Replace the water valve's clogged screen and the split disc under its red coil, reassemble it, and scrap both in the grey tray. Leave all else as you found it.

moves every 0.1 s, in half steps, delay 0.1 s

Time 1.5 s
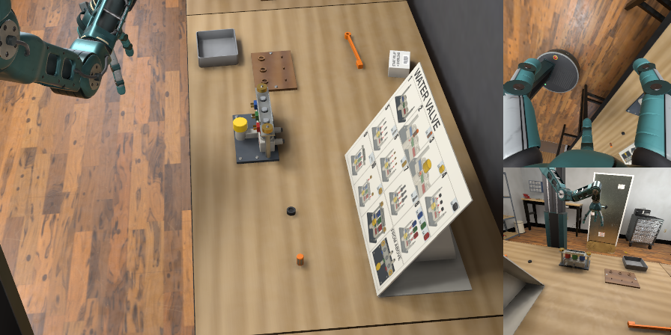C543 R406775629500600500600500498148t500416653i573542653m427542653e405731567

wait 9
R502500500
R508498501502504500500t500506500i495497500m505497500
R520496504504508500500t500512500i490494500m510494500
R539492508506514499500t500511500i490494500m510494500
R560490508508520499500t500508500i491495500m509495500
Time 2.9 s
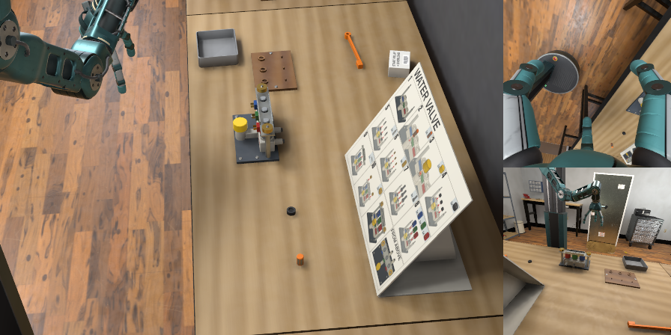C543 R408774629500600501600500495138t500423653i567539653m433539653e406731566

R576490499510526499500t500506500i491495500m509495500
R587490488508528499500t500505500i491495500m509495500
R593492474504530498500t500506500i491495500m509495500
R594494463502530498500t500507500i491495500m509495500
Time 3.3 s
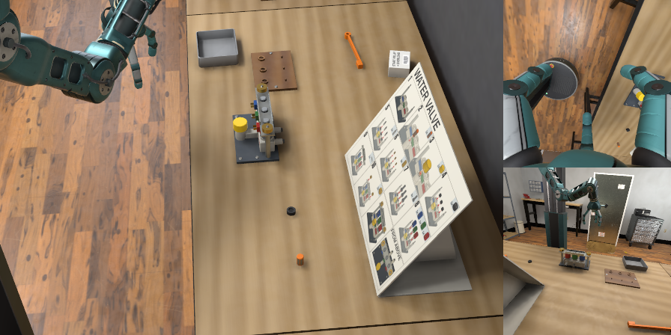C543 R423772629501600507598500478113t500433653i555532653m445532653e412731563

R593498454500528498500t500508500i490494500m510494500
R591498452500528498500t500508500i490494500m510494500
R589498448500528498500t500508500i490494500m510494500
R586498442500528498500t500508500i490494500m510494500
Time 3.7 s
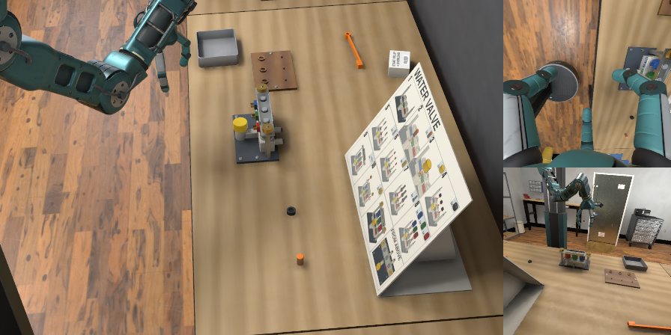C543 R443771620504600507591500458089t500442653i544525653m456525653e420733557

R582500435500528498500t500508500i489494500m511494500
R579502433500530500500t500510500i489494500m511494500
R575502429500530500500t500512500i489493500m511493500
R571502426498528500500t500512500i489493500m511493500
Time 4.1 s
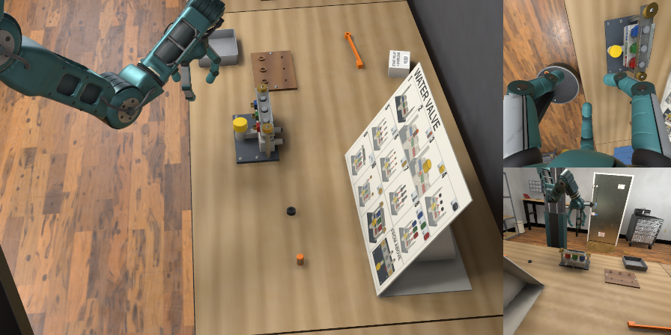C543 R460771607506600507580500440063t500453653i531518653m469518653e427735548

R568502422498528500500t500513499i488493499m512493499
R564504420498530500500t500513499i488493499m512493499
R558504415500530500500t500513500i489494500m511494500
R552504412500530500500t500512500i495497500m505497500
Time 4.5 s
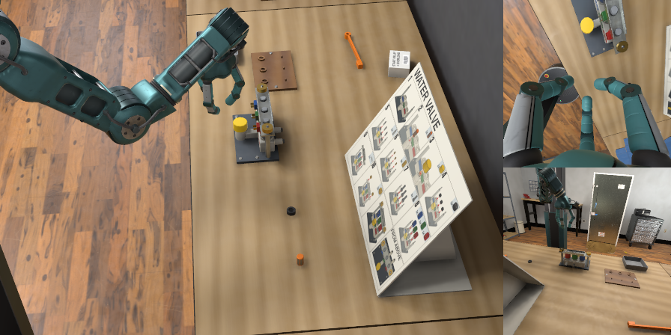C543 R473772593506600505568500426034t500467653i519511653m481511653e431737539

R549504410498530500500t500512500i496498500m504498500
R543506408498530500500t500505500i497499499m503499499
R539506405498530500500t500503498i492495496m508495496
R533506403498530502500t500502500i499500500m501500500
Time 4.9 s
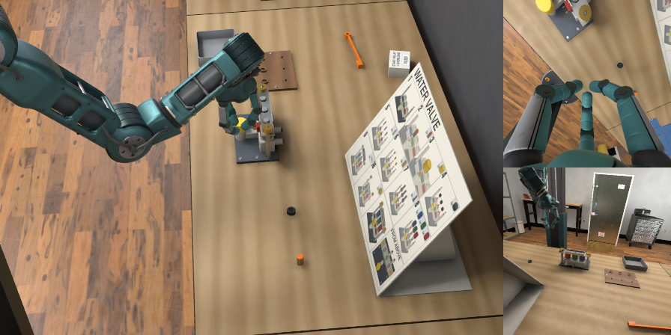C543 R484773572507600503548500412011t500484652i511506653m489506653e433739529

R527508402498532502500t500502499i499499499m501499499
R523506402500532500500t500507497i492496495m508496495
R517508401500532502500t500501501i502501501m498501501
R511506401498530502500t500499500i499500500m501500500
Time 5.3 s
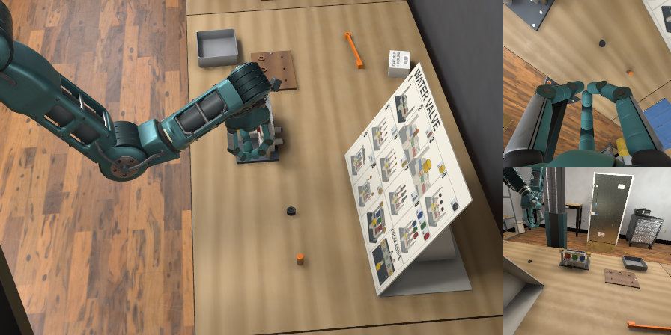C543 R490774551506600502526500404003t500487651i507504650m493504650e432742520

R505508400498530502500t500504498i492495496m508495496
R501508400498532502500t500501501i502501501m498501501
R495508399500534502500t500501500i497499499m502499499
R489508401500534502500t500507497i490494494m510494494
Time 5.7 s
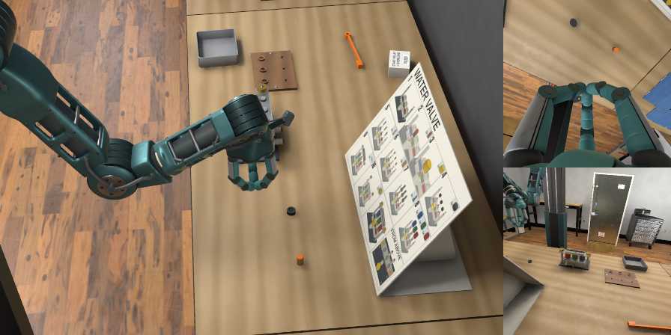C543 R491776530505600500504500400001t500489650i507504651m493504651e429744511

R483506402500532502500t500499501i503502501m497502501
R479506404500532504500t500498502
R473506405500534504500
R468508407500536504500
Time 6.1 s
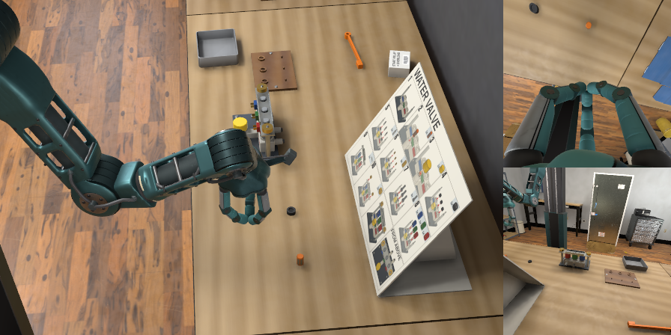C543 R488777509503600500480501402004t500489652i509505652m491505652e423747503

R462506410500534502500
R458506414500534502500
R459506424500532502500
R464504436500528502500
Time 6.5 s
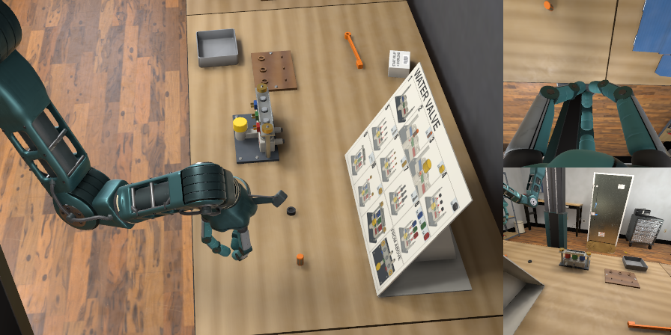C543 R480779490501600500456501410007t500488652i510506652m490506652e416749497

R474502457498518502500
R482502474498510502500
R493502489500506502500
R498500496
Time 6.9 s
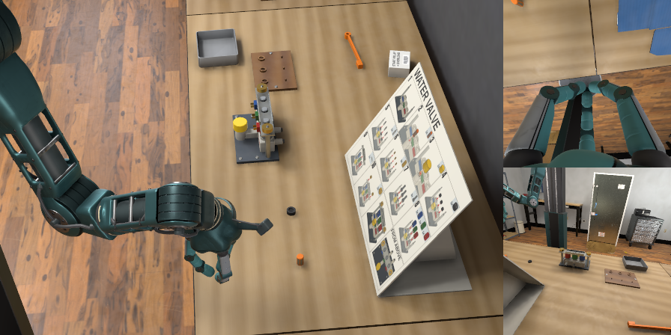C543 R474779480500600500443500418007t500488652i510506652m490506652e412750495

hold
hold
hold
B500500505
B500500513
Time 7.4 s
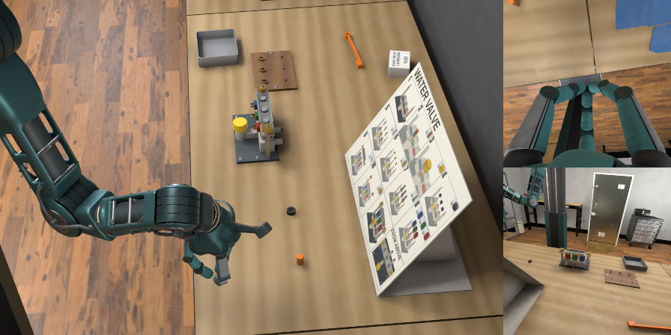C543 R474779480500600500442500418007t500488652i510506652m490506652e412750495

B500500523
R502500502 B500500532
B500500541
R500500502 B500500550
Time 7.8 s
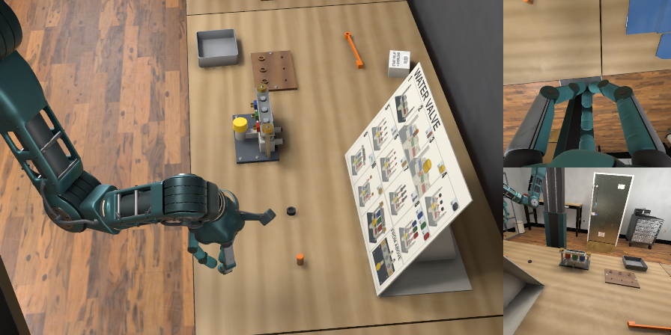C543 R476779487500600500448500414007t500488652i510506652m490506652e413750498

B500500557
R500500502 B500500564
R500500502500498500500 B500500569
B500500574
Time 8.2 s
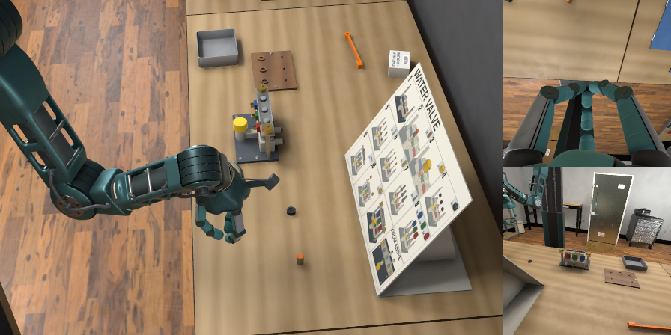C543 R478779507500600500464500407007t500488652i510506652m490506652e414750505

B500500579
B500500582
B500500584
B500500585
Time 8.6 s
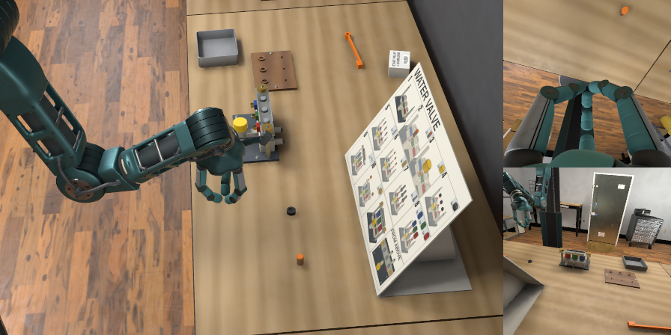C543 R476779532500600500487500401007t500488652i510506652m490506652e414750516

B500500586
B500500585
B500500582
B500500578
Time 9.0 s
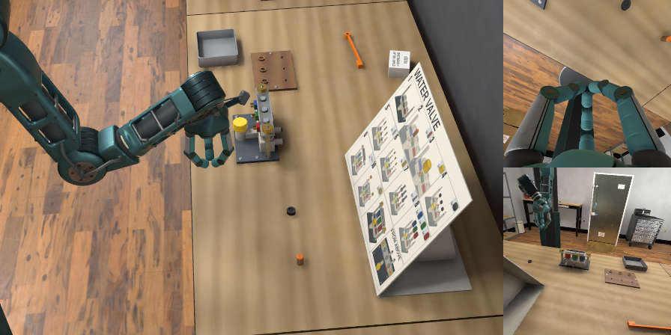C543 R467779558500600500511500401007t500488652i510506652m490506652e411750527

B500500574
B500500568
B500500562
B500500555
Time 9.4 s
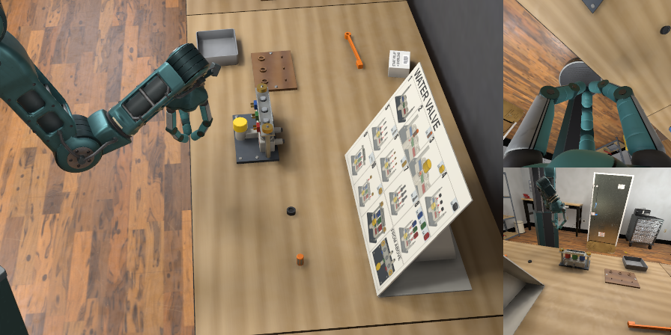C543 R455779578500600500532500405007t500488652i510506652m490506652e407750536

B500500548
B500500539
B500500530
B500500520
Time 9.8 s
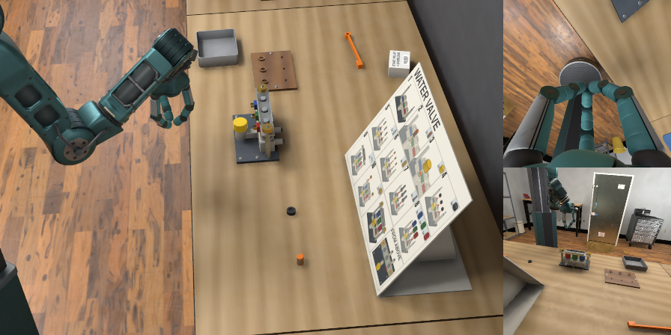C543 R445779589500600500544500410007t500488652i510506652m490506652e402750542

R502500498 B500500511
R502500498500502500500 B503500503
B511500500
B523500499
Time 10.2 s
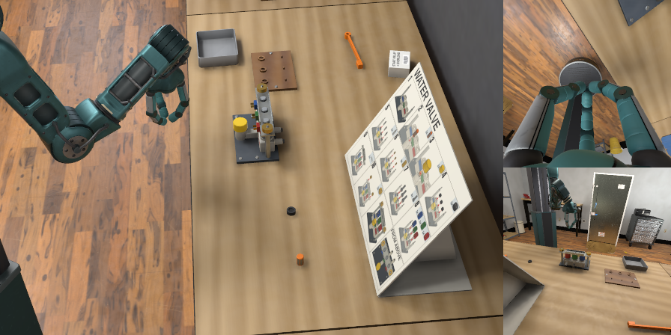C543 R443779591500600500546500411007t500488652i510506652m490506652e401750543

B535500500
B545500500
B554500500
B561500500
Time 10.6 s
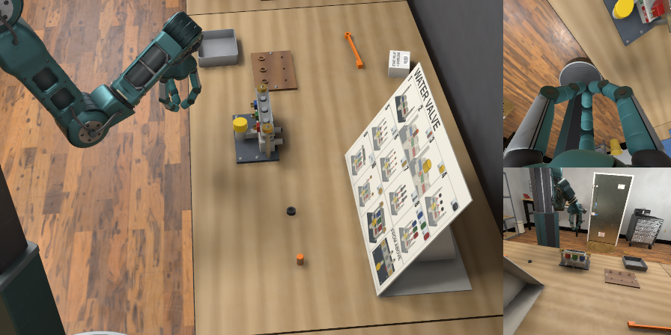C543 R451779605500600500546500411007t500488652i510506652m490506652e407750555

B566500501
B568500501
B568500501
B565500501
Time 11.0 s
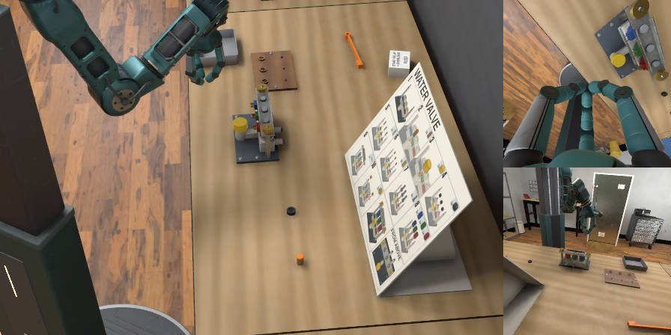C543 R464779629500600500546500411007t500488652i510506652m490506652e420750578

B560500501
B553500500
B544500500
B533500500
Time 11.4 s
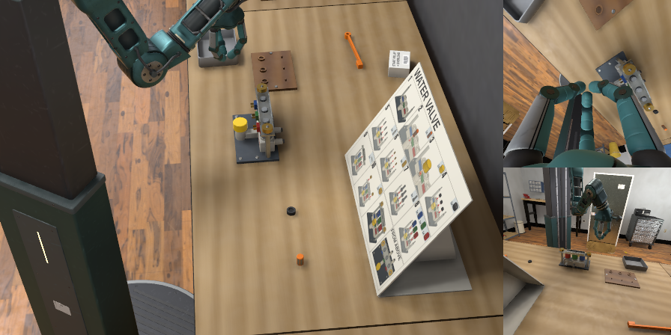C543 R476780651499600500546500411007t500488652i510506652m490506652e432750601

B521500500
B509500499
B501500489
B499500472
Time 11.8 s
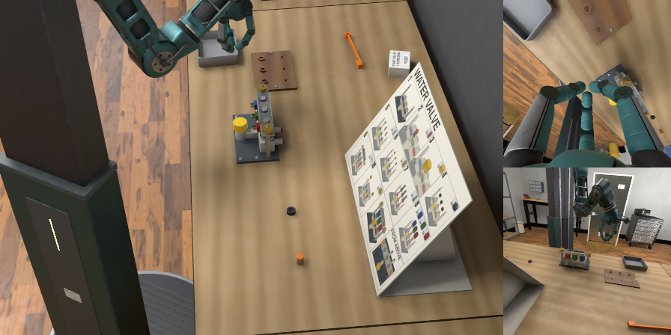C543 R479780658499600500546500411007t500488652i510506652m490506652e437750610

R501498494 B500500454
B500500443
B500500442
B500500450
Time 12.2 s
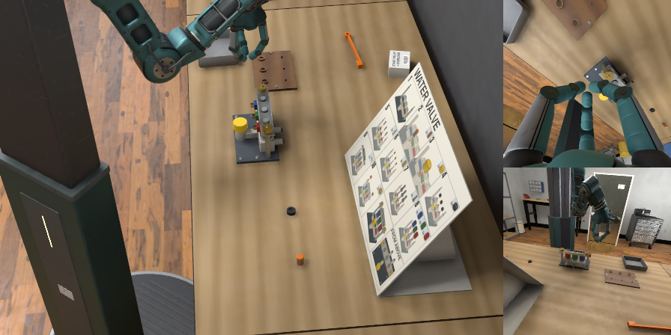C543 R489779646500600500534500406007t500488652i510506652m490506652e441750605

B500500465
hold
R496498502
hold
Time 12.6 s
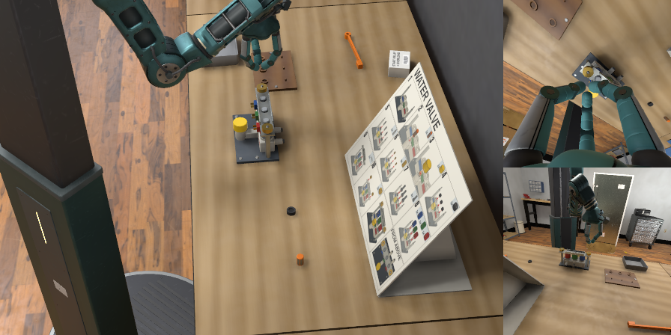C543 R495779638500600500526500403007t500488652i510506652m490506652e444750601

hold
hold
hold
hold
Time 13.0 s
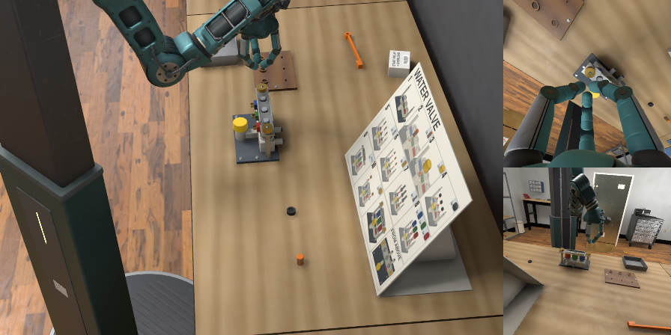C543 R495779639500600500526500403007t500488652i510506652m490506652e443750601

R504504496
R513512495
R517514494
R515514493
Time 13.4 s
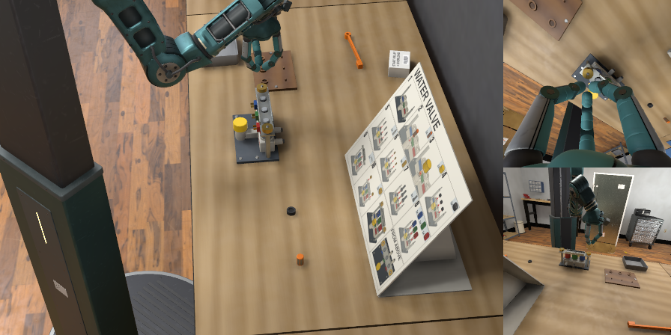C543 R496781638500600500526500403007t500488652i510506652m490506652e444750601

R509508495
hold
hold
hold
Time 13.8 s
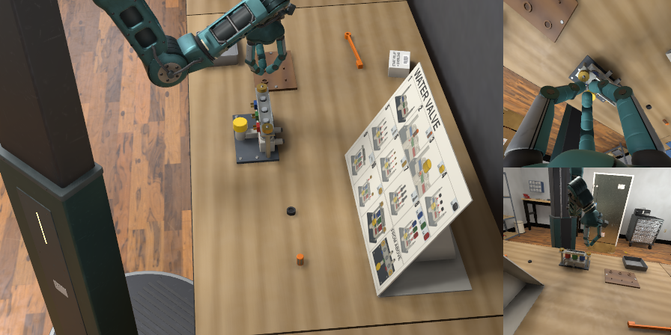C543 R498782637500600500526500403007t500488652i510506652m490506652e445750601

hold
hold
R500502500500506500500
R500502500500512500500
R500504500500524498500
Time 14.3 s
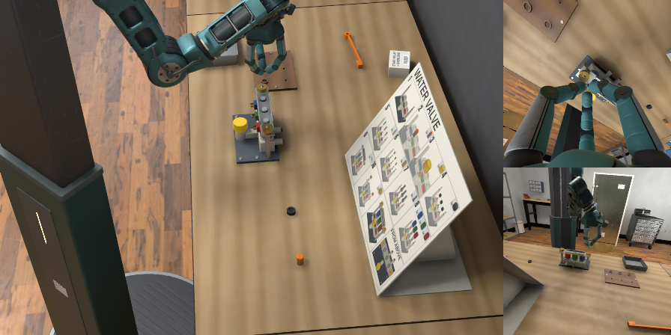C543 R498782638500600500525500403007t500488652i510506652m490506652e444750601

R500504500500536498500
R498508500500548500500
R498510500500558500500
R500510500500562500500
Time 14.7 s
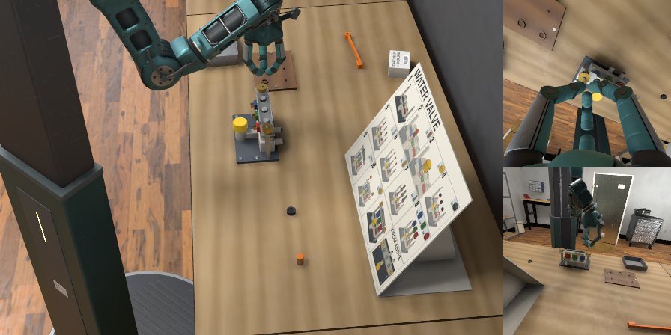C543 R497783638500600500500500400007t500488652i510506652m490506652e440751600

R500508500500562500500
R500508500500562498500
R500508500500560498500
R498508500500552498500
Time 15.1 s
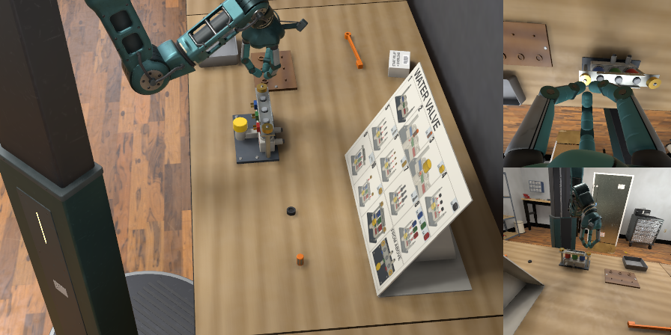C543 R498785637500600500456500410007t500488652i510506652m490506652e434753599

R498508500500544500500
R498506500500530500500
R500502500500518500500
R502500500500508498500
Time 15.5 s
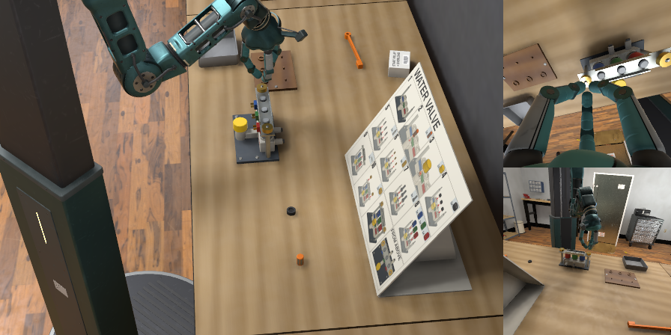C543 R497787637500600500430500428007t500488652i510506652m490506652e430754598

hold
hold
hold
hold
R494510501500502502500
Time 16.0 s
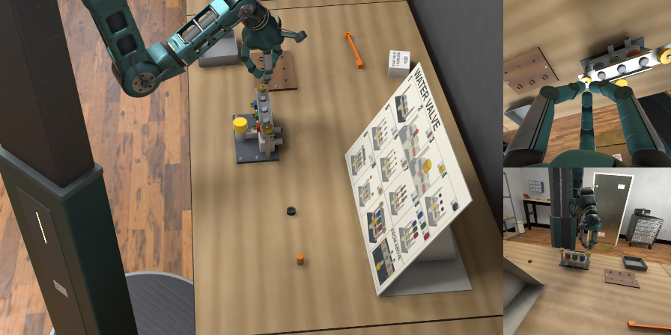C543 R498787637501600500428501431007t500488652i510506652m490506652e429754598

R490520501498504502500
R490526503
R492526503500502500500
R496524502
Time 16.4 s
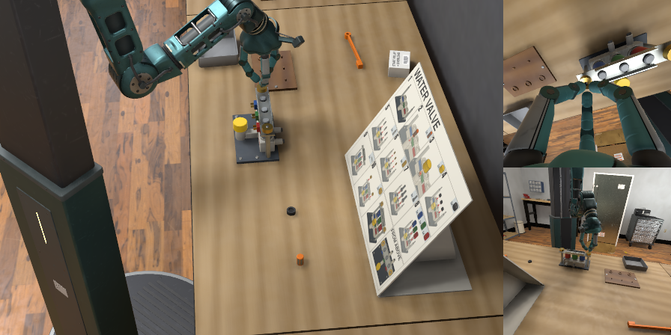C543 R496791638500600499426499432007t500488652i510506652m490506652e428754597

R498520500
R500512500
hold
hold
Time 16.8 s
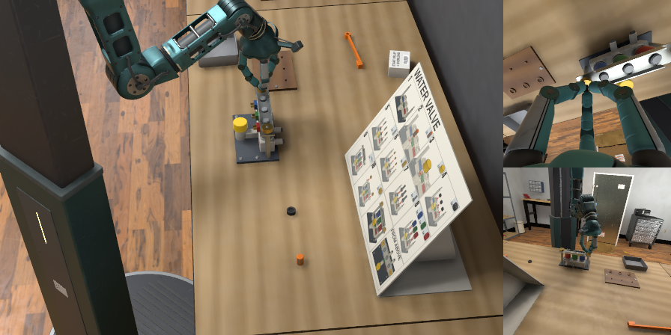C543 R495794638500600500426500433007t500489652i510506652m490506652e426754597

R500510498
R500514498500494502500
R500514498498468502500t500499501i500500501m500500501
R500514498498438502500
R500514498498420502500
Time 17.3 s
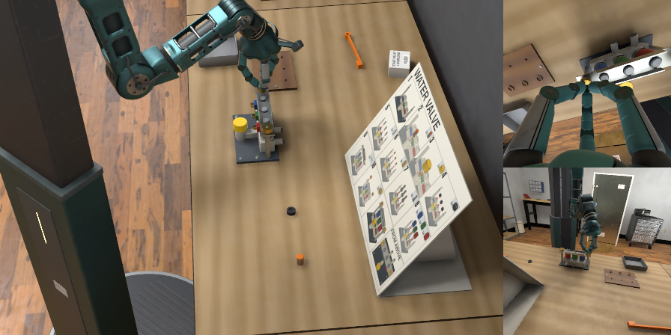C543 R496794638500600500432500426007t500489652i510506652m490506652e427754597

R500516498500416502500m500500501
R500516498500416502500
R500514500498422502500
R500506500498450502500t500498501
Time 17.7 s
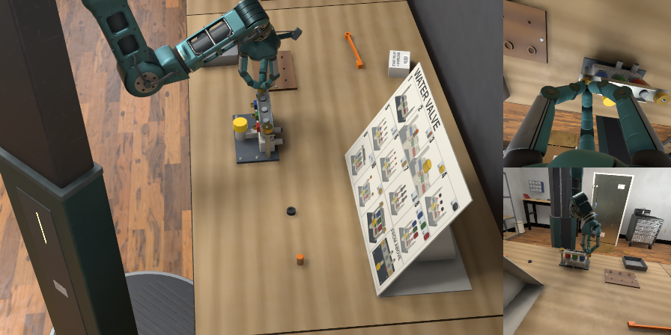C543 R496794638501600500483500401006t500489652i510506652m490506652e433753598

R500498500
R500496500500496502500
hold
Rt500501500
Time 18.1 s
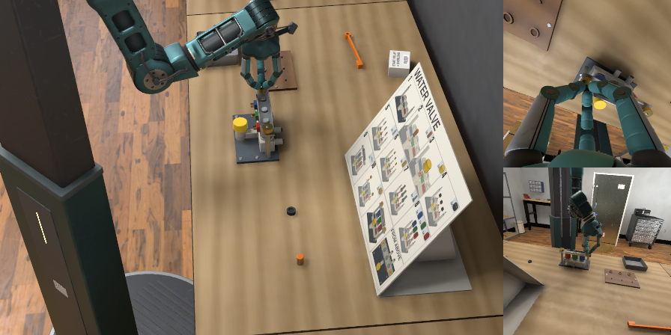C543 R496793638500600499505499400007t500487653i510506653m490506653e437752599

Rm500500499
R500500500500504500500t500501499
R500500500500532500500
R500500500500562500500
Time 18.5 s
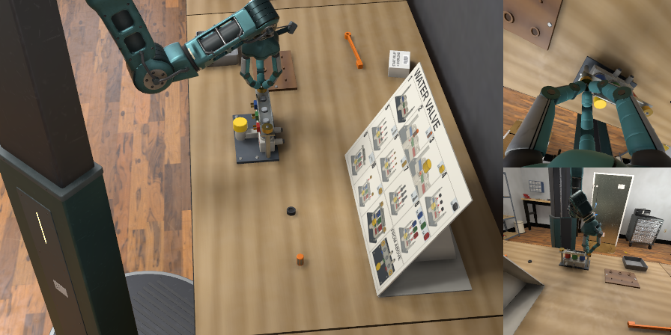C543 R496793638500600500504500400007t500488653i510506653m490506652e437752599

R498498500500578500500
R496498502500582498500
R498500502500582498500
R500502502500576498500
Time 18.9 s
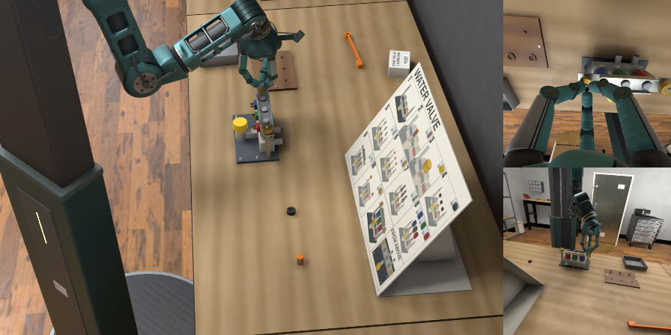C543 R495793638499600499455499411007t500488652i510506653m490506652e430754597

R500510500500548500500
R500518500500510500500
R500516500500454500500
R498516500498406502500
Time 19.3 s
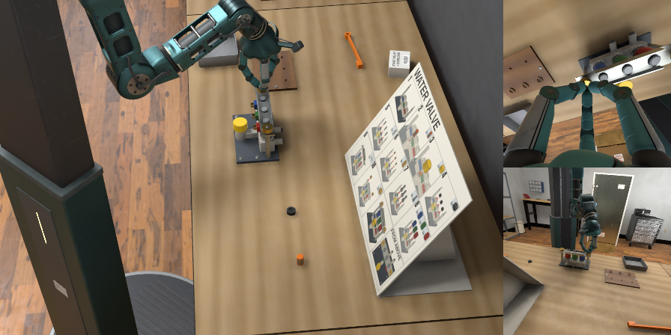C543 R496794638500600500427500431006t500489652i510506652m490506652e427754597

R500514500498382504500t500500501m500500501
R500514500500376504500
R498516500500374504500m499500501
R498514500500382502500t500499501i502501501
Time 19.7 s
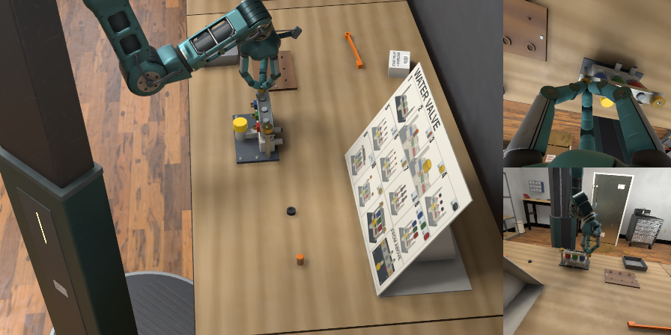C543 R496794638501600499493499400006t500489652i509505652m490506652e435753599

R496506500500422504500
R496498500500476504500
R496496500500542502500t500498501
R496496500500592500500
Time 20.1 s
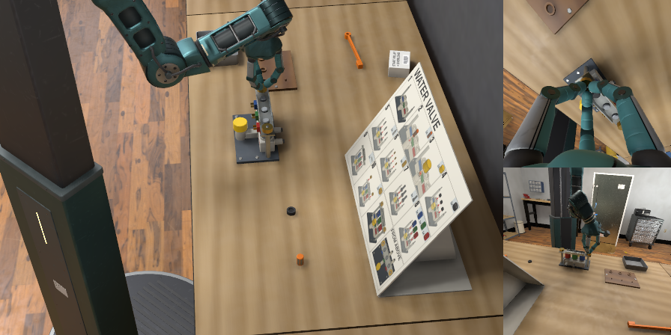C543 R496793638500600499545499411006t500489653i510506653m490506653e443750601

R494498497500616500500
R496498500500620500500i499500500
R498500502500622498500t500501500
R500502504500614498500t500501499i499500499
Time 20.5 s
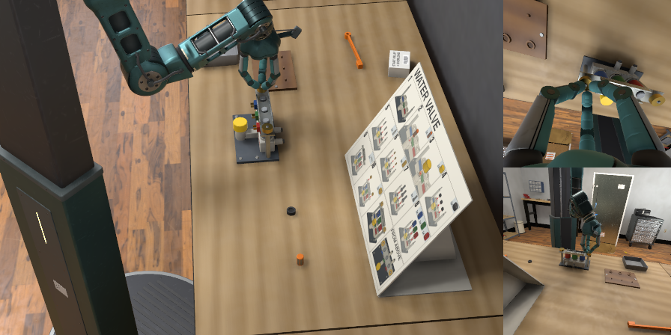C543 R495793637499600499472498404008t500488653i511506653m490506653e432753598

R500510504502572498500
R500516502502520498500
R498516498500456500500
R500514498498406500500
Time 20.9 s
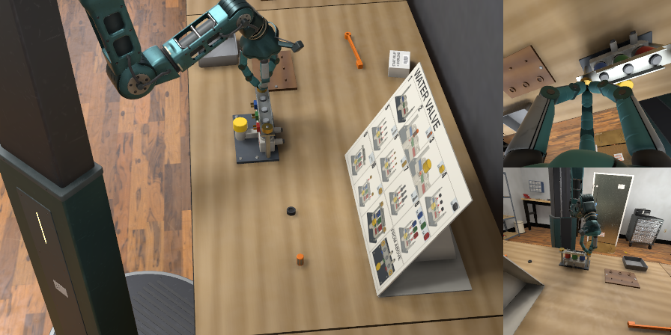C543 R496794638500600500427500431006t500489652i510506652m490506652e427754597

R502514498498380502500t500499501
R502514498498374502500i501500501
R502514498500374502500
R500512500500382502500t500498501
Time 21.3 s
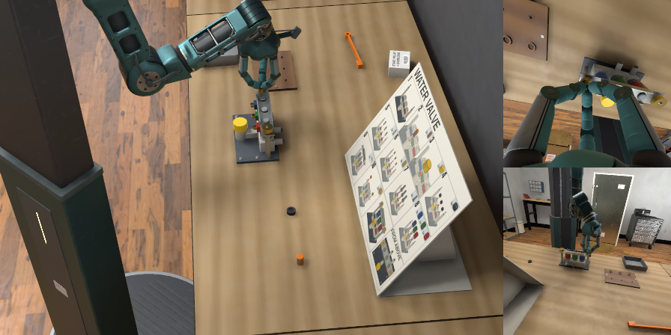C543 R496794638500600499493499400006t500489652i510506652m490506652e435753599

R500504500500422502500
R500496500500476504500
R498496500500542502500
R498496500500592500500
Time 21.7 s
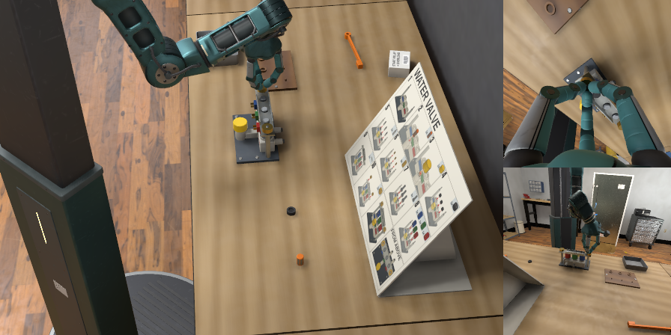C543 R496793638500600499545499411006t500488652i510506652m490506652e443750601

R494498499500616500500
R494498499500620498500t500501500
R496500502500622498500
R500502502500614498500
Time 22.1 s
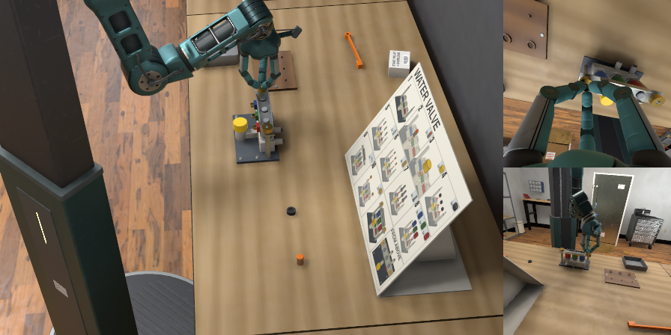C543 R495793638499600499472499404007t500488653i510506653m490506653e432753598

R502508504502574498500
R500516502500520498500
R498516498500456500500t500499500
R498516498498406502500
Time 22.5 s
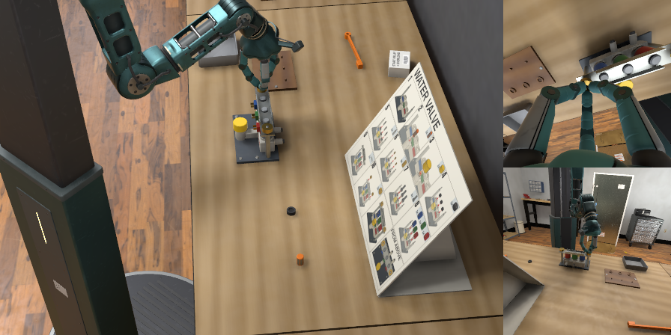C543 R496794638500600500427500432006t500489652i510506652m490506652e427754597

R500516498498380502500
R500516500500374502500
R500516500500374504500
R498514500500382504500t500499501
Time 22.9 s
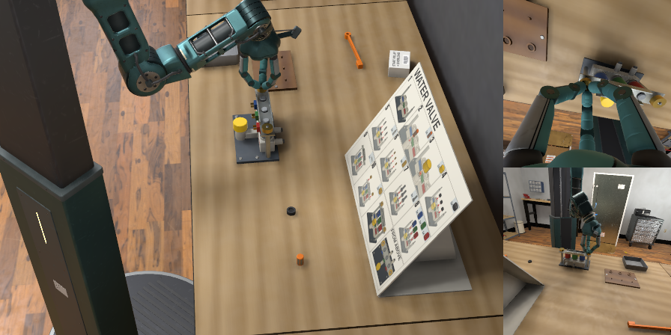C543 R496794638501600499493500400006t500489652i510506652m490506652e435753598

R498504500500422504500
R496496500500476504500
R496496500500540502500
R496496500500592500500
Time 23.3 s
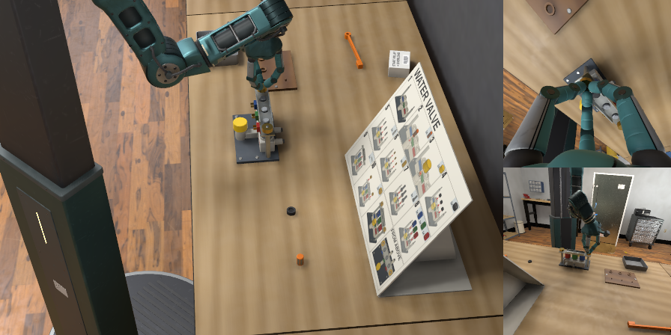C543 R496793638500600500545499411006t500489652i510506652m490506652e443750601

R494498497500616500500
R496498500500622498500
R498500502500622498500
R500502504500614498500
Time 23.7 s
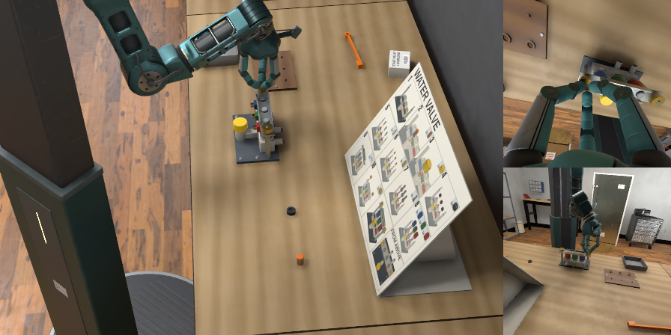C543 R495793637499600499472499404007t500488653i511506653m490506653e432753598

R502508504502572498500
R500516502500520498500
R498516498498456500500
R498516498498406502500
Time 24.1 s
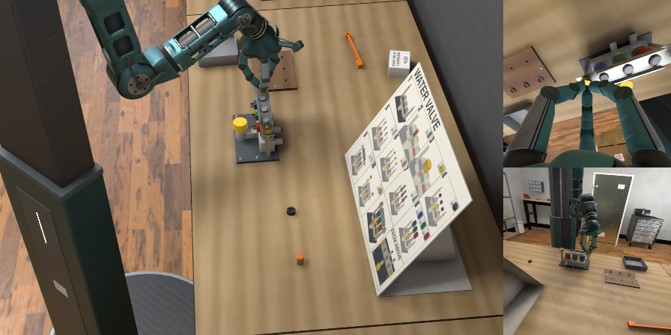C543 R496793638500600500427500432007t500488652i510506652m490506652e427754597

R500516498498380504500
R500516498500374504500
R498516498500374502500
R498514500500382502500
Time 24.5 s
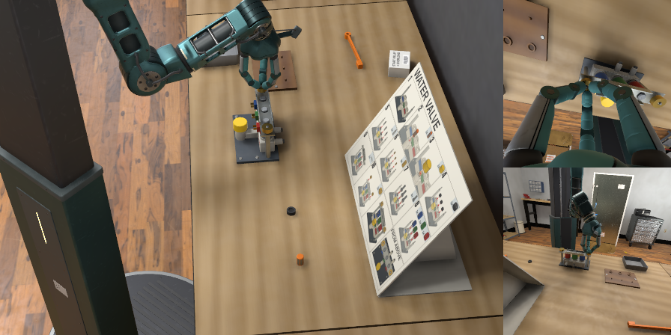C543 R496793638501600499493499400007t500488652i510506652m490506652e435753599

R498506500500422504500
R498498500500476504500
R496496498500542502500
R496496498500592500500
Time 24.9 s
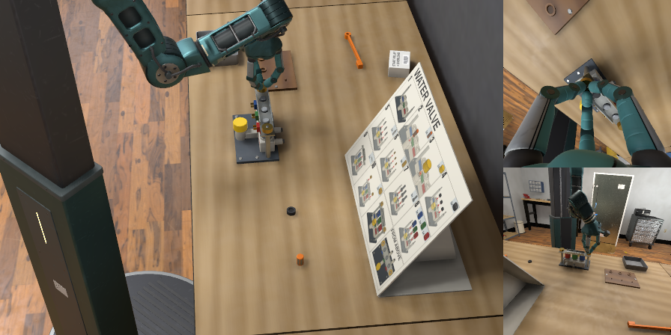C543 R496793638500600500545500411007t500488652i510506653m490506653e443750601

R494498497500616500500
R496498502500620500500
R498500502500620500500
R500502504500614498500
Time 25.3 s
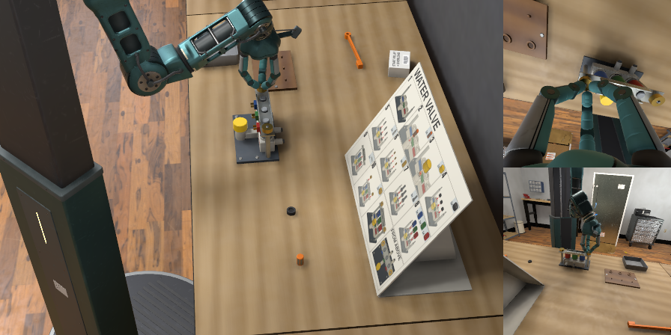C543 R495793637499600499472499404008t500488653i511506653m490506653e432753598

R500510504500572498500
R500516502500520498500
R498516498500456500500
R498516498498406502500
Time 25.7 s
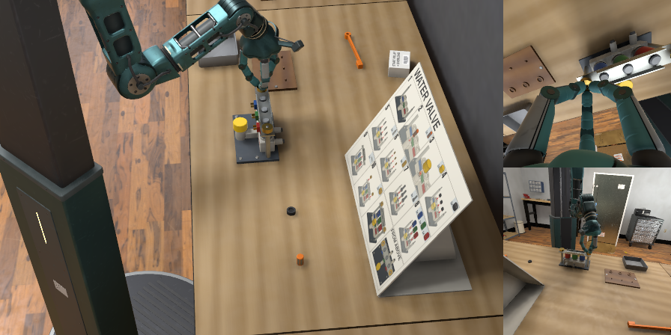C543 R496793638500600500427500431007t500488652i510506652m490506653e427754597

R500516498498380502500
R500516498498374504500
R500516500500374504500
R500516500500382504500
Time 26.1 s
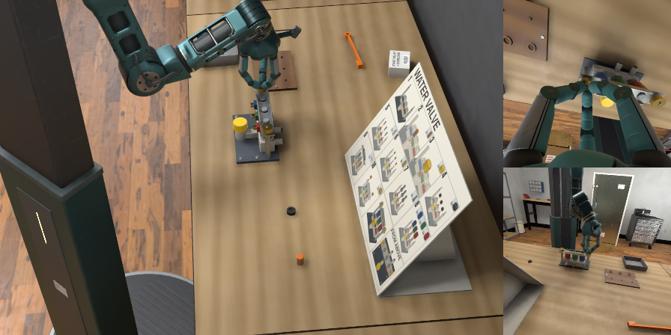C543 R496793638501600499493499400007t500488652i510506652m490506652e435753598

R498516500500424502500
R498514500500468502500
hold
hold
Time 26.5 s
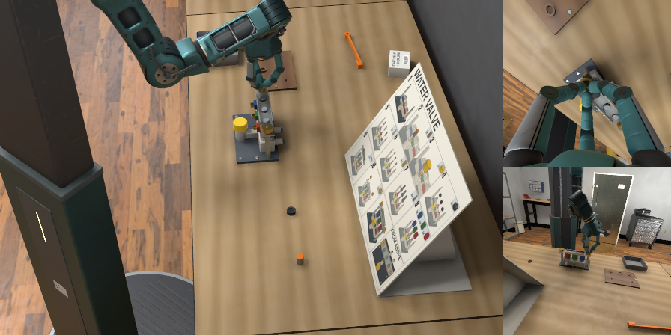C543 R496793638501600500546500411007t500488652i510506652m490506652e443750601

R496506500
R496498500500506502500
R498496500500546502500
R498496500500592502500
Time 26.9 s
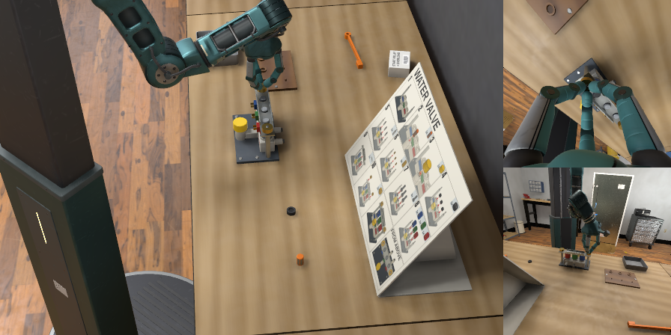C543 R496793638500600500542500409007t500488653i511506653m490506653e443750601

R494498497500616500500
R494498499500622498500
R496498502500622498500
R500502504500614498500
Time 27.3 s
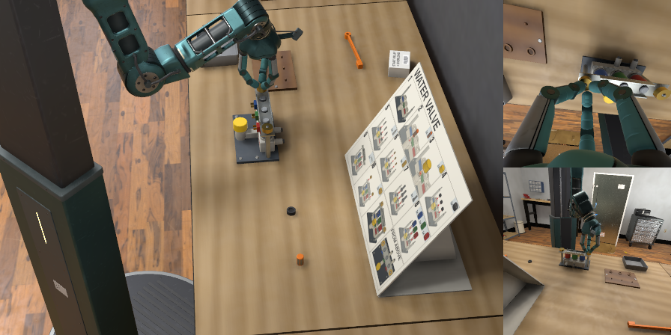C543 R495793637499600499461499408008t500488653i511506653m490506653e432753598

R502510504500572498500
R502516502500520498500
R498516498500456500500
R500516498498406502500
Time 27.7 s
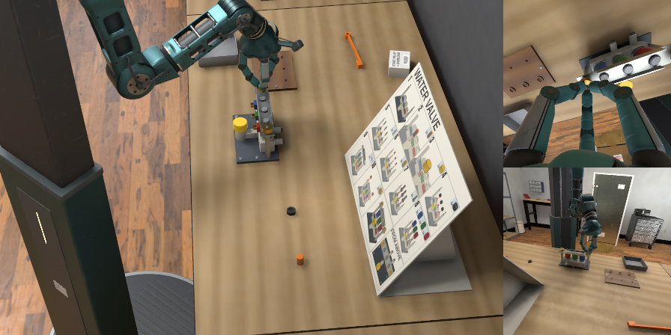C543 R496793638500600500429500429007t500488652i510506652m490506652e427754597

R500516498498380504500
R500516498500374504500
R500516498500374502500
R500514500500382502500
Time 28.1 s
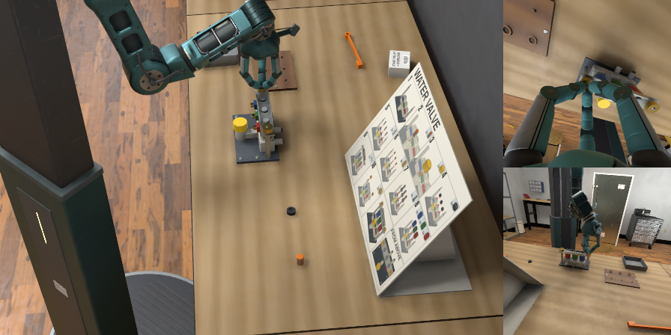C543 R496793638501600500504500400007t500488652i510506652m490506652e435753599

R498506500500422504500
R498498500500476504500
R498496500500542502500
R496496500500592500500
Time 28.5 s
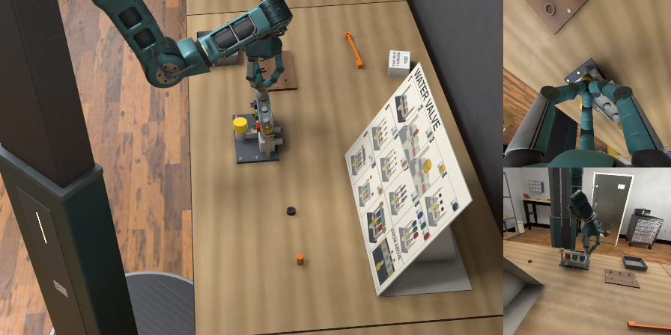C543 R496793638500600499542500409007t500488653i511506653m490506653e443750601

R494498497500616500500
R494498499500620500500
R498498502500622498500
R500502504500614498500
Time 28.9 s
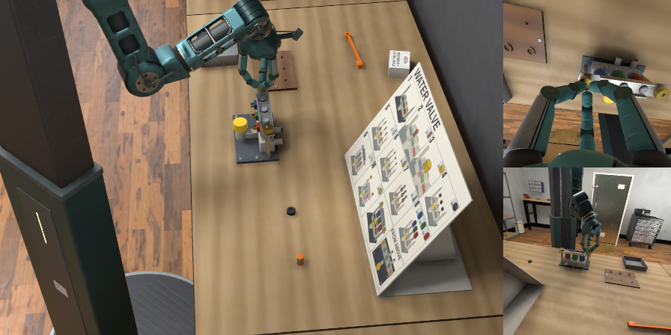C543 R495793637499600499461499408008t500488653i511506653m490506653e432753598

R502510504500572498500
R500516502500520498500
R498516498500456500500
R498516498498406502500
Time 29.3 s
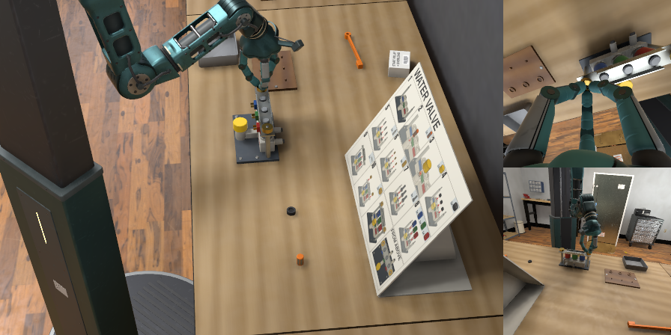C543 R496793638501600500429500429007t500488652i510506652m490506652e427754597

R500516498498380502500
R500516498500374504500
R500516500500374504500
R498514500500382502500
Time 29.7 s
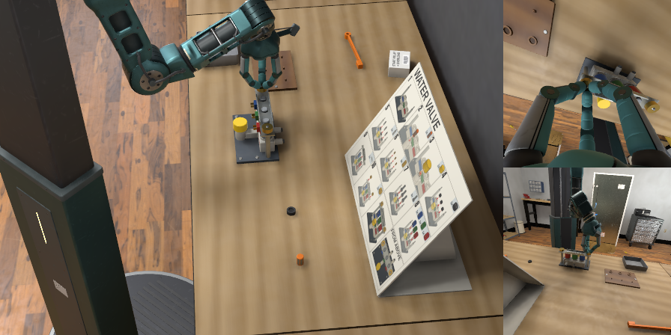C543 R496793638501600500504500400007t500488652i510506652m490506652e435753598

R498506500500422502500
R498498500500476504500
R496496500498542504500
R496496498500592500500
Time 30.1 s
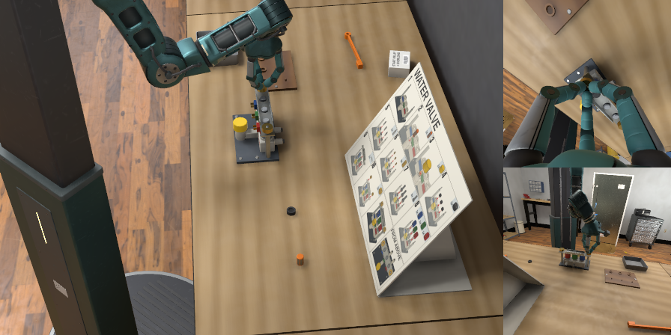C543 R496793638500600499542500409007t500488653i510506653m490506653e443750601

R494498497500616500500
R494498499500620498500
R498498502500622498500
R500502504500614498500
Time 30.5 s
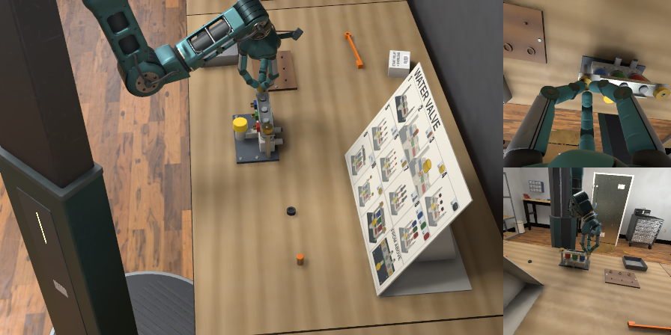C543 R495793637499600499461499408008t500488653i511506653m490506653e432753598

R502510504502572498500
R500516502500520498500
R498516498500456500500
R498516498498406502500
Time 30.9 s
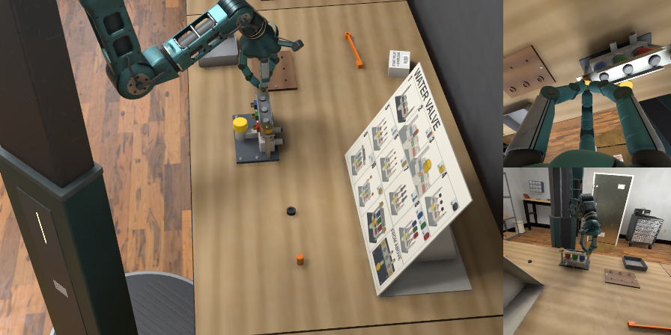C543 R496793638501600500429500429007t500488653i510506652m490506652e427754597

R500516498498380502500
R500516498498374504500
R500516500500374504500
R500514500500382504500
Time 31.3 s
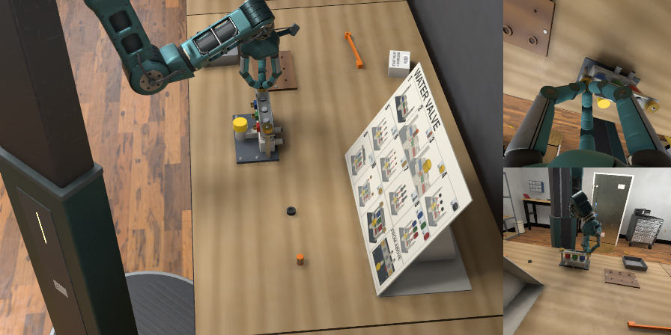C543 R496793638501600499504499400007t500488652i510506652m490506652e435753599

R498506500500424502500
R498498500500476502500
R496496500500540502500
R496496500500590502500
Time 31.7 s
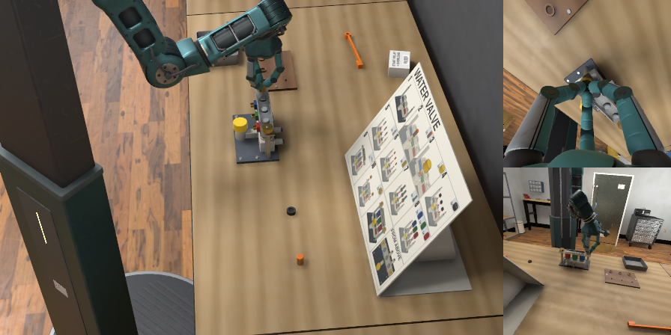C543 R496793638500600500542499409007t500488653i510506653m490506653e443750601

R494498497500616500500
R496498500500622498500
R498498502500622498500
R500500504500614498500
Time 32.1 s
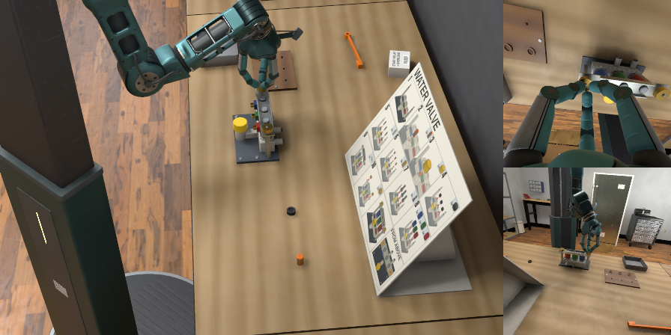C543 R495793638499600499461499408008t500488653i511506653m490506653e432753598

R500510504502572498500
R500518502500520498500
R498516498498456500500
R498516496498406502500
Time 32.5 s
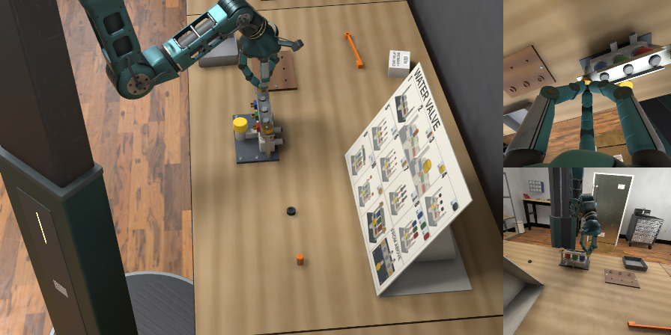C543 R496793638501600500429500429007t500488653i510506652m490506652e427754597

R500516498498380504500
R500516498498374504500
R500516498500374504500
R500514498500382504500
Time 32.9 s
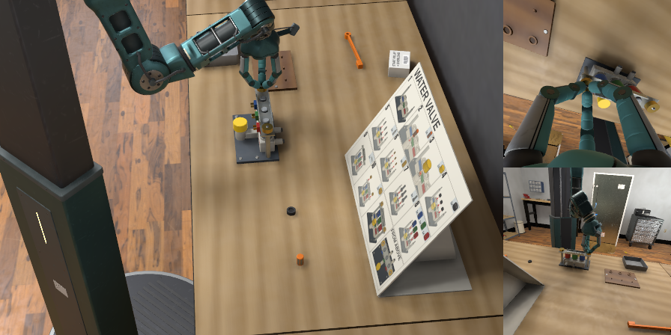C543 R496793638501600499504499400007t500488652i510506652m490506652e435753599

R498506498500424502500
R498498500500476502500
R498496498500540502500
R498496498500592502500
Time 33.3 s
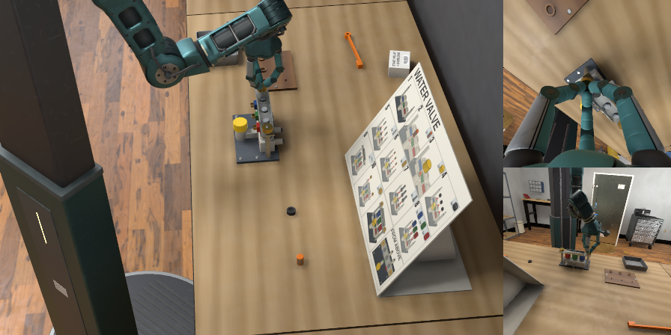C543 R496793638500600500542500409007t500488653i510506653m490506653e443750601

R494498497500616500500
R494498501500620498500
R496498502500622498500
R500500504500614498500
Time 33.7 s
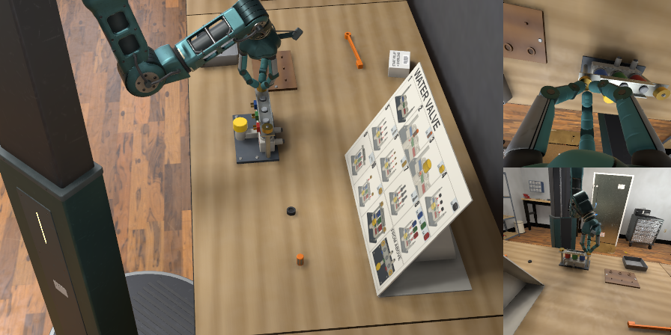C543 R495793637499600499462499408008t500488653i510506653m490506653e432753598

R502510504500572498500
R502518502500520498500
R498516498500456500500
R498516498498406502500
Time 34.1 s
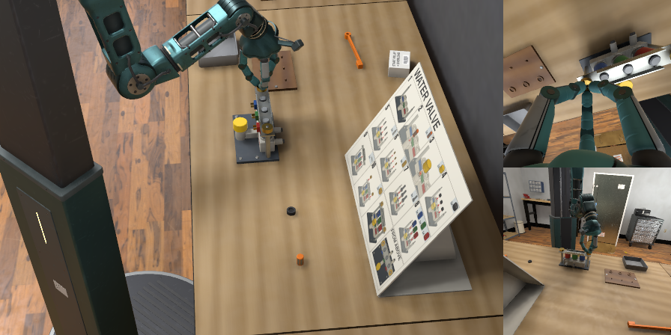C543 R496793638501600500430500429007t500488653i510506652m490506652e427754597

R500516498498380504500
R500516498498374504500
R500516498500374502500
R498516498500382502500
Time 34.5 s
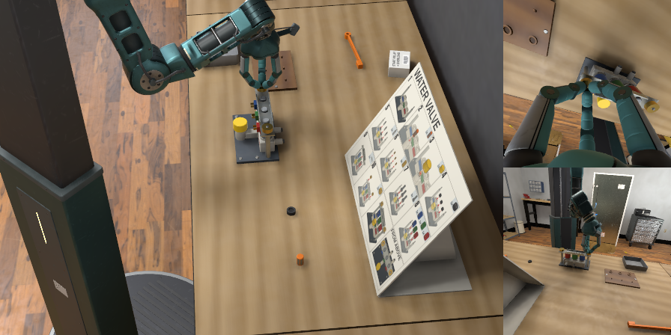C543 R496793638501600499504499400007t500488652i510506652m490506652e435753599

R498514500500424504500
R498514500500468504500
hold
hold
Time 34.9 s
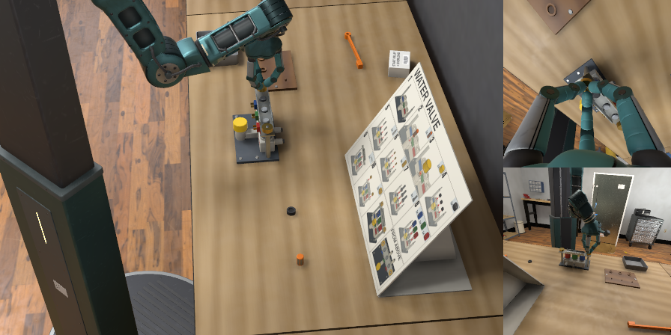C543 R496793638501600500547500412007t500488652i510506652m490506652e443750601

R498506500
R498498500498506502500
R498496498498548502500
R496496498500592500500
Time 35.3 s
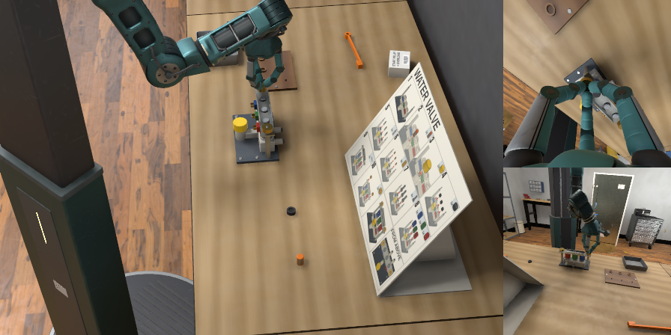C543 R496793638500600499542499409007t500488653i510506653m490506653e443750601

R494498499502616500500
R494498499500622498500
R498498502500622498500
R500500504500614498500
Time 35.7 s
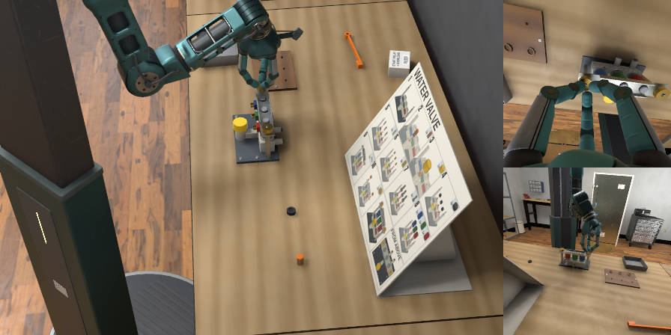C543 R495793637499600499461499408008t500488653i511506653m490506653e432753598

R502510504502572498500
R500518502500520498500
R498516498498456500500
R498516498498406502500
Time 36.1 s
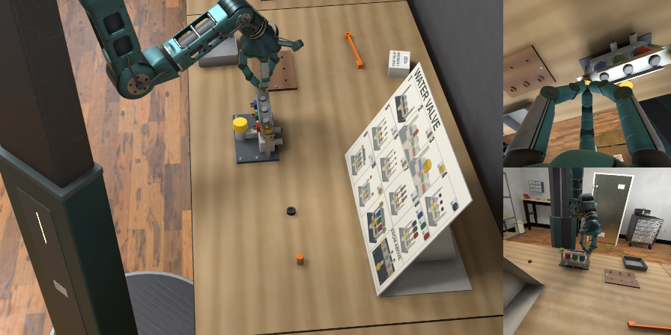C543 R496793638501600500429500429007t500488653i510506652m490506652e427754597

R500516498498380504500
R500516498498374504500
R500516498500374502500
R500514498500382502500
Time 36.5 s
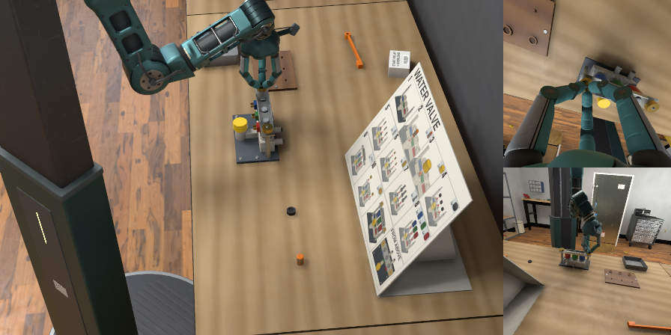C543 R496793638501600499504499400007t500488652i510506652m490506652e435753599

R498506500500422504500
R498498500500476504500
R498496498500542502500
R496496498500592500500
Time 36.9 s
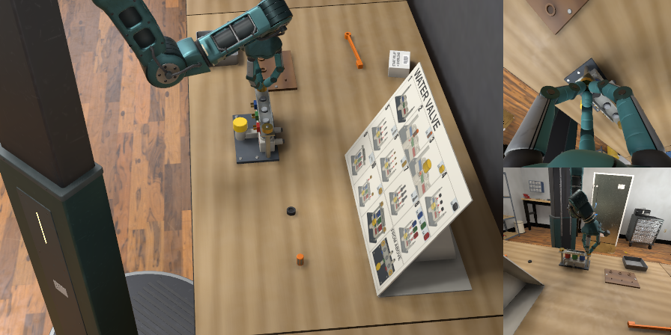C543 R496793638500600500542500409007t500488653i510506653m490506653e443750601

R494496499500616500500
R494498501500620500500
R498500502500622498500
R500502502500614498500
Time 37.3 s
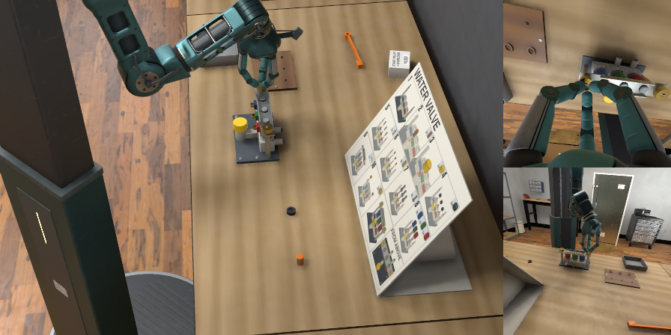C543 R495792638499600499472499404008t500488653i511506653m490506653e432753598

R502508504500572498500
R500516502500520498500
R498516498500456500500
R498516498498406502500
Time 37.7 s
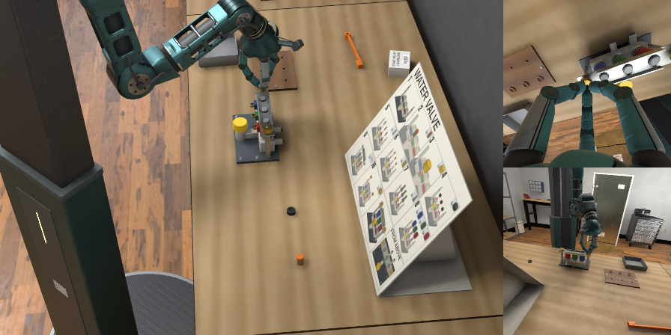C543 R496793638501600500429500429007t500488653i510506652m490506652e427754597

R500516498498380502500
R500516498498374504500
R500516498500374504500
R498514500500382504500
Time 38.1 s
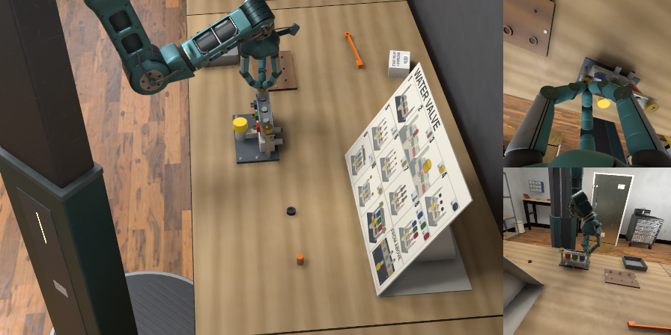C543 R496793638501600499504499400007t500488652i510506652m490506652e435753599

R498506500500424502500
R498498500500476502500
R496496498500540502500
R496496498500592502500
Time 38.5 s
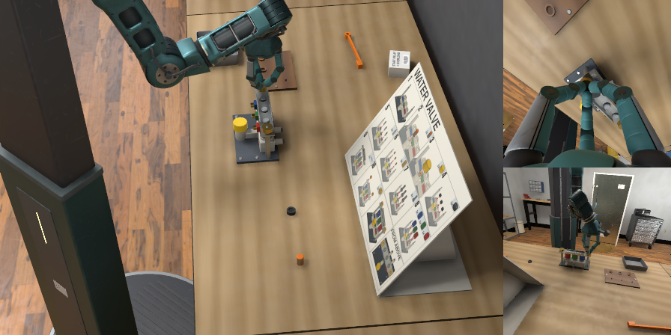C543 R496793638500600500542500409007t500488653i510506653m490506653e443750601

R494498499500616500500
R496498502500620500500
R498498502500622498500
R500500502500614498500
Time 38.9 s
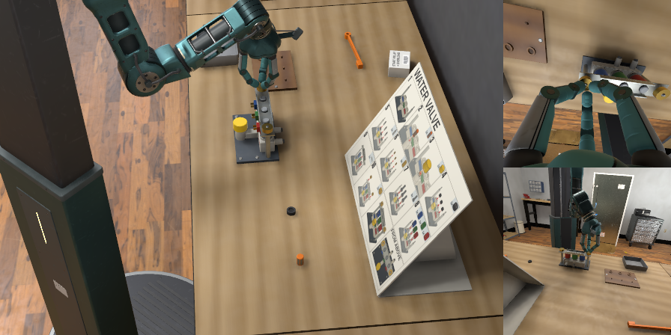C543 R495792638499600499461499408008t500488653i511506653m490506653e432753598

R500510504500572498500
R500518502500520498500
R498516498500456500500
R498516498498406502500
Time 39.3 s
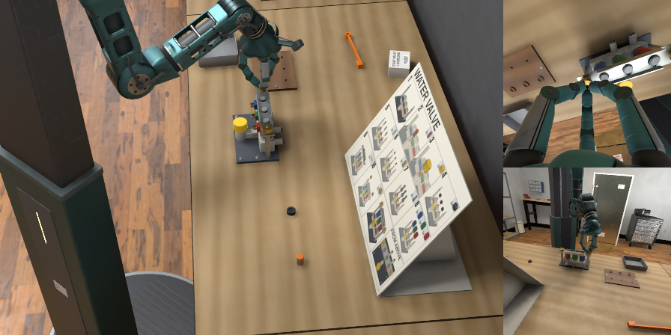C543 R496793638501600500429500429007t500488653i510506652m490506652e427754597

R500516498498380502500
R500516498498374504500
R500516498500374504500
R498514500500382504500
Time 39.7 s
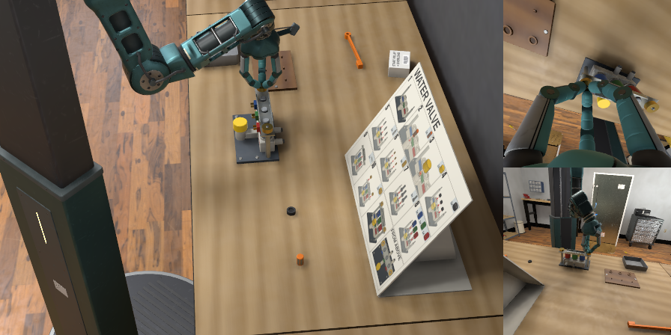C543 R496793638501600499504499400007t500488652i510506652m490506652e435753599

R498506500500424502500
R498498500500476502500
R496496498500540502500
R496496498500590502500
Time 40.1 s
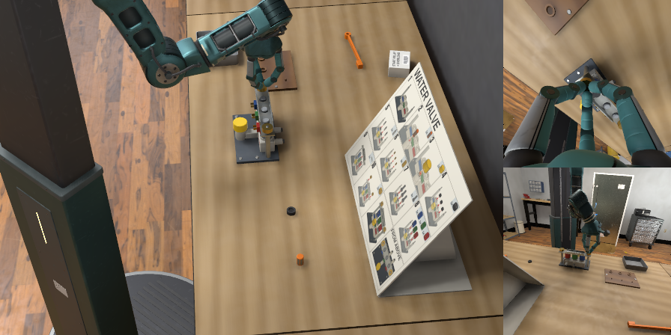C543 R496793638500600500542500409007t500488653i510506653m490506653e443750601

R494498499500616500500
R496498502500622500500
R498498502500622498500
R500500502500614498500
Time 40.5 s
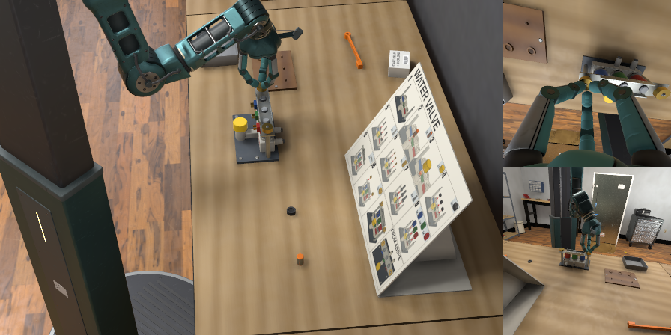C543 R495792638499600499461499408008t500488653i511506653m490506653e432753598

R500510504500572498500
R500518502500520498500
R498516498500456500500
R498516498498406502500
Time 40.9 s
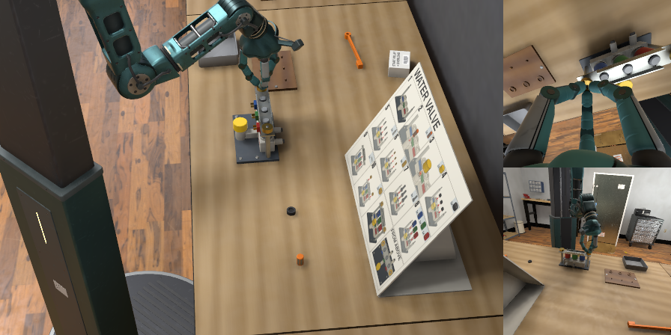C543 R496793638501600500430500429007t500488653i510506652m490506652e427754597

R500516498498380502500
R500516498498374504500
R500516498500374504500
R498514500500382504500
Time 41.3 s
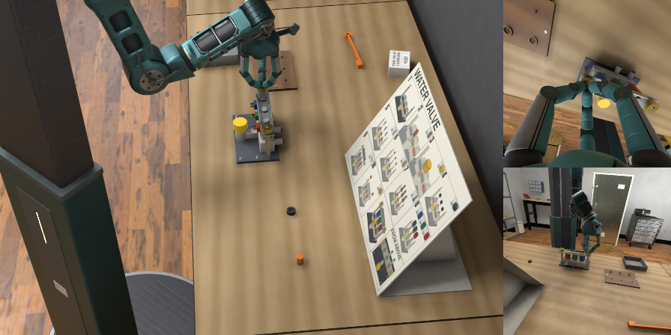C543 R496793638501600499504499400007t500488652i510506652m490506652e435753599

R498506500500424502500
R498498500500476502500
R496496498500540502500
R496496498500592502500
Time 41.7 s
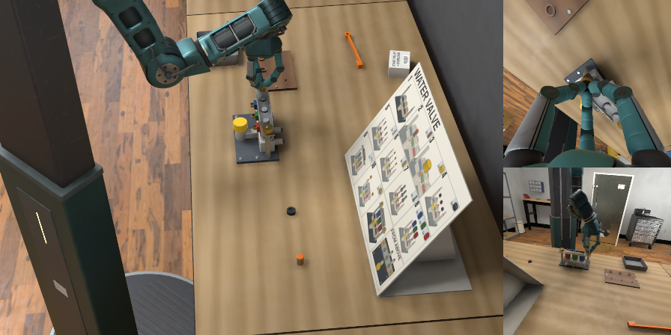C543 R496793638500600500542500409007t500488653i510506653m490506653e443750601

R494498499500616500500
R496498502500620498500
R498498502500622498500
R500500502500614498500
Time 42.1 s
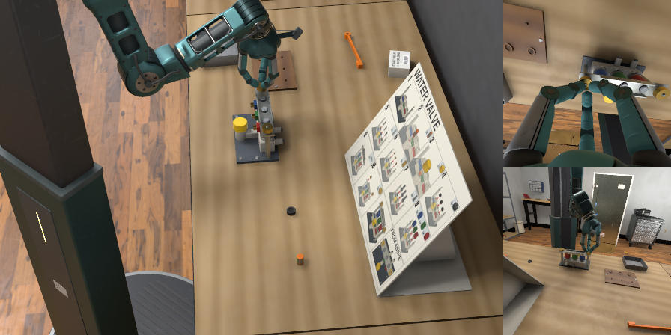C543 R495792638499600499461499408008t500488653i510506653m489506653e432753598

R502510504500572498500
R500518502500520498500
R498516498500456500500
R498516498498406502500
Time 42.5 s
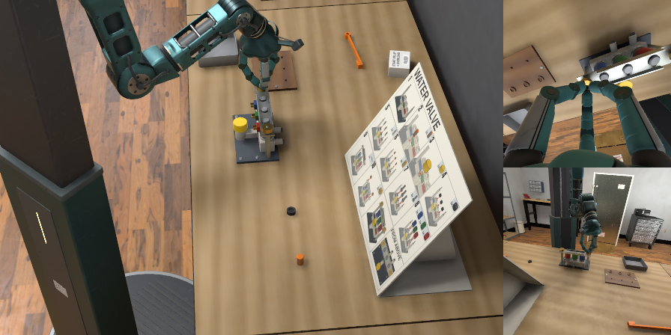C543 R496793638501600500429501429007t500488653i510506652m490506652e427754597

R500516498498380504500
R500516498498374504500
R498516498500374504500
R498516498500382502500
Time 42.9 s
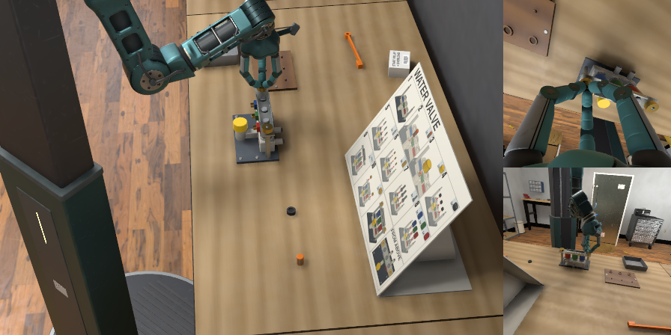C543 R496793638501600499504499400007t500488652i510506652m490506652e435753599

R498514500500424504500
R498514500500468504500
hold
hold
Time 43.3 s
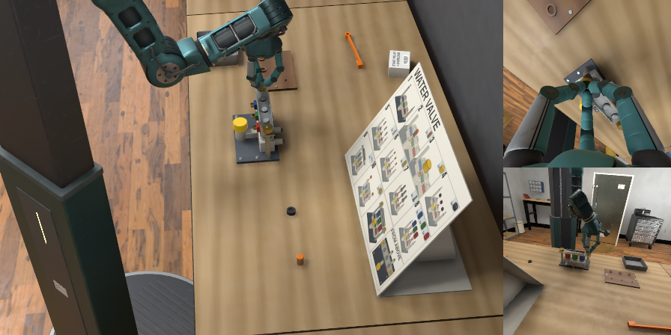C543 R496793638500600500547500412007t500488652i510506652m490506652e444750601

R496506498
R496498498498506502500
R496496498498546502500
R498496500500592500500
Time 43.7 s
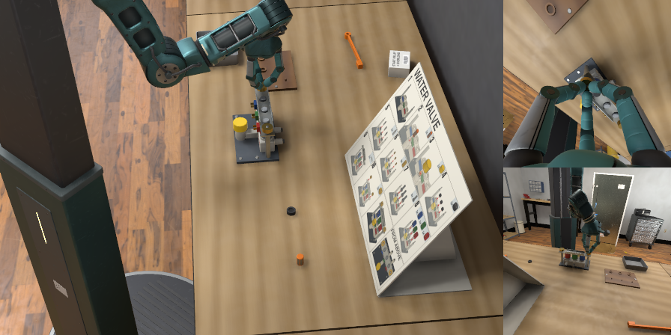C543 R496793638500600499542499409007t500488653i510506653m490506653e443750601

R496498500500616500500
R494498499500622498500
R496498502500622498500
R500500504500614498500
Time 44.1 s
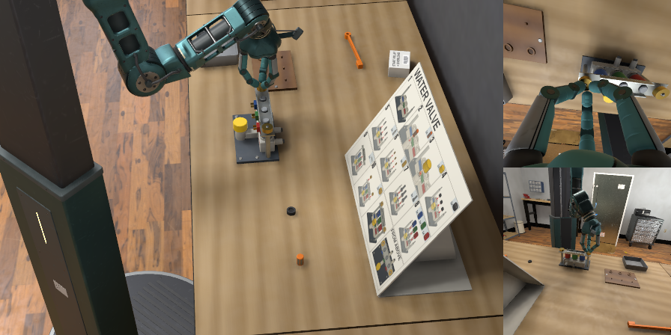C543 R495792637499600499461499408008t500488653i511506653m490506653e433753598

R502510504500572498500
R500518502500520498500
R498516498500456500500
R498516498500406502500
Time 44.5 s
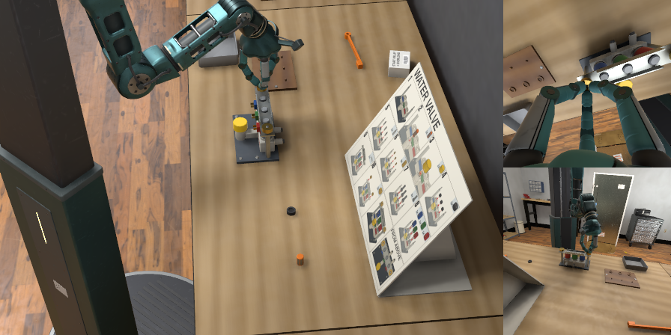C543 R496793638500600500427500432007t500488652i511506653m490506653e427754597

R500516498498380502500
R500516498498374502500
R500516498500374504500
R500514500500382504500
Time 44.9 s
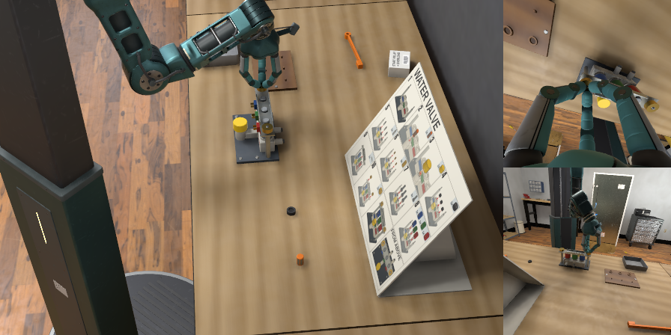C543 R496793638501600500504500400007t500488652i510506652m490506652e435753599

R498506500500424504500
R498498500500476502500
R496496498500540502500
R496496500500590500500
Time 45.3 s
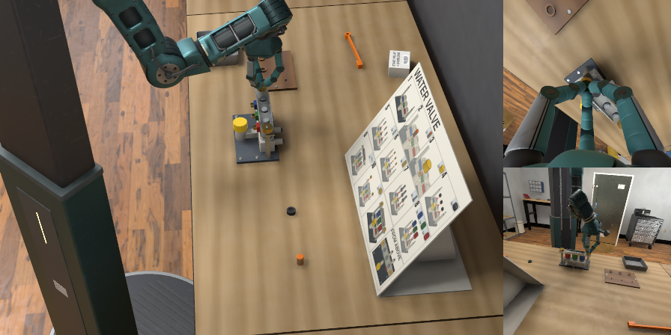C543 R496793638500600500542500409007t500488653i510506653m490506653e443750601

R494498499500616500500
R496498500500622500500
R498498502500622498500
R500500502500614498500
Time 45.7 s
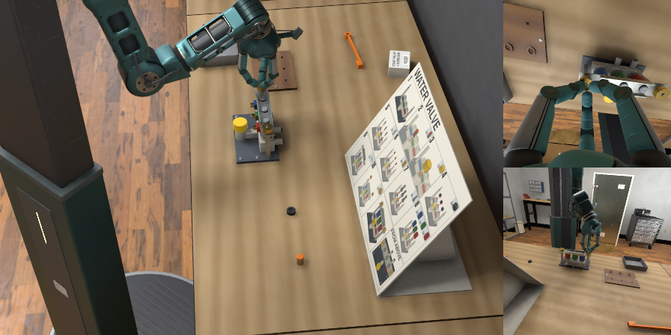C543 R495792637499600499461499408008t500488653i511506653m490506653e432753598

R502510502500572498500
R500518502500520498500
R498516500500456500500
R498516498498406502500
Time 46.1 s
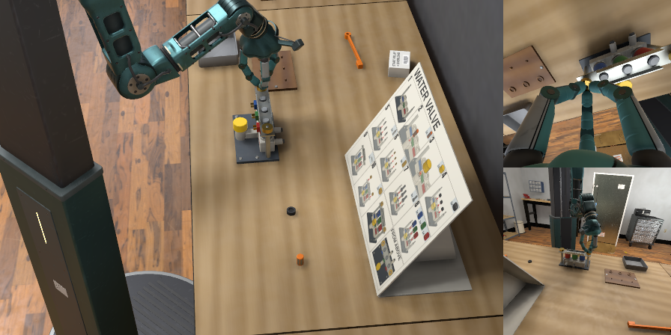C543 R496793638501600500430500429007t500488652i510506652m490506652e427754597

R500516498498380504500
R500516500498374504500
R498516500500374502500
R498514500500382502500
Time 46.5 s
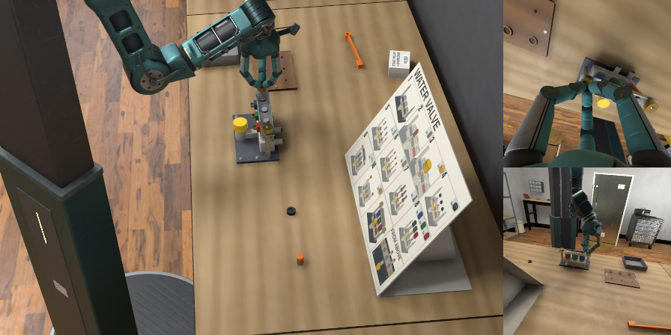C543 R496793638501600499504499400007t500488652i510506652m490506652e435753599

R498506500500422504500
R496498500500476504500
R496496498500542502500
R496496498500592502500
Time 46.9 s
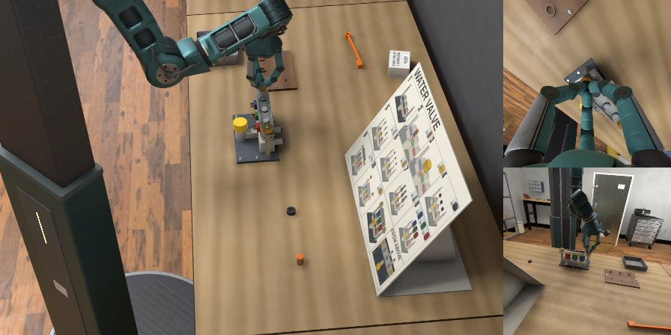C543 R496793638500600500542500409007t500488653i510506653m490506653e443750601

R494496499500616500500
R494498499500620498500
R498500502500622498500
R500502504500614498500
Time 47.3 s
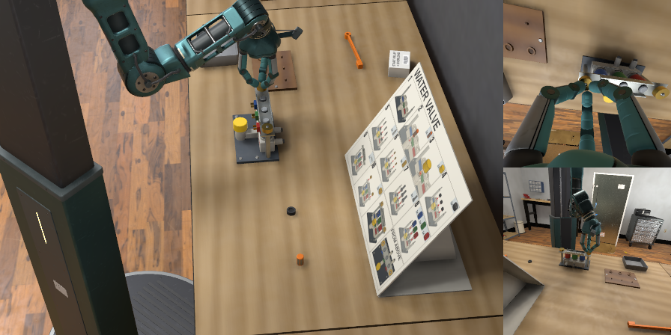C543 R495792637499600499461499408008t500488653i511506653m490506653e432753598

R502508504500572498500
R500516502500520498500
R498516498500456500500
R498516498500406502500
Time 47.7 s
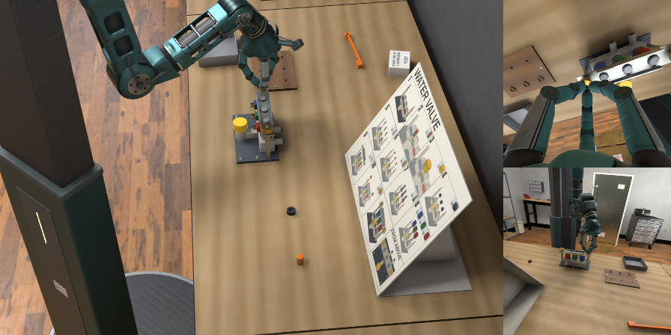C543 R496793638501600500430500429007t500488653i510506653m490506652e427754597

R500516498498380504500
R500516500498374504500
R500516500500374502500
R498514500500382502500
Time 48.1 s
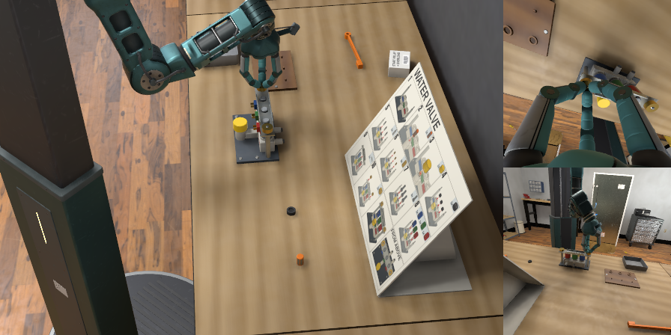C543 R496793638501600499504499400007t500488652i510506652m490506652e435753599

R498506500500424504500
R498498500500476504500
R496496498500540502500
R496496498500590500500
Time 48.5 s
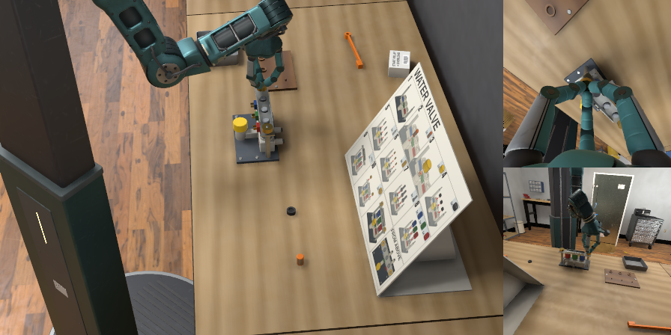C543 R496793638500600500542500409007t500488653i510506653m490506653e443750601

R494498499500616500500
R494498499500622500500
R498498502500622498500
R500500504500614498500
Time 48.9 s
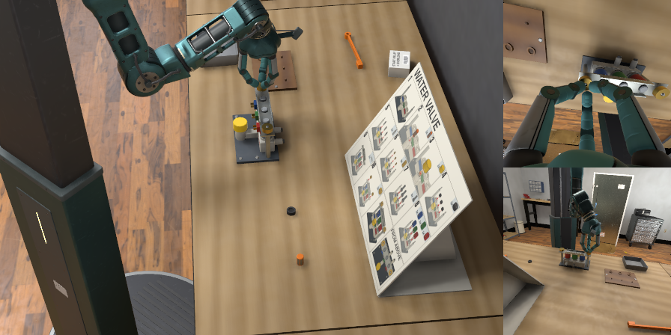C543 R495792637499600499461499408008t500488653i511506653m490506653e432753598

R502510504500572498500
R500518502500520498500
R498516498500456500500
R498516498498406502500
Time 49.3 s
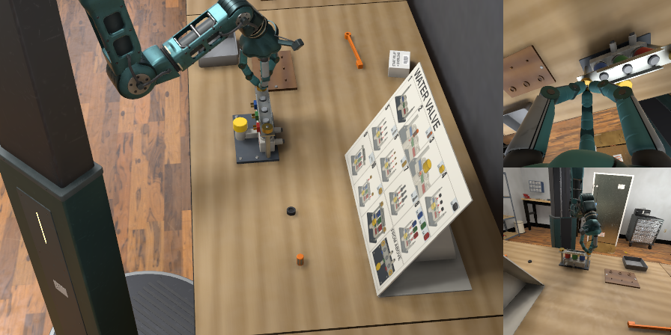C543 R496793638501600500429500429007t500488653i510506652m490506652e427754597

R500516498498380504500
R500516498498374504500
R500516498500374502500
R498514500500382502500
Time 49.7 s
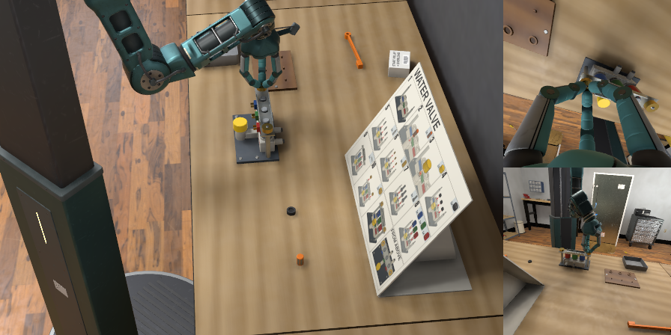C543 R496793638501600499504499400007t500488652i510506652m490506652e435753599

R498506500500424504500
R498498500500476504500
R496496498500540502500
R496496500500590500500
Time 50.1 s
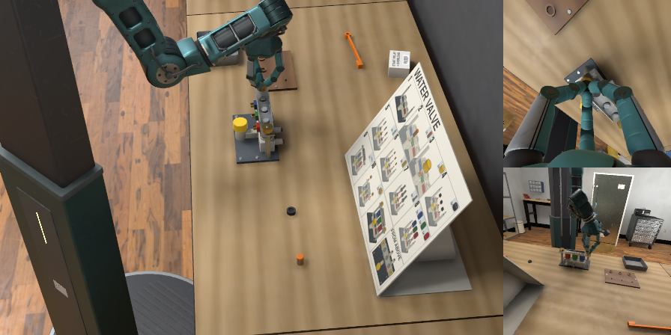C543 R496793638500600500542500409007t500488653i510506653m490506653e443750601

R494498499500616500500
R496498500500622500500
R498498502500622498500
R500500502500614498500
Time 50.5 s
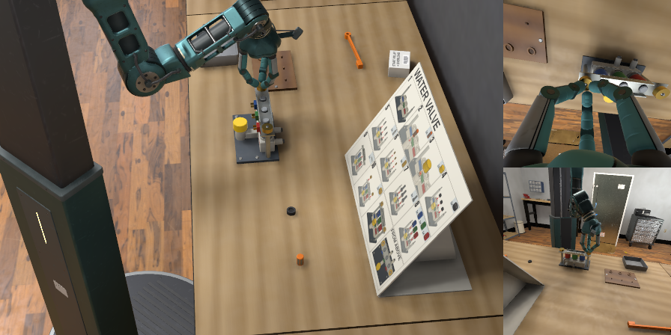C543 R495792637499600499461499408008t500488653i511506653m490506653e432753598

R500510504500572498500
R500518502500520498500
R498516498500456500500
R498516498498406502500
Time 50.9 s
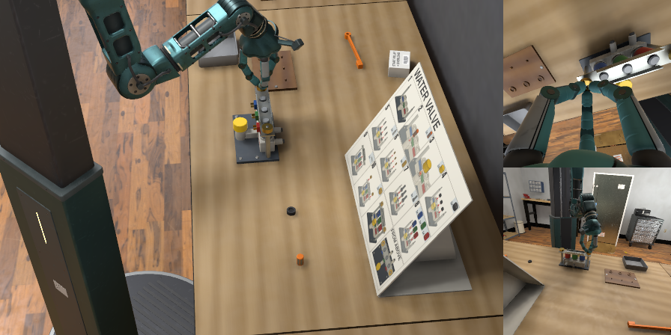C543 R496793638501600500430500429007t500488653i510506652m490506652e427754597

R500516498498380504500
R500516498498374504500
R500516500500374504500
R498516500500382502500
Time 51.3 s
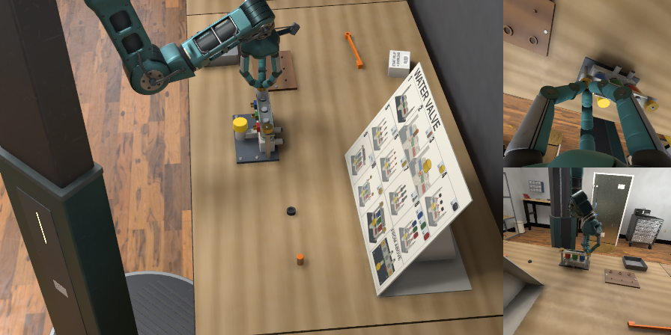C543 R496793638501600499504499400007t500488652i510506652m490506652e435753599

R498516500500422504500
R496516500500468504500
hold
hold
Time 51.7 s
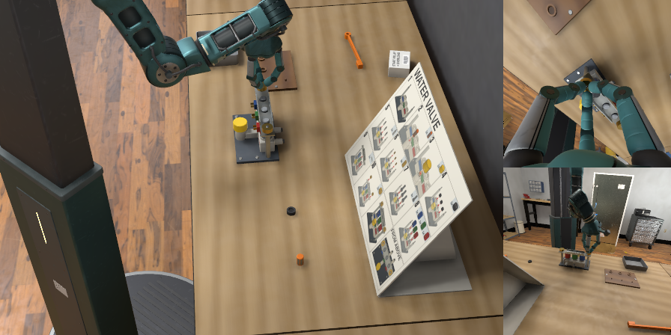C543 R496793638501600500546500411007t500488652i510506652m490506652e444750601

R496506498
R496498498498506502500
R498496500498546502500
R498496500500592500500
R496498498502616500500
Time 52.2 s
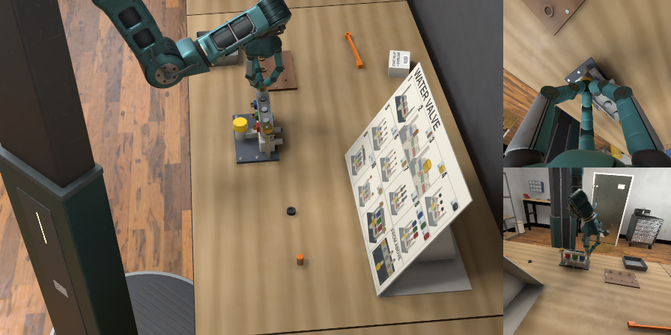C543 R496792638500600499534499406008t500488653i511506653m490506653e442751601

R494498499502620498500
R496498502500622498500
R500502504500614498500
R502510504500574498500
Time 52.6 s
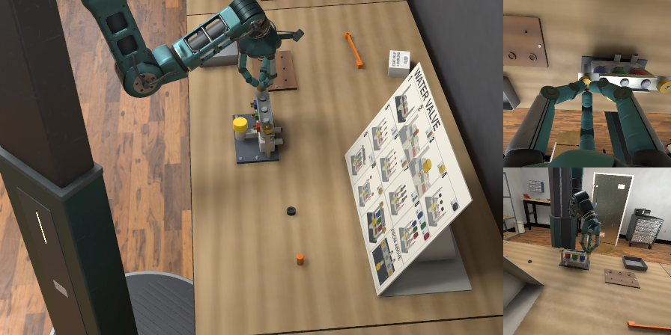C543 R495792637499600499452499413008t500488653i511506653m490506653e430754597

R500516502500520498500
R498516498500456500500
R498516498498406502500
R500516498498380502500
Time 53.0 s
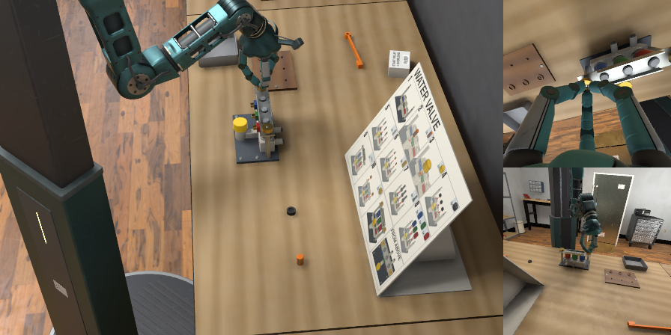C543 R496793638501600500435501424007t500488653i510506653m490506652e427754597

R500516498498374504500
R500516498498374504500
R498514500500382504500
R498506500500422504500
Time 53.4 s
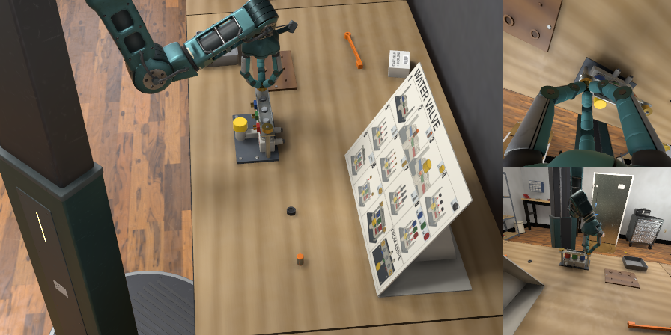C543 R496793638501600499515499401007t500488652i510506652m490506652e438752600

R498498498
R498496498500492502500
Rt500501500
Rt500501500
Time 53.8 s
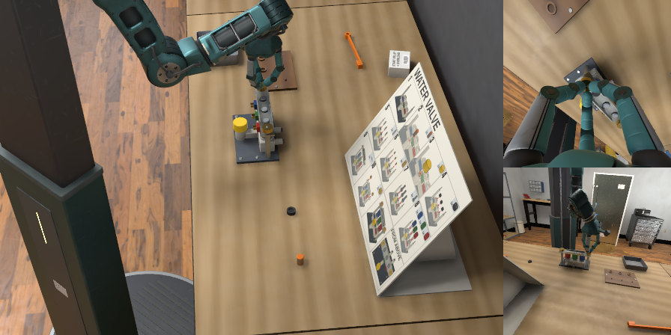C543 R496792638500600499547499412008t500488653i511506653m489506653e444750601

hold
R500500502500506500500t500497500i502501500m498501500
R500500502500536500500t500492500i506504500m494504500
R500500502500570500500t500489500i509505500m491505500
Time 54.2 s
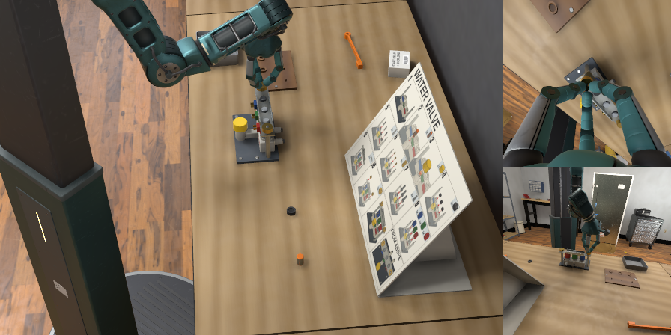C543 R496792638500600500546500411008t500488653i511506653m489506653e444750601

R498500500500588500500
R498500500500590498500
R498500500500590498500
R498500502500590498500
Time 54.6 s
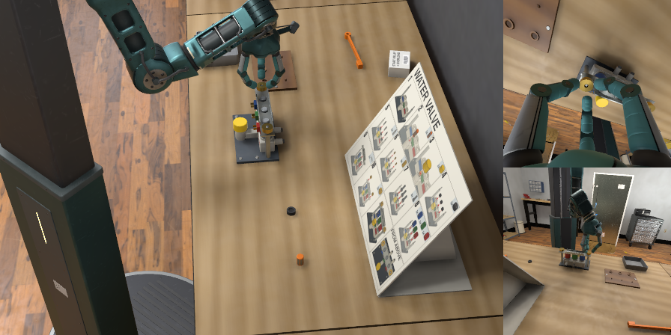C543 R496792638499600499499499400027t500478653i519511653m481511653e435753599

R500500502500592500500
R500502502500586500500
R500508502500554498500
R498514500500520498500
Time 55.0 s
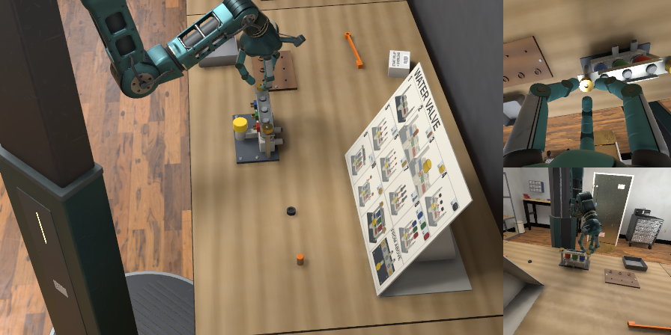C543 R496792638499600499432499426029t500477653i520511653m480511653e428754597

R498518500
R500518500
R500512500
hold
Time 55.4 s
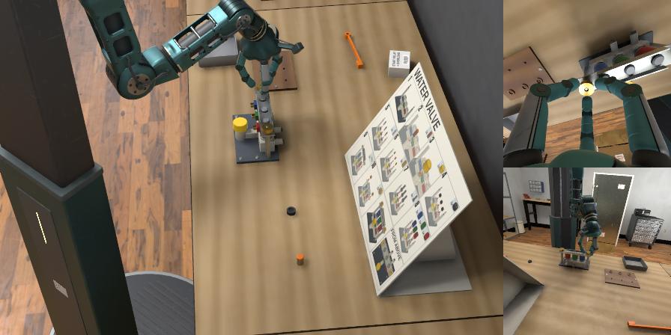C543 R496795638500600500426500433029t500477653i520511653m480511653e426754597

hold
hold
Rt500506500i495497500m505497500
Rt500505498i494496497m506496497
Rt500501500i498499500m502499500
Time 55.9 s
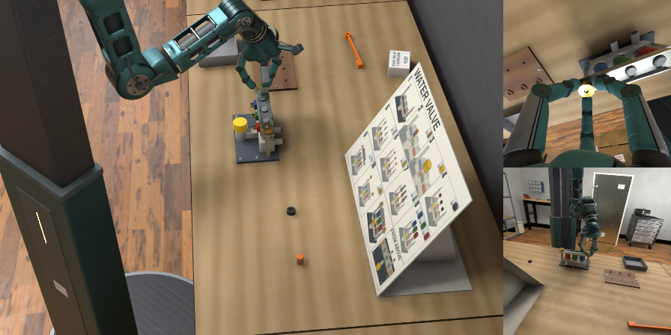C543 R496796638500600500426500433024t500479653i518510653m482510653e426754597

Rt500504498i496498498m504498498
Rt500511496i489493495m511493495
Rt500517493i481489490m519489490
R500500500500474500500t500517492i480488489m520489489
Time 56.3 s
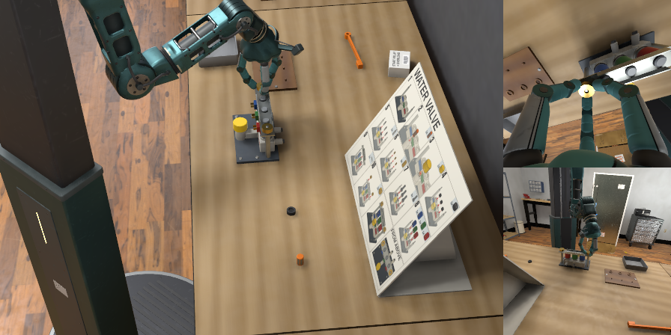C543 R496796638500600500426500433020t500481652i516509652m485509652e426754597

R500500498500428502500t500517492
R500500498500392502500
R500500500500380500500i481489488
R498500500502376500500
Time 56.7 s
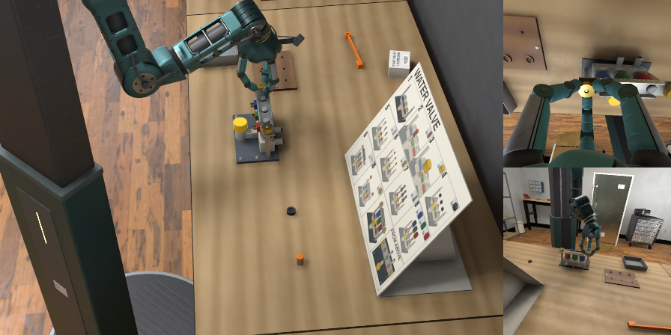C543 R496796638500600499472499404019t500481652i515509652m485509652e430754597

R500498500502376502500
R500494500500404502500
R498488500500452502500
R498482500
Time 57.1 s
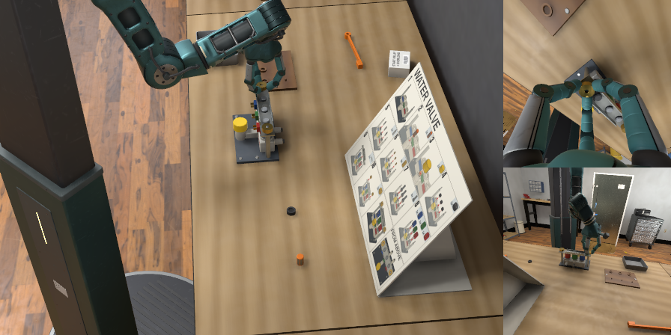C543 R496795638500600500546499411019t500481652i515509652m485509652e442751601

R498478500
R498482500
R500490500500500500500
hold
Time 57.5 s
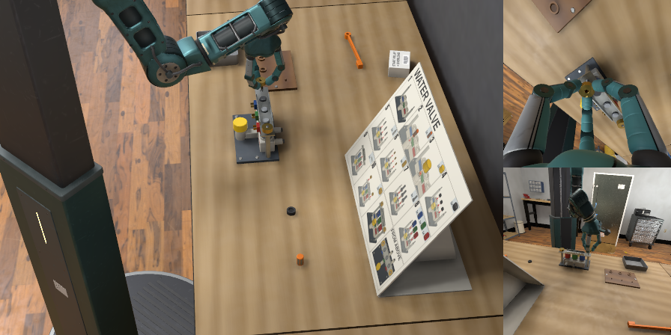C543 R495792638500600500547500412019t500481652i515509652m485509652e444750601

R502500500
hold
R500496502
R497490506
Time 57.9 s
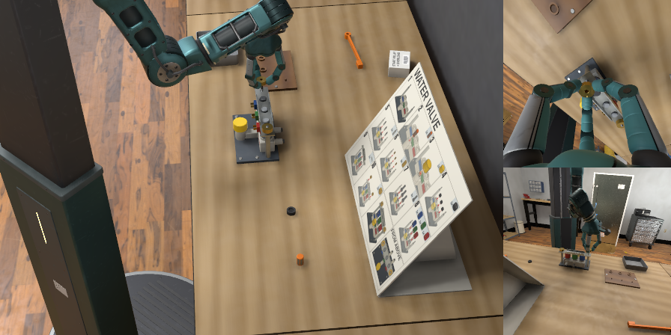C543 R496792638500600500548500412019t500481652i515509652m485509652e444750601

R495488516
R489494529
R486504545
R483518557
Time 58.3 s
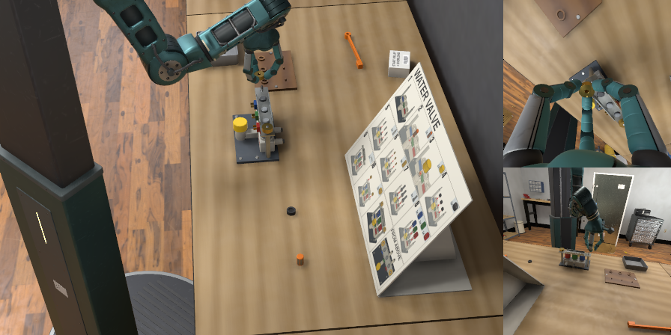C543 R494790642500600500547500412019t500481652i515509652m485509652e444750603

R483534555
R488548541i482488489
R494558526i482488489
R497566510i482488489
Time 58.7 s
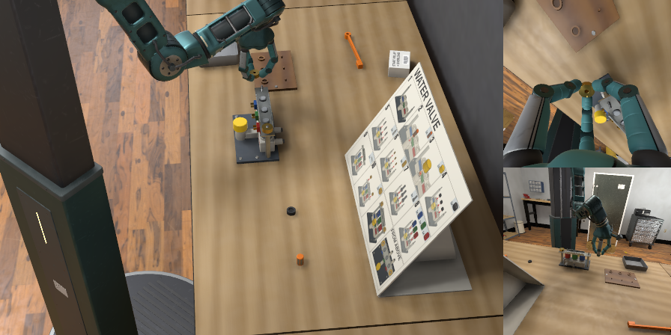C543 R491798653499600499547499412019t500481652i515509652m485509652e443749606

R498568502i482488489
R498568500i482488489
R500558500i482488489
R500544500i482488489
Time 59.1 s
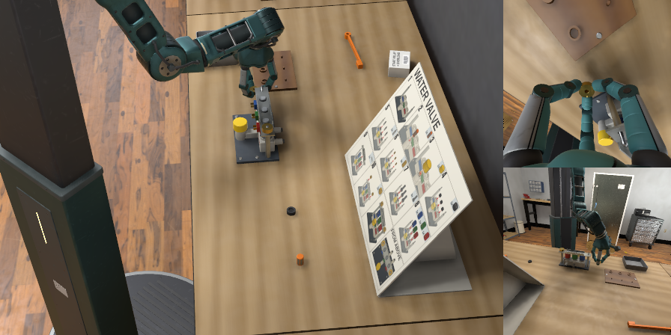C543 R491812653499600499547500412019t500481652i515509652m485509652e442750606

R500530500i482488489
R500522500i482488489m518488489
R500512500i482488489m518488489
R500504500i482488489m518488489
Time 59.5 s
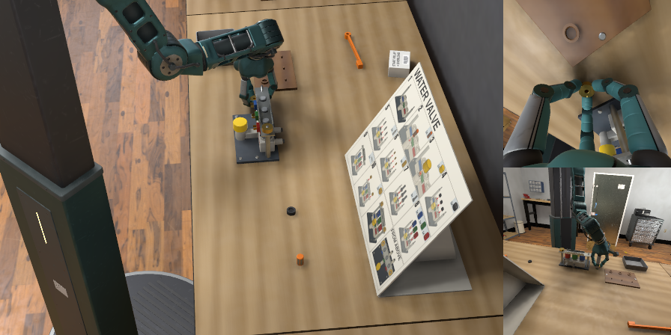C543 R491819653500600499548500412019t500481652i515509652m485509652e443749606

Ri482488489m518488489
Ri482488489m518488489
Ri482488489m518488489
Rt500509496i491493495m510494495
Rt500499500i499500500m501500500
Ri501500500m499500500
R500502500t500499500i501501500m499501500
Rt500499500i501501500m499501500
Rt500497500i502501500m498501500
Rm498501500
Rt500497500i502501500m498501500
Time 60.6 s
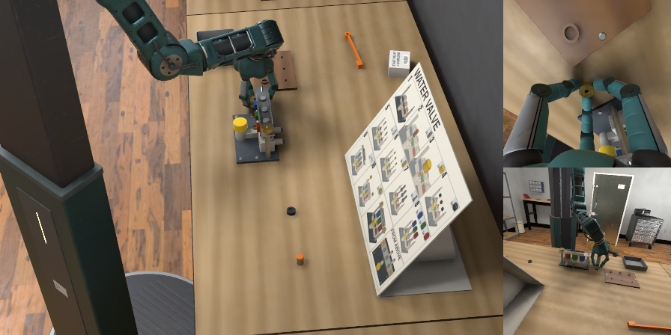C543 R491819653500600500548500412024t500479652i518510652m483510652e443749606

Ri502501500m498501500
Rm498501500
R500496500
R500484500
R500466500t500501500
R500444500t500501500
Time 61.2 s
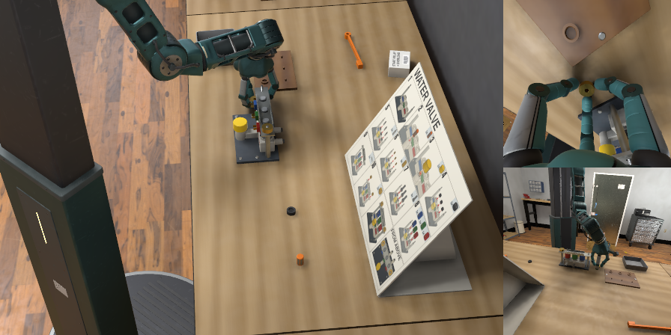C543 R491818653500600500548500412030t500476652i520511652m480511652e443750606

R500428500500502500500
R500420498
R501422490500508500500
R504430480500518500500
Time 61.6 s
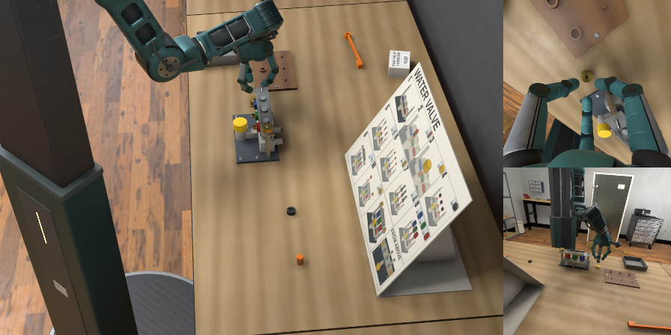C543 R491804653500600500547500412029t500477652i520511652m480511652e442750606

R505448470500530500500
R508468461500538500500
R506484452500544502500
R509490445500550500500
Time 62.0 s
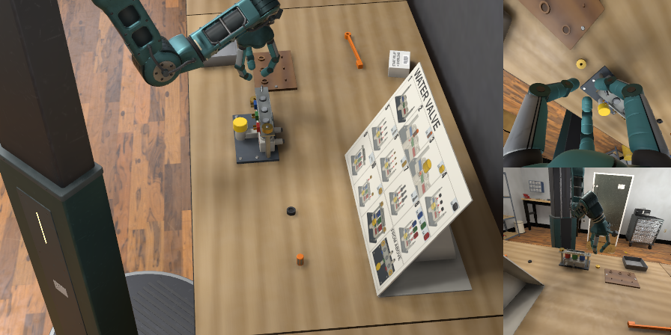C543 R492792647500600500529500404029t500477652i520511652m480511652e439751603

R508494440498554500500
R510494439498556500500
R510494439500558500500
R510494439500558500500
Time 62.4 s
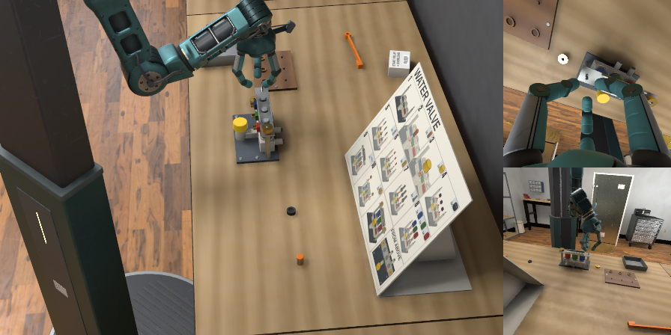C543 R494791635500600500491500400029t500477652i520511652m480511652e433753597

R508494438498558500500
R510494441498556500500
R510494439498556500500
R510494439498556500500
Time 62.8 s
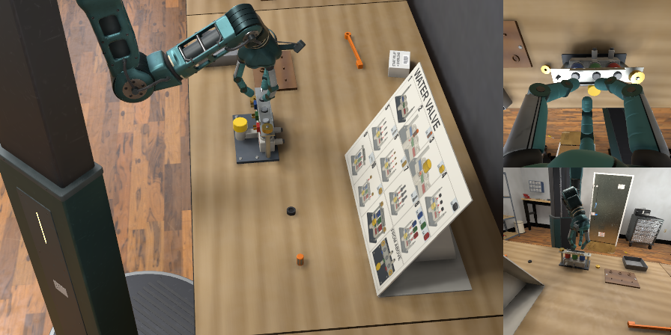C543 R496789622500600500451500413029t500477652i520511652m480511652e427754594

R510492439500558498500
R508492440500558498500
R507494442498552500500
R507496450498546500500
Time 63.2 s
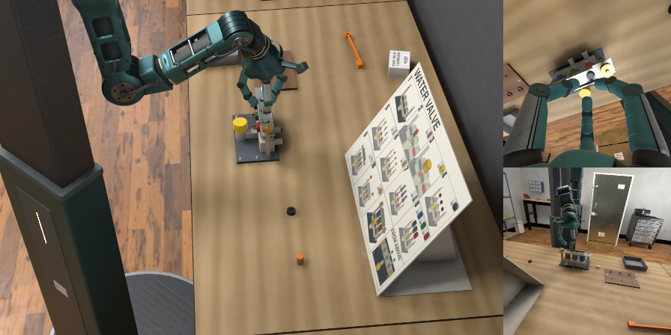C543 R497788609500600501420501441029t500477652i520511652m480511652e422755592

R507496463498536500500
R504496474498524500500
R503498486498512500500
R501500494
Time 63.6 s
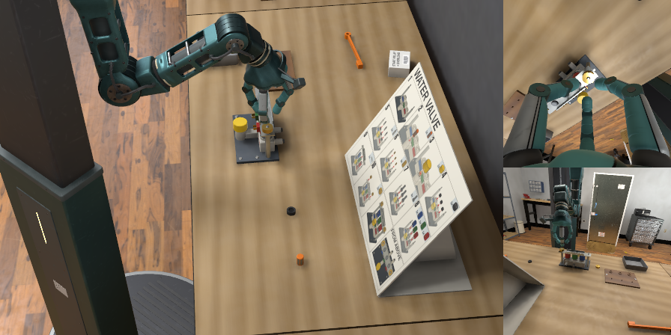C543 R498787602500600500407500463029t500477652i520511652m480511652e421755592

hold
R500500500500500500500
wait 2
R500504500500502500500t500505500i496498500m504497500
R498508500t500511500i491495500m509495500
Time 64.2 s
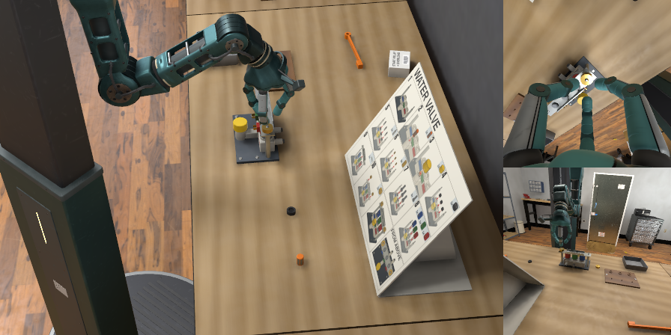C543 R499787600500600500406500466029t500477652i520511652m480511652e421755592

R498512502500502500500t500502499i497498499m503498499
R500512502500502500500t500507497i490494495m510494495
R500514500500502500500t500504500i497498500m503498500
R498514500500504500500t500502502i499499502m501499502
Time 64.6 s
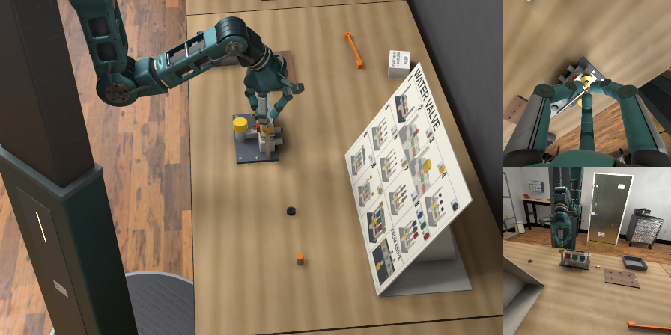C543 R499789600500600500405500468009t500486651i511506650m489506650e420755592

R498514500t500501502i500500503m500500503
R498512500500502500500t500504498i495497497m506497497
R500510500500502500500t500501500i499499500m501499500
R500510500
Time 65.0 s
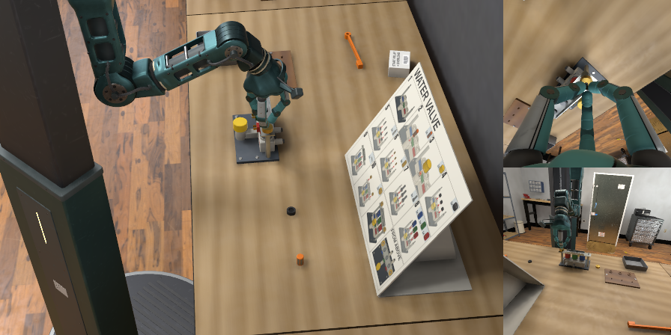C543 R498792600500600500405500469006t500488652i510506652m490506652e419755592

R500508500500502500500
hold
hold
hold
R500508500
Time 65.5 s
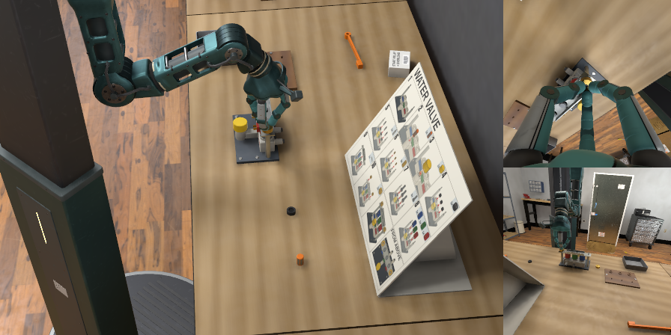C543 R498793600500600500404500471007t500488653i510506652m490506652e418755592

R500516500500494500500
R498514500500468500500
R498514500500438502500
R500514500498420502500
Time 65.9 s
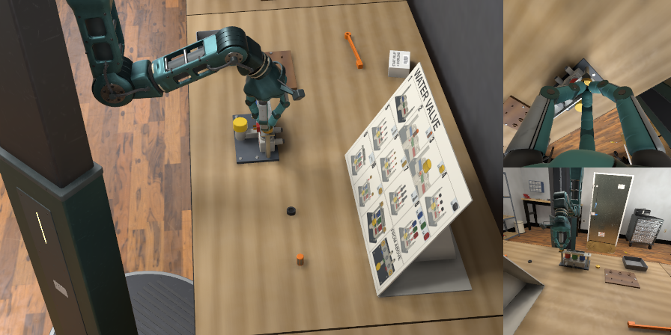C543 R498794600501600500410501457006t500488652i510506652m490506652e419755592

R500514500498416502500
R498514500500416502500
R498512500500422502500
R498504500500450504500m499501501
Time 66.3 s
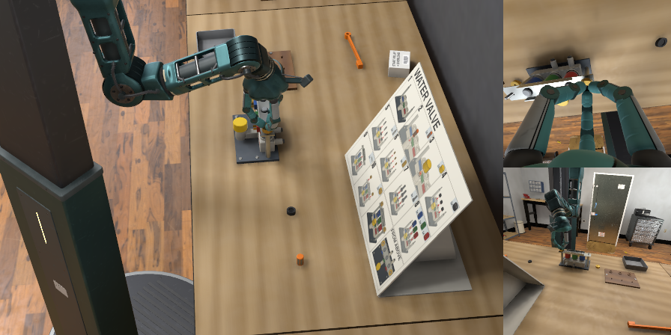C543 R499794600501600500449501414006t500489652i510506652m490506652e425755591

R498496500500480504500i501501501
hold
R498496500
hold
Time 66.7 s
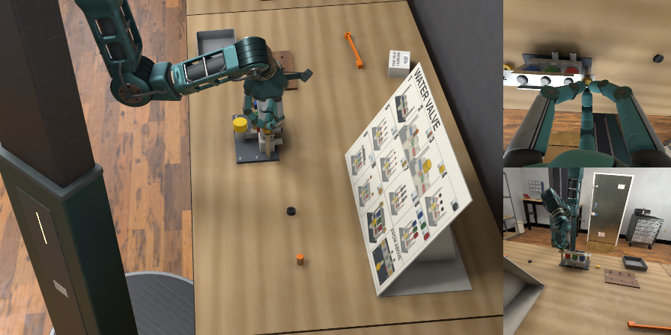C543 R498793600500600500462500407008t500488653i511506653m489506653e429754590

Rm501500500
R502500500500504500500
R502500500500532500500
R500500500500564500500
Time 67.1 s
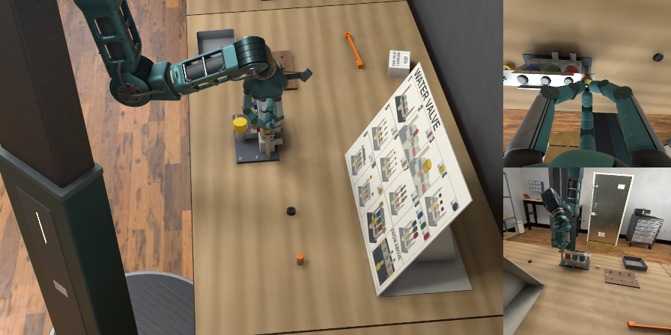C543 R498793600500600500459500409008t500488653i511506653m490506653e429754590

R498500502500580500500
R498498502500582498500
R498500502500580498500
R500502500500574498500
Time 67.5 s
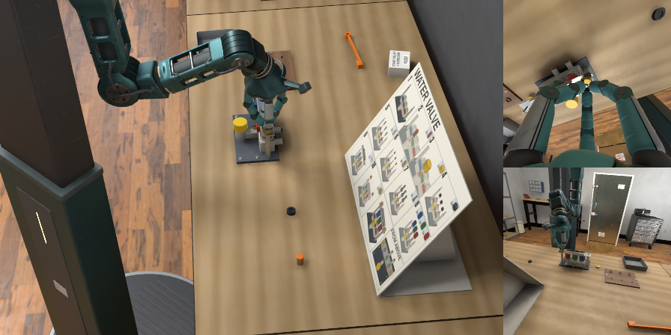C543 R498793600500600500417500445007t500488653i511506653m490506653e422755591

R502510500500548500500
R500516500500512500500
R498516502498456500500
R498516500498410502500i499500500
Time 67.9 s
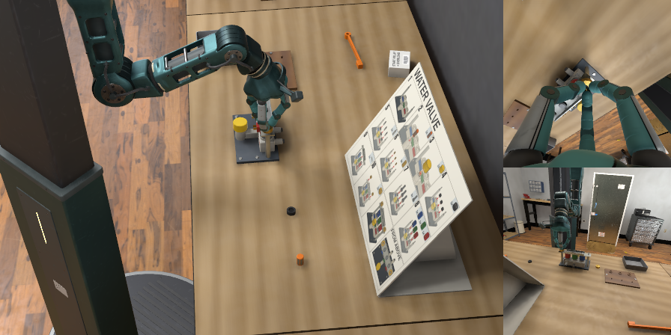C543 R498794600501600500406501466007t500488653i511506653m490506652e418755592

R500516500500386504500
R500516500500380504500
R500516500500378502500m499501500
R498514500502386502500
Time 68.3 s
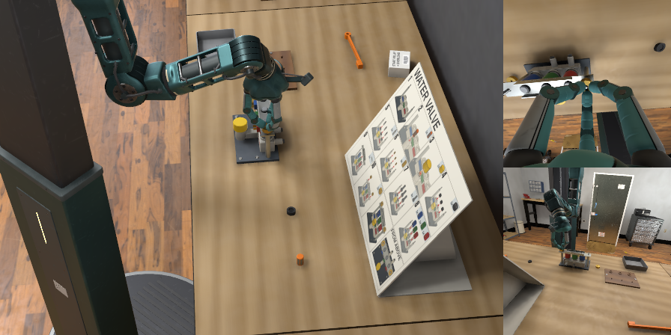C543 R499794600501600499458499409007t500488652i510506652m490506652e426754591

R498506500502426502500
R498496500500478504500
R496496500500540502500
R496496502500588500500
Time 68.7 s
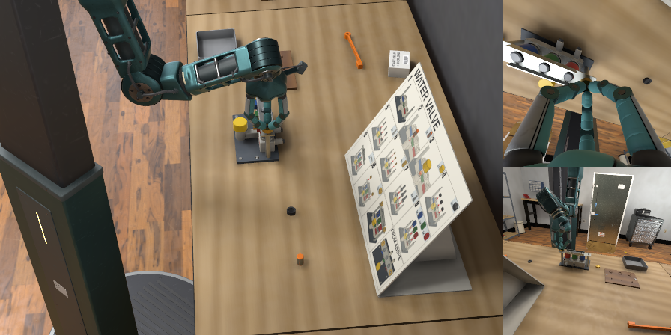C543 R499793600500600499494499400007t500488653i510506653m489506652e435753590

R494498501500612500500
R498498502500616498500
R500500502500616498500
R502502502500608498500
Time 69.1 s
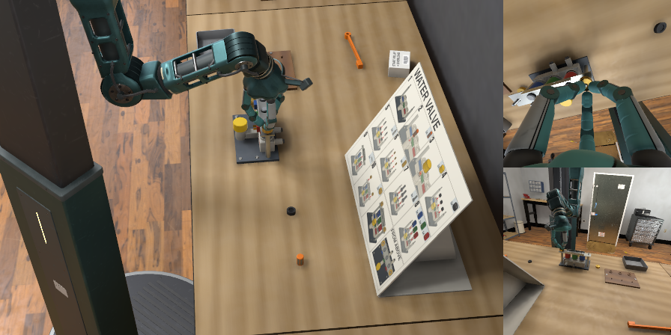C543 R498793600499600499424499435007t500488653i510506653m489506652e424755591

R502508502500570498500
R500516502500520498500
R498516500500458500500
R498514498500410502500
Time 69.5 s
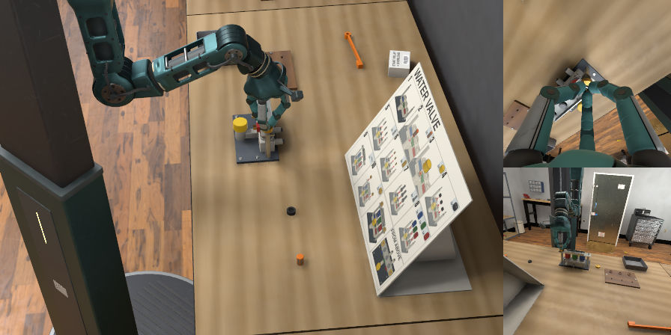C543 R498794600501600500406501466007t500489652i510506652m489506652e418755592

R498514500500386504500m500500501
R498514500500380502500i501501501
R498514500500378502500
R498514500500386502500
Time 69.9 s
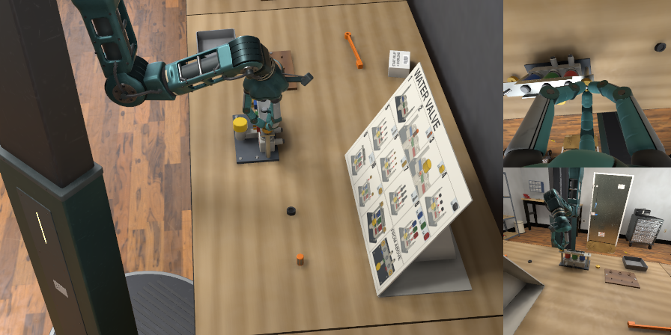C543 R499794600501600500457500410006t500488652i509505652m490506652e426754591

R498504500500426504500i502501501m500500501
R498496500500476504500
R498496500500538502500m500500501
R498496500502588500500
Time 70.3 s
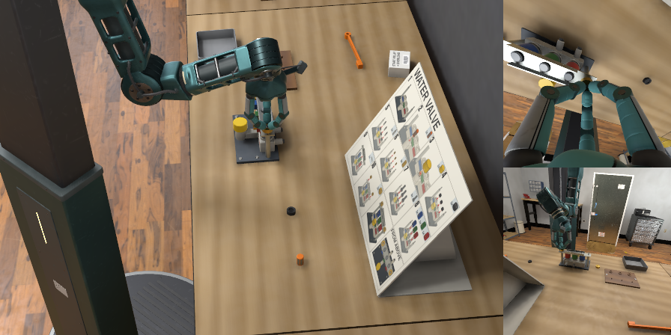C543 R499793600500600499494499400007t500488653i511506653m490506653e435753590

R496498500502612498500i500500499
R496498502500616498500
R498500504500618500500m500500499
R502500504500610498500
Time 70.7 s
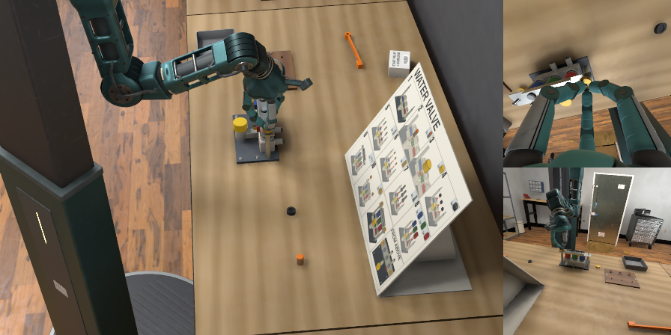C543 R498793600499600500425499434007t500488653i511506652m490506653e424755591

R502508502500570498500
R500516500500518498500
R498516500498458500500
R496514498498410502500i500500501
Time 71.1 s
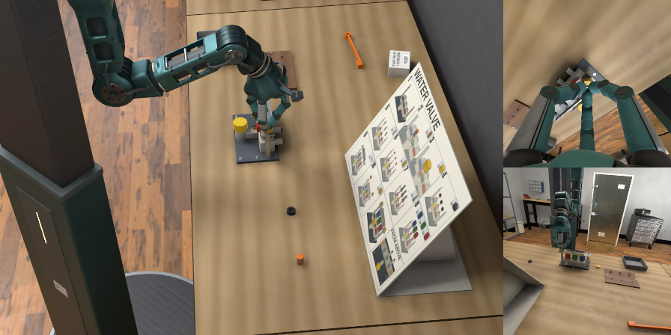C543 R499794601501600500406501466006t500489652i510506652m490506652e418755592

R498514498498386504500
R498514498500378504500m499501501
R500514498500378504500
R498512498500386502500
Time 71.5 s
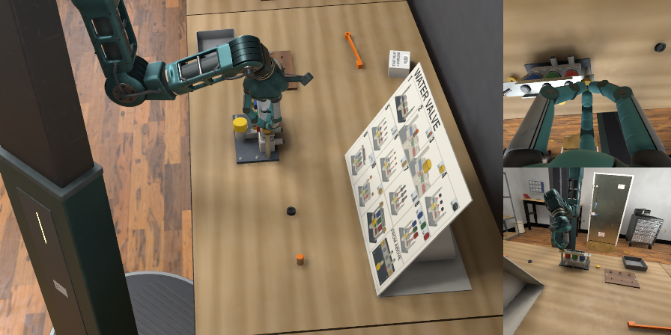C543 R499794600501600499448500414006t500489652i510506652m490505652e426754591

R498504500500426502500t500499501
R498496500502478504500
R498496500502540502500m498501501
R498496500500588500500m499500501
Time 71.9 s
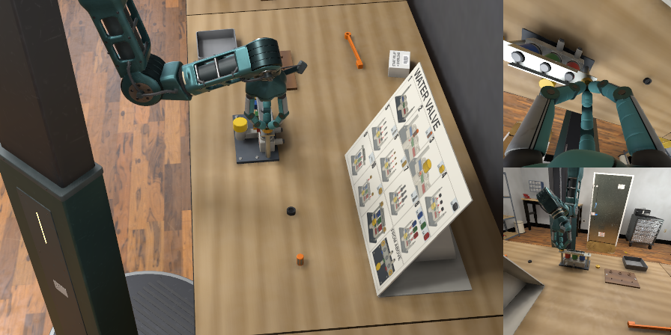C543 R499793600500600500494500400007t500488653i510506653m490506652e435753590

R494498499500612500500m501500500
R496498502500616500500m501500500
R498498502500616498500
R502500502500610498500
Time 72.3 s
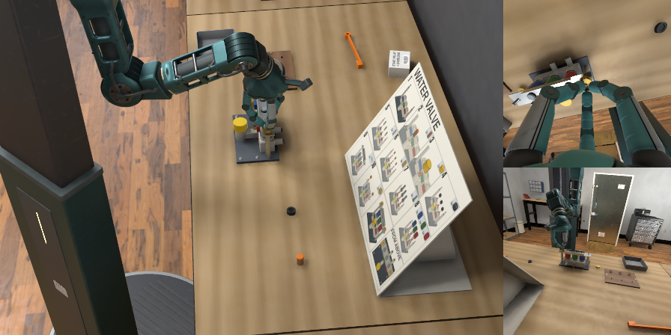C543 R498793600499600500425499434007t500488653i510506653m490506653e424755591

R502510502500570498500
R502518502500518498500
R498516500498458500500
R498516500498410502500
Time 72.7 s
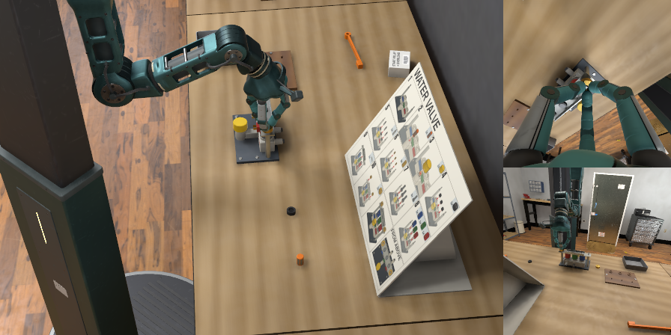C543 R498794600501600500406501466007t500488653i510506652m490506652e418755592

R500516500500386504500
R500516500500380504500
R500516500500378502500
R500514500500386502500
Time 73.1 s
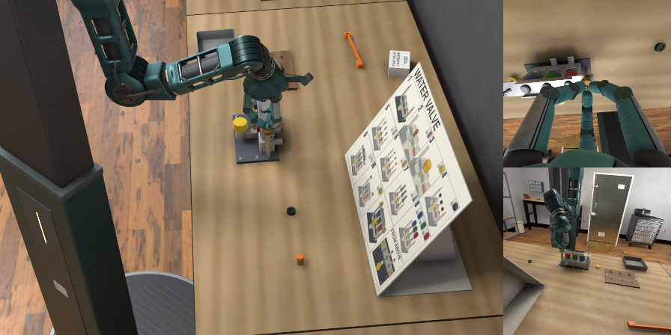C543 R499793600501600499458500409006t500488652i510506652m490506652e426754591

R498506500500426502500m499501500
R498498500500476502500
R498496500502540502500
R498496500502588502500
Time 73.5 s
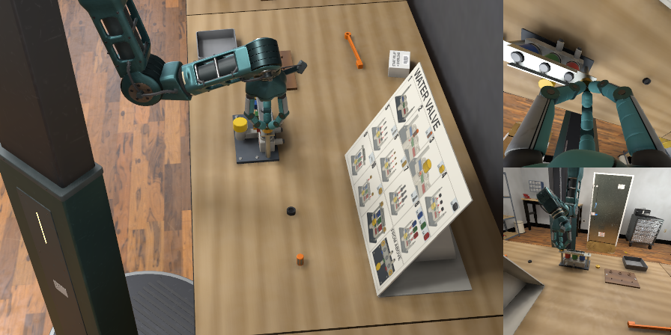C543 R499793600500600499494499400007t500488653i510506653m489506652e434753590

R494498501500612500500m501500500
R496498502500616498500
R498498502500616498500
R502500502500610498500
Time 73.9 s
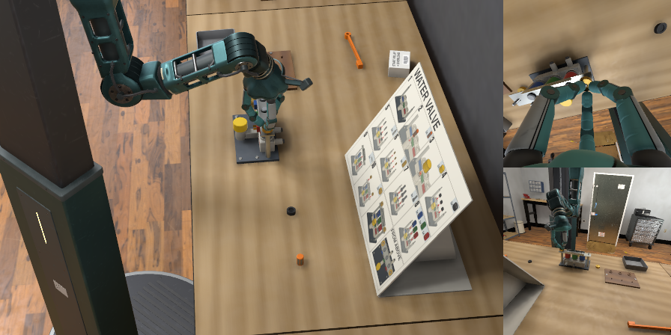C543 R498793600499600500432499427007t500488653i510506653m490506652e424755591

R502510502500570498500
R500518502500520498500
R498516500498458500500
R498516500498410504500
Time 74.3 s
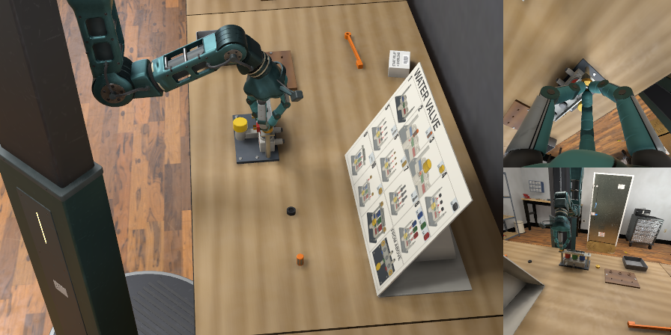C543 R498794600501600500406501467007t500488652i510506652m490506652e418755592

R498516500500384504500
R498514500500378504500
R498514500500378504500
R498514500500386504500m499500501
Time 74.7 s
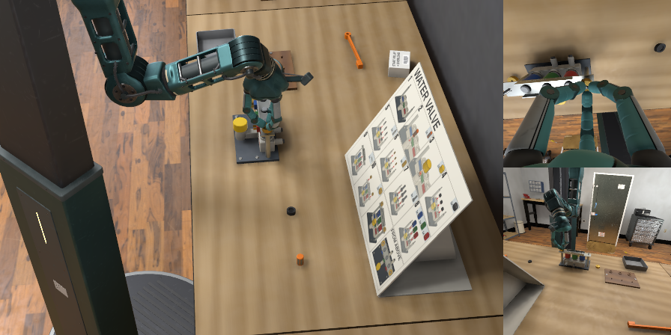C543 R499793600501600499458500409006t500488652i510506652m490506652e426754591

R498514500502426502500
hold
R498514500500492502500i501501501
hold
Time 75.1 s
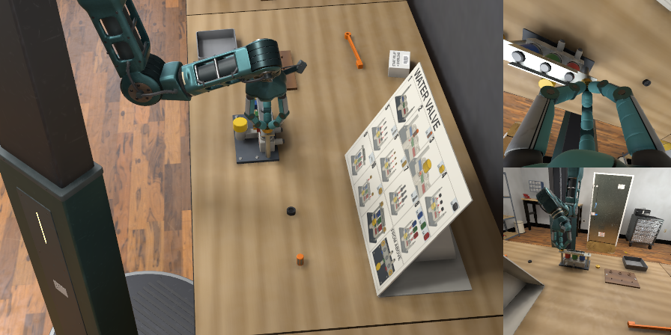C543 R499793600501600500499501400006t500488652i510506652m490506652e435753590

hold
R498504500
R496496500500506502500i502501501
R498496500500546502500
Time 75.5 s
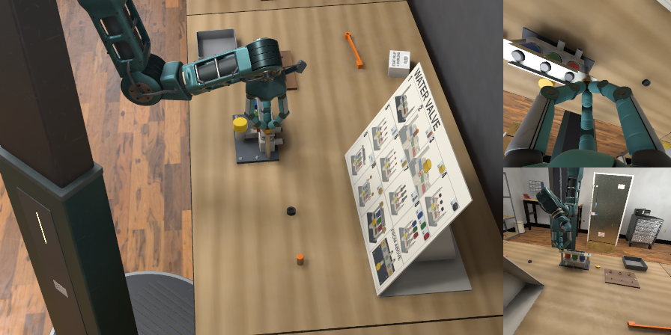C543 R499793600501600500499500400007t500488653i510506653m490506652e435753590

R498496500500590500500
R496498500500612500500i499500500
R496498502500616498500
R498500504500616498500
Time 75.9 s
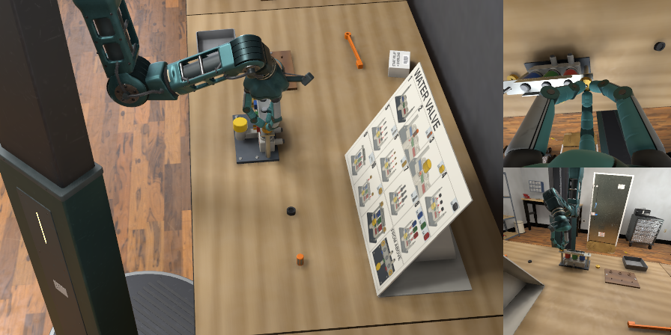C543 R498793600499600500440499420008t500488653i511506653m490506653e427754591

R500502502500608498500
R502508502500570498500
R502516502500520498500
R500516500500458500500
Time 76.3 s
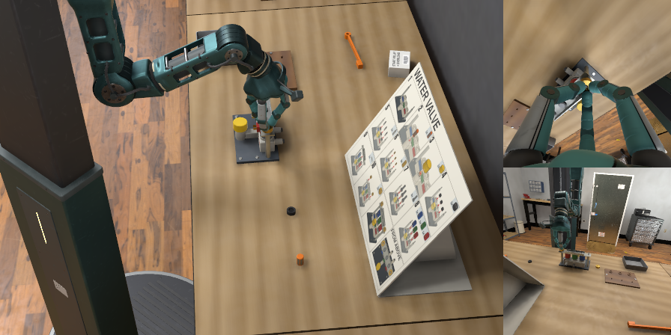C543 R498793600500600500405500470007t500488653i510506653m490506653e419755592

R500516500500410502500
R500516500498386504500
R500516500500378502500
R500516500500378502500
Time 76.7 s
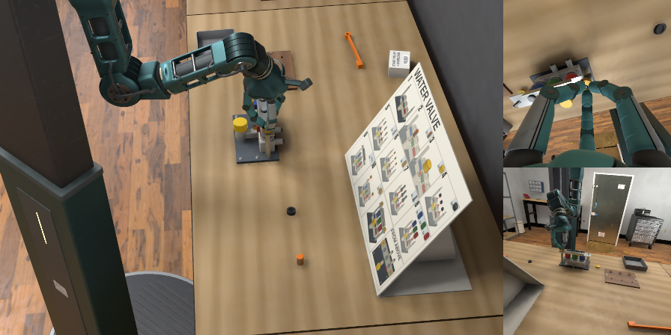C543 R498793600501600499439500421007t500488652i510506653m490506652e423755591

R500514500500386502500i501500500
R498506502500426504500
R498498502502476504500
R498496500502540502500
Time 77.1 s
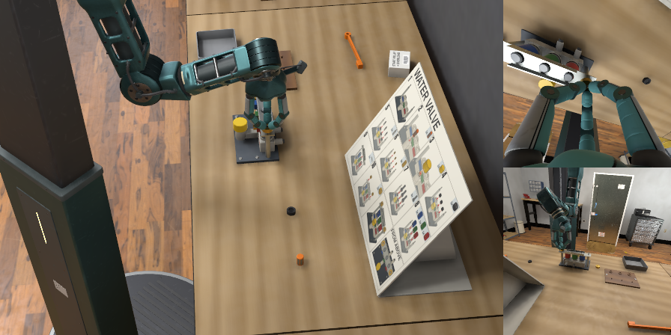C543 R499793600500600499498499400007t500489652i510506652m490506652e435753590

R498496500500588500500
R494496501500612500500
R496498504500616498500
R498500502500616498500
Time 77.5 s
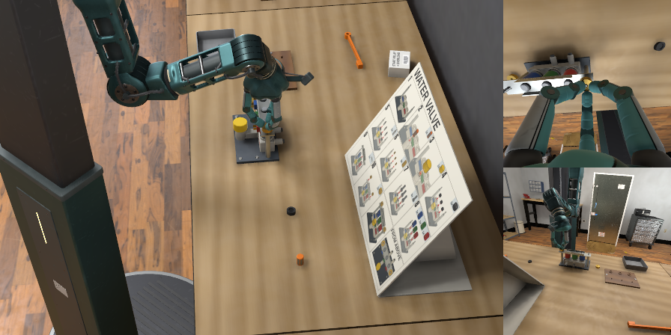C543 R498793600499600500440499420008t500488653i511506653m489506653e427754591

R502502502500608498500
R502508502500570498500
R502516502500520498500
R498516500500458500500
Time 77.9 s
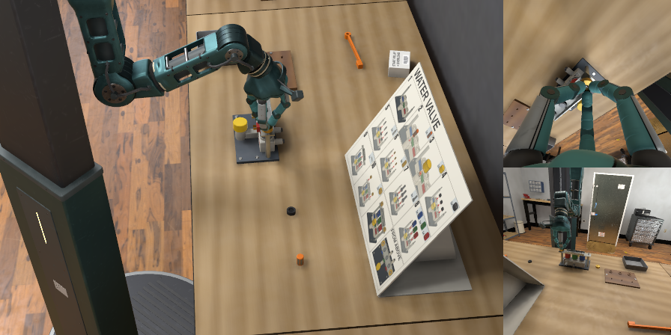C543 R498793600500600500405500470007t500488653i511506652m490506653e419755592

R498516498498410502500
R500516498498386502500
R500516498500380504500
R500516498500378504500
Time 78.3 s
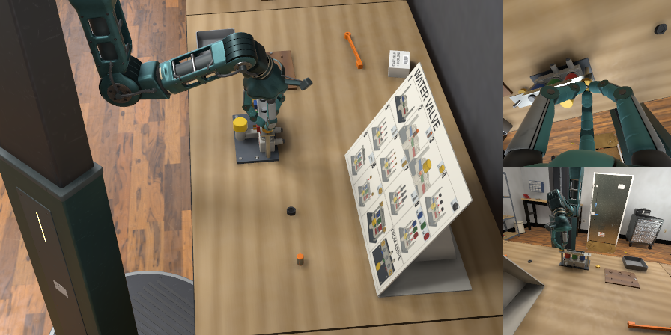C543 R498793600501600500439500421007t500488652i510506652m490506652e423755591

R500514500500386502500
R500504500500426502500
R498496500500476502500
R498496500500538502500
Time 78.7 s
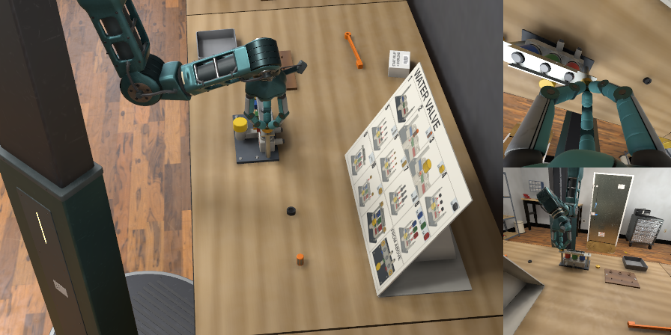C543 R499793600500600500498500400007t500488653i510506652m490506652e435753590

R498496500500588500500
R496498500500612500500
R496498502500616498500
R498500504500618498500
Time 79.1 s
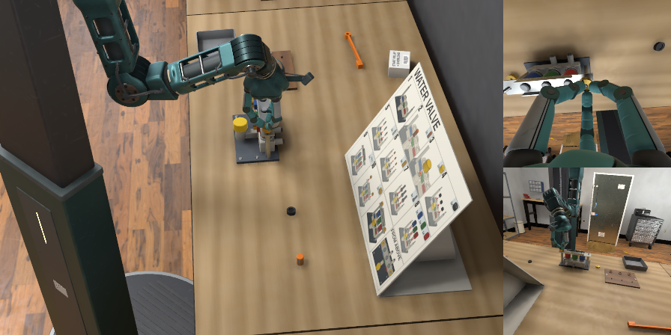C543 R498793600499600499440499420008t500488653i510506652m489506653e427754591

R500500502500610498500
R502508502500570498500
R502516502500518498500
R498516500500456500500
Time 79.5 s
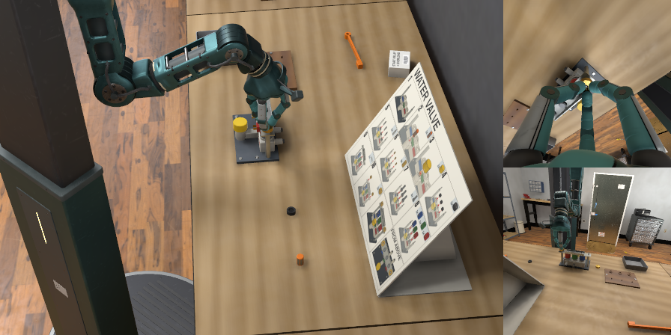C543 R498793600500600500404500470007t500488652i510506652m490506653e419755592

R498516500500410502500
R500516500498386502500
R500516498500380502500
R500516498500378502500
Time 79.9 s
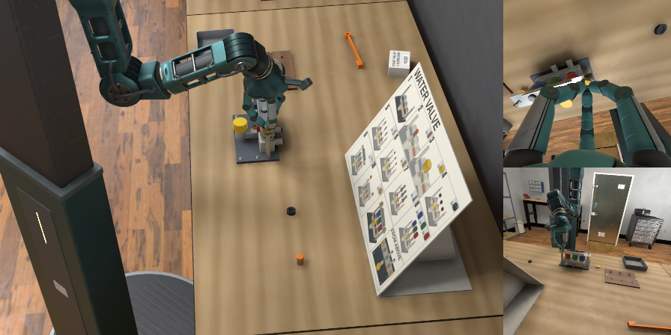C543 R498793600501600499439500421007t500489652i510506652m490506652e423755591

R500514500500386502500
R500506500500426502500
R498498500500476502500
R498496500500540502500
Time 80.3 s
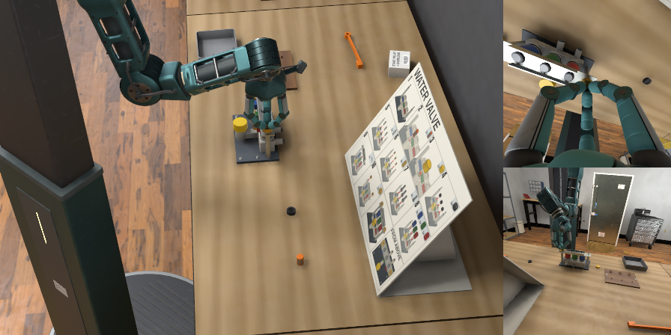C543 R499793600501600500498500400007t500488652i510506652m490506652e435753590

R498496502500588502500
R496496502500612500500
R496498502500616498500
R498500502500616498500
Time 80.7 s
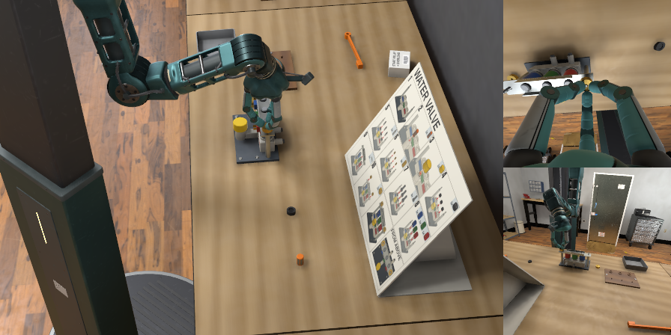C543 R498793600499600499440499420008t500488653i510506652m489506653e427754591

R500502502500608498500
R502508502500570498500
R502516502500520498500
R498516500500458500500
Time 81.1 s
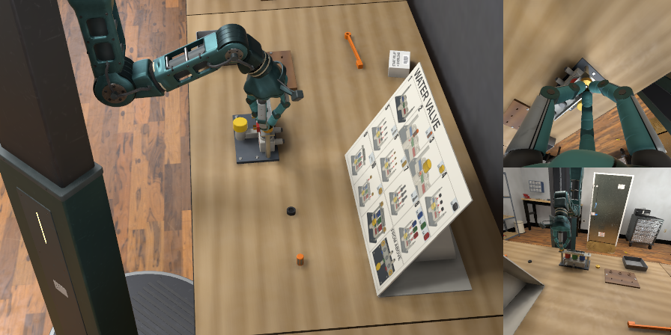C543 R498793600500600500405500470007t500488653i510506652m490506653e419755592

R498516498500410502500
R500516498498386502500
R500516498498380502500
R500516498500378502500
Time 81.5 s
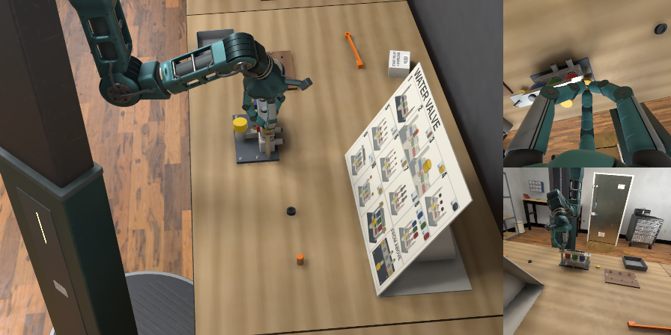C543 R498793600501600499439500421007t500488652i510506652m490506652e423755591

R500514500500386502500
R500506500500426502500
R500498500500476504500
R498496500500538502500
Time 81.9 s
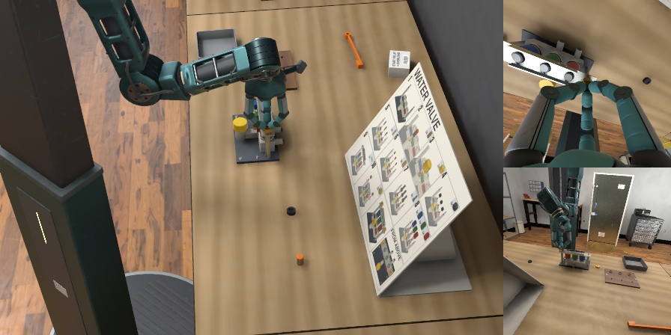C543 R499793600501600500498500400007t500488652i510506652m490506652e434753590

R498496500500588500500
R494498501502612500500
R496498502502616498500
R498498502500616498500
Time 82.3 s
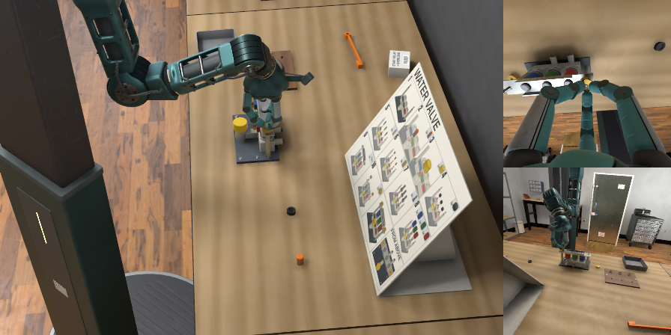C543 R498793600499600500440499420008t500488653i510506652m489506653e427754591

R502500502500610498500
R502510502500570498500
R500518502500520498500
R498516500498458500500
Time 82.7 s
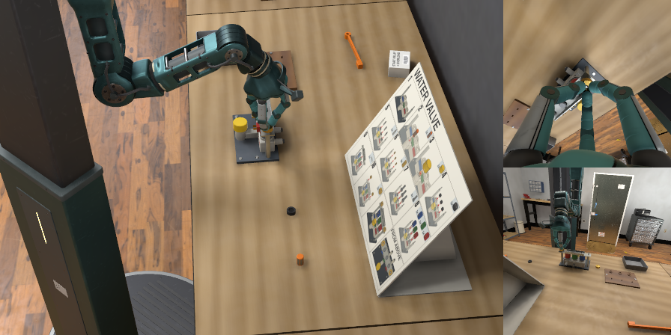C543 R498793600500600500405501470007t500488653i510506652m490506652e419755592

R498516500498410502500
R500516498498384504500
R500516498500380504500
R500516498500378504500
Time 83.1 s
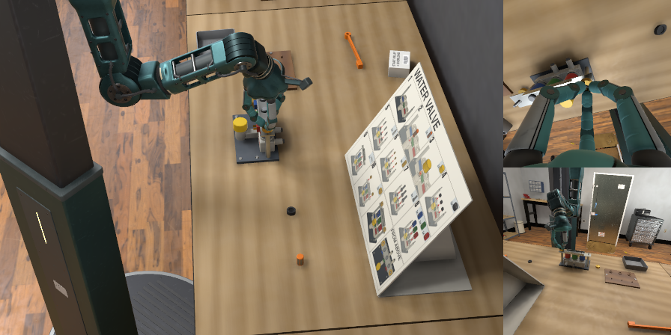C543 R499793600501600500439500420007t500488652i510506652m490506652e423755591

R500514500500386502500
R498514500500426502500
hold
R498514500500492502500
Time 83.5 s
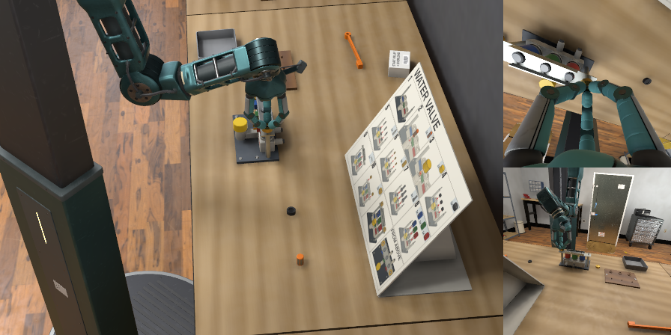C543 R499793600501600500498500400007t500488652i510506652m490506652e435753590

hold
hold
R498506500m500500501
R498496500500506502500
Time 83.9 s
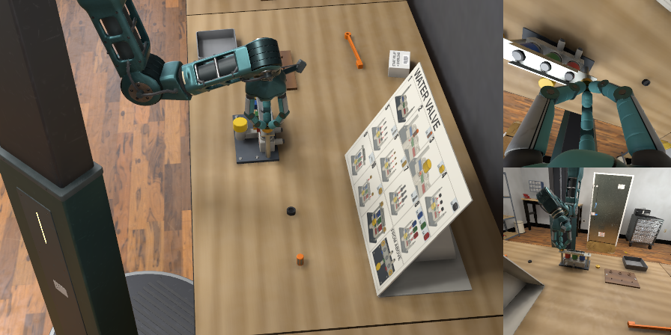C543 R499793600501600500499500400007t500488652i510506652m490506652e435753590

R498496500500546502500
R498496500500588500500
R496498500500612500500
R496498502500616498500m500500499
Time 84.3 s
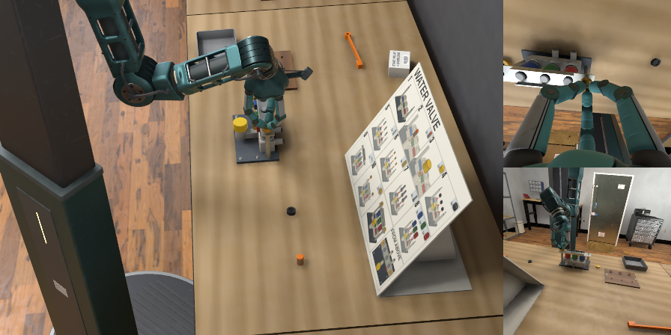C543 R499793600499600499458499409008t500488653i510506652m490506653e430754590

R498500504500616498500
R500502502500608498500
R502508502500570498500
R502516502500520498500
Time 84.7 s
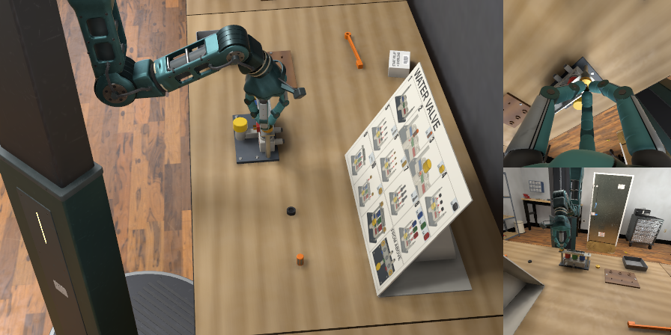C543 R498793600499600500406500466007t500488653i510506652m490506652e420755592

R500516500500458500500
R498514498498410502500
R498514498498386502500m500500501
R500514498500380504500
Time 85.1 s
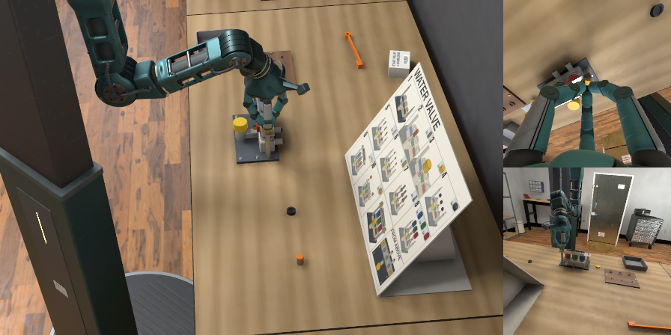C543 R498793600501600499424500435006t500489652i510506652m490506652e421755592

R500514498500378504500
R500512500500386502500
R498504500500426502500
R498496500502476502500
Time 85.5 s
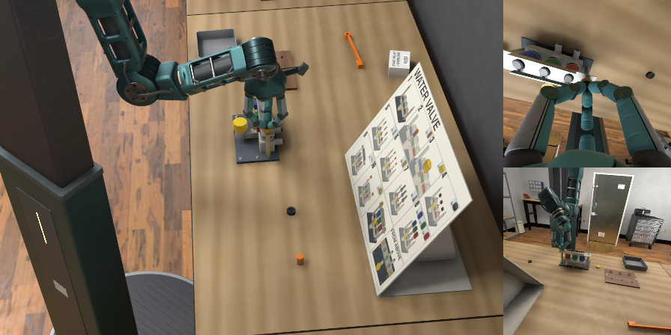C543 R499793600501600500493500400006t500489652i510506652m490506652e433753590

R498496500500538502500
R498496500500588500500
R496498502500612500500
R496498502500616498500
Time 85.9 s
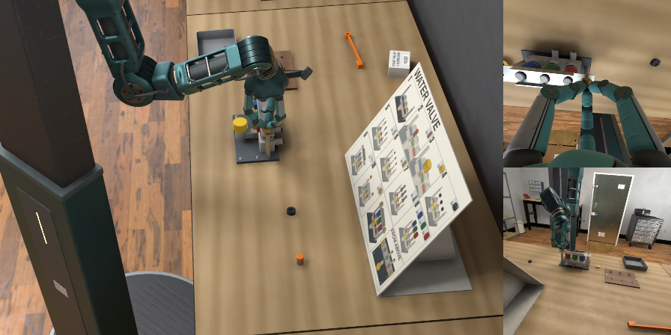C543 R499793600499600499458499409007t500488653i510506652m490506653e430754590

R498498502500616498500
R502500502500610498500
R502510502500570498500
R500518502500520498500
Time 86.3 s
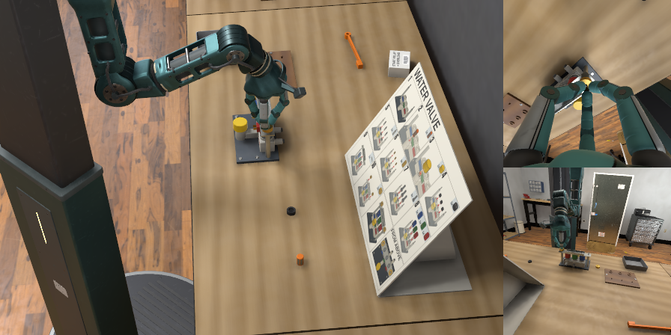C543 R498793600500600500406500466007t500488653i510506652m490506653e420755592

R498516500500458500500
R498516500500410502500
R498516500498386504500
R498514498498380504500
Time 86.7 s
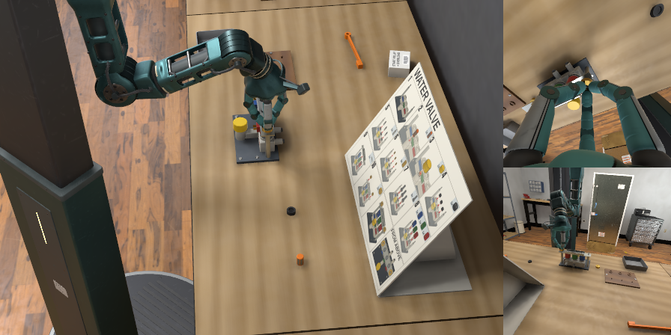C543 R498793600501600500424501435007t500488652i510506652m490506652e421755592

R500514498500378502500
R498514498500386502500
R498504500500426502500
R498496500500476504500m499501500
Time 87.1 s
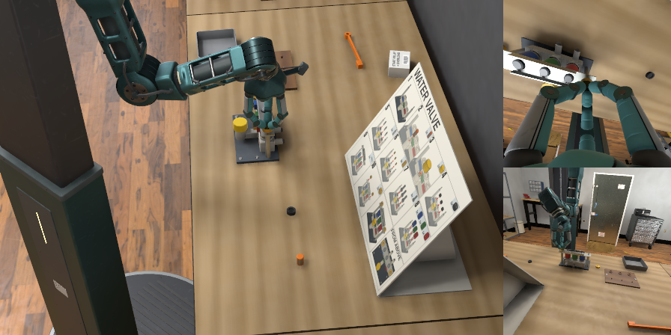C543 R499793600502600500493500400007t500488652i510506652m490506652e433753590

R498496500502538504500
R498496500500588500500
R496498500500612500500
R496498502500616498500
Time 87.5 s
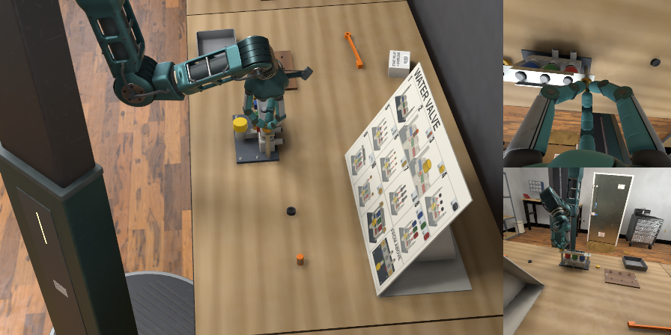C543 R499793600499600499458499409008t500488653i510506652m489506652e430754590

R498498504500616498500
R500500502500610498500m501500500
R502510502500570498500
R502518502500520498500
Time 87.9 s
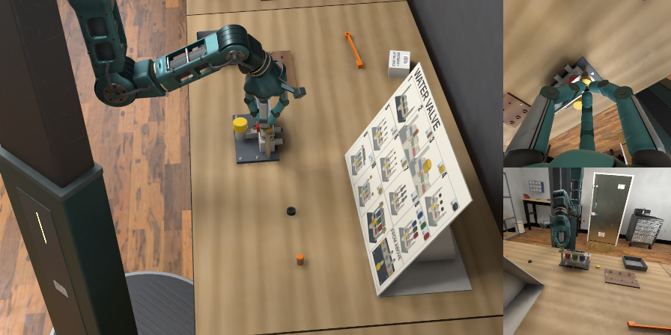C543 R498793600500600500406500466008t500488653i510506652m489506652e420755592

R498516500500458500500
R496514498498410502500
R498514500498386504500
R500514500500380504500m500500501
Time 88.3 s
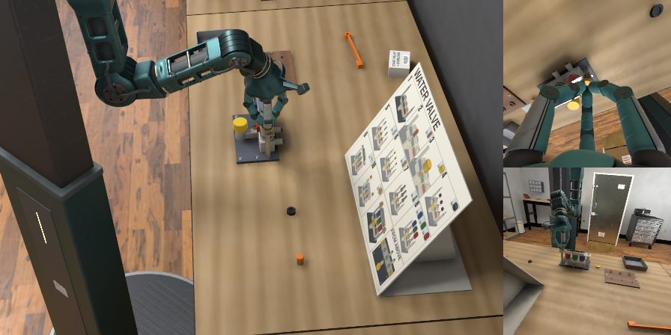C543 R498793600501600499424501435006t500488652i510506652m490506652e421755592

R498514500500378504500
R498512500500386502500
R498504500500426502500m499500501
R498496500502476502500
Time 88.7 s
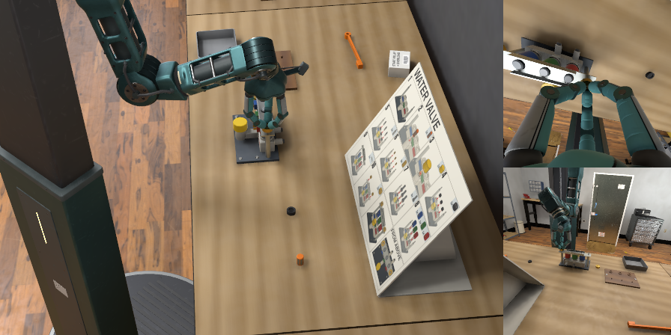C543 R499793600501600500493500400006t500489652i510506652m490506652e433753590

R498496500502538502500
R498496500500588502500
R494498499500612500500
R496498502500616498500
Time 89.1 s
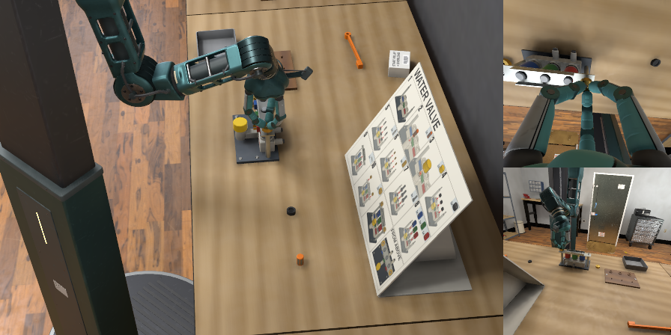C543 R499793600499600499458499409007t500488653i510506652m490506653e430754590

R498500502500618498500
R502500502500610498500
R502508502500570498500
R500516502500518498500
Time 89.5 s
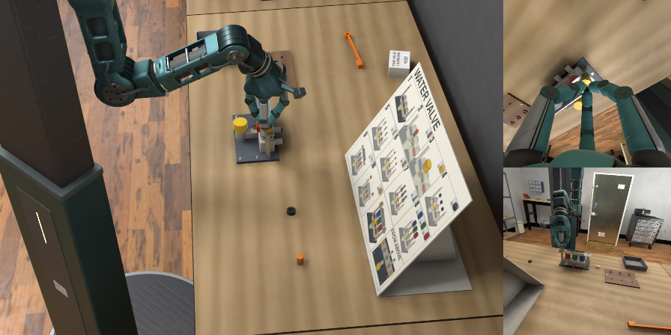C543 R498793600500600500406500466007t500488653i510506652m490506653e420755592

R498516500500458500500
R498516500498410502500
R498516500498386504500
R500514500500378504500
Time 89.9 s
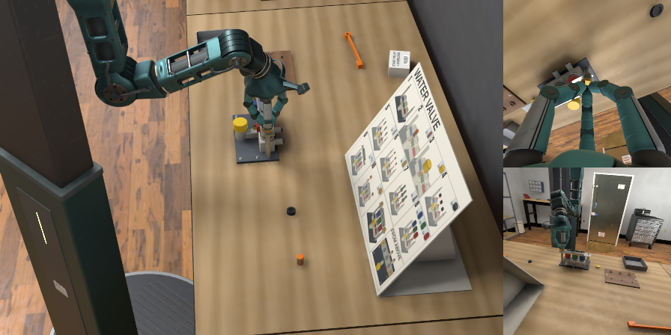C543 R498793600501600500424501435007t500488652i510506652m490506652e421755592

R500514498500378504500
R498514500500386502500
R498504500500426502500
R498496500502478502500
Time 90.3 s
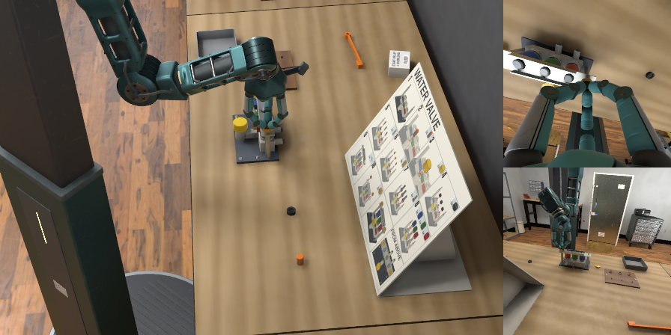C543 R499793600501600500494500400007t500489652i510506652m490506652e433753590

R498496500500540502500
R498496500500588500500
R496498502500612500500
R496498502500616498500
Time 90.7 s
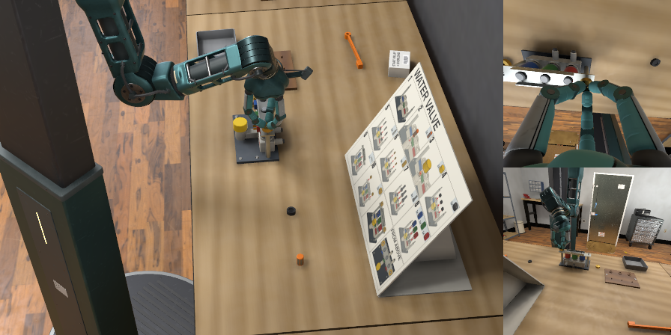C543 R499793600499600499458499409007t500488653i510506652m490506653e430754590

R498500502500616498500
R500500502500608498500
R502508502500570498500
R502516502500520498500
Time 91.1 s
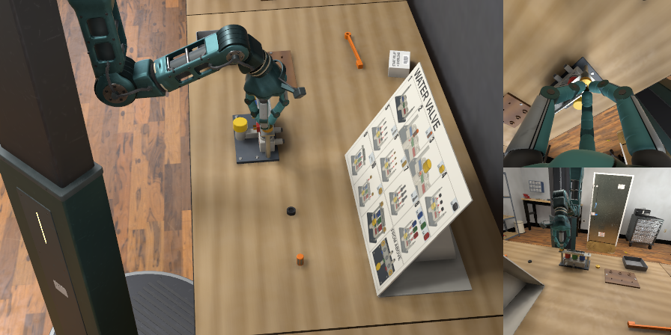C543 R498793600500600500406500466007t500488653i510506652m490506653e420755592

R498516500500458500500
R498516498500410502500
R500516498498386504500
R500516498498380502500
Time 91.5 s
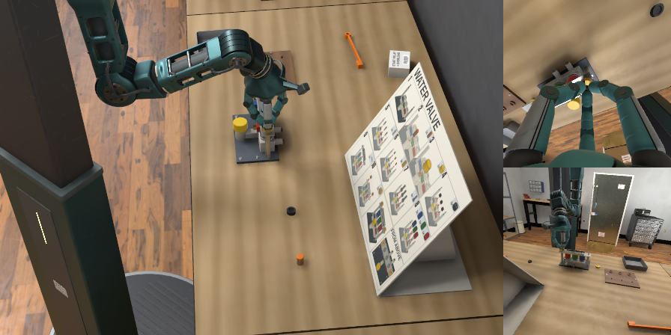C543 R498793600501600500424501435007t500488652i510506652m490506652e421755592

R500516498500378502500
R500514500500386502500
R500514500500426502500
hold
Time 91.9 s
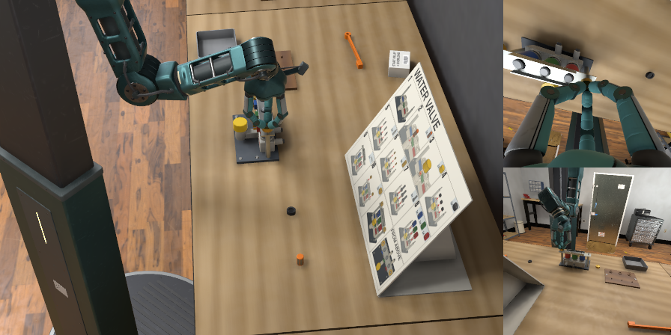C543 R499793600501600500494500400007t500489652i510506652m490506652e433753590

R498514500500492502500
hold
hold
R498504500
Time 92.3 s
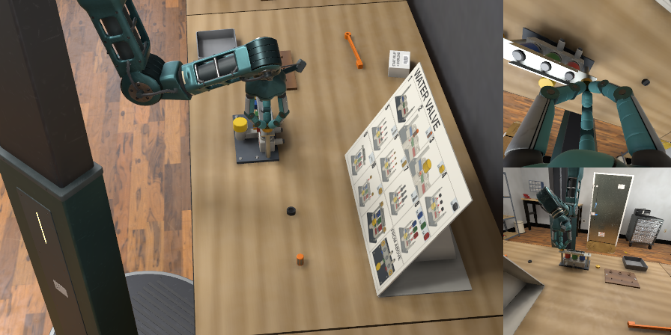C543 R499793600501600500499500400007t500489652i510506652m490506652e435753590

R498496500500506502500
R498496500500546502500
R498496500500588500500
R496498500500612500500
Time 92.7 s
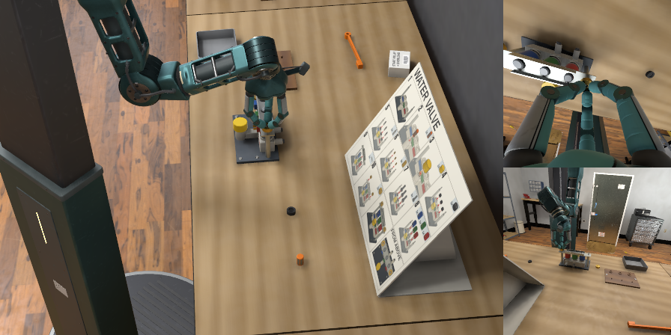C543 R499793600499600499477499403007t500488653i510506652m490506653e433753590

R496498502500616498500
R498500504500616498500
R502502502500610498500
R504508502500570498500
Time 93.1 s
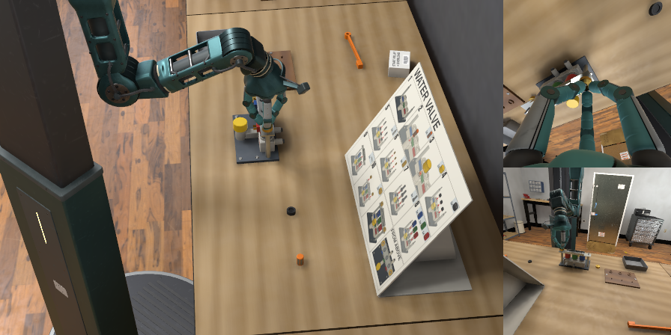C543 R498792600499600500413499451007t500488653i510506652m490506653e421755592

R502516502500520498500
R498516500500458500500
R496516498500410502500
R498516498498384502500
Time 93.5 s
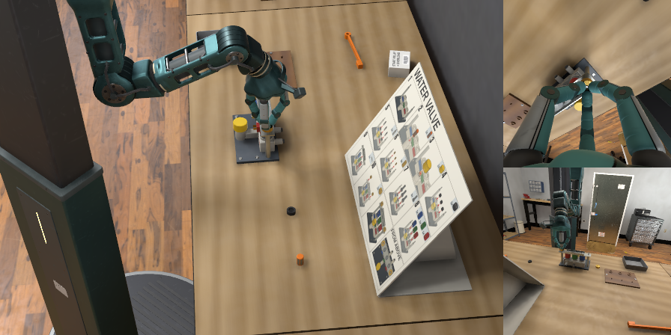C543 R498793600501600500412501452007t500488652i510506652m490506652e419755592

R498514498498378502500
R498514498500378502500
R500514498500388504500
R500504500500426504500
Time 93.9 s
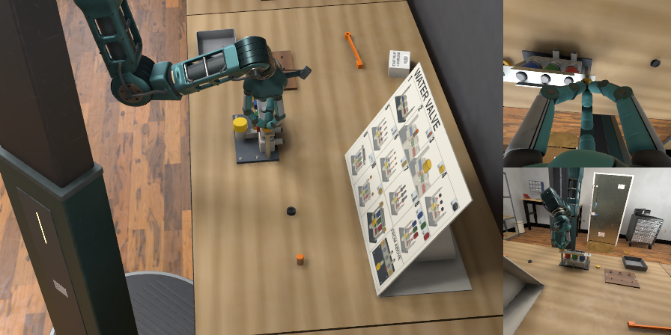C543 R499793600501600500478500403007t500488652i510506652m490506652e430754590

R498496500500476502500
R498496500500540502500
R498496500500588500500
R496498500500612500500
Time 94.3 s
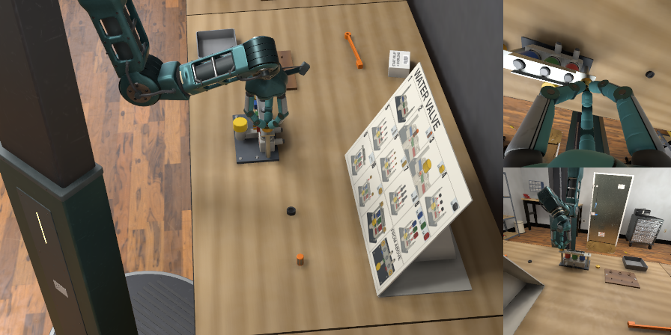C543 R499793600499600499477499403007t500488653i510506652m490506653e433753590

R496498502500616498500
R498500504500616498500
R500502502500608498500
R502508502500570498500
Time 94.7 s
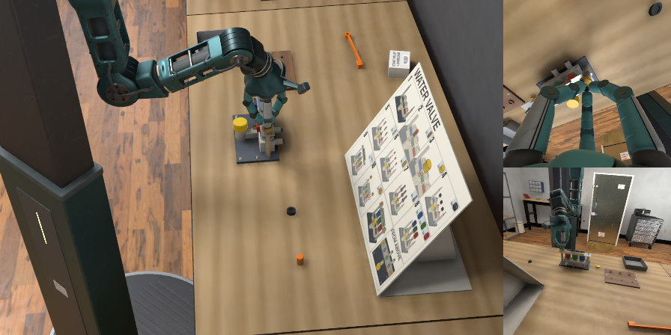C543 R498792600499600500413499451007t500488653i510506652m490506653e422755592

R502516502500520498500
R498516500500458500500
R498516498500410502500
R498514498498386502500
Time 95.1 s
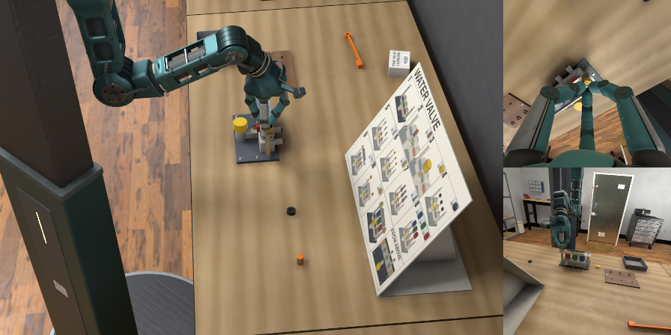C543 R498793600501600500412501452006t500488652i510506652m490506652e419755592

R500514498498380502500
R500514498500378502500
R500514498500386504500
R500504500500426504500
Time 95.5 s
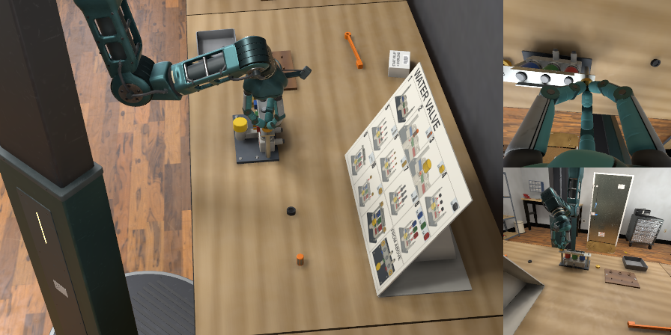C543 R499793600501600500477500403006t500489652i510506652m490506652e430754590

R498496500500476502500
R498496500502540502500
R498496500502588500500
R496498500500612500500
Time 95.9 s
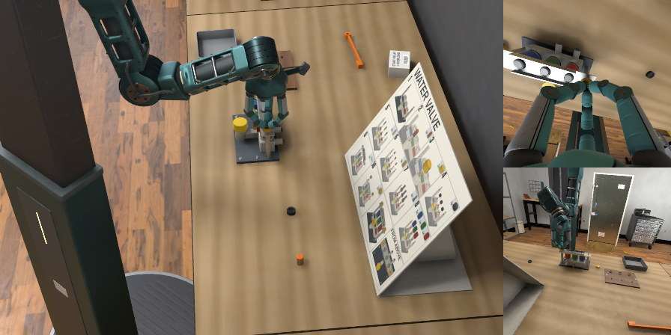C543 R499793600499600500477500403007t500488653i510506652m490506653e433753590

R496498502500616498500
R498498504500616498500
R500502502500608498500
R502510502500570498500
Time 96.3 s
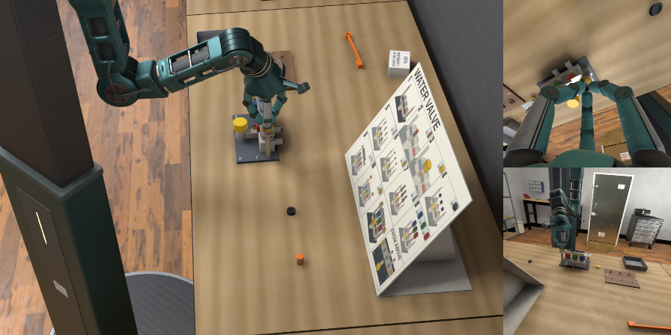C543 R498792600499600500413500451007t500488653i510506652m490506653e421755592

R502516502500520498500
R498516500498458502500
R498516500498410502500
R500516498498386502500
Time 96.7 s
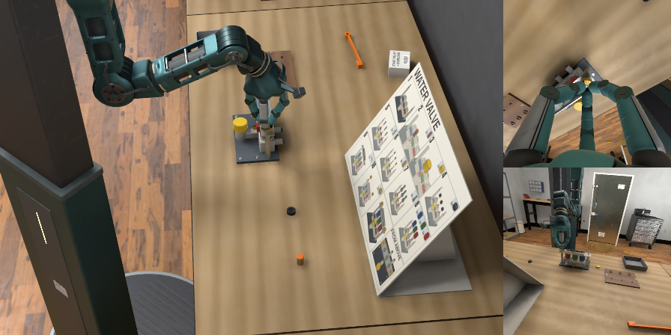C543 R498793600501600500412501452007t500488652i510506652m490506652e419755592

R500516498500380504500
R500514498500378504500
R500514500500386502500
R500504500502426502500
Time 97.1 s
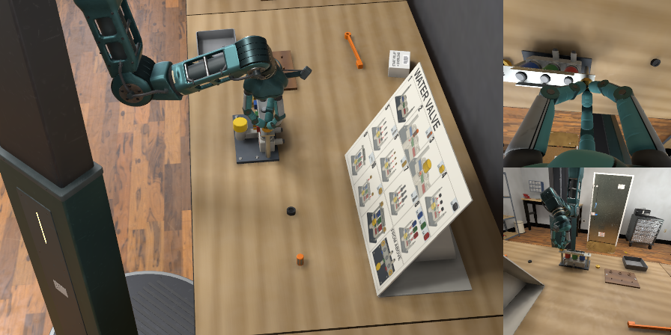C543 R499793600501600499477500403007t500489652i510506652m490506652e430754590

R498496500502476502500
R498496500500538502500
R498496502500588500500
R496498502500612500500
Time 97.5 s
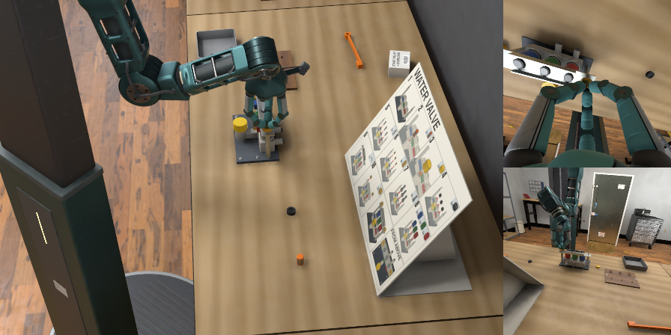C543 R499793600500600500478499403007t500488653i510506652m490506653e433753590

R496498502500616500500
R498498502500616498500
R502500502500610498500
R502510502500570498500
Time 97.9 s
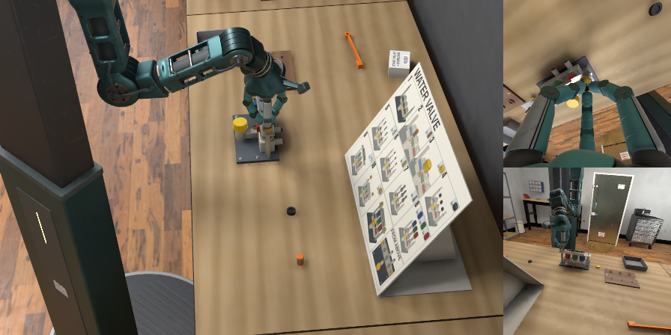C543 R498792600499600500413499451008t500488653i510506652m490506653e422755592

R502518502500520498500
R498516500498458500500
R496516498498410502500
R498516498498384504500
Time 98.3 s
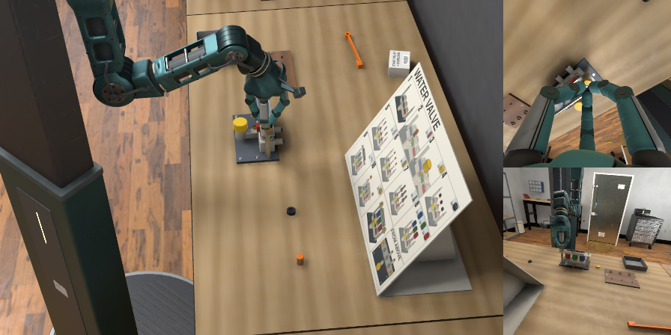C543 R498793600501600500412501452007t500488652i510506652m490506652e419755592

R498516498500380504500
R498516498500378504500
R498514498500386502500
R498504498500426502500
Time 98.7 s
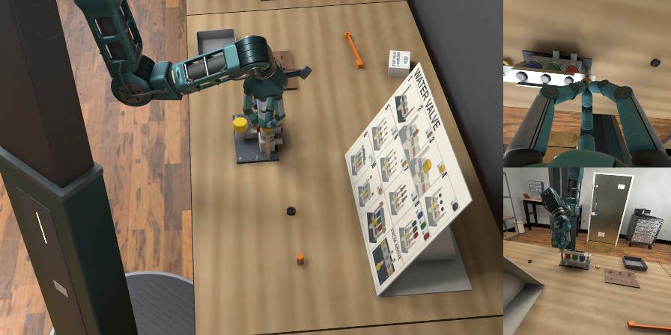C543 R499793600501600499478500403007t500488652i510506652m490506652e430754590

R498496498500478504500
R498496500500540502500
R498496500500588500500
R496498502500612500500
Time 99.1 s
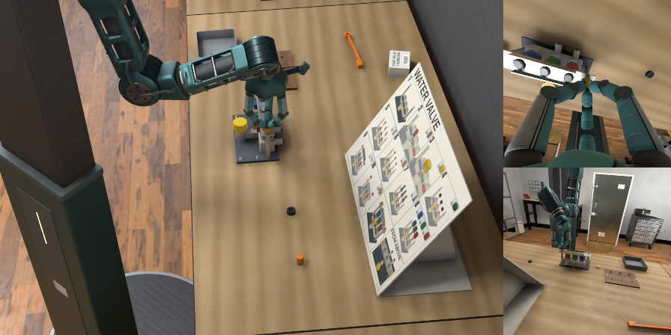C543 R499792600500600499477499403008t500488653i510506652m490506653e433753590

R496498502502616498500
R498500502500616498500
R502502502500608498500
R504508502500570498500
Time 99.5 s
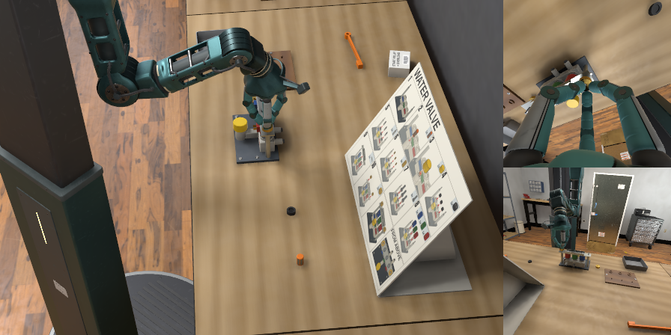C543 R498792600499600500413499451008t500488653i511506652m490506653e421755592

R500516502500520498500
R498516500498458500500
R498516498498410502500
R498516498500386504500
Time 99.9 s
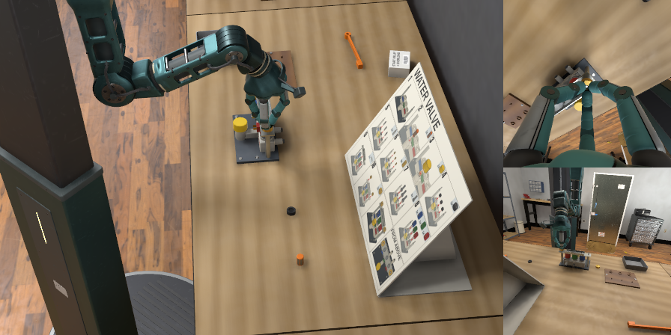C543 R498793600501600500412501452007t500488653i510506652m490506652e419755592

R498516498500380504500
R498516498500378502500
R498514498500386502500
R500514500500426502500
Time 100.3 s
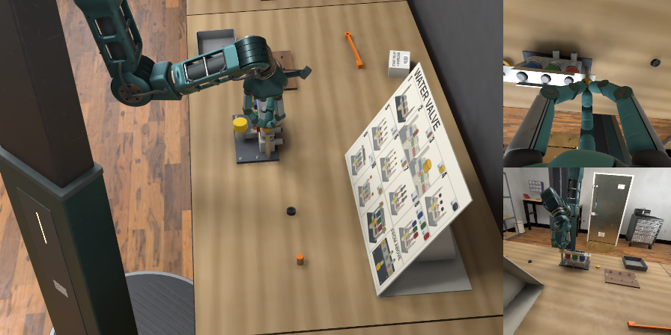C543 R499793600501600500477500403007t500488652i510506652m490506652e430754590

R500514500500468504500
hold
hold
R498506498
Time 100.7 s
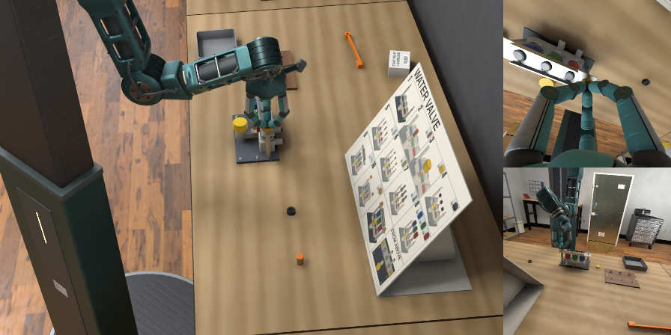C543 R499793600501600500499500400007t500488652i510506652m490506652e436753590

R498498498500506502500i500500501
R498496500500546500500
R498496500500588500500
R496498502500612500500i500500499
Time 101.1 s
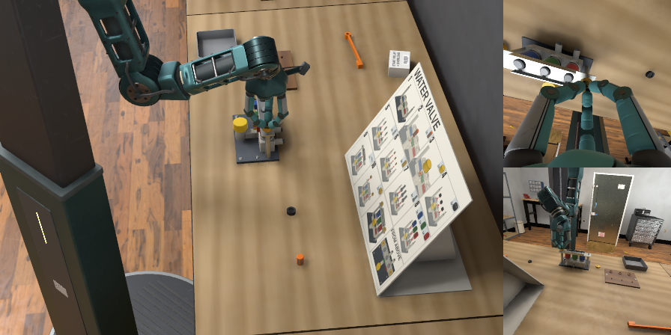C543 R499792600500600500477499403008t500488653i511506653m490506653e433753590

R496498502500616498500
R496498502500616498500
R500502502500608498500
R502510502500570498500
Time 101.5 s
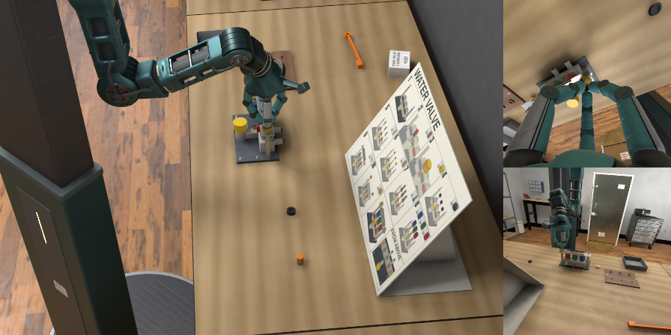C543 R498792600499600500413499451008t500488653i510506652m490506653e422755592

R502516502500520498500
R498516500498458500500
R498516498498410502500
R500516498498386504500
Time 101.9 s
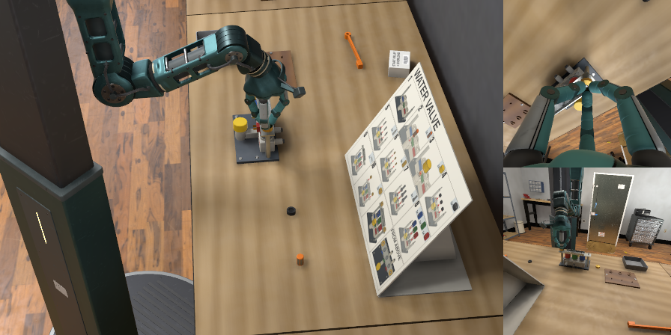C543 R498793600501600500413501451007t500488652i511506652m490506652e419755592

R500516500500380504500
R500516500500378504500
R498514498500386502500
R498506498502426502500
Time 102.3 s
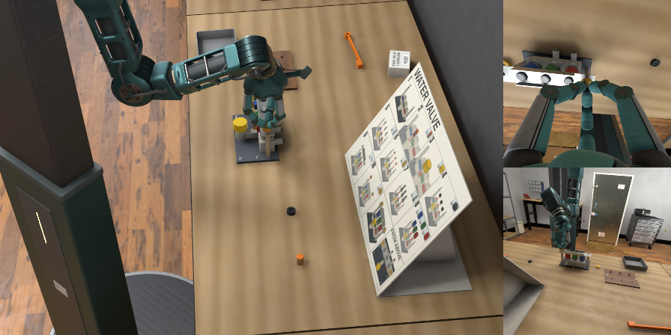C543 R499793600501600499477499403007t500489652i511506652m490506652e430754590

R498498500502476502500
R498496500500538502500
R498496500500588502500
R496498502500612500500
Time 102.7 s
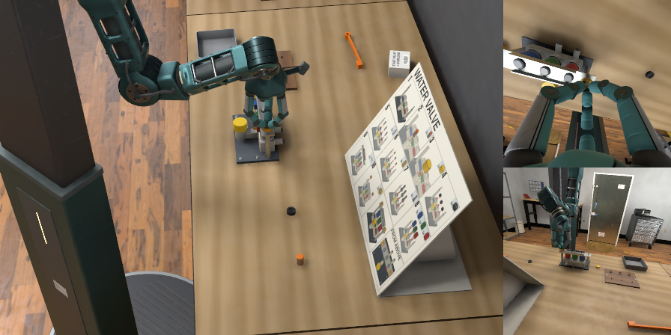C543 R499792600500600499478499403008t500488653i511506652m490506653e433753590

R496498502500616498500
R498498502500616498500
R502500502500610498500
R502510502500570498500
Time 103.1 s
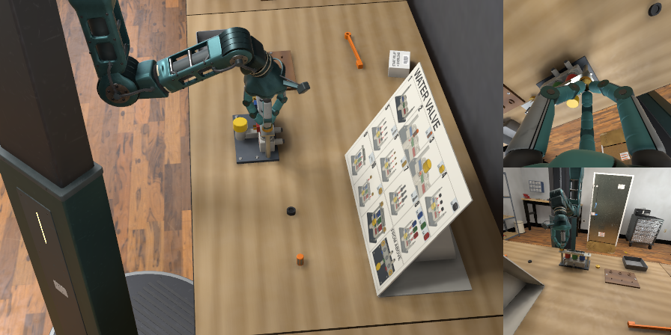C543 R498792600499600500413499451008t500488653i511506652m490506653e421755592

R502518502500520498500
R498516500500458500500
R496516498498410502500
R498516500498386504500
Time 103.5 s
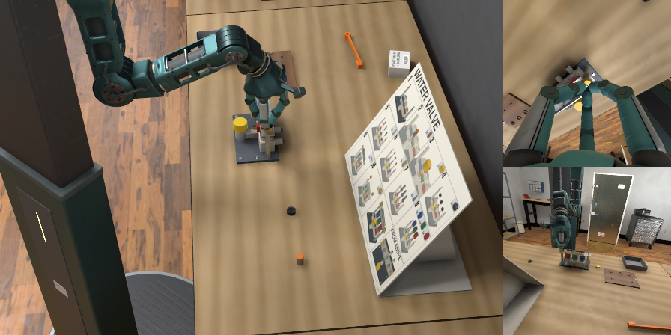C543 R498793600501600500412501452007t500488652i510506652m490506652e419755592

R500516500500380504500
R500516498500378504500
R498514498500386502500
R498506500500426502500
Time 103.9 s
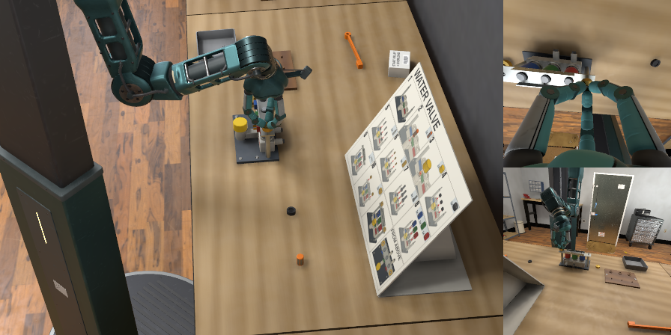C543 R499793600501600499477500403007t500488652i510506652m490506652e430754590

R498498500
R498496500500492504500
hold
hold
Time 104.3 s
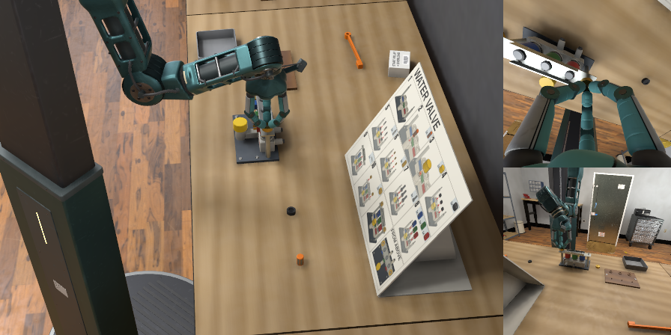C543 R499792600500600499499499400008t500488653i510506652m490506653e435753590

hold
R500498500500530498500t500498500i502501501m498501500
R502500502500562498500t500492500i507504501m493504500
R500500502500578500500t500489499i509505500m491505499
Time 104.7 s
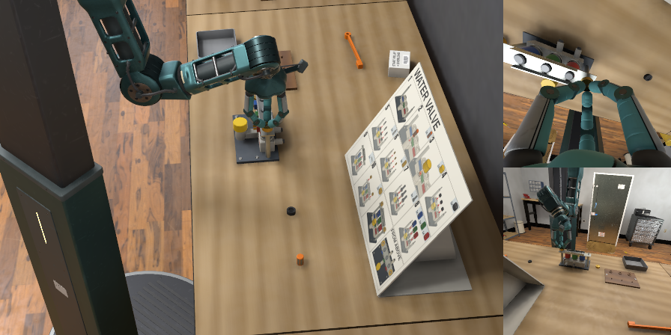C543 R499792600500600500485500401010t500486653i511507653m489507653e434753590

R498500502502578500500t500492500
R498500500500578498500t500496500m495503500
R500500500500578498500i502501500
R500500500500578500500
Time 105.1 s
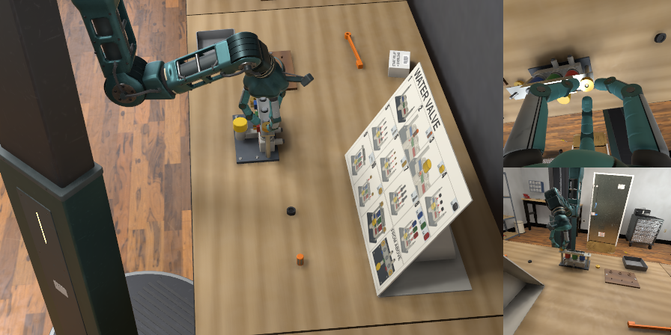C543 R498792600500600500434500425029t500477653i519511652m480511652e425754591

R500502502500572500500
R500508502500546498500
R500514500500518498500
R498520500
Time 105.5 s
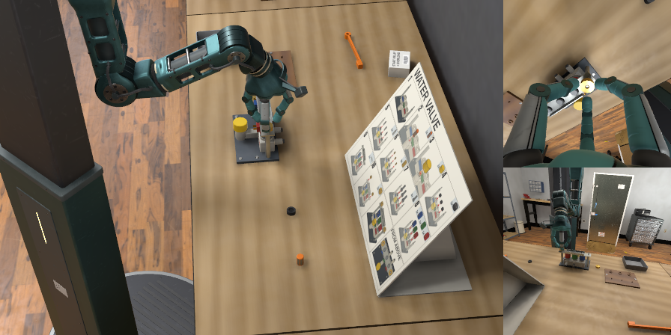C543 R499793601500600500409500458030t500477653i520511652m480512652e420755592

R500518500
R500512500
hold
hold
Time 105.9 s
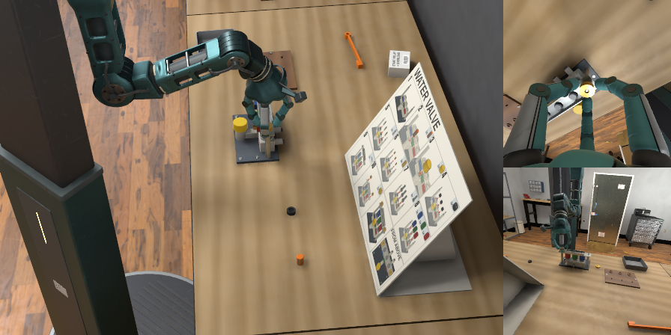C543 R499796601500600500409500458030t500477653i520511652m480512652e419755592

hold
Rt500505500i496498500m504498500
hold
Rt500505500i496498500m504498500
Rt500503498i497498498m503498498
Rt500508496i490494495m509495495
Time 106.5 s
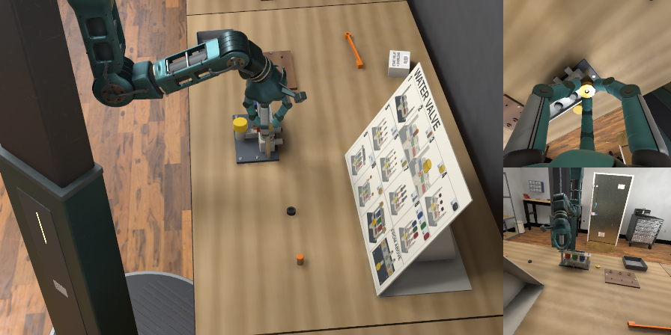C543 R499796601500600500409500458024t500480653i517510653m482510653e418755592

Rt500513493i484491491m515491491
R500500500500478500500t500511495i486492493m513493494
R498500500500438502500i488493493m512493494
R500500500500408502500
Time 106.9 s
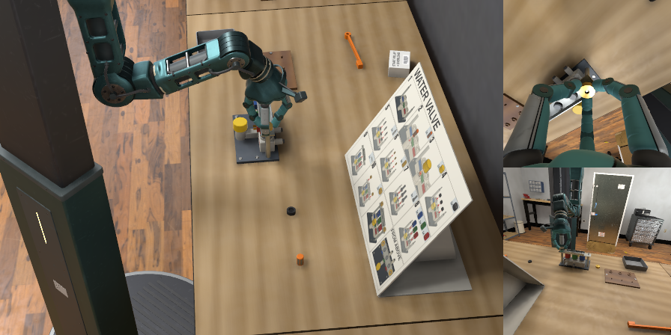C543 R499796601500600500412500453020t500481652i516509652m484509651e419755592

R500498500500396500500t500512495i486492492m513492493
R500498500500394500500t500513494i484491491m515491492
R500498500500394500500t500515493i482489490m517490490
R500494500500418500500
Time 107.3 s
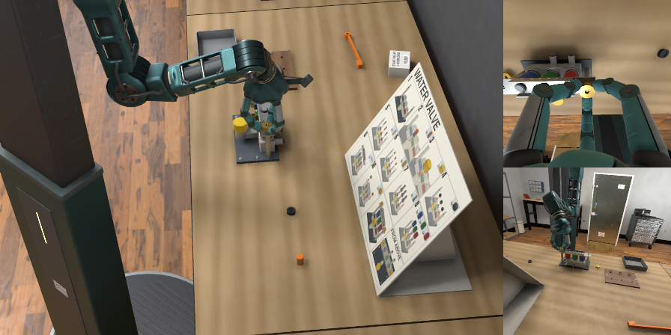C543 R499796601500600499463499407020t500481652i516509651m484509651e428754591

R500488500502458500500
R498482500
R500480498t500512494i485491491m514492492
R500482500t500510495i488493493m511494494
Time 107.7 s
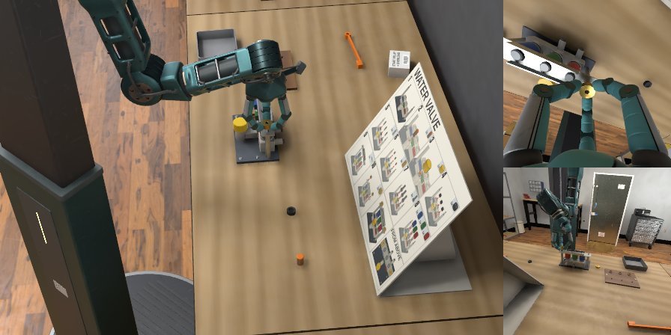C543 R498794601500600500501500400020t500482652i516509651m484509651e435753590

hold
hold
Ri488493494
hold
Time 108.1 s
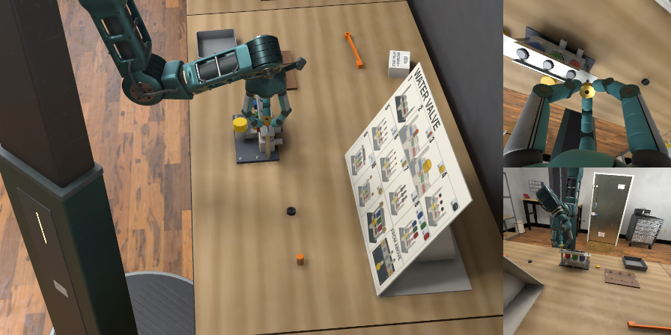C543 R499792601500600500500500400020t500482652i516509651m484509651e436753590

R500496500
R504486500
R514484503500498500500
R527492509498496500500
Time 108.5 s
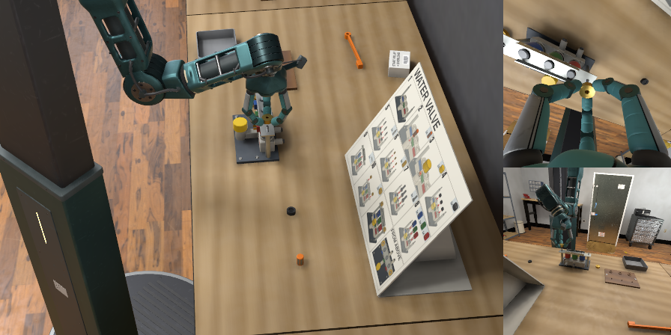C543 R499790601500600500500500400020t500482652i516509651m484509651e436753590

R545504512498492500500
R561512514500488500500
R566522506500484500500i487492493m512493494
R559534491500480500500t500512494i485491491m514492492
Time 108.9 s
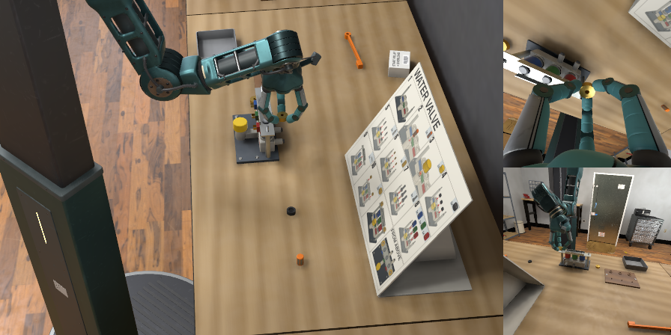C543 R507791603500600500506500400020t500482652i516509651m484509651e445750590

R545544474500476500500t500514493i483490490m516490491
R528550460500474500500i482489489m517490490
R514550453500476500500
R508548455500478498500t500514493i483489490
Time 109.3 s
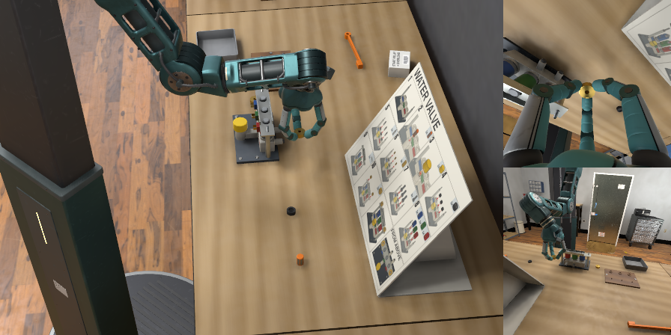C543 R518801597499600499524500403020t500482652i516509651m484509651e456745588

R505550464500482498500
R502554478500490500500
R501552490500496500500
R500544496
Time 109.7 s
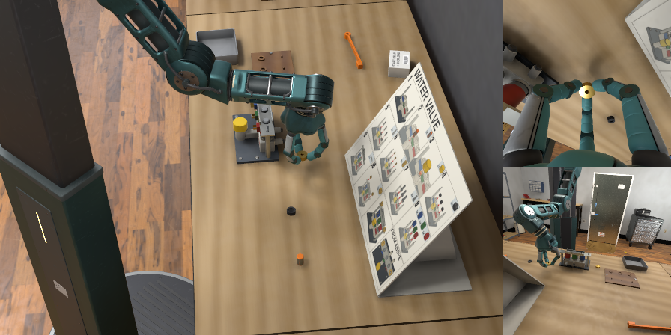C543 R518812590499600500534500406020t500482652i516509651m484509651e460743585

R500532498
R500522500
R500514500t500512495i486491492m514492493
R500506500t500509496i488492494m511493495
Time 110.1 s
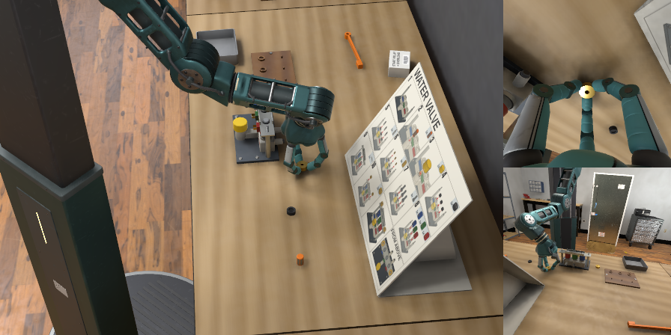C543 R518818590500600500534500406020t500482652i516509651m484509651e462741584

Ri488492494
Ri489492494m511493494
Ri488492494
Rt500505498i494496497m506496497
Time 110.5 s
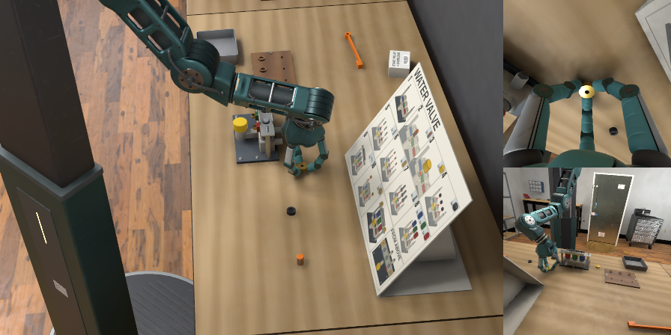C543 R519819590500600500534500406020t500481652i516509651m484509652e463741584

Rt500501500i499500500m500500501
Rt500499500i501500500m499500500
Rt500498500i501501500m499501500
Rt500498499i501501499m498501499
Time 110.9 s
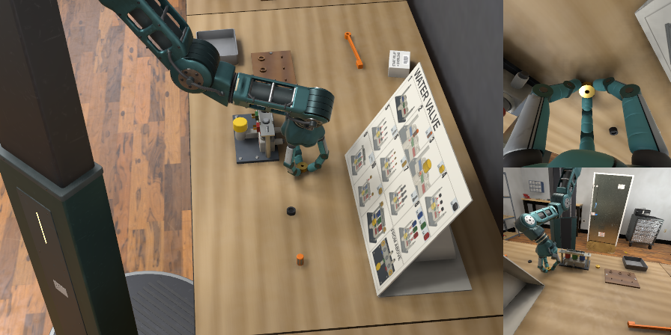C543 R519819590500600500534500406024t500480652i518510652m483510652e463741584

Rt500497500i502501500m498501500
Ri502501500m498501500
Rt500498500i502501500m498501500
R500496500m498501500
R500486500t500499500
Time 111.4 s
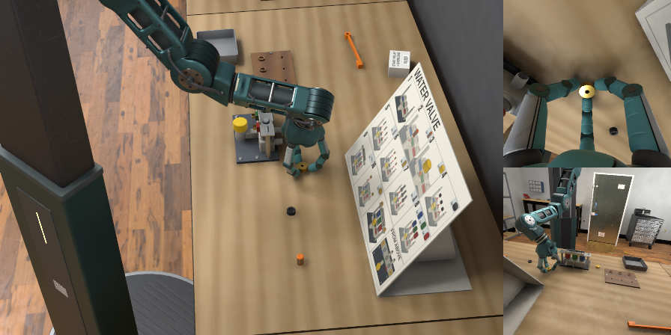C543 R518819590500600500534500406029t500477652i520511652m480511652e463741584

R500468502i501501501
R500450502t500499501m499501501
R498436504500502500500i501501501
R493428509500506500500
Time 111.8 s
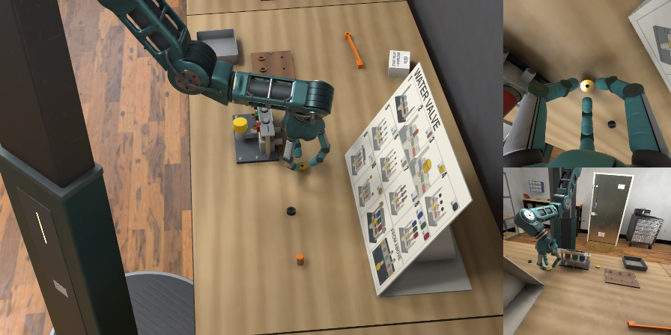C543 R519813590500600500534500406032t500476652i521512652m479512652e461742584

R486432519500514500500
R481442530500524500500
R472458540500532502500
R467470549500538502500
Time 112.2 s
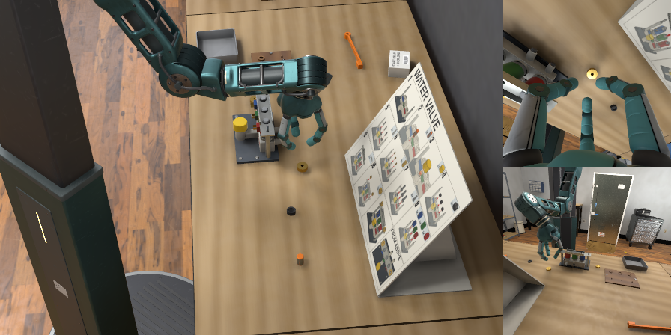C543 R516799594501600500525500403033t500475653i522512653m478513653e455746586

R465478555500542500500
R463480557500544500500
R458480558502546500500
R458478558502548500500
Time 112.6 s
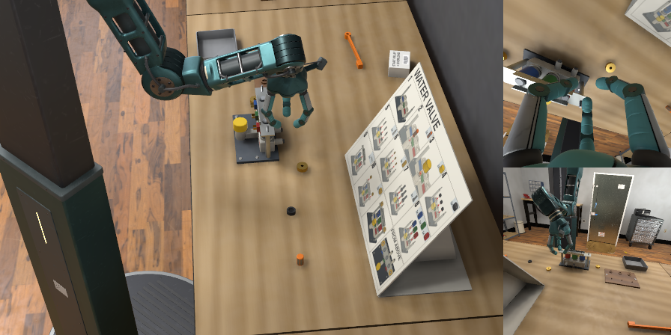C543 R509793605500600499496499400033t500475653i522512653m478513653e444750590

R463480555500544500500
R469484547500538500500
R475488536502530500500
R484492525502520500500
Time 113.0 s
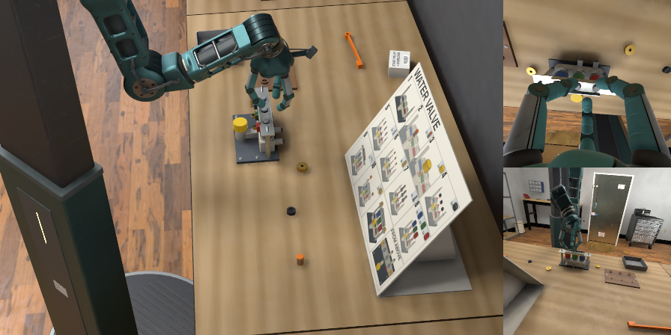C543 R501789616500600499465499406033t500475653i522512653m478513653e434753593

R493496513500510500500
R498498504
hold
hold
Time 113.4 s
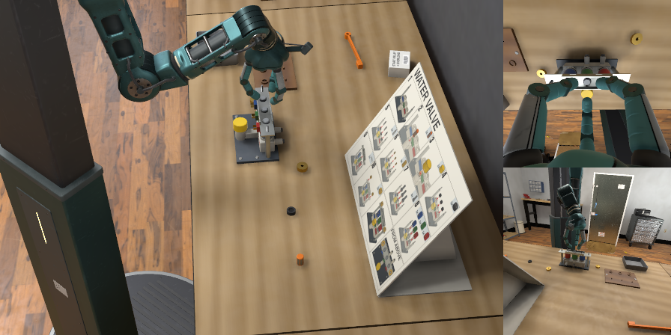C543 R499788619500600500456500410033t500475653i522512653m478513653e431754594

hold
R500504500t500495500i504502500m496502500
R500508500t500489500i509505500m491505500
R500512500t500489500i510506500m490506500
R500512500
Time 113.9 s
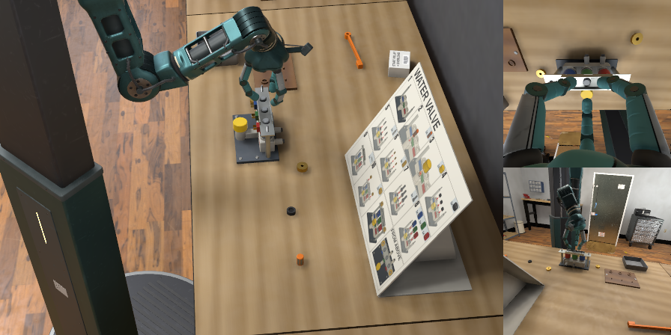C543 R499789619500600500456500410042t500470653i525514653m475515653e431754594

R500510500
R498510500
R498512500
R500512500
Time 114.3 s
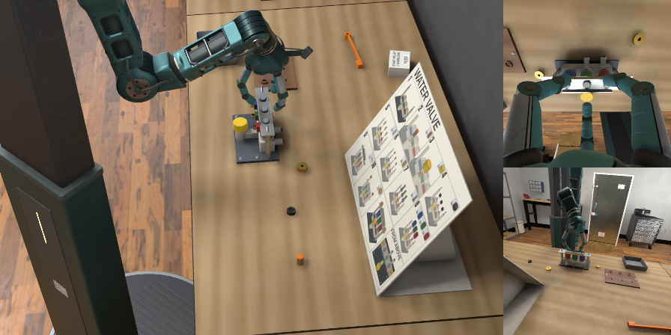C543 R499791619500600500456500410058t500463653i532519653m468519653e430754594

R500510500
R500512500
R500518500
R500522500
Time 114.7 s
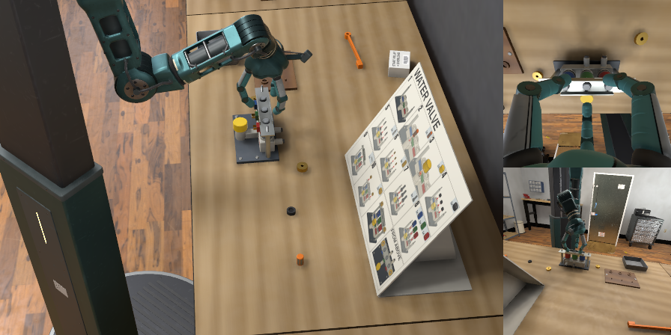C543 R499794619500600500456499410058t500463653i532519653m467519653e429754594

R500522500
R500518502
R500510500
hold
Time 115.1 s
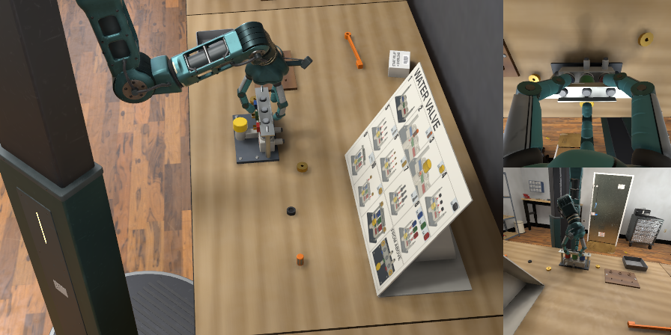C543 R499798620499600500456500410058t500463653i532519653m467519653e428754593

R500500500
hold
Rt500504500i497498500m503498500
Rt500506500i492495500m508495500
Rt500506500i495497500m506496500
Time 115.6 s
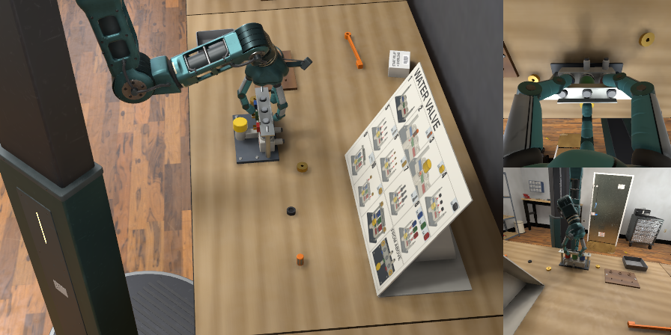C543 R499798620500600500456500410054t500465653i531518653m469518653e428754593

Rt500506500i495497500m505497500
Rt500503499i497498499m503498499
Rt500507497i490494496m510494496
Rt500511495i485491493m516491492
Rt500512496i484491493m518489492
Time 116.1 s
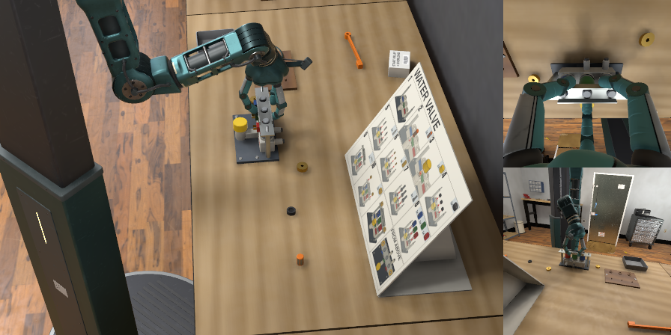C543 R499798620500600500456500410042t500471652i525514652m474515653e428754593

Ri485492494m520489492
R498492500i487493494m518489492
R498484500i487494495
R498474500i488494495
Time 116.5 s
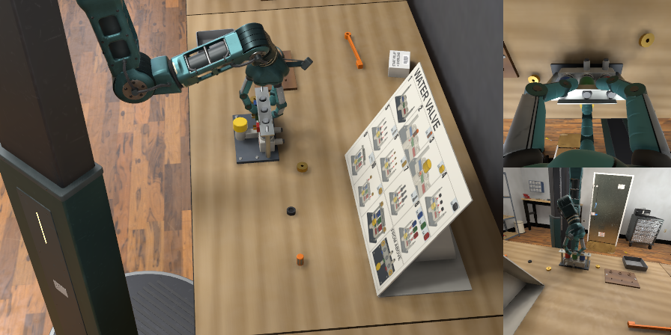C543 R499798620500600500456500410037t500475651i521512651m473515653e428754593

R498466500i487495495m519489492
R498470500i487495495
R498478500i487496495
R500488500t500508497i488493495
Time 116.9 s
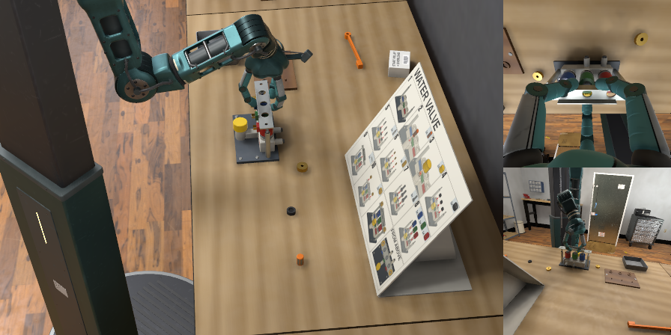C543 R499793619500600500456500410036t500476651i521512651m473516653e429754594

R500494500t500504498i493496497m514492494
Rt500505498i491495496m516491494
Rt500506497i490494495m518490492
R502498500t500508497i488493495m520489492
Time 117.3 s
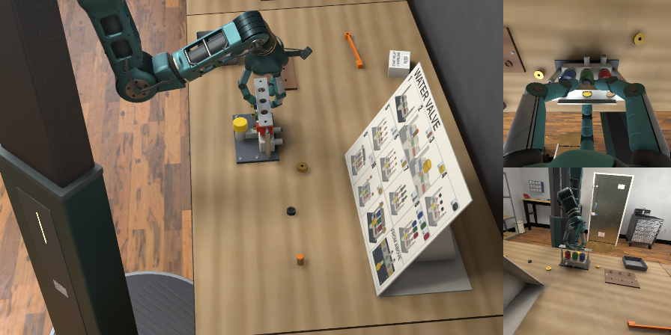C543 R499791619500600500456500410036t500476651i520512651m473516653e430754594

R504494502
R509490509500496500500
R520492518500490500500
R535498529500484500500
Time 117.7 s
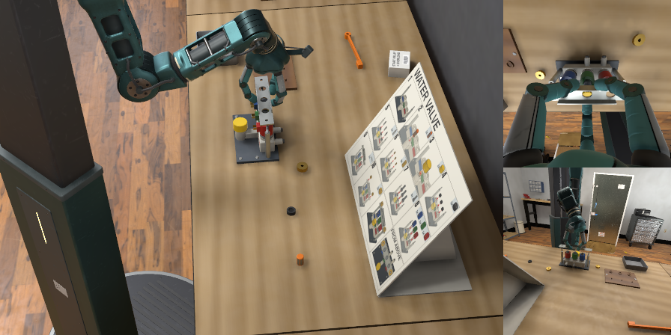C543 R500790620500600500457500410035t500477650i519511651m472516653e431754594

R552500543500478500500
R565500552502472500500
R565502554502470500500
R560508548500474498500
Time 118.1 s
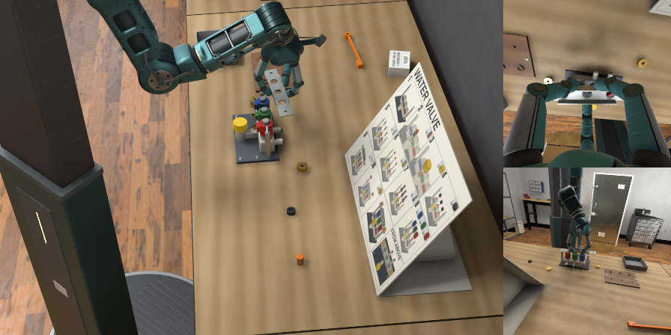C543 R510790628500600500471500404034t500478650i519511650m472516653e443750598

R547526538500478498500
R535544529502484498500
R520560518502490500500
R511570509
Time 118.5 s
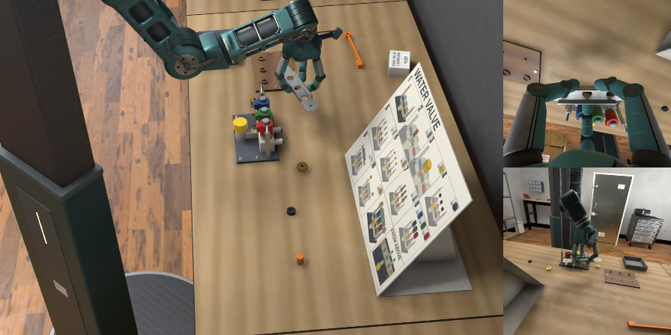C543 R521796637500600500487500401034t500478650i519511650m472516653e455745602

R504574502500498498500
R500572500
R498560498
R498544498
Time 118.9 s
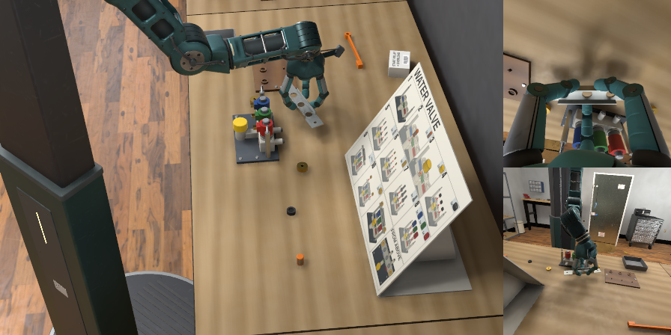C543 R522811638500600500490500401034t500478650i519511650m472516653e458744603

R500530498
R500520500
R500510500
hold
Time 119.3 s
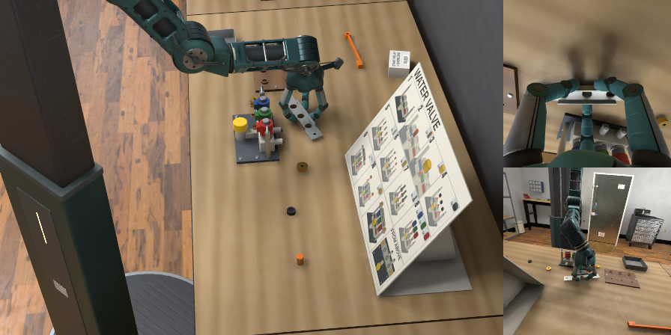C543 R522818638500600500490500401034t500478650i519511650m472516653e459743603

hold
Ri490494495
Rt500502499i495497497m515492494
Rt500493501i504503500m505497497
Rt500488502i511506502m498501499
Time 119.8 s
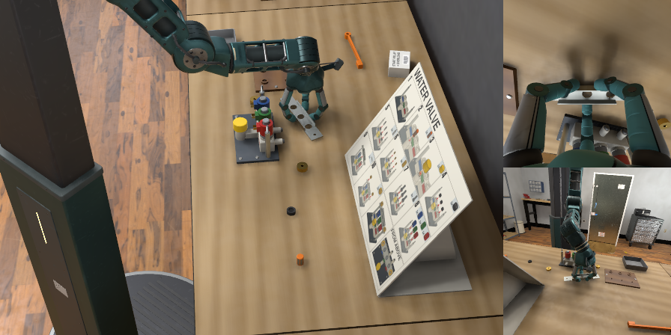C543 R522819638500600500490500401034t500477650i519511650m472516653e459743603

Rt500488502i511507502m497502499
Rt500491501i510506502m497502500
Rt500497501i504502501
Rt500501500
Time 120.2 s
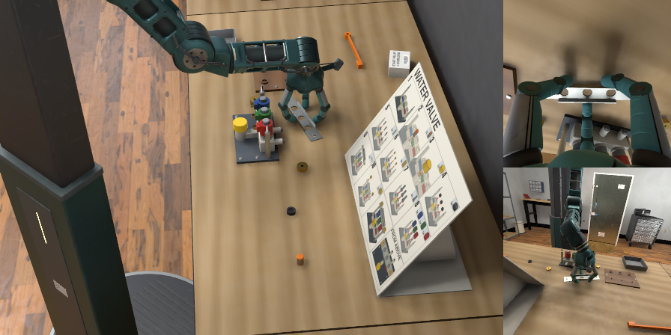C543 R522819638500600500490500401054t500464652i530517652m470518652e459743603

Ri499499500
R500494500t500501500
R500482500
R500466500
R500450500
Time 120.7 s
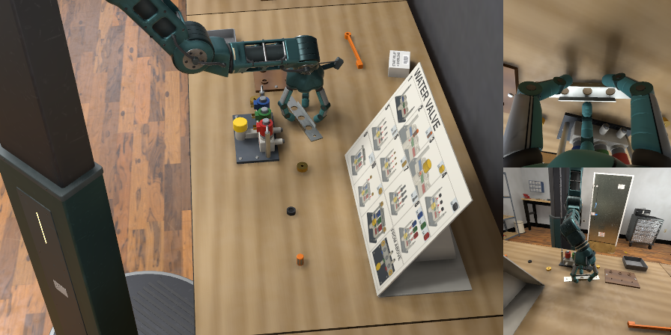C543 R522817638500600500490500401054t500465653i531518653m469518652e459743603

R500432500
R500422500
R500428500
R500440500
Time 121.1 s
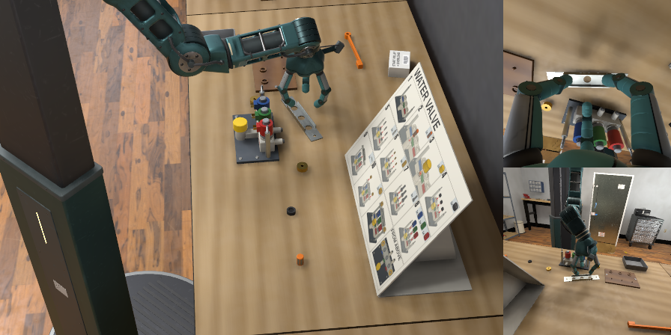C543 R522804638501600500490500401054t500465653i531518653m469518652e456744603

R500458500
R500474500
R500488500
hold
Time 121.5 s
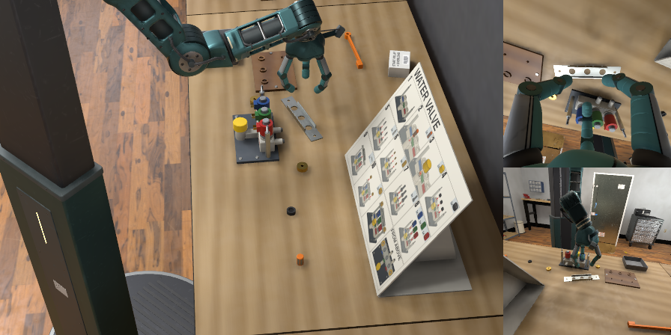C543 R522794638501600500490500401054t500465653i531518653m469518652e457744603

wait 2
Rt500497501i502501501m498501501
Rt500486504i512507503m488507504
Rt500473503i527516503m473515503
Rt500461499i535520499m465520499
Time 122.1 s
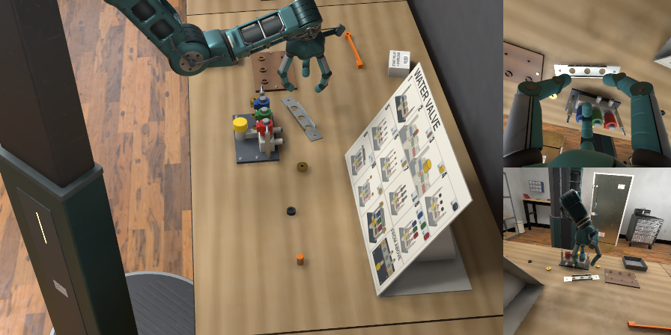C543 R522794638500600500490500401063t500460654i534520654m465520654e457744603

Rt500465496i530517496m471517496
hold
Rm493504498
hold
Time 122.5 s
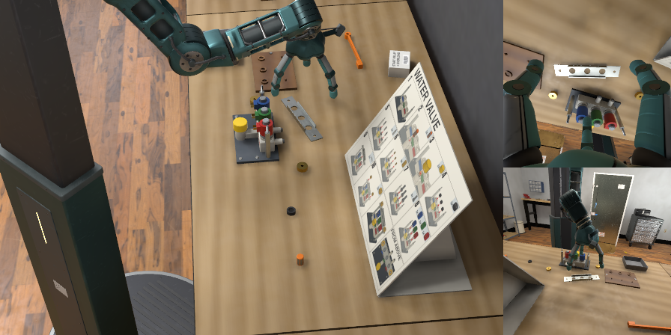C543 R522794638500600500490500401148t500417653i571541653m429541653e457744603

Rt500501500
Rt500501500
R498496500t500509500i495497500m505497500
R496488496500502500500t500513500i490494500m510494500
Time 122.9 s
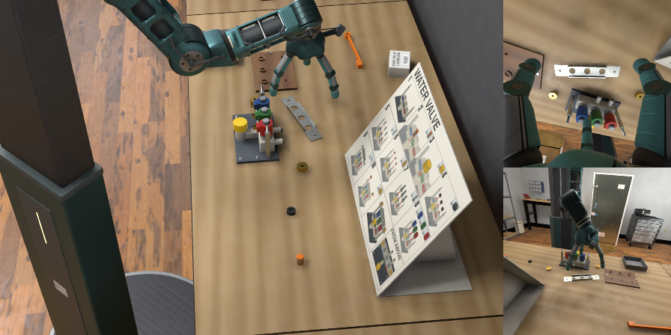C543 R522794638500600500490500401148t500416652i573542652m427542652e457744603

R489486487500504500500t500511500i490494500m510494500
R478488474500506500500t500508500i490494500m510494500
R466492459500510500500t500505500i490494500m510494500
R453492441500516500500t500504500i490494500m510494500
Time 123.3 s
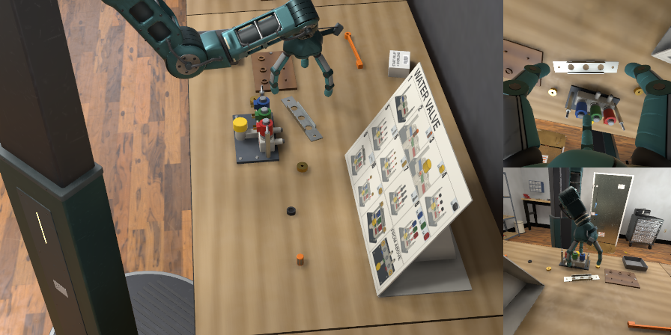C543 R520792635500600500487500401124t500430653i561535653m439535653e454746601

R440490428500520502500t500505500i490494500m510494500
R435490422500520502500t500507500i490494500m510494500
R437490424500520500500t500508500i490494500m510494500
R444492431498518500500t500509499i490494499m510494499
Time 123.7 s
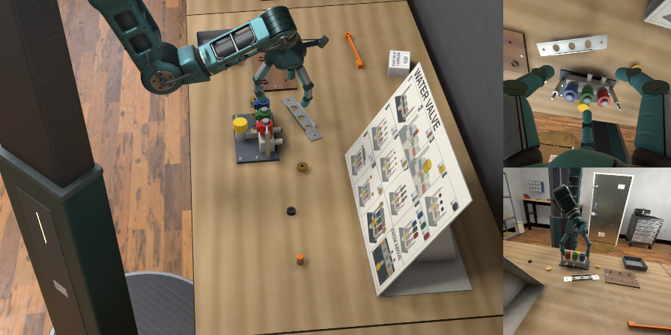C543 R508789621500600501475501403100t500437653i548528653m452528653e441751595

R457494448498514502500t500509499i490494494m510494494
R471496465498508502500t500509500i490494490m510494490
R486498481500504502500t500509501i490494486m511494486
Rt500512495i490494490m510494490
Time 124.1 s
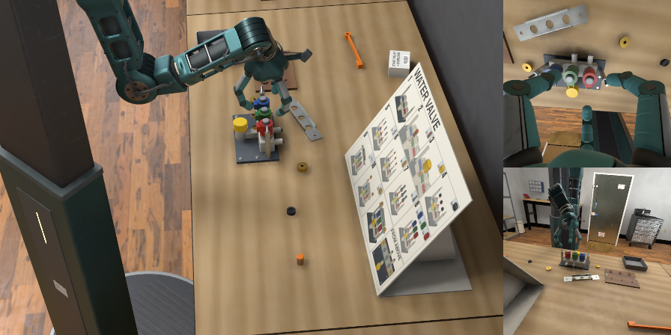C543 R499788610501600500465501406071t500448652i534520647m466520647e431754592

R500500500t500512490i490494494m509495494
Rt500511486i491495498m509495498
Rt500511489i495497499m505497499
Rt500509494i495497500m505497500
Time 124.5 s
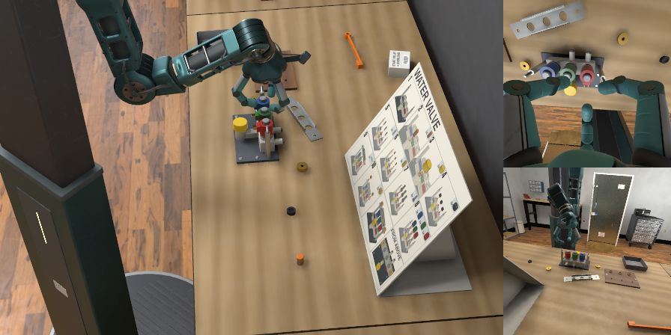C543 R498788609500600501464500407042t500464642i522513637m478513637e430754592

Rt500507498m504498500
Rt500505500
Rt500505500
Rt500506500
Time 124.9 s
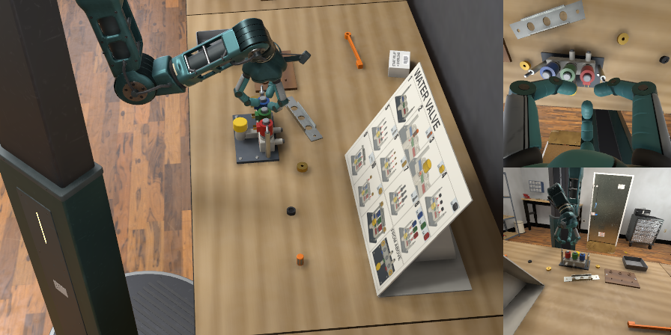C543 R498788609500600500464500407028t500473637i518510637m482510637e430754592

R500504500t500502499i498499499m502499499
R500510500t500504497i493496496m506496496
R498518498t500501499i499499499m501499499
R498522498t500504499i496498498m504498498
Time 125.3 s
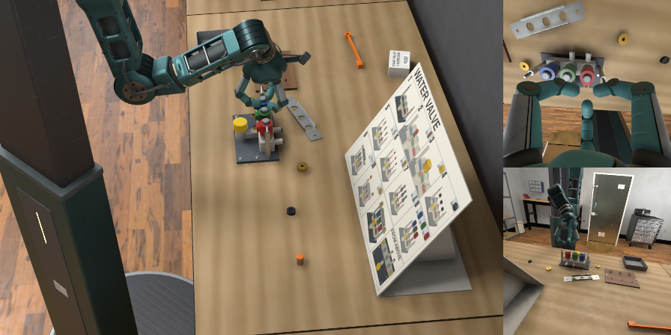C543 R498789609500600500464500407020t500479635i515509635m485508635e430754592

R500524500t500500502i503502502m496502502
R502524500
R500524500498500500500
R500522500
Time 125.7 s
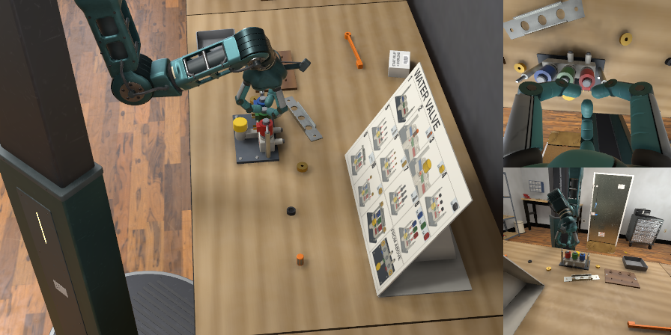C543 R498794609500600500464500407019t500481636i515509636m485509635e428754592

R498524500
R500526500
R500524500
R500520500
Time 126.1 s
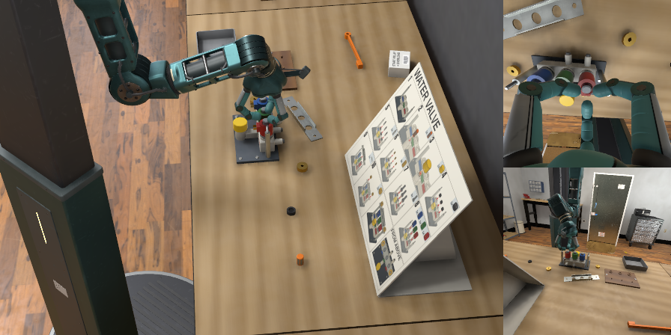C543 R498799609500600500464499407022t500480637i516509636m483510636e427754592

R500514500
hold
hold
hold
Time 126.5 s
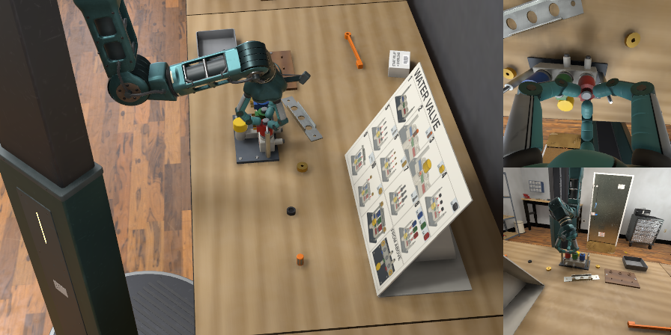C543 R498802609500600500464500407022t500480637i516509636m483510636e427754592

Rt500506500i496498500m504498500
hold
Rt500505500i496498500m504498500
Rt500504500i496498500m504498500
Rt500500499i499499499m501499499
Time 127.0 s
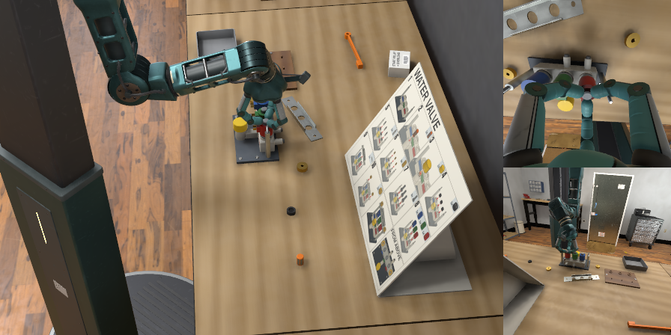C543 R498802609500600500464500407013t500486637i513507637m486508636e427754592

Rt500503497i495497496m504497496
Rt500506495i492495494m508496494
Ri491495493m509495494
R500496500i492495494
R500488500
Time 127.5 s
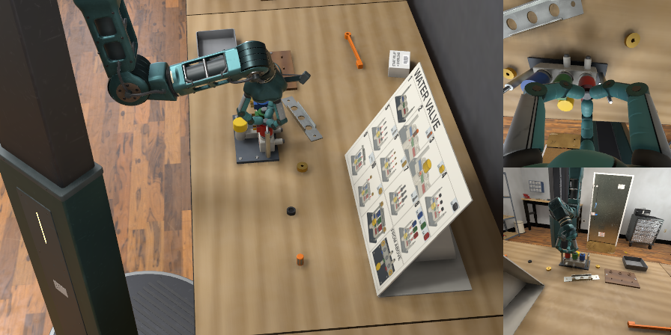C543 R498802609500600500464500407011t500487636i512507636m487507635e427754592

R500474500m508495494
R500458500
R500444500
R500438500
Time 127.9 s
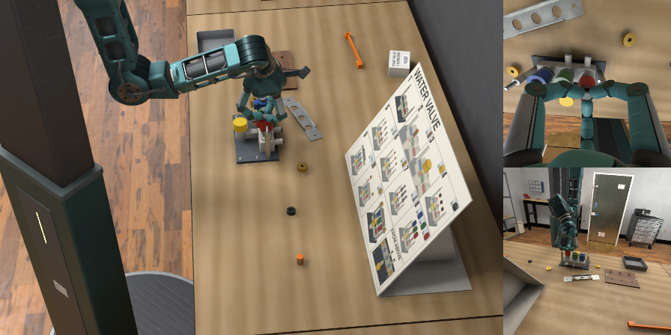C543 R498797609500600500464500407011t500487636i512507636m487507636e427754592

R500446500
R500462500
R500478500
hold
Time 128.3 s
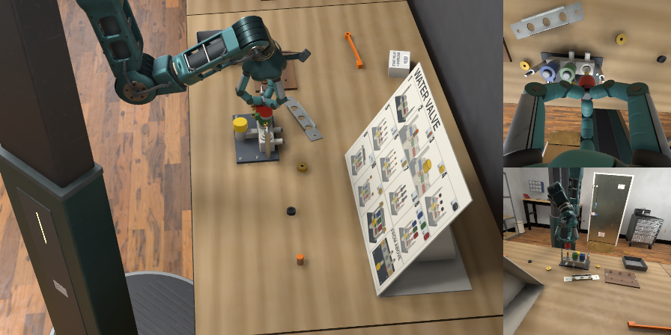C543 R498786609500600500464500407011t500487636i512507636m487507636e431754592

hold
hold
R500490498500502500500
R501484492500504500500
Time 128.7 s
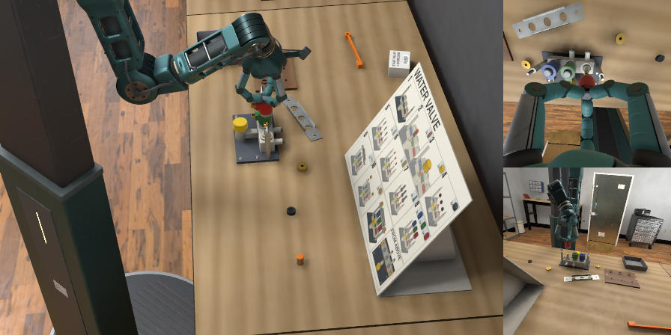C543 R498785609500600500464500407011t500487636i512507636m487507636e431754592

R502486478500510500500
R503492466500516500500
R505496448500524500500
R506500434500528500500
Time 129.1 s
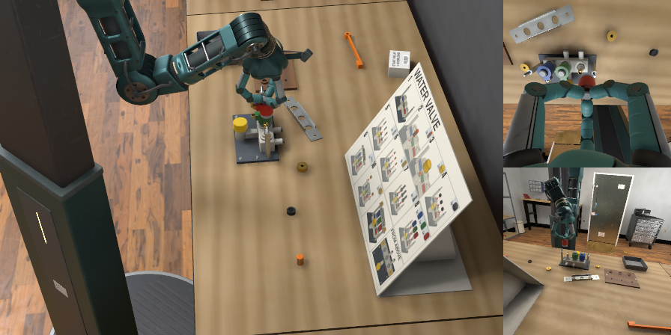C543 R499782604500600500456500410011t500487636i512507636m487507636e432754591

R506510430500530500500
R506522436500528500500
R505540450500522500500
R503556466498516500500
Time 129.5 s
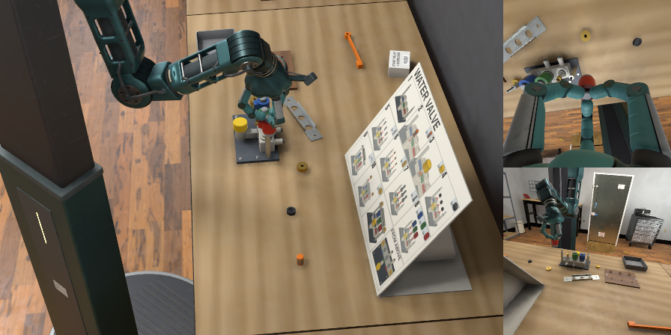C543 R500785590500600501439500421011t500487636i512507636m487507636e430754589

R502568482498508500500
R501572494
R498574500
R500570500
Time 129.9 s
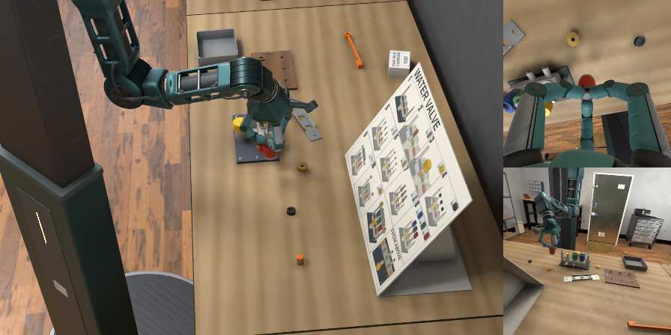C543 R500800586499600500435500424011t500487636i512507636m487507636e426754589

R500558500
R500544500
R500530500
R500520500
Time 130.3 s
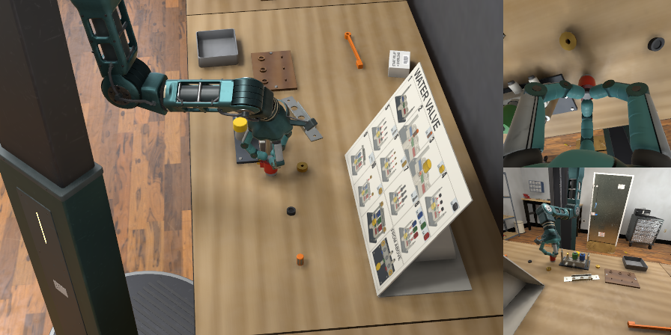C543 R500811586500600500435500424011t500487636i512507636m487507636e425755589

R500510500
hold
R498502502
hold
Rt500504498i494496496m506496496
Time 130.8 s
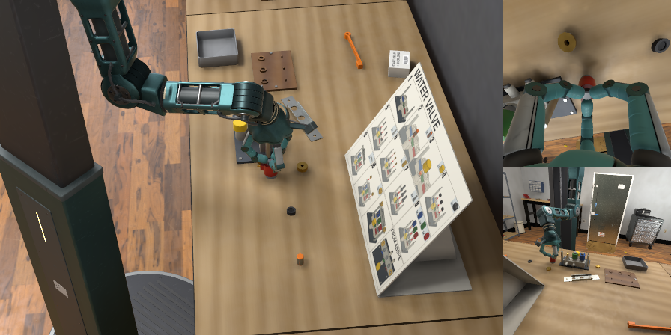C543 R500813586500600500435500424011t500487636i512507636m487507635e425755590

Rt500501499i498499499m502498499
Rt500499500i501500500m499500500
Rt500498500i501501500m499501500
Rt500498500i502501500m498501500
R498502500t500497500i502501500m497501500
Ri502501500
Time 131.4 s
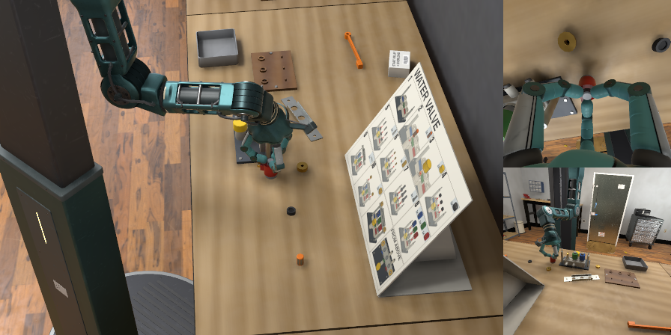C543 R500813586500600500435500424015t500484636i513508636m486508635e425755590

Ri502501500m499500500
R500498500t500499500
R500492500m500500501
R500482500
R500468500i501500501m499500501
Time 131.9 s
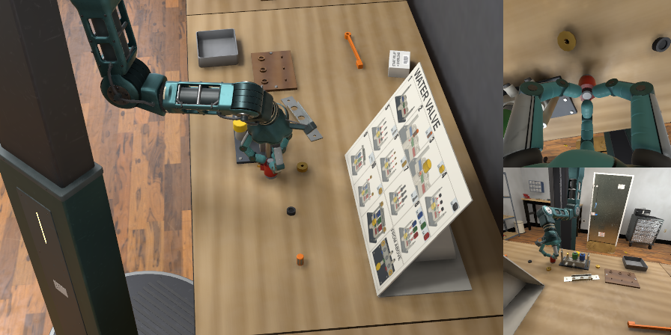C543 R500813586500600500435500424019t500482636i515509636m484509636e425755590

R500460500
R500464500
R500474500
hold
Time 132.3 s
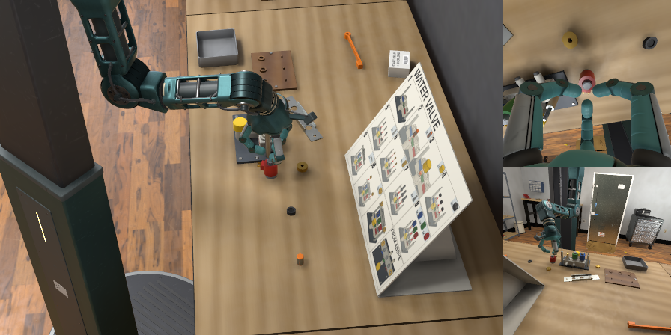C543 R500806586500600500435500424020t500482636i516509637m484509636e425755590

R502496500
hold
R500500500
Rt500499501
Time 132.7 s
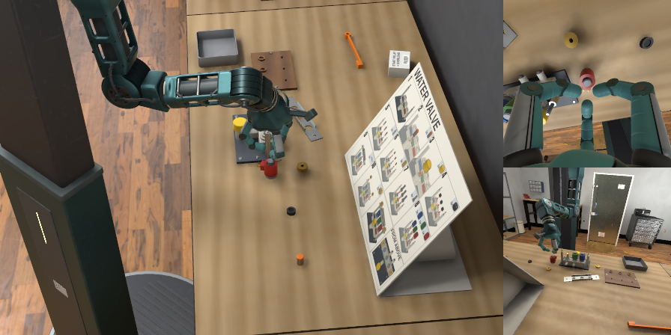C543 R500804586500600500435500424020t500482636i516509637m484509636e425754589

Rt500492507i507504506m493504506
Rt500476515i524514516m476514516
Rt500455517i540523517m460523517
Rt500448508i546527508m454527508
Rt500463501i534520500m466520500
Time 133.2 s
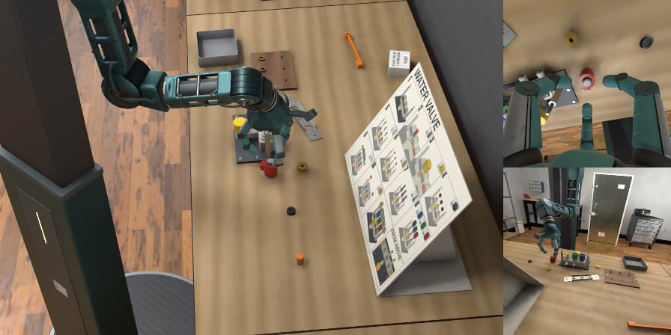C543 R500804586500600500435500424073t500456652i539522653m461522652e425755589

Rt500480497
Rt500492498
hold
hold
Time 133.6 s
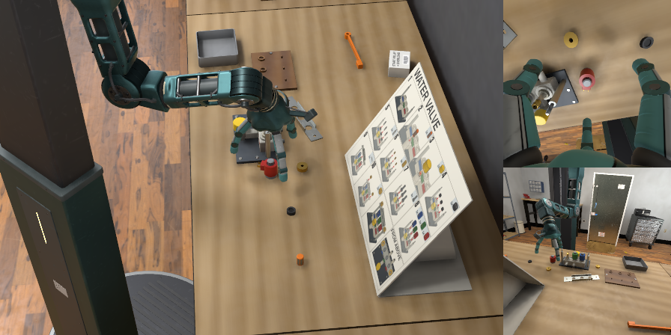C543 R500804586500600500435500424148t500417653i572542653m428542653e425755589

hold
R500494500t500506501i498499500m502499500
R500490500t500512501i493496500m507496500
R500488500t500512500i490494500m510494500
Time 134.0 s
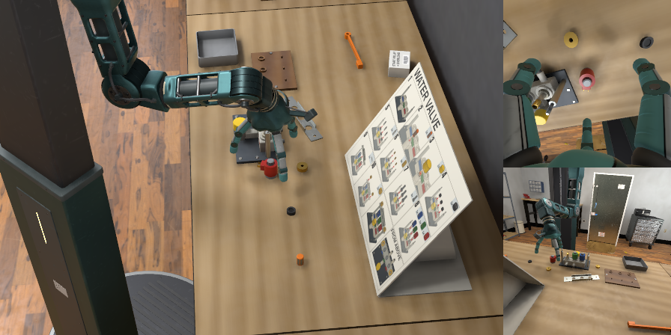C543 R500804586500600500435500424148t500417652i572542653m428542653e425755589

R500488500t500509499i491495499m509495499
R500482502t500505499i492495499m509495499
R497476506t500504500i491495500m510494500
R495472508500498500500t500505500i490494500m511494500
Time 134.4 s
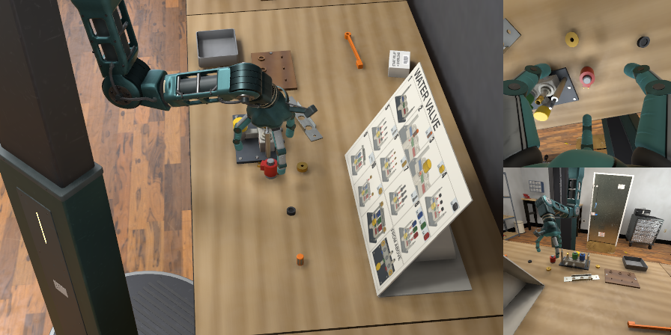C543 R500801586500600500435500424122t500431652i560535653m440535652e425754589

R493470509t500506500i490494500m511494500
R493472513500496500500t500508500i490494500m510494500
R490476517500496500500t500508500i490494500m511494500
R488480521500494500500t500508500i490494500m511494500
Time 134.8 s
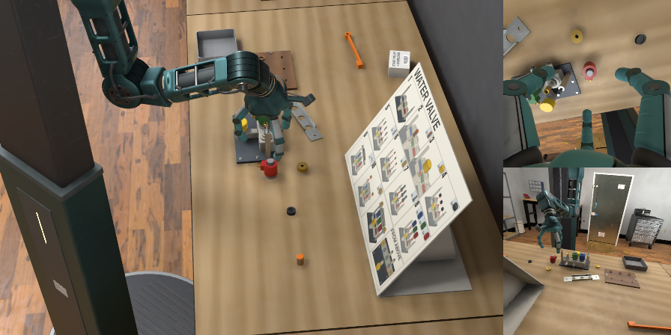C543 R499795589500600500436500423098t500438652i548528653m453527652e425754590

R486484525500494500500t500508500i490494500m510494500
R485486527502492500500t500508500i490494500m510494500
R485488527502492500500t500510500i489494500m510494500
R483492531500492500500t500512500i489494500m510494500
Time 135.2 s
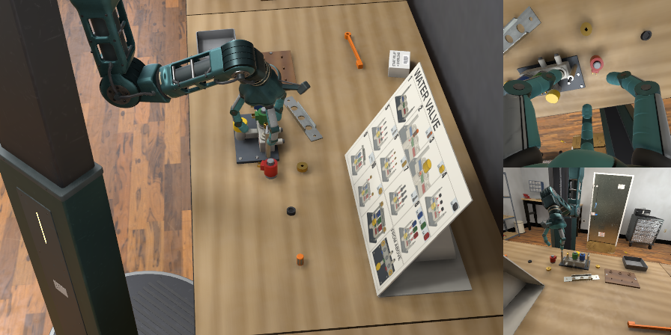C543 R496791593501600500439500420072t500449652i536521653m466520652e423755590

R481498534500492502500t500512500i495497500m504498500
R479500534500492502500t500512500i495497500m504498500
R481500534500490500500t500512500
R481500536500490500500t500503499i493496498m507496498
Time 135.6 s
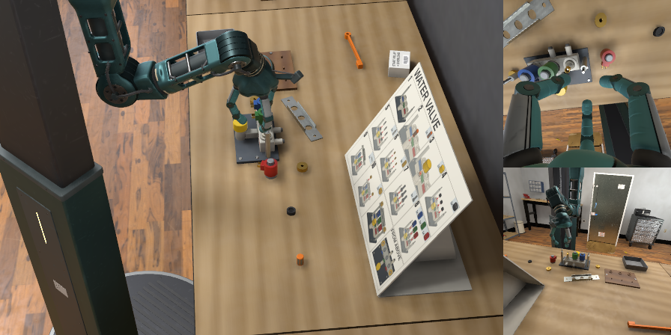C543 R493790599500600500444500417050t500462653i527516653m474515652e421755591

R478500538502490500500t500501500i499499500m501499500
R478500538502490500500t500502500i498499500m501499500
R481500536500490500500t500509498i492495497m507496497
R481500532500492500500t500501500i501501500m499501500
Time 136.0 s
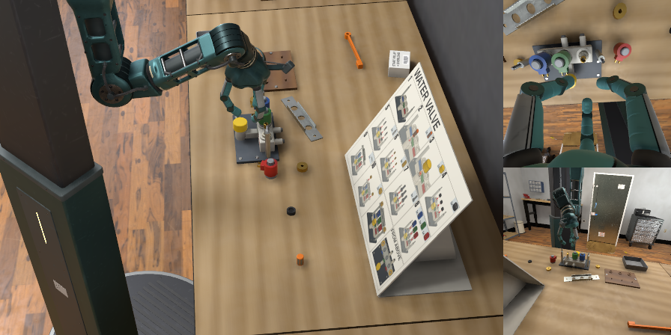C543 R488790608500600500451500413039t500469652i523513652m477513652e417755592

R483500527500494500500t500500501m497502501
R486500523502494500500
R488500521502494500500
R490504519500494500500
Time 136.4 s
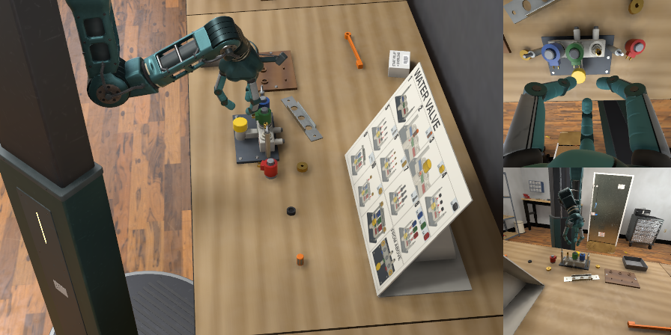C543 R485790614500600500455500411038t500472653i523513652m477513652e415755591

R493506515500496500500
R495510512
R495514508500498500500
R495516506500498500500
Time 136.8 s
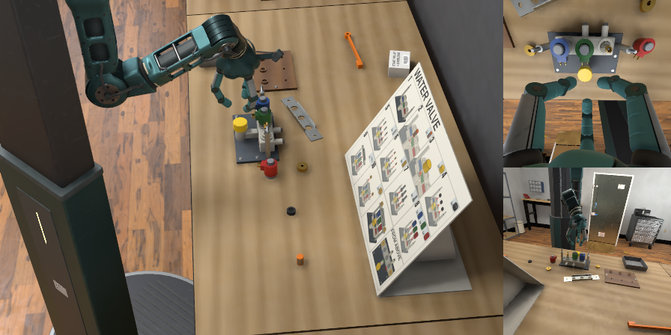C543 R483791617500600500458500409038t500472653i524514652m476514652e414755591

R498514504
R498512502
R500512502
R500512500
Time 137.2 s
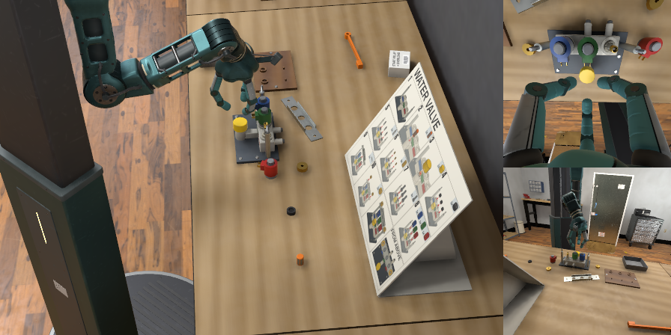C543 R482794618500600500459500409038t500472653i524514652m476514652e413755591

R500512500
hold
hold
R500500500
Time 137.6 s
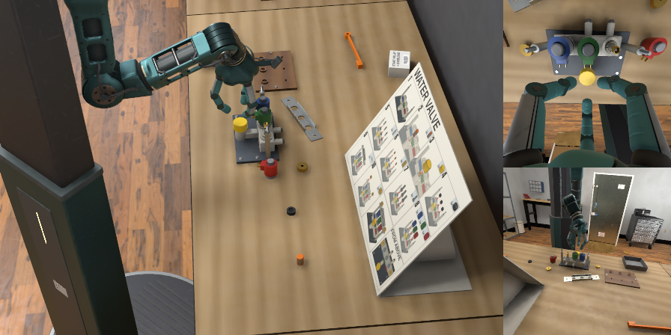C543 R482797618500600500459500409038t500472653i524514652m476514652e412755591

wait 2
R500512500
R500526500500498500500
R498540500
R500548500
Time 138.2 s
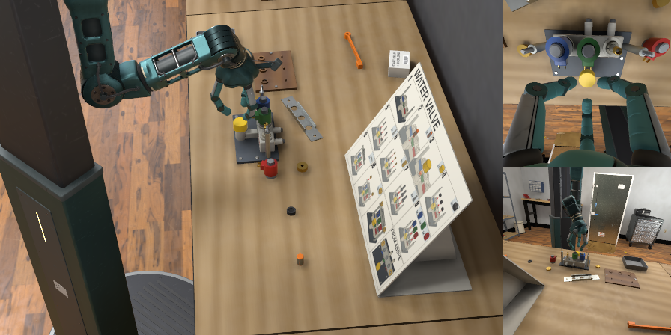C543 R482799618500600500459500409038t500472653i524514652m476514652e411755591

R500542500
R500528500
R500512500
R500504500
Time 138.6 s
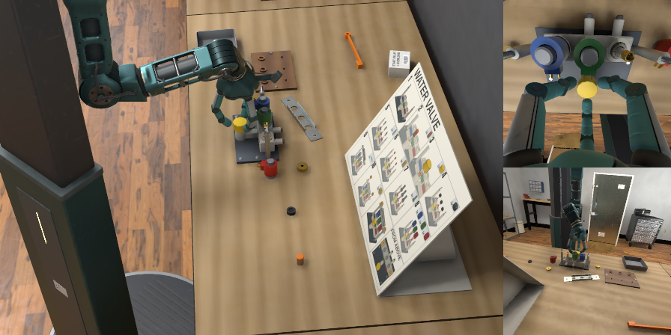C543 R482808618500600500459500409038t500472653i524514652m476514652e410755590

hold
hold
Rt500506500i496498500m504498500
hold
Rt500505500i496498500m504498500
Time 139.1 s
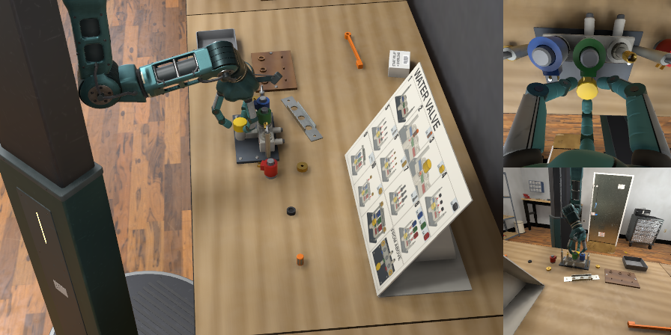C543 R482808618500600500459500409034t500475653i522513652m478513652e410755590

Rt500504498i496498498m504498498
Rt500511495i487493494m512493494
Rt500518491i479488488m520489489
R500500498500484500500t500519491i477487487m522488488
R500498498500454500500t500516493i480489490m518490491
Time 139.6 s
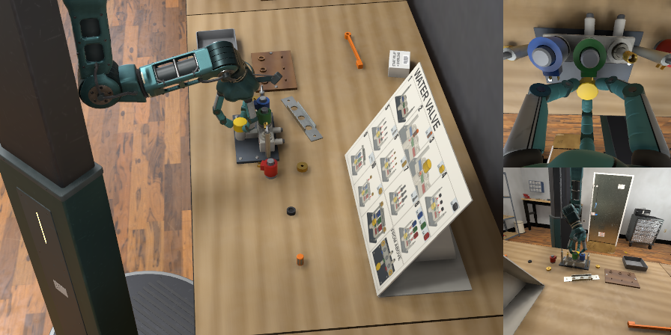C543 R482808619500600500460500408029t500478652i520512652m480511651e410755590

R500498498500434500500t500514494i483490491m516491492
R500498500500426500500t500517492i481489489m518489490
R500498500500440500500t500519491i478487488m521488488
R500498500500468502500t500521489i476486485m523487486
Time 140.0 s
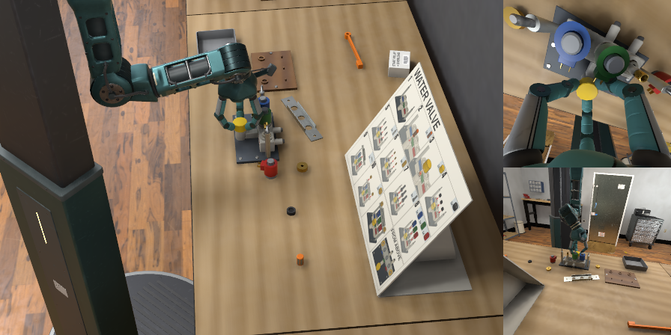C543 R482808618501600500504500400028t500478652i520511651m481511651e416755592

hold
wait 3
R500496500
hold
hold
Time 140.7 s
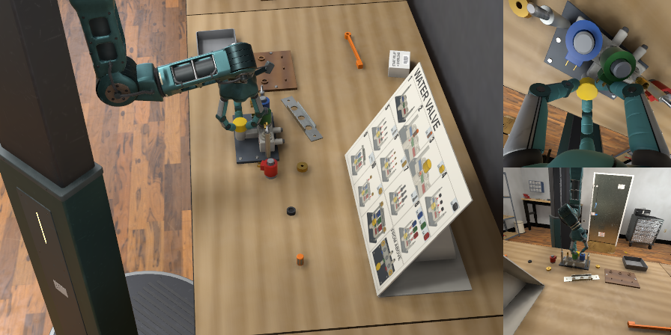C543 R482808618500600500512500401028t500478652i520511651m481511651e419755592

Rt500511496i487492494m513493494
Rt500499500i499500500m501500500
Ri501500500m499500500
Rt500499500i501501500m499501500
Rt500499499i501501499m499501499
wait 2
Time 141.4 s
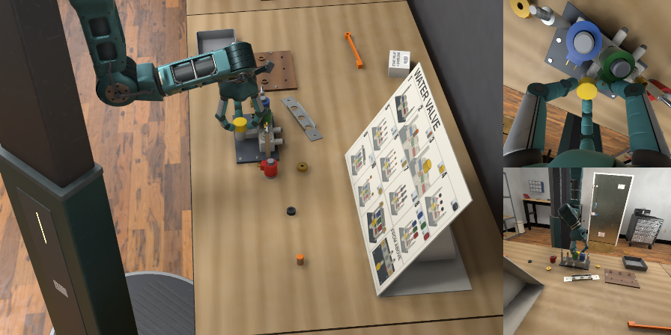C543 R482808619500600500512500401034t500475652i522513652m478513652e419755592

R498500498
R498500498500516500500
R500500500500544500500
R500500500500566498500
R498500500500574498500
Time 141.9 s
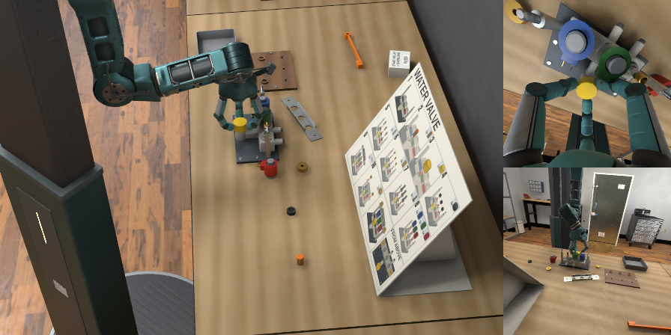C543 R482808618500600500498500400035t500474652i522513651m478513651e417755592

R498498500502558498500t500499500
R500498500502530498500
R502500500500508500500
hold
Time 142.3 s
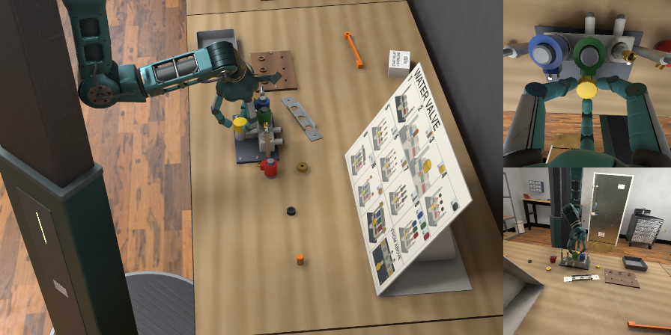C543 R482808618500600501460501409035t500474652i522513651m478513651e410755591

Ri500500501m499500501
Rt500503501i498499501m502499501
hold
Rt500504501i497498501m503498501
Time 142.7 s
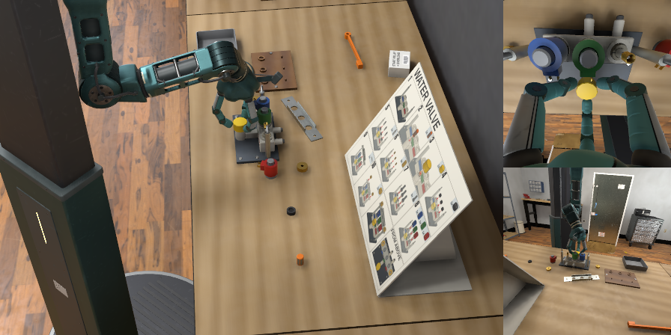C543 R482808618500600500460500409035t500474652i522513652m478513652e410755591

Rt500503498i496498498m504498498
Rt500511495i486492493m514492493
Rt500519490i477487486m523487486
R500500500500484500500t500520490i475486485m525486485
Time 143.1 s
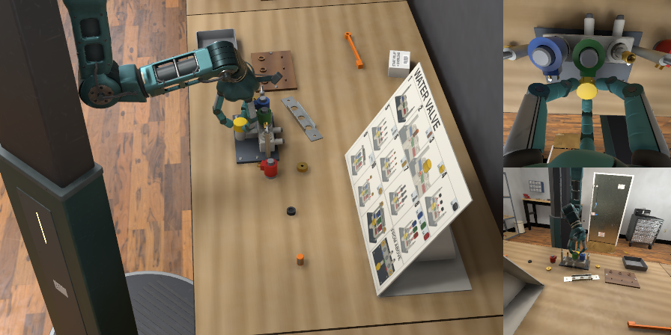C543 R482808618500600500460500408030t500477652i520511652m480512652e410755591

R500498500500456500500
R500498500500434500500
R500498500500426500500
R500498500500442500500
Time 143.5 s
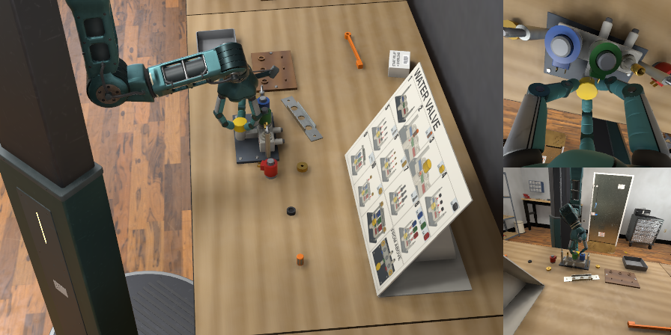C543 R482808618500600500492500400028t500477651i520511651m481511651e415755591

R500498500500470500500
hold
hold
Rt500514494i481489490m518489490
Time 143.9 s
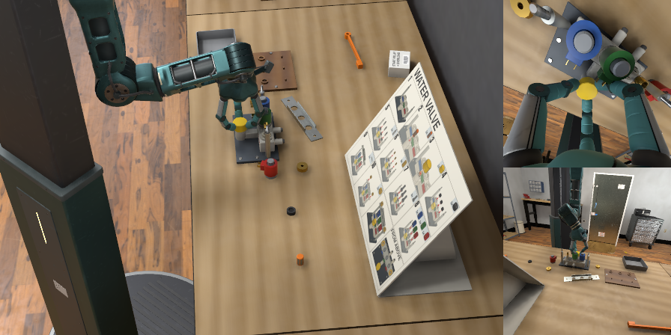C543 R482808618500600500513500401028t500477651i520511651m481511651e419755592

Rt500505498i493496497m507496497
Rt500499500i501500500m499500500
Rt500499500
Rt500499500i501501500m499501500
hold
R498498500
R498492500
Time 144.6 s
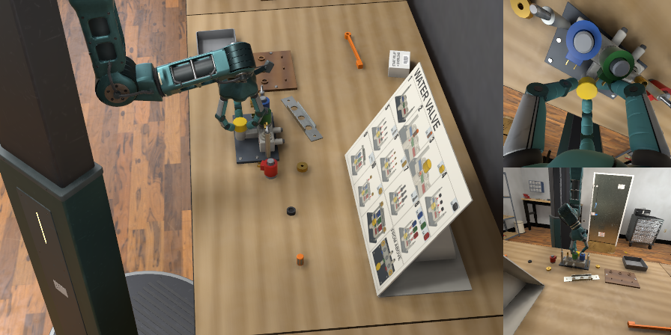C543 R482808618500600500512500401034t500475652i522513652m478513652e419755592

R500484500
R500478500
R500478500
Rt500499500i501501500m499501500
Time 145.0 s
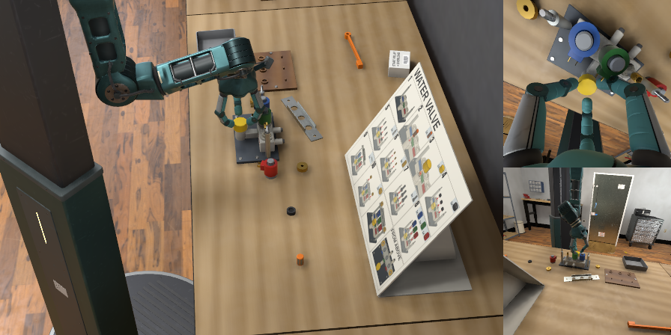C543 R482804618500600500512500401034t500475652i522513652m478513652e419755592

R500496500t500498500
Rt500498501m498501501
Rt500498501i501501501
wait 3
R500502500
hold
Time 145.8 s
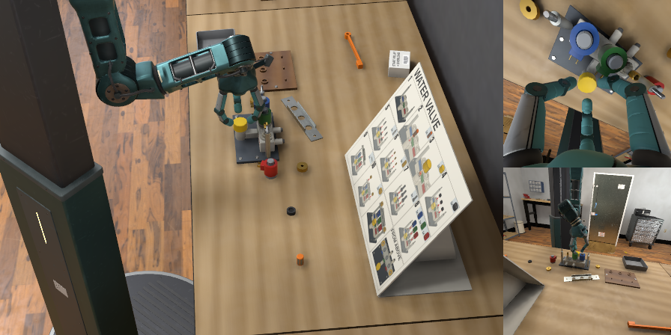C543 R482803618500600500512500401039t500472653i524514653m476514653e419755592

hold
hold
R500500500500514500500t500506500i494497500m505497500
R500500500500530500500t500512500i490494500m510494500
R500500500500536500500t500513500i489493500m511494500
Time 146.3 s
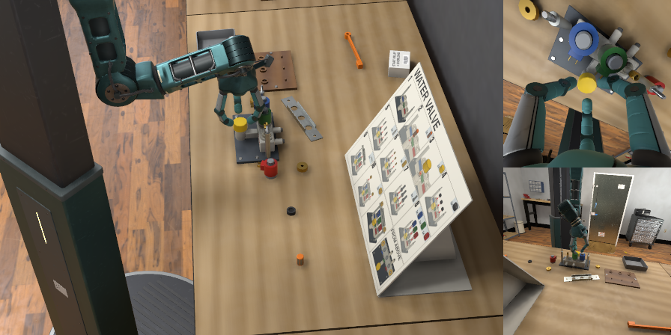C543 R482803618500600500509500400036t500474653i523513653m477513653e419755592

R500500500500538500500t500504499i494497498m505497498
R500500502500538500500t500510495i486492493m514492493
R500498500500536500500t500502499i498499499m502499499
R500500500500536500500t500508497i491495496m509495496
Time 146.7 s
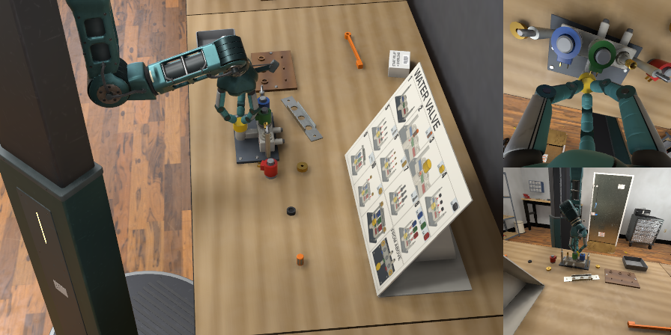C543 R482803618500600500482500402010t500486651i511506651m489507650e415755591

R500500500500540500500t500512494i485491490m515492491
R500500500500556500500t500517490i480488485m520488485
R500502500500568498500t500495503i504503503m495503503
R500500500500550498500t500496502i503501502m497502502
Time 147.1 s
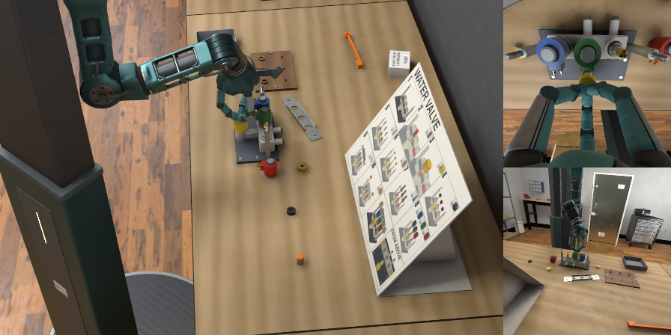C543 R482804618499600500452500413000t500493649i506503649m494503648e410755590

Rt500494503i506503503m494503503
Rm496502502
Rt500498501
R500504500m499500501
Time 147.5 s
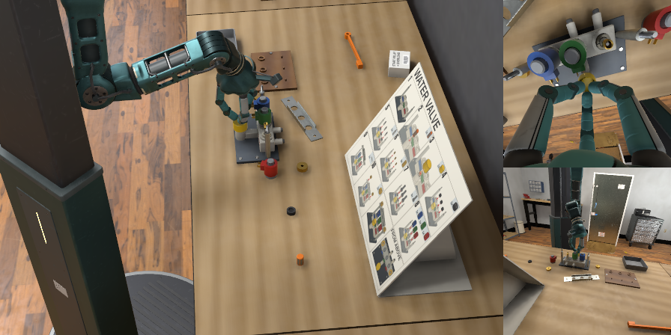C543 R482804618500600500434500425009t500487652i511506652m489506651e407754589

R498514500
R498522500500492500500
R498520498500454500500
R498520498498410502500t500503499i495497498m505497498
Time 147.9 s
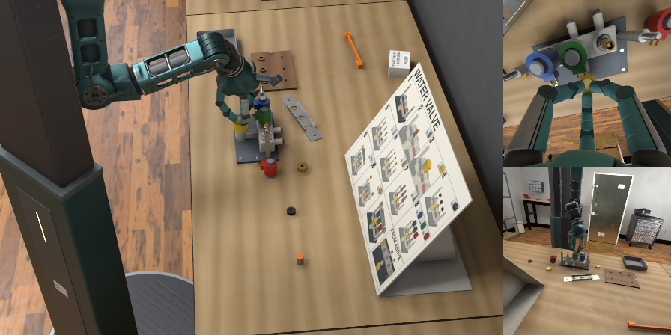C543 R482804618501600501435501424010t500487652i512507652m488507652e407754589

R500520498498384502500t500510495i488493493m512493493
R500518498498382502500t500516491i480489487m520489487
R496504496498420504500t500515492i482490487m518490487
R494490495498466504500t500513493i483490487m518490487
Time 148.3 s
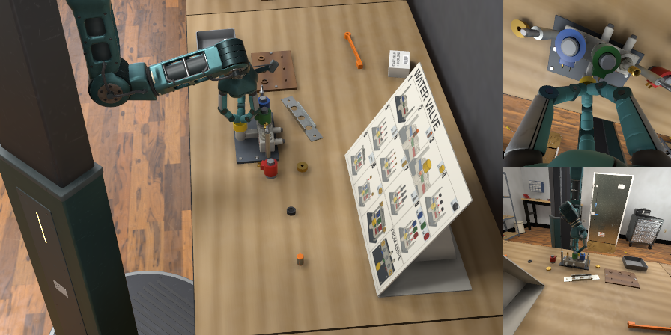C543 R483805619502600501501501400000t500492648i506503649m494503649e417755592

R496488496
R498492500t500512494i484491489m516491489
Rt500510495i485492490m515491490
Rt500509495i487492491m514492491
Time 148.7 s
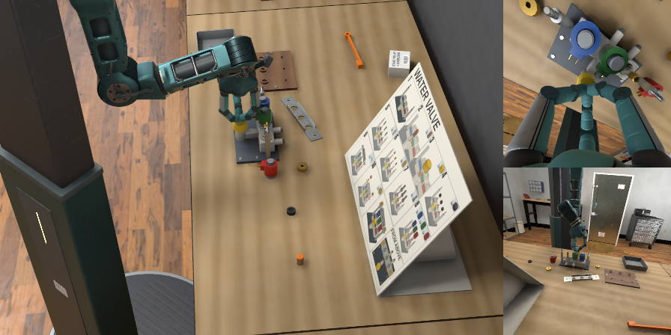C543 R482804618500600500516500401000t500493649i506503649m494503649e420755592

R502500500t500494504i506503504m494503504
Rt500494503
R500500498500522500500
R498500500500568500500
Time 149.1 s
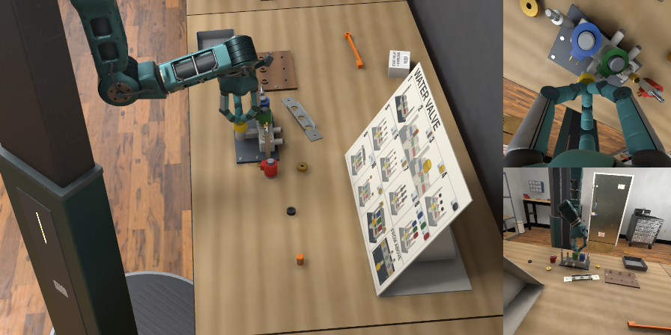C543 R482804618500600500516500401005t500489652i509505651m491505652e420755592

R496500500500606500500
R498498502500620498500
R500504502500600498500
R500516502502554498500
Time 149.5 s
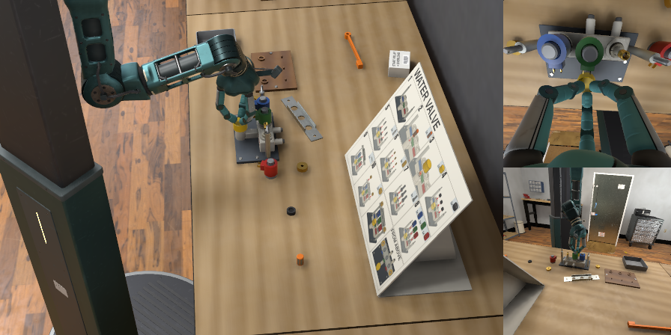C543 R482804618499600499453499412010t500487652i511507653m489507653e410755590

R500522500500496498500
R500520500498438500500
R500520500498398500500
R502520500500380502500
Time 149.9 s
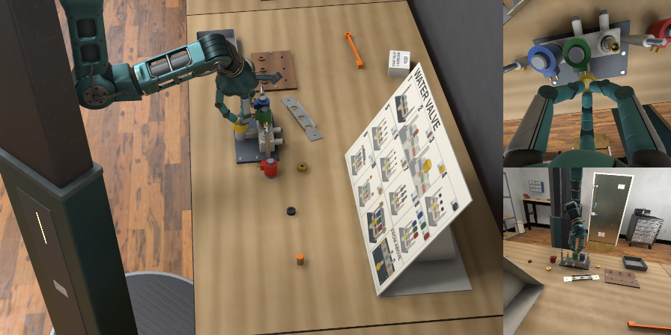C543 R482804618501600500449500414009t500487652i511506652m489506652e409755590

R502514500500392502500t500499501
R502502500500436502500
R500496500500496502500
R500494500500560500500i501501501
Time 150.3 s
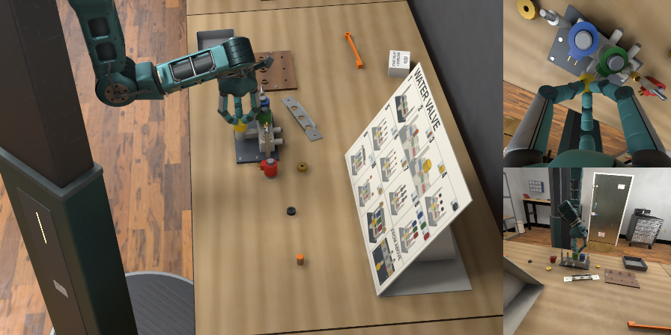C543 R482804618500600500514500401009t500487652i511506652m489506652e420755592

R496496500500602500500
R494498499500618500500
R498502500500604498500
R502514502500558496500
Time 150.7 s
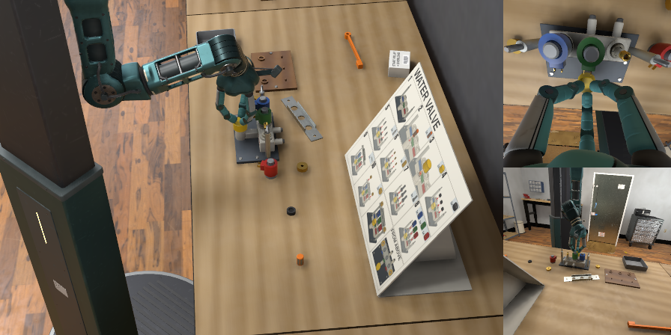C543 R482804618499600500455499411011t500486653i512507653m488507653e411755591

R504522502500502498500
R500520500500442500500
R500520500498400502500
R502520500498380502500
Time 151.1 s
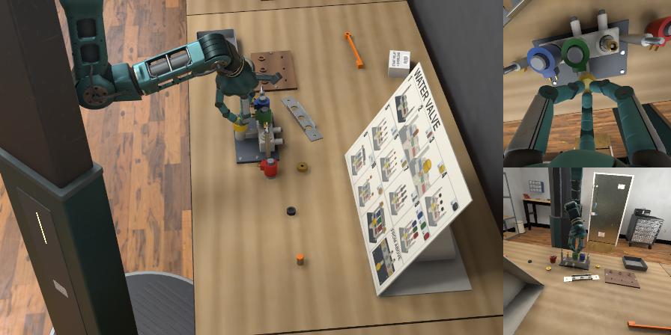C543 R482804618501600500447501415010t500487652i511507652m488507652e409754590

R502516500500390502500
R500504500500432502500
R500496500500488502500
R500496502500552502500
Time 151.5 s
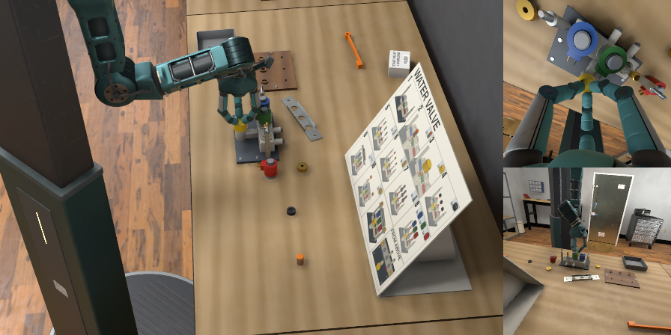C543 R482804618501600500513500401009t500487652i511506652m489507652e420755592

R498496500500598500500
R496496500500618498500
R496500500502608498500
R500512502502564498500
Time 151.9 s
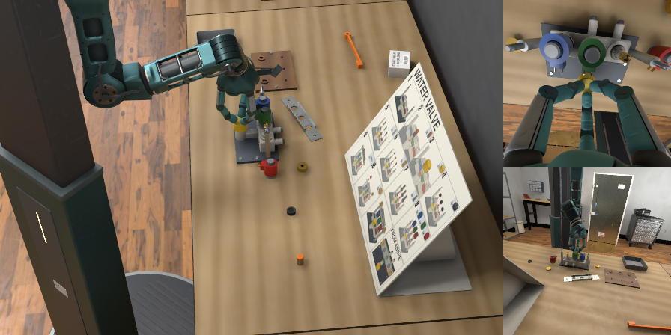C543 R482804618499600499457499410011t500486653i512507653m488507653e411755591

R502522502500508498500
R502520500498446500500
R502520500498404502500
R502520500498382502500
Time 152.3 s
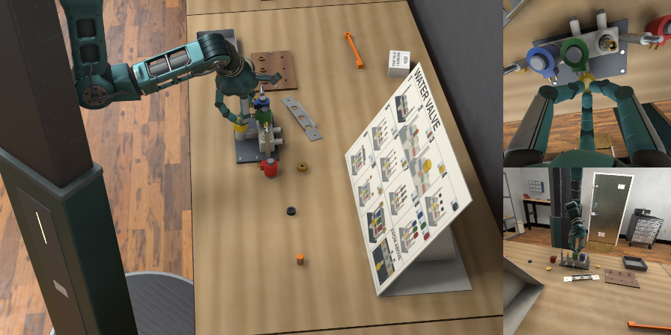C543 R482804618501600500446501416010t500487652i511506652m488507652e409754590

R502516500500386502500i501500500
R500506500500426502500
R500496502500482502500
R500496502500548500500
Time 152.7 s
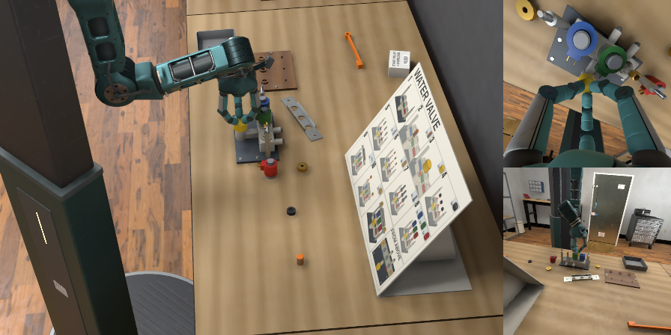C543 R482804618500600500513500401010t500487652i511507652m488507652e420755592

R498496500500596500500
R496496500500616500500
R496500500502610498500
R500512502502568496500
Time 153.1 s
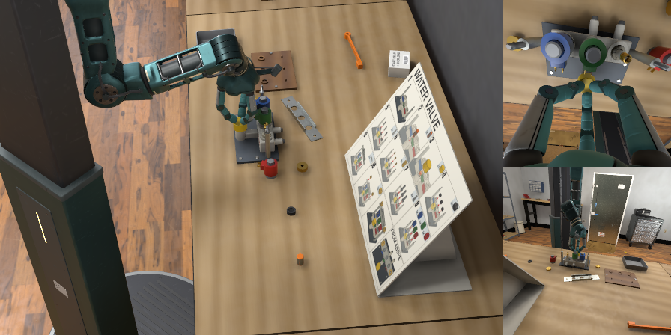C543 R482804618499600499459499409011t500486653i512507652m488507653e411755591

R502522502500514498500
R502520500498452500500
R502520498498406502500
R502520500498382502500i500500501
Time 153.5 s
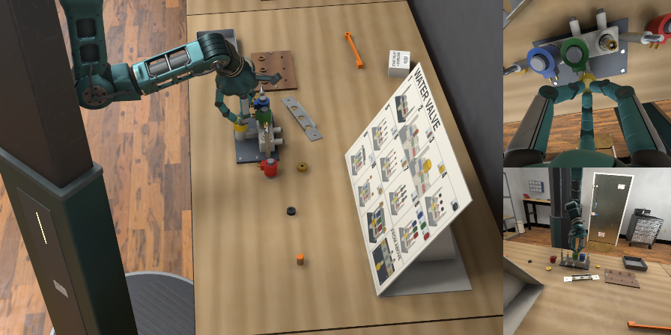C543 R482804618501600500445501417009t500487652i511507652m489507652e409754590

R502516500498384502500
R502506500500424502500
R502496500500476502500
R500494500500540500500t500498501
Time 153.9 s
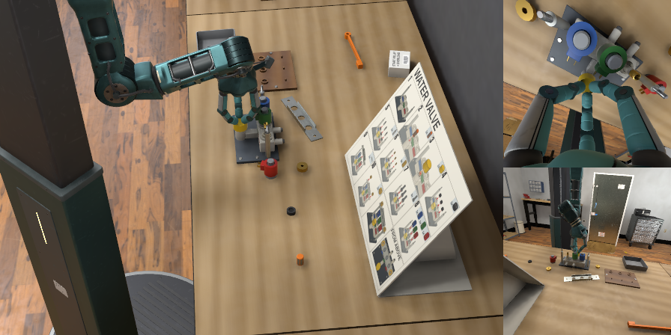C543 R482804618500600500512500401009t500487652i511506652m489507652e420755592

R498496500500592500500
R494498499500616500500t500501500
R496500502502614498500t500501500
R500510502502572496500
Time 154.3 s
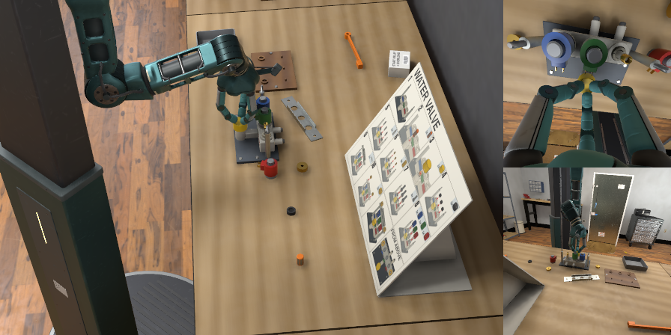C543 R482804618499600499461499408010t500486653i511507653m488507653e412755591

R502520502500520498500
R502520500498458500500
R502520500498410502500t500499500
R502520500498384502500
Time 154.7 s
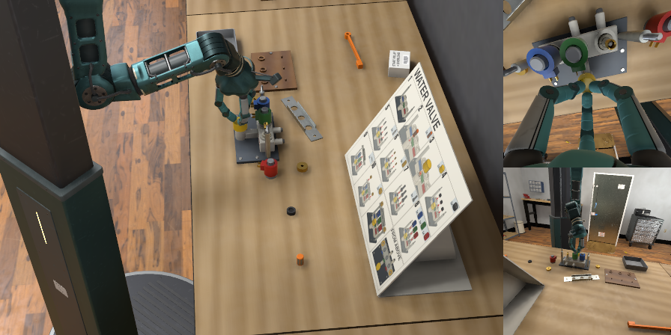C543 R482804618501600500443501418009t500488652i511506652m488507652e408754590

R502518500500380502500
R502508500500418502500i501501501
R502496500500470502500t500498501
R500494502500534500500i502501501
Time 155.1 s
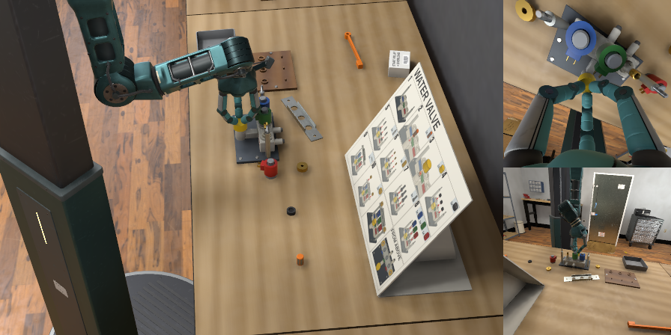C543 R482804618500600500512500401009t500487652i511506652m488507652e420755592

R498496502500588500500
R496498500500616500500t500501500i500500499
R498498500502616498500t500501500i499500500
R500508500502576496500
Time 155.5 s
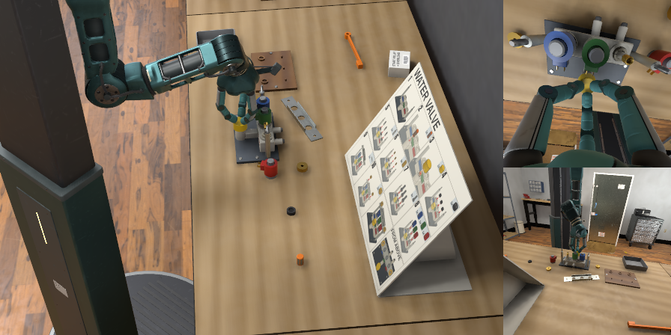C543 R482804618499600499463499407011t500486653i512507653m488507653e412755591

R502520502500526498500
R502520500498464500500
R502520500498414500500
R502520500498386502500
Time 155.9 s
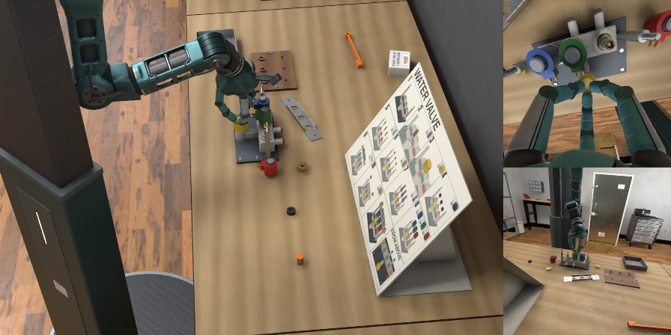C543 R482804618500600500442500419010t500487652i511506652m488507652e408754590

R502520500500378502500
R502520502500412502500
R500520502500460502500
Rt500499501i501501501
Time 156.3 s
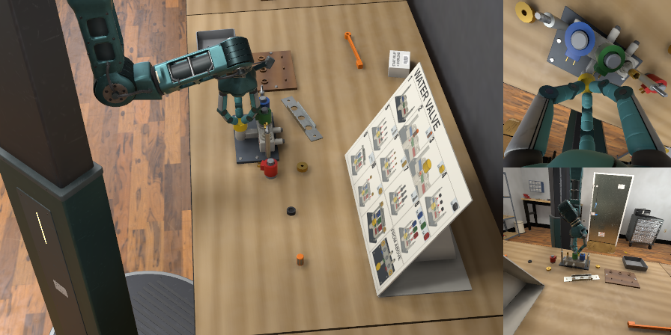C543 R482804618501600500511500401009t500487652i511506652m488507652e419755592

hold
R500518502
R500510502t500498501i502501501m501499501
R500498502500500502500
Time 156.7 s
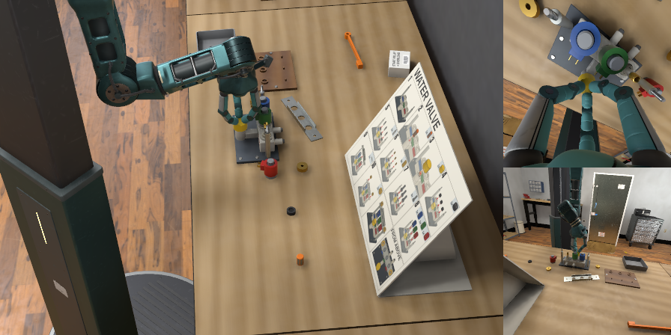C543 R482804618501600500515500401009t500487652i511506652m488507652e420755592

R500496502500538500500
R500496500500584500500
R496498500500614500500t500501500i499500500
R496498500500618498500
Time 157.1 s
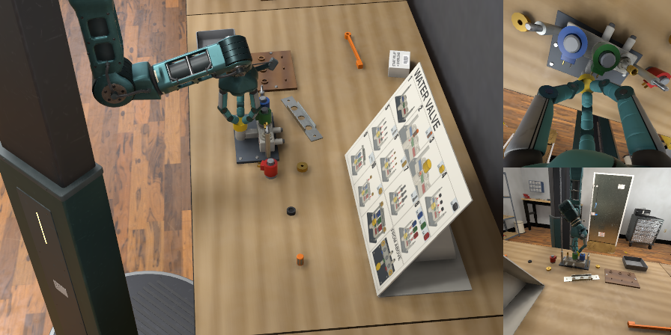C543 R483804618499600500486499401011t500486653i512507653m489506653e416755592

R498508502500582496500m499500499
R502518502
R502520500500470500500
R500520498500418502500
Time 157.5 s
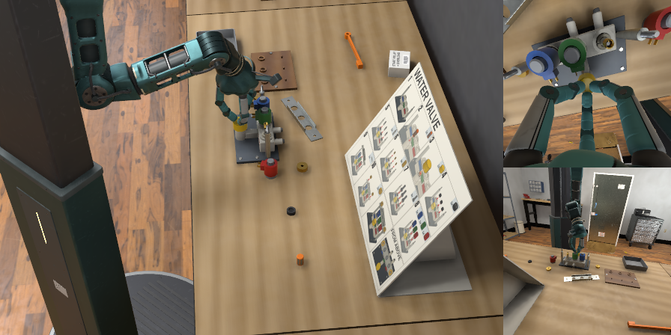C543 R482804618501600500434500425009t500488652i511506652m489506652e407754589

R500520500498386502500m499500501
R500518500498378502500t500498501
R500510500500408502500i502501501
R500498500t500497501
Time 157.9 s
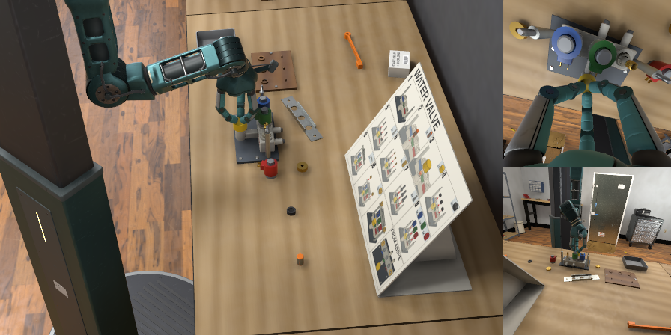C543 R482804618501600500497500400008t500488652i510506652m489507652e417755592

R500494500500522502500i503502501
R498494500500580502500i502501501
R496496500500612500500t500501500i501500500
R496498500500620500500t500501500i499500500
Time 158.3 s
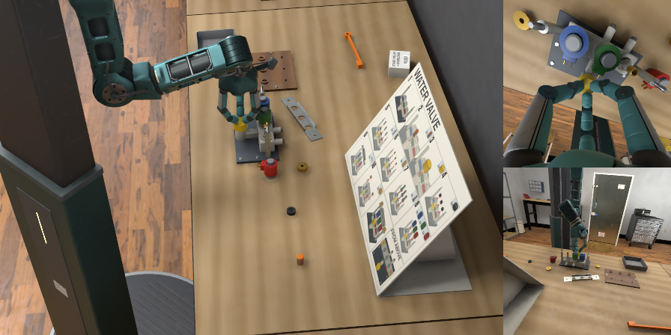C543 R483803618499600500488500401012t500486653i512507653m488507653e416755592

R500508500500586498500
R502520502
R502520500500476498500
R502520500498422500500
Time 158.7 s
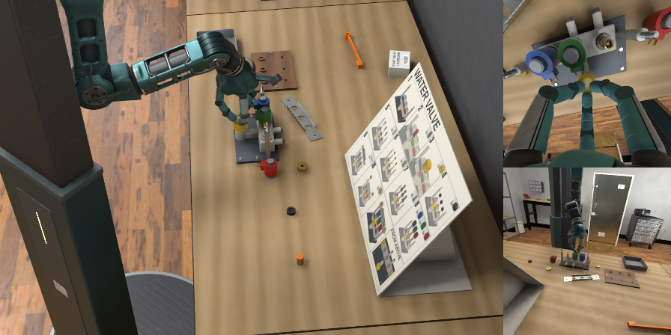C543 R482804618500600500434500425010t500487652i512507652m488507652e407754589

R502520500498390502500
R502520500498378502500
R502512500500404502500
R500500500500452502500t500499501
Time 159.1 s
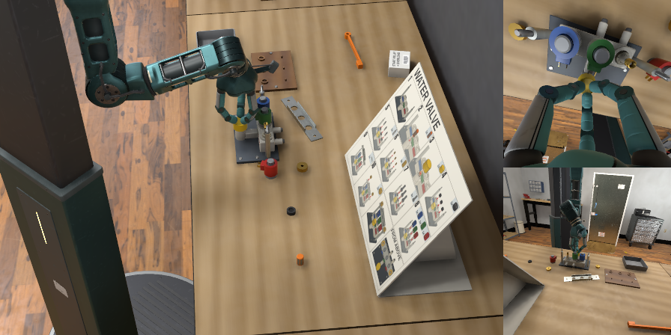C543 R482804618501600500495500400009t500487652i511506652m488507652e417755592

R500494502500516502500
R498496502500574500500t500499501m500500501
R496496500500610500500
R496498500500620500500
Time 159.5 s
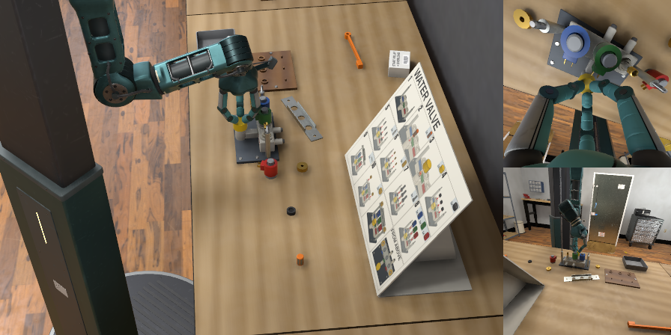C543 R483803618500600500490499400011t500486653i512507653m488507653e416755592

R500506500502592498500t500500499m500500499
R502518502502544496500
R502520500500482498500
R502520500498426500500
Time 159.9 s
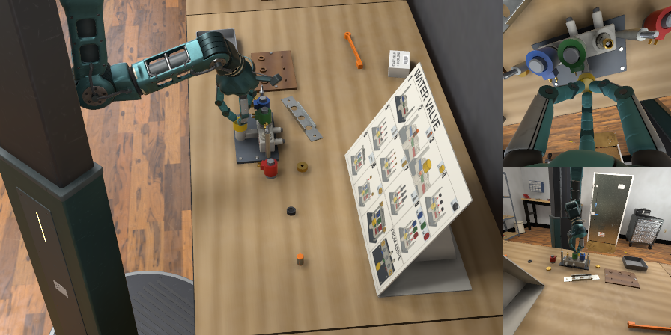C543 R482804618500600501434501425010t500487652i511506652m488507652e407754589

R502518500498390502500m500500501
R502518502498376502500t500500501
R502512502500400502500
R500500500500448502500
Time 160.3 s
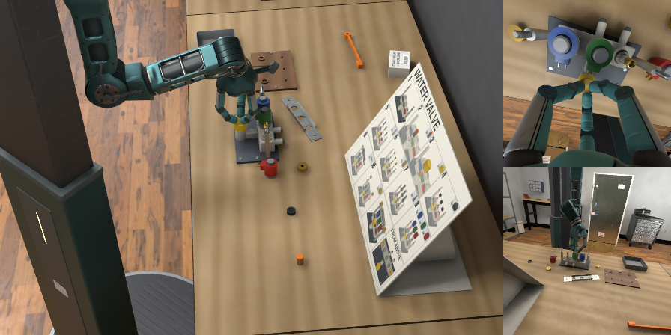C543 R482804618501600500493500400009t500487651i511506652m488507652e416755592

R500494500500510502500i502501501
R498494502500568500500t500499501m500500501
R496496500500606500500
R496498500500620500500i499500500
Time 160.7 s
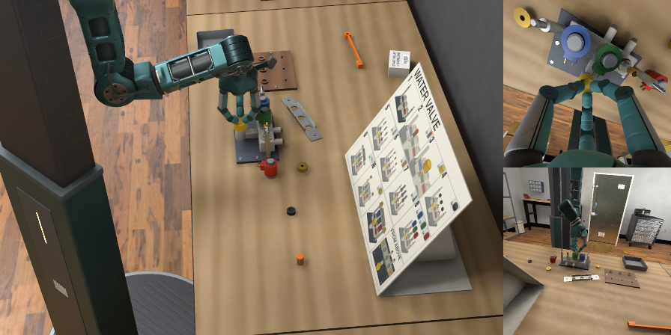C543 R483803618500600500492500400010t500487653i512507653m488507653e416755592

R500504500502596498500
R502516502502550496500
R502520502500488498500
R502520500498430500500t500499500
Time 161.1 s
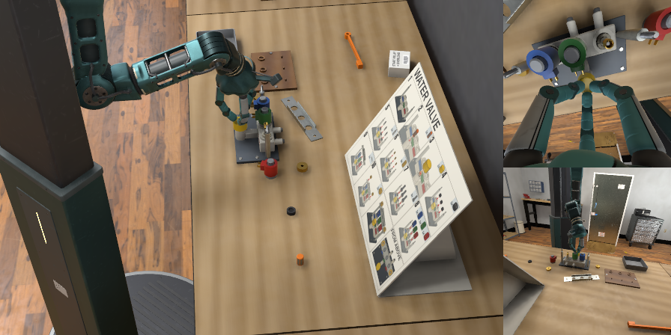C543 R482804618500600501434501425009t500487653i511507652m489506653e407754589

R502520500498394502500
R502520500498378502500t500499500i501500500
R502514500500396502500m499500500
R502502500500442502500
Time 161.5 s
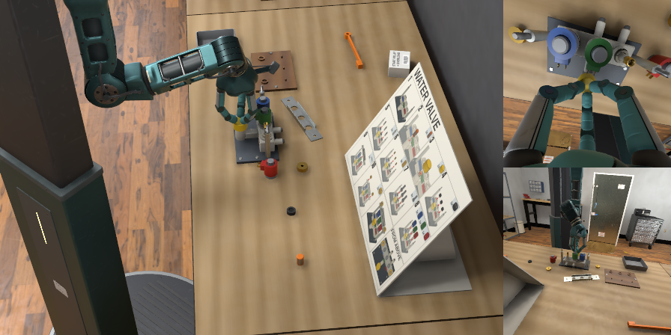C543 R482804618501600500491500400009t500487652i511506652m489507652e416755592

R500496502500502500500
R500494502500564500500t500499501m499500501
R496496500500604500500
R496496500500620500500
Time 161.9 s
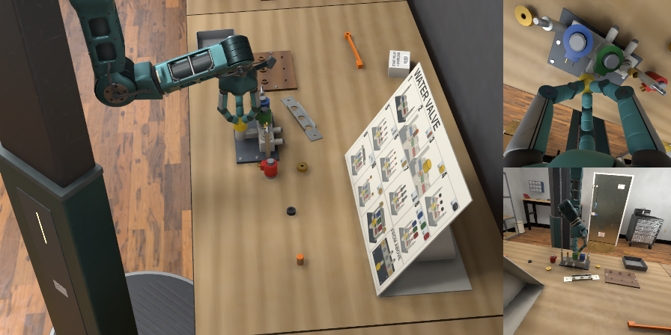C543 R483804618500600500504500400010t500487652i511507652m488507652e417755592

R498502500500600498500m501500500
R502516502502554496500t500501500
R502522502500496498500
R500520498498436500500t500499500
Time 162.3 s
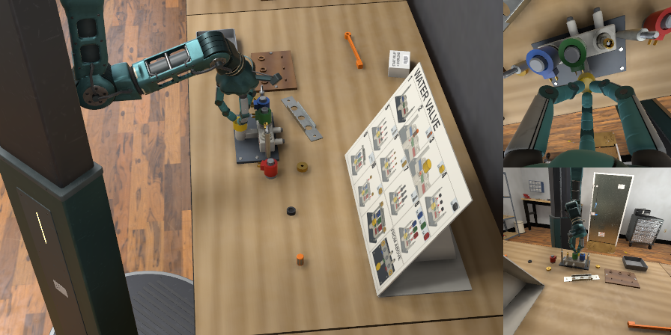C543 R482804618500600500435500424010t500486653i512507652m488507653e407754589

R500520498498396502500
R502520498498378502500
R502514498500392502500t500498501
R502502500500438502500i501500501
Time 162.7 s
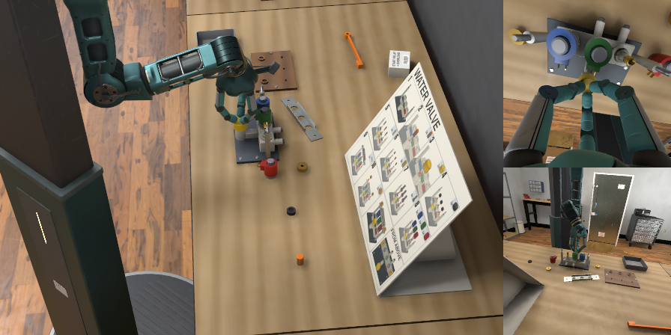C543 R482804618501600500488500401009t500488651i511506652m489507652e415755591

R502494500500496502500t500498502
R500494500500558500500i501500502
R496496500500600500500i500500501
R494498499500618500500t500501499i499500500
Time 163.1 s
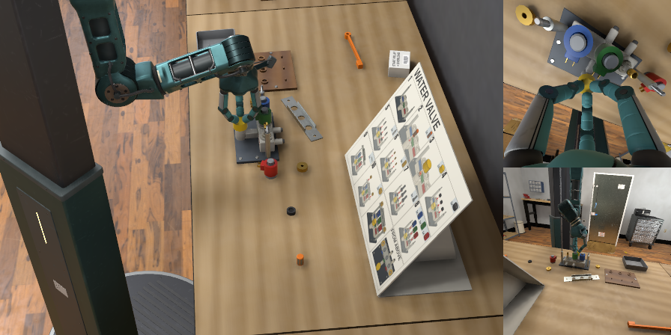C543 R483803618500600500496500400011t500486653i512507653m488507653e417755592

R498502500500604498500
R502514502500560496500
R504520502500502498500
R502520502500440500500
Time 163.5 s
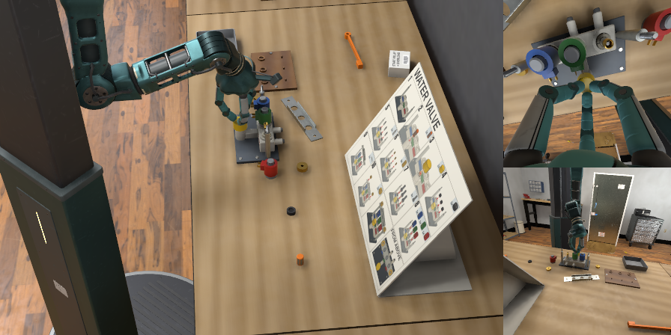C543 R482804618500600500434500425009t500487652i511506652m489507652e407754589

R502520500500400502500
R502520502500380502500
R502520502500388502500
R500518502500432502500t500499501i501501501
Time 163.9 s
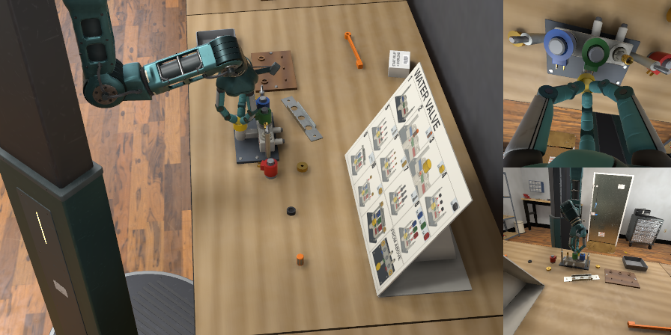C543 R482804618501600500486500401009t500487652i511506652m489507652e415755591

R500518502500474502500
hold
hold
R500506502i502501501
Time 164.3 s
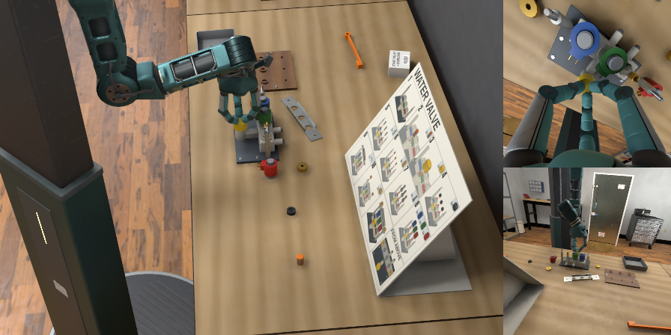C543 R482804618501600500515500401009t500487652i511506652m489507652e420755592

R500496502500506502500m500500501
R500496502500548500500t500499501m499500501
R498496500500592500500
R494496499500616500500i499500500
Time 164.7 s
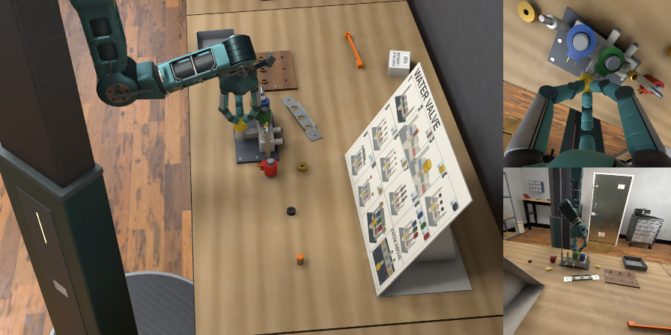C543 R483803618500600500510500400010t500486653i512507653m488507653e418755592

R496500500502614498500
R500510502502572496500
R502520502500520498500
R502520500498458500500
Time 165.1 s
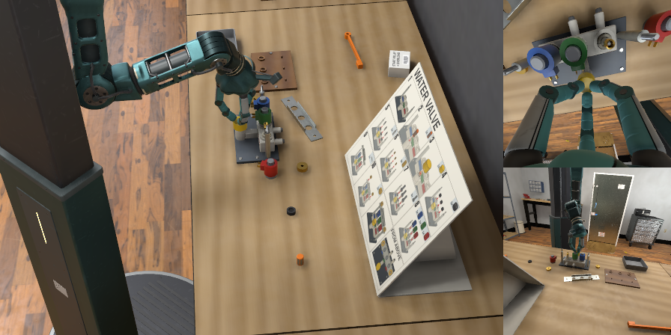C543 R482803618500600500437500422011t500486653i512507653m488507653e407754589

R502520500498410502500
R502520500498384502500
R502518500500382502500t500499500
R502508500500418502500t500499500m501500500
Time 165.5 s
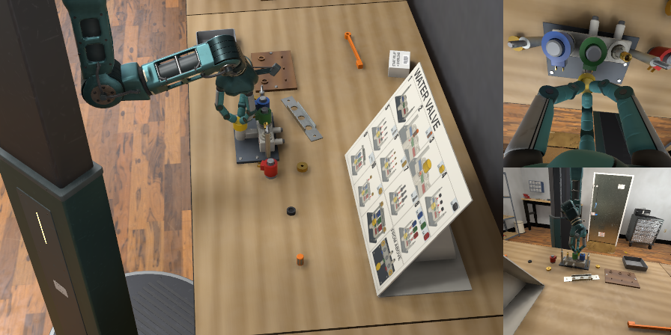C543 R482803618501600500479500402010t500487652i511506652m488507652e414755591

R500498502500468502500
R500496502500534500500
R498496500500588500500i501501500
R496496500500616500500
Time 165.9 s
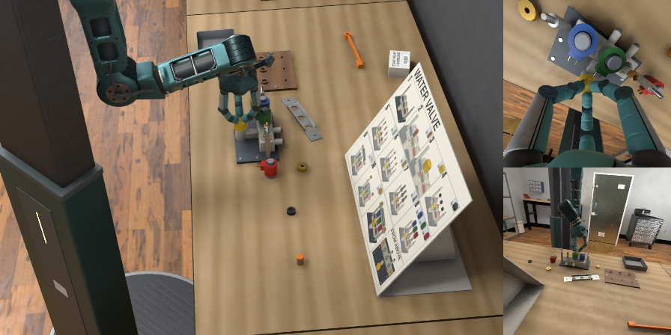C543 R483803618500600500504500400010t500486652i511506653m489507652e418755592

R496498500500616498500
R500508502502578498500
R504520502502526498500
R504520500500464498500
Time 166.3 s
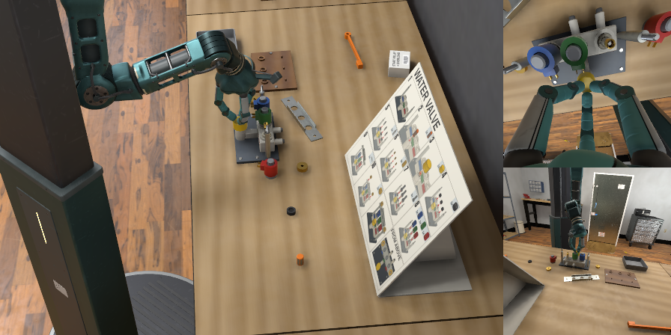C543 R482803618499600500436500424010t500486652i512507652m489507652e407754589

R502518500498414500500i500500501
R502518500498386502500t500499501
R502518500498378502500m500500501
R502508500500412500500t500499502
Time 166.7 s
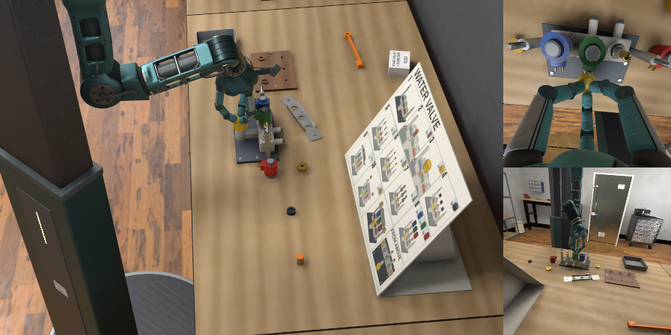C543 R482804618500600500477500403009t500487651i511506652m489507651e414755591

R502498500500464502500i501501502m500500502
R502494500500530502500t500498502
R500496500500584500500
R496498500500614500500t500500499i500500499
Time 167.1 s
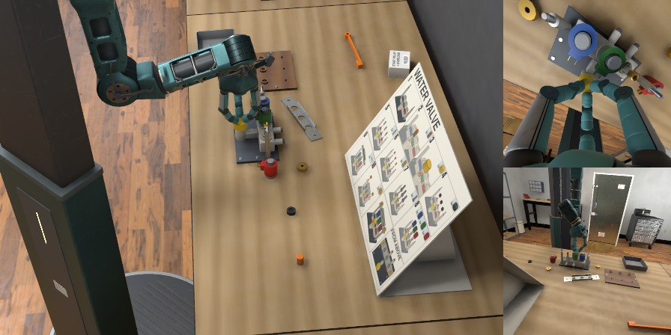C543 R483803618500600500505500400010t500487653i512507653m488507653e419755592

R496498500500618498500m500500499
R498508502500582498500
R502520502502532498500
R502520500500468498500
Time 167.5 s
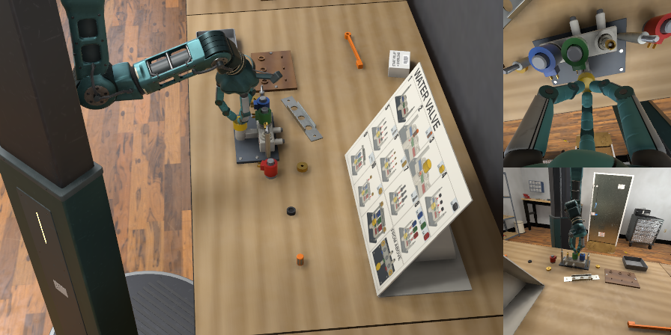C543 R482803618499600500436500423010t500487652i512507652m489506653e408754589

R502520498498416500500
R502518500498386502500t500499501
R502518500498378502500
R502510500500410502500i501500502
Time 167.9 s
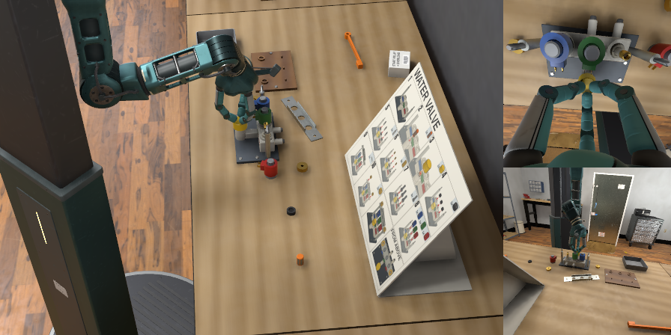C543 R482804618501600500476500403009t500488651i511506652m489506651e413755591

R502498500500458502500t500498502m499500502
R500494500500522502500t500497502
R498496500500580500500i502501501
R496498500500612500500t500500499
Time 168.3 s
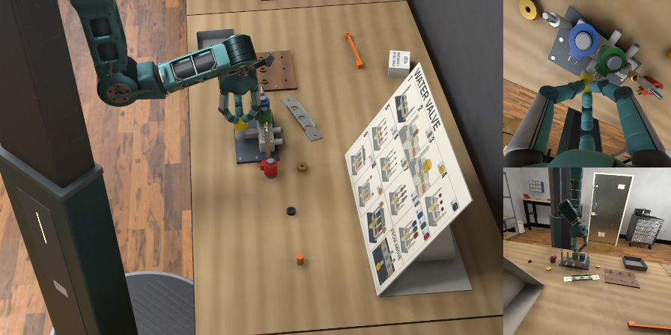C543 R483803618500600500506500400011t500486653i511507653m488507653e419755592

R496498500500620498500t500501499i500500499m501500499
R500506502500586498500
R502518502500538498500
R504520500500476498500
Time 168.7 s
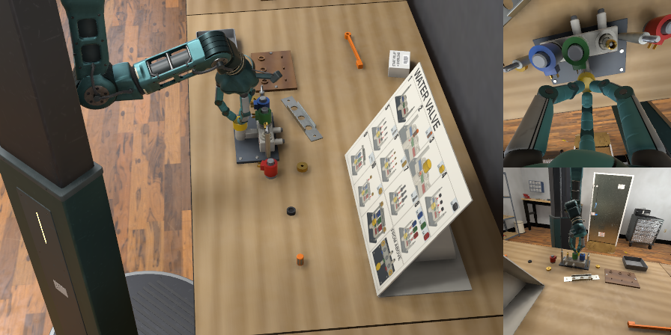C543 R482803618499600500437500423010t500486652i511507652m489507653e408755590

R502520498498422500500
R502518498498388502500
R502518498498376502500i501501501
R502510500500404502500t500498502
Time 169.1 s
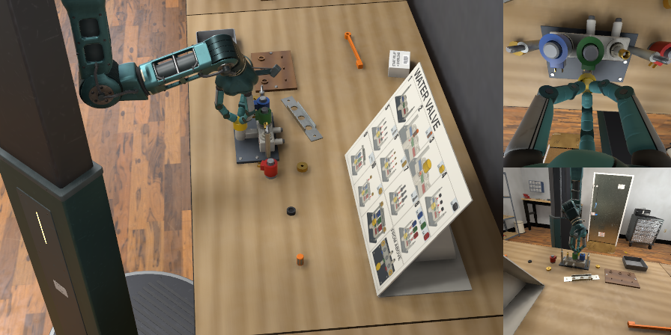C543 R482803618501600500473500404008t500488652i511506652m489506652e413755591

R502498500500452502500i502501502m499500502
R502494500500516500500
R500496500500576500500
R496498500500610500500i499500500
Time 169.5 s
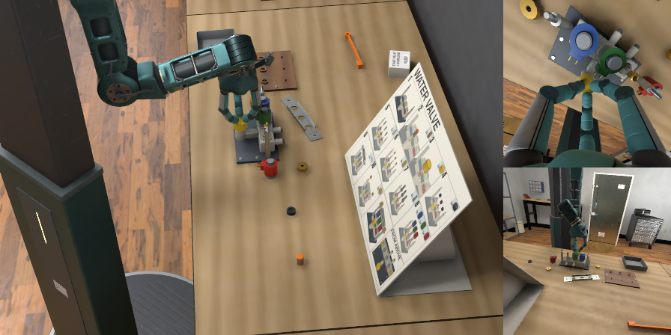C543 R483803618500600500513500401010t500487653i512507653m488507653e419755592

R494498499500620500500t500500499i499499499m500500499
R498506500500590498500
R502518502500544498500
R502520502500482498500
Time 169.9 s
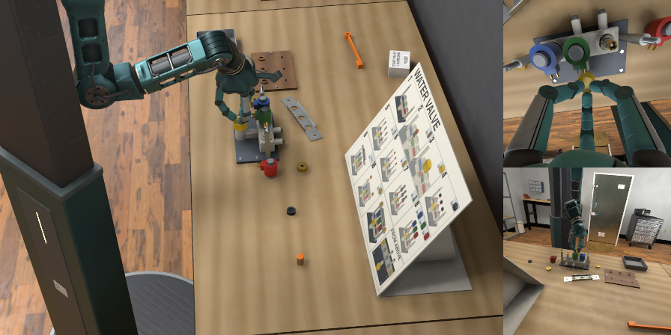C543 R482803618499600500437500422010t500486653i511507653m488507653e408755590

R502520500500426500500m500500501
R502518500498390502500
R502518500498378502500t500499501
R502512500500400502500i501501501
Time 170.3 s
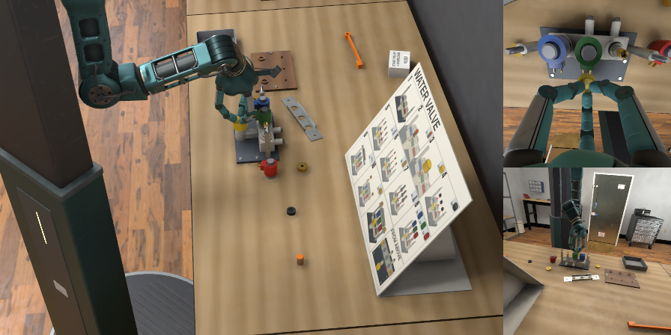C543 R482803618501600500471500404009t500487652i511506652m489507652e413755591

R500500500500448502500t500499502
R500494500500510500500i502501502
R500496502500568500500t500498501i501500501
R498498500500606500500
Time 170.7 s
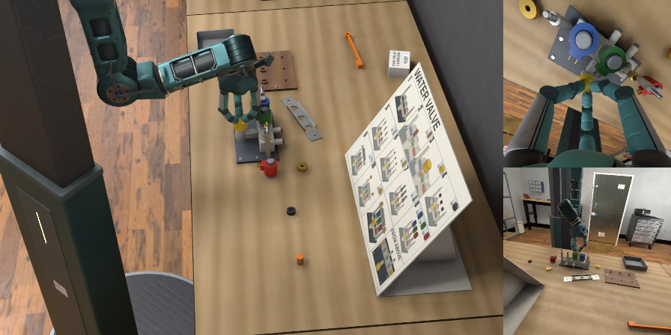C543 R482803618500600500513500401010t500487653i512507652m489507653e419755592

R496498500500620500500t500500499
R498504502502596498500i499500499
R502516502502548496500
R502520500500488498500
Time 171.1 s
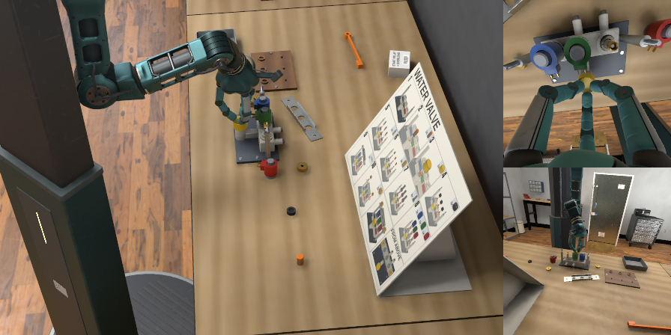C543 R482803618499600500438500421011t500486652i512507653m488507653e408755590

R500520500498432500500
R502520500498394502500
R502520500498378502500i500500501
R502520500500396502500t500500501
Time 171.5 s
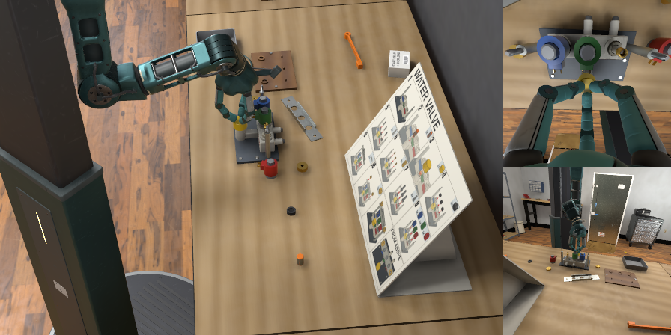C543 R482803618501600500469500405010t500487652i512507652m489507652e412755591

R502518500500442502500
hold
R500520502
Rt500499501
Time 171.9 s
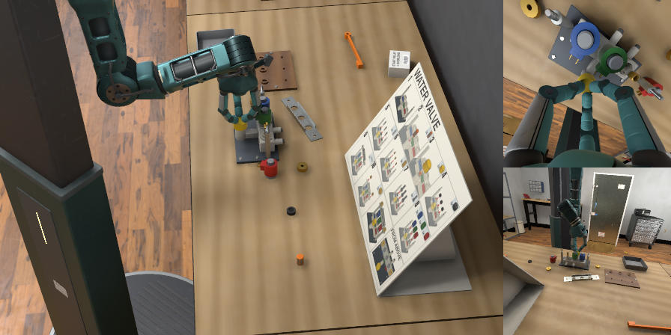C543 R482803618500600500515500401009t500487652i511506652m488507652e420755592

R500514500
R500502500
R500496500500520500500
R500496500500566500500
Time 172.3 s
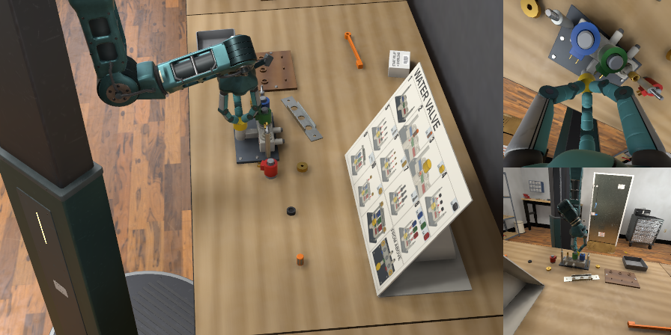C543 R482803618500600500515500401009t500487652i511506652m489507652e420755592

R498496500500604500500
R496496500500620500500
R498502502500600498500
R500516502500552496500
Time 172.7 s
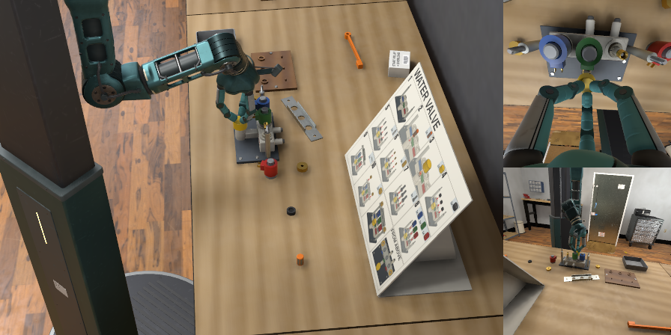C543 R482803618499600500453499412010t500486653i512507653m488507653e410755591

R502522502500494498500
R502520500500436500500
R502520500498398502500t500499500
R502520500498380502500
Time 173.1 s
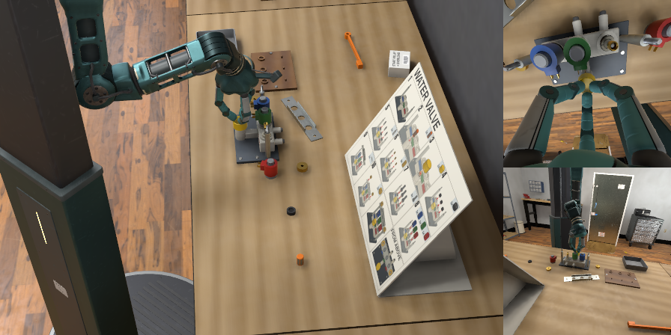C543 R482803618501600501449501414009t500487652i511506652m488507652e409755590

R502516500500392502500
R502504500500436502500
R500496500500496502500
R500496502500558500500
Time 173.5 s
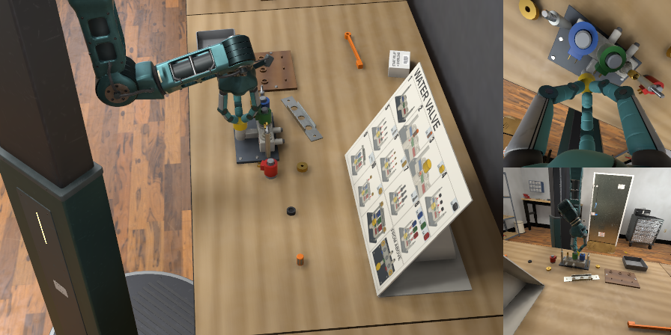C543 R482803618500600500514500401009t500487652i511506652m489506652e420755592

R498496500500600500500
R496496500500618500500
R498502500502604498500
R500514502502560496500
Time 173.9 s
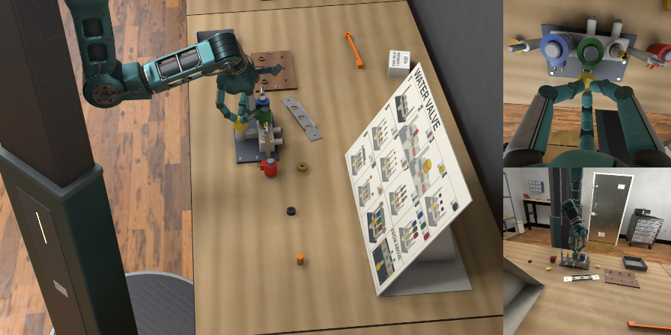C543 R482803618499600499455499410010t500486652i511507653m488507653e411755591

R502522502500502498500
R502520502498442500500
R502520502498400502500
R502520502498380502500
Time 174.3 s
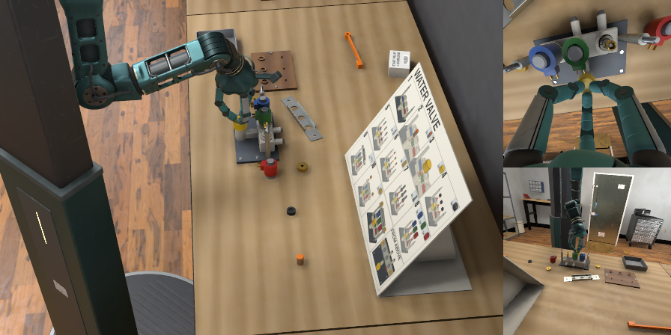C543 R482803618501600500447501415010t500487652i511506652m489507652e409754590

R502516502500388502500
R500504502502432502500t500500501
R500496502502488502500
R500496502500552500500
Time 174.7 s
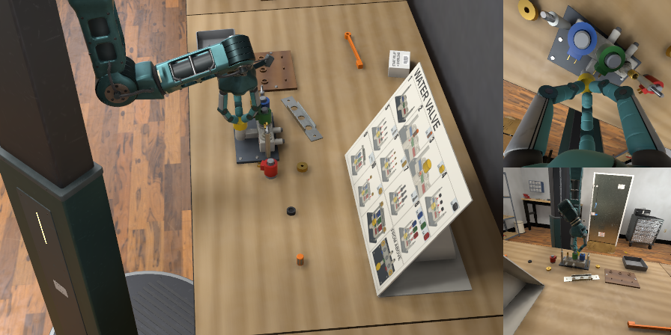C543 R482803618500600500513500401009t500487652i511506652m489507652e420755592

R498496500500598500500
R496496500500618500500
R498500500500608498500
R500514502500564498500
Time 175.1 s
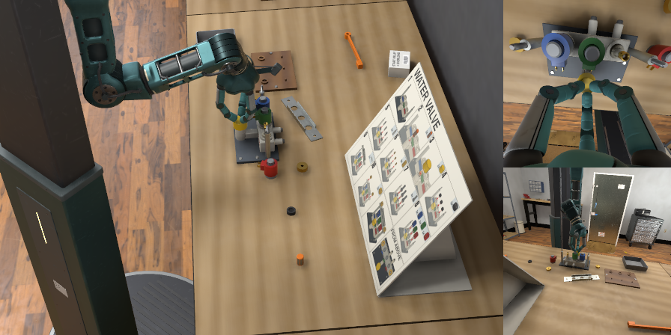C543 R482802618499600500457499410010t500487653i512507653m488507653e411755591

R502522502500508498500
R502520500500446500500t500499500
R502520500498402502500
R502520500498380502500
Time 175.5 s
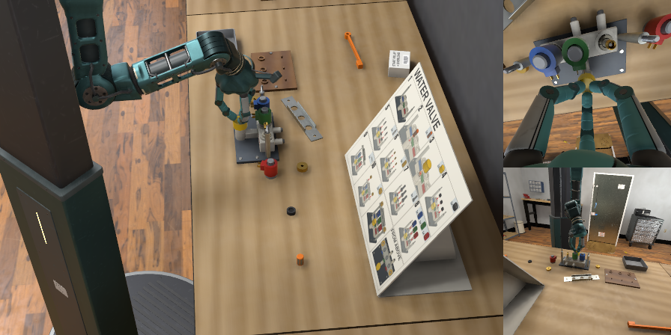C543 R482803618501600500446501416009t500488652i511506652m489507652e409754590

R502516500500386502500
R502506500502428502500t500498501
R500496502502482502500
R500496502500546500500
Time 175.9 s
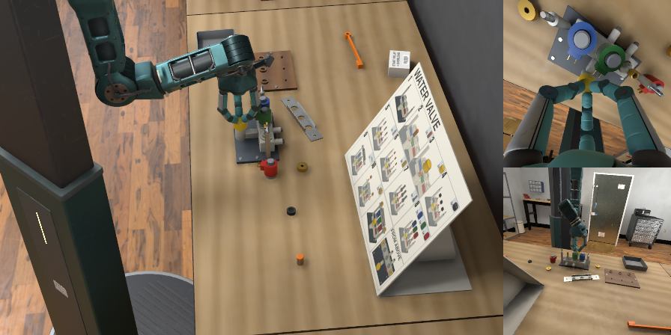C543 R482803618500600500513500401009t500487652i511506652m489506652e420755592

R498496502500594500500
R496498500500618500500t500501500
R498500500500612498500
R500510500500568498500
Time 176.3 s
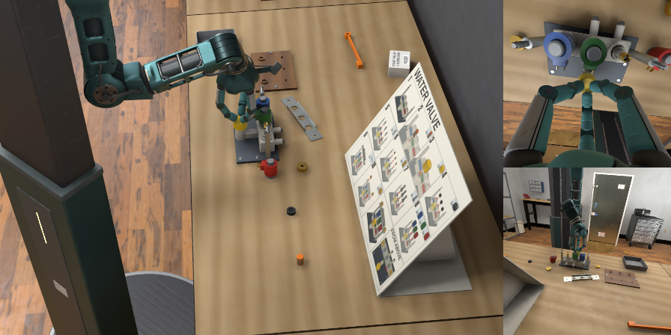C543 R482803618499600500459499409010t500486653i512507653m488507653e411755591

R502520502502514498500
R502520500500452500500
R502520500498406500500t500499500
R502520500498382502500
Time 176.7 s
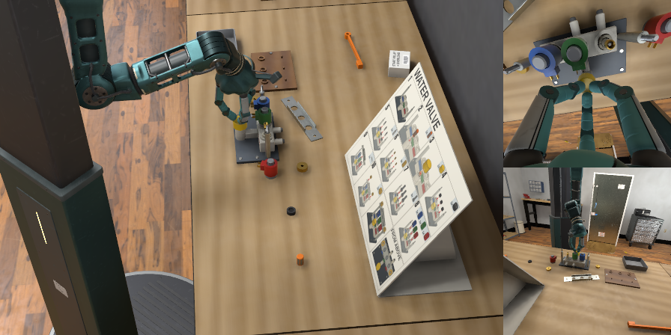C543 R482803618500600501444501417009t500487652i511506652m488507652e409754590

R502518500500384502500
R502508500500424502500
R500496502500476502500i501501501
R500494502500540502500t500498501
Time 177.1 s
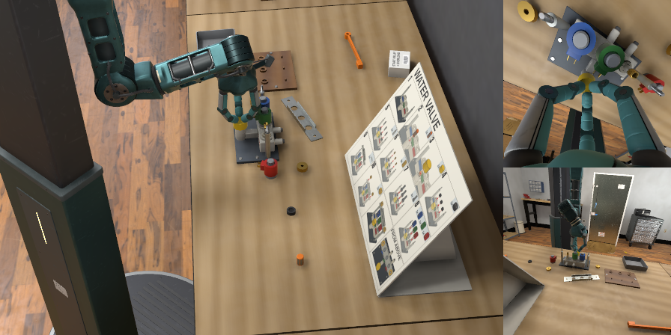C543 R482803618501600500512500401009t500487652i511506652m489506652e420755592

R498496502500590500500t500499500
R496498500500616500500
R496500500502614498500t500501500
R500510500502574496500
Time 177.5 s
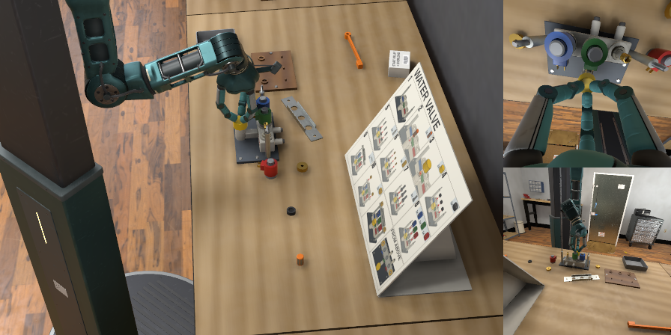C543 R482802618499600499461499408011t500486652i512507653m488507653e412755591

R502520502500520498500
R502520500498458500500
R502520500498410500500
R502520500498384502500
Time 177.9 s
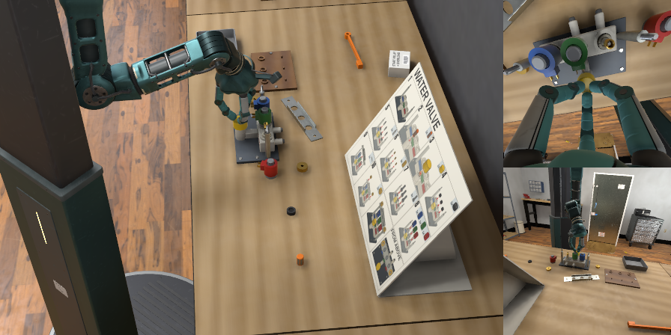C543 R482803618500600500437500422009t500487652i511506652m488507652e409754590

R502518500500380502500
R502508500500418502500t500498501
R502496500500464502500
R500494502
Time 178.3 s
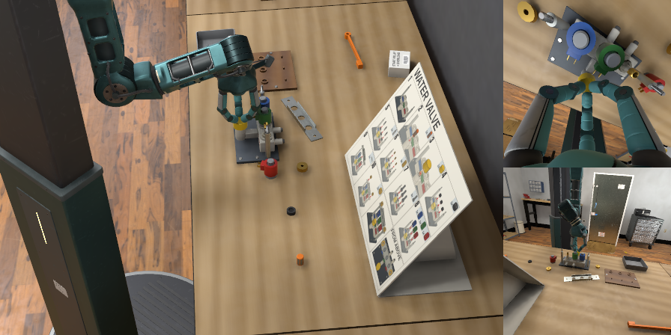C543 R482803618501600500512500401008t500488652i511506652m489506652e419755592

hold
hold
Rt500501500
Rt500499500i502501500m498501500
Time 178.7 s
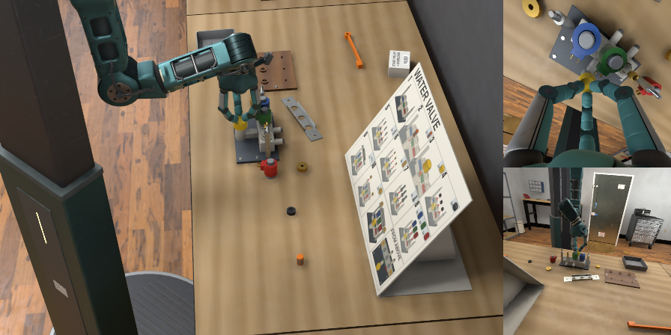C543 R482802618500600500515500401011t500486653i512507653m488507653e420755592

R502500500502514500500t500493500i506504500m494504500
R502500500502530500500t500487500i511506500m489506500
R500500500500538500500t500488500i510506500m489506500
R498500500500538500500
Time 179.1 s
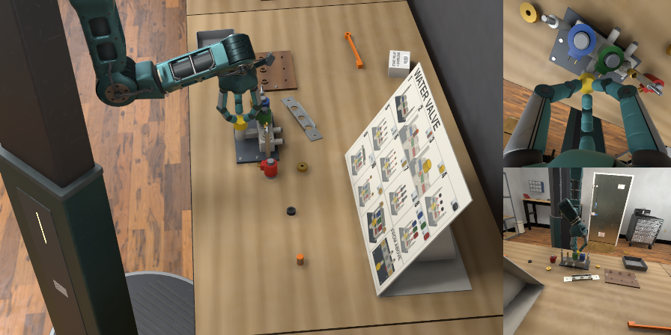C543 R482802618500600500509500400019t500482653i515509653m485509653e419755592

R498500502500538500500
R500500502500540500500
R502500500500540498500
R500502498500538498500
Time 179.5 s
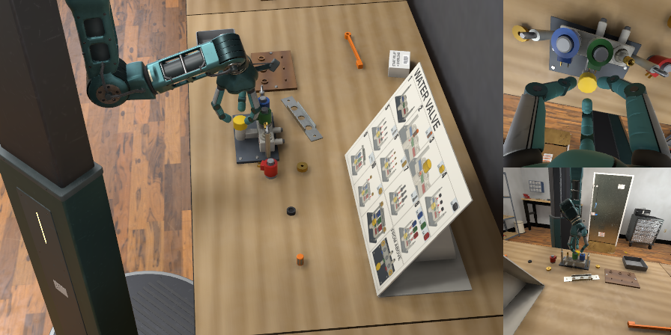C543 R482802619499600500477500403039t500472653i524514653m476514653e414755591

R500508500500524500500
R500514500
R500520500
R500520500
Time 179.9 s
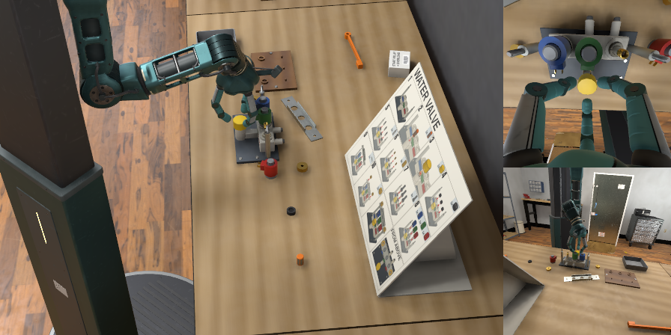C543 R482803618500600501460500408039t500472653i524514653m476514653e411755591

R500514500
hold
hold
hold
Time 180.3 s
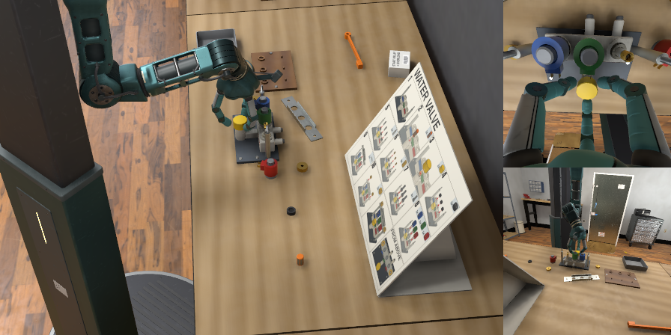C543 R482806618500600500460500408039t500472653i524514653m476514653e411755591

Rt500506500i495497500m505497500
hold
Rt500505500m505497500
Rt500507497i490494496m509495496
Rt500514493i481489490m518489490
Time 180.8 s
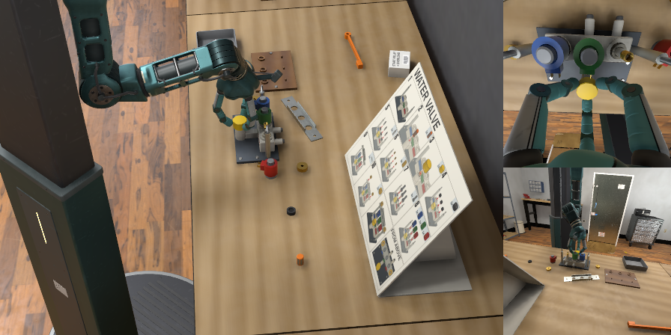C543 R482806618500600500460500408032t500476653i521512653m479512653e411755591

Rt500513494i483490491m516491491
R500500500500488500500t500510496i486492493m512493494
R500500500500460500500t500512495i483490491m515491492
R500500500500436500500t500513494i482489490m517490491
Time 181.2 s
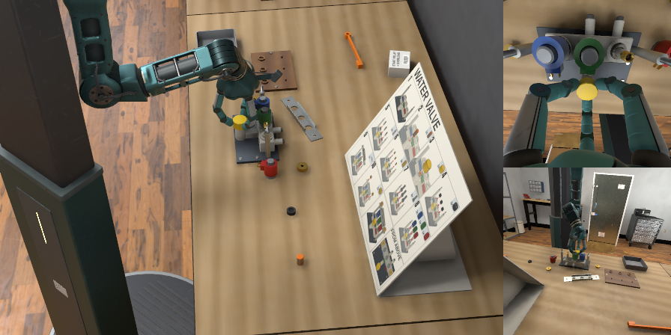C543 R482806618500600500463500407029t500477652i520511653m480511652e411755591

R500498500500426500500t500515493i480489489m518489490
R500494500500438500500t500517492i478487487m521488488
R500490500500468500500t500519491i476486485m523486486
R500480500t500520490i475485484m525486485
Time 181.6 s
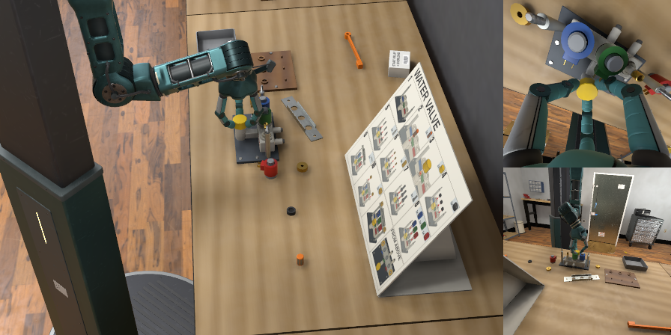C543 R482806618500600500509500400028t500478652i519511652m481511652e418755592

R500468500t500515493i481488489m518489490
R500464500500500502500t500513494i482489490m517490491
R500470500i482489490
R500482500i482489490
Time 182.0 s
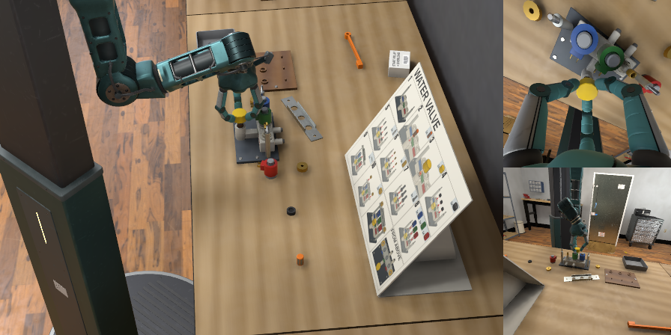C543 R482800618500600500513500401028t500478652i519511652m481511652e420755592

R500492500
hold
hold
hold
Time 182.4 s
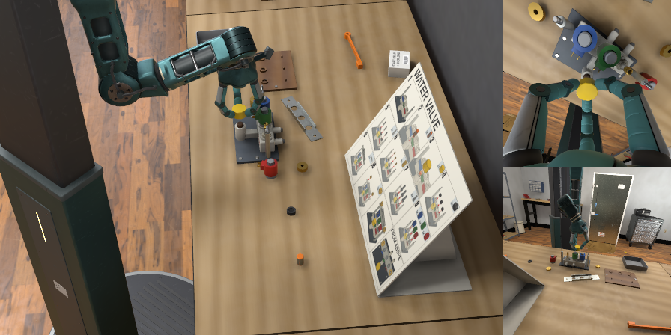C543 R482798618500600500513500401028t500478652i519511652m481511652e421755592

R493504505500496500500
R485508509500492500500
R470514517500484500500
R458520524500476500500
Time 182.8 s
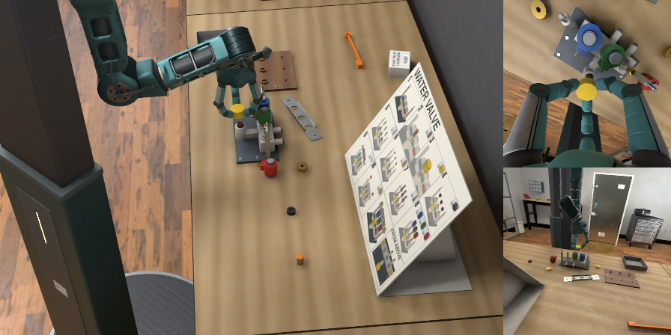C543 R481799619500600500515500401028t500478652i519511652m481511652e420755592

R447526531500470500500
R445530533500468500500
R451528528500470500500
R462528521500478500500
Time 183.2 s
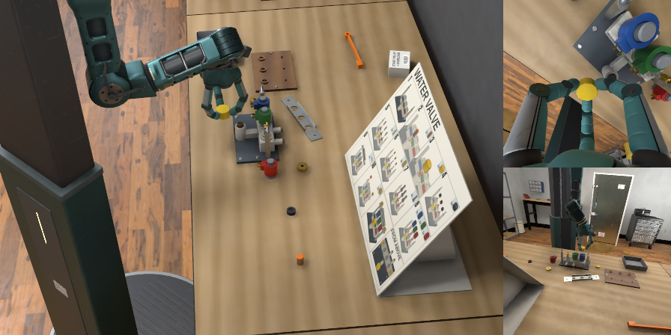C543 R471804625500600500535500406028t500478652i519511652m481511652e414755591

R477534514500486500500i482489490m517490491
R487542507500492500500i482489490
R496542504i482489490
R500536502i482489490
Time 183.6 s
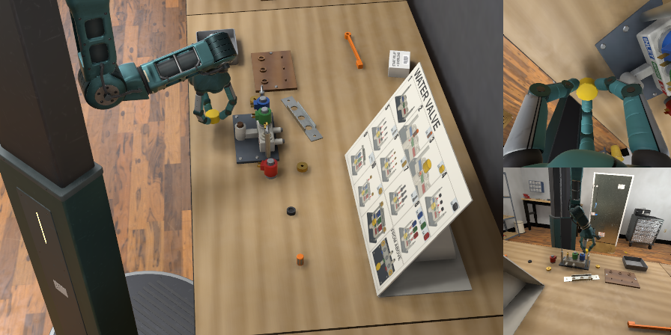C543 R465811629500600499546499411028t500478652i519511652m481511652e412755590

R500528500
R500520498
R500510498
R500502500
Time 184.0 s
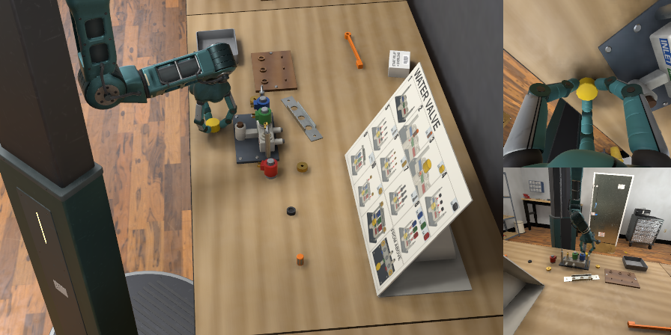C543 R465817629500600499546499411028t500478652i519511652m481511652e412755590

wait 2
Rt500507497i491494495m509495496
R500500500t500501500i499500500m501500500
Rt500499500i501500500m499500500
Rt500498500i501501500m499501500
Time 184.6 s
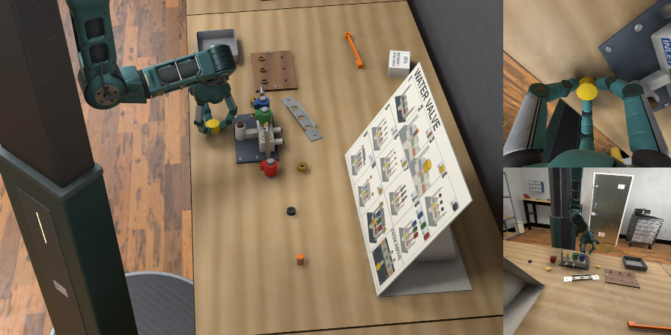C543 R465818629500600499546499411031t500477652i521512653m479512652e412755590

Rt500498500i501501500m499501500
Rt500498500i502501500m498501500
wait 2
Rt500499500i501501500
hold
R500494500t500499500m499500500
R500482500
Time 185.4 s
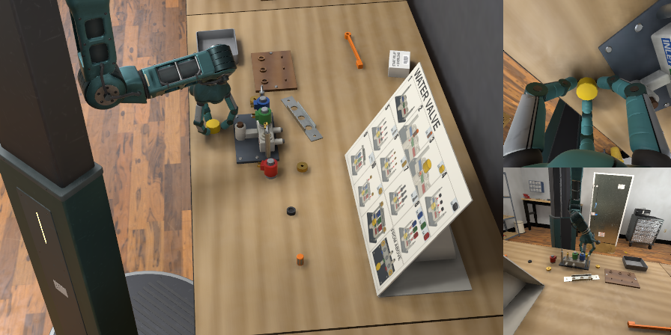C543 R465818629500600499546499411037t500473652i523514653m477513653e412755590

R500464500
R500444500
R500428500
R500420500
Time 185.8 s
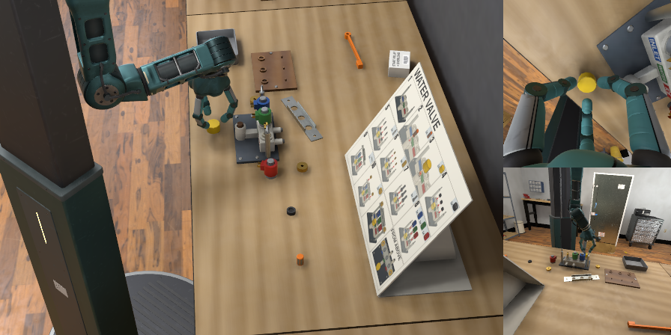C543 R465811629500600500546500411038t500472652i524514653m476514653e411755590

R500428500
R500450500
R500474500
hold
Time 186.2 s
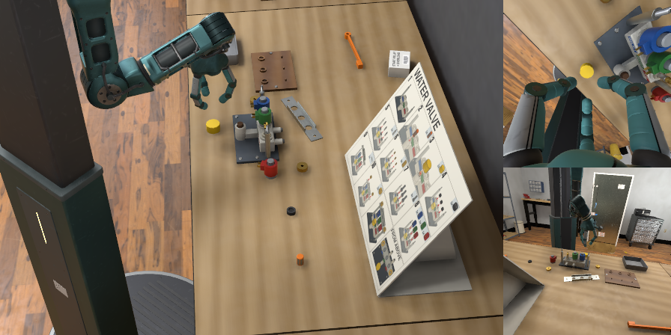C543 R465797629501600500546499411039t500472652i524514653m476514653e413755590

hold
hold
Rt500497501i503502501m497502501
Rt500483504i514508504m486508504
Rt500465505i531518504m469518504
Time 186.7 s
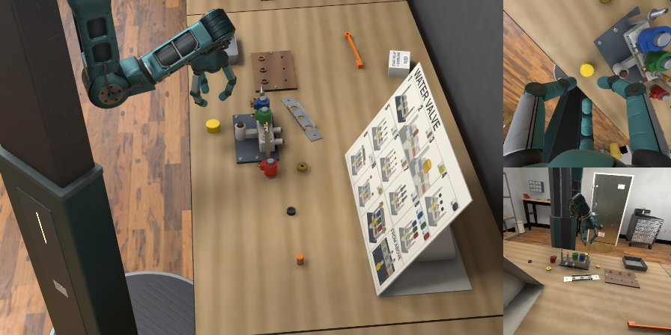C543 R465795629500600499546499411040t500472653i524514653m476514653e414755590

Rt500455500i541524499m459524499
Rt500463496i535520496m465520496
Rt500478495i520512495
hold
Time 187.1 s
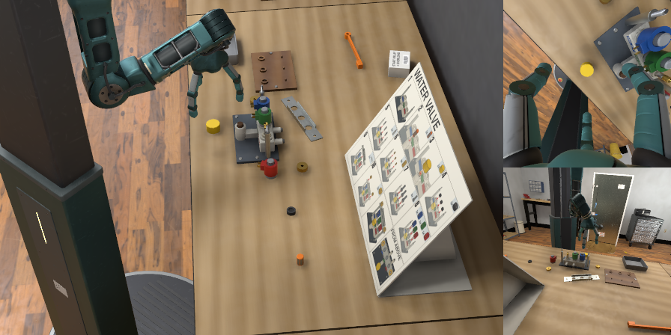C543 R465795629500600499546499411134t500425655i565538655m435538655e414755591

hold
hold
hold
R500488500t500511500i495497500m505497500
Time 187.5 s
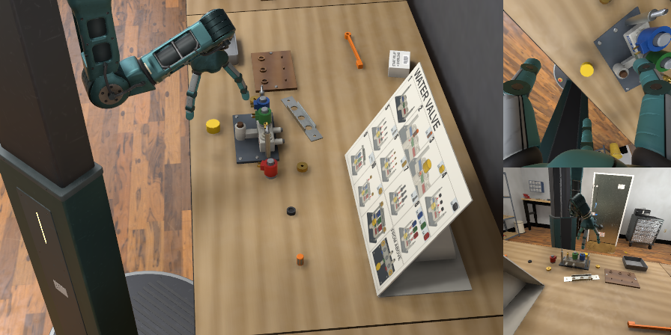C543 R465795629500600499546499411148t500415653i573542653m427542653e414755591

R502478496500502500500t500513500i490494500m510494499
R507474489500508500500t500511500i490494500
R512476479500516500500t500507499i491495499m508495499
R519484466500524500500t500505500i491495500m510494500
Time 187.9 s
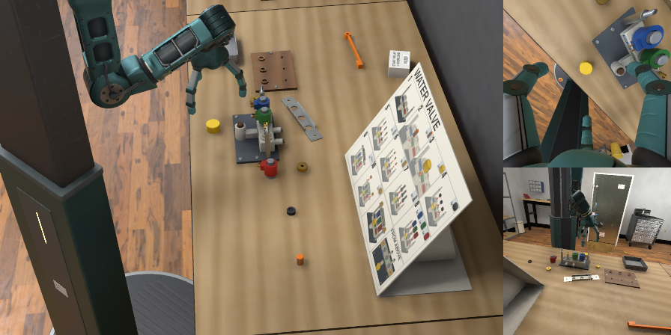C543 R466792628500600500544499410129t500428653i563537653m436537653e414755591

R526494454500530500500t500504500i490494500m511494500
R531498443500538500500t500505500i489494500m511494500
R536498435500546500500t500507500i490494500m510494500
R539498431500548500500t500508500i490494500m511494500
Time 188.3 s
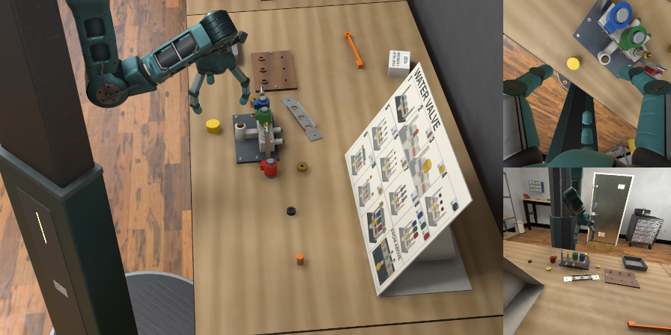C543 R471789619500600500524500403106t500434653i551530653m448530652e414755591

R541498431498548500500t500508500i490494500m511494500
R541498431498548500500t500508500i490494495m510494495
R541498431498548500500t500509500i490494490m510494490
R541498429498548498500t500509500i490494486m511494485
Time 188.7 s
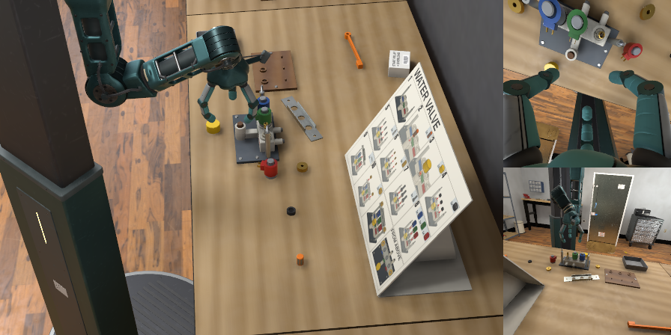C543 R479789604500600501488501401079t500445653i539522651m462522651e416755592

R541498431498548498500t500511496i490494489m510494489
R539498431498548500500t500512491i490494494m509495494
R539498431498548500500t500511488i491495498m509495499
R541498431498548500500t500511488i491495499m510494499
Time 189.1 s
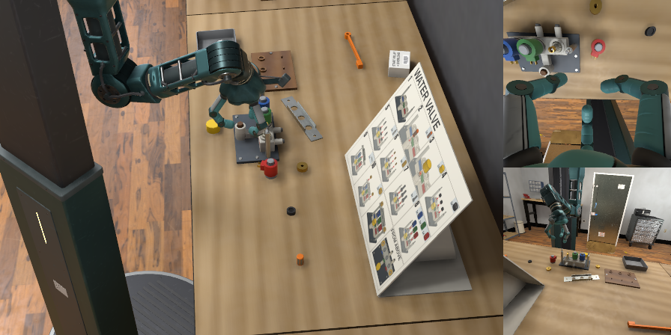C543 R487789589500600500455500411049t500459648i525515637m475514637e420755591

R541498429498548500500t500510493i495497500m505497500
R541496431498548498500t500508497i495497500m504497500
R539496431498548498500t500506499
R538498433500548500500t500505500
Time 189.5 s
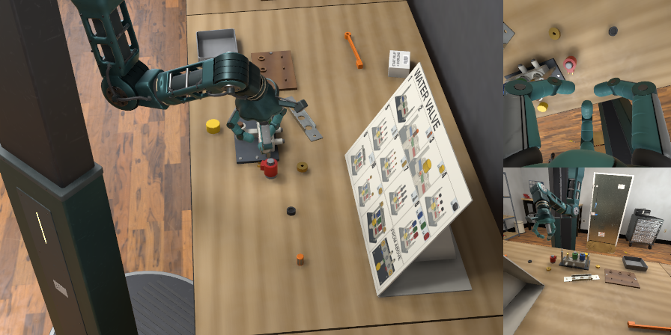C543 R495788575500600500427500432028t500472637i517510637m483510637e426754587

R536498435500546500500t500505500
R533498443498540498500t500506500
R530498457498532498500t500505500
R520500496t500502499i496498498m504498498
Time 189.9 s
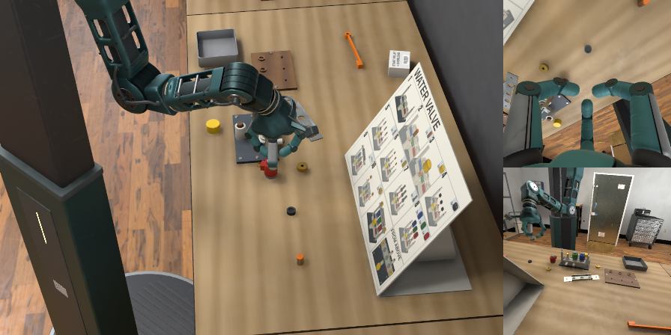C543 R503788561500600500409500460021t500479637i515509637m485509637e432753583

R511502533498500500500t500502500i500500499m501500500
R498504560498482500500t500501500i501500500
R489504573500472500500
R484504583500466500500
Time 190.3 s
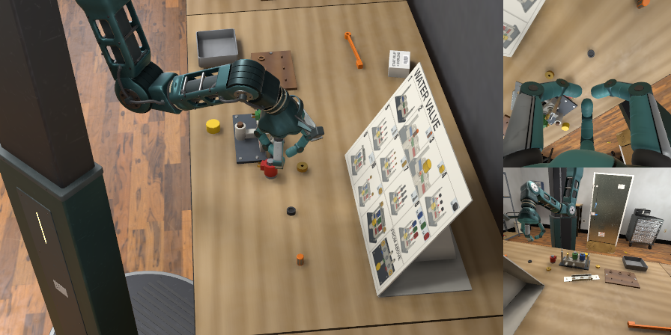C543 R506788565500600500408500462017t500482636i514508636m486508636e433753584

R484504589500462500500
R484506591500462500500
R481506593502462500500
R483504593502462500500
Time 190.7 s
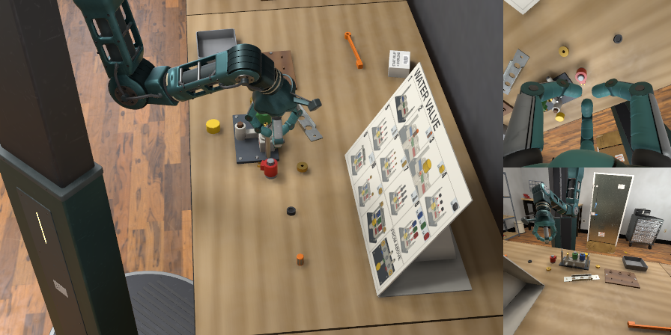C543 R502789583500600499421500439017t500483637i515509636m486508637e428754589

R484504591502462500500
R485504579502466500500
R488504565502472500500
R492506547500480500500
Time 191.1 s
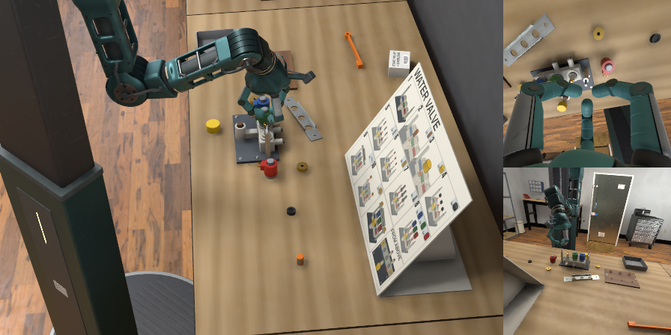C543 R499790602500600499440500420017t500483637i515509636m486508637e426754591

R495510530500486500500
R497516514
R497518506
R500512502
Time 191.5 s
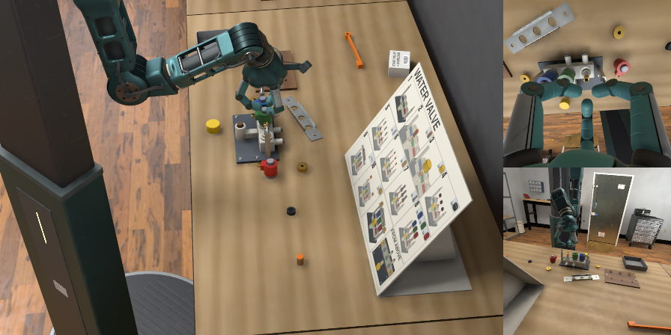C543 R498792609500600499449499414017t500483637i515509636m486508637e426754592

R500506500
hold
hold
hold
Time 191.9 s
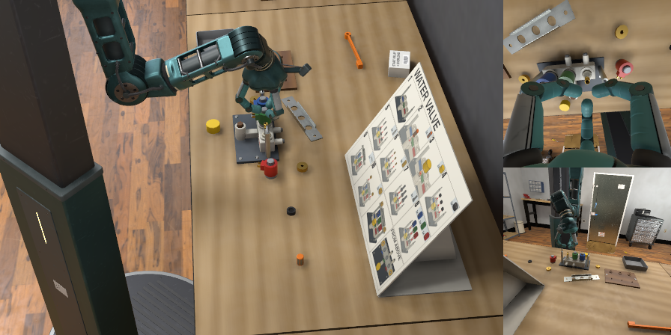C543 R498794609500600499449500414017t500483637i515509636m486508637e425755592

R500510500
R500522500
R500538500502500500500
R502550500
R502554498
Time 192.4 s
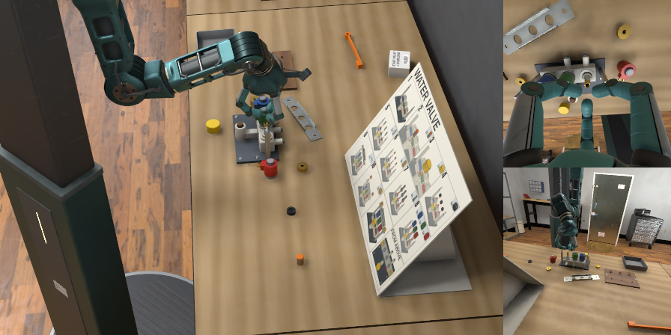C543 R498798609500600500449500414017t500483637i515509636m486508637e424755592

R500550498
R500536500500500500500
R500524500
hold
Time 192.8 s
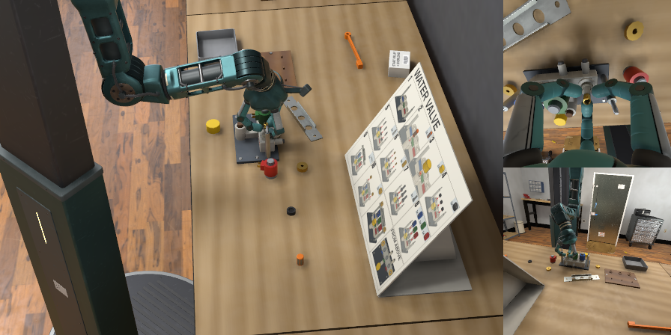C543 R498808609500600500449500414017t500483637i515509636m486508637e423755592

R498504500
hold
hold
Rt500503500i498499500m503499500
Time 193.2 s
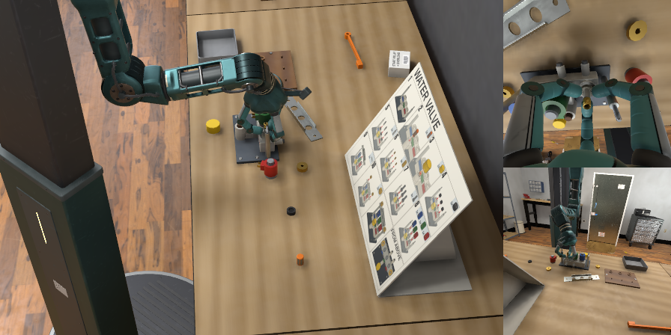C543 R498810609500600500449500414017t500483637i515509636m486508637e423755592

Rt500505500i496498500m504497500
Rt500505500m505497500
Rt500505500i496498500m505497500
Rt500505500i496498500m502499500
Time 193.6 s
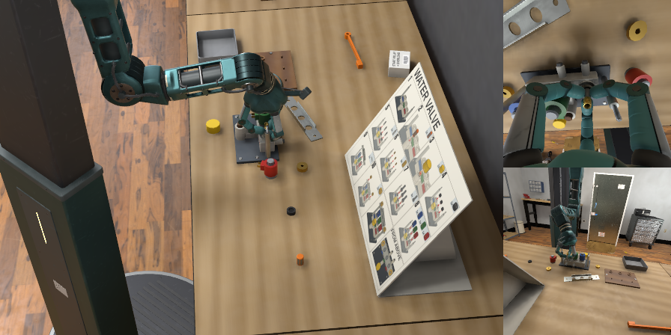C543 R498810609500600500449500414009t500487637i512507636m490506637e423755592

Rt500501499i498499499m502499498
Rt500502497i496498496m505497495
Rt500503496i495497495m506497495
R500498500t500502498i497498497m504498497
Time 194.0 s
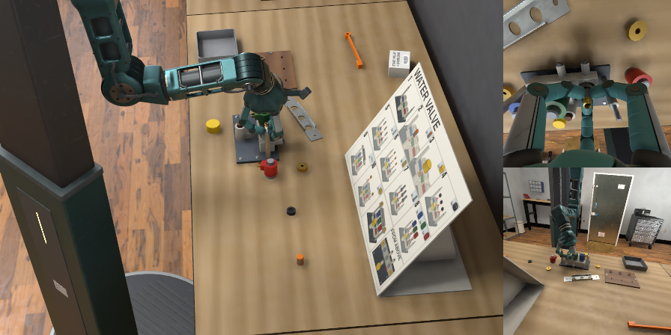C543 R498810609500600500449500414007t500488637i511506637m490506637e423755592

R500492500m503498498
R500482500
R500468500
R500454500
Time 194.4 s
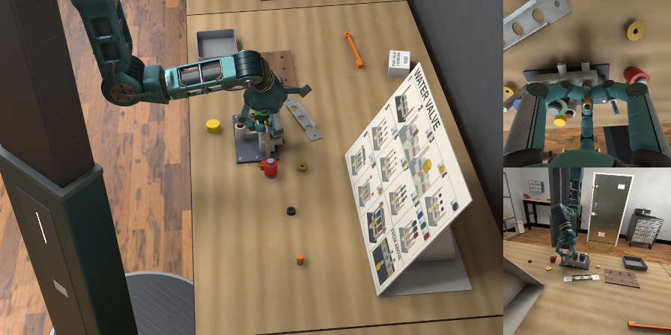C543 R498807609500600500449500414007t500488636i511506636m490505636e423755592

R500444500
R500444500
R500456500
R500472500m504498498
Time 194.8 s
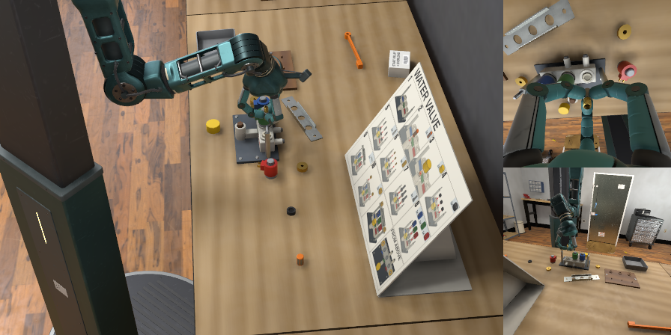C543 R498796609500600500449501414007t500488636i511506636m490505636e424755592

R500488500
R500496500i496498498
Rm504498497
hold
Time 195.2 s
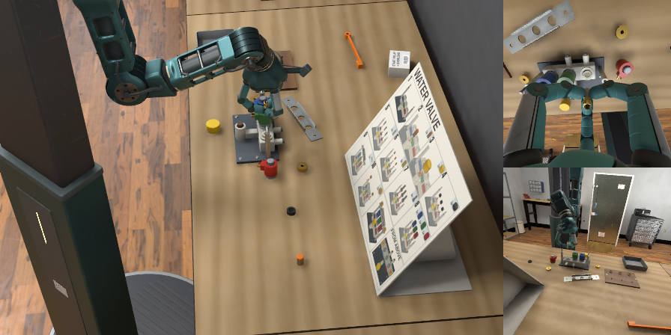C543 R498794609500600500449500414007t500488636i511506636m491505636e426754592

R502500500
R508504499500496500500t500503498
R516508497500492500500
R530514497500486500500i496497497m504497497
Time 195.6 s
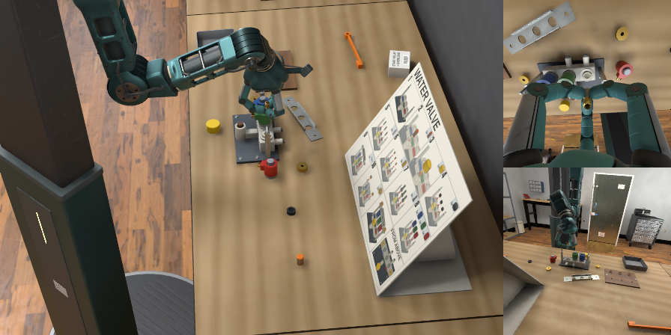C543 R499794609500600500450500413007t500488636i511506636m491505636e426754592

R545522494500480500500
R559528493500474500500
R567532492500470500500
R563532492500472500500
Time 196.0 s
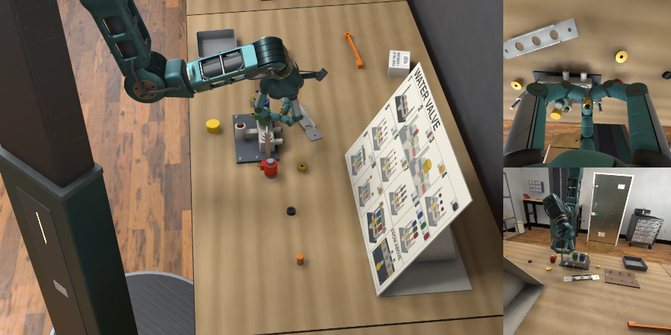C543 R509799608500600500464500407007t500488636i511506636m491505636e436753592

R551532493500476500500
R537540495500482498500
R524550496500488498500
R512558499
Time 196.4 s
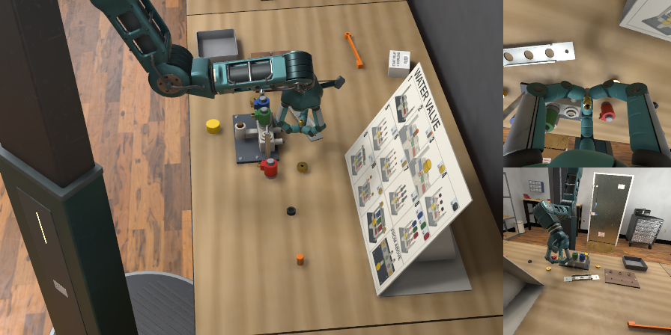C543 R519808606499600500480500402007t500488636i511506636m491505636e449749591

R506558501
R500550500
R500536500
R500524500
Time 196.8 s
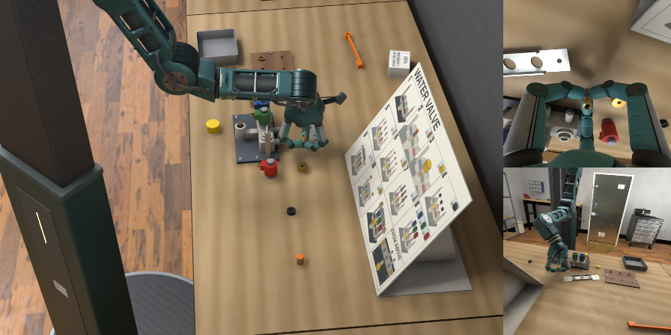C543 R520818606499600500481500402007t500488636i511506636m491505636e452747591

R500516500
R500508500
hold
hold
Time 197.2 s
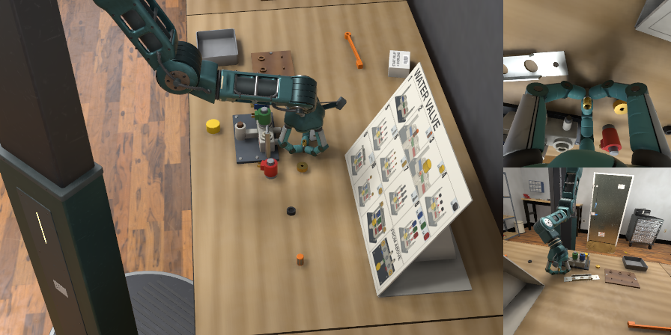C543 R520822606500600500481500402007t500488636i511506636m491505636e453747591

Rt500502499i497498498m503498498
R498502500500498500500t500501499i499499499m501499499
Rt500499500i501500500m499500500
Rt500498500i501501500m499501500
Rt500498500i502501500m498501500
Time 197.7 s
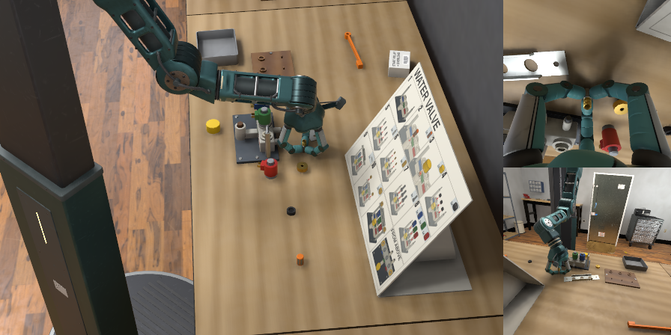C543 R520822606500600500482500402009t500487636i512507636m490506636e453747591

R500500500t500497500i502501500m498501500
Rt500497500i503502500m497502500
Ri502501500m497502500
R500498500
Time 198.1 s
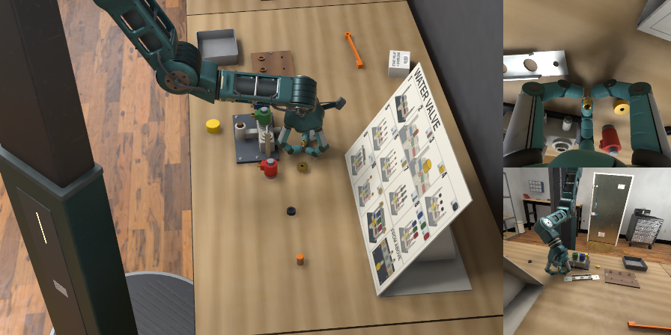C543 R520822606500600500482500402014t500484636i514508636m488507636e453747590

R500490500
R500478500
R500460500
R500446500
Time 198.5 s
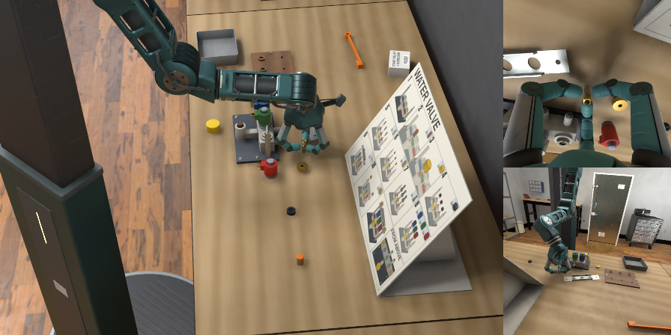C543 R520819606500600500482500402017t500483636i515509636m486508636e453747591

R496434502
R487428505
R469432511
R450444517
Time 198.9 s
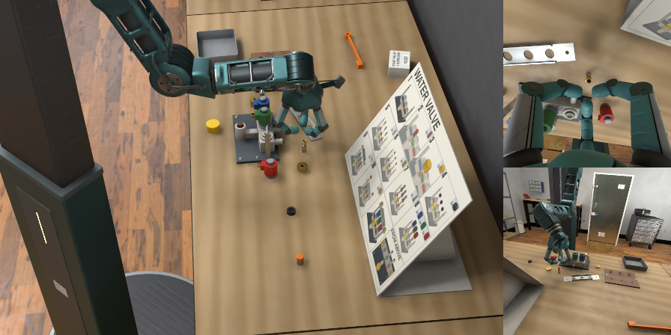C543 R519805606500600500482500402017t500483636i515509636m486508636e450748591

R430464522
R417478526
R405488529
R401490533500498502500
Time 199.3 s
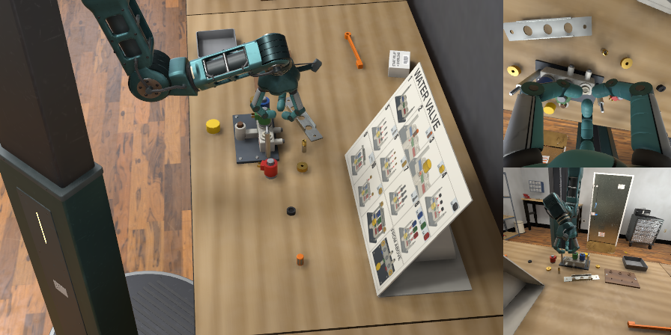C543 R504797611501600500482500402017t500483636i515509636m486508636e438752592

R407492530
R421494525
R444496517
R467496511
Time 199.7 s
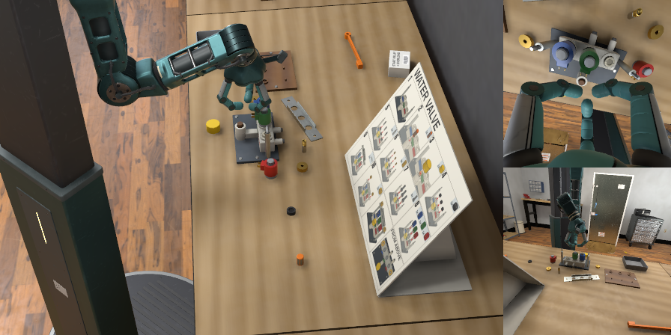C543 R485796617500600500483500402017t500483636i515509636m486508636e420755592

R486498505
hold
R500500500500498500500
hold
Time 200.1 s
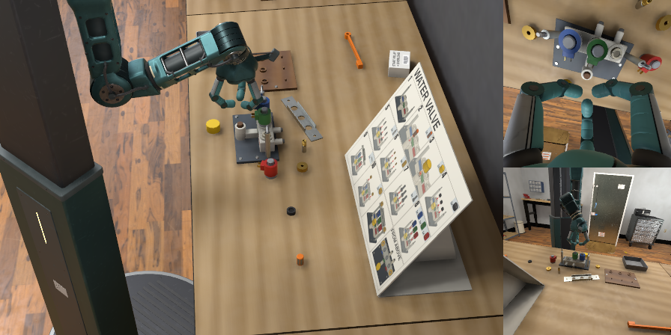C543 R482795618500600500483500402017t500483636i515509636m486508636e416755592

R500500500
hold
R500502500
R500510500
R500524500
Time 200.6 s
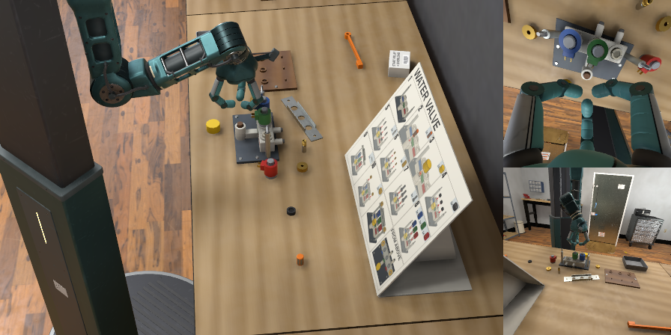C543 R482795618500600500483500401017t500483636i515509636m486508636e416755592

R500542500
R500554502
R500558502
R500556500
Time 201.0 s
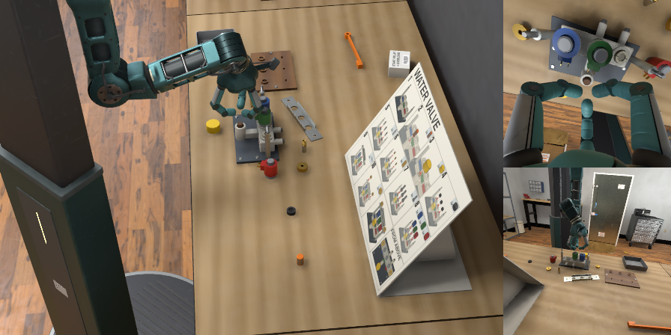C543 R482803618500600500483500401017t500483636i515509636m486508636e415755591

R500542500
R500526500
hold
Rt500499501i500500501
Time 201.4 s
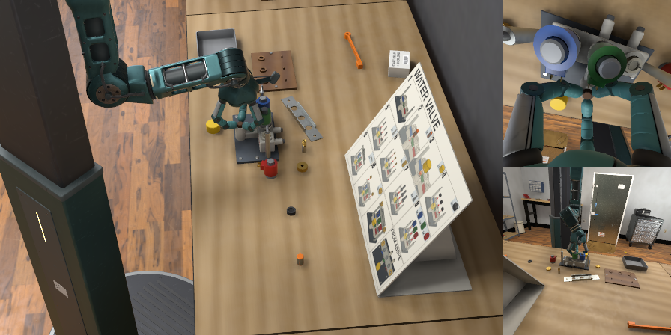C543 R482812619500600500483500401017t500483636i515509636m486508636e414755591

R498504500500502500500m499501501
hold
hold
Rt500501501i499499501m501499501
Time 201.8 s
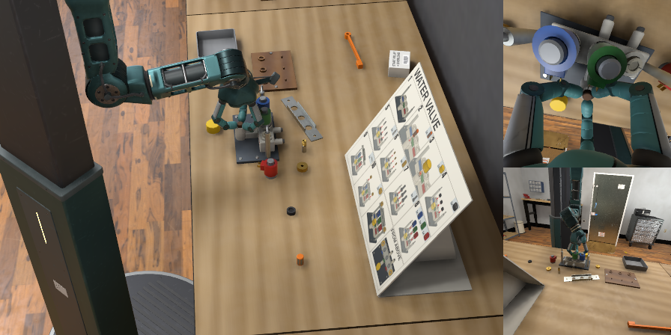C543 R482812619500600500483500402016t500484636i514508636m486508636e414755591

Rt500504501i497498501m503498501
Ri496498501
Rt500504501i496498501m504498501
Rt500500499i498499499m502499499
Rt500501498i496498497m504498497
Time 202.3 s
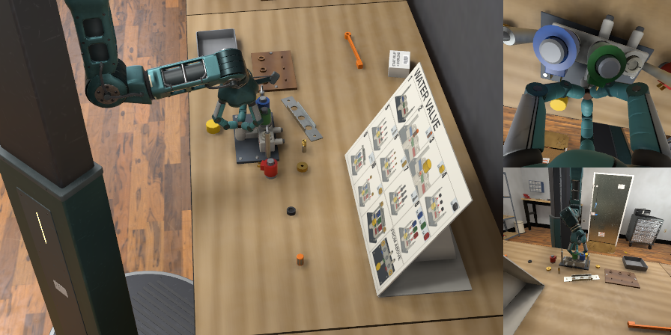C543 R482812619500600500483500402011t500487637i512507637m487507637e414755591

Rt500503496i494496494m507496494
Ri494497496m506497496
R500502500t500503498
R500494500
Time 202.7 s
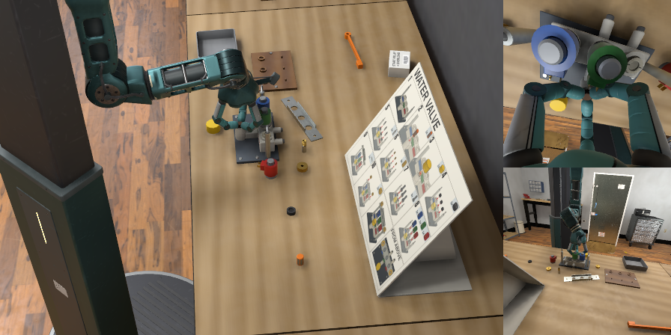C543 R482812618500600500483500402010t500487635i511507635m488507635e414755591

R500484500
R500466500
R500450500
R500440500
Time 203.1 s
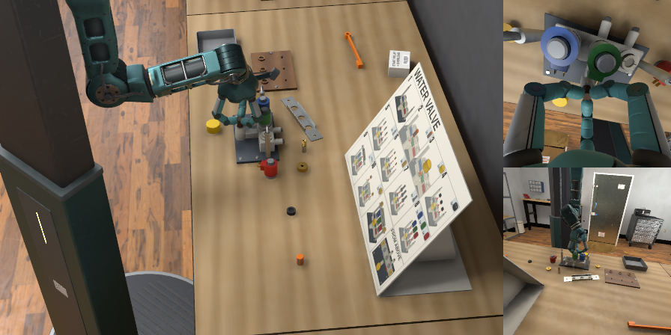C543 R482808619500600500483500402010t500487635i511507635m488507635e414755591

R500440500
R500454500
R500470500
R500484500
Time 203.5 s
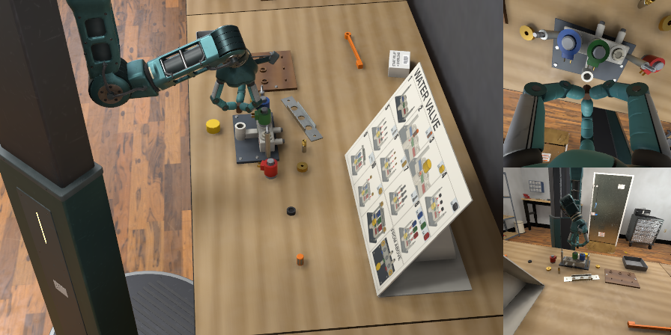C543 R482797618500600500483500402010t500487635i511507635m488507635e416755591

hold
hold
hold
R496506498500496500500
R493512493500492500500
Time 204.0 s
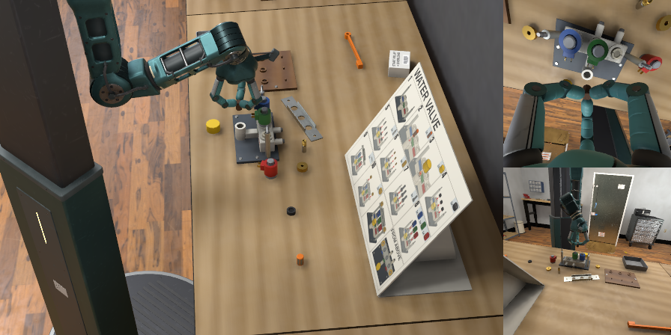C543 R482795618500600500483500401010t500487635i511507635m488507635e416755592

R481524484500486500500
R474536477500478500500
R464546473500470500500
R461550470500468500500
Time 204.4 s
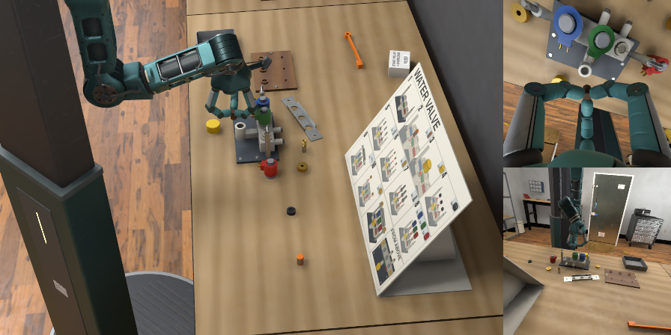C543 R478801615500600500495500400010t500487635i511507635m488507635e413755591

R465548471500472500500
R472540475500476500500
R481538484500484500500
R489538491500490502500
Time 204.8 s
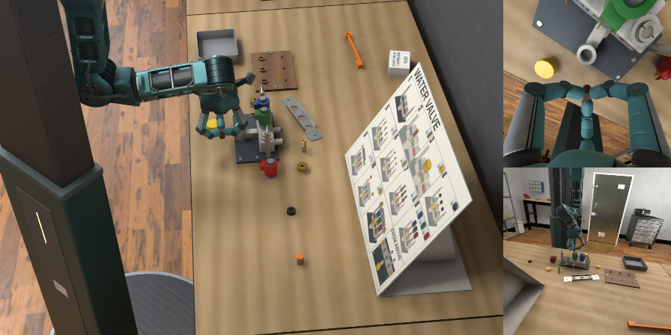C543 R472810610500600501513501401010t500487635i511507635m488507635e408755592

R494536495
R500530498498498500500
R500524500
R500518500
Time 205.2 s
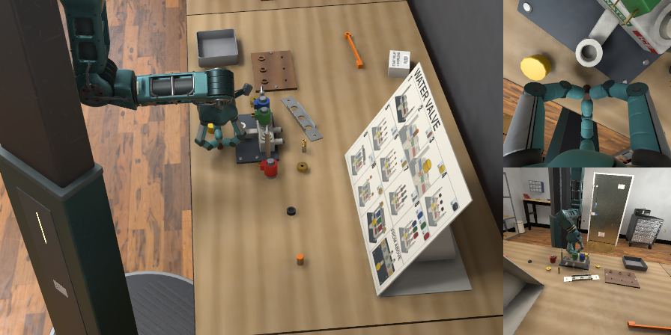C543 R470818609500600500518500402010t500487635i511507635m488507635e408754592

hold
hold
hold
hold
Rt500501499i497498498m502498498
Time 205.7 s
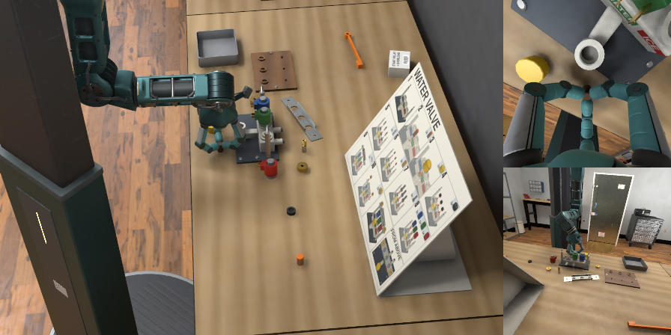C543 R470819609500600500518500402010t500487635i511507635m488507635e408755592

Rt500500499i499500500m501500500
Rt500499500i501500500m499500500
Rt500498500i502501500m499501500
Rt500498500m498501500
Rt500497500i502501500m497501500
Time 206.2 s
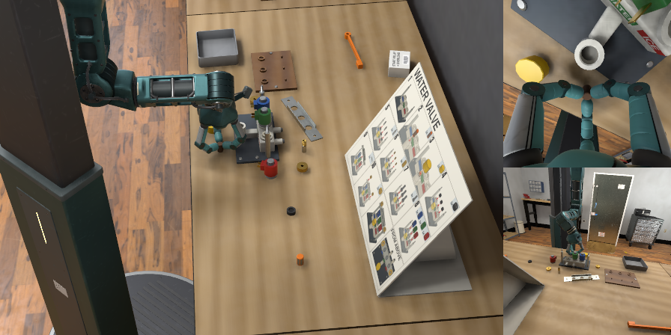C543 R470819609500600500518500402014t500485635i513508636m487508635e408755592

Rt500498500i502501500
Ri502501500m498501500
R500494500t500499501i502501501m499501501
R500484500m499501501
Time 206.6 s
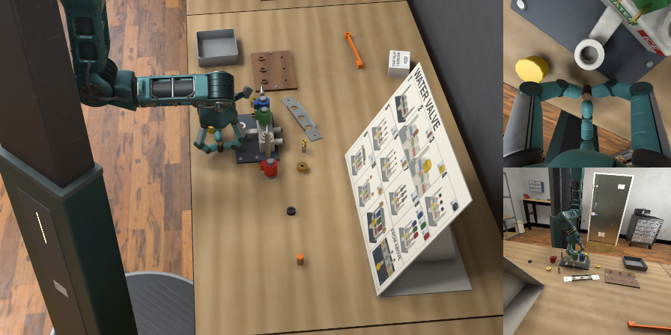C543 R470819609500600500518500402019t500482635i515509636m484509636e408755592

R500474498500502500500t500499501
R505470494500504500500
R510474483500510500500
R515486469500516500500t500499500
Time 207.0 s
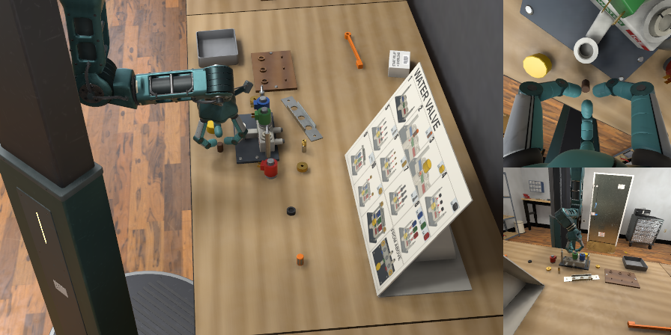C543 R471814608500600500516500401021t500481636i516509636m484509636e407754592

R522494454500524500500
R532498439500534500500
R539498429500540500500
R539498423500544500500
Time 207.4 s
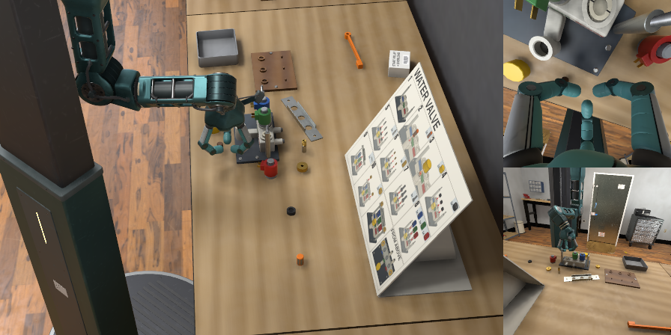C543 R476813597500600501496501400021t500481636i516509636m484509636e410755593

R542496420498544500500
R542496420498544500500
R542496420498544500500
R542496420498544500500
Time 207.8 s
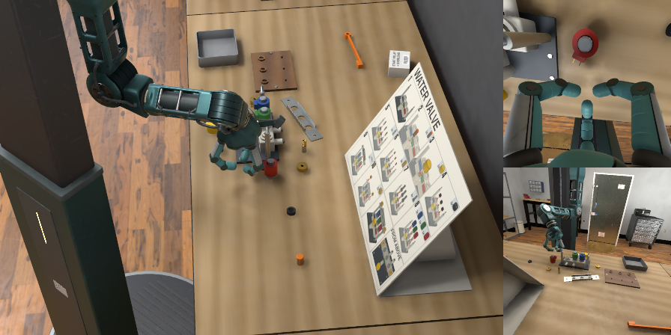C543 R484812580500600501465501406021t500481636i516509636m484509636e417755591

R542496420498544500500
R542496420498544500500
R540496419500544500500
R540496419500544500500
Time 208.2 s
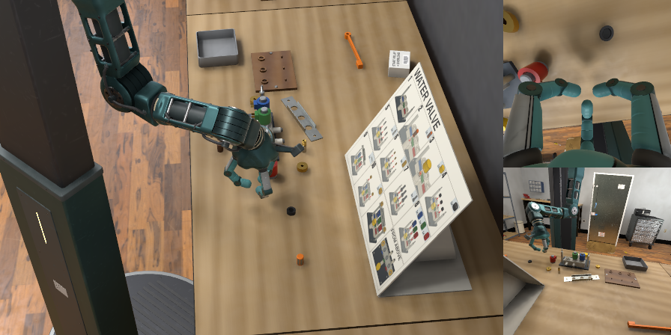C543 R493811563500600501437500423021t500481636i516509636m484509636e425754586

R542496420498544500500
R541496421498544500500
R541496421498544500500
R542496420498544500500
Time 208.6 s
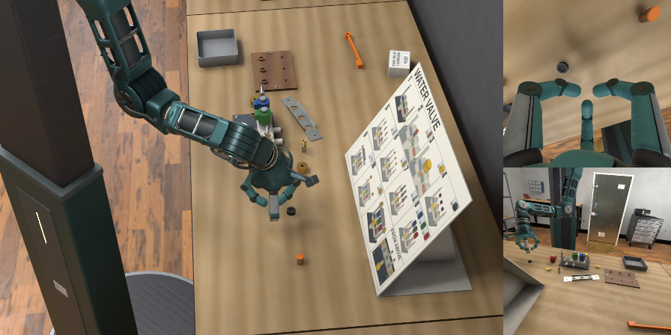C543 R501811546500600501415500447021t500481636i516509636m484509636e434752578

R542496420498544500500
R542496420498544498500
R539496425498542498500
R534496433498538500500
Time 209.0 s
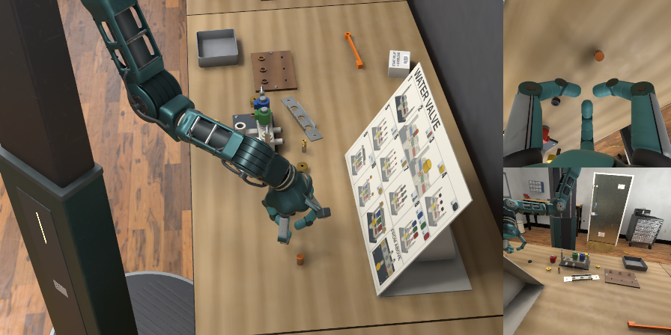C543 R510810529500600501403500476021t500481636i516509636m484509636e442748569

R527496448498528500500
R517496467500518500500
R508498483500510500500
hold
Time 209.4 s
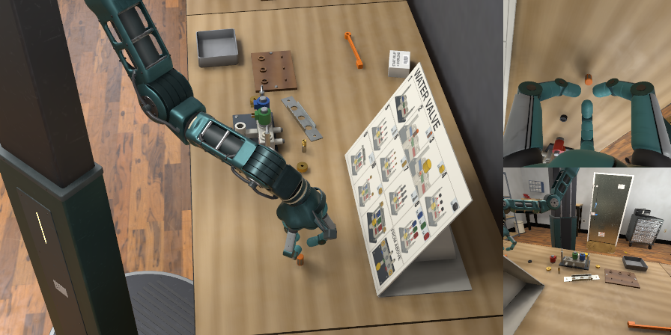C543 R515809520499600501400499495021t500481636i516509636m484509636e449743563

R500500500498502498500
hold
hold
hold
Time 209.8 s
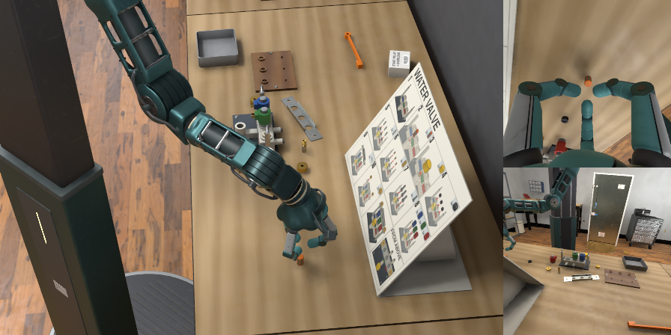C543 R515809519500600500400500496021t500481636i516509636m484509636e449743562

R498512500
R498524500
R496536502
R496542502
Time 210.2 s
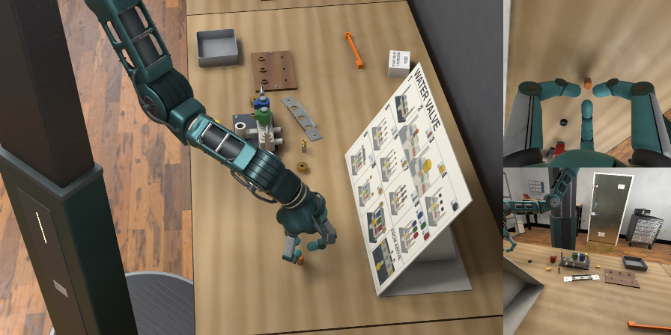C543 R515813519500600500400500496021t500481636i516509636m484509636e449743562

R496538502
R500526500
R500512500
R500504500
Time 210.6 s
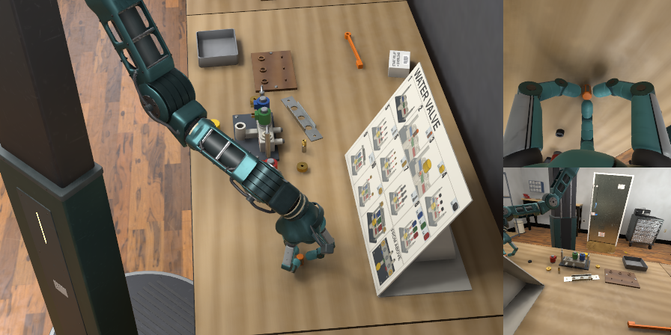C543 R514820519500600500400500496021t500481636i516509636m484509636e450742561

hold
hold
Rt500503500i498499500m502499500
Rt500505500i496498500m504498500
Ri496498500m504498500
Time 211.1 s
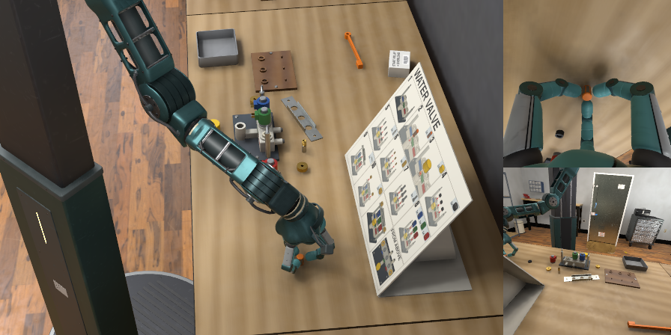C543 R514820519500600500400500496020t500481636i516509636m484509636e450742561

Rt500504500i496497500m504498500
Rt500504500i496498500m504497500
Rt500500499i499499499m501499499
Rt500501498i496498496m504498496
Rt500503496i494496494m506496494
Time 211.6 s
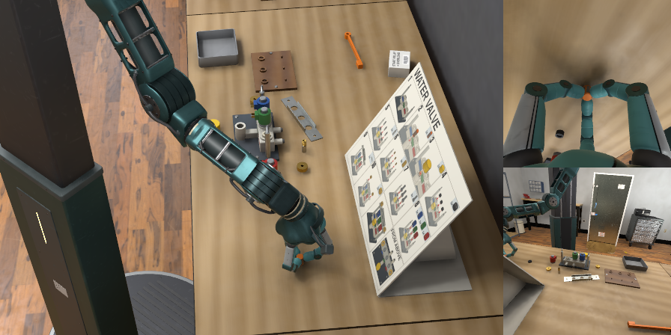C543 R514820519500600500400500496012t500486637i512507637m488507637e450742561

Rt500504497
R500492500
R500484500i495497497m506497497
R500470502
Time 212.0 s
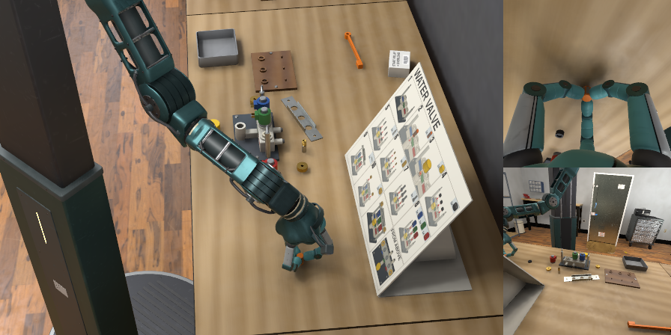C543 R514819519500600500400500496010t500486635i511507635m488507635e450742561

R500462502
R500466502
R500476500
R500488500
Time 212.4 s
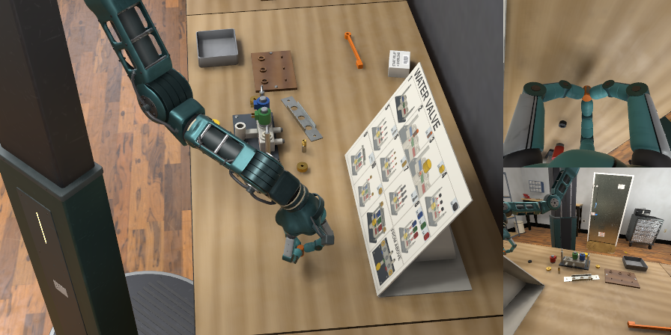C543 R514813520501600500400501496010t500486635i511507635m488507636e448743563

hold
hold
R500488500
R498474504500498500500
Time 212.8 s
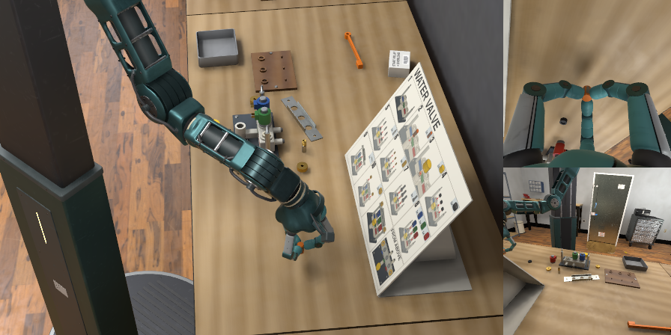C543 R514811520500600500400500496010t500486635i511507635m488507636e448744563

R495464516500492500500
R489460531500488500500
R484470547500482502500
R481482558500478502500
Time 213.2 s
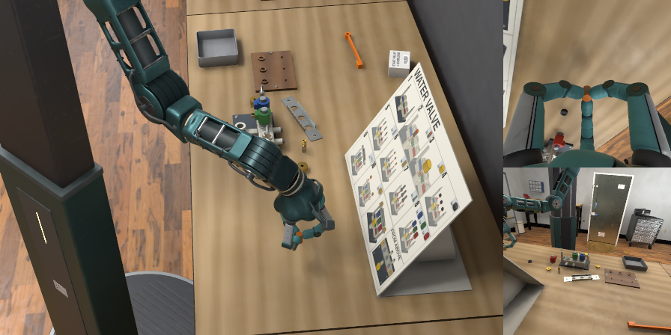C543 R513804523501600500400501491010t500486635i511507635m488507636e446745565

R475492574502470500500
R472494586502466500500
R469494592500464500500
R469492594500462500500
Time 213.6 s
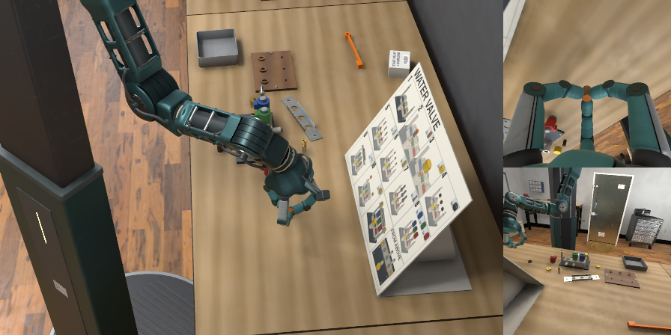C543 R508802537500600500404500472010t500486635i511507635m488507636e440750573

R467492595502462502500
R469494594502464502500
R469494594502464500500
R469494594502462500500
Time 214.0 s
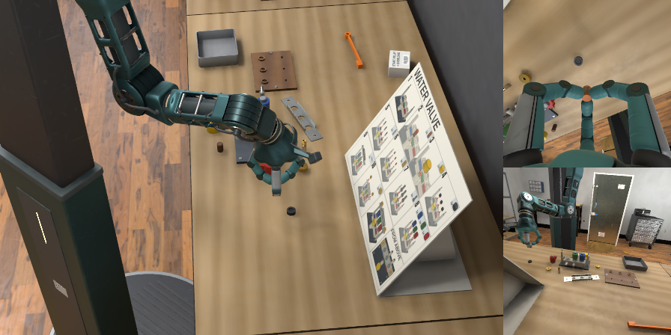C543 R502800557500600500415500447010t500486635i511507635m488507636e432753582

R469492594502462502500
R469492594502464502500
R467494593502464500500
R467494593502462500500
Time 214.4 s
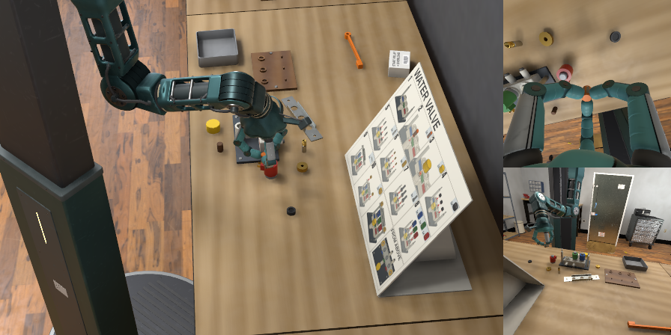C543 R496799574500600500430500428010t500486635i511507635m488507636e424755588

R469492592500462500500
R469492592502464500500
R469494594502464500500
R469494592502464500500i495496497m506496495
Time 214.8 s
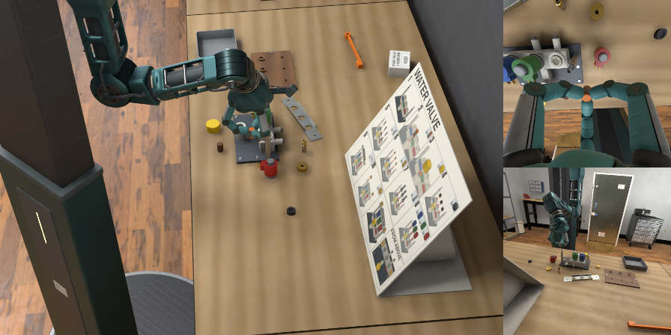C543 R489797597500600499455499411010t500486635i511507635m488507636e418755591

R472494584502466500500
R477494572502472502500
R483494551502480502500i495496497m505496496
R491496531502488500500
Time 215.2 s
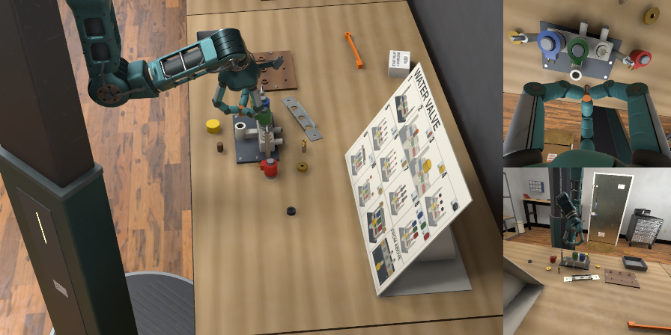C543 R483796614500600499478499403010t500486635i511507636m489507635e416755592

R497498514
hold
R500500500502500500500i495496496m505496496
Ri495496496m505496496
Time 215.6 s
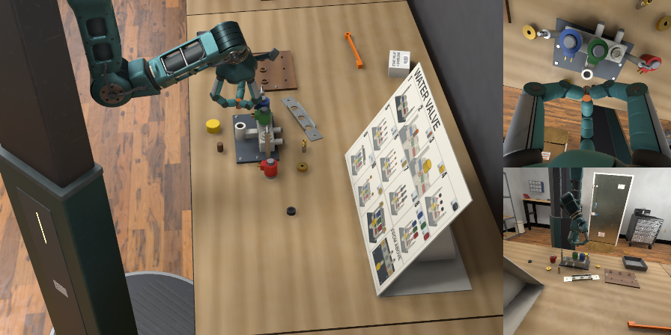C543 R482795618500600500483500401010t500486635i511507636m489507635e416755592

Ri495496496m505496496
Ri495496497m505496497
Ri496496497m505496497
Ri496496497m505496497
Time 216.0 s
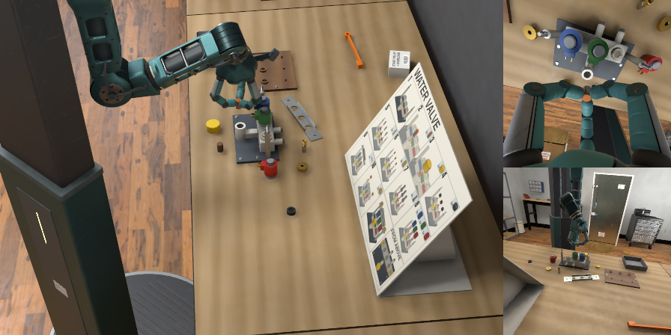C543 R482795618500600500483500401010t500486635i511506636m488507635e416755592

R500502500i495496497m505495496
R500510500i495496497m505495496
R500520498i496496497m505495496
R500536498498500500500i496496497m505495496
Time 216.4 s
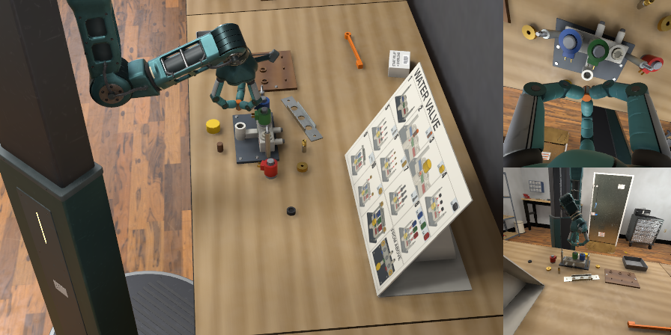C543 R482797618500600500483500401010t500486635i511506636m488507636e416755592

R502548500i496496497m505495496
R500552500t500503499i496495497m505495496
R500546500i496495497m505495496
R500534500i496495496m505495496
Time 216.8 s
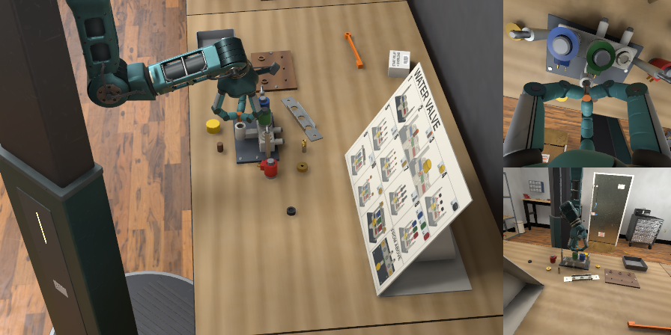C543 R482806618500600500483499401010t500486635i511506636m488507636e415755591

R500524500i496495496m505495496
R500518500t500504498i496495496m505495496
R500516500i496496497m505495496
Ri496496497m505495496
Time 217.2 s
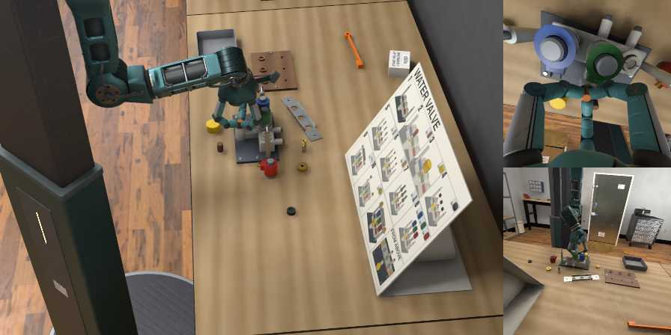C543 R482811618500600500483500401010t500486636i511506636m488507636e414755591

Ri496496497m505495496
R500500500i496495497m505495496
Ri496495497m505495496
Rt500503498i497497497m504496497
Rt500501499i499499499m501499499
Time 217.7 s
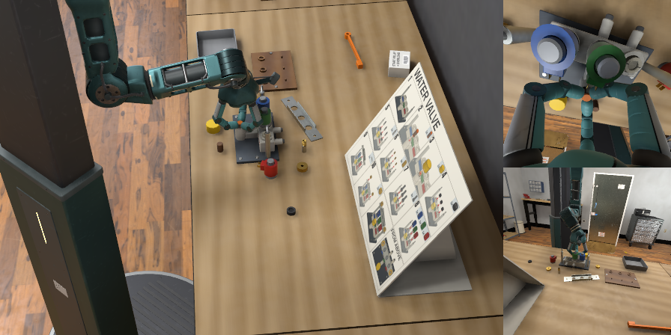C543 R482812618500600500483500401010t500486636i511506636m488507636e414755591

Rt500499500i501500500m499500500
Rt500498500
Rt500498500i501501500m499501500
Rt500498500i502501500m498501500
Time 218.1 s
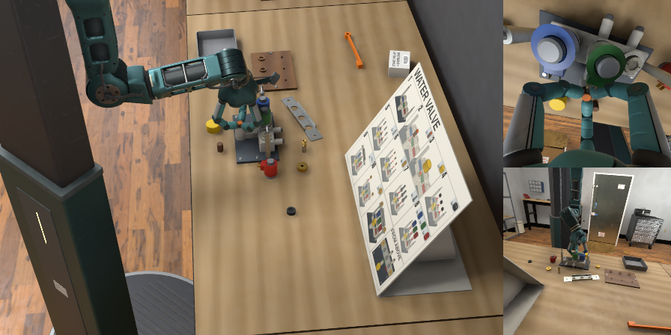C543 R482812618500600500483500401013t500485636i512507636m487507636e414755591

Rt500497500i503502500m497502500
Rt500498500i503502500
hold
hold
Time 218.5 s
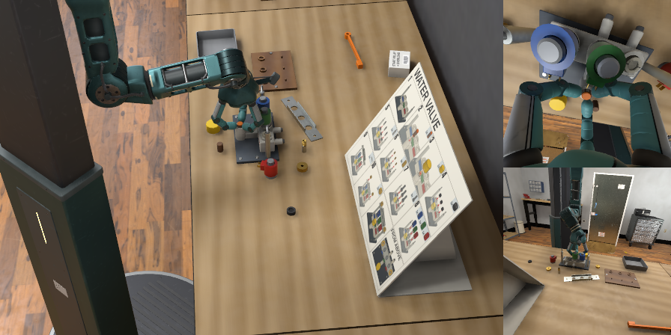C543 R482812618500600500483500401020t500482636i515509636m484509636e414755591

R500498500
R500490500
R500480500
R502464498500502500500i501500500m499500500
R509454495500506500500
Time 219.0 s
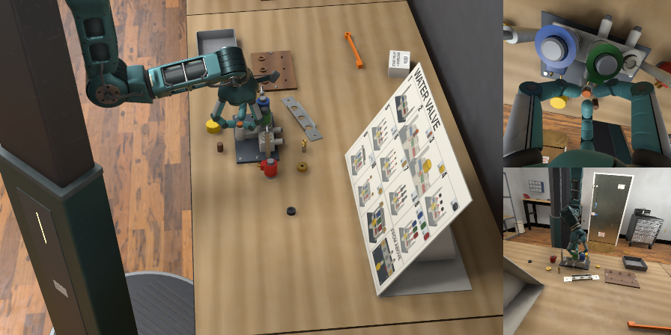C543 R482810618500600500483500401020t500482636i516509636m484509636e414755591

R519454490500512500500
R528464484500518500500
R540468478500526500500
R549470472500532500500
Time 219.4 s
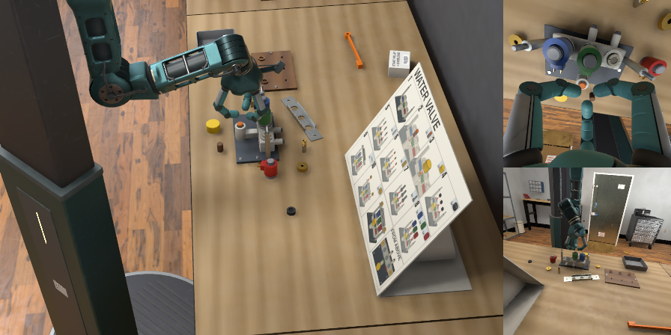C543 R486801616500600500475500403021t500481636i517510636m483510636e417755592

R549472472500534500500
R543476474500530500500
R532482481500520500500
R519488490498512500500
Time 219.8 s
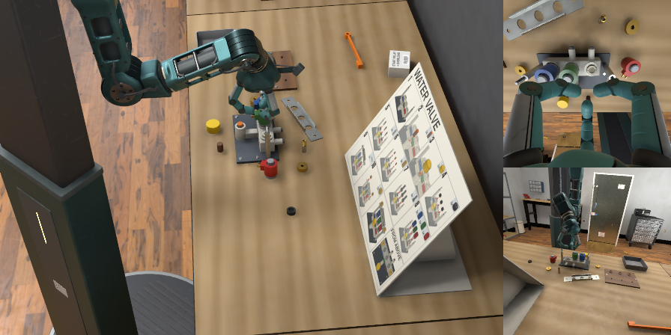C543 R495795610500600500454500411021t500481636i517510636m483510636e424755592

R509494495498506500500
hold
R500500500
hold
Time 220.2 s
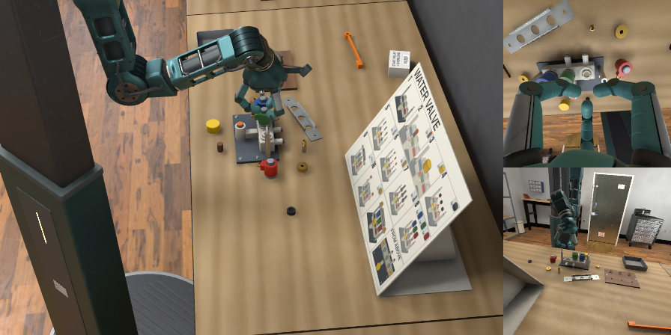C543 R498794609500600500449500414021t500481636i517510636m483510636e426754592

hold
R500508500t500497500i502501500m498501500
R500518500
R500532502
R500544502
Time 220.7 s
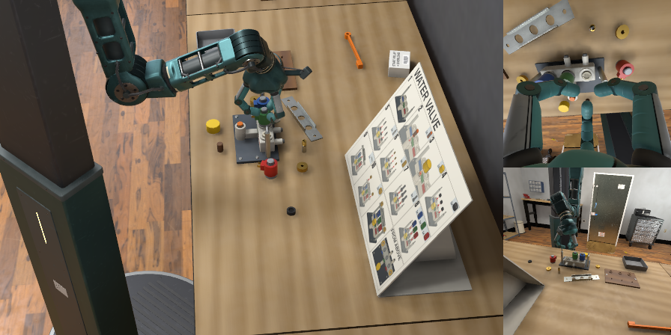C543 R498796609500600500449499414025t500479636i518510636m482510636e425754592

R500550500
R500552500
R500548500
R500542502500500498500
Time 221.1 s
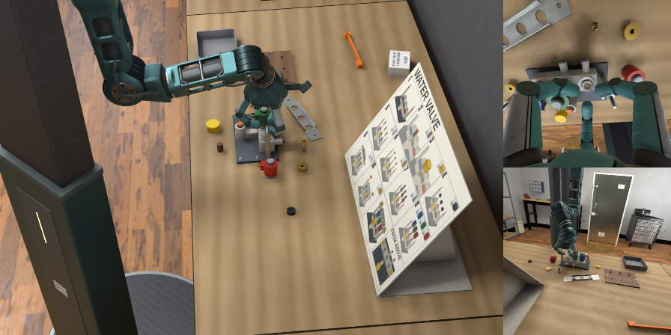C543 R498807609499600500449499414026t500478636i519511636m482511636e424755592

R500530500
R500520500
hold
hold
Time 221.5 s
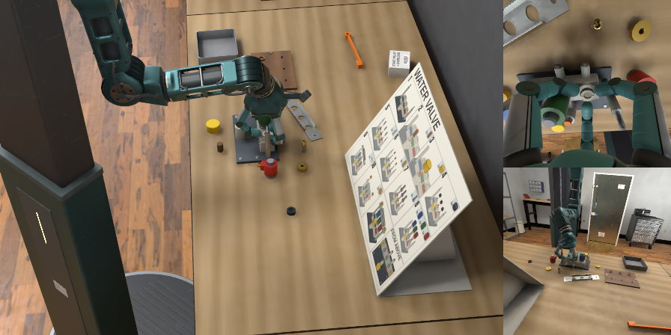C543 R498812609500600500449500414026t500478636i519511636m482510635e423755592

hold
R500502500t500505500i496498500m503498501
hold
Rt500501500i500500499
Rt500500499i500500499m503498501
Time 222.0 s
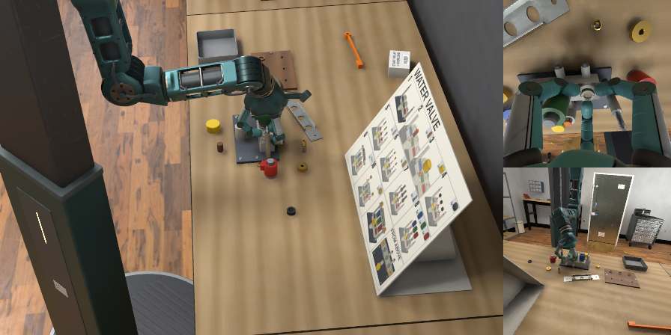C543 R498812609500600500449500414023t500480637i518511637m484509636e423755592

hold
Rm503498501
Rt500502499i498499499m501500500
Rt500504498i495497497m502499499
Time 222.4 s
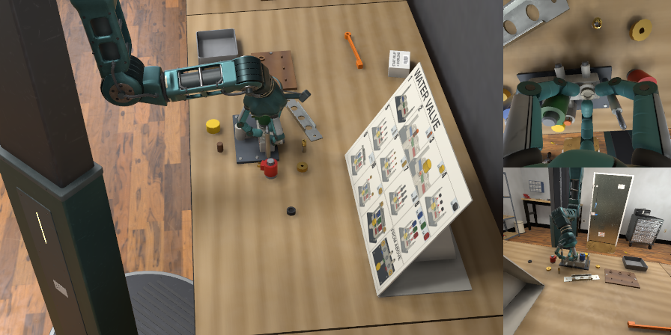C543 R498812609500600500449500414023t500479637i519511637m486508635e423755592

Rt500506496i492495495m504498497
hold
R500498500t500506497
R500488500
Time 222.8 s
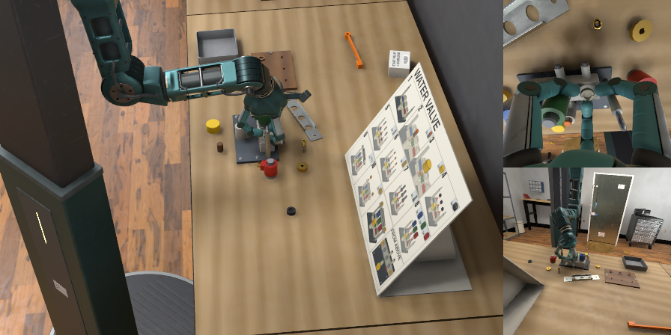C543 R498812609500600500449500414022t500479636i519511636m487508635e423755592

R500472500t500505497i493496496m503498499
R500452500t500505497m504498498
R500440500t500503499i497498499m504498498
R500434500t500497503i503502504m497502504
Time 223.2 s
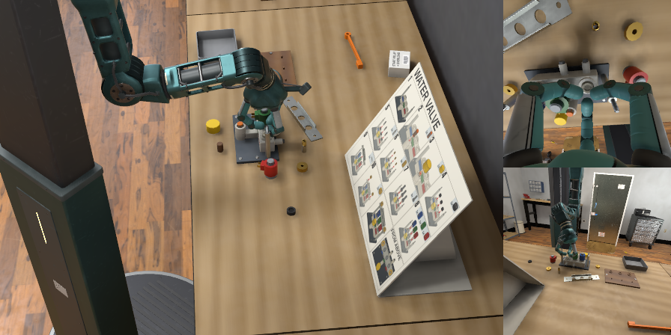C543 R498805609501600500449500414010t500485634i512507633m490506633e423755592

R500458500t500501503i500500504m498501504
R500484500t500500501i500500501m500500501
Rt500500501i500500501m500500501
Rt500501500i499499500m501499500
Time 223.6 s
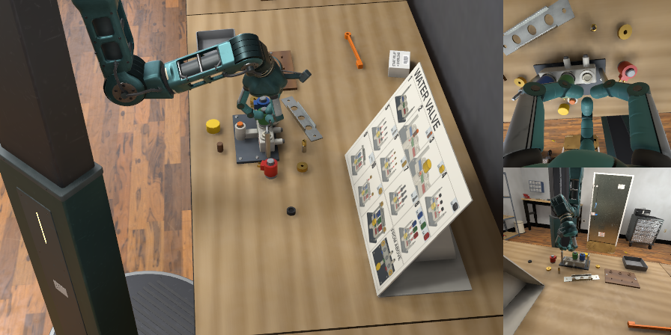C543 R498798609500600500449500414012t500485636i513507636m489506636e424755592

Rt500503499i497498499m502499499
R500494500t500502499i498499499m501499499
R500486500t500497500i503502500m496502500
R500480500t500493501i507504501m492505501
R500480498t500493501i507504501m492505501
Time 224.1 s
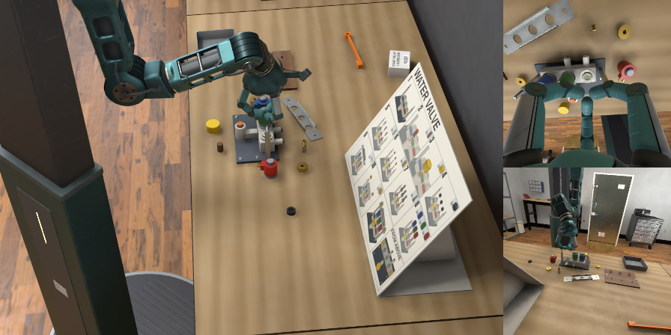C543 R498797609500600500449500414009t500486636i511507635m490506635e425755592

R500486498
R500494500
hold
hold
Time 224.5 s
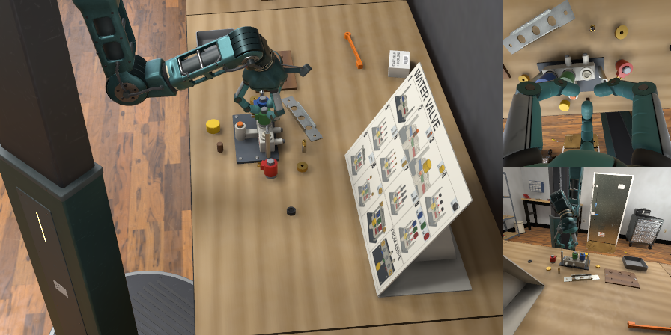C543 R498794609500600500449500414025t500479637i518510636m482511636e425754592

hold
R500508500
R500518500
R498532500
R500542500
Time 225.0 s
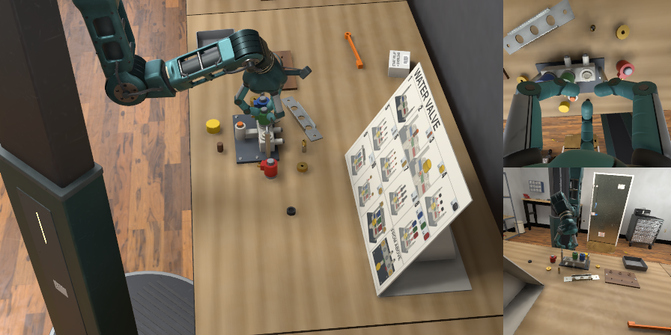C543 R498796609500600500449500414026t500479637i518510636m482511636e425755592

R500550502502500500500
R500552502
R500548500
R500542500
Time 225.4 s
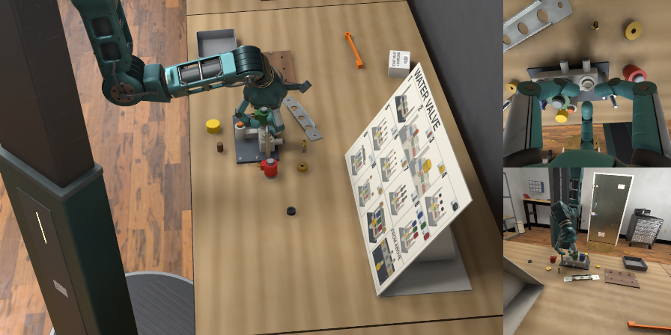C543 R498807609500600501449500414026t500479637i518510636m482511636e423755592

R500530500
R500518500
R500508500
hold
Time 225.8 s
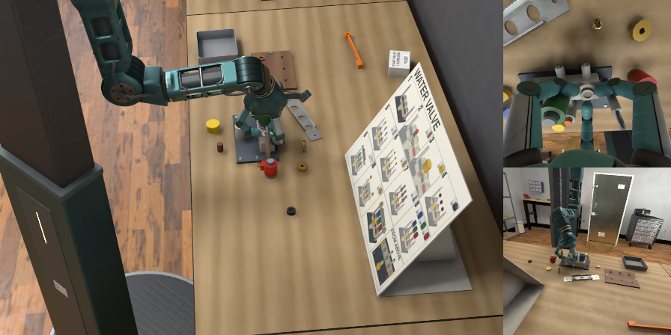C543 R498812609500600501449500414025t500479637i518510636m481511636e423755592

hold
Rt500506500i497498501m504498500
hold
Rt500501500i497498501m500500499
Ri496498501m500500499
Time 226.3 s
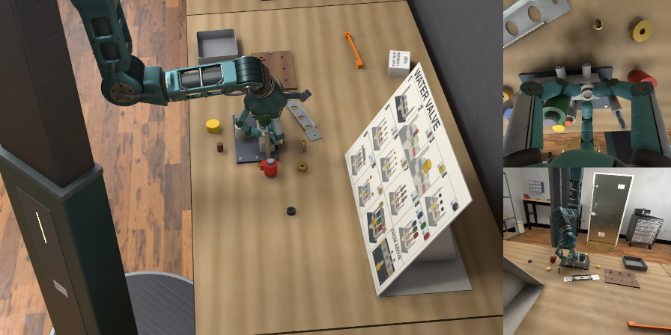C543 R498812609500600501449501414022t500481638i515509636m481511638e423755592

R498504498t500502498i499499500m504498498
Rt500505497i498499498m507496497
Rt500507496i496498497m509495495
hold
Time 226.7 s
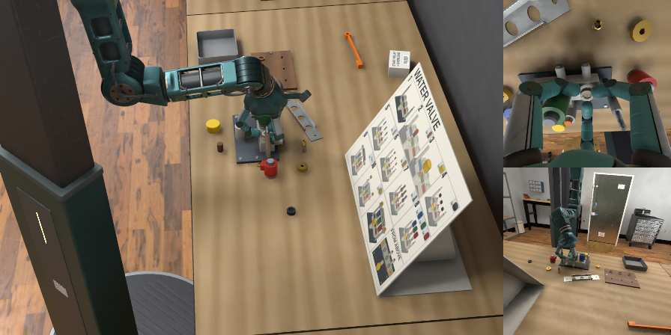C543 R498812609500600501449501414022t500480637i514508635m482511637e423755592

R498498500m509494495
R498490500m509494495
R498472500
R500450498
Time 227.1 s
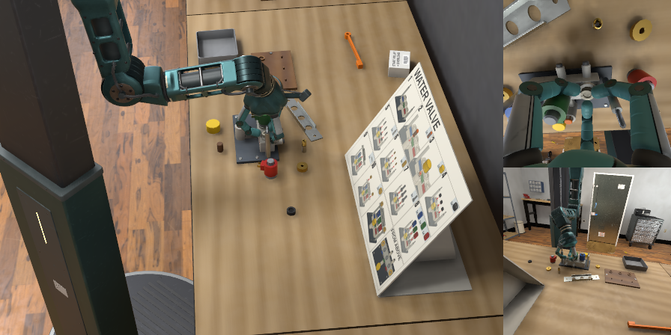C543 R498811609500600501449500414016t500483636i513507635m486508635e423755592

R500438498t500504498i496498498
R500434500t500503498m503498498
R500442500
R502458500t500504498m504498498
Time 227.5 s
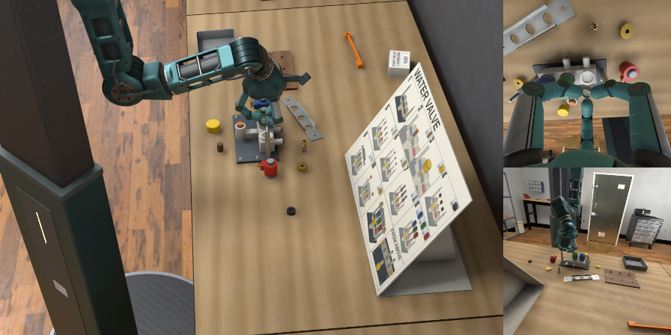C543 R498798609500600501449501414015t500484636i513507635m486508635e424755592

R502476500t500503498
Ri497498498m503498498
hold
hold
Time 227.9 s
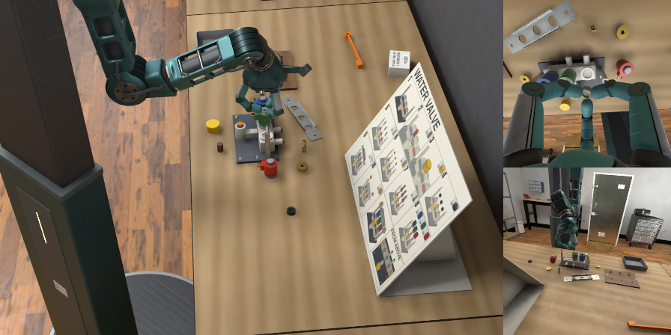C543 R498794609500600501449501414015t500484636i513507635m486508635e425754592

R497500492500498500500
R492500481500494500500
R483502464500488500500
R475504447500480500500
R468504431498476502500
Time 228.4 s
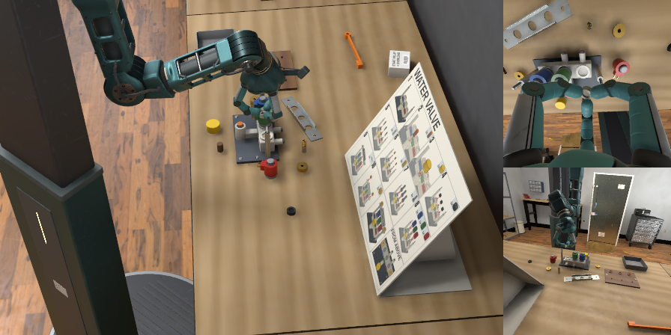C543 R496794605500600501453501412015t500484636i513507635m486508635e424755591

R465504422498472502500
R467510427500474500500t500504498i496498498m504498498
R470518437500476500500t500504497i495497497m505497497
R477534450498480502500t500505497
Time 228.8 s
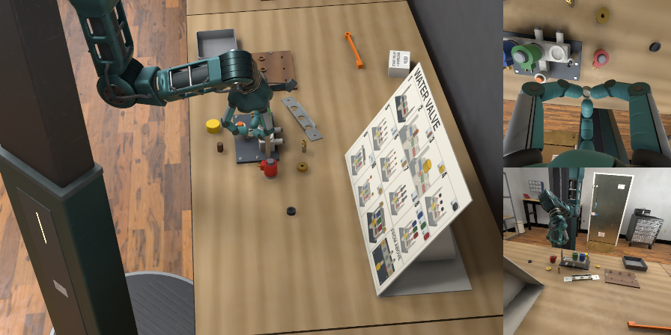C543 R489795590500600501470501405015t500484636i513507635m486508635e422755590

R482548460498486502500t500504497
R488560475498492502500t500504498i496498498m504498498
R495566489t500503498i497498498m503498498
R498568498
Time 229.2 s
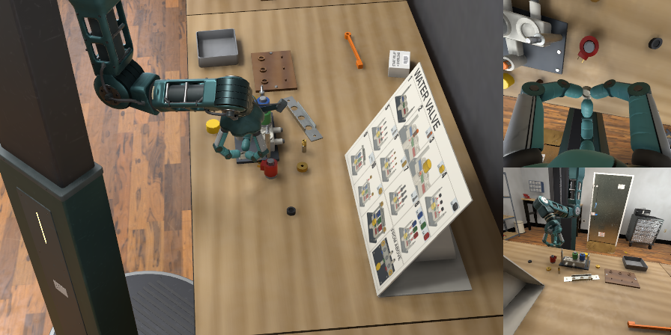C543 R485804582500600500480500402015t500484636i513507635m486508635e421755590

R500566500t500504497i496498497m504498497
R500554500i495497497m505497497
R500540500t500505497
R500528500
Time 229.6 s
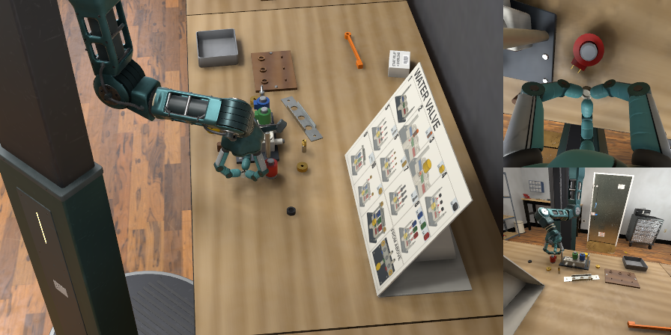C543 R485818582499600500481500402014t500484636i513507635m486508635e421755590

R500518498t500503498i497498498m503498498
R500510500
Ri495498497m504498498
Rt500503499i495497496m505497497
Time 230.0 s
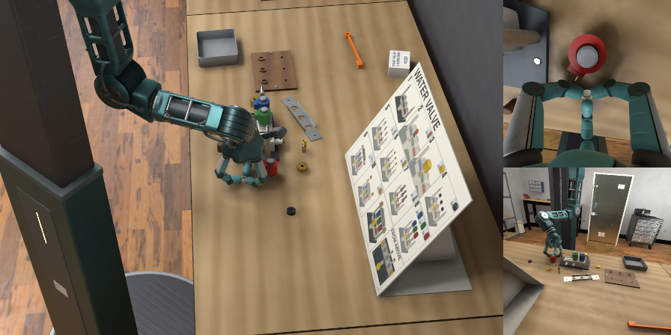C543 R485822581500600500481500402014t500485635i513507636m486508635e422755590

Ri494497496
R502500500
hold
hold
hold
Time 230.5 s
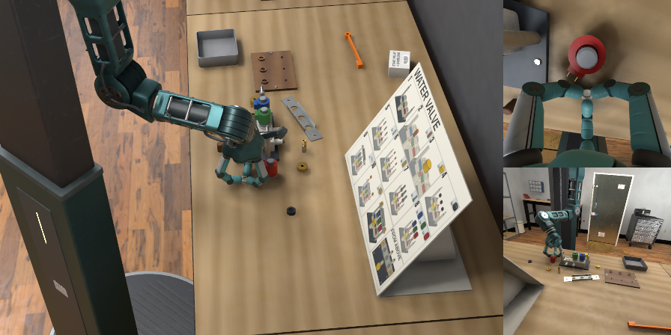C543 R485822581500600500481500402014t500485635i513507635m486508635e422755589

hold
R500500500
hold
hold
hold
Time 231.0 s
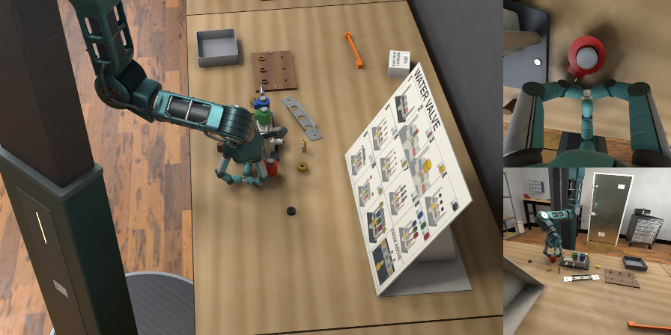C543 R485822581500600500481500402014t500485635i513507635m486508635e422755589

Rt500502499i495498496m504498497
Rt500501500i498499499m502499499
Rt500499500i501500500m499500500
Rt500498500i501501500m499501500
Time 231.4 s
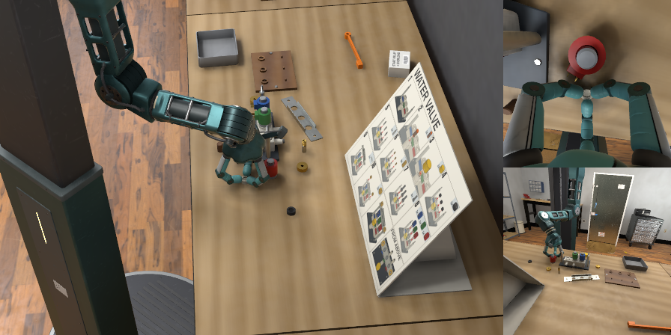C543 R485822581500600500481500402014t500485635i513507636m486508635e422755589

Rt500497500i502501500m498501500
Rt500496500i504503500m496502500
Rt500496501i504502501m497502501
Ri503502501
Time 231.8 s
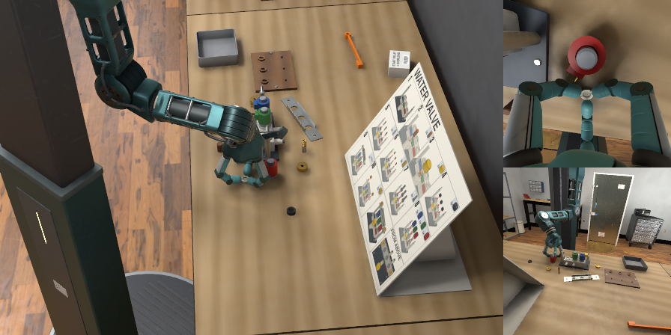C543 R485822581500600500481500402021t500481636i516509635m483510635e422755589

R500498500
R498492500
R498484502
R500466500500502500500
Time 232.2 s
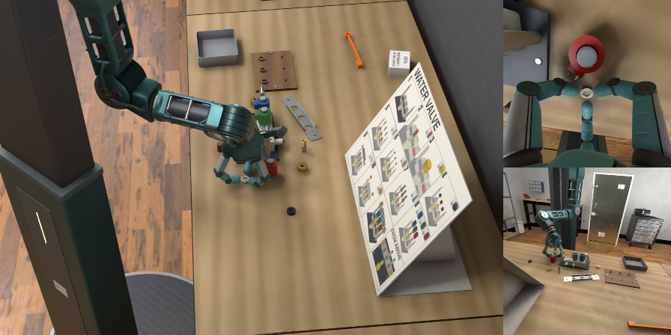C543 R485821581500600500481500402025t500479636i518510636m482510636e422755590

R505450494500506500500
R513450485500516500500
R522462478500524500500
R529480473500532500500
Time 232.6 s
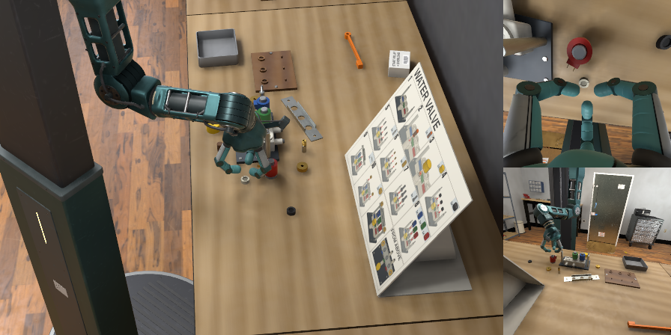C543 R487811579500600500473500404025t500479636i518510636m482510636e421755589

R533492469500540500500
R540498464500546500500
R542500458500550500500
R544500456500554500500
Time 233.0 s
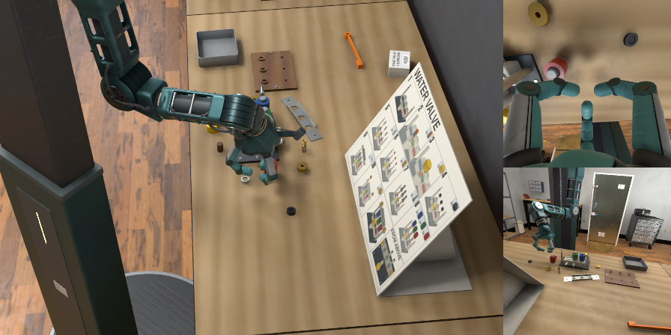C543 R494810572499600500446500416025t500479636i518510636m482510636e425754587

R544500456500554498500
R546500454498554498500
R544500456498552500500
R542500462498548500500
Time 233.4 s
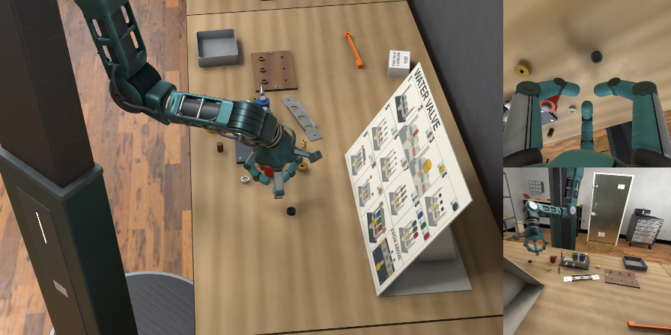C543 R503810563499600500418500443025t500479636i518510636m482510636e430754584

R535500467498542498500
R526500474498530498500
R516502481500520500500
R509508491500510500500
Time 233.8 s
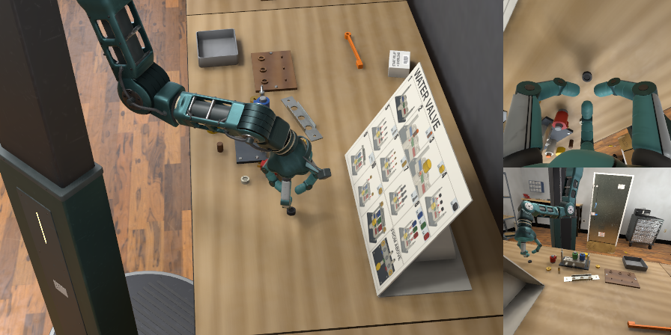C543 R510810556500600500405500467025t500479636i518510636m482510636e435752582

R502512496
R500510500498502500500
hold
hold
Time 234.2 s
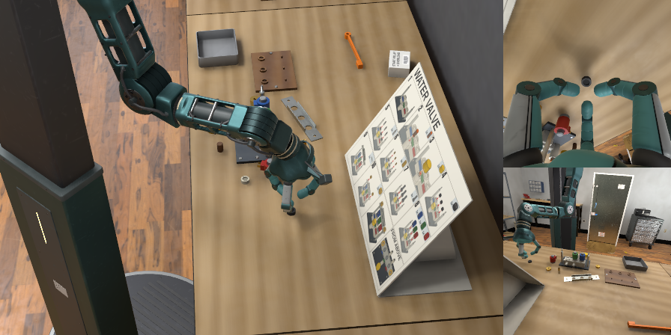C543 R511812555499600500404499471025t500479636i518510636m482510636e436752581

hold
hold
R500510502
R498524502
R498538504
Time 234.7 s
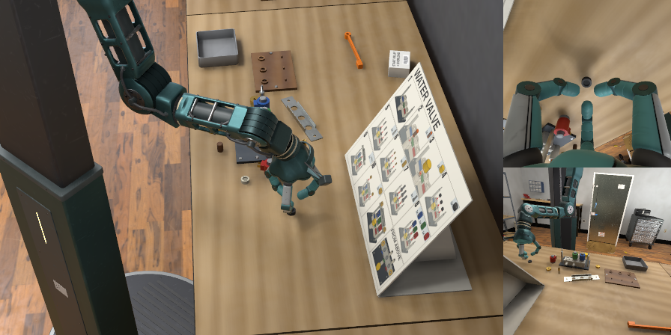C543 R511813555499600500404499471025t500479636i518510636m482510636e436752581

R500546504
R500540502
R500526500
R500512500500500498500
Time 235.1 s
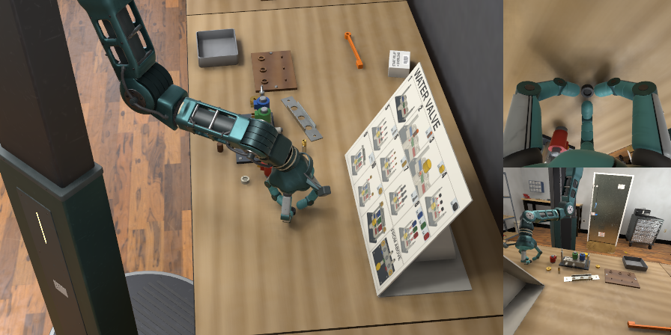C543 R511822556499600500404499471025t500479636i518510636m482510636e437752581

R500504500
hold
hold
Rt500506500i496498500m504498500
hold
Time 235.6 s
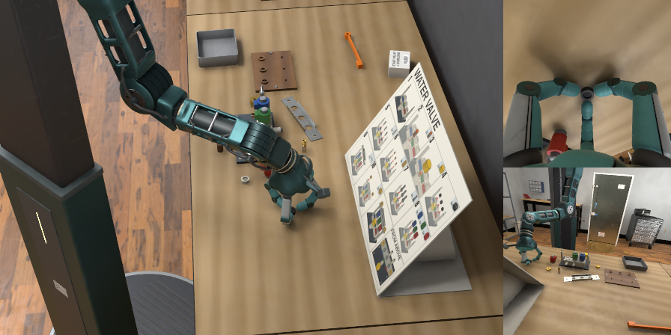C543 R511823556500600500404500471025t500479636i518510636m482510636e436752581

Rt500505500i496498500m504498500
Rt500499500i499500500m501500500
Rt500501499i497498498m503498498
Rt500503497i495497496m505497496
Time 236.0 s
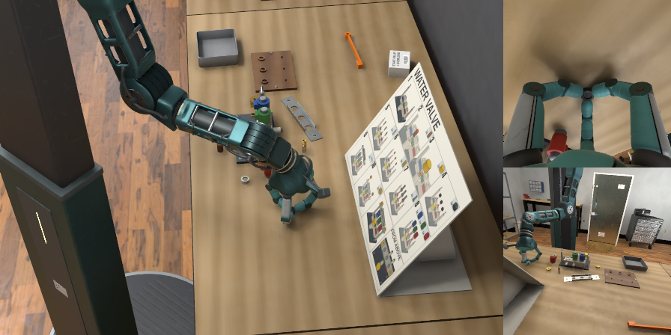C543 R511822556500600500404500471017t500484637i515509637m485509637e436752581

Rt500505496i494496495m506496495
Rt500504497m505497496
R500496500i495497497m505497497
R500488500
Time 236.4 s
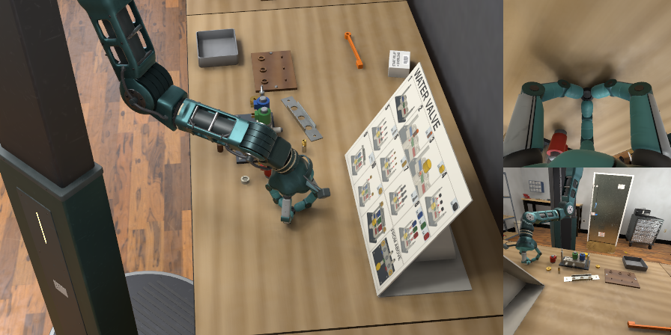C543 R511823556500600500404500471015t500484635i514508635m486508635e436752581

R500478500
R500466500
R500464500
R500470500
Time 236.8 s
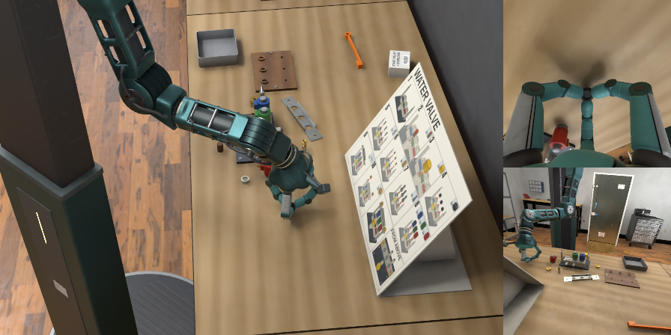C543 R511818556500600500404500471015t500484635i514508635m486508635e436752582

R498482500
R500492500
hold
hold
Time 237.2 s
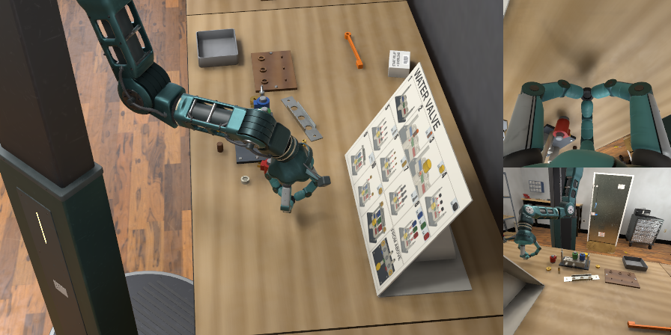C543 R510814556500600500404500471015t500484635i514508635m486508635e435752582

R500488500
R500474502
R498454504500498500500
R497438512500494500500
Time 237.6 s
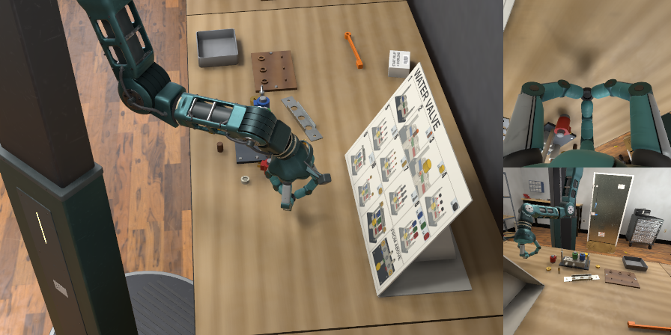C543 R511812556500600500404500471015t500484635i514508635m486508635e435752582

R493436528500488500500
R490446545502482502500
R484466561502476502500
R481482571500472500500
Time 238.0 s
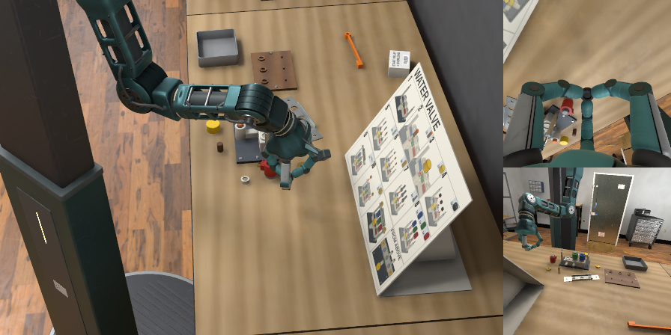C543 R509799561500600500407500463015t500484635i514508635m486508635e434753583

R478490582500468500500
R478492588502466500500
R477494592502464500500
R477494592502462502500
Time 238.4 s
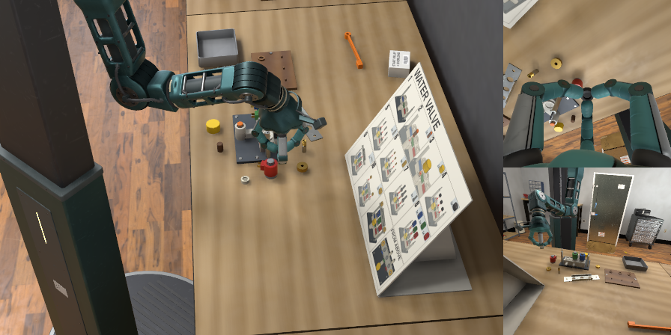C543 R505796578500600500417500444015t500484635i514508635m486508635e430754588

R477492592500462502500
R478494590502464500500
R478494582502468500500
R484494569502472500500
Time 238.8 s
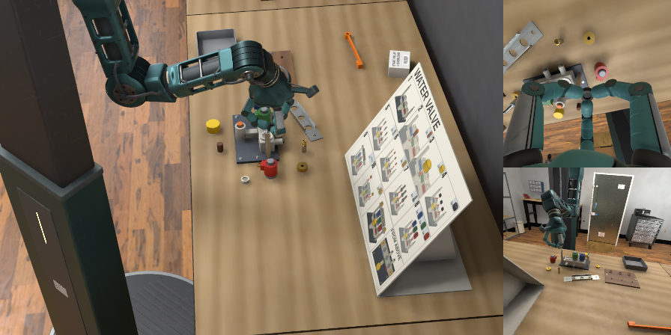C543 R501795597500600499436499423015t500484635i514508635m486508635e426754591

R487496549502480500500
R493498530502488500500
R497500514t500503499i495496496
R500500504502498500500
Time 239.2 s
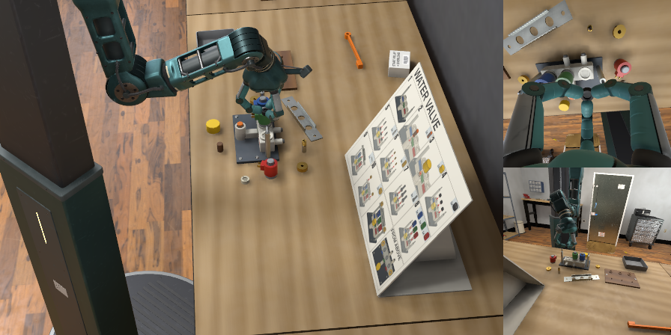C543 R498794608500600500448500414015t500484635i514508635m486508635e426754592

hold
hold
hold
R500508500
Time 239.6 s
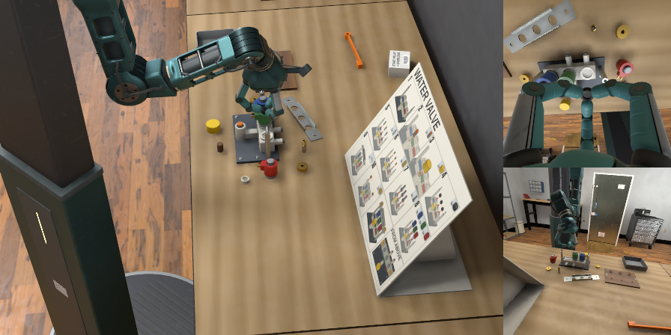C543 R498794609500600501449500414015t500484636i514508635m486508635e426754592

R500516500
R500532500
R500544500498502500500
R498552500
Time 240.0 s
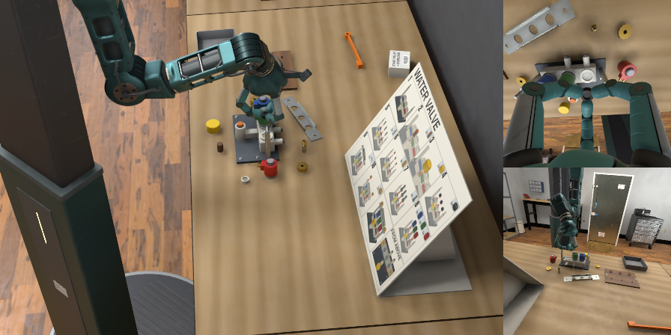C543 R498799609500600501449500414015t500484636i514508635m486508635e425755592

R500552500
R500546500i495496497m505496497
R500538500i495496497m505496497
R500528500i495496496m505496496
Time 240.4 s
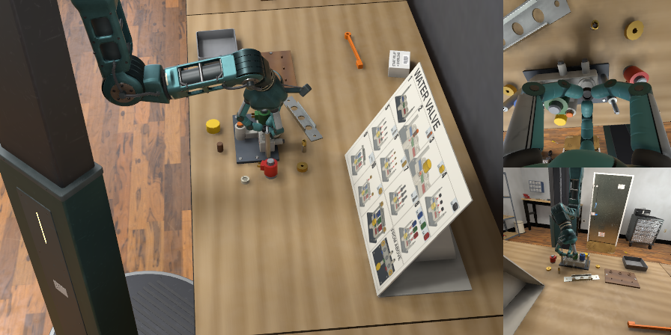C543 R498809609500600500448499414015t500484636i514508635m486508635e423755592

R500518500i495496496m505496496
Ri495496496m505496496
R498502500i495496496m505496496
Ri495496496m504496496
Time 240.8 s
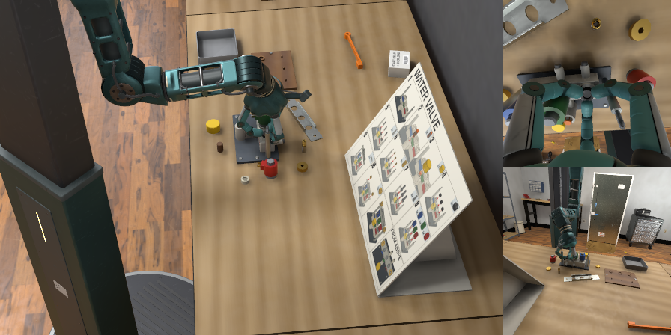C543 R498812609500600500448500414015t500484636i514508635m486508635e423755592

R500500500i495496496m504496496
Rt500502499i496497498m503497498
Rt500501499i499499499m501499499
Rt500499500i501500500m499500500
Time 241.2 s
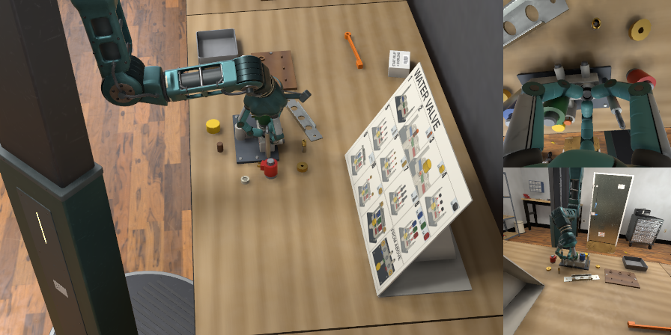C543 R498812609500600500448500414015t500484636i514508635m486508635e423755592

Rt500499500i501501500
Rt500498500i502501500m498501500
Rt500498500
Ri502501500
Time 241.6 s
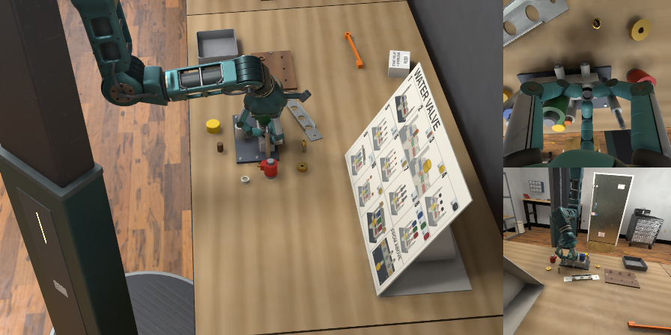C543 R498812609500600500448500414019t500482636i516509636m485509635e423755592

hold
R500498500
R500492500
R500480500
R504464500500498500500
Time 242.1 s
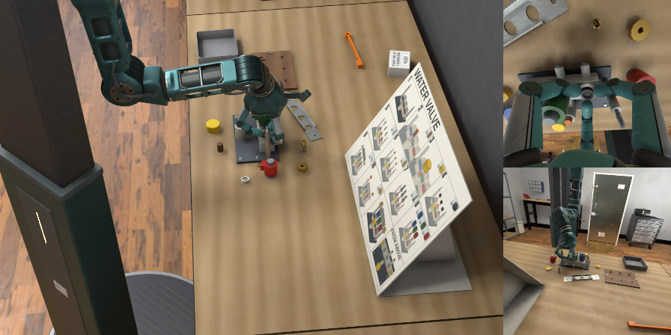C543 R498811609500600500448500414021t500481636i517510636m484509636e423755592

R510450499500496500500
R524450496500490500500t500499500
R539460496500484500500m499501500
R551478495500480502500m499501501
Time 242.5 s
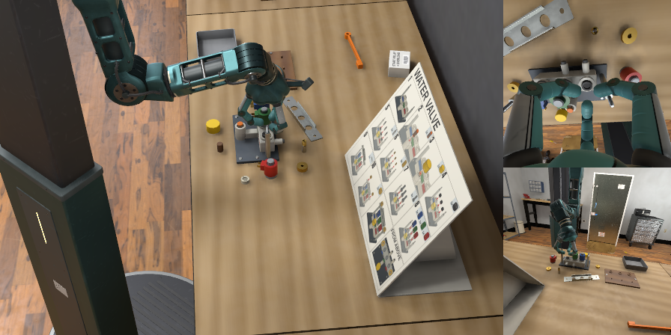C543 R500802609500600500451500413022t500481636i517510636m484509636e426754592

R557492493500478502500
R561498492500476500500
R559500491500476500500
R549504492500480500500t500499501i500500501
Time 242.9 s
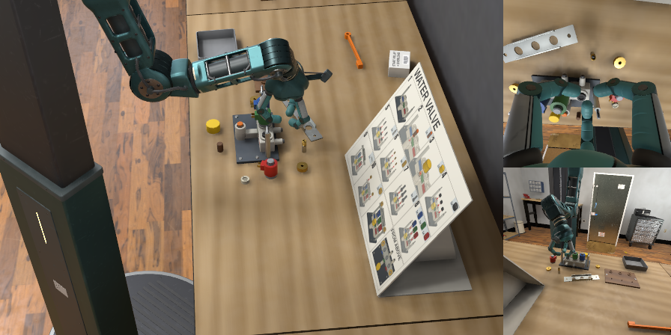C543 R512800607500600500466500406023t500480636i517510636m483510636e440752591

R537512495500484500500
R522524498
R510534499500496498500
R502534500
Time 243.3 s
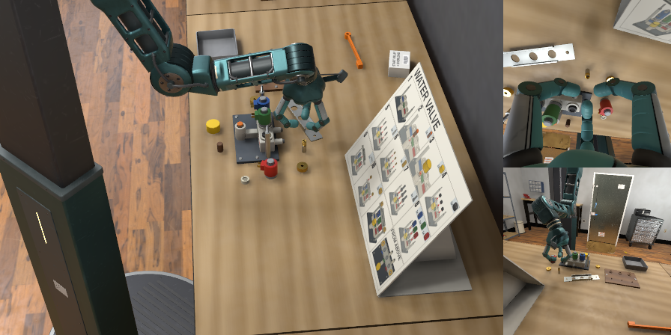C543 R520802606499600500477500403024t500480637i517510637m483510636e450748591

R500526500
R500514500
hold
hold
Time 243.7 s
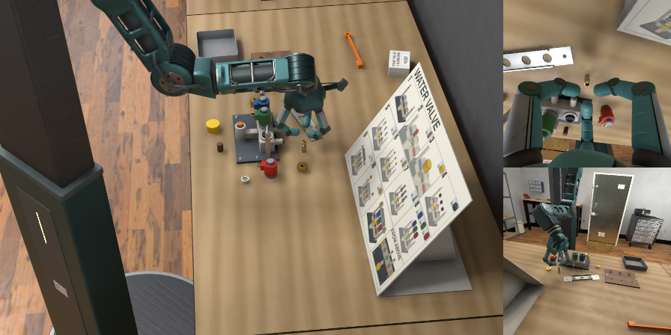C543 R520808606500600500478500403024t500480637i517510637m483510636e450748591

hold
hold
R500508500t500501499i498499499m501499499
R498518500t500504498i494497497m505497497
R498532500t500501499i498499499m501499499
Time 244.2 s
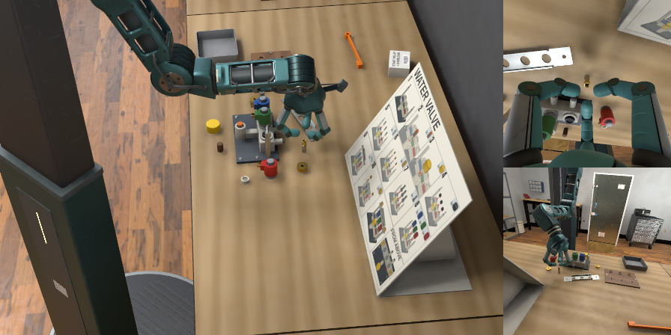C543 R520809606500600500478500403022t500480636i516509636m483510636e450748591

R498542500t500504498i495497497m505497497
R500544500t500501501i501501501m499500502
R500542500t500502500i497499499m502499500
R500532500t500499501i502501502m498501502
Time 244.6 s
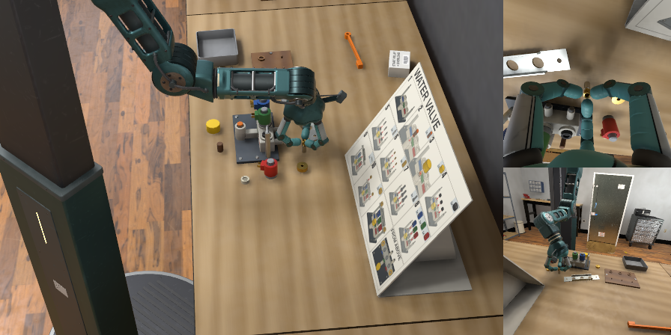C543 R520817606500600500477500403015t500483635i513508635m486508635e451748591

R500522500t500499501
hold
hold
hold
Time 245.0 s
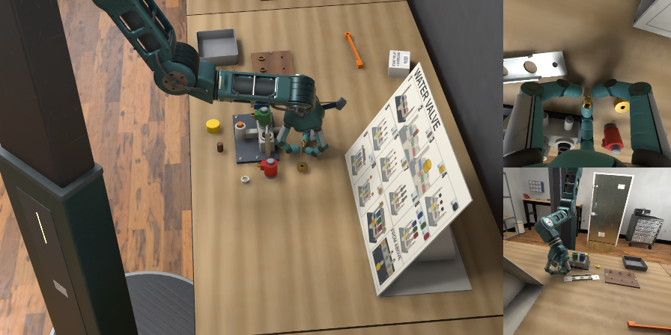C543 R520821606500600500478500403017t500483636i514508636m485509636e452747591

hold
Rt500505500i496498500m504498500
hold
Rt500505500i496498500m504498500
Rt500505500i496498500m504498500
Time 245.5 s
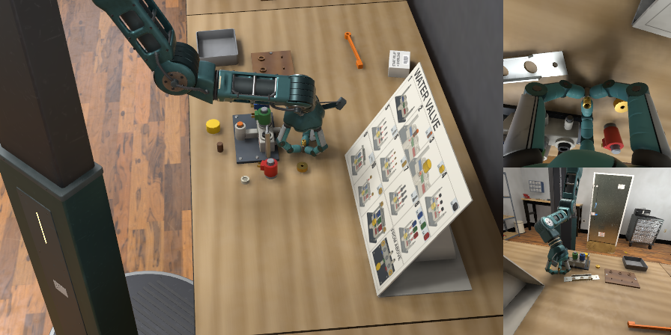C543 R520821606500600500478500403010t500487637i511507636m488507636e452747591

Rt500499500i501500500m504498500
Rt500500499i499499499m501500499
Rt500503497i496497496m503498497
hold
R500496500
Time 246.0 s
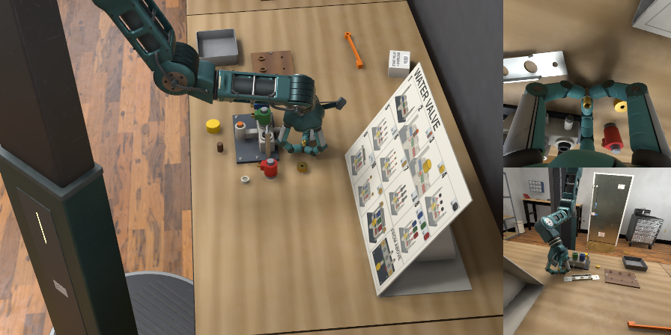C543 R520821606500600500478500403008t500487636i511506636m490506636e452747591

R500490500i496498498
R500478500
R498466500t500502499
R498462500
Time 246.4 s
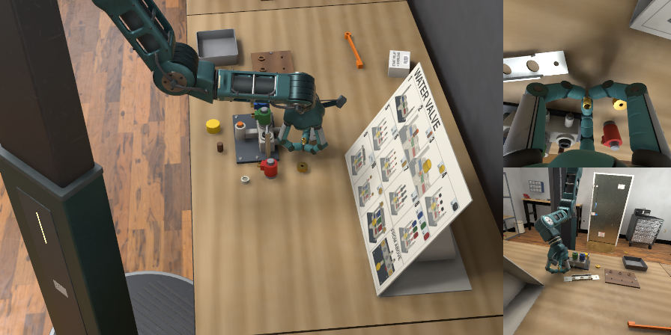C543 R520819606500600500477500403007t500488636i511506636m490506636e451747591

R500470500
R500482500
hold
R500498500
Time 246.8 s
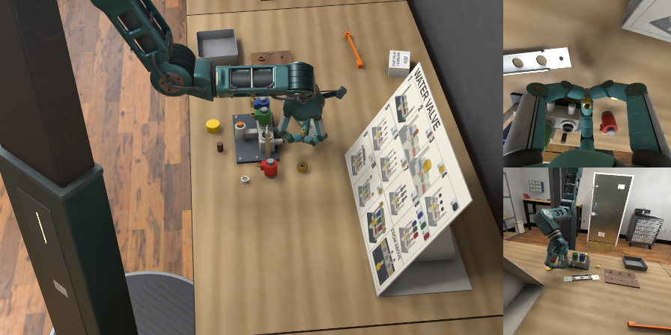C543 R520813606500600500477500403007t500488636i510506636m490506636e450748591

hold
hold
R500490500
R498480502
R490464501500504500500
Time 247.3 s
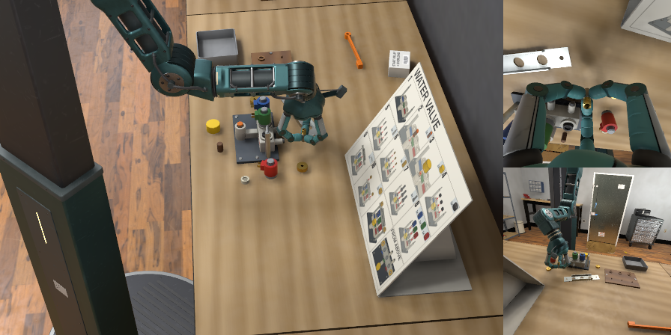C543 R520812606500600500478500403007t500488636i510506636m490506636e450748591

R482454502500508500500
R467454505500514502500
R455462508500518502500i496497498
R441466509500522500500t500503498i496497497
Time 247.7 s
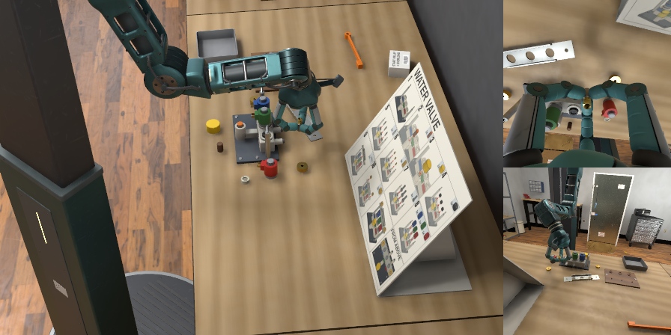C543 R516803606500600500472500404007t500488636i510506636m490506636e445750591

R433466508500526500500t500504498i495496497m504497497
R437468508500526502500i495496497
R447474509502522502500i496496497
R463484507500516500500i496496496
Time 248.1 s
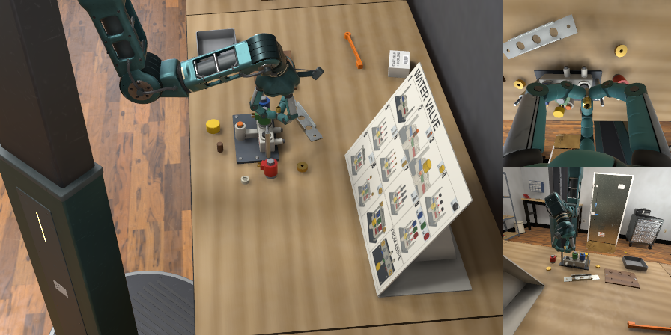C543 R504796608500600500456500410007t500488636i510506636m490506636e432754592

R478490502500510500500t500502498i497497497m502498498
Ri497497498
R498498500i497497498
Ri497497498
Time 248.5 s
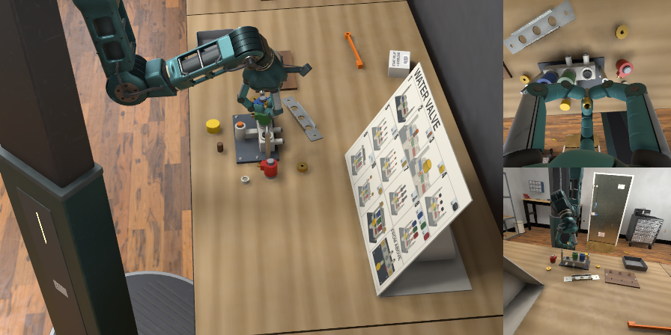C543 R498794609500600500448500414007t500488636i510506636m490506636e426754592

hold
hold
R500512500
R500526500
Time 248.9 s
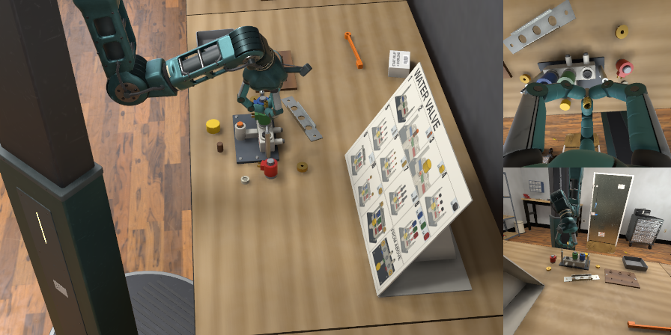C543 R498794609500600500449500414007t500488636i510506636m490506636e426754592

R498544500
R498554500i497497498
R500556500i497497498
R500550500i497497498
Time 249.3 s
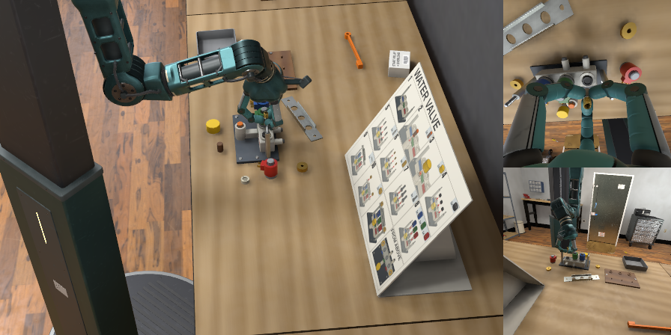C543 R498803609499600500449500414007t500488636i510506636m490506636e424755592

R500536500i496496497m503498498
R500522500t500503499i496496497m503498498
R500510500i496496497m503498498
Ri496496497m503498498
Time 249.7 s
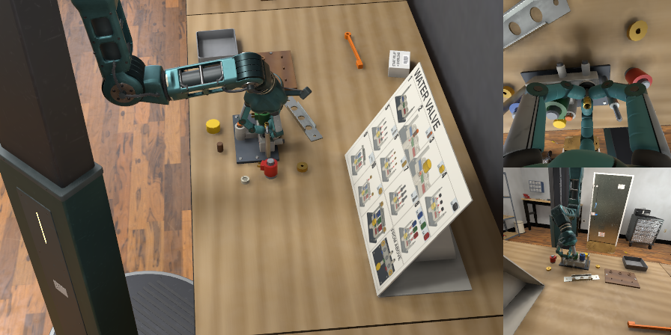C543 R498810609500600500449500414007t500488636i510506636m490506636e423755592

Rt500503498i496496497m503497498
Ri496496497m504497498
Ri497497497m503498498
Rt500501499i499499499m501499499
Rt500499500i501500500m499500500
Rt500498500m499501500
Rt500498500i502501500m498501500
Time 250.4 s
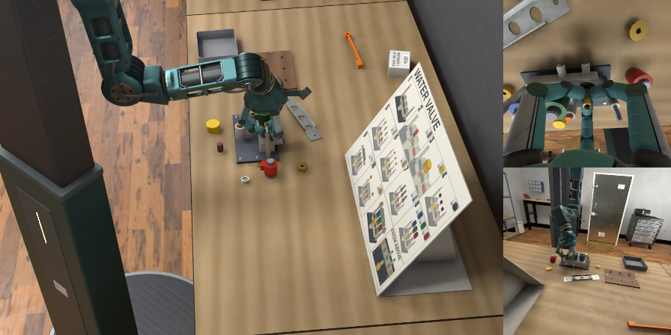C543 R498810609500600500449500414009t500487636i511506636m489506636e423755592

Rt500497500i502501500m498501500
Rt500497500i503502500m497502500
hold
hold
hold
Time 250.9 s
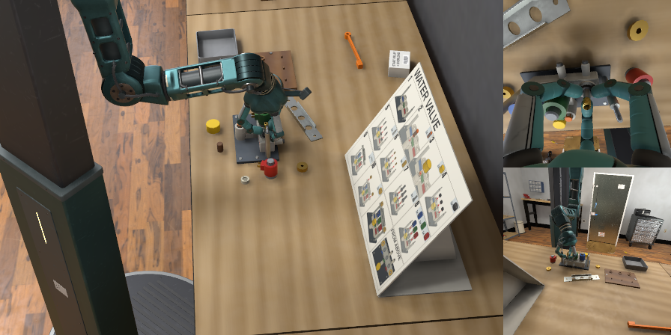C543 R498810609500600500449500414016t500483636i514508636m486508636e423755592

R500498500
R500488500
R500476500
R500458500
R500444500
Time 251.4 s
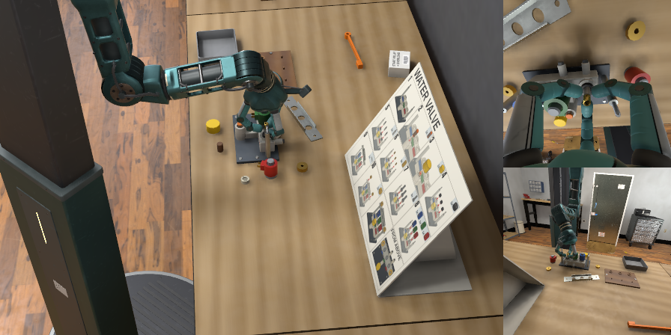C543 R498808609500600500449500414017t500483636i514508636m486508636e423755592

R500432500
R500430500
R500444500
R500464500
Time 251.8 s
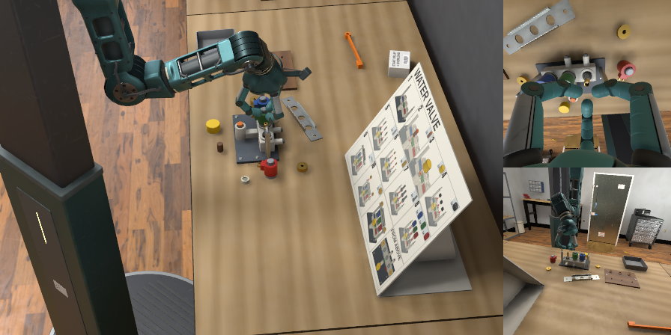C543 R498794609500600500449500414017t500483636i514508636m486508636e425755592

R500484500
R500494500
hold
hold
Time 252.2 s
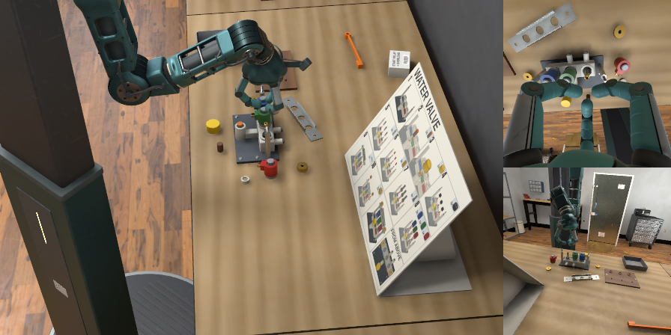C543 R498790609500600500449500414017t500483636i514508636m486508636e427754592

Rt500499501i501500501m499501501
Rt500492507i507504507m493504507
Rt500474516i525514517m475514517
Rt500452517i541524517m459524517
Rt500449508i548528507m452528508
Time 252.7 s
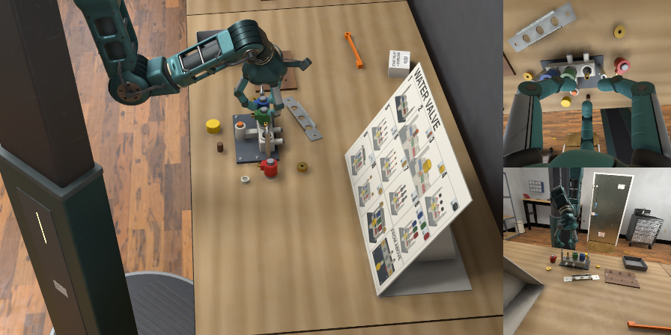C543 R498790609500600500449500414038t500472645i523514645m477514645e427754592

Rt500461499i535520499m465520499
Rt500480497
hold
hold
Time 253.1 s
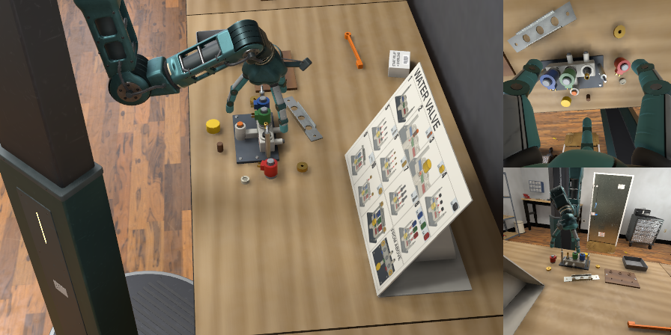C543 R498790609500600500449500414148t500417653i572542653m428541653e427754592

hold
Rm499500500
Rt500506500i498499500m503498500
R498496502500498500500t500511500i493496500m508495500
R493492505500494500500t500511500i490494500m511494500
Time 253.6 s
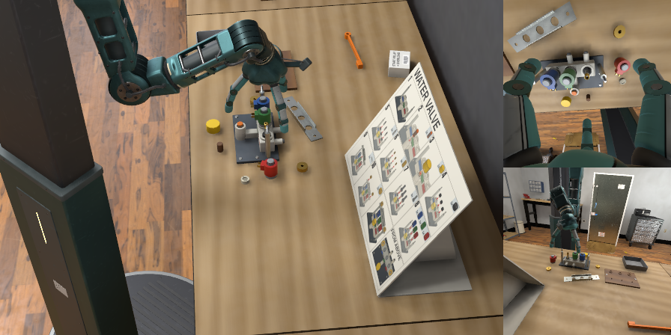C543 R498790609500600500449500414148t500418653i572542653m428542652e427754592

R485494511500486500500t500509500i490494500m511494500
R474498516500478500500t500506500i490494500m511494500
R460500522500468500500t500505500i490494500m511494500
R449500527500458500500t500505500i490494500m511494500
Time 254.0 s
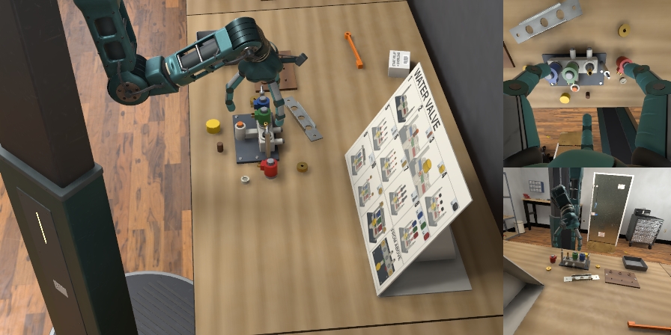C543 R495789611500600500457500410120t500431653i559534653m442534652e426754592

R443500533500452500500t500506500i490494500m511494500
R441500535500450502500t500507500i490494500m511494500
R439500534500448502500t500508500i490494500m511494500
R439500534500448502500t500509500i490494500m510494500
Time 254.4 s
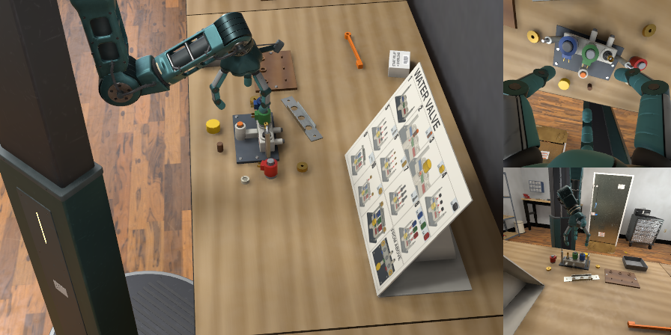C543 R484789618500600500489500401095t500438653i547527653m455526652e421755592

R443500533500452500500t500509500i490494500m510494500
R447500531502454502500t500509500i489494500m510494500
R453506526502460502500t500510500i489494500m510494500
R462516521500468502500t500512500i494496500m504498500
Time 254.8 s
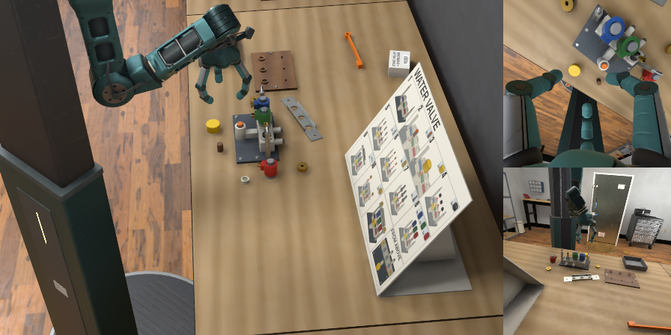C543 R472789625500600500524499403068t500450653i535520653m468519652e416755592

R472536516500478500500t500512500i495497500m504498500
R481552510500486500500t500513500i497498500
R491562505t500503499i495497499m505497499
R498564502502498500500t500507497i489493496m511494496
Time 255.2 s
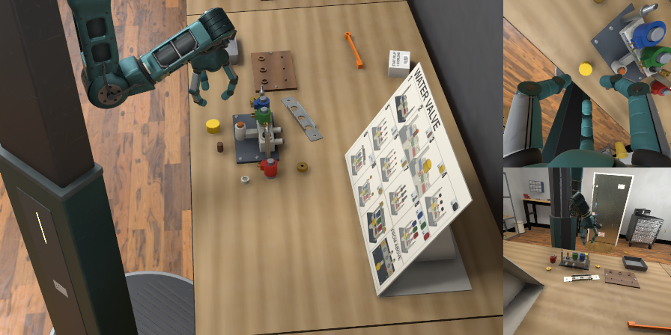C543 R465795628500600499542499409047t500465653i527516653m474515652e413755590

R500552500t500502499i498499499m501499499
R500532498t500508498i494496497m505497498
R500514500500500500500t500499501i505503502m494503502
R500504500t500500501i501501501m499501501
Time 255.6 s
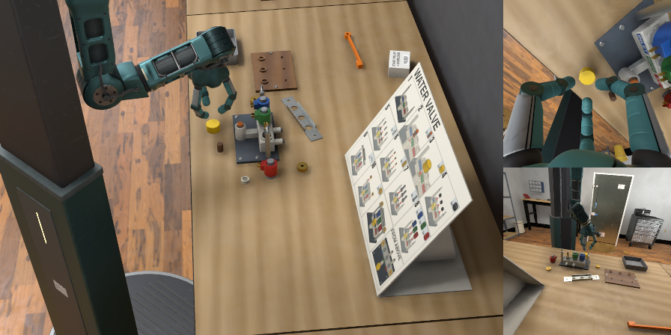C543 R465806628500600500542500409034t500471651i520512650m480512650e411755590

Ri506503502m495503502
Rt500500501
hold
hold
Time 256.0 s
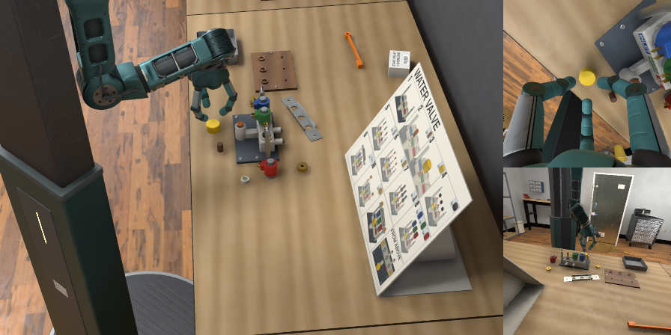C543 R465807628500600500543500409040t500471652i524514652m476514652e411755590

R500512500
R502524500
R500540500
R502546500
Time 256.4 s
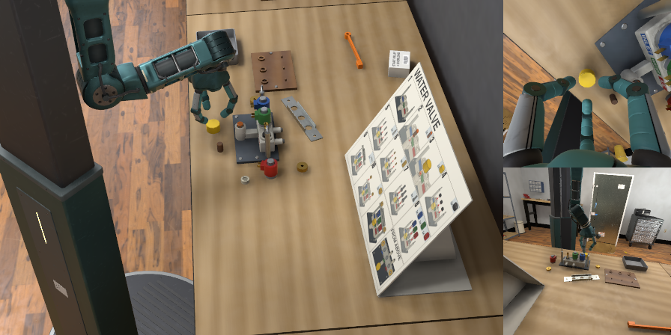C543 R465809628500600500542500409042t500470653i525515652m475514652e411755590

R500540500
R500526500
R500512500
R500504500
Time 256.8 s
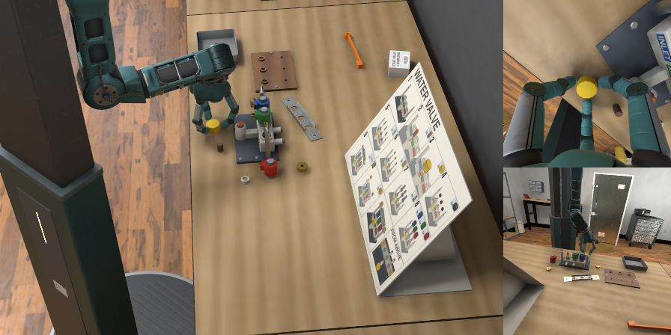C543 R465817628500600500542500409042t500470653i525515652m475514652e411755590

hold
hold
Rt500505500i496498500m504498500
hold
Rt500505500i496498500m504498500
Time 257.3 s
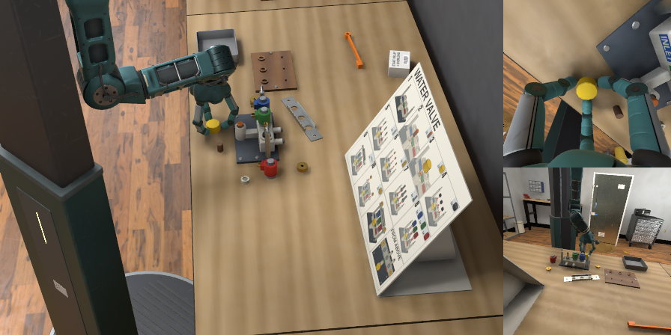C543 R465818628500600500542500409037t500473653i524514652m477514652e411755590

Rt500504500i496498500m504498500
Rt500504498i495497498m505497498
Rt500512495i486492493m515492493
Rt500519490i477487486m523486486
Rt500520490i475486485m525486485
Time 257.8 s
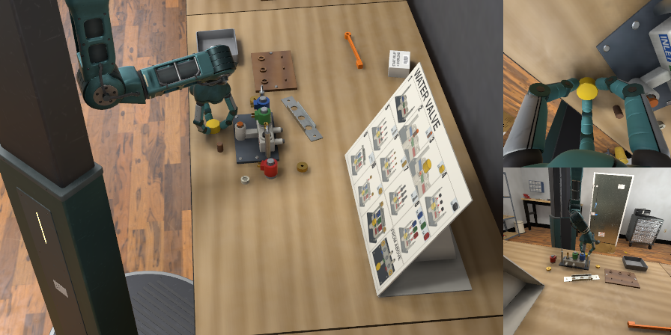C543 R465817628500600500542500409030t500477652i520512652m480512652e411755590

R500496500
R500490500
R500478500
R500466500
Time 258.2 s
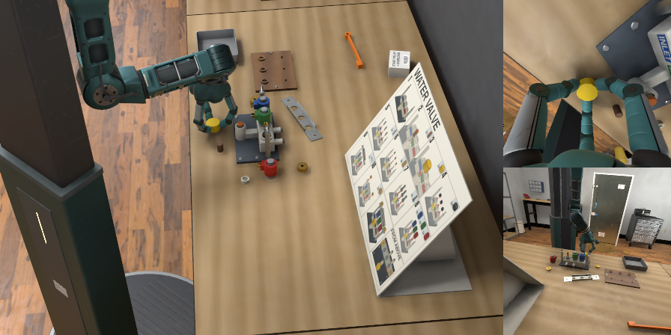C543 R465817629500600500542500409028t500478651i520511651m481511651e411755590

R500462500
R500470500
R500482500
R500492500
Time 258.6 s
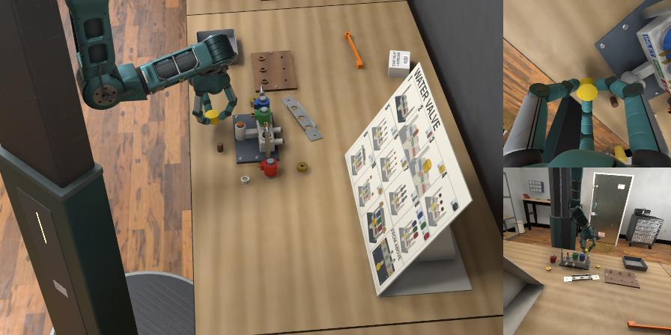C543 R465810628500600500542500409028t500478651i520511651m481511651e411755590

hold
hold
R502490500
R504480498500502500500
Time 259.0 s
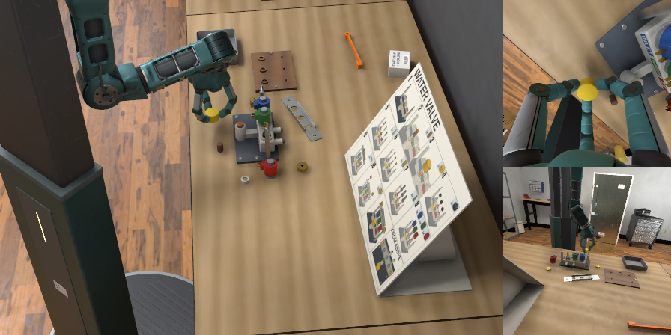C543 R465809628500600500542500409028t500478651i520511651m481511651e411755590

R515474491500508500500
R526474484500514500500
R542474478500522500500
R553476471500528500500
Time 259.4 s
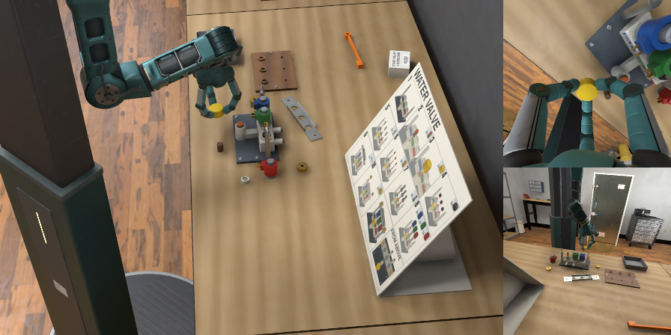C543 R469803626500600500536500407028t500478651i519511651m481511651e412755590

R557478469500530500500
R553480471498526500500
R540484478498520500500
R523490486498514500500
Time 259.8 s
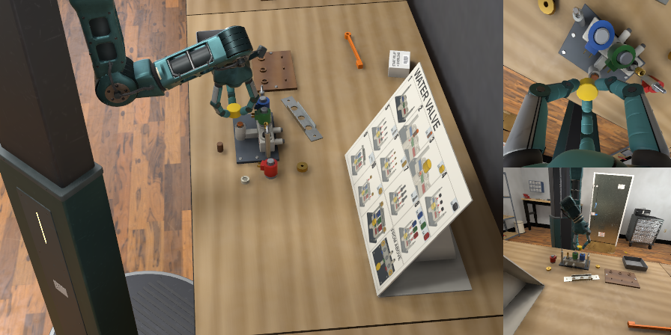C543 R480799620500600500517500401028t500478651i520511651m481511651e419755592

R509496493500506500500
hold
hold
hold
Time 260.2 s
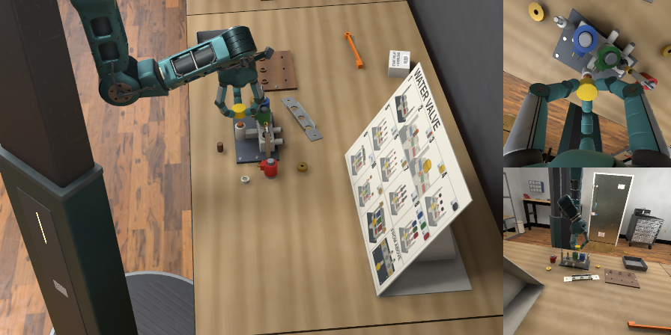C543 R482798619500600500512500401028t500478651i519511651m481511651e421755592

hold
R502508500
R502518500
R500528500
R500532500
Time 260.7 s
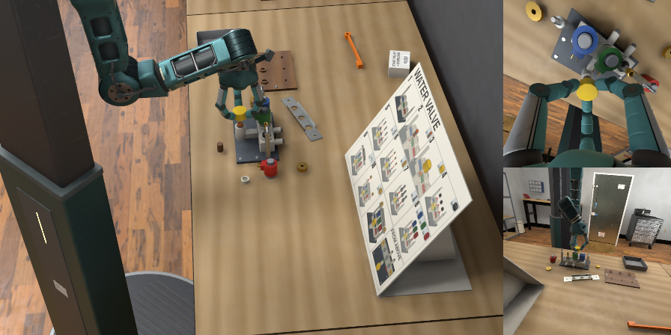C543 R483800619500600500513500401028t500478651i519511651m481511651e421755592

R500528500
R500522500500500498500
R500516500
R500514500
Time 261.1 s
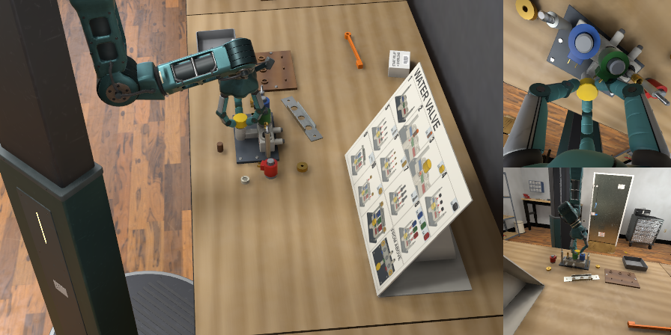C543 R483806619500600500513500401028t500478651i519511651m481511651e420755592

R500508500
hold
hold
R502502500500530500500
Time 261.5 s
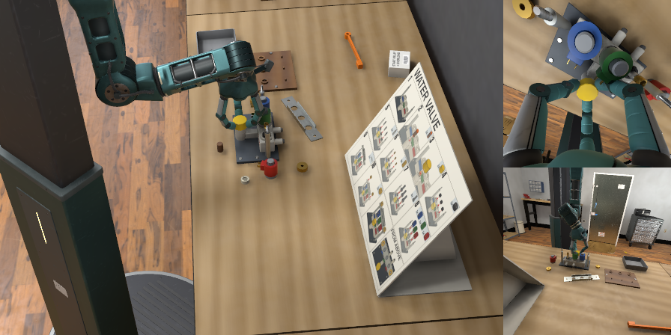C543 R482807619500600500513500401028t500479651i519511651m481511651e419755592

R502502500500560500500
R502502500500574500500
R502502500500572500500
R502502500500546498500
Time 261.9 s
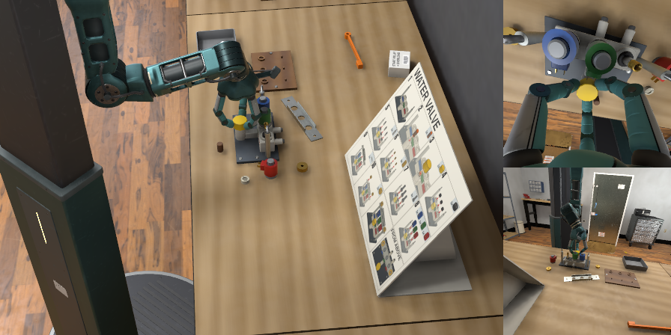C543 R482807619500600500473500404028t500478651i519511651m481511651e414755591

R502502500500518498500
hold
hold
R502500500
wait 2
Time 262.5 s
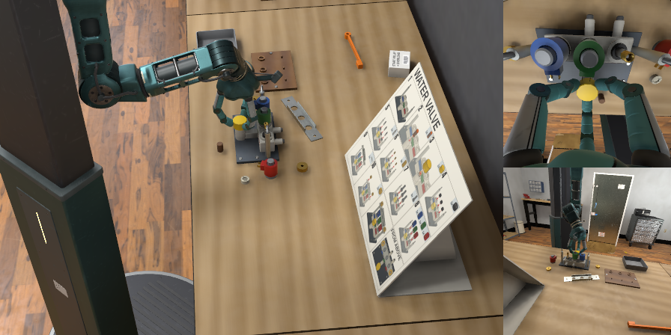C543 R482807619500600500460500408028t500478651i519511651m481511651e411755591

hold
R500500500
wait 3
Rt500517492i477488487m524487486
Rt500509496i489494495m512493494
Rt500499500i499500500m500500501
Ri501500500m499500500
Rt500499500i501501500m499501500
Rt500499500
Rm499500500
R500494500
R500484500
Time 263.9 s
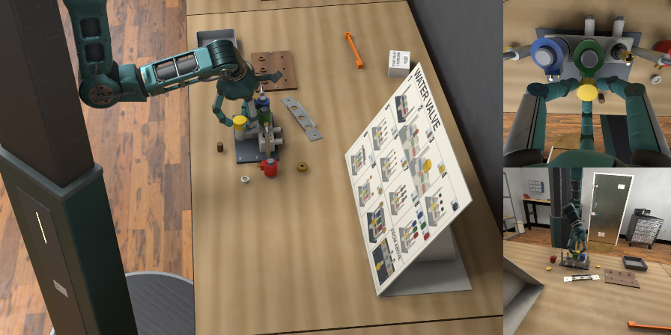C543 R482807619500600500460500409033t500476652i522513652m478513652e410755591

R500478500
R500474500
R500480500t500499500
Rt500498500i501501500m499501500
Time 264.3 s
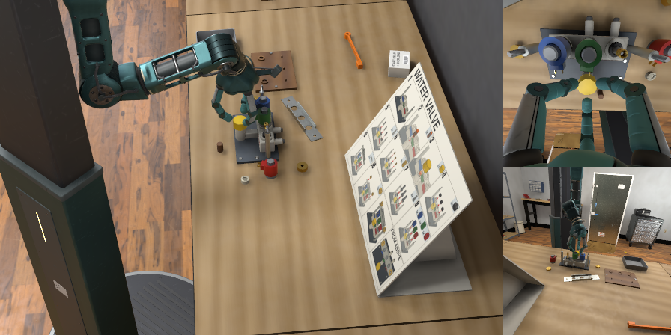C543 R482802618501600500460500409034t500475652i522513652m478513652e411755591

hold
Rt500498501i502501501
hold
R500500500500492500500t500505501i496498501m505497501
R500500500500476500500t500511500i491495500m510494500
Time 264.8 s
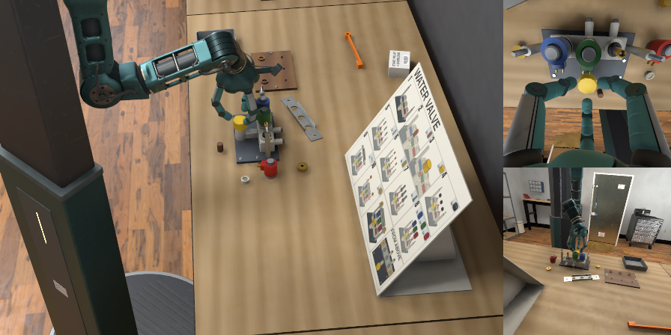C543 R482802619500600500460500408037t500473653i523514652m477513652e411755591

R500500500500466500500t500513500i489494500m510494500
R500500500500462502500t500504498i495497498m505497498
R500500500500462502500t500511495i487492493m513493493
R500500500500464500500t500501500i499499500m501500500
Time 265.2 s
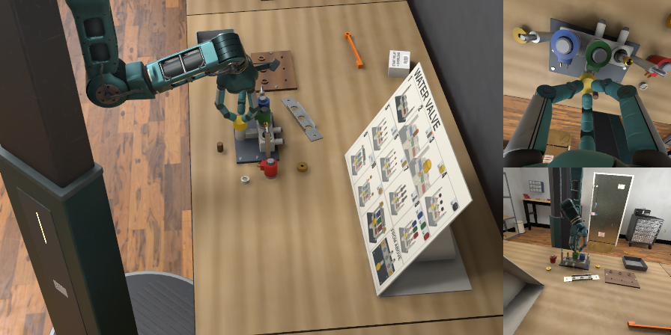C543 R482802618500600500483500401014t500484652i513508651m487508651e414755591

R500500500500464500500t500507498i492496497m507496497
R500500500500464500500t500511494i486492491m513492491
R500500500500470500500t500499501i501501501m499501501
R502500500500480500500t500497502i503502502m497501502
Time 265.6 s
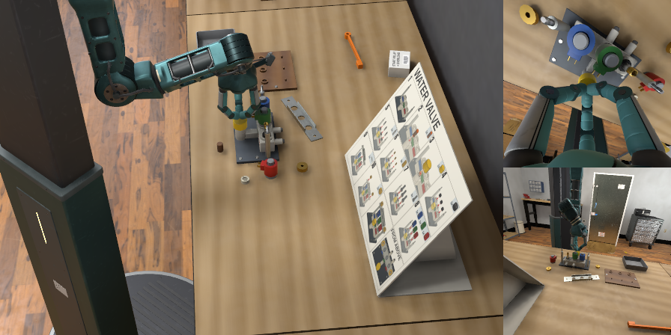C543 R482802619501600500509500400000t500492649i506504648m494504648e419755592

R500502500500490502500t500495503i505503504m495503504
Rt500502499i498499499m502499499
Rt500498501i502501501m498501501
Ri502501501m498501501
hold
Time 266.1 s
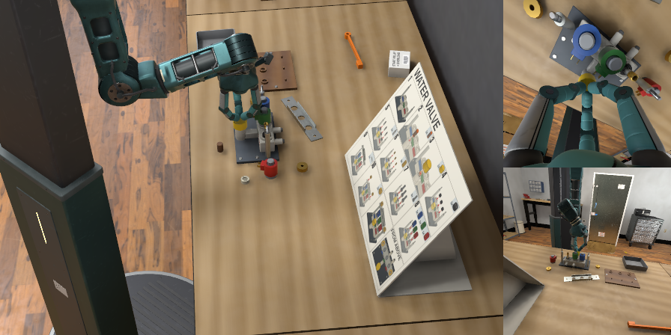C543 R482802618500600500516500401004t500489651i509505650m491505650e421755592

R500508500
R500520500
R500520500498530500500
R500520498498578500500m500500501
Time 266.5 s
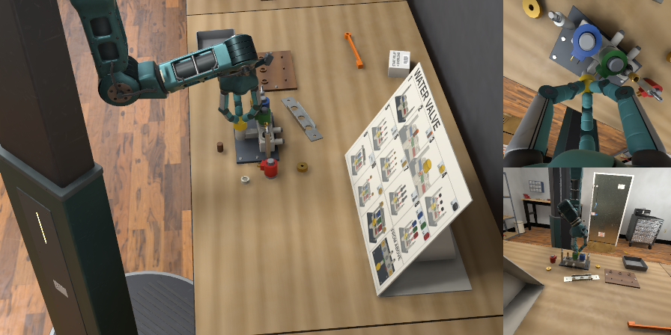C543 R482803619500600500516500401009t500487652i511506652m489506652e421755592

R498520498498612500500t500503499i495497498m505497498
R498520498500624502500t500509496i488493493m512493493
R498510498500594500500t500515492i481489488m518489488
R498496496498546500500
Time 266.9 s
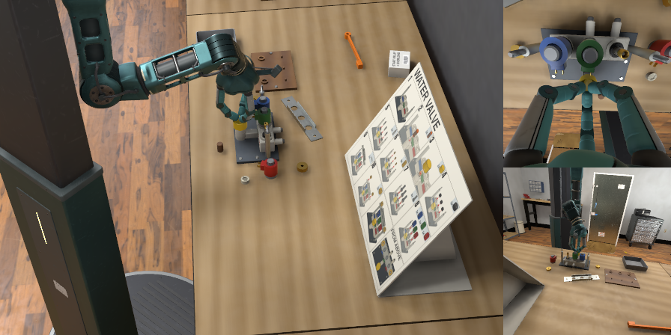C543 R482804619500600501450500413001t500490650i507504650m493504650e410755590

R498490496498482500500t500509496i487493492m513493492
R500490498498424500500t500494504i506503504m494503504
R502496498500390500500
R504498500500378500500t500495502
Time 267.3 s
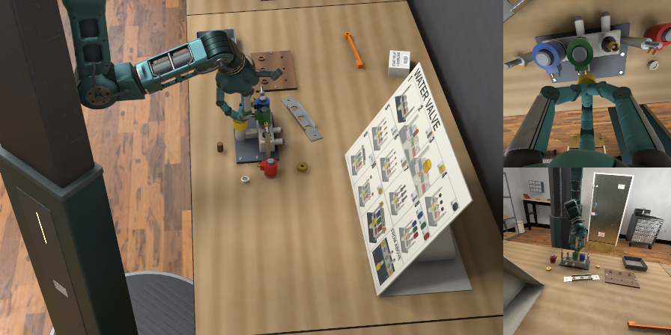C543 R482803618500600499454499411000t500491650i507504650m493504650e410755590

R504508502500406500500
R502520502500454502500
R498520500500520502500
R496520498500578502500
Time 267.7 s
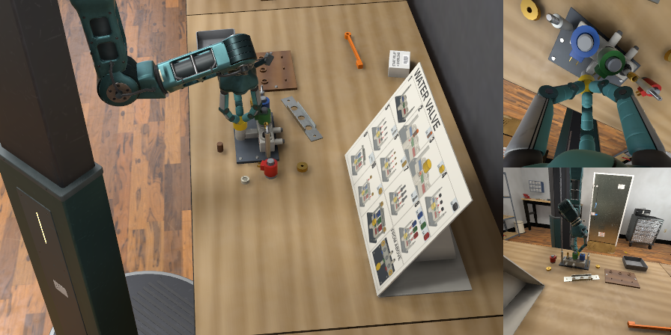C543 R483803619501600500516500401009t500487652i511506652m489506652e420755592

R496520498500612502500
R496520500500624502500t500500501
R496512502500594502500i502501501
R496500502502546500500t500499501
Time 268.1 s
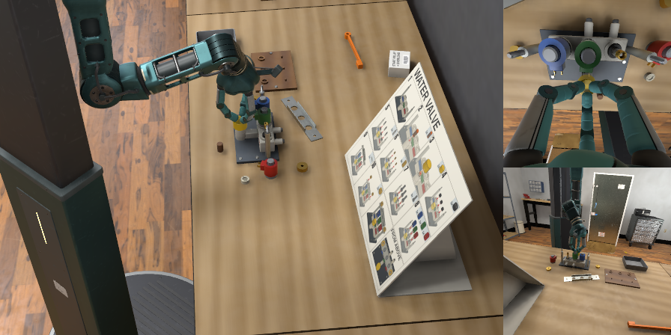C543 R483803618501600500460500408009t500487652i511506652m489506652e410755590

R498496500500484502500
R500496500498426500500
R502496500500390500500i499500500
R502498500500378500500
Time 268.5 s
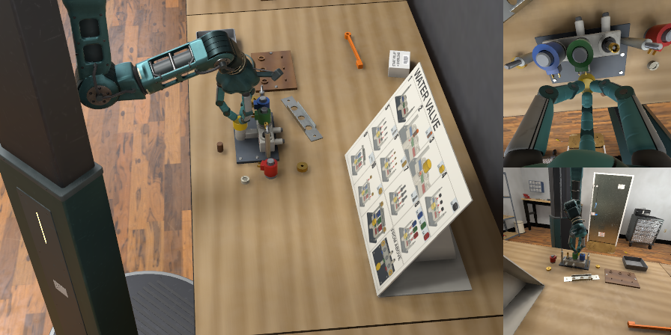C543 R482803618500600499454499411011t500486653i512507653m489507653e410755590

R502506500500406500500
R502518500500456502500
R500520500500520502500
R498520498500578502500
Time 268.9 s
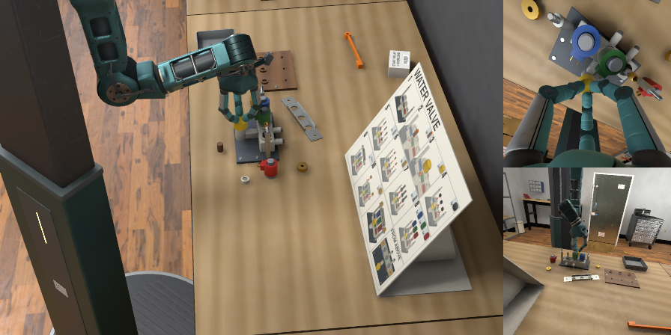C543 R483803619501600500516500401010t500487652i511506652m488507652e420755592

R498520498500614502500
R498520498500624502500i501500500
R498512500500594500500
R498500500500546500500
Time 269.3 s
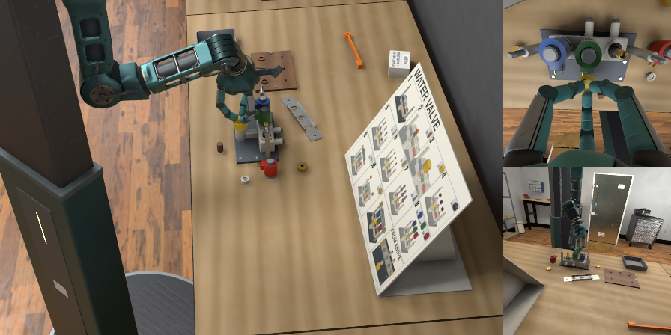C543 R483803618500600500450500413010t500487652i511506652m489507652e410755590

R498496500498484502500t500500501
R500496500498426500500
R502496500500390500500
R502498500500378500500
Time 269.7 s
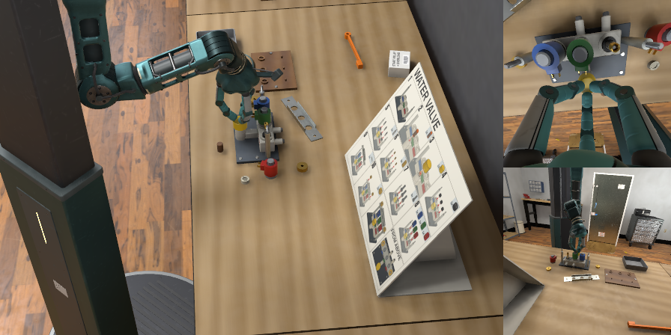C543 R482803618500600499454499411010t500486653i511507652m488507653e410755590

R502506500500408500500
R502518500500456500500t500500499
R500520498500518502500
R498520498500578502500t500499500
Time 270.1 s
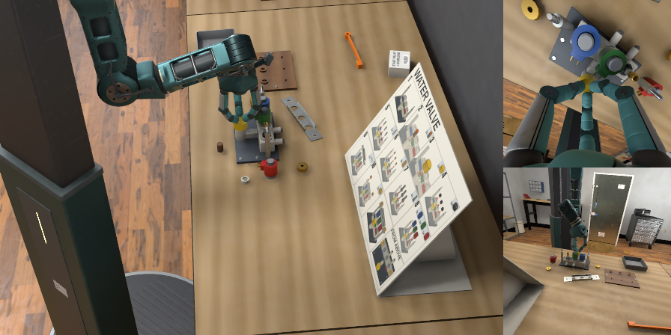C543 R483803619501600500515500401010t500488652i512507652m488507652e420755592

R498520498498614502500
R498520500498624502500
R498512500500594500500
R498500500500546500500t500499501i501500501
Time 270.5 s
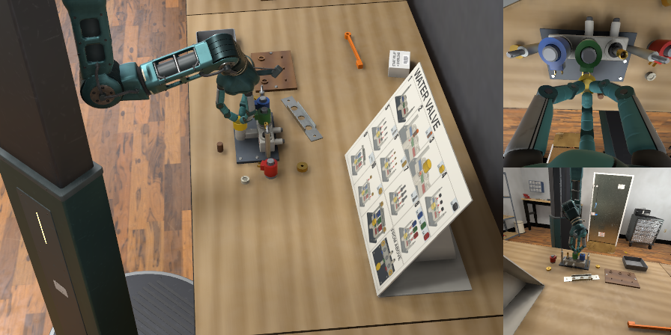C543 R483803618500600500450500413009t500487652i511506652m489506652e410755590

R498494500498484500500
R500496500498426500500t500500501
R502496500500390500500
R504498500500378500500
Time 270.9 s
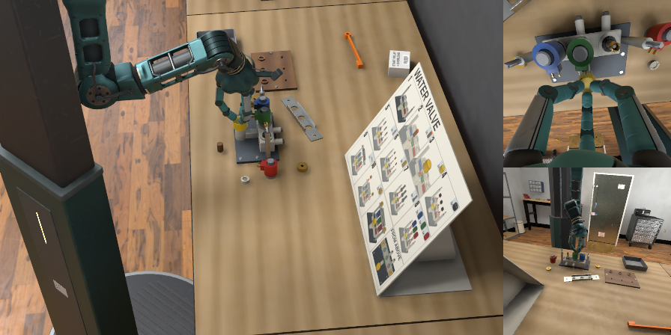C543 R482803618500600499454499411011t500486653i512507653m489507653e410755590

R504506500502408500500
R502518500502456500500
R500520498500518502500
R498520498498578502500t500499500
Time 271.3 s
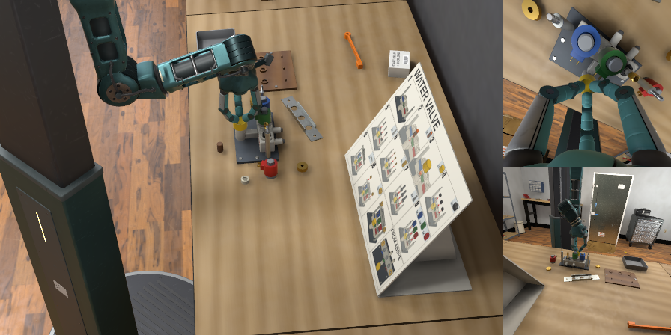C543 R483803619501600501515501401010t500487653i512507652m488507652e420755592

R498520498498614502500
R498520498498624502500
R498512500500594502500
R498500500500546500500i500500501
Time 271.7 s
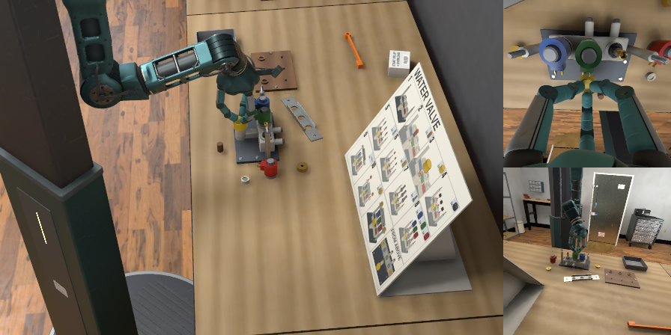C543 R483803619500600500460500408010t500487652i512507652m489507652e410755590

R498496500498484500500
R498496500498426500500
R502496500500390500500
R502498498502378500500
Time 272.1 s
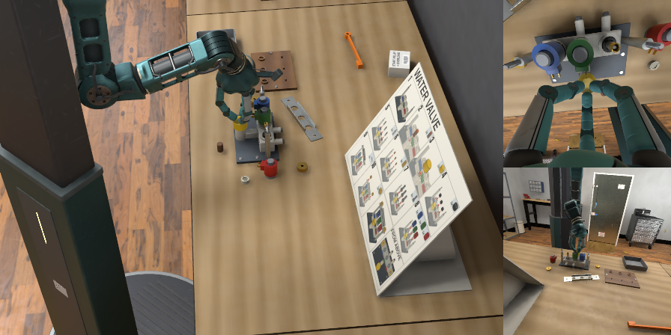C543 R482803618500600499454499411010t500486653i512507653m488507653e410755590

R504506500502406500500
R504518500500456500500
R500520500500520500500
R498520500498578502500
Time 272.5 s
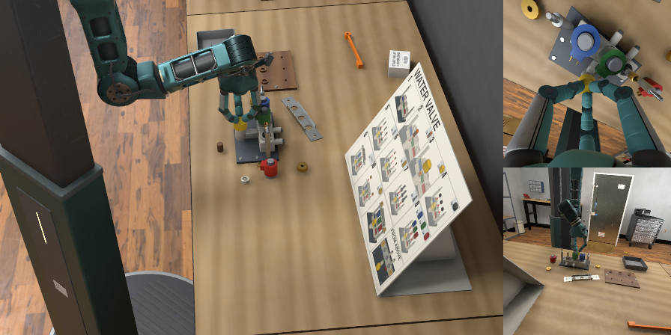C543 R483803618501600500515500401010t500487652i511506652m488507652e420755592

R498520500498612502500i501501500
R498520500500624502500
R498512500500594500500
R498500500500546500500t500500501
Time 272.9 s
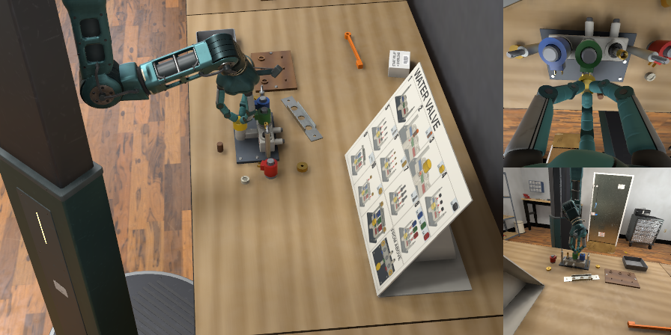C543 R483803618500600500450500413009t500487652i511506652m489506652e410755590

R498494500500484500500i501501501
R500496500500426500500
R502498500498390500500
R502498500500378500500i499500500
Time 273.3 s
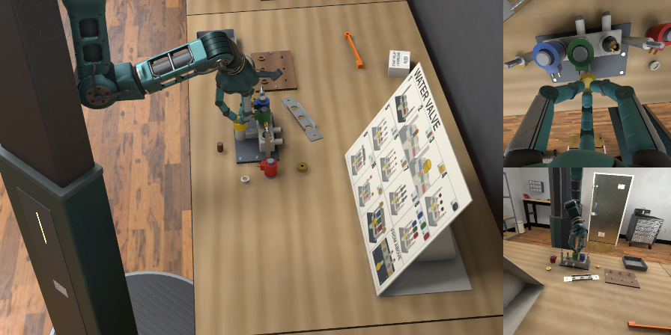C543 R482803618500600500454500411010t500487653i512507653m489507653e410755590

R504506500500408500500
R504518498500456500500
R500520498500518502500
R498520498500578502500t500499500
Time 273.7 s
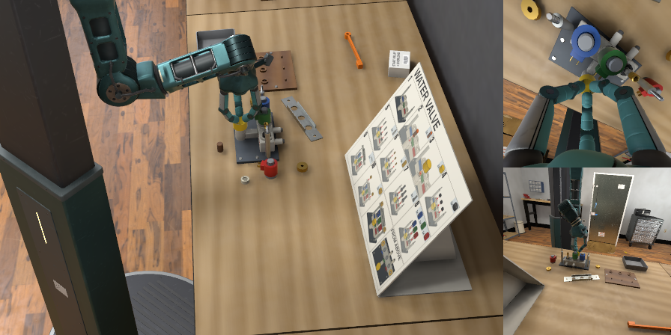C543 R483803619501600500515500401009t500487652i511507652m488507652e420755592

R498520498498614502500
R498520498498624502500
R498520500500594500500
R498518500500546500500t500499501
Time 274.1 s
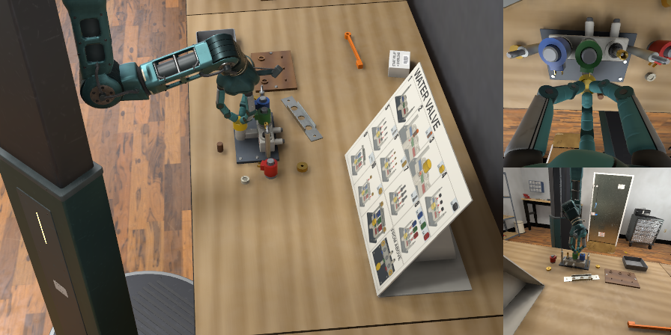C543 R483803618500600500450500413009t500487652i511506652m489507652e410755590

R498518500500514500500
Ri501501501
hold
hold
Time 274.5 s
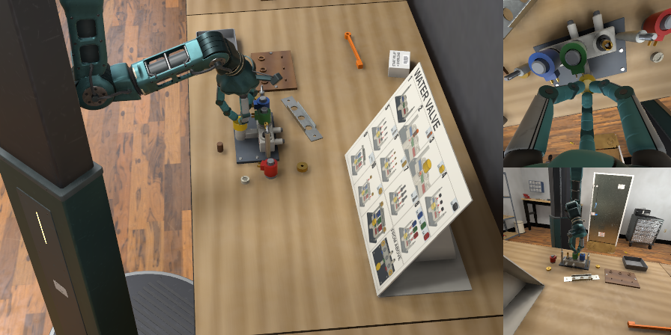C543 R483803618501600501434501425009t500487652i511506652m489506652e407754589

R498512500
R498500500
R498496500498472502500t500498501
R500496500498424502500i501501501m499501501
R502496500500390500500t500500501
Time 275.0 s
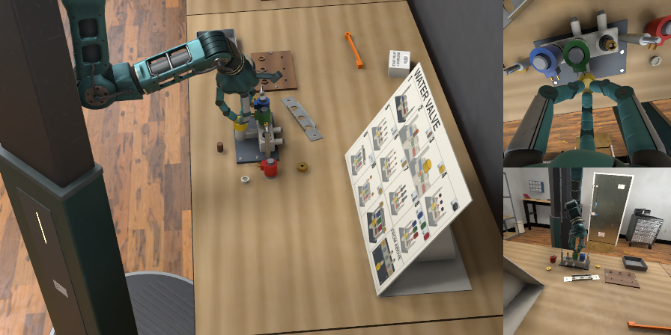C543 R482803618500600499445500416011t500486653i512507653m488507653e408755590

R502498500500378500500t500501500i499500500
R502506500500408500500t500501499m500500499
R504518500500456502500
R502520498500518502500
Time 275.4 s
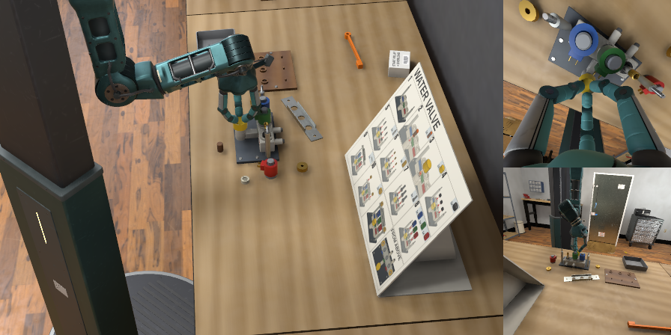C543 R482803619501600500514500401010t500487652i511506653m488507652e419755592

R498520498500578502500
R498520498498614502500i501501501m500500501
R496520500498624502500
R498512500500594500500t500499501i502501501
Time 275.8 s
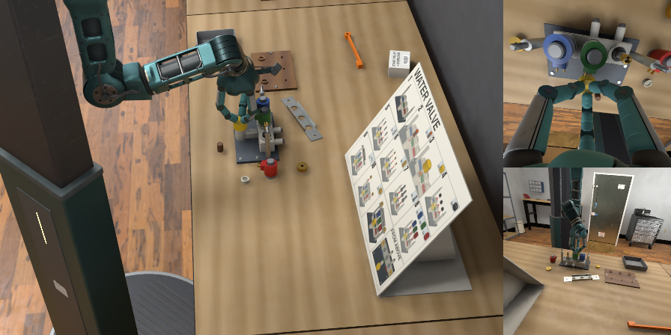C543 R483804618500600500460500408009t500487652i511506652m488507652e413755591

R498500500500546500500
R498494500500484500500
R500496500500426500500t500500501m500500501
R502498500500390500500
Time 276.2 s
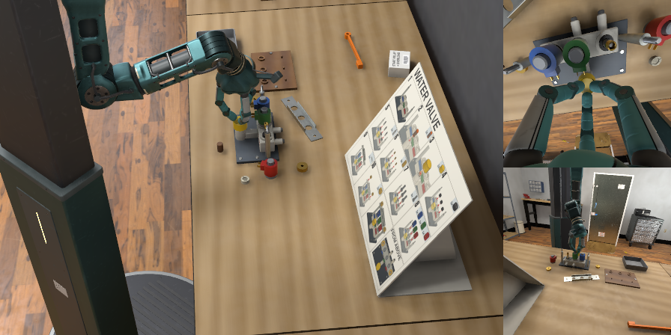C543 R482803618500600500446500416011t500486653i512507653m488507653e408755590

R502498500500378500500i499500500
R502506500500408500500
R504518500500456500500t500500499m500500499
R500520500500518502500
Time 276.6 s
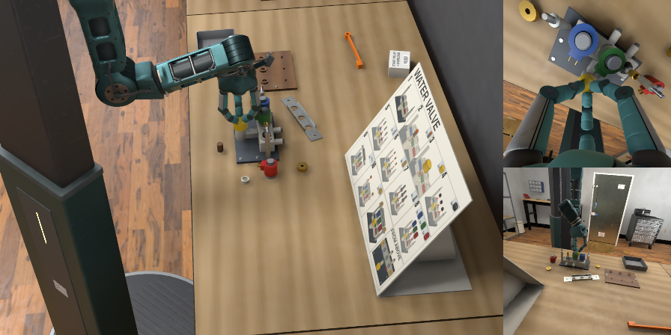C543 R482803618501600500511500401010t500487653i512507653m489507653e419755592

R500520498498578502500
R498520498498614502500
R498520498500624502500t500499501m500500501
R498512500500594500500
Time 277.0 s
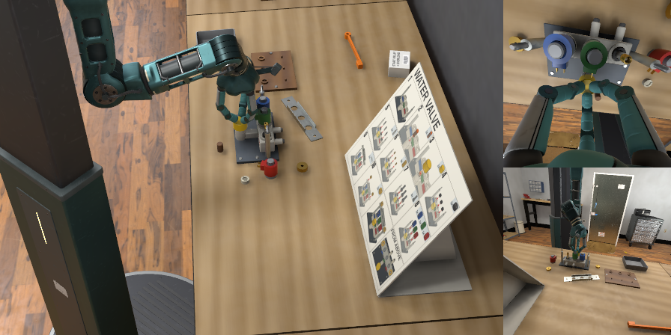C543 R483804618500600500460500408009t500487652i511506652m488507652e413755591

R498500500500546500500
R498494500500484500500i501501501
R500496500500426500500t500499501
R502496500498390500500
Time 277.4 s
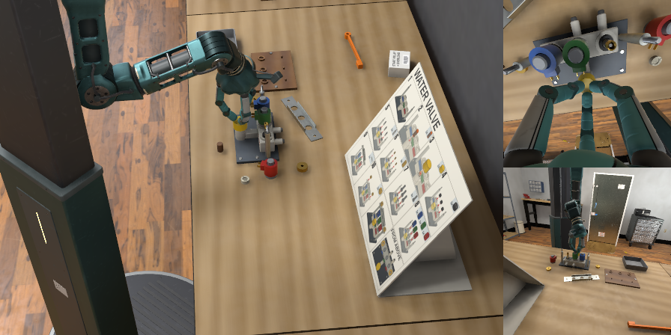C543 R482803618500600500445500416010t500486653i511507653m488507653e408755590

R502498500500378500500t500501500
R502506500500406500500
R504520500500456500500
R502520500500520502500
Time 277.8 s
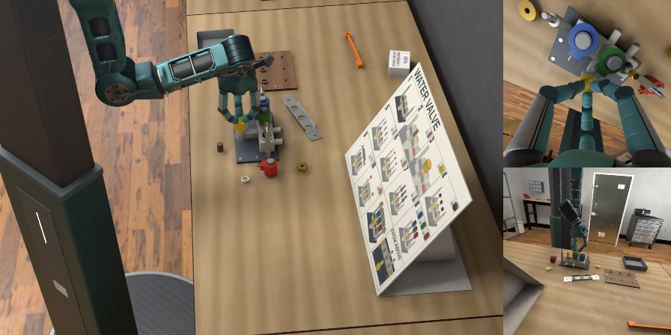C543 R482803619501600500515500401010t500487653i512507653m488507652e419755592

R500520498500578502500t500499500
R498520498498612502500
R498520500498624502500
R498512500500594500500i500500501
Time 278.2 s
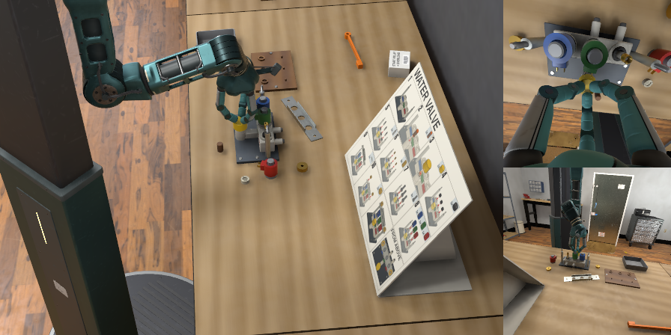C543 R483804618500600500460500408010t500487652i511507652m488507652e413755591

R498500500500546500500t500499501
R498494500500484500500
R500496500500426500500
R502498500500390500500
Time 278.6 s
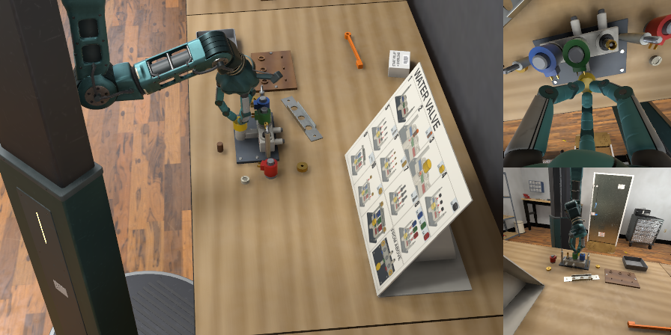C543 R482803618500600500446500416010t500486653i511507653m488507653e408755590

R504498500500378500500
R504506500500408500500
R504518500500456500500
R500520500500520500500
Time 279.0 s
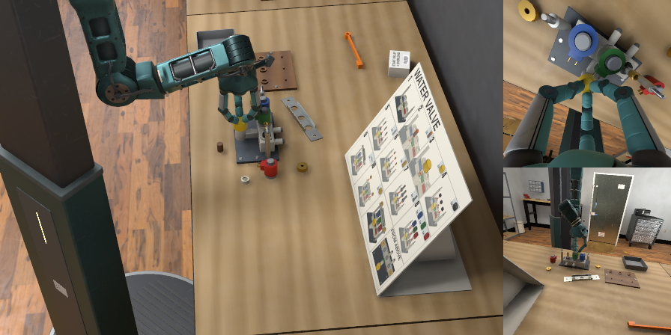C543 R483803619500600500514500401010t500487653i511506653m488507652e419755592

R498520498500578502500
R498520498498612502500i501501500
R498520500498622502500
R498512500500594500500
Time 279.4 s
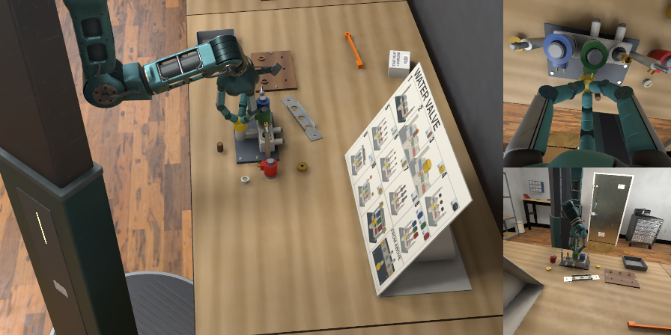C543 R483804618500600500460500408009t500487652i511506652m489507652e413755591

R498500500500548500500i501501501
R498494500500484502500
R500496500498426500500
R502498498500390498500
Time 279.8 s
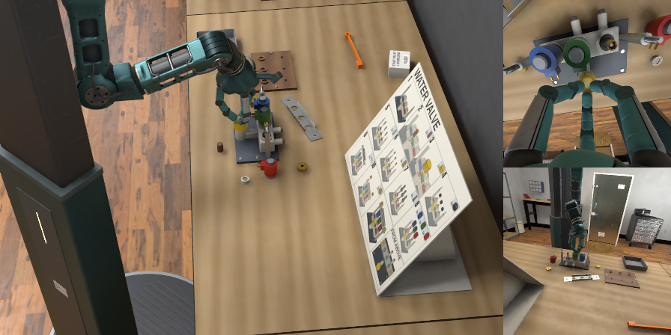C543 R482803618499600500446500416011t500486653i512507653m489506652e408755590

R502500498500378500500i499500500
R504506500500408500500
R504518500500456500500
R500520500500520502500
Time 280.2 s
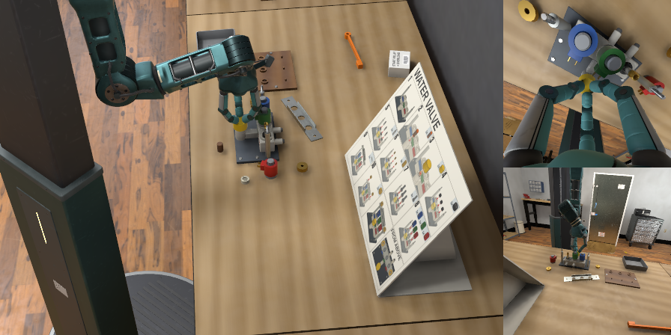C543 R483804619501600500514500401010t500487652i511506653m489507652e419755592

R498520498498578502500
R498520498498612502500
R498520500500624502500
R498512500500594500500
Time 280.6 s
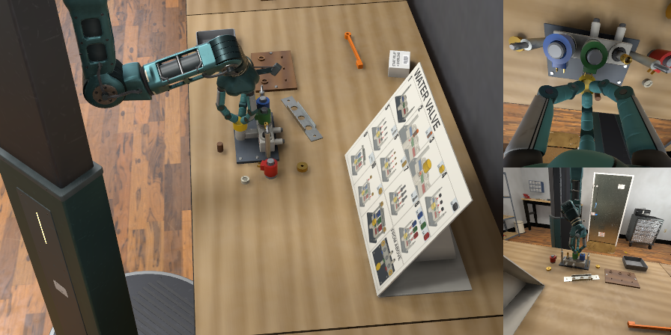C543 R483804618500600500460500408010t500487652i511506652m489507652e413755591

R498500500500546500500
R498496500498484502500
R500496500498426500500i501501500
R502496500500390500500
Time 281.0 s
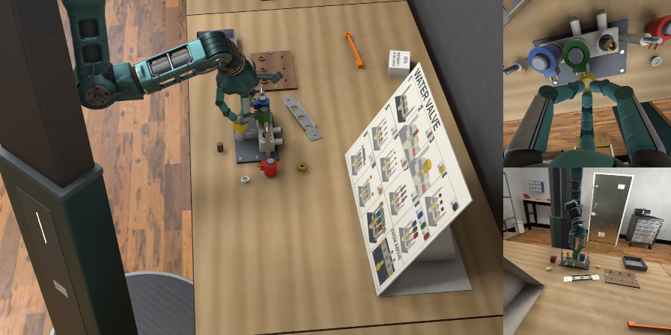C543 R482803618499600499446499416010t500486653i511507653m489507653e408755590

R502498500500378500500
R502506500502408500500i499500500
R502518500502456500500
R502520500500520502500
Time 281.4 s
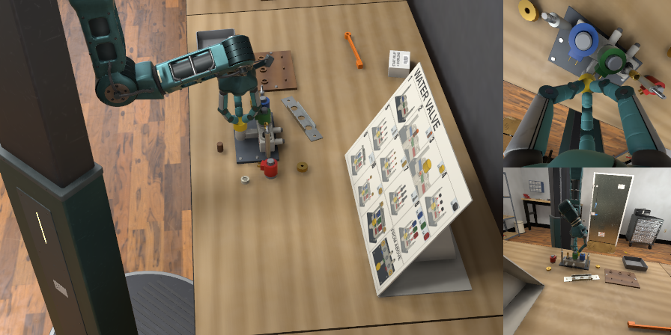C543 R482804618501600500511500401011t500486653i512507652m489507653e419755592

R500520498498578502500
R498520498498612502500
R498520498498624502500
R498520500500594500500
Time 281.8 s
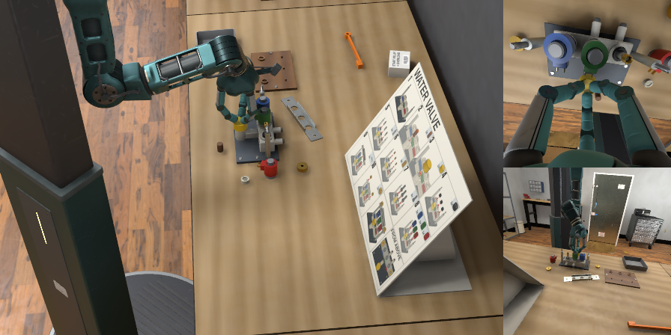C543 R483804619500600500460500408010t500487652i511506652m489507652e413755591

R498520500500546500500i501500501
hold
R498518500498504502500
hold
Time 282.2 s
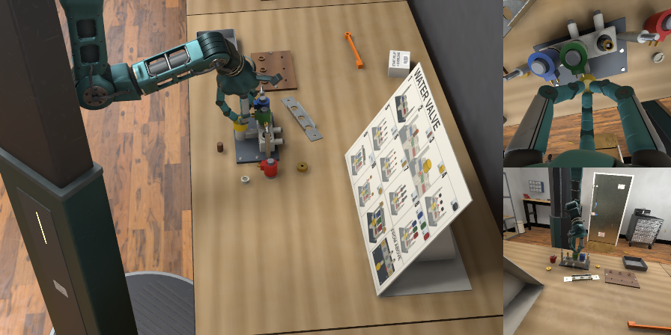C543 R483804618501600501434501425010t500487652i511507652m489507652e408754589

hold
hold
R498506500m499500501
R498496500498494502500
R498496500498452502500
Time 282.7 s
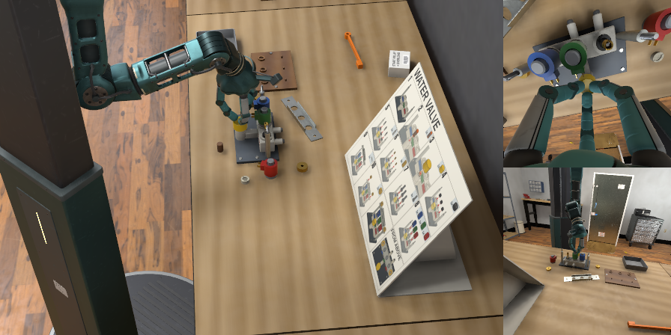C543 R482804618500600500434500425010t500486652i511506652m489507652e407754589

R502496498500408500500
R502498498500384500500
R502500500500386500500
R504512500502426500500
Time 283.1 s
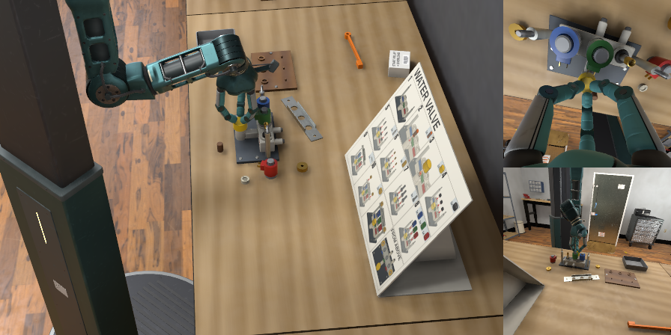C543 R482803618500600499493499400011t500486653i512507653m488507653e414755591

R504522500502478502500
R500520500498544502500
R498520500498594502500
R498520500498620502500
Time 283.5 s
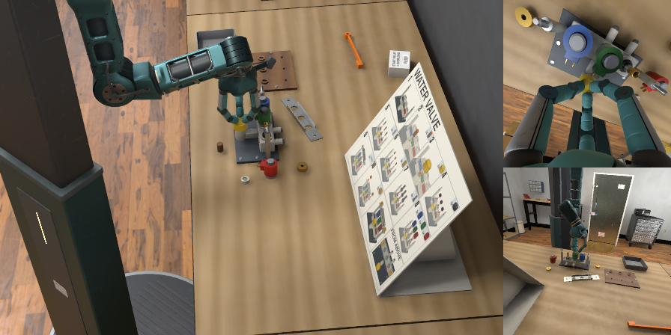C543 R483804618501600500494500400010t500487652i511507652m488507652e419755592

R498518500500618502500
R498508500500576500500
R498498500500524500500
R498496500498458500500
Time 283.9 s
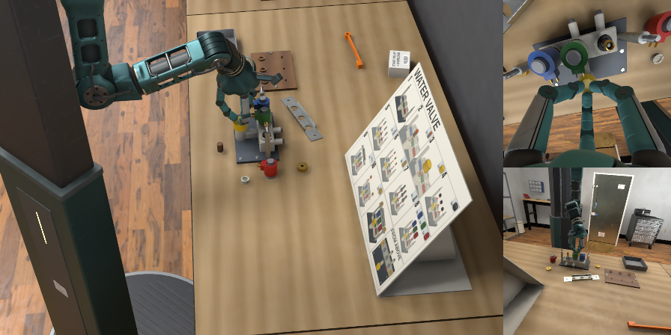C543 R482804618500600500435500424010t500486652i511507652m489507652e408755590

R500496500498408500500t500501500
R504498500500384500500
R504500500500386500500
R504510500502426500500
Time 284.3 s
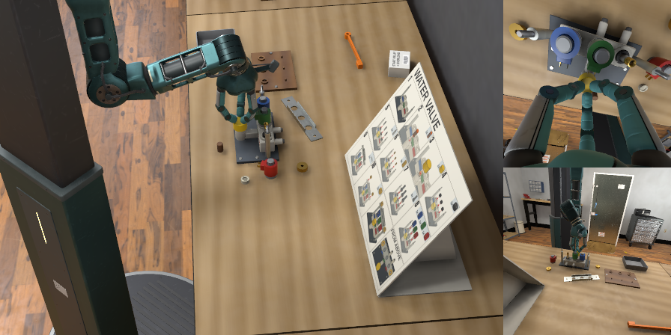C543 R482803618500600499493499400010t500487653i512507653m488507653e415755591

R502520500500478500500t500499500
R498520498500544502500
R498520498498596502500
R498520498498620502500
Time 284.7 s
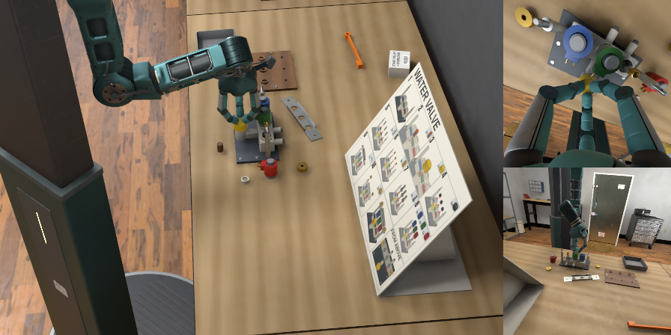C543 R483804618501600501494501400009t500487652i511507652m488507652e418755592

R498518500500616502500m500500501
R498508500500576500500
R498496500500524500500
R498496500500460500500t500499501
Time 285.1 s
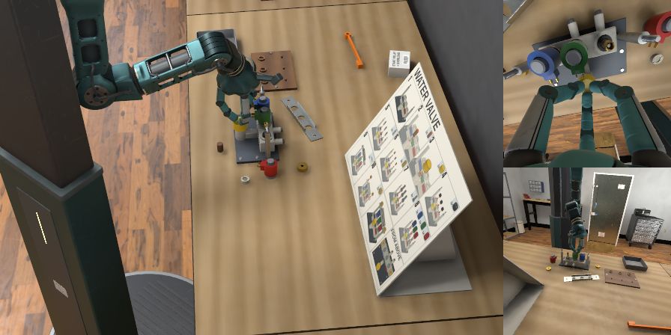C543 R482804618500600500436500423009t500487652i511506652m489506652e408755590

R502496500500410500500
R502498500500384500500
R502500500500384500500t500501500
R502512500500424500500
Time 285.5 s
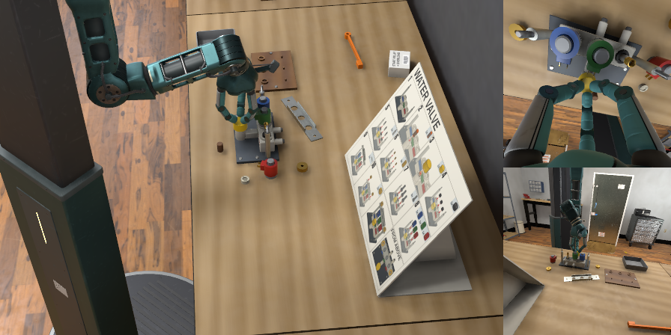C543 R482803618500600500493500400011t500486653i512507653m489507653e415755591

R502520500500478500500
R500522498500546500500
R500522498498596502500
R500522498498620502500
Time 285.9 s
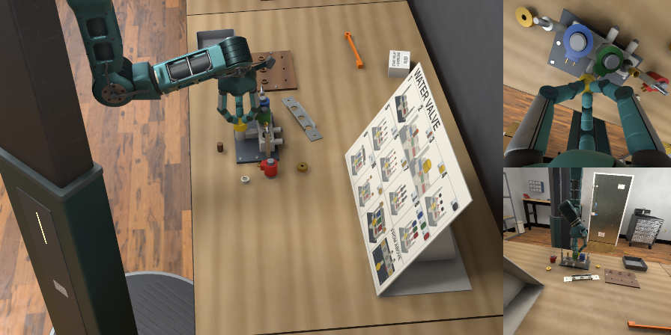C543 R482804618501600501493501400010t500487653i511507652m488507652e418755592

R500518500500616502500t500499500
R498508500500576500500
R498498500500524500500
R500496500498458500500
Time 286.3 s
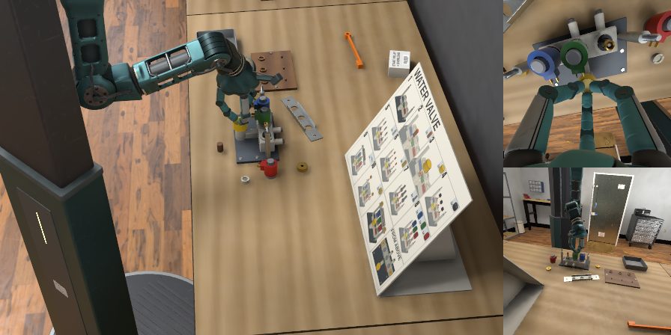C543 R482804618500600500435500424009t500486652i511506652m489506652e408755590

R502496500498408500500
R502498500500384500500
R502500498500386500500
R504510500500426500500
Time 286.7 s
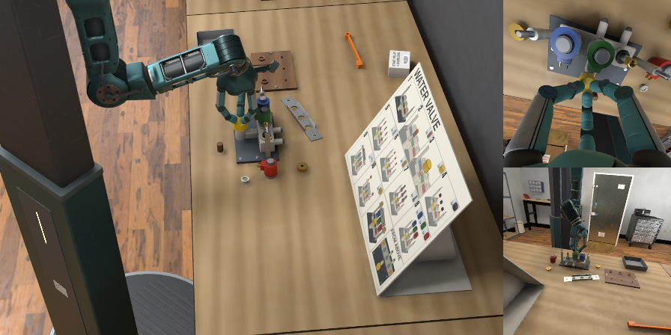C543 R482803618500600500493500400010t500486652i512507653m489507653e415755591

R502520500500478500500
R500520500500544502500
R498520500500596502500
R498520500500620502500t500501500
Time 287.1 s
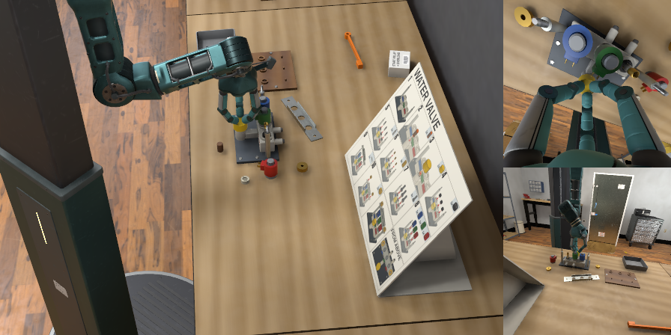C543 R483804618500600500494500400010t500486652i511507652m489507652e418755592

R498518500500616500500
R498508500500576500500
R498498502500524500500
R500496500498458502500
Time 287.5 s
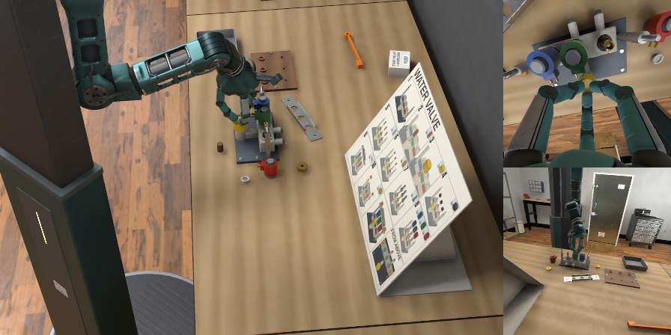C543 R482804618500600500436500423009t500487652i511507652m489506652e408754589

R500496500498408500500
R502498500500384498500
R502500500502386500500t500499500
R504510500502426500500
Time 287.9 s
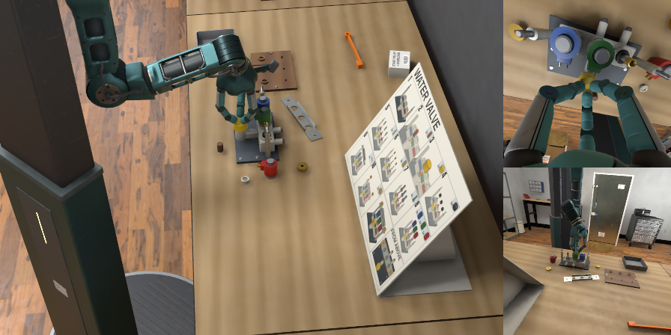C543 R482804618501600499493499400010t500487652i512507653m489507653e414755591

R504520500500478502500
R500520500498544502500
R498520500498594502500
R498520500500620502500t500500501
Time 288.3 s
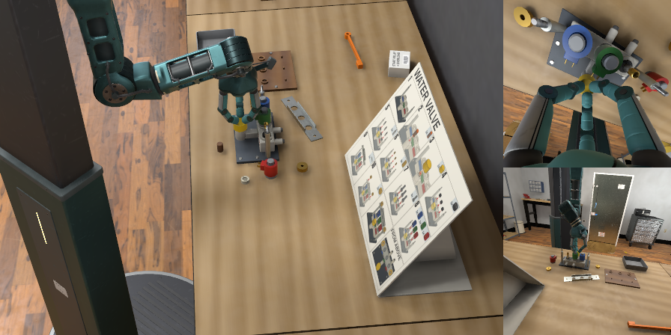C543 R483804618501600500494500400009t500487652i511506652m489506652e419755592

R498518500500618500500
R498508500500576500500
R498496500500524500500m499501501
R498496500500458500500t500499501
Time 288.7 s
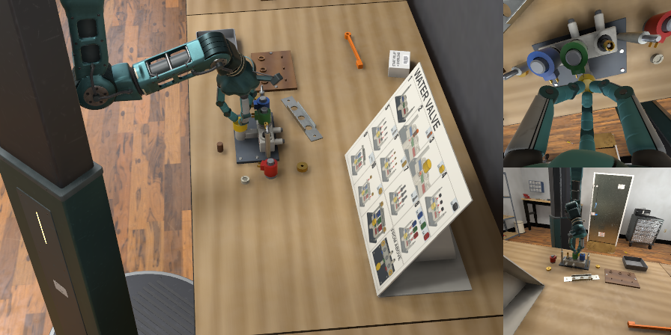C543 R482804618500600500435500424009t500487652i511507652m489506652e408755590

R500496500500408500500
R502498500500382500500t500500499
R504500500500386500500t500500499
R504510500500426500500
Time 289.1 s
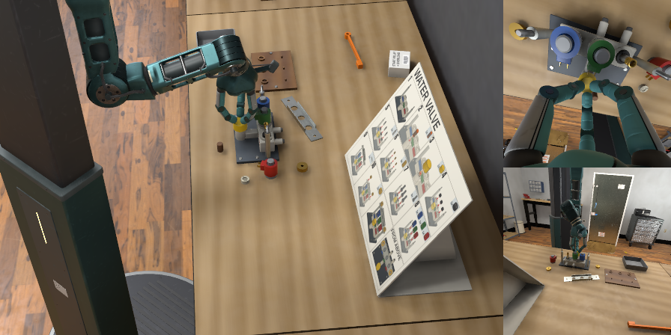C543 R482804618500600500494500400011t500487653i512507653m488507653e415755591

R502520500500480500500
R500520500500544502500
R498520500500594502500
R498520500498620502500
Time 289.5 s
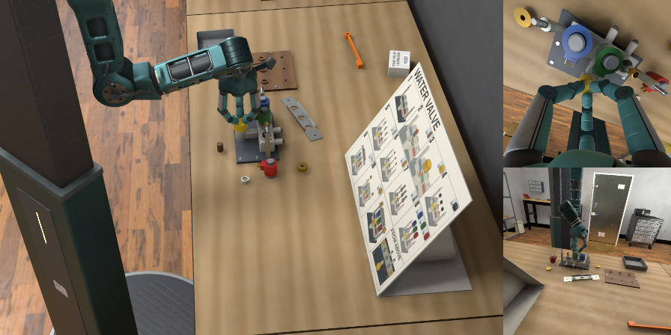C543 R483804618500600500494500400010t500487652i511507652m488507652e418755592

R498520500500618502500t500500501m500500501
R498520502500576500500
hold
R498520502500508500500
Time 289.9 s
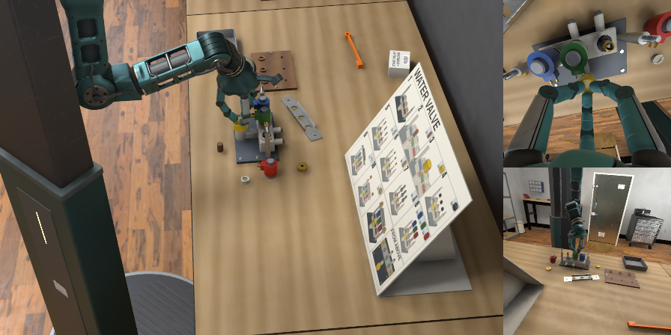C543 R483804618501600500435500424009t500487652i512507652m489506652e408754590

hold
hold
R498508502t500499501
R498496502498492502500
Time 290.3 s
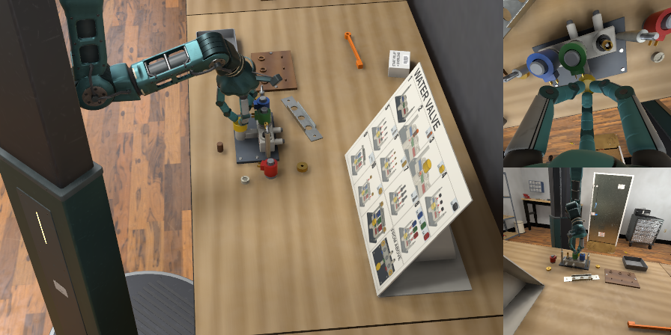C543 R483804618501600500434501425009t500487652i512507652m489506652e407754589

R498496500498452502500
R500496498500408502500t500499500
R502498498500384500500
R504500500500386500500t500500499
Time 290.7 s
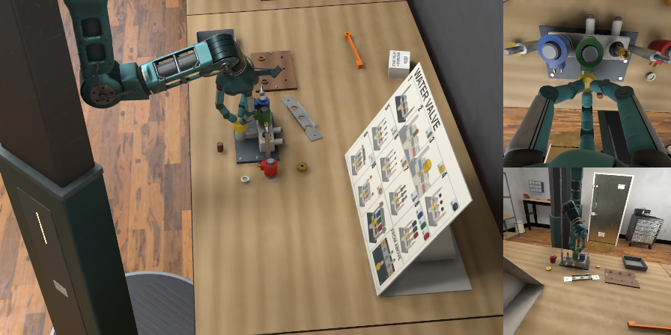C543 R482804618500600499472499404011t500486653i512507653m488507653e411755591

R504512500502426500500
R502520500502478502500
R500520500500544502500
R498520500498594502500m499500500
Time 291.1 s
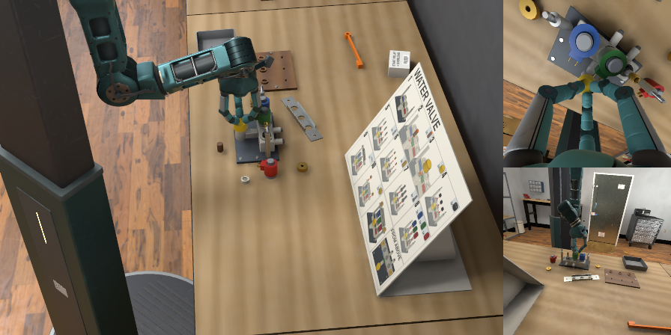C543 R483804618500600501511501401010t500487652i511507652m489506652e420755592

R496520500498620502500
R496518502500618502500t500500501m499500501
R498506502500576500500
R498496502500522500500
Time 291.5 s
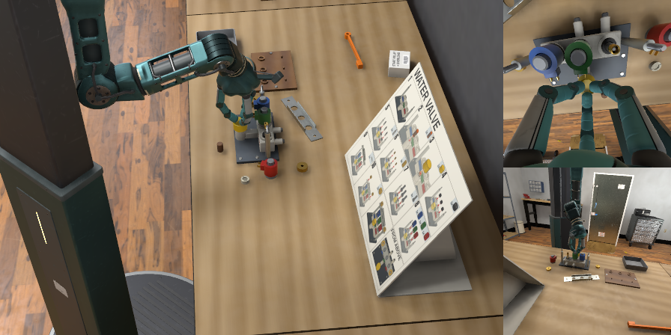C543 R483804618500600500438500421009t500487652i512507652m489506652e409755590

R498496500500458500500
R500496500500410500500
R502498500500384500500
R504500500500384500500
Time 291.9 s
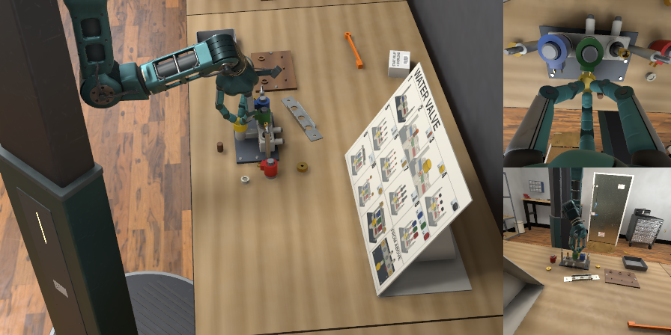C543 R482804618500600500472500404011t500487653i512507653m488507653e411755591

R504510500500424500500
R502520500500480500500
R498520498500546502500
R498520498498594502500
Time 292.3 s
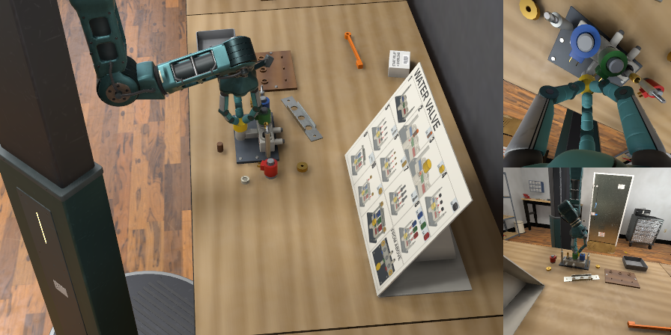C543 R483804619501600500511500401010t500487652i512507652m488507652e420755592

R498520500498620502500
R498518500500616502500
R498508500500576500500t500499500
R498498500500532500500
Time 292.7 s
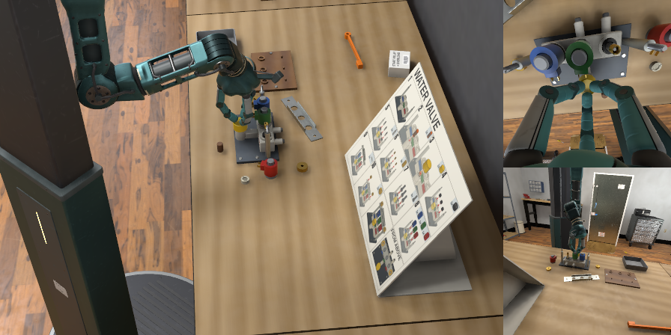C543 R483804618500600500439500421010t500487652i512507652m488507652e409755590

R498496500
R500496500
hold
hold
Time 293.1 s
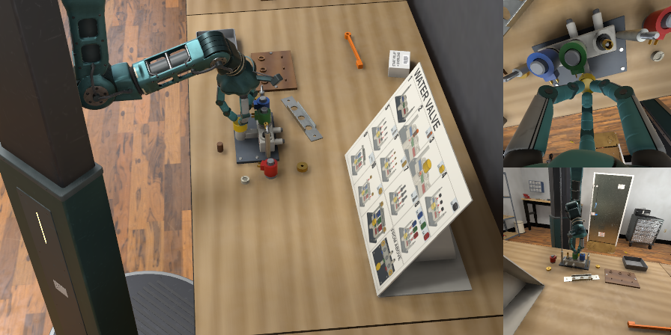C543 R482804618500600500434500425011t500486652i512507653m488507653e407754589

R500500500500452500500
R500500500498402500500
R504500500500378500500
R504502500500384500500
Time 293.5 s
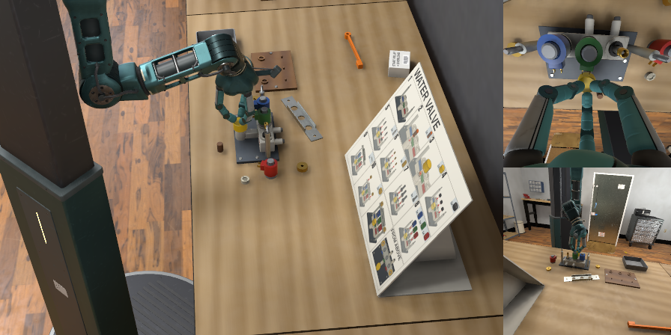C543 R482804618501600499472499404011t500486652i512507653m488507653e411755591

R504510500502426502500
R500520500502478502500
R498520500500544502500
R498520500498594502500
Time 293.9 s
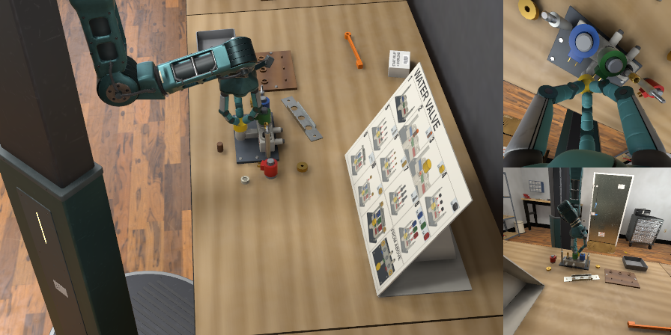C543 R483804618501600500514500401010t500486652i511507652m488507652e420755592

R496520500500618502500t500501500
R496518502500616502500
R498508502500576500500t500501501
R498496502500530500500
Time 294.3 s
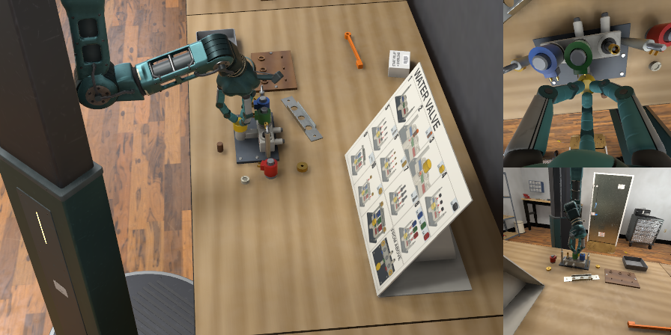C543 R483804618500600500438500421010t500487652i512507652m489506652e409755590

R498494502
R500496500500502500500
hold
hold
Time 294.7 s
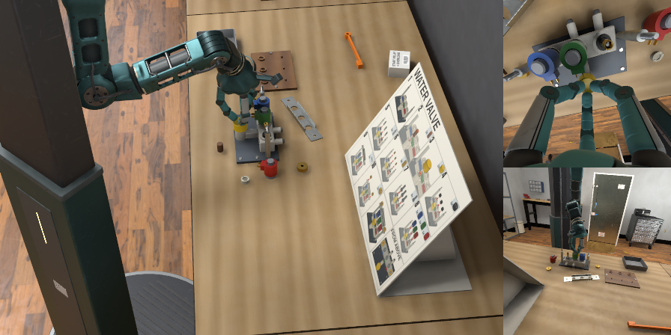C543 R482804618500600500434500425010t500487653i512507653m488507653e407755589

R500500500500452500500
R500500500500402500500
R504500502500378500500
R504502502500384500500
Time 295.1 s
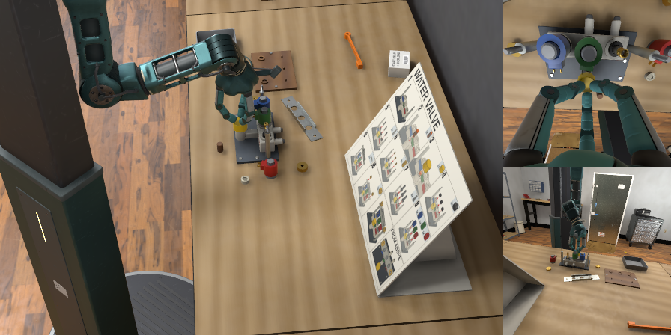C543 R482804618500600499472499404010t500487653i512507653m488507653e411755591

R504510500502426502500
R500520500502478502500
R498520498500544502500t500499500
R498520498498594502500
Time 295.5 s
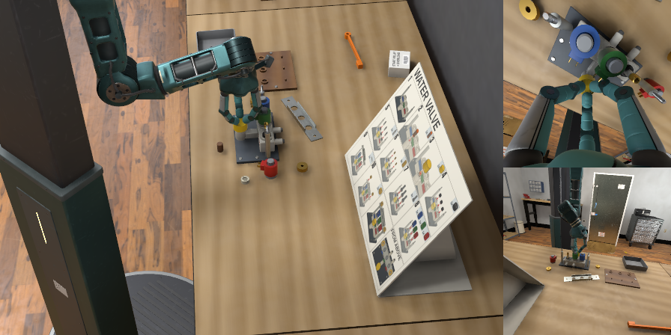C543 R483804619501600501511500401009t500488653i512507653m488507652e420755592

R496520500498620502500
R496518500500616502500t500498500
R498506500502576500500
R498496500i501501501
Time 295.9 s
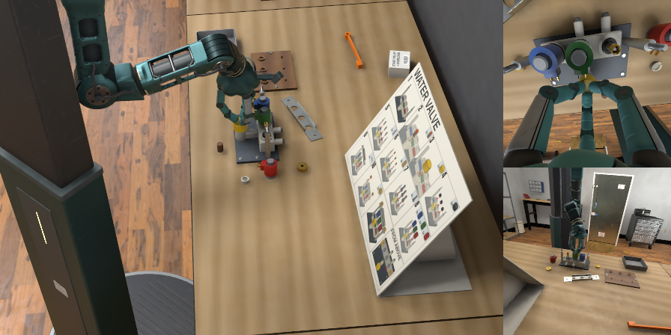C543 R483805618500600500438500421007t500488651i510506652m490506652e409755590

R498494502t500498501
Rt500500501
Rt500501500
R500498500
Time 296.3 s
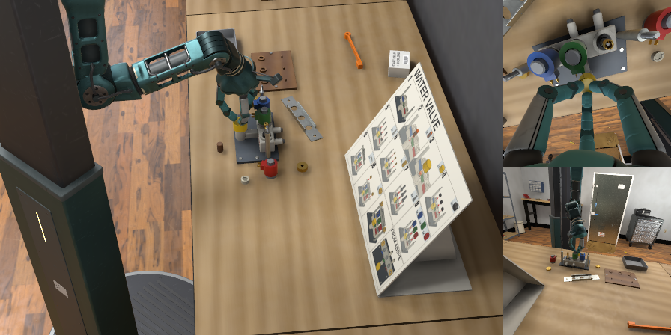C543 R482804619500600500434500425010t500486653i511507653m488507653e407754589

R500498500500494500500
R502500500498454502500
R502502498498410502500
R504500500500386500500
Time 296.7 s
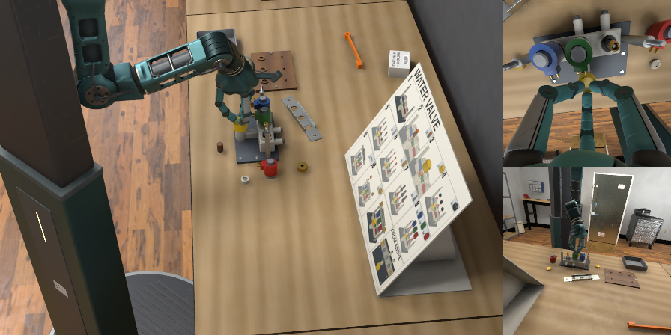C543 R482804618500600499451499413010t500487652i511507653m488507653e408755590

R502500500502390500500
R502498500502430500500
R500498500502472502500
R500500500
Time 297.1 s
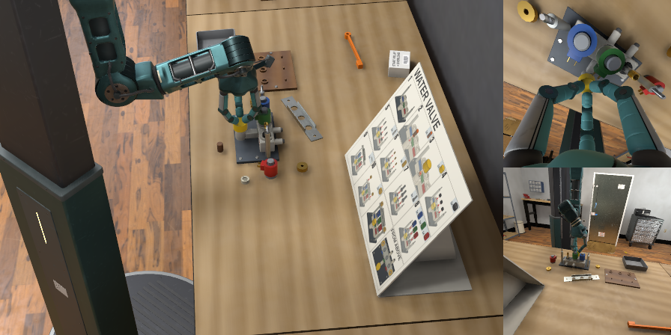C543 R483804618501600500512500401010t500487652i511507653m488507653e419755592

hold
Rt500497500i503501500m498501500
Rt500492500i507504500m493504500
R500500502t500487500i512507500m488507500
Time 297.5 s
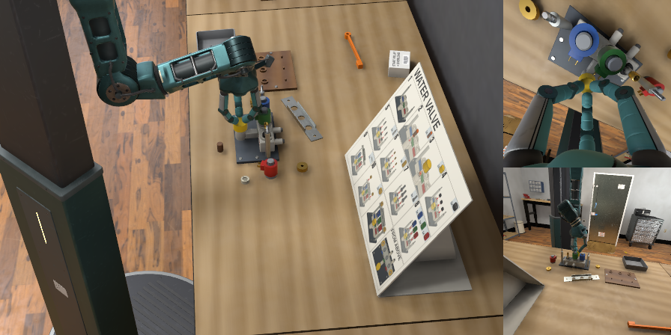C543 R482804618500600500513500401013t500485652i513507653m487507653e420755592

Rt500489500
hold
hold
hold
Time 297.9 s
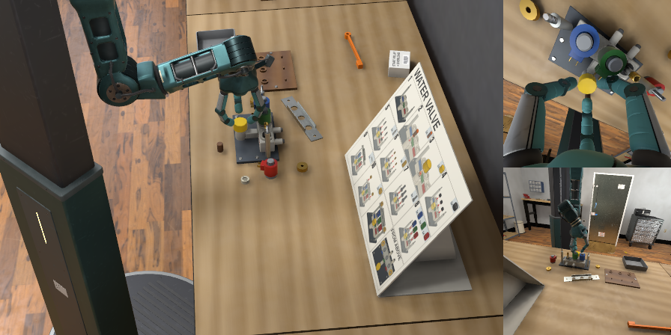C543 R482804619500600500512500401038t500472652i524514653m476514653e420755592

R500508500
R500516500
R500522500
R500520500
R500512500
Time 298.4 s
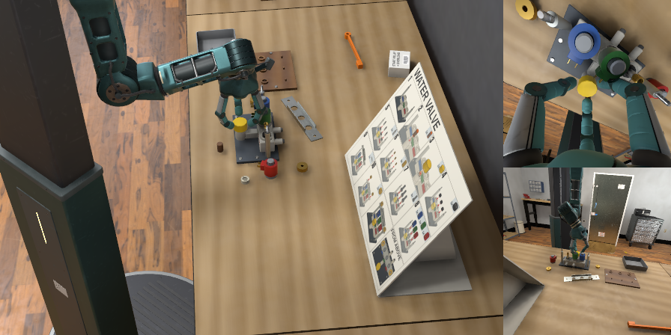C543 R482806619500600500512500401039t500472652i524514653m476514653e420755592

hold
hold
Rt500503500i497498500m503498500
Rt500505500i495497500m505497500
hold
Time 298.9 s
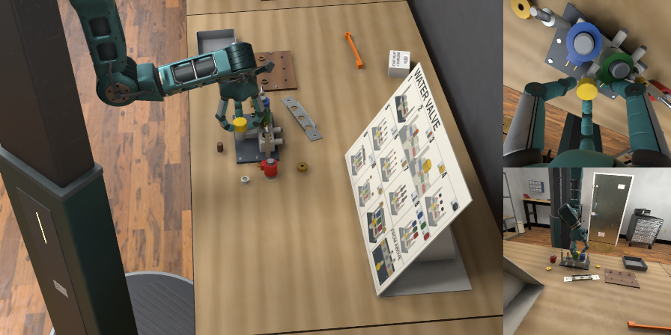C543 R483808619500600500512500401037t500473652i523513653m477514653e420755592

Rt500501500i497499499m503498499
Rt500507497i490494495m511494495
Rt500512494i483490491m518490490
R500500500498502500500t500514494i481489490m520489489
R500500500500514500500
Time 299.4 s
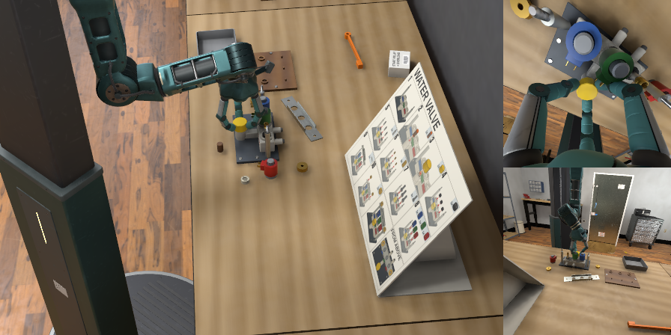C543 R482808619500600500512500401030t500477652i520512652m479512653e420755592

R500498500500528498500
R500498500500536498500
R500498500500538500500t500514493i480488488m521488488
R500498500500538500500t500516492i477487486m523487486
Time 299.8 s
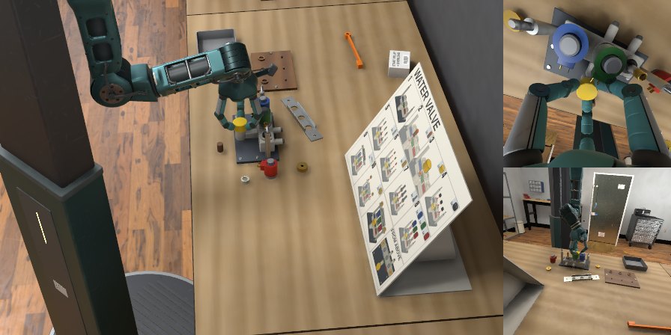C543 R482808619500600500493500400029t500478652i520511652m480512652e416755592

R500498500500538500500t500518491i475486485m525485485
R500498500500538498500
R500496500500536498500i475486485
R500496500500524500500
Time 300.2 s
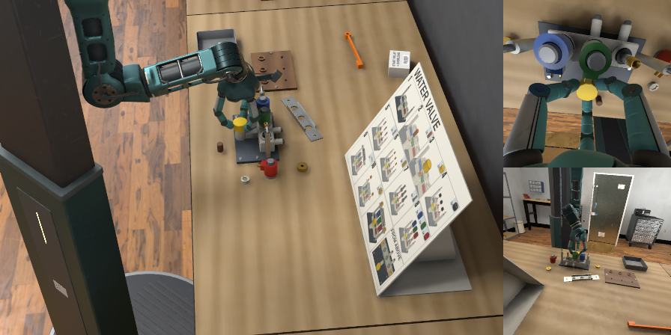C543 R483808619500600500470500405028t500478651i519511652m480511652e412755591

hold
hold
hold
hold
Rt500509496i487492494m513492494
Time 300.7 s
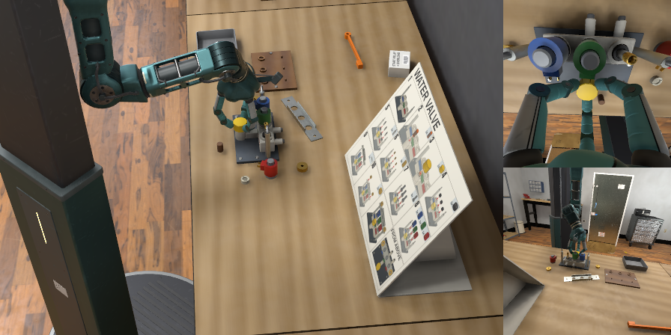C543 R482808618500600500461500408028t500478651i519511652m480511652e411755591

Rt500501500i499500500m501500500
Rt500499500i501500500m499500500
Rt500499500i501500500m499501500
Rt500498499i501501499m499500499
hold
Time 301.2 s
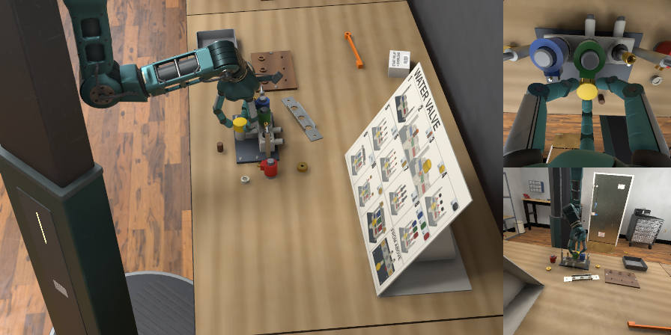C543 R483808619500600500460500408033t500476652i522512653m478513653e411755591

Rt500499500m500500499
hold
R498500500500484500500t500501500
R498502500500456500500t500501500
R500502500500434500500
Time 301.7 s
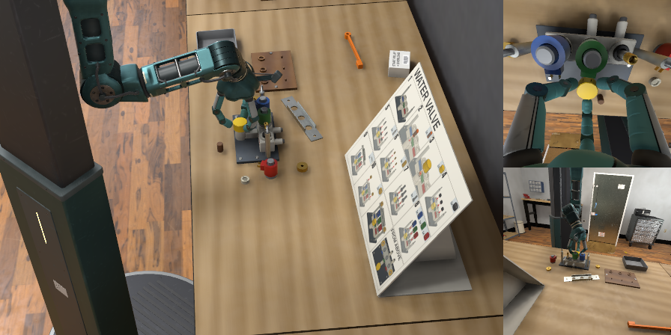C543 R482808618500600500467500405035t500475651i522513652m477513652e411755591

R502500500500426500500
R502500500500442500500
R500500500500470500500
hold
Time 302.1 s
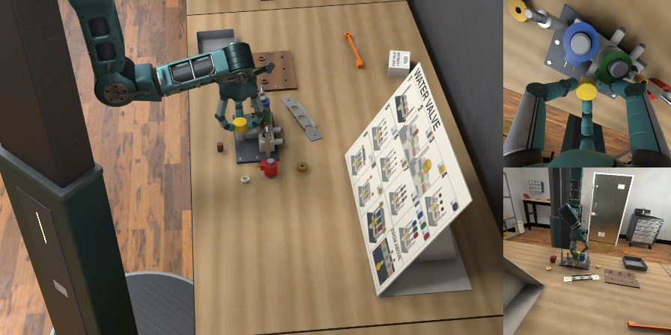C543 R483808619501600500512500401035t500475651i522513652m477513652e418755592

R500498500500500502500
hold
R500500500
Rt500502501i497498501m503498501
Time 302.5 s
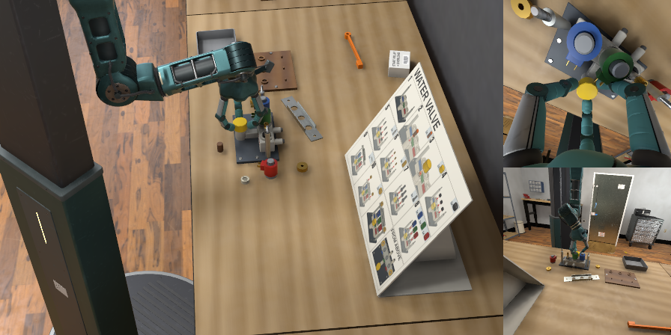C543 R483808619500600500513500401035t500475651i522513652m477513652e420755592

hold
Rt500503501i497498501m499500501
Rt500505498i493496496m508496496
Rt500511495i485491492m516491492
Rt500513493i482490490m519489490
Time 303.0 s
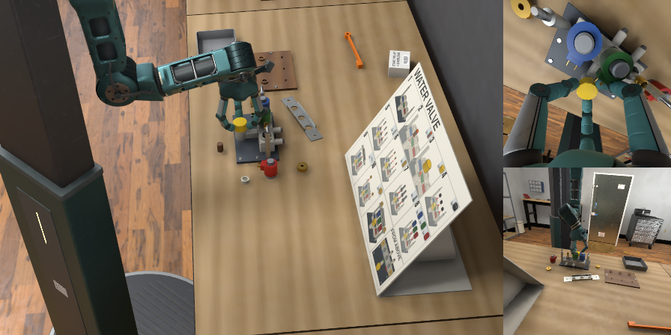C543 R482808619500600500512500401031t500477653i521512653m478512653e420755592

R500500500500508500500
R500498500500520500500
R500498500500528500500
R500498500500532498500t500514494i480489489m520488489
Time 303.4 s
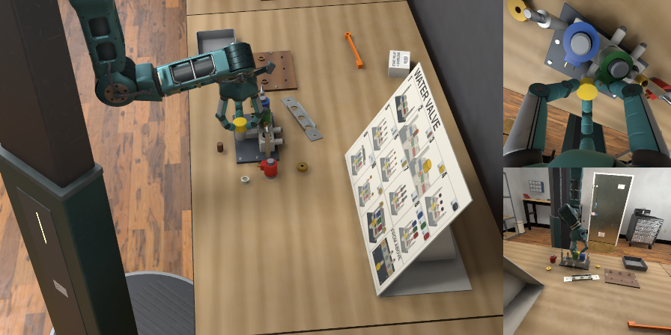C543 R482808619500600500506500400029t500478651i520511652m480512652e418755592

R500498500500532498500t500516492i478487487m522487487
R500498500500534498500t500519491i475486485m524486486
R500498500500528500500i476486485m524486485
R500500500500500500500
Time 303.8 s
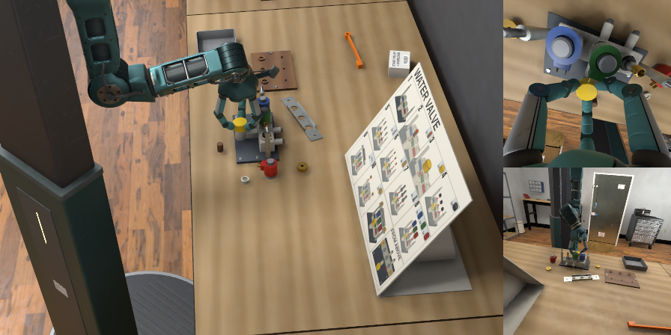C543 R483808618500600500484500401028t500478651i519511652m480512652e415755591

hold
hold
hold
hold
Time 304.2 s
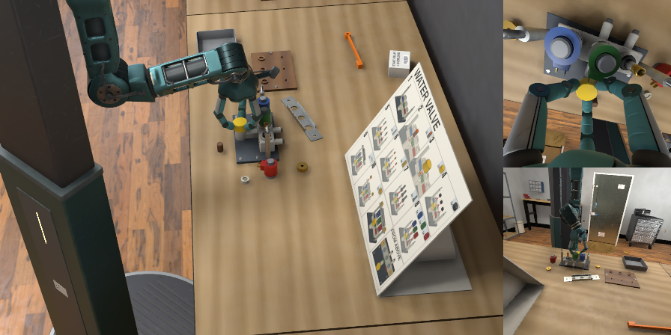C543 R483808618500600500486500401028t500478651i519511651m480512651e415755591

Rt500518491i478487487m523486486
Rt500509497i489494495m512493495
Rt500499500i499500500m500500501
Ri501500500m499500500
Rt500499500i501501500m499501500
Rt500499499i501501499
Rm499500499
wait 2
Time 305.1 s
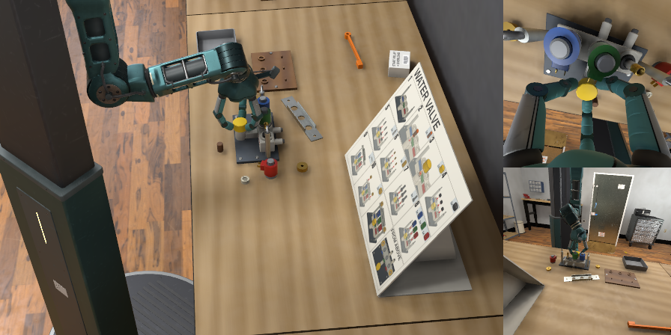C543 R483808618500600500485500401034t500475651i521512651m477513652e415755591

R500494500
R500486500
R500474500
R500460500i501500500
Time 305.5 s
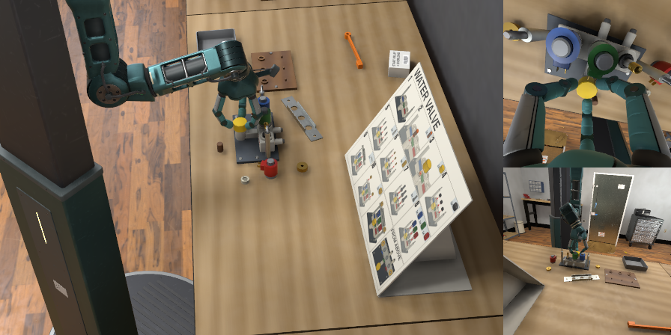C543 R483806618500600500484500401034t500475651i521512651m477513651e415755591

R500450500t500499501i502501501m500500501
R500444500t500498501m499500501
R500452500t500498501i502501501
R500468502
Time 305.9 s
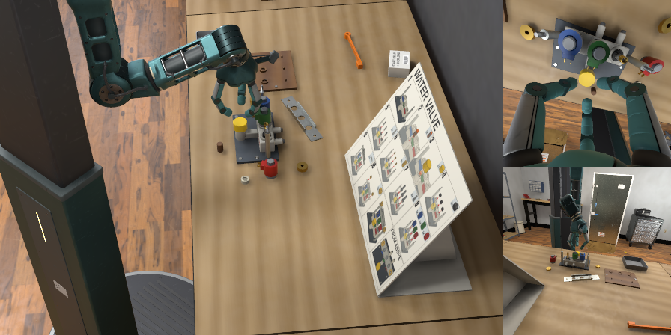C543 R482796618501600500484500401037t500473652i523513652m477513652e416755592

R500484502
R500494500m499500500
hold
hold
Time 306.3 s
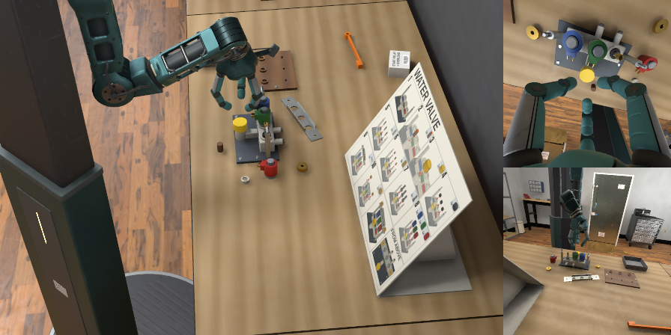C543 R482793619500600500484500401038t500473652i524514652m476514652e417755592

hold
Rt500496501i504502501m497502501
Rt500481505i516509505m484509505
Rt500463504i533519504m467519504
Rt500455500i541524499m459524499
Rt500464495i533519495m467519495
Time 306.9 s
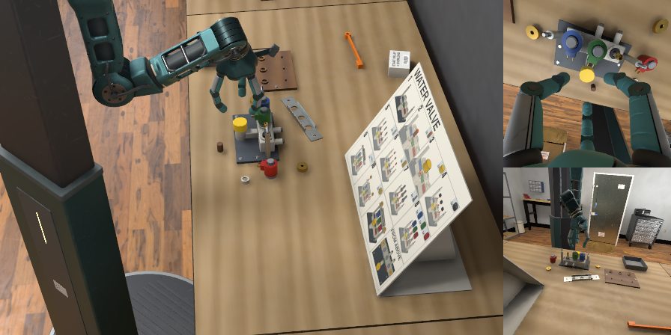C543 R483793619500600500484500401077t500452657i540523657m460523657e418755592

Rt500478495
hold
Rt500497499
hold
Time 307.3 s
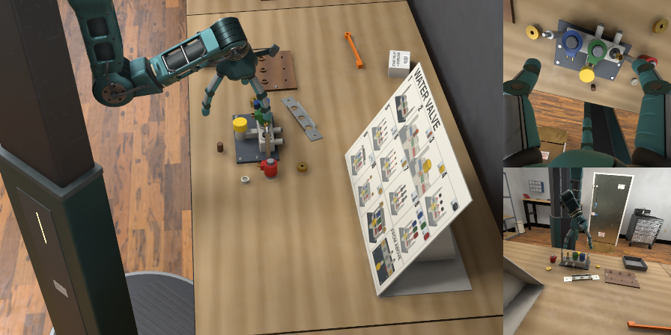C543 R483793619500600500484500401148t500415652i572542653m428542653e418755592

Rt500502500i499500500m501500500
R500492500t500512500i494497500m505497500
R500482498t500514500i490494500m510494500
R505476490500506500500t500511500i490494500m510494500
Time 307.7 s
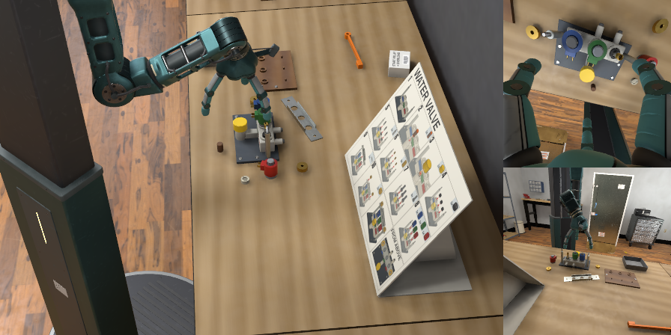C543 R482792618500600500484500401146t500419652i570541653m429541653e418755592

R512472479500512500500t500507500i490494500m510494500
R519478466500516500500t500505500i490494500m510494500
R524488456500522500500t500505500i490494500m510494500
R531498445500528500500t500505500i490494500m510494500
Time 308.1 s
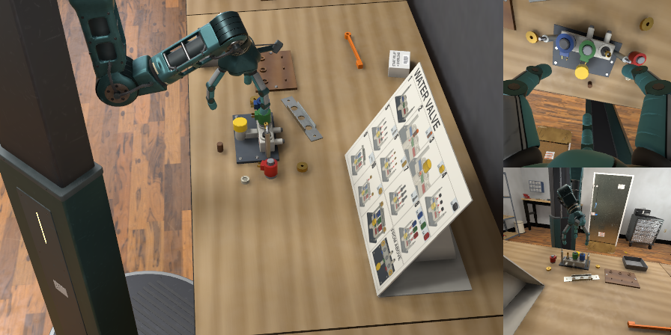C543 R484787616500600500479500402119t500431652i558534653m441534653e420755592

R539500431500536500500t500507500i490494500m510494500
R541500425500538500500t500508500i490494500m510494500
R541500425498538500500t500509500i490494498m510494499
R536502433498534500500t500509500i490494493m510494494
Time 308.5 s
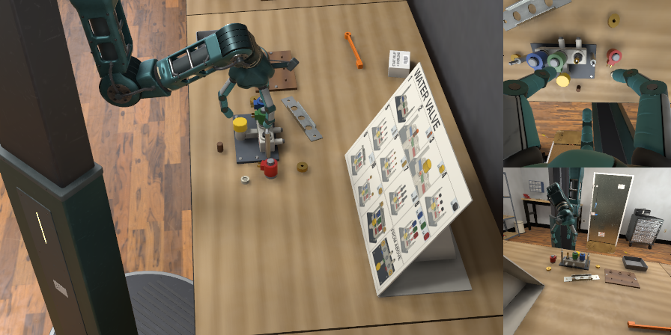C543 R492787601500600501455501411092t500440652i544526653m455526653e423755591

R529506442498528500500t500509500i490494489m510494489
R522520456498522500500t500509500i489494487m511494486
R517536469498516500500t500512494i490494491m510494490
R510550483500510500500t500512489i491495495m509495495
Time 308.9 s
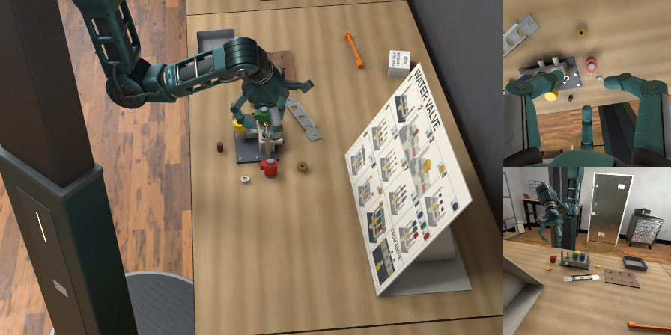C543 R498789589500600500437500422062t500452652i530517641m470518642e427754589

R505560492t500511486i492495498m508495498
R500556498t500511490i495497499m505497499
R500540500498500498500t500509495i495497500m505497500
R500522500t500507498
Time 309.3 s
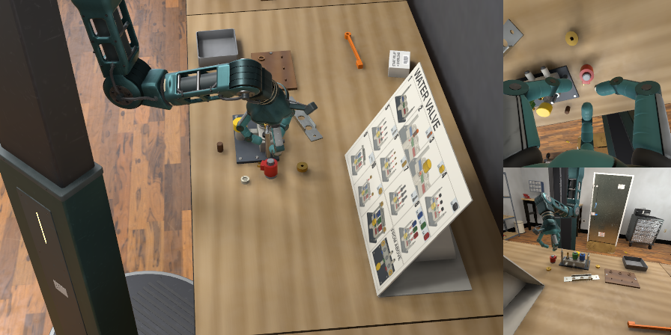C543 R500800586499600500434500425036t500468638i520512636m480512636e426754589

Rt500505500
Rt500504500
Rt500502500
Rt500503498i496497497m504497497
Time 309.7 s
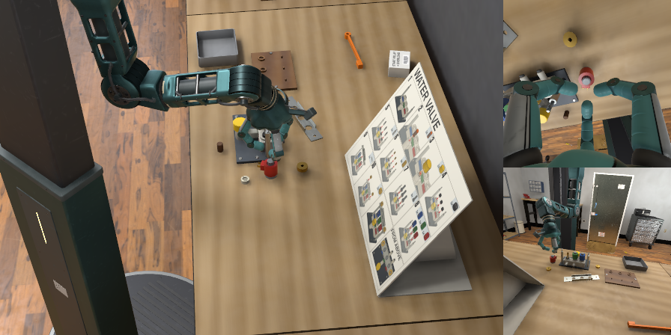C543 R500803586500600500434500425025t500477637i517510637m483510637e425755590

Rt500503500i499500500m501500500
Rt500503499i497498498m503498498
Rt500505497i494496496m507496496
Rt500501501i502501501m498501501
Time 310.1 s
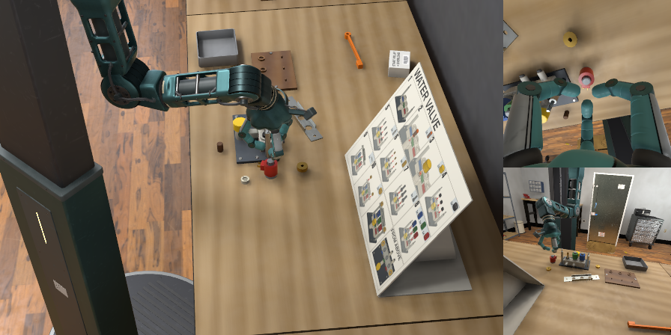C543 R500803586500600500434500425019t500480635i514508635m486508635e425755590

R500506500
R500516500m495503503
R500530502
R502544502
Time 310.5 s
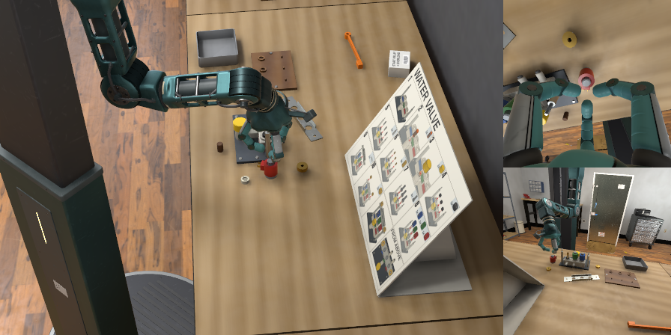C543 R500805586500600500434500425022t500481637i516509636m484510636e425755590

R502544502
R500532500
R500516500
hold
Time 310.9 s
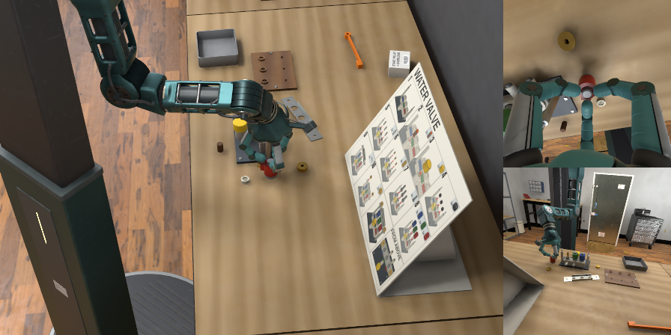C543 R500813586500600500434500425022t500481637i517510636m483510637e424755590

hold
Rt500501500m501500500
Rt500506500i496498500m504497500
hold
Rt500505500i496497500m505497500
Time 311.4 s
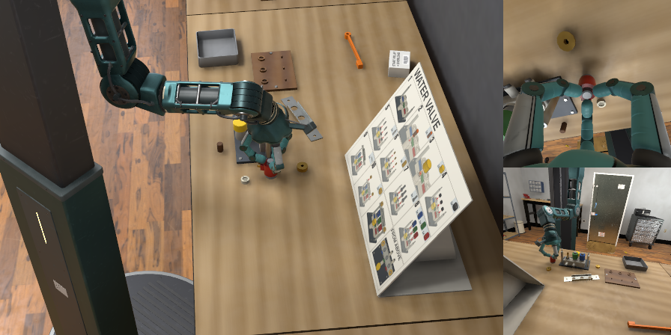C543 R500813586500600500434500425017t500484637i515509637m485508637e424755590

Rt500505500i495497500m505497500
Rt500501498i498499498m502499498
Rt500503496i494497495m505497495
Rt500506494i491495492m509495492
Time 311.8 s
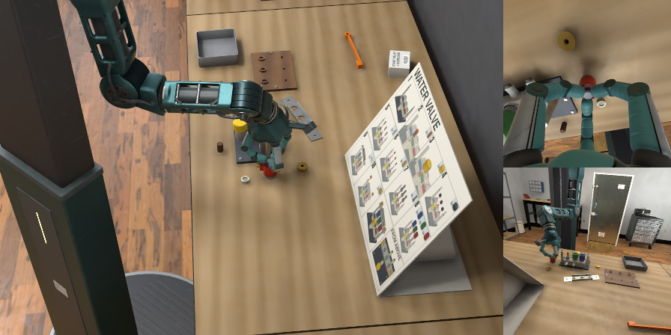C543 R500813586500600500434500425012t500486637i513508637m488507637e424755590

hold
R500494500
R500488500
R500476500
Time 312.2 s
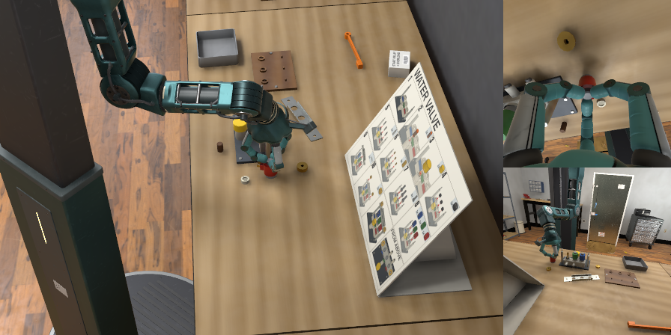C543 R500812586500600500434500425011t500487636i513507636m488507636e424755590

R500464500
R500462500
R500470500
R500482500
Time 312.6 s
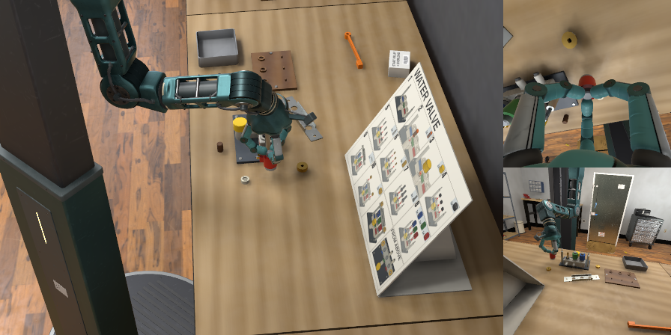C543 R500807586500600500434500425011t500487636i513507636m488507636e424755590

hold
hold
R500498500
R500490500
R500478500
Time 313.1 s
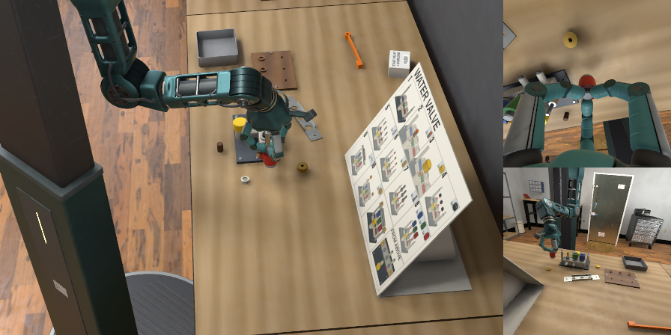C543 R500804586500600500434500425011t500487636i513507636m488507636e425755590

R500460500
R500444502
R499434510500496500500
R498434520500490500500
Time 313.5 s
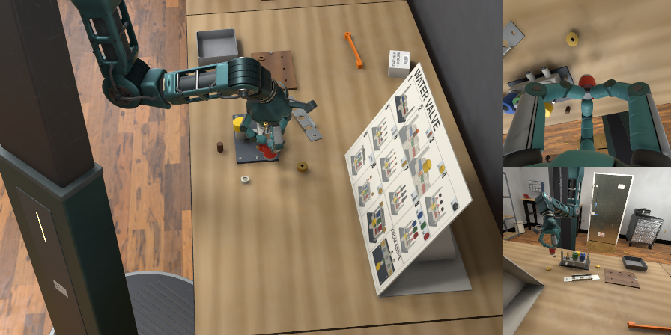C543 R500797586500600500434500425011t500487636i513507636m488507636e426754589

R497446534500484502500
R496464548500478502500
R494482560502474500500
R494494564502470500500
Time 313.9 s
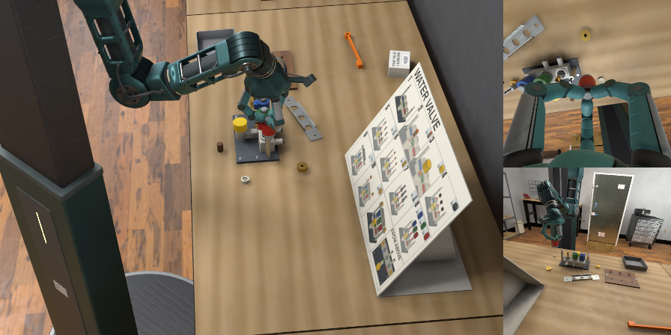C543 R499785593500600499442500419011t500487636i513507636m488507636e429754589

R494498562502472500500
R495500556500474502500
R496500540500482502500t500505497i491494493
R498500524502488500500
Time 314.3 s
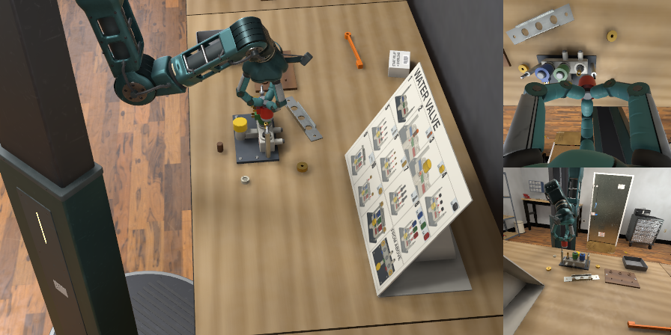C543 R498785606500600500460500409011t500487636i513507636m488507636e431754591

R499500510
hold
hold
hold
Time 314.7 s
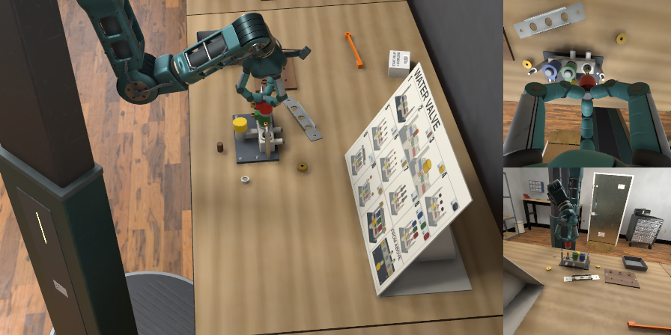C543 R498785609500600500465500407011t500487636i513507636m488507636e431754592

hold
R500510502
R500524502
R498534500
R498536500498500500500
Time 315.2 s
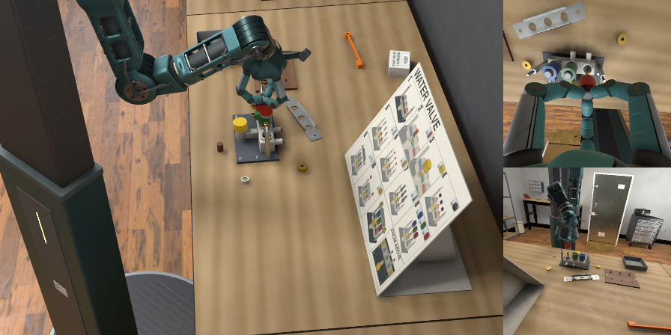C543 R498787609500600500464500407011t500487636i513507636m488507636e431754592

R500530500
R500520500
R500510500
R500504500
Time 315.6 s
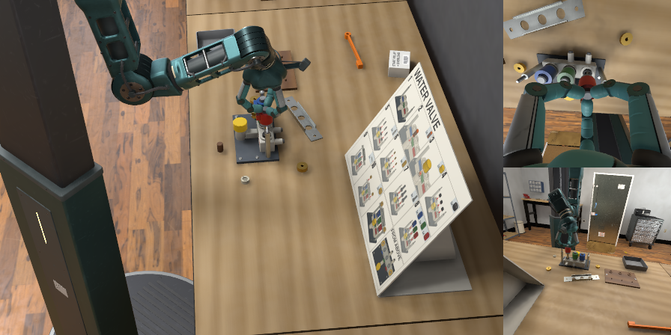C543 R498793609500600500465500407011t500487636i513507636m488507636e428754592

hold
hold
R500508500
R500518500
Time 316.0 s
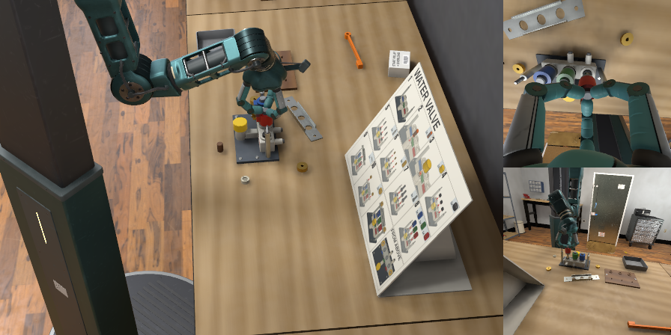C543 R498794609500600500464500407011t500487636i513507636m488507636e428754592

R500528500
R500534500
R498530500
R500520500
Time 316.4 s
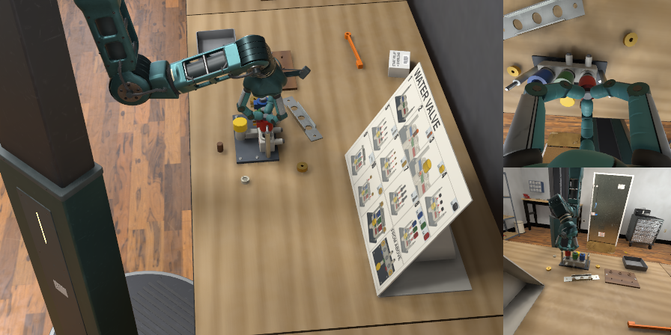C543 R498800609500600500464500407011t500487636i513507636m488507636e427754592

hold
R500502500
hold
hold
Rt500502499i495497497m505497497
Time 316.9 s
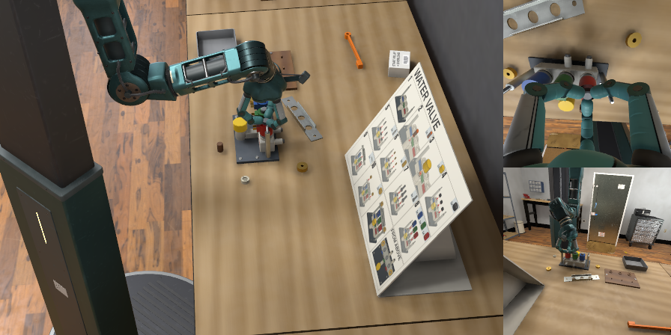C543 R498802609500600500464500407011t500487636i513507636m488507636e426754592

Rt500500499i499500500m501500500
Rt500499500i501500500m499500500
Rt500498500i502501500m498501500
Rt500498500i502501500m498501500
Rt500497500i502501500m497501500
Ri502501500
Ri501500500
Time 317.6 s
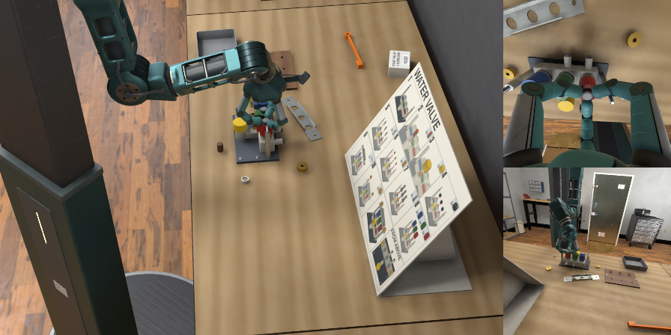C543 R498802609500600500464500407018t500483636i515509636m485509636e426754592

R500494500t500499500
R500486500
R500472500
R502456500
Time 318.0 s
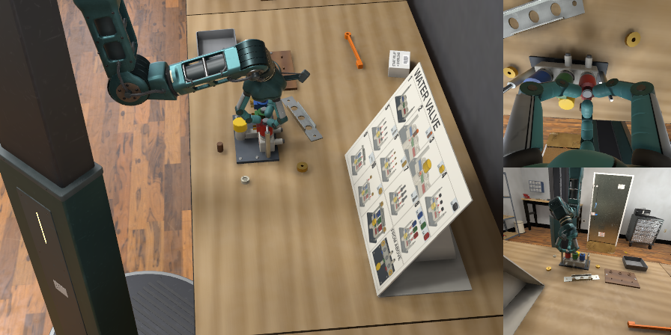C543 R498801609500600500464500407020t500482636i516509636m484509636e427754592

R500452500m499500501
R500464500
R500480500
R500492500
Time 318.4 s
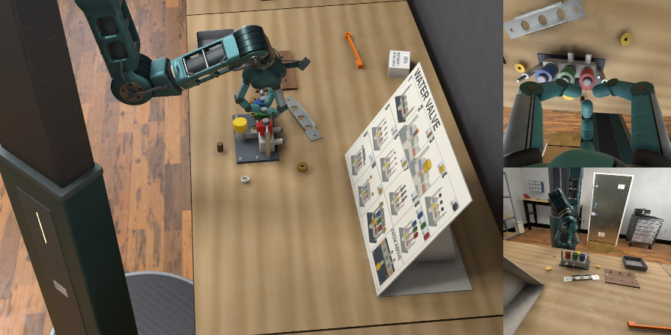C543 R498792609500600500464500407020t500482636i516509636m484509637e428754592

hold
hold
Rt500497503i503502503m498501502
Rt500483512i514508512m486508511
Rt500464518i535520519m465520518
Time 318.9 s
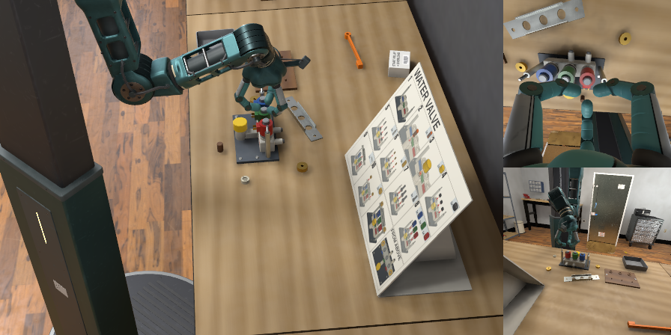C543 R498791609500600500464500407024t500479638i518510638m482510638e429754592

Rt500447513i548528513m452528513
Rt500455504i542524503m458524503
Rt500472498
hold
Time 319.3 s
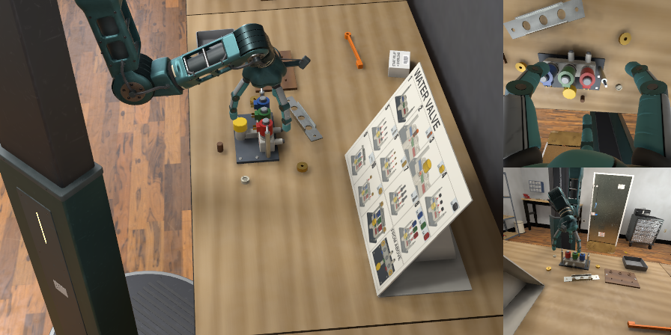C543 R498792609500600500464500407139t500423654i568539654m432539654e429754592

hold
hold
R505498507500498500500t500510500i495497500m505497500
R511498515500496500500t500513500i490494500m510494500
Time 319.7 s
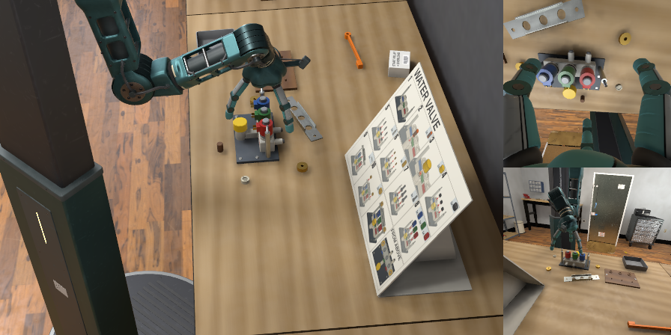C543 R498791609500600500464500407148t500417653i573542653m427542652e429754592

R522498526500494500500i491495500m510494500
R531500537500490500500t500506499i491495499m509495499
R542500550500486500500t500504500i491495500m510494500
R547498559502484500500t500504500i491495500m510494500
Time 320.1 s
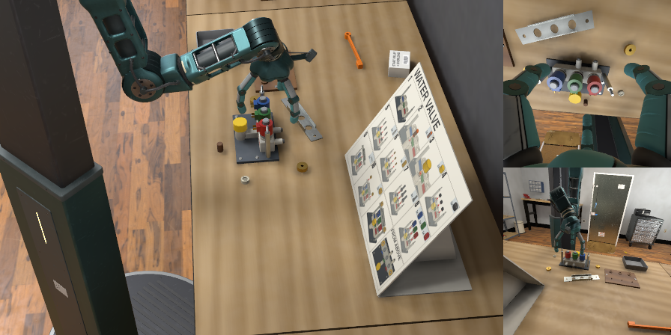C543 R502791614500600499469499405124t500430653i561535653m439535653e434753593

R550498563502484500500t500506500i490494500m511494500
R549498561500484498500t500507500i490495500m510494500
R545500556500484498500t500508500i490494500m510494500
R540504550502486498500t500508500i490494500m510494500
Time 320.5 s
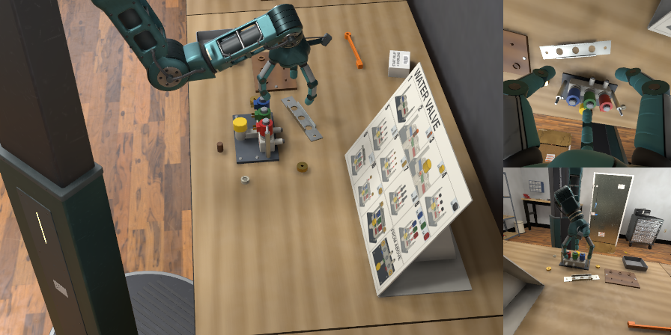C543 R514791628500600499481499402097t500438653i548528653m453527652e446749597

R532512541502490500500t500508500i490494500m510494500
R527520533500492500500t500508500i490494500m510494500
R518532522500494500500t500508500i496497500m504497500
R513544515500496498500t500511500i495497500m504498500
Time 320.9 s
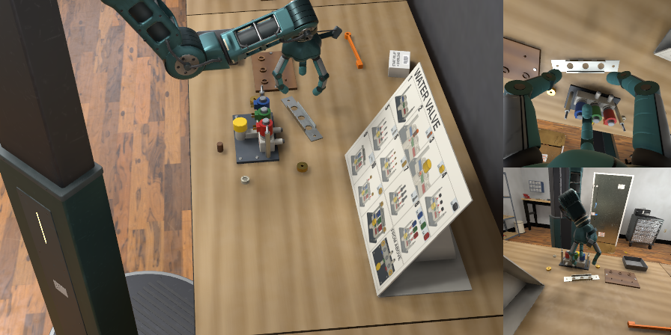C543 R520794636500600499489499401072t500449653i536521653m465520653e455745602

R505550509t500512500
R502548502t500502499i496497499m504498499
R500538500t500506498i489494497m510494497
R500524498t500502500i498499500m501499500
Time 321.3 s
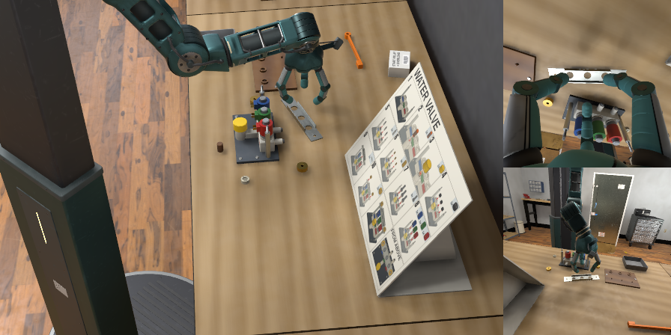C543 R521804638500600499490499400060t500458652i532518652m469518652e456744603

R500512500t500509499i493496498m506496498
Rt500501500i505503501m495503501
Rt500500501m495503501
Rt500498501
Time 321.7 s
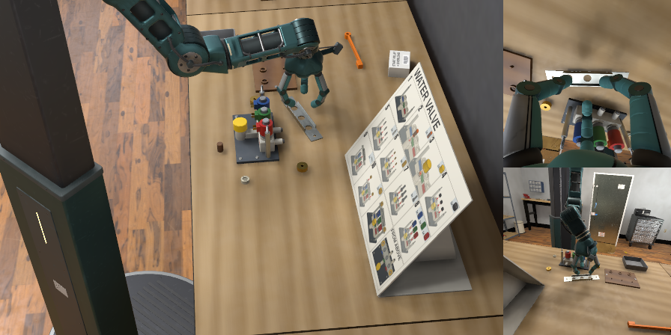C543 R521807638500600500490500400051t500464652i528516652m472516651e456745603

hold
hold
R500508500
R502518500500502500500
R502532500502504500500
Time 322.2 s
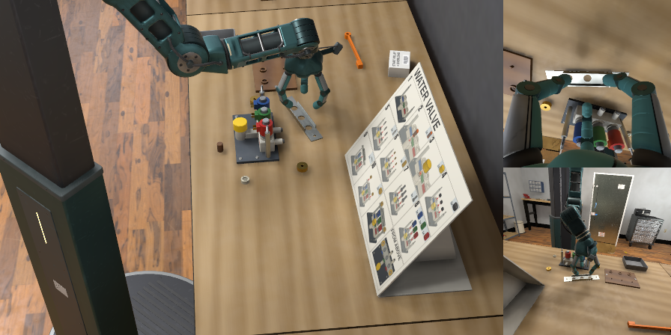C543 R521807638500600500490500401058t500463653i532518652m468519652e456745603

R502540500502506500500
R502540500
R502534500500502500500
R500526500
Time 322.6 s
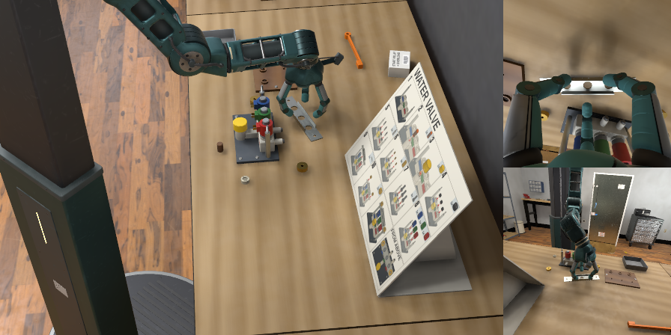C543 R522814638500600500487500401058t500463653i532518652m468519652e457744603

R500518500
R500510500
hold
hold
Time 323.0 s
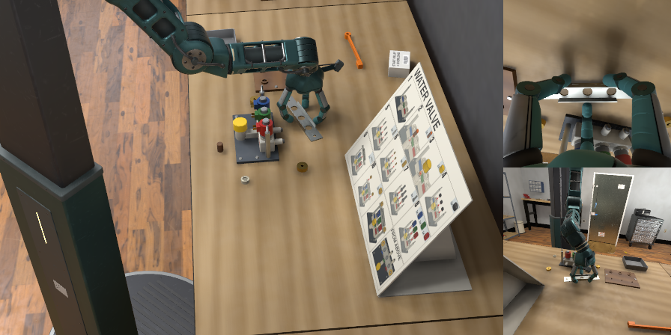C543 R522819638500600500486500401058t500463653i532518652m468519652e458743603

Rt500503500i498499500m502499500
Rt500509500i493496500m507496500
Rt500502500i499499500m501499500
Rt500504499i494496499m506496499
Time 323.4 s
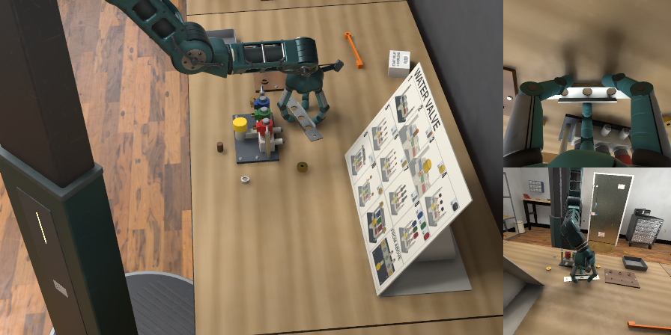C543 R522819638500600500486500401049t500468653i529517652m471517652e458743603

Rt500510497i487493496m512493496
Rt500514495i482490493m517490493
R500498500i486492494m516491494
R500492500m515491494
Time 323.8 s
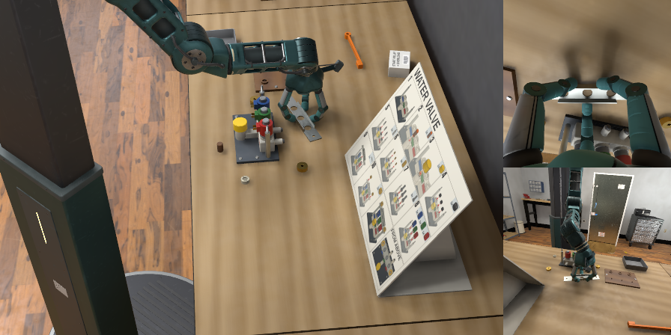C543 R522819638500600500487500401038t500474651i522513650m473515651e458743603

R500484500i490494496
R500470500
R500460500t500506498
R500462500
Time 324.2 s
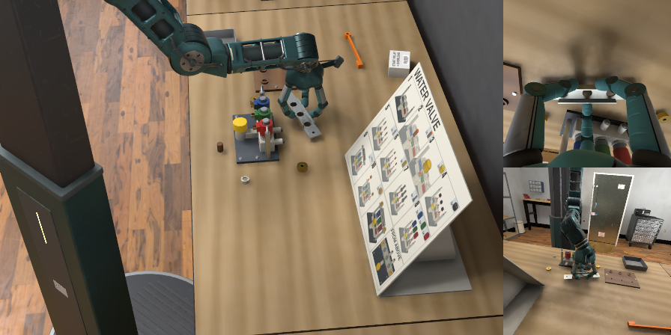C543 R522815638500600500487500401036t500476650i520512650m473516652e457744603

R500474500
R500488500
hold
R500498500
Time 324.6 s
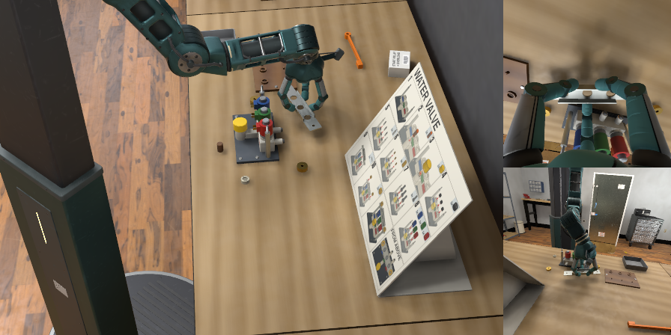C543 R522810638500600500486500401036t500476650i520512650m473516652e456744603

hold
R500496500
R500488500
R500476500
R500456500
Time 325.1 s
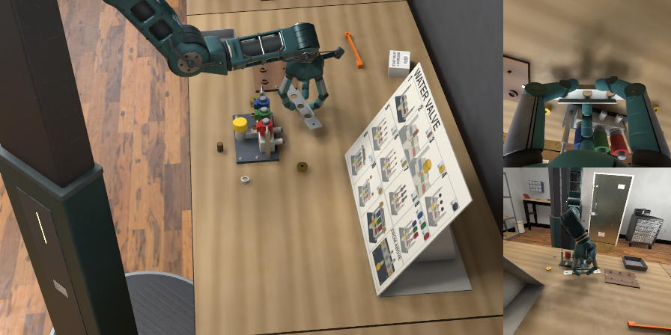C543 R522809638500600500487500401036t500476650i520512650m473516652e456744603

R498440500
R491430493500504500500
R479432484500508502500
R465448471500514502500
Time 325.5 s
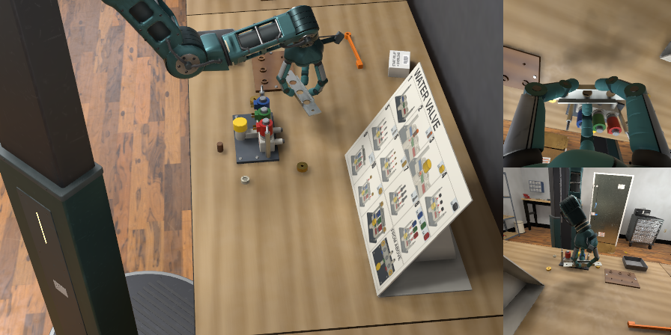C543 R521796637500600501485501401036t500476650i520512650m473516652e455745602

R453466462498518500500
R442484452498524500500
R436494450500526502500
R438500452500524502500
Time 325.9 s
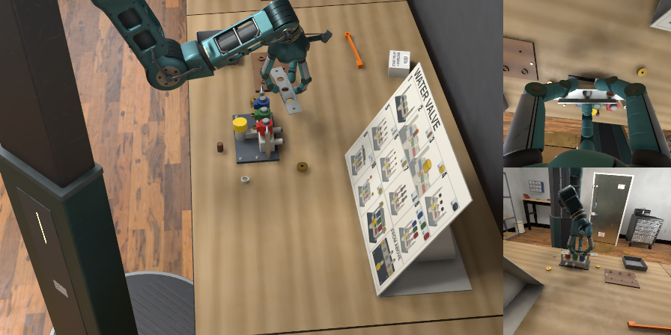C543 R510790628500600500470500404036t500476650i520512650m473516652e445750598

R448500457500520500500
R463500468498514500500
R478500482498510502500
R491500493
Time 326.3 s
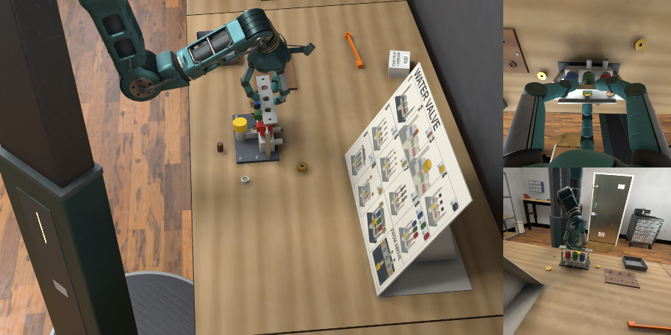C543 R500790620500600500458500409036t500476650i520512650m473516652e432754594

R498500498
hold
hold
hold
R500504500
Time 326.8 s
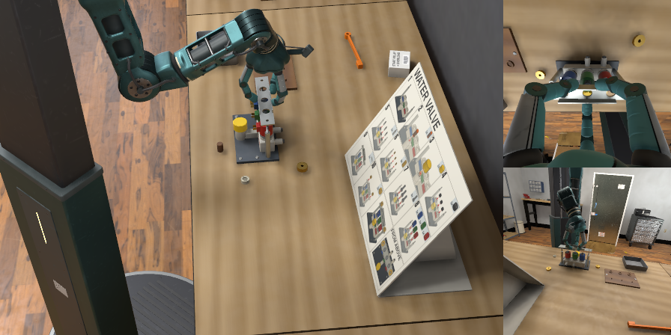C543 R500790620500600500457500410036t500476650i520512650m473516652e431754594

R500510500
R500514500
R500516500498500498500
R500514500
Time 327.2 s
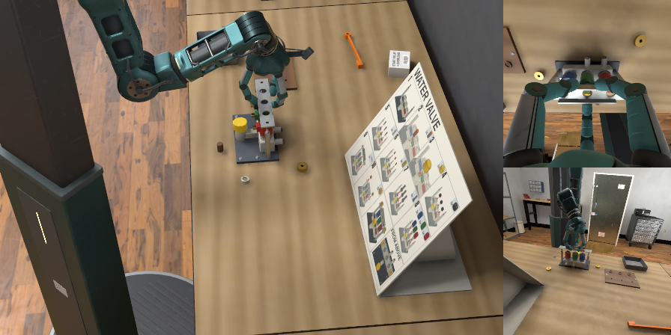C543 R500792620500600500457499410036t500476650i520512650m473516652e430754594

R498510500
R500504500
R500502500
hold
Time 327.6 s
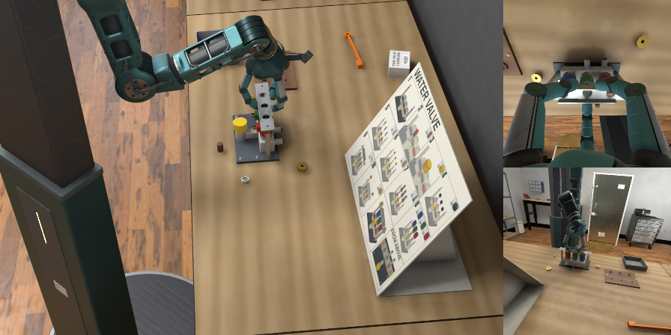C543 R500795620500600499457499410036t500476650i520512650m473516652e429754594

hold
R500506500
R500512500
R498516500
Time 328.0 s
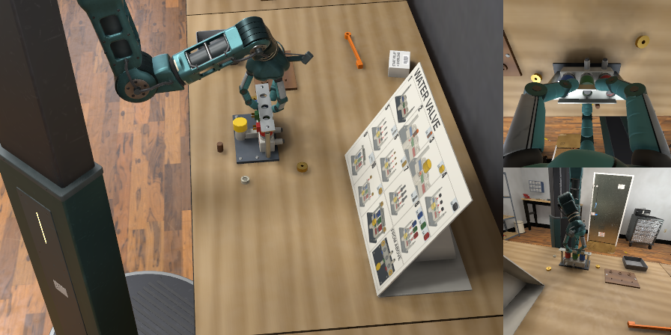C543 R500796620500600499457499410036t500476650i520512650m473516652e429754594

R500514500
R500508500
R500502500
hold
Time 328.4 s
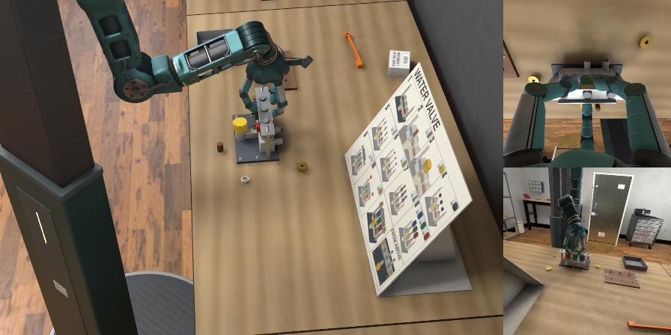C543 R500798620500600499457499410036t500476650i520512650m473516652e428754594

hold
Rt500504499i493496497m515492495
Rt500498501i499500500m508496498
Rt500491502i508504502m499500500
Rt500489502i510506502m497502500
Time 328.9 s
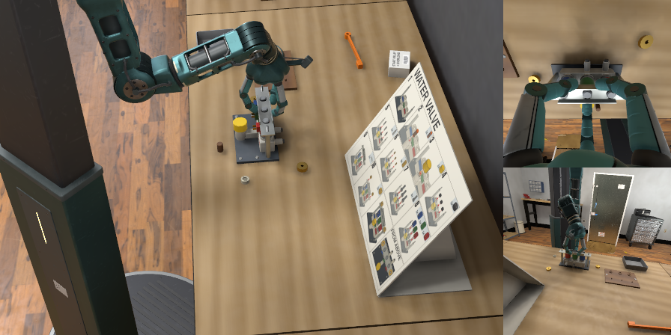C543 R500798620500600499457499410038t500474651i521512650m472516652e428754594

Rt500490501i510506502
Rt500496500m497501500
R500496500t500499500i502501500m499501500
R500486500
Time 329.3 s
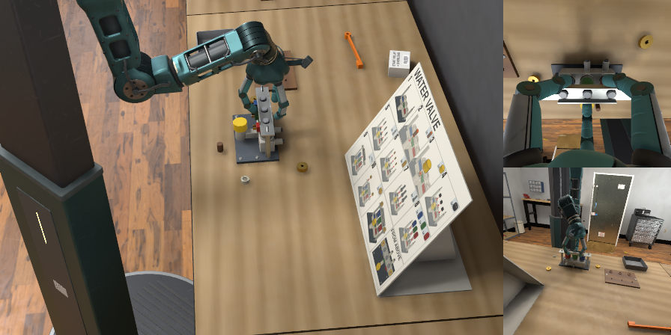C543 R500798620500600499457499410055t500464652i531518653m469518652e428754594

R502474498
R503464494t500501500
R509468485502498500500
R517482473502496500500
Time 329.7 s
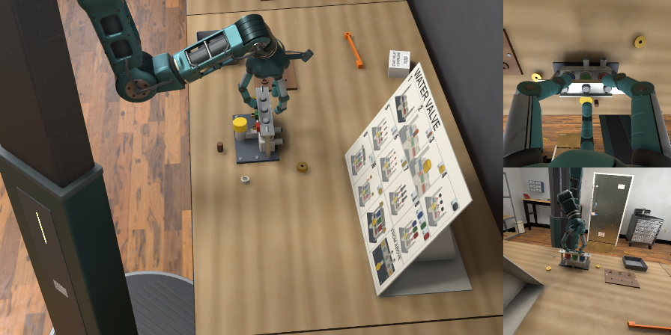C543 R500792619501600499457499410055t500465652i531518652m469518652e430754594

R528494456500494502500
R540500439500492502500
R549500426500492500500
R552500418500490500500
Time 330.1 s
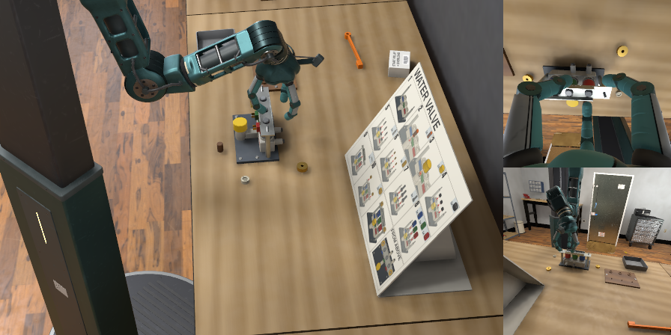C543 R507791609500600500462500408054t500465652i531518652m469518652e436753592

R549504424500490500500
R542510434500492500500
R533524449500494500500
R523540466
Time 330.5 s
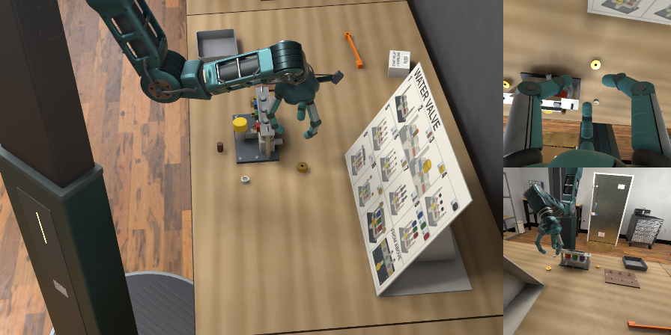C543 R516793594500600501468500405054t500465652i531518652m469518652e446750587

R514556481498498498500
R505566492
R500560498
R498544500500500500500
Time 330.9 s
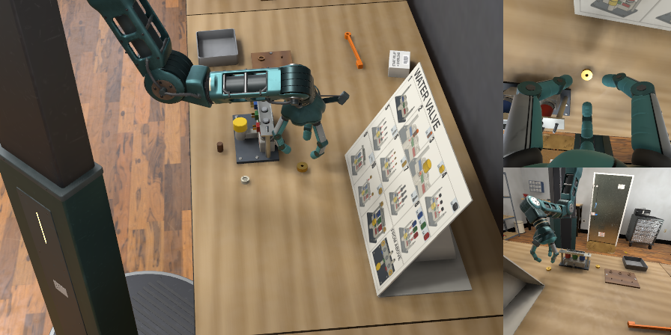C543 R519805590500600500469500405054t500465652i531518652m469518652e448749586

R500524500
hold
hold
hold
hold
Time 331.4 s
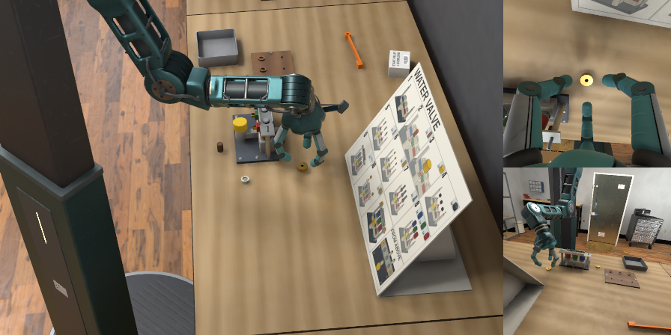C543 R519809590500600500469500405054t500465652i531518652m469518652e448749586

hold
R498504500t500505500i496498500m504498500
R498510500t500510500i491495500m509495500
R500512500t500503499i495497499m505497499
R500512502t500500501i499500500m501500500
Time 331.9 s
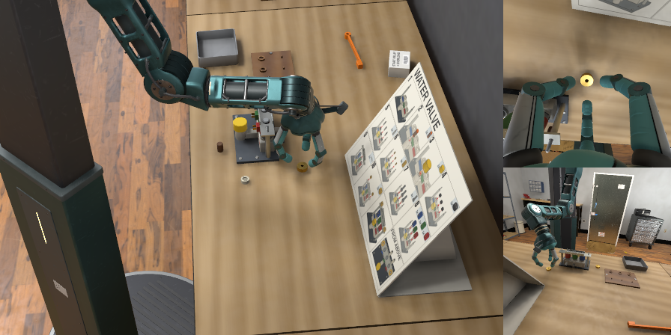C543 R518810590500600500469500405042t500472652i526515652m474515652e448749586

R500512502t500503501i497498501m503498501
R500512502t500504499i495497499m505497499
R500512500t500511496i486492495m514492495
R500512500t500501500i499499500m501499500
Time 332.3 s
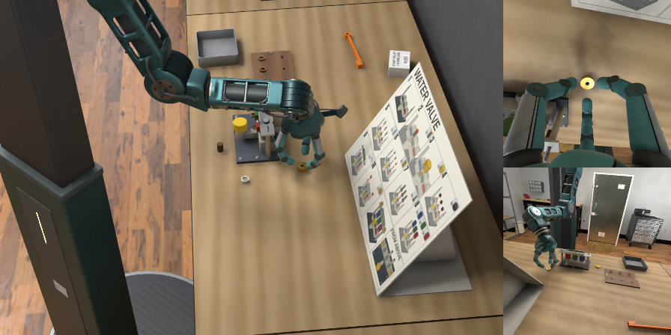C543 R518813590500600500469500405033t500475652i522512652m478512652e448749586

R500518500t500505499i495497498m505497498
R500522500t500496502i505503503m495503503
R500522500
R500520500
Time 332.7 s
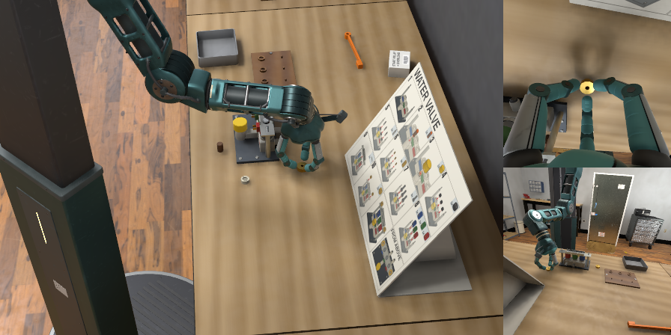C543 R518817590500600500469500405028t500477652i519511651m481511651e449748585

hold
hold
hold
Rt500505500i495497500m505497500
hold
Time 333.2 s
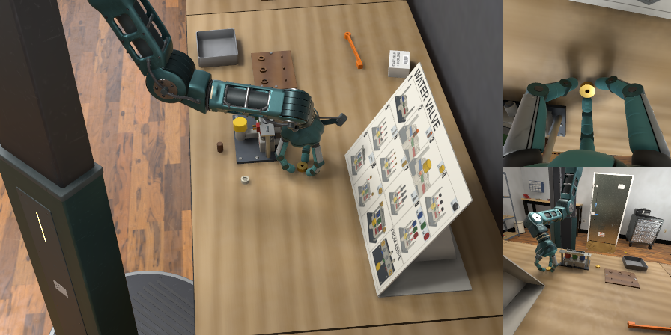C543 R518819590500600500469500405033t500475652i521512653m479512653e449748585

Rt500505500i495497500m505497500
Rt500501500i498499499m501499499
Rt500505498i493496497m507496497
Rt500511495i486492492m514492492
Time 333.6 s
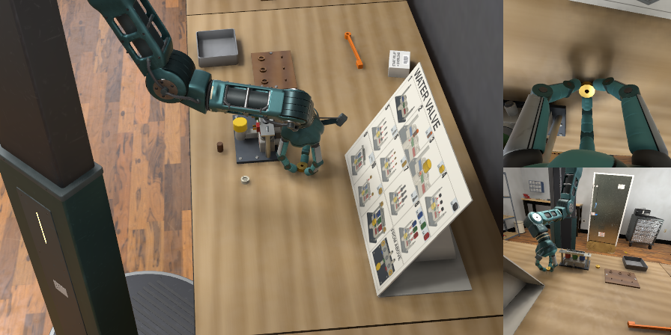C543 R518819590500600500469500405023t500479653i517510653m483510652e449748585

Rt500516492i480488488m520489488
R500500500
R500496500t500514493m518489489
R500488500
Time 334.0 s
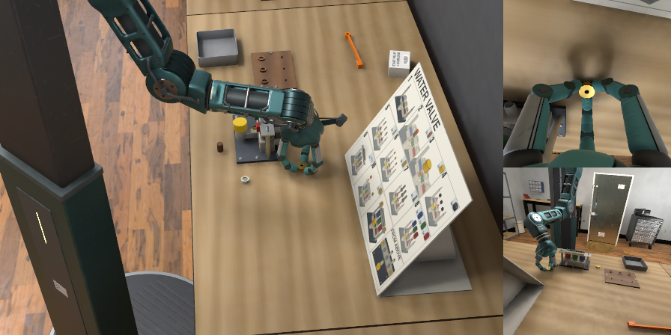C543 R518819590500600500469500405019t500481651i515509652m485509651e449748585

R500478500
R500466500
R500462500
R500470500
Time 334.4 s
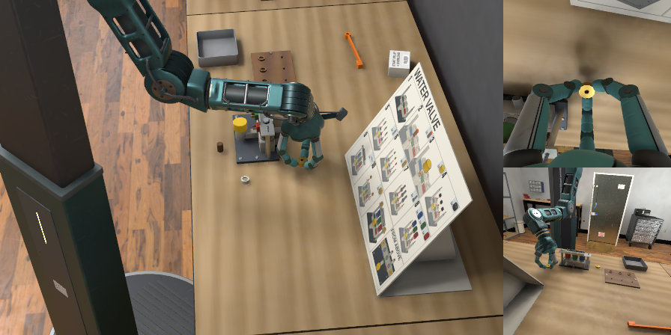C543 R518814590500600500469500405019t500481651i515509652m485509651e448749586

R498482500
R498492500
hold
hold
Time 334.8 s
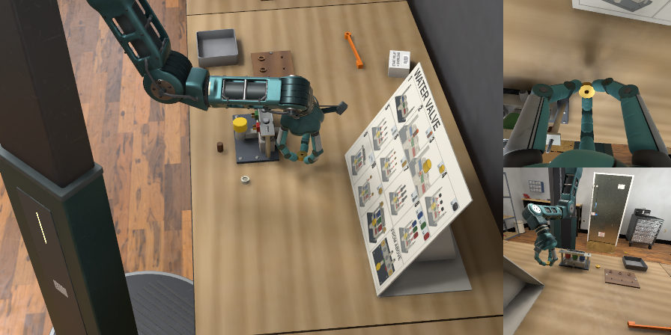C543 R518810590500600500469500405019t500481651i515509652m485509651e448749586

R500490502
R498480502500498500500
R489466505500494500500
R481456510500492500500
R470454515500486500500
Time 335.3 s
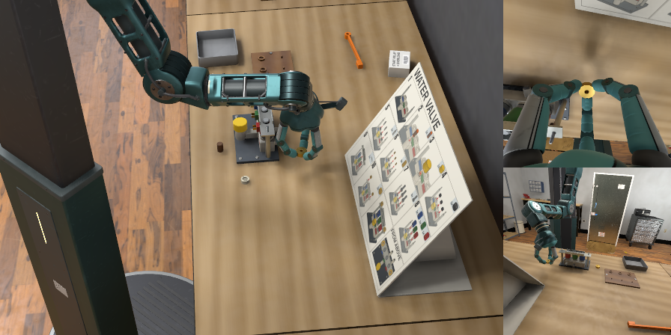C543 R517806591500600500471500404019t500481651i515509652m485509651e447749586

R460456520500482500500
R447454527500476502500
R441450531500474502500
R445456529500474502500
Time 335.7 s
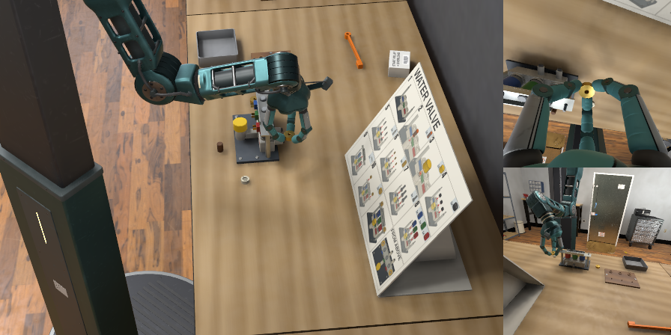C543 R509797595501600500483500401019t500481651i515509652m485509651e442751588

R454464524500478502500
R468474515500486502500
R481484510500492502500
hold
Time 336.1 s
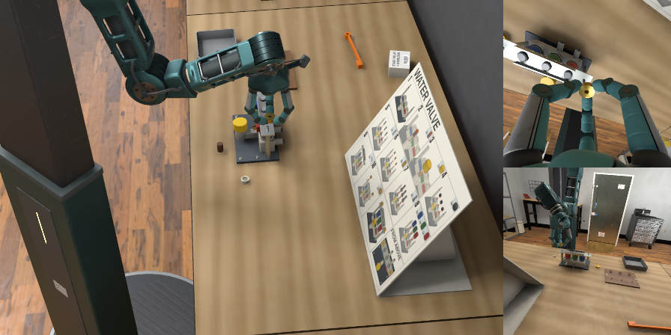C543 R500789600500600500498500400019t500481651i515509652m485509651e437752589

R498498502
hold
hold
hold
R500508498
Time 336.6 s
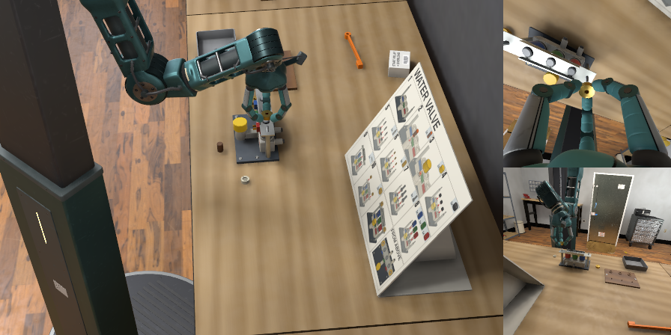C543 R499788601500600500500500400019t500481651i515509652m485509651e437752590

R500516498
R500522500502498500500
R500524500
R498522500500500498500
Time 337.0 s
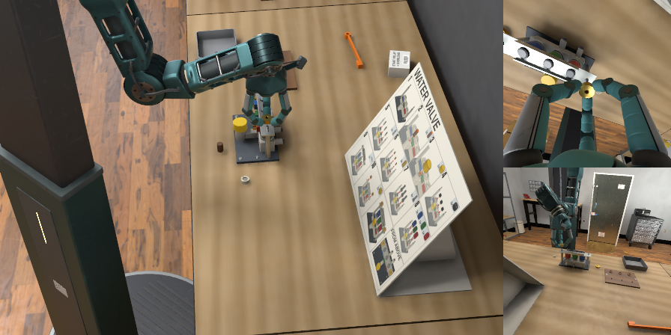C543 R499791600500600501501501400019t500481651i515509652m485509651e436753589

R498516500
R500508500
hold
hold
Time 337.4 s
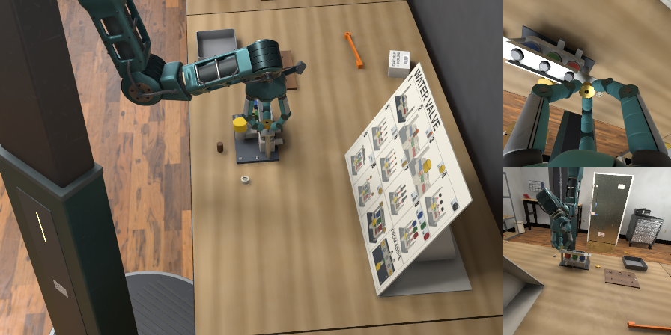C543 R499794600500600500500500400019t500481651i515509652m485509651e435753590

hold
R500504500
R500510500i482489489m517489490
R500512500
R500512500500506500500
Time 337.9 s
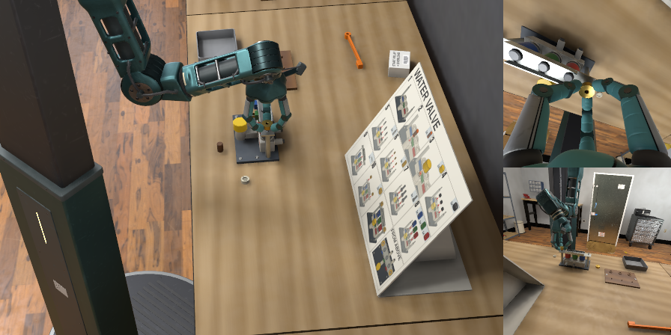C543 R499795600500600500500500400019t500481651i515509652m485509651e435753590

R500508500500542500500
R498502500500580500500
R498502500500602500500
R498502500500606500500
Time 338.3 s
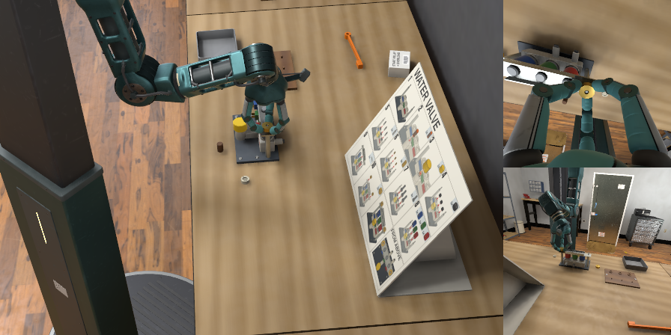C543 R499796600500600500472500404019t500481651i515509651m485509651e430754590

R498502500500606500500
R498502500500598500500
R500502500500564498500
hold
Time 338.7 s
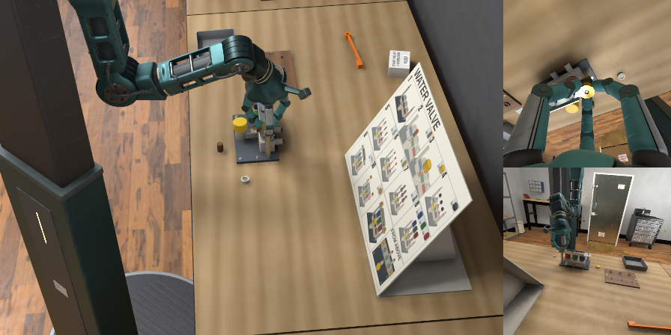C543 R499797600499600500415500447019t500481651i515509651m485509651e420755592

hold
R500502500
Rt500511495i486492493m513492493
Rt500504498i495497498m505497498
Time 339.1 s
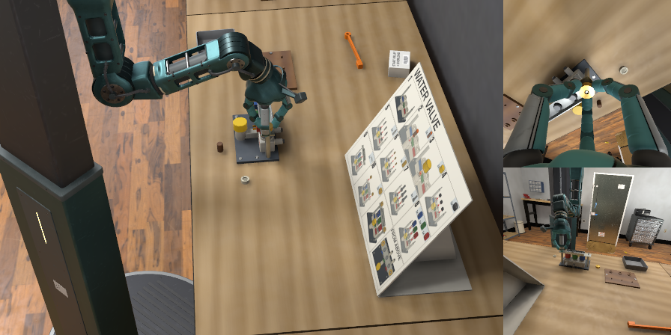C543 R499797600500600500410501457019t500482651i515509651m485509651e418755592

Rt500499500i501500500m499500500
Rt500499500
Rt500498500i501501500m499501500
Rt500499500
R500500500
R500490500
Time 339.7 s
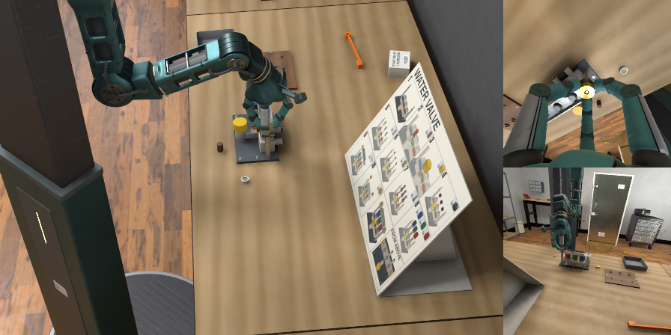C543 R499797600500600500410500457024t500479652i517510652m483510652e418755592

R500480500
R500474500
R500476500
R500486502i502501500m499501500
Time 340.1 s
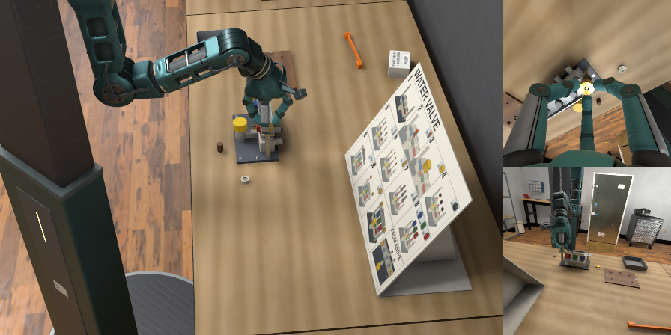C543 R498794600501600500410501457025t500479652i517510652m482510652e419755592

Rt500499500m498501500
R500500500t500499501
Rt500499501
R500500500500496500500t500501501i498499501m501499501
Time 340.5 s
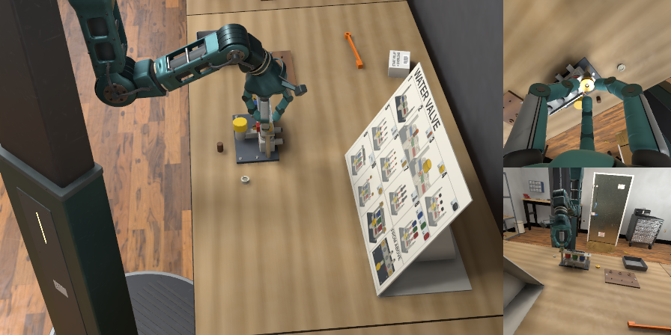C543 R499792601500600500410501457028t500478652i519511652m481511652e420755592

R500500500500470500500t500507500i493496500m506496500
R500500500500440500500t500504500i497499500m503498500
R502500500500424500500t500506498i493496497m507496497
R502500500500422500500t500502500i498499500m501499500
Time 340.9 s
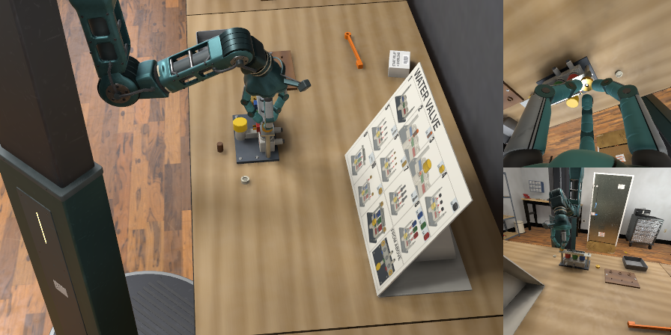C543 R498792601501600500425500433018t500482653i515509652m485509652e422755592

R500500500500422500500t500504500i497498501m503498501
R500500500500422500500i498499501
R500500500500422500500t500503500m503498500
R502500498500428502500t500506498i492496496m507496496
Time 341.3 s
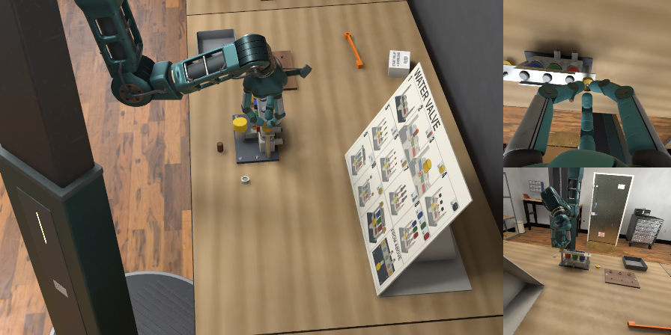C543 R498792601501600500473500404010t500487652i511507652m488507653e429754590

R502500500500454502500t500501500i499499500m501499500
Rt500504498i495497497m506497497
R498502500t500498501i502501502m498501502
R498500500500500500500
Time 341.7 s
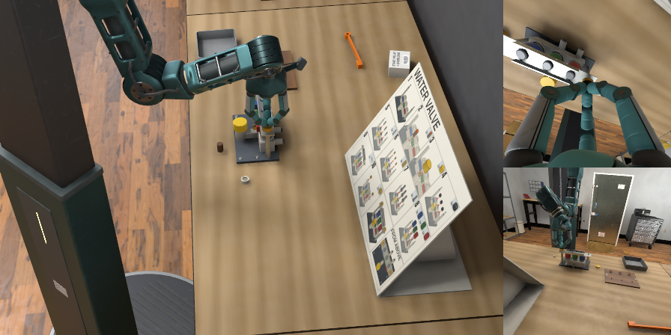C543 R499792601500600500500500400001t500491651i507504651m492504651e436753590

hold
R500500500
hold
R500510498
R500518498500508500500i501500500
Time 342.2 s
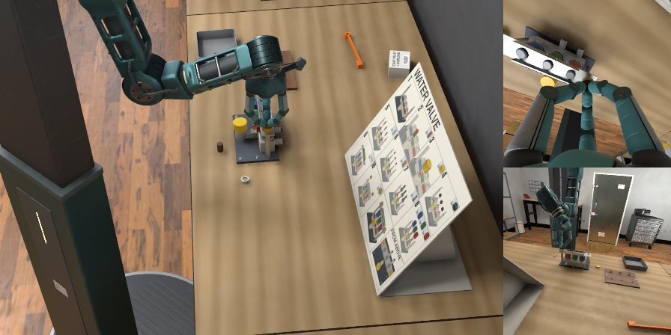C543 R499792601500600500501500400006t500488652i510506653m490506653e436753590

R498514498500548500500
R498514500500590502500
R498514500500614502500
R498514500500618502500i502501501
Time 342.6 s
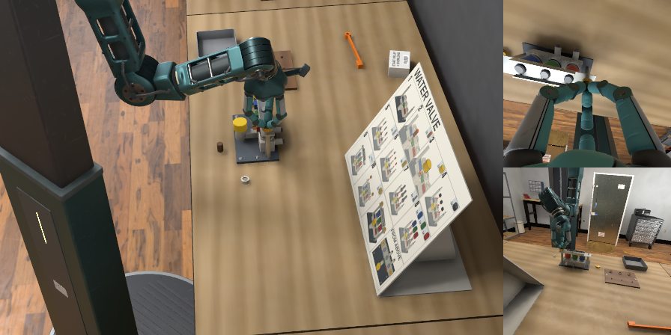C543 R499793600500600500469500405006t500488652i509505652m490506652e430754590

R498514500500618500500t500500501
R498512500500612500500
R498502500500572500500
R498496500500522500500i502501501m499501501
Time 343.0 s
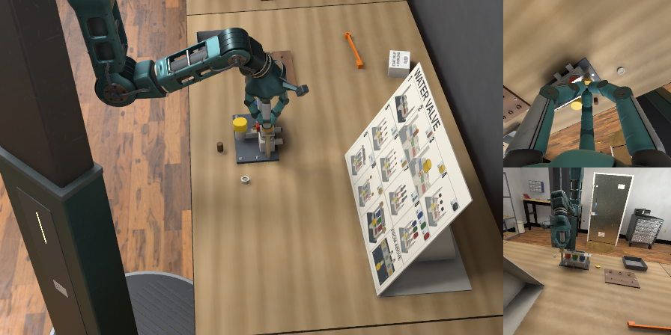C543 R499793600501600501409501458006t500488652i509505652m490506652e420755592

R500494500498460502500
R500496498498410502500
R502498498500386500500i499500500
R502498498502382498500
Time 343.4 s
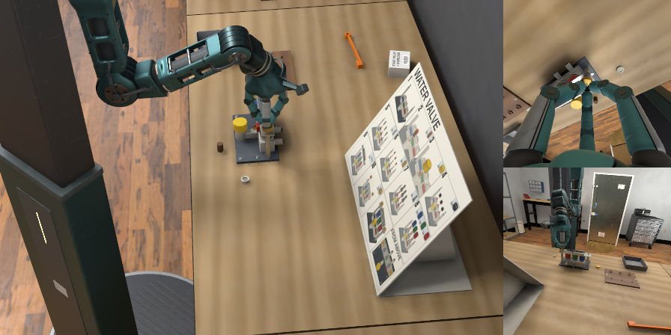C543 R498792600499600500419499442008t500488653i511506653m489506653e421755592

R502498500500382500500
R504500500500390500500
R504510500502430500500
R500516500502480502500
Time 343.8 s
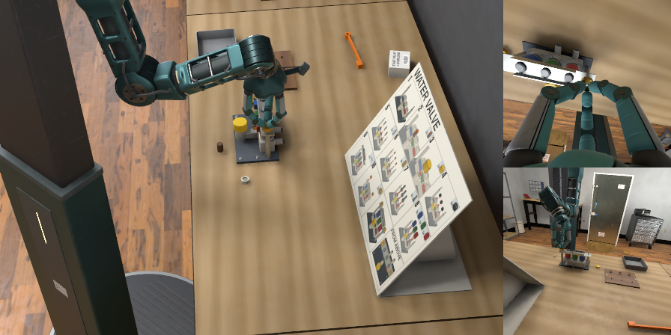C543 R498792600501600500489500401007t500488653i510506653m489506653e433753590

R498514500500542502500
R496514500498590502500
R496514500500616502500
R496514500500620502500
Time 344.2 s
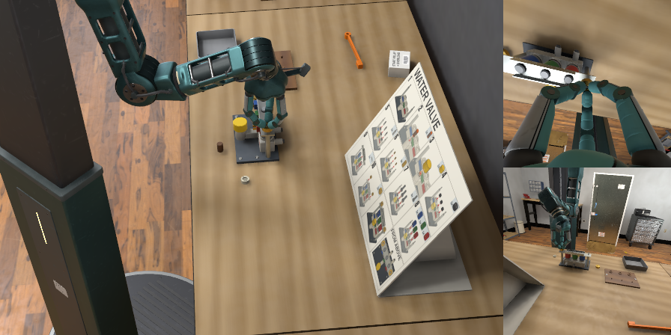C543 R499793600501600500470501405007t500488653i510506653m490506652e430754590

R496514502500620502500
R496512502500612502500t500500499
R498504502500574500500
R498496502500522500500
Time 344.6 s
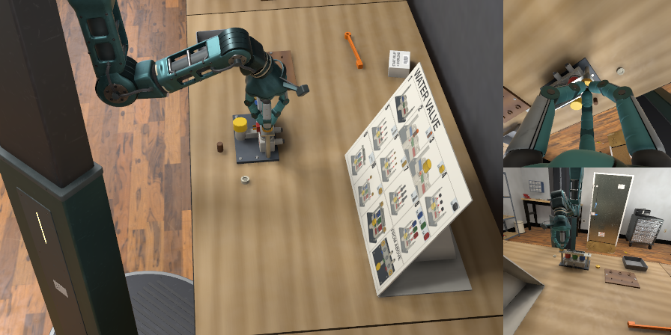C543 R499793600500600500409500458007t500488652i510506652m490506652e420755592

R498494502500460500500
R500496500500412500500t500500501
R502498498500388500500
R502498496500384498500
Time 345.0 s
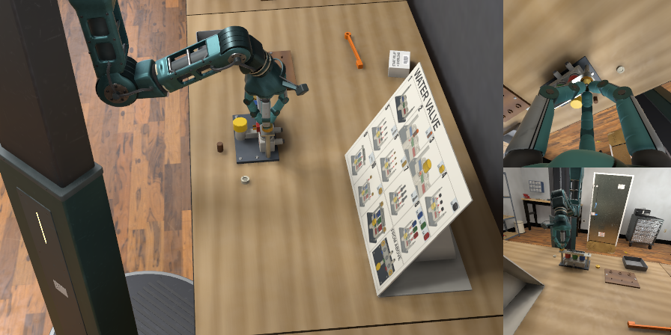C543 R498792601499600500419500441007t500488652i510506653m489506653e421755592

R504498498500382498500
R504502500500390500500
R502510500500430500500
R500516500500480502500
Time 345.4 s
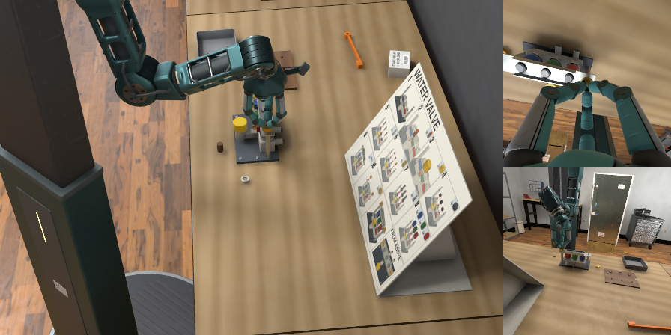C543 R499792600501600500489500401007t500488653i510506653m489506653e433753590

R498514500500542502500
R498514500500590502500
R498514500500616502500
R498514500500620502500
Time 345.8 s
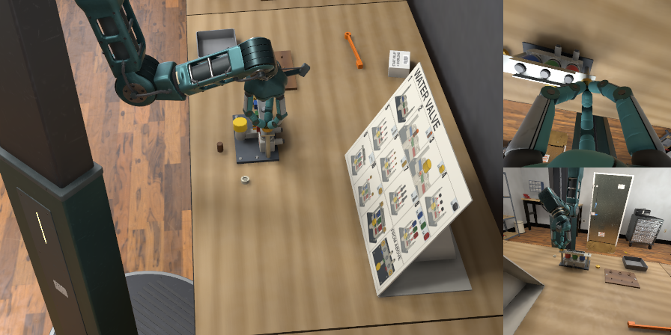C543 R499793600501600500470501405007t500489652i510506652m490506652e430754590

R496514500500620502500t500499500
R498512502500612500500
R498504502500574500500
R498496500500524500500i501501500
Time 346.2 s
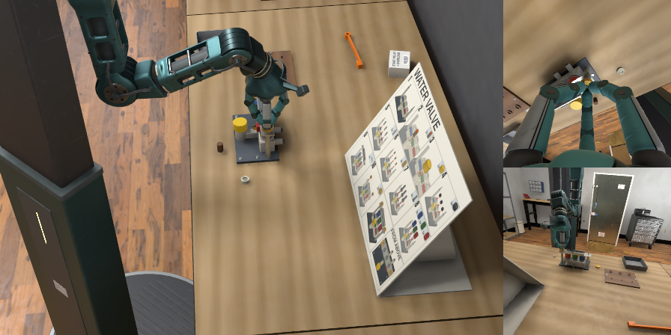C543 R499793600500600500409500458006t500488652i510506652m490506652e420755592

R500494500500460500500
R500496500500412500500
R502498498500388498500
R504498498500382498500t500501500
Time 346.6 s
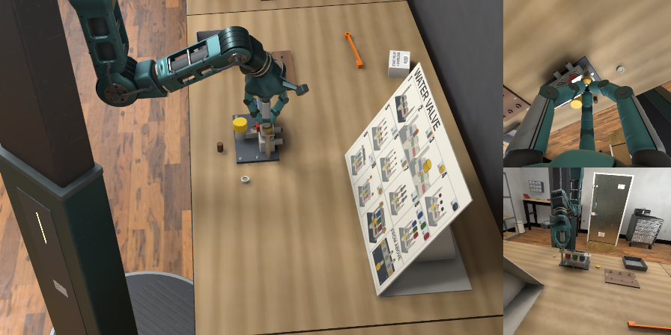C543 R498792601499600500419499441008t500488652i511506652m489506653e421755592

R504498498500382498500i499500500
R504502498500390500500
R502510500500430500500
R500516500500480502500
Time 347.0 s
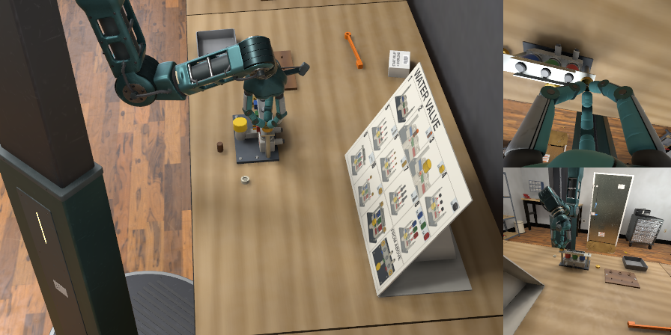C543 R498792600501600500489500401007t500489652i510506652m489506653e433753590

R498514500500542502500
R498514500500592502500t500499500
R498514502500616502500
R498514502500620502500
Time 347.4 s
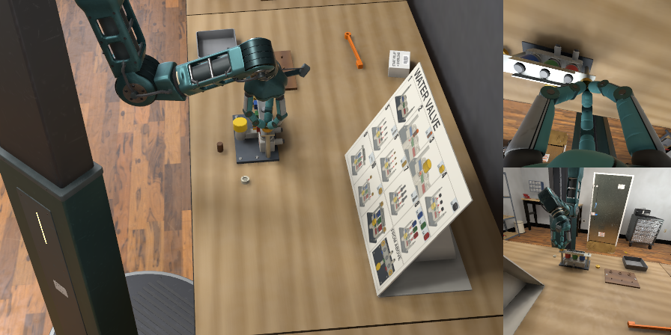C543 R499793600500600500470500405006t500488652i510506652m490506652e430754590

R498514502500620500500m500500501
R498512502500612500500
R500502502500574500500t500499501i501500501
R500494500500524500500t500500501
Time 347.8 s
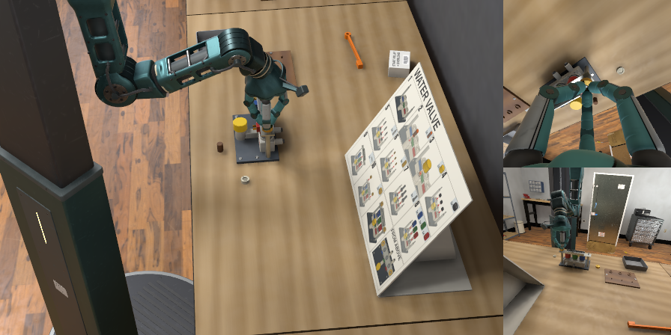C543 R498793600500600501409500458006t500488652i510506652m490506652e420755592

R502494500498460498500m498501501
R502496498498412498500m499500500
R502498498500388500500
R502498498500382500500
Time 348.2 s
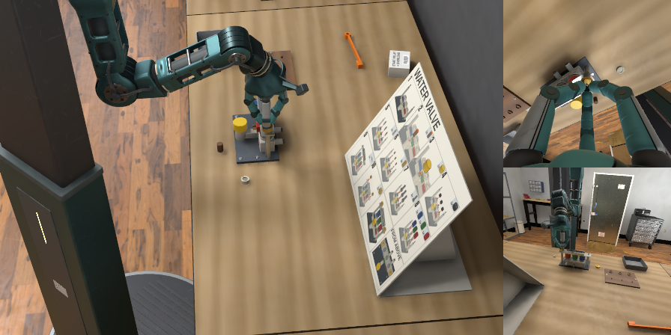C543 R498792601500600500419500442008t500488653i511506653m490506653e421755592

R504500498500382500500
R504502500502390500500
R502508500502430500500
R500516500500480500500
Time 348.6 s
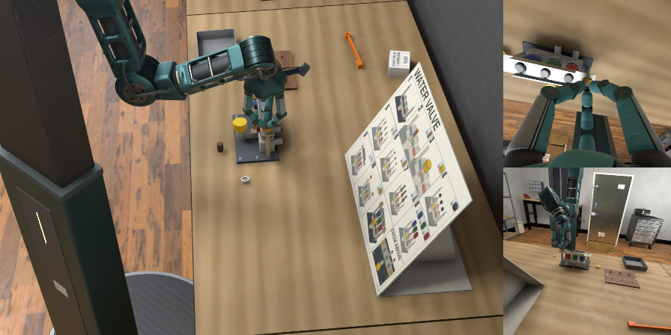C543 R499792600500600500489500401008t500488653i511506653m490506653e433753590

R498514500500542502500
R498514500500590502500
R496514500500616502500t500501499
R496514500500620502500
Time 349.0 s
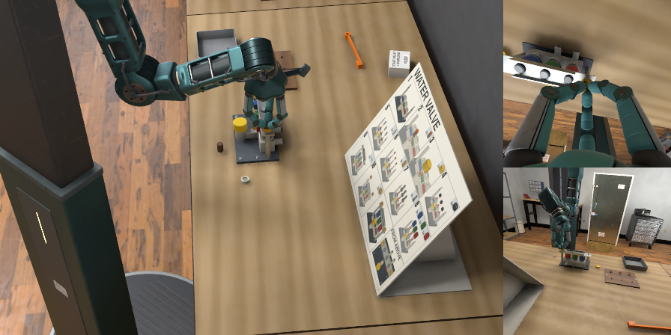C543 R499793600501600500470501405007t500488653i510506652m490506652e431754590

R496514502500620502500
R498512502502614500500
R498512502502574498500
R498512502500530498500i500500501
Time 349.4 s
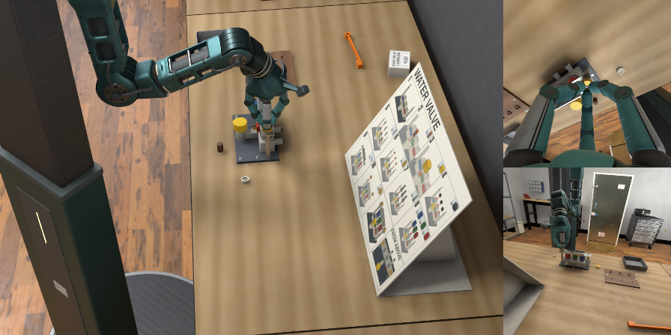C543 R499793600500600500409500458007t500488653i510506652m490506652e420755592

hold
hold
R500502502
R500496502500494502500t500502499
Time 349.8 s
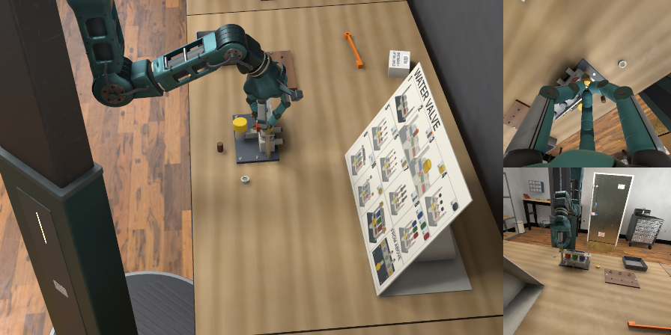C543 R498793600501600500405501470007t500488653i510506652m490506652e418755592

R500494500500454502500m499500501
R500496498500410500500t500501500
R500498498500388498500t500499501
R502498498500384498500
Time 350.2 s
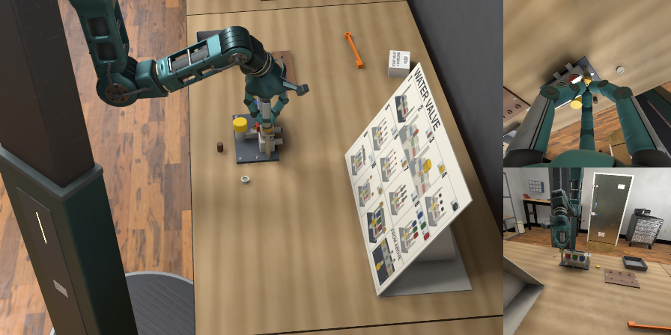C543 R498792600499600500414499450007t500489652i510506653m489506653e421755592

R504498498500382500500m501500499
R504502500500390500500
R504510500502430500500
R500516500502480502500
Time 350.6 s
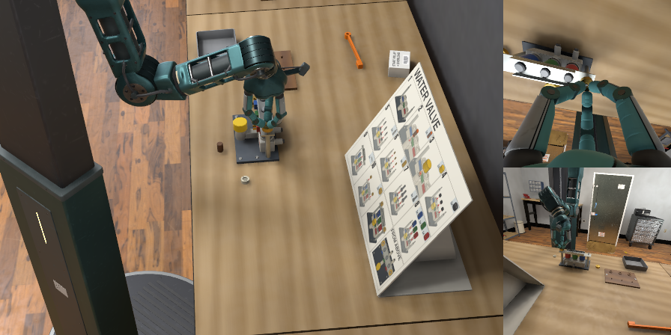C543 R498792600501600500489500401007t500488653i510506653m490506652e433753590

R498514500500542502500
R496514500498592502500
R496514500500616502500
R496514500500620502500
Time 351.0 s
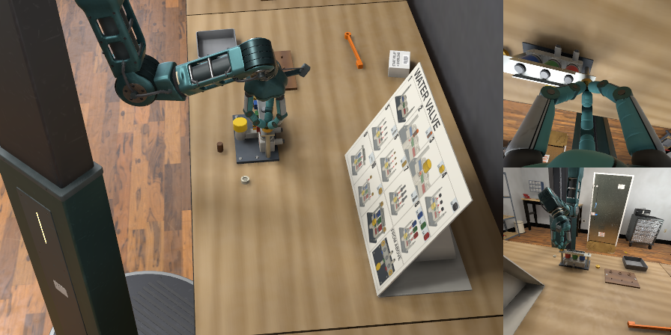C543 R499793600501600500470501405006t500489652i510506652m490506652e430754590

R496514502500620502500i501501500
R496512502500612502500
R498504502500572500500
R498496500500522500500
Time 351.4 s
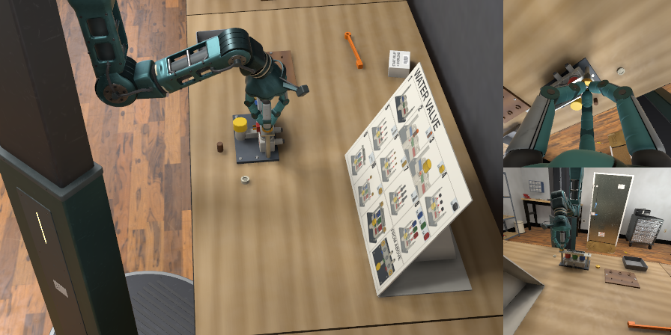C543 R499793600500600500409500458006t500489652i510506652m490506652e420755592

R498494500500462500500t500499500
R500496498500414500500
R502498498500388500500
R504498498500382500500
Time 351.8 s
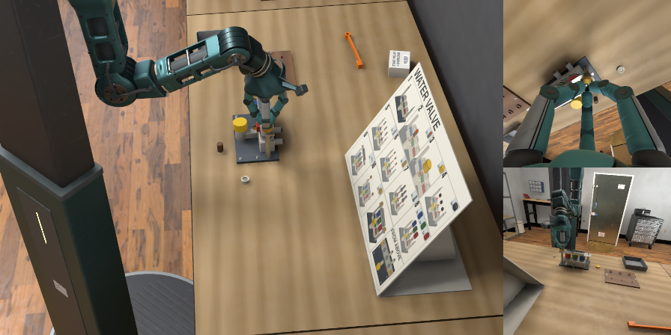C543 R498792600500600500419500442007t500488652i511506652m490506652e421755592

R504498498500382498500
R504502500500390498500
R502510500500428500500
R500516500500480502500
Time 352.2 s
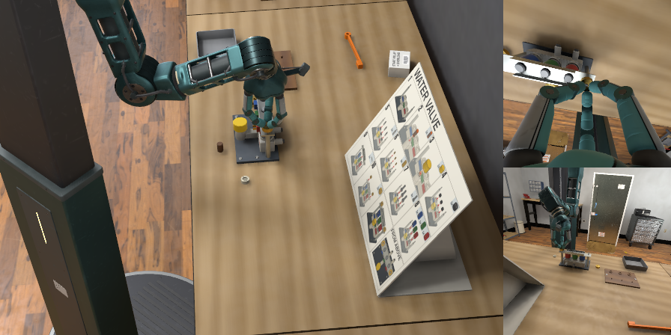C543 R499792600501600500488500401007t500488652i511506652m490506652e433753590

R498514500500544502500
R498514500500592502500i500500501
R498514500500614502500t500503499i496497498m504498498
R496514500500620502500t500509496i489494494m511494494
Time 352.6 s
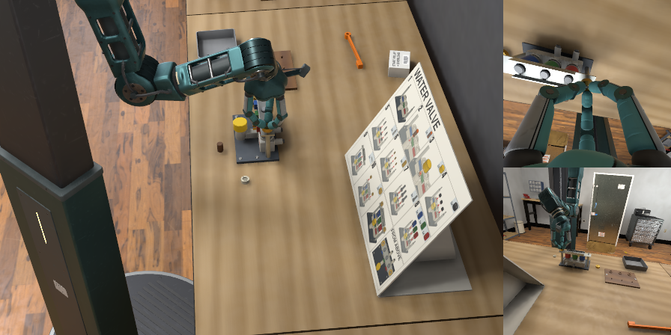C543 R499793600501600501470501405007t500488652i510506652m490506652e430754590

R496514502500620502500t500513493i483490489m516490489
R496510500500612502500i486492491m513492491
R498498498500574500500t500496503i504502503m496503503
R498490496498524498500
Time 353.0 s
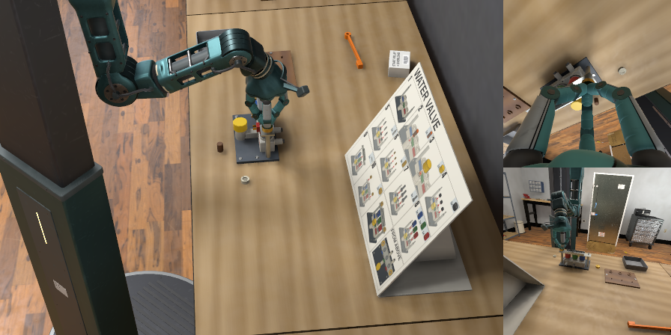C543 R498794601500600501410500457000t500492649i506504650m494503649e420755592

R500490496498460498500
R502496498500412500500
R504498498500388500500
R504500498500382500500
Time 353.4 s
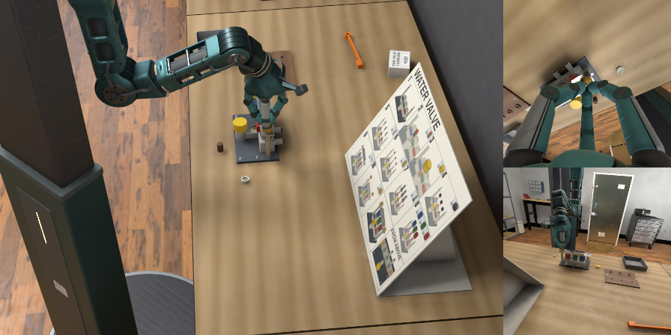C543 R498792600500600500419500441006t500488653i510506653m490506652e421755592

R502500500500382498500
R502500500500390500500
R502508498500430500500
R502516500500480500500
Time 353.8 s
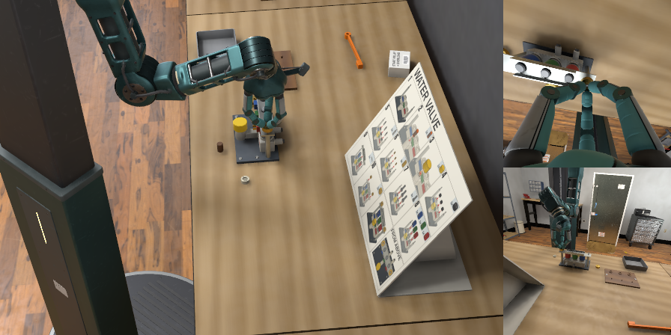C543 R498792600501600500489500401006t500488653i510506653m490506653e433753590

R498514500500544502500
R498514500500592502500
R498514500500614502500
R498514500500620502500
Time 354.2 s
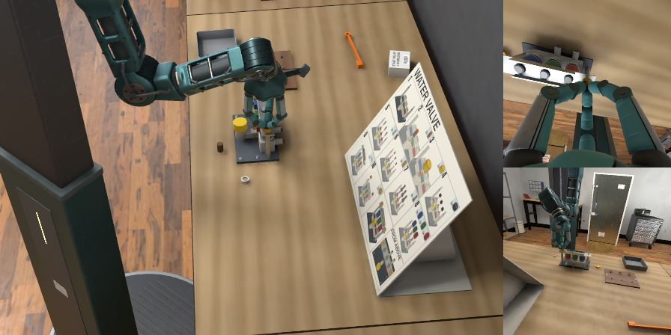C543 R499793600501600500470501405006t500489652i510506652m490506652e430754590

R498514502500620502500
R498512502500612500500i501501500
R498504502500574500500t500499500
R498496502500522500500
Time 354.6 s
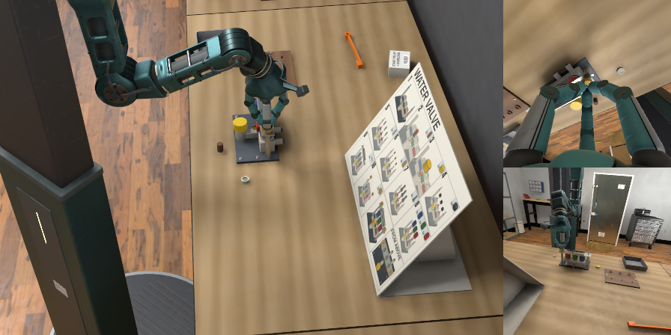C543 R498793600500600500409500458006t500489652i510506652m490506652e420755592

R500494500500460500500
R502496498500412500500
R502498496500388500500
R502498498500382498500
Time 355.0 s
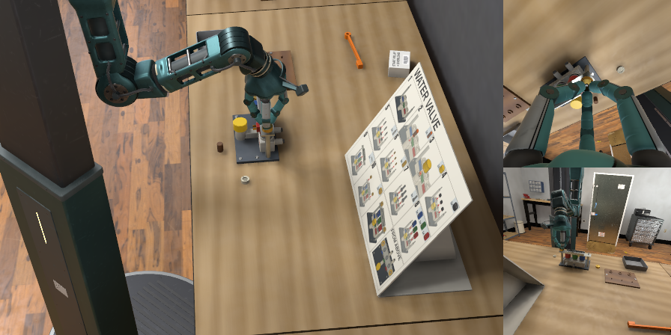C543 R498793601499600500419500441008t500488652i511506652m490506653e421755592

R504498498500382498500i499500500
R504502500500390500500
R502510500500430500500
R500516500500480502500
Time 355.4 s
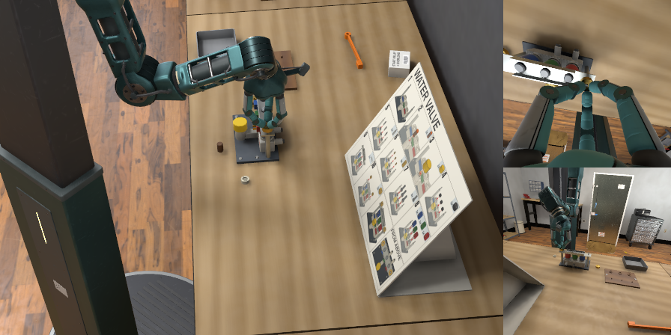C543 R499792600501600500489500401007t500488652i510506652m490506653e433753590

R498514500500542502500
R498514500500592502500
R498514500500616502500t500500501
R498514500500620502500
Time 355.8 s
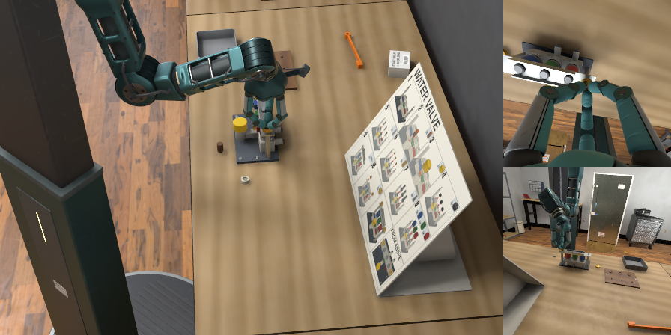C543 R499793600501600500470501405006t500488652i510506652m490505652e430754590

R498514502500620502500m499501501
R498512500500614500500i501500501
R498504500500574500500
R498496500500522500500m498501501
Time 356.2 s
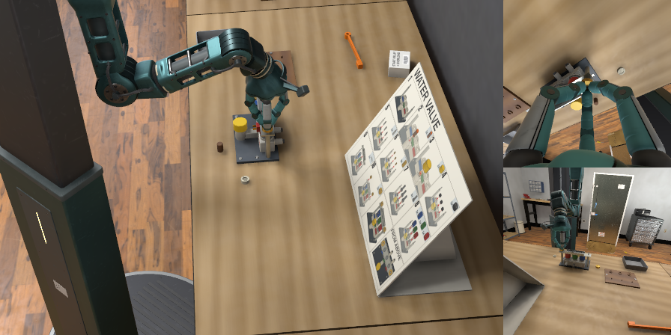C543 R499793600500600501409500458006t500489652i510506652m491505652e420755592

R498494500498460500500
R500496498498412500500m500500499
R502498498500388500500m501500500
R502498498500382500500
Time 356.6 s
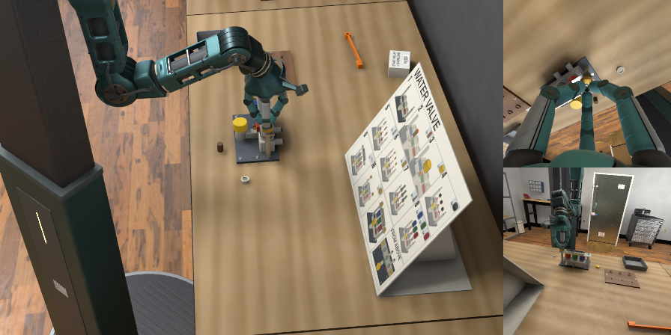C543 R498793600500600500419500441008t500488653i511506653m489506653e421755592

R504500498500382500500
R504502500500390500500
R502508500502430500500
R500516500502480500500
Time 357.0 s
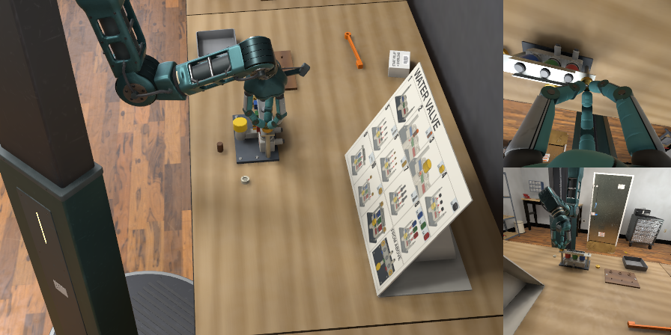C543 R498793600500600500489500401007t500488653i511506653m490506653e433753590

R498514500500542502500
R498514500498592502500t500500499
R498514500500616502500t500501499
R498514500500620502500
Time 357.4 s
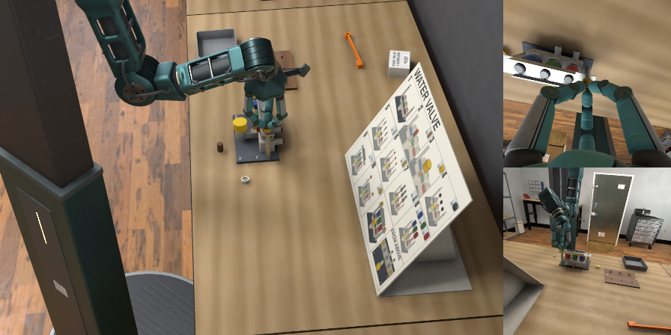C543 R499793600501600500470500405007t500488653i510506653m490506652e430754590

R496514500500620502500
R498514500500612500500
R498514502500574498500
hold
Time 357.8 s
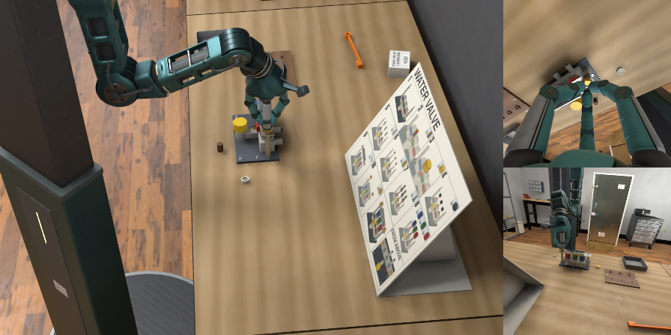C543 R499793600500600500409500458007t500488652i510506652m490506652e420755592

hold
hold
R498504500500502502500m499500500
R498496500500494502500
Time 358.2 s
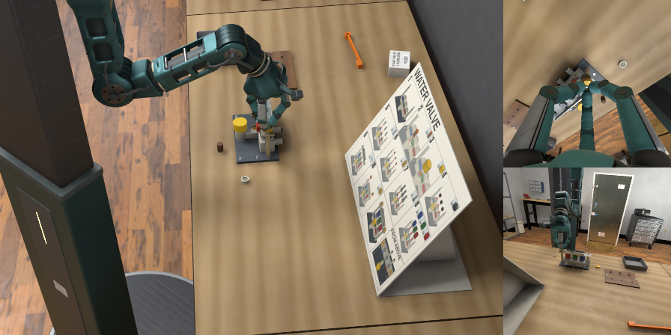C543 R498793600501600500405501469007t500488652i510506652m490506652e419755592

R500494500500456500500
R500494498500412500500
R500498498500388500500
R504500498500382498500
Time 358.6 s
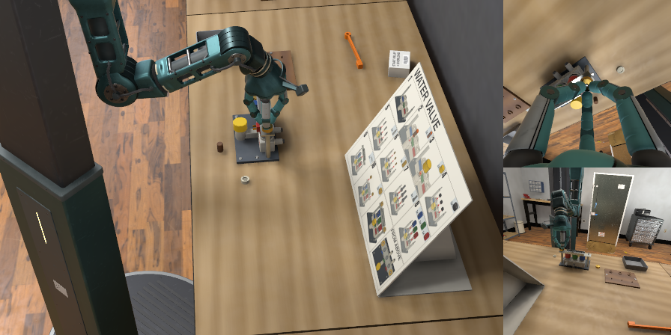C543 R498793601499600500419499442007t500488652i510506653m489506652e421755592

R504500498502382498500
R504500498502390500500
R502508500500430502500
R502516500500480502500
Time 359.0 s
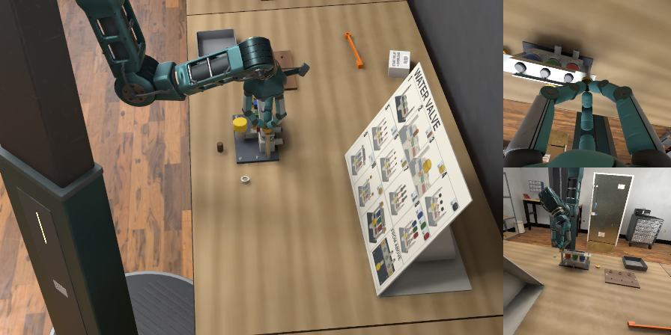C543 R498792600501600500479501402007t500489652i511506653m489506652e433753590

R498514500500542500500
R496514502500590502500m501500500
R496514502500616502500t500499501
R496514502500620502500m501500501
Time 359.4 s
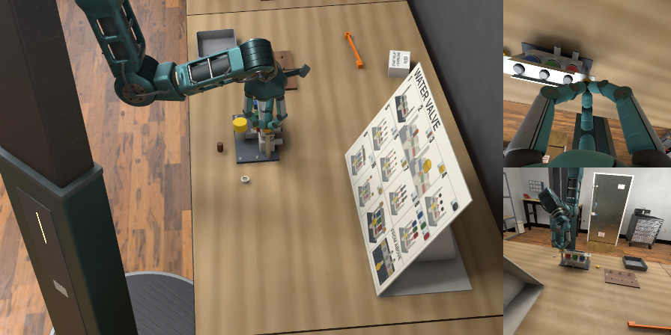C543 R499793600501600500470501405007t500489652i510506652m489506652e430754590

R496514502500620502500
R498512502502612500500
R498504502500572500500
R500496502500522500500
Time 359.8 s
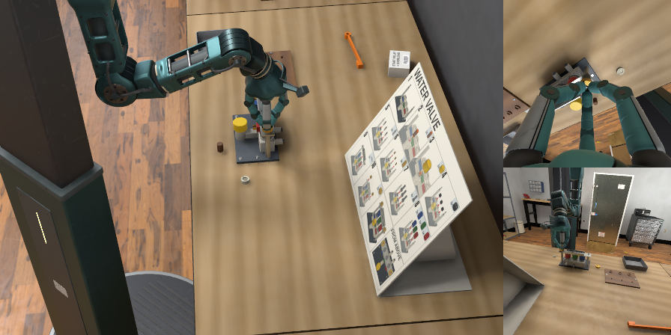C543 R498793600500600500414500450006t500489652i510506652m490506652e420755592

R500494502500462500500
R502496500500412500500
R502498498500388498500
R502498496500382498500
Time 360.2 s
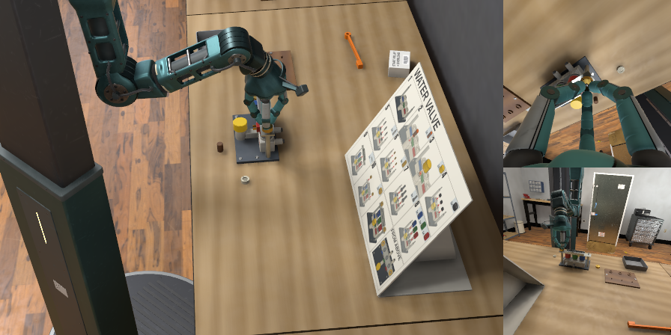C543 R498793601499600500419499441007t500488653i510506653m490506653e421755592

R502500498500382500500
R504502500500390500500
R504508500500430500500
R502516500500480500500
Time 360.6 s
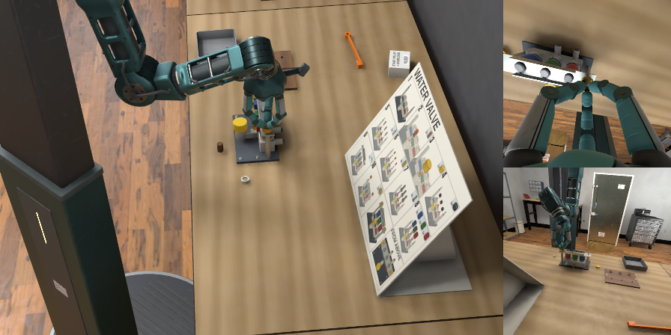C543 R498793600501600500489500401007t500488653i510506653m490506653e433753590

R498514500500542502500
R498514500500592502500
R498514500500616502500t500501499
R498514500500620502500
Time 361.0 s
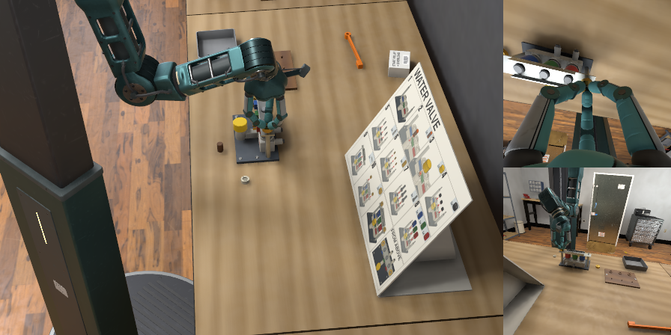C543 R499793600501600500470500405007t500487653i510506652m490506652e430754590

R496514502500620500500
R498512502502612500500m499501500
R498504502502572498500t500502499
R498494502500522498500m499501501
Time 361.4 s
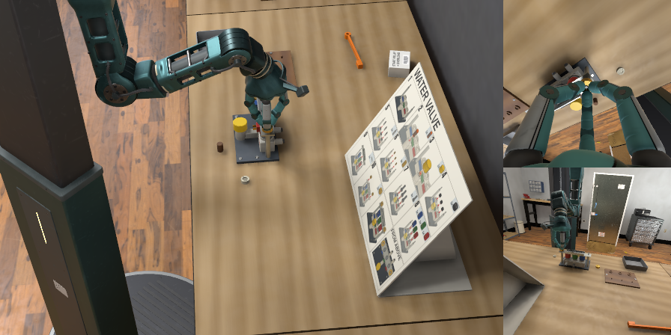C543 R498793600500600500409500458007t500487653i510506652m490506652e420755592

R498494502498462500500
R500496500500412500500
R502498498500388500500m501500500
R504498496500382498500t500499501
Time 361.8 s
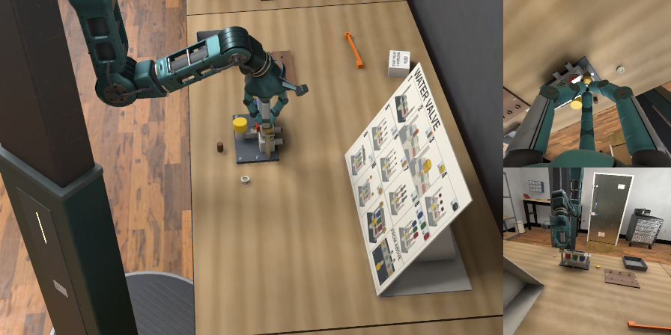C543 R498793601499600500419499441007t500489652i510506653m489506653e421755592

R504500498500382500500
R504502498500390500500
R502508500502430500500
R500516500502480500500
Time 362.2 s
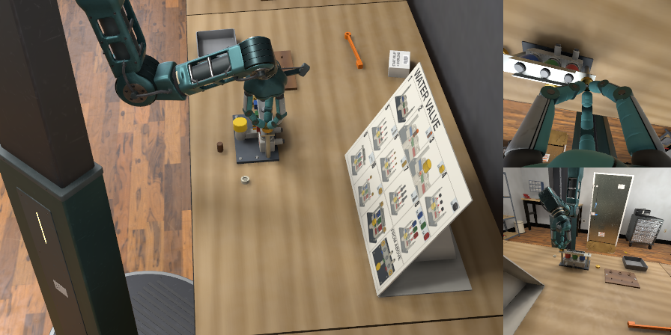C543 R499793600501600500489500401007t500488653i511506653m490506653e433753590

R498514500500544502500
R498514500498592502500
R498514500500616504500
R498514500500620502500
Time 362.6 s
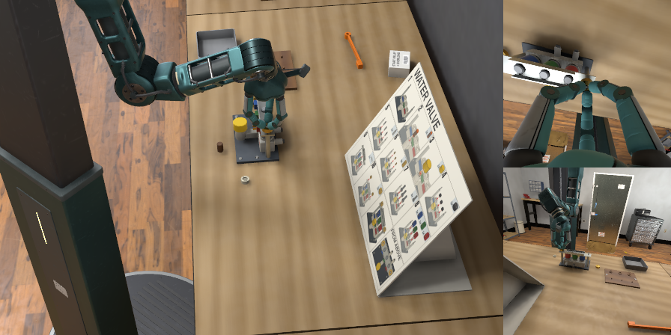C543 R499793600501600500470501405007t500488653i510506653m490506652e430754590

R498514502500620502500
R498512502500612500500
R498504502500572500500
R498496502500522500500
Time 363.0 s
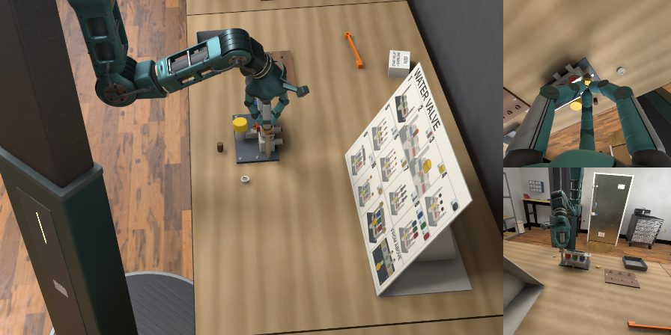C543 R498793600500600500409500458007t500488653i510506652m490506652e420755592

R500494500500460500500
R500496498500412500500
R502498498500388498500
R502498498500384498500
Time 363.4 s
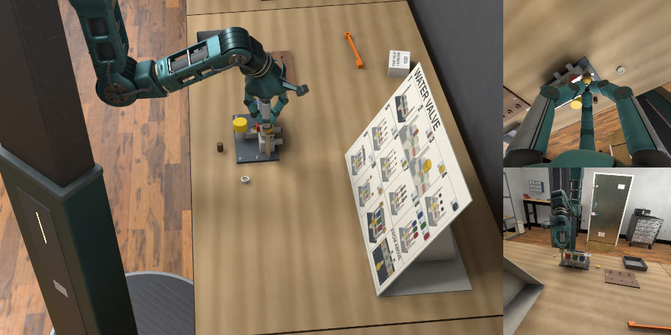C543 R498793600499600500419500441008t500488653i511506653m490506653e421755592

R504500498500384500500
R504502500500390500500
R504508500500428500500
R502516500500480500500
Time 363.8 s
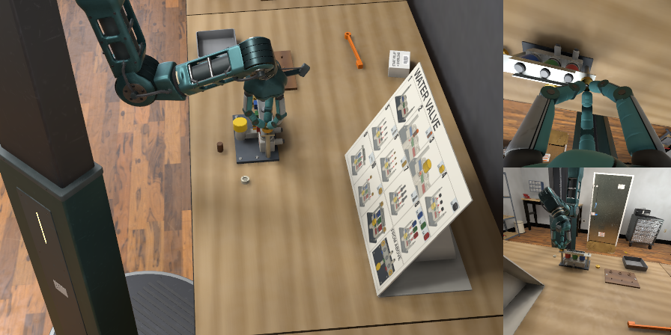C543 R498793600500600500488500401008t500488653i511506653m490506653e433753590

R498514500500544502500
R498514500500592502500
R498514500500614502500
R496514500500620502500
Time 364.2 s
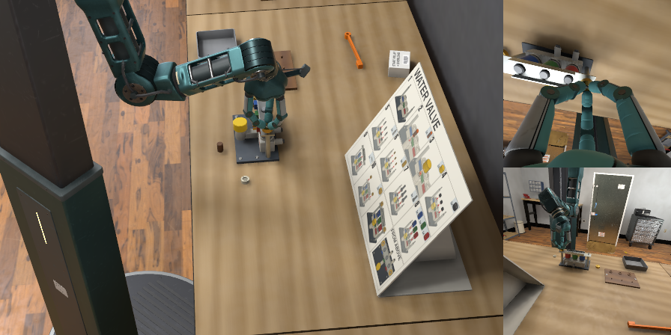C543 R499793600501600500470501405007t500488653i510506653m490506652e430754590

R496514502500622502500
R498512502500612500500
R498504502500572500500
R498496502500522500500
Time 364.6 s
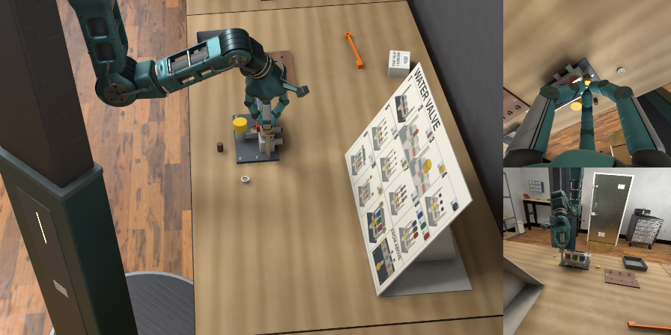C543 R499793600500600500409500458007t500488653i510506652m490506652e420755592

R500496500500462500500
R500496498500412500500
R502498498500388498500
R504498498500382498500
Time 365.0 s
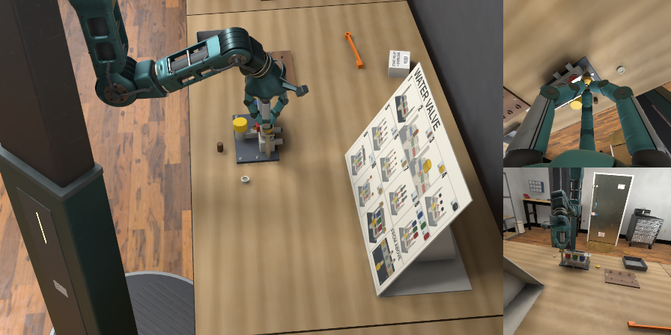C543 R498793601499600500419500441008t500488653i511506653m490506653e421755592

R504498498500382500500
R504500498500390500500
R502510500500430500500
R500518500500480500500
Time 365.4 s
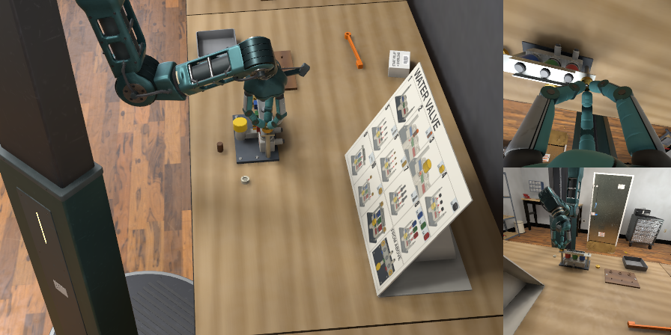C543 R499793600501600500489500401008t500488653i511506653m490506653e433753590

R498514500500542502500
R498514500500592502500
R498514502500616502500
R498514502500620502500
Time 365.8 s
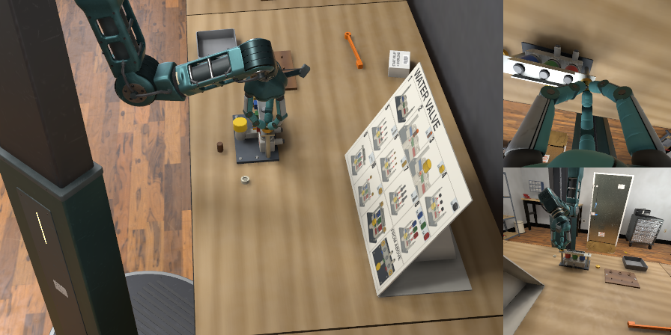C543 R499793600501600500470501405007t500488653i510506653m490506652e430754590

R498514502500620502500
R498514502500612500500
R498514502500574500500
hold
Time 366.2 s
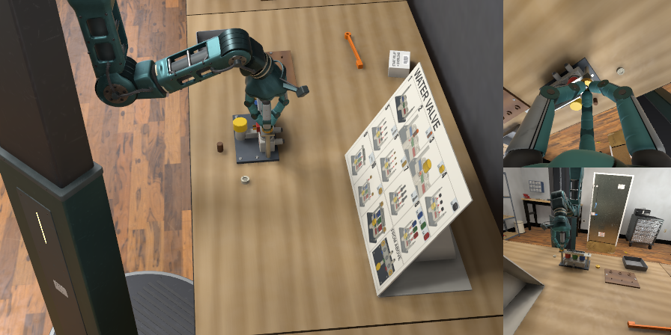C543 R498793600500600500409500458007t500488653i510506652m490506652e420755592

Ri499500500
R500514502500502500500
hold
hold
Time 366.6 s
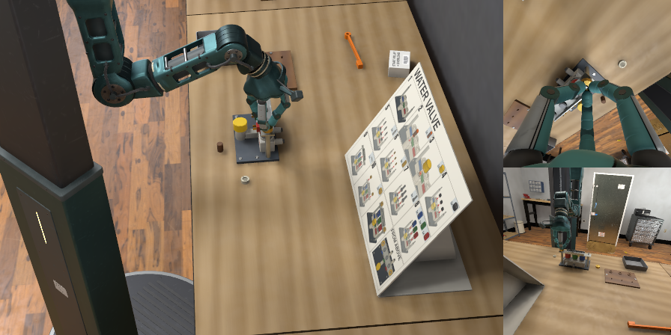C543 R498793600501600500405501470007t500488653i511506652m490506652e418755592

R500504502
R500496500500494502500
R500494500500454502500m499501500
R500494500500412500500
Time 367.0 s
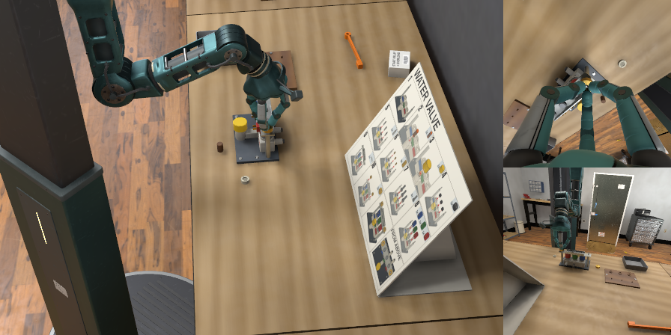C543 R498793600500600500405500468007t500488653i510506652m490506653e418755592

R500498498500388498500
R502500498500382498500
R504500498500382500500
R504500500500390500500m501500500
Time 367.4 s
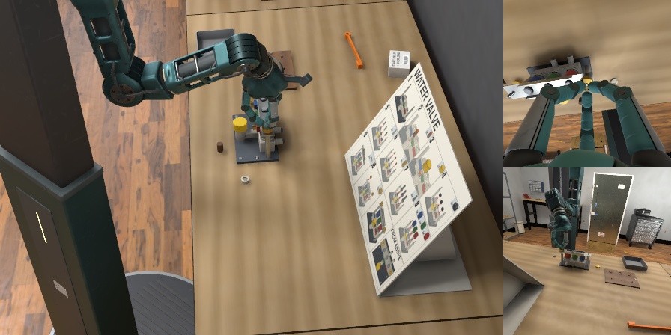C543 R498793600501600500450500413007t500488653i510506652m489506652e426754591

R504508500500430502500
R502516500500480502500
R498514500500542502500
R496514500500592500500
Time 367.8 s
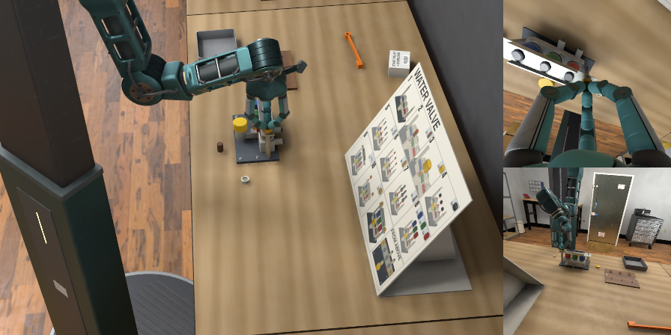C543 R499793600500600500499500400007t500488653i509505652m490506652e435753590

R498512500500616502500t500501499i501501501
R498512502502620502500
R498512502500620500500i502501501
R498510502500612500500t500502499m499501501
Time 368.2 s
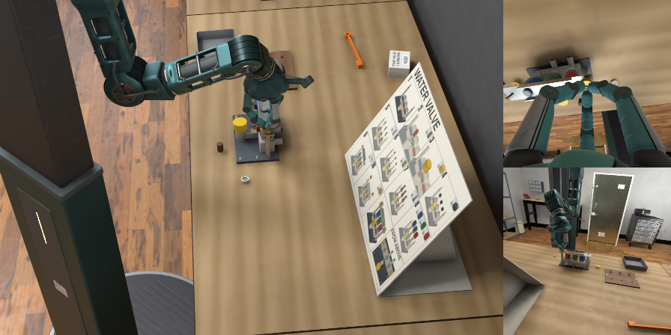C543 R499794600500600500433500426006t500487653i509505652m490506652e424755591

R498502502500572498500i503502502m499501502
R500494502500522498500
R500492500500460500500t500503499
R500494498500412500500i501501501
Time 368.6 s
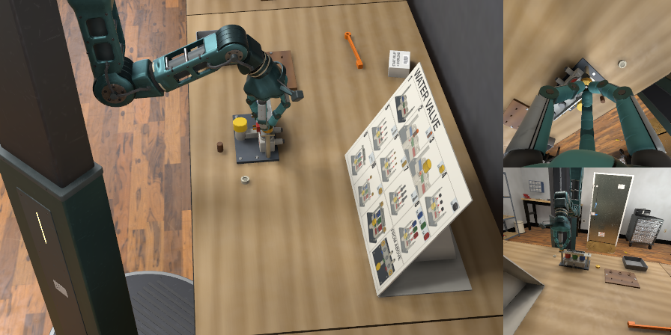C543 R498793601500600500405500467007t500487653i510506653m490506653e419755592

R500498498500388498500t500500501i499500499m500500499
R502500498500384498500
R504500498500384500500t500499500
R504502500500390500500
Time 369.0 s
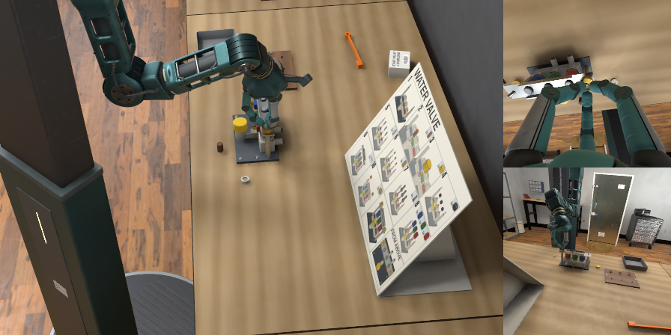C543 R498793600500600500441500419007t500489653i511506653m490506653e426754591

R504508500500428500500
R502516500500480500500
R498514500500544502500
R498514500500592502500
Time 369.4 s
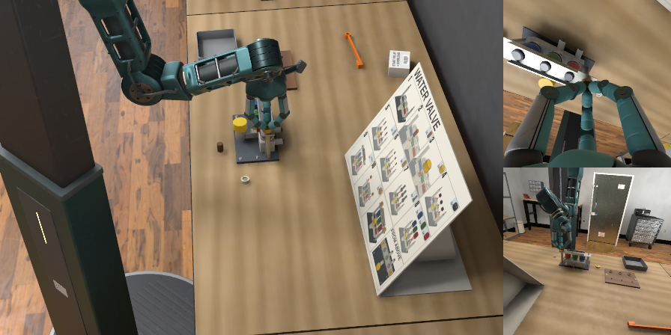C543 R499794600501600500499500400007t500489652i510506652m490506652e435753590

R498512500500614502500t500499501i500500501
R498512500500620502500m500500501
R496512500500622502500
R498512502500614500500
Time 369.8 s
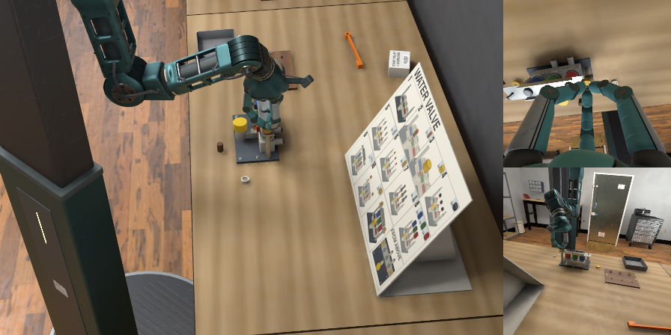C543 R499794600500600500434500425006t500489652i510506652m490506652e424755591

R498504502500572498500
R498496500500522498500
R500494500500460500500t500499501m499501501
R502496500500412500500
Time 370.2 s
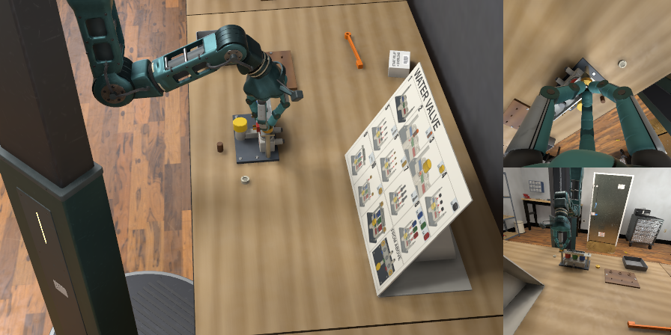C543 R498793600500600500405500468007t500488653i510506653m490506653e418755592

R502498498500388500500t500501500m500500499
R502498498500384500500t500501499m500500499
R504498498500382498500
R504502498500390500500
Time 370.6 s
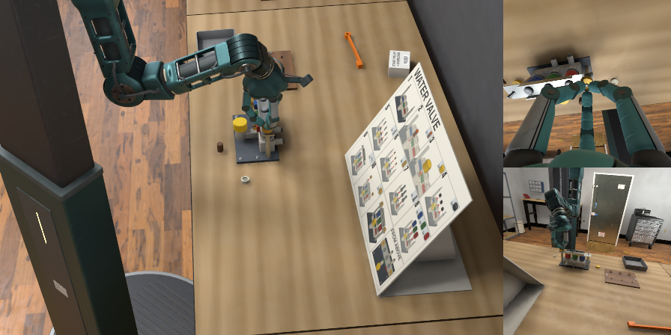C543 R498793600500600500450500413007t500488653i510506653m490506652e427754591

R502510500500428500500
R500516500500480500500
R498514500500544502500
R496514500500592502500
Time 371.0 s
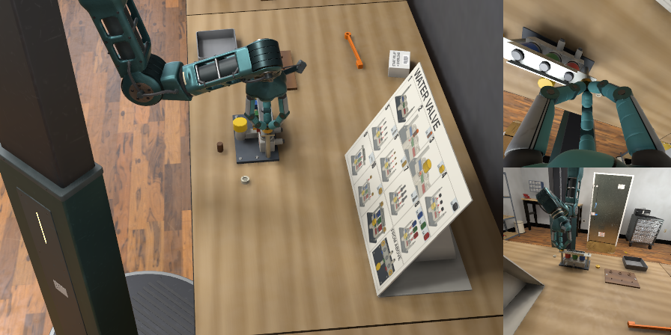C543 R499794600501600500499500400006t500489652i510506652m490506652e435753590

R496514502500614502500m500500501
R496514502502620502500t500499501
R496514502502620502500
R498512502500612502500i501501501
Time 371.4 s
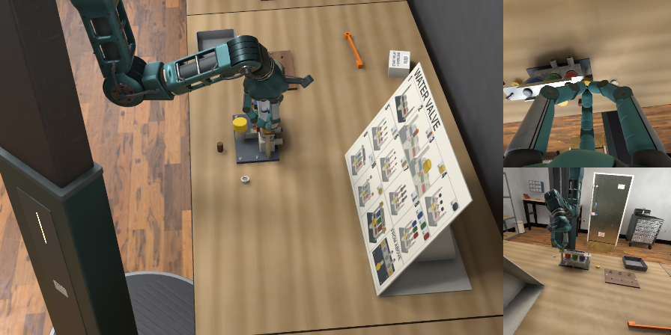C543 R499794600500600500433500425006t500489652i510506652m490506652e424755591

R498504502500574500500
R498496502500524500500
R500494500500460500500
R502496500500412500500
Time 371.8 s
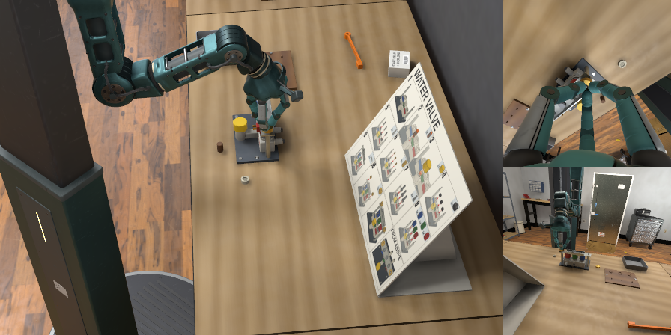C543 R498793600500600500405500468007t500488653i510506653m490506653e419755592

R502498498500388498500
R502498498500382498500
R504498498500382498500
R504502500500390500500
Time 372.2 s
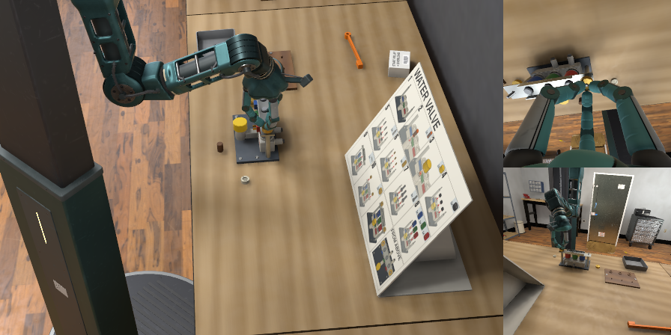C543 R498793600500600500450500413008t500488653i511506653m490506653e426754591

R502510500500430500500
R502516500500480502500
R498514500500542502500
R498514500500592502500
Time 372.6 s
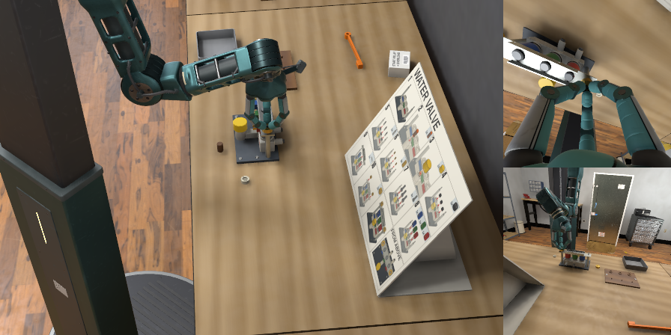C543 R499793600501600500499500400007t500488653i510506653m490506652e435753590

R498514500500616502500t500501499
R498514500500620502500
R496514502500620500500
R498512502500612500500
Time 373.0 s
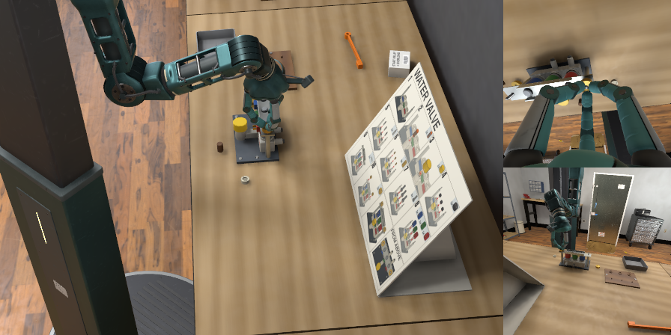C543 R499794600500600500434500425007t500487653i510506652m490506652e424755591

R498502502502574498500t500502499
R498494502500524498500
R500494500500460500500
R500496498500412500500
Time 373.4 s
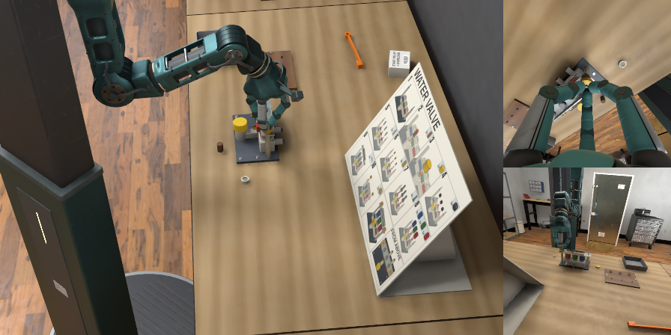C543 R498793600500600500405500468007t500488652i510506653m490506653e418755592

R502498496500388498500t500500501
R502498498500382498500t500499501
R504498500500382500500
R504502500500390500500
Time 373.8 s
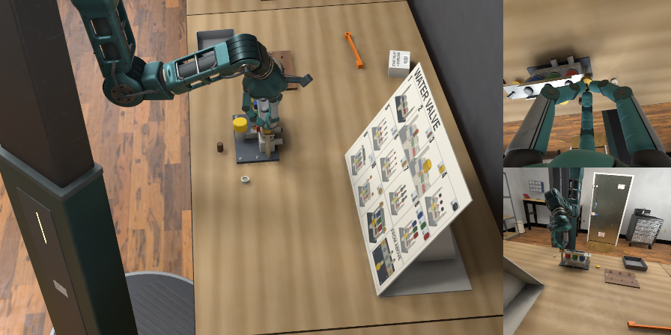C543 R498793600500600500450500413007t500489653i511506653m490506653e426754591

R504510500500430500500
R502516500500480500500
R498514500500542502500
R498514500500592502500
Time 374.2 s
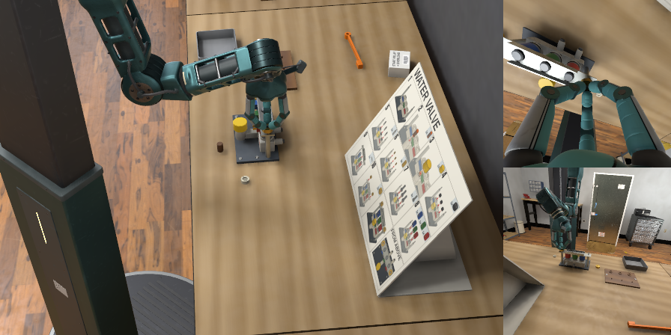C543 R499794600501600500499500400007t500488653i510506653m490506653e435753590

R498514500500616502500
R496514500500620502500i499500500
R496514502500620502500
R498514502502612500500
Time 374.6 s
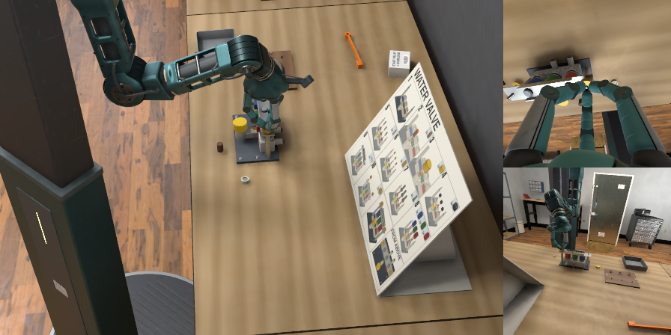C543 R499794600500600500433500426007t500488653i510506653m490506652e424755591

R498514502502572498500
R498512502500530500500
hold
R500512502
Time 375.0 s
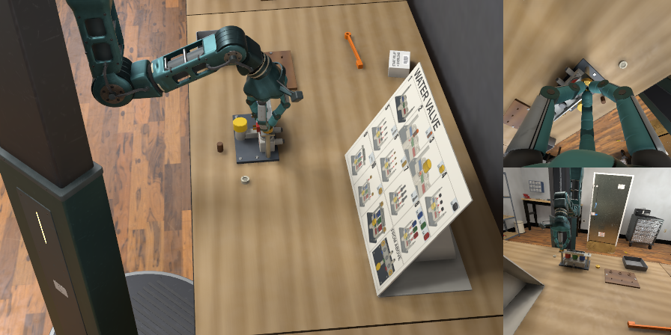C543 R498794600501600501405501469007t500488653i510506652m490506652e418755592

hold
R500504502
R500496502500494500500
R500494500500454500500
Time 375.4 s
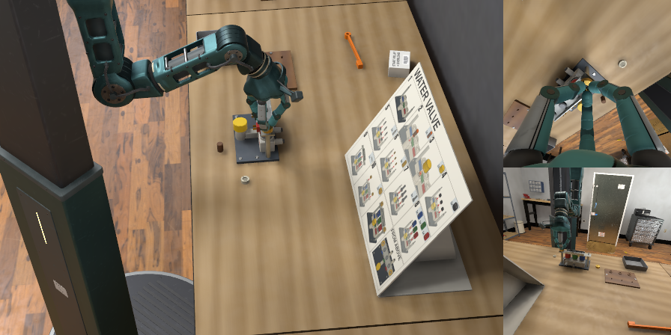C543 R498794600500600500405500469007t500488653i510506652m490506653e419755592

R500496498500412500500
R500498498500388500500
R502498498500382498500
R504498498500382498500
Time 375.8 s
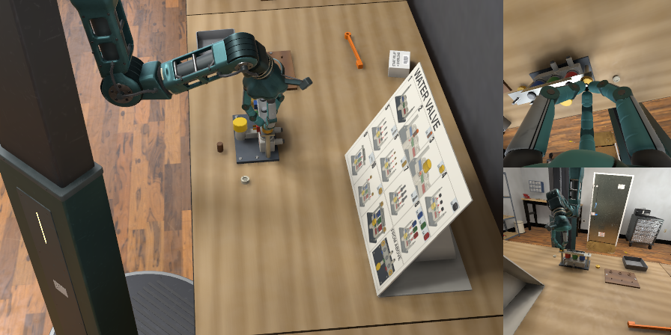C543 R498793600500600500441500419007t500488653i510506653m490506653e424755591

R504502500500390500500
R502510500500430502500
R502516500500480502500
R500514500500542500500
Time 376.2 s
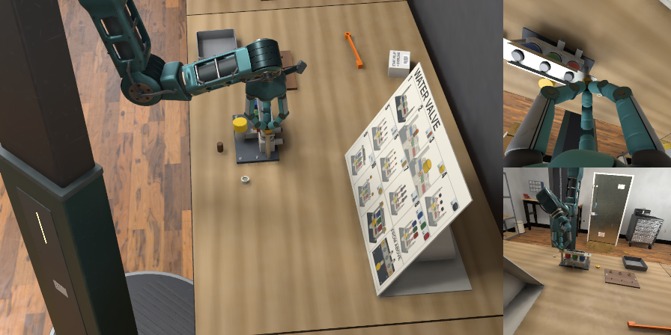C543 R499794600500600500500500400006t500488653i510506652m490506652e435753590

R498514500500592502500i501500500
R498514500500616502500
R498514500500620502500
R498514500500620502500
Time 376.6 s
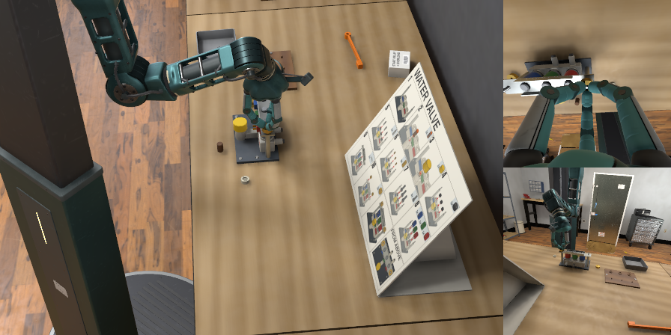C543 R498794600500600501442501419006t500488652i510506652m490506652e427754591

R498512500500612500500
R498504500498574500500i501501501
R498494500m499501501
R500494500500508500500
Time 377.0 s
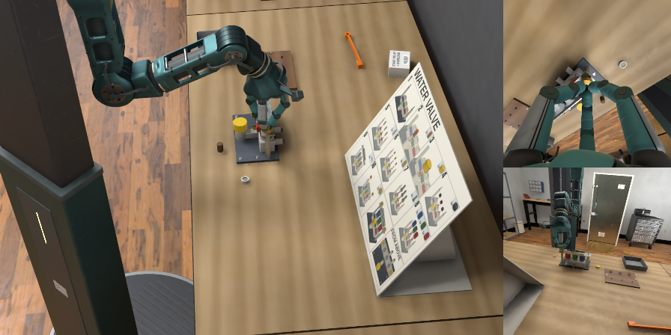C543 R498794601500600500405500469007t500488653i510506653m490506653e419755592

hold
hold
R500498498498454500500i499500500
R500500498498406500500
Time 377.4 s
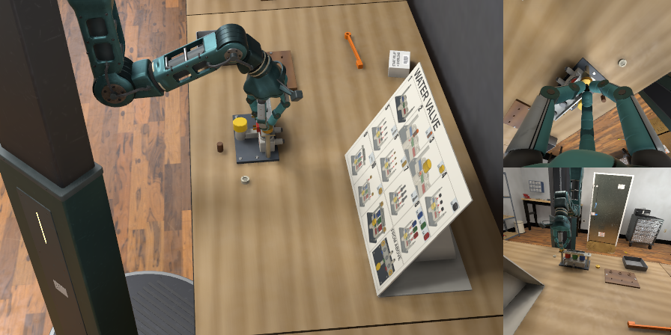C543 R498793601500600501405500468008t500488653i511506653m490506653e418755592

R504500498500384500500
R504500498500382500500
R504500500500382500500
R502502500502390500500
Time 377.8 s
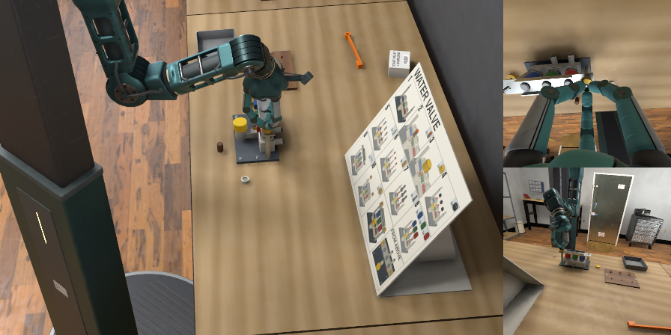C543 R498793600500600499460500409007t500488653i510506653m490506653e427754591

R500508500502428500500
R500516500500478500500
R500514500500528502500
R498514500500564502500
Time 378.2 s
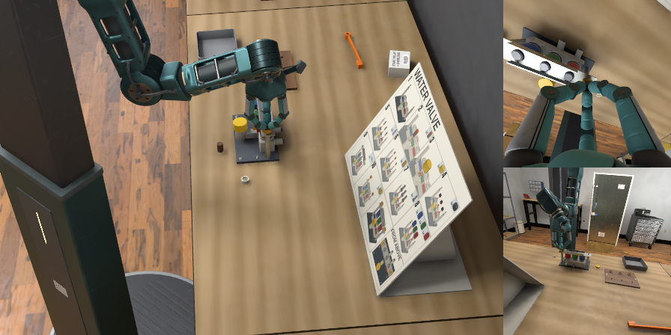C543 R499794600501600500498500400007t500488653i510506653m490506652e435753590

R498514500500582502500
R498514500500586502500
R498514500500584502500i501500500
R498512502500578502500
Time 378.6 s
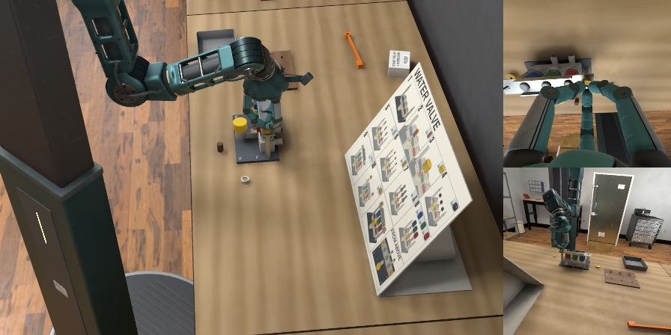C543 R499794600501600501445501416007t500488653i510506652m490506652e427754591

R498504502500552500500
R500496500500522500500m499500500
R500494500
hold
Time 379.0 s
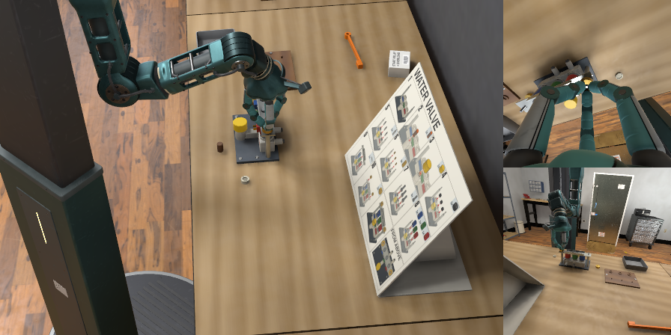C543 R498793600500600501423500436007t500488653i510506652m490506652e422755591

hold
hold
R500500500500468500500
R502500500500436500500
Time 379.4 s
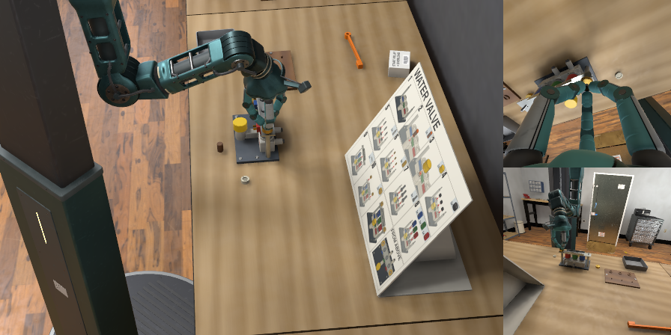C543 R498793600500600501424500435007t500488653i510506652m490506652e422755591

R504500498500420500500
R502500498500418500500
R502500500500418500500
R500500500500424500500
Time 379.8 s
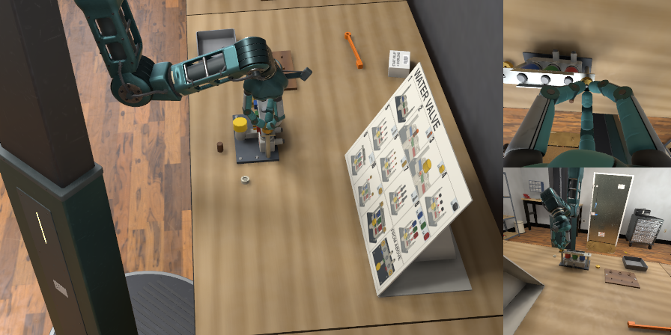C543 R498793600500600500472500404007t500488653i510506652m490506652e429754590

R500508500500452500500
R500516500500486500500
R500514500500530502500
R500514500500564502500
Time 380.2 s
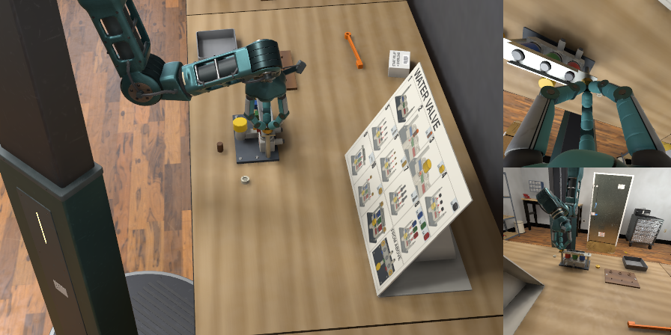C543 R499794600501600501500501400007t500488652i510506652m490506652e435753590

R500514500500582502500
R500512500500584502500
R498512500500586502500
R498510500500580500500m500500501
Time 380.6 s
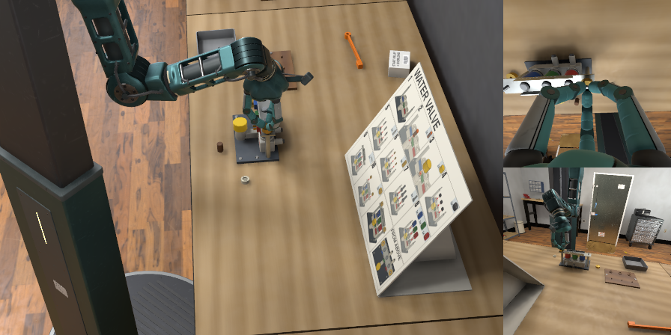C543 R499794600500600501446501416006t500489652i510506652m490506652e427754591

R498502500500552500500
R498494500t500498501
R500494500
R500496500498502500500
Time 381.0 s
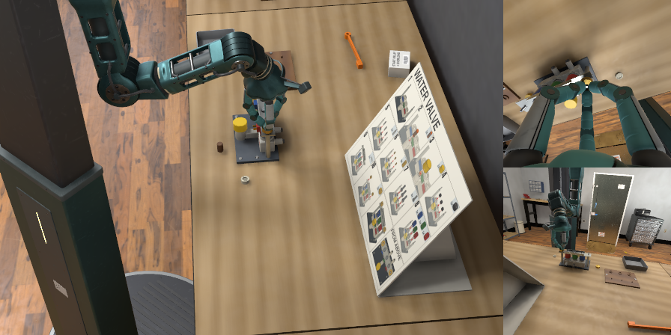C543 R498793600500600501423501436007t500488653i510506652m490506653e422755591

R500498500
R500498500
hold
hold
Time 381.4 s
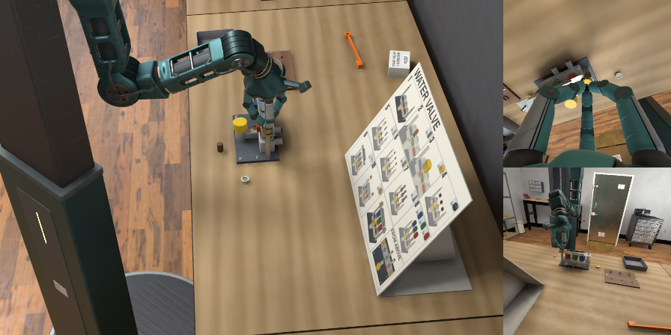C543 R498793600500600500423500436007t500488653i510506652m490506653e422755591

R500490500t500495500i504503500m495503500
R500480504500498500500t500489500i509505500m490506500
R499472512500490500500t500488500i511506500m489506500
R496472522502482500500
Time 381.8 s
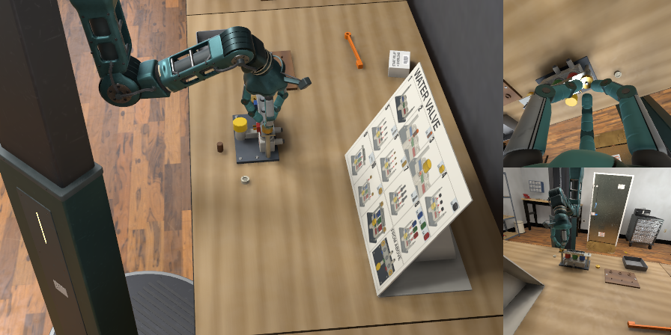C543 R498790601500600500424500435021t500480653i516509652m484509653e422755591

R495482532500474500500
R494494542500468500500
R493498554500458500500
R490500561500452500500
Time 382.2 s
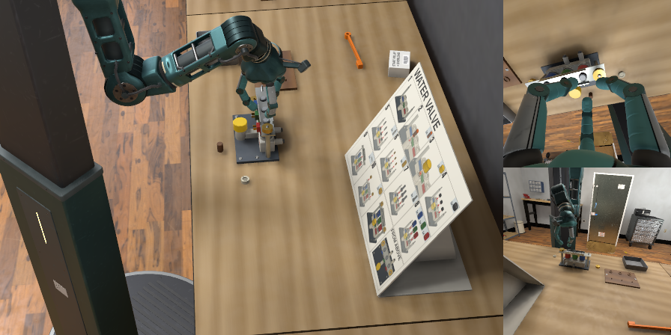C543 R497787608501600500438500421034t500475653i522513652m478512653e425755592

R490500565500448500500
R490500565502446502500
R490500565502446502500
R490500565500446500500
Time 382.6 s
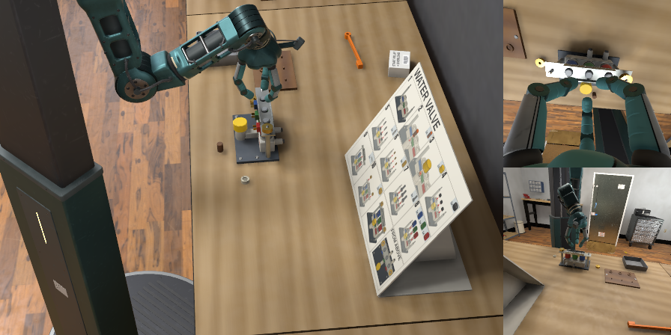C543 R495787622500600500472500404034t500475653i522513652m478513653e429754594

R490500567500446500500
R492500568502446500500
R490500567502448500500
R490500565502448500500
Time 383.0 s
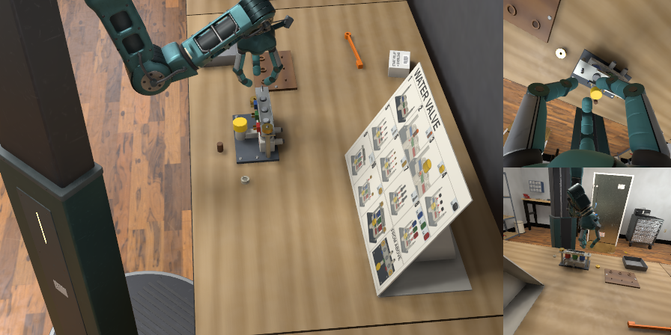C543 R493787636501600500512500401034t500475653i522513652m478513653e436753598

R490500559500452500500
R493502554500456502500
R494514548500462502500
R494530540502468500500
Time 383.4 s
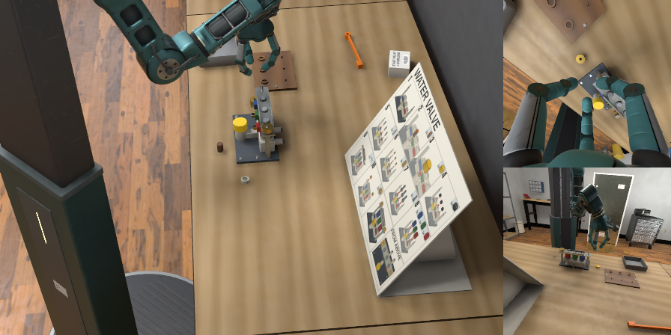C543 R492787648500600500544500410034t500475653i522513652m478513653e442750604

R496550526502478500500
R499564514500488500500
R499572506
R500570502
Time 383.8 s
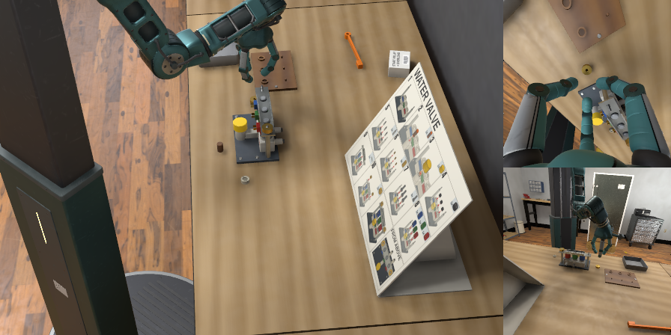C543 R491799653500600500557500418034t500475653i522513652m478513653e444749607

R498554500
R500534500
R500514500
hold
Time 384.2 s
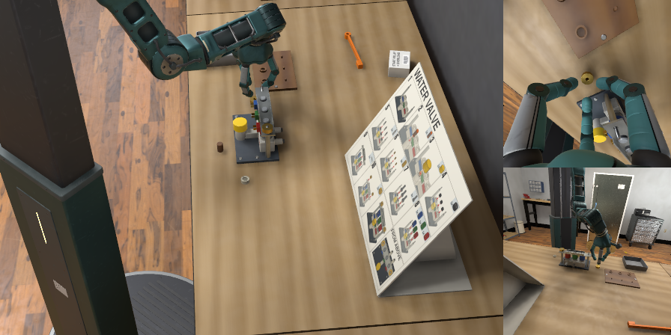C543 R491809653500600500556500417034t500475653i522513652m478513653e443749607

hold
R500500500
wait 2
R500510500
R500522500
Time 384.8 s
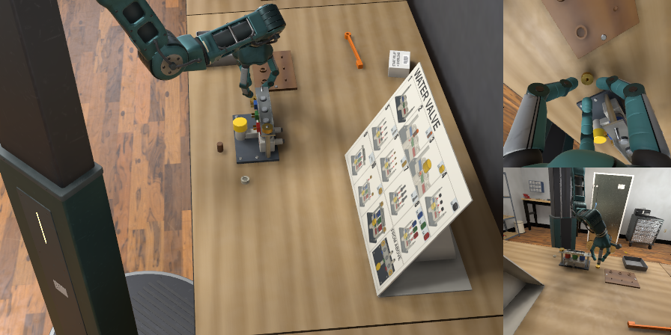C543 R491809653500600500556500417034t500475653i522513652m478513653e443749607

R502536500
R502542500
R500538500
R500524500
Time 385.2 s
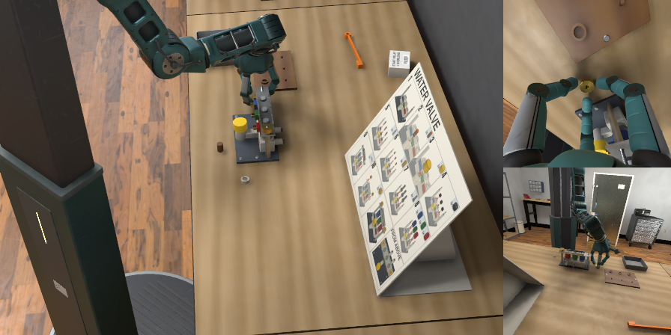C543 R491816653500600500556500417034t500475653i522513652m478513653e444749607

R500512500
hold
hold
Rt500504500i498499500m503498500
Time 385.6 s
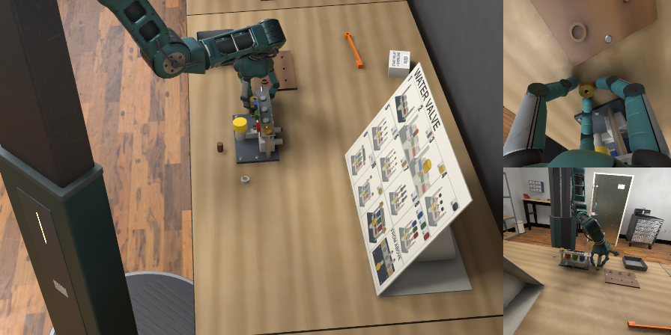C543 R491819653500600500556500417034t500475653i522513652m478512653e445749607

R500502500500498500500t500506500i496498500m505497500
Rt500506500i496498500
Rt500505500i496498500m505497500
Rt500502499i499499499m502499499
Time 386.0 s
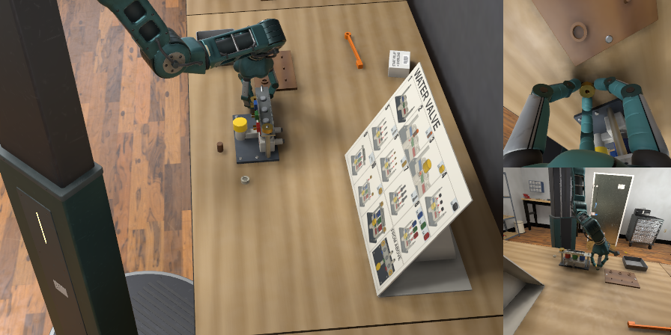C543 R491819654500600500557500418025t500480653i519511652m482510653e445749607

R500502500t500507496i492495496m509495495
Rt500513494i485491492m516491491
Rt500516492i481489489m520489488
R500498500m519489489
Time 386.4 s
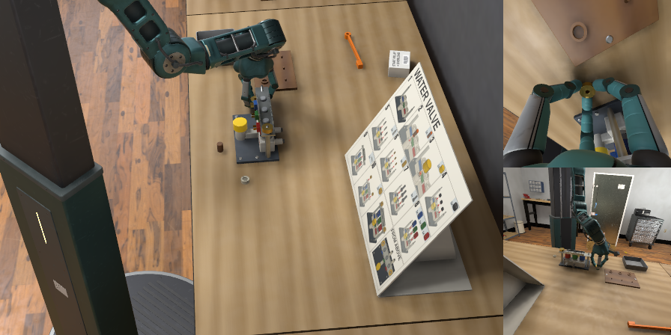C543 R491819654500600500557500418020t500482652i516510651m484509652e445749607

R500492500
R500484500
R500472500
R500462500
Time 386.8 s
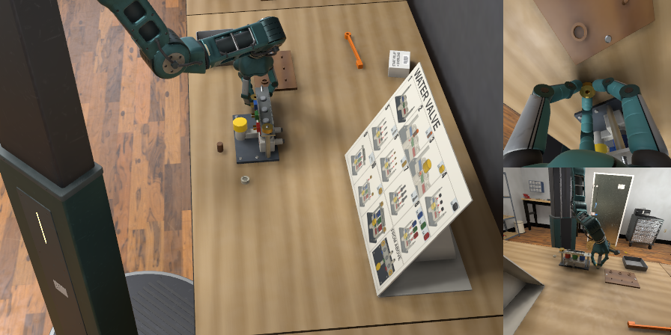C543 R491817653500600500557500418019t500482652i516509651m485509652e444749607

R500464500
R500474500
R500486500
hold
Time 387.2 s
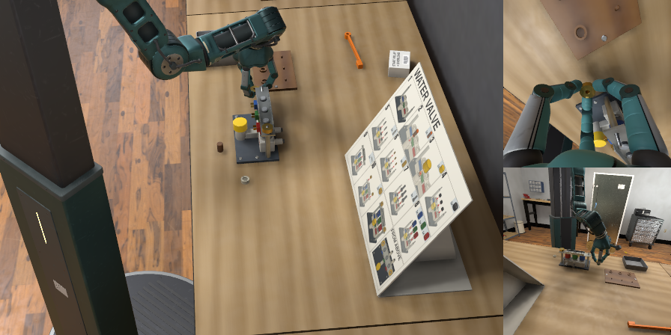C543 R491810653500600500557500418019t500482652i516509651m485509652e444749607

hold
hold
R500488500
R500474500
R500454496500502500500
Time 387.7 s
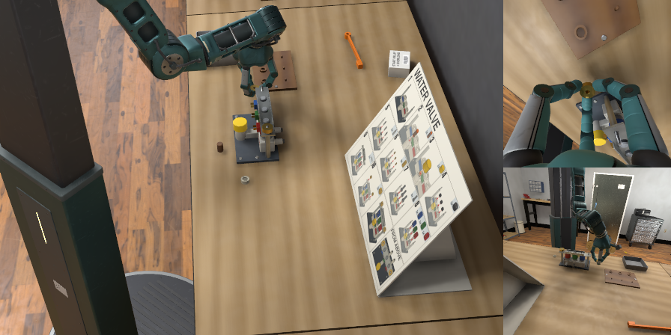C543 R491809653500600500557500418019t500482652i516509651m485509652e444749607

R503438490
R508432475500506500500
R514436459500508500500
R517448447500512502500
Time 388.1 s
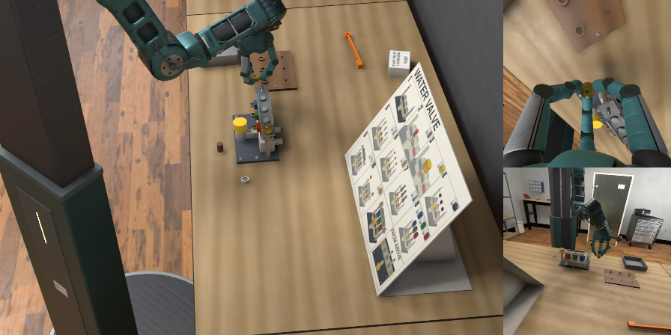C543 R492798651501600500555500417019t500482652i516509651m485509652e444749606

R517460443500512502500
R514474453500510500500
R509484471498506500500
R503492486
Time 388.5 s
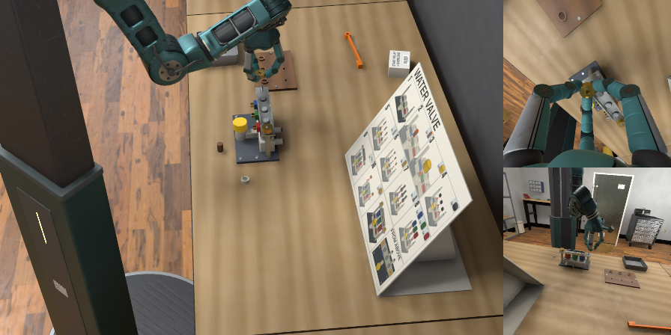C543 R495789640500600501549501413019t500482652i516509651m485509652e444750602

hold
hold
hold
hold
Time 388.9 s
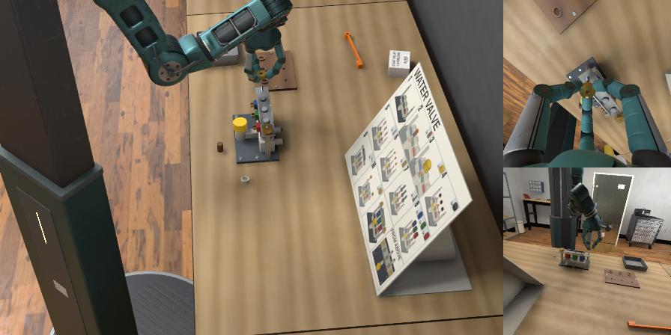C543 R496788639500600500548500412019t500482652i516509651m485509652e445750602

R502508500
R502518500
R500524500
R500526498
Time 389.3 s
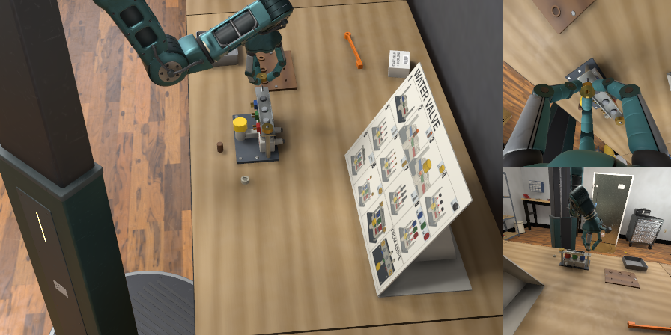C543 R496790639500600500548500412019t500482652i516509651m485509652e445750602

R500522498
R500516500
R500508500
hold
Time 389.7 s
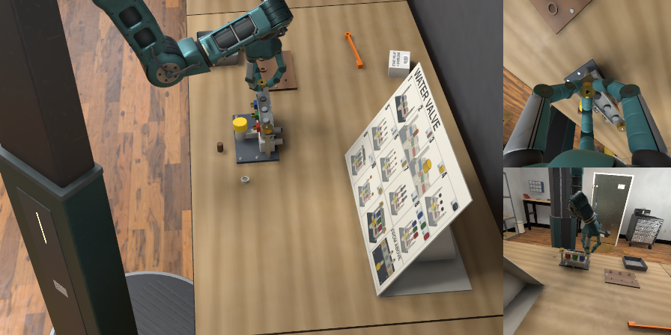C543 R496794638500600500548500412019t500482652i516509651m485509652e444750601

hold
R500504500
R500510500
R500512500
R500510500500508500500
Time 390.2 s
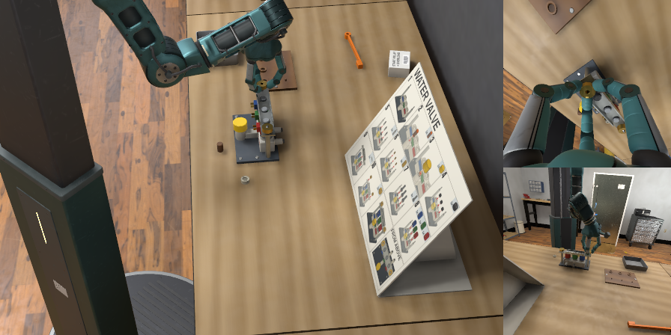C543 R496795638500600500548500412019t500482652i516509651m485509652e443750601

R500508500500550500500
R502504500500594500500
R502504500500618500500
R502504500500624500500
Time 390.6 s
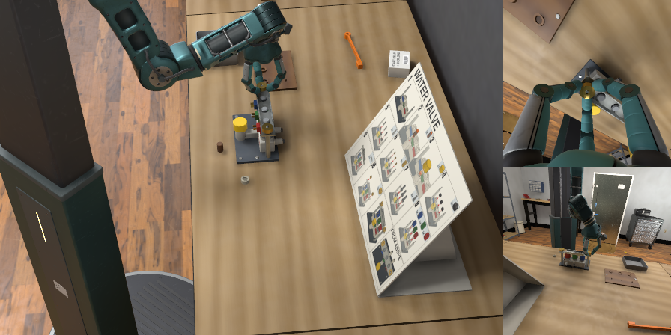C543 R496797638500600500516500401019t500482652i516509651m484509652e438752599

R500504500500624498500
R502504500502616498500
R502504500502574498500
R502502500500530498500
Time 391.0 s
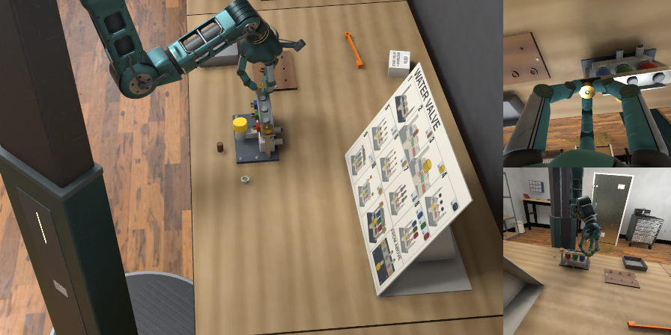C543 R496797639499600500435500424019t500483651i516509651m484509652e427754597

hold
hold
R502500500500500500500
hold
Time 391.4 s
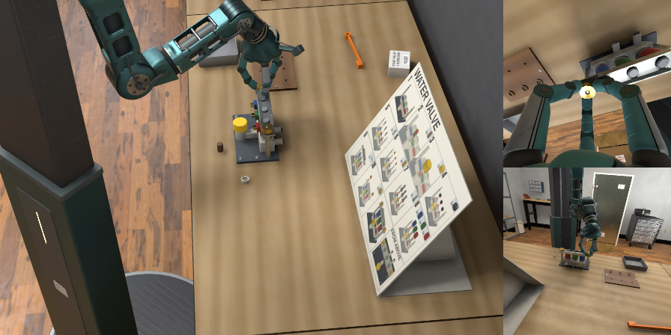C543 R496797639500600500426500433019t500483651i516509651m484509652e426754597

hold
hold
Rt500512495i485492493m516490491
Rt500505498i494496497m507496497
Rt500499500i500500499m499500500
R502502500i501500500
Rt500498500i501501500m499501500
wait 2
R500494500
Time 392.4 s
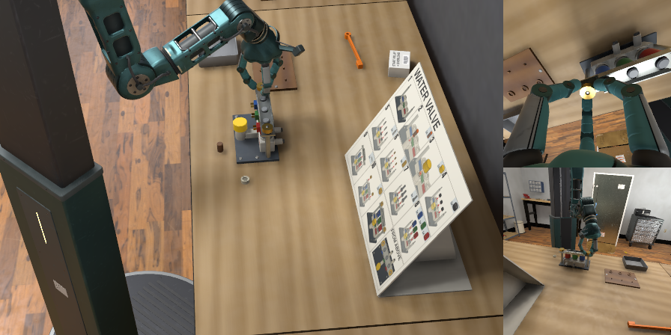C543 R496797639500600500426500433025t500480652i518510651m482511652e426754597

R498484500m500500499
R498478500
R498476500
R500484500t500499500m499501500
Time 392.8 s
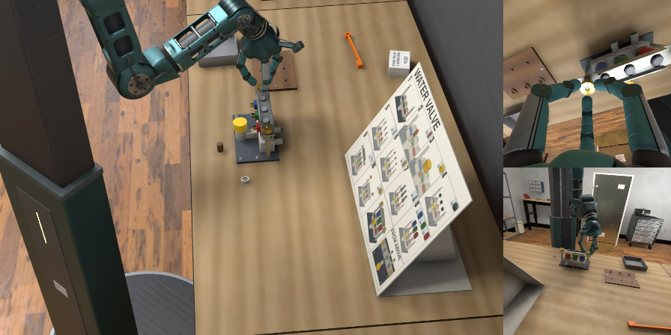C543 R496794638500600500426500433025t500480652i518510651m482510651e427754597

Rt500498500i501501501m499501501
hold
R500500500t500498501m499501501
R500500500500498500500t500501500i499500500m501500500
R500498500500470500500t500507500i494497500m506497500
R500500498500434500500t500509500i493496500m507496500
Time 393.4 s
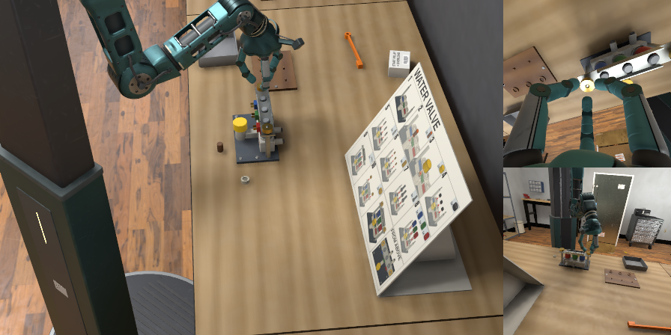C543 R496792638500600500426500432028t500478652i519511652m480511652e427754597

R500500498500414500500t500504499i495497498m505497498
R502500500500410500500t500501500i499500500m501499500
R502500500500408500500t500503500i497498500m503498500
R502500500500408500500t500505498i494497497m506496497
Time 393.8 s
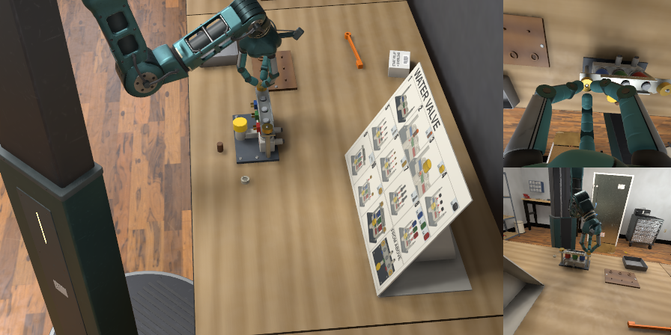C543 R496792638500600500472500404014t500485652i513507651m487508651e432753598

R500500500500408500500t500500501i500500501m500500501
R500500502500412500500t500500501i499500500m501500500
R502500500500440500500t500506498i493496497m507496497
R502500500500474502500t500502500i499500501m501499501
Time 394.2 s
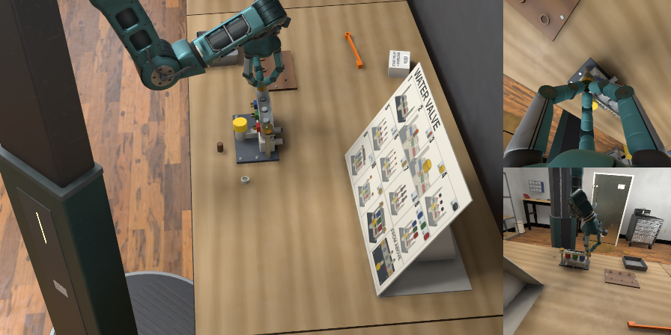C543 R496792638501600500537500407010t500487652i511506652m489507652e442751601

Rt500505498i495497498m505497498
R500500500500500500500t500498501i503502502m498501502
Rm498501501
hold
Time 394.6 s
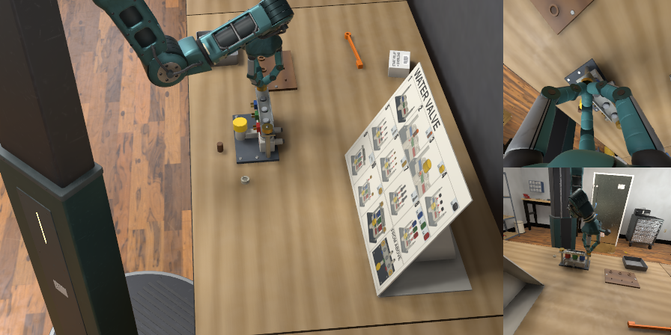C543 R496792638500600500548500412001t500491651i508504651m492504651e444750601

hold
R500508500
R500518498500504500500
R500516498500540500500
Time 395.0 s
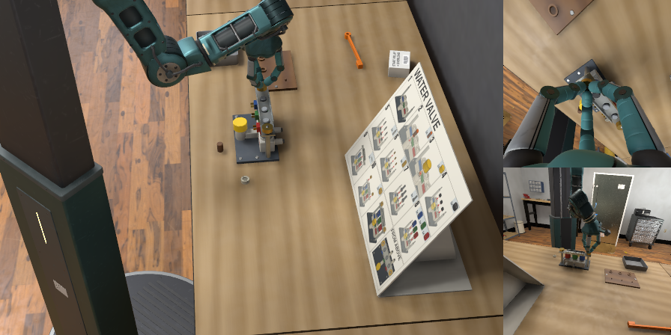C543 R496793638500600500547500412006t500489652i510506652m490506652e444750601

R498514498500586502500
R498514498500616502500t500499501i500500501
R498514498498624502500m499501501
R496514498498624502500
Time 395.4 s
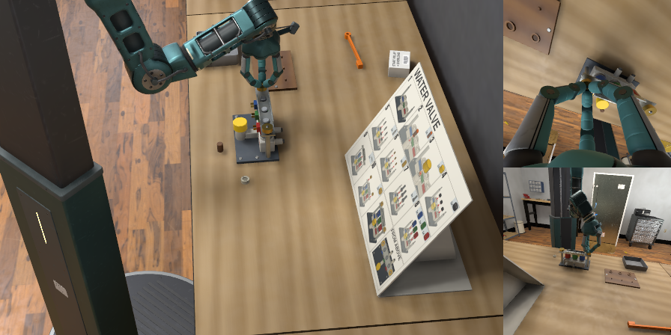C543 R496793638500600501488501401006t500489652i510506652m490506652e436752599

R496514500500620500500
R498506500500584500500m499501501
R498498500500534500500
R500496500500470500500t500499501m499501501
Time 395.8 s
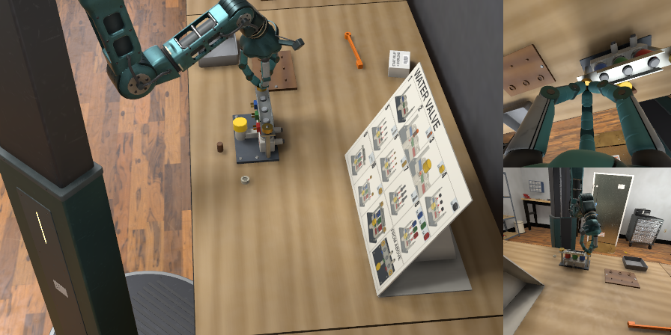C543 R496793638500600500427500431006t500488652i510506652m490506652e427754597

R500496500500416500500
R502498498500386500500
R502498498500378500500t500501500m501500500
R504498500500376500500t500501499
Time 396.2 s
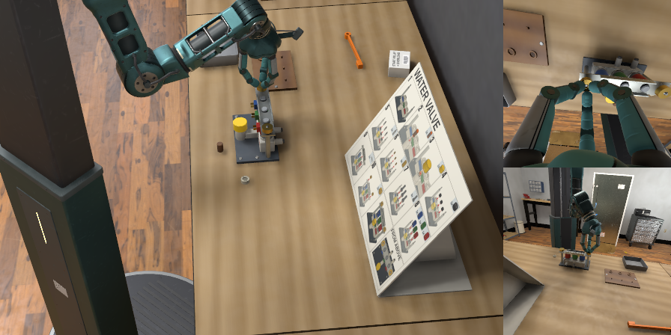C543 R496792638500600500479500402008t500487653i510506653m489506653e431753598

R504500502500380500500
R502508502500418500500
R500516500
R500516498500532502500
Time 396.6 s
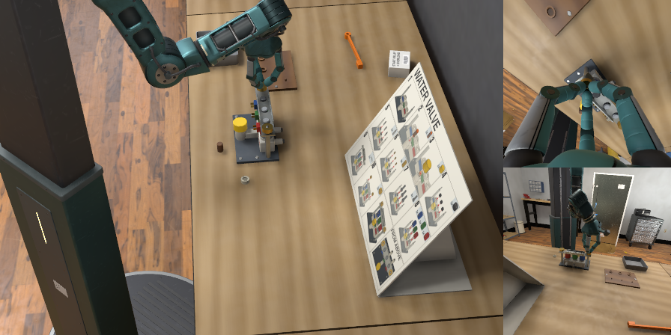C543 R496793638501600500547500411007t500488652i510506653m490506653e443750601

R498516498500586502500
R498516500500618502500
R498516500500626502500
R498516500500626502500m499501500
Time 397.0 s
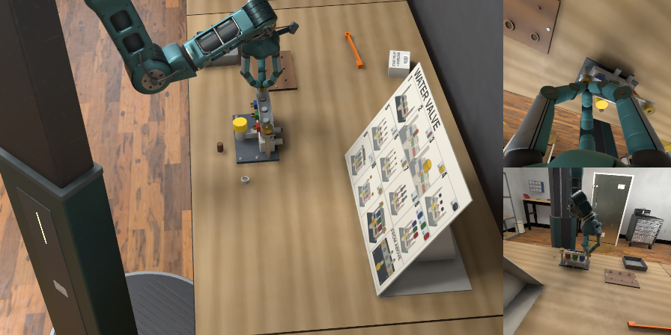C543 R496793638501600500488500401006t500489652i510506652m490506652e436752599

R498514502500622502500
R498506502500584500500t500499501
R498498502
R500496500500472500500
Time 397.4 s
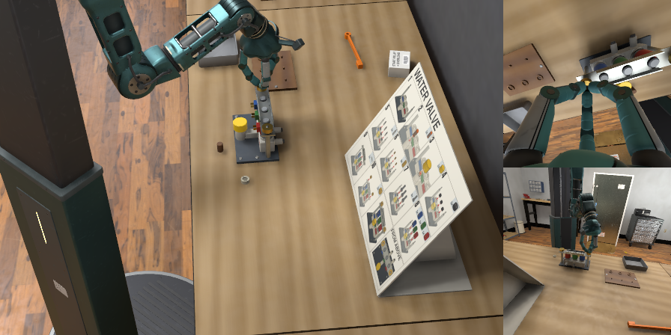C543 R496793638500600500428500431007t500489652i510506652m490506652e427754597

R502496500500416500500
R502498498500386500500
R504498498502378498500
R504498500502378500500
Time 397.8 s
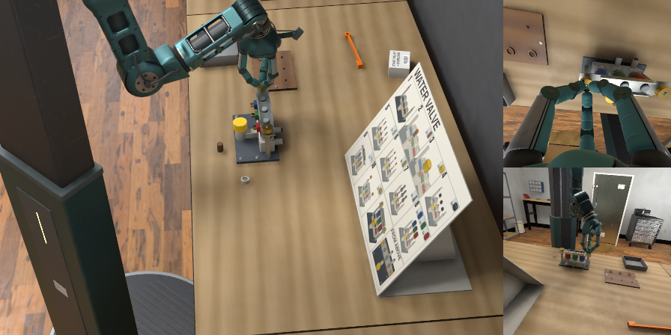C543 R496792638500600499479499402008t500488653i510506653m489506652e432753598

R504500502500380500500
R502508502500416500500
R502516500500468502500
R498516498500534502500
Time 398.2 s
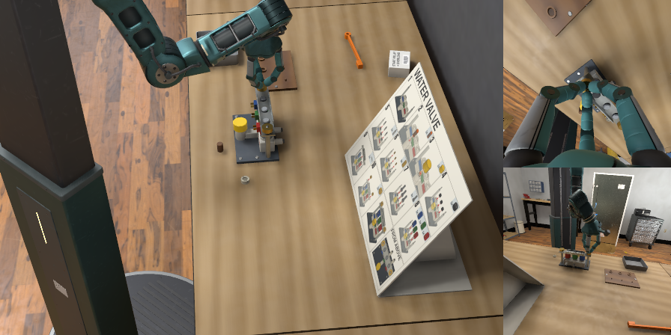C543 R496793638501600501547500412007t500488653i510506653m489506652e443750601

R498516496498588502500
R498516498498616502500
R496516498498624502500m500500501
R496516498500626502500
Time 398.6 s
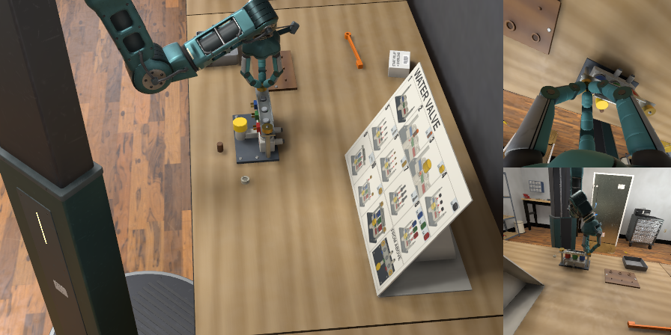C543 R496793638500600501489501401007t500489652i510506652m489506652e437752599

R496514500500624502500
R496508500500586500500
R496498500
R498496500498470500500i501501500
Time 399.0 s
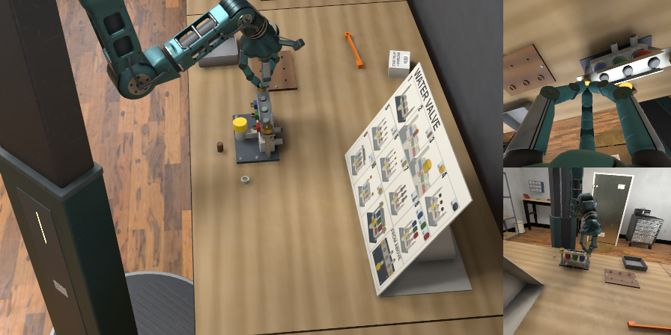C543 R496793638500600501427501431006t500488653i510506652m490506652e427754597

R500498500498416500500
R504498498500386500500
R504498498502378500500t500501499
R504498500502378500500
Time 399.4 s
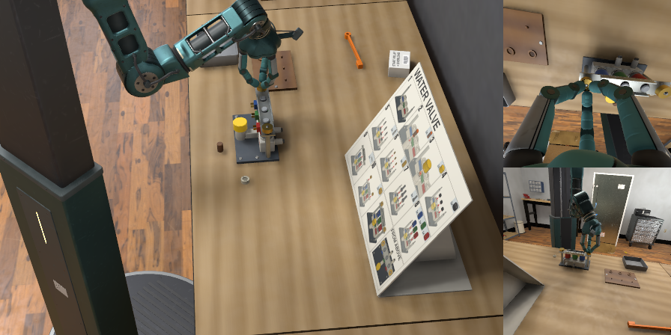C543 R496792638500600500479500402008t500488653i511506652m490506653e432753598

R504500502500380500500i499500500
R504506502500416500500
R502516502500468500500
R500516500500534500500
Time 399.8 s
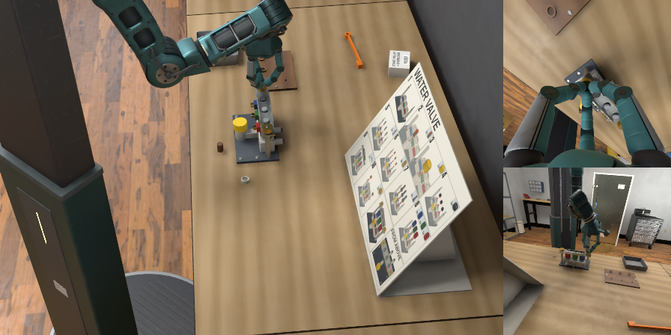C543 R496793638500600500547500412007t500489652i510506652m490506652e443750601

R498516498500586502500
R498516500500616502500t500499501
R498516500498624502500
R498516500500626502500
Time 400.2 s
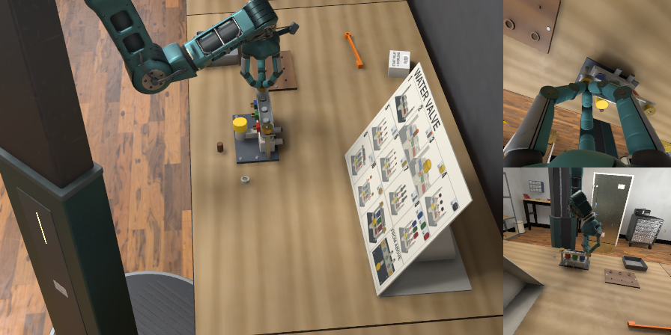C543 R496793638500600500489500401006t500489652i510506652m490506652e436752599

R498514500500622500500
R500506502500586500500i501500501
R500498502500536500500
R500496500498472500500m498501501
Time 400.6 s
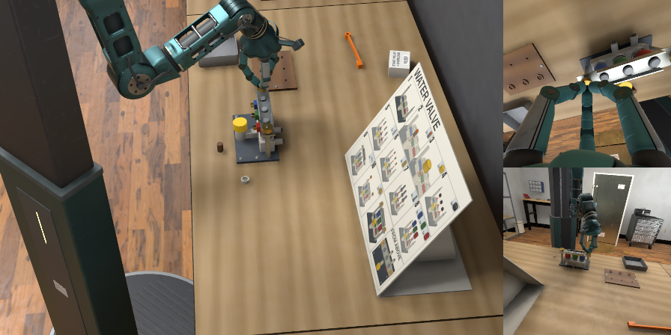C543 R496793638500600501429500429006t500489652i510506652m491505652e427754597

R502496498498416498500
R502498498500386498500m500500499
R504498500502378500500m501500500
R504498500502378500500
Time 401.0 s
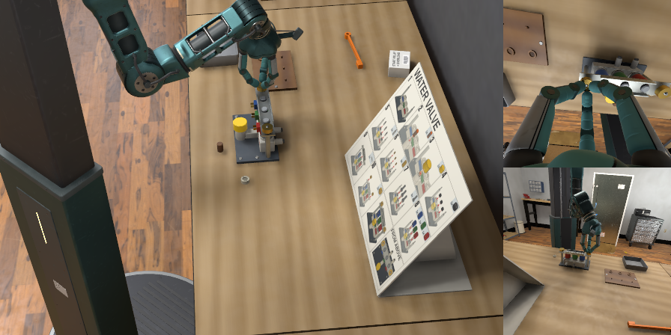C543 R496793638500600500479500402008t500488653i511506653m489506652e431753598

R504500500500380500500
R502508500500418500500
R502516502
R500516500500532502500
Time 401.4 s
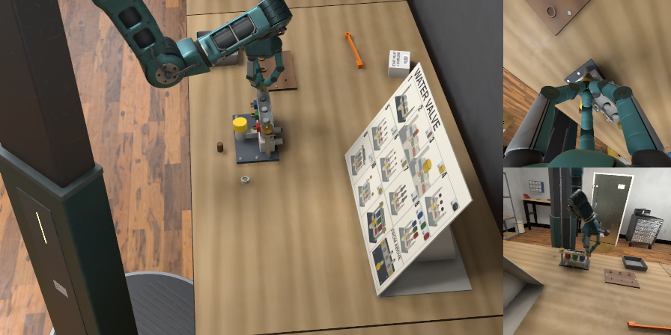C543 R496793638500600501547500412007t500488653i511506653m490506653e443750601

R498516500498588502500
R498516500498618502500
R498516500500624502500
R498516500500624500500
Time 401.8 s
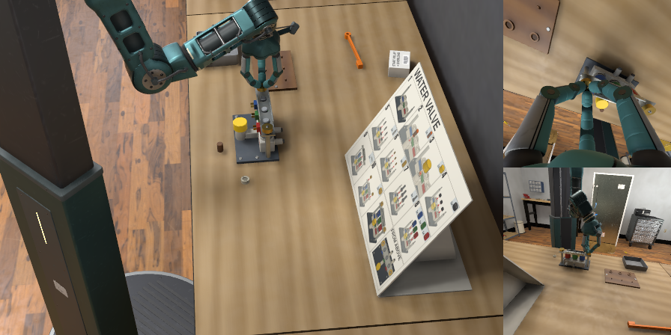C543 R496793638500600500488500401007t500488653i510506653m490506653e436752599

R498516500500622500500i499500500
R498516502500586500500t500500499
R500516502500538500500
R500516502500510500500m499500500
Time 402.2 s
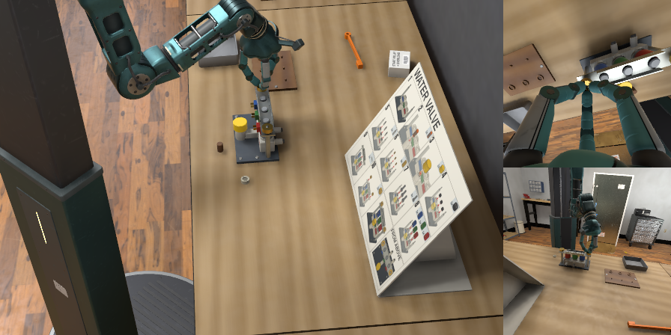C543 R496793638500600501427501431007t500488652i511506652m490506652e427754597

Rt500500501
R500514502t500500501
R500506502
R500498502500498502500
R500496502498462502500
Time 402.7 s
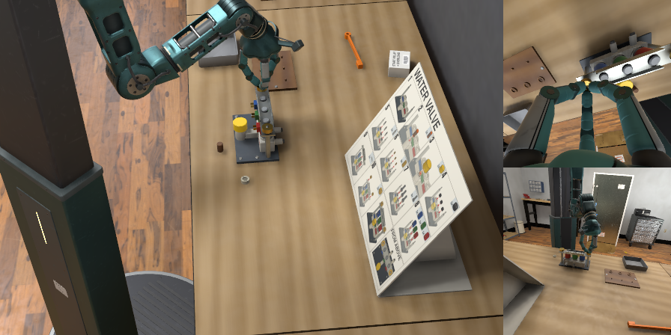C543 R496793638500600501427501432007t500488652i510506652m490506652e427754597

R500496500500416500500
R502498498500386498500
R502498498502378498500
R504498500502376500500
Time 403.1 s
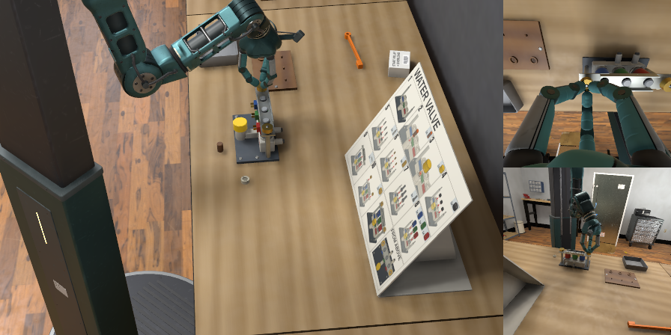C543 R496793638499600500458500409007t500488653i510506653m489506652e432753598

R506500501500380500500
R504508502500418500500
R502516502
R498516498500532502500
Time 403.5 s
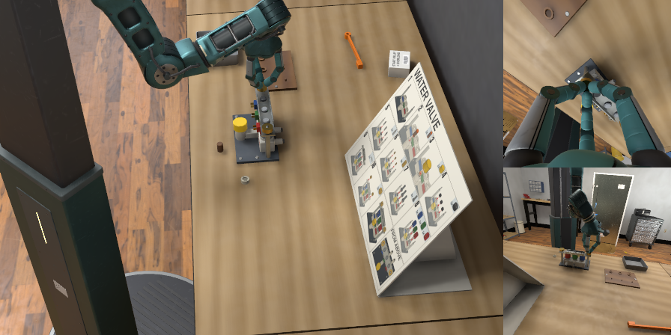C543 R496793638501600501545500411007t500488652i510506652m489506652e443750601

R498516498498588502500m501500500
R496516498498618502500i501501500
R496516498500624502500
R496516500500626502500m501500501
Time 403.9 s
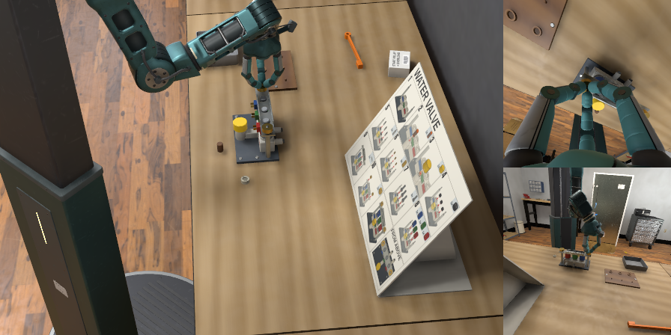C543 R496793638500600500499500400006t500489652i510506652m489506652e436752599

R496514500500622502500t500499501
R496506500500586500500i501500501
R498498500t500498501
R500496500498470500500
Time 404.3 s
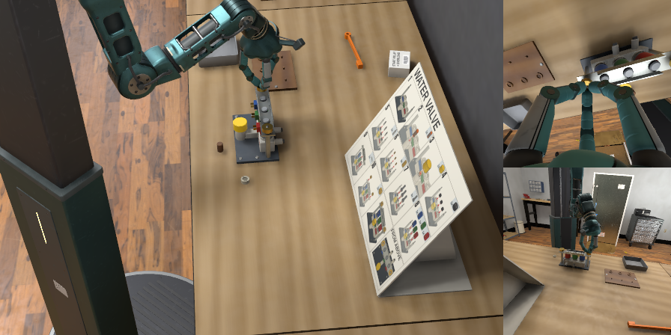C543 R496793638500600501429500429006t500488652i510506652m491505652e427754597

R502496500498416500500t500499500
R502498498500386498500t500501500
R504498498502378498500i499500500
R504498500500378500500
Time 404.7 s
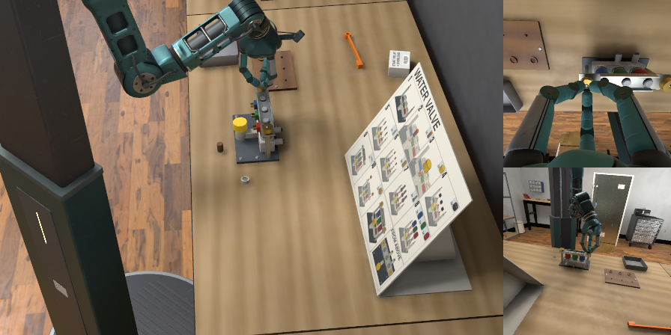C543 R496793638500600500468499405008t500487653i511506653m490506653e431753598

R504500502500380500500
R504508502500416500500
R502516500
R500516498500534502500
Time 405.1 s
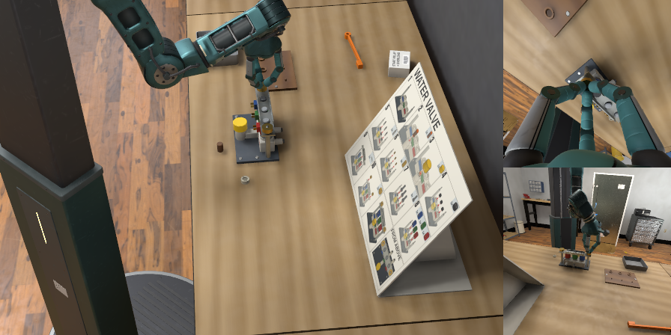C543 R496793638501600501545500411006t500489653i510506653m490505653e443750601

R498516498500588502500m499500500
R498516498498618502500t500499500
R498516500498626502500
R496516500500626502500
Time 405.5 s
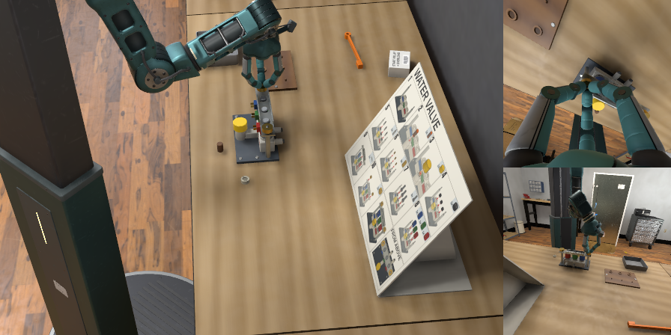C543 R496793638500600501500501400006t500489652i510506652m490506652e436752599

R496514500500622500500
R498506500500584500500
R498498502m498501500
R500496500500472500500
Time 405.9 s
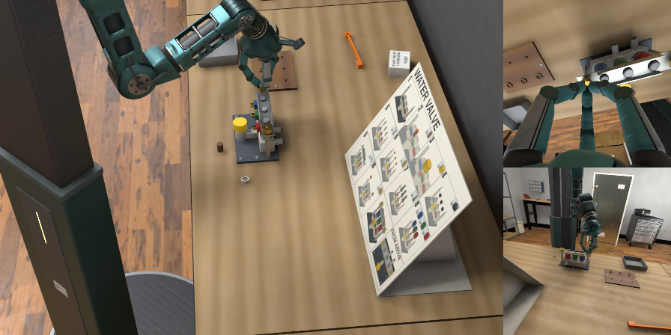C543 R496793638500600500429500429006t500488652i510506652m490506652e427754597

R500496500500416500500m500500501
R502498498500386498500m501500500
R504498498500378498500
R504498500500378500500
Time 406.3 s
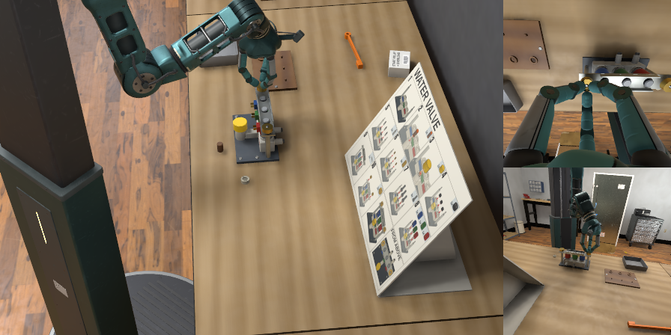C543 R495793638500600500469500405008t500488653i510506653m489506653e431753598

R506500503500380500500
R504508502500416500500
R502516500500468502500
R498516498500534502500
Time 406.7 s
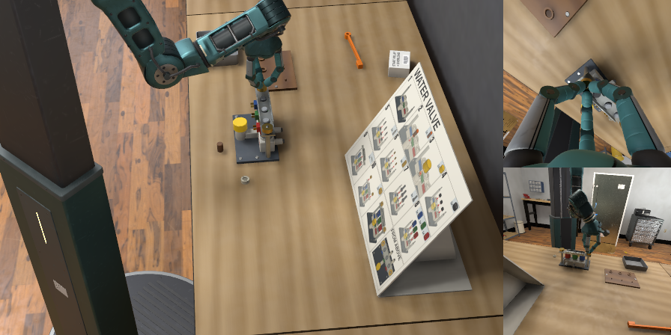C543 R496793638501600500545500411007t500488652i510506653m490506652e443750601

R496516498500588502500
R496516498498616502500
R496516498498624504500m500500501
R496516500500626502500t500500501
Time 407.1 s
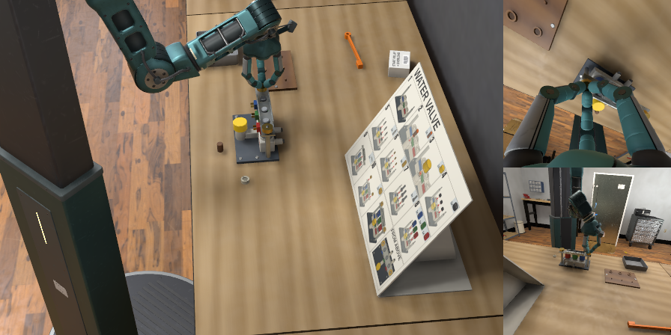C543 R496793638501600501500501400006t500488652i510506652m490506652e436752599

R496514500500622500500m499500501
R496506502500586500500
R496498502500536500500i501500501
R498496500500470500500
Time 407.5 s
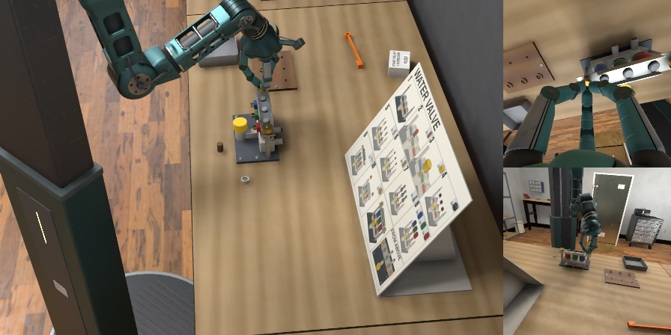C543 R496793638500600501429501429006t500488653i510506652m490506652e427754597

R500498500498416500500
R502498498500386500500
R504498498500378500500t500500499i500500499
R506498501500378500500
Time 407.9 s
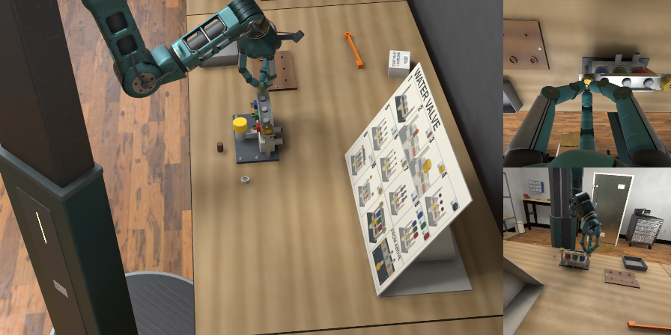C543 R495793638500600500468499405007t500488653i511506653m490506653e431753598

R506500503500380500500
R504506502502416500500
R500516500
R498516498500534500500
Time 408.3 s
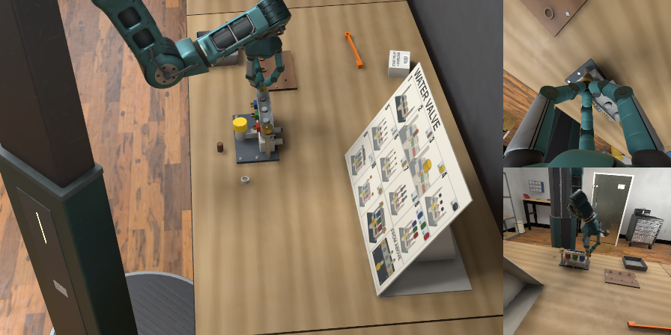C543 R496793638500600500545500411007t500488652i511506652m490506653e443750601

R498516498498588502500
R498516500498618502500t500499500m499500500
R498516500500624502500t500504498i494497497m505497497
R498514500500626500500t500509496i488493493m512493493
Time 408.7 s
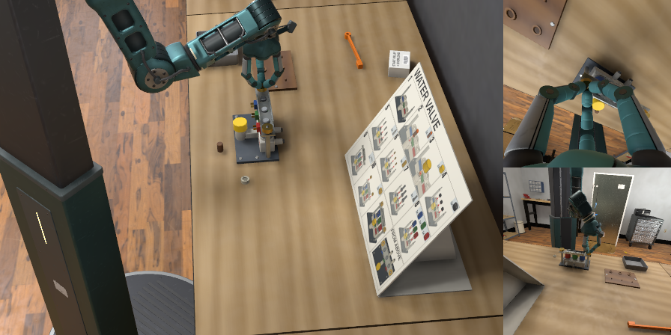C543 R496793638500600500499500400007t500488652i510506652m491505652e436752599

R498512500500622502500t500514493i482490489m517490489
R498502498500586500500t500512494i485491490m515491490
R498492496500536498500
R500490496498470498500t500510495i487492491m514492491
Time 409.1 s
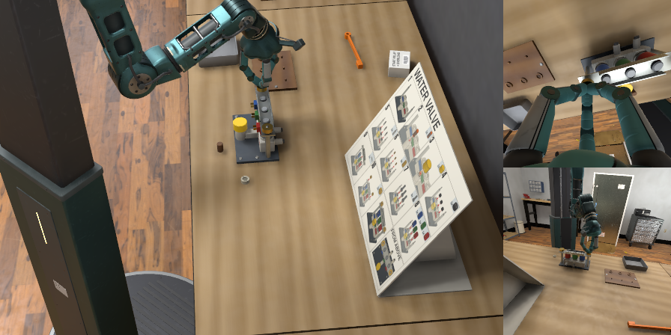C543 R496794639499600501429500429000t500493650i506504650m494503650e427754597

R502494498498416500500t500496503i504502503m495503503
R504500500500386500500
R504500502502378500500m496502502
R504498502500378500500
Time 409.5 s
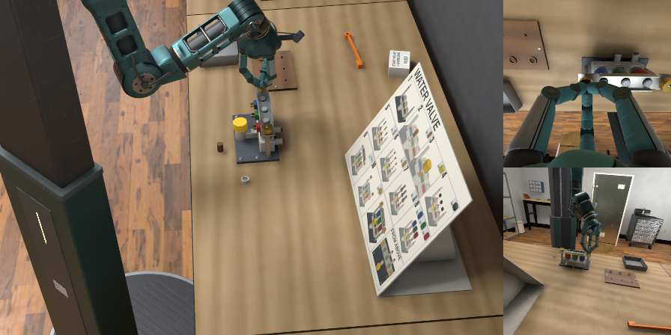C543 R496793638500600500468499405003t500490652i508505652m491505652e432753598

R504498500500380500500t500499500
R504506500500416500500
R502516500502468500500
R498516500500534500500
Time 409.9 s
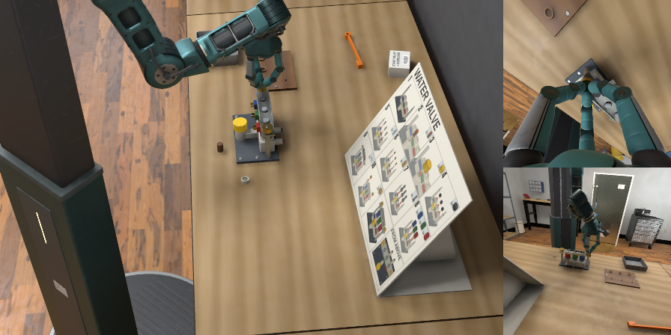C543 R496793638500600500545500411006t500488652i510506652m490506652e443750601

R498516498498588502500
R498516500498616504500
R498516500500624502500i501501501
R496516500500626500500t500499501
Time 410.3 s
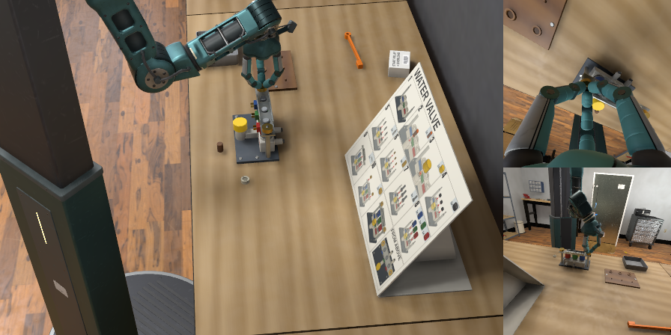C543 R496793638500600500500500400006t500489652i509505652m490506652e437752599

R498514500500622500500m499500501
R498514502500586500500i502501501
R500514502500538500500
R500514502500510500500t500498501
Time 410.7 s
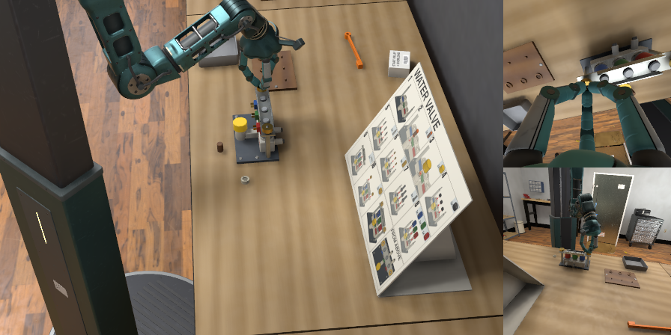C543 R496793638500600500429501429006t500489652i510506652m490506652e427754597

hold
hold
R500506502m498501502
R500498500500498502500i502501502
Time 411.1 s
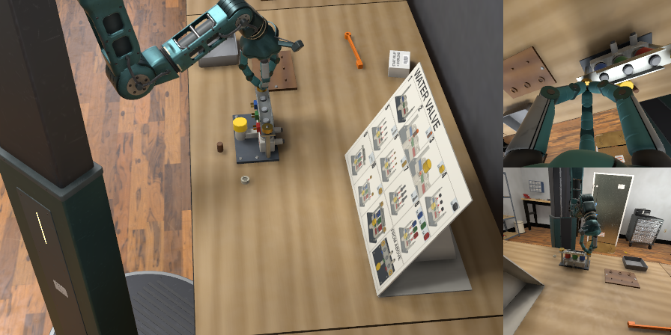C543 R496793638501600501427501432006t500489652i510506652m490506652e427754597

R500496500498462502500t500497502
R500496500498416500500t500499501
R502498498500386498500t500501499
R504500498502378500500m500500499
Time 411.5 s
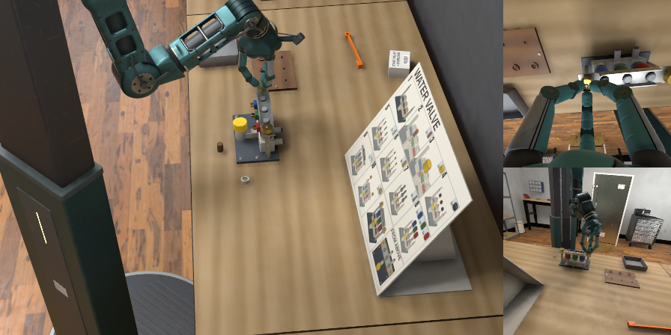C543 R496793638500600499458499409010t500487654i512507654m489506654e429754597

R504500500502378500500i499499499
R504500502500380500500
R504506502500416500500
R502514502
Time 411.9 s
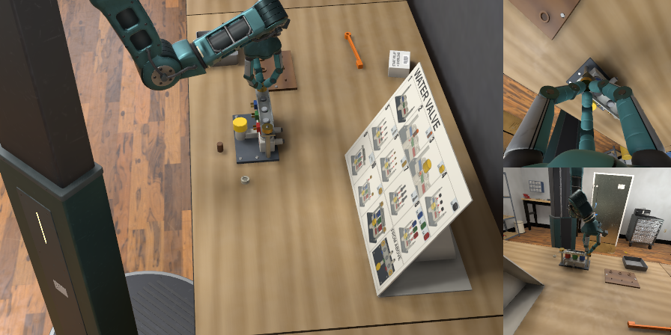C543 R496793638501600500541500409008t500488652i511506653m489506653e441751600

R498516498500534502500
R498516498500588502500m501500500
R498516498500618502500t500500501i499499499m501500501
R498514500498624502500
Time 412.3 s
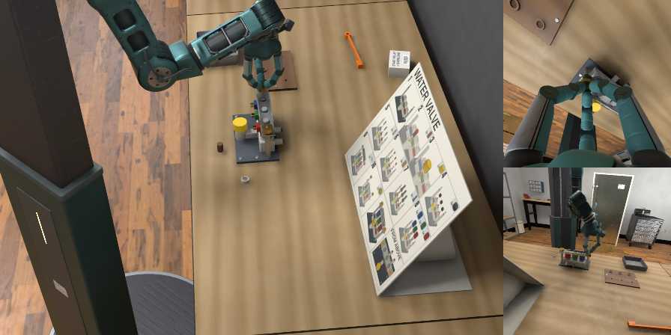C543 R496793638500600501511501401008t500488652i511506653m490506652e440751600

R498514500498626502500i498499499
R498514500498622500500
R498506500500586498500
R498498500500536498500t500499501m499501501
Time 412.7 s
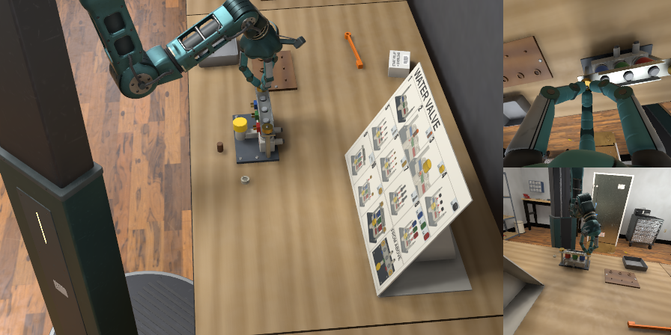C543 R496793638499600500439500421007t500489652i512507653m491505652e428754597

R500496500498472500500i497498498
R500496500498416500500
R502498498500386500500i499499500
R504498498502378500500i501500501
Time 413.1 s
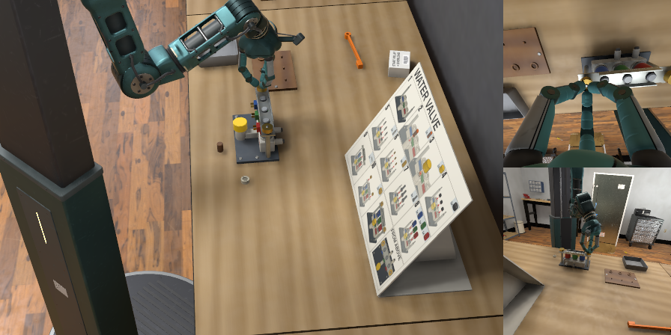C543 R496793638500600500458499409006t500488653i509505651m490506653e429754597

R506498501502378500500
R506500503500380500500t500500499
R504508502500416500500
R500516500500468500500
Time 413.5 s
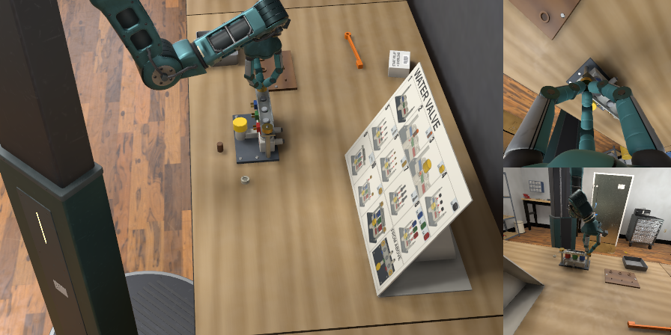C543 R496793638500600500533500406007t500488653i510506652m490506653e441751600

R498516498500534500500
R498516498500588502500
R498516500500616502500
R498516500498624502500i501501501
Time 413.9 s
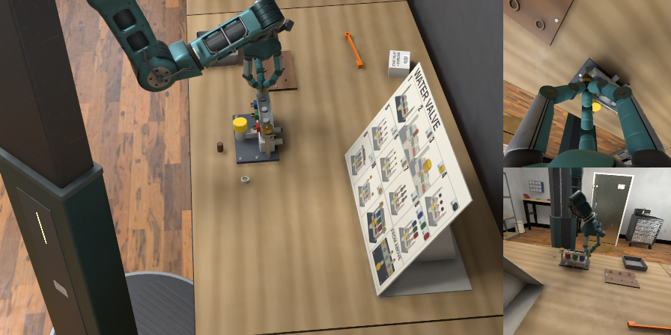C543 R496793638500600501510501401006t500488652i510505652m490506652e439751600

R498516500500626502500t500501501
R498514500500622500500
R498508502500586500500
R500498500500536500500
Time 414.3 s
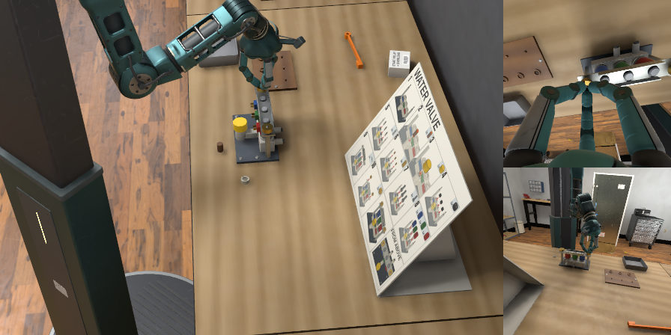C543 R496793638500600500432500426006t500489652i510506652m490505652e428754597

R500496500500470500500
R500498498500416500500t500499500
R502498498500388498500
R504498498500378498500
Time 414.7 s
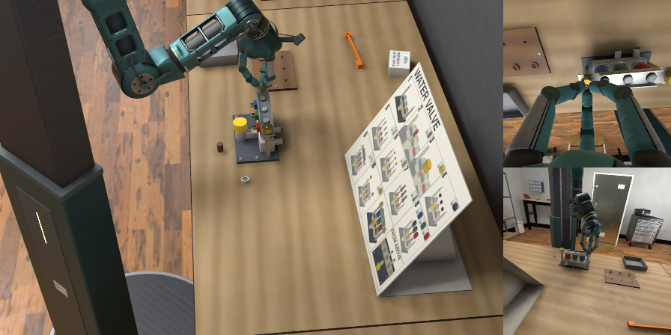C543 R496793638499600500458500409007t500488653i511506653m490506653e429754597

R504498500500376498500
R504500502500380500500
R504508502500418502500
R502516500500468502500
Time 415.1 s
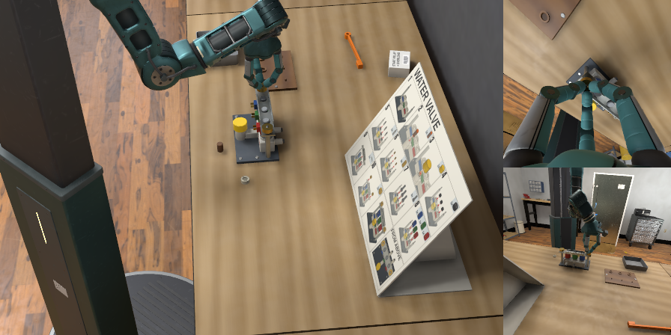C543 R496793638501600500533500406007t500488653i511506653m490506653e441751600

R498516498500532500500
R498516498500588502500
R498516498498618502500
R498516500498624502500i500500499
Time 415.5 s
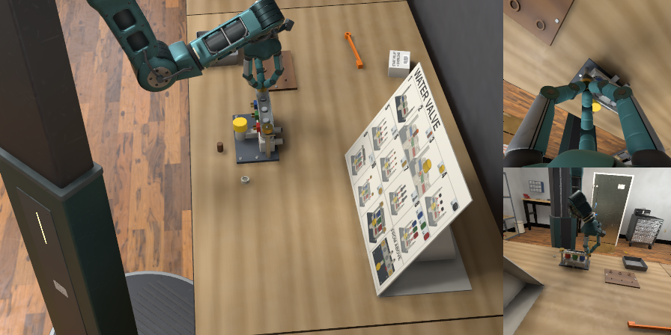C543 R496793638500600501510501401007t500488653i510506653m490506652e439751600

R496516500500626502500
R496516500500622500500
R498508500500584500500i500500501m499501500
R498498500i500500501
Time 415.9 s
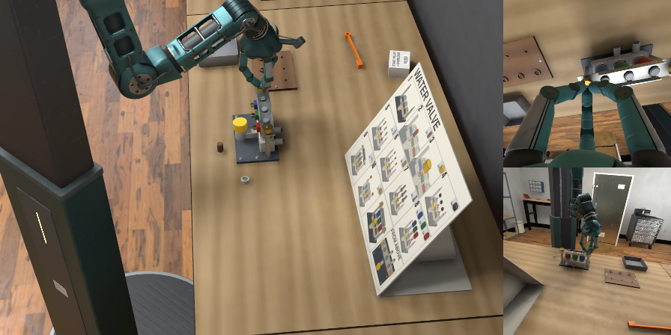C543 R496793638500600501432501426006t500488652i510506652m491505652e428754597

R500496498498472500500
R502496498498416500500
R504498498500386500500
R504498500502378498500
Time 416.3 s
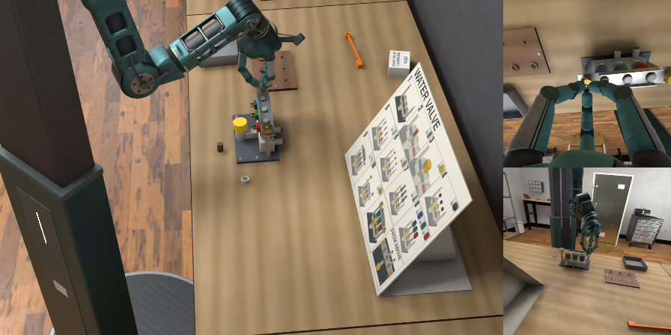C543 R496793638499600499458499409008t500488653i510506653m489506652e429754597

R504498500502378498500
R504500500500380500500
R502508502500418500500
R502516502
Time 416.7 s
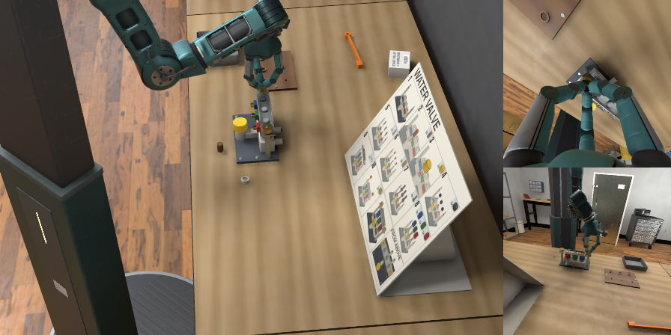C543 R496793638501600500541500409008t500488653i510506653m489506652e441751600

R498516498498532502500
R498516498498588502500
R498516498498618502500
R496516498500624502500m501500501
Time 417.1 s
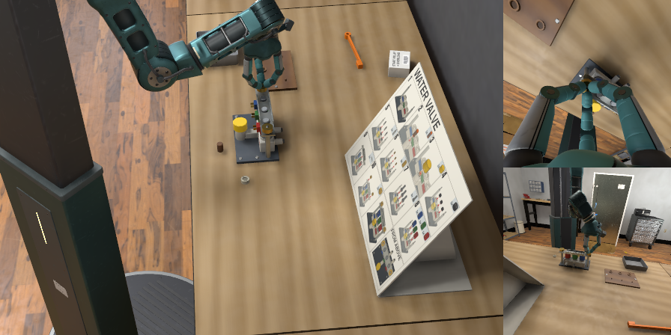C543 R496793638501600501510501401007t500489652i510506652m489506652e440751600

R496516498500626502500
R496514500500622502500
R498508500500586500500i501501501
R498498500500536500500
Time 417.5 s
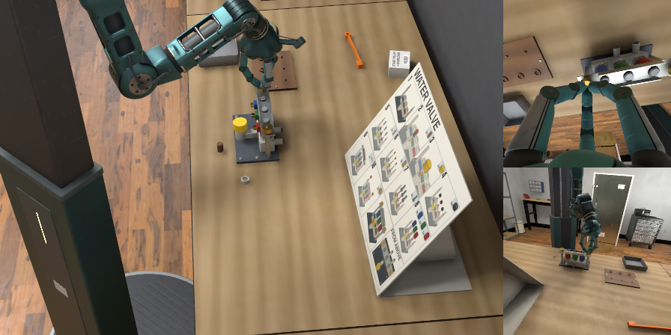C543 R496793638500600501432500426006t500488652i510506652m491505652e428754597

R500496500498470500500
R502496500498416500500
R502498498500388500500
R504498498502378498500
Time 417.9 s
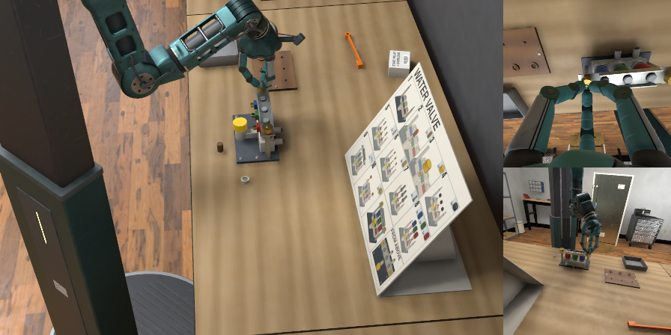C543 R496793638499600500458499409007t500488653i511506653m490506653e429754597

R504498500502376498500
R504500502500380500500
R504508502500418500500
R502516500500468502500
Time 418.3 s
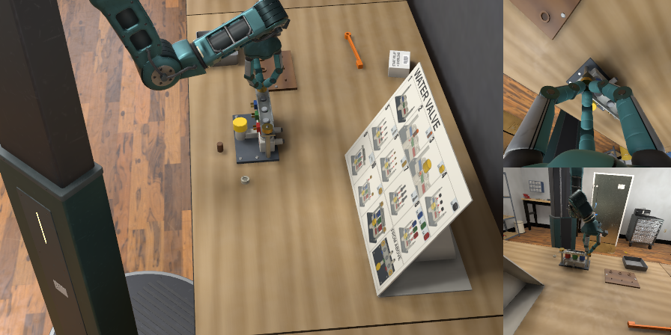C543 R496793638501600500541500409007t500488653i511506653m490506653e441751600

R498516498500532502500
R498516498498588502500
R498516498498618502500m499501500
R496516500498624502500i499500500
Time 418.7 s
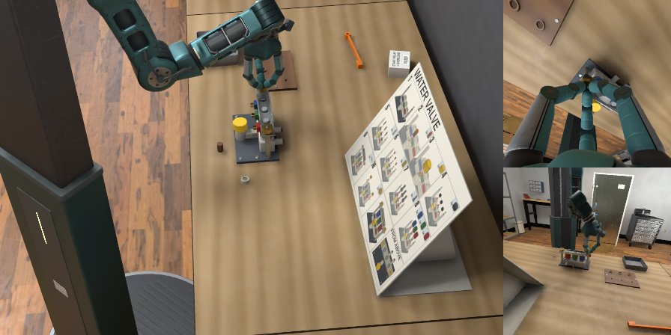C543 R496793638500600501510501401007t500488653i510506653m490506652e440751600

R496516500500626502500
R496516500500622502500
R498516500500586500500
hold
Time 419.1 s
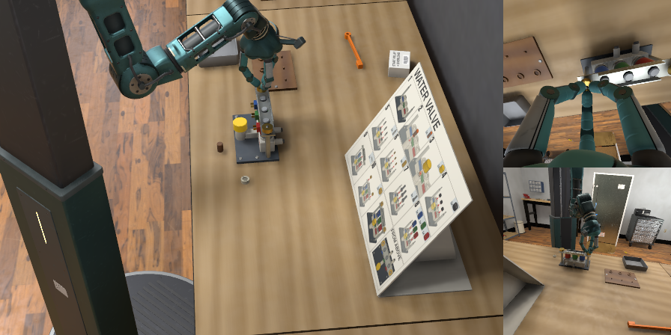C543 R496793638500600501432500426007t500488652i511506652m490506652e428754597

R498514502500510500500
hold
hold
R498506502
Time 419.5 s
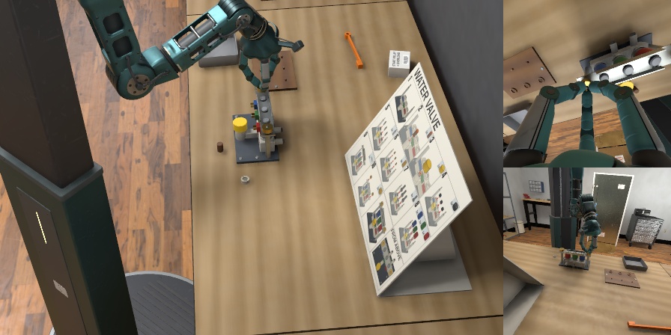C543 R496793638501600501427501432007t500488652i511506652m490506652e427754597

R498498502500494502500
R500496500498452502500
R500496500498408500500
R502498498500384498500
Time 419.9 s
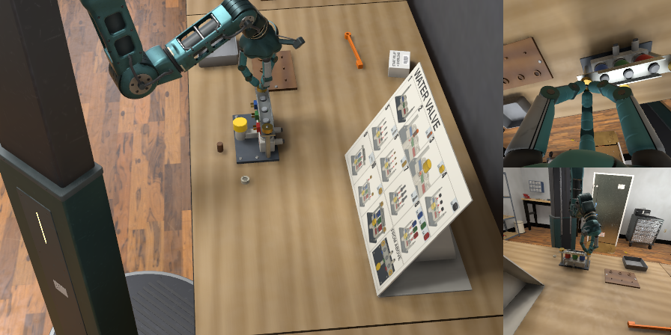C543 R496793638499600499444499417007t500488653i510506653m490506652e428754597

R504498498502378500500
R506498501502376500500
R504500502500386500500
R502510502500426500500
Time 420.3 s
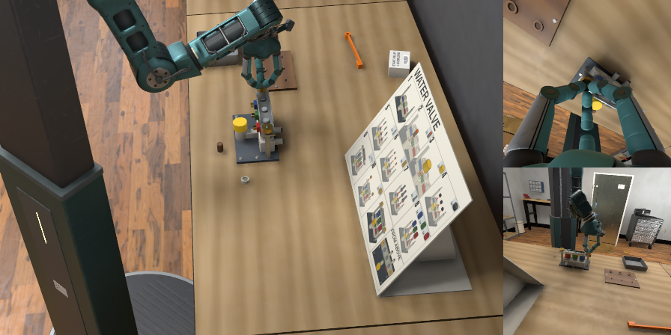C543 R496793638501600500527500404007t500488653i510506653m489506652e438752599

R500518500500480502500
R498516498500546502500i501500500
R498516498498596502500
R498516498498620502500
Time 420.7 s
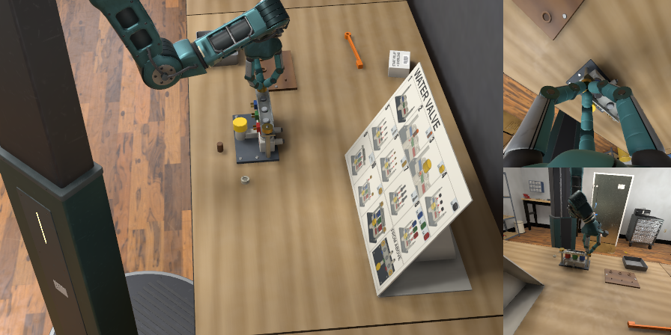C543 R496794638501600501527501404006t500489652i510506652m490506652e442751600

R498516498498624502500m500500501
R496516498500626502500
R496514500500618500500
R498504500500576500500
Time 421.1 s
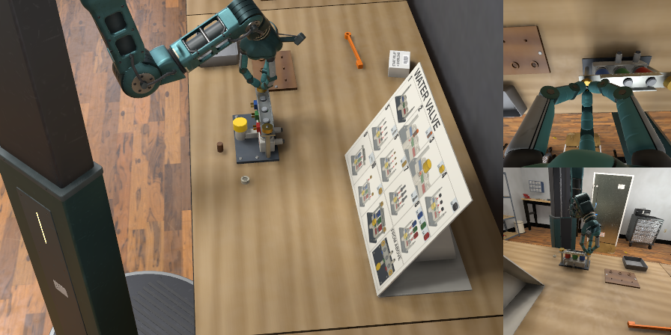C543 R496794638500600501444500417006t500489652i510506652m490506652e430754597

R498496500500522500500i501501501
R500496498498458500500
R502496498498410498500
R502498498500384498500i499500500
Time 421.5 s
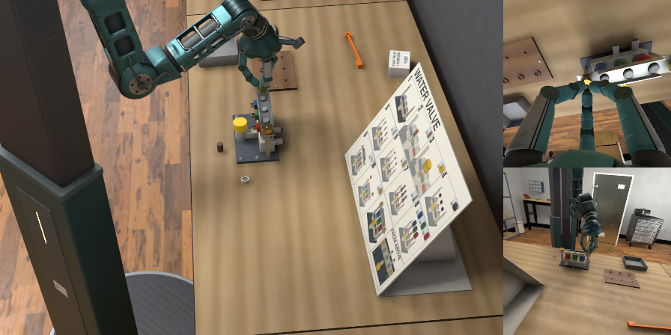C543 R496793638499600500444499417007t500488653i511506653m490506653e428754597

R502498500500378500500
R504500500500376500500
R506502503500384500500
R504510502502426502500
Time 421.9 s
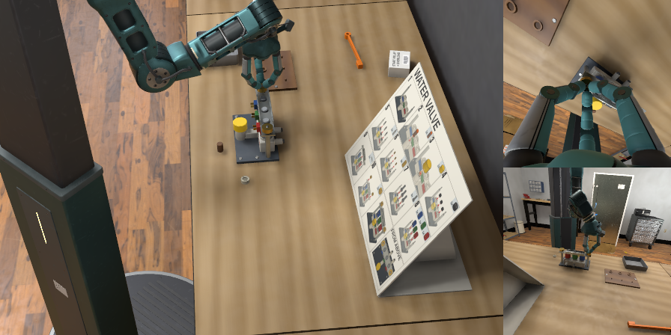C543 R496793638501600500527500404007t500488653i510506653m490506653e438752599

R502516500500480502500
R498516498500546500500
R498516498498596502500
R498516498498620502500
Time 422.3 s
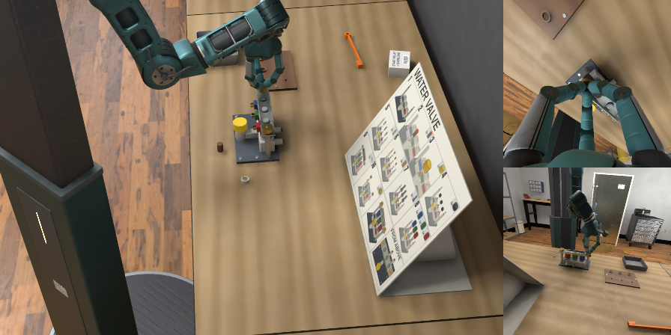C543 R496793638501600501527501404006t500488653i510506652m490506652e442751600

R498516500498626502500i501500500
R496516500500626502500
R498514500500618500500m499501500
R498506500500576500500
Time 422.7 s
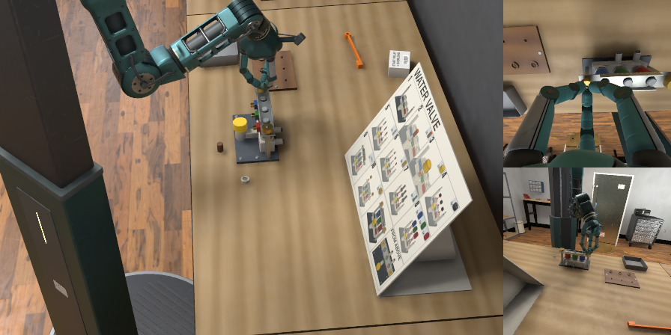C543 R496794638500600501444500417006t500488652i510506652m491505652e430754597

R498496500500522500500
R500496498498458500500
R502496498498408498500
R502498498500384498500
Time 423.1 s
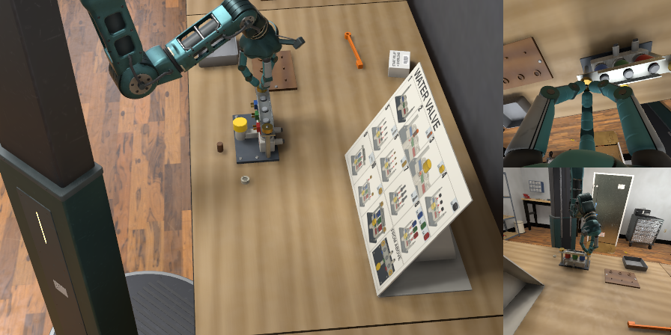C543 R496793638499600499444499417008t500488653i511506652m489506652e428754597

R502498500502378500500
R504500500500378500500
R506502503500386500500
R504510502500426500500
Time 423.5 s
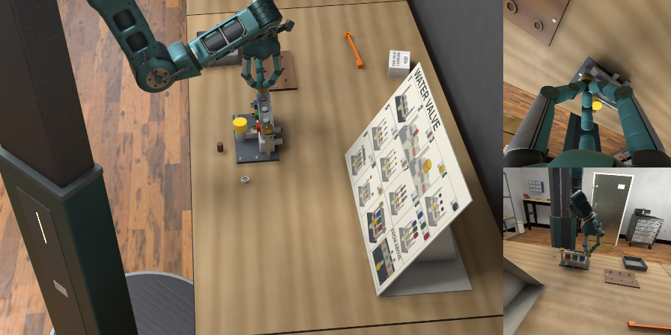C543 R496793638501600500527500404008t500488653i511506652m489506652e438752599

R502516500500480502500
R498516498500546502500
R498516496500596502500
R496516498498620502500
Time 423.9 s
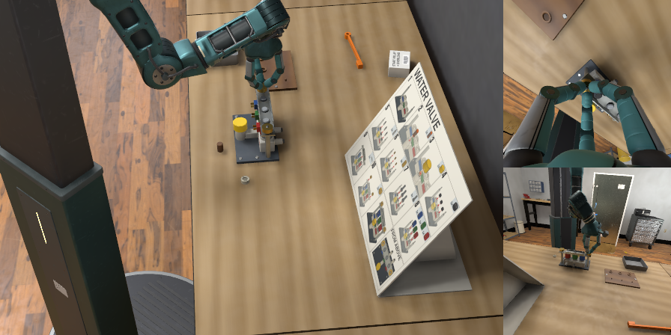C543 R496794638501600501527501404007t500489652i511506652m490506652e442751601

R496516498498624502500m500500501
R496516498498626502500i499500501
R496514500500618502500m500500501
R496506500500576500500
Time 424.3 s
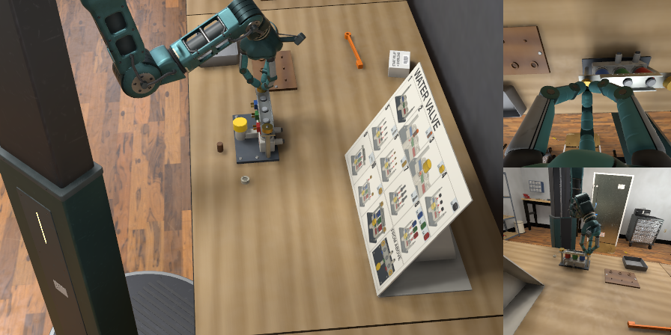C543 R496794638500600500444500417007t500489652i510506652m490506652e430754597

R496498500500532500500
R498496500
hold
R500498500
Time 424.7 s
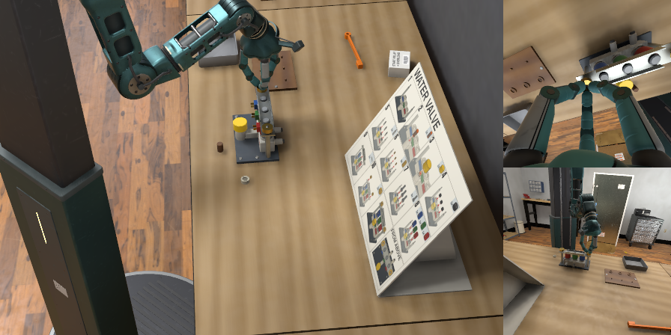C543 R496793638499600500426500433007t500488653i510506653m490506653e427754597

hold
R500498500500492498500
R502500500500452500500
R502502500500406500500
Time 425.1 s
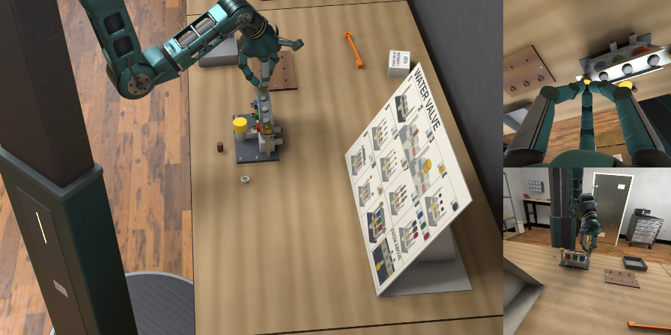C543 R496793638500600500430500429007t500488653i510506653m490506653e427754597

R504500500500382500500
R504500500500378500500
R504498500500378500500
R502500500502386500500
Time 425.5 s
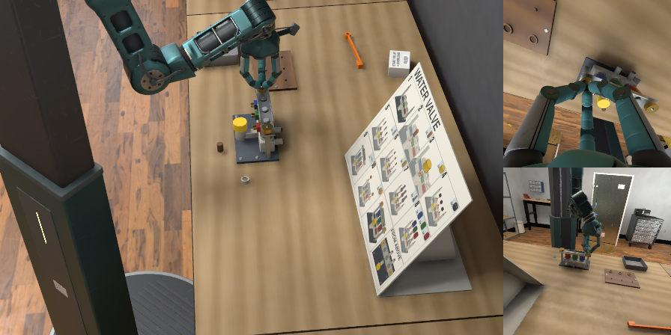C543 R496793638500600500505500400007t500488653i510506653m490506653e435753599

R502508500502426502500
R500516500500476502500
R498516500498528502500i501500500
R498516500498564502500
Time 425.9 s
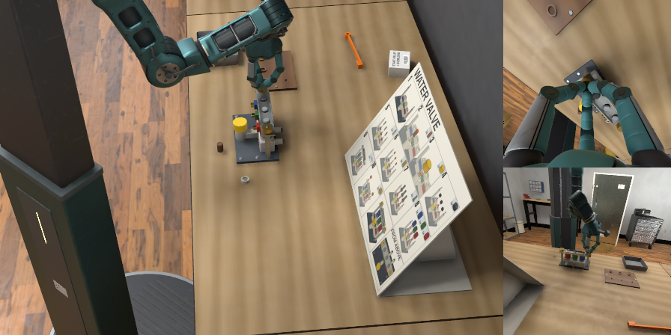C543 R496794638501600501545501411006t500488653i510506653m490506652e444750601

R498516500500582502500
R498516500500584502500
R498516500498584502500
R498514500498580500500
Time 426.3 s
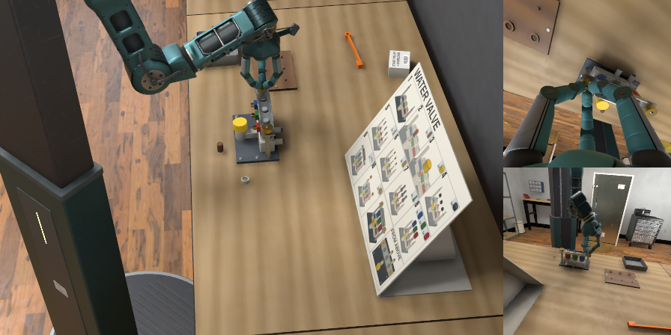C543 R496794638500600501491501400006t500488652i510506652m490506652e436752599

R498506500500552500500m499501500
R498498500500522500500
R500496500
hold
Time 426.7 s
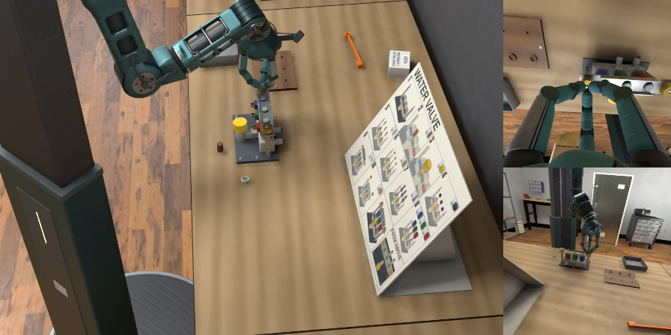C543 R496793638500600501462501407007t500488653i510506653m490506652e430754597

hold
hold
hold
R502500500500468500500
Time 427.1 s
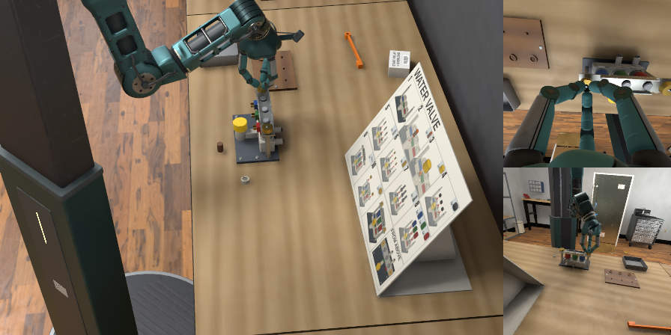C543 R496793638500600500462501408008t500488653i510506653m489506652e430754597

R502500500500434500500
R502500500500418500500
R502500500500418500500
R502500500500418500500
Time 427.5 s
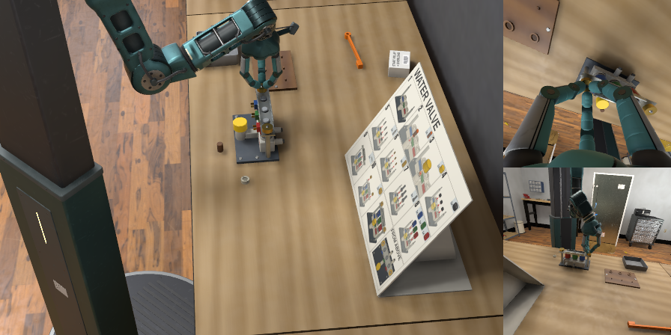C543 R496793638501600500506500400008t500488653i510506653m489506652e435753599

R500500500500424502500
R500508500500452502500
R500516500500488500500
R500516500500530500500
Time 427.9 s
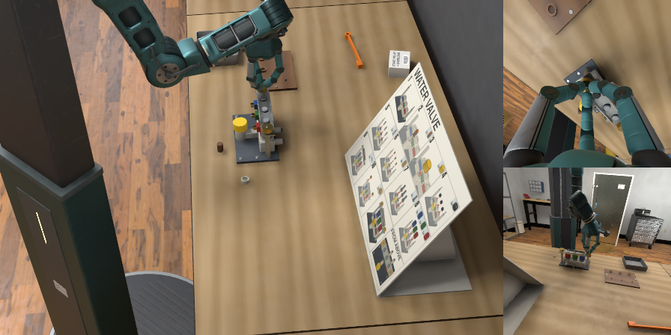C543 R496794638500600501547501412008t500488653i510506653m489506652e443750601

R500516500498564502500m501500500
R500516500498582502500
R500516500498586502500
R498514500500586502500
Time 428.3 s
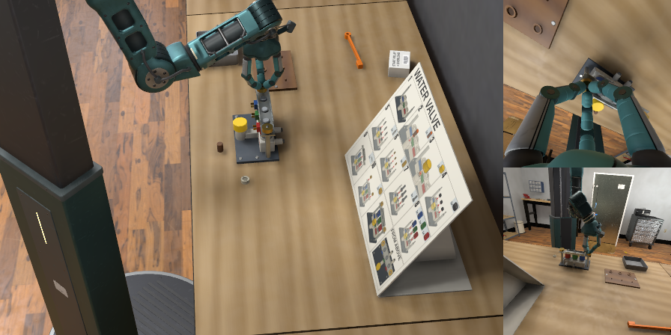C543 R496794638500600501513501401007t500489652i510506652m490506652e438752599

R498512500500580500500m500500501
R498504500500552500500m500500501
R498496498
R500496500
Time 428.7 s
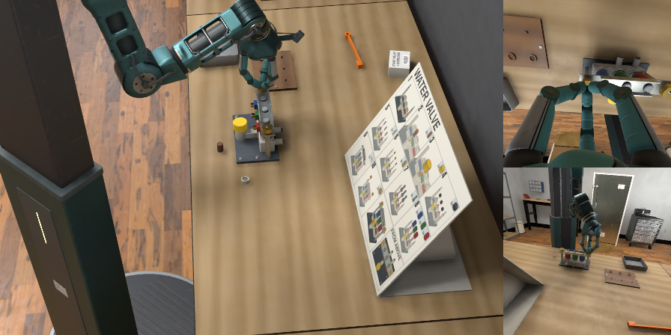C543 R496794638500600500464500407005t500489652i510506652m491505652e431754598

R500496500
hold
hold
R502500502500484500500t500498500i502501500m498501500
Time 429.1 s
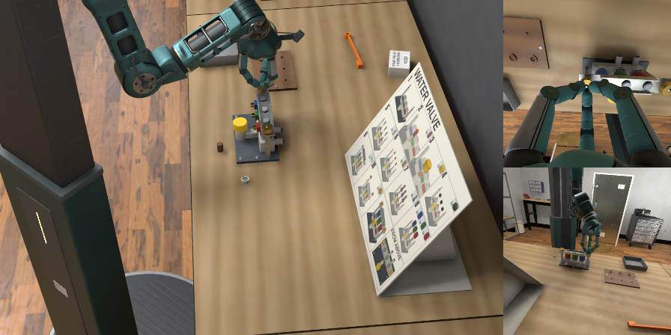C543 R496793638500600500462500408007t500488653i510506653m490506653e430754597

R502500502500466500500t500492500i507504500m493504500
R502500502500458500500t500489500i510506500m490506500
R502500500500458500500
R502500500500458500500
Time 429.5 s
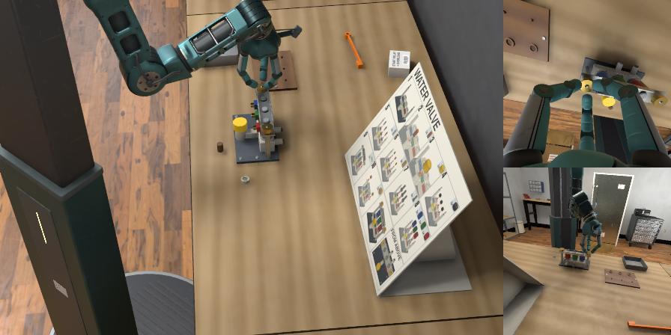C543 R496793638500600500484500401024t500479653i517510653m483510653e433753598

R500498500500458500500
R498500500500458500500
R500500500500460500500
R500508500500474502500
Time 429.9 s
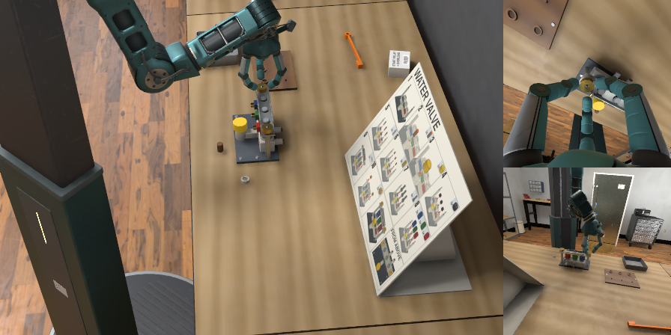C543 R496793638501600500515500401030t500477653i521512653m480512653e438752599

R500514500
R500518500
R500516500
R500510500
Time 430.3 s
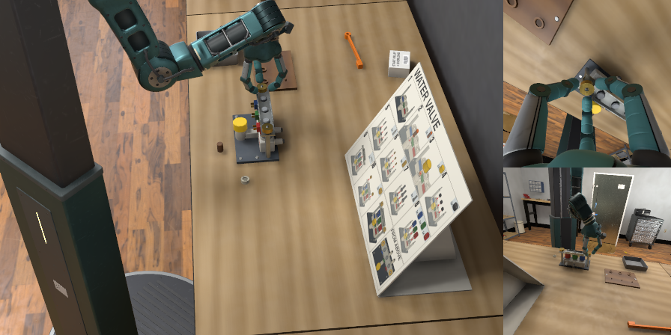C543 R496796638500600500522500403030t500477653i521512653m480512653e439752600

hold
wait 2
Rt500506500i495497500m505497500
hold
Rt500506500i495497500m505497500
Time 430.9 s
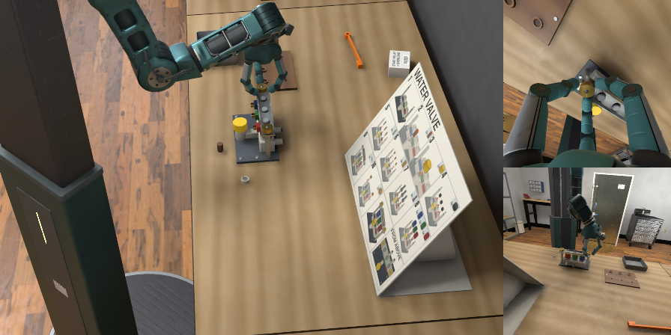C543 R496797638500600500522500403030t500477653i520512653m480512653e439752600

Rt500502499i498499499m502499499
Rt500511494i487493493m514492492
Rt500520489i476486484m525485483
Rt500526484i469482477m532482476
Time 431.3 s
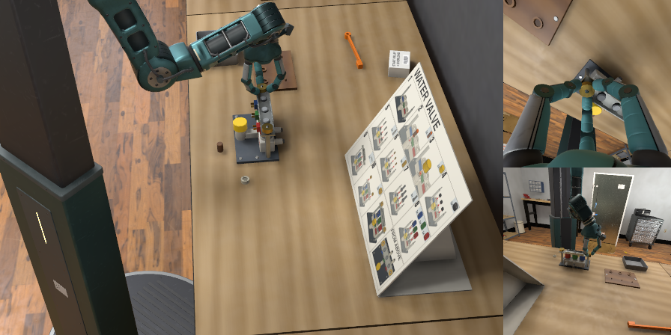C543 R496797638500600500522500403021t500481652i516509652m484510653e439752600

Rt500526485i470483478m531482477
R500498500500516500500t500520490i477487485m525486484
R498498500500544500500i476486485m526485483
R498498500500566500500t500519490i478487486m525486484
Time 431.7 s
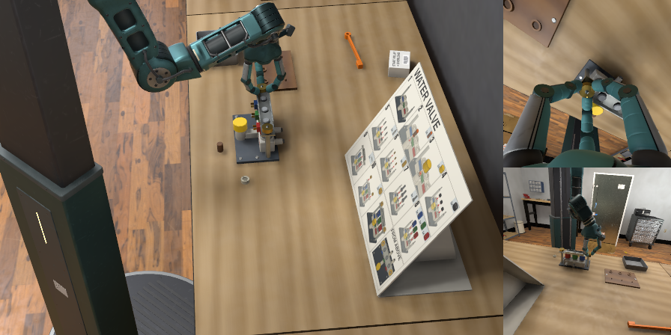C543 R496797638499600500514500401019t500482652i515509652m484509652e438752599

R500498500500574498500t500518491i479488487m523487486
R500498500500574498500t500520489i476486484m525485483
R500498500500574500500t500522488i473485482m528484481
R500498500500574500500t500518491i479488487m523487486
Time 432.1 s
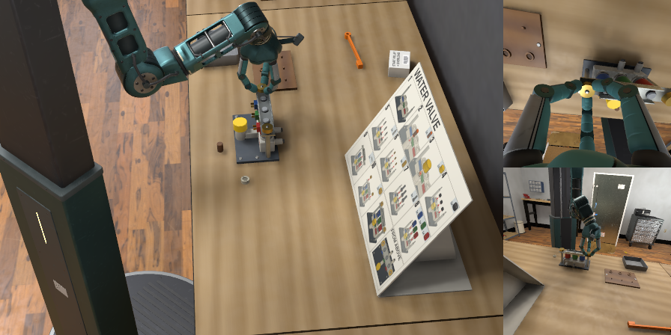C543 R496797638500600500469500405019t500482652i515509652m484509652e431754598

R498498500500574500500t500520490i476487485m526485483
R500498500502558498500t500522488i474485482m528483480
R500498500502530498500t500520489i476486484m525485483
Rt500522488i473485481m528483480
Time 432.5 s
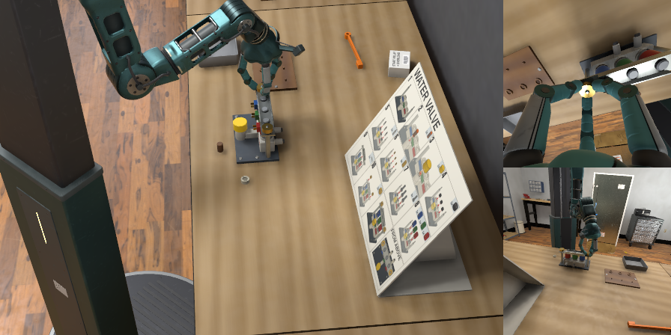C543 R496797638500600501426500433019t500483652i515509652m484509652e426754597

Rt500524486i471483478m531482477
hold
hold
Ri471484479
R498496500
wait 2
Rt500518490i477487485m524486484
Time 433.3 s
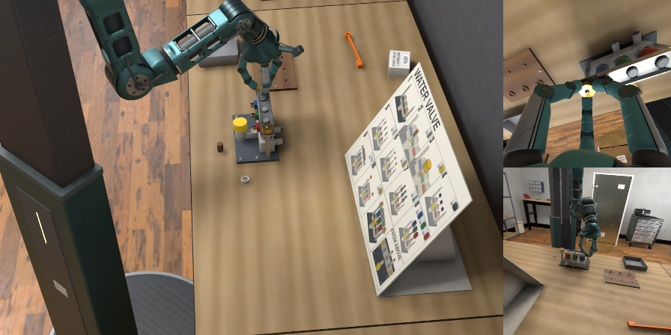C543 R496797638500600501425501433018t500483652i515509652m484509652e426754596

Rt500506497i492495496m509495496
Rt500499500i501500500m499500500
Rt500499500
Rt500499500i501501500m499501500
Rt500499499i501501499m499501499
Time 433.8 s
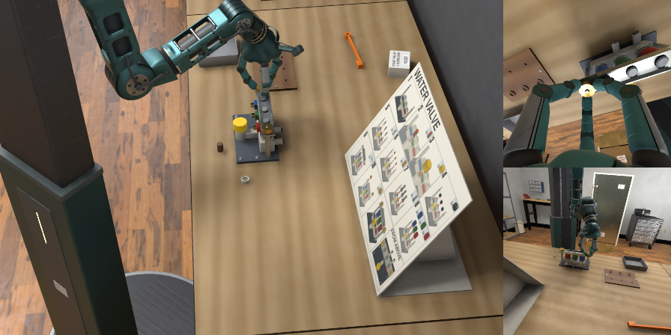C543 R496796638500600501425501434024t500480652i517510652m482510653e426754596

Rt500498499i502501499m498501499
hold
R500500500498494500500t500499500
R500496500498454502500t500499501i501500501m499501501
R500494498500410502500
R502494498500388500500
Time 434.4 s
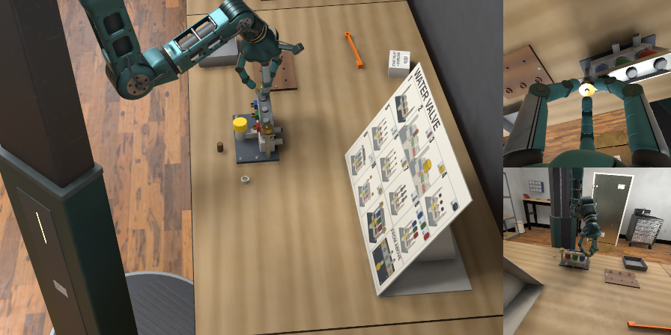C543 R496796638500600500429500430028t500478652i519511651m481511652e427754597

R502498500502392498500t500499500
R502504502502430500500
R500508500500472502500
hold
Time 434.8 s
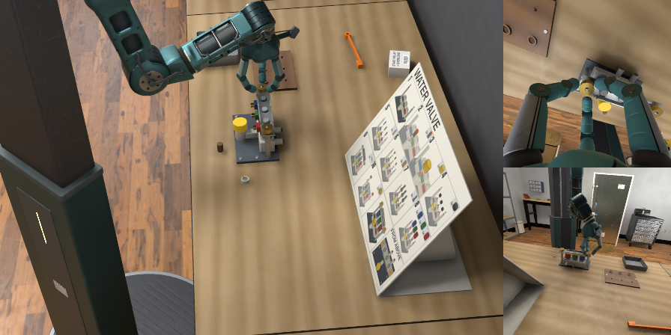C543 R496795638501600500494501400029t500477652i520511652m480512653e435753598

R498502500500500500500
R500500500
hold
hold
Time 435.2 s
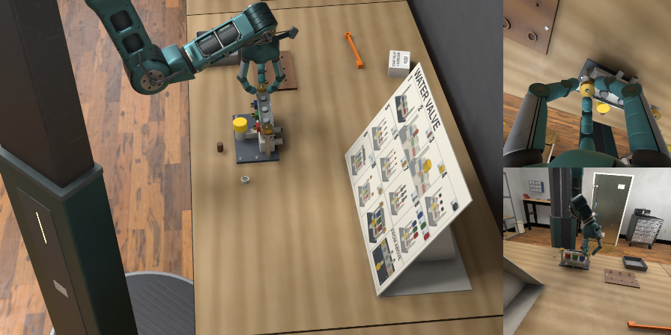C543 R496796638500600500500500400030t500477652i520511652m480512653e435753598

hold
hold
R500502500
hold
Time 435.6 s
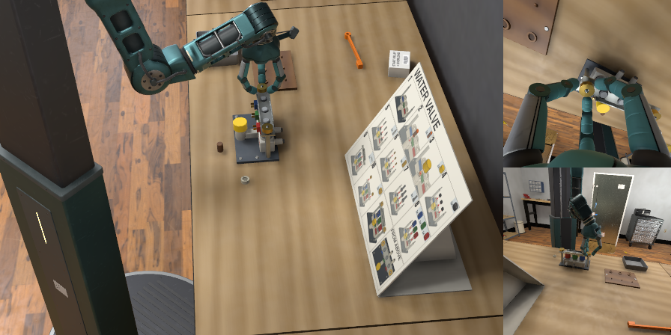C543 R496796638500600500500500400030t500477652i520511652m480512653e435753598

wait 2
Rt500505500i496498500m505497500
hold
Rt500505500i496497500m505497500
Rt500501500m502499499
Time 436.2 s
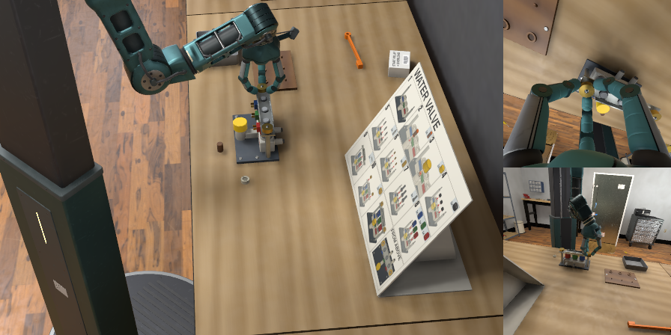C543 R496797638500600500500500400024t500480653i517510653m482510653e435753598

Rt500510496i488493494m513492493
Rt500519490i477487485m524486484
Rt500520489i476486484m525486484
Rt500519490i477487485
R500498500500518500500t500520489i475486483m527485482
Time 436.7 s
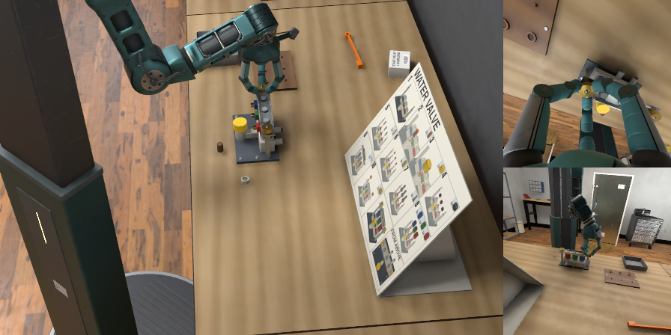C543 R496797638500600500500500400020t500482652i515509652m484509652e435753598

R500498500500548500500t500523487i472484480m529483479
R500498500500570500500t500524486i471483478m530482477
R500498500500578500500i471483479m530482478
R500498500500578500500
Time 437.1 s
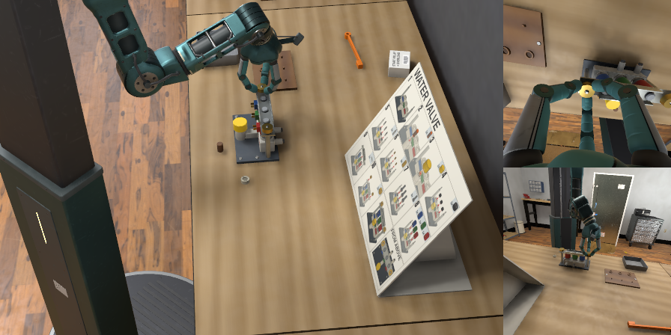C543 R496797638500600500465500406019t500482652i515508652m484509652e431753598

R498498502500578500500
R500498502500562498500
R500498502502532498500
hold
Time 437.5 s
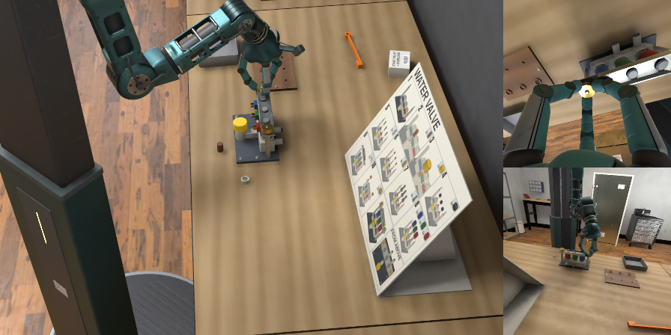C543 R496797638500600500426500433019t500483651i515509652m484509652e426754597

hold
Rt500518491i478487486m524486485
Rt500506497i492495496m509495496
Rt500499500i501500500m499500500
Rt500499500
Rt500498500i501500500m499501500
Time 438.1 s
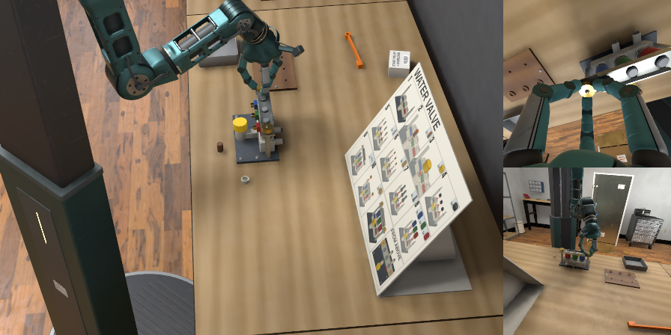C543 R496797638500600501425501434022t500481652i517510652m483510653e426754597

Rt500498499i501500499m499501499
Rt500498500
Rt500499500
hold
R500494498t500501500
R500488498
R500476500t500500501i501500500m499501500
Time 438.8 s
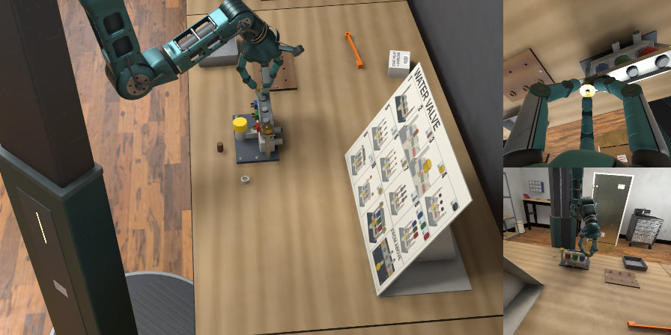C543 R496796638500600501425500434026t500479651i518511652m481511652e426754597

R498470500t500498501i501501501
R500472500
R500482500
R500490500t500499500i501500500
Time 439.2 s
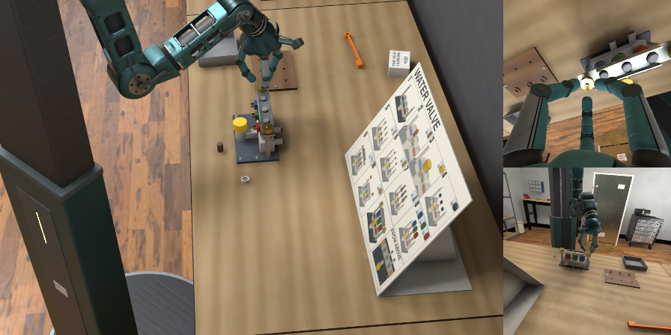C543 R496791638500600501425501434028t500478652i519511652m480511652e427754597

hold
hold
hold
Rt500497501i503502501m497502501
Rt500482505i516509505m484509505
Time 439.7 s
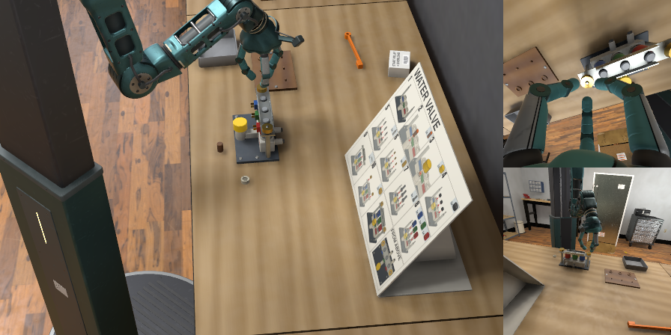C543 R496790638500600501425501434029t500477652i520512652m480512652e428754597

Rt500464505i534520505m466520505
Rt500449500i544526500m456526500
Rt500460496i537521495m463521495
Rt500475494
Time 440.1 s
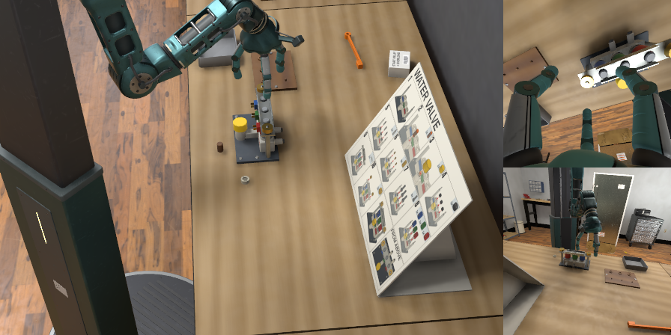C543 R496790638500600501425501434120t500431657i559534657m441534657e428754597

hold
hold
hold
Rt500501500
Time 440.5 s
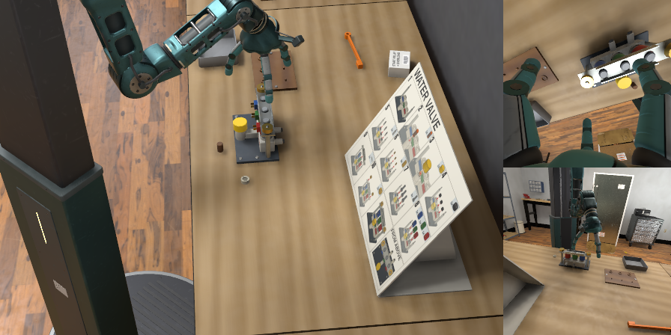C543 R496790638500600501425501434148t500415652i572542653m428542652e428754597

hold
R500496500t500509500i496497500m505497500
R500486498t500513500i491495500m510494500
R499480488498502500500t500511500i490494500m510494500
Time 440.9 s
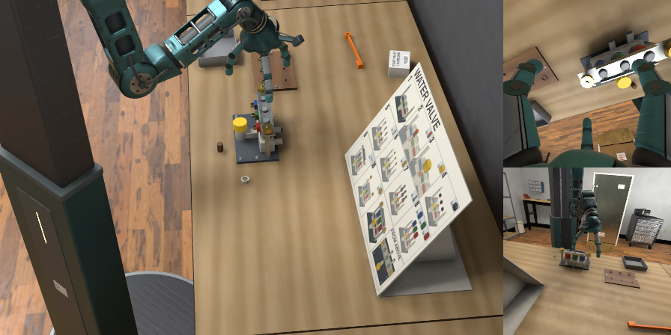C543 R496789638500600501425501434143t500421652i570540653m431540653e428754597

R494482473t500508500i491495499m510494500
R492488457500504500500t500505500i491495499m510494500
R489494441500508500500t500504500i490494500m510494500
R485498424500510500500t500505500i489494500m510494500
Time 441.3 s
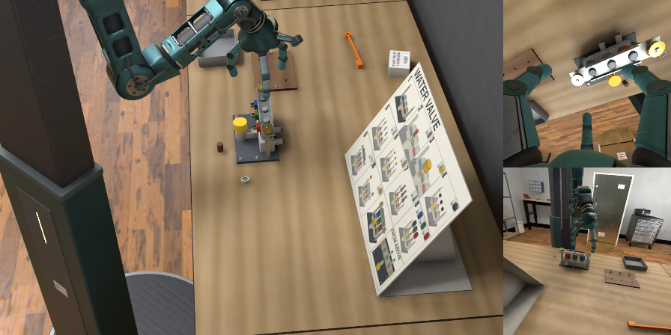C543 R495786632500600500423501436115t500432652i557533652m444532653e426754596

R482500410500510500500t500507500i489494500m510494500
R481502400500510500500t500508500i490494500m510494500
R482502396498510500500t500509500i489494499m510494499
R481500398498512502500t500509500i490494495m510494494
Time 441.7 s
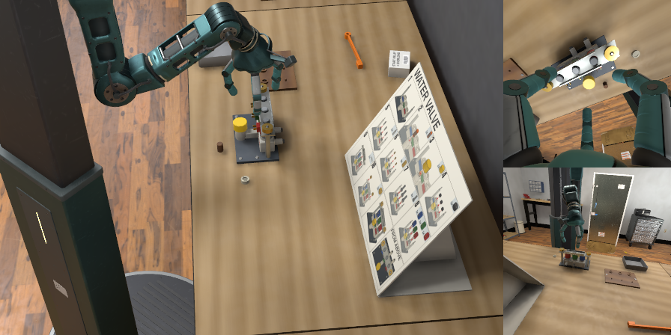C543 R491786613501600501419501442090t500441652i544525652m457525652e418755592

R483500400498512502500t500509500i490494490m510494489
R484504408498510502500t500509500i489494486m511494486
R485510418498508500500t500511494i490494489m510494490
R488522431498508500500t500512490i491495494m510494495
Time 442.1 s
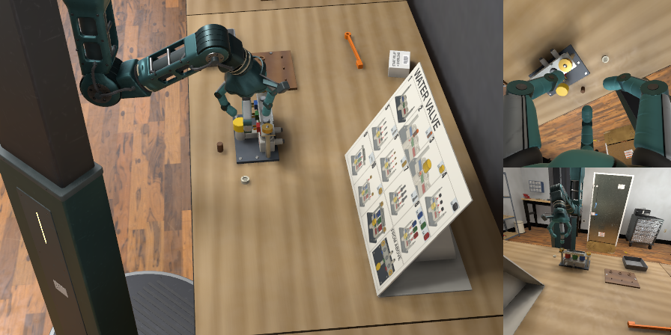C543 R487786593500600501415500448059t500453652i529517640m471517639e413755592

R489542443498506500500t500511487i491495498m509495498
R492560461498504500500t500512490i495497500m505497500
R496572480t500510494i496498500m503498500
R499576494t500507498
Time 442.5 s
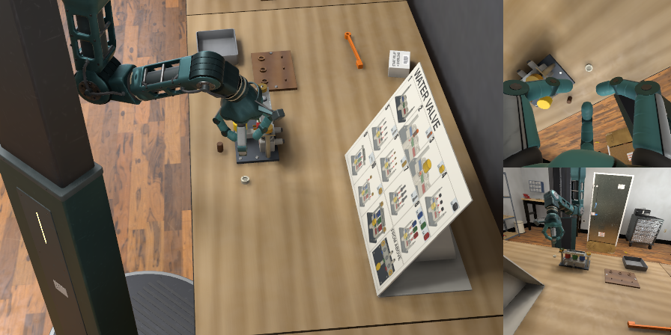C543 R485796582500600500413501451035t500469638i520512637m480511637e410755594

R500574498500500500500t500505499
R500560500t500504500
R500542500
R500522500t500504499i496498498m504498498
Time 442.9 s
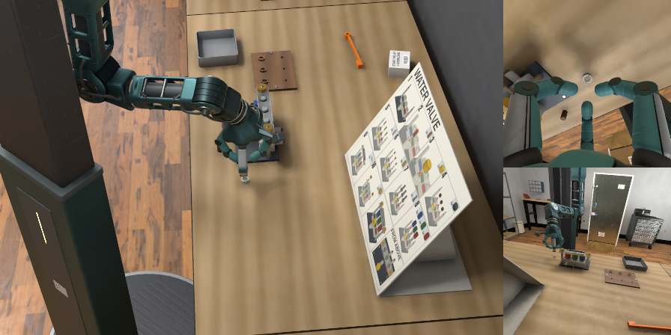C543 R485810582500600501413500451028t500476637i519511636m481511637e408754595

R500508500t500502500i499500500m501500500
hold
Rm498501501
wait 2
R500512500
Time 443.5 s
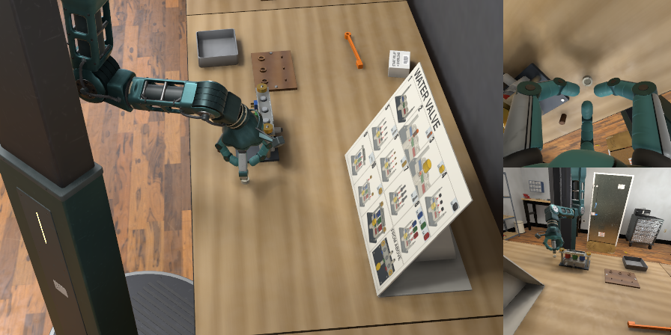C543 R485812581500600501413500451025t500479637i518510636m482510636e407754595

R500524500
R498538500
R498546500
R500540500
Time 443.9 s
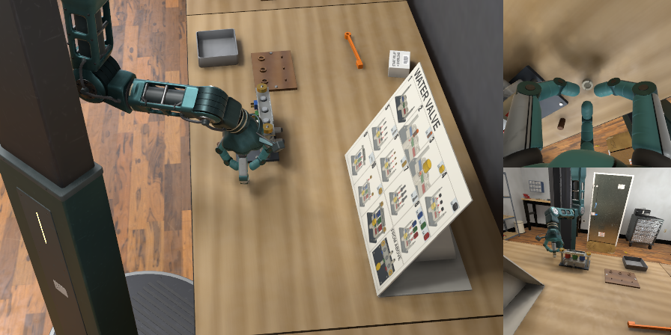C543 R485816582500600501413500451025t500479637i518510636m482511637e408754595

R500526500
R500512500
hold
hold
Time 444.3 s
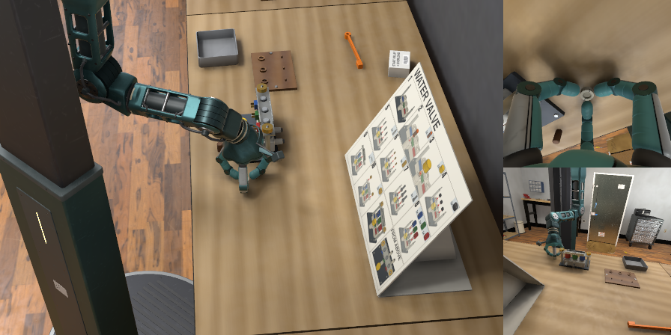C543 R485823582500600501413500451025t500479637i518510636m481511637e408754595

hold
Rt500505500i496498500m504497500
hold
Rt500505500i496498500m505497500
Rt500504500i496498500m504498500
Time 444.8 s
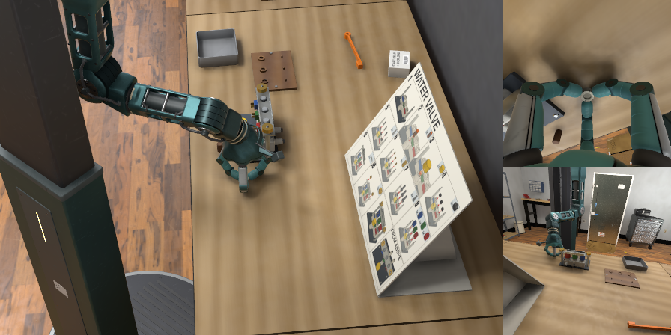C543 R485823581500600501413501451018t500483637i515509636m485509637e408754595

Rt500501498i498499498m502499498
Rt500502497i495497496m505497496
Rt500504496i494496495m507496494
hold
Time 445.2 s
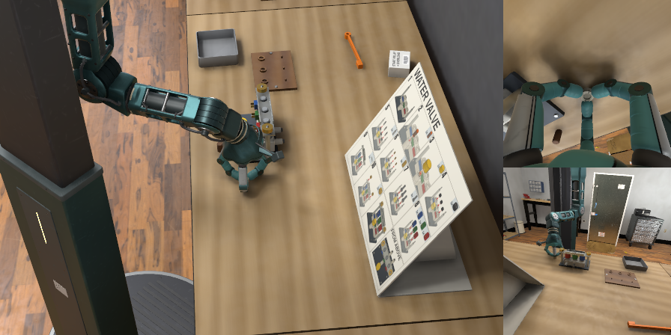C543 R485823581500600501413500451016t500484636i514508636m486508636e408754595

R500496500t500503498m505497496
R500490500m505497497
R500478500
R500466500
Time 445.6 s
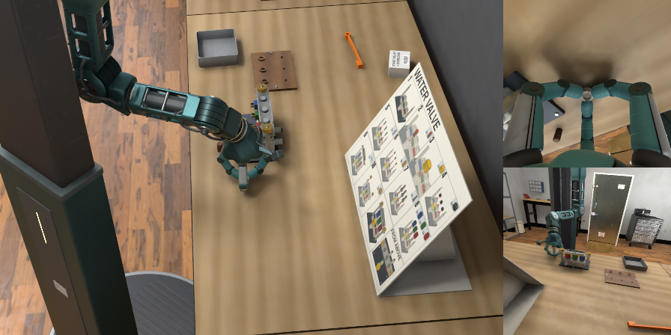C543 R485821581500600500413501451015t500484635i514508636m487508635e408754595

R500462500
R500470500
R500482502
hold
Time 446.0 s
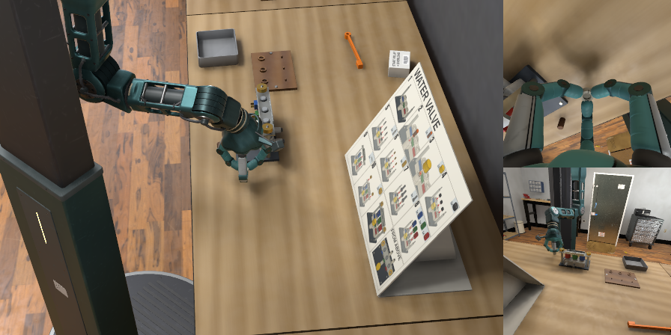C543 R485815581501600501413501451015t500484635i514508636m486508636e407754595

R500498500
hold
hold
R500488500
R500474502
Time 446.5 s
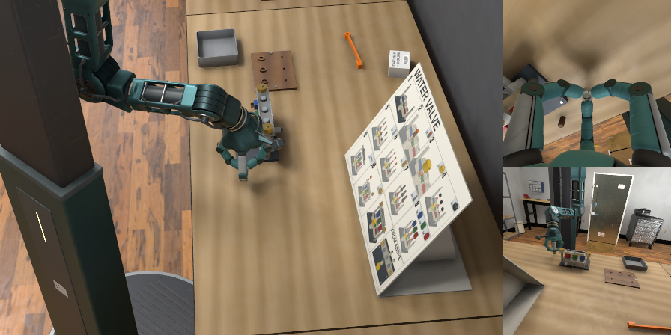C543 R485814582500600501413500451015t500484635i514508636m486508636e407754595

R499454510500498500500
R496442522500496500500
R492446543500490502500
R490462563500486502500
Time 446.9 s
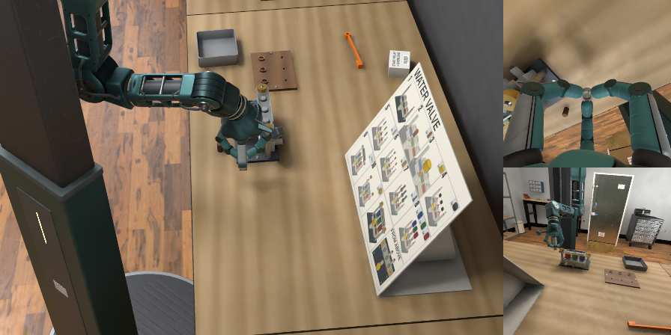C543 R485807583501600500413501451015t500484635i514508636m486508636e406754595

R489480579500482500500
R486492589500480500500
R485498599502478500500
R484500605502478500500
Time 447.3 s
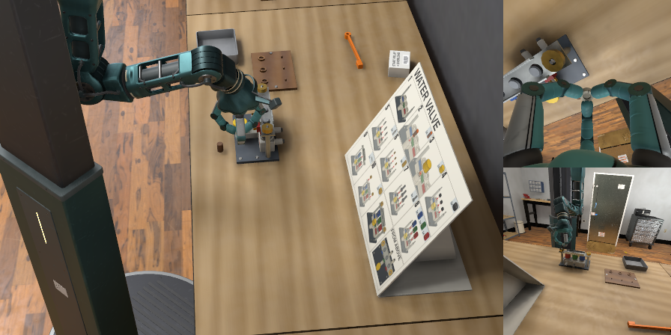C543 R482800599500600499420500440015t500484635i514508636m486508636e403754592

R484500607502478500500
R484500609502476500500
R484500609502476500500
R484500609502476500500
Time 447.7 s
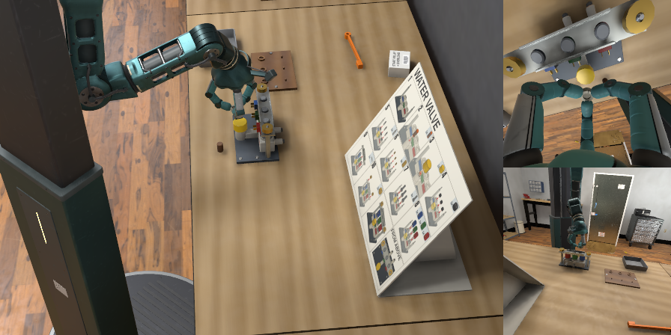C543 R479800621500600499431499428015t500484635i514508636m486508636e406754588

R484500609502476500500i495496496
R482500609502476500500i495496496m504497497
R484500609502476500500i495496496m504497497
R484500609502476500500i495496496m504496497
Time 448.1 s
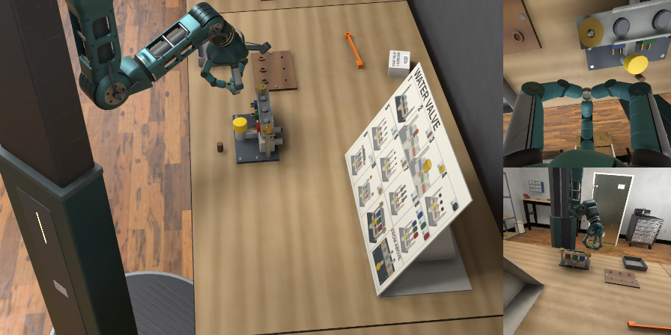C543 R476800644500600499445499417015t500484635i514508635m486508636e414755590

R484500609502476502500i495496496m504496497
R484500609502476502500i495496496m504496497
R484500609502476500500i495495496m504496497
R484500609502476500500i495495496m504496497
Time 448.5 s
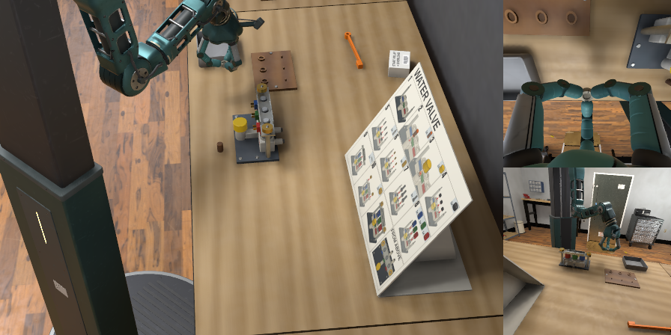C543 R472800667500600499460499408015t500484635i513508635m486508636e424754601

R484500609502476500500i495495496m504496497
R484498607502476500500i495495496m504496497
R485498599502478500500i495495496m504496497
R488500589502480500500i495495496m504496497
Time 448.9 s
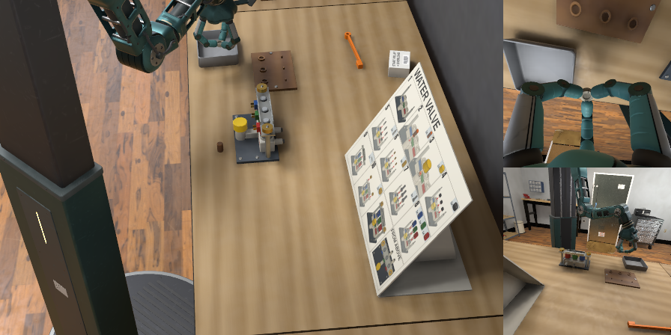C543 R469800689500600499477499403015t500484635i513508635m486508636e431750616

R490500569502486500500i495495496m504496497
R492500547502490500500i495495496m504496497
R496506524i496495496m504496497
R499512508i496495496m504496497
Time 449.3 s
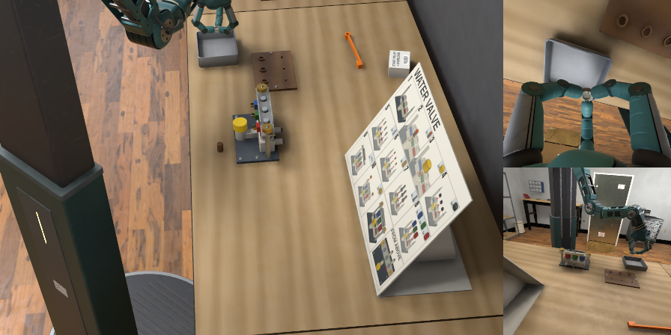C543 R467800705500600499488499401015t500484635i513508635m486508636e435744628

R500510500i496495496m504496497
R500504500i496495496m504496497
Ri496495497m504496497
Ri496495497m504496497
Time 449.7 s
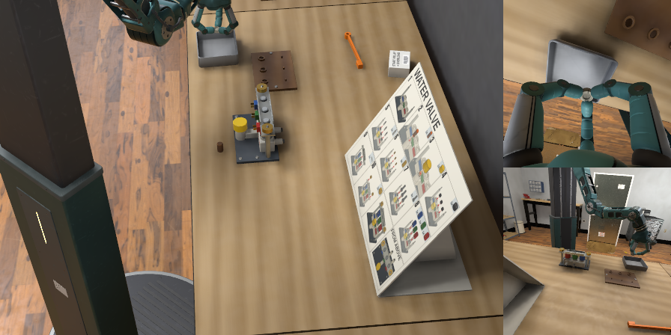C543 R467802706500600500488500401015t500484635i513508635m486508636e435744629

Ri496495497m504496497
Ri496495496m504496497
Ri496495496m504496497
R502508500500502500500i496495496m504496497
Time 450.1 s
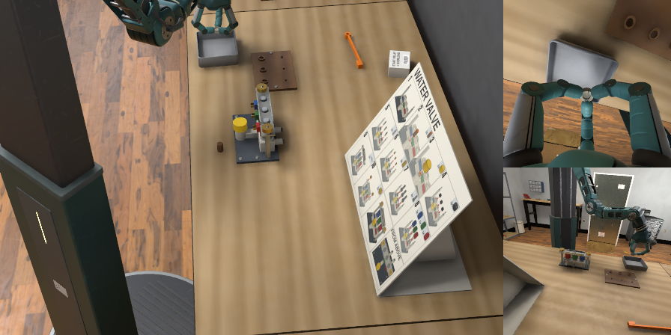C543 R467802706500600500488500401015t500484635i513508635m486508636e435744629

R502518502500506500500i496495496m504496497
R501530506500512500500i496495496m504496497
R503542508500518500500i496495497m504496497
R503548506500516500500i496495497m504496497
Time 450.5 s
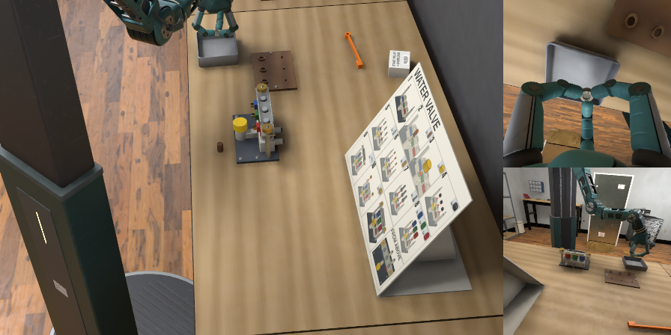C543 R467806706500600500484500401015t500484635i513508635m486508636e435744630

R502548504500512500500i496495497m504496497
R500542502i496495496m504496497
R500534500i496495496m504496497
R500524500i496495496m504496497
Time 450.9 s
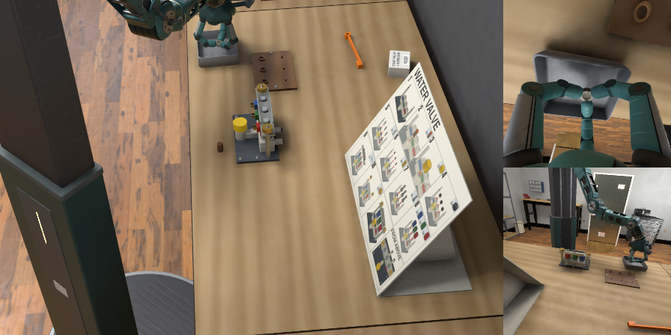C543 R467816707499600499475499403015t500484635i513508635m486508636e436742633

R500516500i496495497m504496497
R500510500i496495497m504496497
Ri496495497m504496497
Ri496495496m504496497
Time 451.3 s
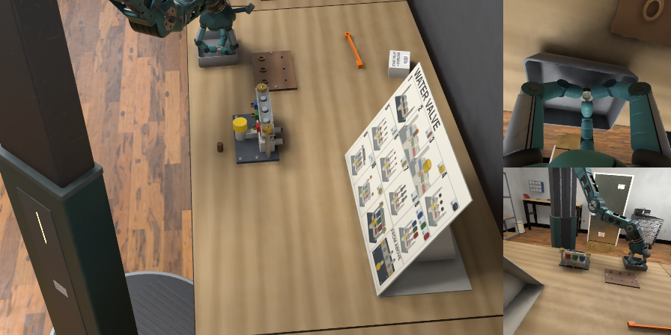C543 R467819707500600500475499403015t500484635i513508635m486508636e436741634

Rt500504498i496495496m504496497
Rt500503499i497496498m503497498
Rt500501499i499499499m501499499
Rt500499500i501500500m499500500
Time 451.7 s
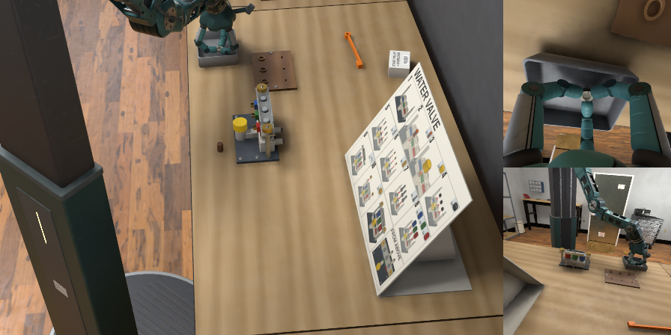C543 R467820708500600500475500403015t500484636i513508635m486508636e436741634

Ri501501500
Rt500498500i502501500m498501500
Rt500498500
hold
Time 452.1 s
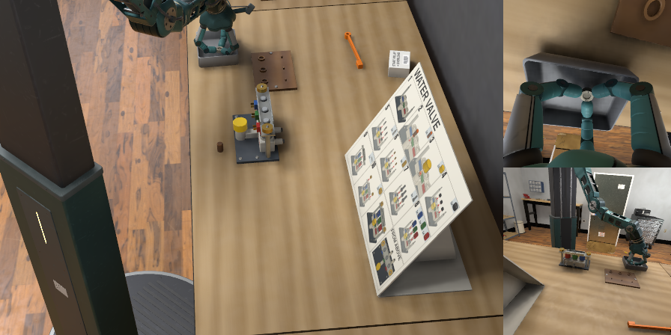C543 R467820708500600500475500403019t500482636i515509636m485509636e436741634

Ri501501500m499501500
R500498500t500499500
R500488500i501501501
R500476500
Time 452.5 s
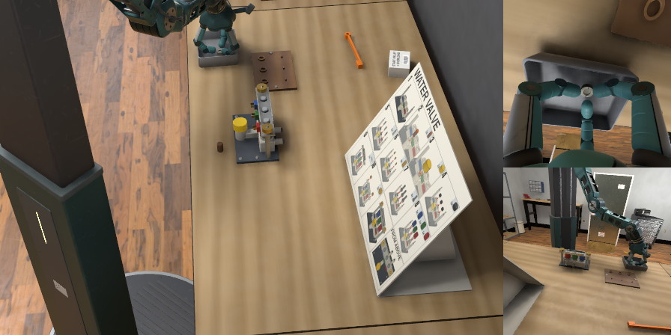C543 R467819708500600500475500403022t500480636i516509635m483510636e436741634

R500460496
R501448490m499500500
R503450472500498500500
R502464454500494500500
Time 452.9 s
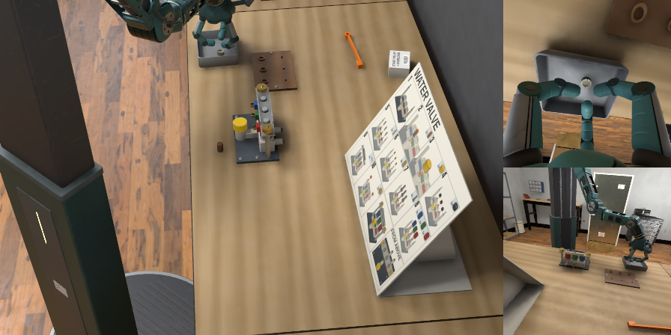C543 R467812707500600500475500403023t500480636i517510636m483510636e435743631

R502482434500492500500
R503494420500490500500
R505500404498490500500
R504502396498488502500
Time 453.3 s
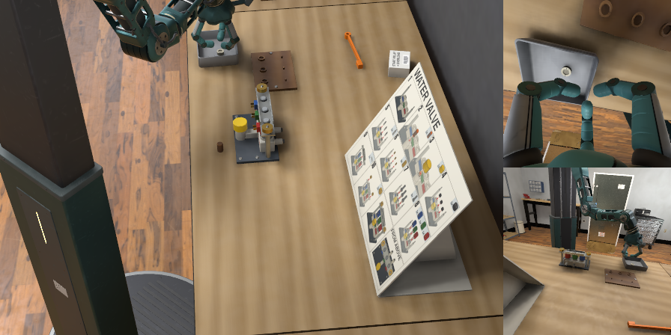C543 R468807694500600501480501402023t500480636i517510636m483510636e432749619

R504502390498488502500
R504502388498488500500
R504500388498486500500
R504500388500486500500
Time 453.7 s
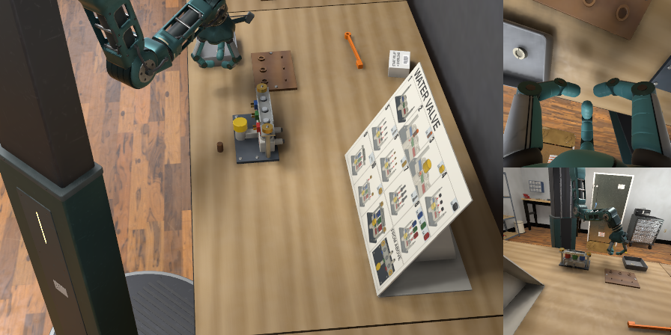C543 R468807671500600500489500401023t500480636i517510636m483510636e425754602

R504502388500488500500
R504502388498488500500
R506502390498488500500
R506502390498486500500
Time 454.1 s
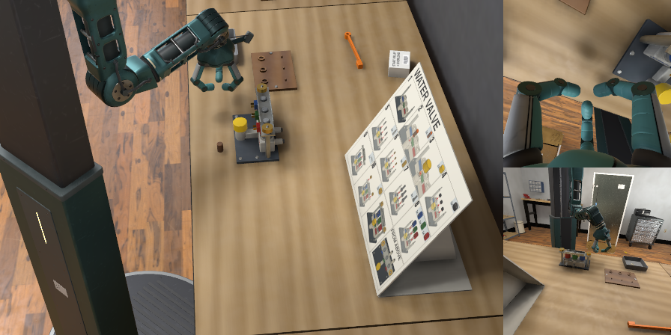C543 R469807651500600501497501400023t500480636i517510636m483510636e415755591

R504502388496486502500
R504500388496488502500
R505500398498490500500
R506502410498490500500
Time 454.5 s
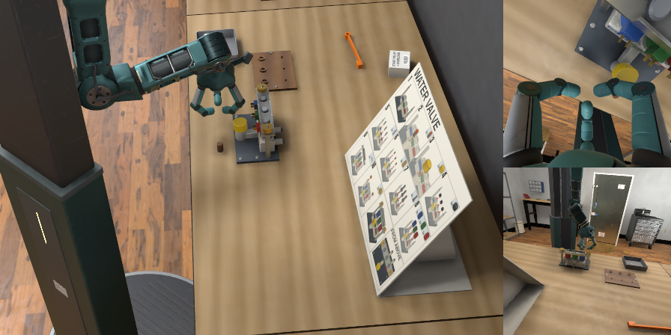C543 R469807625500600501508501400023t500480636i517510636m483510636e407754589

R504504430496492502500
R502504452496494502500
R502510474
R501516490
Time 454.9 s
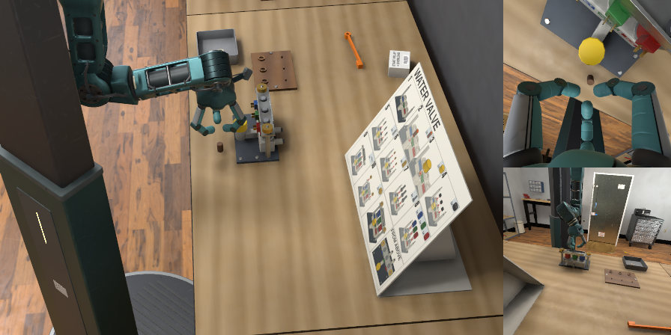C543 R470807610500600501514501401023t500480636i517510636m483510636e406754592

R502512498
hold
hold
hold
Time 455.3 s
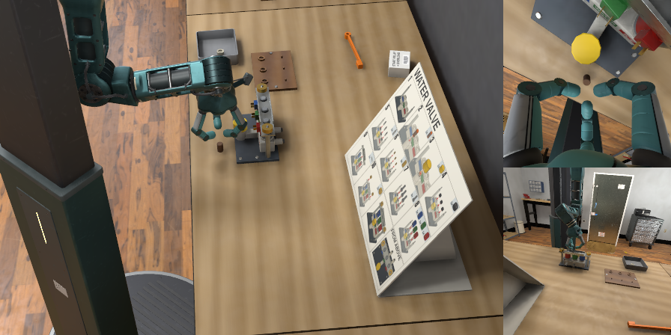C543 R470809608500600500514500401023t500480636i517510636m483510636e407754592

hold
R500510500
R500524500
R500538500
R500546500
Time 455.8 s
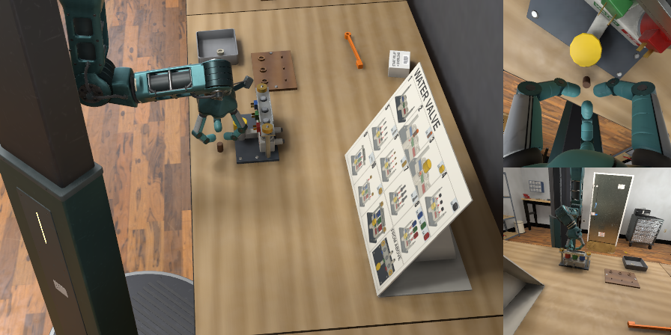C543 R470812608499600500514500401023t500480636i517510636m483510636e407754592

R500540500
R500526500
R500512500
hold
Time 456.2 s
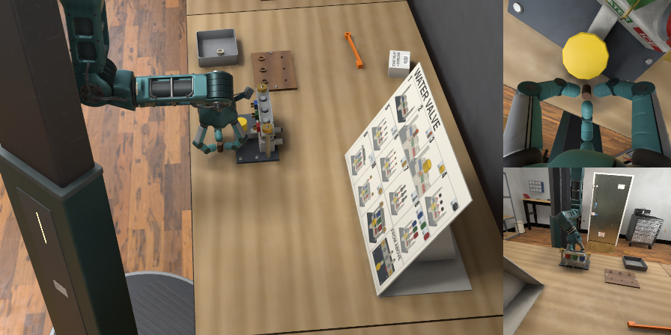C543 R470820608499600500514500401023t500480636i517510636m483510636e407754592

hold
hold
Rt500505500i496498500m504498500
hold
Ri496498500m504498500
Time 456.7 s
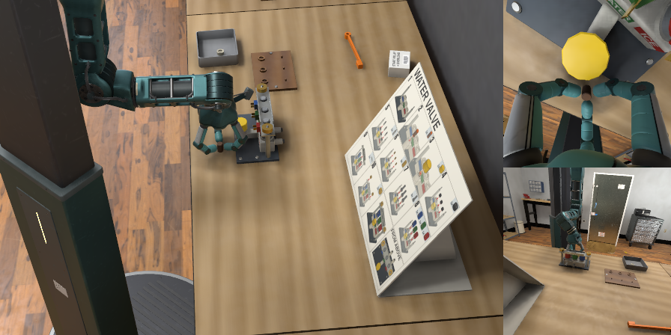C543 R470820608500600500514500401019t500482636i515509636m484509636e407754592

Rt500504500i496498500m504498500
Ri496498500m504498500
Rt500499500i499500500m501500500
Rt500500499i497498498m502499498
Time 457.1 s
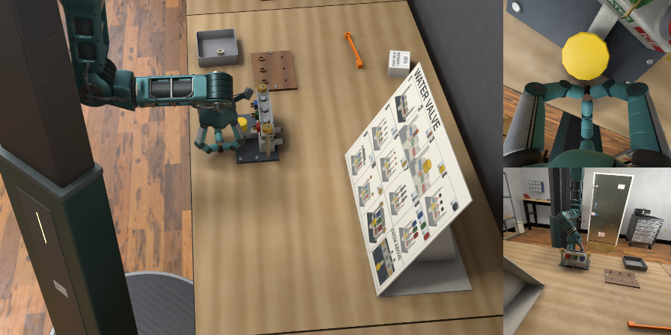C543 R470820608500600500514500401012t500486636i512507637m487507637e407754592

Rt500503498i495497496m505497496
Rt500505497i493496494m506496495
Ri494496495
R500496500m505497497
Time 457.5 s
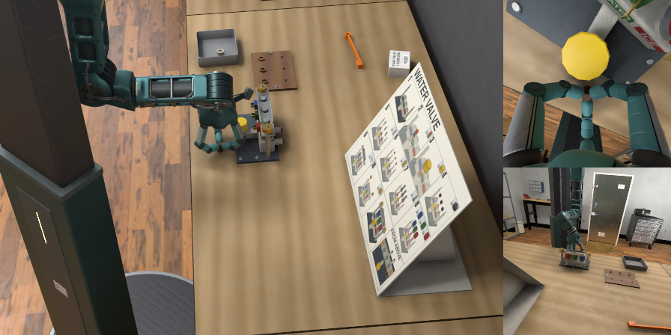C543 R470820608500600500514500401010t500486636i511506636m488507635e407754592

R500490500
R500478500
R500466500
R500462500
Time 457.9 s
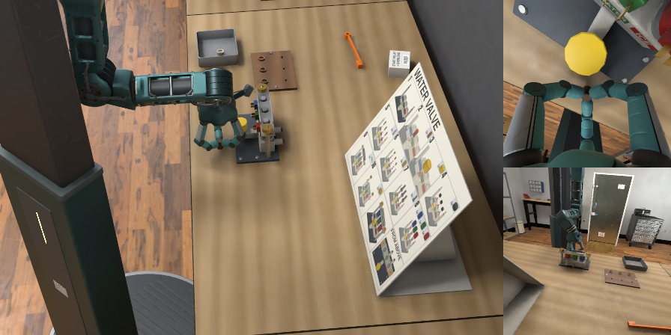C543 R470816608500600500514500401010t500486635i511506635m488507635e407754592

R500470500
R500482500
hold
R500498500
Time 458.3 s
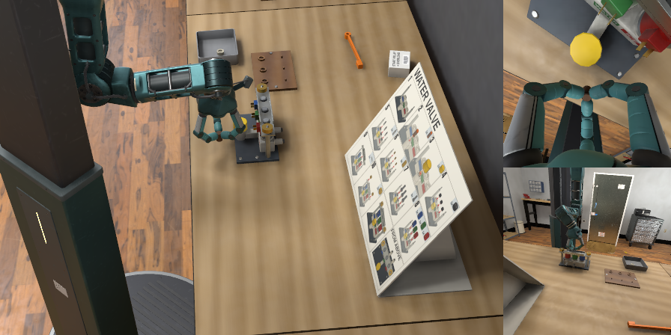C543 R470811608500600500514500401010t500486635i511506635m488507635e407754592

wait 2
R500492504
R499486510500498500500
R498484524500496500500i495497497
R498488540500496500500
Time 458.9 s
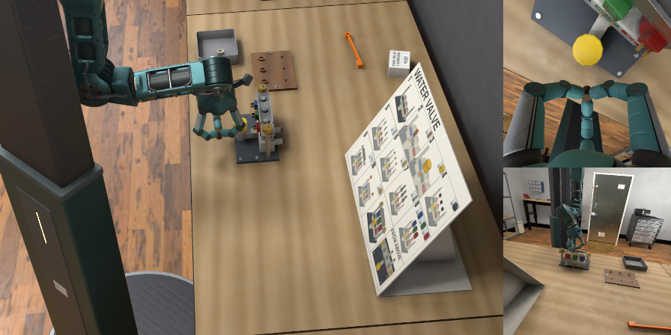C543 R470810609500600500515500401010t500486635i511506635m488507635e407754592

R496488562500494500500
R495486580502490500500
R493484596502488500500
R492482604502486500500
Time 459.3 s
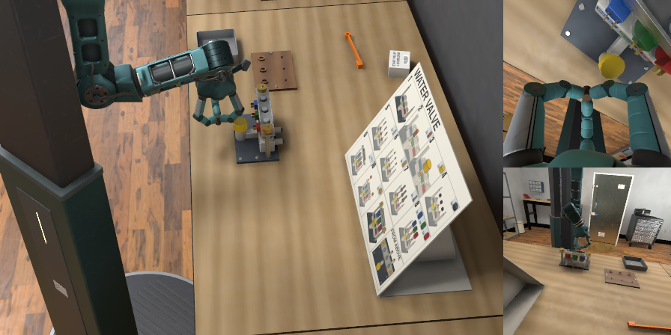C543 R469807621500600499520499402010t500486635i511506636m488507635e409755590

R490482606502486500500
R490482606502486500500
R492482608502488500500
R492480608502488500500
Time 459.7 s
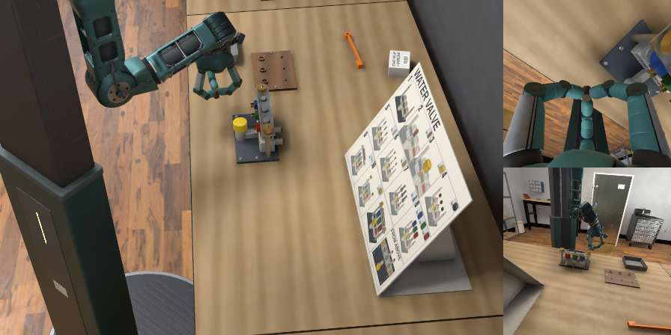C543 R468804640500600499528499404010t500486635i511506636m488507635e417755592

R492480606502486500500
R492480606502486500500
R492480608502486500500
R492482606502488500500
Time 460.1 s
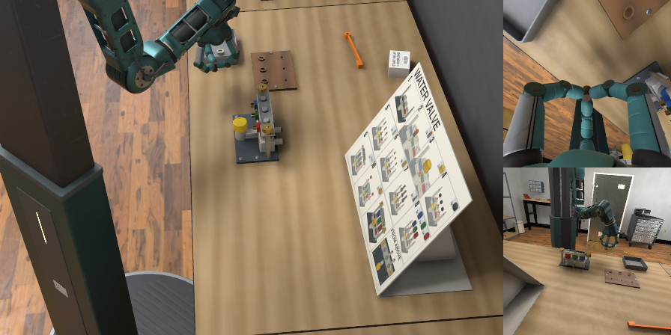C543 R466799665500600499538499408010t500486635i511506636m488507635e427754603

R492482606502488500500
R492480606502486500500
R490480606502486500500
R491482602502488500500
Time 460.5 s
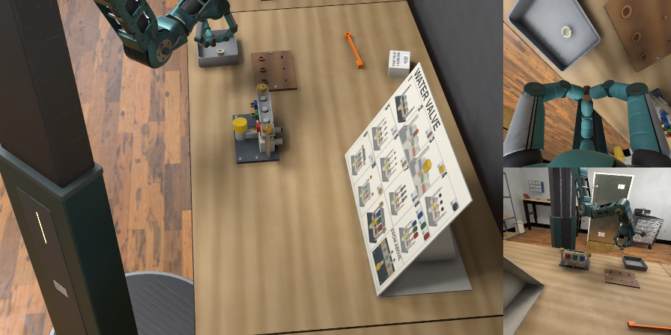C543 R465795687500600499547499412010t500486635i511506636m488507635e436748619

R492484590502488500500
R495484576502490500500t500504497i495496497m504496497
R497488554502494500500i495496497m504496497
R497492532502496500500i495496497m504496497
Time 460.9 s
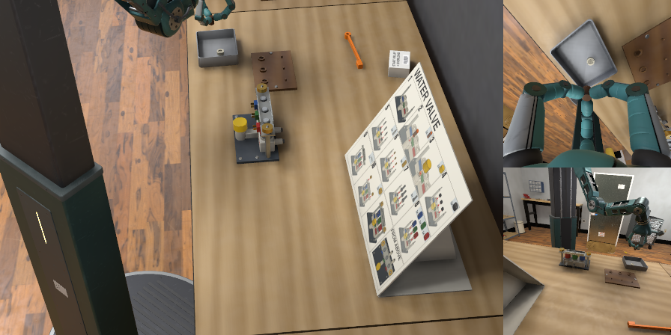C543 R463792707500600499554499416010t500486635i511507636m488507635e441739635

R499498514i495496496m504496497
R500498504i495496496m504496497
Ri495496496m504496497
Ri495496496m504496497
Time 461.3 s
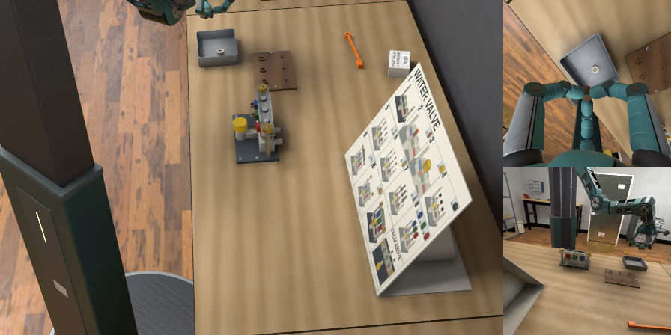C543 R463791711500600500556500417010t500486635i511507636m488507635e442736639

R500502500i495496496m504496497
R500512500i495496496m504496497e500512498
R500526500t500503498i495496496m504496497e500526500
R500536498i495496496m504496497e500538500
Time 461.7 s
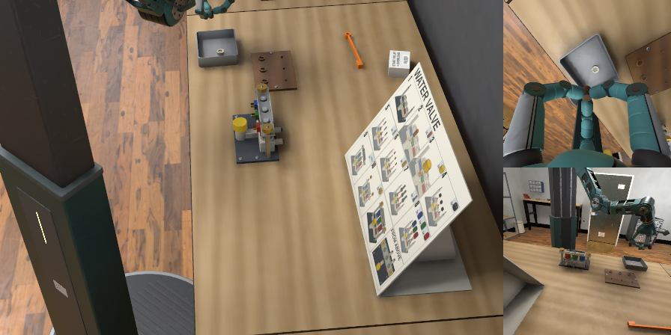C543 R463792711500600500556500417010t500486635i511506636m488507635e441737638

R500532500i495496497m504496497e500536500
R500520500i496496497m504496497e500522500
Ri496496497m504496497
Ri495496496m504496497
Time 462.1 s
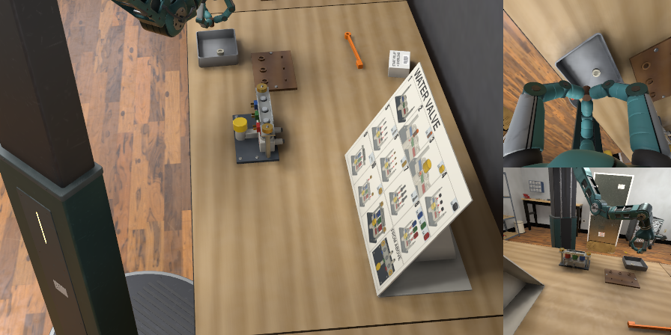C543 R463798711500600500556500417010t500486635i511507636m488507635e441744638

Ri495495496m504496497
Ri495495496m504496497
Ri495495496m504496497
R500504500i496495496m504496497
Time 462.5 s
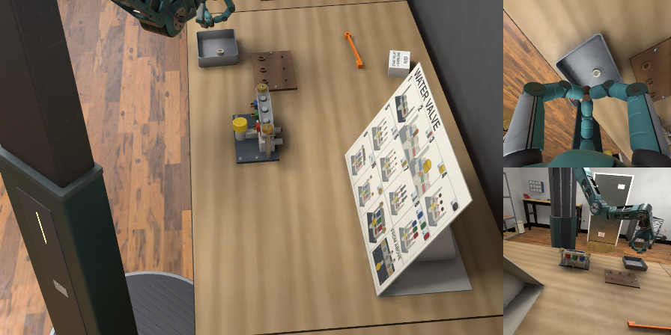C543 R463798711500600500556500417010t500486635i511506636m488507635e441744638

R500510500i496495496m504496497
R500514500i496495497m504496497
R500514500i496496497m504496497
R502510500i496496497m504496497
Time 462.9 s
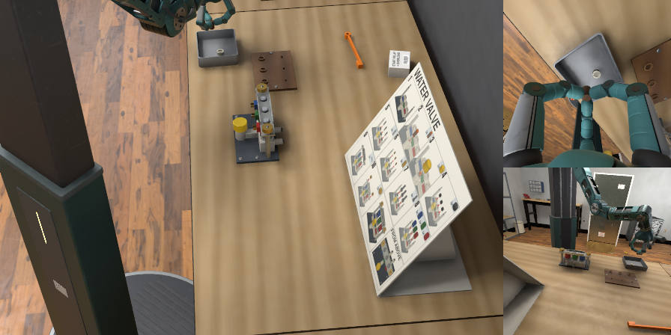C543 R463801711500600500556500417010t500486635i511506636m488507635e441744638

Ri496495496m504496497
Ri496495496m504496497
Ri496495496m504496497
Ri496495497m504496497
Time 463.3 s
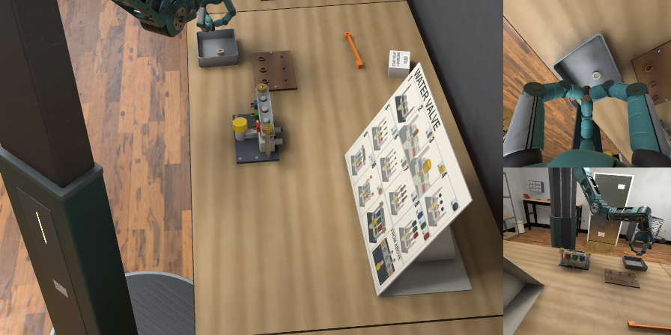C543 R463801711500600500556500417010t500486635i511506636m488507635e442744638

Ri496495497m504495497
Ri496495497m504495497
R500506500500498500500i496495497m504495497
R500512498500496500500i496495496m504495497
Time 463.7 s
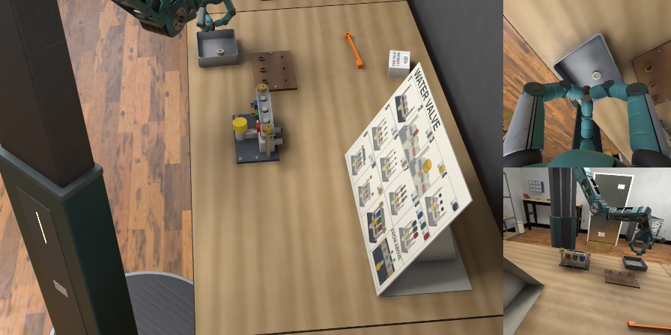C543 R463802711500600500556500417010t500486635i511507636m488507635e442744638

R500524498500490500500i496495496m504496497
R500540498500484500500i496495496m504496497
R500548498500482500500t500504498i496495497m504495497
R500550498500486500500i496495497m504495497
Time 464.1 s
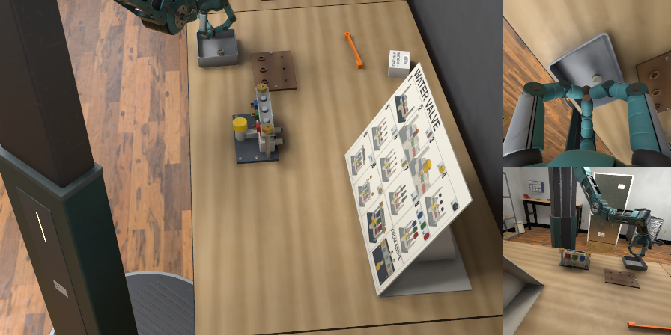C543 R463808711500600500563500422010t500486635i511506636m488507635e442743639

R500546500500492500500i496495497m504495497
R500538498i496495497m504495497
R502526500i496495496m504495497
R500520498i496495496m504495497
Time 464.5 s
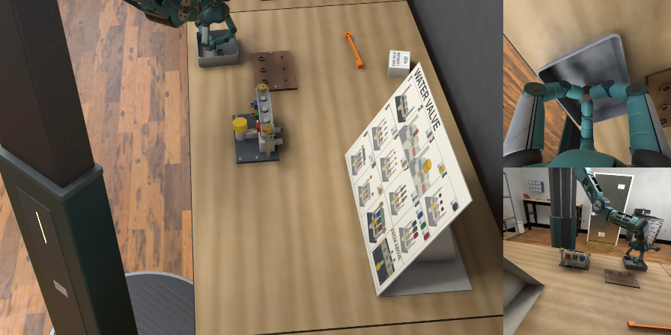C543 R463817710500600499567499425010t500486635i511507636m488507636e444740642

R500512500502500500500i496495496m504495497
R500506500i496495497m504495497
Ri496495497m504495497
Ri496495497m504495497
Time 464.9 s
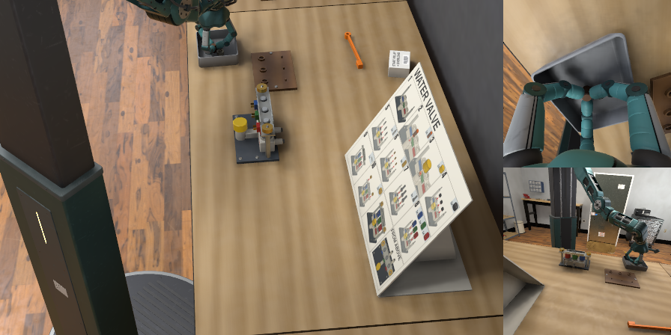C543 R463819710500600500567500425010t500486635i511507636m488507636e445739643

Ri496495497m504496497
Rt500502499i498498499m502498499
Rt500499500i499500500m500500501
Ri501500500m499500500
Rt500498500i502501500m499501500
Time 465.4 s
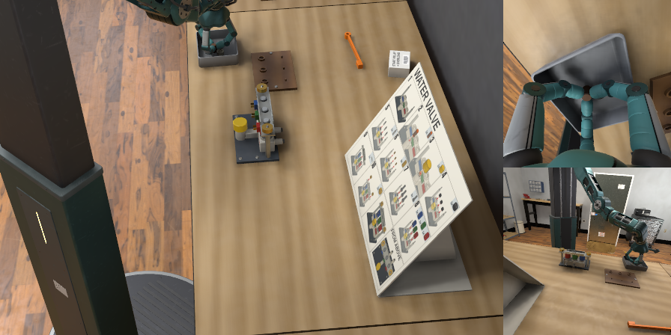C543 R463819710500600500567500425012t500485636i512507636m488507636e445739643

Rm498501499
hold
R500494500
R500482500i501501500m499500501
R500466500t500499501
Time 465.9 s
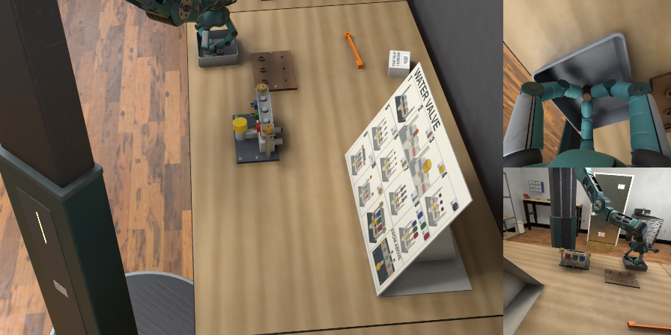C543 R463818710500600500567500425015t500484636i513508636m486508635e445740642

R500452500
R500452500
R500462500
R500480498
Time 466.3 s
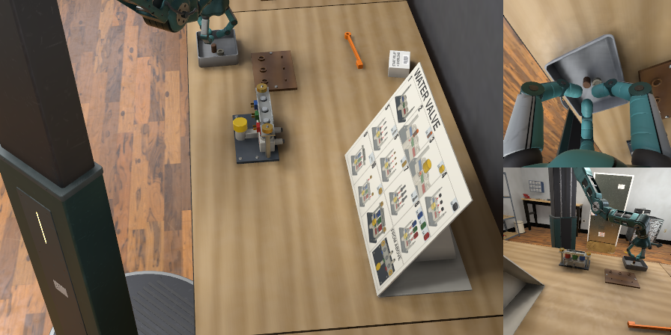C543 R463809710500600501567500425017t500483636i514508636m485508636e443742640

R500492500
hold
hold
R498498500i501500500
R494492499t500494500i506503500m495503500
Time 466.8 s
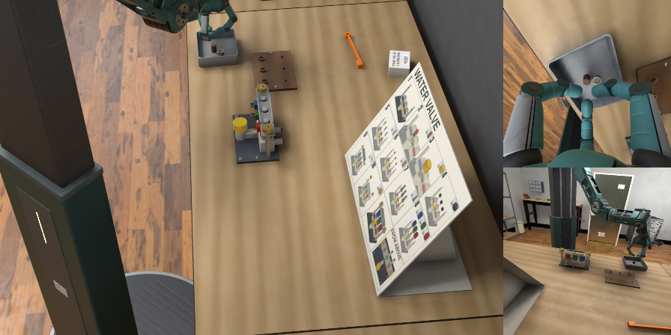C543 R463807710500600500567500425017t500483636i514508636m485508636e443742640

R486484499t500488500i510506500m490506500
R474468498t500485502i514508503m486508503
R462452496t500486507i515509510m484509510
R450436495t500485515i513507514m487508514
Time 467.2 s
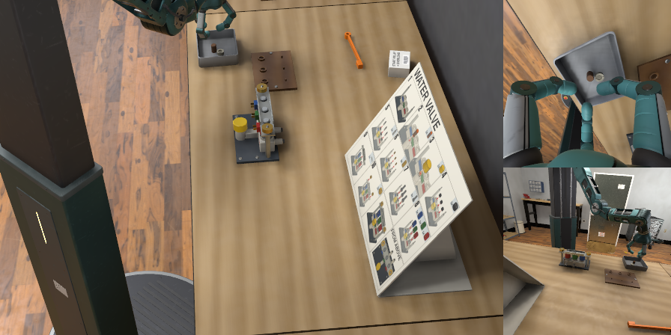C543 R460804710500600500567500425039t500472637i524514637m477514637e441744638

R442426497t500486513i513508512m487508512
R436422494t500491507
R438420494
R446430495
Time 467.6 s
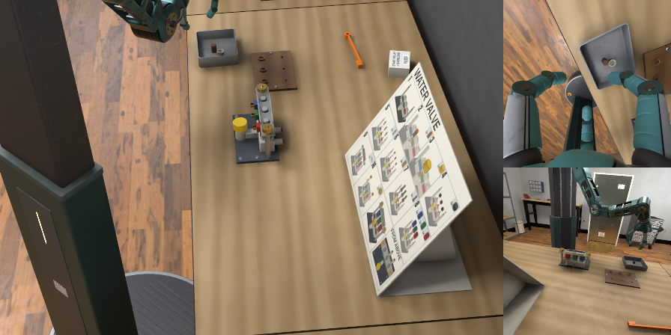C543 R449789709500600501567500425077t500454653i541524652m459523652e435747637

R456444498t500498500
R470462499
R480476498t500499500
R492488499
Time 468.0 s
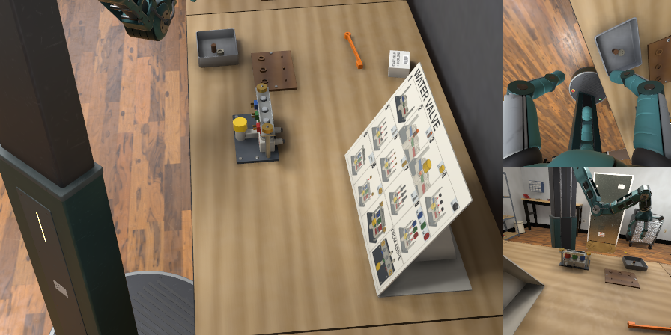C543 R439777709500600500567500425080t500452653i542524653m458524653e432747638

R498496500
hold
hold
hold
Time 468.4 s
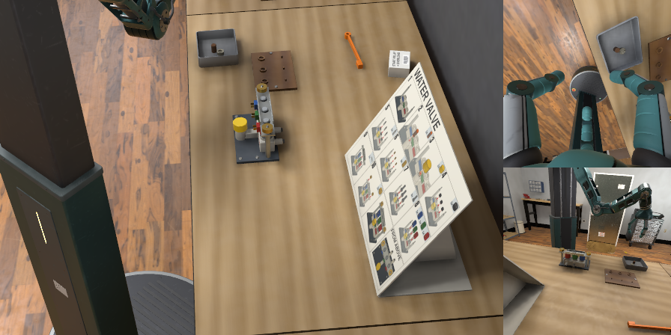C543 R438775709500600500567500425080t500452653i542524653m458524653e432746639

hold
hold
hold
hold
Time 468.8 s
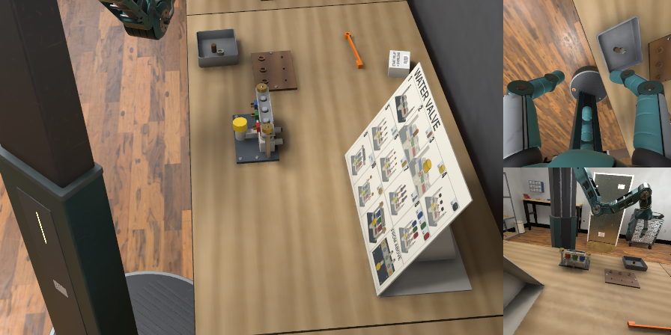C543 R438775709500600500567500425080t500452653i542524653m458524653e432746639

hold
hold
hold
hold
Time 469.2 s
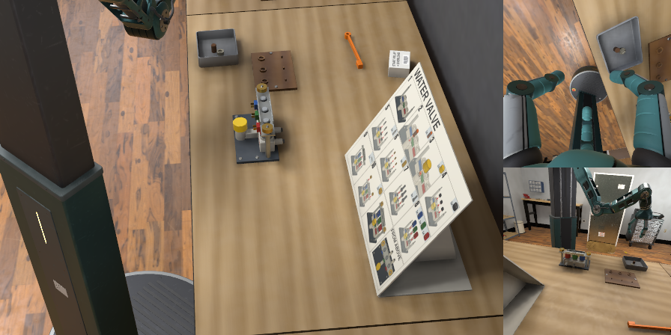C543 R438775709500600500567500425080t500452653i542524653m458524653e432746639

done
